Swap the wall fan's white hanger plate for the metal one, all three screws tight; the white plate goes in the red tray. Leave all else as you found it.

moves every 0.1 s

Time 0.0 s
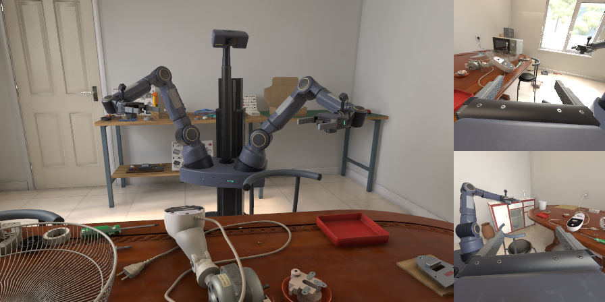C514 R419530552588507452452496412110e415494633 L575538505407507463463498593110e599508595

R500499501 L500499501
R500498501 L500498501
R500494501e500494500 L500493501e500494500
R500488501e500487500 L499487501e500487500
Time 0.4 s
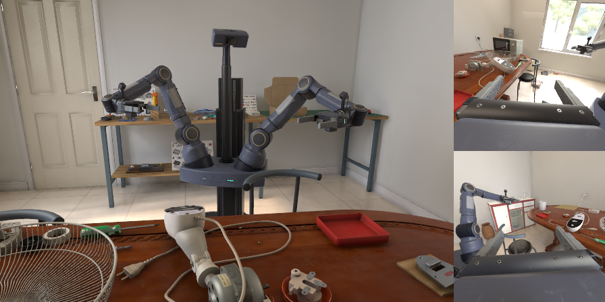C514 R419528552588507452452496412110e415493633 L575536505407507463463498593110e599508595

R500482502e500482500 L499482501e500482500
R500478501e500480500 L500478501e500480500
R500474501e501479501 L500474501e498478501
R500475501e501479501 L500475501e498478501
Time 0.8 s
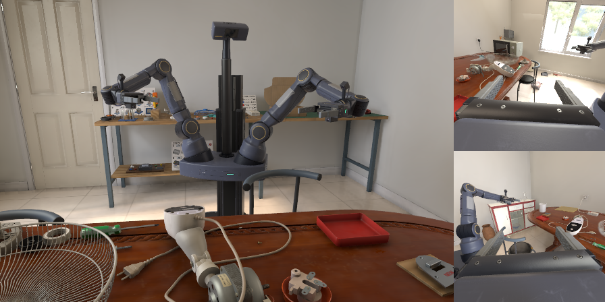C514 R419519552588507452453496412110e415485634 L575528505407507463463498593110e599499595

R499477501e501479500 L500477501e499479500
R499479501e500480500 L500478501e500480500
R500480501e500480500 L500480501e500480500
R500480502e500480500 L500480502e500480500
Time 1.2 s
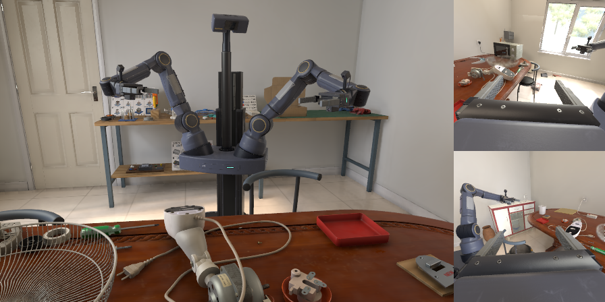C514 R419509552588507452453496412110e415476634 L575517505407507463463498593110e598490595

R500481501e500480500 L499481502e501481500
R499480501e499480500 L500480501e501480500
R500480501e500480500 L500479501e500480500
R500479501e500480500 L500478501e500479500
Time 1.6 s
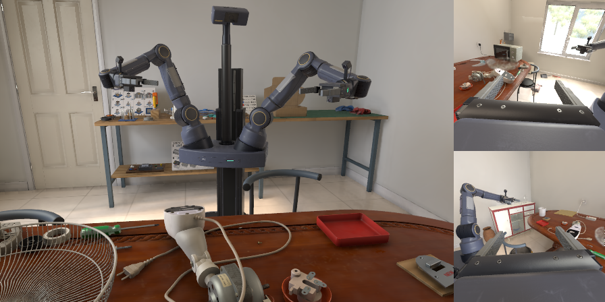C514 R419500552588507452453496412110e415467634 L575508505407507463463498593110e598481595

R500480501e500480500 L500480501e500480500
R499480501e500480500 L500479501e500480500
R500479502e500480500 L499479501e500480500
R500479502e500479500 L499479501e500480500
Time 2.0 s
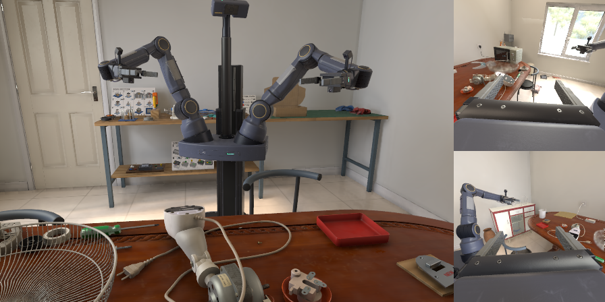C514 R419491552588507452453496412110e415458634 L574499505407507463463498593110e598472595

R500480501e500480500 L500480502e500480500
R500482501e499481499 L500482502e501481500
R500486501e498481498 L500486501e502482499
R500492501e498487499 L500491501e502489499
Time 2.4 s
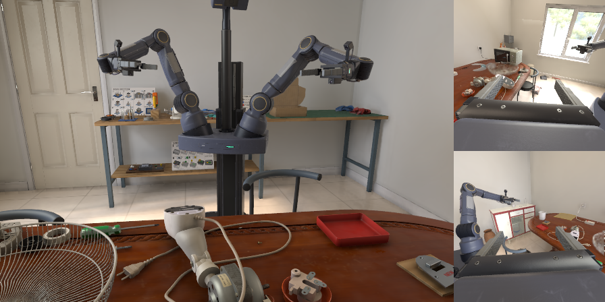C514 R419484551588507452453495412110e415449633 L575492505407507463463498593110e599463595

hold
hold
hold
hold
hold
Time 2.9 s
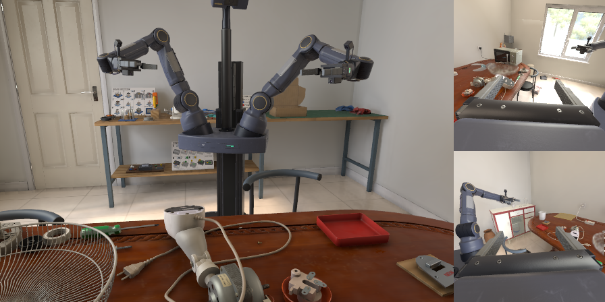C514 R419484551588507452453496412110e415448633 L575492505407507463463498593110e599463595

B501498501
B503492504
B506484509
L497499501 B510474514
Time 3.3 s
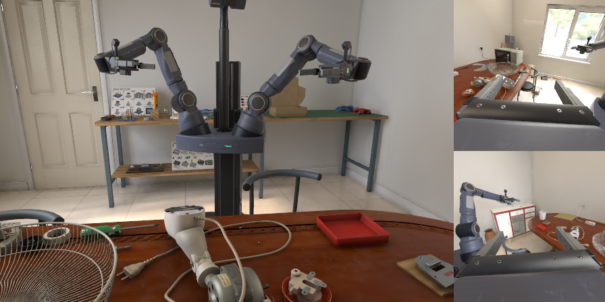C514 R416484549588507454454496411110e411448632 L573492506408507461461498592110e596463595

R497500501 B514465518
B517457522
B520451526
B522447528
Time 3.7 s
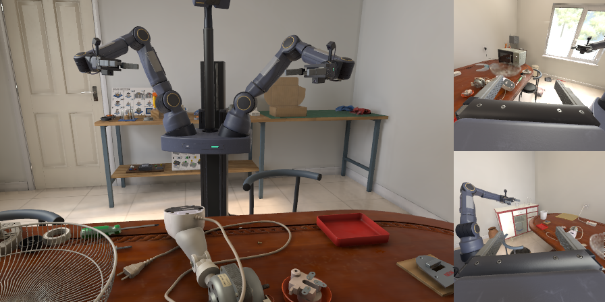C514 R401484540591507460460496408110e392448622 L560492508411507455455498589110e579462598

B524442531
B525439533
B525438533
B525438533
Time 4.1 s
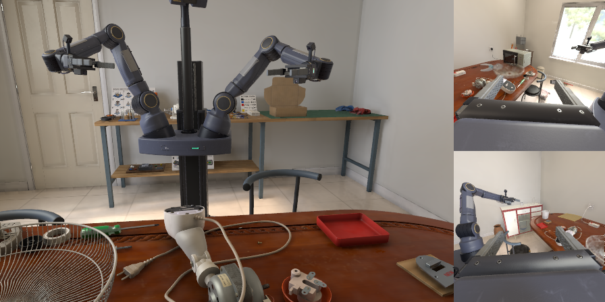C514 R382484524595507470470496405110e366448606 L544492509416507446446498584110e554462601

B525441532
B524443531
R501499501 B522447529
B518453525
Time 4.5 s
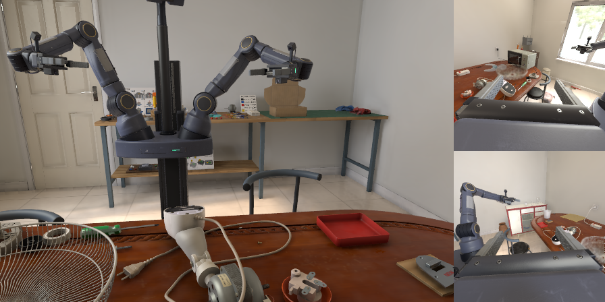C514 R366484508597507479479496402110e343448588 L529492508421507439438498579110e531462600

B516459521
B513467517
B510475514
B506484509
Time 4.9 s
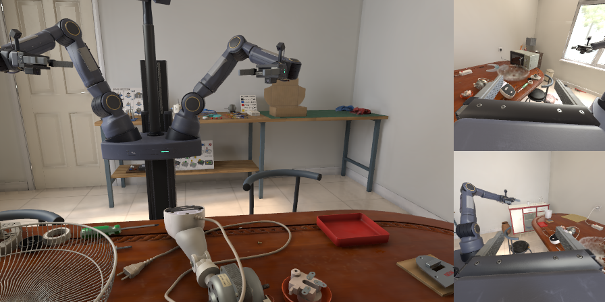C514 R359484500598507484484496401110e329448576 L521492507424507435435498576110e516462599

B503493504
B505499503
B514500507
B525500512
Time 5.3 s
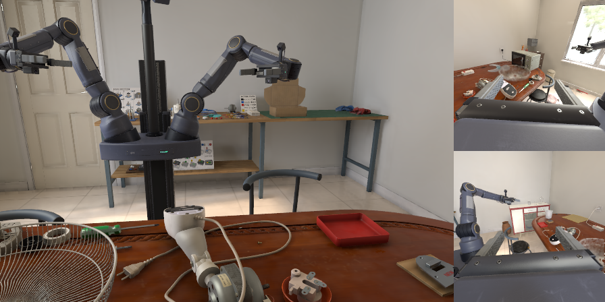C514 R361484495599507485486495401110e329448572 L523492506426507433433498574110e515462598

B536500517
B544500522
B551500526
B558501529
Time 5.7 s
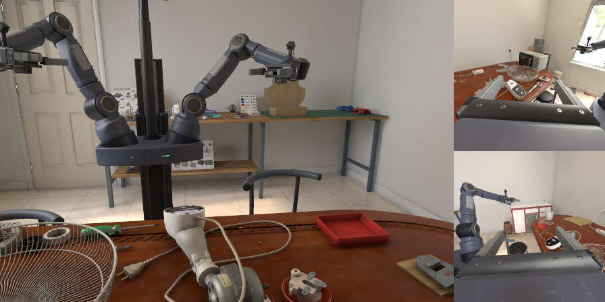C514 R371484472599507492493495400110e333448548 L532492493431507428428498570110e518462586

B563502531
B565502532
B566501533
B565501533
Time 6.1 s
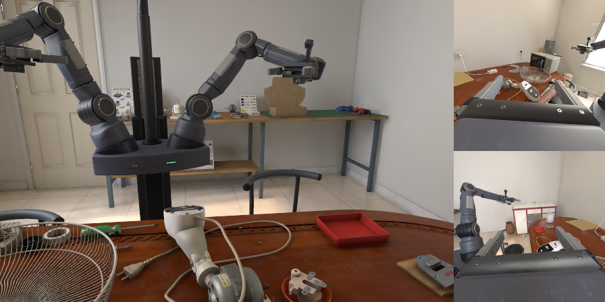C514 R387484444600507501501496400110e344448513 L546493479437507423422498563110e524462569

B564501532
B560501530
B553501527
B545501523
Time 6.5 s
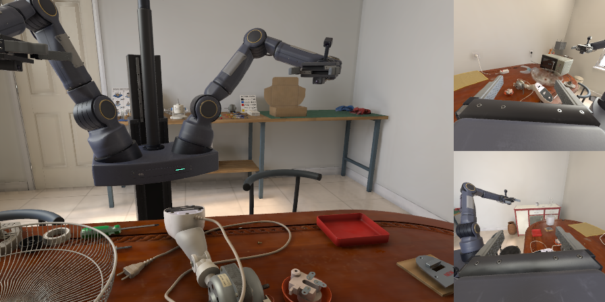C514 R407484416599507510511496401110e357448482 L561493466444507417417498556110e531462554

B535500518
B526500513
B517500508
hold
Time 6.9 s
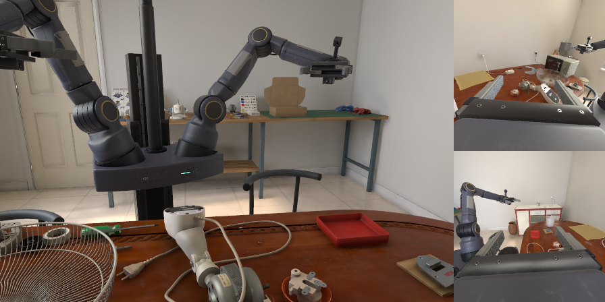C514 R417484404599507515515496401110e364448468 L569493461448507415415498552110e535462547

hold
hold
hold
hold
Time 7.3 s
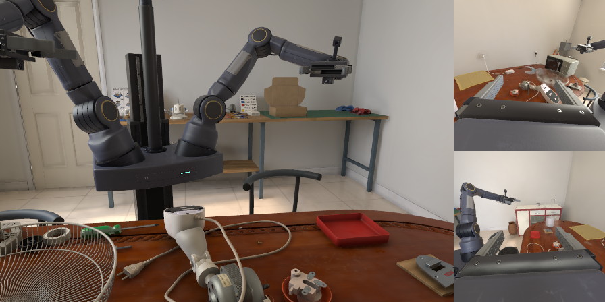C514 R416484405599507514515496401110e364448468 L569492461448507415415498552110e535462547

hold
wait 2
L499499500
L499499497499499499500
L500499493498499499500
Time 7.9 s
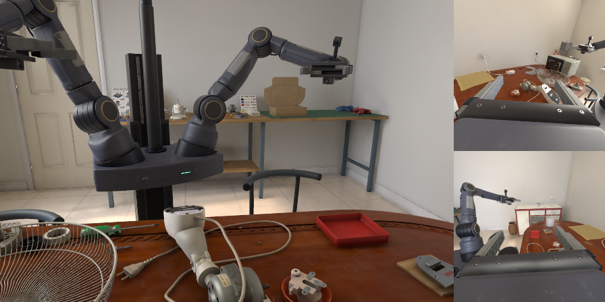C514 R416484404599507514515496401110e364448467 L569492460449507414414499551110e535462547

L499500487497498498500
L500500481496496497500
L499499477496496497500
L499500472495495496500
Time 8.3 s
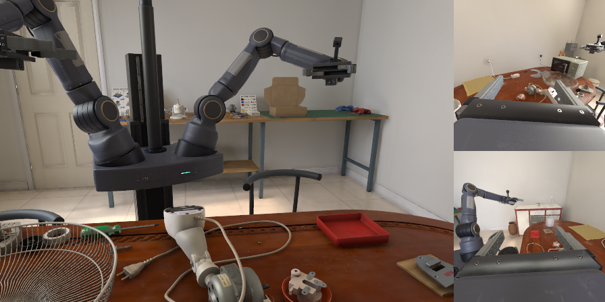C514 R416484404599507514515496401110e364448467 L569493450453503412412505547110e536463546

L498501467495493496500
L497501464495493496500
L494502461496492495500
L492504459497491495500
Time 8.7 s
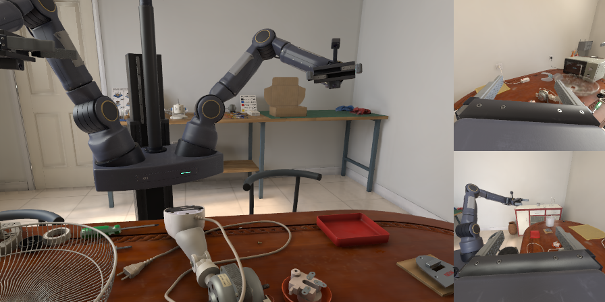C514 R416484404599507514515496401110e364448467 L568494436462500408408513538110e539465542

L489506457498491495500
L486509457500491494500e508506490
L482512458502491494500
L478515460504491493500
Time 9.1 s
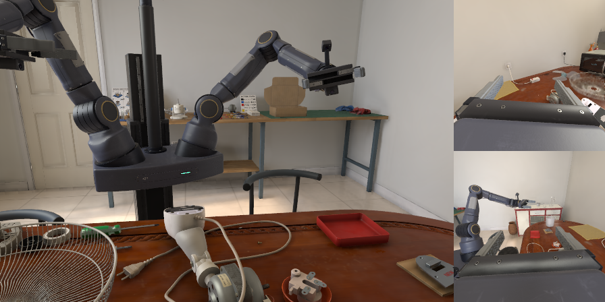C514 R416484404599507514515496401110e364448468 L560499414476503403406522524110e542467537

L472520462506492493500
L466524465509493492500
L462528471512495491500e506504482
L457532475514497490500e508506480
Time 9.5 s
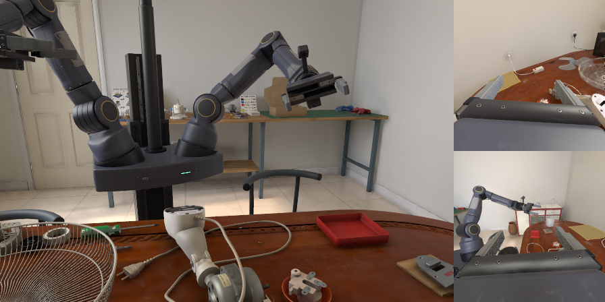C514 R416484404599507514515496401110e364448468 L547509401485517403407530519110e545469530

L453533479515499490500
L449534481516501491500
L447534481516504493500e508515464
L443534482516506495500e507519457
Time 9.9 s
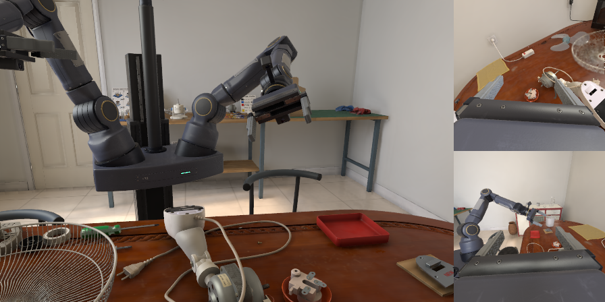C514 R416484404599507514515496401110e364448467 L522525391486543411413537531110e549475517

L436536485518508496500e507524451
L433534491518510496500e503527449
L431533499519512495500e497527449
L428534508520515494500e492527449
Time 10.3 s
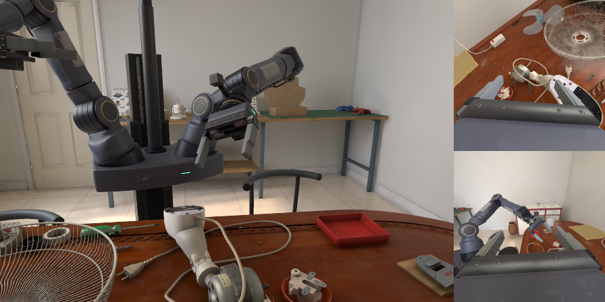C514 R416484404599507514515496401110e364448468 L492541388477568430423531555110e550486495

L432531516519516494500e487524452
L436529523518517494500e483523455
L442525528517517493500e481522459
L446522532517518493500e479522462
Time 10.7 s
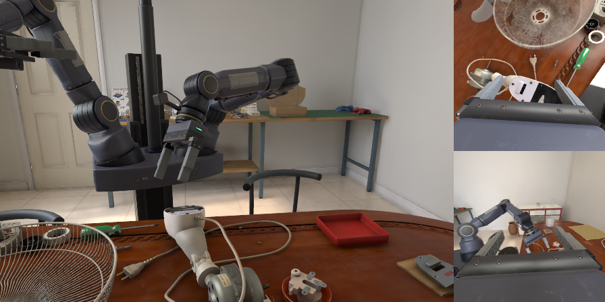C514 R416484404599507514515496401110e364448468 L467552397471584455441521578110e543496475

L455518532515517494500e478518468
L462515531513516494500e479516473
L468512530512515494500e480514477
L474509527510514495500e482512481
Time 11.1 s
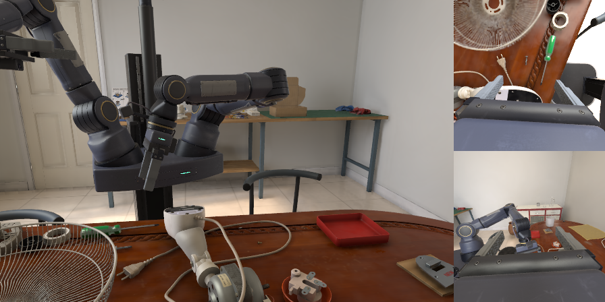C514 R416484404599507514515496401110e364448468 L448560412472595483466507594110e533503463

L481506522508511496500e486509486
L487504518506508497500e489507490
L491503513504506498500e492505493
L496501507e497503497
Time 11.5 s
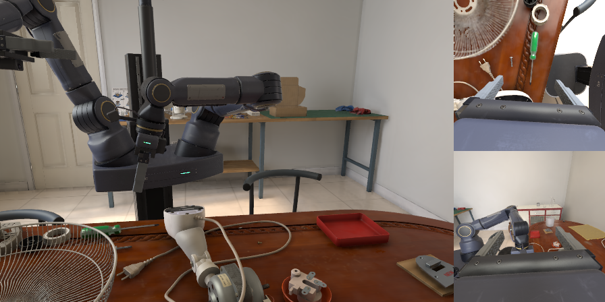C514 R416484404599507514515496401110e364448468 L443562419475597494477500597110e528506458

hold
hold
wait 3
L501499502
hold
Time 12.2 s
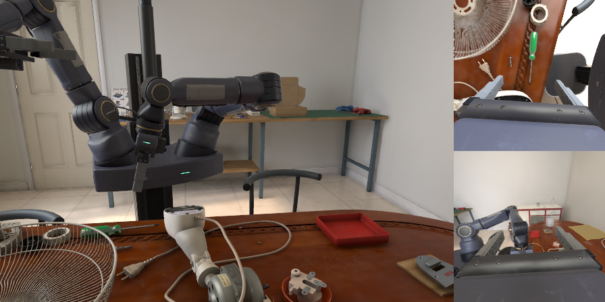C514 R416484404599507514515496401110e364448468 L443562419475597494477500597110e528506458

hold
L498507501500500500460
L495516501500500500460
L493525501500500500460
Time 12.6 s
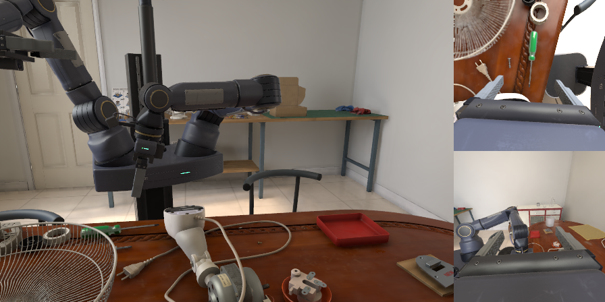C514 R416484404599507514515496401110e364448468 L442566419475597494477500597109e527508457

L493529502
L492530502500500500460
L492532501500500500460
L492531501e494521493
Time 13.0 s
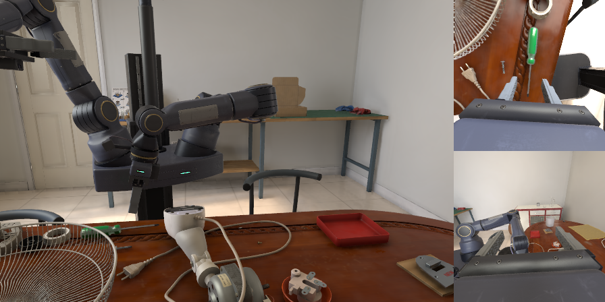C514 R416484404599507514515496401110e364448468 L438581419475597494477500597044e524514454

L493529501e494519494
L495525501e496516496
L498518501e498510498
L500512501
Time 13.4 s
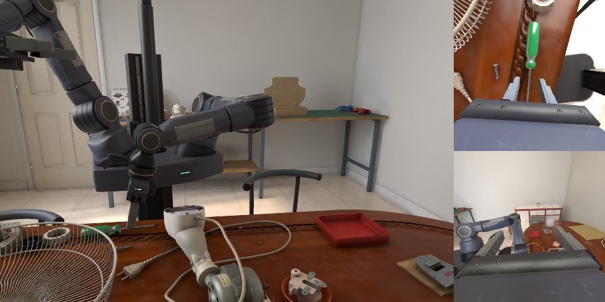C514 R416484404599507514515496401110e364448468 L436590419475597494477500597040e522521452

L500508502
L500503501
hold
hold
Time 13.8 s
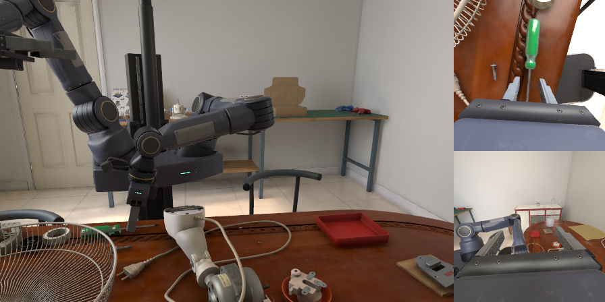C514 R416484404599507514515496401110e364448468 L436593419475597494477500597040e522522452

L501499501500501500460
hold
hold
L500499501
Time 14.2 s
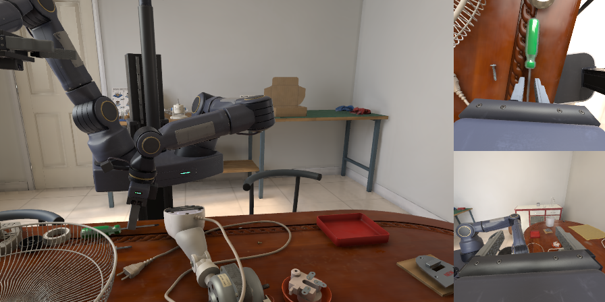C514 R416484404599507514515496401110e364448468 L436593419475597495478500598013e522522452

hold
hold
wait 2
L500499501500500500524
hold
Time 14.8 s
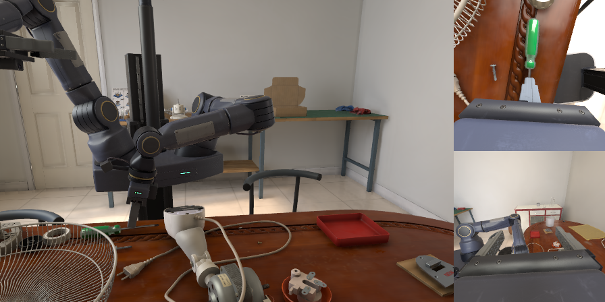C514 R416484404599507514515496401110e364448468 L436593419475597495478500598000e521522452

hold
hold
hold
hold
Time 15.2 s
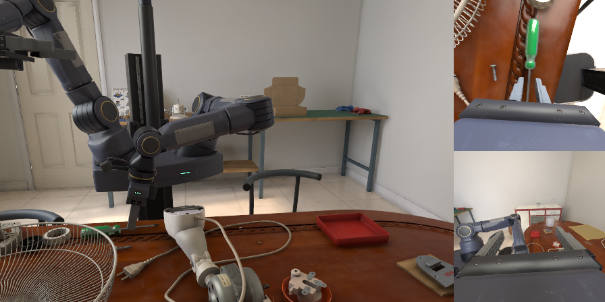C514 R416484404599507514515496401110e364448468 L436593419475597495478500598024e521522452

L500502501
L500505500499499501500
L500505499499499501476
hold
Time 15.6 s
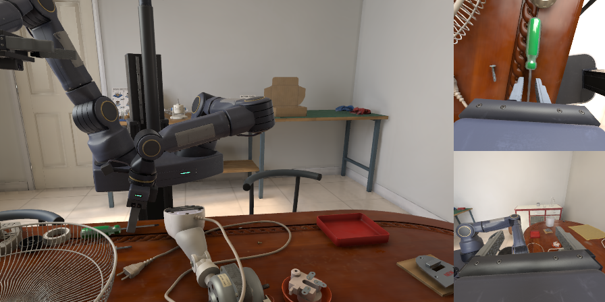C514 R416484404599507514515496401110e364448468 L436595419474596494477500597024e522523452

L500500501
hold
hold
hold
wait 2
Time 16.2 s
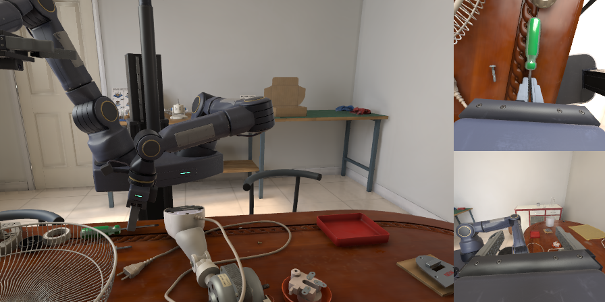C514 R416484404599507514515496401110e364448468 L436595419474596494477500597005e521523452

hold
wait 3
L501490501
L501479501
L502468502499499500500
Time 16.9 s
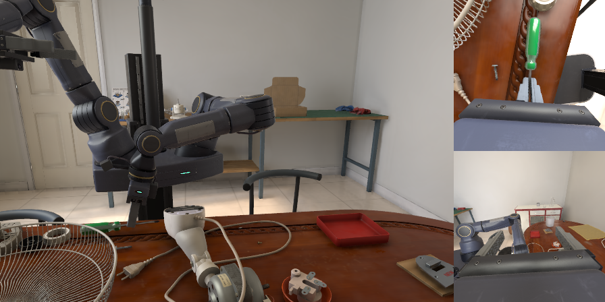C514 R416484404599507514515496401110e364448468 L436592419475597494477500597004e522520452

L505461503499498501500e507482506
L512457504499497502500
R502501501500500501460 L518455505498495503500
R510509501502497503460 L522456507497493504500
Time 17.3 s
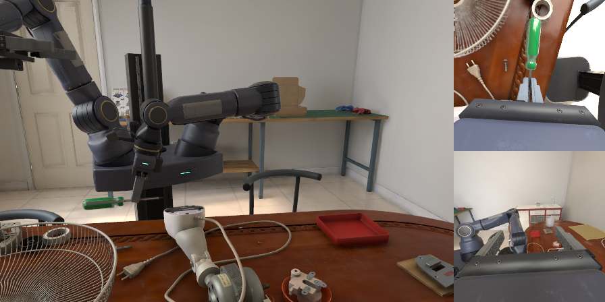C514 R416484404599507514515496401110e364448468 L440572420473596490472502596004e528511457

R518519501504494505460 L526460508496492505500e528483526
R526529501505491508500 L532472509496491506500e536492533
R531536501506490510460 L539484510495489507500e540498540
R534539500507489511462 L545492512494487508500e543503549
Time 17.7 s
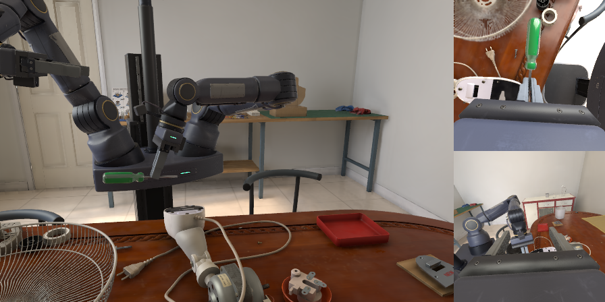C514 R427497404595516528527506404076e363452457 L455560423467592479458505591004e544506472

R533538500507490511500 L547496513494487509500
R532538500507490512500 L548498513495486510500
R532538500506490513500 L548498513495486511500e534517565
R532539500506490513500 L546498512495487511500e527522564
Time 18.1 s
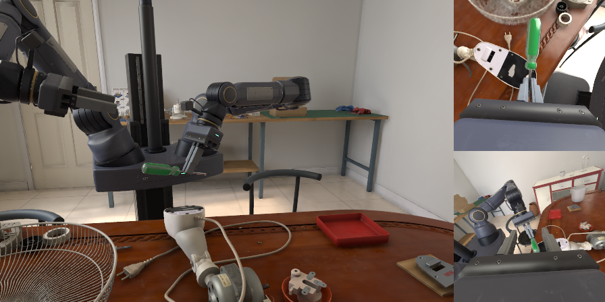C514 R439512403586526543538520410052e366459441 L473559428460585467442505581004e561510498

R532539500506491513500 L543498510495489510500e519523559
R532539499506491513500 L527495503496492508500
R530537499505491513500 L509492495498495505500
R525531499504493511500 L496491490
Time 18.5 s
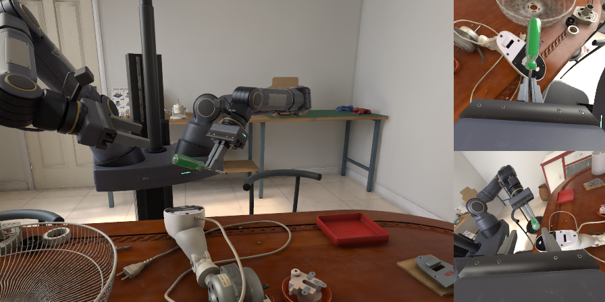C514 R454529402572537558546537419052e377469424 L488557430455577455430501571004e566516514

R519524500503495509500 L491492490500499501500
R509512500501497505500 L492495495
R503503501
L499499501
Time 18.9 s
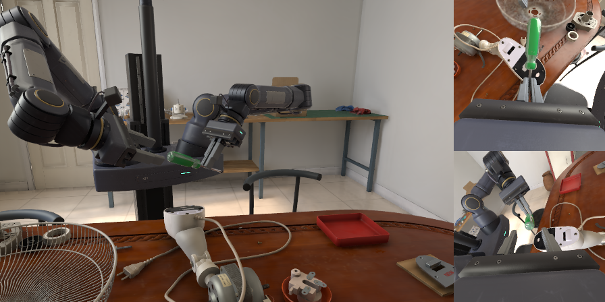C514 R461538402564542565547545424052e384473419 L485555426454576454429499570004e565515510

R499499501
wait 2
R499499501
L499499500
R499498501
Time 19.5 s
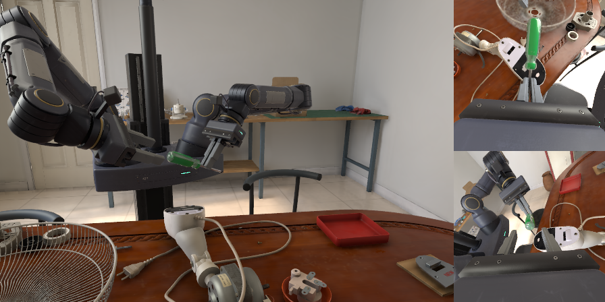C514 R461538402564542564547545424052e383473419 L485555426454576454429499570004e565515510

L499499501
R499499501
hold
R504503505
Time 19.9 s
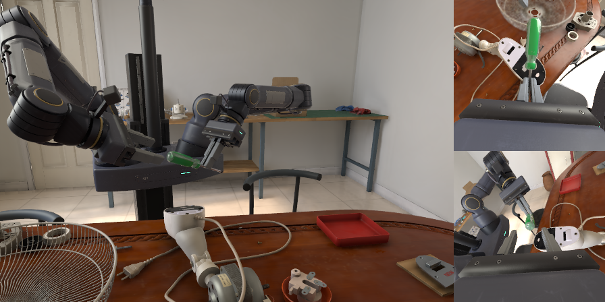C514 R461538402564542564547545424052e383473420 L485555426454576454429499570004e565515510

R511508512500501500500
R516510517
R517510518
R516510517
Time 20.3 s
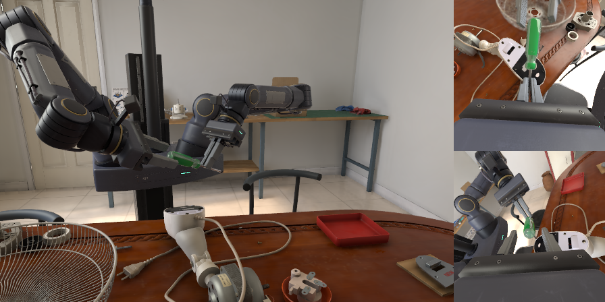C514 R468542409564542564546545424052e386473419 L485555426454576454429499570004e565515510

R513509515
R512508514
R512508514
R509506511
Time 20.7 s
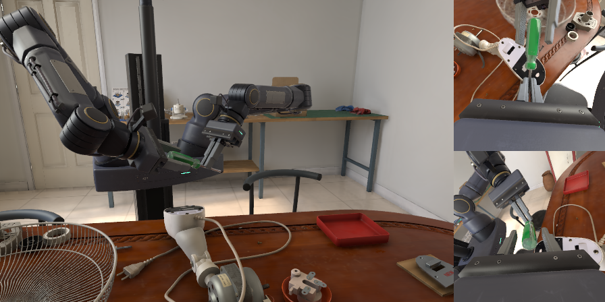C514 R474546415564542564546545424052e389474419 L485555426454576454429499570004e565515510

R504502506
hold
R499499500
R499499500500500501460
R499500500500500501460
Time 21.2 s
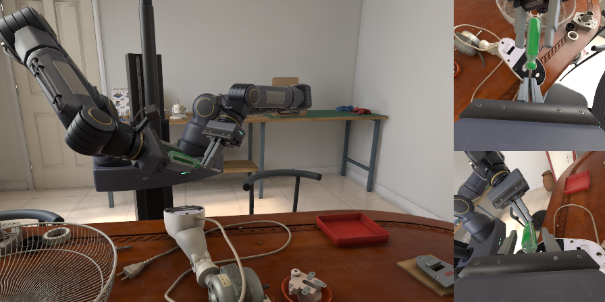C514 R474547415564543564546546424052e389474419 L485555426454576454429499570004e565515510

R500499501500500500460
hold
R499499501
R499500501500500500462
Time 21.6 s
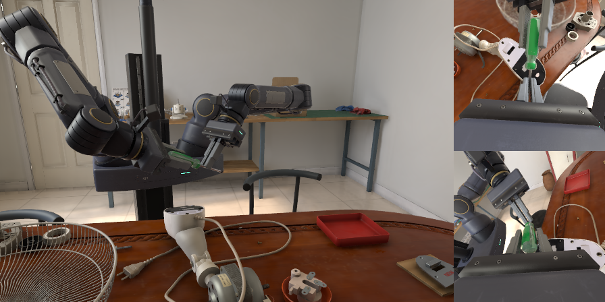C514 R474546415564543564546546424031e389474419 L485555426454576454429499570004e565515510

hold
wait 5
L499499500499500500536
hold
R499499501 L499499501
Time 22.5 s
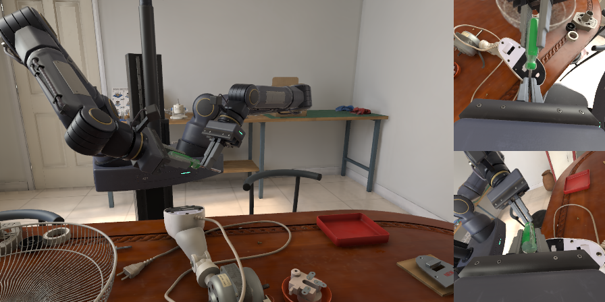C514 R474547415564543564546545424023e389474419 L485555426454576454429500570004e565515510

hold
hold
hold
hold
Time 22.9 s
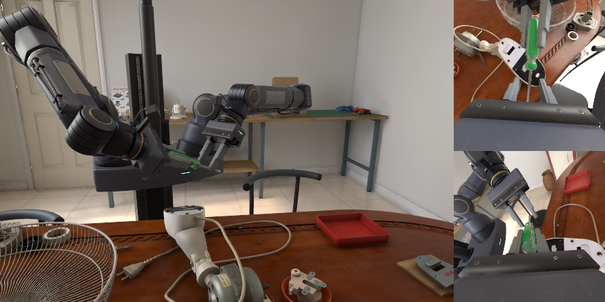C514 R474547415564543564546546424023e389474419 L485555426454576454429500570040e565515510

hold
L503493505500500500540
L510482512500500500540
R500498501497500500500 L515474516500500500540
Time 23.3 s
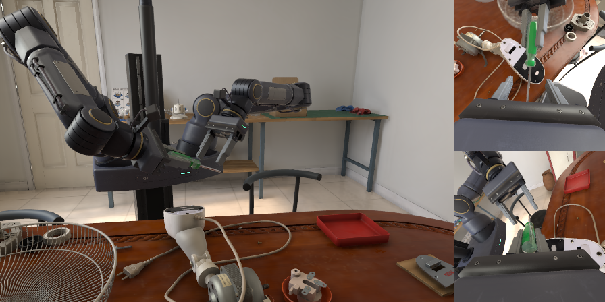C514 R474547415564543564546546424023e389474419 L487551429454576454429500570069e566513514

R501496502493500501500 L516472517500500499540
R502494502488500503500 L512477514500500500530e501497518
R503492503484500505500
R503490502482500506500 L500498502
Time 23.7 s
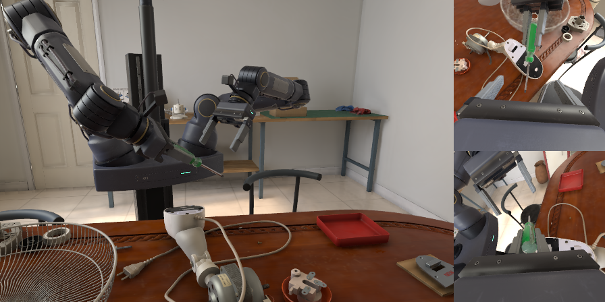C514 R476544416561558554543532416023e390467425 L492542434454576454429500570110e566511522

R503490502482500506500
R503490503482500506500 L496504496499495499500
R503489503482499506500 L490513489498486499500
R502489502483498507500 L486519485497480499500e492473484
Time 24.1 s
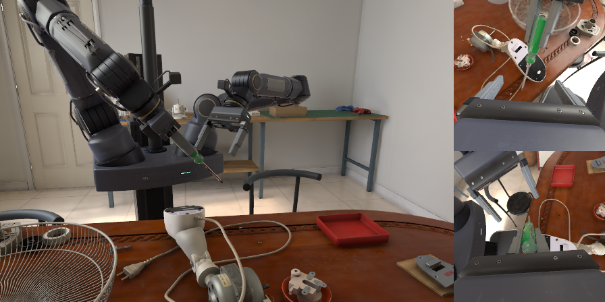C514 R477540417554576536542512410023e391457436 L490546431462576447420502560110e565507520

R502489501483498507500 L485520484496479499500e490474475
R502490502483498507500 L485519484495479500500e490483466
R502489502483498508500 L484519484493479501500e491500457
R502489502483498509500 L484519484492479501500e490516448
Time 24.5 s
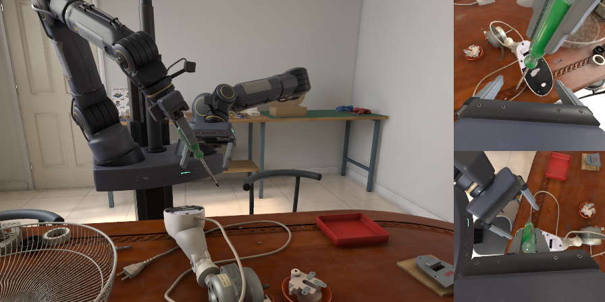C514 R478535417543589516545495411023e393451445 L483555423481571432405505532110e561501506

R501488502483497509500 L485518484492479501500e486526442
R501488502483497510500 L485518484492479502500
R501488502484497510500 L485518485491480503500
R502488502485497510500 L485518484490480503500
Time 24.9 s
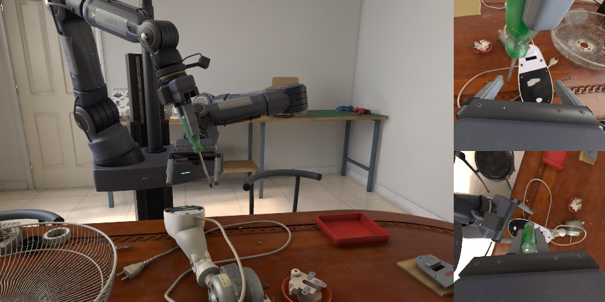C514 R479530418528596494551480416023e396448453 L477564416502561421400503501110e553514481

R502487502485497511500 L484518485489480503500
R501487502485497511500 L488513489491485502500
R501487502485497511500 L494506496
R502487503486497511500
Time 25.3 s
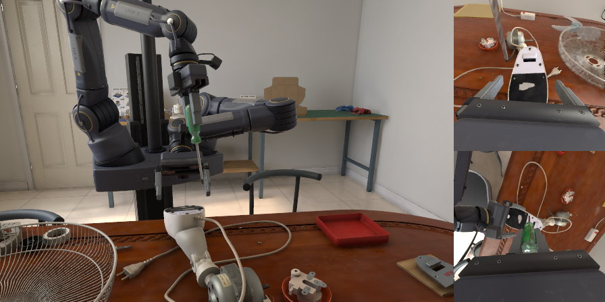C514 R480525418515596476558472423023e401446459 L473569412514553416401500483110e541524466

R501490503489497510500 L500499501500500500500
R500493501493498506500
hold
R499499501
R499499501500500500500
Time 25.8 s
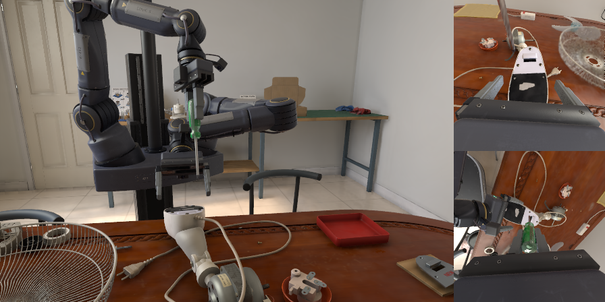C514 R481522418506594466563470428023e405446461 L473568412514553416401500483110e541524466

hold
R500507498 L499504498
R501519493 L500513493501501500500
R501528489 L500517491
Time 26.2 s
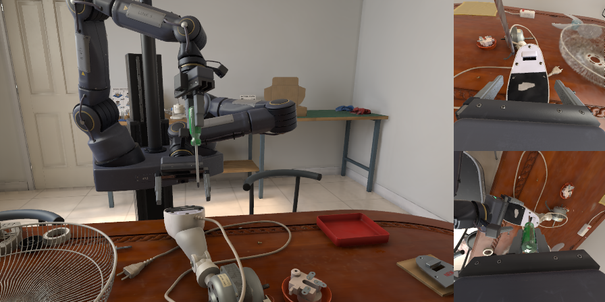C514 R481528416506594466563470428023e407447460 L473572410514554417401500484110e541526466

R501530488500499501500 L500515494501501500500
R500523491 L500513496
R500509496 L500511497
L500510497
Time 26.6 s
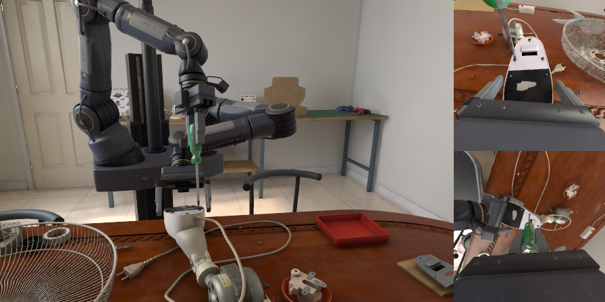C514 R481536413505594466564471428023e411449458 L473577408513554417401500485110e541529466

L500511497
R499499501 L500508498
hold
L499500500
L499500500500500500460
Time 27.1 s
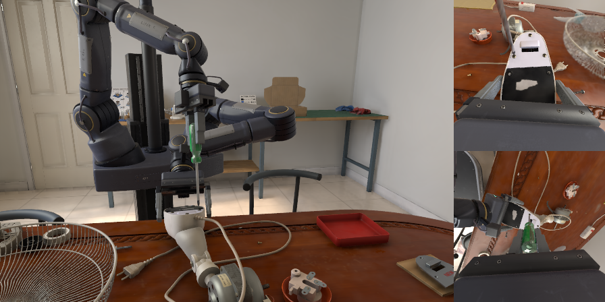C514 R481536413505594466564471429023e411449458 L473581407513554417401500485110e541531465

L500499501500500500460
L500499501500500500460
hold
hold
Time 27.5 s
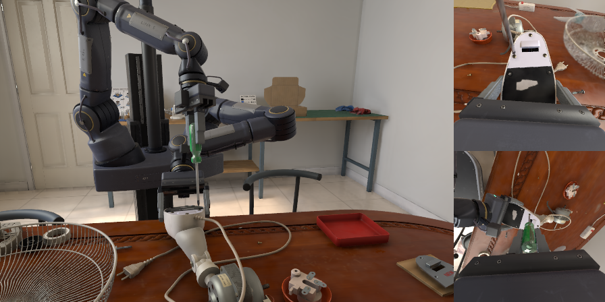C514 R481536413505594466564471429023e411449458 L473581407513555417401500485102e541531466

L499499501500500500490
L499499501500500500490
L499499501500500500490
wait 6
R499502500500500499500
R499505498500500498500
R499505498
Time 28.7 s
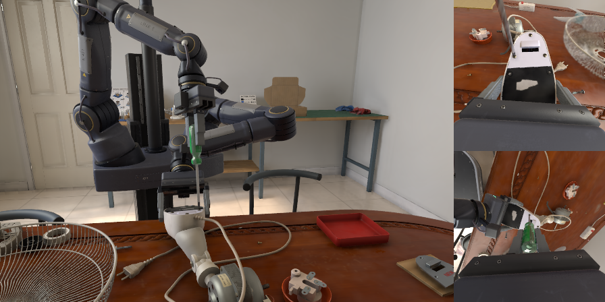C514 R481537412506594466563470429023e411449457 L473581407513555417401500485102e541531466

R499504499
R499503500
R500503499500497501500
R500504499498477508500
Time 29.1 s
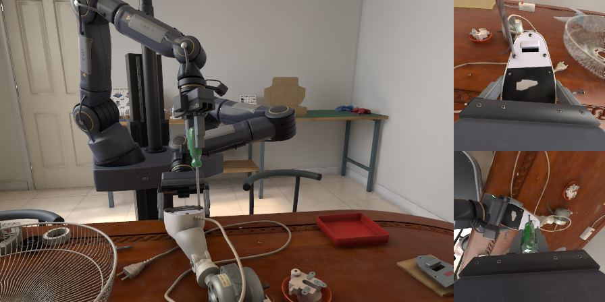C514 R481538412507594466564470429023e412449457 L473581407513555417401500485102e541531466

R499504499497456515500
R499504499497447519500
R499504499496445520500e495506483
R499504499496444520500
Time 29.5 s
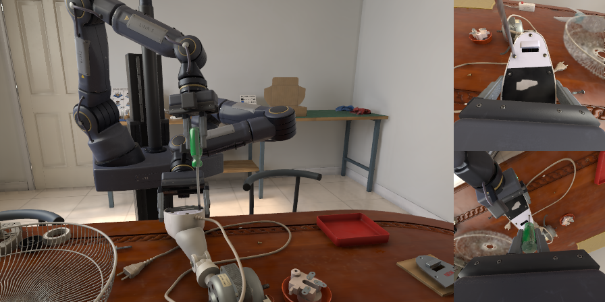C514 R481538412506594467599491493023e410450452 L473581407513554417401500485102e541531466

R499503499496444520500
R499503499496445519500
R499503499496444520500
R499503499496444520500
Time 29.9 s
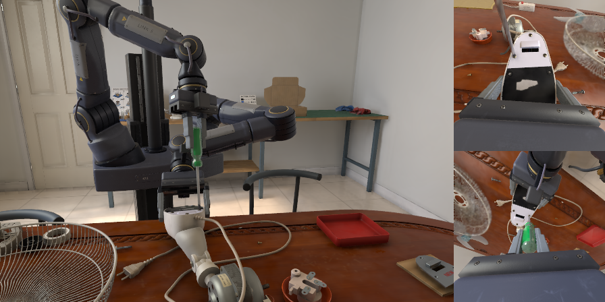C514 R481538412506594467577517562023e408452447 L473581407513555417401500485102e541531466

R499503499496445519500
R499503499496445519500
R500503499496444520500
R500503499496443520500
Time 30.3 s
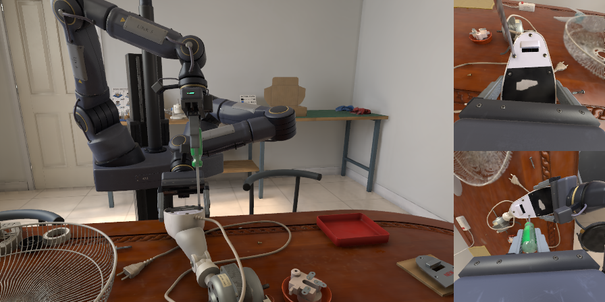C514 R481538412505594466490534593023e406454443 L473581407513555417401500485102e541531466

R500503499496443520500
R499503499497444519500e497508486
R500503499497444520500
R499504499496444519500
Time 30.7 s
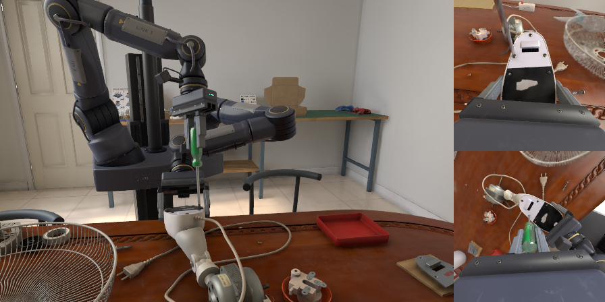C514 R481538412505594466416522549023e405457438 L473581407513555417401500485102e541531466

R499504500496444519500
R500504499497445520500
R500503499496444520500
R499504499497444520500e496510486
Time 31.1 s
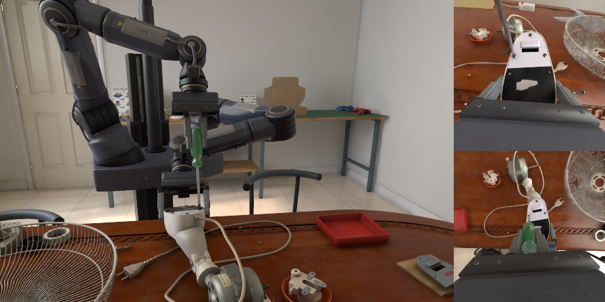C514 R481538412505594465402498480023e404459434 L473581407513554417401500485102e541531466

R499504499497447519500e496511486
R499504499498467511500
R499504499499488504500
hold
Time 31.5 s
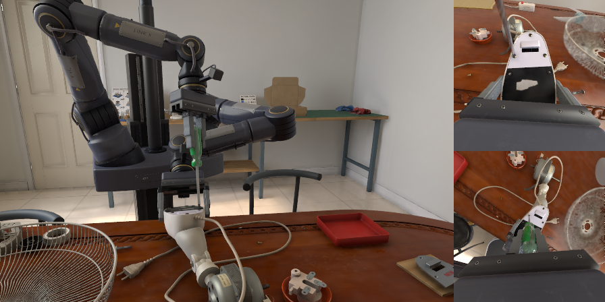C514 R481538412506594465434478429023e402462431 L473581407513555417401500485102e541531466

R499504499500499500500
hold
hold
R499501500
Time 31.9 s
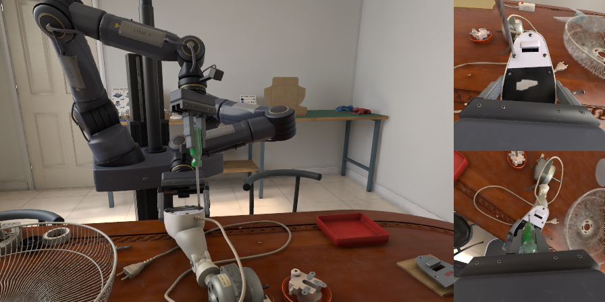C514 R481538412506594465434478428023e402462431 L473581407513555417401500485102e541531466

R499498501500504499500
R499498501502523492500
R499498501503544484500 L499498501
R499499502503554481500
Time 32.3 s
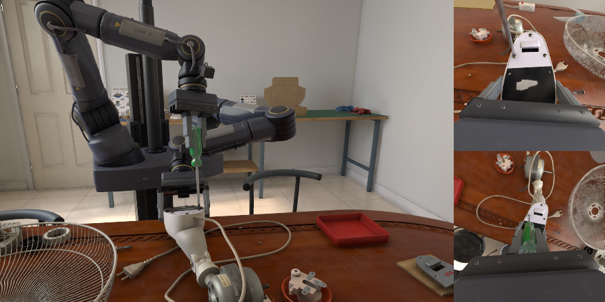C514 R481538412506594466417486446023e403460433 L473581407513555417401500485102e541531465

R499499502503553481500
R499499501504554480500
R499499501504554480500
R500499501504554481500
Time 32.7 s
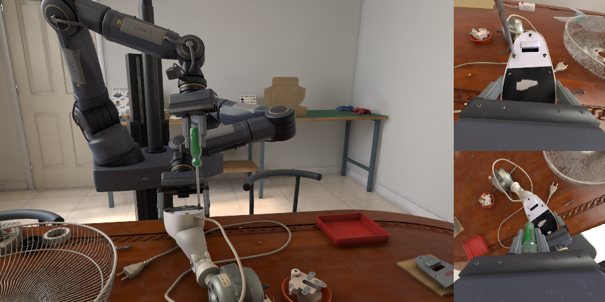C514 R481538412505594466408518534023e404457438 L473581407513555417401500485102e541531465

R500499501504555480500e504496506
R500499501503554480500 L499499501
R499499502504555480500
R500499501504555480500
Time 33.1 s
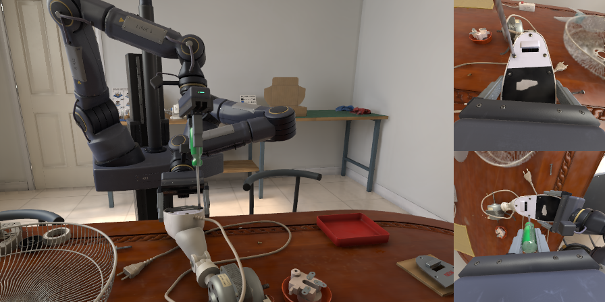C514 R481538412505594466471534590023e405455442 L473581407513555417401500485102e541531465

R500500501504556480500
R499499501504555480500
R499499501504555480500
R499499501504556480500
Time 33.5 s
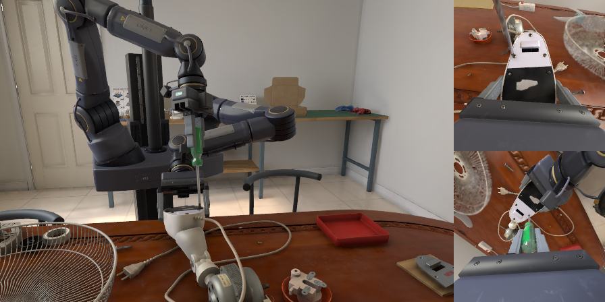C514 R481538412506594467557524579023e407452446 L473581407513555417401500485102e541531465

R500500501503554481500
R499500501503554481500e503498507
R499499501504555480500
R499499500504555480500
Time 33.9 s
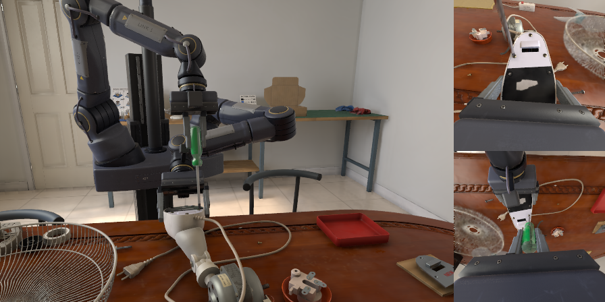C514 R481538412506594467599497510023e408451450 L473581407513555417401500485102e541531465

R500499501504555480500
R500499501503555480500
R499499501503551481500
R499499501502531489500
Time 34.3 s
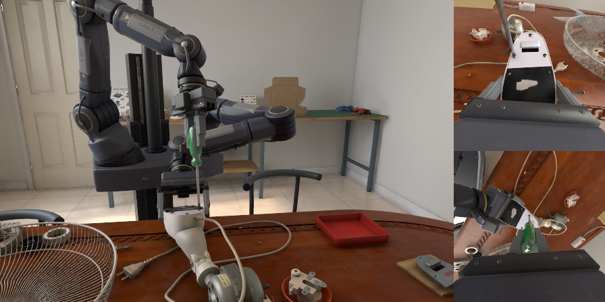C514 R481538412507594466571472435023e410449456 L473581407513555417401500485102e541531465

hold
R499500500500502499500
hold
R499499501
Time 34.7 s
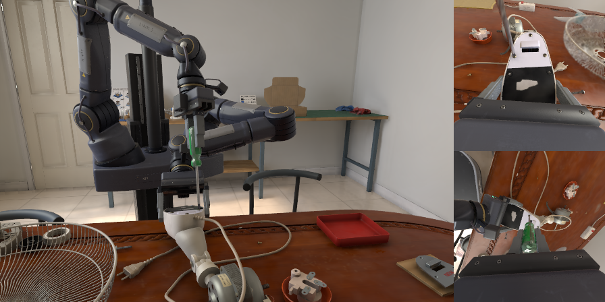C514 R481538412507594466563470428023e411449456 L473581407513555417401500485102e541531465

hold
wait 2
R500499502
hold
hold
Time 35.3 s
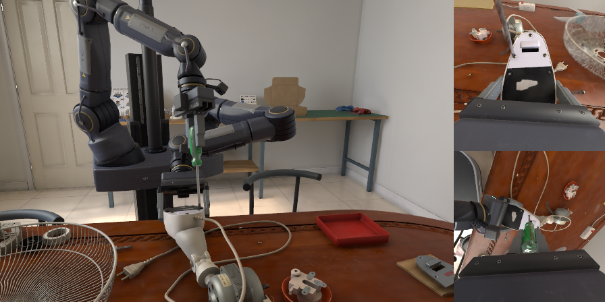C514 R481538412507594466563470428023e411449457 L473581407513555417401500485102e541531465

hold
R499501499
R499503499500496501500
R499503499499477508500
R499503499497456516500
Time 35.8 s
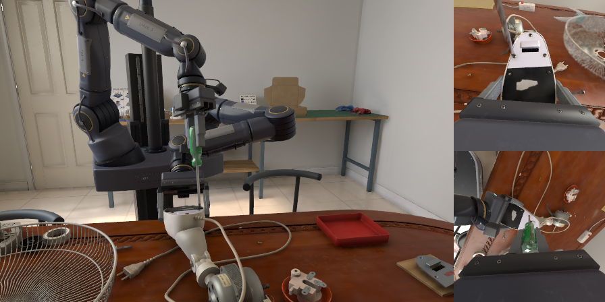C514 R481538412507594467574473438023e410449455 L473581407513555417401500485102e541531465

R499503499497446519500
R499503499496445520500
R499503499496445519500
R499503499496443520500
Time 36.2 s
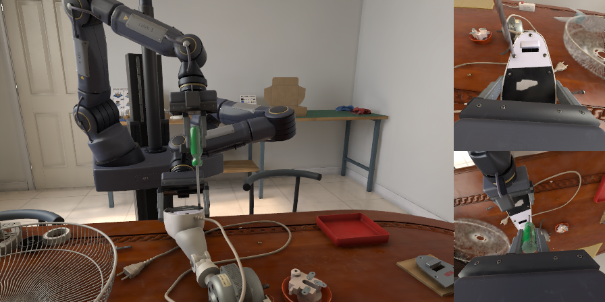C514 R481538412506594468599499515023e409451450 L473581407513555417401500485102e541531465

R499503499496445519500
R500503499496444520500e498507484
R500503499496443520500
R500503498497444519500
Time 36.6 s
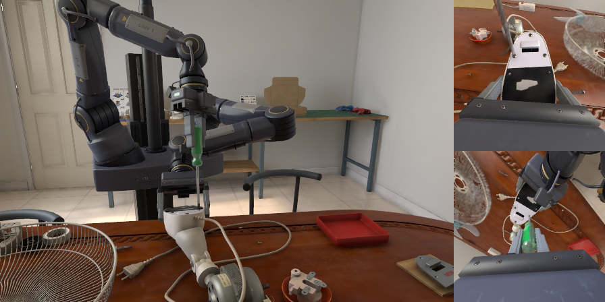C514 R481538412504594467561524576023e407453445 L473581407513555417401500485102e541531465

R500503499497444519500
R500503499496444519500
R500503500496444519500
R500503499497445519500
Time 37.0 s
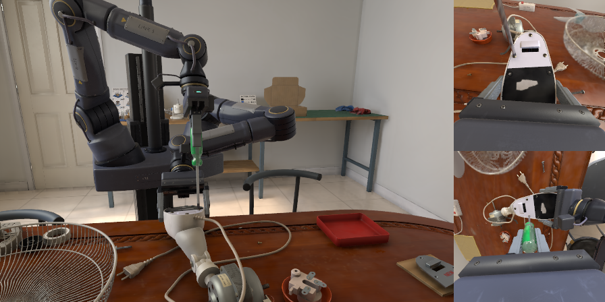C514 R481538412503594466477534591023e406455441 L473581407513555417401500485102e541531465

R500503499497444519500
R499503499497444519500
R500504500497445519500
R500504500497445519500e496509487
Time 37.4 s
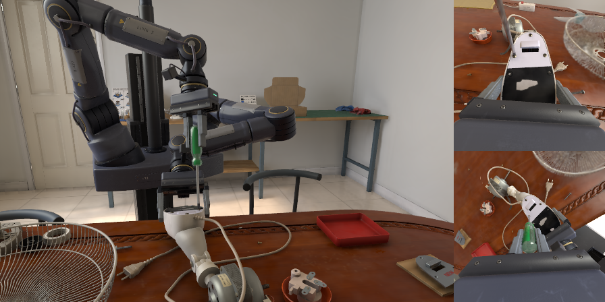C514 R481538412504593465406516530023e405457437 L473581407513555417401500485102e541531465

R500504500497444519500e495509486
R499503499497444519500e495508487
R499503500497443520500 Le500504501
R499503500497448519500
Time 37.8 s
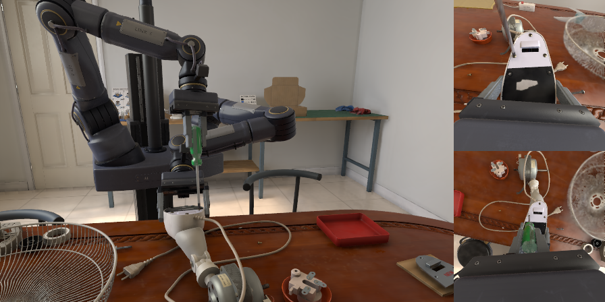C514 R481538412506593464415486449023e403460433 L473581407513555417401500485102e541532466

R499502500498468511500
R499500501500492503500
R499499501502520493500
R499499501503543484500
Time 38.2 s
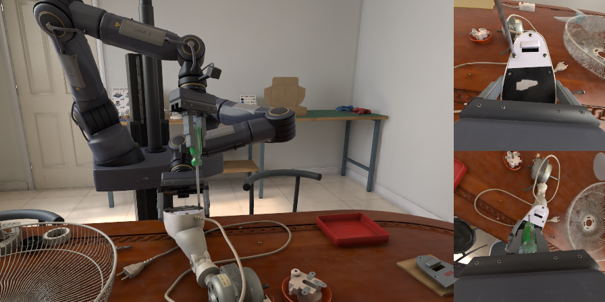C514 R481538412506593465429479433023e402461432 L473581407513555417401500485102e541532466

R499499501503553481500
R500499501504555480500
R500499501503554480500
R499499501503555480500
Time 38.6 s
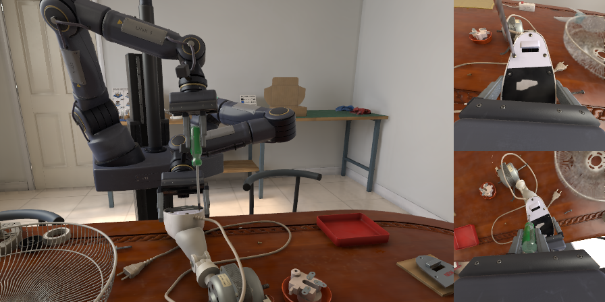C514 R481538412505593465402511515023e404457437 L473581407513555417401500485102e541532466

R499499501504554480500e503497506
R499499501504555480500
R499499501504555481500
R500499501503555480500
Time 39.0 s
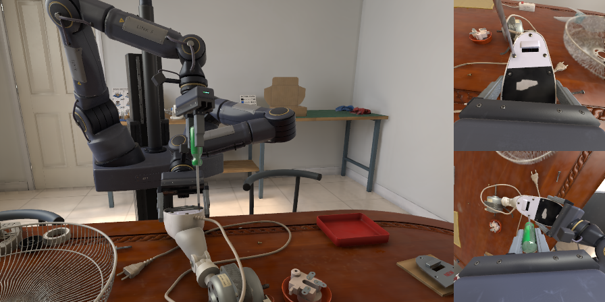C514 R481538412504594466451531581023e405455440 L473581407513555417401500485102e541532466

R500499501503555480500
R499499501504554481500
R499499501504556480500
R499499501503555480500
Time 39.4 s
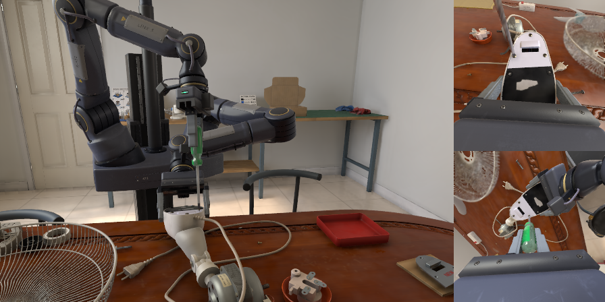C514 R481538412504594467537529588023e407453445 L473581407513555417401500485102e541532466

R500499501503554480500
R500499501504555480500e502497507
R499499501504555480500
R499500501504555480500
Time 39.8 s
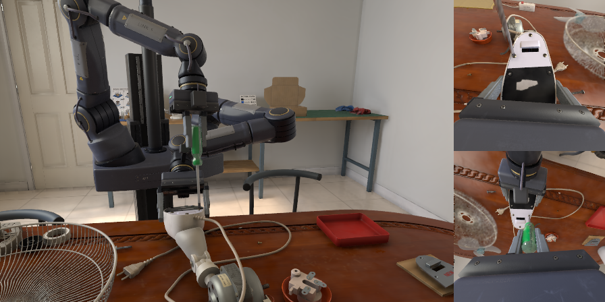C514 R481538412505594468591508540023e408451449 L473581407513555417401500485102e541532466

R500499501503555480500
R500499501504555480500
R499499501504554480500
R499499501503550482500
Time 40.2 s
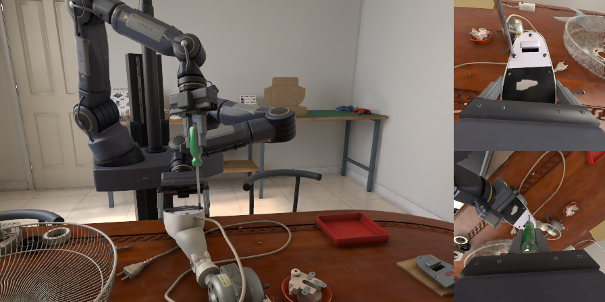C514 R481538412507594467583476449023e410449454 L473581407513555417401500485102e541532466

R499499501502531489500
hold
R499500500500502499500
hold
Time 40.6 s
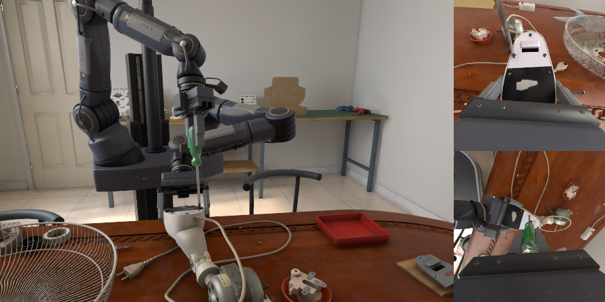C514 R481538412507594467563470428023e410449456 L473581407513555417401500485102e541532466

hold
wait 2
R499502500
R499503500499496502500
R499504499497477509500
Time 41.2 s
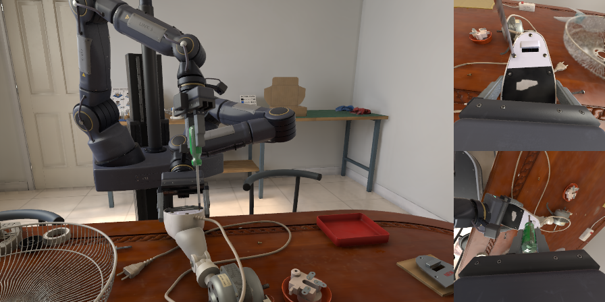C514 R481538412507594467568471433023e411449456 L473581407513555417401500485102e541532466

R499504499497456516500
R499503498496446520500e496506483
R499504499496445520500
R499503498496445520500
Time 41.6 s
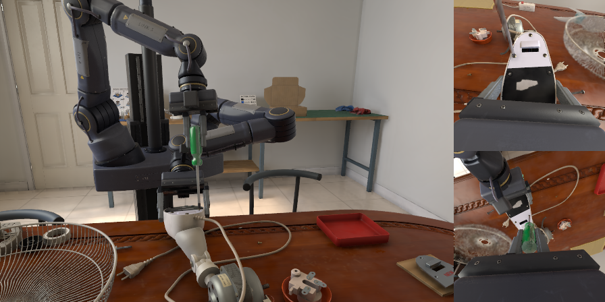C514 R481538412506594467600492495023e409451451 L473581407513555417401500485102e541532466

R499503498496445519500
R499503498496444520500
R499503499496444520500
R499503499496444519500
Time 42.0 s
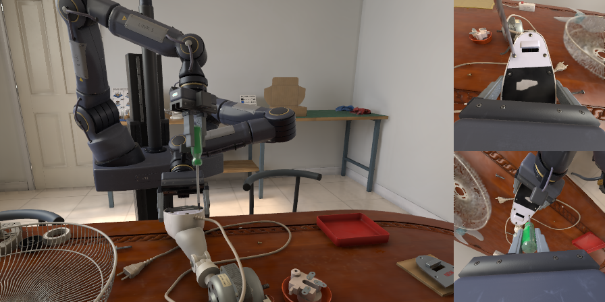C514 R481538412504594467561524576023e408452446 L473581407513555417401500485102e541532466

R499503499496444519500
R500503499496444520500
R500503498496445520500
R500503498497445519500
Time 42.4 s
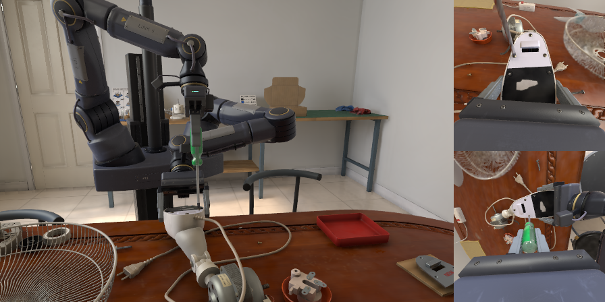C514 R481537412504594466477534591023e406454443 L473581407513555417401500485102e541532466

R500503499497445519500e496508486
R500504499496444519500
R500504499497443520500
R500504499497443520500
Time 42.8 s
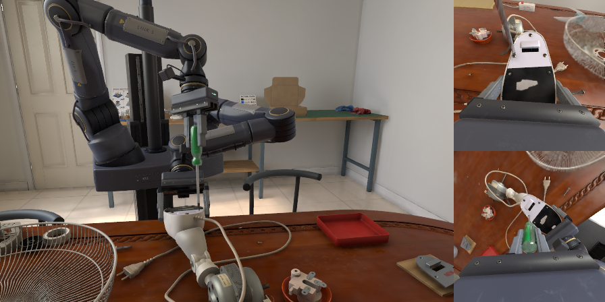C514 R481537412504594465415522549023e405457438 L473581407513555417401500485102e541532466

R499504499497444519500
R499504499497444519500
R500504500497444520500
R500504500497445520500e497510486
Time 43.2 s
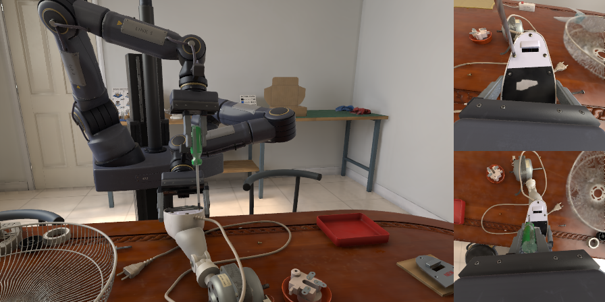C514 R481537412505593464405493468023e403459434 L473581407513555417401500485102e541532466

R499503500497448519500
R499502500499467512500
R499500500500492503500
R498500501502520492500
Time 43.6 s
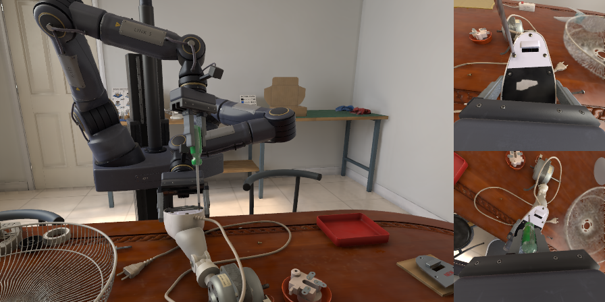C514 R481537412506593465429479432023e402461432 L473581407513555417401500485102e541532466

R498500501503543484500
R499500501503553481500
R500499501503555481500
R499498501503554481500
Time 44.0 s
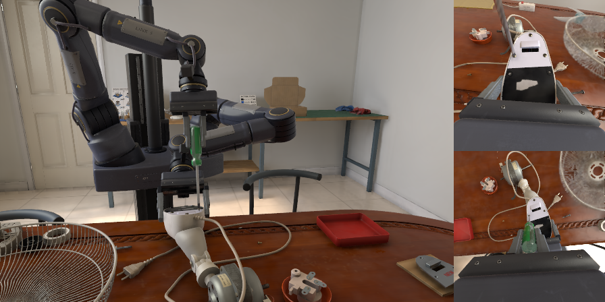C514 R481538412505593465400506503023e404458436 L473581407513555417401500485102e541532466

R499498501503555480500
R499499501503556480500e503496506
R499499501503554480500
R499500501504554480500
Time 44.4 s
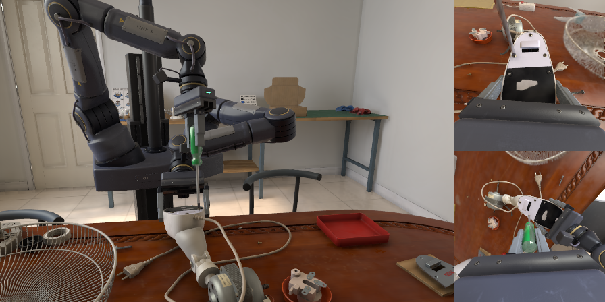C514 R481537412504594466442530576023e405456439 L473581407513555417401500485102e541532466

R500499501503554480500
R500499501503554481500
R499499501504554481500
R499499501504555480500
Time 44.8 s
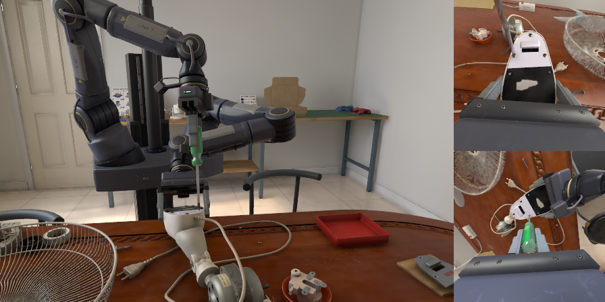C514 R481537412504594467526531591023e406454444 L473581407513555417401500485102e541532466

R499499501503555480500
R500499501503554480500
R500499501503555480500
R499499501504554480500e502498507
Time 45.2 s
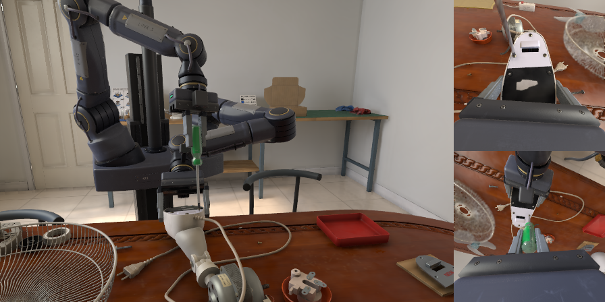C514 R481537412505594467586513549023e408451449 L473581407513555417401500485102e541532466

R499500501504555480500
R499500501503554481500
R500499501503555480500
R499499501503554480500
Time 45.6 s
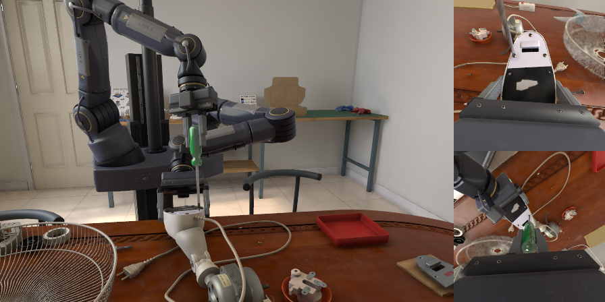C514 R481538412506594467589479459023e409450453 L473581407513555417401500485102e541532466

R499499501503551481500
R499499501502531489500
R500499501501511496500
hold
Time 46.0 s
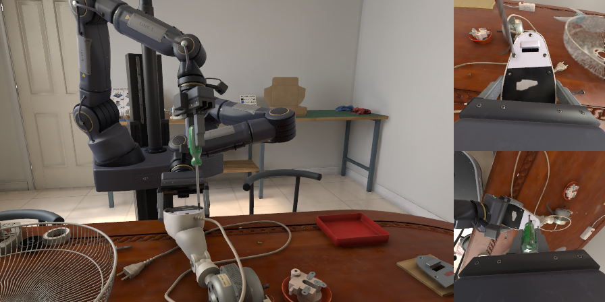C514 R481538412507594467563470429023e411449456 L473581407513555417401500485102e541532466

hold
R499501500
R499503499500497501500
R499502500499477508500
R499502500497456515500
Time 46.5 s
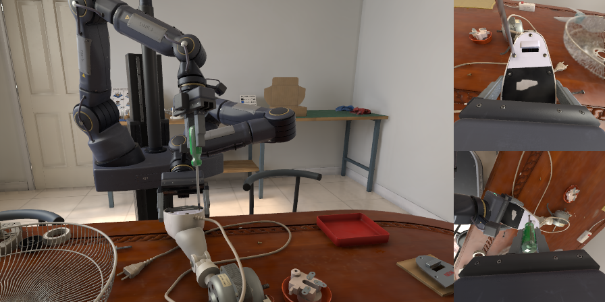C514 R481538412507594467569471433023e410449455 L473581407513555417401500485102e541532466

R499502500497447519500
R499502500497444520500
R499502500497444520500e496506483
R499502500496445520500
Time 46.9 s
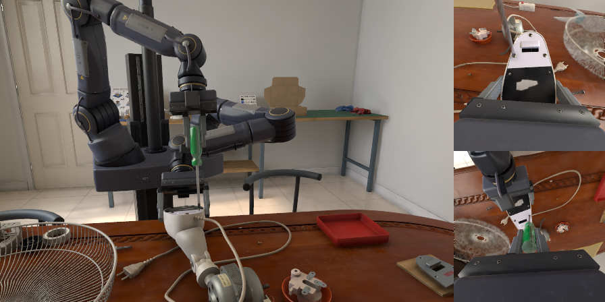C514 R481538412506594467600495504023e408451450 L473581407513555417401500485102e541532466

R499502500497444520500
R499502499497444520500
R499502499497444520500
R499502500496444520500
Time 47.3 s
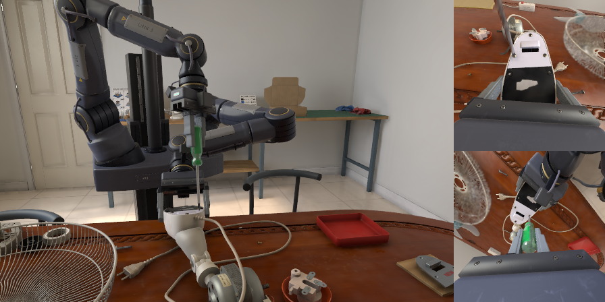C514 R481538412505594467561523575023e407453445 L473581407513555417401500485102e541532466

R499502500496444520500
R499502499496444520500
R499502499497444520500
R499502499496444520500
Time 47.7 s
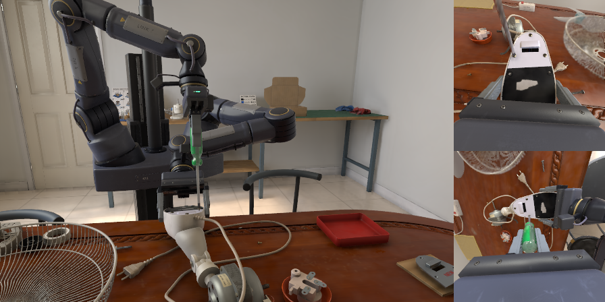C514 R481538412504594466467533588023e406455441 L473581407513555417401500485102e541532466

R500502500496443520500e497508486
R500502499496443521500
R499502499496445520500
R499502499496444520500
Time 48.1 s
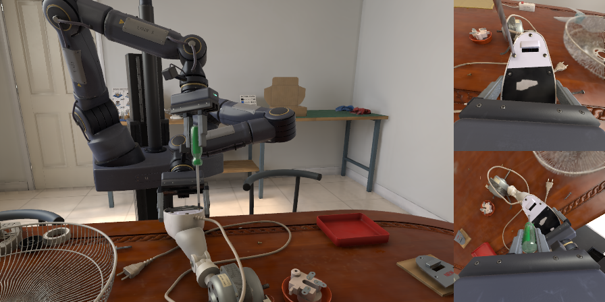C514 R481538412504594465406516530023e404458437 L473581407513555417401500485102e541532466

R499502499496444520500
R499502499497445520500
R499502499496444520500
R499502500496448518500
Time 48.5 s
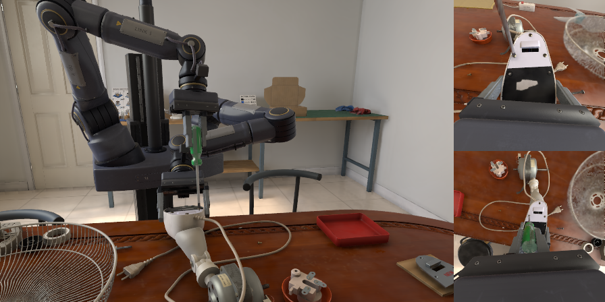C514 R481537412506593465409490459023e403460433 L473581407513555417401500485102e541532466

R499500500498467511500e497507491
R499498501500492503500
R499498501501520492500
R499498501502543484500
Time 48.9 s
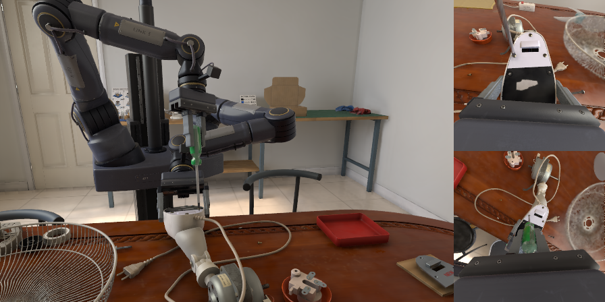C514 R481537412506593465424482438023e402461432 L473581407513555417401500485102e541532466

R500499501503553481500
R500499501504554481500
R499499501503556480500
R499499501503554480500
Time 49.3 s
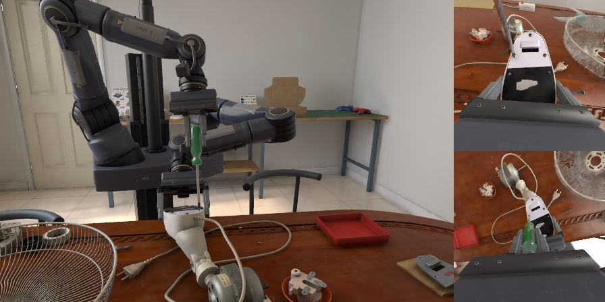C514 R481537412505594465400507504023e404458437 L473581407513555417401500485102e541532466

R499499501503554480500
R499499501504555480500e503497506
R499499501504554481500
R499499501503554481500
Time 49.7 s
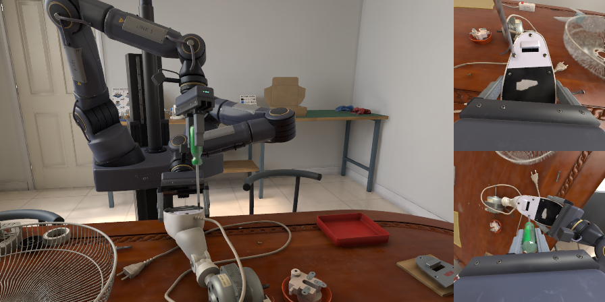C514 R481537412504594466442530576023e405456440 L473581407513555417401500485102e541532466

R500499501503555480500
R500499501504555480500
R499499501504555480500
R499499501503555480500
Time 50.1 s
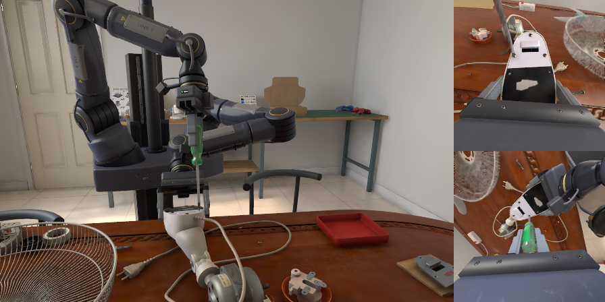C514 R481537412504594467537529588023e407453445 L473581407513555417401500485102e541532466

R499499501503555480500
R500499501504556480500
R500499501504555480500e502497507
R499499501503554480500
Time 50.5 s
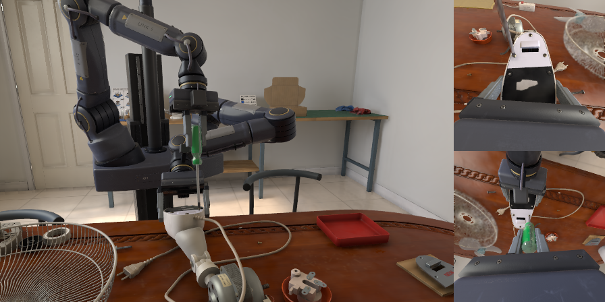C514 R481537412505594468592508539023e408451449 L473581407513555417401500485102e541532466

R499500501503554480500
R500499501504554480500
R499499501504554480500
R499499501503550482500
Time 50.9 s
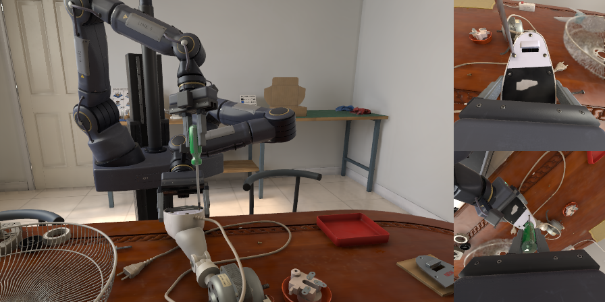C514 R481537412507594467583476450023e409449454 L473581407513555417401500485102e541532466

R499499501502532489500
hold
R500499500500502499500
hold
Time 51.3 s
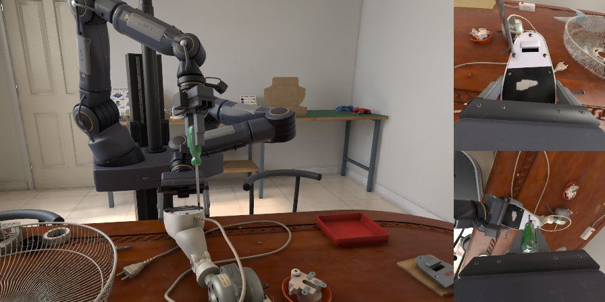C514 R481537412507594467563470428023e410449456 L473581407513555417401500485102e541532466

R499499501
R499500501
R499501500
R499503500499496501500
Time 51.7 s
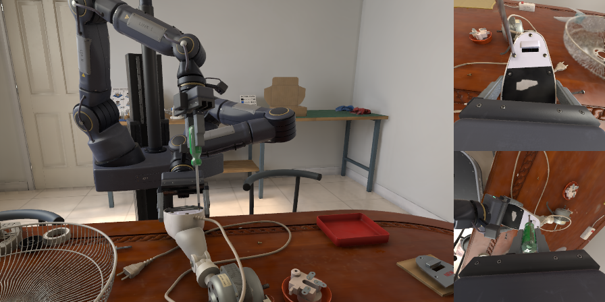C514 R481537412507594467564470429023e410449456 L473581407513555417401500485102e541532466

R500502500498476508500
R500502499497456516500
R499502499497446519500
R499502500496444519500e495506484
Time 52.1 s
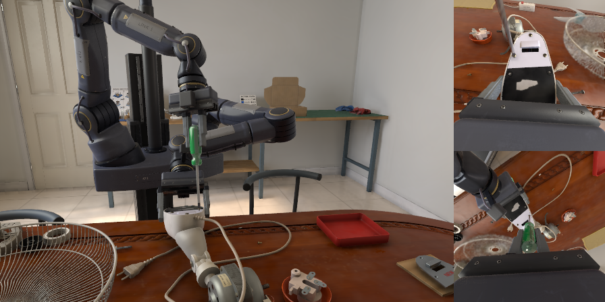C514 R481537412506594467598488484023e409450453 L473581407513555417401500485102e541532466

R499502500496443520500
R500502499496445520500
R499502499496444520500
R499502499497445520500
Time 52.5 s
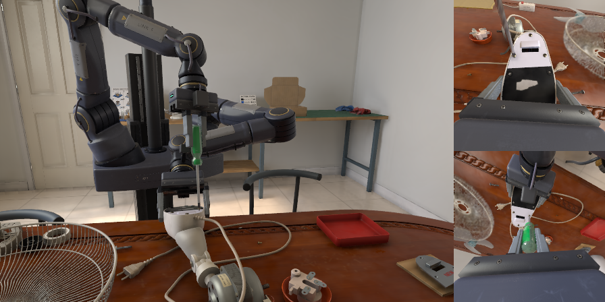C514 R481537412505594467577517561023e407452447 L473581407513555417401500485102e541532466

R499502499496444520500
R499502500496444520500
R499502500496444520500
R499502499496444520500
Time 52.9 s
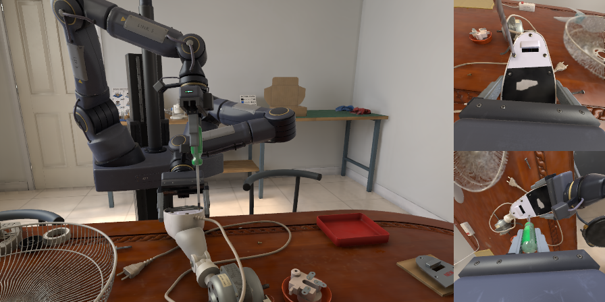C514 R481537412504594466510533594023e406454443 L473581407513555417401500485102e541532466

R499502499496444520500
R499502499496445520500e497508486
R500502499496445520500
R499502499496445520500
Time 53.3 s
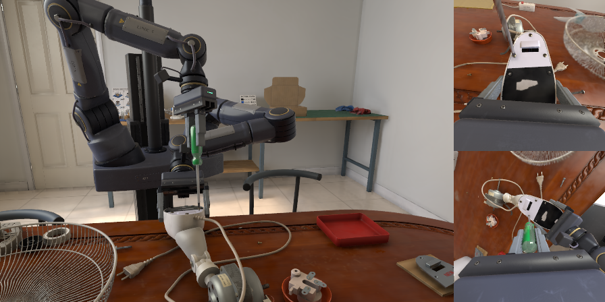C514 R481537412504594465422525557023e405457438 L473581407513555417401500485102e541532466

R499502499496444520500
R499502499496445519500
R500502499496445519500
R500502499496444520500
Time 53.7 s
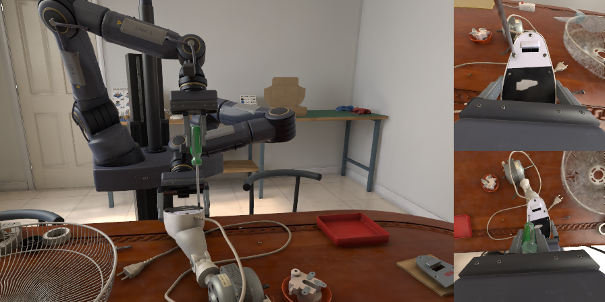C514 R481537412505593465402497478023e403459435 L473581407513555417401500485102e541532466

R500502499496444520500
R499502500496448518500e496509488
R499500500497467511500
R499498500499492502500
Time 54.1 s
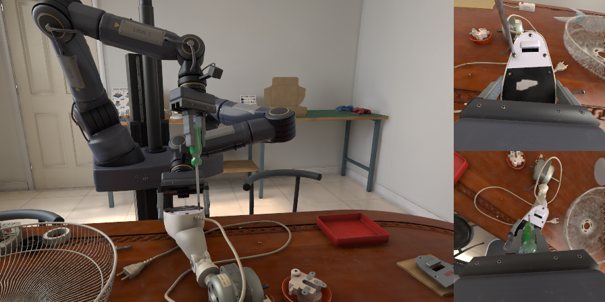C514 R481537412506593465434478429023e402462431 L473581407513555417401500485102e541532466

R499498501501521492500
R500498501502543484500
R500499501503552481500
R499499501503554480500
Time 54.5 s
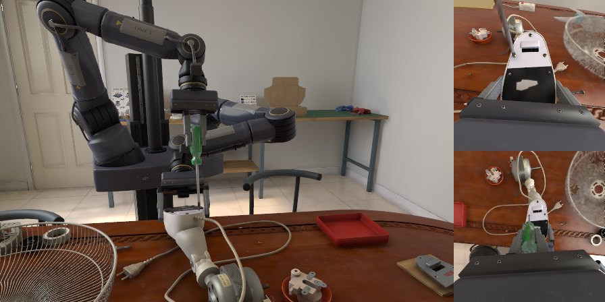C514 R481537412505593465401500483023e403459434 L473581407513555417401500485102e541532466

R499499501503555480500
R499499501503554480500
R499499501504555480500
R499499501504554480500e504497505
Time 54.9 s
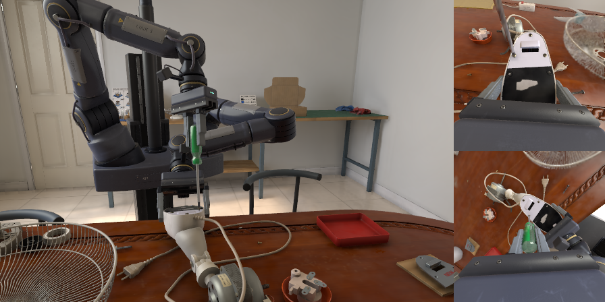C514 R481537412505594465419524553023e404456439 L473581407513555417401500484102e541532466

R500499501503554480500
R500499501503554481500
R500499501504556480500
R499499501504555480500
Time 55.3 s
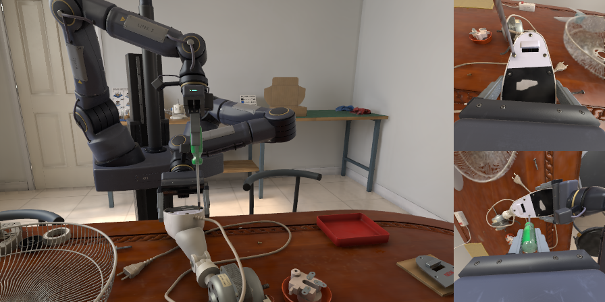C514 R481537412504594466493534594023e406454442 L473581407513555417401500485102e541532466

R499499501504555480500
R500499501504554480500
R499499501503555480500
R499499501503555480500
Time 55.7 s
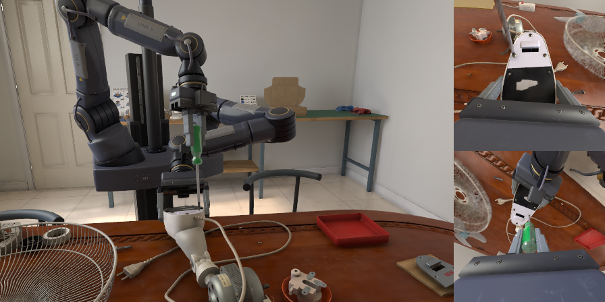C514 R481537412505594467573519565023e407452447 L473581407513555417401500485102e541532466

R499499501504554480500
R500499501504555480500e502498507
R500499501504555480500
R500500500503554480500
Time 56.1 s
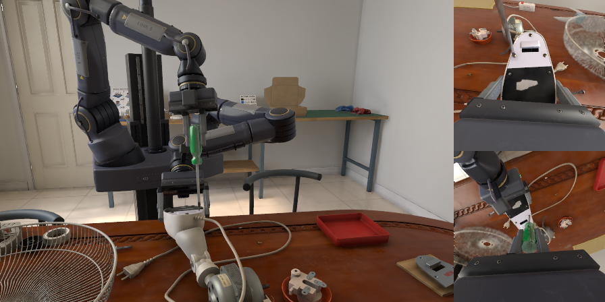C514 R481537412506594468597486479023e408451451 L473581407513555417401500485102e541532466

R499499501503555480500
R499499501503551481500
R499499501502532488500
R499499500501511496500
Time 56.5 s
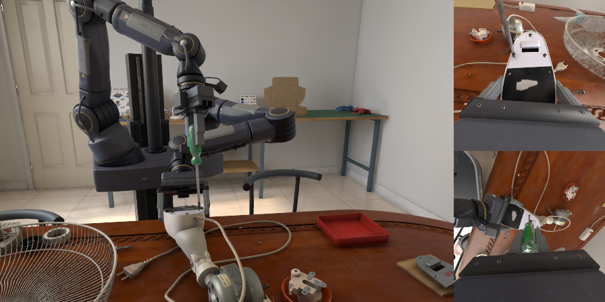C514 R481537412507594467564470429023e410449456 L473581407513555417401500485102e541532466

R499499500500502499500
hold
hold
R500501500
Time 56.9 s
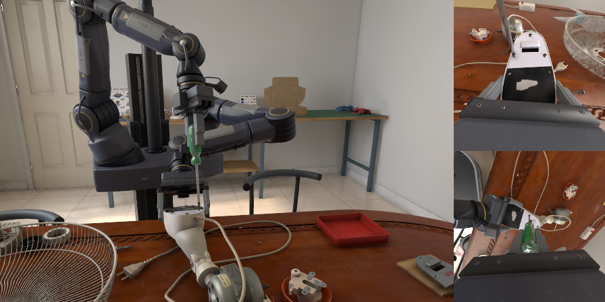C514 R481537412507594467563470429023e410449456 L473581407513555417401500485102e541532466

R500503500499496502500
R500502500498477508500
R499502499497456515500
R499502499497446519500
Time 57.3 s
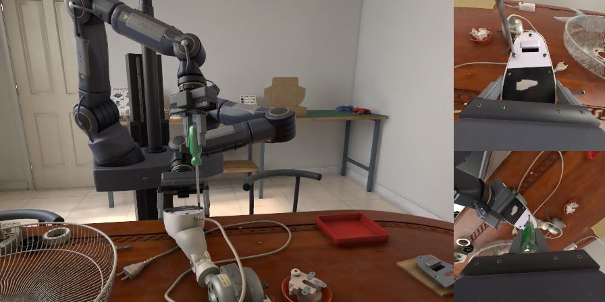C514 R481537412507594467586478454023e409450454 L473581407513555417401500485102e541532466

R500502500496444520500
R500502500496443520500
R499502499496443520500
R499502499496444519500e497506484
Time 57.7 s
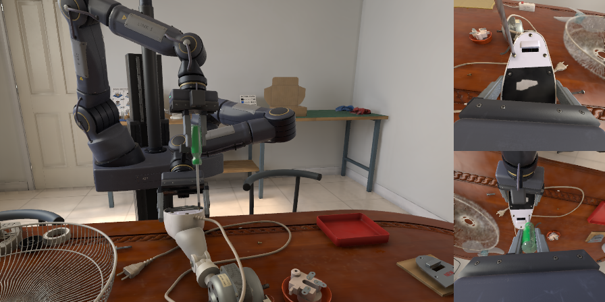C514 R481537412505594467594506534023e408451449 L473581407513555417401500485102e541532466

R500502500496443520500
R500502500496445519500
R500502500496445519500
R500502499496445519500
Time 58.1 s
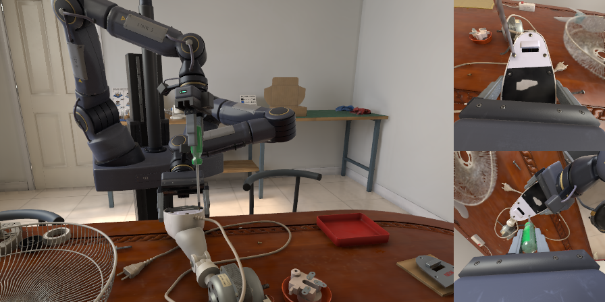C514 R481537412504594467522532592023e406453444 L473581407513555417401500485102e541532466

R500502499496443520500
R500502499496443520500
R500502499496444519500
R499502500496444519500
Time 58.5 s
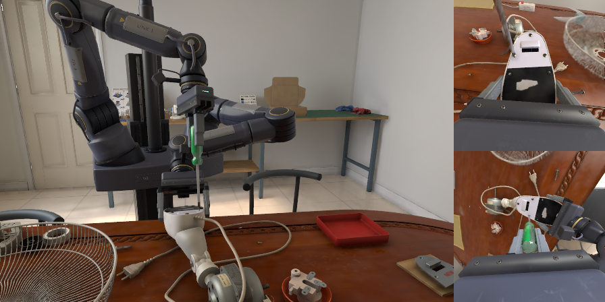C514 R481537412504594466437529572023e405456440 L473581407513555417401500485102e541532466

R499502500496445519500e496509487
R500502500496444520500
R500502499496443520500
R500502499496443520500
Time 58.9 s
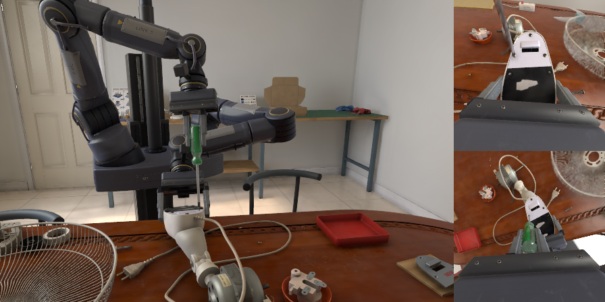C514 R481537412505593465400505499023e404459435 L473581407513555417401500485102e541532466

R499502499496444520500
R500502500496444519500
R499502500497448518500
R499500500498467511500
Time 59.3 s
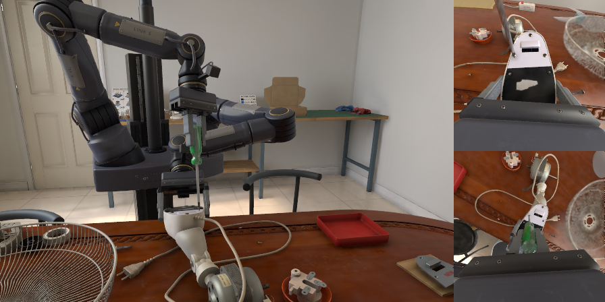C514 R481537412506593465427480435023e402461432 L473581407513555417401500485102e541532466

R499499501499492502500
R500498501501521492500
R500498501503543484500e503497504
R500499501503552481500
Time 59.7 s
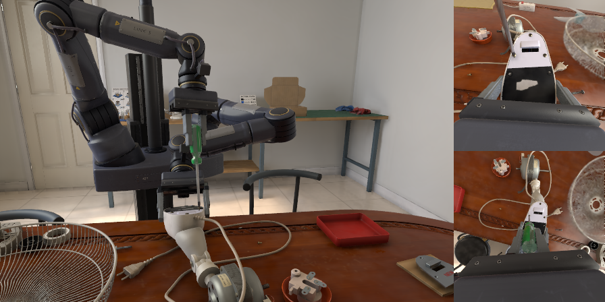C514 R481537412506594465408492463023e402460433 L473581407513555417401500484102e541532466

R499499501503554480500
R499499501503555480500
R499499501504554480500
R499499501504554480500
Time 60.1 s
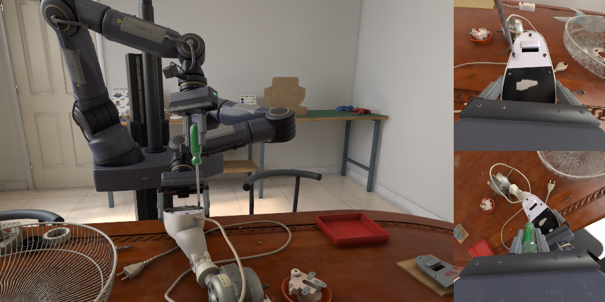C514 R481537412505594466413521544023e404457437 L473581407513555417401500484102e541532466

R500499501503556480500
R500499501503555481500
R499499501504554480500
R499499501504554480500e501497506
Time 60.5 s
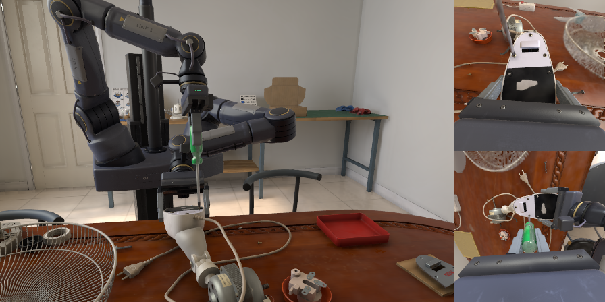C514 R481537412505594466483534593023e405455442 L473581407513555417401500485102e541532466

R500499501503554480500
R500499501503554481500
R500499501504554480500
R499499501503554480500
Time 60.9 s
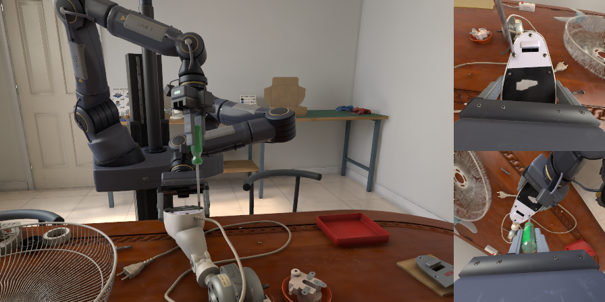C514 R481537412505594467565522572023e406453445 L473581407513555417401500485102e541532466

R499499501503554480500
R500499501504554480500
R500499501504554480500
R500499501503555480500
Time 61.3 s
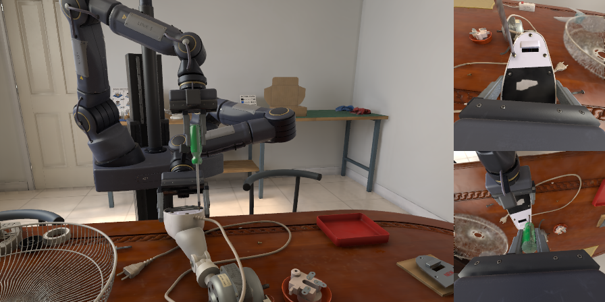C514 R481537412506594467600494500023e408451450 L473581407513555417401500485102e541532466

R499499501503555480500e503497508
R499499501504556479500
R499499500503550481500
R500499501502532488500
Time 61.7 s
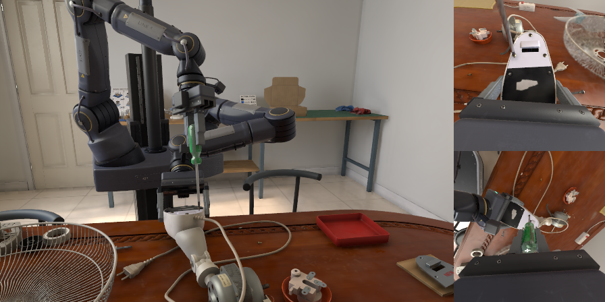C514 R481537412507594466567471431023e409449455 L473581407513555417401500485102e541532466

hold
hold
hold
R499501500
R499503499500496501500
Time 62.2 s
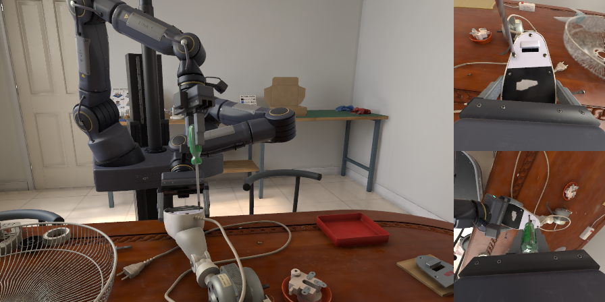C514 R481537412507594467563470429023e410449455 L473581407513555417401500485102e541532466

R500503500499477507500
R500503500497456515500
R499503500496446519500
R499503499497445519500
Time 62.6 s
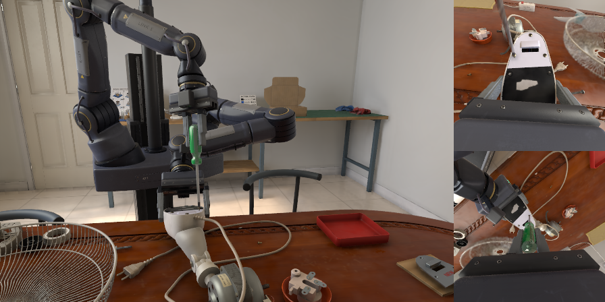C514 R481537412506594467595484474023e409450452 L473581407513555417401500485102e541532466

R499502499497445519500
R499503500496444520500
R500503500496443520500
R500502499497445520500
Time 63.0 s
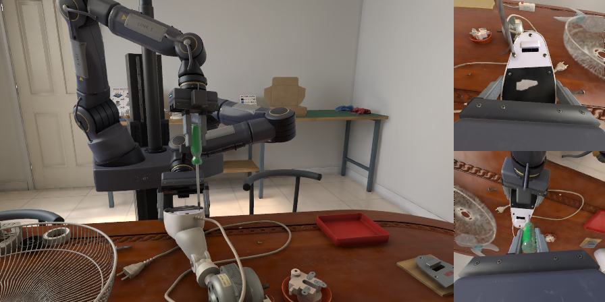C514 R481537412505594467584514553023e407452448 L473581407513555417401500485102e541532466

R499502499497444520500e498508484
R499503500496444519500
R499503500496444519500
R499502499496443520500
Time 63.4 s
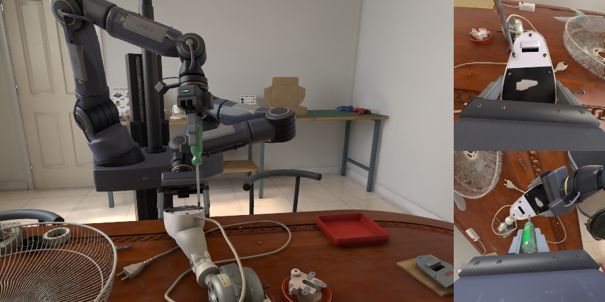C514 R481537412504594466510533594023e406454443 L473581407513555417401500485102e541532466

R500502499497445520500
R500502499496444520500
R499503500496445519500
R499502499496444519500
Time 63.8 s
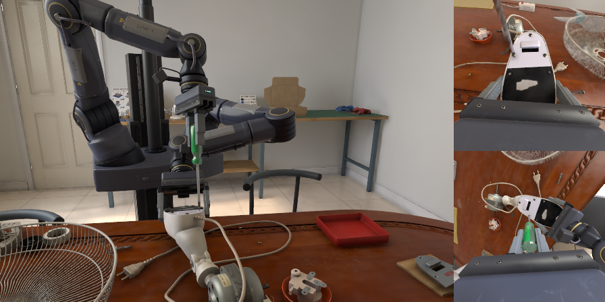C514 R481537412504594465437530572023e405456439 L473581407513555417401500485102e541532466

R499502499496444520500
R500502499496444520500e497509486
R500502499496444520500
R499502499496444519500
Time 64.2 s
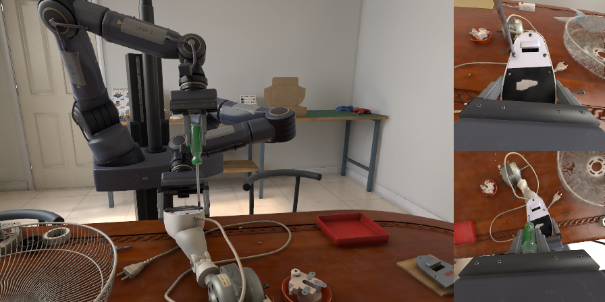C514 R481537412505593465401501488023e403459434 L473581407513555417401500485102e541532466

R499502500496445519500
R500502500496449518500
R500502500498467511500
R499502499
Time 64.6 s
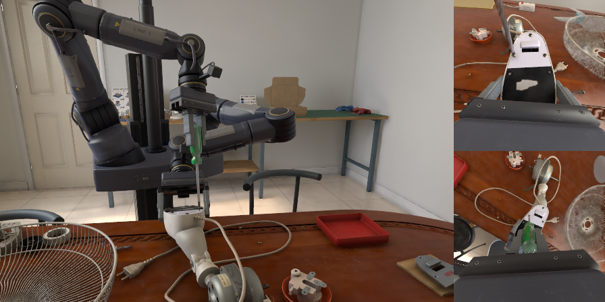C514 R481537412506593465433478429023e402461431 L473581407513555417401500485102e541532466

R499502500500497500500
R500502500
hold
R500501500
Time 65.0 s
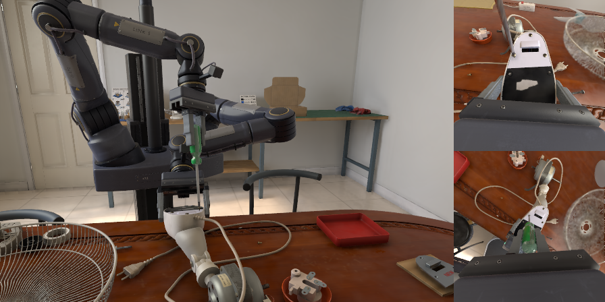C514 R481537412507593465435478428023e402461431 L473581407513555417401500485102e541532466

R499497501
R499493503500502499500
R498490503501512495500
R498490502502524491500
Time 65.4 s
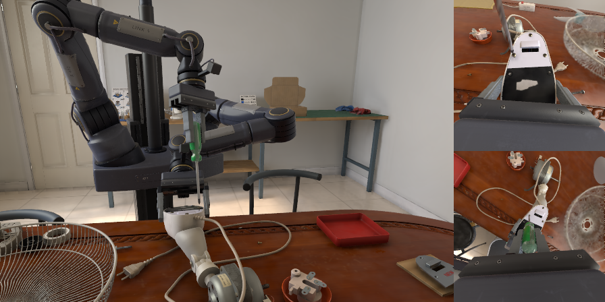C514 R481535413507594465428481433023e401460433 L473581407513555417401500485102e541532466

R498493498503536487500e500497504
R498497496503545484500e501497504
R497499495504549482500
R498498496504550481500
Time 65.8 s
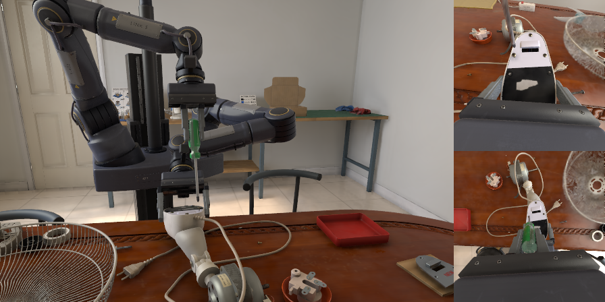C514 R480533411507594465401503488023e400458435 L473581407513555417401500484102e541532466

R498498496504550482500
R498498495504550482500
R497498495503549482500
R497499496504549482500
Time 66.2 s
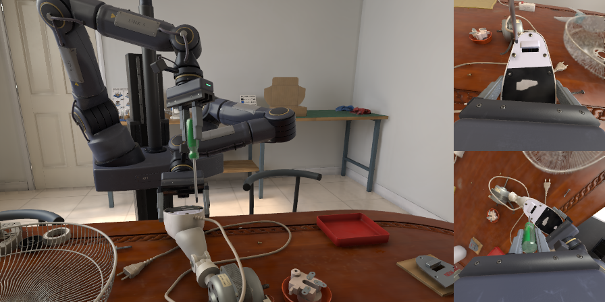C514 R480533409507594466418525552023e401456439 L473581407513555417401500484102e541532466

R498499496504549482500
R498499495504550482500
R498498495504548482500e501498504
R497498496504550482500e500498504
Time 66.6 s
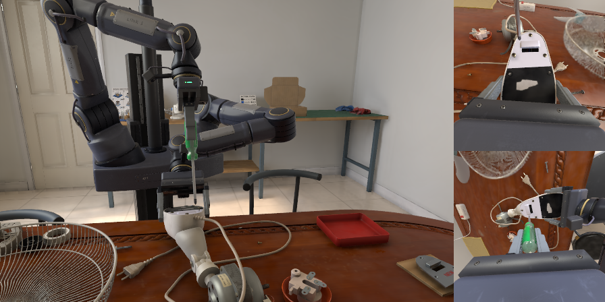C514 R479532406507594466493534594023e401454442 L473581407513555417401500484102e541532466

R497498496504550482500
R498498496504549482500
R498498495504549482500
R497499495504549482500
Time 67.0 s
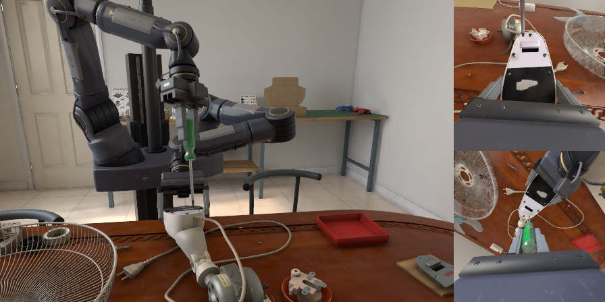C514 R478532404507594466559523577023e402452445 L473581407513555417401500484102e541532466

R498499496504550482500
R498499496504550482500
R498498496504548483500
R497498495504550482500
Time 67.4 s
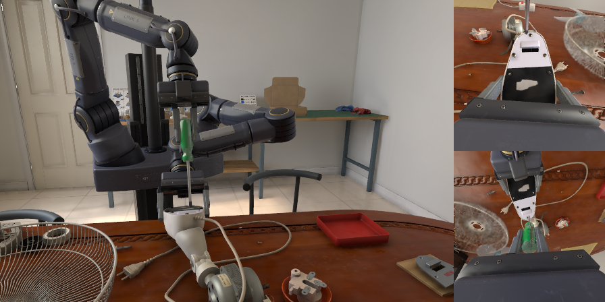C514 R477532402507594467600494505023e404451448 L473581407513555417401500484102e541532466

R497498495504549482500
R498498496504549483500e503499503
R498499497503540486500
R498499497502531489500
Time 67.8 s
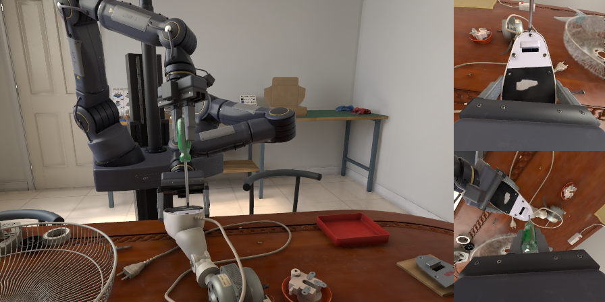C514 R476531400507594467579475445023e405450450 L473581407513555417401500484102e541532466

R499499499501517493500
R499499500500506498500
hold
hold
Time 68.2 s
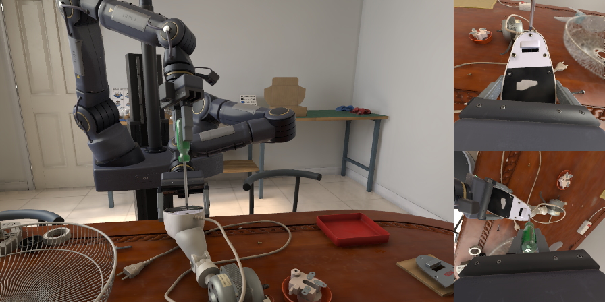C514 R476531399507594466563470428023e405450451 L473581407513555417401500484102e541532466

R499502500
R498505499
R498506499
R499504500501500500500
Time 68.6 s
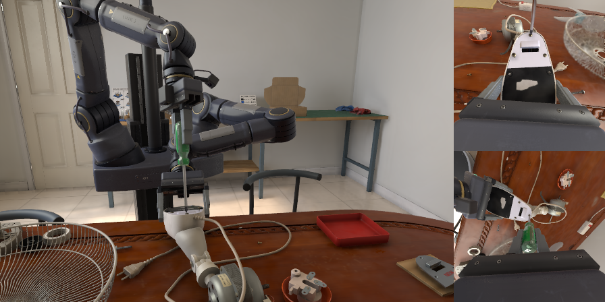C514 R476533398507594466563470428023e406450450 L473581407513555417401500484102e541532466

R500503500
R499503500500496502500
R499504500499476509500
R499504499498456516500
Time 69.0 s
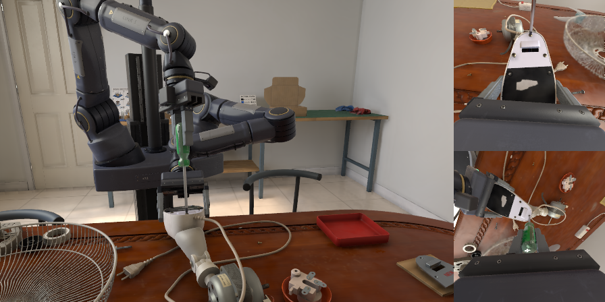C514 R476534398507594467575473439023e406451449 L473581407513555417401500485102e541532466

R499504500497447519500
R499504500497445520500
R499504500497444520500
R499504499497444520500
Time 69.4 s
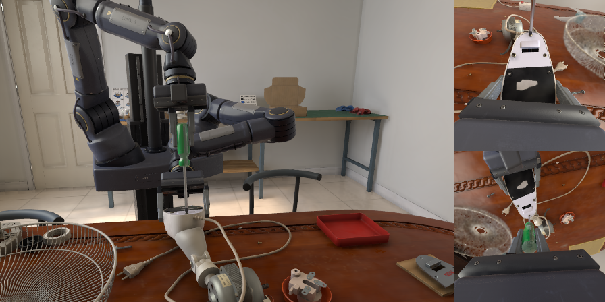C514 R476534398506594467600495504023e404452445 L473581407513555417401500485102e541532466

R499504500497443520500
R499504500497444520500
R499504500497445520500e496508486
R499504499497444520500
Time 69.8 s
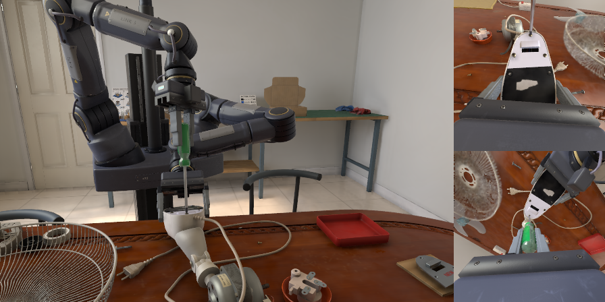C514 R476534398505594467552526581023e402455441 L473581407513555417401500485102e541532466

R499504499497443520500
R499504500497444520500
R500504500496445520500
R499504500497445520500
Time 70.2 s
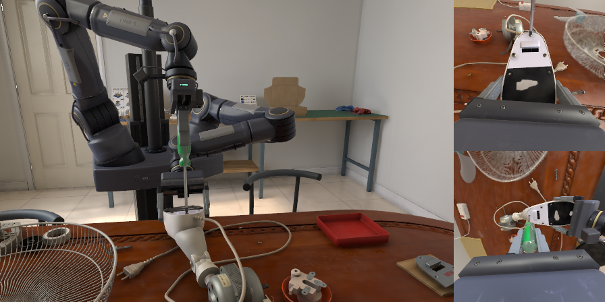C514 R476534398504594466477534591023e401457437 L473581407513555417401500485102e541532466

R499503499497444520500
R499504499497444520500
R499504500497445520500
R499504500496445519500e495509488
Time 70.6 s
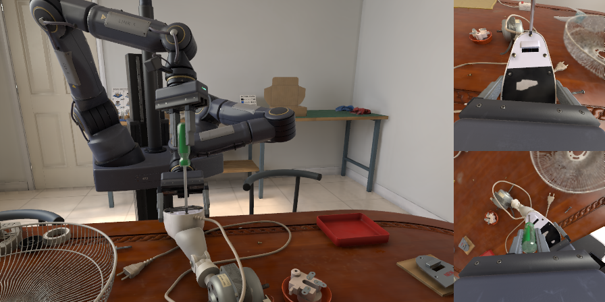C514 R476534398505594465406516529023e399459434 L473581407513555417401500485102e541532466

R499504500497445519500
R499503499497444520500
R500503499497445520500
R500504500497448519500
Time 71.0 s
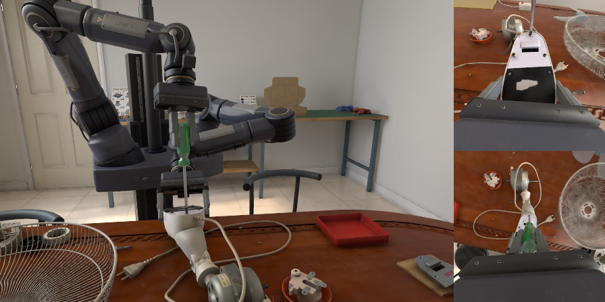C514 R476534398506593465415486449023e397462430 L473581407513555417401500485102e541532466

R499504500498468511500
R499504500500488504500
hold
hold
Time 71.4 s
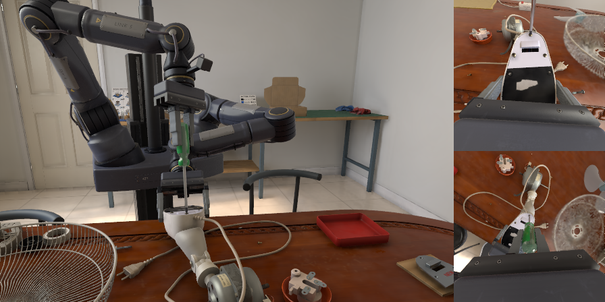C514 R476534398506593465435477428023e396463429 L473581407513555417401500485102e541532466

R499501501
R499498501501503499500
R499498501502523492500
R499498502503544484500
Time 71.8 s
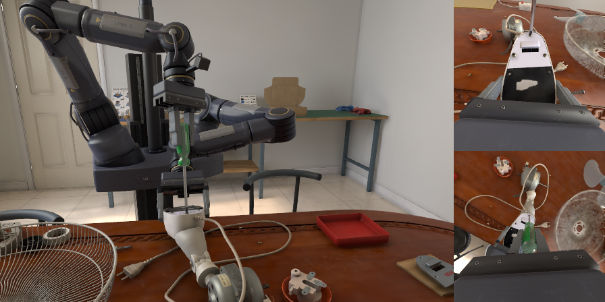C514 R476533398506594466424482437023e396462430 L473581407513555417401500485102e541532466

R499498502503554481500e504495506
R499499501504555481500
R499500501504554481500
R500500501503555481500
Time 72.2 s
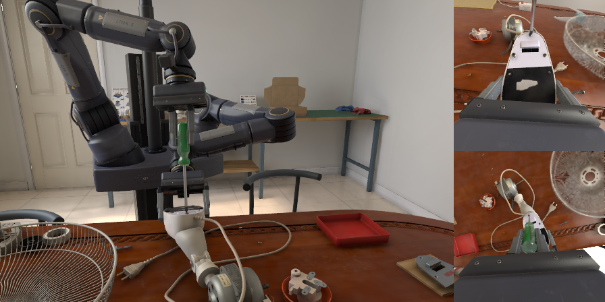C514 R476533398505594466400507503023e398459433 L473581407513555417401500485102e541532466

R500499501503556481500
R499499501503555480500
R499499501503555480500
R499500501504556480500
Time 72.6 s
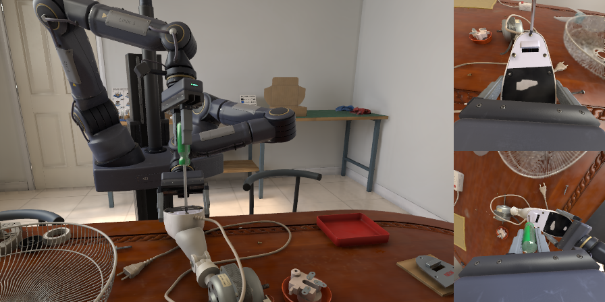C514 R476533398504594466450532580023e400457437 L473581407513555417401500484102e541532466

R500499501504556480500e504497504
R500499501503555480500
R500500501503554481500
R499500501504555480500
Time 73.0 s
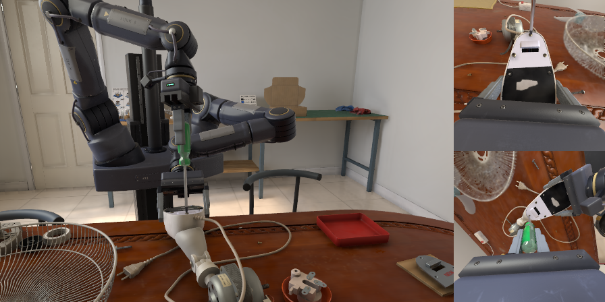C514 R476533398504594467536529589023e402455440 L473581407513555417401500484102e541532466

R499499501504555480500
R499499501504555481500
R499499501504554481500
R499499501504554481500
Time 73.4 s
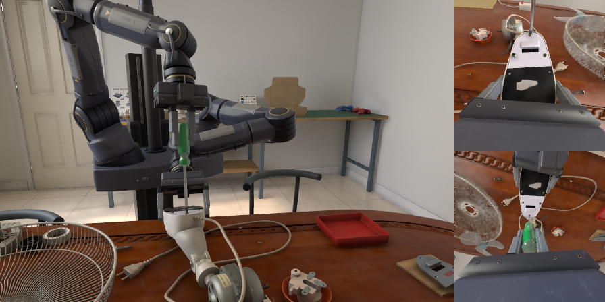C514 R476533398506595468595505532023e403453445 L473581407513555417401500485102e541532466

R499499501504556481500
R500499501503556481500e504497507
R499499501503555481500
R499499501503552482500
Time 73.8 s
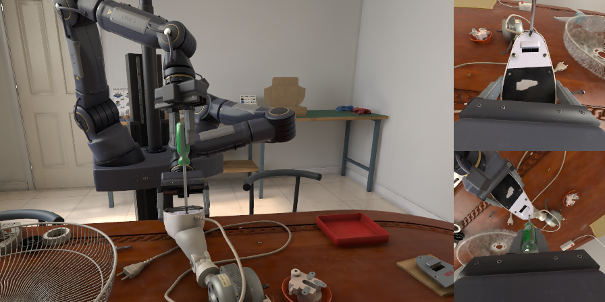C514 R476533398506594467584477451023e405451448 L473581407513555417401500485102e541532466

R499499501502532488500
R500500501501510496500
hold
hold
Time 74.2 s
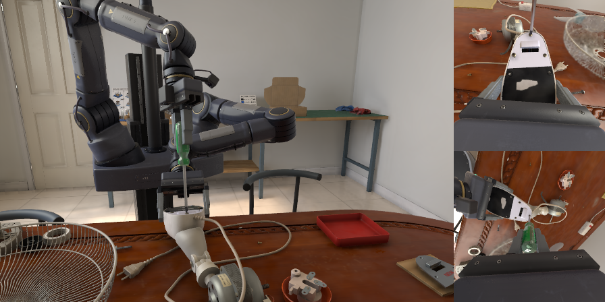C514 R476533398507594467563471428023e406450450 L473581407513555417401500485102e541532466

R499502500
R500503500499496501500
R500504500498477508500
R500503500497456515500
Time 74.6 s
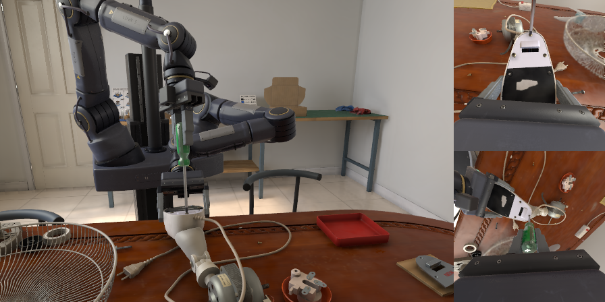C514 R476534398507594467574473439023e406451449 L473581407513555417401500485102e541532466

R499502500497446519500
R499502500497445520500
R499502500497444520500
R499502500497444520500
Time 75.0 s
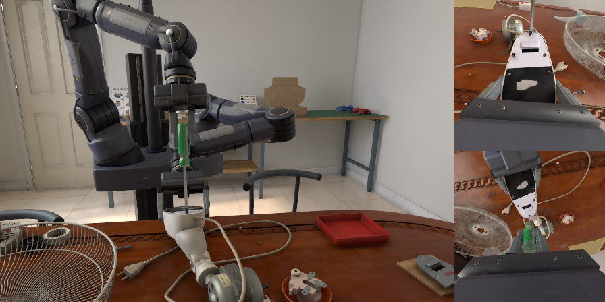C514 R476534398506594467599499515023e404452445 L473581407513555417401500485102e541532466

R499502500497444520500
R499502500497445520500
R499502500497444520500e496508487
R499502500497444520500
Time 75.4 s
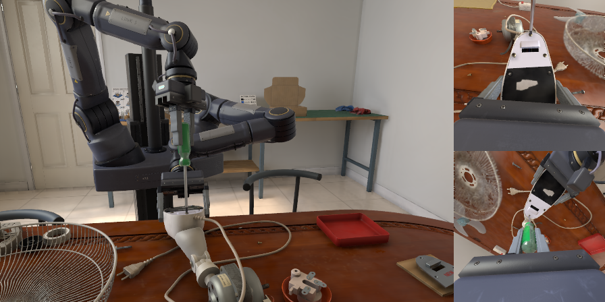C514 R476534398505594467561524575023e402455441 L473581407513555417401500485102e541532466

R499502500497443520500
R499502500497444520500
R499502500496444520500
R499502500496444520500
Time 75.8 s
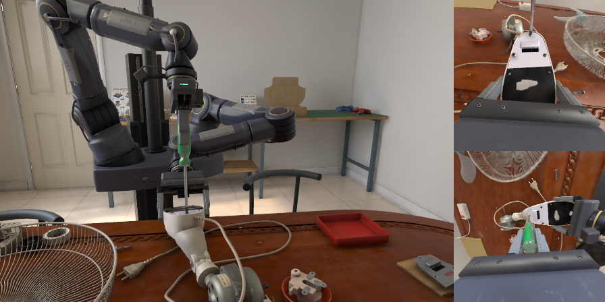C514 R476533398504594466466534588023e400457438 L473581407513555417401500485102e541532466

R500502500497444520500
R500502499497444520500e496508487
R499502500497444520500
R499502500496443520500
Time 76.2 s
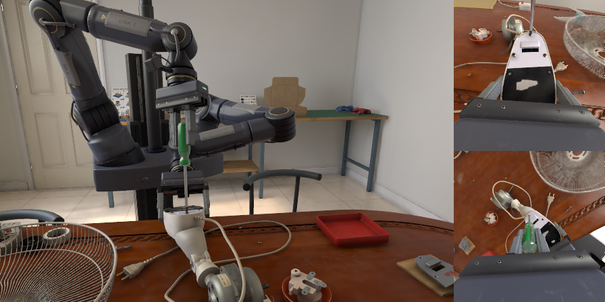C514 R476533398505594465405515529023e399459434 L473581407513555417401500485102e541532466

R499502500497445519500
R500502500497444520500
R500502500497445520500
R499502500497449518500e495510489
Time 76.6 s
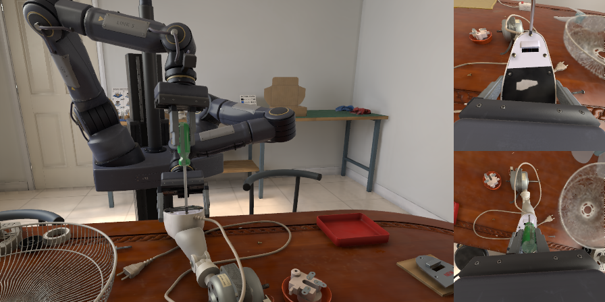C514 R476533398506593465410490458023e397461431 L473581407513555417401500485102e541532466

R499500500498467511500
R499498501500492503500
R499498501502521492500
R499498501503543484500
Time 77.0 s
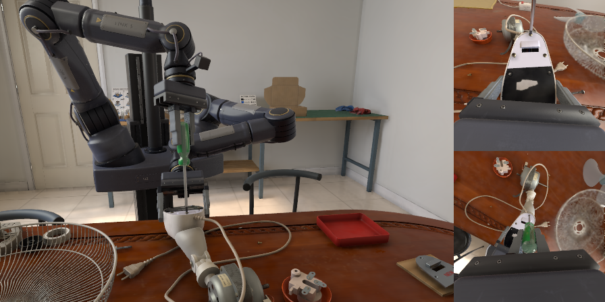C514 R476533398506594465423482438023e396462430 L473581407513555417401500484102e541532466

R499498502503552481500
R500499502503554481500
R500499501503555481500
R499499501504554481500
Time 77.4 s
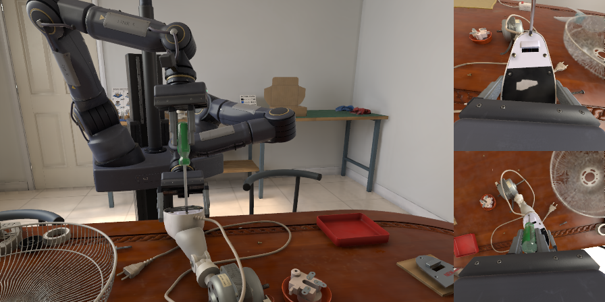C514 R476533398505593465401510513023e398459434 L473581407513555417401500484102e541532466

R499499501504556480500e503496505
R499499501503556480500
R499500501503555480500
R500499501504553481500
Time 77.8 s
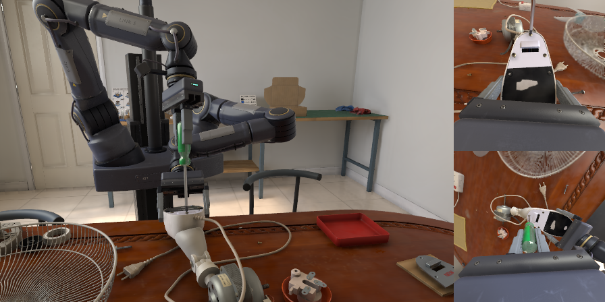C514 R476533398504594465442530575023e400457437 L473581407513555417401500484102e541532466

R500499501504555480500
R499499501504556480500
R499499501503555480500
R499499501503555480500e503497505
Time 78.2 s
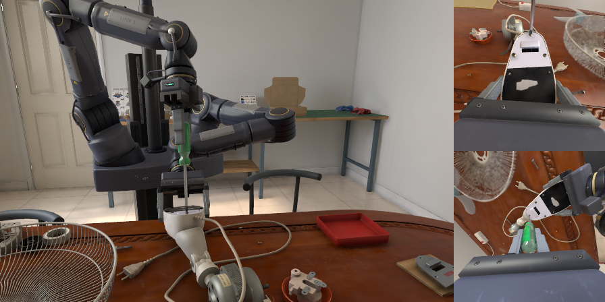C514 R476533398505594467526531591023e402455441 L473581407513555417401500484102e541532466

R500499501504555480500
R500499501504555480500
R500499501504554481500
R499499501503555480500
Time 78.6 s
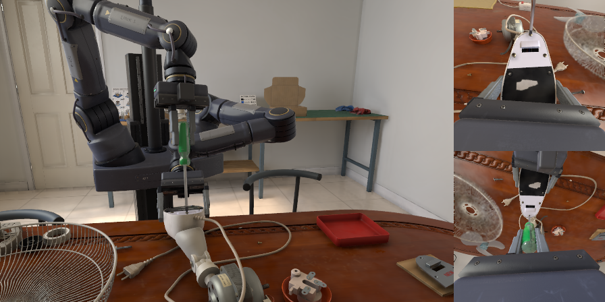C514 R476533398505594468591508540023e403453444 L473581407513555417401500484102e541532466

R499499501503555480500
R500499501504554480500
R500499501504555480500
R499499501503551482500
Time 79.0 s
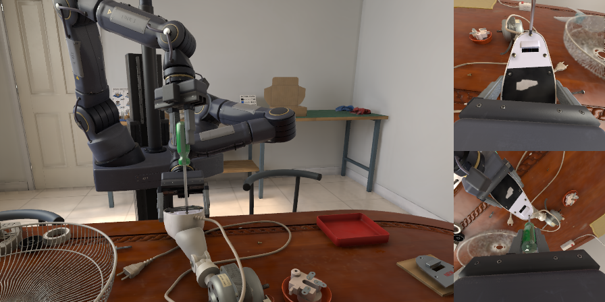C514 R476533398507594467583476450023e405451449 L473581407513555417401500484102e541532466

R499499501502531489500
R499499501501512496500
R499499501500502499500
hold
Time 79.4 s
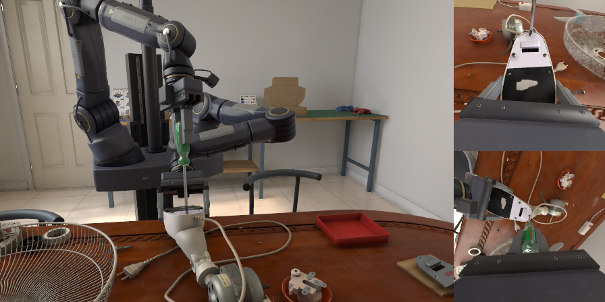C514 R476533398507594467563470428023e406450450 L473581407513555417401500485102e541532466

hold
R500501500
R500503499500496501500
R500503500498477508500
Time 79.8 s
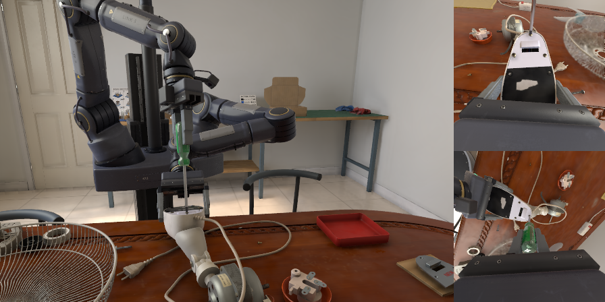C514 R476533398507594467565471430023e406450450 L473581407513555417401500485102e541532466

R500502500497456516500
R500502500497447519500e496507485
R499502500497445519500
R499502500497444520500
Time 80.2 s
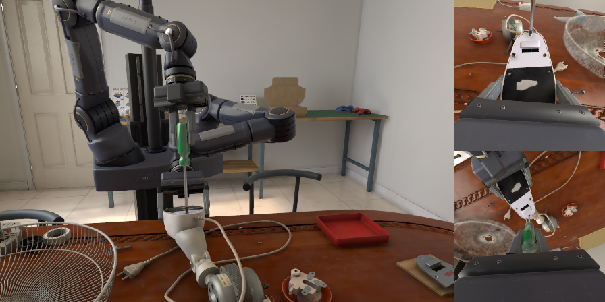C514 R476533398506594467599492494023e404452446 L473581407513555417401500485102e541532466

R499502500496444520500
R499502500496443520500
R499502499497445520500
R499502499497444520500
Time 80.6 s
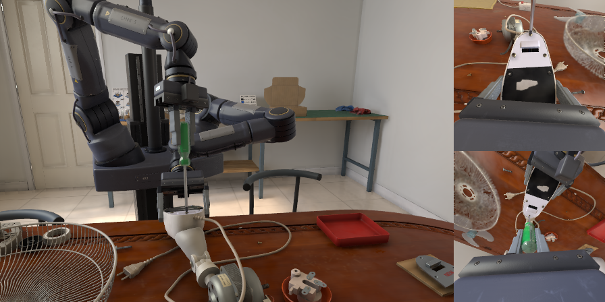C514 R476533398504594467570521569023e403454442 L473581407513555417401500485102e541532466

R499502500496444520500
R499502500496443520500
R500502500496445520500e496508487
R499502499496445519500
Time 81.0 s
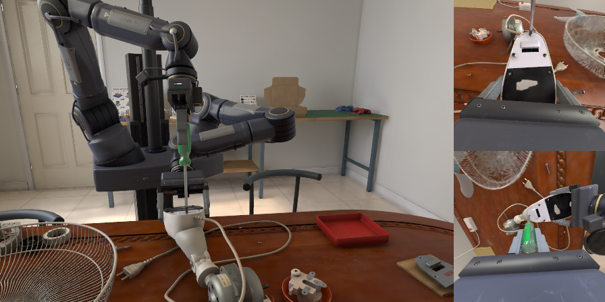C514 R476533398504594466488534593023e401456438 L473581407513555417401500485102e541532466

R499502499497444520500
R500502499496445520500
R500502500496445519500
R499502500496444519500
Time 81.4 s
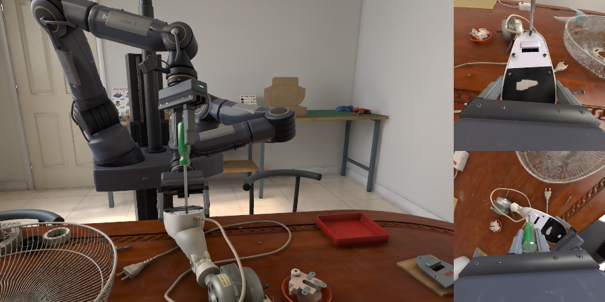C514 R476533398504594465415522549023e399459434 L473581407513555417401500485102e541532466

R499502500496444520500
R500502500496444520500
R500502499497445519500
R500502499497444520500e495510488
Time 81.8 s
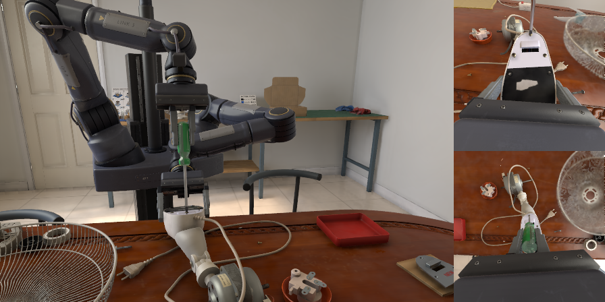C514 R476533398506593465405494469023e397461431 L473581407513555417401500485102e541532466

R500502500496447518500
R499500501498468511500
R499498501500492502500
R499498501501520492500
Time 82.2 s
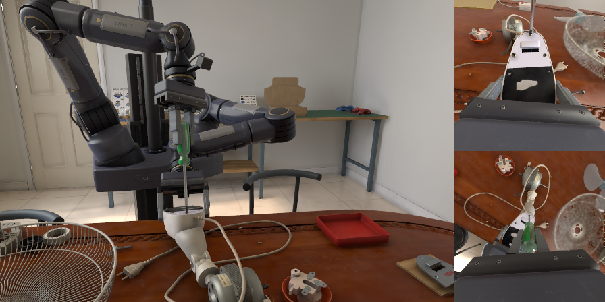C514 R476533398506594465433478429023e396463429 L473581407513555417401500484102e541532466

R499498501502543484500
R500498501503553481500
R500499501504555480500
R499499501503555480500e505496505
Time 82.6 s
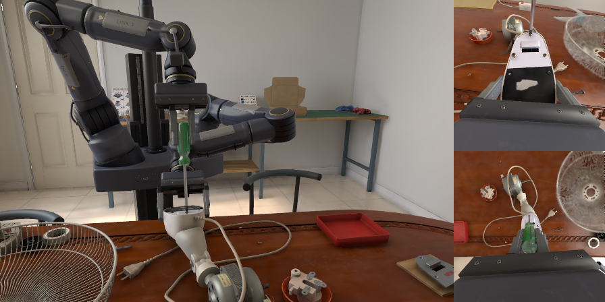C514 R476533398506593465400503493023e398460433 L473581407513555417401500484102e541532466

R499499501503555480500
R499499501503555480500
R500499501503556480500
R500499501503556480500
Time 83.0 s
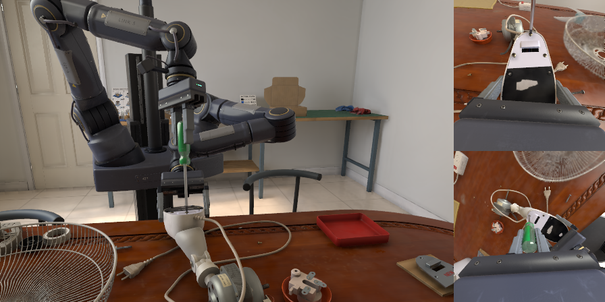C514 R476533398505594465433529568023e399458436 L473581407513555417401500484102e541532466

R499499501503555480500
R499499501503554481500
R499499501504555480500
R500499501503554480500
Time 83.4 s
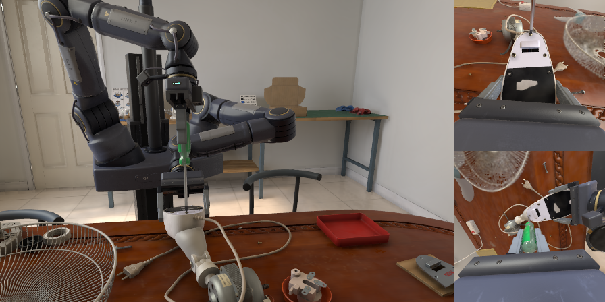C514 R476533398504594466515533593023e401455440 L473581407513555417401500484102e541532466

R500499501503555480500e503497505
R499499501504556480500
R499499501504555480500
R500499501503554480500
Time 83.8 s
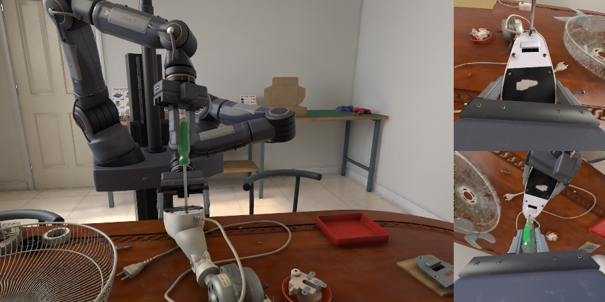C514 R476533398505594468586512550023e403453443 L473581407513555417401500484102e541532466

R500499501503556480500
R499499501504555480500
R499499501504554480500
R500499501503554480500
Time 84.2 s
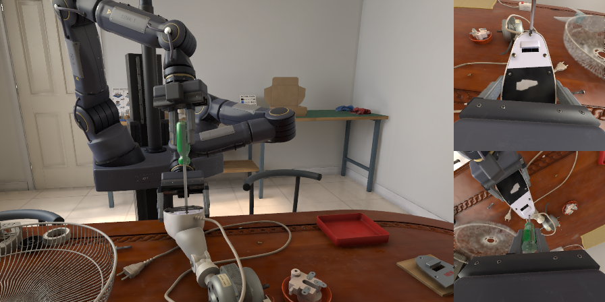C514 R476533398506594468594483469023e404451447 L473581407513555417401500484102e541532466

R500499501503551482500
R499499501502531489500
hold
R499500501500502499500
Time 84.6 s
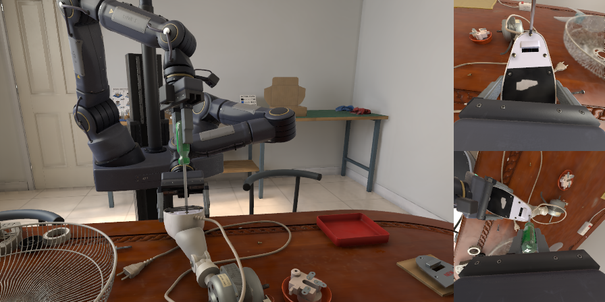C514 R476533398507594467564470429023e406450450 L473581407513555417401500485102e541532466

hold
hold
R500501500
R500502500499496501500
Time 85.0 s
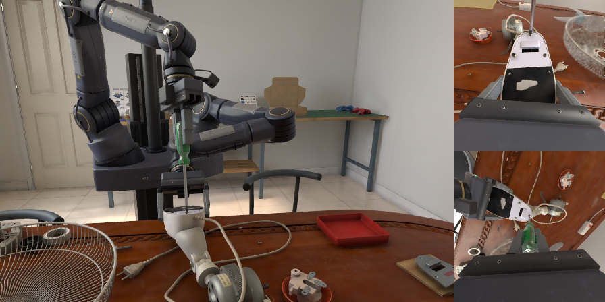C514 R476533398507594467564470429023e406450450 L473581407513555417401500485102e541532466

R499502500498477508500e498504491
R499502499497456516500
R499502499497446519500
R499502500497445519500
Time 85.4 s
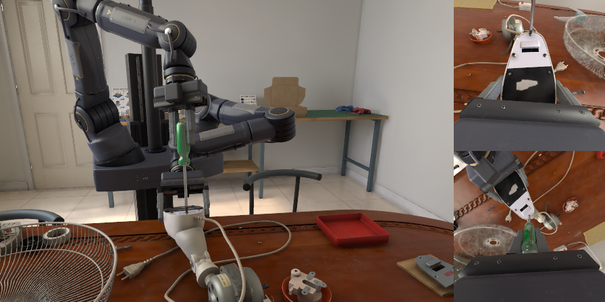C514 R476533398506594467598488484023e404452447 L473581407513555417401500485102e541532466

R500502500496444520500
R500502500496445520500
R499502499497445520500
R499502499497444519500
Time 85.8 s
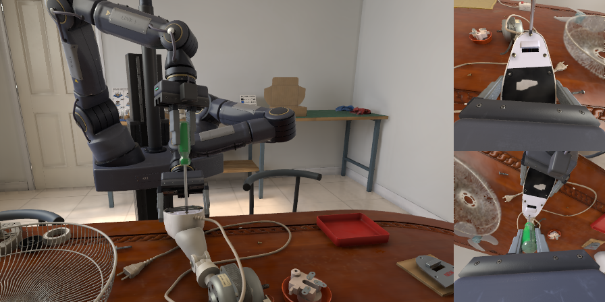C514 R476533398505594468577517561023e403454443 L473581407513555417401500485102e541532466

R499502500496444520500
R500502500496443520500
R500502499496445520500e496508487
R499502499496444520500
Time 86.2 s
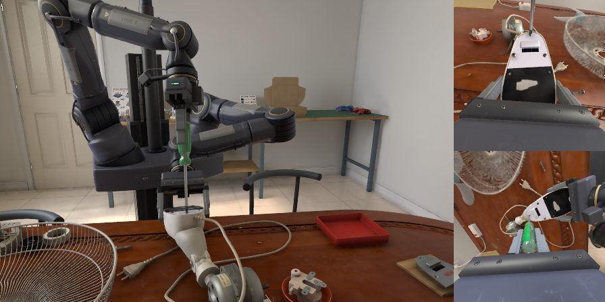C514 R476533398504594466499534594023e401456439 L473581407513555417401500485102e541532466

R499502499497444519500
R499502499497445519500
R500502500496444520500
R500502500496443520500
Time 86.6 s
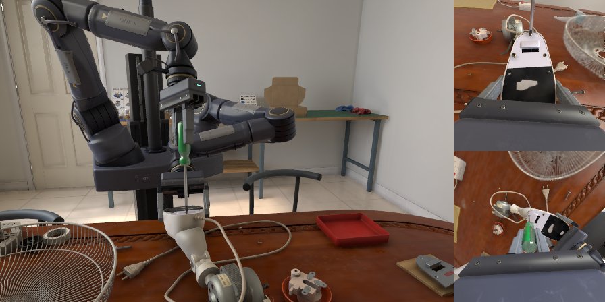C514 R476533398504594465422525557023e400458435 L473581407513555417401500485102e541532466

R500502500496444520500
R499502500496445519500
R499502500497444520500e494509488
R500502499497444520500
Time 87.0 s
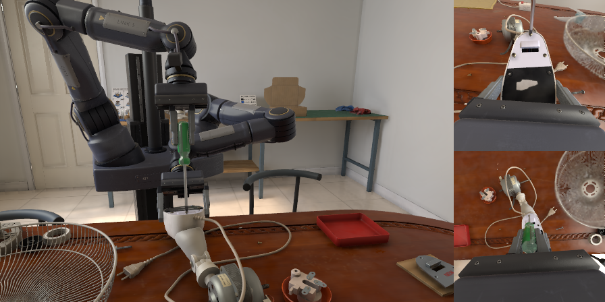C514 R476533398505593465403497478023e398461432 L473581407513555417401500485102e541532466

R500502500497445519500
R499502500497448518500
R499500501498466511500
R499498501500492502500
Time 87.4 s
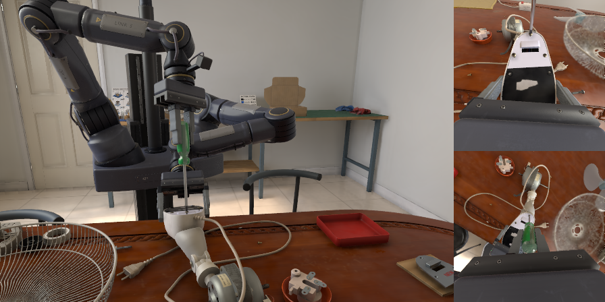C514 R476533398507594465433478429023e396463429 L473581407513555417401500484102e541532466

R500498501501521492500
R500498501502543485500
R499498501503552481500
R499499501503555480500e503495505
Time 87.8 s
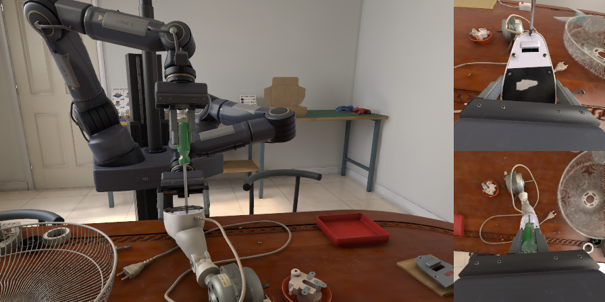C514 R476533398506593465401500483023e397460432 L473581407513555417401500484102e541532466

R499499501503554480500
R500499501504555480500
R500499501504556480500
R500499501503554481500
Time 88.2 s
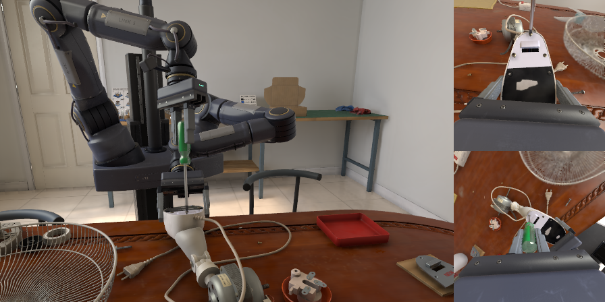C514 R476533398504594465426526562023e399458435 L473581407513555417401500484102e541532466

R499499501503554480500
R499499501503554480500
R499499501504555480500
R500499501504554480500e503498505
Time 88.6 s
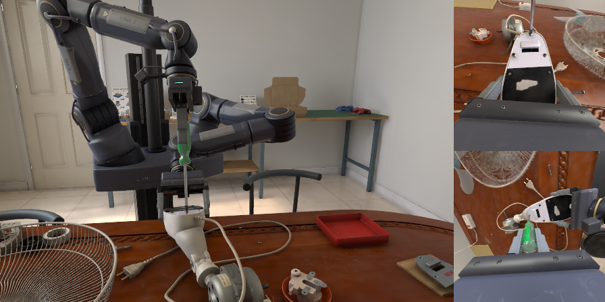C514 R476533398504594466493534594023e401456439 L473581407513555417401500484102e541532466

R500499501503554480500
R500499501503554481500
R500499501503555480500
R499499501504554480500
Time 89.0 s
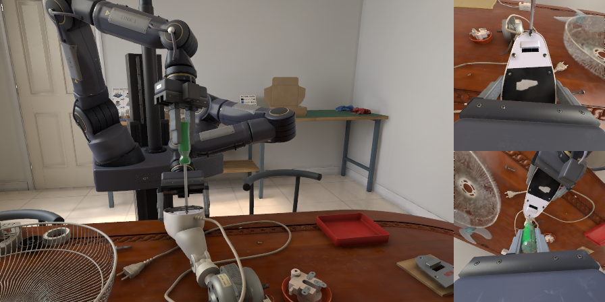C514 R476533399505594467580516558023e402454442 L473581407513555417401500485102e541532466

R499499501504555480500
R499499501503555480500
R500499501503554480500
R500499501504554480500
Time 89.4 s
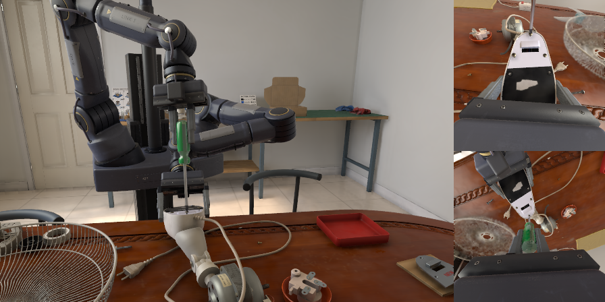C514 R476533399506594467599489488023e404452447 L473581407513555417401500484102e541532466

R500499501504554481500e504498506
R499499501503550482500
R499499501502532488500
R499499501
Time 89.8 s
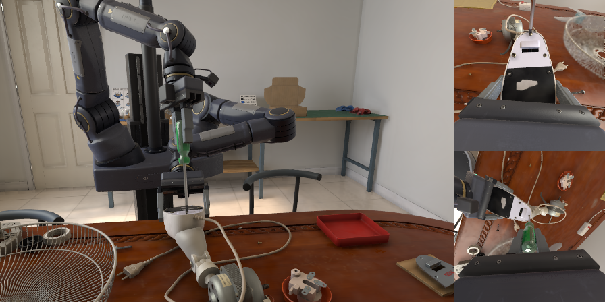C514 R476532399507594467563470429023e405451450 L473581407513555417401500485102e541532466

hold
R499500501499500500500
hold
R500499501500500500500
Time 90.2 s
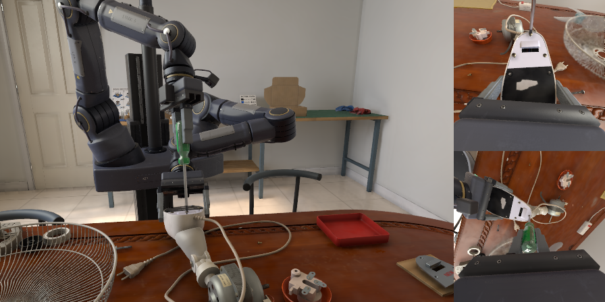C514 R476533399507594466563470429023e405450450 L473581407513555417401500485102e541532466

hold
hold
R499501500
R499502499500496501500
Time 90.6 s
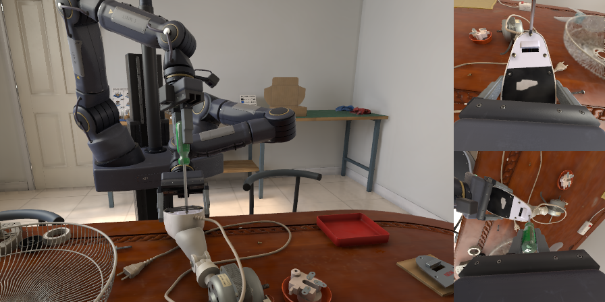C514 R476533398507594467564470429023e405451450 L473581407513555417401500485102e541532466

R499502500499477508500
R500502500497457515500
R500502500496447519500
R500502500496444520500
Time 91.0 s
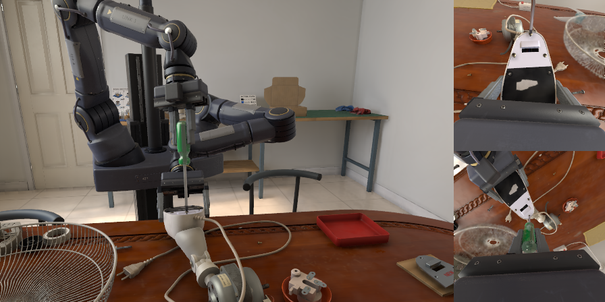C514 R476533398506594467595485473023e404452447 L473581407513555417401500485102e541532466

R499502500496444519500
R499502499497445519500
R500502499497444520500
R500502500496444520500e497507486
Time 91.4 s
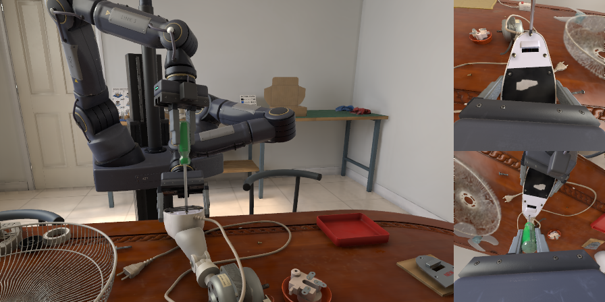C514 R476533398504594468577518562023e403454443 L473581407513555417401500485102e541532466

R499502500496444519500
R499502499497445519500
R500502499496443520500
R500502500496443520500
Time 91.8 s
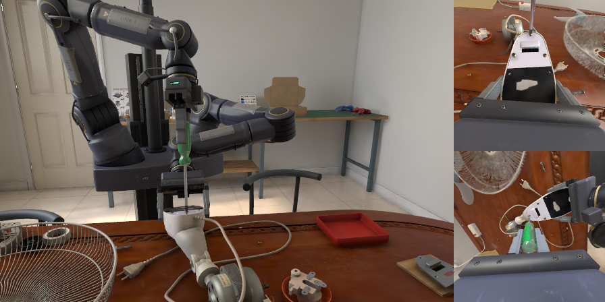C514 R476533398504594467510533594023e401456439 L473581407513555417401500485102e541532466

R500502500496445519500
R499502500496445519500
R499502499497444519500
R500502499497444520500e496509488
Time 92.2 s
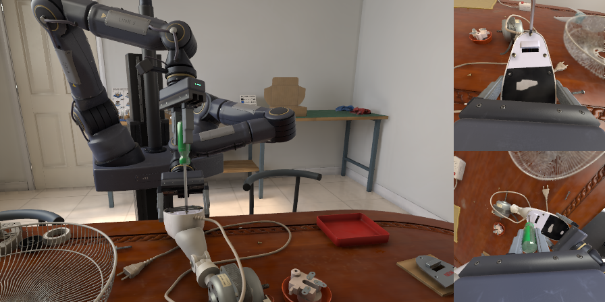C514 R476533398504594466422525557023e399458436 L473581407513555417401500485102e541532466

R500502500496444520500
R500502500496445519500
R500502500496443520500
R500502500497444519500
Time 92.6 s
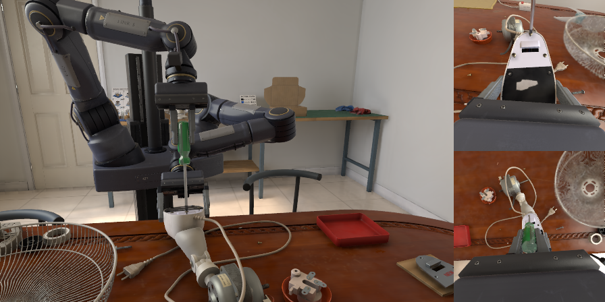C514 R476533398505593465401501489023e398461432 L473581407513555417401500485102e541532466

R499502500497444519500
R499502500497447518500e496509488
R500500501498467511500
R500498501499492502500
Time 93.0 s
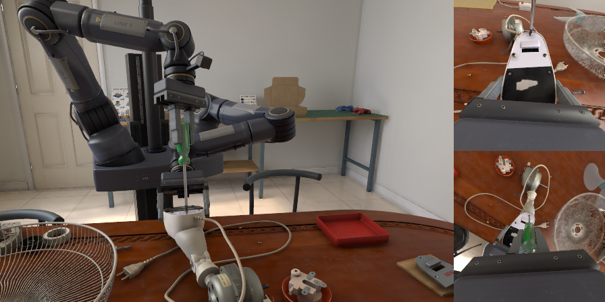C514 R476533398506594465433478429023e396463429 L473581407513555417401500484102e541532466

R499498501501521492500
R499498501503543484500
R500498501503552481500
R500499501503555481500
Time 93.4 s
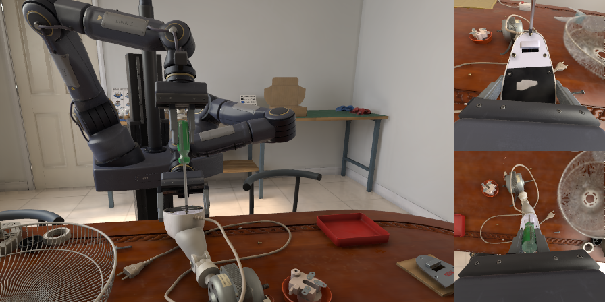C514 R476532398506593465404496474023e397461432 L473581407513555417401500484102e541532466

R500499501503554481500
R499499501504555480500e503497505
R499499501504555480500
R499499501503554481500
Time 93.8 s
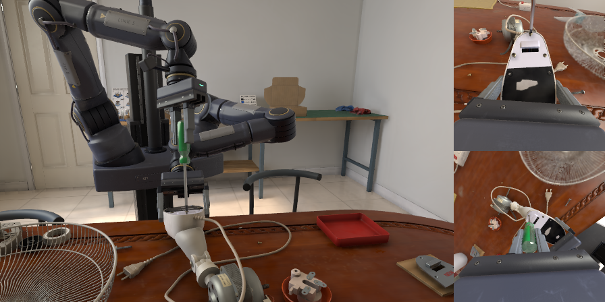C514 R476532398504594466426526562023e399459435 L473581407513555417401500484102e541532466

R500498502503554481500
R499499501504555480500
R499499501504556480500
R500499501503554481500
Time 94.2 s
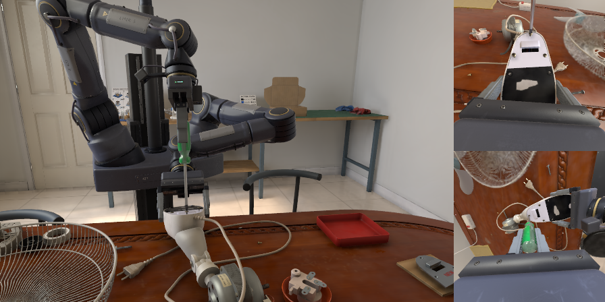C514 R476532399504594467504533594023e401456439 L473581407513555417401500484102e541532466

R500499501503554481500
R499499501503555480500e502497505
R499499501503555480500
R499500501504555480500
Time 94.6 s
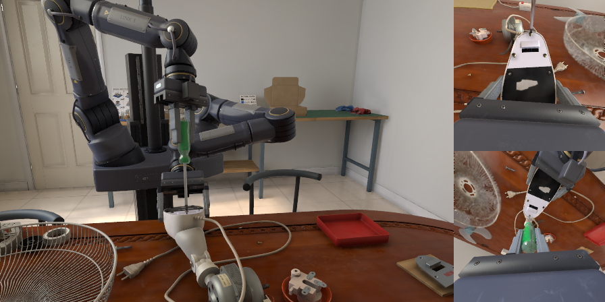C514 R476532399505594467573519566023e402454442 L473581407513555417401500484102e541532466

R500499501504555480500
R500499501503556480500
R500499501503555480500
R499499501504555480500
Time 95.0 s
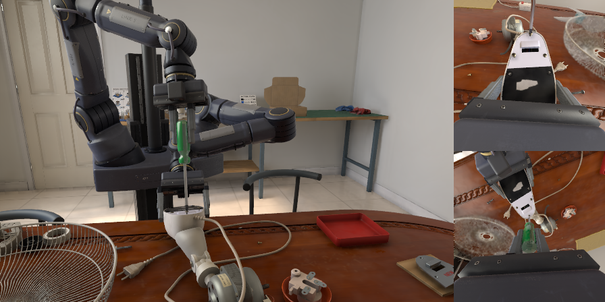C514 R476532399506594467599490489023e404452446 L473581407513555417401500484102e541532466

R499499501504555480500
R499499501503551482500
R500499501502533489500
R500499501500511496500
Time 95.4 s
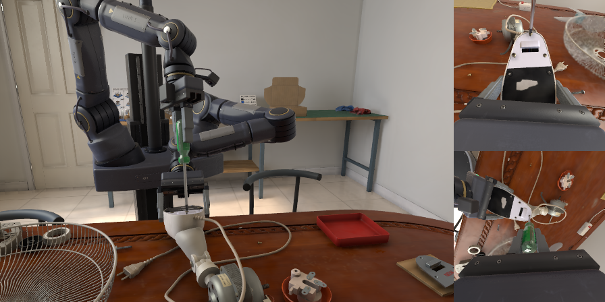C514 R476532399507594467563471428023e406450450 L473581407513555417401500485102e541532466

hold
hold
R499501500
R499503499500496501500
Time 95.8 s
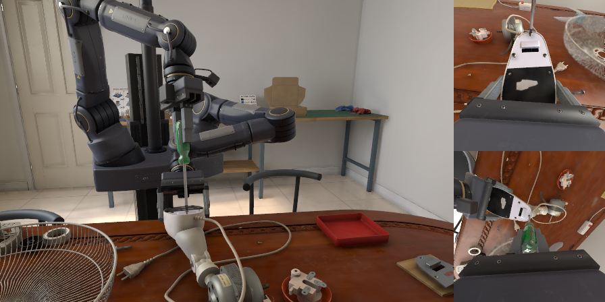C514 R476532398507594467563470428023e406450450 L473581407513555417401500485102e541532466

R499503499499476508500
R499502500497456516500e496506487
R499502500496447519500
R499502500497445519500
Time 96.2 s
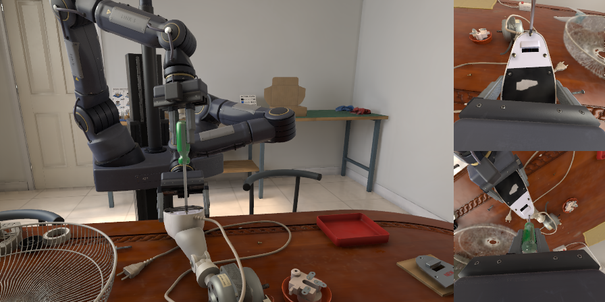C514 R476533398506594468598488484023e404452446 L473581407513555417401500485102e541532466

R499502500497445520500
R500502500496444520500
R499502500497445519500
R499502499497444520500
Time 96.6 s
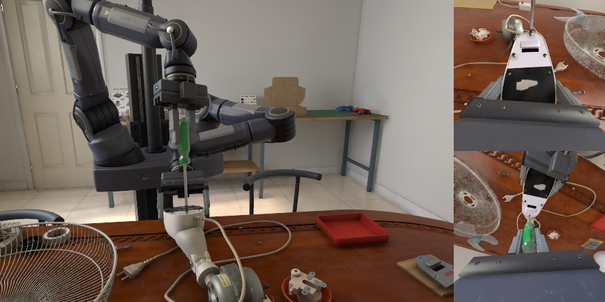C514 R476533398505594468577517561023e402454443 L473581407513555417401500485102e541532466

R499502500496444520500
R499502500496444520500
R499502499496445520500
R499502499496444520500e497508487
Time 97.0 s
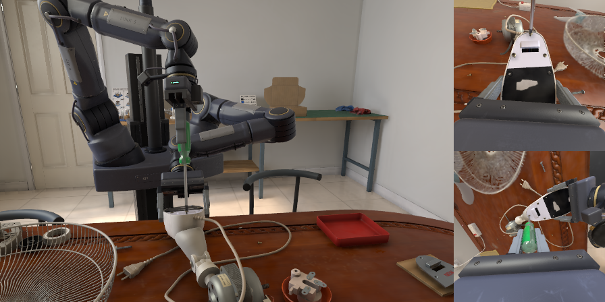C514 R476533399504594466498534594023e401456439 L473581407513555417401500485102e541532466

R499502499496445520500
R499502499496445519500
R500502499496444520500
R500502499496445520500
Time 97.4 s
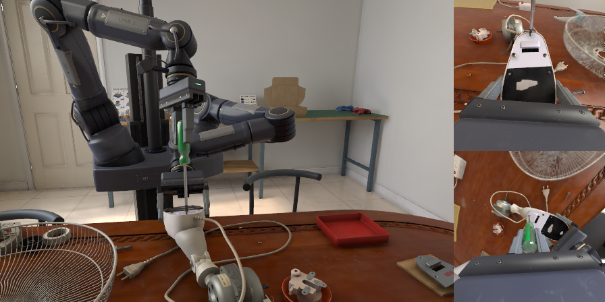C514 R476532398504594466429527565023e399458435 L473581407513555417401500485102e541532466

R500502499496445519500
R499502499496444519500
R500502500496444520500e495509488
R500502500496445519500
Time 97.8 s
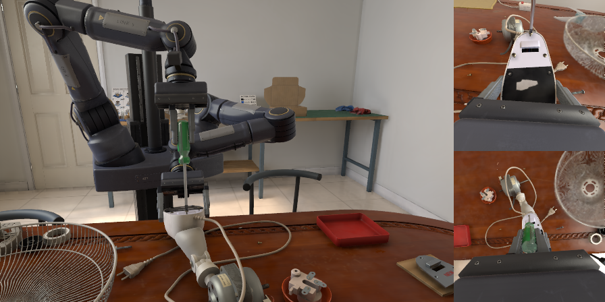C514 R476532398505593465402498479023e397461432 L473581407513555417401500485102e541532466

R499502499496444519500
R499502500497446518500
R500500500498467511500
R500498501499493503500
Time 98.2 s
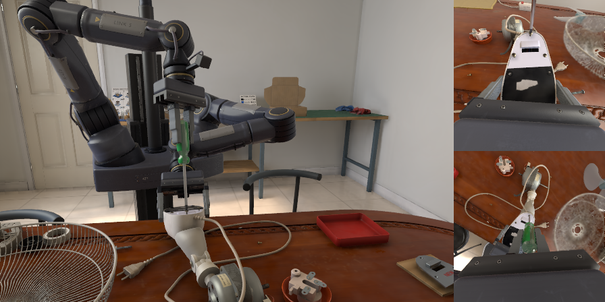C514 R476532398507594465433479429023e395463429 L473581407513555417401500485102e541532466

R500498501501520493500
R499498501502543484500
R499498501503553481500
R499499501503555480500e505496505
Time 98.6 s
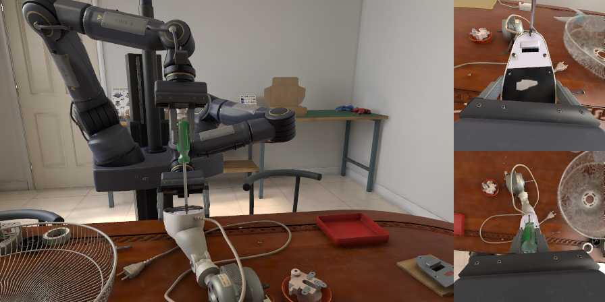C514 R476532398506594465404496473023e397461432 L473581407513555417401500484102e541532466

R500499501503555481500
R499499501504556480500
R499499501503554480500
R499499501503555480500
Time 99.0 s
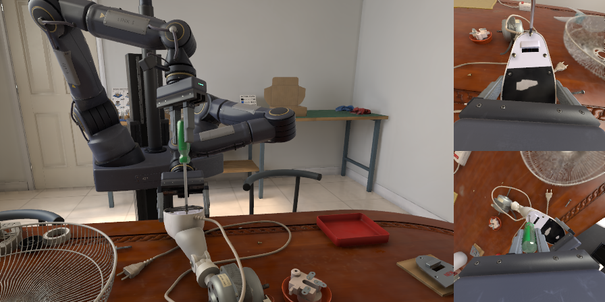C514 R476532398505594465425526560023e398458435 L473581407513555417401500484102e541532466

R500499501504556481500
R500499501504556481500
R499499501503554481500
R499499501503554480500
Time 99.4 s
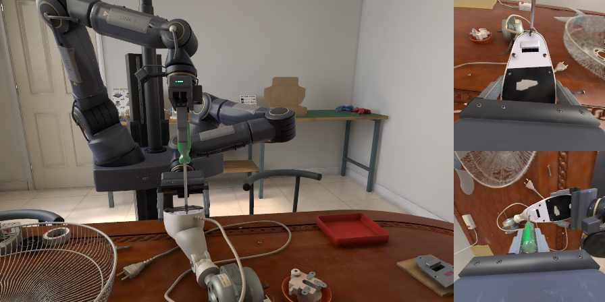C514 R476532398504594467504533594023e401456439 L473581407513555417401500484102e541532466

R499499501503554480500e502497505
R500499501503555480500
R500499501504555481500
R499499501504555480500
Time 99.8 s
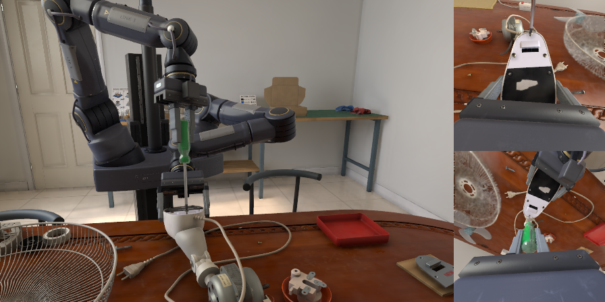C514 R476532398505595468580516558023e402454442 L473581407513555417401500484102e541532466

R499499501503555480500
R500499501503555481500
R500499501504555480500
R500499501504554480500
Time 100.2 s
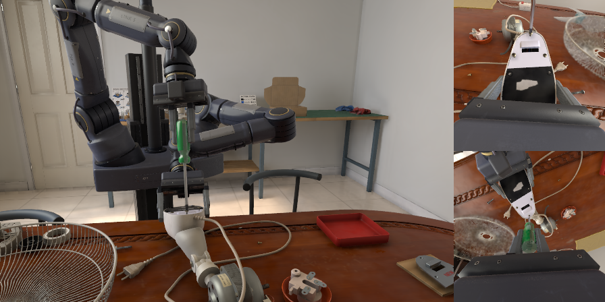C514 R476532398506595468597486479023e403452446 L473581407513555417401500485102e541532466

R499499501503555480500
R499499501503551482500e504498506
R499499501502531489500
R499499500500511496500
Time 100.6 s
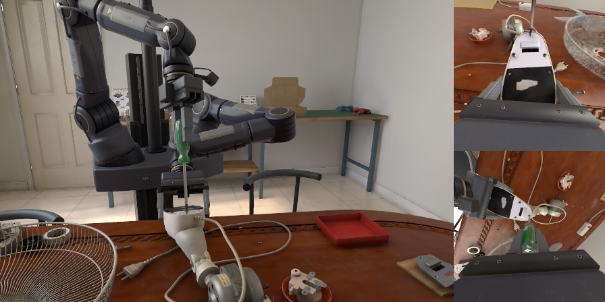C514 R476532398507594467564470429023e405451449 L473581407513555417401500485102e541532466

R499499501500502499500
hold
R500500501
R500502500
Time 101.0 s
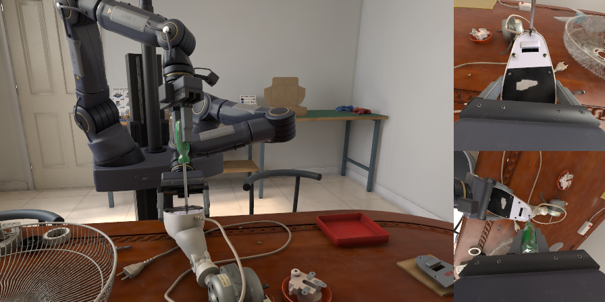C514 R476532398507594467563470428023e405451449 L473581407513555417401500485102e541532466

R500503500499496502500
R499502500498477508500
R499502500497456515500
R499502500497446519500
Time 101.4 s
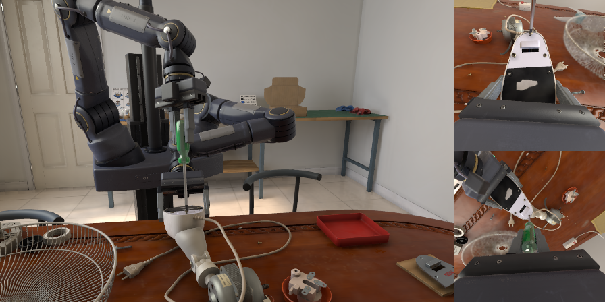C514 R476532399507594467591481464023e404451448 L473581407513555417401500485102e541532466

R500502500496444520500
R499502500497444520500
R499502500497444520500
R499502500496444520500
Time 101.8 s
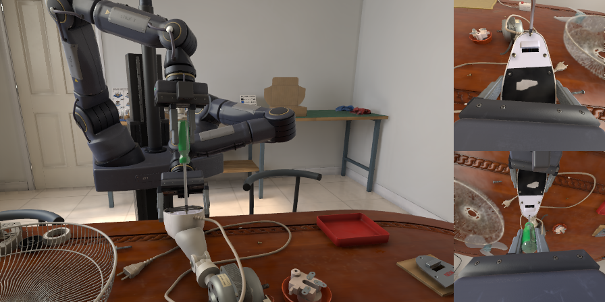C514 R476532399505594468589511544023e403453444 L473581407513555417401500485102e541532466

R499502500496444520500
R499502499497445520500e497507486
R499502499497445520500
R499502500496445520500
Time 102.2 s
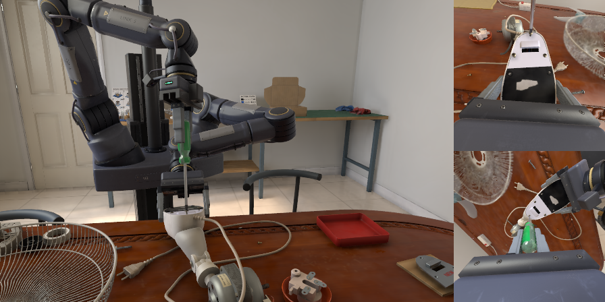C514 R476532399504594467522531592023e401455439 L473581407513555417401500485102e541532466

R499502500496443520500
R499502499497443520500
R499502499497445519500
R500502500496444520500
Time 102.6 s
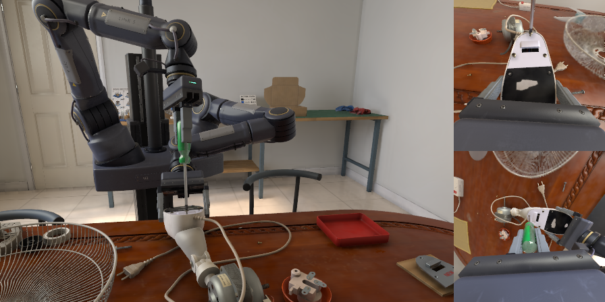C514 R476532398504594466437529572023e399457436 L473581407513555417401500485102e541532466

R500502500496444520500e496509489
R500502500496445519500
R499502500496445519500
R499502500496445520500
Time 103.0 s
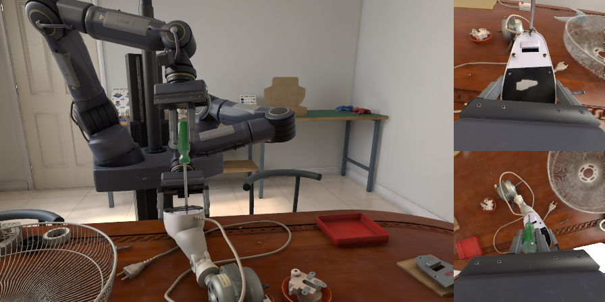C514 R476532399505593465401509509023e398460433 L473581407513555417401500485102e541532466

R500502500497445520500
R499502500497443520500
R499502500497447518500e495509488
R499502500498466512500
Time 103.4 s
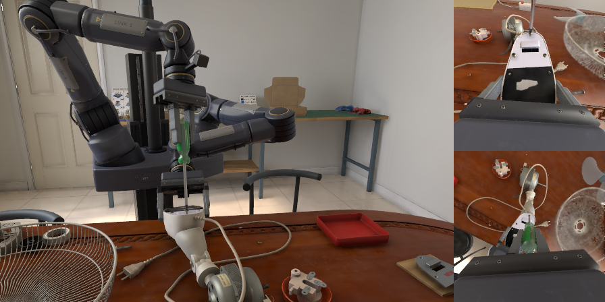C514 R476532399506593465427481435023e396463429 L473581407513555417401500485102e541532466

hold
hold
hold
R499497502
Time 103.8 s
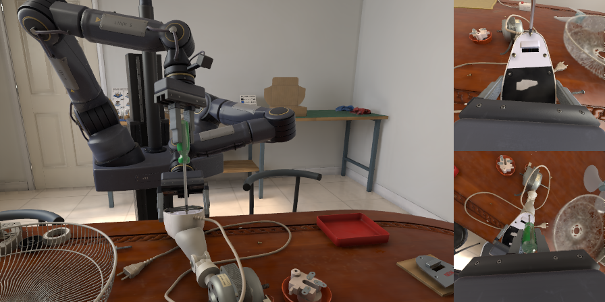C514 R476532399506594465435478428023e396463428 L473581407513555417401500485102e541532466

R499492503500502499500
R498490505501512495500
R497491506502524491500
R496496505502536487500
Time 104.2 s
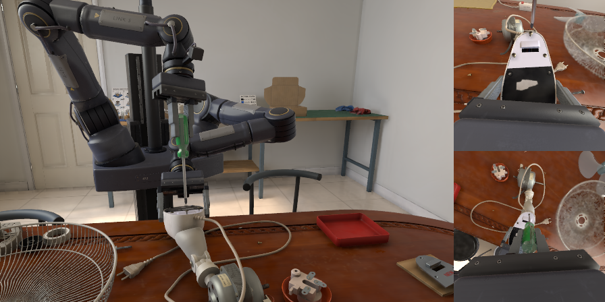C514 R475529400507594465416486447023e395461431 L473581407513555417401500484102e541532466

R496500505503545483500
R496501504504548482500
R496502504504549482500
R496502503504549483500
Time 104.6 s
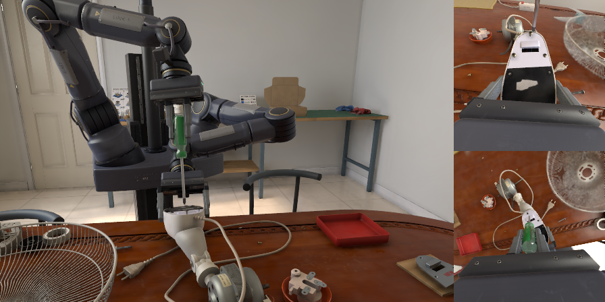C514 R474530402507594465402513516023e394458435 L473581407513555417401500484102e541532466

R496501504504550482500e500496506
R496501504504550482500
R496502504504549482500
R496502504504549482500
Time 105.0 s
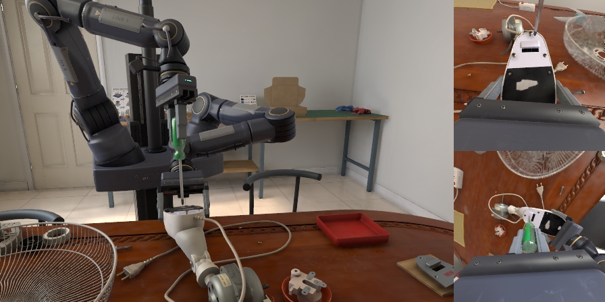C514 R472531403507594466447532578023e394455439 L473581407513555417401500484102e541532466

R496501504504549482500
R496501504504549482500
R495502504504550482500
R496502504504550482500
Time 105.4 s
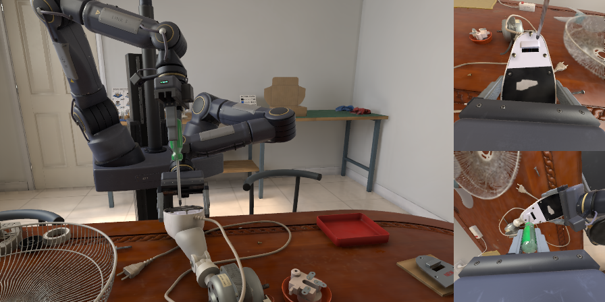C514 R471532404507594466513533594023e394453443 L473581407513555417401500484102e541532466

R496501504504550482500
R496501504504549483500
R496502504504550482500e500497505
R496502504504549482500
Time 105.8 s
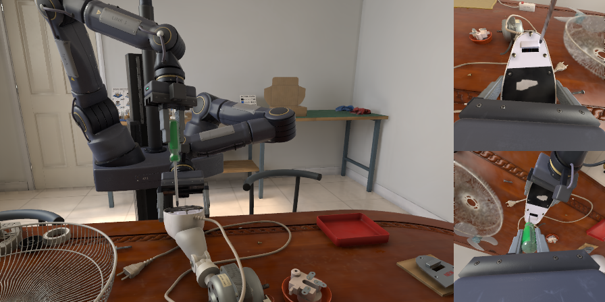C514 R469533406507594466586512550023e395451447 L473581407513555417401500484102e541532466

R495501504504549482500
R496501504504550482500
R496501504504550483500
R496502504504549483500
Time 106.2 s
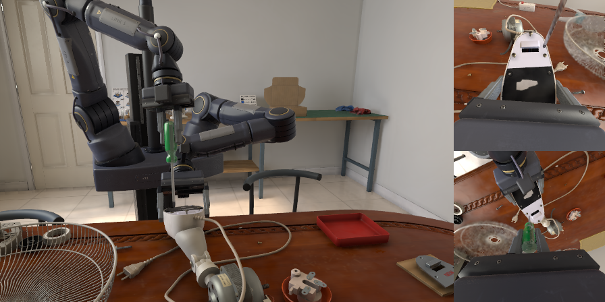C514 R468534407507594467598488487023e395449450 L473581407513555417401500484102e541532466

R496502504504548483500
R497501504504541485500
R497500503502531489500
R498500502501518494500
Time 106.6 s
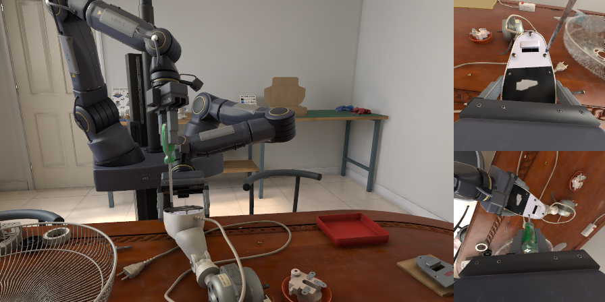C514 R466535408507594467568471432023e396448454 L473581407513555417401500484102e541532466

hold
hold
hold
R500503500
R500507499
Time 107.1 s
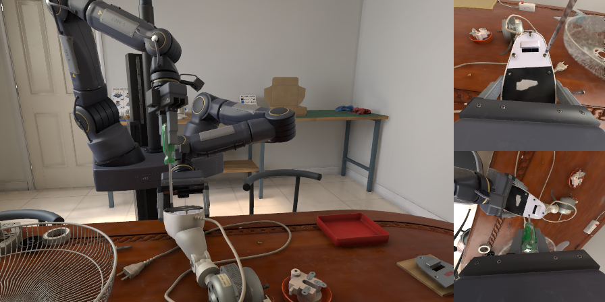C514 R466536408507594467563470429023e396448454 L473581407513555417401500484102e541532466

R499507499
R499504499
R499504499
R500505498499497501500
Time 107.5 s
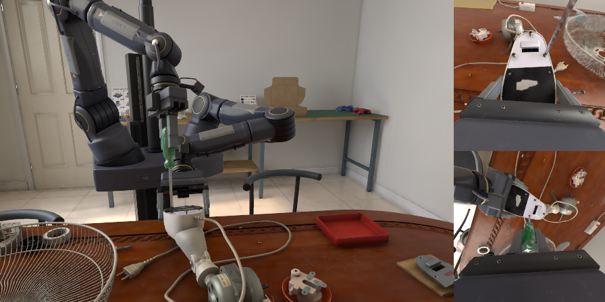C514 R466537408507594467563470429023e397448453 L473581407513555417401501485102e541532465

R500506498498477508500
R500506498497456515500
R499506498497447519500
R499506498496444520500e497507486
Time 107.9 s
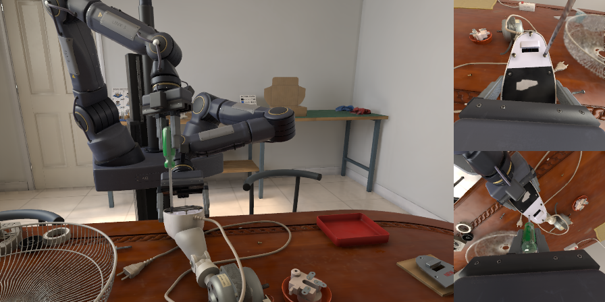C514 R466537408506594467595485473023e396449451 L473581407513555417401501485102e541532465

R499506498496444520500
R499505498496443520500
R500505498496444519500
R500505498496445519500
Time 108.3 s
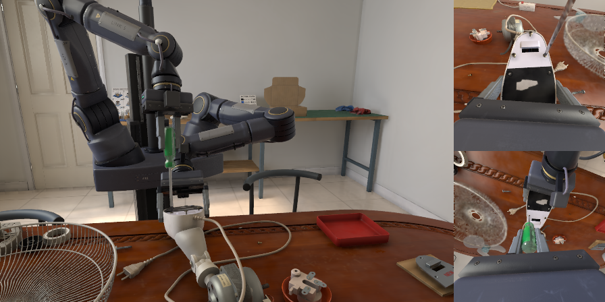C514 R466537408505594468583514553023e394451447 L473581407514555417401501485102e541532465

R500505498496444519500
R500505498496444519500
R500505498496444519500
R500505498496444519500
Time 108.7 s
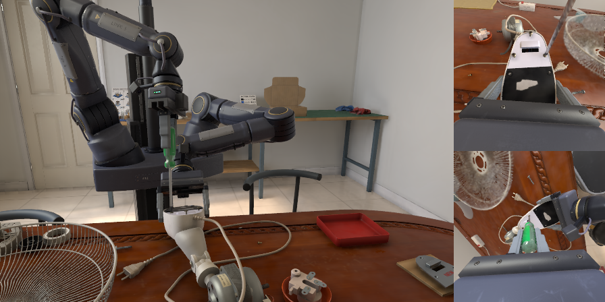C514 R466537408503594467511533594023e394452443 L473581407514555417401501485102e541532465

R500505498496443519500
R501505498496443519500e496507488
R501505499496445518500e495508487
R501506499497443519500e495507489
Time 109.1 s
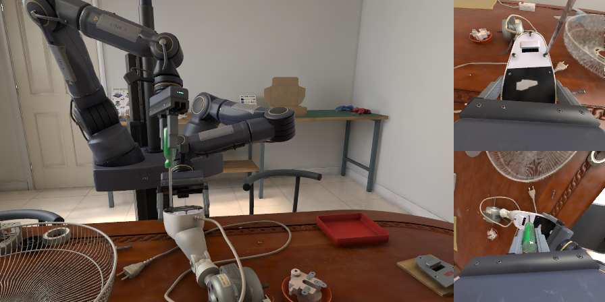C514 R466537407503594465430527566023e392455439 L473581407514555417401501485102e541532465

R501506499497443519500e496506491
R501506499497444519500e495507490
R500506499497444519500
R500506499497444519500
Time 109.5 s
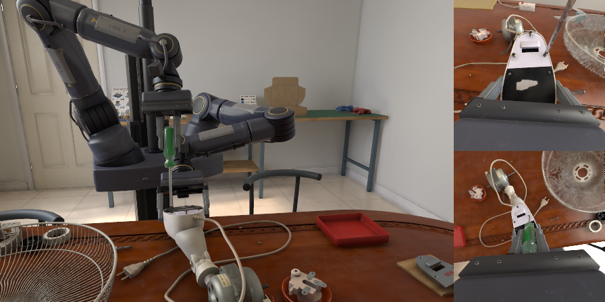C514 R466537407505593464401500488023e390457436 L473581407514555417401501485102e541532465

R500506499497444519500
R500505499498448518500
R500505498499468511500
hold
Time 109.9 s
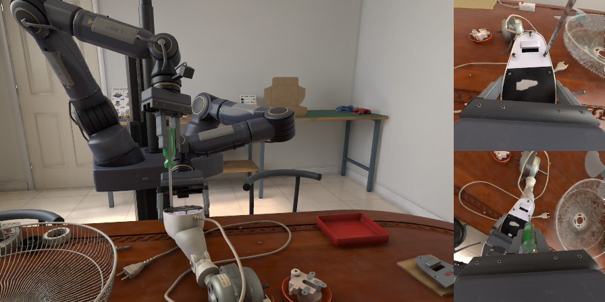C514 R466537407506593465433477429023e388459434 L473581407514555417401501485102e541532465

R500506499500497500500
hold
hold
R500503499
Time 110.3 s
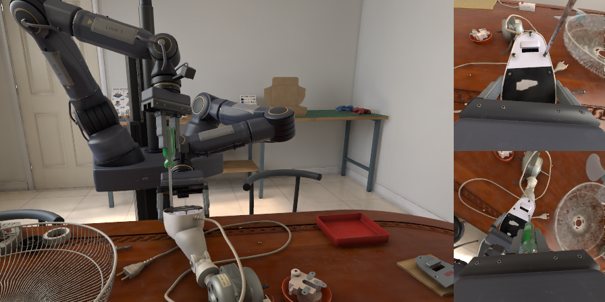C514 R466537408506593464435477428023e388459434 L473581407514555417401501485102e541532465

R500500500501503498500
R500500501502523491500
R499500501503544484500
R499500501504553481500e504496505
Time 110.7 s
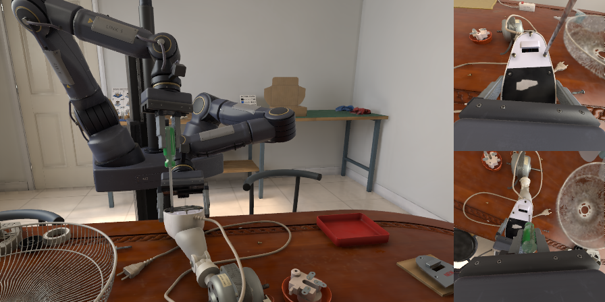C514 R466537407506593465418485445023e389457436 L473581407513555417401500485102e541532466

R499500501504555480500
R500500501503555480500
R500499501503554481500
R500499501504555480500
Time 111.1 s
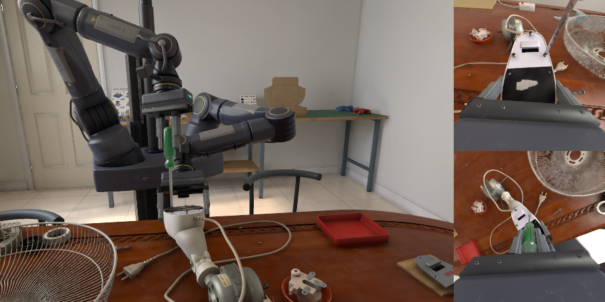C514 R466537407505593465407517533023e391455439 L473581407513555417401500485102e541532466

R500499501504556479500
R500499501503554480500
R500499501503554480500
R500499501504555480500e503497504
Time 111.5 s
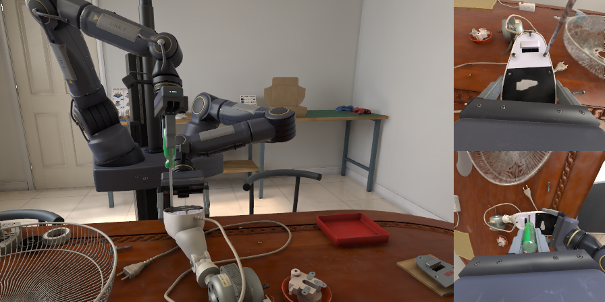C514 R466537407504594466472534590023e392453443 L473581407513555417401500485102e541532466

R500499501504554480500
R499500501503555480500
R500500501503555480500
R500499501504554480500
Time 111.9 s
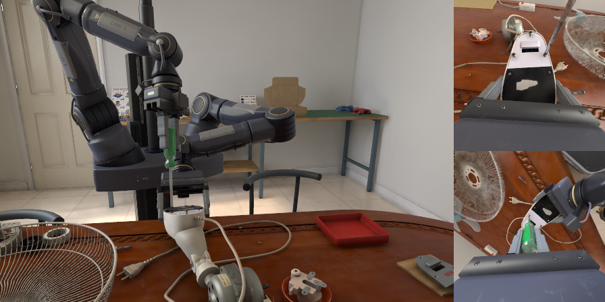C514 R466537408505594467556525579023e394451445 L473581407513555417401500485102e541532466

R500499501504555480500
R500499501503554480500
R500499501503555480500
R499499501503555480500
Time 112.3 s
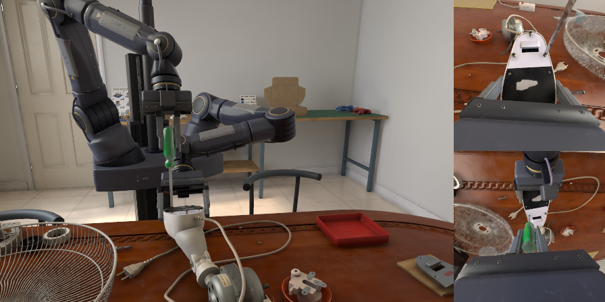C514 R466537407506594468599498511023e395449449 L473581407513555417401500484102e541532466

R499499501503555479500e502498505
R500499501503555479500
R500499500504550482500
R500499501502531489500
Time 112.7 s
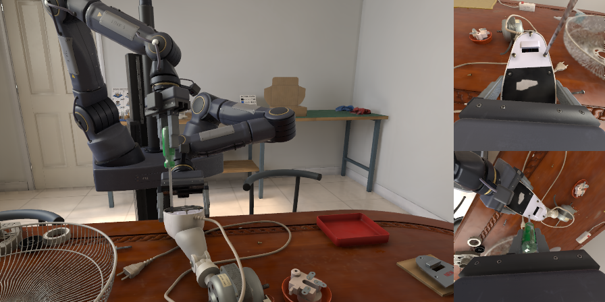C514 R466537408507594467577474442023e396448452 L473581407513555417401500484102e541532466

R499500501500510496500
hold
hold
R500502500500501500500
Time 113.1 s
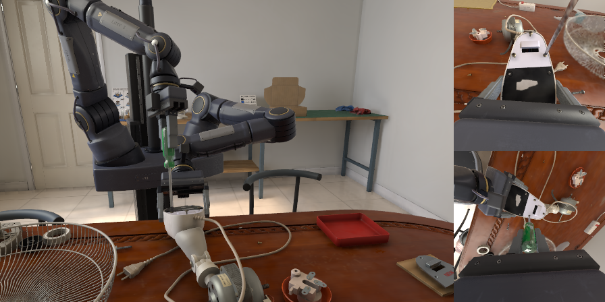C514 R466537407507594467564470429023e396448453 L473581407513555417401500484102e541532466

R500504499500497501500
R500504499499477508500
R500504499497456515500
R500504499496446519500
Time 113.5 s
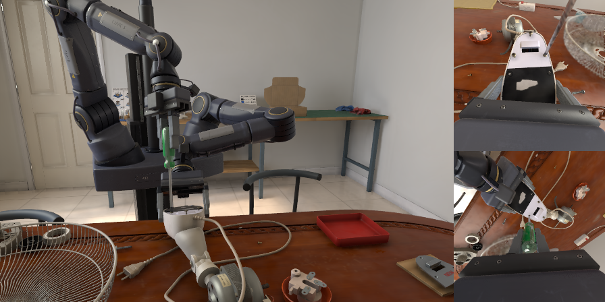C514 R466538407506594467580476446023e396449451 L473581407513555417401501485102e541532465

R500504499496445519500
R500504499496444519500
R500504499496443519500
R500504499496444520500
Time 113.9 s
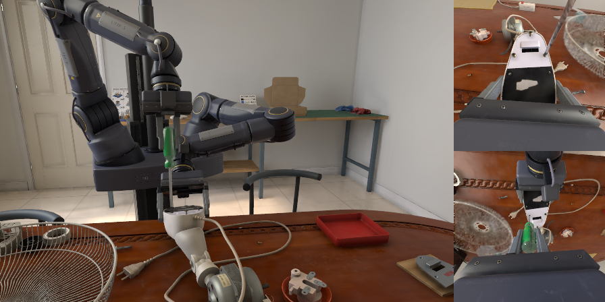C514 R466537407505594468594507534023e395450448 L473581407513555417401501485102e541532465

R500504499496444520500e497507487
R500504499496443520500
R499504499497443519500
R500504499497444519500
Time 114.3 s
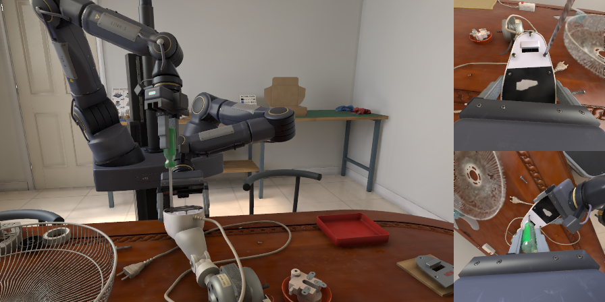C514 R466537407504594467532530590023e393452444 L473581407513555417401501485102e541532465

R500504499496444519500
R500504499496443520500
R500504499496443519500
R500504499496444519500
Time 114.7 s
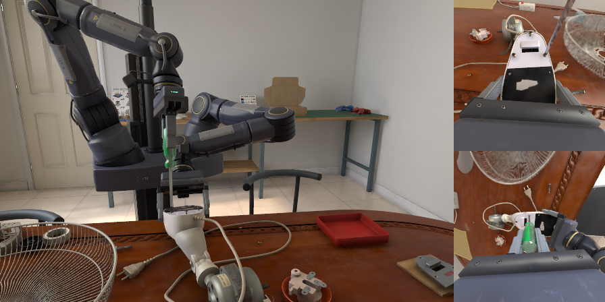C514 R466537407504594466448531579023e392454441 L473581407513555417401501485102e541532465

R500504499496443519500
R500504499496445519500
R500504499496443519500e496509487
R500504499496443519500
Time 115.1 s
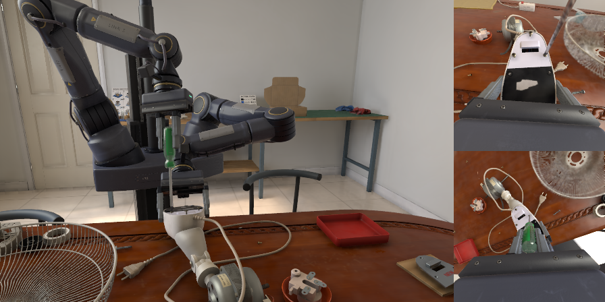C514 R466537407505594465401509510023e390456437 L473581407513555417401501485102e541532465

R500504499496444519500
R501504499496445519500
R500504499497447518500
R500501500498467511500
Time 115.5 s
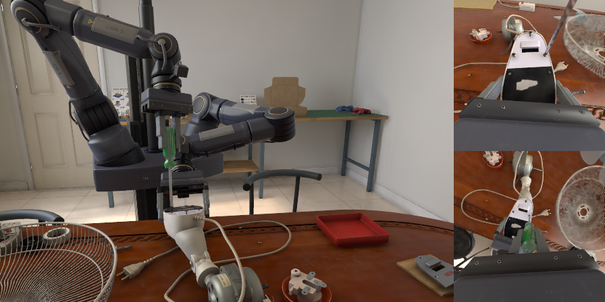C514 R466537407506594465427481435023e388459434 L473581407513555417401501485102e541532465

R500499501499492502500
R500499501501520492500
R499499501502543484500
R500499501503553481500
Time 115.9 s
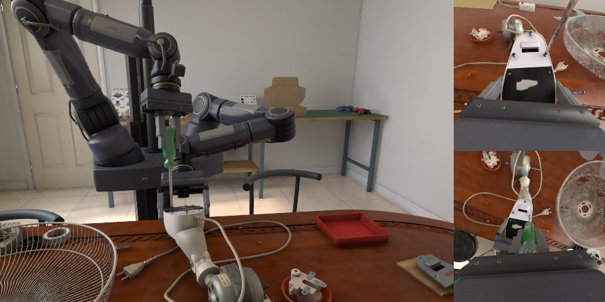C514 R466537407506594465411489455023e389458435 L473581407513555417401500485102e541532466

R500499501503554481500e504497505
R500499501503555480500
R499499501503555479500
R499499501503554480500
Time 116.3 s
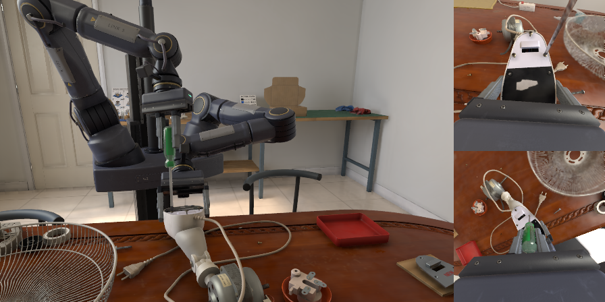C514 R466537407505594465404514524023e390456439 L473581407513555417401500484102e541532466

R500499501504555480500
R500499501504555480500
R500499501503555480500
R500499501503555480500
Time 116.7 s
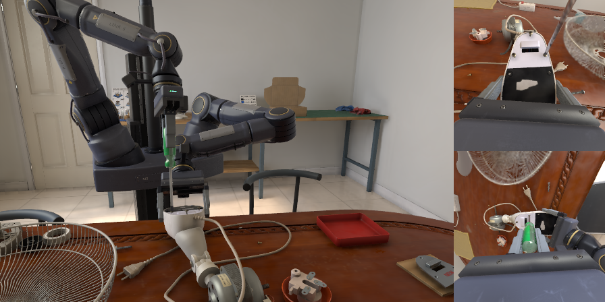C514 R466537407504594466461533586023e392453442 L473581407513555417401500484102e541532466

R500499501503555480500
R500499501503554480500
R499499501503554480500e502497504
R499499501503554480500
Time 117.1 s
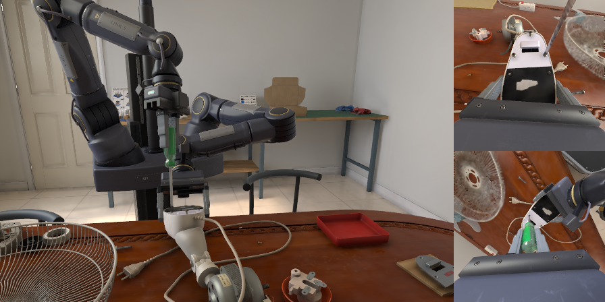C514 R466537408504594467547527584023e393451445 L473581407513555417401500484102e541532466

R500500501504555480500
R500500501504555480500
R500499501503555480500
R500499501503555480500
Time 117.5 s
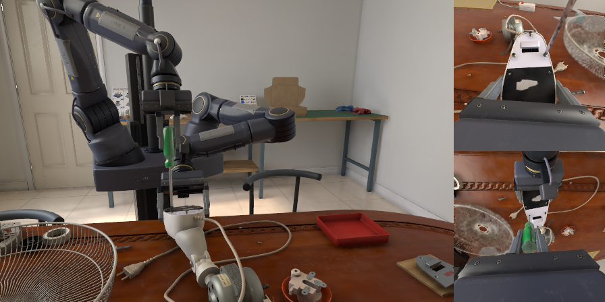C514 R466537408506594468600497509023e395450449 L473581407513555417401500484102e541532466

R500499501504555480500
R499499500504554480500
R499499501503551481500
R500499501502532488500
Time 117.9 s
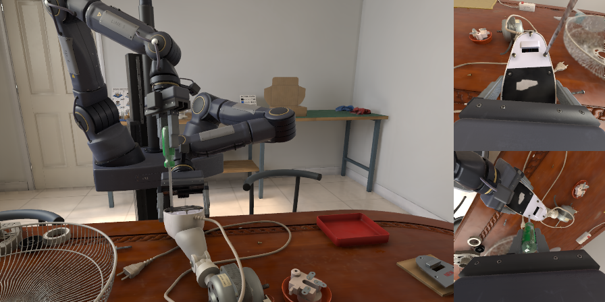C514 R466537407507594467571472435023e396448453 L473581407513555417401500484102e541532466

R500499501500511496500
R500499501500502499500
hold
hold
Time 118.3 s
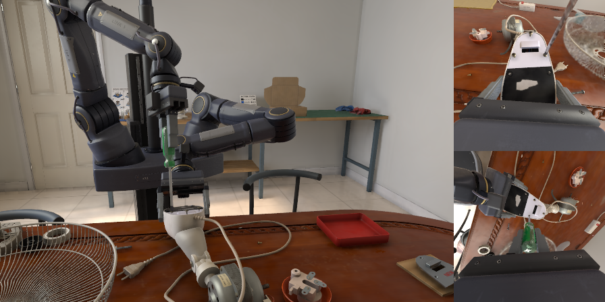C514 R466537408507594467563470428023e396448453 L473581407513555417401500484102e541532466

R499501500
R499503500500496501500
R500503500498477508500
R500503500497456515500
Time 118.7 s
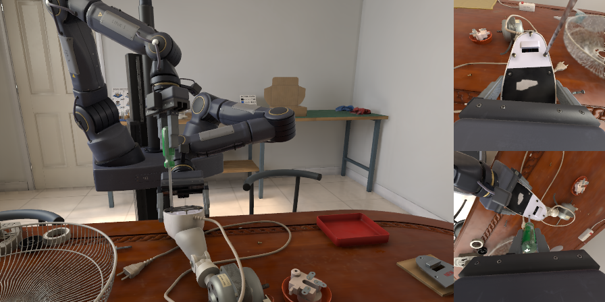C514 R466537408507594467574473438023e396448452 L473581407513555417401501485102e541532466

R500502499497446519500e496506487
R499503500496444520500
R499503500496445519500
R499502500496444519500
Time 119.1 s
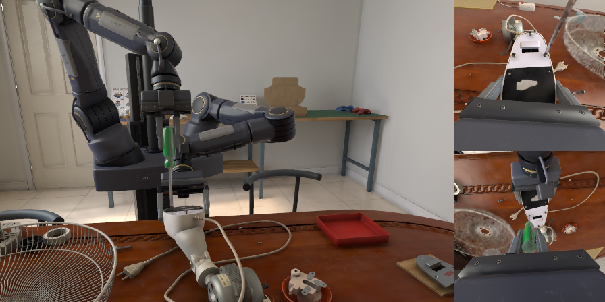C514 R466537408506594467597503525023e395450448 L473581407513555417401501485102e541532465

R500502499496444520500
R500502499496445520500
R500502499496444520500
R499503500496444519500
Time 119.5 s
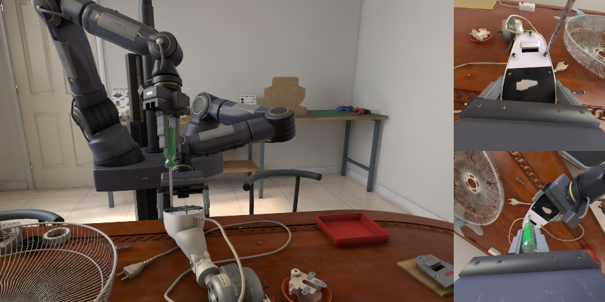C514 R466537408504594467543528586023e394452445 L473581407513555417401501485102e541532466

R499503500496443519500
R500502499496444519500e497507488
R500502499496445520500
R500502499496444520500
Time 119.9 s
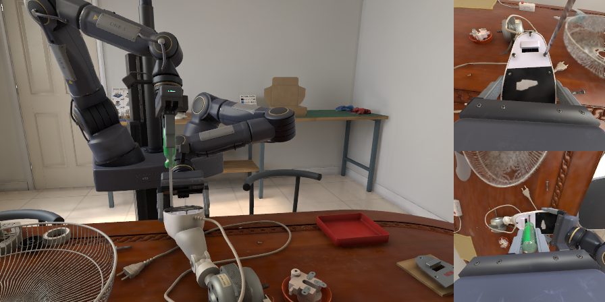C514 R466537407504594466457532584023e392454441 L473581407513555417401501485102e541532466

R500503500496444519500
R500503500496444519500
R500502500496444519500
R500502499496444519500
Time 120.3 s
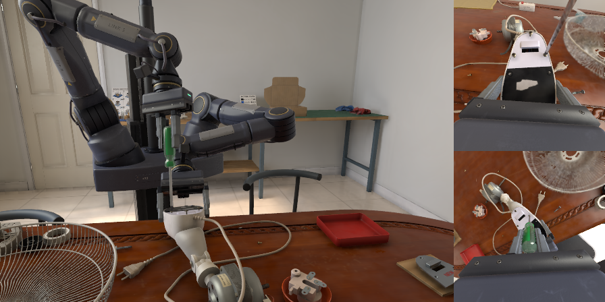C514 R466537408505594465406516531023e390455439 L473581407513555417401501485102e541532466

R500502499496444520500e495508488
R500503500496443520500
R500503500496443519500
R500502500497448518500
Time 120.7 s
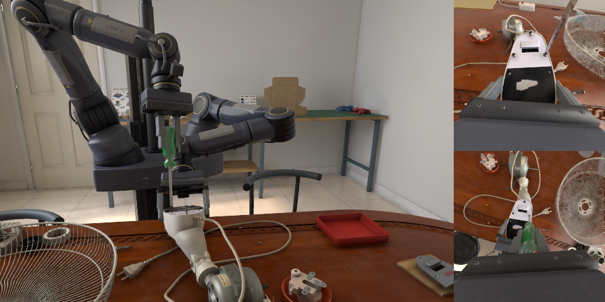C514 R466537408506593465421483442023e388458435 L473581407513555417401501485102e541532466

R500500500498468511500
R499499501499492502500
R499499501501520492500
R500499501503543484500
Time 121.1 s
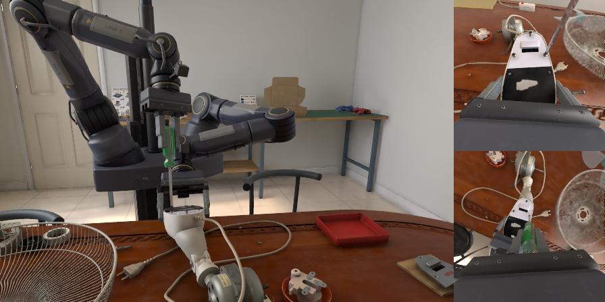C514 R466537408507593465417486446023e388458435 L473581407513555417401500484102e541532466

R500499501503552481500
R500499501503554480500e505496505
R500499501504555480500
R499499501504556480500
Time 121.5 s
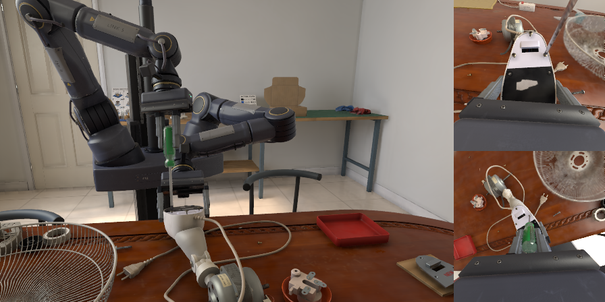C514 R466537408505594465404514524023e390456437 L473581407513555417401500484102e541532466

R499499501503554480500
R500499501504556480500
R500499501504554481500
R500499501503555480500
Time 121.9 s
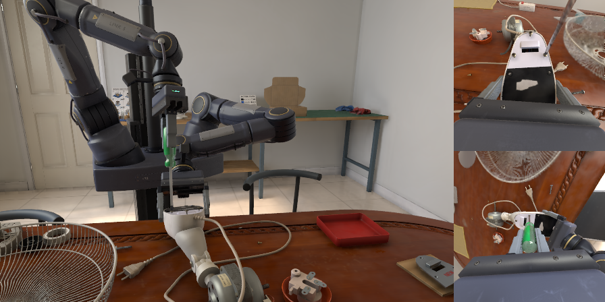C514 R466537408504594466462533586023e392454441 L473581407513555417401500484102e541532466

R499499501503555480500
R499499501504554480500
R500499501504554480500
R500499501503555480500e503498504
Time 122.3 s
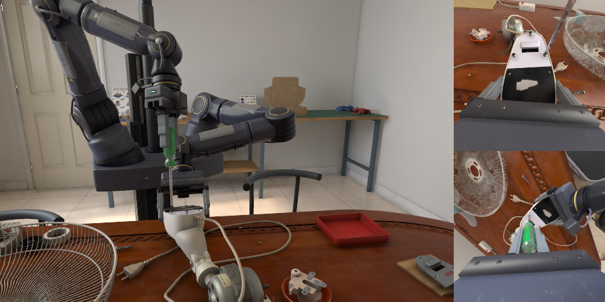C514 R466537408505594467546527584023e393451445 L473581407513555417401500484102e541532466

R500499501503556480500
R499500501504555480500
R500499501504555480500
R500499501503554480500
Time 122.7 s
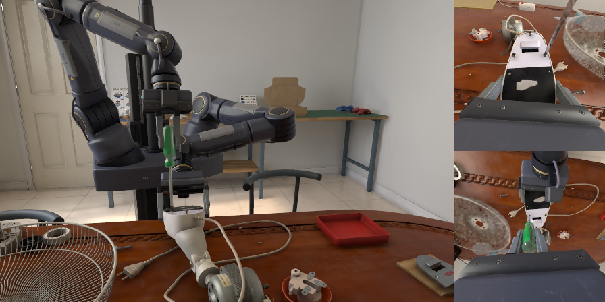C514 R466537408506595468598501520023e394450448 L473581407513555417401500484102e541532466

R500499501503556480500
R500499501504555480500
R499499501504555480500
R499499501503551481500
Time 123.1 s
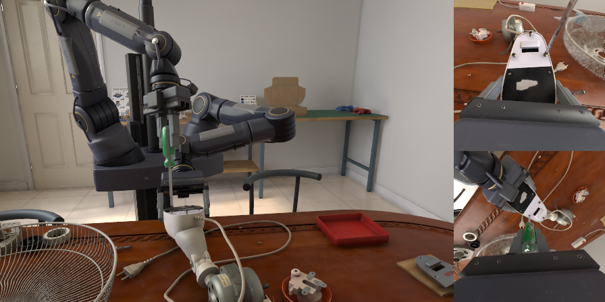C514 R466537408507594467577474442023e396448452 L473581407513555417401500484102e541532466

R500499501502532488500
R500499501501512496500
R500499501500502499500
hold
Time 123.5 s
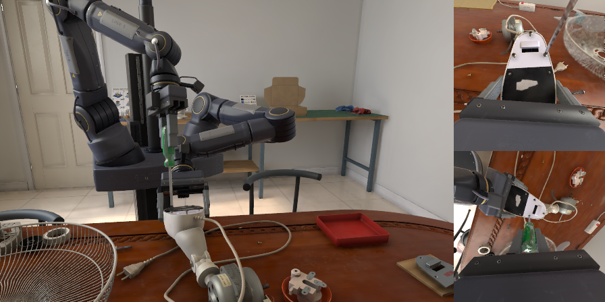C514 R466537408507594467563470428023e396448453 L473581407513554417401500484102e541532466

R499500501
R499502500
R500503500500496501500
R500503500498477508500
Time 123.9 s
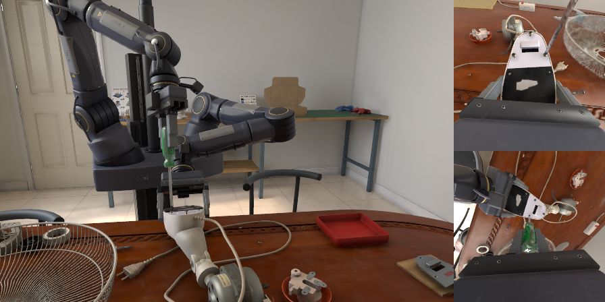C514 R466537408507594467568471433023e396448453 L473581407513555417401501485102e541532466

R500503500497456516500
R500502499497447519500e496506487
R499502499497444519500
R499503500496444519500
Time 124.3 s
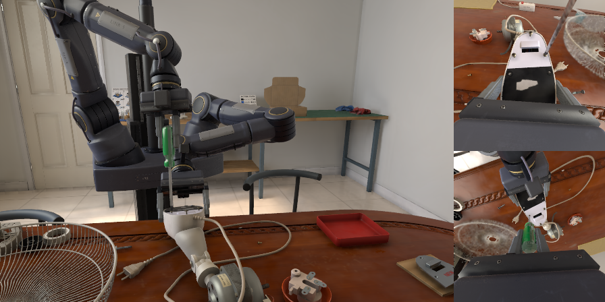C514 R466537408506594468600495504023e395450449 L473581407513555417401501485102e541532465

R500503500496444519500
R500502500496444520500
R500502499496444520500
R500502499496443520500
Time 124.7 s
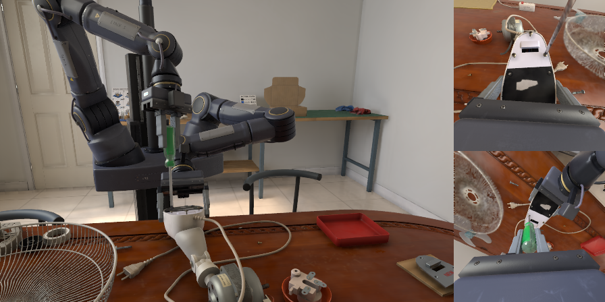C514 R466537408505594467569521569023e394451446 L473581407513555417401501485102e541532466

R499503499496444519500
R499503500496445519500
R500503500496445519500e497507489
R500502499496445520500
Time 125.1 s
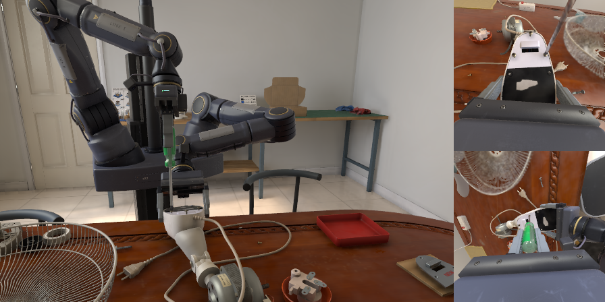C514 R466537408504594466477534591023e392453442 L473581407513555417401501485102e541532466

R500502499496444520500
R500502499496444519500
R500503500496444519500
R500503500496443520500
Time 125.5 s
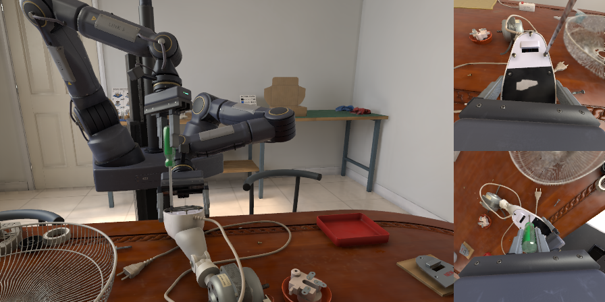C514 R466537408505593465410519539023e391455439 L473581407513555417401501485102e541532466

R500502500496443520500
R500502499496445519500e495508488
R500502499496444519500
R500502499496444519500
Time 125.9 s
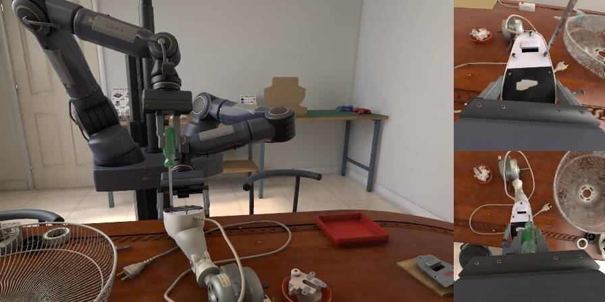C514 R466537408506593465410490458023e389458435 L473581407513555417401501485102e541532466

R500502500497448518500
R500501500498467511500
R499499501499491502500
R499499501501520492500
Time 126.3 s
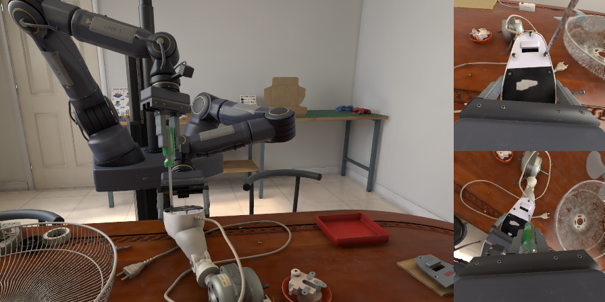C514 R466537408507593465429480433023e387459434 L473581407513554417401500484102e541532466

R500499501503543484500
R500499501503552481500
R500499501504556480500
R500499501504556480500e504497505
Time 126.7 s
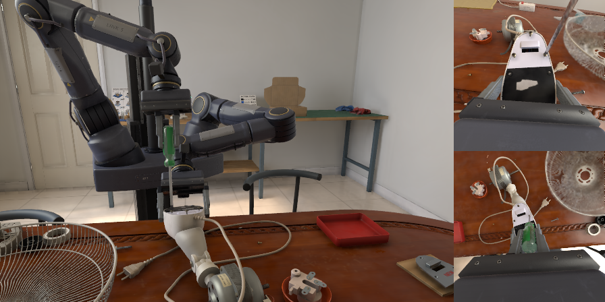C514 R466537408506594465400508504023e389456438 L473581407513555417401500484102e541532466

R500499501503555480500
R499499501503554480500
R499499501504555480500
R500499501504556480500
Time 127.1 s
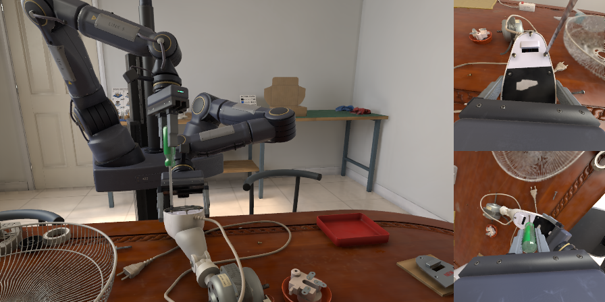C514 R466537408505594466442531575023e391454441 L473581407513555417401500484102e541532466

R500499501504556480500
R499499501503555480500
R499499501503554480500
R500499501504555480500
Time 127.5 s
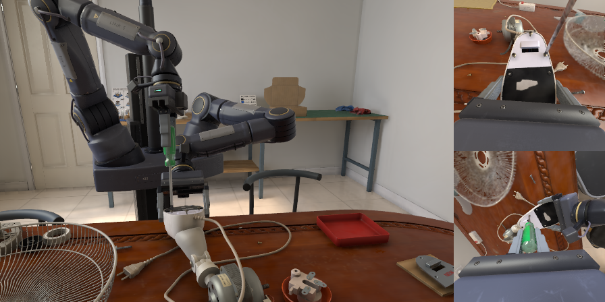C514 R466537408505594467527531591023e392452444 L473581407513555417401500484102e541532466

R500499501504554481500e503498503
R500499502503554481500
R499500501503555480500
R499499501504555479500
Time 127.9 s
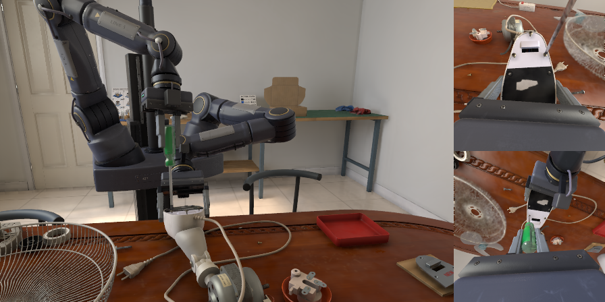C514 R466537408505594467591509540023e394451447 L473581407513555417401500484102e541532466

R499499501504555480500
R500499501504555480500
R500499501503555480500
R499499501504555480500
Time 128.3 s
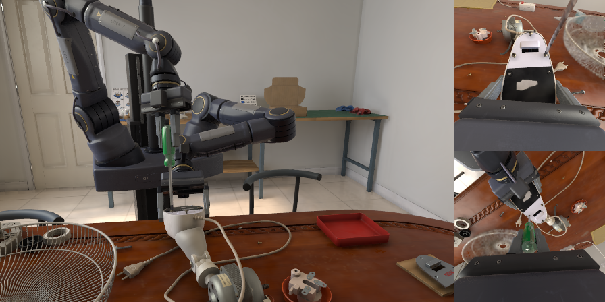C514 R466537408507594467589479459023e395449451 L473581407513554417401500484102e541532466

R500499501503551481500
R500499501502532488500
hold
hold
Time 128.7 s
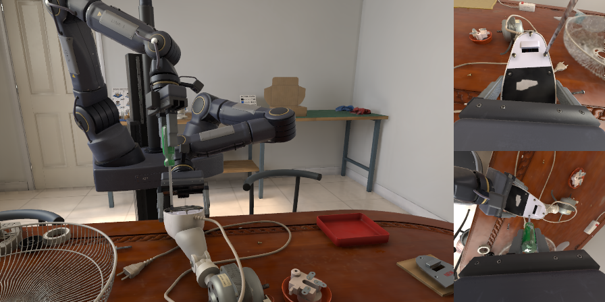C514 R466537408507594467563470429023e396448453 L473581407513554417401500484102e541532466

R499499501500500500500
R499500501
R500502500500501500500
R500503499500497502500
R500503499498477508500
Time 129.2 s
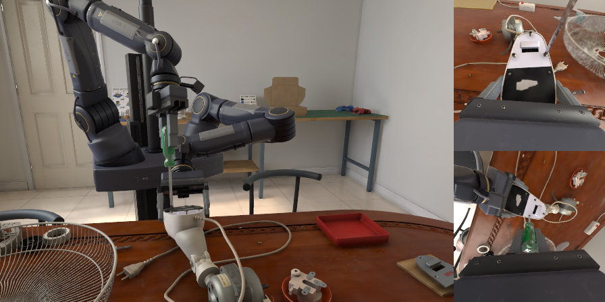C514 R466537408506594467568472432023e396448453 L473581407513555417401501485102e541532466

R499503500497456515500e497505489
R499503500497446519500
R499502499497444520500
R500503500496443520500
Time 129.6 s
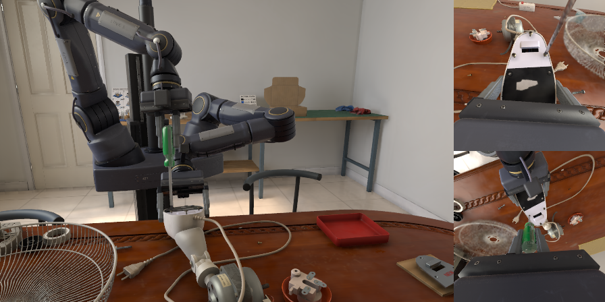C514 R466537408506594468599491492023e395450449 L473581407513555417401501485102e541532465

R500503500496443520500
R500503500496443520500
R499502499497444520500
R499502499496443520500
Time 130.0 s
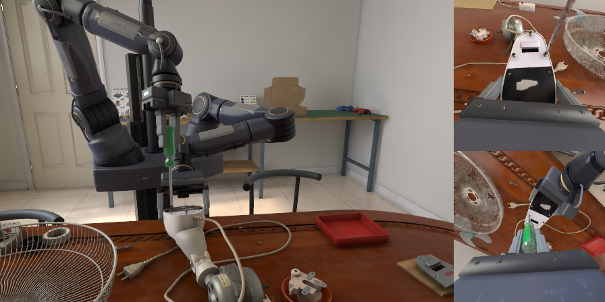C514 R466537408504594467562523575023e394451446 L473581407513555417401501485102e541532466

R499503499496445519500
R500503500496443520500e498506487
R500502499496443520500
R500502499496444520500
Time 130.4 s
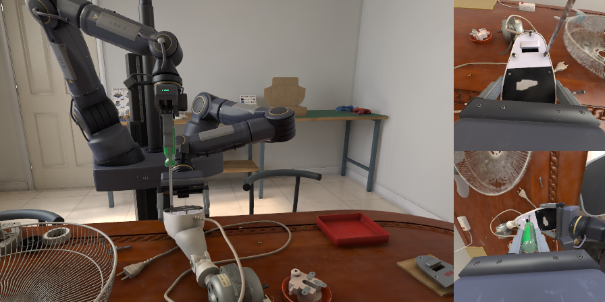C514 R466537408504594466478534591023e392453442 L473581407513555417401501485102e541532466

R500503499496444520500
R500503500496444519500
R499503499496443520500
R500502499496444520500
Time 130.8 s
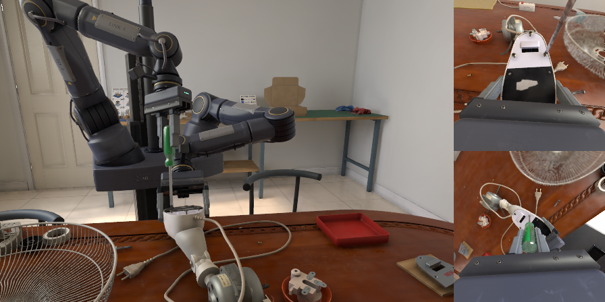C514 R466537408504594465416522549023e391455439 L473581407513555417401501485102e541532465

R500502499497444519500e495508489
R500502500496443520500
R500503500496445519500
R500503500496444519500
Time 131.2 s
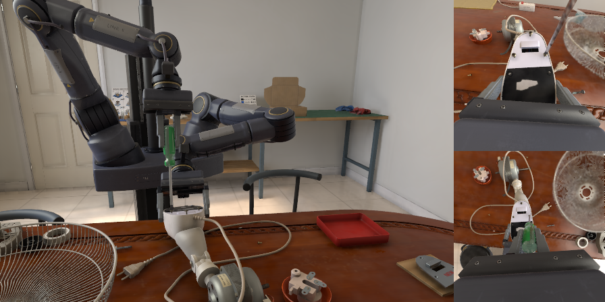C514 R466537408506593465409490459023e389457436 L473581407513555417401501485102e541532466

R499502499497447518500
R499500500498467511500
R500499501499491503500
R500499501501520493500e501500500
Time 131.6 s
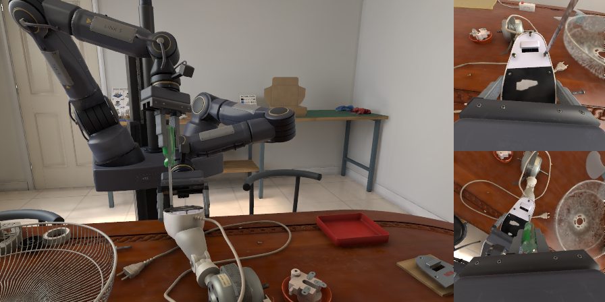C514 R466536408507593465429480433023e388459434 L473581407513554417401500484102e541532466

R500499501503544484500
R499499501503553481500
R499499501503554480500
R499499501503555480500
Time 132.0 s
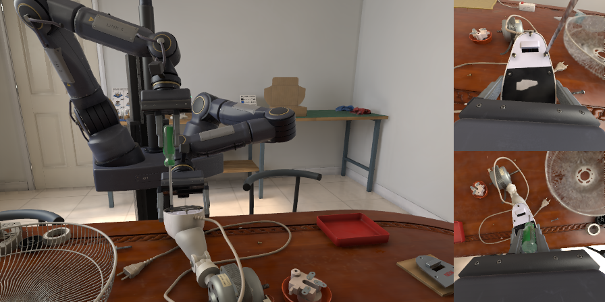C514 R466536408506593465400508504023e389456437 L473581407513555417401500484102e541532466

R500499501503556480500
R500499501503554481500
R499499501504555480500
R499499501503554480500e503498504
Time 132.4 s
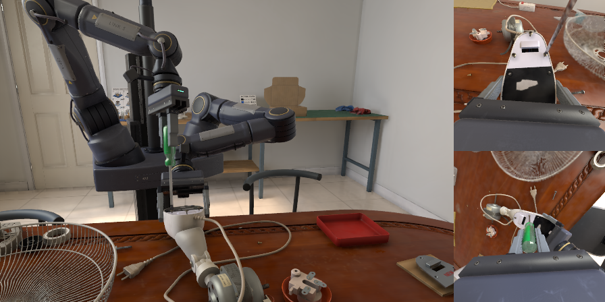C514 R466536408505594465442531575023e391454441 L473581407513555417401500484102e541532466

R499499501503555480500
R500499501504556480500
R500499501504555480500
R500500501503555481500
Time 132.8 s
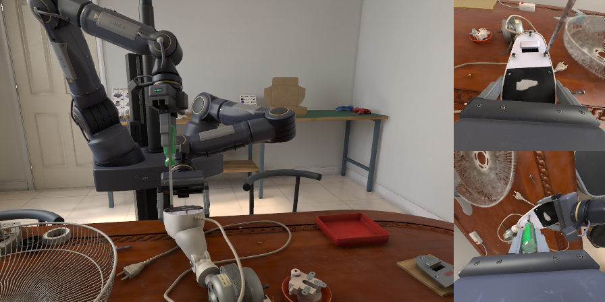C514 R466536408504594467527531591023e392452444 L473581407513554417401500484102e541532466

R499499501503554481500
R499499501503554480500
R499499501503555480500
R500499501504555480500
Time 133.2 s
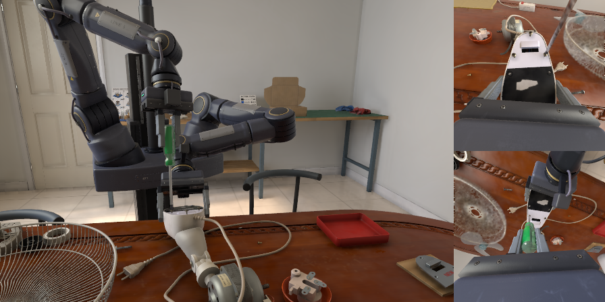C514 R466536408505594467591509540023e394450447 L473581407513554417401500484102e541532466

R500499501504555480500
R500499501503555480500
R499499501503555480500e502498505
R499499501503555480500
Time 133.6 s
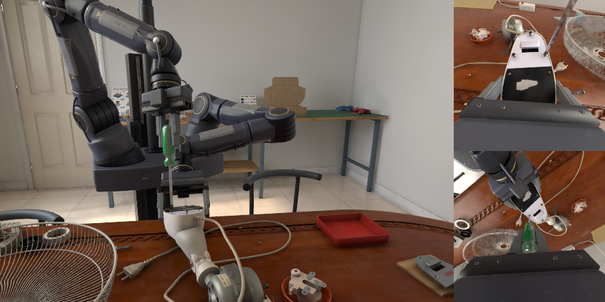C514 R466536408506594467593483468023e395449451 L473581407513554417401500484102e541532466

R499499501503550482500
R500499501502531489500
R500500501501511496500
R499500500500502499500
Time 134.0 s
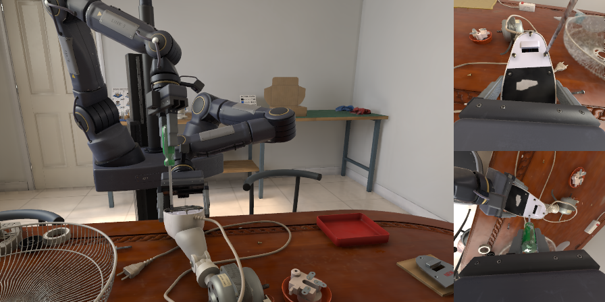C514 R466536408507594467563470428023e396448452 L473581407513554417401500484102e541532466

R499499501
R499499501
R500501500
R500503499500496501500
R499503500498477508500
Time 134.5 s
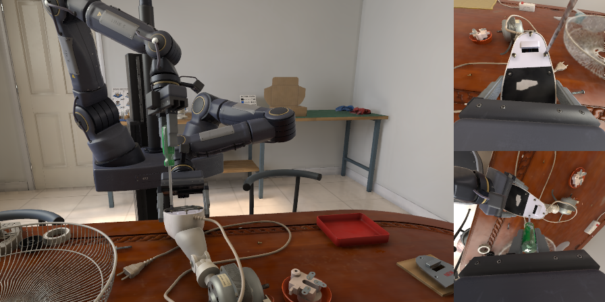C514 R466537408507594467563471429023e396448452 L473581407513554417401500485102e541532466

R499503500497456515500
R500502499496447519500
R500502499496445520500
R500502500496444520500
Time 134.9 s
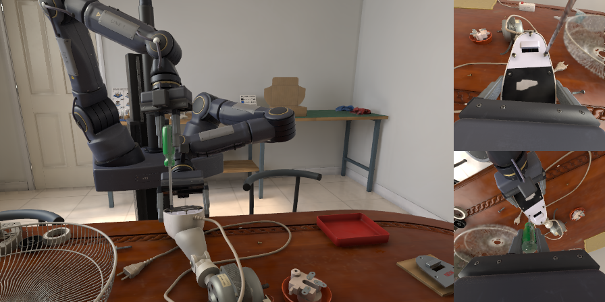C514 R466537408506594468599492493023e395449449 L473581407513555417401501485102e541532465

R499502500496443520500
R499502499496444520500
R499502499496445520500e497506488
R500502499496445520500
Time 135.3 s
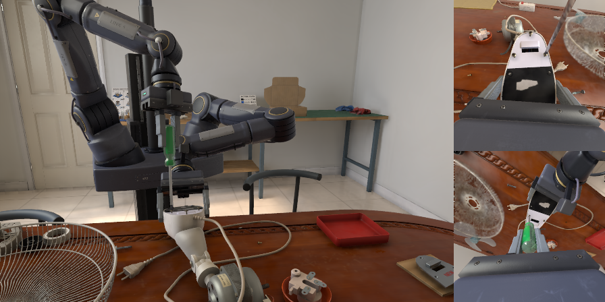C514 R466536408505594467569521569023e393451446 L473581407513555417401501485102e541532465

R499502499496445520500
R499502500496443520500
R499502500496444520500
R500502499496444520500
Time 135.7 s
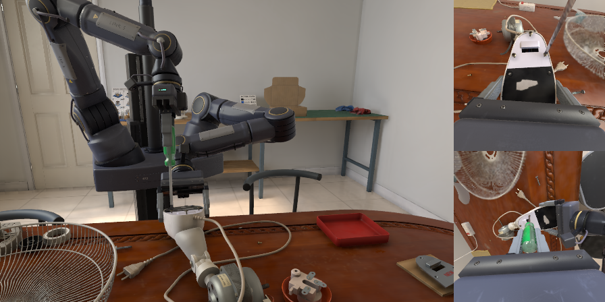C514 R466536408504594466488534593023e392453442 L473581407513555417401501485102e541532466

R500502499496445520500
R500502499496443520500
R499503500496445519500e495507489
R500503500496444520500
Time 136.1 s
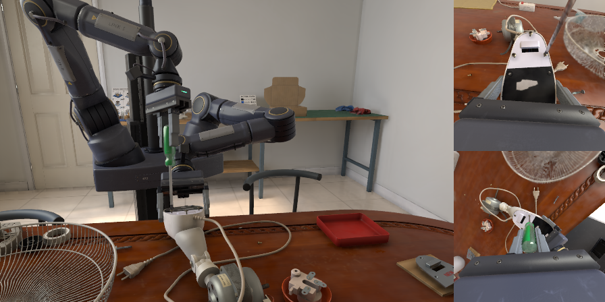C514 R466536408504594465422525558023e390455439 L473581407513555417401501485102e541532466

R500502500496443520500
R500502499496444520500
R500502499496443520500
R499502499496443520500
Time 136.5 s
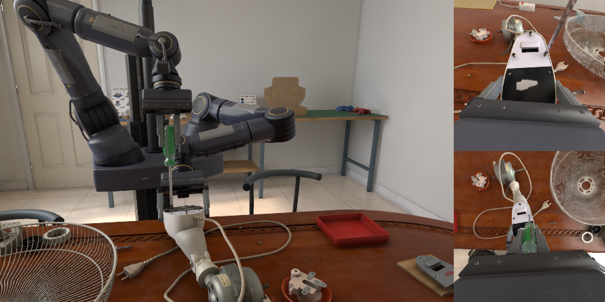C514 R466536408505593465405494469023e389457436 L473581407513555417401501485102e541532466

R499502500496447518500
R500500500498467511500
R500499501499492502500
R500499501501520492500e501500500
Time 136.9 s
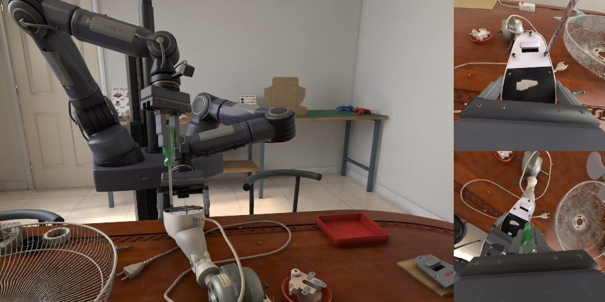C514 R466536408507594465433479429023e387459434 L473581407513554417401500485102e541532466

R499499501503544484500
R500499501503554481500
R500499501503554481500
R499499501503555480500
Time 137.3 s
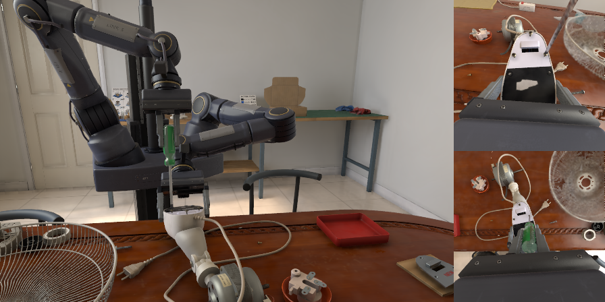C514 R466536408506593465400504494023e389456437 L473581407513554417401500485102e541532466

R499499501503554480500
R499499501503554481500
R500499501504555480500
R499499501503554481500e503498504
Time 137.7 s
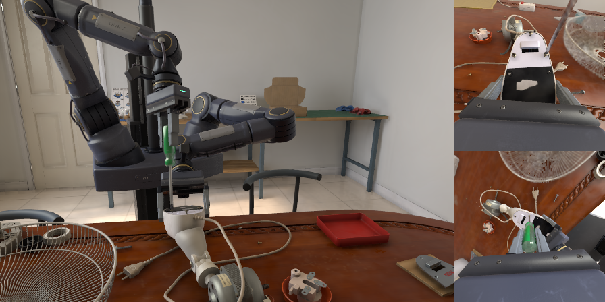C514 R466536408505594465426527561023e391454441 L473581407513554417401500484102e541532466

R499499501503555481500
R500499501504555480500
R499499501503554480500
R499499501503554480500
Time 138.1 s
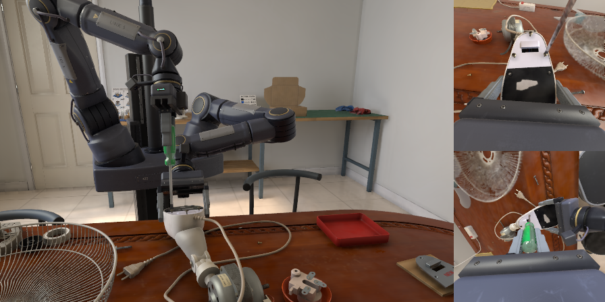C514 R466536408504594466516533593023e392452444 L473581407513554417401500484102e541532466

R500499501504554481500
R500499501504555481500
R500500501503554480500
R499499501503555480500
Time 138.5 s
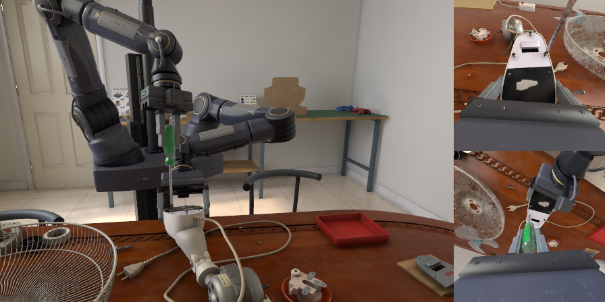C514 R466536408505594467586512549023e394451447 L473581407513554417401500484102e541532466

R499499501504555480500
R500499501504555480500
R500499501503554481500e502497505
R500499501503554480500
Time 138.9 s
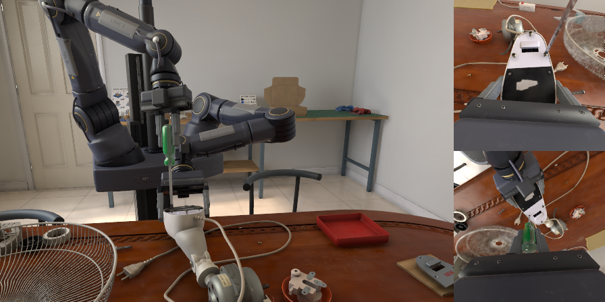C514 R466536408506594468594483469023e395449450 L473581407513554417401500484102e541532466

R499499501503551481500
R499499501502532488500
R500499501501511496500
hold
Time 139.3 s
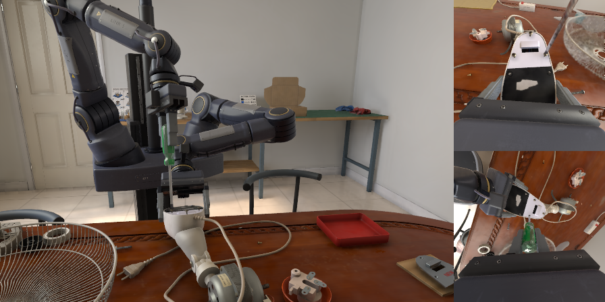C514 R466536408507594467563470428023e395448453 L473581407513554417401500484102e541532466

hold
R499502500
R499504499499496502500
R500503500498477508500
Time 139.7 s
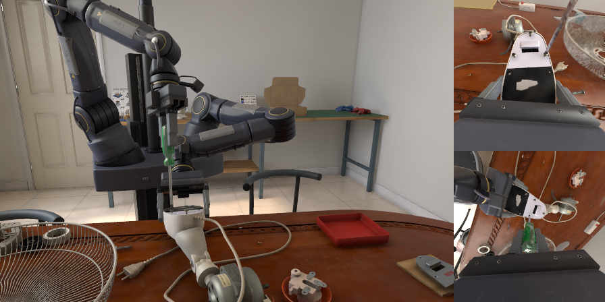C514 R466536408507594467565471430023e396448452 L473581407513554417401501485102e541532466

R500503499497456516500
R499503499497447519500
R499503499497444520500
R499503500496443520500
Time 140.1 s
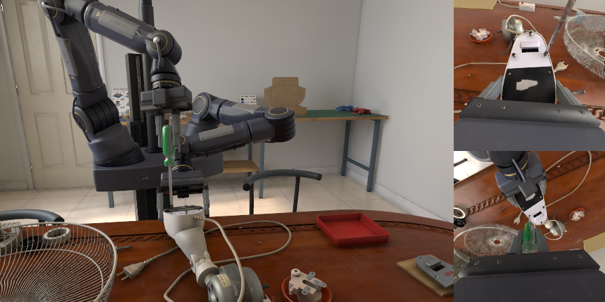C514 R466536408506594468598488483023e395449449 L473581407513555417401501485102e541532465

R499503500496445519500
R499502499496444520500e497506488
R500502499496444520500
R500503499496445520500
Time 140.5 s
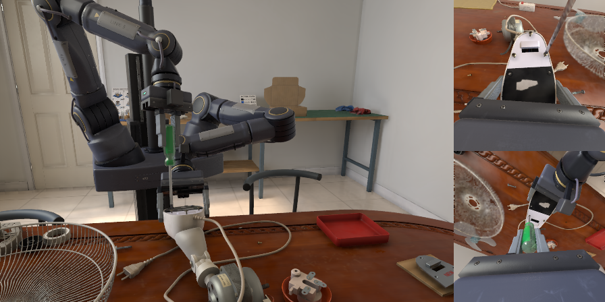C514 R466536408504594467569521569023e393451445 L473581407513555417401501485102e541532465

R500503499496445520500
R499502499496443520500
R499502499496445519500
R500503499496444520500
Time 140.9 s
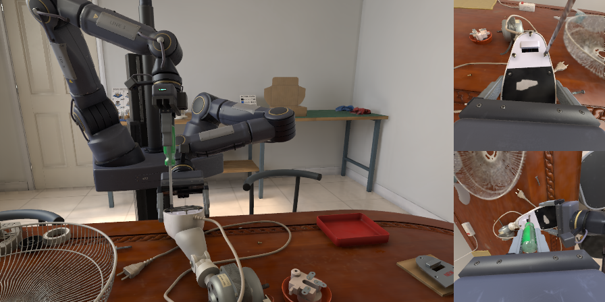C514 R466536408504594466488534593023e392453443 L473581407513555417401501485102e541532465

R500503499496444520500
R500503499496444520500e496507489
R499503499496444520500
R499502499496444520500
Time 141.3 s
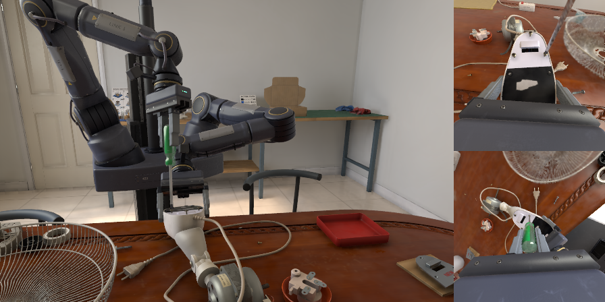C514 R466536408504594465422525557023e390455439 L473581407513555417401501485102e541532465

R499502499496444520500
R500502500496444520500
R500502500496444520500
R500502500496444520500e495509487
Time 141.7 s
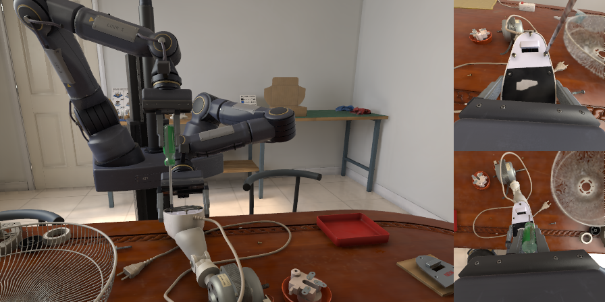C514 R466536408506593465403497478023e389457436 L473581407513555417401501485102e541532466

R499502499497449518500
R499502499498469511500
R499502500499488504500
hold
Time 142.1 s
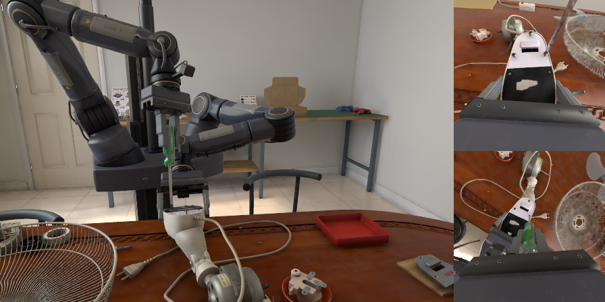C514 R466536408507593465434478428023e387459433 L473581407513555417401501485102e541532465

hold
R499496502 L499498501500500501510
R499489504
R498481507
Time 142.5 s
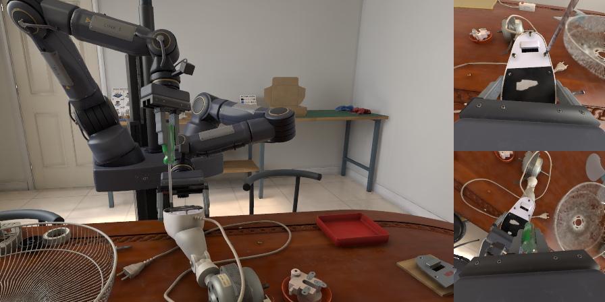C514 R466534408507593465435478428023e387459434 L473581407513555417401500484108e541532465

R495478508500502499500
R484480504500510497500 L500500501
R472484499501517494500 L500497502
R463488496502522492500 L499483507
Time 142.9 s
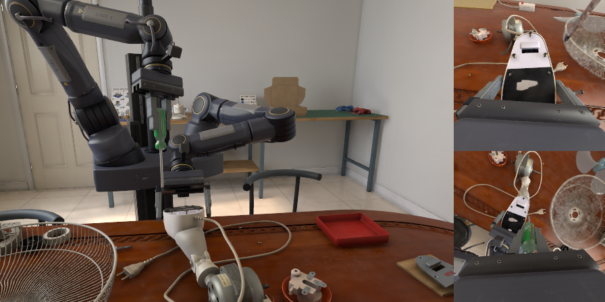C514 R459526410507593465424482437023e380454442 L473580407513555417401500485110e541532466

R458490495502525491500 L498468511500500500460
R457490495502526491500 L500467509503500500460
R457490495502526491500 L502475505507499501460
R456490494501527490500 L505484499512499503460
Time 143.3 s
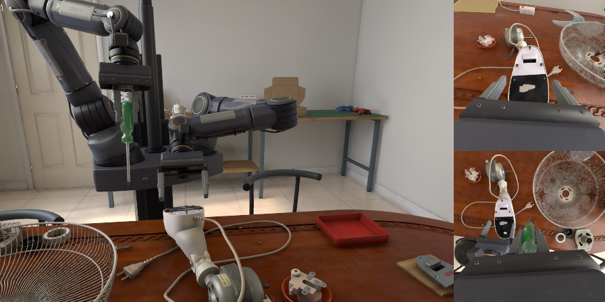C514 R443522408506593465406494466023e368449461 L473569410513557419401500485097e542523467

R457490494501527491500 L508492494516499504460
R464491495501522493500 L509496492517499505460
R472493497501517494500 L509497491518499505460
R485496499501509497500 L509497492518498505465e500495501
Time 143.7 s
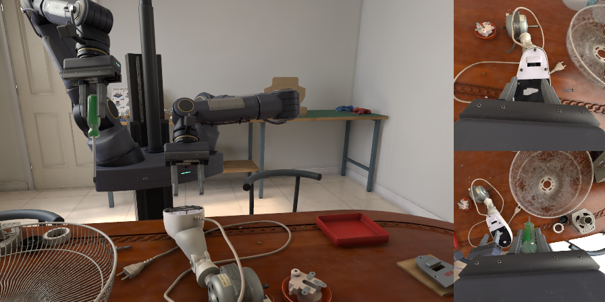C514 R425518405506593464400508505023e365446478 L477566407510578438402498482043e545517470

L509497492518498505500e498499498
L509497492519498505500e495498495
L508496492519499504500e491498491
L508496493519499504500
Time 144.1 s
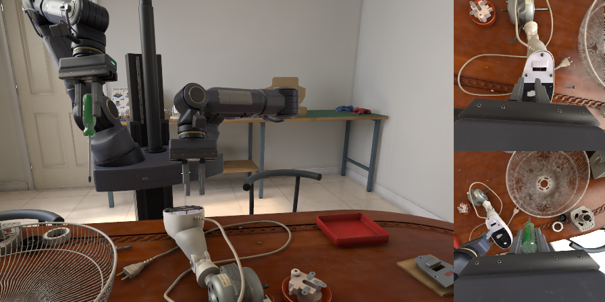C514 R424518405505593465401508508023e365446479 L480564403506592460402497479022e542516468

L508496494517498504500
L505497496510498502500
hold
L500500501500500500500
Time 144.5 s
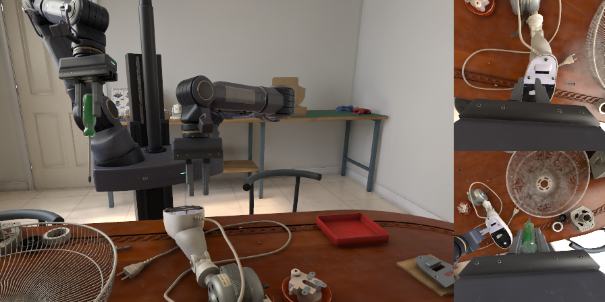C514 R424518405505593465401508507023e365446479 L483563401502598479403497477022e539515465

hold
L501501500
L501506499
L501512497
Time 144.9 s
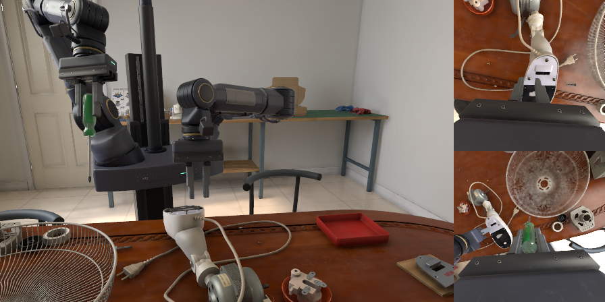C514 R424518405505593465401508507023e365446479 L483565400502598479403497477022e539516465

L501514497
L501513497
L501510498
L501506499
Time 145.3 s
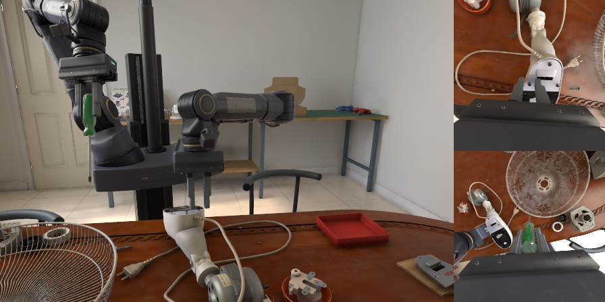C514 R424518405505593465401508507023e365446479 L484570399502598479403497477022e539519464

L500502500
hold
L499500501500500500478
hold
L500499501
hold
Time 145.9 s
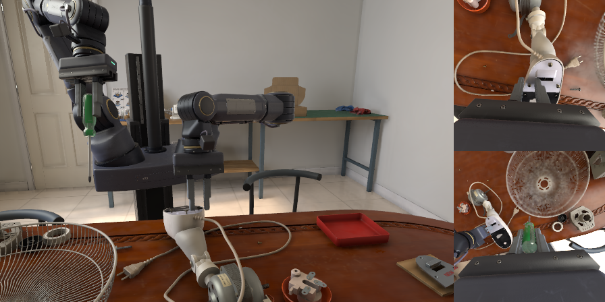C514 R424518405505593465401508507023e365446479 L483571398502598479403497477022e539519464

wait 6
L501500501
hold
hold
hold
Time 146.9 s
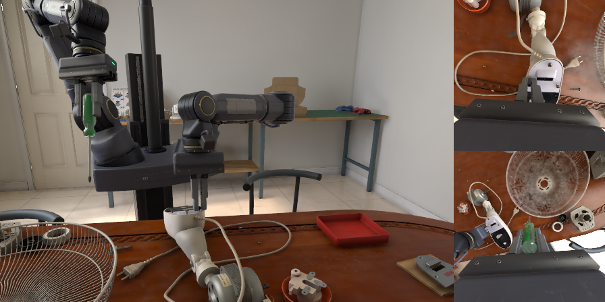C514 R424518405505593465401508507023e365446479 L484571398502598479403497477007e539519464

L500497501
L500494502
L500493503
L500493503
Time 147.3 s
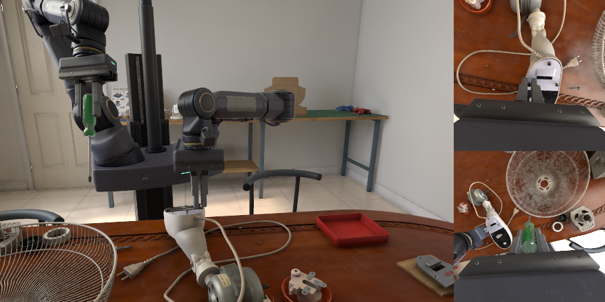C514 R424518405505593465401508507023e365446479 L484570399502598479403497477007e539518464

hold
hold
hold
L500492504e501500501
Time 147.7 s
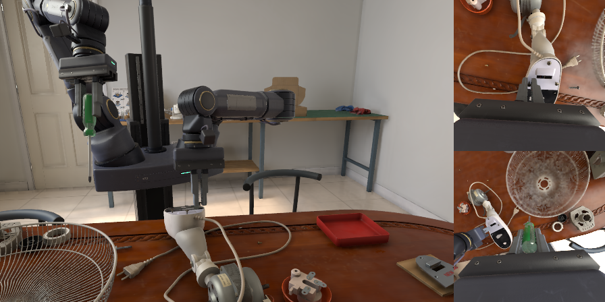C514 R424518405505593465401508507023e365446479 L484569399502598479403497477007e539518465

L503486506498500499500
L518493501493499497500
L535504495488497495500
L545512492486497494500e525507527
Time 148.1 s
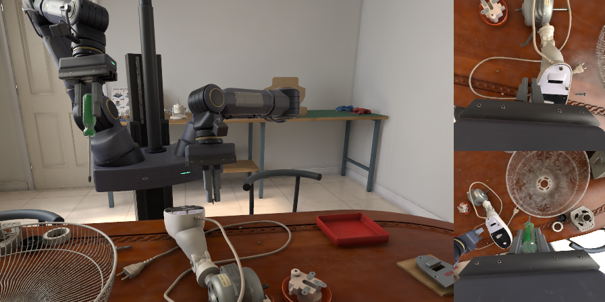C514 R424518405505593465401508507023e365446479 L492567399507595470403499475007e545516470

L547515491484497494500e524511528
L547515490484497494500e522514528
L548515490484497493500e520516528
L547516491484497494500
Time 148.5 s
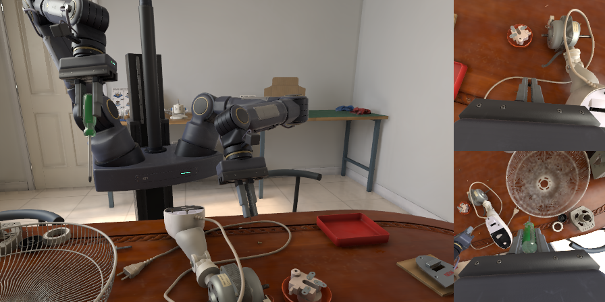C514 R424518405505593465401508507023e365446479 L513574394517584449405501470007e555522482

L546515491483497494500
L548515491483497494500
L546514491484497494500
L547514491483497494500e508531526
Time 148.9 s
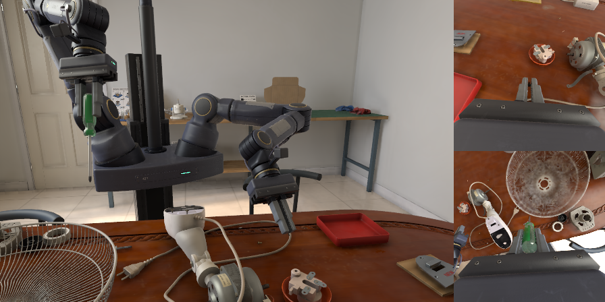C514 R424518405505593465401508507023e365446479 L534581389526568431406501466007e561531495

L545513492484498494500e505536526
L539516494486498495500
L529518495489498496500
L516521497494499498500
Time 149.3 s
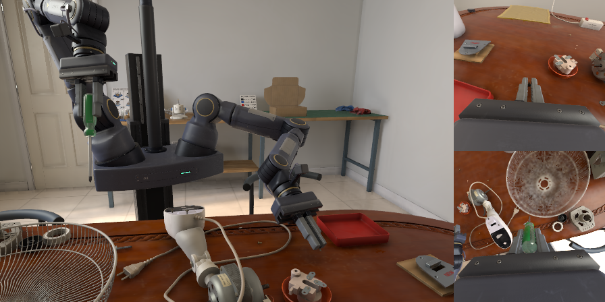C514 R424518405505593465401508507023e365446479 L551589386533549419407500463007e562546504

L505521500
L500514501
L499506500
hold
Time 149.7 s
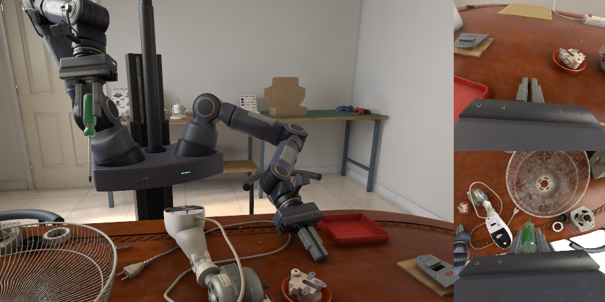C514 R424518405505593465401508507023e365446479 L552595386533549419407500463007e561551505

hold
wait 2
L500499501499500500515
hold
hold
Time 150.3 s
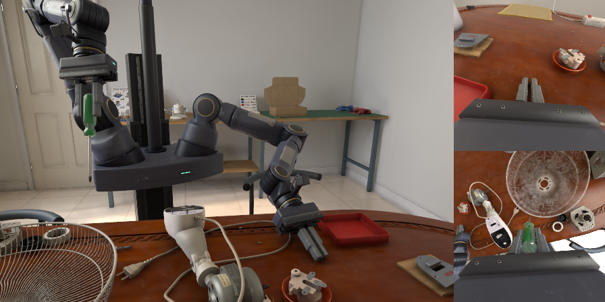C514 R424518405505593465401508507023e365446479 L552595386533548419407500463007e561552505

hold
hold
hold
L498491502
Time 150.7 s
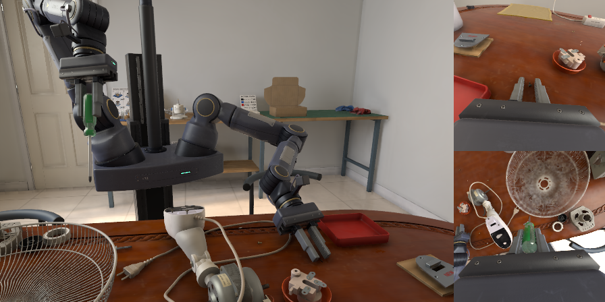C514 R424518405505593465401508507023e365446479 L552595386533548419407500463022e561552505

L497476504
L490468504503501500500
L477471503508502499500
L465476501513503499500
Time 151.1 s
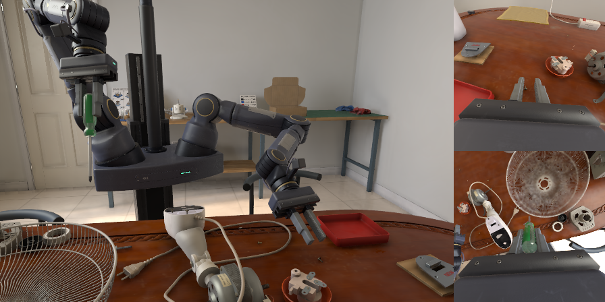C514 R424518405505593465401508507023e365446479 L547584387532552421407502464022e563541503

L458480501516505500500
L454481500517506500500e490464467
Re500501500 L453481500516506500500e485471466
L453481501516506500500e482473466
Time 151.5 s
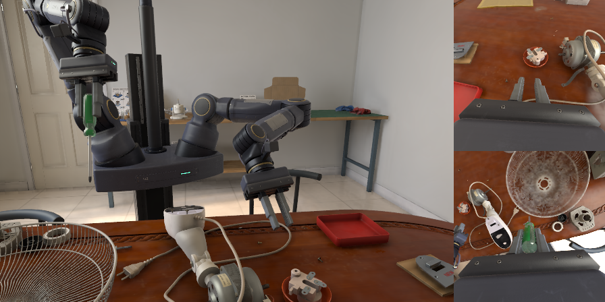C514 R424518405505593465401508507023e365446479 L530576387527568432404510472022e558525489

L453481501517507501500e479475466
L453481501517507502500e477477468
L454482501516507502500e475482469
L452480501516508502500e472486468
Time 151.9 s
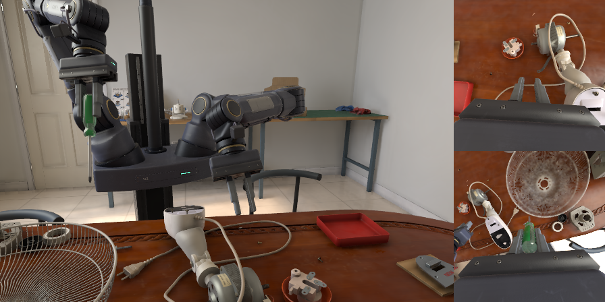C514 R424518405505593465401508507023e365446479 L507567388519585451402514487022e548514474

L452480501516508503500e470488469
L453481502516508503500e468489471
L452480502515509503500e465489472
L460487500513507503500e469496477
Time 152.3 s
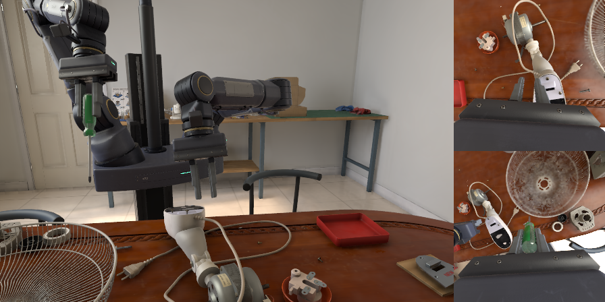C514 R424518405505593465401508507023e365446479 L486559388510595471401512503022e534509462

L472499497509505503500
L485507497505503502500
L495504499
hold
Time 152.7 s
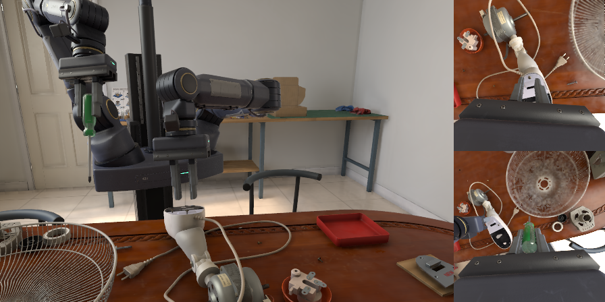C514 R424518405505593465401508507023e365446479 L478559387506598480401509509022e527510456

hold
hold
L501509497
L501518495
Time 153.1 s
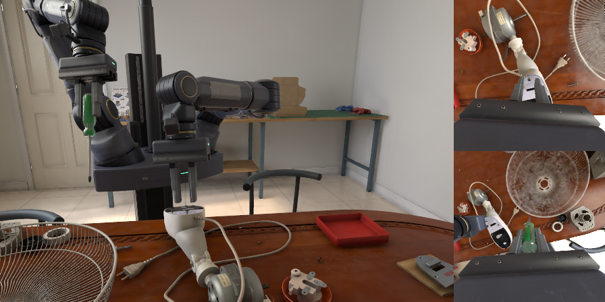C514 R424518405505593465401508507023e365446479 L478561387506598479401509509022e526511456

L501518495
L501512497
L501505499
L500501501
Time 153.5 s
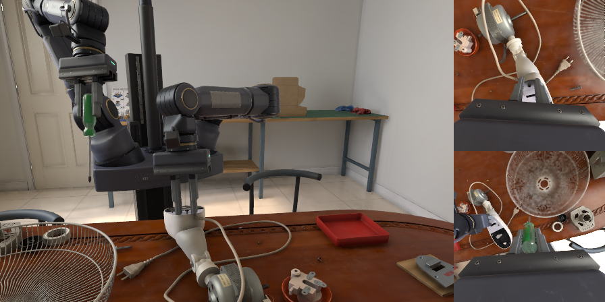C514 R424518405505593465401508507023e365446479 L478567385506598479401509509022e526514455

hold
L500499501500500500478
hold
hold
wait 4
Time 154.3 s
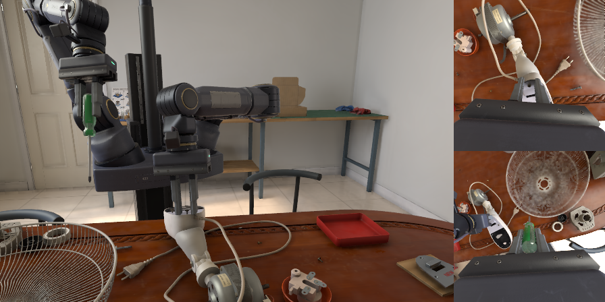C514 R424518405505593465401508507023e365446479 L478567385506598479401509509018e526514455

hold
hold
hold
hold
hold
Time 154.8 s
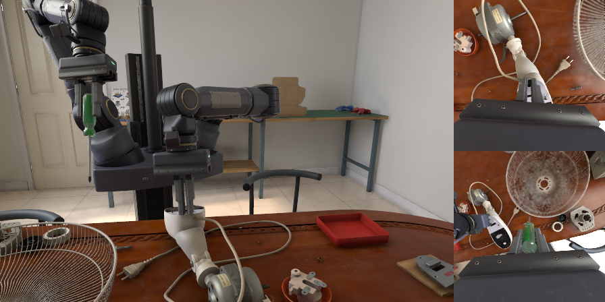C514 R424518405505593465401508507023e365446479 L478567385506598479401508509007e526514455

L500497502
L499494503
L499493503
L500494503
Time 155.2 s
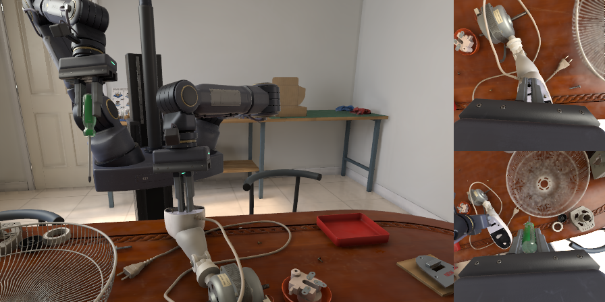C514 R424518405505593465401508507023e365446479 L478565385506598479401509509007e526513456

L500496502
hold
L500499501
hold
L500498502
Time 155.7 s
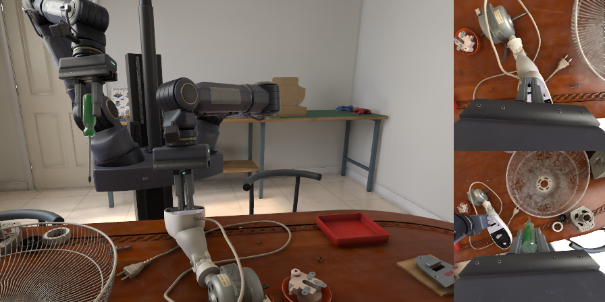C514 R424518405505593465401508507023e365446479 L478564386506598479401509509007e526512456

L501491504
L504486505498499499500
L518495504493496498500e516499511
L533507501488493497500e528505519
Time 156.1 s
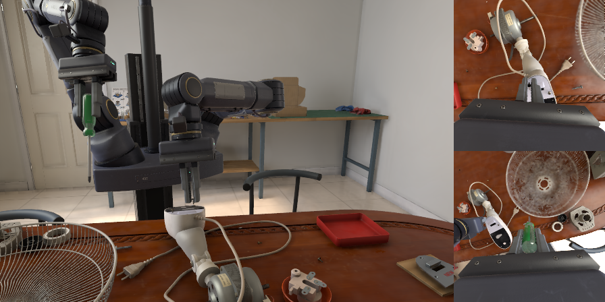C514 R423518405505593465401508507023e365446479 L483562387510596473401511504007e530511458

L543515499485492497500e532509523
L546518498484491497500
L545518498483491497500
L545518498483492497500
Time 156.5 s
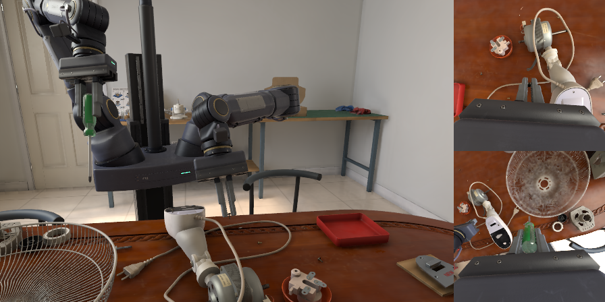C514 R424518405505593465401508507023e365446479 L503570385519586452402515488007e544514469

L547518498482492498500e527517530
L547518498482492499500e525524530
Re500499499 L545518498482493499500e521526529
Re500499500 L546517498481493499500e519529530
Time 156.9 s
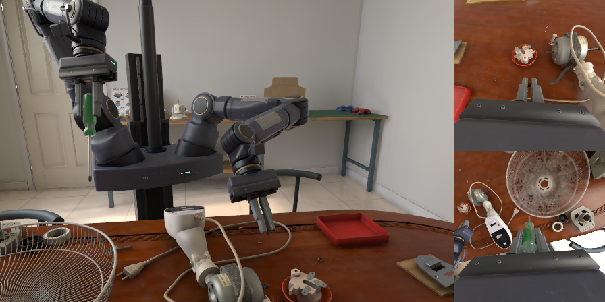C514 R424518405505593465401508507023e366446479 L521577384525572435404511475007e555523482

L546517498481493500500e516534531
L543516499482494500500e512537530
L538518499484495500500
L529520499488496500500
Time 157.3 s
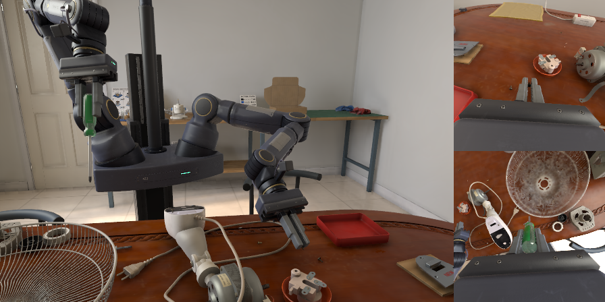C514 R424518405505593465401508507023e366446479 L542587382532552420407501463007e560539495

L515521500493498499500
L504520501
L500513501
L500507500
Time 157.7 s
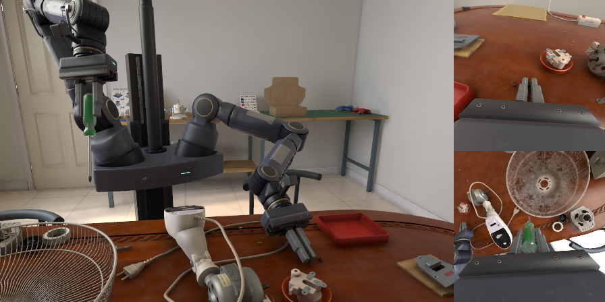C514 R424518405505593465401508507023e366446479 L544594382533548419407500463007e560548498

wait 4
L499499501
hold
L499499500
hold
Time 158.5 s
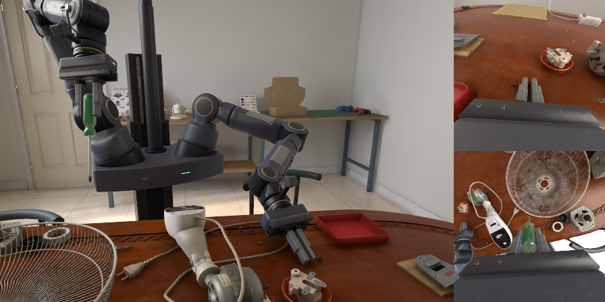C514 R424518405505593465401508507023e366446479 L544594382533548419407501463007e559549498

hold
hold
L499499501500500500515
hold
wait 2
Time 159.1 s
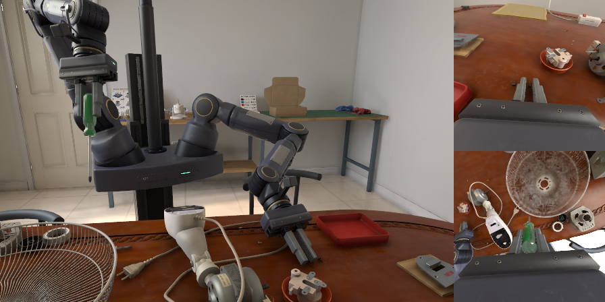C514 R424518405505593465401508507023e366446479 L544594382533548419407500462021e559549498

hold
hold
L499490502
L498475504
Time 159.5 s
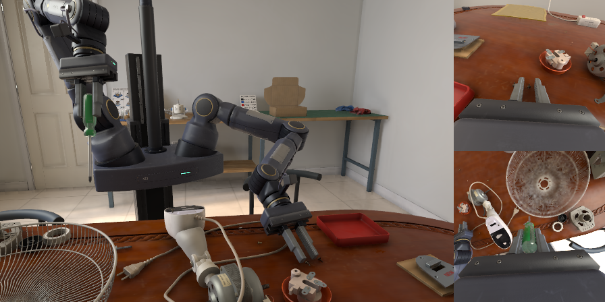C514 R424518405505593465401508507023e366446479 L544592383533548419407500463022e560547498

L494462506501501499500
L487458506504502498500
L481457504507503497500
L477456504509504497500e498455486
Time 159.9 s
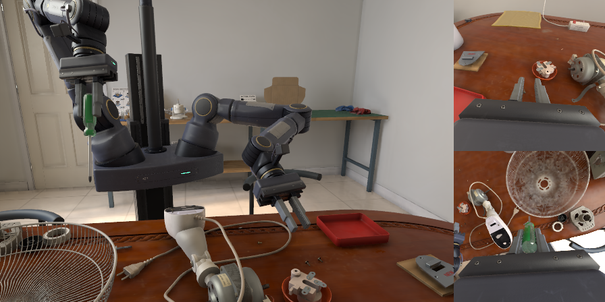C514 R424518405505593465401508507023e366446479 L538573385532553421406506466022e562532496

L474456505511504497500e494454486
L472460505511505496500e490456484
L467469505513507495500e487462482
L461480506515508495500
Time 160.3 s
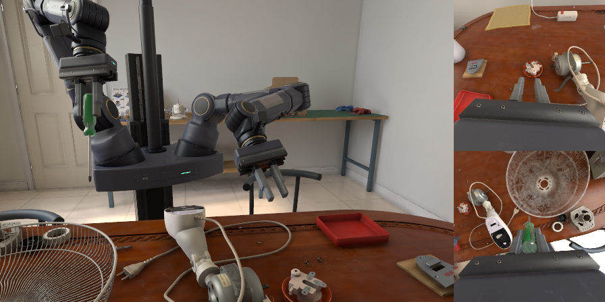C514 R424518405505593465401508507023e366446479 L524558387529565429404518477022e558513489

L455490508517510495500
L450497509519512495500
L448501510520513495500e475488469
L446503510520514496500
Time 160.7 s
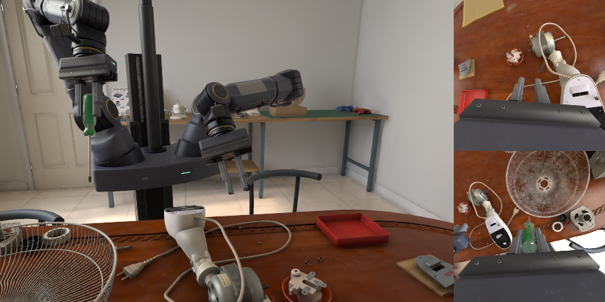C514 R424518405505593465401508507023e366446479 L505557391524579443404528498022e548504477

L447503510520515497500
L446501510519516498500
L447501510518516499500e468501470
L447501510518516499500e466505470
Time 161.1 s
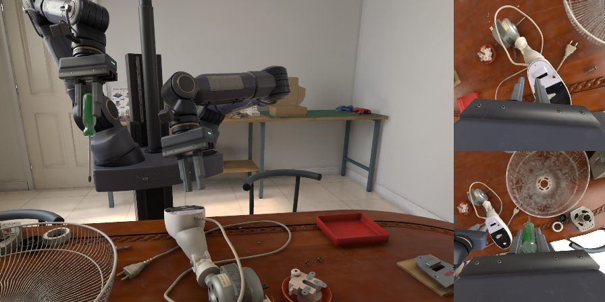C514 R424518405505593465401508507023e366446479 L479558396516593466410527533022e534502464

L456505507515514500500
L468513503511510501500
L483514500506506501500
L494507500
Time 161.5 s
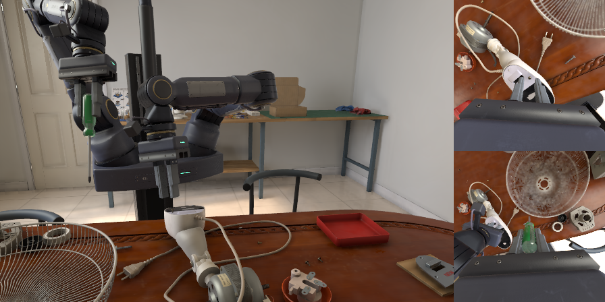C514 R423518405505593465401508507023e366446479 L467563396512597478415521549022e523505456

hold
L500499501500500500500
hold
L500499501
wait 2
L501499501
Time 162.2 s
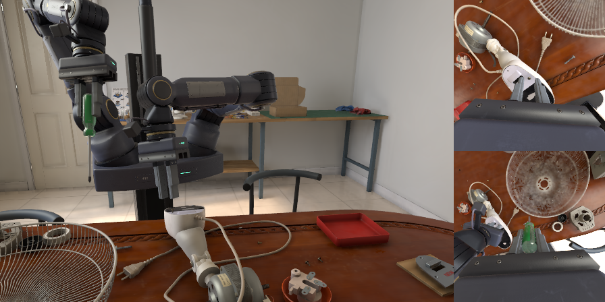C514 R424518405505593465401508507023e366446479 L467563396512597478415521549022e523505456

hold
hold
hold
L501509499
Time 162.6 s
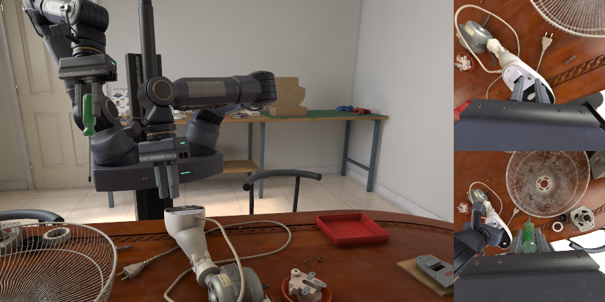C514 R424518405505593465401508507023e366446479 L467563396512597478415521549022e523505456

L502519497
L503519496
L502512497
L500505499
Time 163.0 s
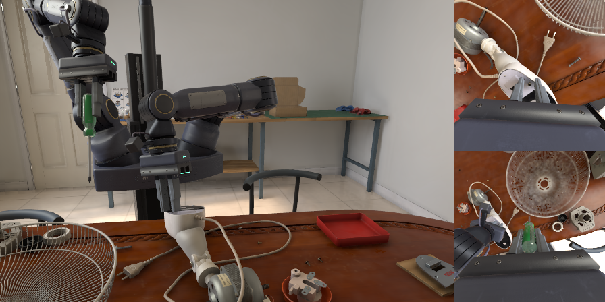C514 R424518405505593465401508507023e366446479 L468570395512597478415521549022e523509455

hold
hold
L501499501500499500478
hold
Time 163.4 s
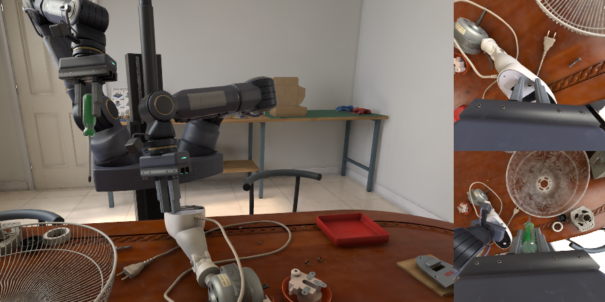C514 R424518405505593465401508507023e366446479 L468571394512597478415521548022e523509455

hold
hold
hold
hold
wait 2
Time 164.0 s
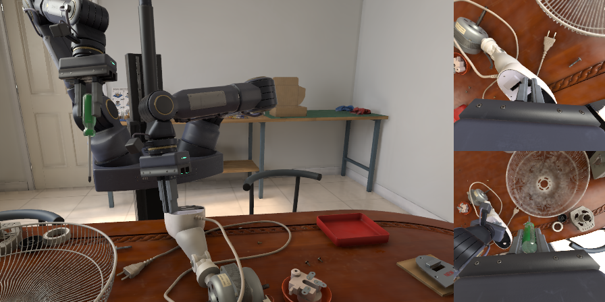C514 R423518405505593465401508507023e366446479 L468571395512597478415521548007e523509455

L500497502
L500494503
L500493503
L499494503
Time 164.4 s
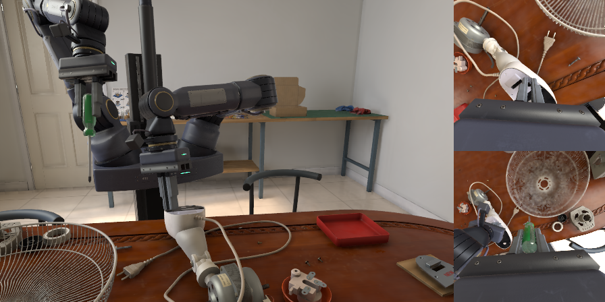C514 R424518405505593465401508507023e366446479 L468569395512597478415521548007e523508455

L499496502
hold
hold
L501491504499500500500
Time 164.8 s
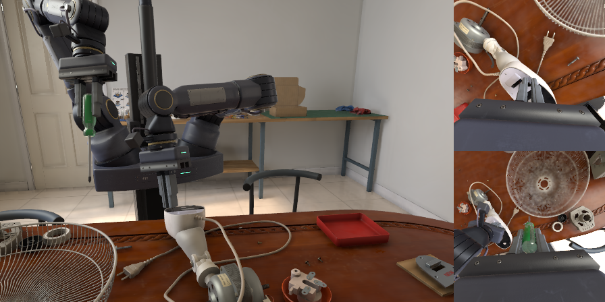C514 R424518405505593465401508507023e366446479 L468568395512597478415521548007e523507455

L504484506498499500500e507494506
L520485501492493500500e517495512
L537492494486487500500
L546495490483484500500
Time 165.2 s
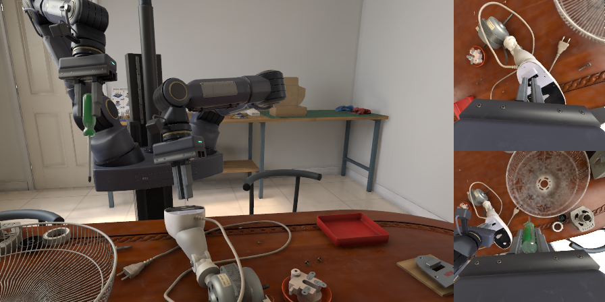C514 R423518405505593465401508507023e366446479 L476563395515594468410526536007e530505460

L547497489482483501500
L549497489481483502500e529501526
L549497489480485503500e528506526
L549497489480485503500e528510527
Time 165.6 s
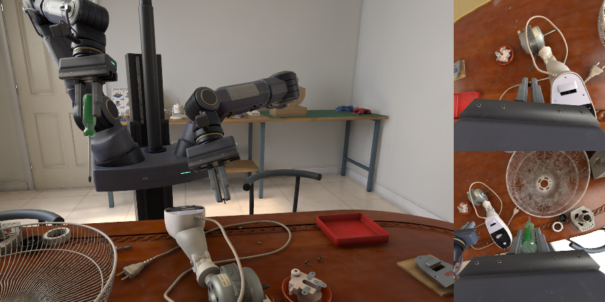C514 R424518405505593465401508507023e366446479 L500562388523580445404528501007e543505471

L548497490480486504500
L545502490480487505500
L543509491481488505500
L536520492484491505500
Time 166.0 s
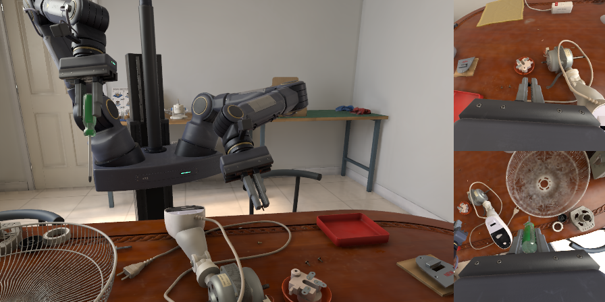C514 R424518405505593465401508507023e366446479 L520564384529565429404517476007e553512482

L532531494486493504500e514541515
L529537494487493504500
L527539495487494504500
L523538496489495504500
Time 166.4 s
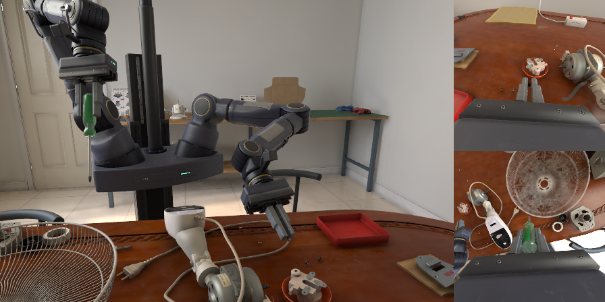C514 R424518405505593465401508507023e366447479 L532581381532552421407504465007e558530488

L517535497492497503500
L510531498495498501500
L503525500
L500515501
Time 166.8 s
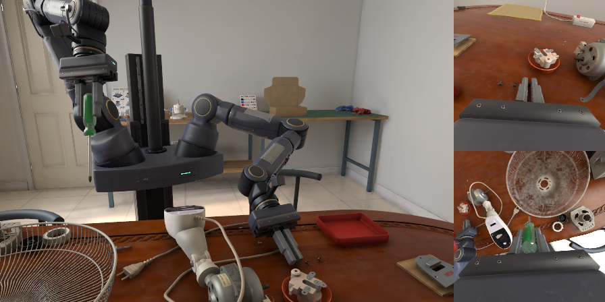C514 R424518405505593465401508507023e366447479 L536594380533548419407500462007e558544491

L500506501
hold
L499500500
hold
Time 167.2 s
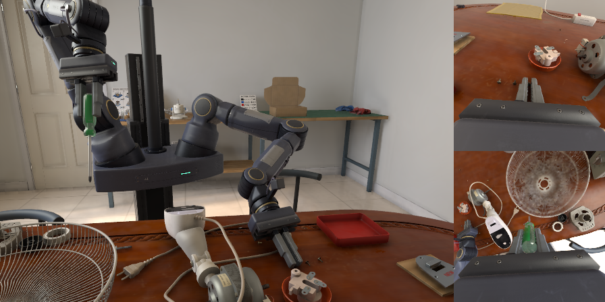C514 R424518405505593465401508507023e366447479 L536595380533548419408500462007e557546491

L500499501
L500499501500500501515
hold
L500499501500500500500
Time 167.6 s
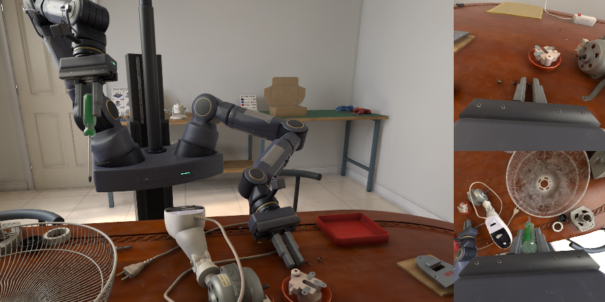C514 R424518405505593465401508507023e366447479 L536595380533548419408500462021e557545491

hold
L499497501
L498484503
L495470505500500500534
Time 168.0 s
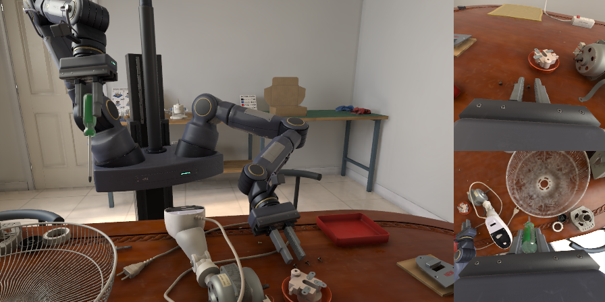C514 R424518405505593465401508507023e366447479 L536590381533548419408500462029e558544491

L484467507500501500500
L473469509501502501500
L463472510502502502500e496487489
L458475510502502502500
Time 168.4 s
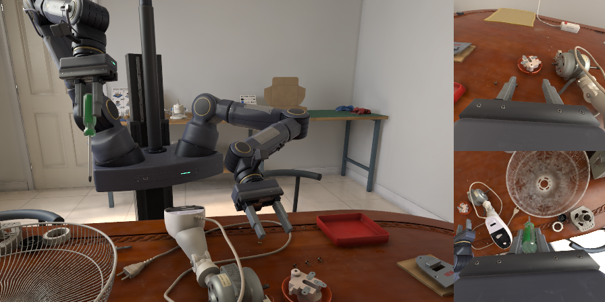C514 R424518405505593465401508507023e366446479 L523578385530551419407499464056e558535489

L456477510502502502500
L456476511502502501500
L456475511502502501500
L455476511503502502500
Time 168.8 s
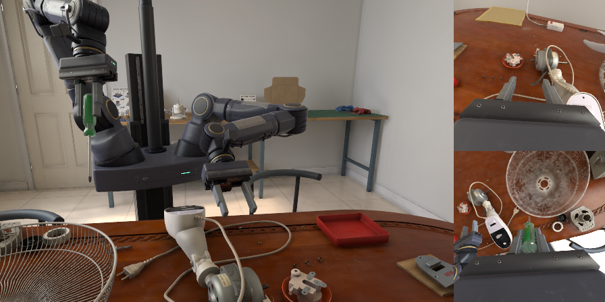C514 R424518405505593465401508507023e366446479 L506569389527553420406498467056e554530481

L456476510503502502500
L456476510502502502500
L456476510502502502500e478490474
L458479510502502502500
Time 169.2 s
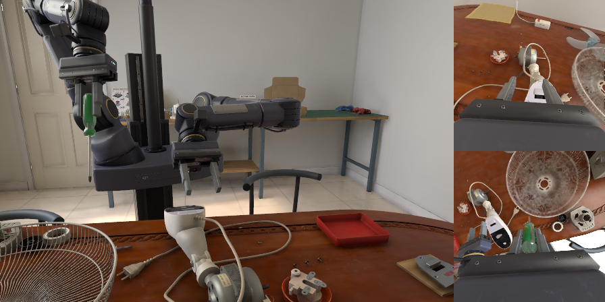C514 R424518405505593465401508507023e366446479 L484557394522558421405496470056e545524470

L469492505
L481503500501501501500
L491504499
hold
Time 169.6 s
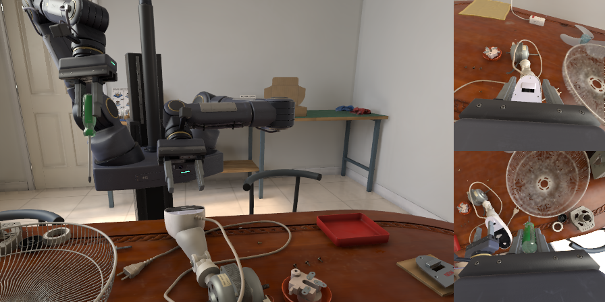C514 R424518405505593465401508507023e366445479 L477557394521559422404495471056e539523464

L500500501
hold
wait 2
L500508498
L501517495
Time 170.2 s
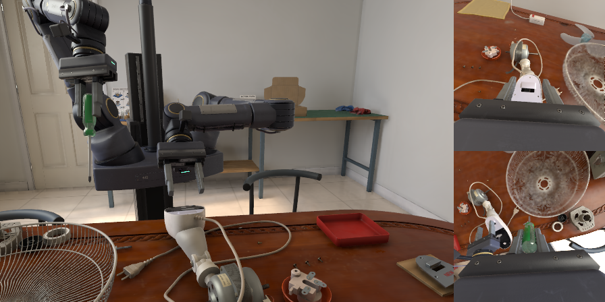C514 R424518405505593465401508507023e366445479 L477560393521559422404495471056e539524464

L501519494
L501516495
L501511497
L500507498
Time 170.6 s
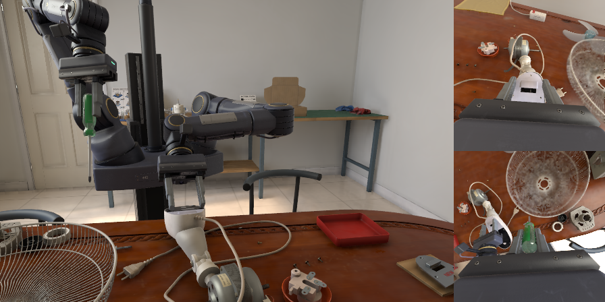C514 R424518405505593465401508507023e366445479 L478567391521559422404495471056e539528464

L500503499
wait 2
L500499501500500500460
L500499501500500500460
L500499501500500500460
hold
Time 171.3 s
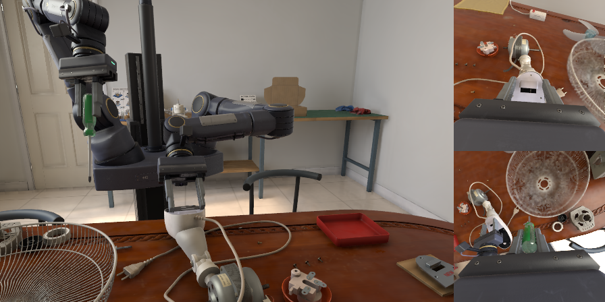C514 R424518405505593465401508507023e366445479 L478567391521559422404495471056e539528464

hold
L500500501500500500460
L500500501500500500471
hold
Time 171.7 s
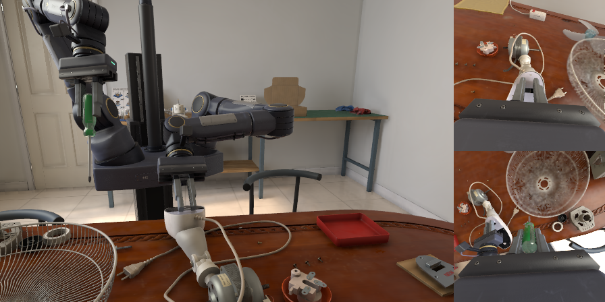C514 R424518405505593465401508507023e366445479 L478567391520559422404495471016e539528464

hold
hold
hold
hold
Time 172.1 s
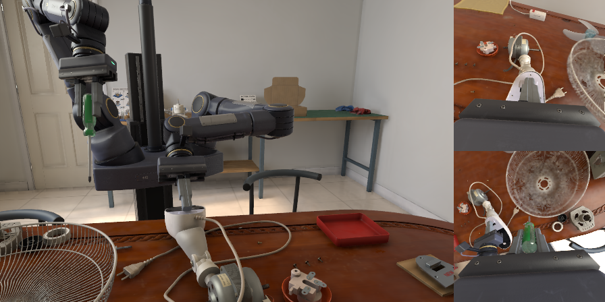C514 R424518405505593465401508507023e366445479 L478567391520559422404495471000e539528464

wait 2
L500499501500500500540
L500499501500500500540
L500499501500500499540
L500499501500500499540
L500499501500500500537
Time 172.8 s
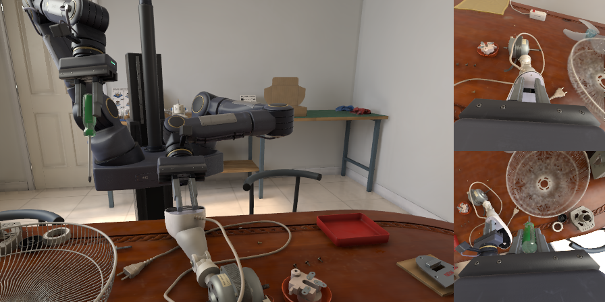C514 R424518405505593465401508507023e366445479 L478567391521559422404496471029e539528463

hold
hold
hold
L500500500
L500501500
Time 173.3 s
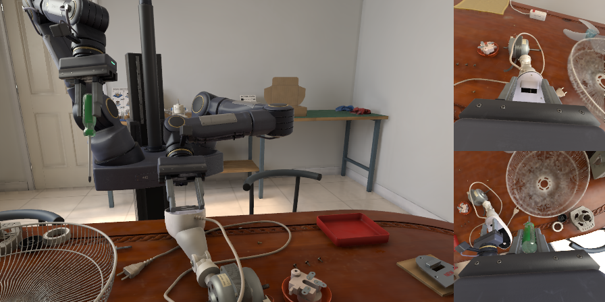C514 R424518405505593465401508507023e366445479 L478567391521559422404496471052e539528464

L500501500499500500460
L500501501499500500460
L500500501500500500460
hold
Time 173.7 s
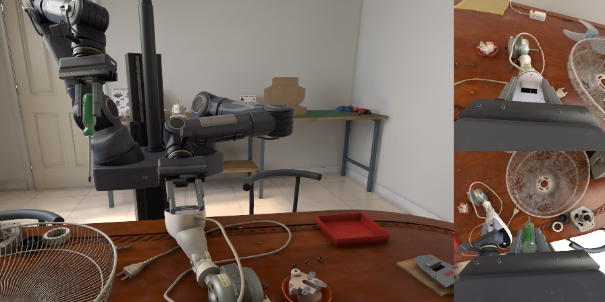C514 R424518405505593465401508507023e366445479 L478568391521559422404495471046e539529464

L500499501500500500460
L500499501500500500465
hold
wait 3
L500497502
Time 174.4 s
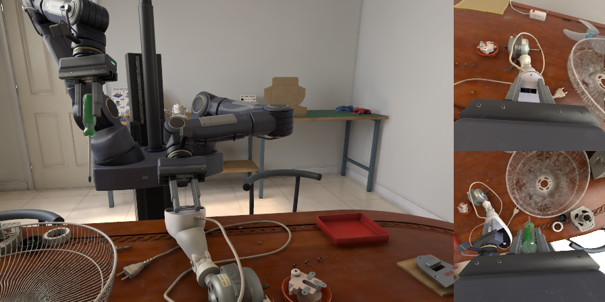C514 R424518405505593465401508507023e366445479 L478568391521559422404495471034e539529464

L499493503
L499486505e500496500
L500481507
L507479510501500500500
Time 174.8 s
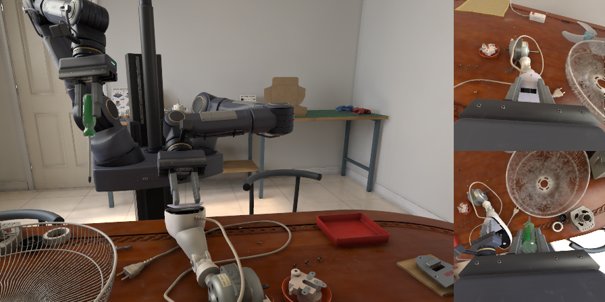C514 R424518405505593465401508507023e366446479 L478563392521559422404496471034e539527464

L518479511
L533488511503500501500
L545497509504500501500e530497536
L550500509504500501500e532501542
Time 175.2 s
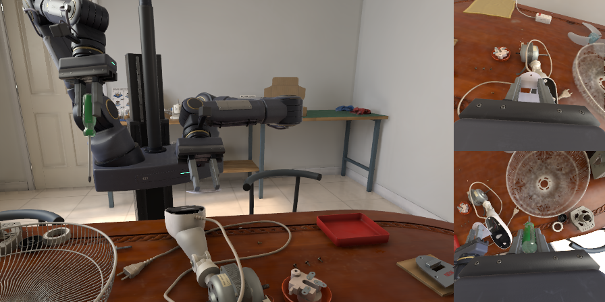C514 R424518405505593465401508507023e366446479 L488557396520562424404496471034e550522475

L551500509504501501500e528498544
L550500509505500500500e523497541
L549500509505500500500
L551499509504500500500
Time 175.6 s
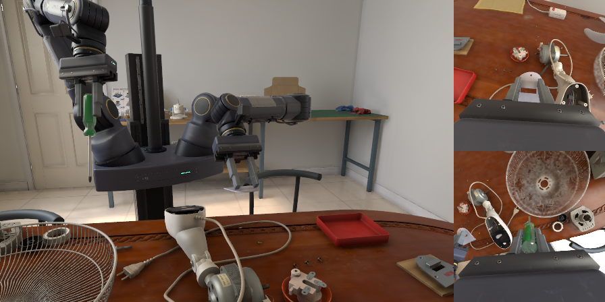C514 R424518405505593465401508507023e366446479 L514558400519568429404497471034e561521493

L552500509504500501500
L550500509504500501500e510498535
L551500509504501501500e508501533
L550501509505501500500e506499529
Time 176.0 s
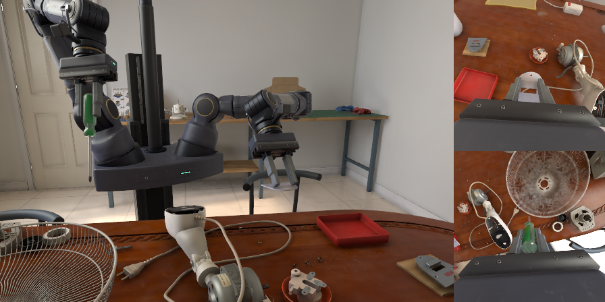C514 R424518405505593465401508507023e366446479 L536558403518573433404498472034e566520509

L550502509505500500500e504498524
L549506509504500500500e503501521
L547511509504500500500e502505515
L544518509504500500500e502512513
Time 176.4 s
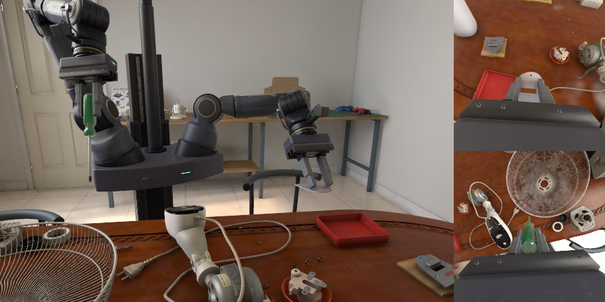C514 R424518405505593465401508507023e366446479 L558561407517577439404499472034e567520518

L543523508504500501500
L541527508504500501500
L540528507503500500500
L533525506502500500500
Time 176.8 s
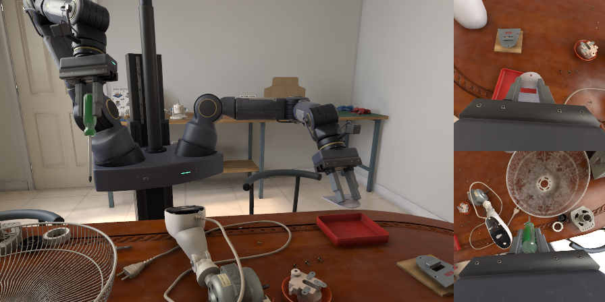C514 R424518405505593465401508507023e366446479 L577573409516581443404500473034e568526521

L525518505502500500500
L513509503
L503501501
L499499501
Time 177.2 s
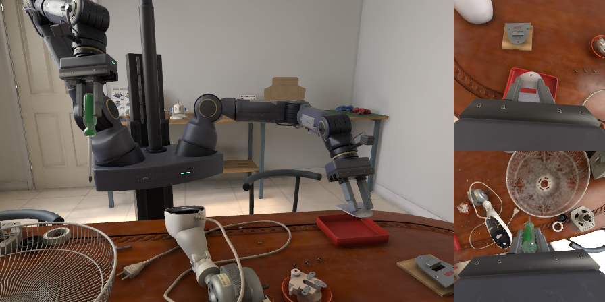C514 R424518405505593465401508507023e366446479 L584578410516582444404500473034e567529521

hold
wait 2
L498498500
L498498499
hold
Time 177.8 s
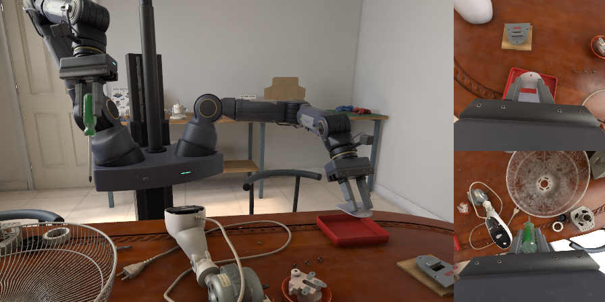C514 R424518405505593465401508507023e366446479 L584578410516582444404500473034e567529521

hold
L499499501
hold
L498506501e500506500
L495519502501501500500e499515501
L494528503
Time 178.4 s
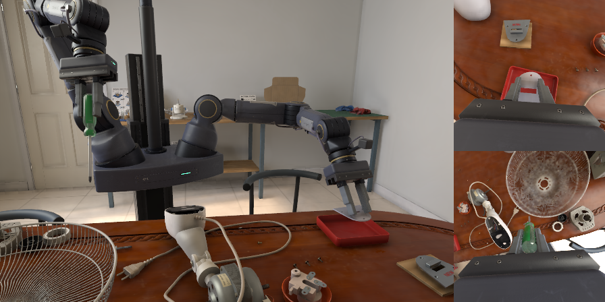C514 R424518405505593465401508507023e366446479 L583581410516582445404500473034e567532521

L496528502
L497524501
L499516501
L500509501
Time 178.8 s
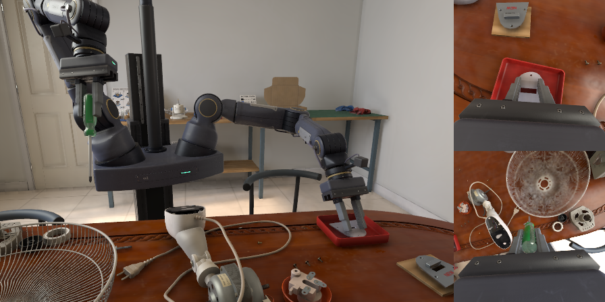C514 R424518405505593465401508507023e366446479 L582593411515582445404500473034e567537521

hold
hold
hold
L499499500500500500518
hold
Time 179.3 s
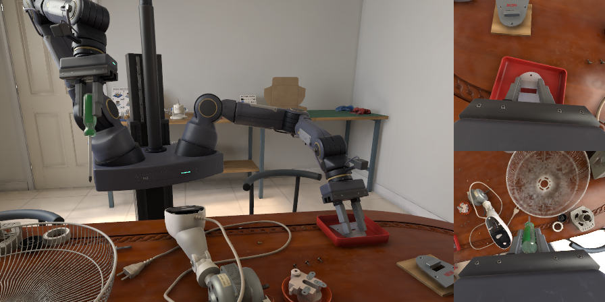C514 R424518405505593465401508507023e366446479 L582594411515582445404500473034e567538521

hold
hold
hold
hold
L499490502
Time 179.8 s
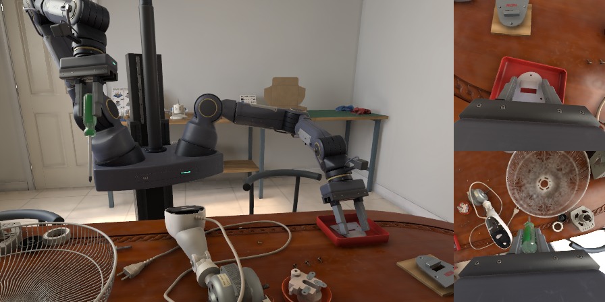C514 R424518405505593465401508507023e366446479 L582594411515582445404500473052e567538521

L499475503
L500467502500499500510
L504466501e501485500
L514473497501497501500
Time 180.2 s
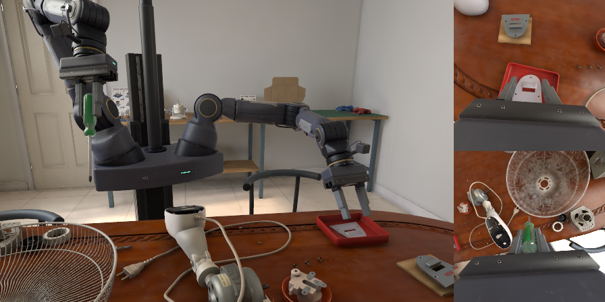C514 R424518405505593465401508507023e366446479 L583582412516582445404500473056e567531522

L528482492503493501500
L538489487504492501500
L544492485505491502500
L544494485505490502500
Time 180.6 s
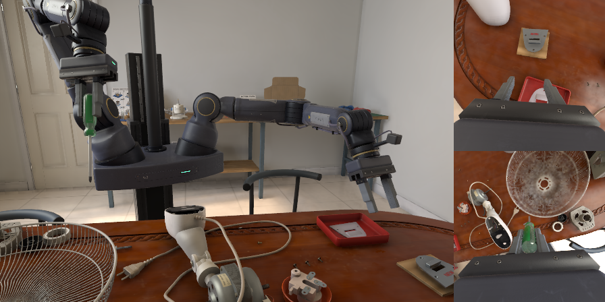C514 R424518405505593465401508507023e366445479 L599576406519586452408499462062e566527510

L541495486504490501500
L535496489503492500500
L521497494502495500500
hold
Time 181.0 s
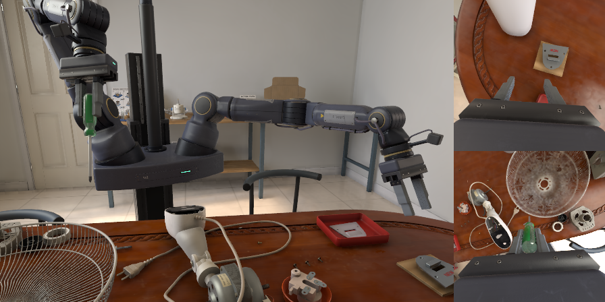C514 R424518405505593465401508507023e366445479 L613575401522588459413499451062e560526493

hold
hold
hold
hold
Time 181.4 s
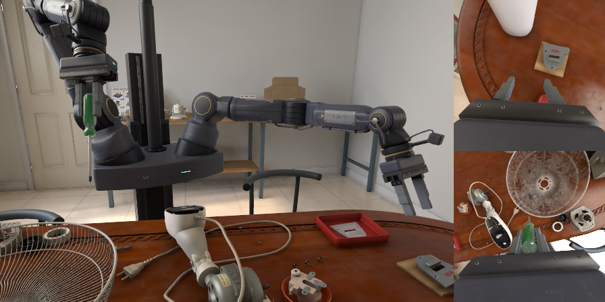C514 R424518405505593465401508507023e366445479 L613575401523588459413500451062e560526493

B505499496
B517496487
B530494478
B535493475
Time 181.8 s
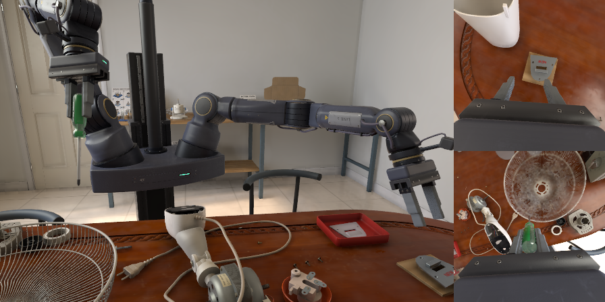C514 R420518397504593464401508512023e366445474 L609575384521588458411500455062e561526481

B527494480
B513497490
hold
hold
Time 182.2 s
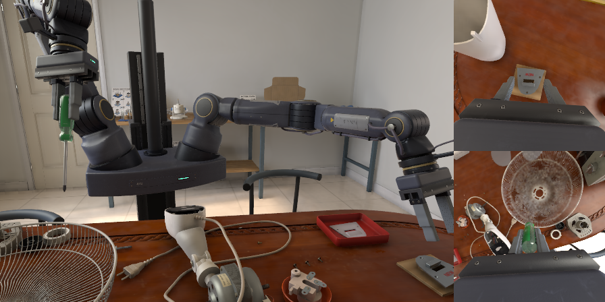C514 R418518392503593464401508515023e366445470 L607575375520588458409500457062e562526470

hold
hold
hold
hold
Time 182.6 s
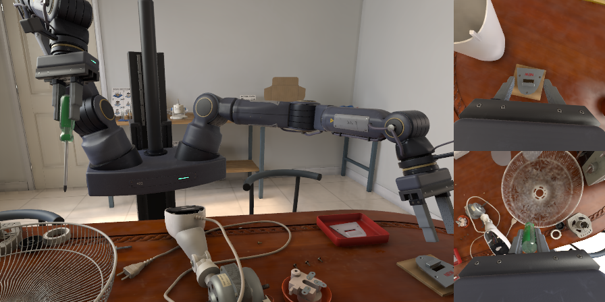C514 R418518392503593465401508515023e366445470 L607575374520588458409500458062e561526469

hold
R499501501 L499501501
R499505501e500506498 L499505500e499506498
R499508500e500510498 L499508500e499510498
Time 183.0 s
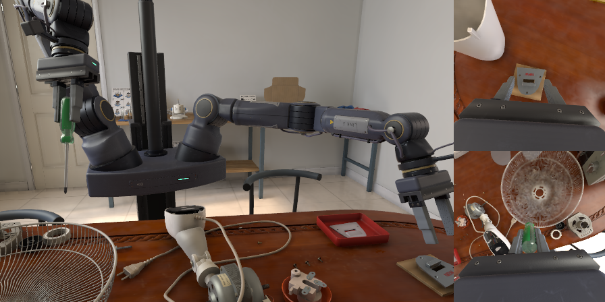C514 R418520392503593464401508515023e366446470 L607577374520588458409500458062e561527469

R499506500e500508499 L499505501
R499501501 L499500501
hold
hold
hold
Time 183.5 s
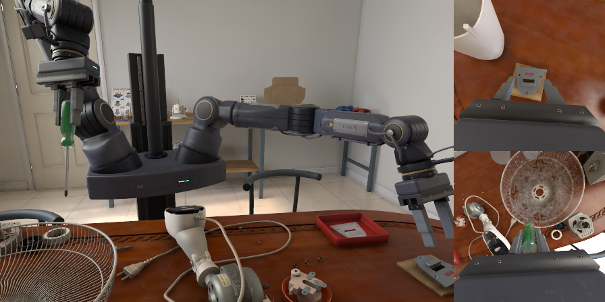C514 R418521392503593464401508515023e366448470 L607578374520588458409500458062e561529469

L499501501500500500494
L499512501
L500523500
L500523500
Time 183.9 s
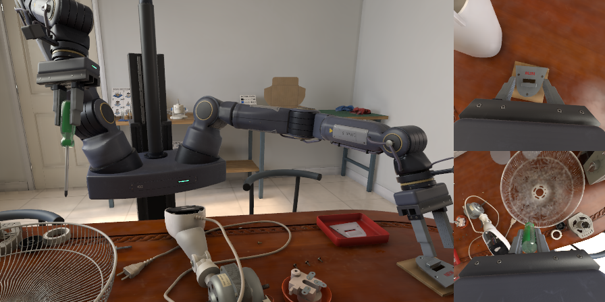C514 R418521392503593464401508515023e366448470 L607585374520589458409500458056e561532469

L499518500
L499513501
L499509501
L499504501
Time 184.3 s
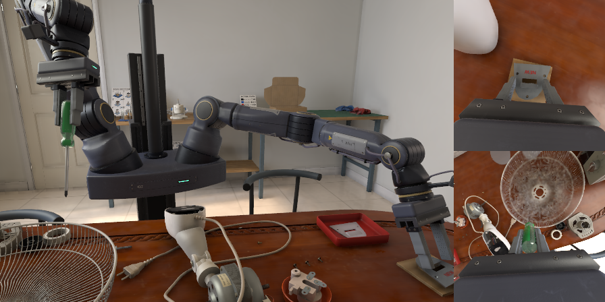C514 R418521392503593464401508515023e366448470 L607591374520588458409500458056e561535469

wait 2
L499499501500500500460
L499499500500500500460
L499499500500500500460
hold
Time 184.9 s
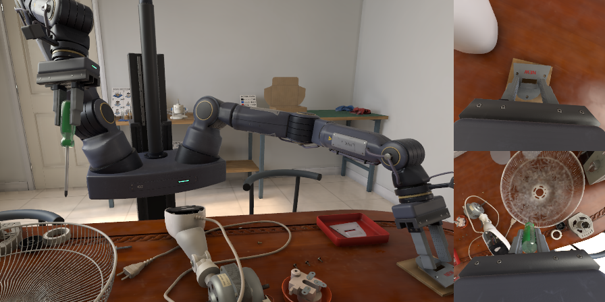C514 R418521392503593464401508515023e366448470 L607591374520589458409500458038e560535469

L499498501499500499460
L499498501499500499490
L500499501500500500490
L500499501500500500490
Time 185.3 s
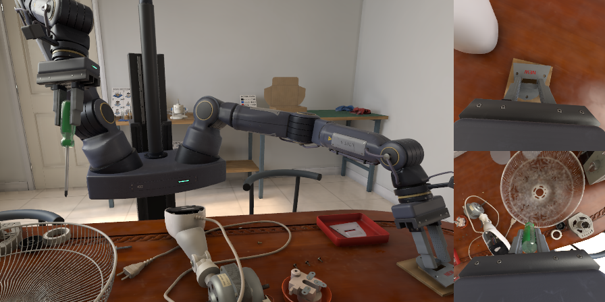C514 R418521392503593464401508515023e366448470 L607591374520588457409500458037e561535469

hold
hold
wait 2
L499495501
L499491501
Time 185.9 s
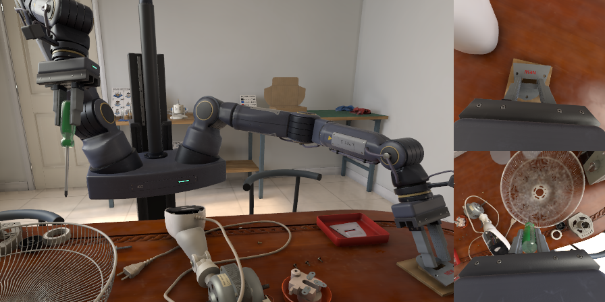C514 R418521392503593464401508515023e366448470 L607590374520588457409500458037e561535470

L499483500
L498475500
L492471501502504499500
L485472502504510497500
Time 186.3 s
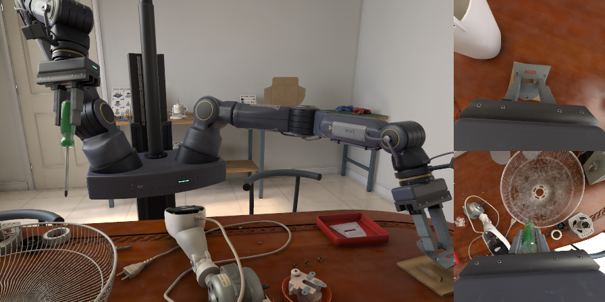C514 R418521392503593464401508515023e366448470 L605580374520589458408502462037e561530470

L473478502508519494500
L463486503511527491500
L456490503512532490500
L454491504513534490500
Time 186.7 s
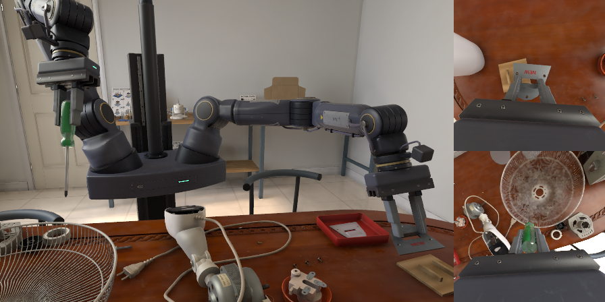C514 R418521392503593464401508515023e366448470 L589574375516592465402519504037e562524472

L454490504512534492500
L453490503512535493500
L454490503512535493500e494492491
L453491503511536494500e494494489
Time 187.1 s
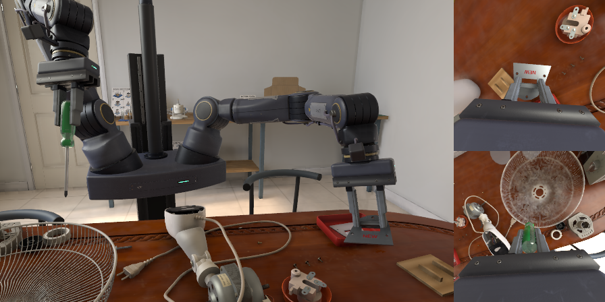C514 R418521392503593464401508515023e366448470 L571570377512596474418524552037e561519470

L454490503510535495500e493493488
L455490504510536495500e492493487
L455491504510536496500
L454490503509536498500
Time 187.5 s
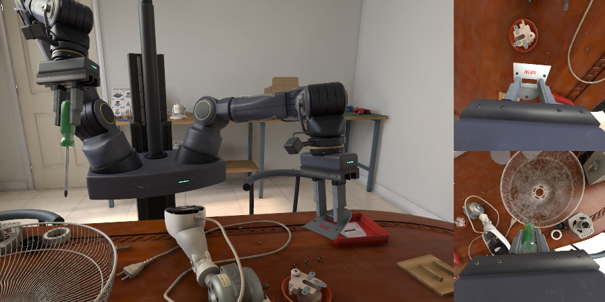C514 R418521392503593464401508515023e366448470 L549566378507599485466517593037e558516465

L454491504509536499500
L454491504509537499500
L455490503508536500500
L454490503507537501500
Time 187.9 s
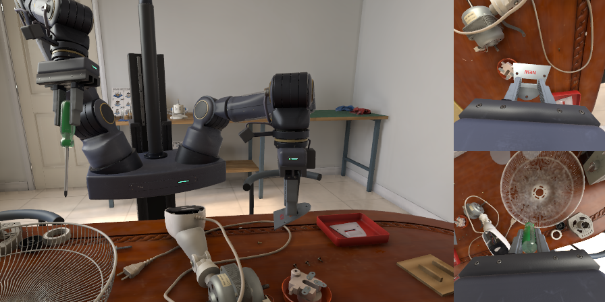C514 R418521392503593464401508515023e366448470 L531563380503600494515506599037e552513458

L454490504506537502500e485503480
L453490504506537503500e483504479
L454491504506537504500e481499480
L455491504506537505500e478489481
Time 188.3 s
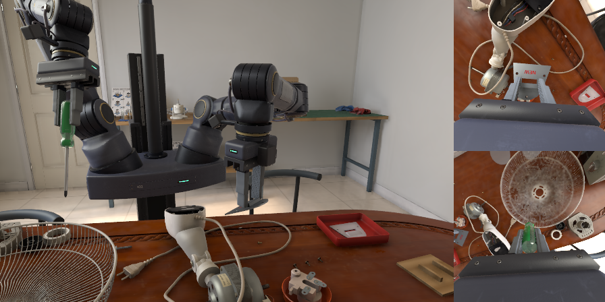C514 R418521392503593464401508515023e366448470 L511559381498600503566499575037e545513450

L456490504505536506500e477489481
L457489504504535506500e477490483
L462492504503531506500e479492485
L471493503502523505500
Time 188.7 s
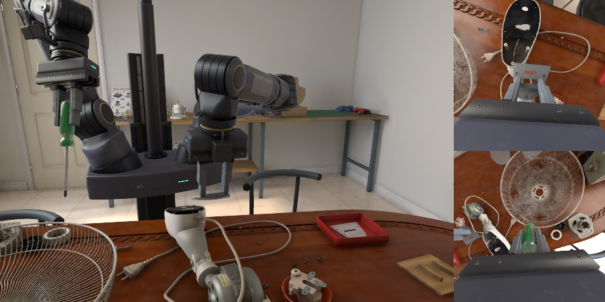C514 R418521392503593464401508515023e366448470 L492555383493599512595502532037e535508443

L484496502501513503500
hold
hold
hold
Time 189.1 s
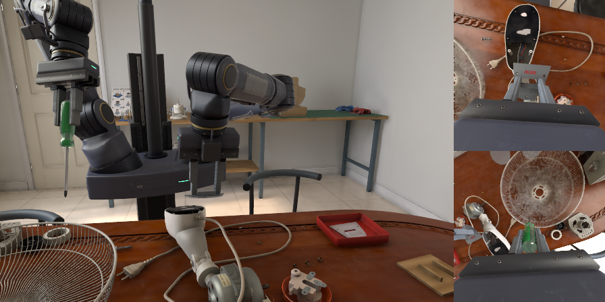C514 R418521392503593464401508515023e366448470 L488554383492599514598505521037e533508441

hold
hold
L501500501
hold
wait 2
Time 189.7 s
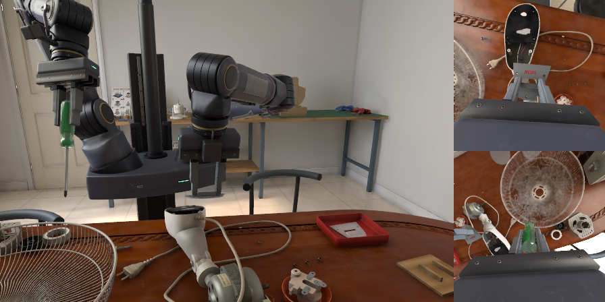C514 R418521392503593464401508515023e366448470 L488554383492599514598505521037e533508441

B495501503
B484502513
B471504523
B465505527
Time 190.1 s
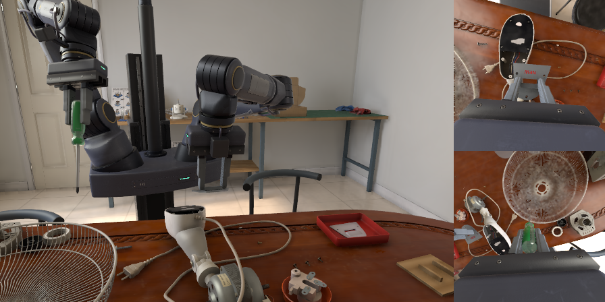C514 R422521399504593465401508510023e366448474 L492554394492599514596504526037e534508452

B471504522
B487502510
hold
hold
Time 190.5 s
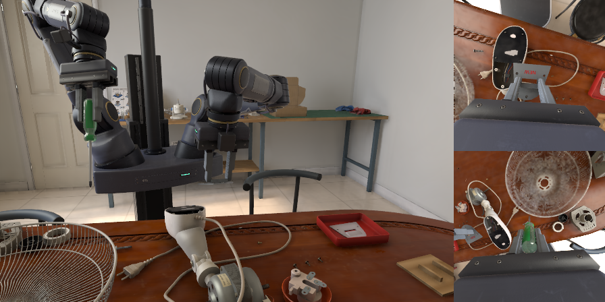C514 R424521404505593465401508507023e365448478 L494555401491599514596505529037e534508463

hold
hold
hold
hold
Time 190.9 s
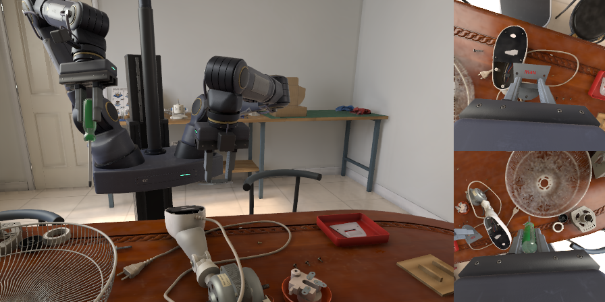C514 R423521405505593465401508507023e365448478 L494554402491599514596505529037e534508463

hold
L492502499
L483505497
L475508495499501500500
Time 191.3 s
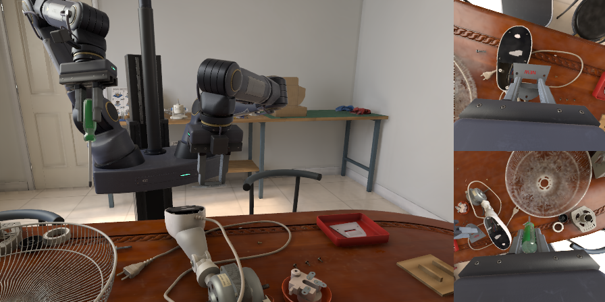C514 R424521405505593465401508507023e365448478 L489556400491599514596505529037e532509461

L472510493
L471511493499501500500
L474513493
L483514494
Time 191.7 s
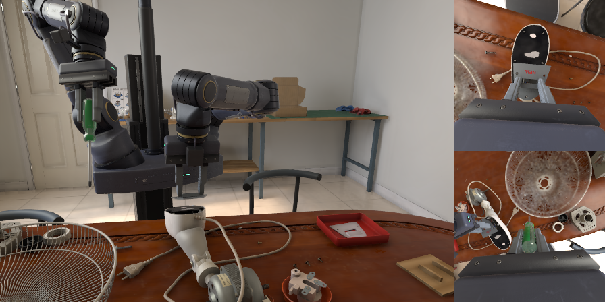C514 R423521405505593465401508507023e365448478 L478561397492599513596505527037e525511456

L492515495499500500500
L498514495
L500511497
L500505499
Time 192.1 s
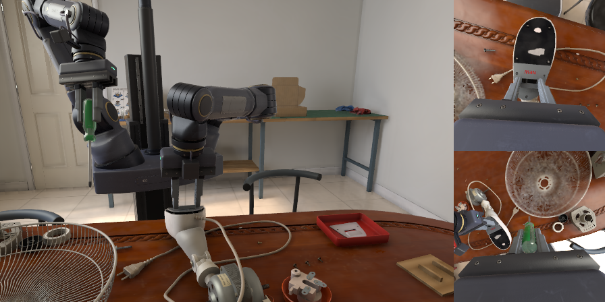C514 R423521405505593465401508507023e365448478 L476568395492599512596505527037e523514454

hold
hold
L500501500
L501503499
L501504499
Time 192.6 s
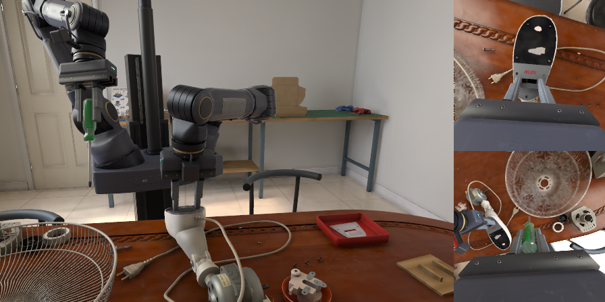C514 R423521405505593465401508507023e365448478 L476568394491599512596505527037e523515454

L501503499
hold
hold
L501501500501500500500
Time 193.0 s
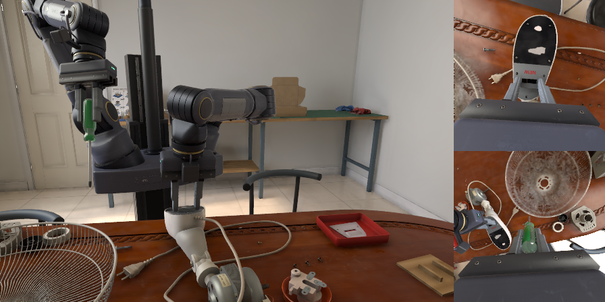C514 R423521405505593465401508507023e365448478 L476568394491599512596505527037e523515454

L500500501
L500501500
L500502500500500499500
L501503500
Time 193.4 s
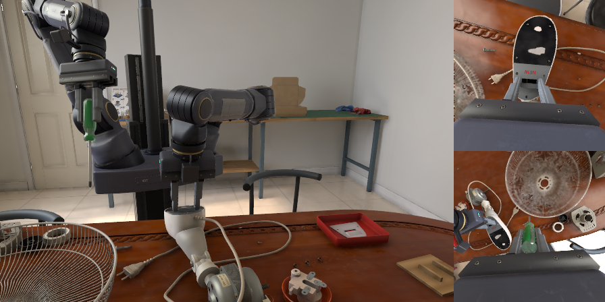C514 R424521405505593465401508507023e365448478 L476568394491599513596505527037e522515453

hold
hold
L501501500501500500500
L500500501
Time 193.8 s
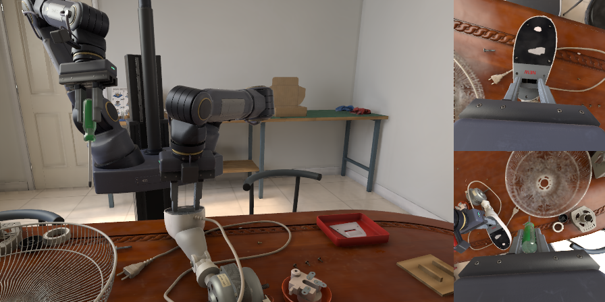C514 R423521405505593465401508507023e365448478 L476568394491599514596504527037e522515453

L500501500
L501502500
L501503500
hold
hold
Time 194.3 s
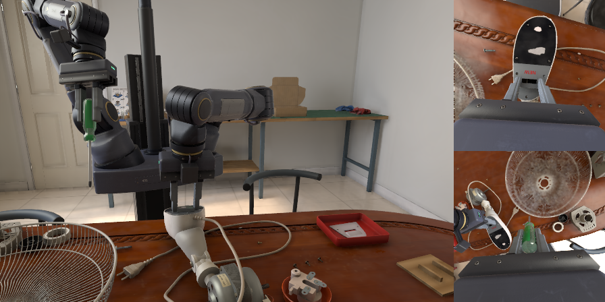C514 R423521405505593465401508507023e365448478 L476569394491599514596505527037e521515453

L501503500501500499500
L502503500502500498500
L502504500
L502505499
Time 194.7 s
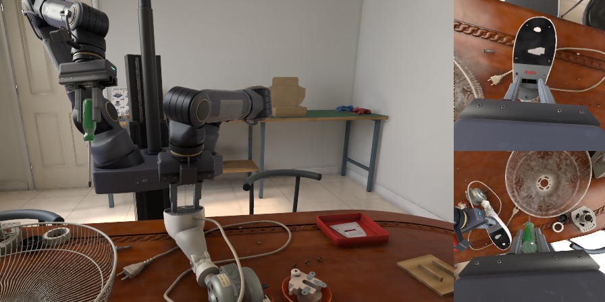C514 R423521405505593465401508507023e365448478 L476569394492598516596503526037e520515452

hold
hold
hold
L501502500
L501500501499500500500
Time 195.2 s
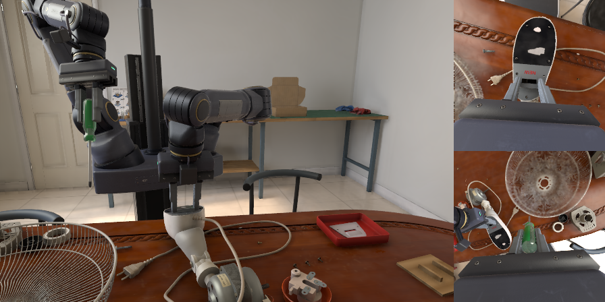C514 R423521405505593465401508507023e365448478 L476569394493598516596503526037e520515452

hold
L500500501
L500500501
hold
hold
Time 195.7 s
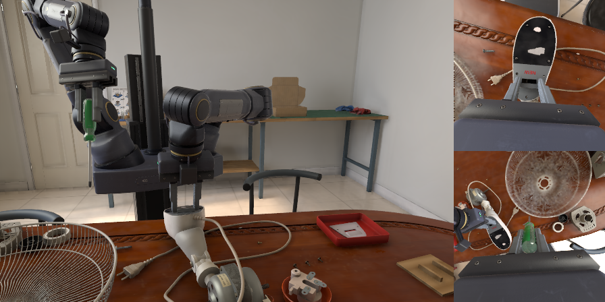C514 R423521405505593465401508507023e365448478 L476569394493598516596503526037e520515452

L500501501501500500500
L500502500
hold
L500501500500500501500
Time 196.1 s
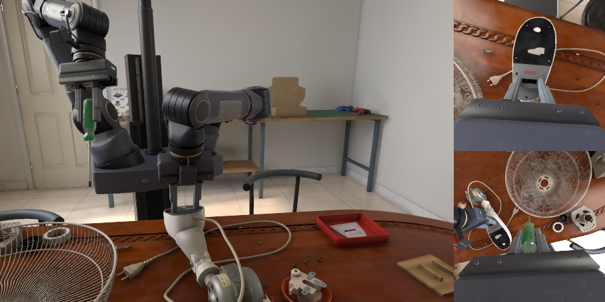C514 R423521405505593465401508507023e365448478 L476569394493598517596502527037e519515452

L500501501
hold
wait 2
L500501500499500500519
hold
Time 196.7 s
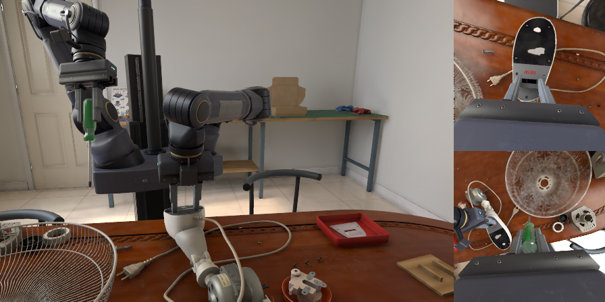C514 R423521405505593465401508507023e365448478 L476569394493598517596502527037e519515452

hold
hold
hold
hold
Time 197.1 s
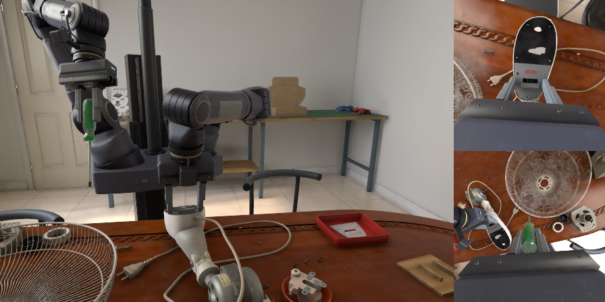C514 R423521405505593465401508507023e365448478 L476569394493598517596503527056e519516452

L500496503
L500483508
L501474511499497500474
L507478508497490497500
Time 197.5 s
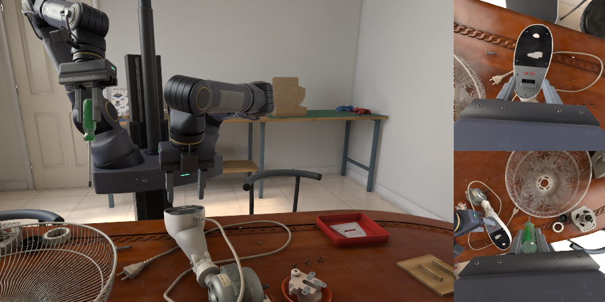C514 R423521405505593465401508507023e365448478 L476562397493599515595502530056e521512453

L513489504495482495500
L520500500493476494500
L524506498491471494500e521499514
L526508497490469494500
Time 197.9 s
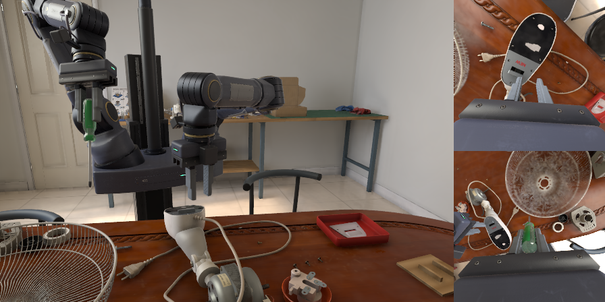C514 R423521405505593465401508507023e365448478 L484562396497600504580500560030e529509459

L525509497489469496500
L525509497488469497500
L525508497488469498500
L526507497487469500500
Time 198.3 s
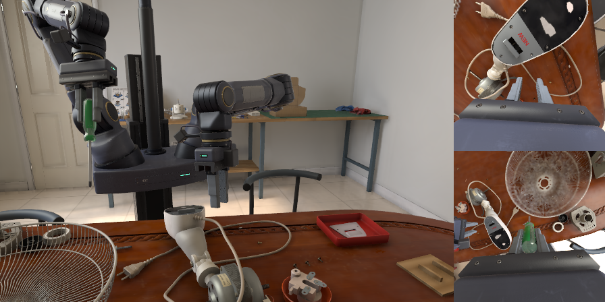C514 R424521405505593465401508507023e365448478 L495566394505599487545510589030e538507466

L525507497487470501500
L525508497486469502500e515500516
L525508497485470503500e516503517
L525507497485471505500e515504516
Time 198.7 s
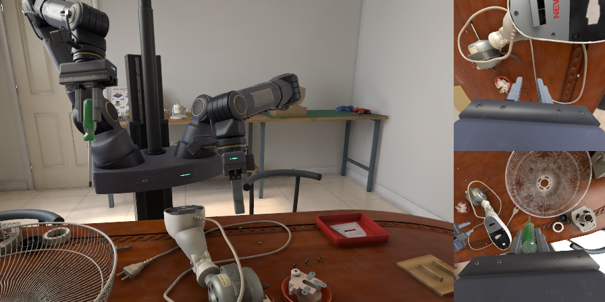C514 R424521405505593465401508507023e365448478 L508570392512594468496533594030e545507474

L525507497485471506500e514505516
L525507497484471507500e514507516
L524507497484473508500
L524507497483473510500
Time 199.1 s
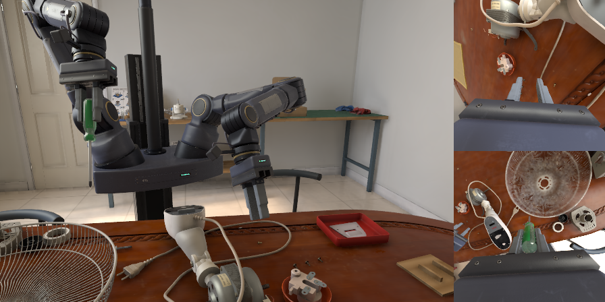C514 R424521405505593465401508507023e365448478 L519574390518586453453550573030e551509481

L524507497482474511500
L524506497482475511500e513518516
L524506497482475512500e513524516
L524506497481476514500e513528518
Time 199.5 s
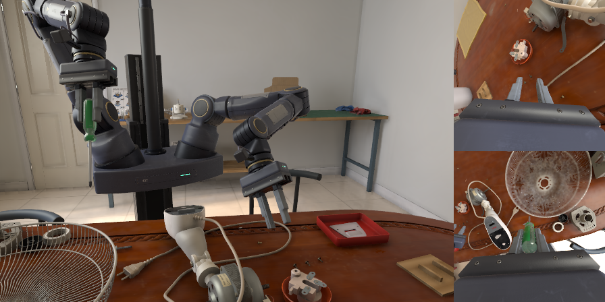C514 R424521405505593465401508507023e365448478 L529577388524575439422553534030e557517488

L525507498480477515500e512532519
Re500499500 L524506498480478516500e510536519
L525506498480479517500e508542521
L524505497480481517500
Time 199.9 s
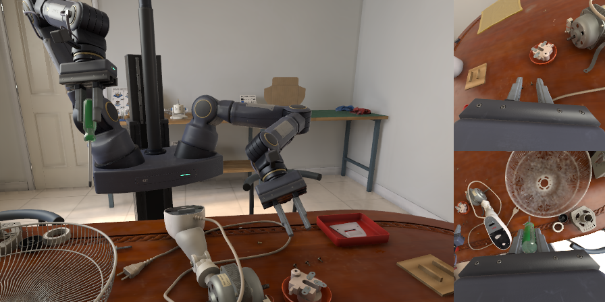C514 R424521405505593465401508507023e366448479 L541580387529562427406534492030e562533497

L524506498480482517500
L523506498479483518500
L520509498481486516500
L513517499488491511500
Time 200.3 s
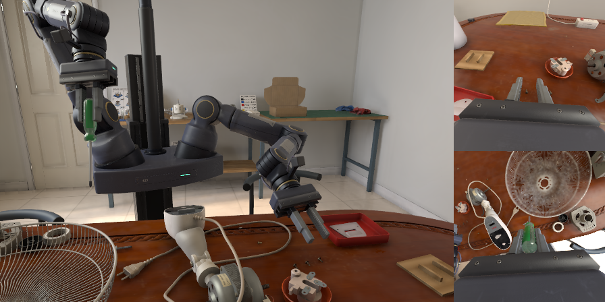C514 R424521405505593465401508507023e366448478 L550584386532548419406504465030e561553506

L506520500494495506500
L502512500
hold
hold
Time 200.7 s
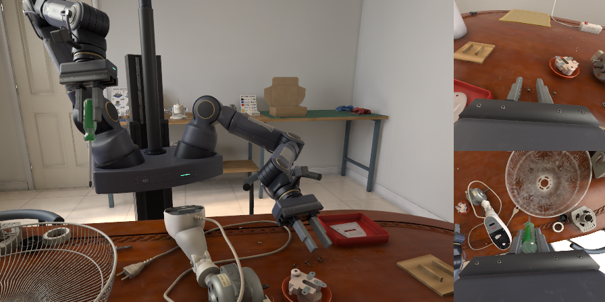C514 R424521405505593465401508507023e366448478 L551589386533547418407499462030e559560507

L500507501500493499500
L500514500500486499500e484525485
L499513500500488499500e485522487
L499508501500493500500
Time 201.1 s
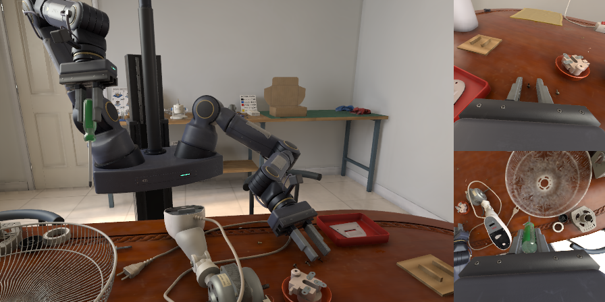C514 R424521405505593465401508507023e366448478 L551594386546546424414500449030e554567503

L500504501
hold
hold
L499499501500500500470
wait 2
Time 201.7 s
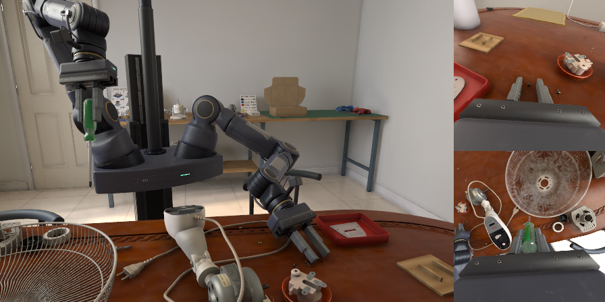C514 R424521405505593465401508507023e366448478 L551595386546547425415500447030e553568503

hold
hold
hold
hold
hold
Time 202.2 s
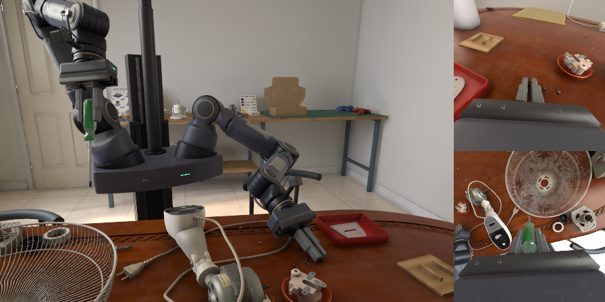C514 R424521405505593465401508507023e366448478 L551595386546547425415500447007e553568503

L500490500
L499481501501501499500
L493471502503502498500
L487464502506503496500
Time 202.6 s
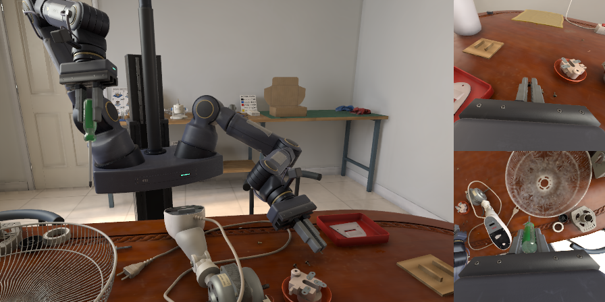C514 R424521405505593465401508507023e366448478 L551589386546547425414501448007e555563501

R499499501 L481459503509505494500
L475458503512507493500e506463480
L471459504514508492500
L469462504514509491500
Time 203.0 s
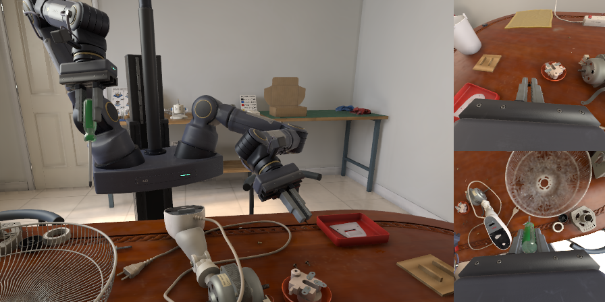C514 R424521405505593465401508507023e366448479 L540570387544555429411519459007e558547493

L465470505516511490500
L460480506519513490500
L454490506521516489500e485471470
L450497507522519489500e481477468
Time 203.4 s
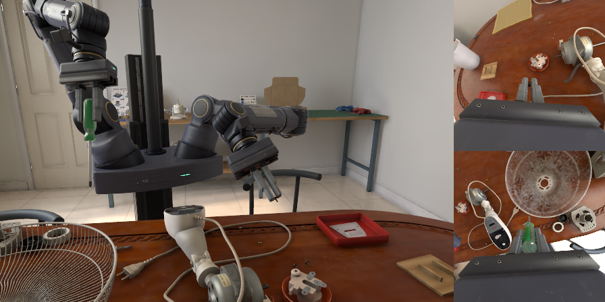C514 R424521405505593465401508507023e366448479 L525560389541565436410540482007e554531481

L450501507523520489500e479479470
L449502507523521490500e474480468
L447502508522522491500e473483470
L448501508521523492500e470486471
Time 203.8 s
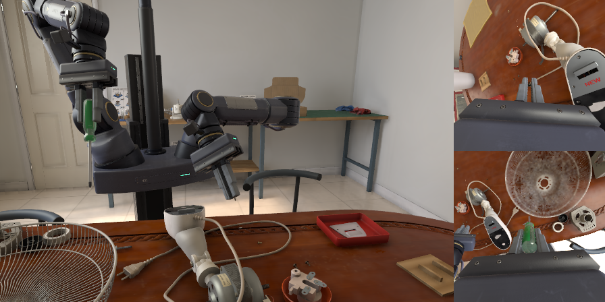C514 R423521405505593465401508507023e366448478 L500561393534580450422553531007e543522468

L449501508521524493500e469488473
L448502508521525494500e467491474
L447501508520526495500
L451502507518525496500e464485479
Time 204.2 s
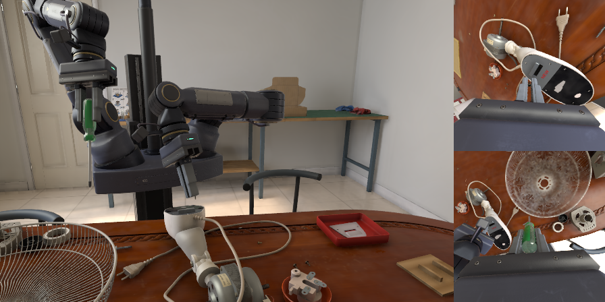C514 R423521405505593465401508507023e366448479 L477562397527590466447544572007e528517457

L463508504514519498500e472489485
L479512500508511499500
L492515497503505500500
L498513496
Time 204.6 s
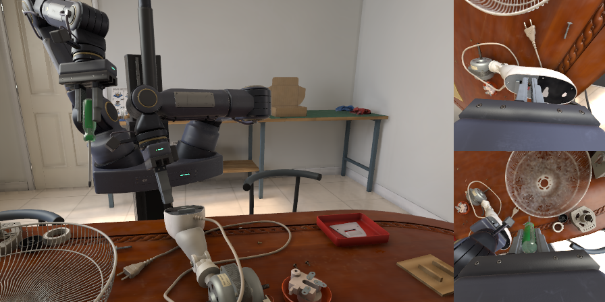C514 R423521405505593465401508507023e366448478 L466567397524594474464533587007e519515452

L501507498
hold
hold
hold
L501500500
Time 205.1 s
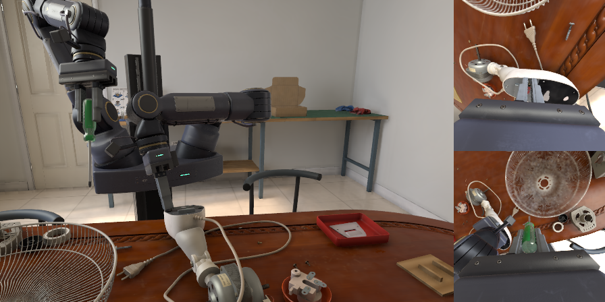C514 R423521405505593465401508507023e366448479 L466569396524593474464534587007e519516452

L502502499
L501502499
L501501499
L500500500500501500500
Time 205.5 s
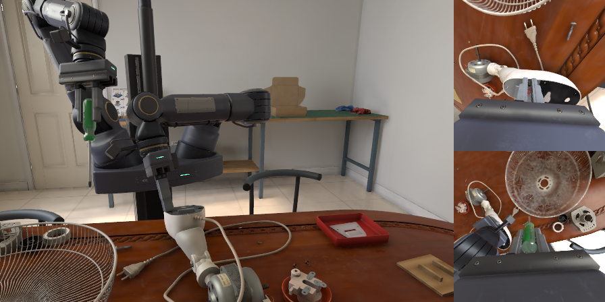C514 R423521405505593465401508507023e366448478 L466570395524594474464534587007e519517452

L501500500
hold
L501500501
L500501502
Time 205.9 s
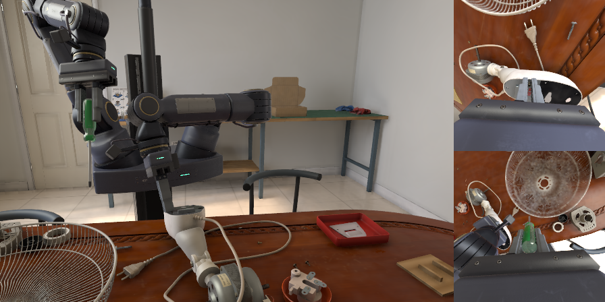C514 R423521405505593465401508507023e366448478 L467570395523594474465533587007e519517452

hold
L499500501
L499499500
hold
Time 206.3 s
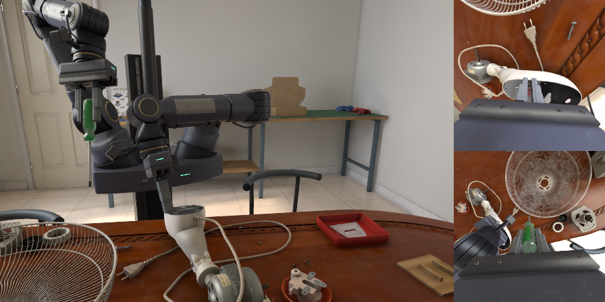C514 R423521405505593465401508507023e366448478 L467571395524594474465534587007e519517451

L501499500
hold
L502500501
hold
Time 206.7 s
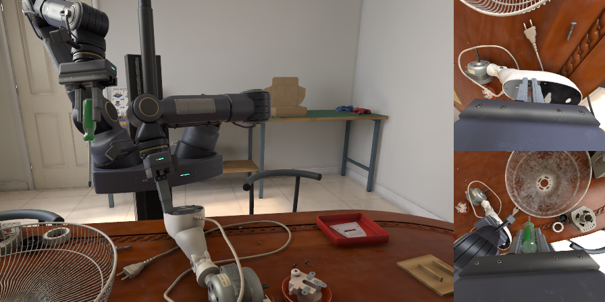C514 R423521405505593465401508507023e366448478 L466571395523594474465533587007e519517452

L501501501
hold
L501501500
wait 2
L501500501
L501499501500499500510
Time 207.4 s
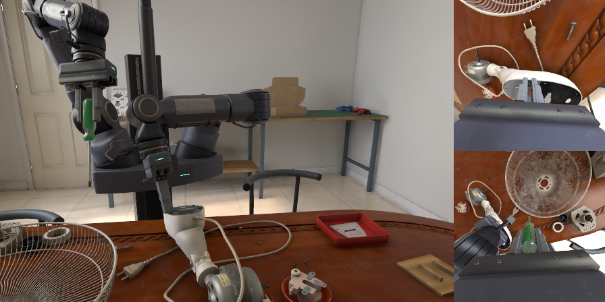C514 R423521405505593465401508507023e366448478 L466571395524594474465534587007e519517451

L501499501500500500507
hold
hold
hold
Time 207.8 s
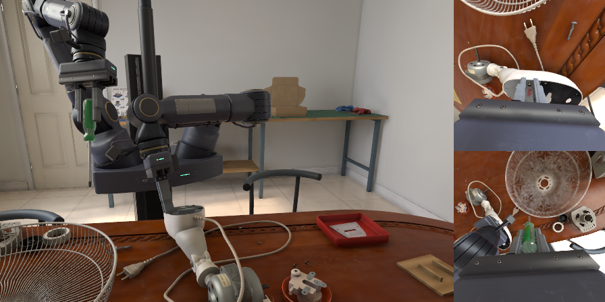C514 R423521405505593465401508507023e366448478 L467571395524594474465533587014e519517452

hold
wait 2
L500492504500500500512
L500485506500499500516
L502479507498498501500e503491503
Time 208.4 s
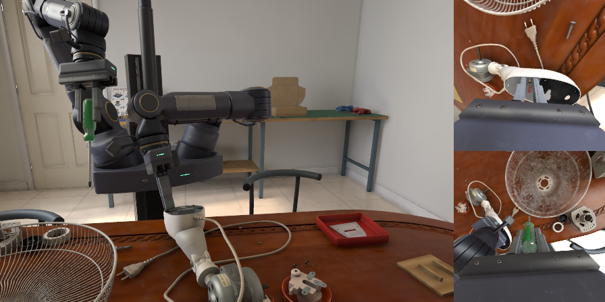C514 R423521405505593465401508507023e366448478 L467568396524594474464533587014e520515452

L508475506496495501500e510492507
L524475501490488503500
L537478495485482504500
L545483492482478506500
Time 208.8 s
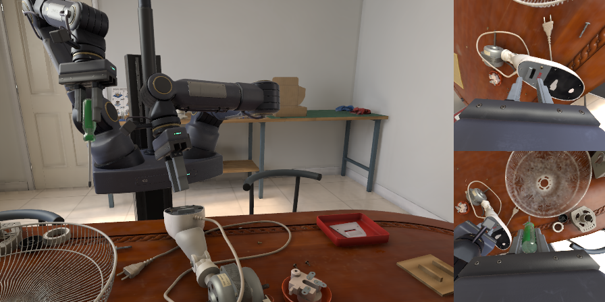C514 R423521405505593465401508507023e366448479 L476558396525590465449543574030e528511458

L546487492481477507500e532501524
L546492492480478508500e533508526
L546496492479479509500e532513527
L547497492479480511500
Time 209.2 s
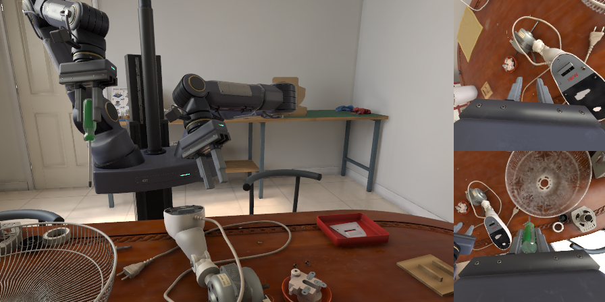C514 R423521405505593465401508507023e366448479 L497554392529580448423552537030e542514469

L548498492479481512500
L546499492479482512500
L545501493479482513500e521527527
Re499501498 L542508493481484513500e519534527
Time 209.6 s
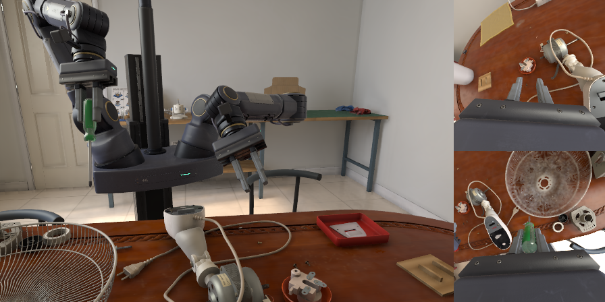C514 R424521405505593465401508507023e366447478 L515554388531569435410543503030e554523482

L537517494483487512500
L531527495485490511500
L528534496486491510500
L527539496487492509500e502548522
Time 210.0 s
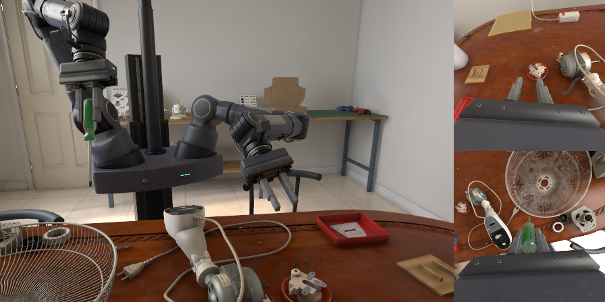C514 R424521405505593465401508507023e365448478 L532565384532557424405520475030e559539492

L525540496488493509500
L523539497489493509500
L519536498490495508500
L510530499494497504500
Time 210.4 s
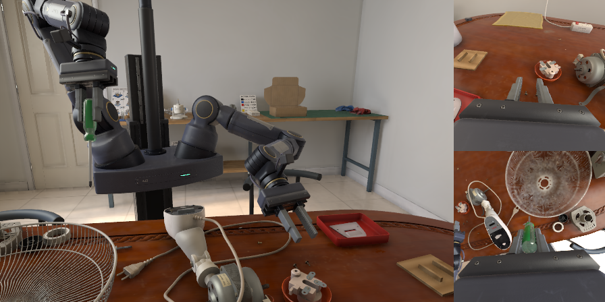C514 R424521405505593465401508507023e365448478 L542583383533548419407501464030e557559501

L503521501498499501500
L500511501
hold
hold
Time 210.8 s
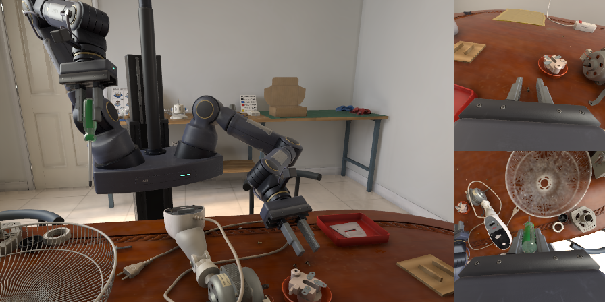C514 R424521405505593465401508507023e365448478 L543589383533547418407500463030e556563502

hold
hold
hold
L499498500
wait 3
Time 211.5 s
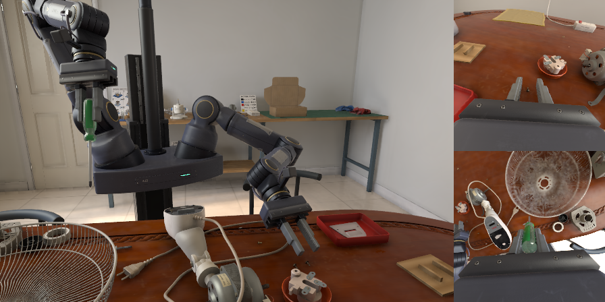C514 R424521405505593465401508507023e365448478 L543588382533547418407500463030e556563502

L500508501500498500500
L500515501500496500500
L500515501e492515499
L500509501500499499500
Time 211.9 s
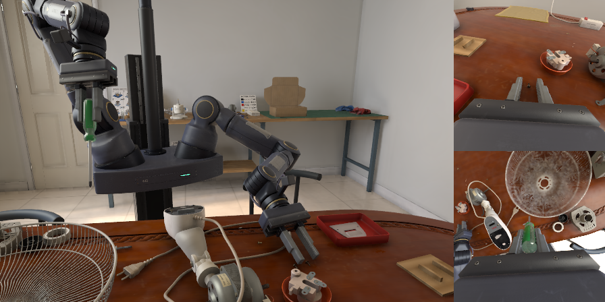C514 R424521405505593465401508507023e365448478 L544594382536547419409500459030e554567502

L499504501
hold
hold
L500499500500500500470
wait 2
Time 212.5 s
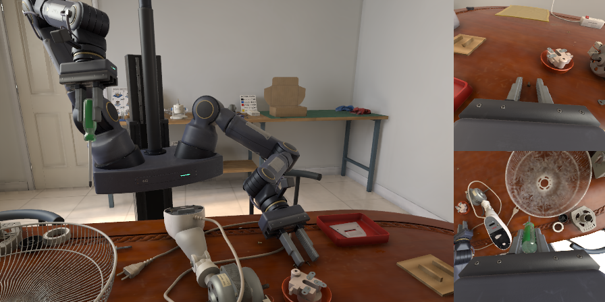C514 R424521405505593465401508507023e365448478 L543595382536547420409501459030e553568502

hold
hold
hold
hold
hold
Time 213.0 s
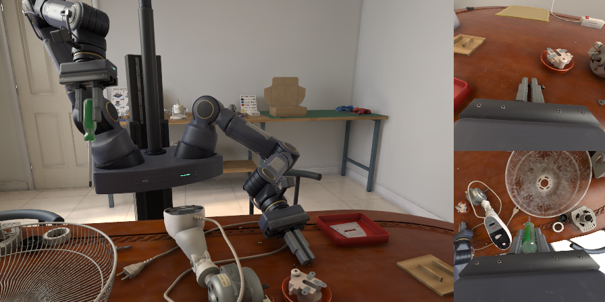C514 R424521405505593465401508507023e365448478 L543595382536547420409501459007e553568502

L499491501
L498483501500500501500
L493478503500498506500
L485478505500496512500
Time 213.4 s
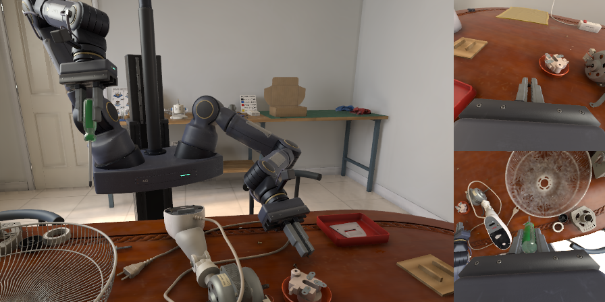C514 R424521405505593465401508507023e365448478 L542589383535548420409497458007e554565501

L475480508500493519500
L468484510501491525500
L465486511501490527500e494500487
L464486512502488528500e496495485
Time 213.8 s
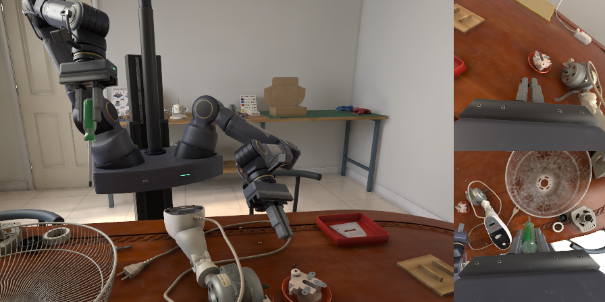C514 R424521405505593465401508507023e365448478 L532582386528559424419472449007e553565497

L465486512503487527500
L464486511504487526500e493495481
L465486511505486525500e495490480
L465485512506485525500
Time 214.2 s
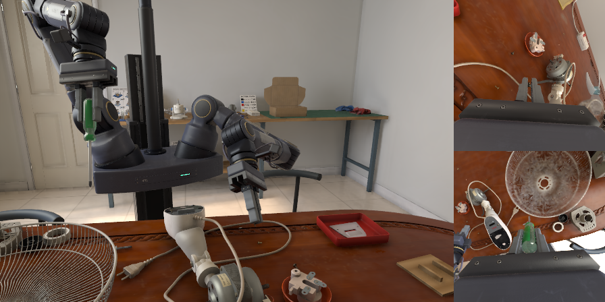C514 R424521405505593465401508507023e365448478 L514575392514573433453445431007e550562489

L465486512507484524500e491494479
L464486513508484524500e493486479
L465485512508483523500e496481481
L465485512509482522500e493484480
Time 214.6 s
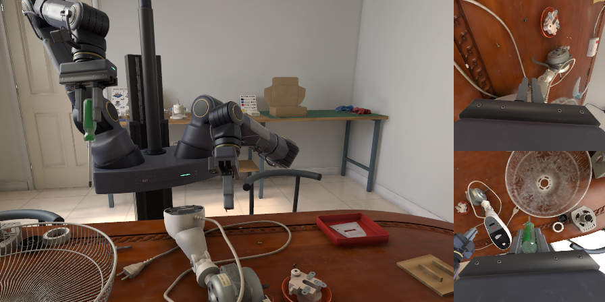C514 R424521405505593465401508507023e365448478 L500570397502582443487444418007e547557480

L466486512510482520500e492482480
L467488511510483519500e491486482
L477497506507488514500e490499488
L488507501505493508500
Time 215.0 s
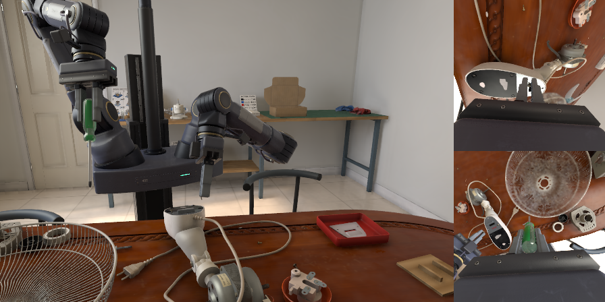C514 R423521405505593465401508507023e365448478 L486565402490588454524458413007e542552472

L495511498
L499511497500499501500
L500507498
hold
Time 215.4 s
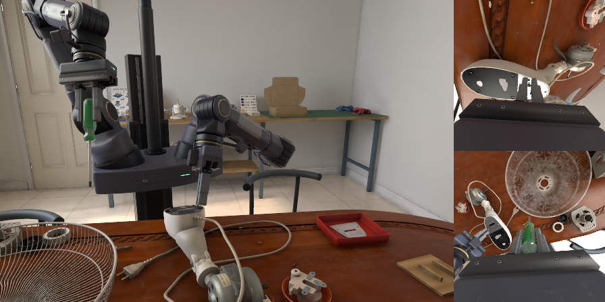C514 R424521405505593465401508507023e365448478 L484570401488589457530462413007e541555472

hold
L501502500
L502504500
L502504500
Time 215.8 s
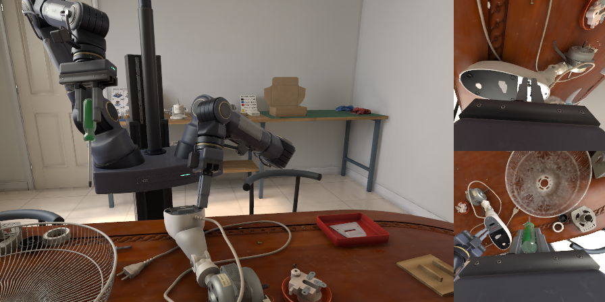C514 R423521405505593465401508507023e365448478 L485571400488589457530462413007e541556473

hold
L500500500
L500500499
L500500500
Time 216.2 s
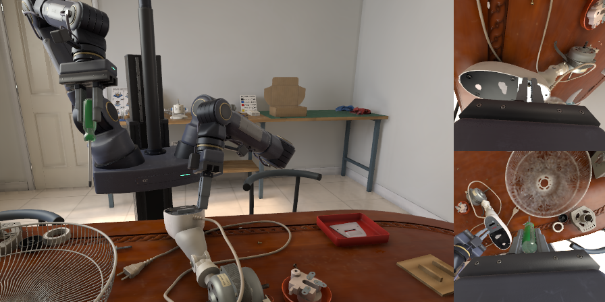C514 R423521405505593465401508507023e365448478 L485572400488590457530462412007e541556473

L501500500
hold
L500500501
L499501500500499499500
hold
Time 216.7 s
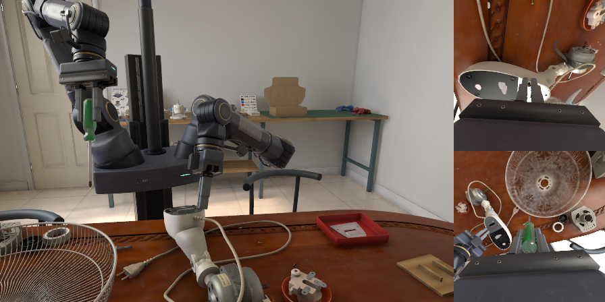C514 R424521405505593465401508507023e365448478 L485572400489590457530462413007e541556473

L500501499
hold
L501501499
L501502499
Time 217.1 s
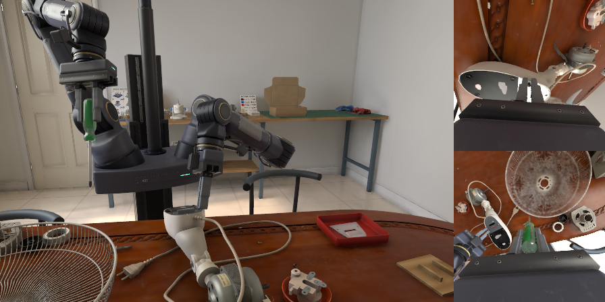C514 R424521405505593465401508507023e365448478 L485572400489590457530462413007e541556473

L501502500
L500503500
hold
L500503499
L500503499500500500500
hold
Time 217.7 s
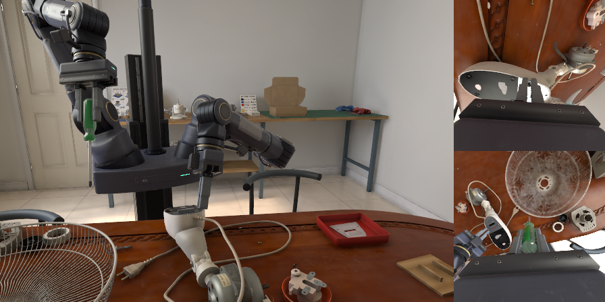C514 R424521405505593465401508507023e365448478 L485572400488589457530462413007e541556473

hold
L500501499
L500500500500500500510
L500500500499500500507
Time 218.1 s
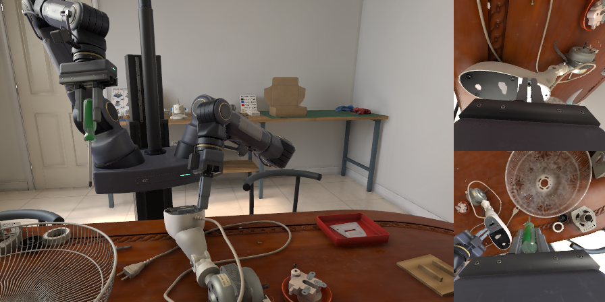C514 R424521405505593465401508507023e365448478 L485572400488590457530462412007e542556473

hold
hold
hold
hold
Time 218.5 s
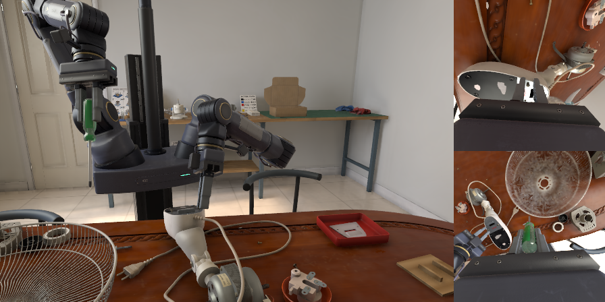C514 R424521405505593465401508507023e365448478 L485571400488589456530461413016e542556473

hold
hold
hold
hold
hold
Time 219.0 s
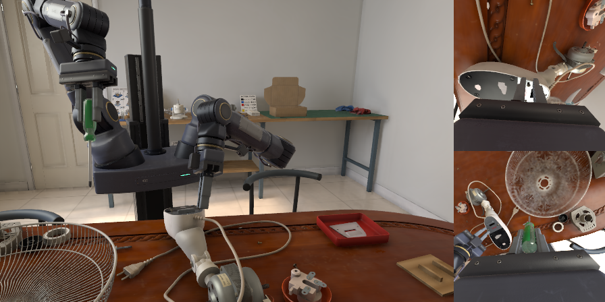C514 R424521405505593465401508507023e365448478 L485571400488589456530461413014e542556473

L499494502500500500512
L499488505500500500516e498495496
L500483506499501498500e500493497
L504483505498504496500
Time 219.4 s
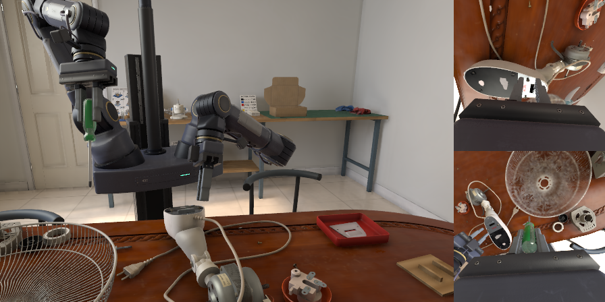C514 R424521405505593465401508507023e365448478 L485566402489589456528460413030e542554472

L514492499494510491500
L524503492491515485500
L528509489490517481500
L530510487490518479500
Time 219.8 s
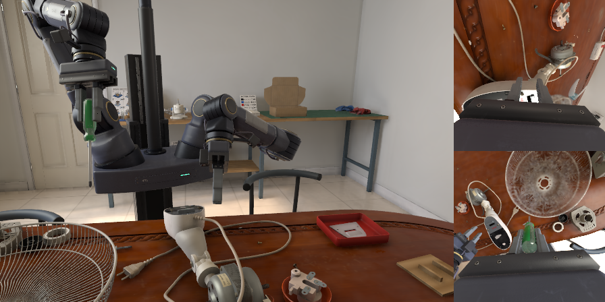C514 R424521405505593465401508507023e365448478 L495568398499584446497446416030e547551477

L530511487491518478500
L530511488491517478500e512499518
L530510488492517477500e511499517
L530509488493516476500
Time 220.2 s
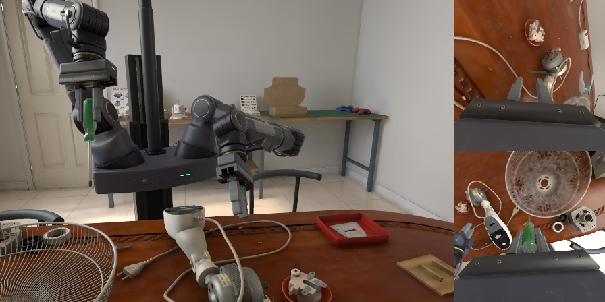C514 R424521405505593465401508507023e365448478 L507572392509576436462443427030e553550485

L530510488494515475500
L529510488495514475500
L529510488495514474500
L529509488496513474500
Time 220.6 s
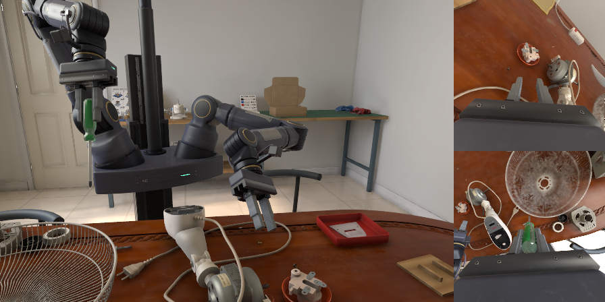C514 R424521405505593465401508507023e365448478 L521577386521564426427460445030e557546491

L529509489497511474500
L529510489498510473500
L525512490499509476500
L520514492499507481500e499506501
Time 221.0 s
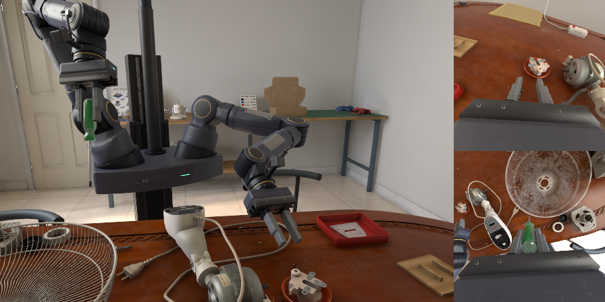C514 R424521405505593465401508507023e365448478 L534583380532550419408494461030e558543492

L512516496499504488500
L504516500
L500509501
hold
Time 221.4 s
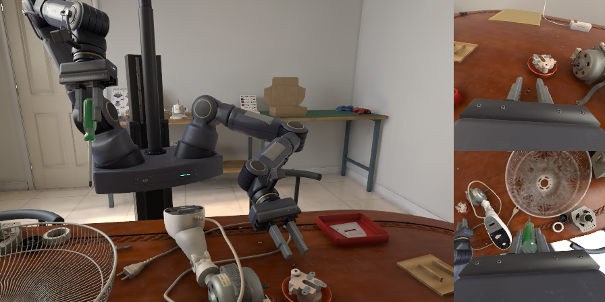C514 R424521405505593465401508507023e365448478 L536589380533547418407500463030e558547493

hold
hold
L499507501500499500500
L499515502
L500514502500499500500
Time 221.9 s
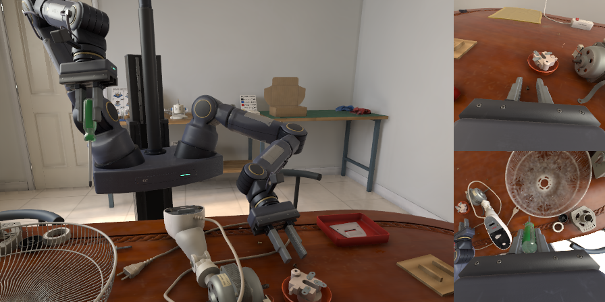C514 R424521405505593465401508507023e365448478 L536591380534547418408500462030e557550493

L500508502
L500503501
L499501501
hold
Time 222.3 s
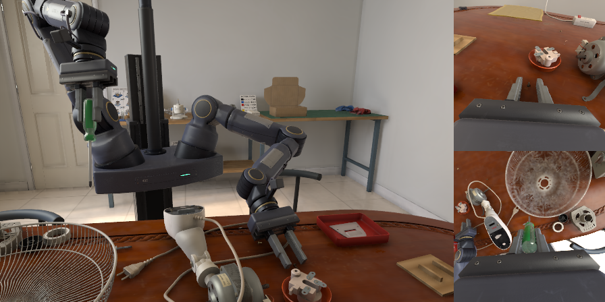C514 R424521405505593465401508507023e365448478 L536594380534547419408500461030e557551493

L499499501500500500470
hold
hold
hold
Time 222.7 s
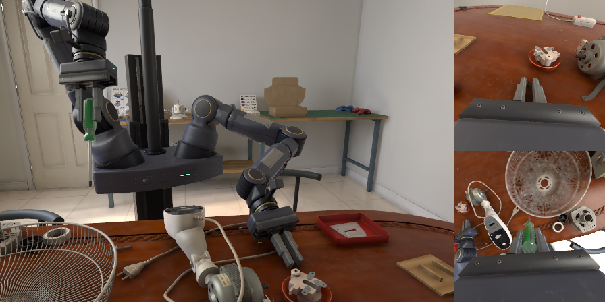C514 R424521405505593465401508507023e365448478 L536595380534547419408500461008e556551493

hold
hold
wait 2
L500491501
L499482501
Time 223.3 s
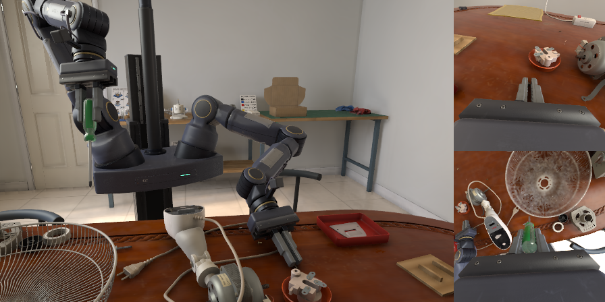C514 R424521405505593465401508507023e365448478 L536593380534547419408500461007e557551493

L491477501504501501500
L483475502508501502500
L472477502512502503500
L464480503516503504500
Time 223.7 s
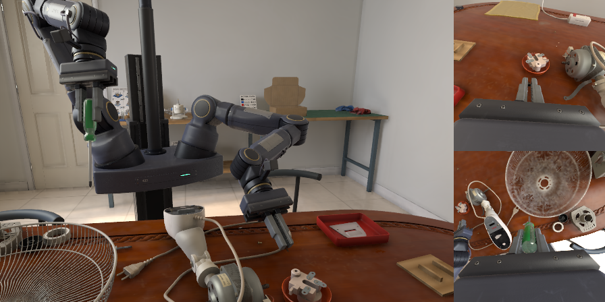C514 R424521405505593465401508507023e365448478 L529583381531557424407502463007e557539487

L461481504518504504500e488471474
L460480505518504505500
L461482505518504506500
L461481505518504505500
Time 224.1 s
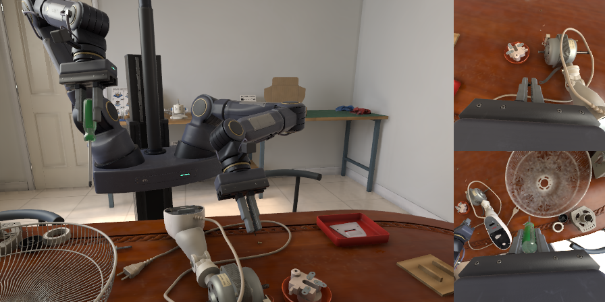C514 R424521405505593465401508507023e365448478 L512575383523577441405505470007e550526476

L460480505517505505500
L459479506517505506500
L461481506517504507500e474489475
L460480506517505506500e471493474
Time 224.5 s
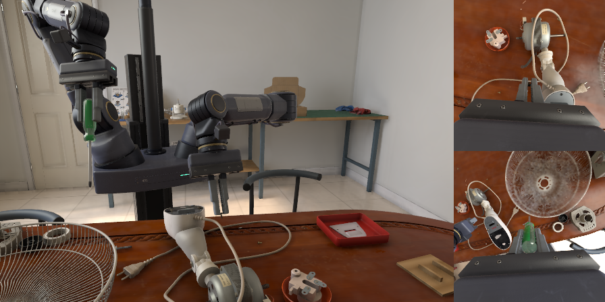C514 R423521405505593465401508507023e365448478 L496567385514590459403504477007e540518465

L460480506517505506500
L462481506516505506500
L474492502511504505500
L486504498506502503500
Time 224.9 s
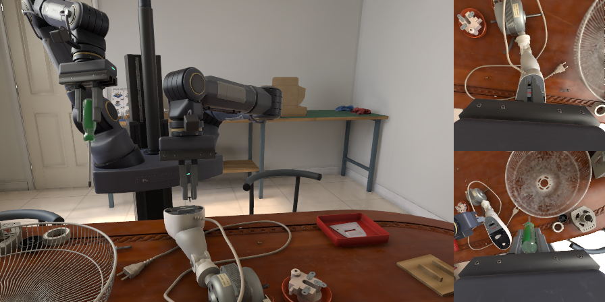C514 R423521405505593465401508507023e365448478 L479560387502598483401500486007e527515456

L494511497
L499512497
L501507498500500500500
hold
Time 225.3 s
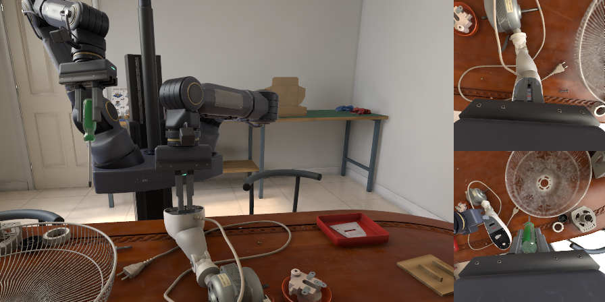C514 R423521405505593465401508507023e365448478 L477564385501599486401499486007e525518454

hold
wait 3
L501500501
hold
hold
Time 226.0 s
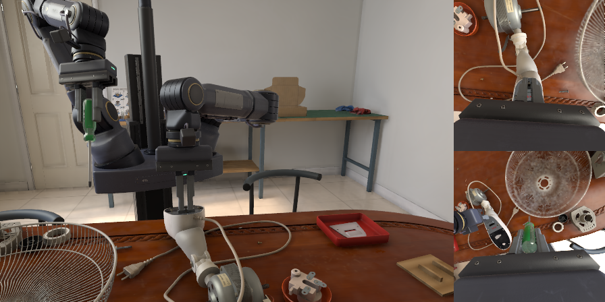C514 R423521405505593465401508507023e365448478 L478564385501599486401499486007e525518454

hold
L501501501
L502503501
L501503501
L500502501
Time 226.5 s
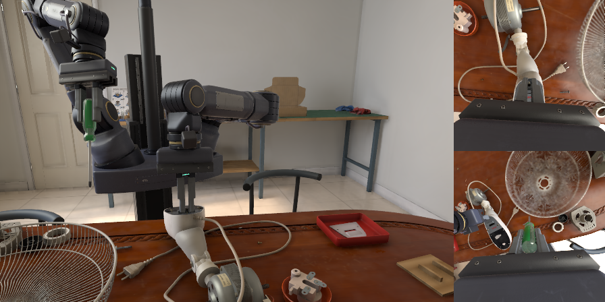C514 R423521405505593465401508507023e365448478 L478566385501599486401499486007e525518455

L500500500
L501500500
hold
L501500502
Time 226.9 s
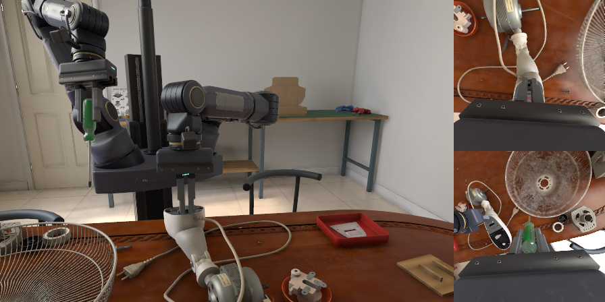C514 R423521405505593465401508507023e365448478 L478566385501599486401499486007e525519454

L501501502
L500501502
L499501501500500500500
hold
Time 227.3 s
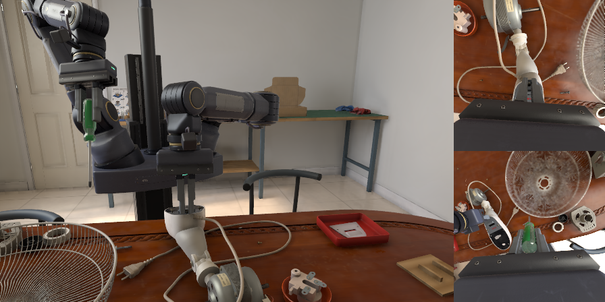C514 R423521405505593465401508507023e365448478 L478566385501599485401499486007e525519455

L500500500
L501500500
hold
L502501501
L501501501
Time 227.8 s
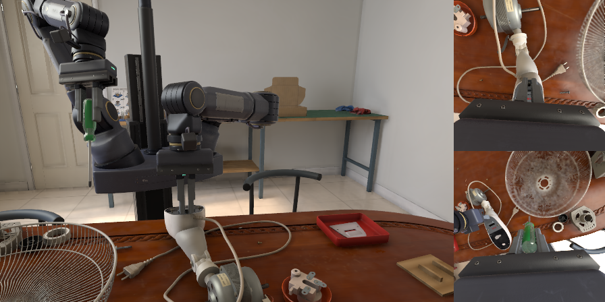C514 R423521405505593465401508507023e365448478 L478566385501599486401499486007e525519455

L500502501
hold
hold
L501502500
hold
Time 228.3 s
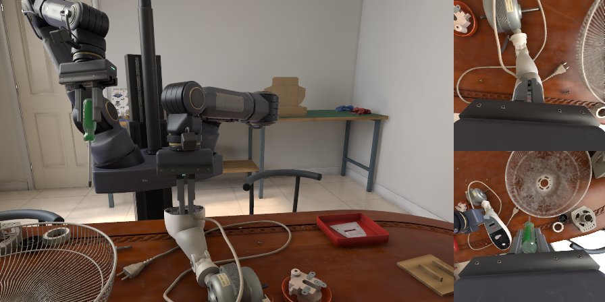C514 R423521405505593465401508507023e365448478 L478566385501599486401499486007e525519455

hold
L501501501
L501499501500500500510
L500499501500500500507
L500499501
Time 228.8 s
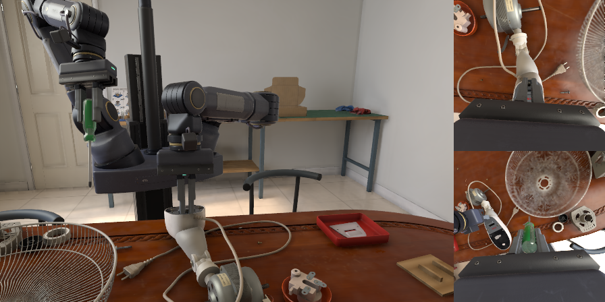C514 R423521405505593465401508507023e365448478 L478566385501599486401499486007e525519455

hold
hold
hold
hold
hold
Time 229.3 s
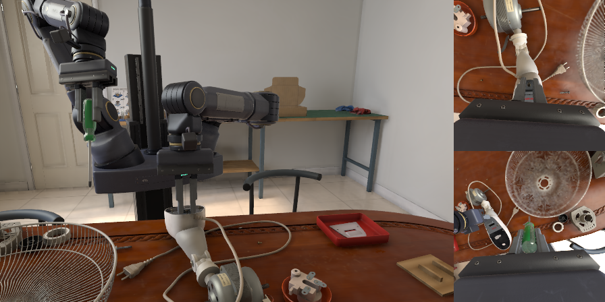C514 R423521405505593465401508507023e365448478 L478566385501599486401499486014e525519455

L499493503500500500512
L499487506499500500540
L498483509498500500540
L499483511496500499540e508496506
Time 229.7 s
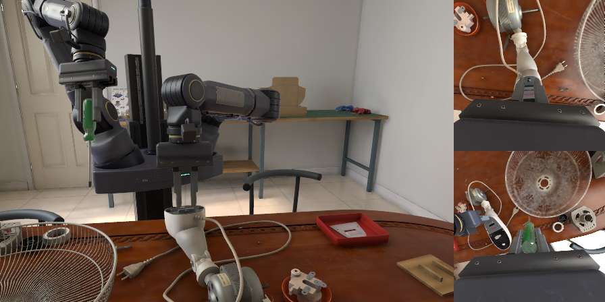C514 R423521405505593465401508507023e365448478 L478563386501599485401499486019e527516456

L498491513492500498540e513499509
L497499514488500498540
L497504515486500498540
R502499502500499500500 L497507516484500497540
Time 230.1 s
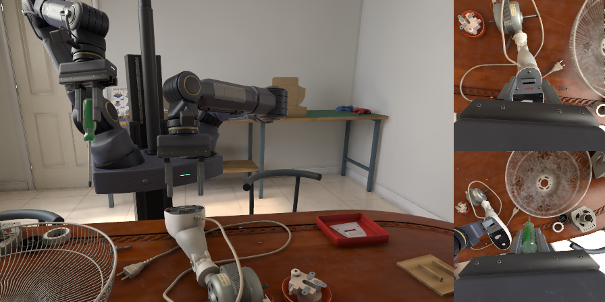C514 R423521405505593465401508507023e365448478 L477560393504595468401499487054e534516461

R512499504499495502500 L496507517484499497540
R525499507499489504500 L496507517484500497540
R537499510499484506500 L496507516484500497539
R546499513499480507500 L496507517483500497500e510508508
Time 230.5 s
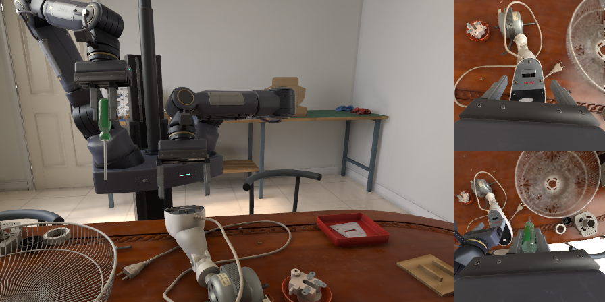C514 R434521407505593465400502491023e366449468 L475564400508583445401500486099e540516466

R548498513499479507500 L497506517483500497500
R548498514499478507500 L496507517484500497500
R549499514498478508500 L496506517484500497500
R548499513498478507500 L496505516484500497500
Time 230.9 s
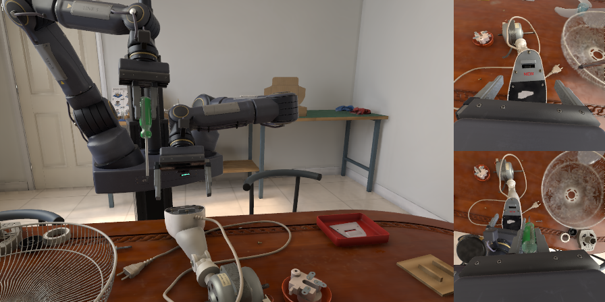C514 R455520412506593465409490459023e376454447 L474567407511566426401501486110e543520468

R549498514499478507500 L496504515486500498500
R546498513499479507500e543516471 L497503512490500498500
R540499512498482506500 L499501507494500499500
R529499508499487504500
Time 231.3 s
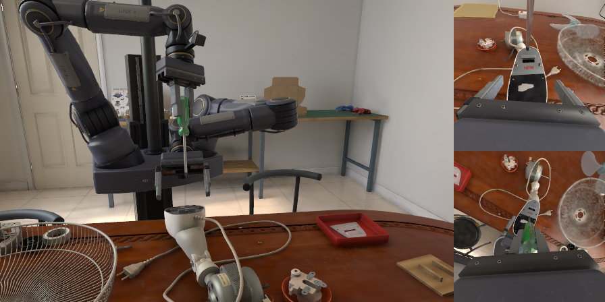C514 R476520417506594466427481434023e394460434 L473568412512553416401501486110e542524467

R517499506499492502500
L499500500
hold
hold
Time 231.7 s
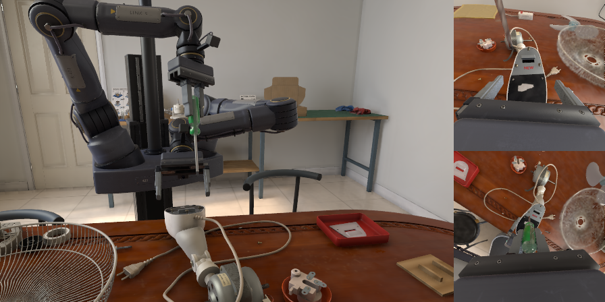C514 R480520418507593465433479429023e398461433 L472568412512553416401501486110e542524467

hold
hold
R499499500
hold
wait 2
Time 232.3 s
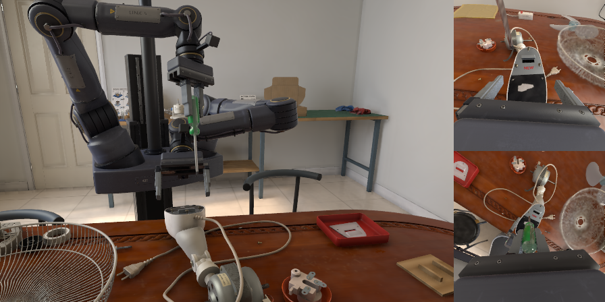C514 R480520418507594465432479429023e398461433 L472568412512553416401501486110e542524467

R501512496 L500509498501500499500
R502525492 L501517495
R502530490 L501517494
R502527492 L501513496
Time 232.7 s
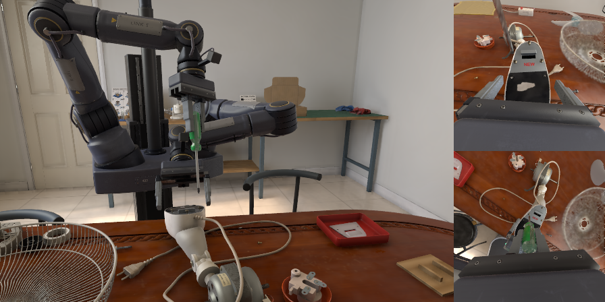C514 R481531414507594465432479429023e399463430 L473575409513554417401502486110e541527466

R501516496 L501511497
L501511497
R499499501500500500500 L500511497
L500510498
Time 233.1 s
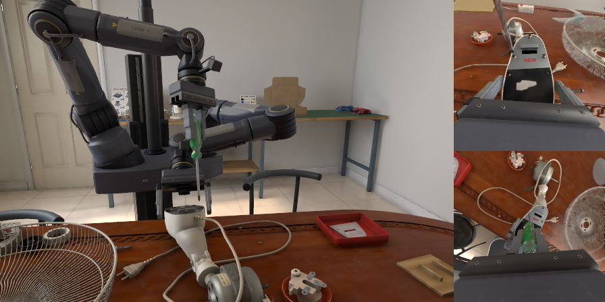C514 R481534414507594465432479429023e400465429 L473579408513554417401501486110e541530466

L500506499
hold
hold
L499499501501500500460
L499499501500500500460
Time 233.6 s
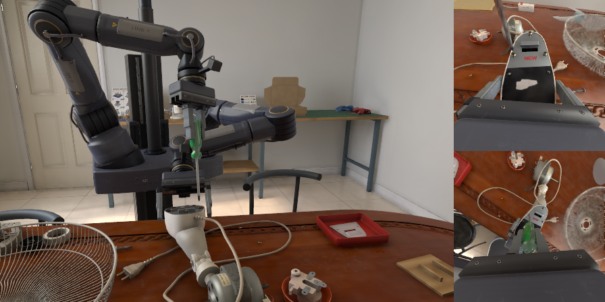C514 R481533414507594465432479429023e400465429 L473581408513554417401502486110e541531466

L499499500500500500460
hold
L500499500500500500460
L500499501500500500490
L500499501500500500490
L500499501500500500490
hold
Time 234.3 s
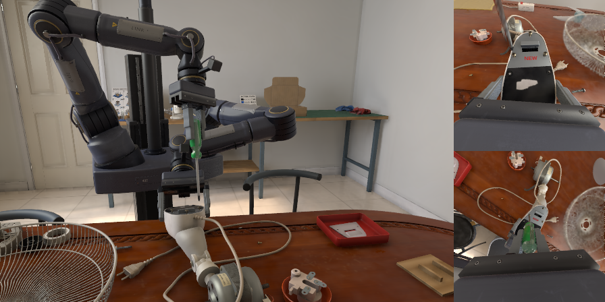C514 R481533414507594465432479429023e400465429 L473581408513554417401501486102e541531466

hold
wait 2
R500502500
R500504499
R499505499
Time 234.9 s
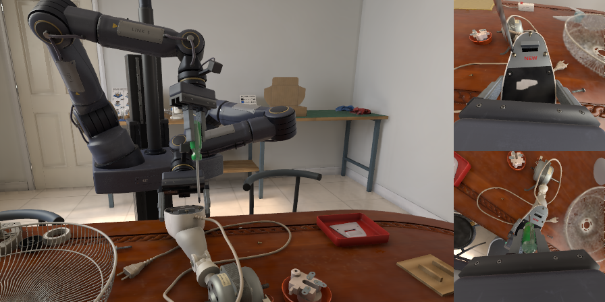C514 R481535413507594465432479429023e400465429 L473581408513554417401501486102e541531466

R499505499
R500504499
R500503499
R499503500
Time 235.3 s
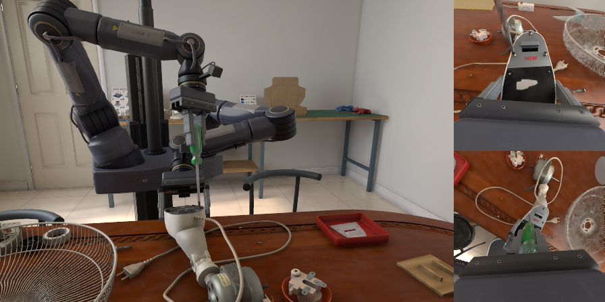C514 R481537412507594466432479429023e401466428 L473581408513554417401501486102e541531466

R499502500500503498500
R500503499501523492500
R500503499503544485500e504498503
R499503499504553481500
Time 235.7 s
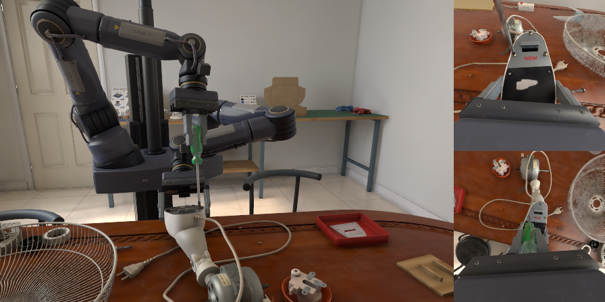C514 R481537413506594465411489455023e402465429 L474581408513554417401501486102e541531466

R499503499504556480500
R499503500503557480500
R499503500503556480500
R499503499504556480500e503496506
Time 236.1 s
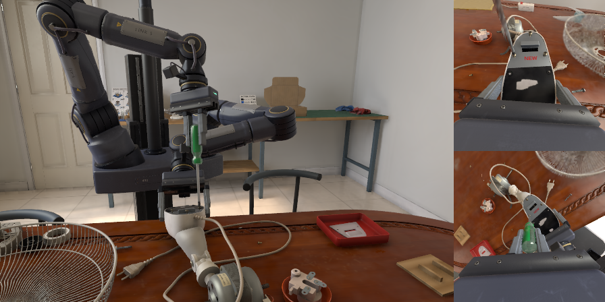C514 R481537413505594465413521545023e403461434 L474581408513554417401501486102e541531466

R499503499504556480500
R499503500504557480500 L499499500
R499503500504556480500
R499503500504556480500
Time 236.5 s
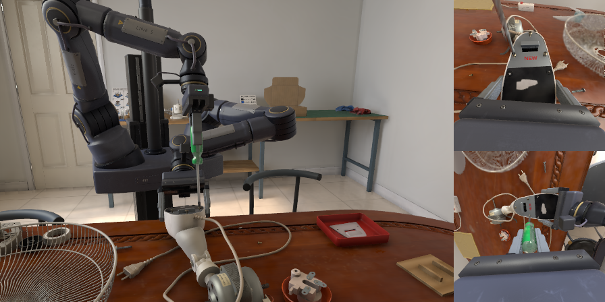C514 R481537412504594466483534593023e404459437 L473581408513554417401501486102e541531466

R499503500504556480500e503497506
R499503500504557480500
R499503500504556480500
R499503500504556480500
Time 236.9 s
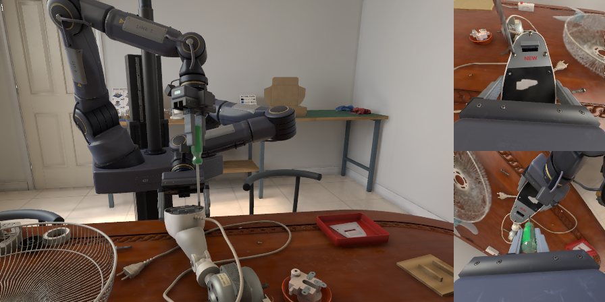C514 R481537413504594467567522571023e405457441 L473581408513554417401501486102e541531466

R500503500504556480500
R500503500504555480500
R499503500504556480500
R499503500504556479500e501497507
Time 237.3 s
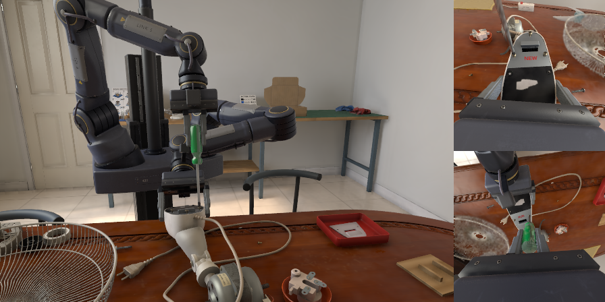C514 R481537413505595468600493497023e406454446 L473581408513554417401501486102e541531466

R499503500504556480500
R500503499504556480500
R500503500504551481500
R499503500502532488500
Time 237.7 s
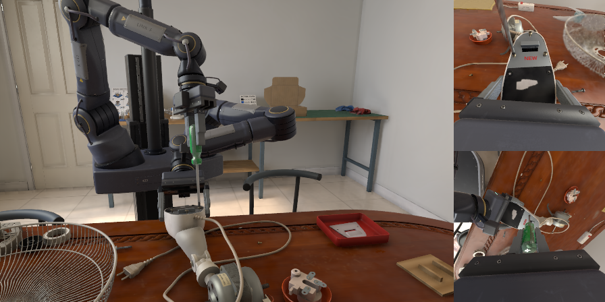C514 R481537412507594468565471430023e407452450 L473581408513554417401501486102e541531466

R499503500501511495500
hold
hold
R500501501
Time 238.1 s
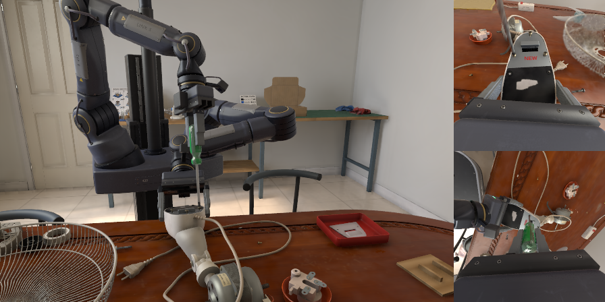C514 R481537412507594468562470427023e407452451 L473581408513554417401501486102e541531466

R499499501500497501500
R499499501499477507500
R499499501498456515500
R500499501497448518500
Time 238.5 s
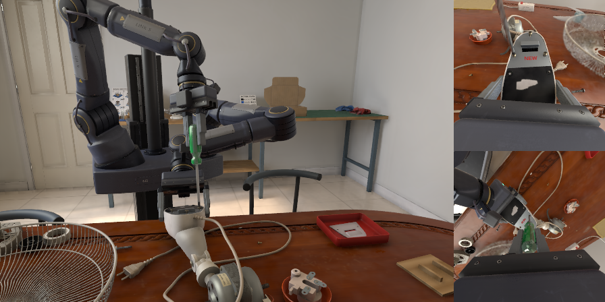C514 R481537412507595468585478452023e406453449 L473581408513555417401501486102e541531466

R500499502496445519500
R499499502497445519500e497506486
R499499501497444519500
R499500500497445519500
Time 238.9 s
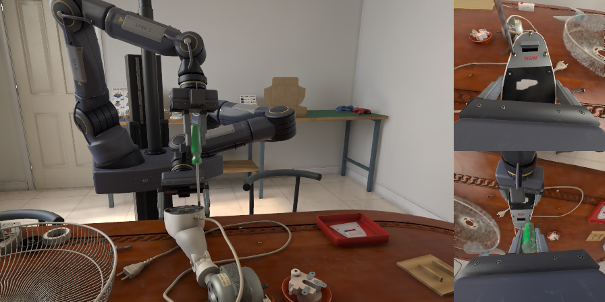C514 R481537412505595468590509543023e405455444 L473581408513555417401501486102e541531466

R500500501497445519500
R499499501497445519500
R499499501497444520500
R499500501497445520500
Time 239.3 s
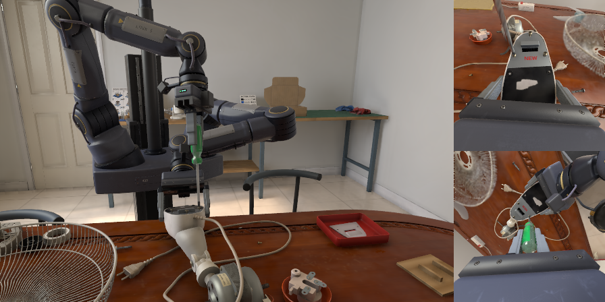C514 R481537412504595468533529590023e405457440 L473581408513555417401501486102e541531466

R500500501497446519500e499508488
R499500501497445519500
R499499501497445519500
R500499501496446519500
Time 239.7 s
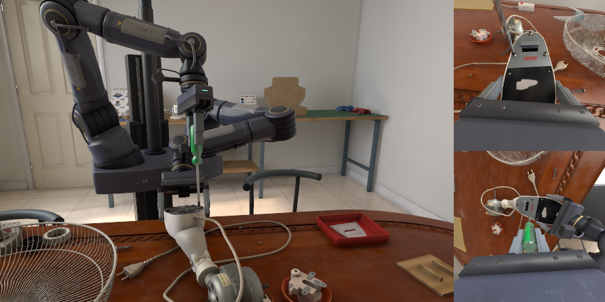C514 R481537412504594466440529574023e404460436 L473581408513555417401501486102e541531466

R500500501496444519500
R500500501497444519500e497508488
R499499501497445519500
R499499501496445519500
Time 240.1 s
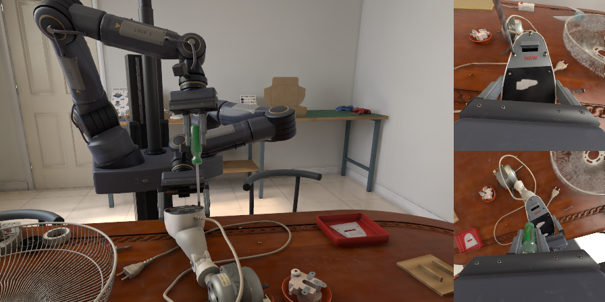C514 R481537412505594465401510511023e402463432 L473581408513555417401501486102e541531466

R500499501496445519500
R500499501497446519500e498510488
R500499500497449518500
R499500500498468511500
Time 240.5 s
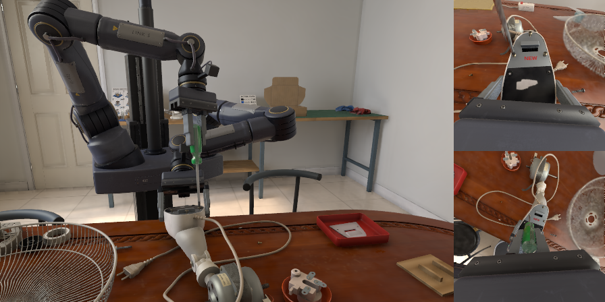C514 R481537412506594466429480432023e401466428 L473581408513555417401501486102e541531466

R499499501
R500499501500498500500
R500499501
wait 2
R499501500
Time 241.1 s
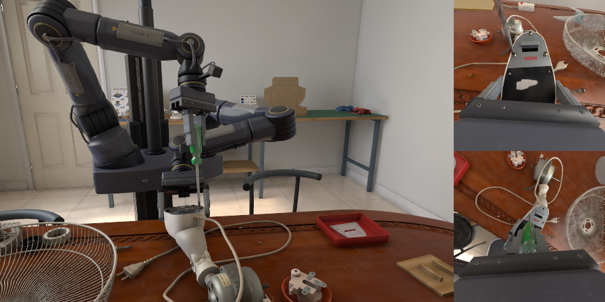C514 R481537412507594466433479429023e401466427 L473581408513554417401501486102e541531466

R499503500500504498500
R500503500501523491500
R500503500503544484500
R500503499503553481500
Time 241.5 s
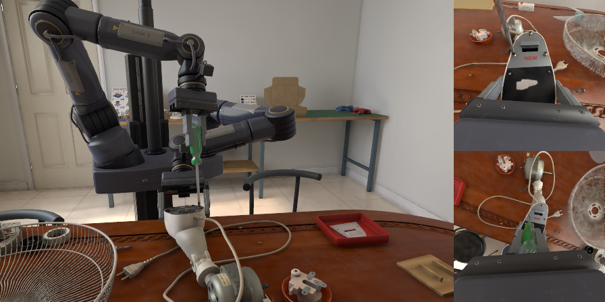C514 R481537412506594465411489455023e401465429 L473581408513554417401501486102e541531466

R500503499504556480500e504496506
R499503499504556479500
R499503499503557479500
R500503500503555480500
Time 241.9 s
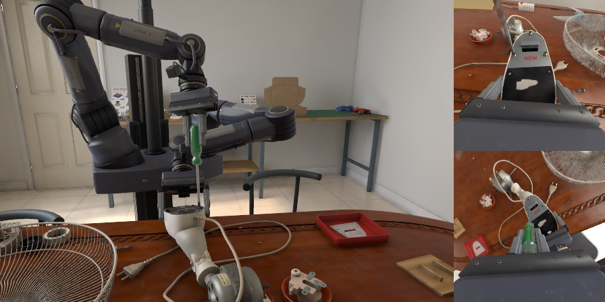C514 R481537412505593465408518536023e403462433 L473581408513554417401501486102e541531466

R500503499504556480500
R499503499504556479500e503496506
R499503500504555480500
R499503500504556480500
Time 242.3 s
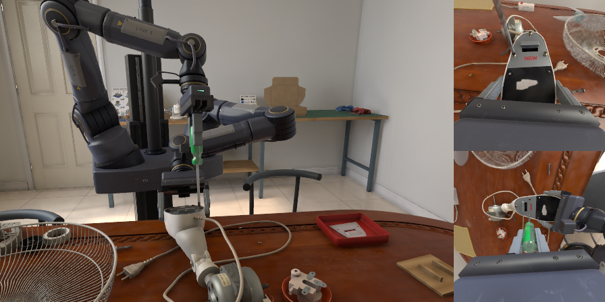C514 R481537412504594466463533587023e404459437 L473581408513554417401501486102e541531466

R500503500504555480500
R499503500504556480500
R499503500504557480500e503497506
R500503500504557479500
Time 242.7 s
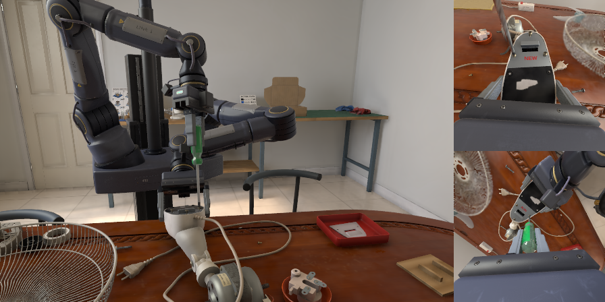C514 R481537412504594467548527584023e405457441 L473581408513554417401501486102e541531466

R499503500504556479500
R500503500504555480500
R500503500504556480500
R500503500504556480500
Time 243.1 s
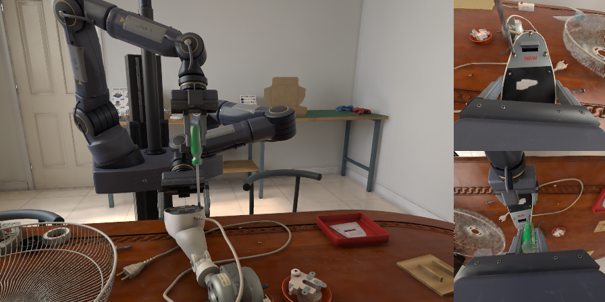C514 R481537412505595468600497507023e406454445 L473581408513554417401501486102e541531466

R499503499504555479500
R499503500504556479500e502497508
R500503500504552481500
R500501500502533488500
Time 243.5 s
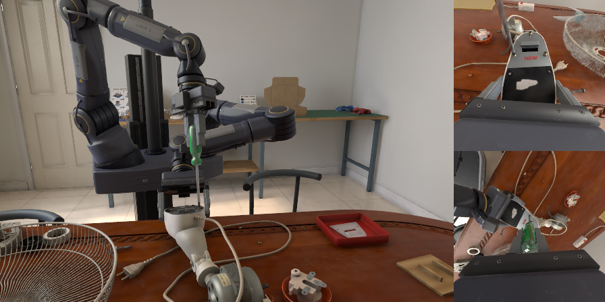C514 R481537412507594468569472433023e407453450 L473581408513554417401501486102e541531466

R499499501501508497500
R499499501499479506500
R499499501497456515500
R499499501496447519500
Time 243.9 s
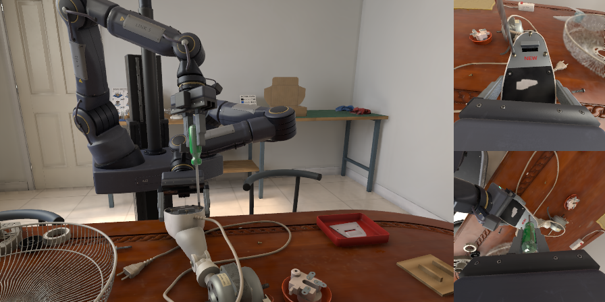C514 R481537412507594468586478454023e406453449 L473581408513555417401501486102e541531466

R499499501497447519500
R499499501497445519500
R500500501496446519500e498506487
R500500501496445520500
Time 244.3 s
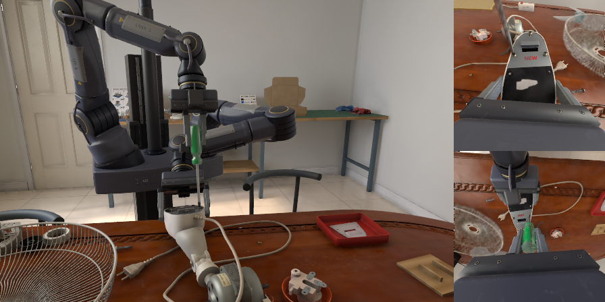C514 R481537412505595468594506533023e405455444 L473581408513555417401501486102e541531466

R499499501496445520500
R499499501497446519500
R499500501497446519500
R499499500496444520500
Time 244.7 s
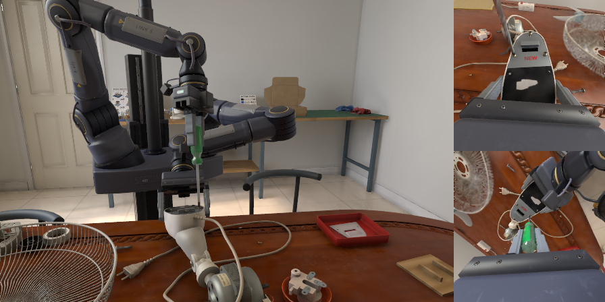C514 R481537412504594467545527585023e405457440 L473581408513555417401501486102e541531466

R499499501496445520500e498507488
R500499501496446519500
R500500500496445519500
R499500501496445520500
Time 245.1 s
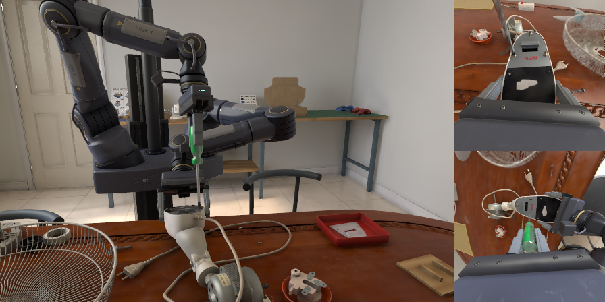C514 R481537412504594466448532580023e403460435 L473581408513555417401501486102e541531466

R499499501496446519500
R500499501496446519500
R500499501496446519500e497509489
R500499501496445519500
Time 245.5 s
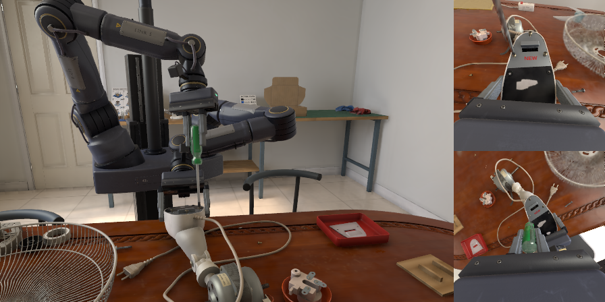C514 R481537412506593465401510511023e402463432 L473581408513555417401501486102e541531466

R499499500496445519500
R500499501496445519500
R500500501496448518500
R500500501498468511500
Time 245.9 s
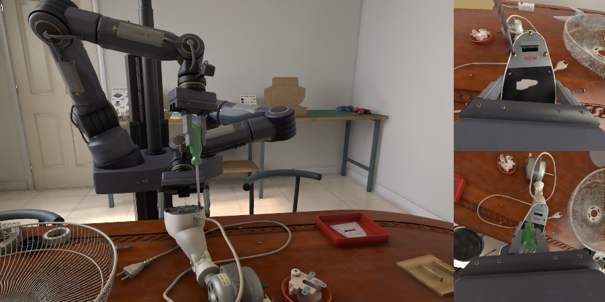C514 R481537412507593465419485444023e401465428 L473581408513555417401501486102e541531466

R500499501499488504500
R500499501
hold
hold
R500501499
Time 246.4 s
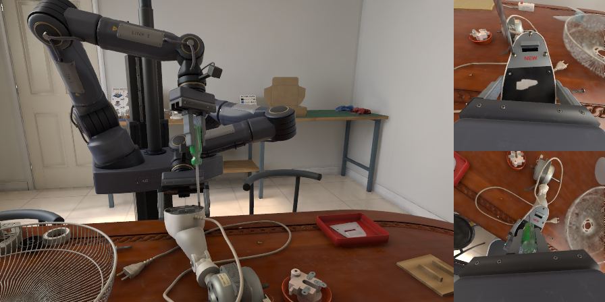C514 R481537412507593465433479429023e401466428 L473581408513555417401501486102e541531466

R500503499501504498500e501504495
R500502499502523491500
R500503499503544483500
R500503499503554480500
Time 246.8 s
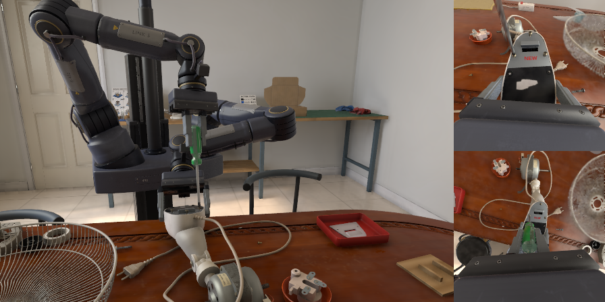C514 R481537412506594465407493464023e401465429 L473581408513554417401501486102e541531466

R500503499504556479500
R499503499504556479500e503496507
R499503499504556479500
R500503499504556479500
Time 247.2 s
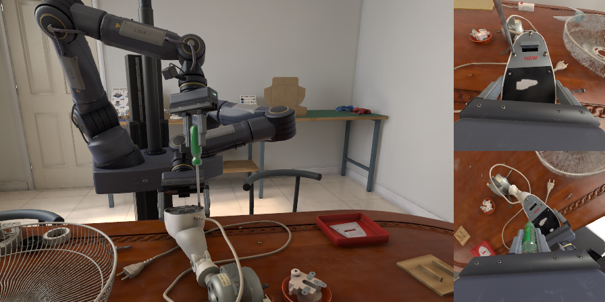C514 R481537412505594465414522546023e402462433 L473581408513554417401501486102e541531466

R500503499504555480500
R500503499504555480500
R499503499503556480500e503496506
R499503500503556479500
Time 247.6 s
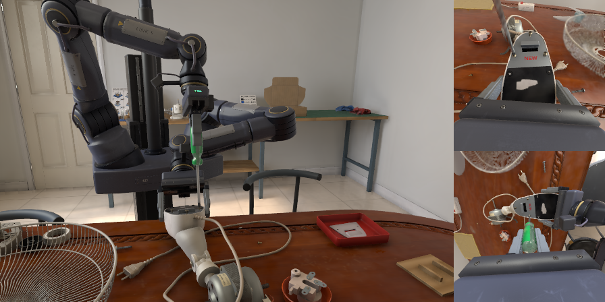C514 R481537412504594466474534591023e404459437 L473581408513554417401501486102e541531466

R499503499504555480500
R500503499504556480500
R500503499504556480500
R499503500504556479500
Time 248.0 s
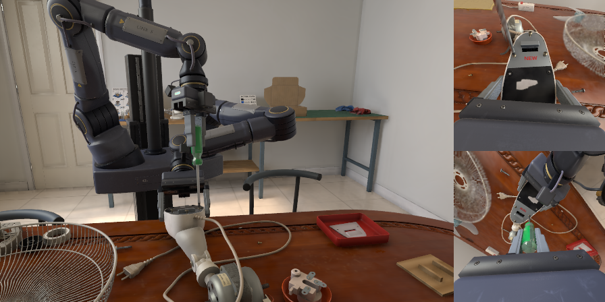C514 R481537412504595468567521571023e405457441 L473581408513554417401501486102e541531466

R499503500503555479500
R500503500504555480500e503497506
R500503499504556480500
R500503499504556479500
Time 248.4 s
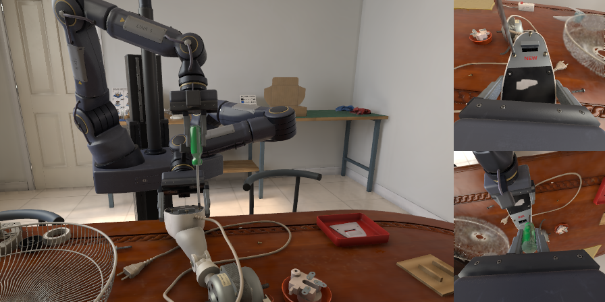C514 R481537412505595468600497507023e406455445 L473581408513554417401501486102e541531466

R499503499504555479500
R499503499504555480500
R500503500503551481500
R500501501502532488500
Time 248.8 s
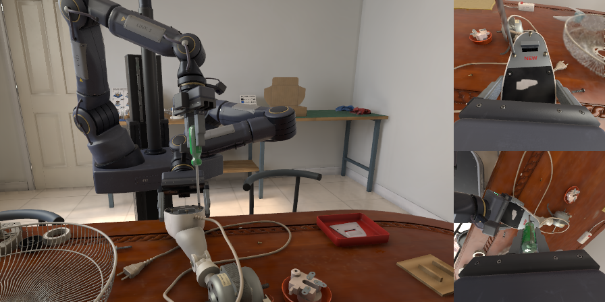C514 R481537412507594467565471430023e407452450 L473581408513554417401501486102e541531466

R499499501501508496500
R499499501499480506500
R499499501497457515500e497505488
R500499501496447519500
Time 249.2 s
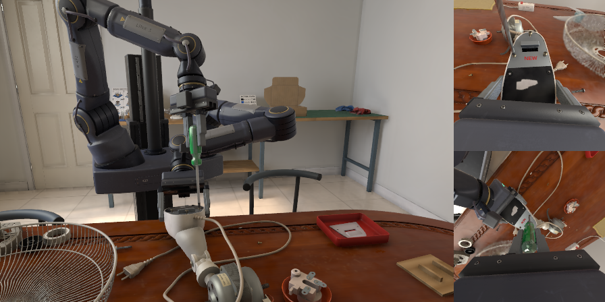C514 R481537412507594468585478452023e406453449 L473581408513555417401501486102e541531466

R499499500496445519500
R499499501496444519500
R499499501496444519500
R500499501496445520500
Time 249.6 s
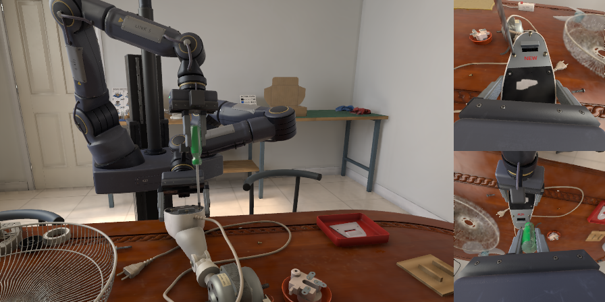C514 R481537412505595468590510543023e405455444 L473581408513555417401501486102e541531466

R500499501496446520500
R499500501496446519500e499507487
R499500500496445519500
R499499500496445519500
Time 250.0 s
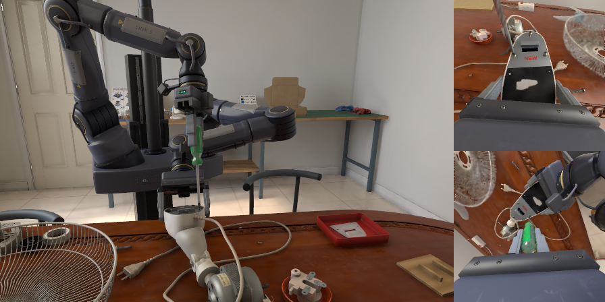C514 R481537412504594467523531592023e404458439 L473581408513555417401501486102e541531466

R500499500496445520500
R500499501496446519500
R499499501496446519500
R499500501496445519500e497508489
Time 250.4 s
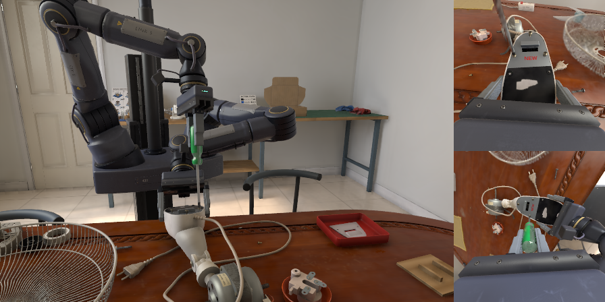C514 R481537412505594466440530574023e403460436 L473581408513555417401501486102e541531466

R500500501496446519500
R500499500496444520500
R500499500496446519500
R499499501496445519500
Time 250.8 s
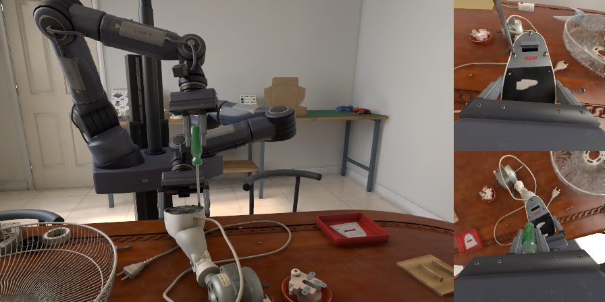C514 R481537412506594465400506501023e402463432 L473581408513555417401501486102e541531466

R499499501496445519500e496509488
R500499501496445519500
R500500501496450517500
R500500501498468511500
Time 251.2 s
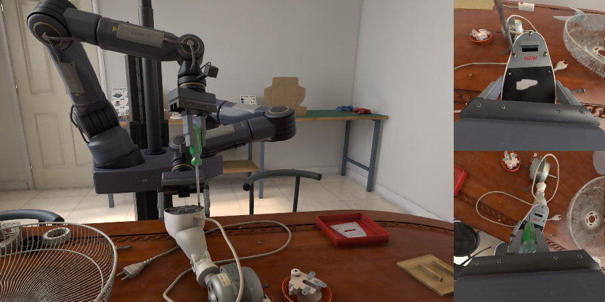C514 R481537412507594465429480432023e401466427 L473581408513555417401501486102e541531466

R500499501499488504500
hold
hold
R500501500
R500503499500503498500
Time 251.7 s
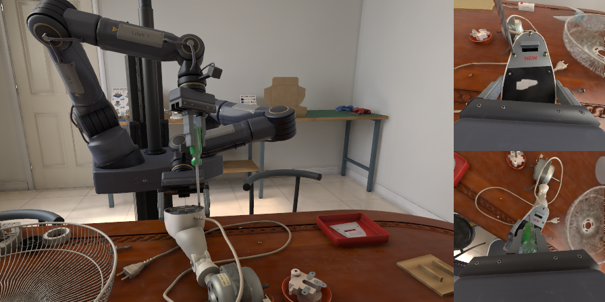C514 R481537412507594465432479429023e401466427 L473581408513555417401501486102e541531466

R500502499501523491500
R500503499503544483500
R500503499504553480500e503496506
R500503499504555480500
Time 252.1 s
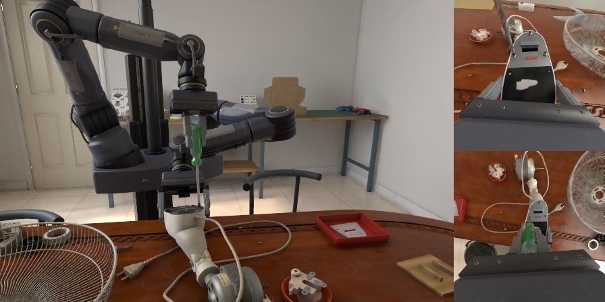C514 R481537412506594465403497475023e401464429 L473581408513555417401501486102e541531466

R500503499503555480500
R499503499503556479500
R499503499504556479500
R500503499504556480500e504496506
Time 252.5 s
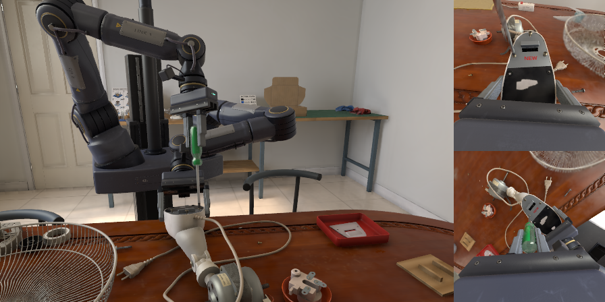C514 R481537412505594465420524554023e403461434 L473581408513555417401501486102e541531466

R500503499504556480500
R499503499503556480500
R499503499503556479500
R499503499504556479500
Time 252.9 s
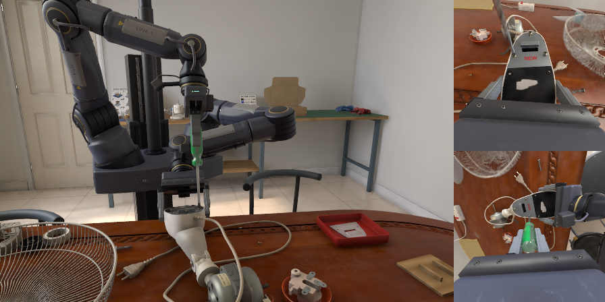C514 R481538412504594466496534594023e404459438 L473581408513555417401501486102e541531466

R500503499504555480500e503497506
R500503499504556480500
R500503500504557479500
R499503500504557479500
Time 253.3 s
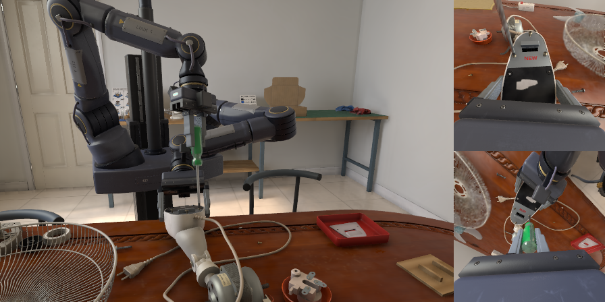C514 R481538412505595468575518564023e405456442 L473581408513555417401501486102e541531466

R500503500504555480500
R500503499504556480500e503497507
R500503499504557479500
R499503499504555479500
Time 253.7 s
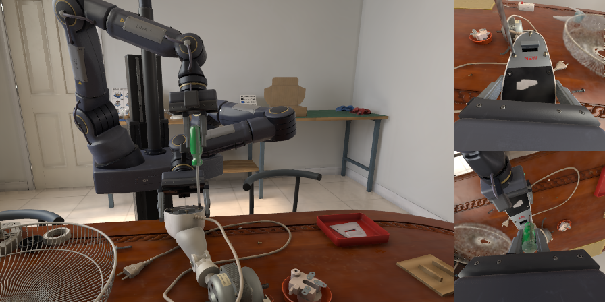C514 R481538412506595468599489486023e406454446 L473581408513555417401501486102e541531466

R499503500504555480500
R500503500503553481500
R500501500502534488500
R499499501501507496500
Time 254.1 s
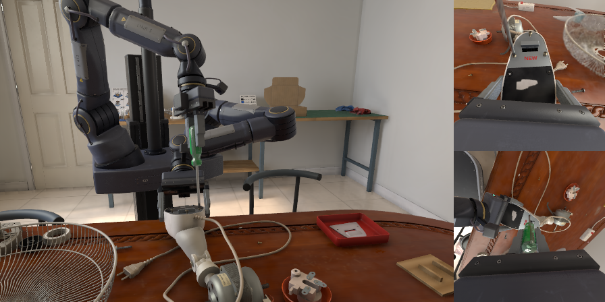C514 R481538412507594468563471428023e407452450 L473581408513555417401501486102e541531466

R499499501499479506500
R499499501497457515500e497504488
R500499501496447519500
R499499501496446519500
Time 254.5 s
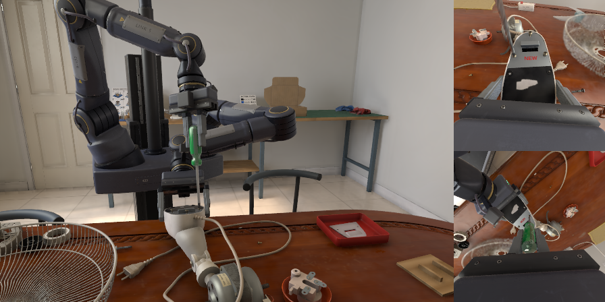C514 R481538412506595468594484471023e406454447 L473581408513555417401501486102e541531466

R499499501496445519500
R499499501496445519500
R500499500496445520500
R500500500496445520500e500508487
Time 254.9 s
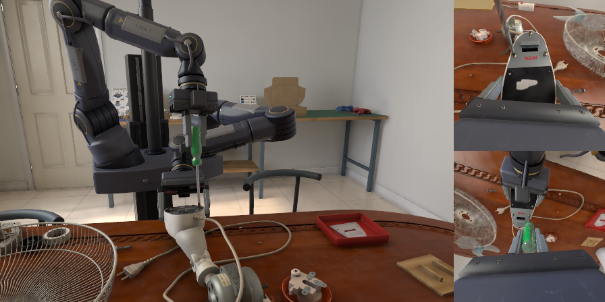C514 R481537412505595468585513551023e405456443 L473581408513555417401501486102e541531466

R499500501496445520500
R499499501496445519500
R499499500496446519500
R499499500496444520500
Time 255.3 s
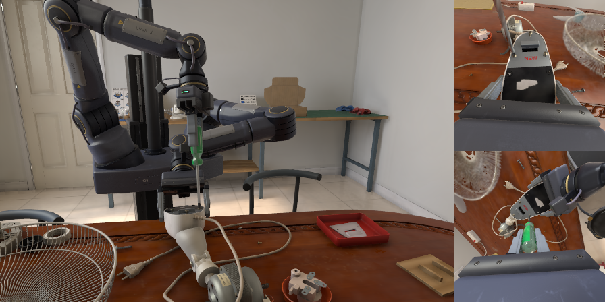C514 R481537412504594467513533594023e404458438 L473581408513555417401501486102e541531466

R500499501496445520500
R500500501496446519500e498508488
R499500501496444519500
R499499500496444519500
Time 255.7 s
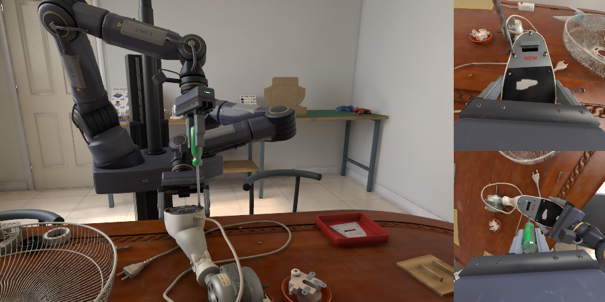C514 R481538412505594466431528567023e403461434 L473581408513555417401501486102e541531466

R500499501496445519500
R500499501496445519500
R500499501496445519500
R500499500496445519500e498509488
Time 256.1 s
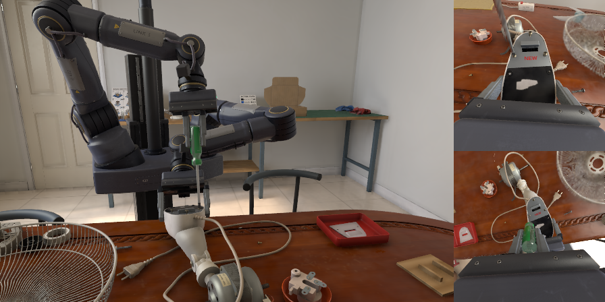C514 R481537412506594465401503490023e402463431 L473581408513555417401501486102e541531466

R500500501496445519500
R500500501496448518500
R500499501497468511500
R500499501499488503500
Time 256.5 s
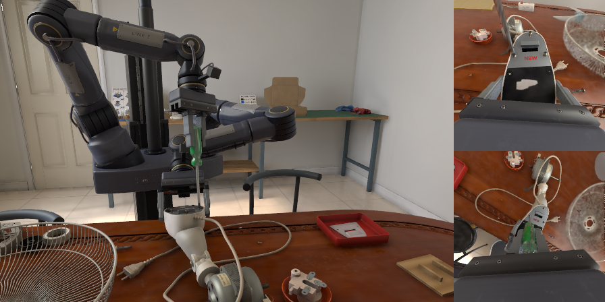C514 R481538412507594466429480432023e401466427 L473581408513555417401501486102e541531466

hold
hold
R500499500
hold
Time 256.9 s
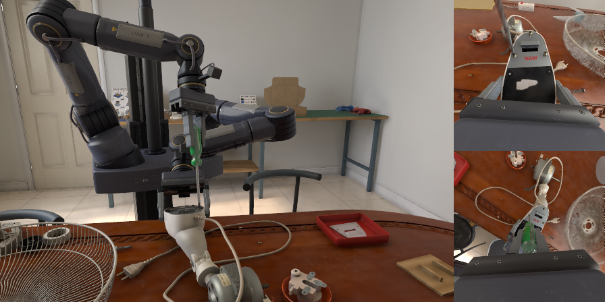C514 R481537412507594466432479429023e401466427 L473581408513555417401501486102e541531466

R500500500
R500502500
R500503499500512495500
R500503499502534487500e503499503
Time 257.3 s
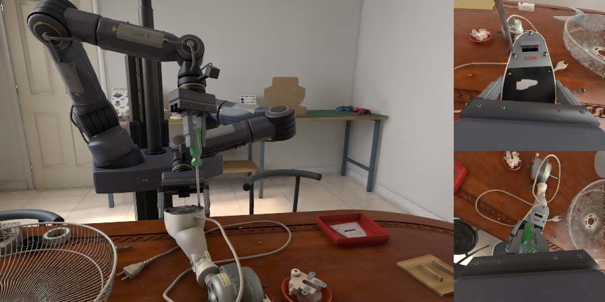C514 R481538412507594466422484440023e401466427 L473581408513555417401501486102e541531466

R500503499503550482500
R500503499503554480500
R500503499503555480500
R500503499504556479500
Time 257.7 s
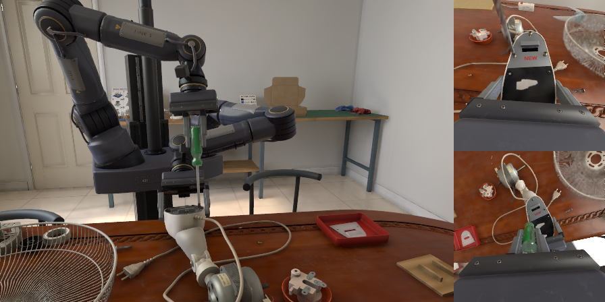C514 R481538412505593465401508506023e402463431 L473581408513555417401501486102e541531466

R499503499504555479500e503496506
R499503499503555479500
R500503499503556479500
R500503499504555480500
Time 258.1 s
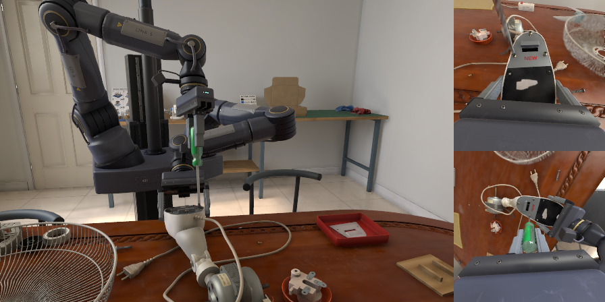C514 R481538412504594466444531577023e403461435 L473581408513555417401501486102e541531466

R500503499504556480500
R500503499503556479500e503496506
R499503499503555480500
R499503499503555479500
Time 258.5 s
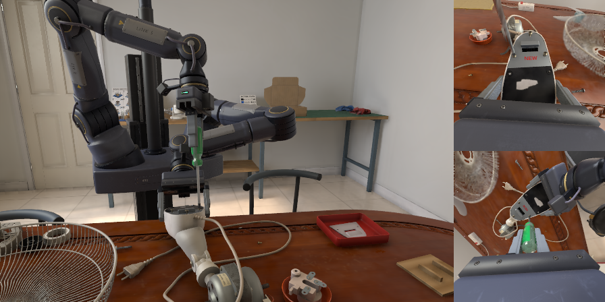C514 R481538412504594467539529587023e405458438 L473581408513555417401501486102e541531466

R499503499503556479500
R500503499504555480500
R500503499504555480500
R500503500503556480500
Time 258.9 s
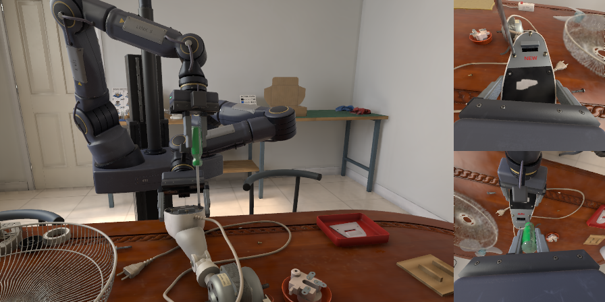C514 R481538412505595468592508538023e406456443 L473581408513555417401501486102e541531466

R499503499503556479500e502497507
R499503499504555479500
R499503499504556479500
R500503500503556480500
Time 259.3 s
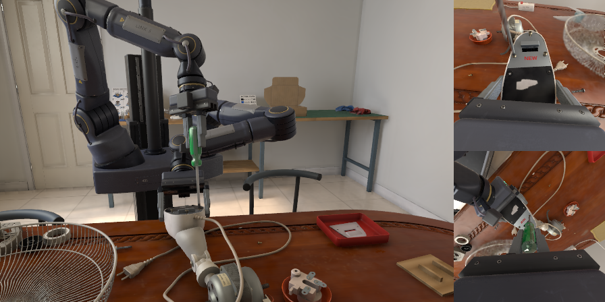C514 R481538412506595468582477448023e406454447 L473581408513555417401501486102e541531466

R500502500503544484500
R499500500501522491500
R499499501499493502500
R499499501497466511500
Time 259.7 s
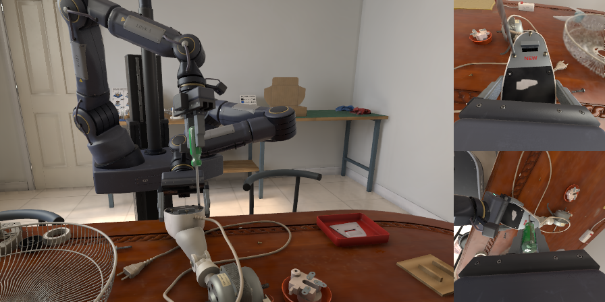C514 R481538412507594468567471431023e407453450 L473581408513555417401501486102e541531466

R499499501496450517500
R500499501496445519500
R500499500496444520500e499507486
R500499500496445519500
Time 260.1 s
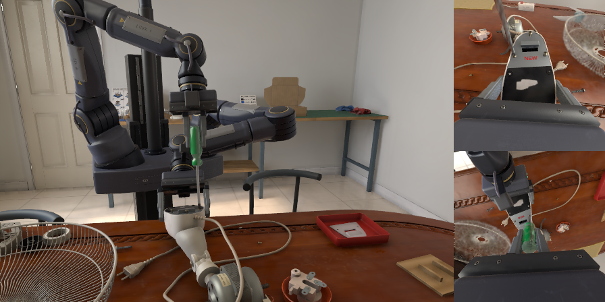C514 R481538412506595468600495502023e406455445 L473581408513555417401501486102e541531466

R499499501496445519500
R499499501496445519500
R499499501496444519500
R499500500496444520500
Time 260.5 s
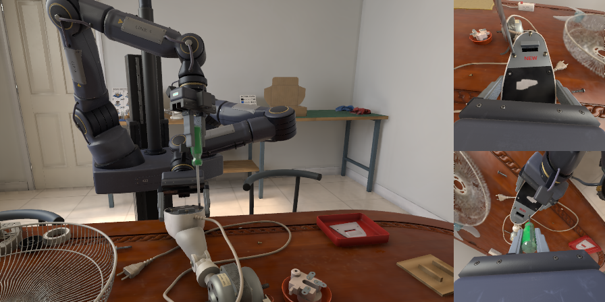C514 R481537412505594468554525580023e405457441 L473581408513555417401501486102e541531466

R500500500495445520500e500508487
R500499501495445520500
R499499500496445519500
R499500500496444519500
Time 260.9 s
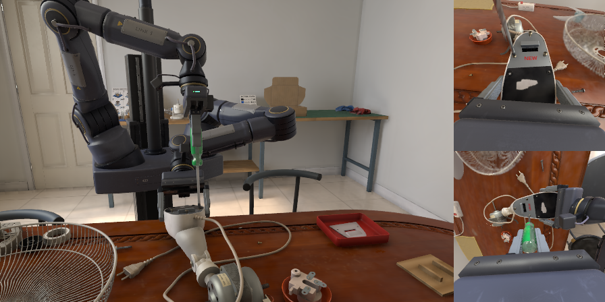C514 R481538412504594466469533589023e404459436 L473581408513555417401501486102e541531466

R500500500496445519500
R500499501496445519500
R500499501496446519500e497508489
R500499501495445519500
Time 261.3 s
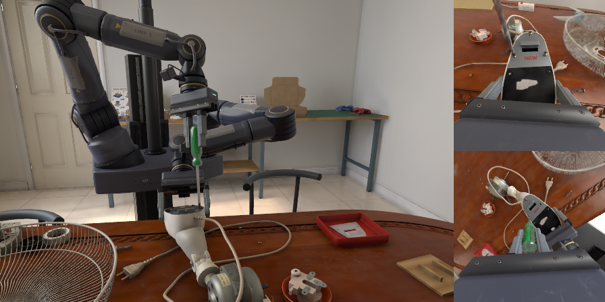C514 R481538412505594465407517531023e403462432 L473581408513555417401501486102e541531466

R500499500495444519500
R500499500496446519500
R500499501496446519500
R500499501496445519500e497510489
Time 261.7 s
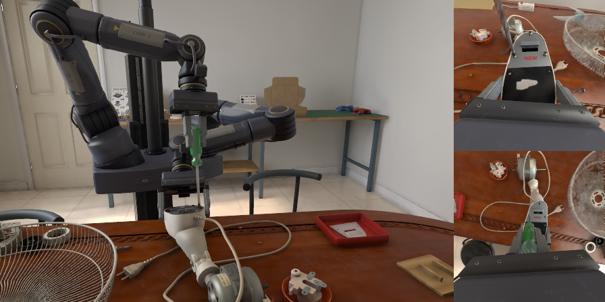C514 R481537412506594465413488452023e401465429 L473581408513555417401501486102e541531466

R500500501497456514500
R499500500498479507500
R500499501499495501500
hold
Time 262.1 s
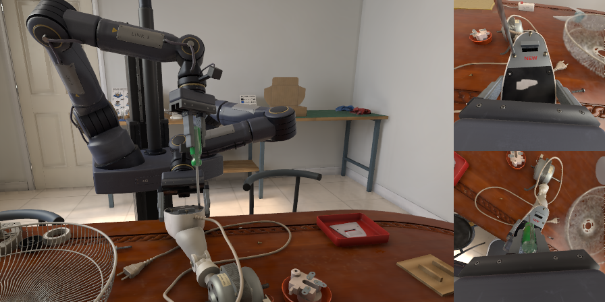C514 R481538412507594466433479429023e401467427 L473581408513555417401501486102e541531466

hold
R500501500
R500503499500504498500
R500503499501523491500
R500503499503544483500
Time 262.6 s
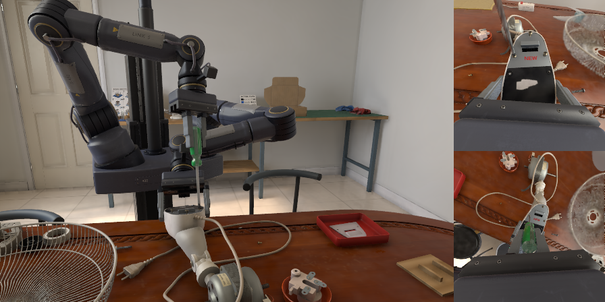C514 R481538412507594465416486447023e401466427 L473581408513555417401501486102e541531466

R500503499503554480500
R500503499503556479500e503495506
R499503499503556479500
R499502499504554480500
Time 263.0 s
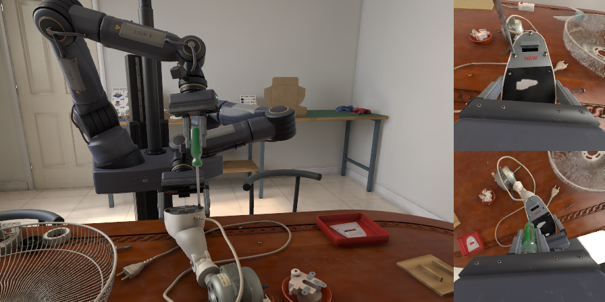C514 R481538412505593465402512516023e402463431 L473581408513555417401501486102e541531466

R500503499504556479500
R500503499503556479500
R500503499503557479500
R500503499504556479500
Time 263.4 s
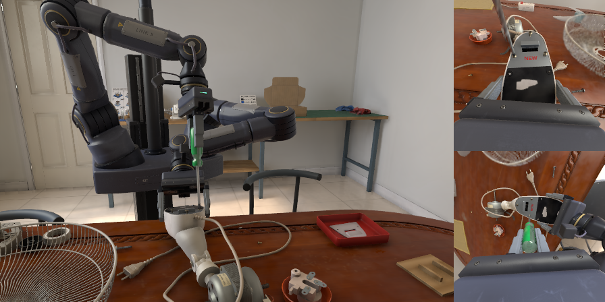C514 R481538412504594466463533587023e404460435 L473581408513555417401501486102e541531466

R499503499504555480500e502497505
R499503499504556479500
R499503499504556479500
R500503499503556480500
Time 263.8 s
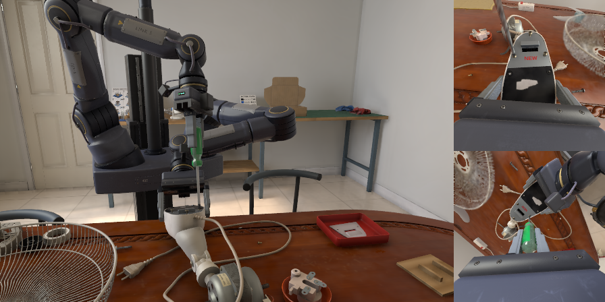C514 R481538412504594467549526583023e404458439 L473581408513555417401501486102e541531466

R500503500504557480500
R499503499504556479500
R499503499503555479500
R500503499503555480500e503497506
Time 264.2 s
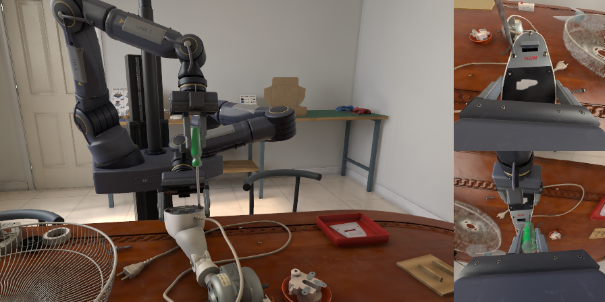C514 R481538412505595468598500518023e406455444 L473581408513555417401501486102e541531466

R500503499504556480500
R499503499504555479500
R499503500503556479500
R500503500503551481500
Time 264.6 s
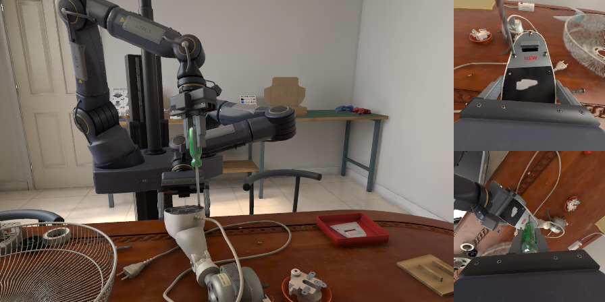C514 R481538412507594467576474440023e407453448 L473581408513555417401501486102e541531466

R500501500502533488500
R499499500501509496500
R499498500499479507500
R499499501497456515500
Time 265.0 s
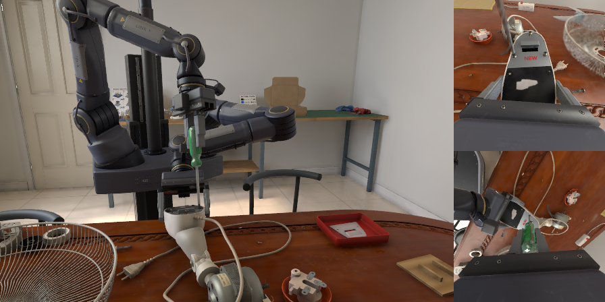C514 R481538412507594468579475444023e407453449 L473581408513555417401501486102e541531466

R500499501496447519500
R499499501496445519500e498506486
R499499501496444519500
R499500501496445519500
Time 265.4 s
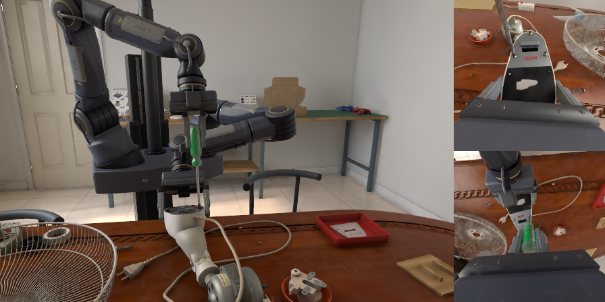C514 R481538412506595468599498513023e405455444 L473581408513555417401501486102e541531466

R500499501496446520500
R500499500496445520500
R499499500496444520500
R499500501496445519500e498507488
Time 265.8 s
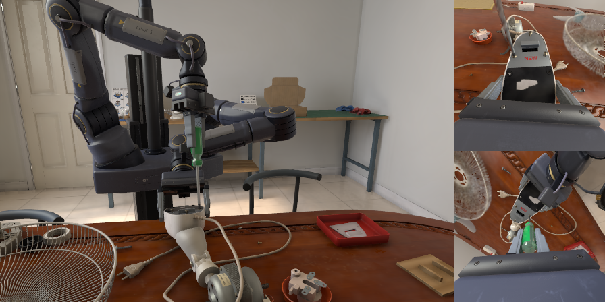C514 R481538412504594467544528586023e405457440 L473581408513555417401501486102e541531466

R499500501496445519500
R499499500496446519500
R500499501496444520500
R500499501495445519500
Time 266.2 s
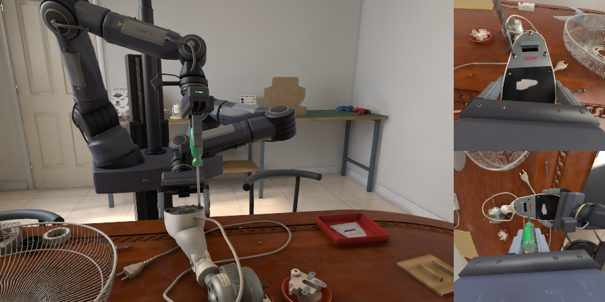C514 R481538412504594466470533589023e404460436 L473581408513555417401501486102e541531466

R499499501495444520500e497508489
R500499500496445519500
R500500500496445519500
R500499500496445519500
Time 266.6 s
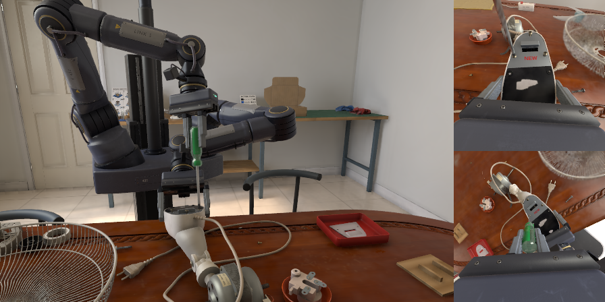C514 R481538412505594465403514522023e402463432 L473581408513555417401501486102e541531466

R500499501496444519500
R500499501496444519500
R500499501495445519500e497510489
R500499501496449518500
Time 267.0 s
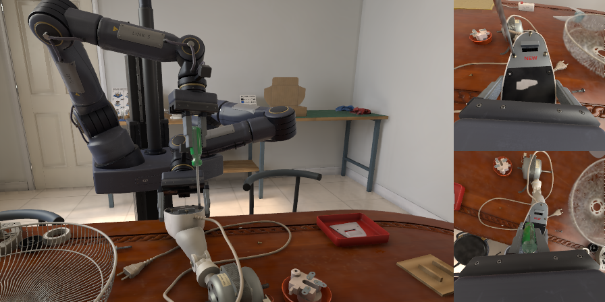C514 R481538412507594465419485443023e401466428 L473581408513555417401501486102e541531466

R499500500497468511500
R499499500499489503500
R500499501
hold
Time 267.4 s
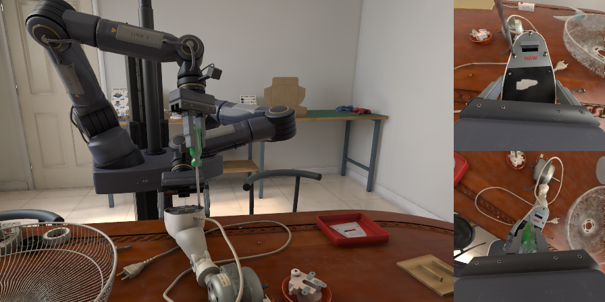C514 R481538412507594466432479429023e400467426 L473581408513555417401501486102e541531466

hold
hold
R500502499
R500505499500503498500
R500504499501523491500
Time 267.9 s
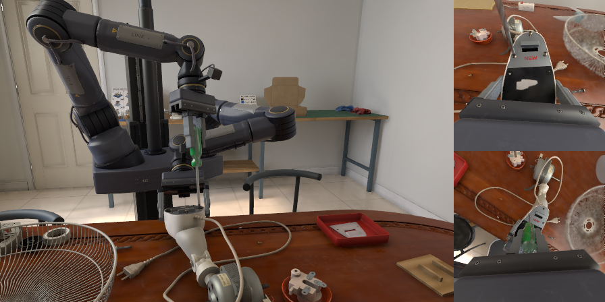C514 R481538412507594466431480431023e401467426 L473581408513555417401501486102e541531466

R500504499502544483500
R500504498503553480500
R500504498504555479500e504496505
R500504498504556479500
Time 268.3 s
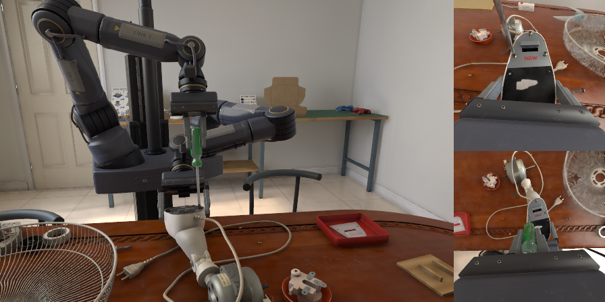C514 R481538412506593465400504496023e402464430 L473581408513555417401501486102e541531466

R500504498503555479500
R500504498503556479500
R500504498504556479500
R499504498504556479500
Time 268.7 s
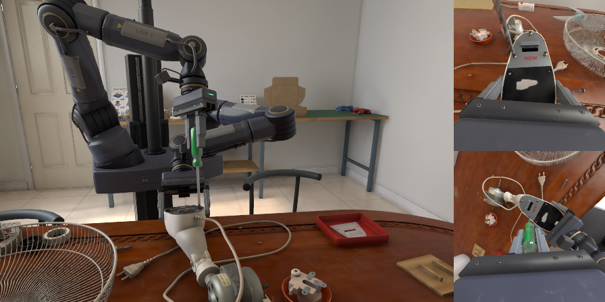C514 R481538412504594466434529570023e404461434 L473581408513555417401501486102e541531466

R499505499503556479500e503497506
R499505499503556479500
R500504498504556479500
R500504498504555480500
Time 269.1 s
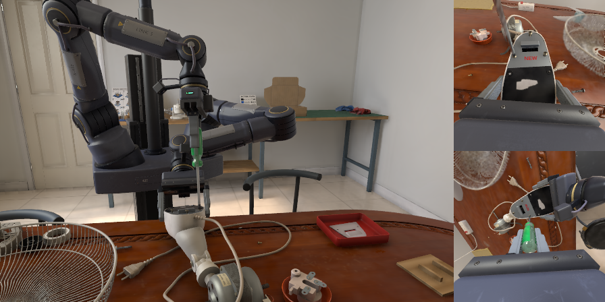C514 R481538412504594467518532593023e405459438 L473581408513555417401501486102e541531466

R500505499503555480500
R499505499503556479500
R499504498504556479500
R499504498504557479500e502497506
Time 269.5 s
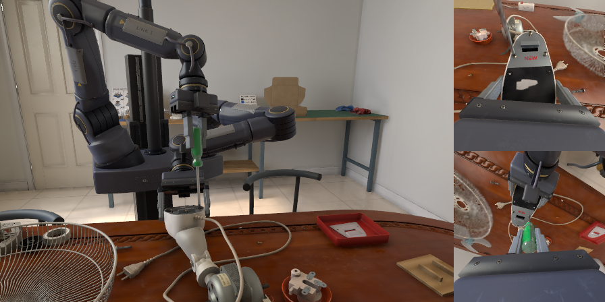C514 R481538412505595468587512548023e406456442 L473581408513555417401501486102e541531466

R500505498504557479500
R500505498504557479500
R499505499503555479500
R499505499503557479500
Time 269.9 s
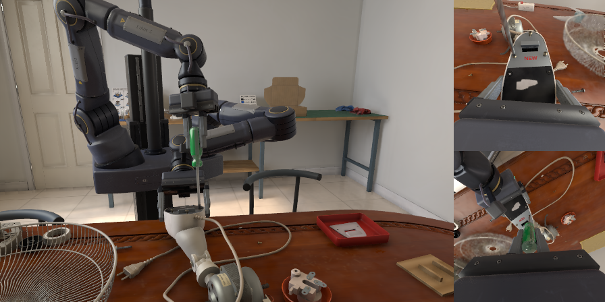C514 R481538412506595468597487478023e407454446 L473581408513555417401501486102e541531466

R500505498504553480500
R500505498503533487500
R499505498501513494500
hold
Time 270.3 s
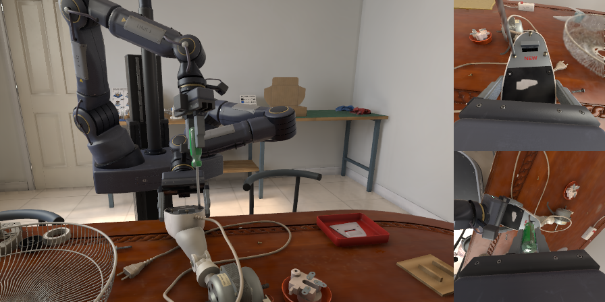C514 R481538412507594468562470427023e407453450 L473581408513555417401501486102e541531466

hold
R500500500
R499495502500500499500
R499489504499497500500
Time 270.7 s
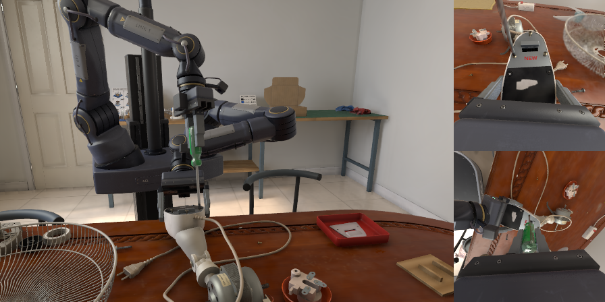C514 R481537412508594468562470427023e407452450 L473581408513555417401501486102e541531466

R498485506499492502500
R498489502498477508500
R497495498496462514500e496504489
R497498496496455516500
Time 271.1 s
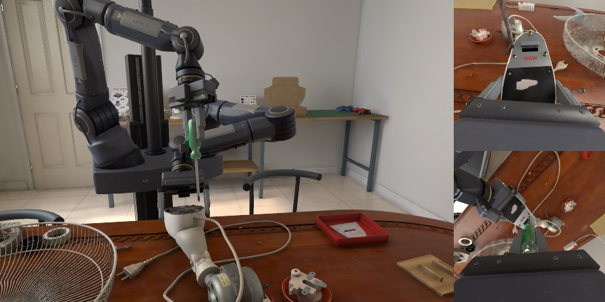C514 R481533412507594467589479460023e404452449 L473581408513555417401501486102e541531466

R497498496496453517500
R498498496496452517500
R498498496496452516500
R498498496496453516500
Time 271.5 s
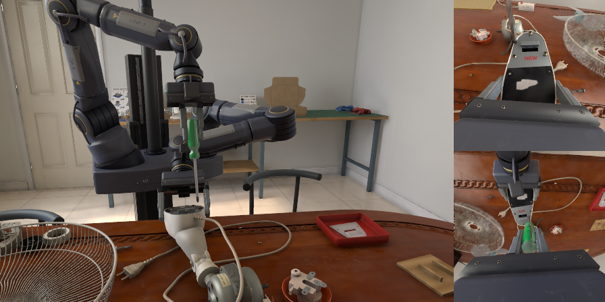C514 R480533410508594467597500522023e402454445 L473581408513555417401501486102e541531466

R497498496495453517500
R498498495495453517500
R498498496496453517500
R498498496496453516500
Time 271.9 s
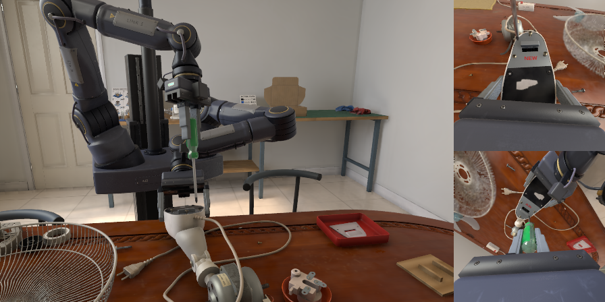C514 R479532408507594467547526584023e401456441 L473581408513555417401501486102e541531466

R497498496496452517500e495506488
R497498496496453517500e496507488
R498499496496453517500e497507489
R498499496495452517500
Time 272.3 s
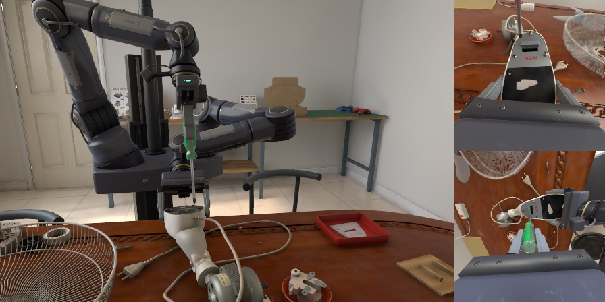C514 R478532406507594467473534590023e399458437 L473581408513555417401501486102e541531466

R498498496495452517500
R497498496496453517500
R497498496496453517500
R498498496496453516500
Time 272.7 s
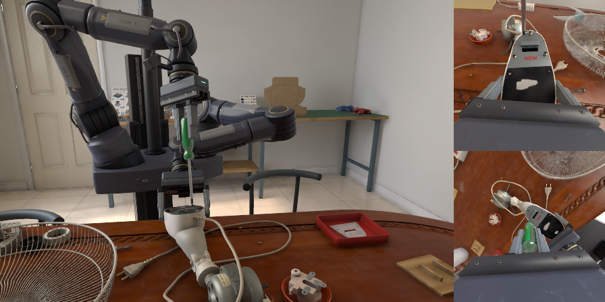C514 R477531403507594466414523545023e397461434 L473581408513555417401501486102e541531466

R498498496496454516500
R498498496495453517500e497508489
R498497496495452518500
R498498496496453517500
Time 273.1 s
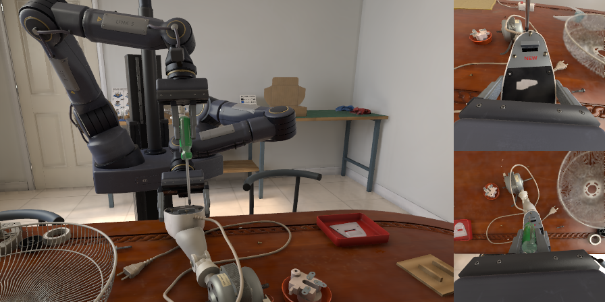C514 R477531401507594465401502484023e395463430 L473581408513555417401501486102e541531466

R498498496496455516500
R498498497496460514500
R498498498497469511500
R499499499498484506500
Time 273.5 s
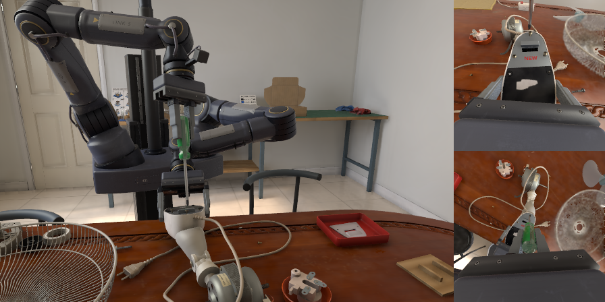C514 R476530400508593465431480430023e394465427 L473581408513555417401501486102e541531466

R499499500499495502500
R499499501500499501500
hold
hold
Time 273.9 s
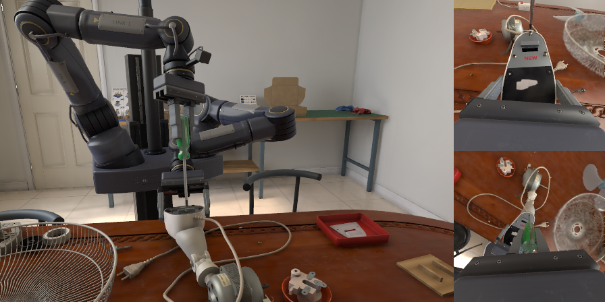C514 R476530399507594465433479429023e394466427 L473581408513555417401501486102e541531466

R500502501
R499505500
R499505500
R499504500
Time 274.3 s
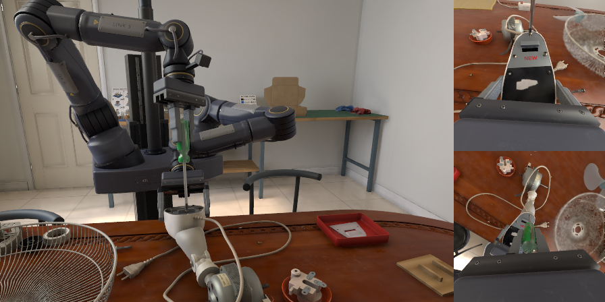C514 R476532399507594465433479429023e394466427 L473581408513555417401501486102e541531466

R499503500
R499503499501504499500
R500503499502523492500e502502499
R500504499503544484500 L500499501
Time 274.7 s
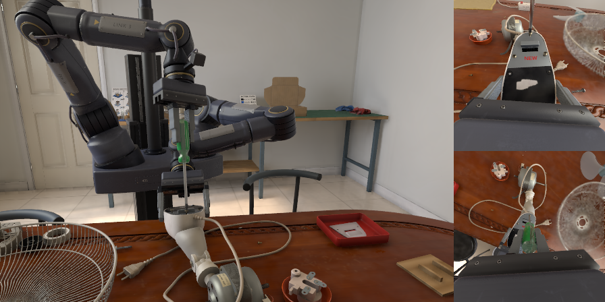C514 R476532399507593465422483439023e395466427 L473581407513555417401502486102e541531466

R499504499504554481500
R499504499504555480500
R499504500504557480500
R499504500504556480500e505497504
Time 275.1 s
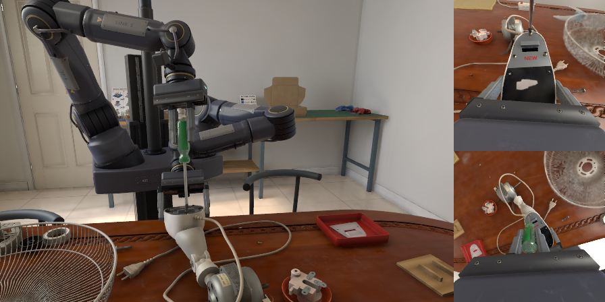C514 R476532399506593464405516526023e396463431 L473581407513555417401502486102e541531466

R499504500505556480500
R499504499505556480500
R499504500505556480500
R500504500505556480500
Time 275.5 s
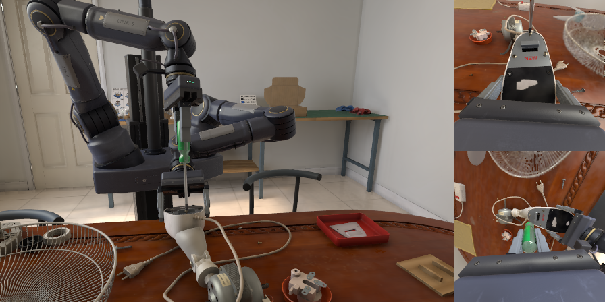C514 R476532399505594465463534586023e398460434 L473581408513555417401502486102e541531466

R500504500505556480500
R500504500505557480500
R499504500505556480500
R499504500505556480500e502498504
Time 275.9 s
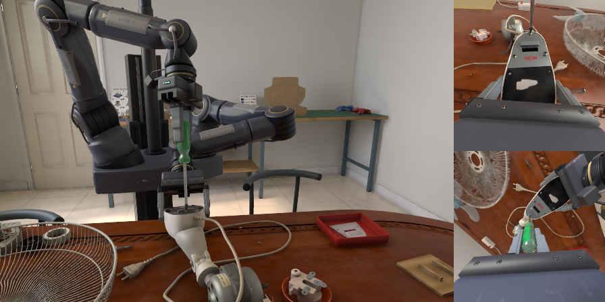C514 R476532399505594467548527583023e400458438 L473581408513555417401502486102e541531466

R500504500505555480500e502498503
R500504501505556480500e503497505
R500504501504556479500
R499503500504556480500
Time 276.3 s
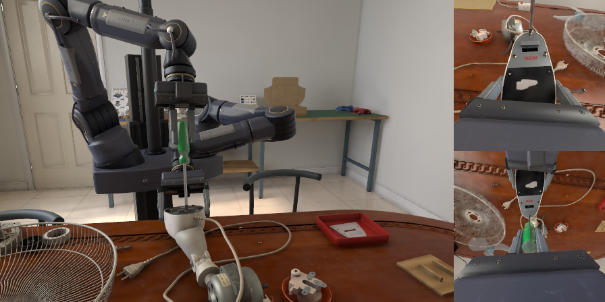C514 R476532399506594467598500518023e400456441 L473581408513555417401502486102e541531466

R500503500505557480500
R500503500505555480500
R500503500504556480500
R499503500504552481500
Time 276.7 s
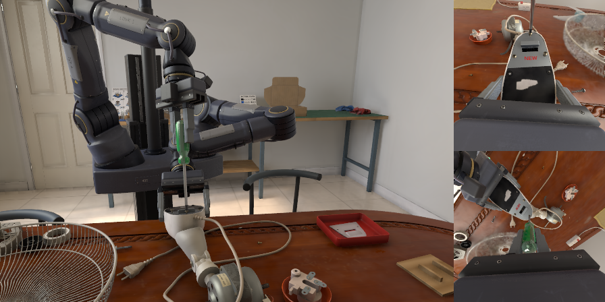C514 R476532399507594467582476449023e402454445 L473581408513555417401502486102e541531466

R499503500503533488500
R499503500501512495500
hold
hold
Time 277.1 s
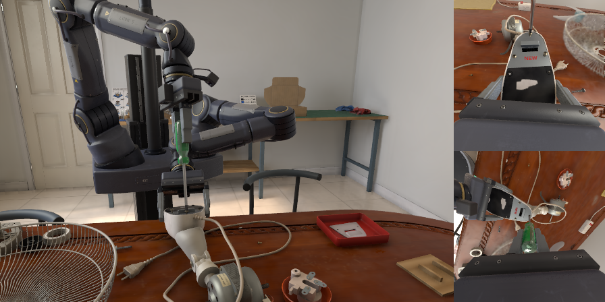C514 R476533399508594467561469427023e403453447 L473581408513555417401502486102e541531466

R500500501501500500500
R500499502500497502500
R500498502499477508500
R499498502498456515500e495505489
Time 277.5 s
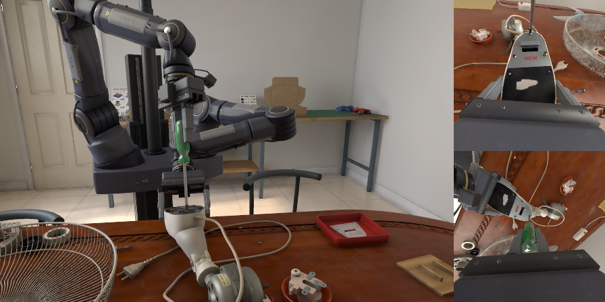C514 R476532399507594468579475444023e402453447 L473581408513555417401501486102e541531466

R498499501497447519500
R499500501497445520500
R499499501497445520500
R499499501497445520500
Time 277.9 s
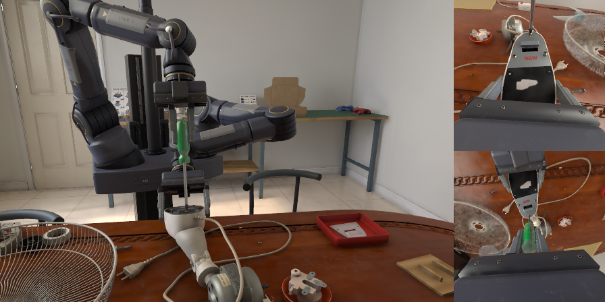C514 R476532399506595468597502523023e401455442 L473581408513555417401501486102e541531466

R499499501496444520500
R499500501497445519500e497506488
R499500501497446519500
R499500501496445520500
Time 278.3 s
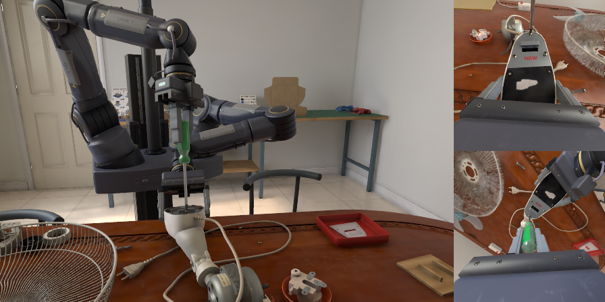C514 R476532399505594467544527586023e399458438 L473581408513555417401501486102e541531466

R500500502496445520500
R500499501497446519500
R499499501497446519500e496508489
R499499501497445520500
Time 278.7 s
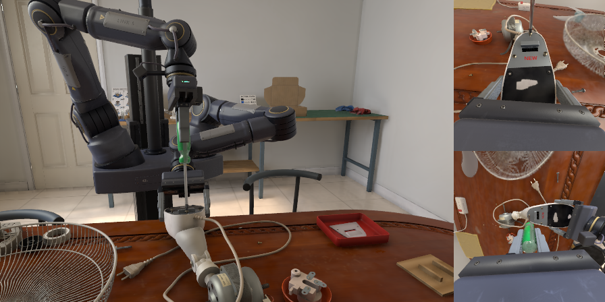C514 R476532399505594466459533585023e398460435 L473581408513555417401501486102e541531466

R499500501496445520500
R500500501497444520500
R500499501497444520500
R499499501497445519500
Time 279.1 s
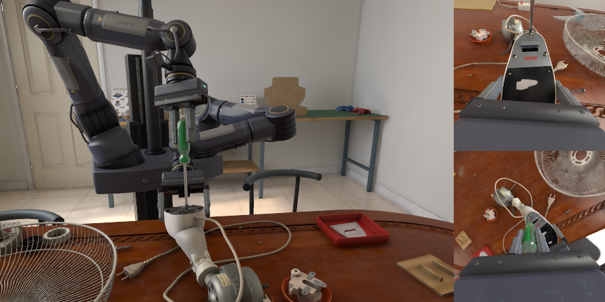C514 R476532399505594465403514522023e397462431 L473581408513555417401501486102e541531466

R499500501496445519500e495509490
R499500501496446519500
R500499501497445520500
R500499502497449518500
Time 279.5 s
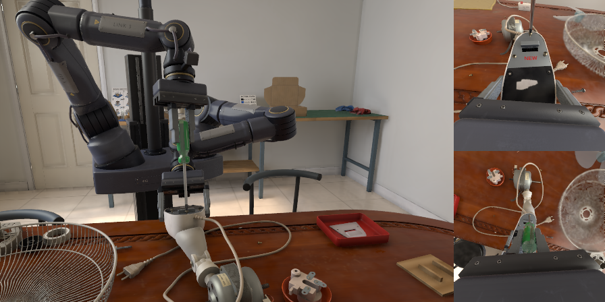C514 R476532399507594465413488451023e395466428 L473581408513555417401501486102e541531466

R499500502498468511500
hold
R499499501500498501500
hold
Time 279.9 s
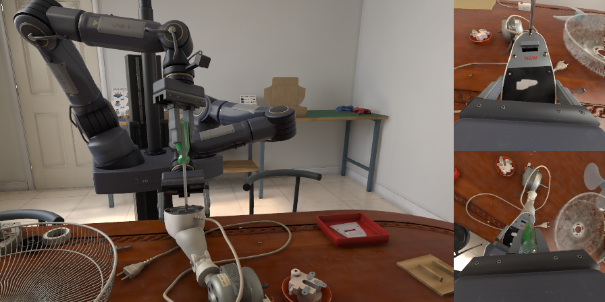C514 R476532399507594465433479429023e394466427 L473581408513555417401502486102e541531466

hold
R500502500
R500503499501504499500
R500502500502524492500e502500499
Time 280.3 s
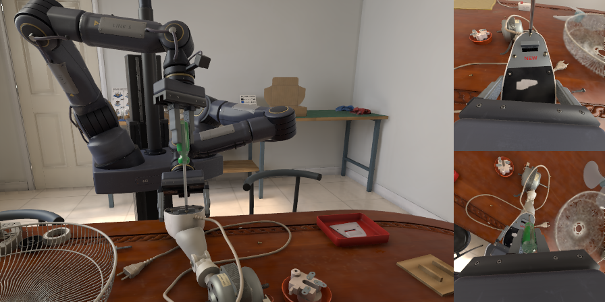C514 R476532399507594465428481434023e395467427 L473581408513555417401502486102e541531466

R499502500503544484500
R499502500504554481500
R499502500504556480500
R500503500504556481500
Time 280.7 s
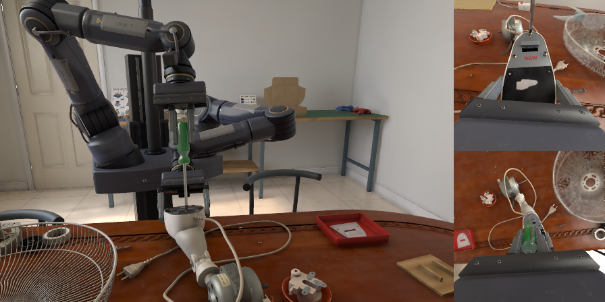C514 R476532399506593465401508506023e396464430 L473581408513555417401502486102e541531466

R499503500504556481500e505497505
R499503500504556480500
R499503500504555481500
R499503500504557480500
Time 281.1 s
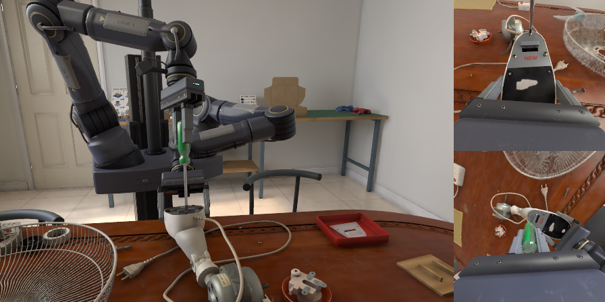C514 R476533399504594465443531576023e398461433 L473581408513555417401502486102e541531466

R499503500504556480500
R499503500505557480500e504497504
R500502500505556481500
R499503501505556481500
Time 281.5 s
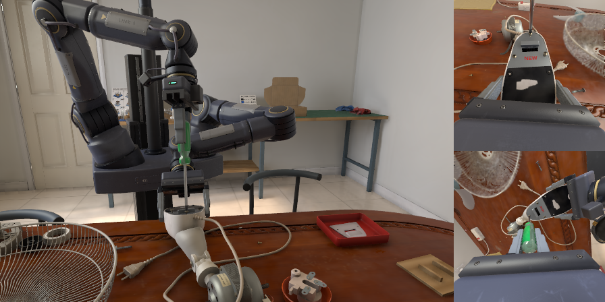C514 R476533399504594467528530591023e399459436 L473581408513555417401502486102e541531466

R499503501504556480500
R499503501504557480500
R500503500505556480500e503498505
R500503500505556481500
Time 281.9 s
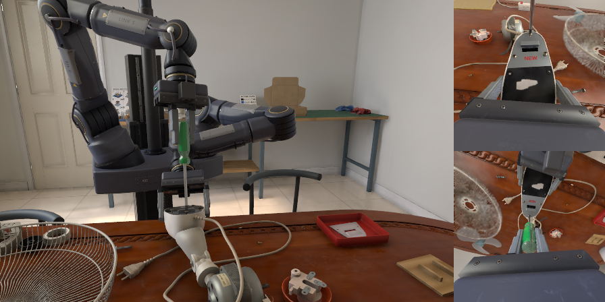C514 R476533399505595468588511547023e400457440 L473581408513555417401502486102e541531466

R499503500505555481500
R499503501504556480500
R499503501504556480500
R500503500505557480500
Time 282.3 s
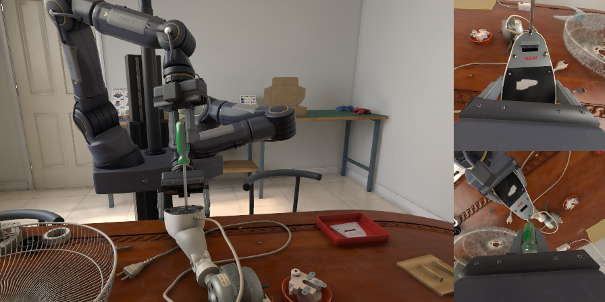C514 R476533399507594468588479457023e402454444 L473581408513555417401502486102e541531466

R500502500505553481500e503497505
R499501501503532489500
R499499502501508497500
R499499502499479507500
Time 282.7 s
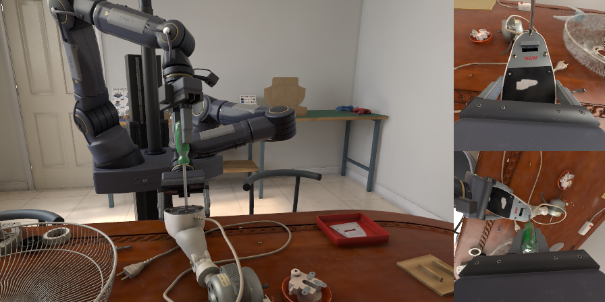C514 R476533399507594468563470428023e402453446 L473581408513555417401502486102e541531466

R499499502498457515500
R499499502497448519500
R499499502497444520500
R499499501497446519500
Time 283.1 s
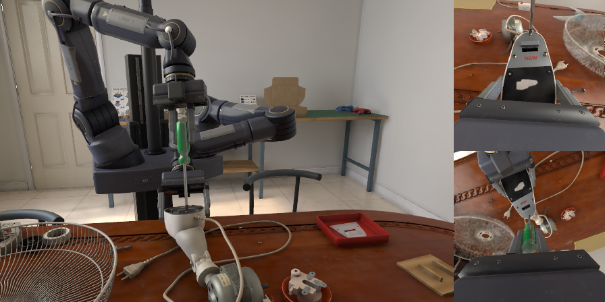C514 R476532399506595468600494502023e401455443 L473581408513555417401501486102e541531466

R499500501497446519500e498507487
R499500501497445520500
R499499501497445520500
R499499501497446519500
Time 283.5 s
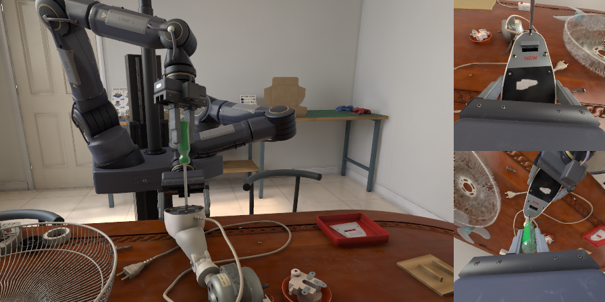C514 R476532399505595468563522575023e400457439 L473581408513555417401501486102e541531466

R499500501497445520500
R499500501497446520500
R499500501497445520500e497508489
R499500501497446519500
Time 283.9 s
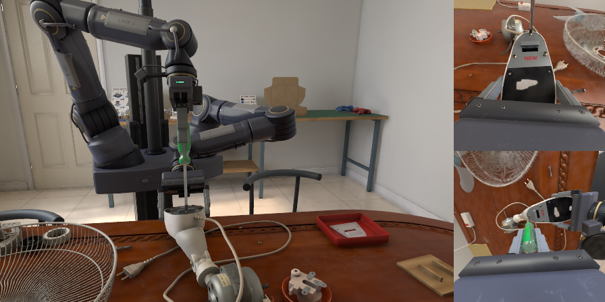C514 R476532399504594466479534592023e399460435 L473581408513555417401501486102e541531466

R499500501497445519500
R499499501497446519500
R500499501497446520500
R500499501496445520500
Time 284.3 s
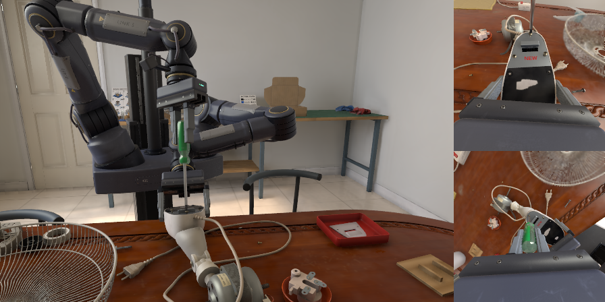C514 R476532399504594465412520542023e397462432 L473581408513555417401501486102e541531466

R499500501496444519500e495508489
R499500501497444519500
R500499501497445519500
R500499502496445520500
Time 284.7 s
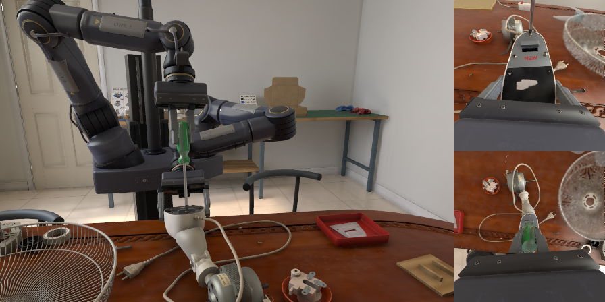C514 R476532399506594465409492460023e395465428 L473581408513555417401501486102e541531466

R500499501496450518500
R500499501498468511500
hold
R499499501
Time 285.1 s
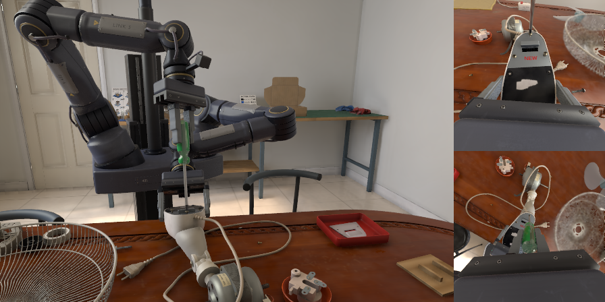C514 R476532399507594466432479429023e394466426 L473581408513555417401501486102e541531466

R499499501500500500500
hold
R499500501
R500502500
R500503500500504499500e501504496
R500503500501523492500e502501499
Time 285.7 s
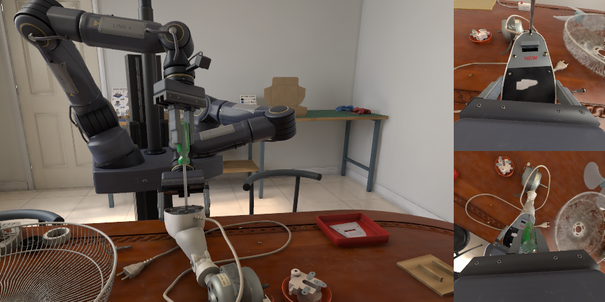C514 R476533399507594465432479430023e395467426 L473581408513555417401502486102e541531466

R499502499503543484500
R499502499504553481500
R500502500504556480500
R500503500503556480500
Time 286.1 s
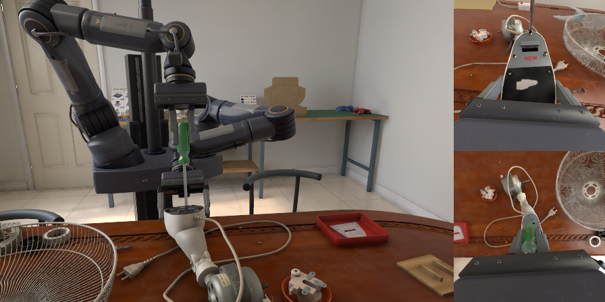C514 R476533399506593465400504495023e396464429 L473581408513555417401502486102e541531466

R499503500504556480500e504497505
R499503499504556480500
R499503500504556480500
R500503500504556480500
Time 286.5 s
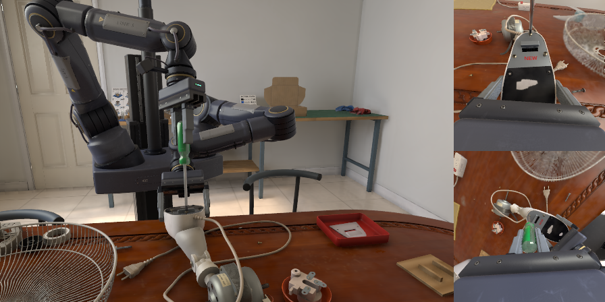C514 R476533399505594465435529570023e398461433 L473581408513555417401502486102e541531466

R500503500504555481500
R500503500504557480500
R499503500504556480500e503497504
R499503500504555480500
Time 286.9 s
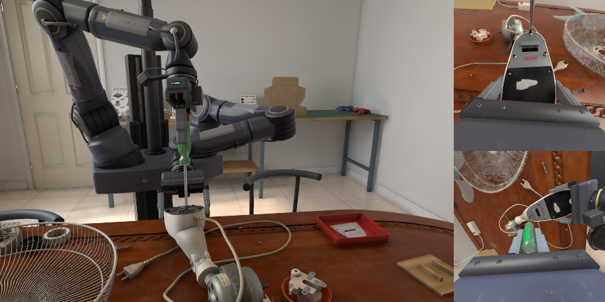C514 R476533399504594466506534594023e399459436 L473581408513555417401502486102e541531466

R499503500504556480500
R500503500504555481500
R500503500504555480500
R499503500504556480500
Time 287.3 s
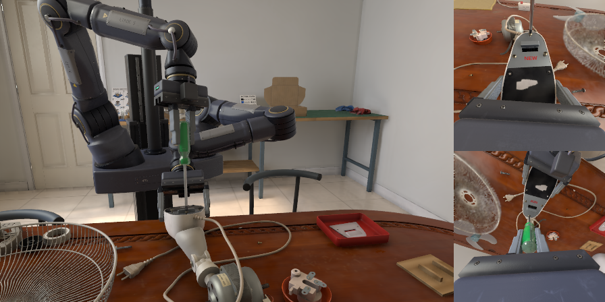C514 R476533399505594468582515556023e401457440 L473581408513555417401502486102e541531466

R499503500504555480500
R500503500504556480500e502497506
R500503500504557480500
R500503500504556480500
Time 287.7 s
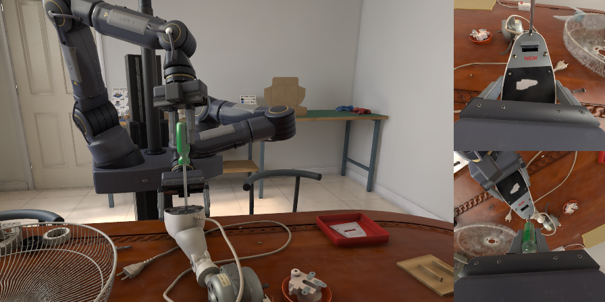C514 R476533399506594468596486477023e402455444 L473581408513555417401502486102e541531466

R499502500504552481500
R499501500503533488500
R499499501501508497500
R500499502499479507500
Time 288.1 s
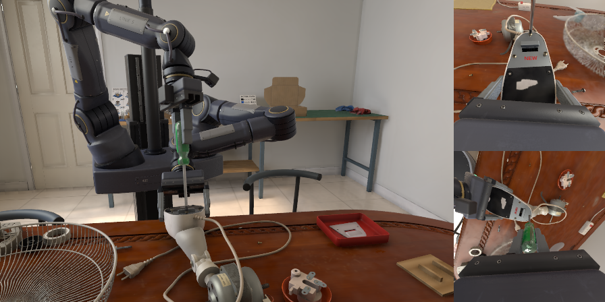C514 R476533399507594468563471428023e402453446 L473581408513555417401502486102e541531466

R500499502497457515500
R499499502497447519500
R499499501497445520500e496507487
R499499501497446519500
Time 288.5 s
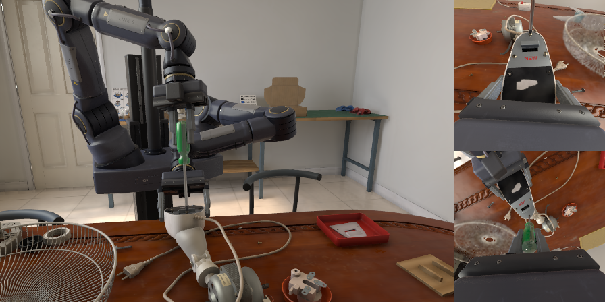C514 R476533399506595468599491493023e401455442 L473581408513555417401501486102e541531466

R499499501497446519500
R499499501497446520500
R499500501496445520500
R499500501497445519500
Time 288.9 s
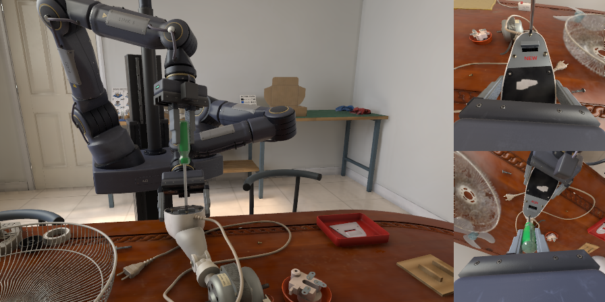C514 R476533399504595468572519567023e400457439 L473581408513555417401501486102e541531466

R499500501497444520500
R499500501496446520500e498507489
R499499501497446519500
R499499500497445520500
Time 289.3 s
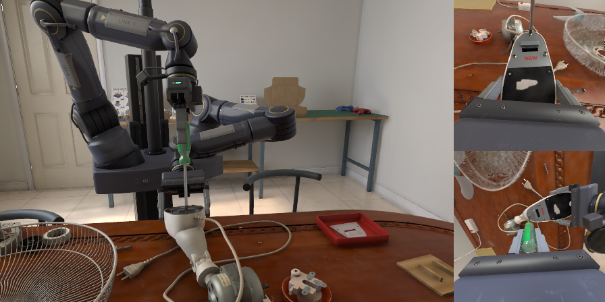C514 R476533399504594466501534594023e398460435 L473581408513555417401501486102e541531466

R500500501496446520500
R500500501496444520500
R499499501497444520500
R499499501497446519500e495508490
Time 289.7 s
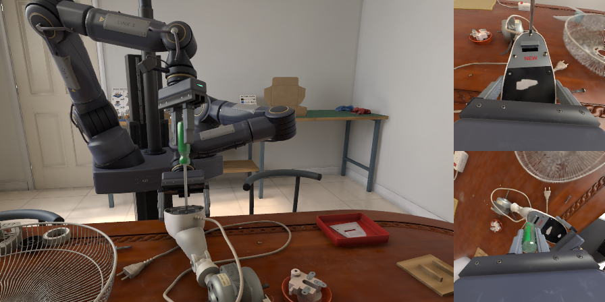C514 R476533399504594465416523550023e397462432 L473581408513555417401501486102e541531466

R499499501496446519500
R500499501496445519500
R500499501496445520500
R499500501496444520500e497509489
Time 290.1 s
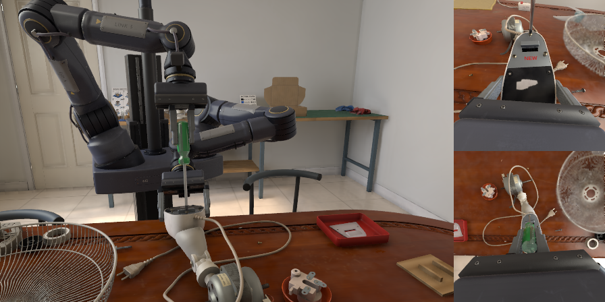C514 R476533399506593465405495471023e395465428 L473581408513555417401501486102e541531466

R499500501497448518500
R500499500498468511500
R500499501499489504500
hold
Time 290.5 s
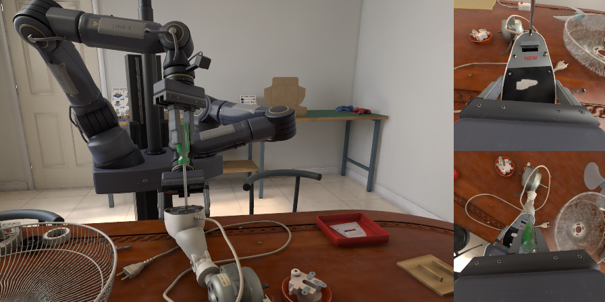C514 R476533399507594465432479429023e394467426 L473581408513555417401501486102e541531466

hold
R499501500500500500500
R500502500500504499500
R500502500501523492500
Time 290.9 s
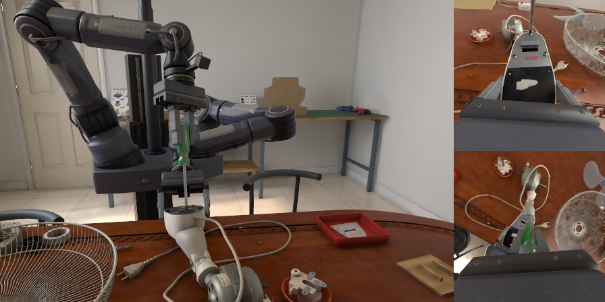C514 R476533399507593465427480434023e395467426 L473581408513555417401502486102e541531466

R500502500503544484500
R499502499504553480500
R499502500504555480500e504496505
R500502500504555480500
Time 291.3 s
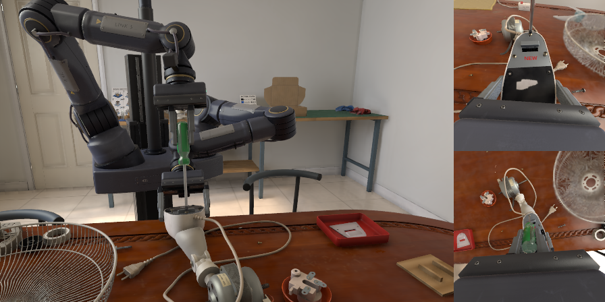C514 R476533399506593465401508506023e396464429 L473581408513555417401502486102e541531466

R500502500504556480500
R500502500504556480500
R499502500503555480500
R499502500504555480500e504497505
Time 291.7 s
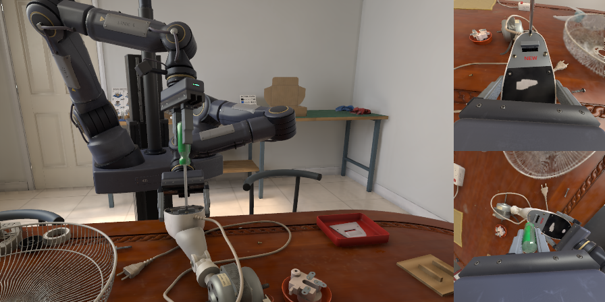C514 R476533399505594465444531577023e398461433 L473581408513555417401502486102e541531466

R499502500504555480500
R500502500504556480500
R500502500504555481500
R500502500504556480500
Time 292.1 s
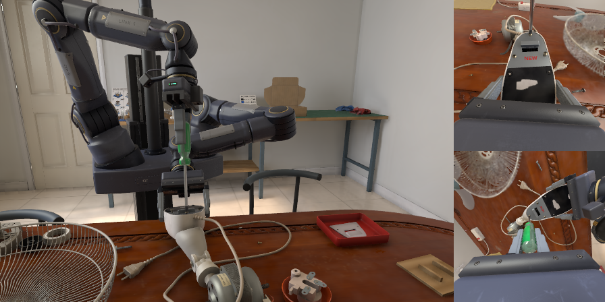C514 R476533398504594467528531591023e399459436 L473581408513555417401502486102e541531466

R499503500504556480500e503497505
R499503500504556480500
R500503500504556480500
R500503500504556480500
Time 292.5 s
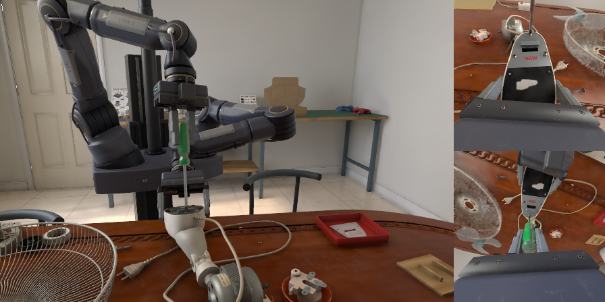C514 R476533398505595468588511547023e401457439 L473581408513555417401502486102e541531466

R500503500504555480500
R500503500504557480500
R500503500504556480500e503496506
R499503500504556479500
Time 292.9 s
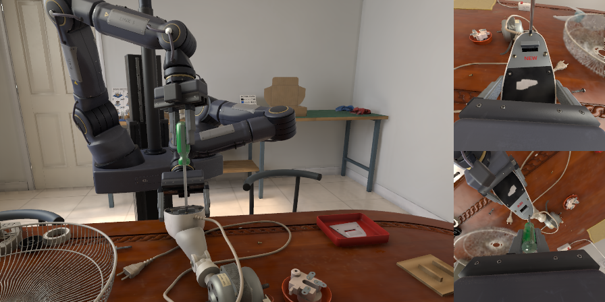C514 R476533398506595468588479457023e402455443 L473581408513555417401502486102e541531466

R499502500503552481500
R500500501502533488500
R500499501501509497500
R499498501499479507500
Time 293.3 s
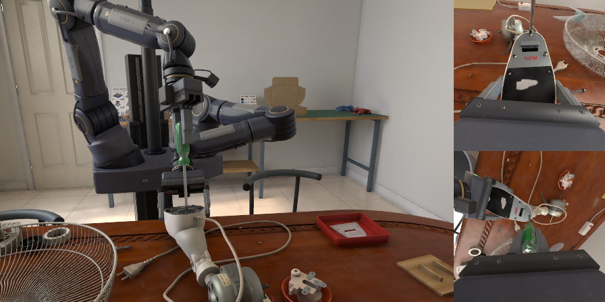C514 R476533398507594468563471428023e403453446 L473581408513555417401501486102e541531466

R499498502497456515500
R499499501496447519500
R499499501496446520500e498507488
R500499501496446519500
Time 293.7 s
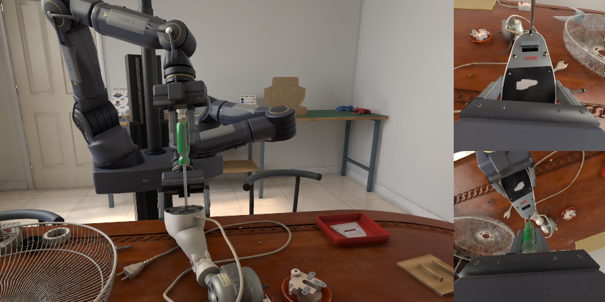C514 R476533399506595468599491491023e401455442 L473581408513555417401501486102e541531466

R499499501496444520500
R499499501496445520500
R499499501497446519500
R499500501497446520500
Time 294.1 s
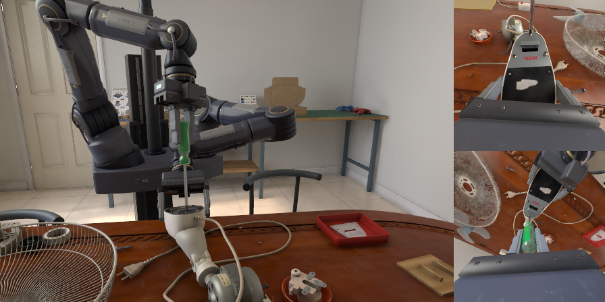C514 R476533399504595468563522574023e400457439 L473581408513555417401501486102e541531466

R499500500496445520500e498507489
R500500501496444520500
R499500501496446519500
R500500501496445519500
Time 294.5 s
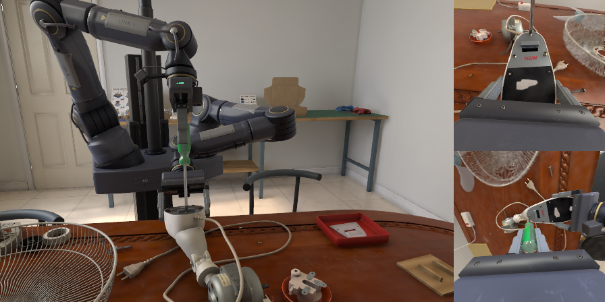C514 R476533399504594466479534592023e399460435 L473581408513555417401501486102e541531466

R500499500497446519500
R500499500496446520500e497508489
R499499501496446519500
R499499501496445519500
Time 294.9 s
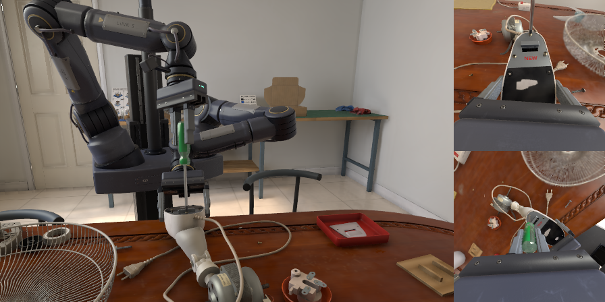C514 R476533399505594465411520542023e397462431 L473581408513555417401501486102e541531466

R500499501496445520500
R500499501496445520500
R500499501496446519500e496509490
R499499501496444520500
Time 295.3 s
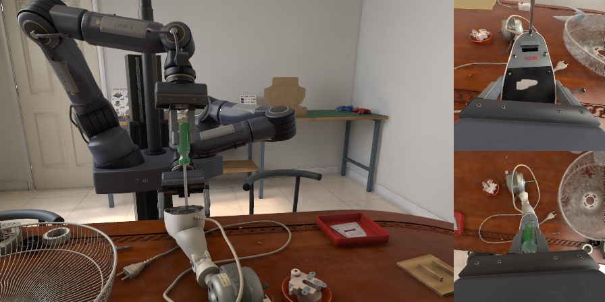C514 R476533399506593465408491461023e395465428 L473581408513555417401501486102e541531466

R499500501497448519500
R500499501498468511500
hold
hold
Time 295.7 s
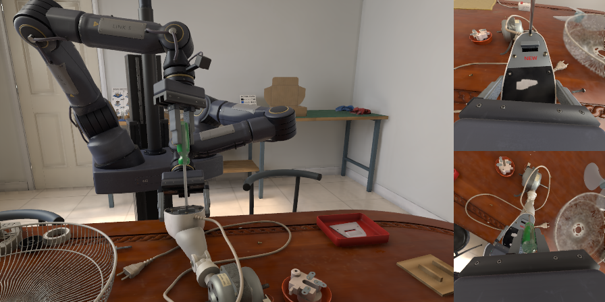C514 R476533399507594465432479429023e394467426 L473581408513555417401501486102e541531466

R499499501500500500500
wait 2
R500501500
R500503500500503499500
R500503500501523492500
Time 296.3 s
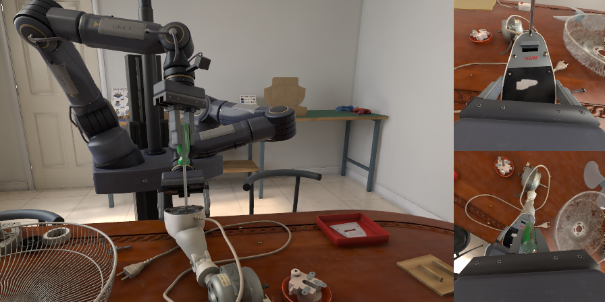C514 R476533398507593465428480434023e395467426 L473581408513555417401502486102e541531466

R500502500503544484500
R499502500504554480500e504496505
R499502500504554480500
R499502500504555480500
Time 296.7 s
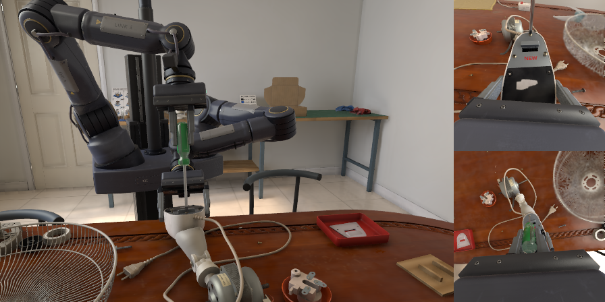C514 R476533398506593465400508505023e396465429 L473581408513555417401502486102e541531466

R500503500504555481500
R500503500504557480500
R500503500504557480500e505496505
R499503500504556480500
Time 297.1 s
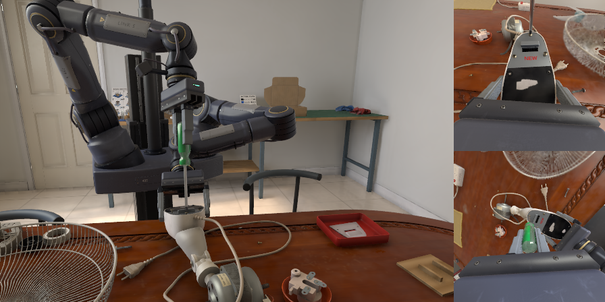C514 R476533398504594465444531577023e398462432 L473581408513555417401502486102e541531466

R499503500504555480500
R500503500504555480500
R500503500504555480500
R500503500504556480500e503497505
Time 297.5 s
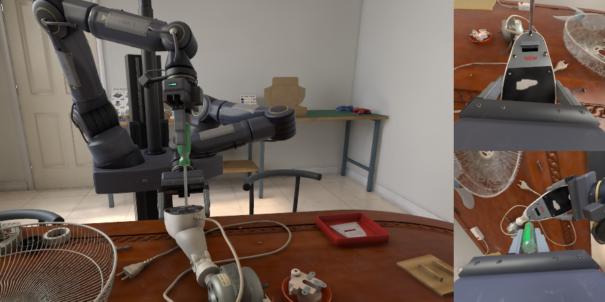C514 R476533399504594467527531591023e399459436 L473581408513555417401502486102e541531466

R500503500504557480500
R500503500504557480500
R499503500504556480500
R499503500504555480500
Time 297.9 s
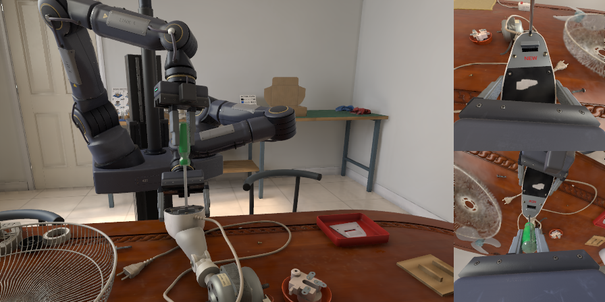C514 R476533398505595468592508538023e401457439 L473581408513555417401502486102e541531466

R499503500504557479500
R500503500503556480500e503497506
R500503500504556480500
R500502500504555480500
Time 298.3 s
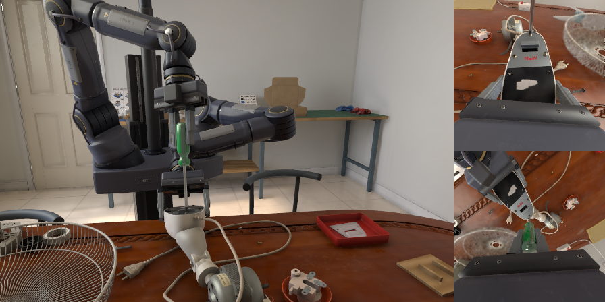C514 R476533398506595468588480457023e402455443 L473581408513555417401502486102e541531466

R499502500503553481500
R499500501502533488500
R499499501501507497500
R499498501499479507500
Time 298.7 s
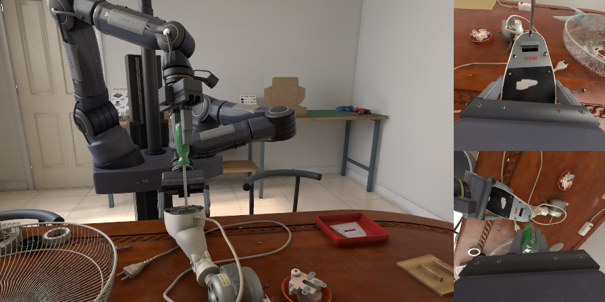C514 R476533398507594468567471431023e402454446 L473581408513555417401501486102e541531466

R500499502497457515500
R499499501496447519500
R499499501496445520500e498506487
R499499501497446520500
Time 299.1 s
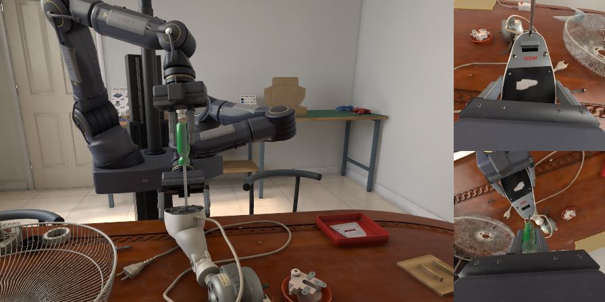C514 R476533399506595468600495503023e401455442 L473581408513555417401501486102e541531466

R499499501496445520500
R499499501496446519500
R499500501497445520500
R500500500497444520500
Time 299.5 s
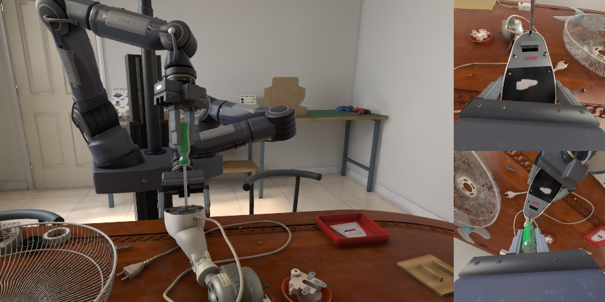C514 R476533399504595468571520567023e400457438 L473581408513555417401501486102e541531466

R500499500496445520500e497508489
R499499501496445520500
R499499501497446519500
R499500501496444520500
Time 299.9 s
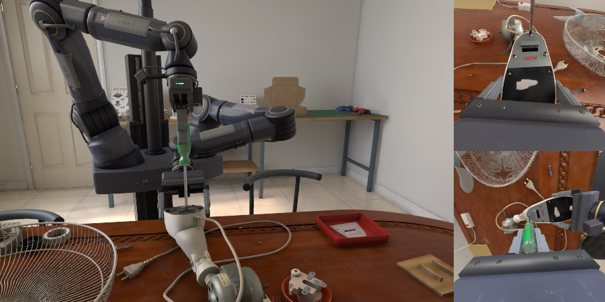C514 R476533398504594467491534594023e399460435 L473581408513554417401501486102e541531466

R499499501496444520500
R500499501496445520500
R500499500496445520500e496508489
R500499501496445519500
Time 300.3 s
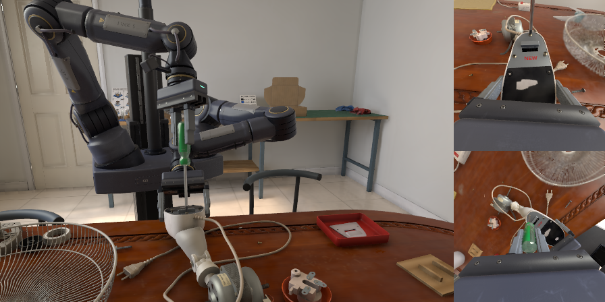C514 R476533398505593465411520541023e397463431 L473581408513554417401501486102e541531466

R499499501497445519500
R499500501496445520500
R500500501496444520500
R500499501496445520500
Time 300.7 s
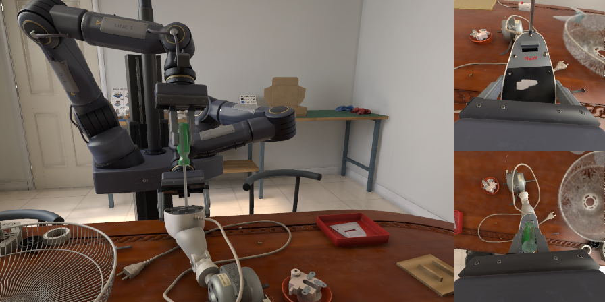C514 R476533399506593465405495469023e395465428 L473581408513554417401501486102e541531466

R499499501497450518500e497509490
R499499501498468511500
R499499501499489503500
R500499501
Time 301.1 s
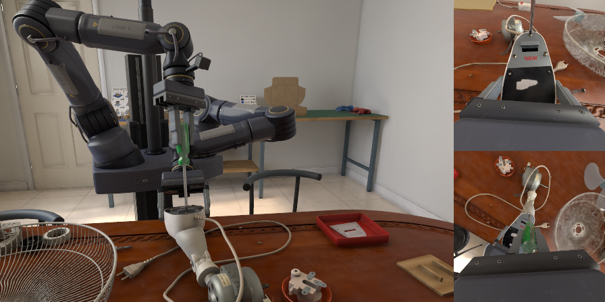C514 R476533399507593465432479429023e394467426 L473581408513554417401501486102e541531466

R500499501500500500500
hold
R500501500
R500503500500504499500
R500502500501523492500
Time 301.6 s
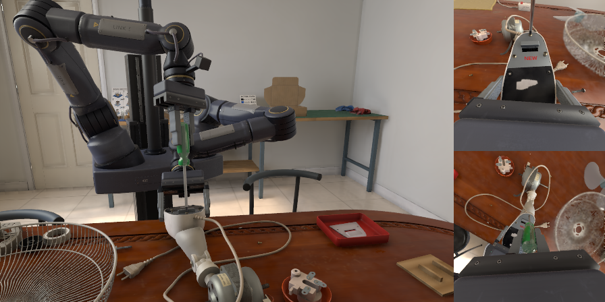C514 R476533398507594465431479431023e395467425 L473581408513554417401502486102e541531466

R500502500503544484500
R500502500504553481500
R500502500504556480500e504496505
R499503500503556480500
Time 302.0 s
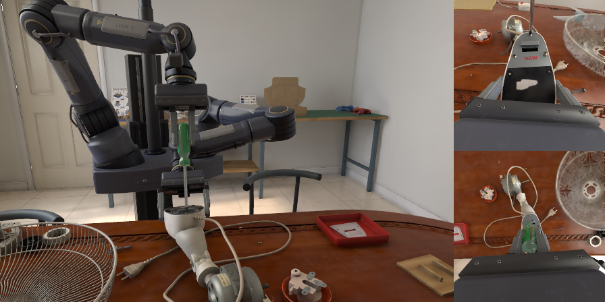C514 R476533398505593465401500486023e396465428 L473581408513555417401502486102e541531466

R499503500503555480500
R499502500504555480500
R500502500504556480500
R500503500504557480500e505497505
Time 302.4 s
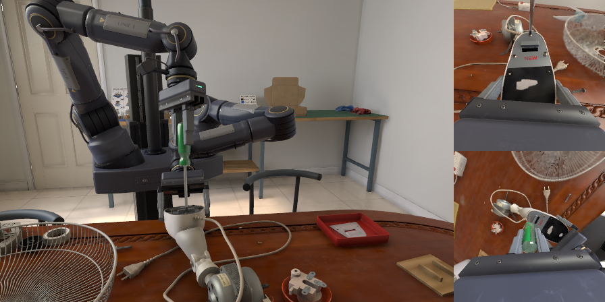C514 R476533398504594465426526562023e398462432 L473581408513555417401502486102e541531466

R499503500504556480500
R499503500504555480500
R499503500504556480500
R500503500504556480500
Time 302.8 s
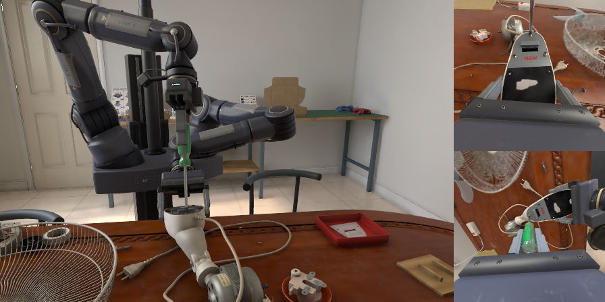C514 R476534398504594467517532593023e400459436 L473581408513555417401502486102e541531466

R500503500504556480500e503497505
R500503500504557480500
R499503500504555480500
R499503500503555480500
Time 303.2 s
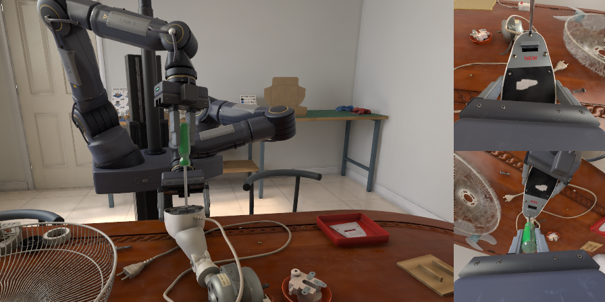C514 R476534398505595468587512547023e401457439 L473581408513555417401502486102e541531466

R500503500503555480500
R500503500504556480500
R500503500504556480500e502497506
R500503500504556480500
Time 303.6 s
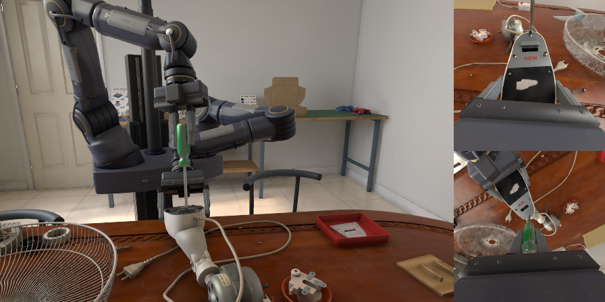C514 R476534398506595468592483466023e402455443 L473581408513555417401502486102e541531466

R499502500503551481500
R499501501502532488500
R499499501501509497500
R499498501499480507500
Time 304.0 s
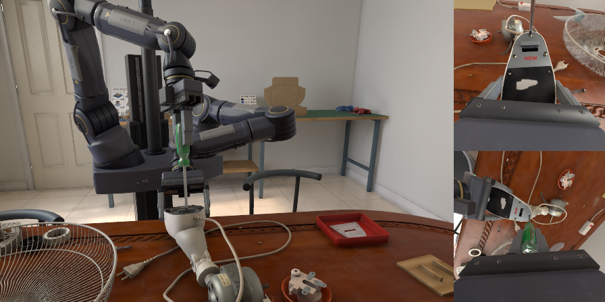C514 R476534398507594468563471428023e403454446 L473581408513554417401501486102e541531466

R499499502497457515500
R499499501497447519500
R500499501497444520500
R499499501497445520500e497507487
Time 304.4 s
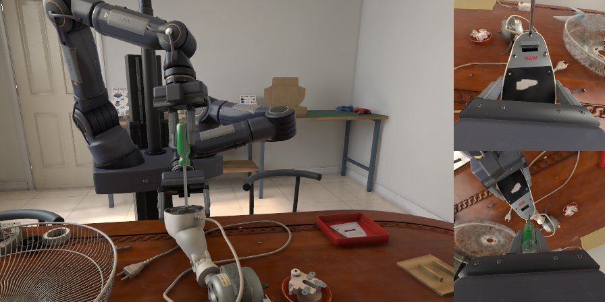C514 R476533398506595468597488481023e402455442 L473581408513554417401501486102e541531466

R499499501496445519500
R499499501497445519500
R499500501497446519500
R500500501496445520500
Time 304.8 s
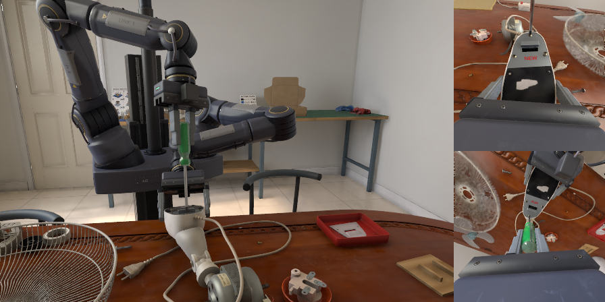C514 R476533398504595468571520568023e400458438 L473581408513554417401501486102e541531466

R500499501496446519500
R499499501497446519500e497507489
R499499501497445520500
R499500501496445519500
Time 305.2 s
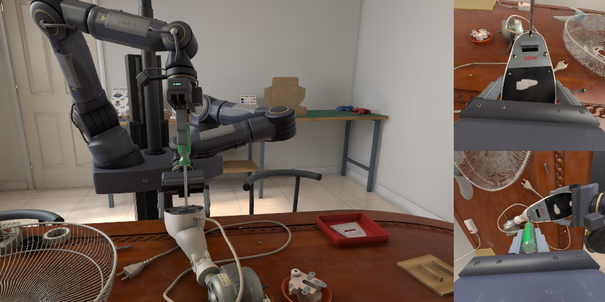C514 R476533398503594467490533594023e399460434 L473581408513554417401501486102e541531466

R500499501496445519500
R500499501497446519500
R500499500497446519500
R499499501496444520500e496508489
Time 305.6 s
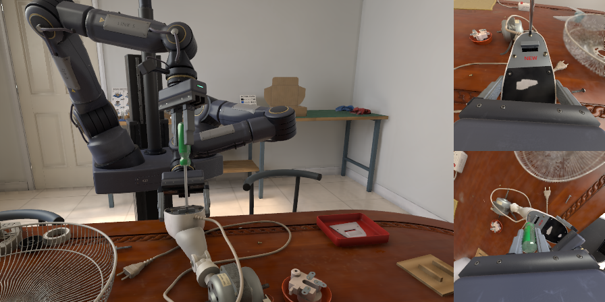C514 R476533398505594465417523551023e398462431 L473581408513554417401501486102e541531466

R499500501496445520500
R500500501496445519500
R500499501496445519500
R500499501497445519500
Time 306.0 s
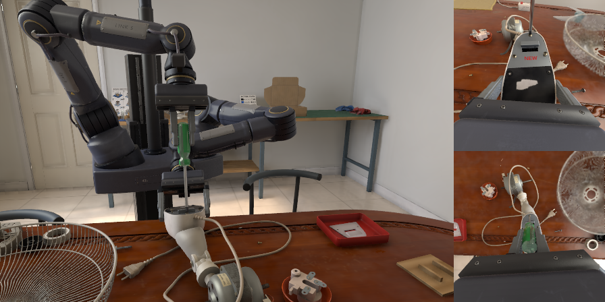C514 R476533398506593465402498480023e396465428 L473581408513554417401501486102e541531466

R499499501497450518500e497510490
R499499501498468511500
R499499501499489504500
R500499501
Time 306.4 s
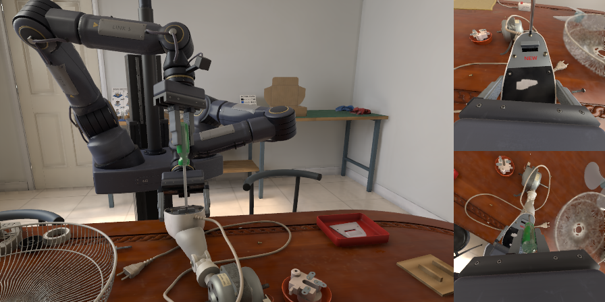C514 R476533398507594465433479429023e394468425 L473581408513554417401502486102e541531466

hold
R500500501
R500502500
R500504499500504498500
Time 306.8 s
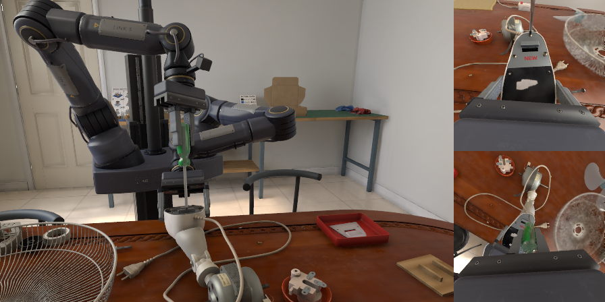C514 R476534398507594465433479429023e395468425 L473581408513554417401502486102e541531466

R500504499502523491500
R500504499503544484500
R500504500504554480500
R500504499504556480500
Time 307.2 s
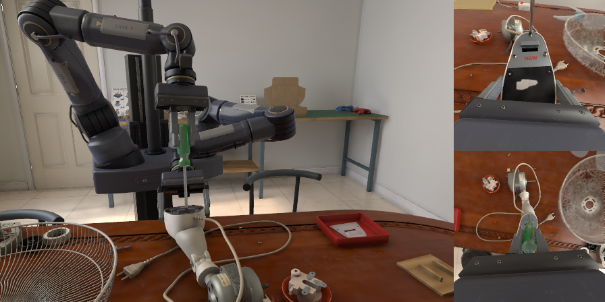C514 R476534398506593465407493465023e396465428 L473581408513555417401502486102e541531466

R500504499504555480500e504496504
R500504500504555480500e503497504
R499504500504557479500e503496506
R500504500504557479500e504496506
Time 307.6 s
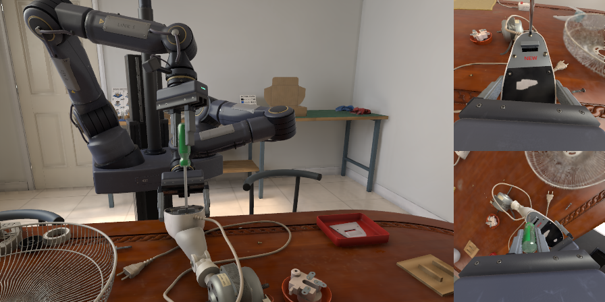C514 R476534398504594465414521546023e398463431 L473581408513555417401502486102e541531466

R500504499504555480500
R500504499504556479500
R500504499504555480500
R500504499504556479500
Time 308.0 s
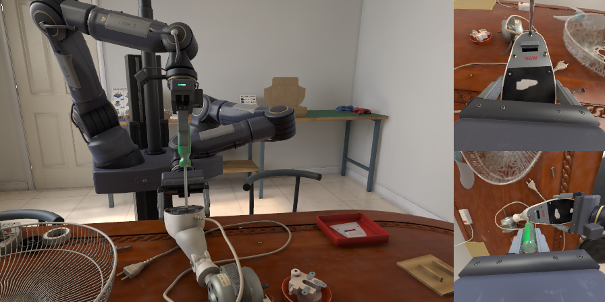C514 R476534398503594466496534594023e400460434 L473581408513555417401502486102e541531466

R500504500503555480500
R500504500503557479500e502497505
R500504499504555479500
R499504499504556479500
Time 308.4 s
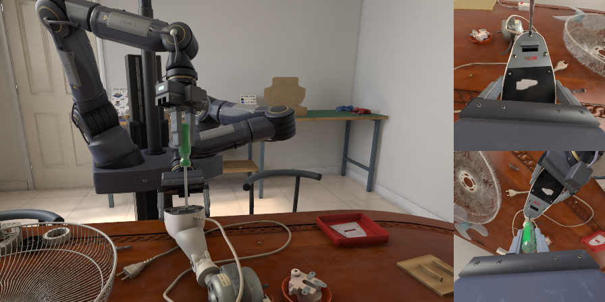C514 R476534398504594467574519565023e401458438 L473581408513555417401502486102e541531466

R500504499504557479500
R500504499504556479500
R500504499504557479500
R500504499503556480500
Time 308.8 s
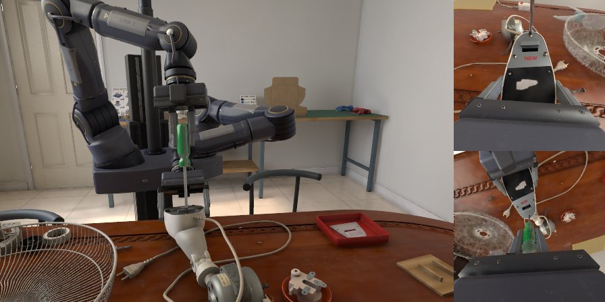C514 R476534398505595468600493497023e402456442 L473581408513555417401502486102e541531466

R500504499503556480500
R499504499503552481500e502497505
R499504499502533487500e500499502
R499504499501513494500
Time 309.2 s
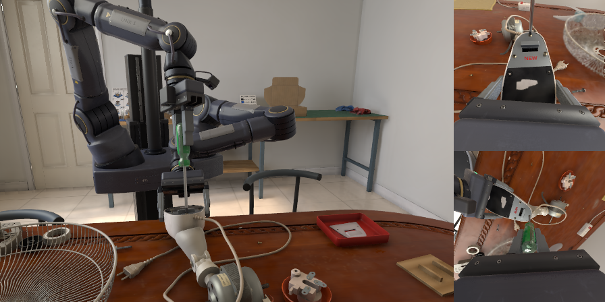C514 R476534398506594467563471428023e403454445 L473581408513555417401502486102e541531466

hold
hold
R500502500
R499499501500497501500
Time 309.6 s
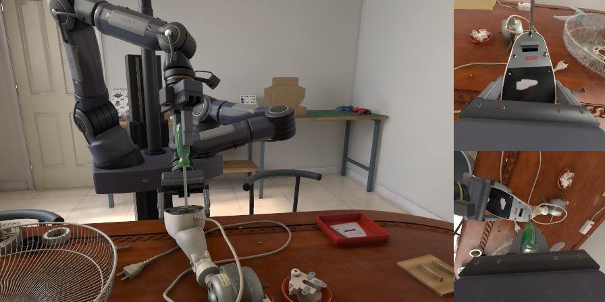C514 R476534398507594467562470427023e403454445 L473581408513555417401502486102e541531466

R499499501499477508500
R499499501497456515500
R499499501497448518500
R499499501496445520500
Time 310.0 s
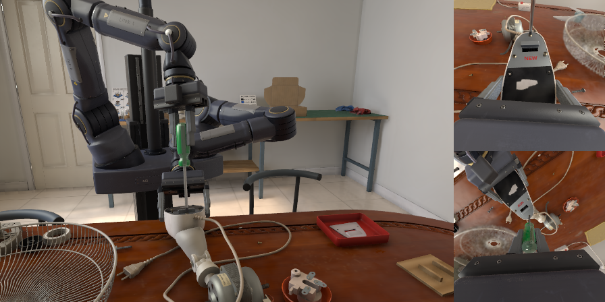C514 R476534398506595468597487481023e402455443 L473581408513554417401501486102e541531466

R500499501496445520500
R499499501497445520500
R499499500497446519500e497507487
R499499501496446519500
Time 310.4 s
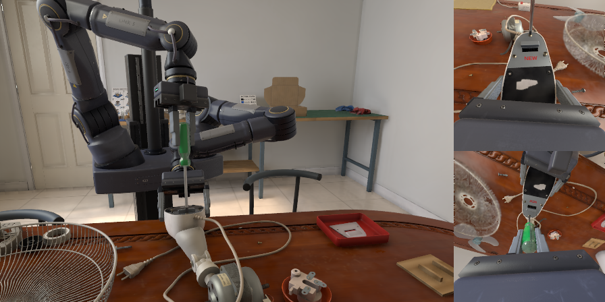C514 R476534398505595468578517560023e400457439 L473581408513555417401501486102e541531466

R499500501496446519500
R500499501496446519500
R500499501496446519500
R500499501496445520500
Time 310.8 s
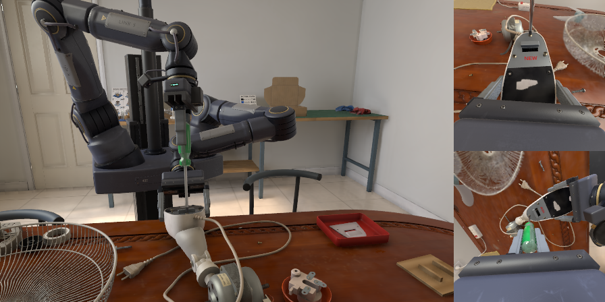C514 R476534398504594467512533594023e399459435 L473581408513554417401501486102e541531466

R500500500496445519500e497508489
R500499500496446519500
R499499501496445519500
R500499501496445519500
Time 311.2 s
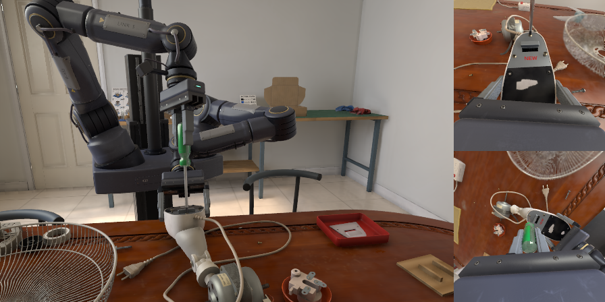C514 R476534398505594465424526559023e398462432 L473581408513554417401501486102e541531466

R500499501496445520500
R500499501496445520500e497509489
R499500501497445519500
R499500501497445519500
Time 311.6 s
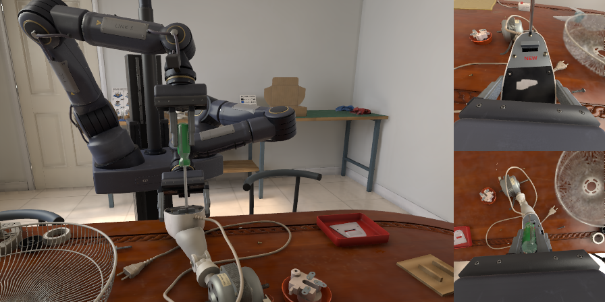C514 R476534398506594465402499481023e396465428 L473581408513554417401501486102e541531466

R500499501496445519500
R500499501496448518500
R500499501498467511500
hold
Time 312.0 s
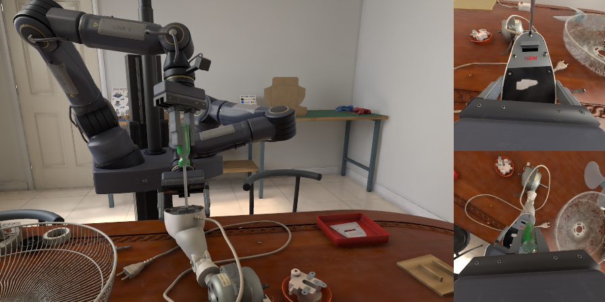C514 R476534398507594465431479430023e395467426 L473581408513554417401501486102e541531466

hold
R500499501500500500500
hold
R499500501
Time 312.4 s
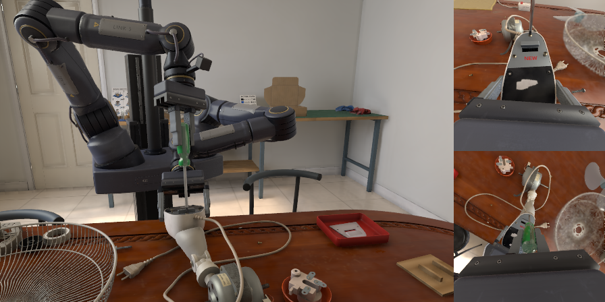C514 R476533398507594466432479429023e395467425 L473581408513554417401501486102e541531466

R499502500
R500504500500503499500
R500504499501522492500e503502499
R500504499503543484500e503499502
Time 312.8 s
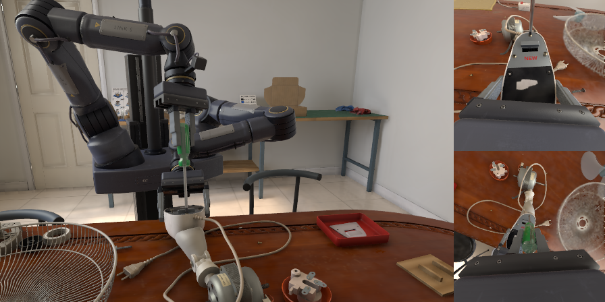C514 R476534398506593465417485446023e395467426 L473581408513555417401502486102e541531466

R500504499504553480500e503496505
R500504499504554480500e504494506
R500504499504556479500e505494506
R500504499504556479500e504495506
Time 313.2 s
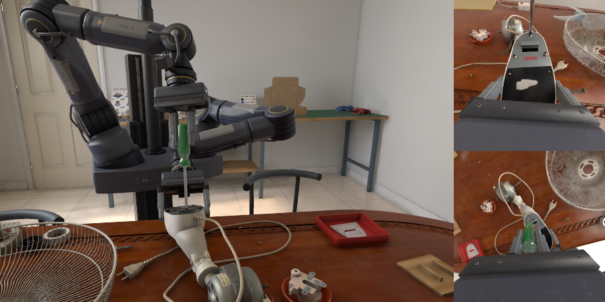C514 R476534398505593465404514524023e397464429 L473581408513555417401502486102e541531466

R500504499504556479500e504496506
R500504499504555480500
R500504499504555480500
R500504499504555480500
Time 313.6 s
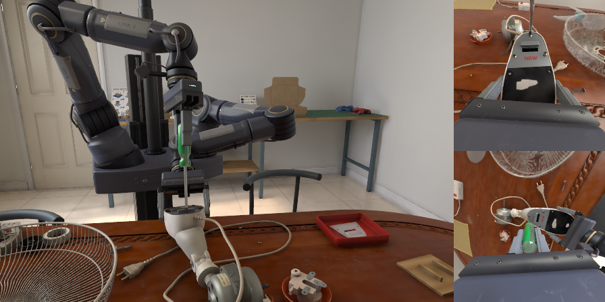C514 R476534398504594466459533585023e399462432 L473581408513555417401502486102e541531466

R500504500504555479500
R500504500503551481500
R500504499502531488500
R500504499501513495500
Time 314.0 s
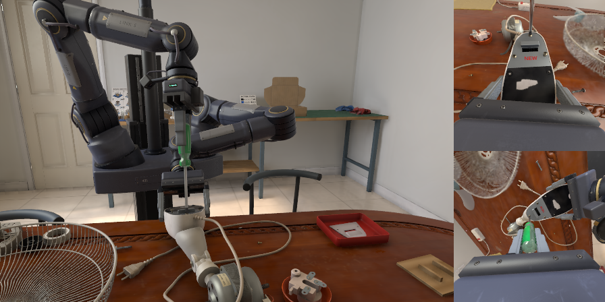C514 R476534398504594467518532593023e400459436 L473581408513555417401502486102e541531466

hold
hold
R499501500
R499499501500496500500
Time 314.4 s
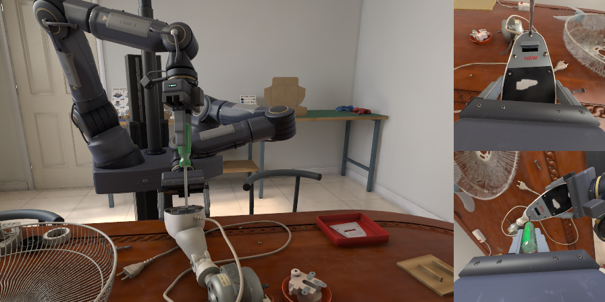C514 R476534398504594467521532592023e400459436 L473581408513555417401502486102e541531466

R499498501499477507500e496504494
R500498501497457515500
R500499501496448518500
R499499501496446519500
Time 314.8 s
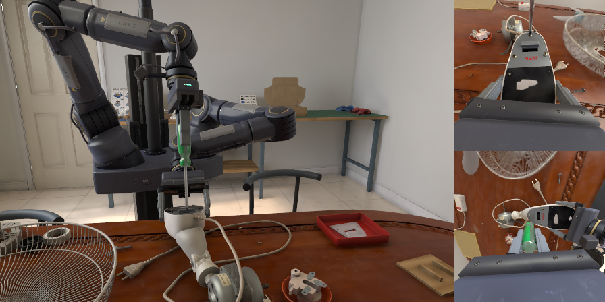C514 R476534398504594466455533583023e398461433 L473581408513554417401501486102e541531466

R499499501496445519500
R500499501497446519500e497508489
R500499501497447519500
R500500501496447519500
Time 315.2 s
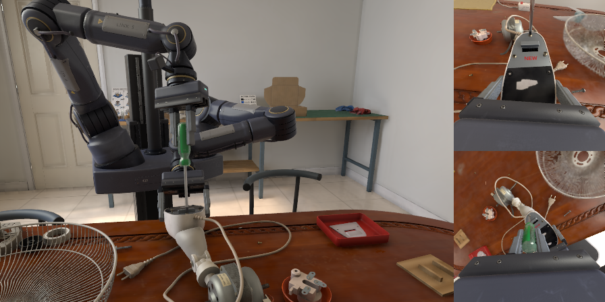C514 R476533398505594465403513520023e397464430 L473581408513554417401501486102e541531466

R500499501496446518500
R500499501496445519500
R499500501497446519500e497510489
R499500501497451517500
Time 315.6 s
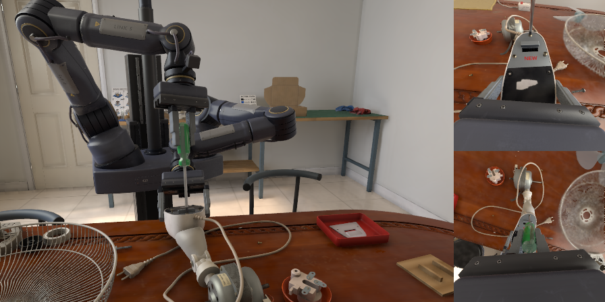C514 R476534398507594465420484443023e395467426 L473581408513554417401501486102e541531466

R500499501498470510500
R500499501499489504500
hold
hold
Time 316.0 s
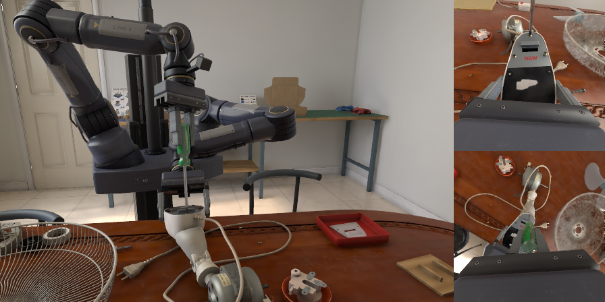C514 R476533398507594465433479429023e395468425 L473581408513554417401501486102e541531466

R499502500
R499504500500504498500
R500504500502523492500
R500504499503543485500
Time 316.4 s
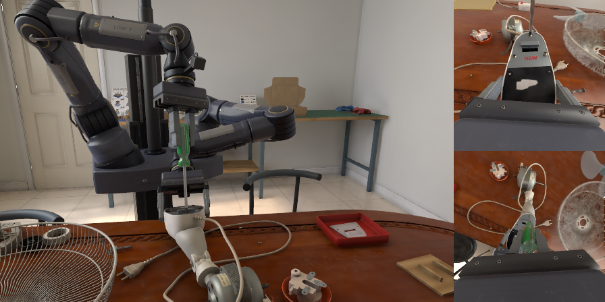C514 R476534398506593465416486447023e395467426 L473581408513555417401502486102e541531466

R500504499504552481500e503496504
R499504499504554480500e502497504
R500504499504554480500e504496506
R500504500504555480500e504495506
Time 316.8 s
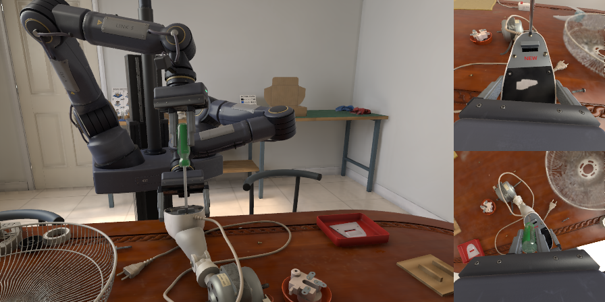C514 R476534398505593465404514523023e397465429 L473581408513555417401502486102e541531466

R500504500504556480500e504495506
R500504500504556479500e504495506
R500504499504556479500e504496506
R500504499504555480500e504496506
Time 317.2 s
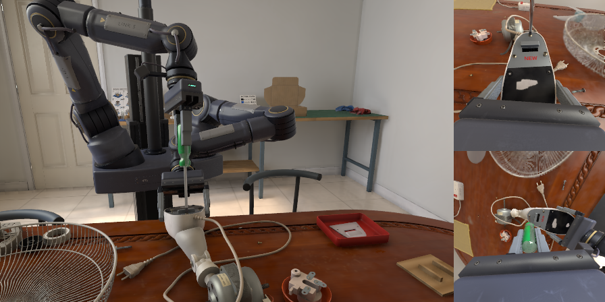C514 R476534398504594466459533585023e398462432 L473581408513555417401502486102e541531466

R500504499504554480500e504496506
R500504499504552481500e503496506
R500504499502533488500e502498503
R500504500501512495500
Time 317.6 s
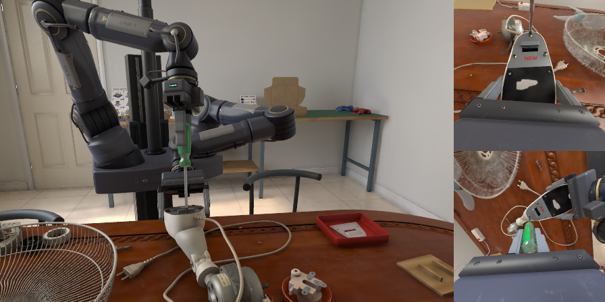C514 R476534398503594467520532593023e400460435 L473581408513555417401502486102e541531466

hold
hold
R499499501
R499494503
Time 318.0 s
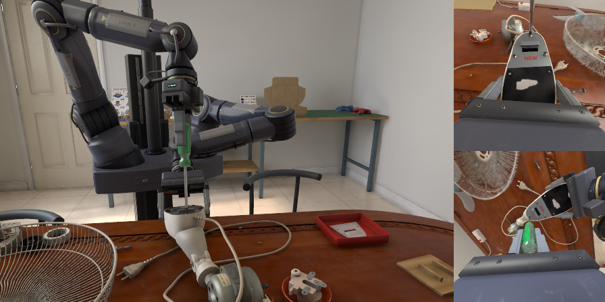C514 R476534398504594467521532592023e399460435 L473581408513555417401502486102e541531466

R498488505500497500500
R497485507499491503500
R495491507498476509500
R495498507498461514500
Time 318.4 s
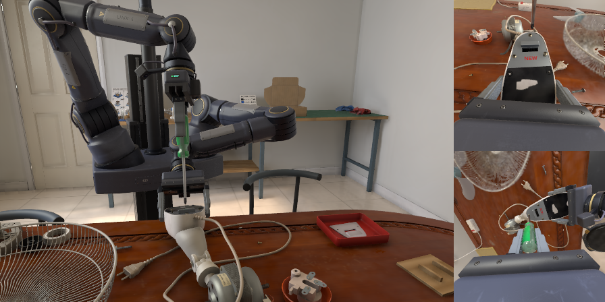C514 R475529401504594467494534594023e397458437 L473581408513554417401501486102e541531466

R493502507498454516500
R493502507497452516500
R493502507497453516500e491504494
R493503507497452516500e491505493
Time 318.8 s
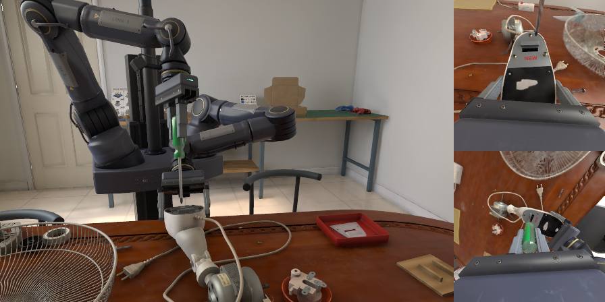C514 R472531404505594467426526562023e393459435 L473581408513554417401501486102e541531466

R493503506497451517500e491504494
R493502507496453516500e493503495
R493503507496453516500
R493503507496452517500
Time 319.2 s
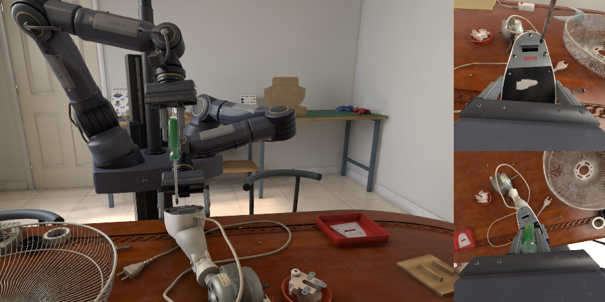C514 R469532406506594466400508504023e389461433 L473581408513555417401501486102e541531466

R494502507496452517500
R494502507497453516500
R494502506497460514500
R495502505497469511500
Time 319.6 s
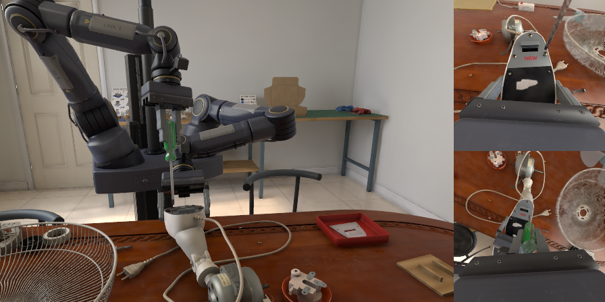C514 R466534409507594466425482436023e386462432 L473581408513555417401501486102e541531466

R497500503498483506500
R499499501500495502500
hold
R500500501500500500500
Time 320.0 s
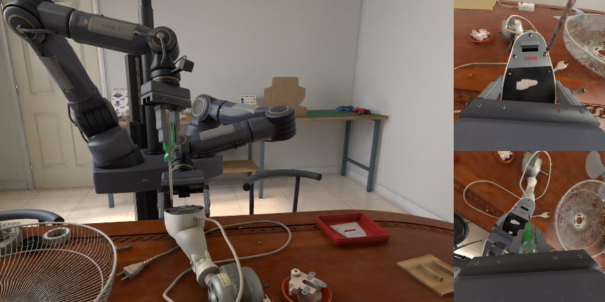C514 R466534409507594466432479429023e386462432 L473581408513554417401501486102e541531466

R500500501
R500503500e501504495
R499505499
R499505499
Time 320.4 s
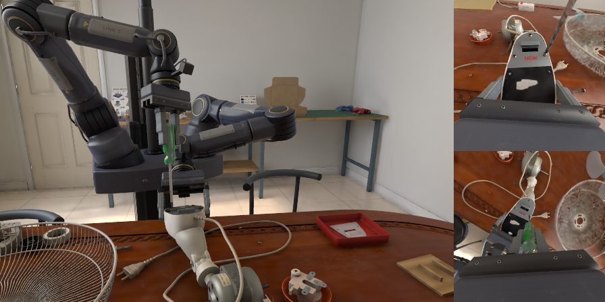C514 R466535408507594466432479429023e386463430 L473581408513554417401501486102e541531466

R500504500
R500503500
R500502500500503499500
R500503500502523492500
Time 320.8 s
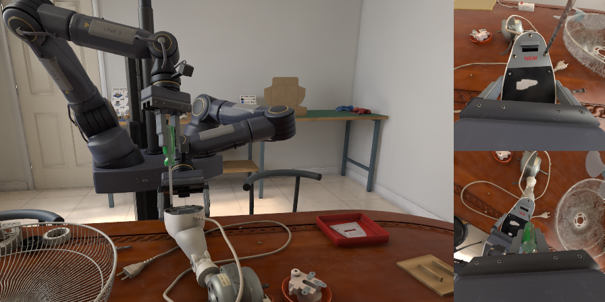C514 R466536408507593465431479431023e386463430 L473581408513555417401502486102e541531466

R500503500503544484500
R500503500504553481500
R500502500504554480500
R500503500504555479500e502497506
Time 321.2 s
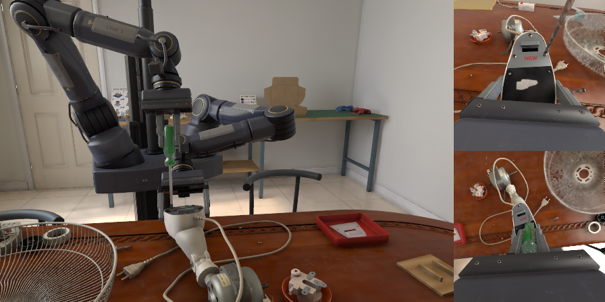C514 R466536408505593465400508506023e388460434 L473581407513555417401502486102e541531466

R500503500504555479500
R500503500504555479500
R500503500504554480500
R500503500504555479500
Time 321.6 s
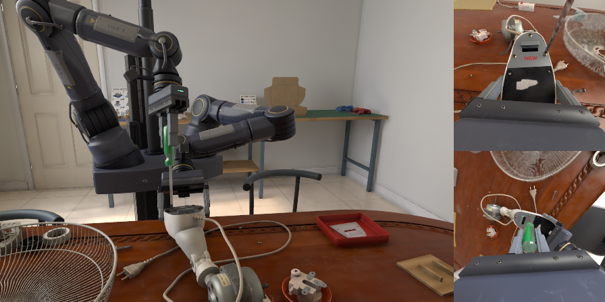C514 R466536408504594465443531576023e389458438 L473581407513555417401502486102e541531466

R500503500504556479500
R501502500504556479500
R501502499504556479500e503497503
R500502500504555479500
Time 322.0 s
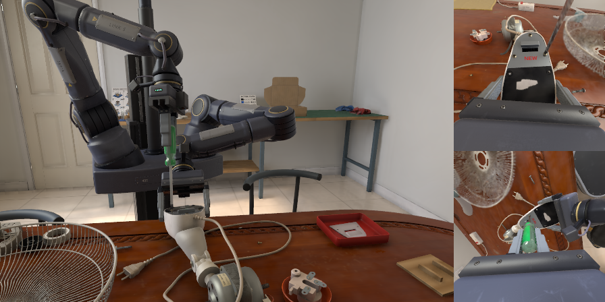C514 R466536408504594467528531591023e391456441 L473581408513555417401502486102e541531466

R500503499504556479500
R500503500504555480500
R501502500504556479500
R500503500503556479500
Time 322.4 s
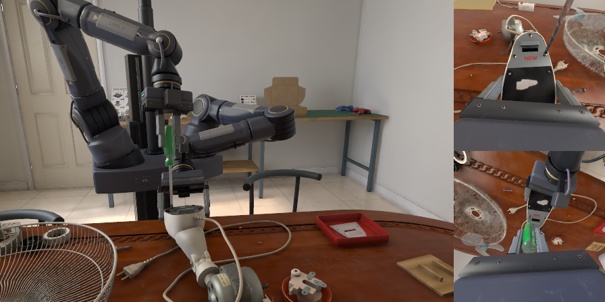C514 R466536408505594467587512548023e392453444 L473581408513555417401502486102e541531466

R500502500504556479500
R500502499504554480500
R500502499504555480500e503498504
R500503500503557480500
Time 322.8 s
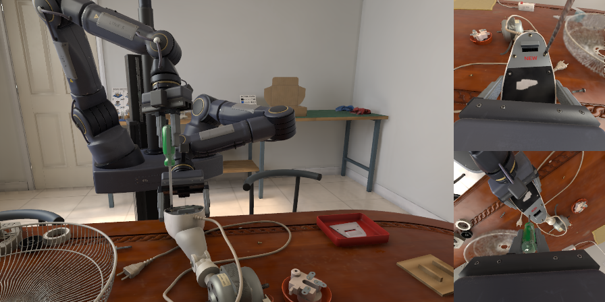C514 R466536408506594468588480457023e393452448 L473581408513555417401502486102e541531466

R500503500503552481500
R500502500502532488500
hold
R499502499500502499500
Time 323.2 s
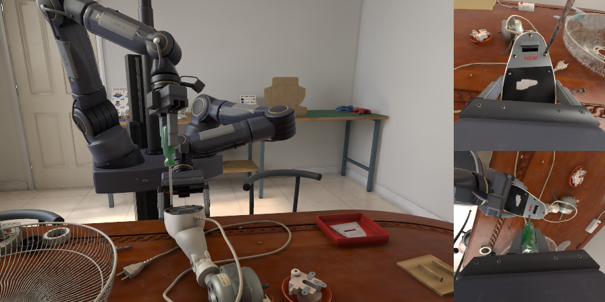C514 R466537408506594467562470427023e394451450 L473581408513555417401502486102e541531466

hold
hold
R500500501
R500499501500497501500
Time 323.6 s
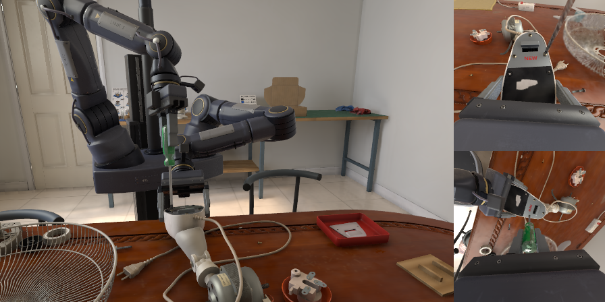C514 R466536408507594467562470427023e394451450 L473581408513555417401502486102e541531466

R499498501498477508500
R499499501497456515500
R499499501496448519500
R499499501496446520500
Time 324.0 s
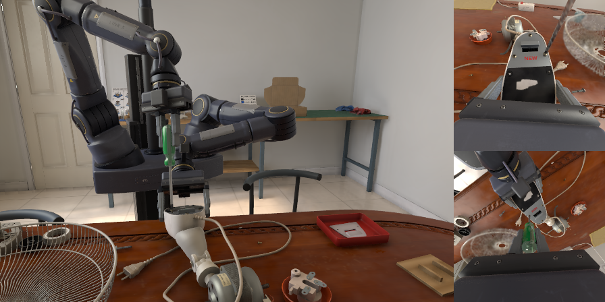C514 R466536408506594467594484471023e393452448 L473581408513555417401502486102e541531466

R500499501496445520500e497506489
R499499500496446519500
R499499500496445520500
R500499501496444520500
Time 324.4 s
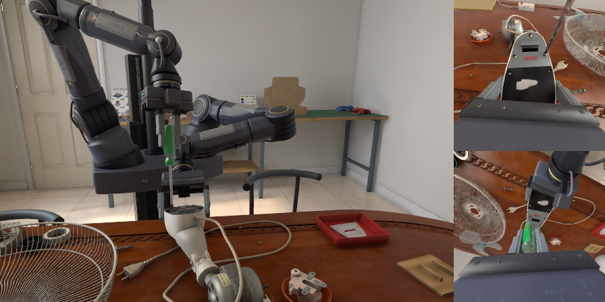C514 R466536408505594467579517560023e391454444 L473581408513555417401502486102e541531466

R500499501496445520500
R500499501496445520500
R500499501496446519500
R499499501496445519500e496506489
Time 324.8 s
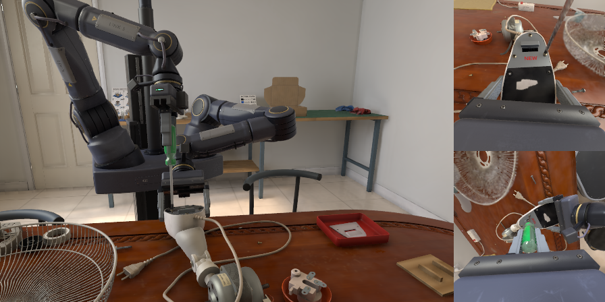C514 R466536408504594466512533594023e391455441 L473581408513554417401501486102e541531466

R499500501496445519500
R500500500496444520500
R500499501496445520500
R500499501496446519500
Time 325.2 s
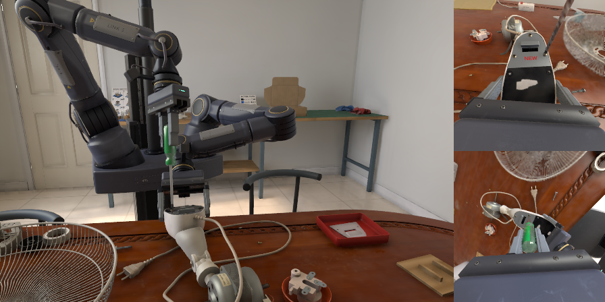C514 R466536408505594465423526559023e389458437 L473581408513554417401501486102e541531466

R500500501496446519500
R500500501496445519500e496509489
R500499501497446519500
R500499501497446519500
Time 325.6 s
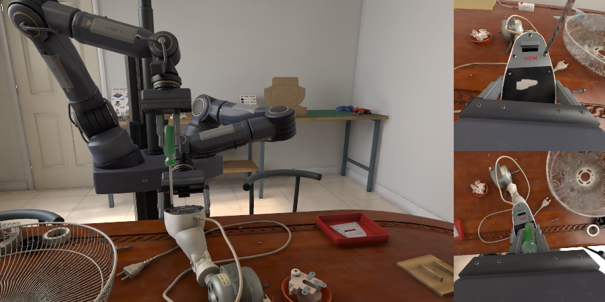C514 R466536408506594465402499480023e387461433 L473581408513554417401502486102e541531466

R500499501496444520500
R499500501497449518500
R499500501498469511500
hold
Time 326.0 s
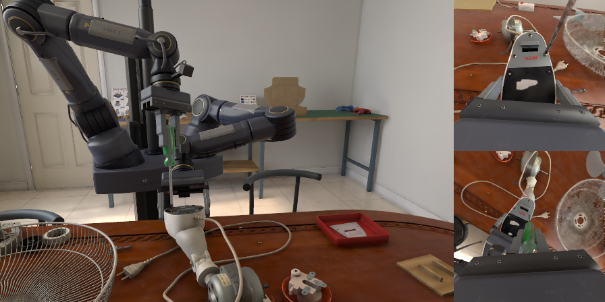C514 R466536408507594465432479430023e386463431 L473581408513555417401502486102e541531466

hold
R500499501500500500500
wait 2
R500501500
R500502499501503499500
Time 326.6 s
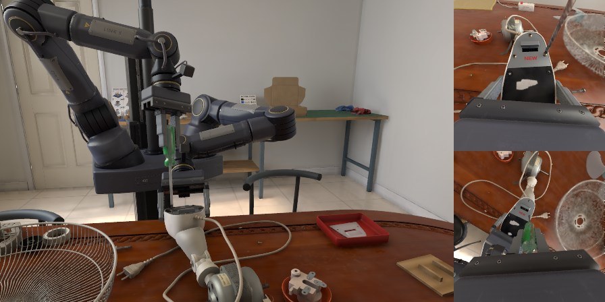C514 R466536408507594465432479430023e386463430 L473581408513555417401502486102e541531466

R500502500502522492500
R499502500503544484500e502497504
R500502500504554480500
R500502500504555480500
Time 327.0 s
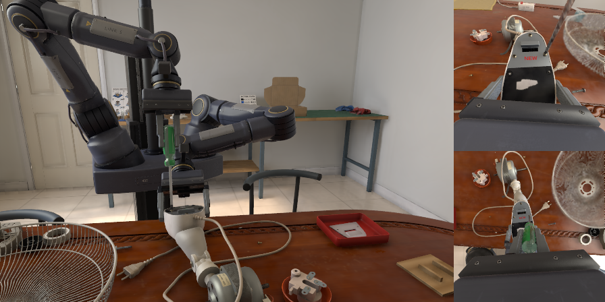C514 R466536408506594465401500485023e387462432 L473581408513555417401502486102e541531466

R500502501503555480500
R500502500504556480500
R500502500504556480500
R500502500504556479500e503496505
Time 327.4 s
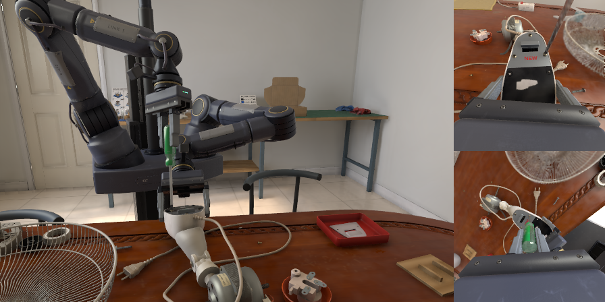C514 R466536408504594465427526563023e389458437 L473581408513555417401502486102e541531466

R500503500503556479500
R500502500504555480500
R500502500504555480500
R500502500503555480500
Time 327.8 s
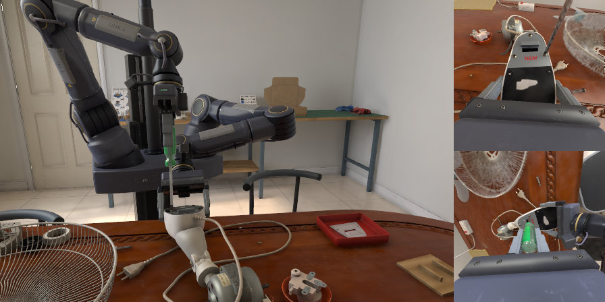C514 R466537408504594467495533594023e391456440 L473581408513555417401502486102e541531466

R500502500503555480500
R500502500504556479500e502497505
R500502500504557479500
R500502500503556480500
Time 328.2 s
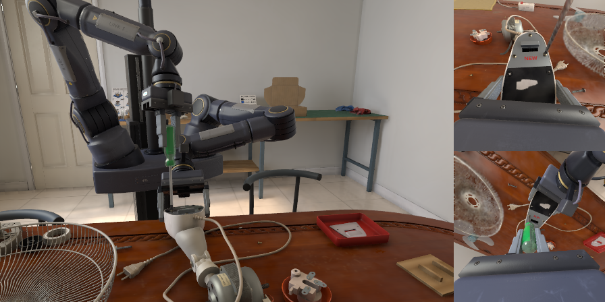C514 R466537408504595468581515556023e392454443 L473581408513555417401502486102e541531466

R500502500503557479500
R500502500503556479500
R500502500504556479500
R500502500504556480500
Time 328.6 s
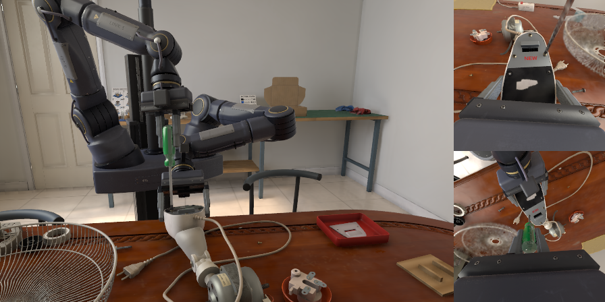C514 R466537408506595468599490487023e393452447 L473581408513555417401502486102e541531466

R500502500504556480500e502498505
R500502500503551481500
R499500500502532488500
R499498501501508497500
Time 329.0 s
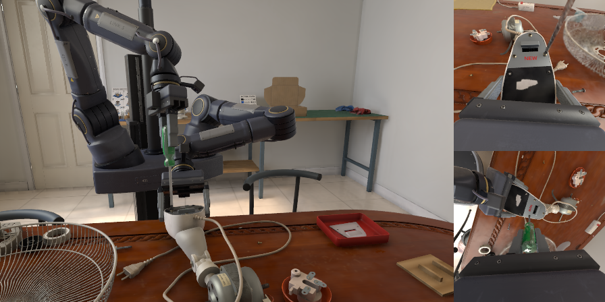C514 R466537408507594468562471427023e394451450 L473581408513555417401502486102e541531466

R499498501499479507500
R499499501497456515500
R500499501496448518500
R500499501496447519500
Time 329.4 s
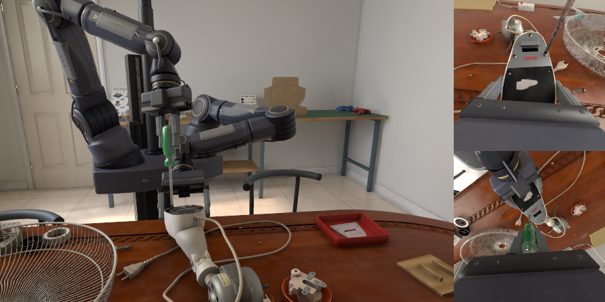C514 R466536408506595468597487481023e393452448 L473581408513554417401502486102e541531466

R500499501496445520500
R499499501496445519500e497506489
R499499501496446519500
R499499501496446519500
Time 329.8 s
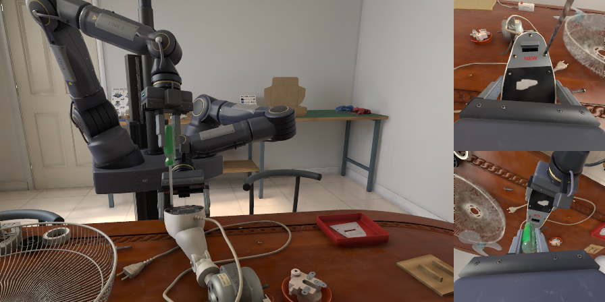C514 R466536408505595468585513552023e391454444 L473581408513555417401502486102e541531466

R500499501496445519500
R500499501496446519500
R500499501496445520500
R499500500496446519500
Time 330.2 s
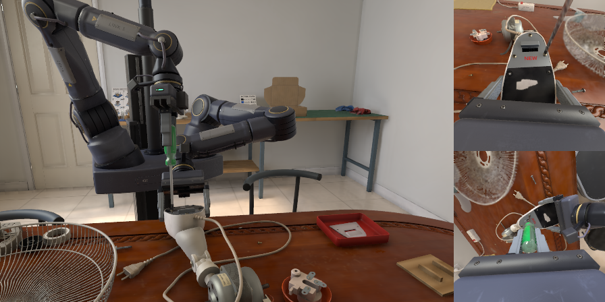C514 R466536408504594466501534594023e391456441 L473581408513554417401502486102e541531466

R499500500496445519500e497507489
R499500501496445520500
R500500501496446520500
R500500501496445520500
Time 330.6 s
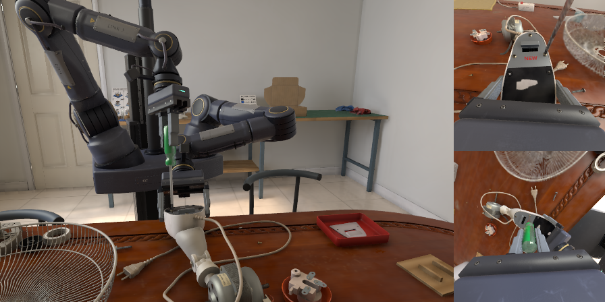C514 R466536408505594465430528566023e389458437 L473581408513555417401502486102e541531466

R500500501497446519500
R499500501497446519500
R499500501496444520500e495509488
R500499501496444520500
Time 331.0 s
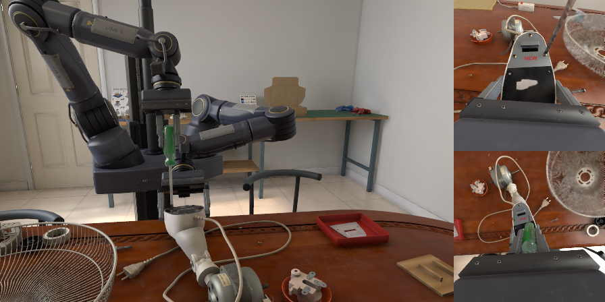C514 R466536408506593465402499480023e387461433 L473581408513554417401502486102e541531466

R500499501497445519500
R500499501497448518500
R500499501498467511500
R500499501499489504500
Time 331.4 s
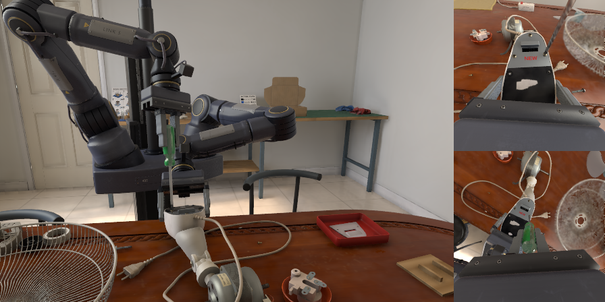C514 R466536408507594466432480430023e386463430 L473581408513554417401502486102e541531466

hold
hold
R499501500
R499503499500504498500
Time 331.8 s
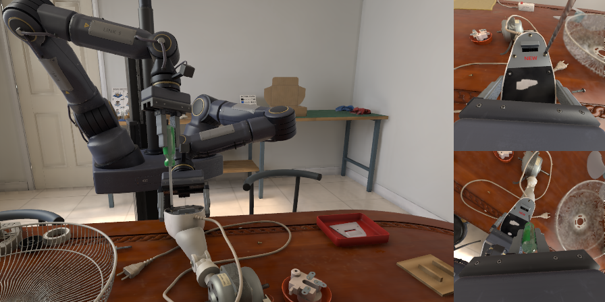C514 R466537408507594466432479429023e386463430 L473581408513555417401502486102e541531466

R499503500501524491500
R500503500503544484500
R500502500504554481500e504496505
R500502500504556480500
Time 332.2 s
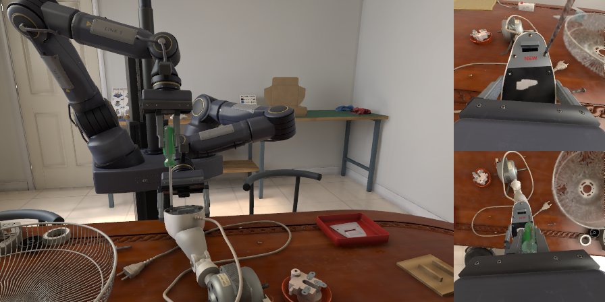C514 R466537408506593465404496474023e387461432 L473581407513555417401502486102e541531466

R500502500504557479500
R500502500504556479500
R500502500504555480500
R500503500504555480500
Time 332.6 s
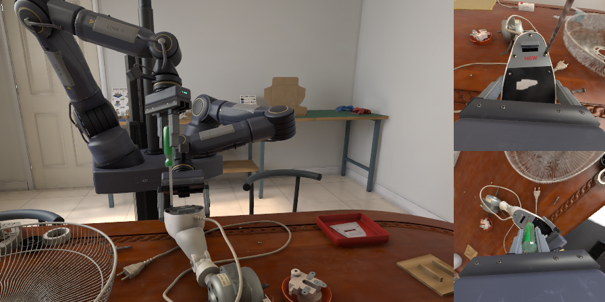C514 R466537408505594466427527563023e389458436 L473581408513555417401502486102e541531466

R500503500504555480500e504497504
R500503500504556480500
R500502500504557479500
R500502500504557479500
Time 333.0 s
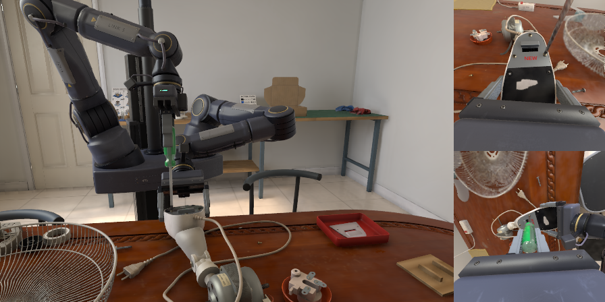C514 R466537408504594467507533594023e391456440 L473581408513555417401502486102e541531466

R500502500504556480500
R500502500504556480500
R500503500504557480500
R500503500503556480500e502498505
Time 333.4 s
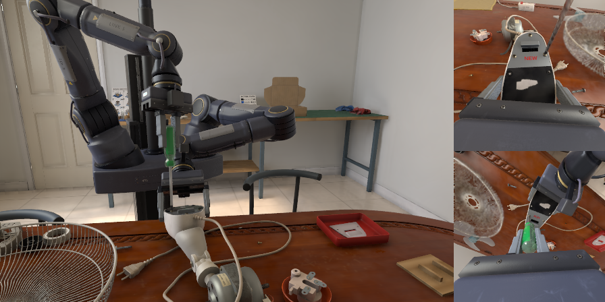C514 R466537408504595468582515556023e392454443 L473581408513555417401502486102e541531466

R500503500503555480500
R500502499504556479500
R500502499504556479500
R500502500504556480500
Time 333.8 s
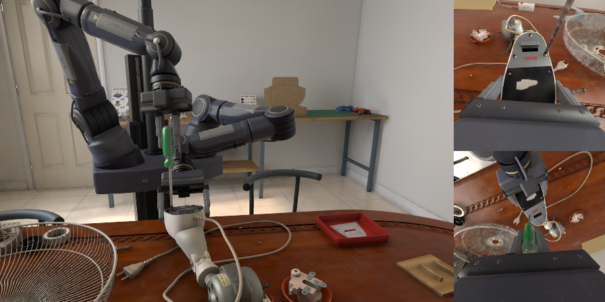C514 R466537408506595468596486476023e393453447 L473581408513555417401502486102e541531466

R500503500503556480500
R500502500503551482500
R500500500502533488500
R500499501501509496500
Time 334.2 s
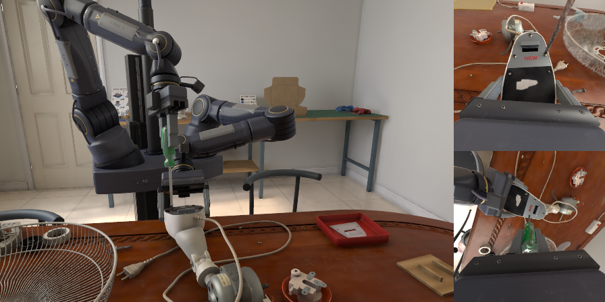C514 R466537408507594468563471428023e394451450 L473581408513555417401502486102e541531466

R499498501499479507500
R499499501497456515500e497504491
R499499501496447518500
R499499501496446519500
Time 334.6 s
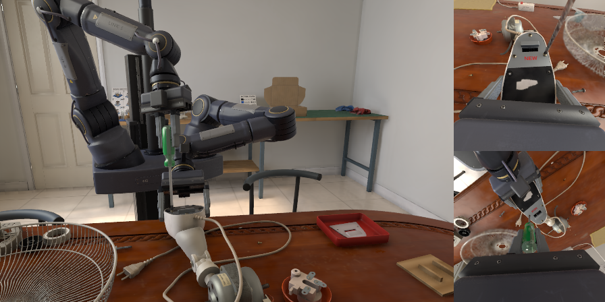C514 R466537408507595468598487482023e392452448 L473581408513554417401502486102e541531466

R500499501496445520500
R500499501496446519500
R500499501496444520500
R499499501496446519500e498506489
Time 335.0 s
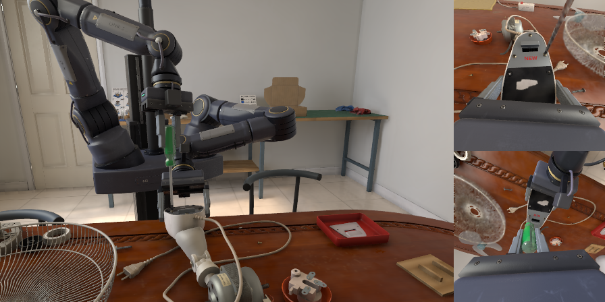C514 R466537408505595468578517560023e392454444 L473581408513554417401502486102e541531466

R499499501496445519500
R499499500496445519500
R500499501496445520500
R500500501496444520500
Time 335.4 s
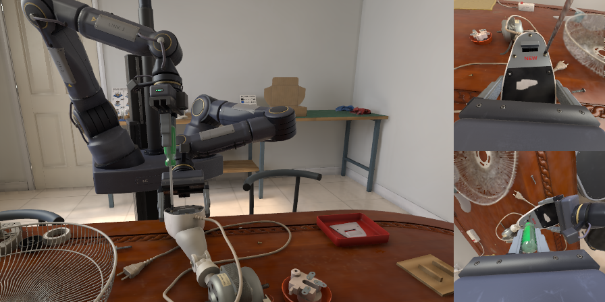C514 R466536408504594467501533594023e391456441 L473581408513554417401502486102e541531466

R500500501496446519500
R500499501496446519500e497506490
R500499501496445519500
R499499500496446519500
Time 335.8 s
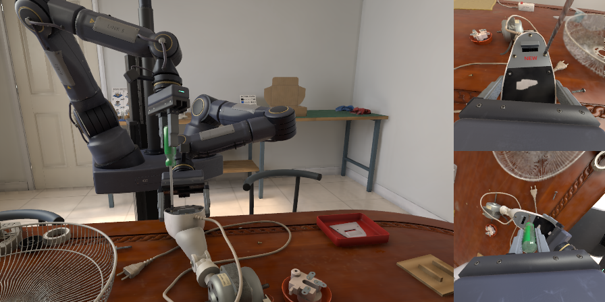C514 R466537408505594465424526560023e389458437 L473581408513554417401502486102e541531466

R500499501496444520500
R500500501496444520500
R499500501496445519500e496508489
R499499501496444519500
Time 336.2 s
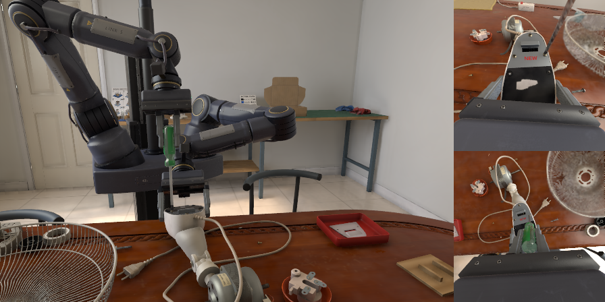C514 R466537408506593465402499481023e387461433 L473581408513554417401502486102e541531466

R500499501496445519500
R500499501496448519500
R500499501498468511500
hold
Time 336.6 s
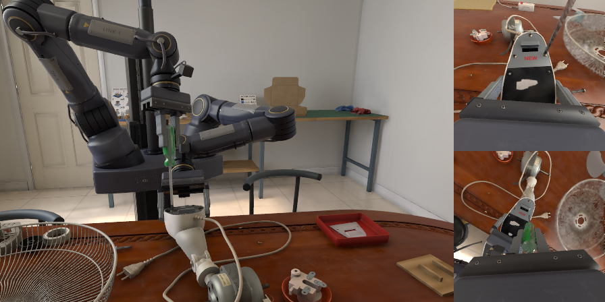C514 R466537408507594466432479429023e386463430 L473581408513554417401502486102e541531466

hold
R500499501500500500500
hold
R500500501
R500502500
R500503500500503499500
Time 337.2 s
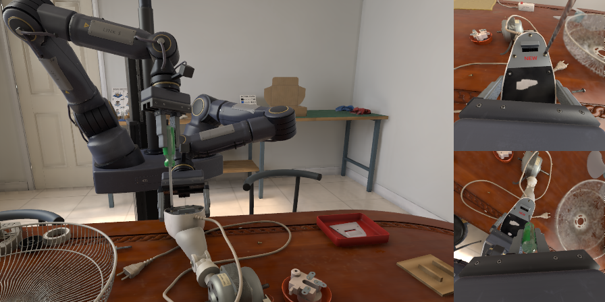C514 R466537408507594466432479429023e386463430 L473581408513554417401502486102e541531466

R500503500501523492500e502501500
R500503499503544484500
R499502499504553481500
R500502500504555480500
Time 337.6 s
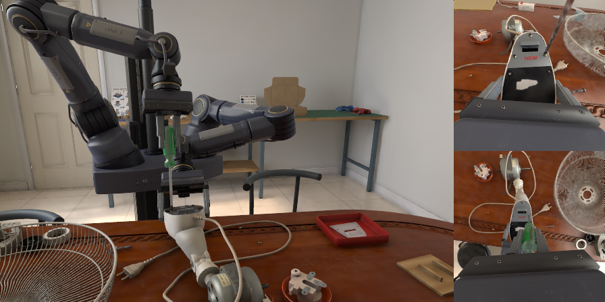C514 R466537408506594465403497476023e388462432 L473581407513555417401502486102e541531466

R500503500503555480500
R500503500503555480500
R500503500504556479500e503496505
R499502499504555479500
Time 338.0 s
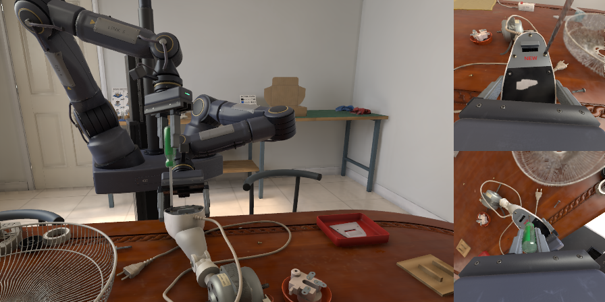C514 R466537408504594465420524555023e389459436 L473581408513555417401502486102e541531466

R500503500504555479500
R500503500504556480500
R500503500503556480500
R500503500504556479500
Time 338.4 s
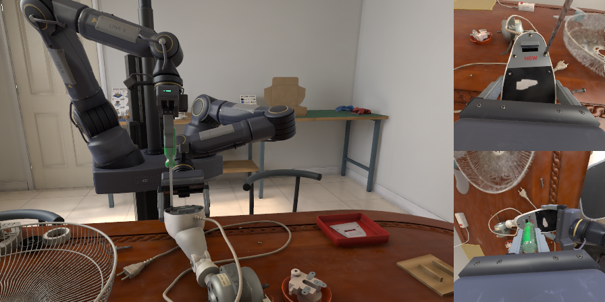C514 R466537408504594466495534594023e391456440 L473581408513555417401502486102e541531466

R500502499504556479500e502497504
R500502499504556480500
R500503500503556480500
R500503500503556480500
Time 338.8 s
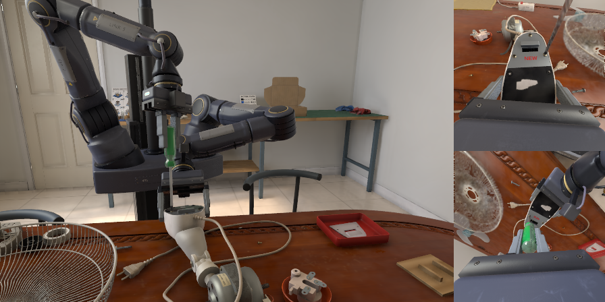C514 R466537408504595468574519565023e392454443 L473581408513555417401502486102e541531466

R500503500503557479500
R499502499503556479500
R500502499503556479500
R500502499504556479500e502498505
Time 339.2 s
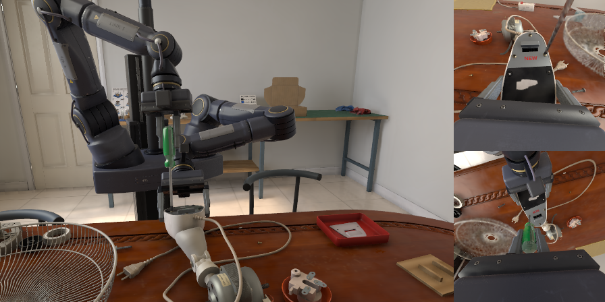C514 R466537408505595468599490487023e393452447 L473581408513555417401502486102e541531466

R500503499503556479500
R500502500503551481500
R500500500502533488500
R499499501500509496500
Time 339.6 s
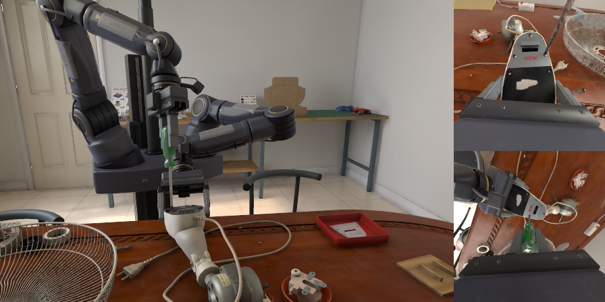C514 R466537408506594468565472430023e394451449 L473581408513555417401502486102e541531466

R499498501498480507500
R499498501497457515500
R499499501497447519500
R499499501496446519500
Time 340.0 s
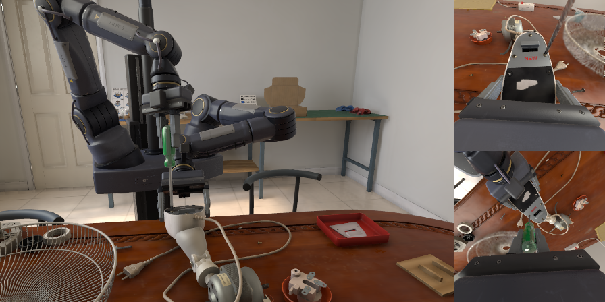C514 R466537408506595468591481462023e393452448 L473581408513554417401502486102e541531466

R500499500496445519500e498506489
R500500501496445520500
R499500500496446519500
R499499501496446519500
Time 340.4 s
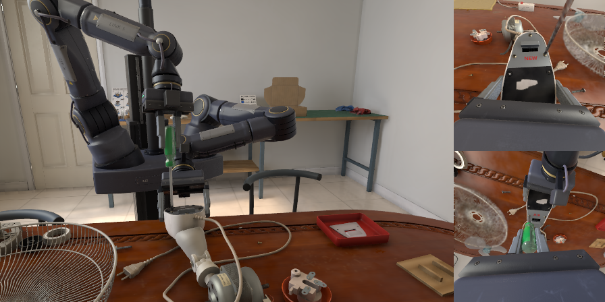C514 R466537408505595468585513551023e392454444 L473581408513554417401502486102e541531466

R500499501496445519500
R500499501496445520500
R499499500496446519500e498506489
R500499500496445519500
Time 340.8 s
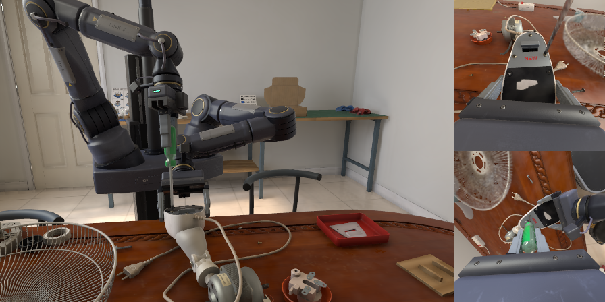C514 R466537408504594467512533594023e391456440 L473581408513555417401502486102e541531466

R500500500496446519500
R500499501496445519500
R500499501496444519500
R500499501496444520500e496508490
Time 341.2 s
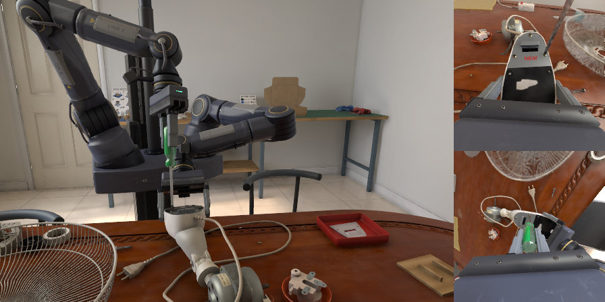C514 R466537408505594466431528567023e389458437 L473581408513554417401502486102e541531466

R500500501496445520500
R499500501496446519500
R499499501496445519500
R500499501496445519500
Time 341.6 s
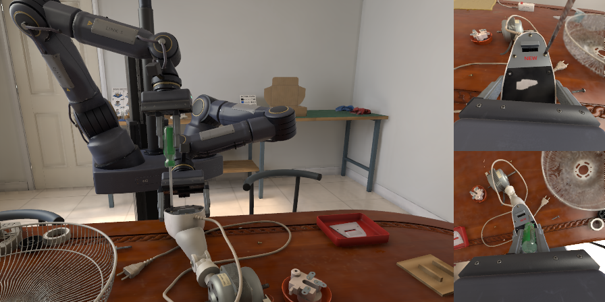C514 R466537408506593465400506501023e388461434 L473581408513554417401502486102e541531466

R500499501496445520500e497509488
R500499501497448518500
R500500501498468511500
R499500501499489504500
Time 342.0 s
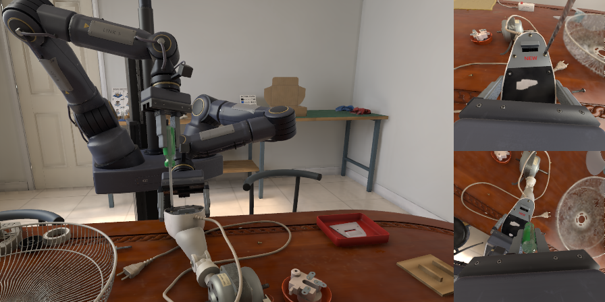C514 R466537408507594466431479430023e386464430 L473581408513554417401502486102e541531466

hold
R499499501500500500500
R500499501
R500501500
R500502500500504499500
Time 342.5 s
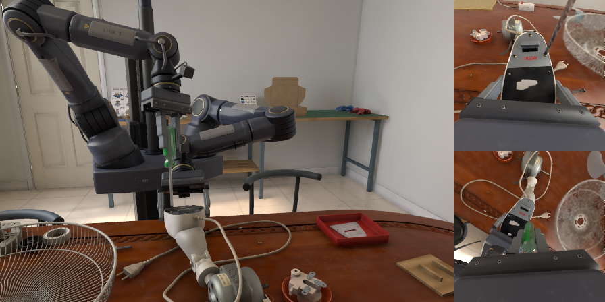C514 R466537408507594466432479430023e386464430 L473581408513555417401502486102e541531466

R499502500502523492500
R499502500503543484500
R500502500504554481500
R500502500504556480500e505496505
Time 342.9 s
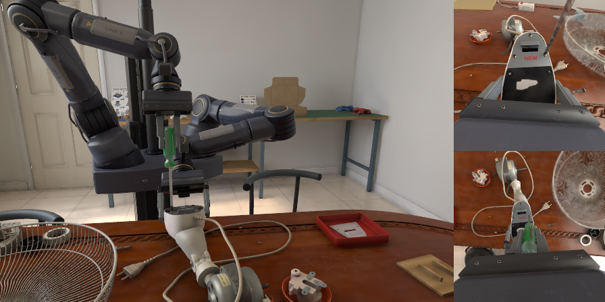C514 R466537408505594465401500485023e388461432 L473581408513555417401502486102e541531466

R500502500504556480500
R500502500504556480500
R500502500503556480500
R500502500503555480500
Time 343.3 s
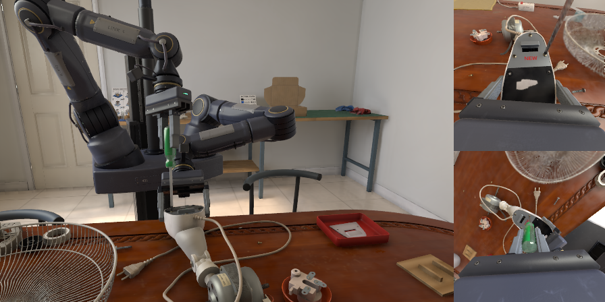C514 R466537408504594465426526562023e389459436 L473581408513555417401502486102e541531466

R500502500504556479500
R500502500504557479500
R500502500503556480500e503497505
R500502500503557479500
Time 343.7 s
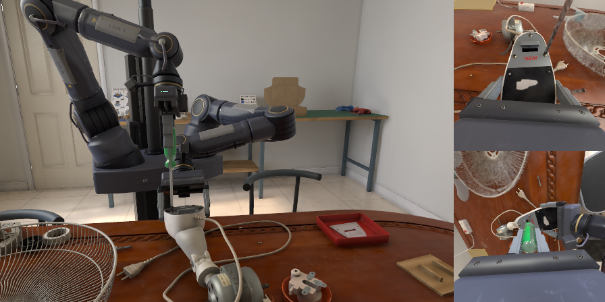C514 R466537408504594466506533594023e391457439 L473581408513555417401502486102e541531466

R500502500504557479500
R500502500504556479500
R500502500503556480500
R500502500503556480500
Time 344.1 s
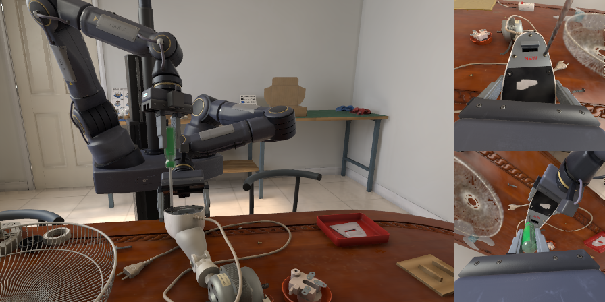C514 R466537408504594468581516556023e392454443 L473581408513555417401502486102e541531466

R500502499503556480500
R500502499503556479500e502497505
R500502499503556479500
R500502499503556480500
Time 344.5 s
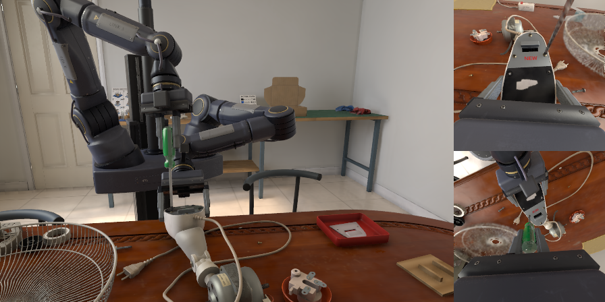C514 R466537408506595468596486477023e393453446 L473581408513555417401502486102e541531466

R500502499503555480500
R500502500503553481500
R499500500502533488500
R499498501500509496500
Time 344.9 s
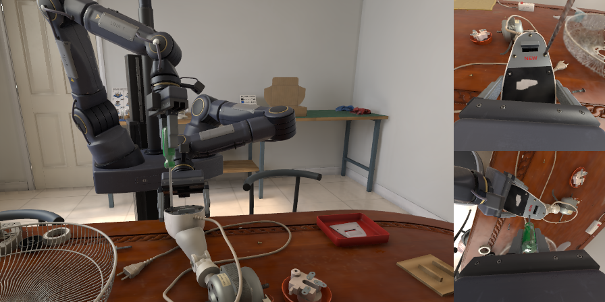C514 R466537408506594468563471428023e394451450 L473581408513555417401502486102e541531466

R499498501498479507500
R499498501497457516500
R500499501496448519500
R499499501496445519500e497506489
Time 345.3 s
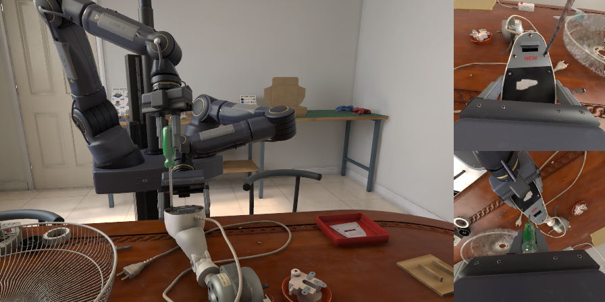C514 R466537408506594468598488482023e393452448 L473581408513554417401502486102e541531466

R499499501496444520500
R499499500496445519500
R500499501496446519500
R500500501496446519500
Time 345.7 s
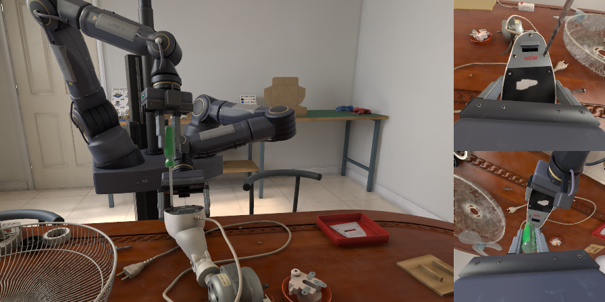C514 R466537408505594467578517560023e392454444 L473581408513554417401502486102e541531466

R500500501496445520500
R499500501496446520500
R499499500496445520500e497507488
R500499500497446519500
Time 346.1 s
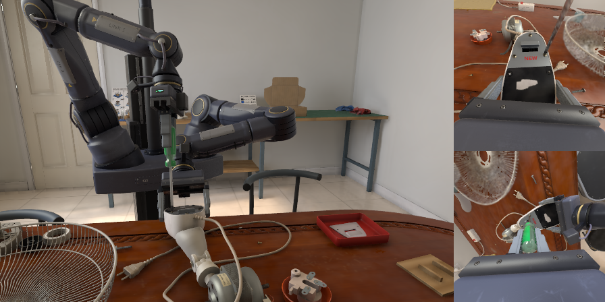C514 R466537408504594466501534594023e391456440 L473581408513554417401502486102e541531466

R500500501497446519500
R500500501496445519500
R499500501496444520500
R499500501497445520500
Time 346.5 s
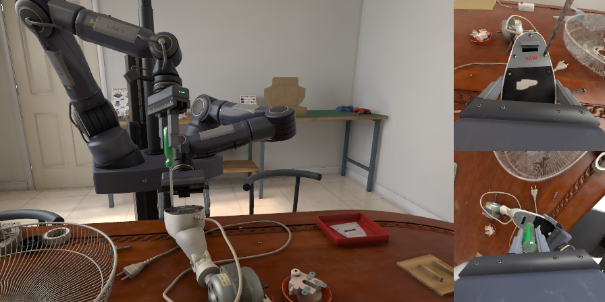C514 R466537408505594465431528566023e389458437 L473581408513554417401502486102e541531466

R500500501497446519500
R500499501496444519500e496508489
R500499501496445519500
R500499501496444520500
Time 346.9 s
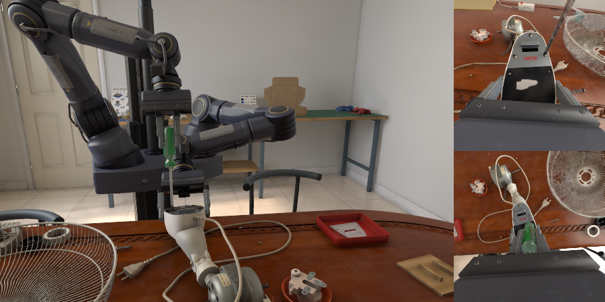C514 R466537408506594465402499480023e388461433 L473581408513554417401502486102e541531466

R500499501496445519500
R499499501497448518500
R499499501498468511500
R500499501499489504500
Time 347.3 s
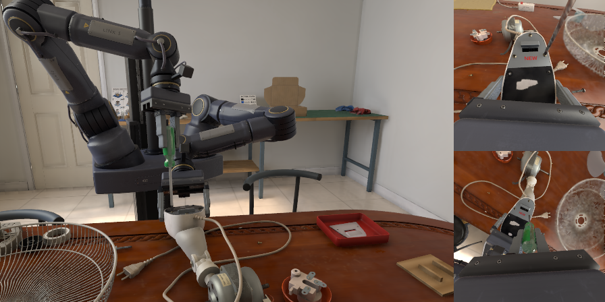C514 R466537408507594466432479429023e386463430 L473581408513554417401502486102e541531466

hold
R500499501500500500500
hold
R499500501
R499502500
R500503499500504499500
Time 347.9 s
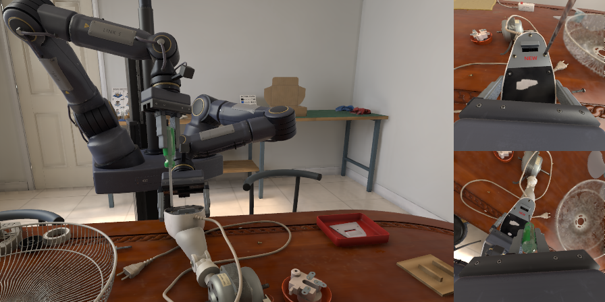C514 R466537408507594466433479429023e386463430 L473581408513554417401502486102e541531466

R500502500501523492500e502501499
R499502500502543484500
R499502500503553481500
R500502500504555480500
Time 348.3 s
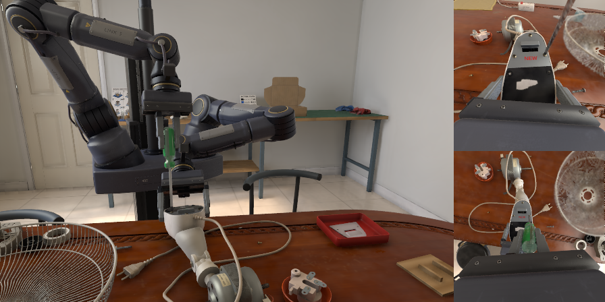C514 R466537408506593465403497474023e387462432 L473581407513555417401502486102e541531466

R500502500504556480500
R500502500504555480500
R500502500503555480500e504496505
R500502500504557480500
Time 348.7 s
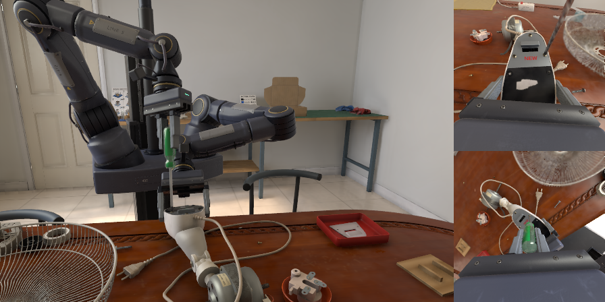C514 R466537408505594465413521545023e389459436 L473581408513555417401502486102e541531466

R500502500504556480500
R500503500503556479500
R500502500503555480500
R500502500504555480500
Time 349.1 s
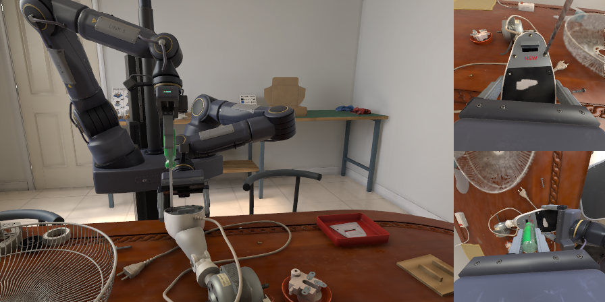C514 R466538408504594466494534594023e391456439 L473581408513555417401502486102e541531466

R500502500504557479500
R500502500503556480500e502497504
R500502500503556480500
R500502499504556480500
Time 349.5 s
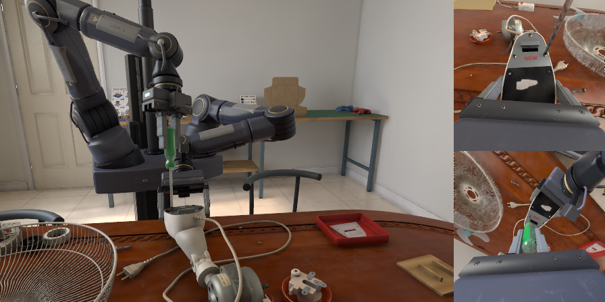C514 R466538408504594468574519565023e392455442 L473581408513555417401502486102e541531466

R500502499503556479500
R500502500503555480500
R500502500503556480500
R500502500503555480500
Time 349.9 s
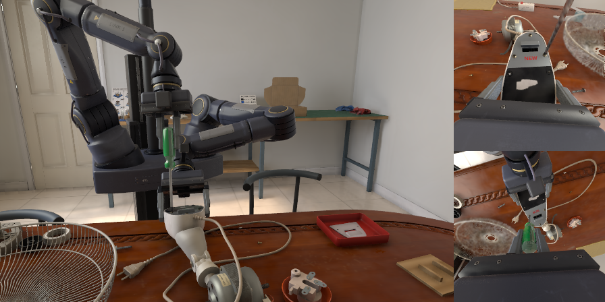C514 R466538408505595468599490488023e393452446 L473581408513555417401502486102e541531466

R500502499503556479500
R500502499503553481500
R500500500502532488500
R499499501500508496500
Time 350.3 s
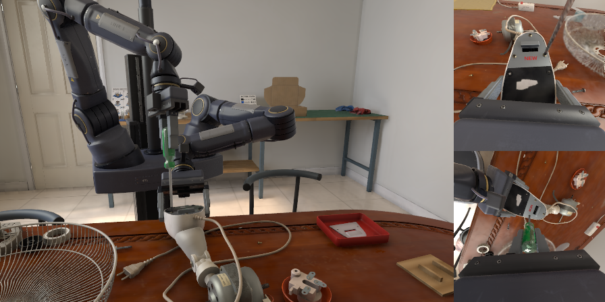C514 R466538408506594468565472430023e394451450 L473581408513555417401502486102e541531466

R499498501498480507500e497503494
R499498501497457515500
R499499501497447519500
R500499501496446519500
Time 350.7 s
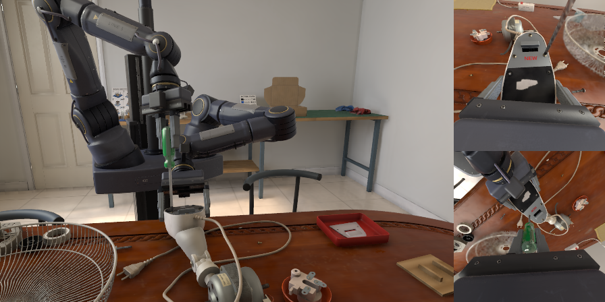C514 R466537408507595468591481462023e393452447 L473581408513554417401502486102e541531466

R500499501496446519500
R499499501496445520500
R500499501496445520500
R500499501496445520500
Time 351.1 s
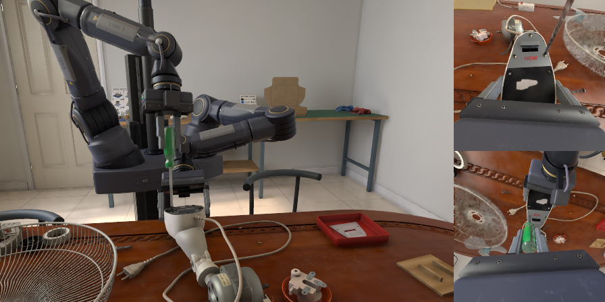C514 R466537408505595468585513552023e392454444 L473581408513554417401502486102e541531466

R499499500496445519500e497506489
R499499500496446519500
R500500500496446519500
R500500501496444520500
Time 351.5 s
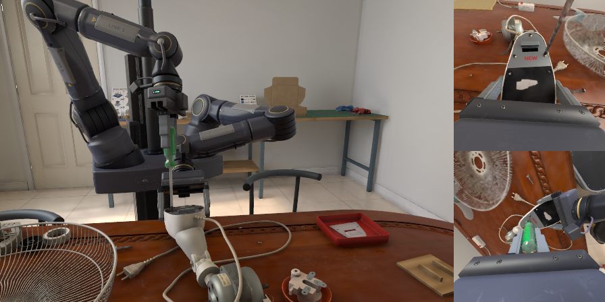C514 R466537408504594467513532594023e391456440 L473581408513554417401502486102e541531466

R500499501496445520500
R500499501496446519500
R500499501496445519500e495507490
R499499501496444519500
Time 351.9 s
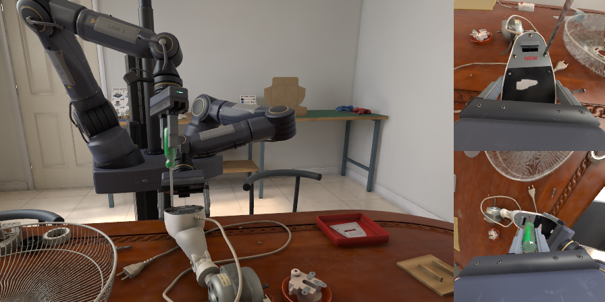C514 R466537408504594465431528567023e390458437 L473581408513554417401502486102e541531466

R499500501496444520500
R500500501496444520500
R500499501496445520500
R499499501496446519500
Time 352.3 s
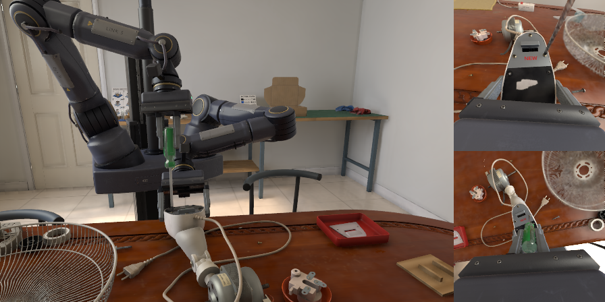C514 R466537408506593465400506500023e388461433 L473581408513554417401502486102e541531466

R500499501496445519500e496510488
R500499501497448518500
R499499500498469511500
hold
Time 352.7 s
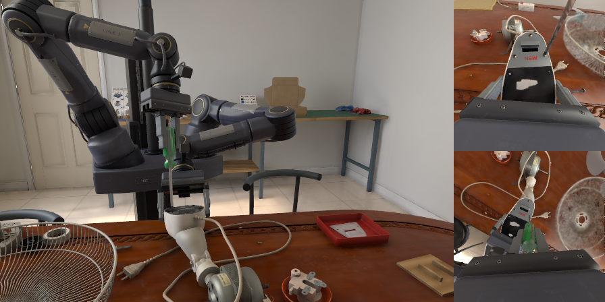C514 R466537408507594466432480430023e386464430 L473581408513554417401502486102e541531466

R500499501
R500500501500500500500
hold
hold
R500502500
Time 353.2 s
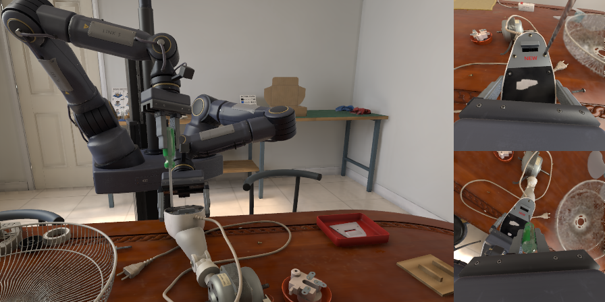C514 R466537408507594466433479429023e386464429 L473581408513554417401502486102e541531466

R500504500500504499500
R500504500501523492500
R500504499503544484500
R500504499504553480500
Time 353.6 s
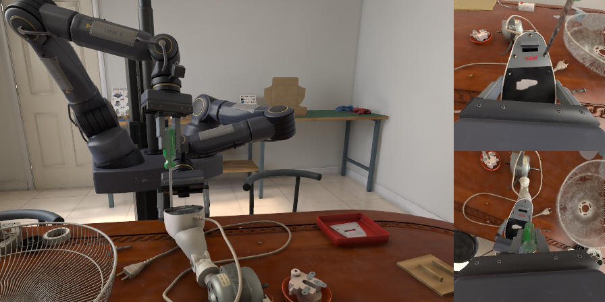C514 R466538408506593465411489455023e387462431 L473581407513555417401502486102e541531465

R500504499504555480500
R500504500504556480500e504497505
R500504500504556480500e504497504
R500504499504556479500e504496506
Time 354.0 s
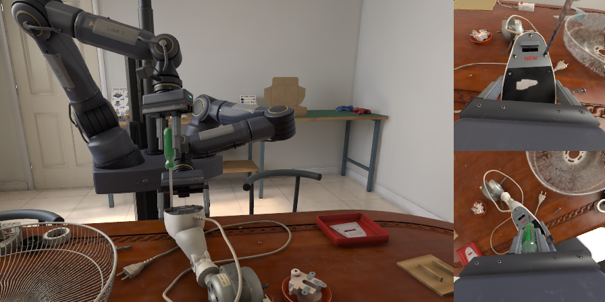C514 R466538408504594465408518536023e389460434 L473581407513555417401502486102e541531466

R500504500504556479500e504495506
R500504500504555479500e504496506
R500504500504556479500
R500504499504556479500
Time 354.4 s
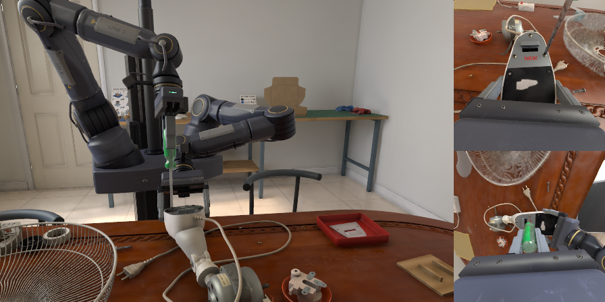C514 R466538408504594466473534590023e391457438 L473581407513555417401502486102e541531466

R501504499504557479500
R501504499504556480500
R500504499503555480500
R500504499503556479500
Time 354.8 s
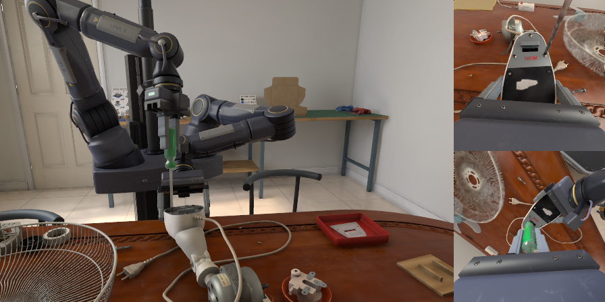C514 R466538408503594467548527584023e392455442 L473581407513555417401502486102e541531466

R500504499503557479500e501497505
R500504499503557479500
R500504499503557479500
R500504499503557479500
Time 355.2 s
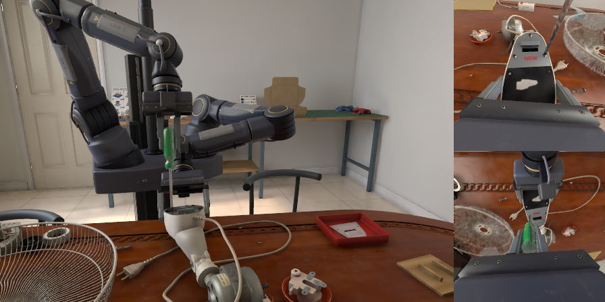C514 R466538408505595468600498508023e393453445 L473581407513555417401503486102e541531465

R500504499503556479500
R500504499503557479500
R500504499503553480500
R500504499502533488500
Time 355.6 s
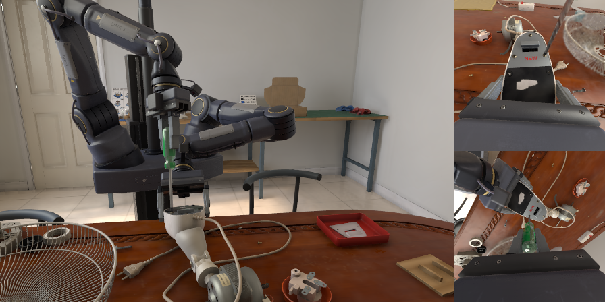C514 R466538408506594467569472433023e395451449 L473581407513555417401502486102e541531466

R500504499501511495500
R500504499500503498500
hold
hold
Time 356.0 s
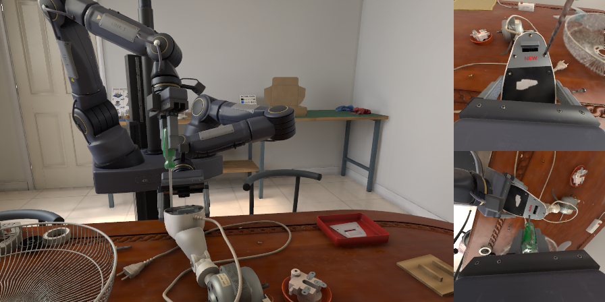C514 R466538408506594467562471427023e395451450 L473581407513554417401502486102e541531466

L500499501499500501510
hold
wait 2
R500504499
hold
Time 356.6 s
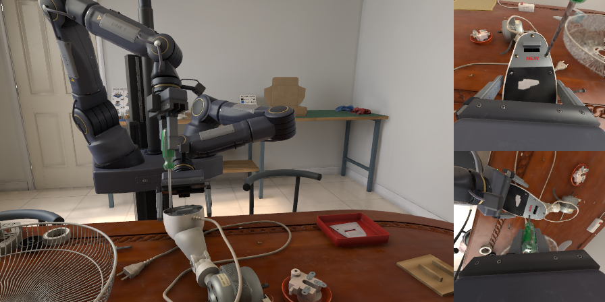C514 R466538407505594467561471427023e395451450 L473581408513554417401502486110e541531466

hold
hold
R501501500
R500495502
R500486505 L499497501
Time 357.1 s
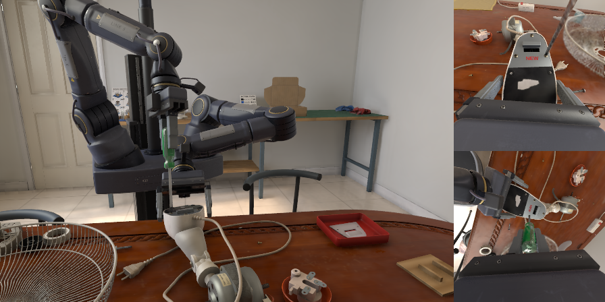C514 R466537408506594467561471427023e395451450 L474581407513554417401501486110e541531466

R499476509 L498484506
R498473511 L498470511500501500460
R498477510503500498500 L500466513502502499460e506479507
R500486508506501495500 L502469513503505499460e512477514
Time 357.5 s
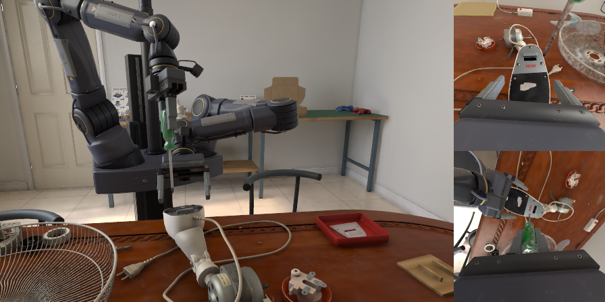C514 R466527412509595470560471426023e390449454 L473569412511556418401502488097e543525467

R502498504509502492500 L506475513505509499460e519473525
R503507502512503490500 L510479514507513498460e525471537
R504511502514503489500 L512482514509516497464e528470546
R504511502515503489500 L513482514509518497500e526470552
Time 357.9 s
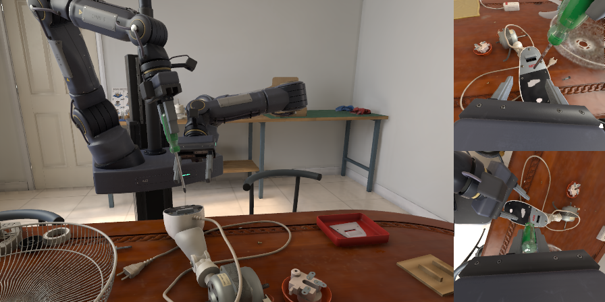C514 R468530413523597488553477418023e386450452 L478560418496565424401506510062e553512482

R504511502515503489500 L513483515508519498500
R503512502516503490500e494508483 L514483516507520499500
R503512502517503490500 L514482516507520499500
R503511501516503490500 L513482515506520499500e507488545
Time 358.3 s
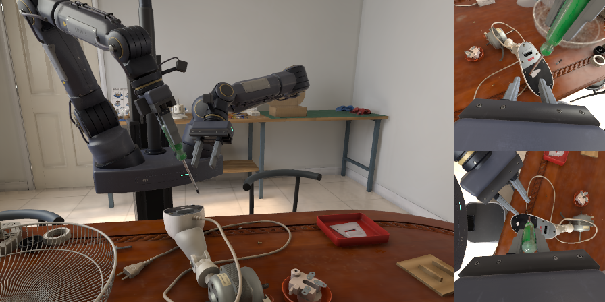C514 R470535413538592509546490412023e384453445 L485552424477573435408506539040e560499506

R503510502516502491500 L513482514505520500500e508503537
R503510502517502491500 L513482515505520500500e509514528
R503510502517502492500 L512482516504521500500e510524519
R503510501517502492500 L511483516504520501500
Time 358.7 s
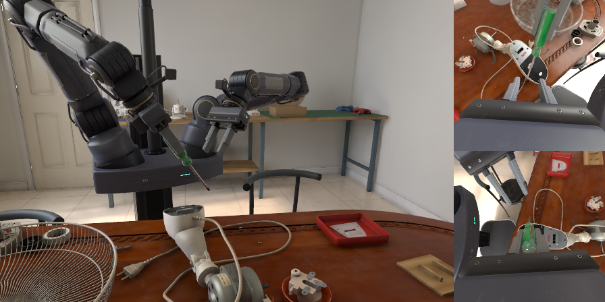C514 R471540413550581530543507410023e382459437 L491544431459576450424502565040e564504520

R503510501517502492500 L507490511503513501500
R502509502517501493500 L501497504
R502508501517501493500
R502509501518500493500
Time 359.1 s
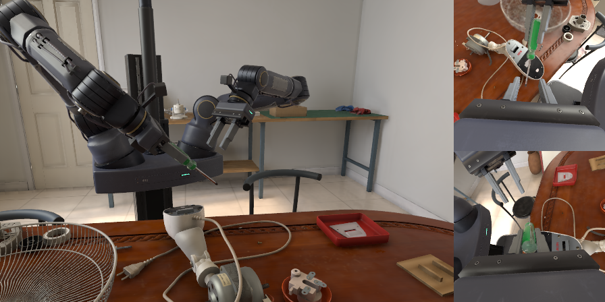C514 R473544414559564549543526413023e381468426 L492542432455577455429500571040e565508521

R502509501518500494500
R501509501518500495500
R501507501516500496500 L499500501
R501505501512500496500
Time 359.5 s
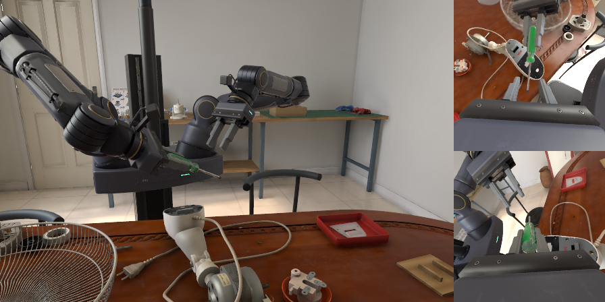C514 R474548414563545563546543422023e382479416 L492542432455577455429500571040e565508521

hold
hold
R499499501500500500500
hold
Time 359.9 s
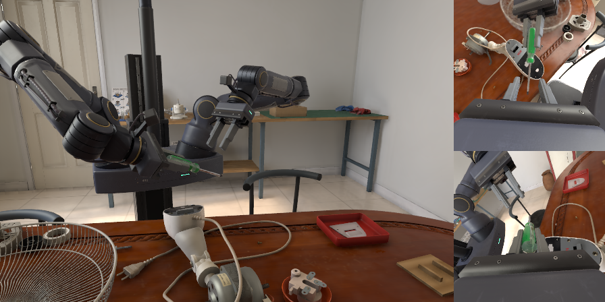C514 R474549414564542564546545424023e382482414 L492542432455577455429500571040e565508521

L499501500
L495508497499500501500
L491515493
L490519491499500501500
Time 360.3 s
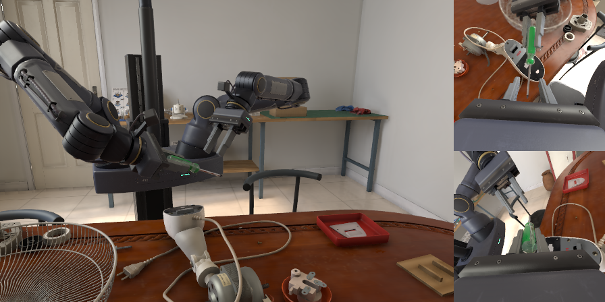C514 R474549414564542564546545424023e382482414 L490546431454576454429500571040e565510519

L490519491499500501500
L491517492
L492514493499500500500
L492512493
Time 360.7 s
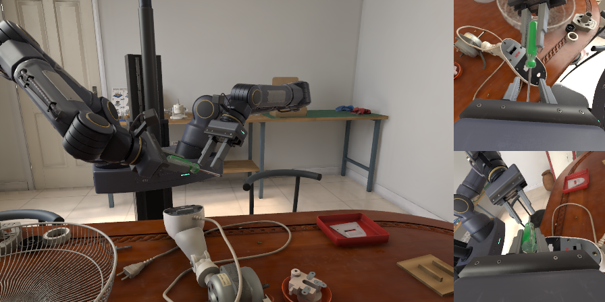C514 R474549414564542564546545424023e382482414 L486555426454575453429500571040e565512513

L493510495
L496506497
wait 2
L499499501500500500460
hold
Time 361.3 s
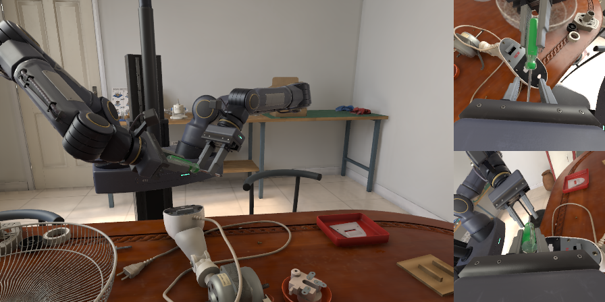C514 R474549414564542564546545424023e382482414 L484557425454575453429500571040e564513510

hold
hold
hold
hold
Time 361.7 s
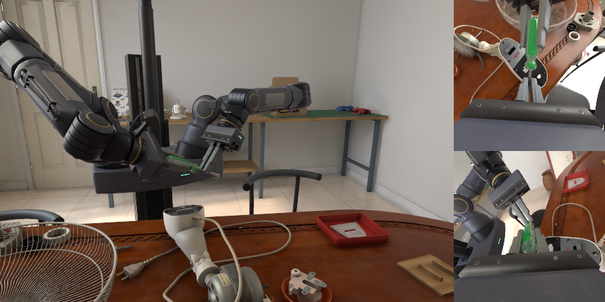C514 R474549414564542564546545424023e382482414 L484557425454575453429500571005e564513510

hold
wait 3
R500499501500499500527
hold
R499500501500500500500
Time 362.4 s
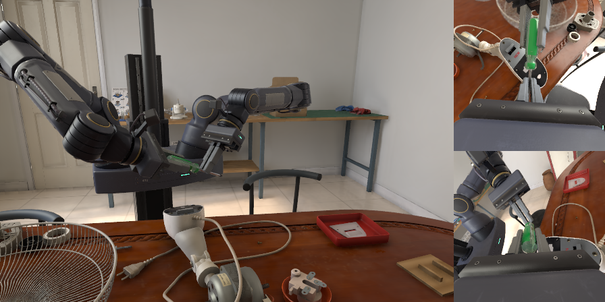C514 R474549414564542564547545424033e382482414 L484557425454575453429500570004e564513510

hold
hold
hold
R494495495
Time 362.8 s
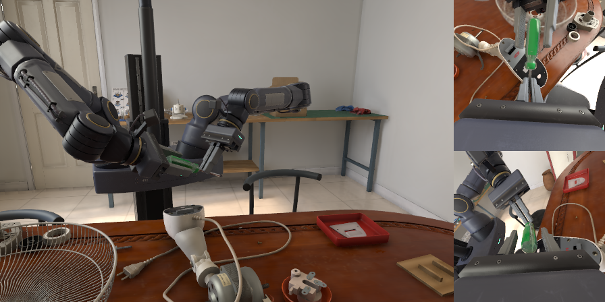C514 R474549414564542564547545424050e382482414 L484557425454575453429500571004e564513510

R484488485
R477484478
R474482475
R474481477
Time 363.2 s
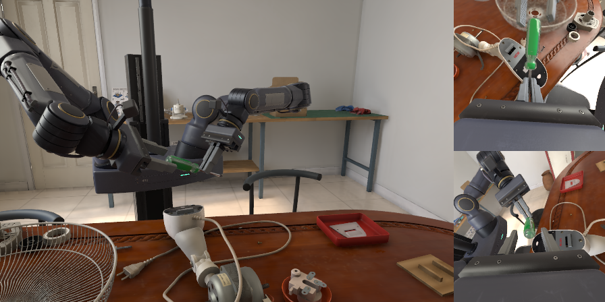C514 R466544406564543564546545424050e378480416 L484557425454575453429500571004e564513510

R472478480e488499504
R471475483 L493499500501502498500
R470473486 L481499498502505495500
R468472487 L468501496503509491500
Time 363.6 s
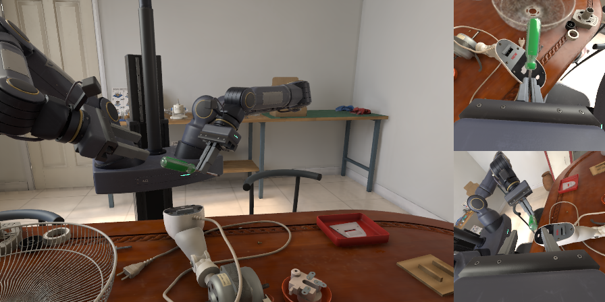C514 R452532397564543564546545424050e373478419 L481557424455578456432502573004e563511505

R468471487 L457501495505513488500e475483443
R468471487 L451501494506515487500e467485437
R468471488 L450501494506515488500e461488439
R475477491 L451503495506515489500
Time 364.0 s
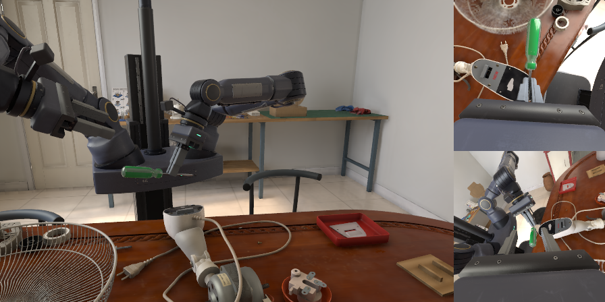C514 R440521391564543564546545424050e368475423 L463558422462587470447506585004e549504480

R489489497 L455508496506515490500
L462519496506513492500
R501499502 L470531497504510494500
L476539497503508496500e473522473
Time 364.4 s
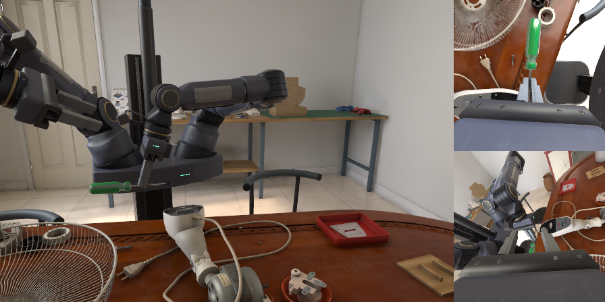C514 R435517390564542564547545424050e368475423 L445565420471595486467504594004e530505461

L479542498503507497500e477526477
L483540499503506497500e481525482
L489536500501504498500
L495530500500502500500
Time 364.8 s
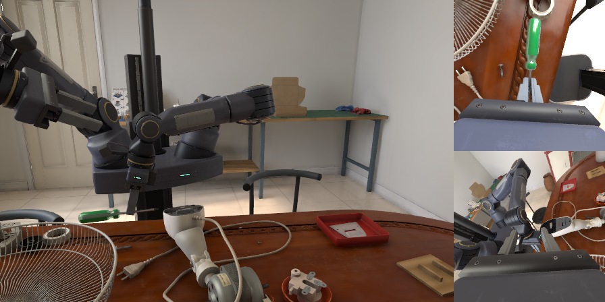C514 R435517390564542564547545424050e368475423 L436585419475597494477501597004e521515453

L499527501
L500520501
L501511501
L500504501
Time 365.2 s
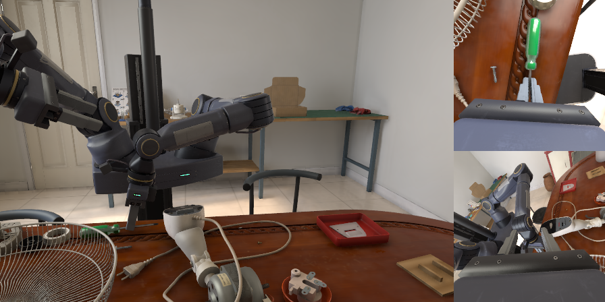C514 R435517390564542564547545424050e368475423 L435594419475597494478500598004e520520452

L501501501
hold
hold
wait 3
R502499502
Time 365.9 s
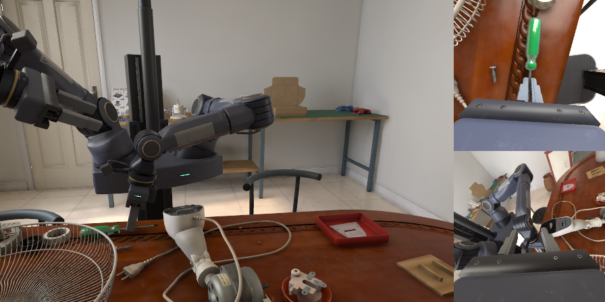C514 R435517390564542564547545424050e368475423 L435595419474596494478500598004e521521452

hold
hold
hold
L501500501500500499536
hold
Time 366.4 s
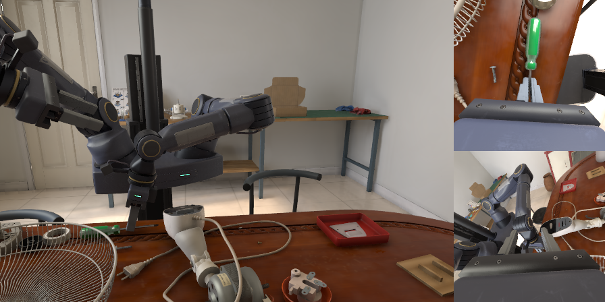C514 R435517390564542564547545424050e368475423 L435595419474596494478500598004e521521452

hold
hold
hold
hold
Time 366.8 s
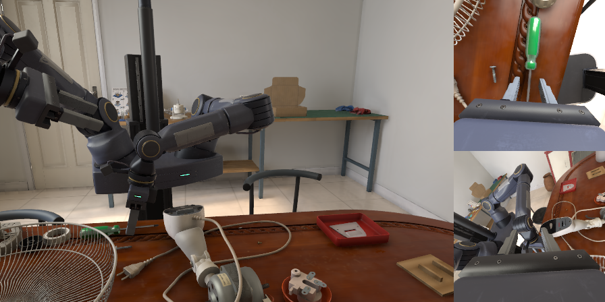C514 R435517390564542564547545424050e368475423 L435595419474596494478500598040e521521452

L500499501
hold
L500491501
L500477501
L500467501
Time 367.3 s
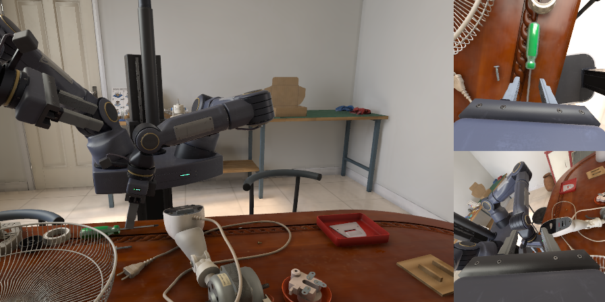C514 R435517390564542564547545424050e368475423 L435590418475597494478501597040e521518452

L501462502
L502460502e503483505
L503456502e503482506
L503455502e501480506
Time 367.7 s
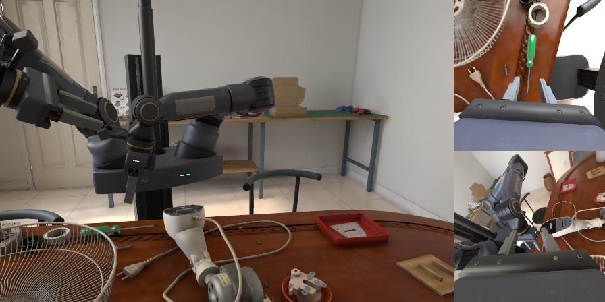C514 R435517390564542564547545424050e368475423 L436570419475597494478501597040e522509455

L503454502e500478507
L502465502e500484505
L501484502
hold
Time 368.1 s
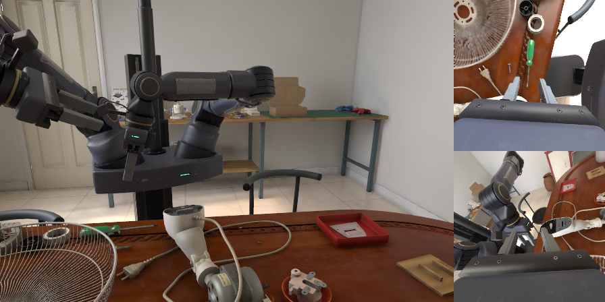C514 R435517390564542564547545424050e368475423 L437559419475597494478501598040e522502457

hold
hold
hold
hold
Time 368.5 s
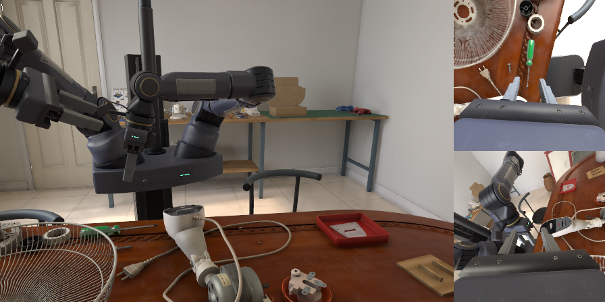C514 R435517390564542564547545424050e368475423 L437559419475597494478500598040e522502457

L501500501
hold
hold
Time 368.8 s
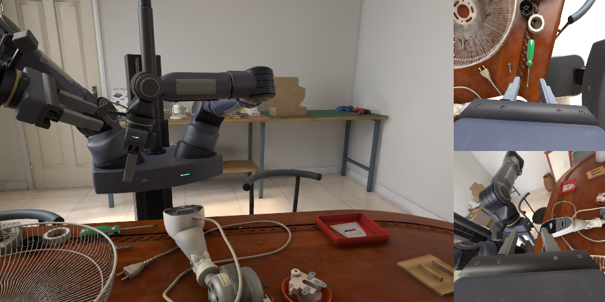C514 R435517390564542564547545424050e368475423 L437559419475597494478500598040e522502457

hold
hold
hold
hold
L501499501
done
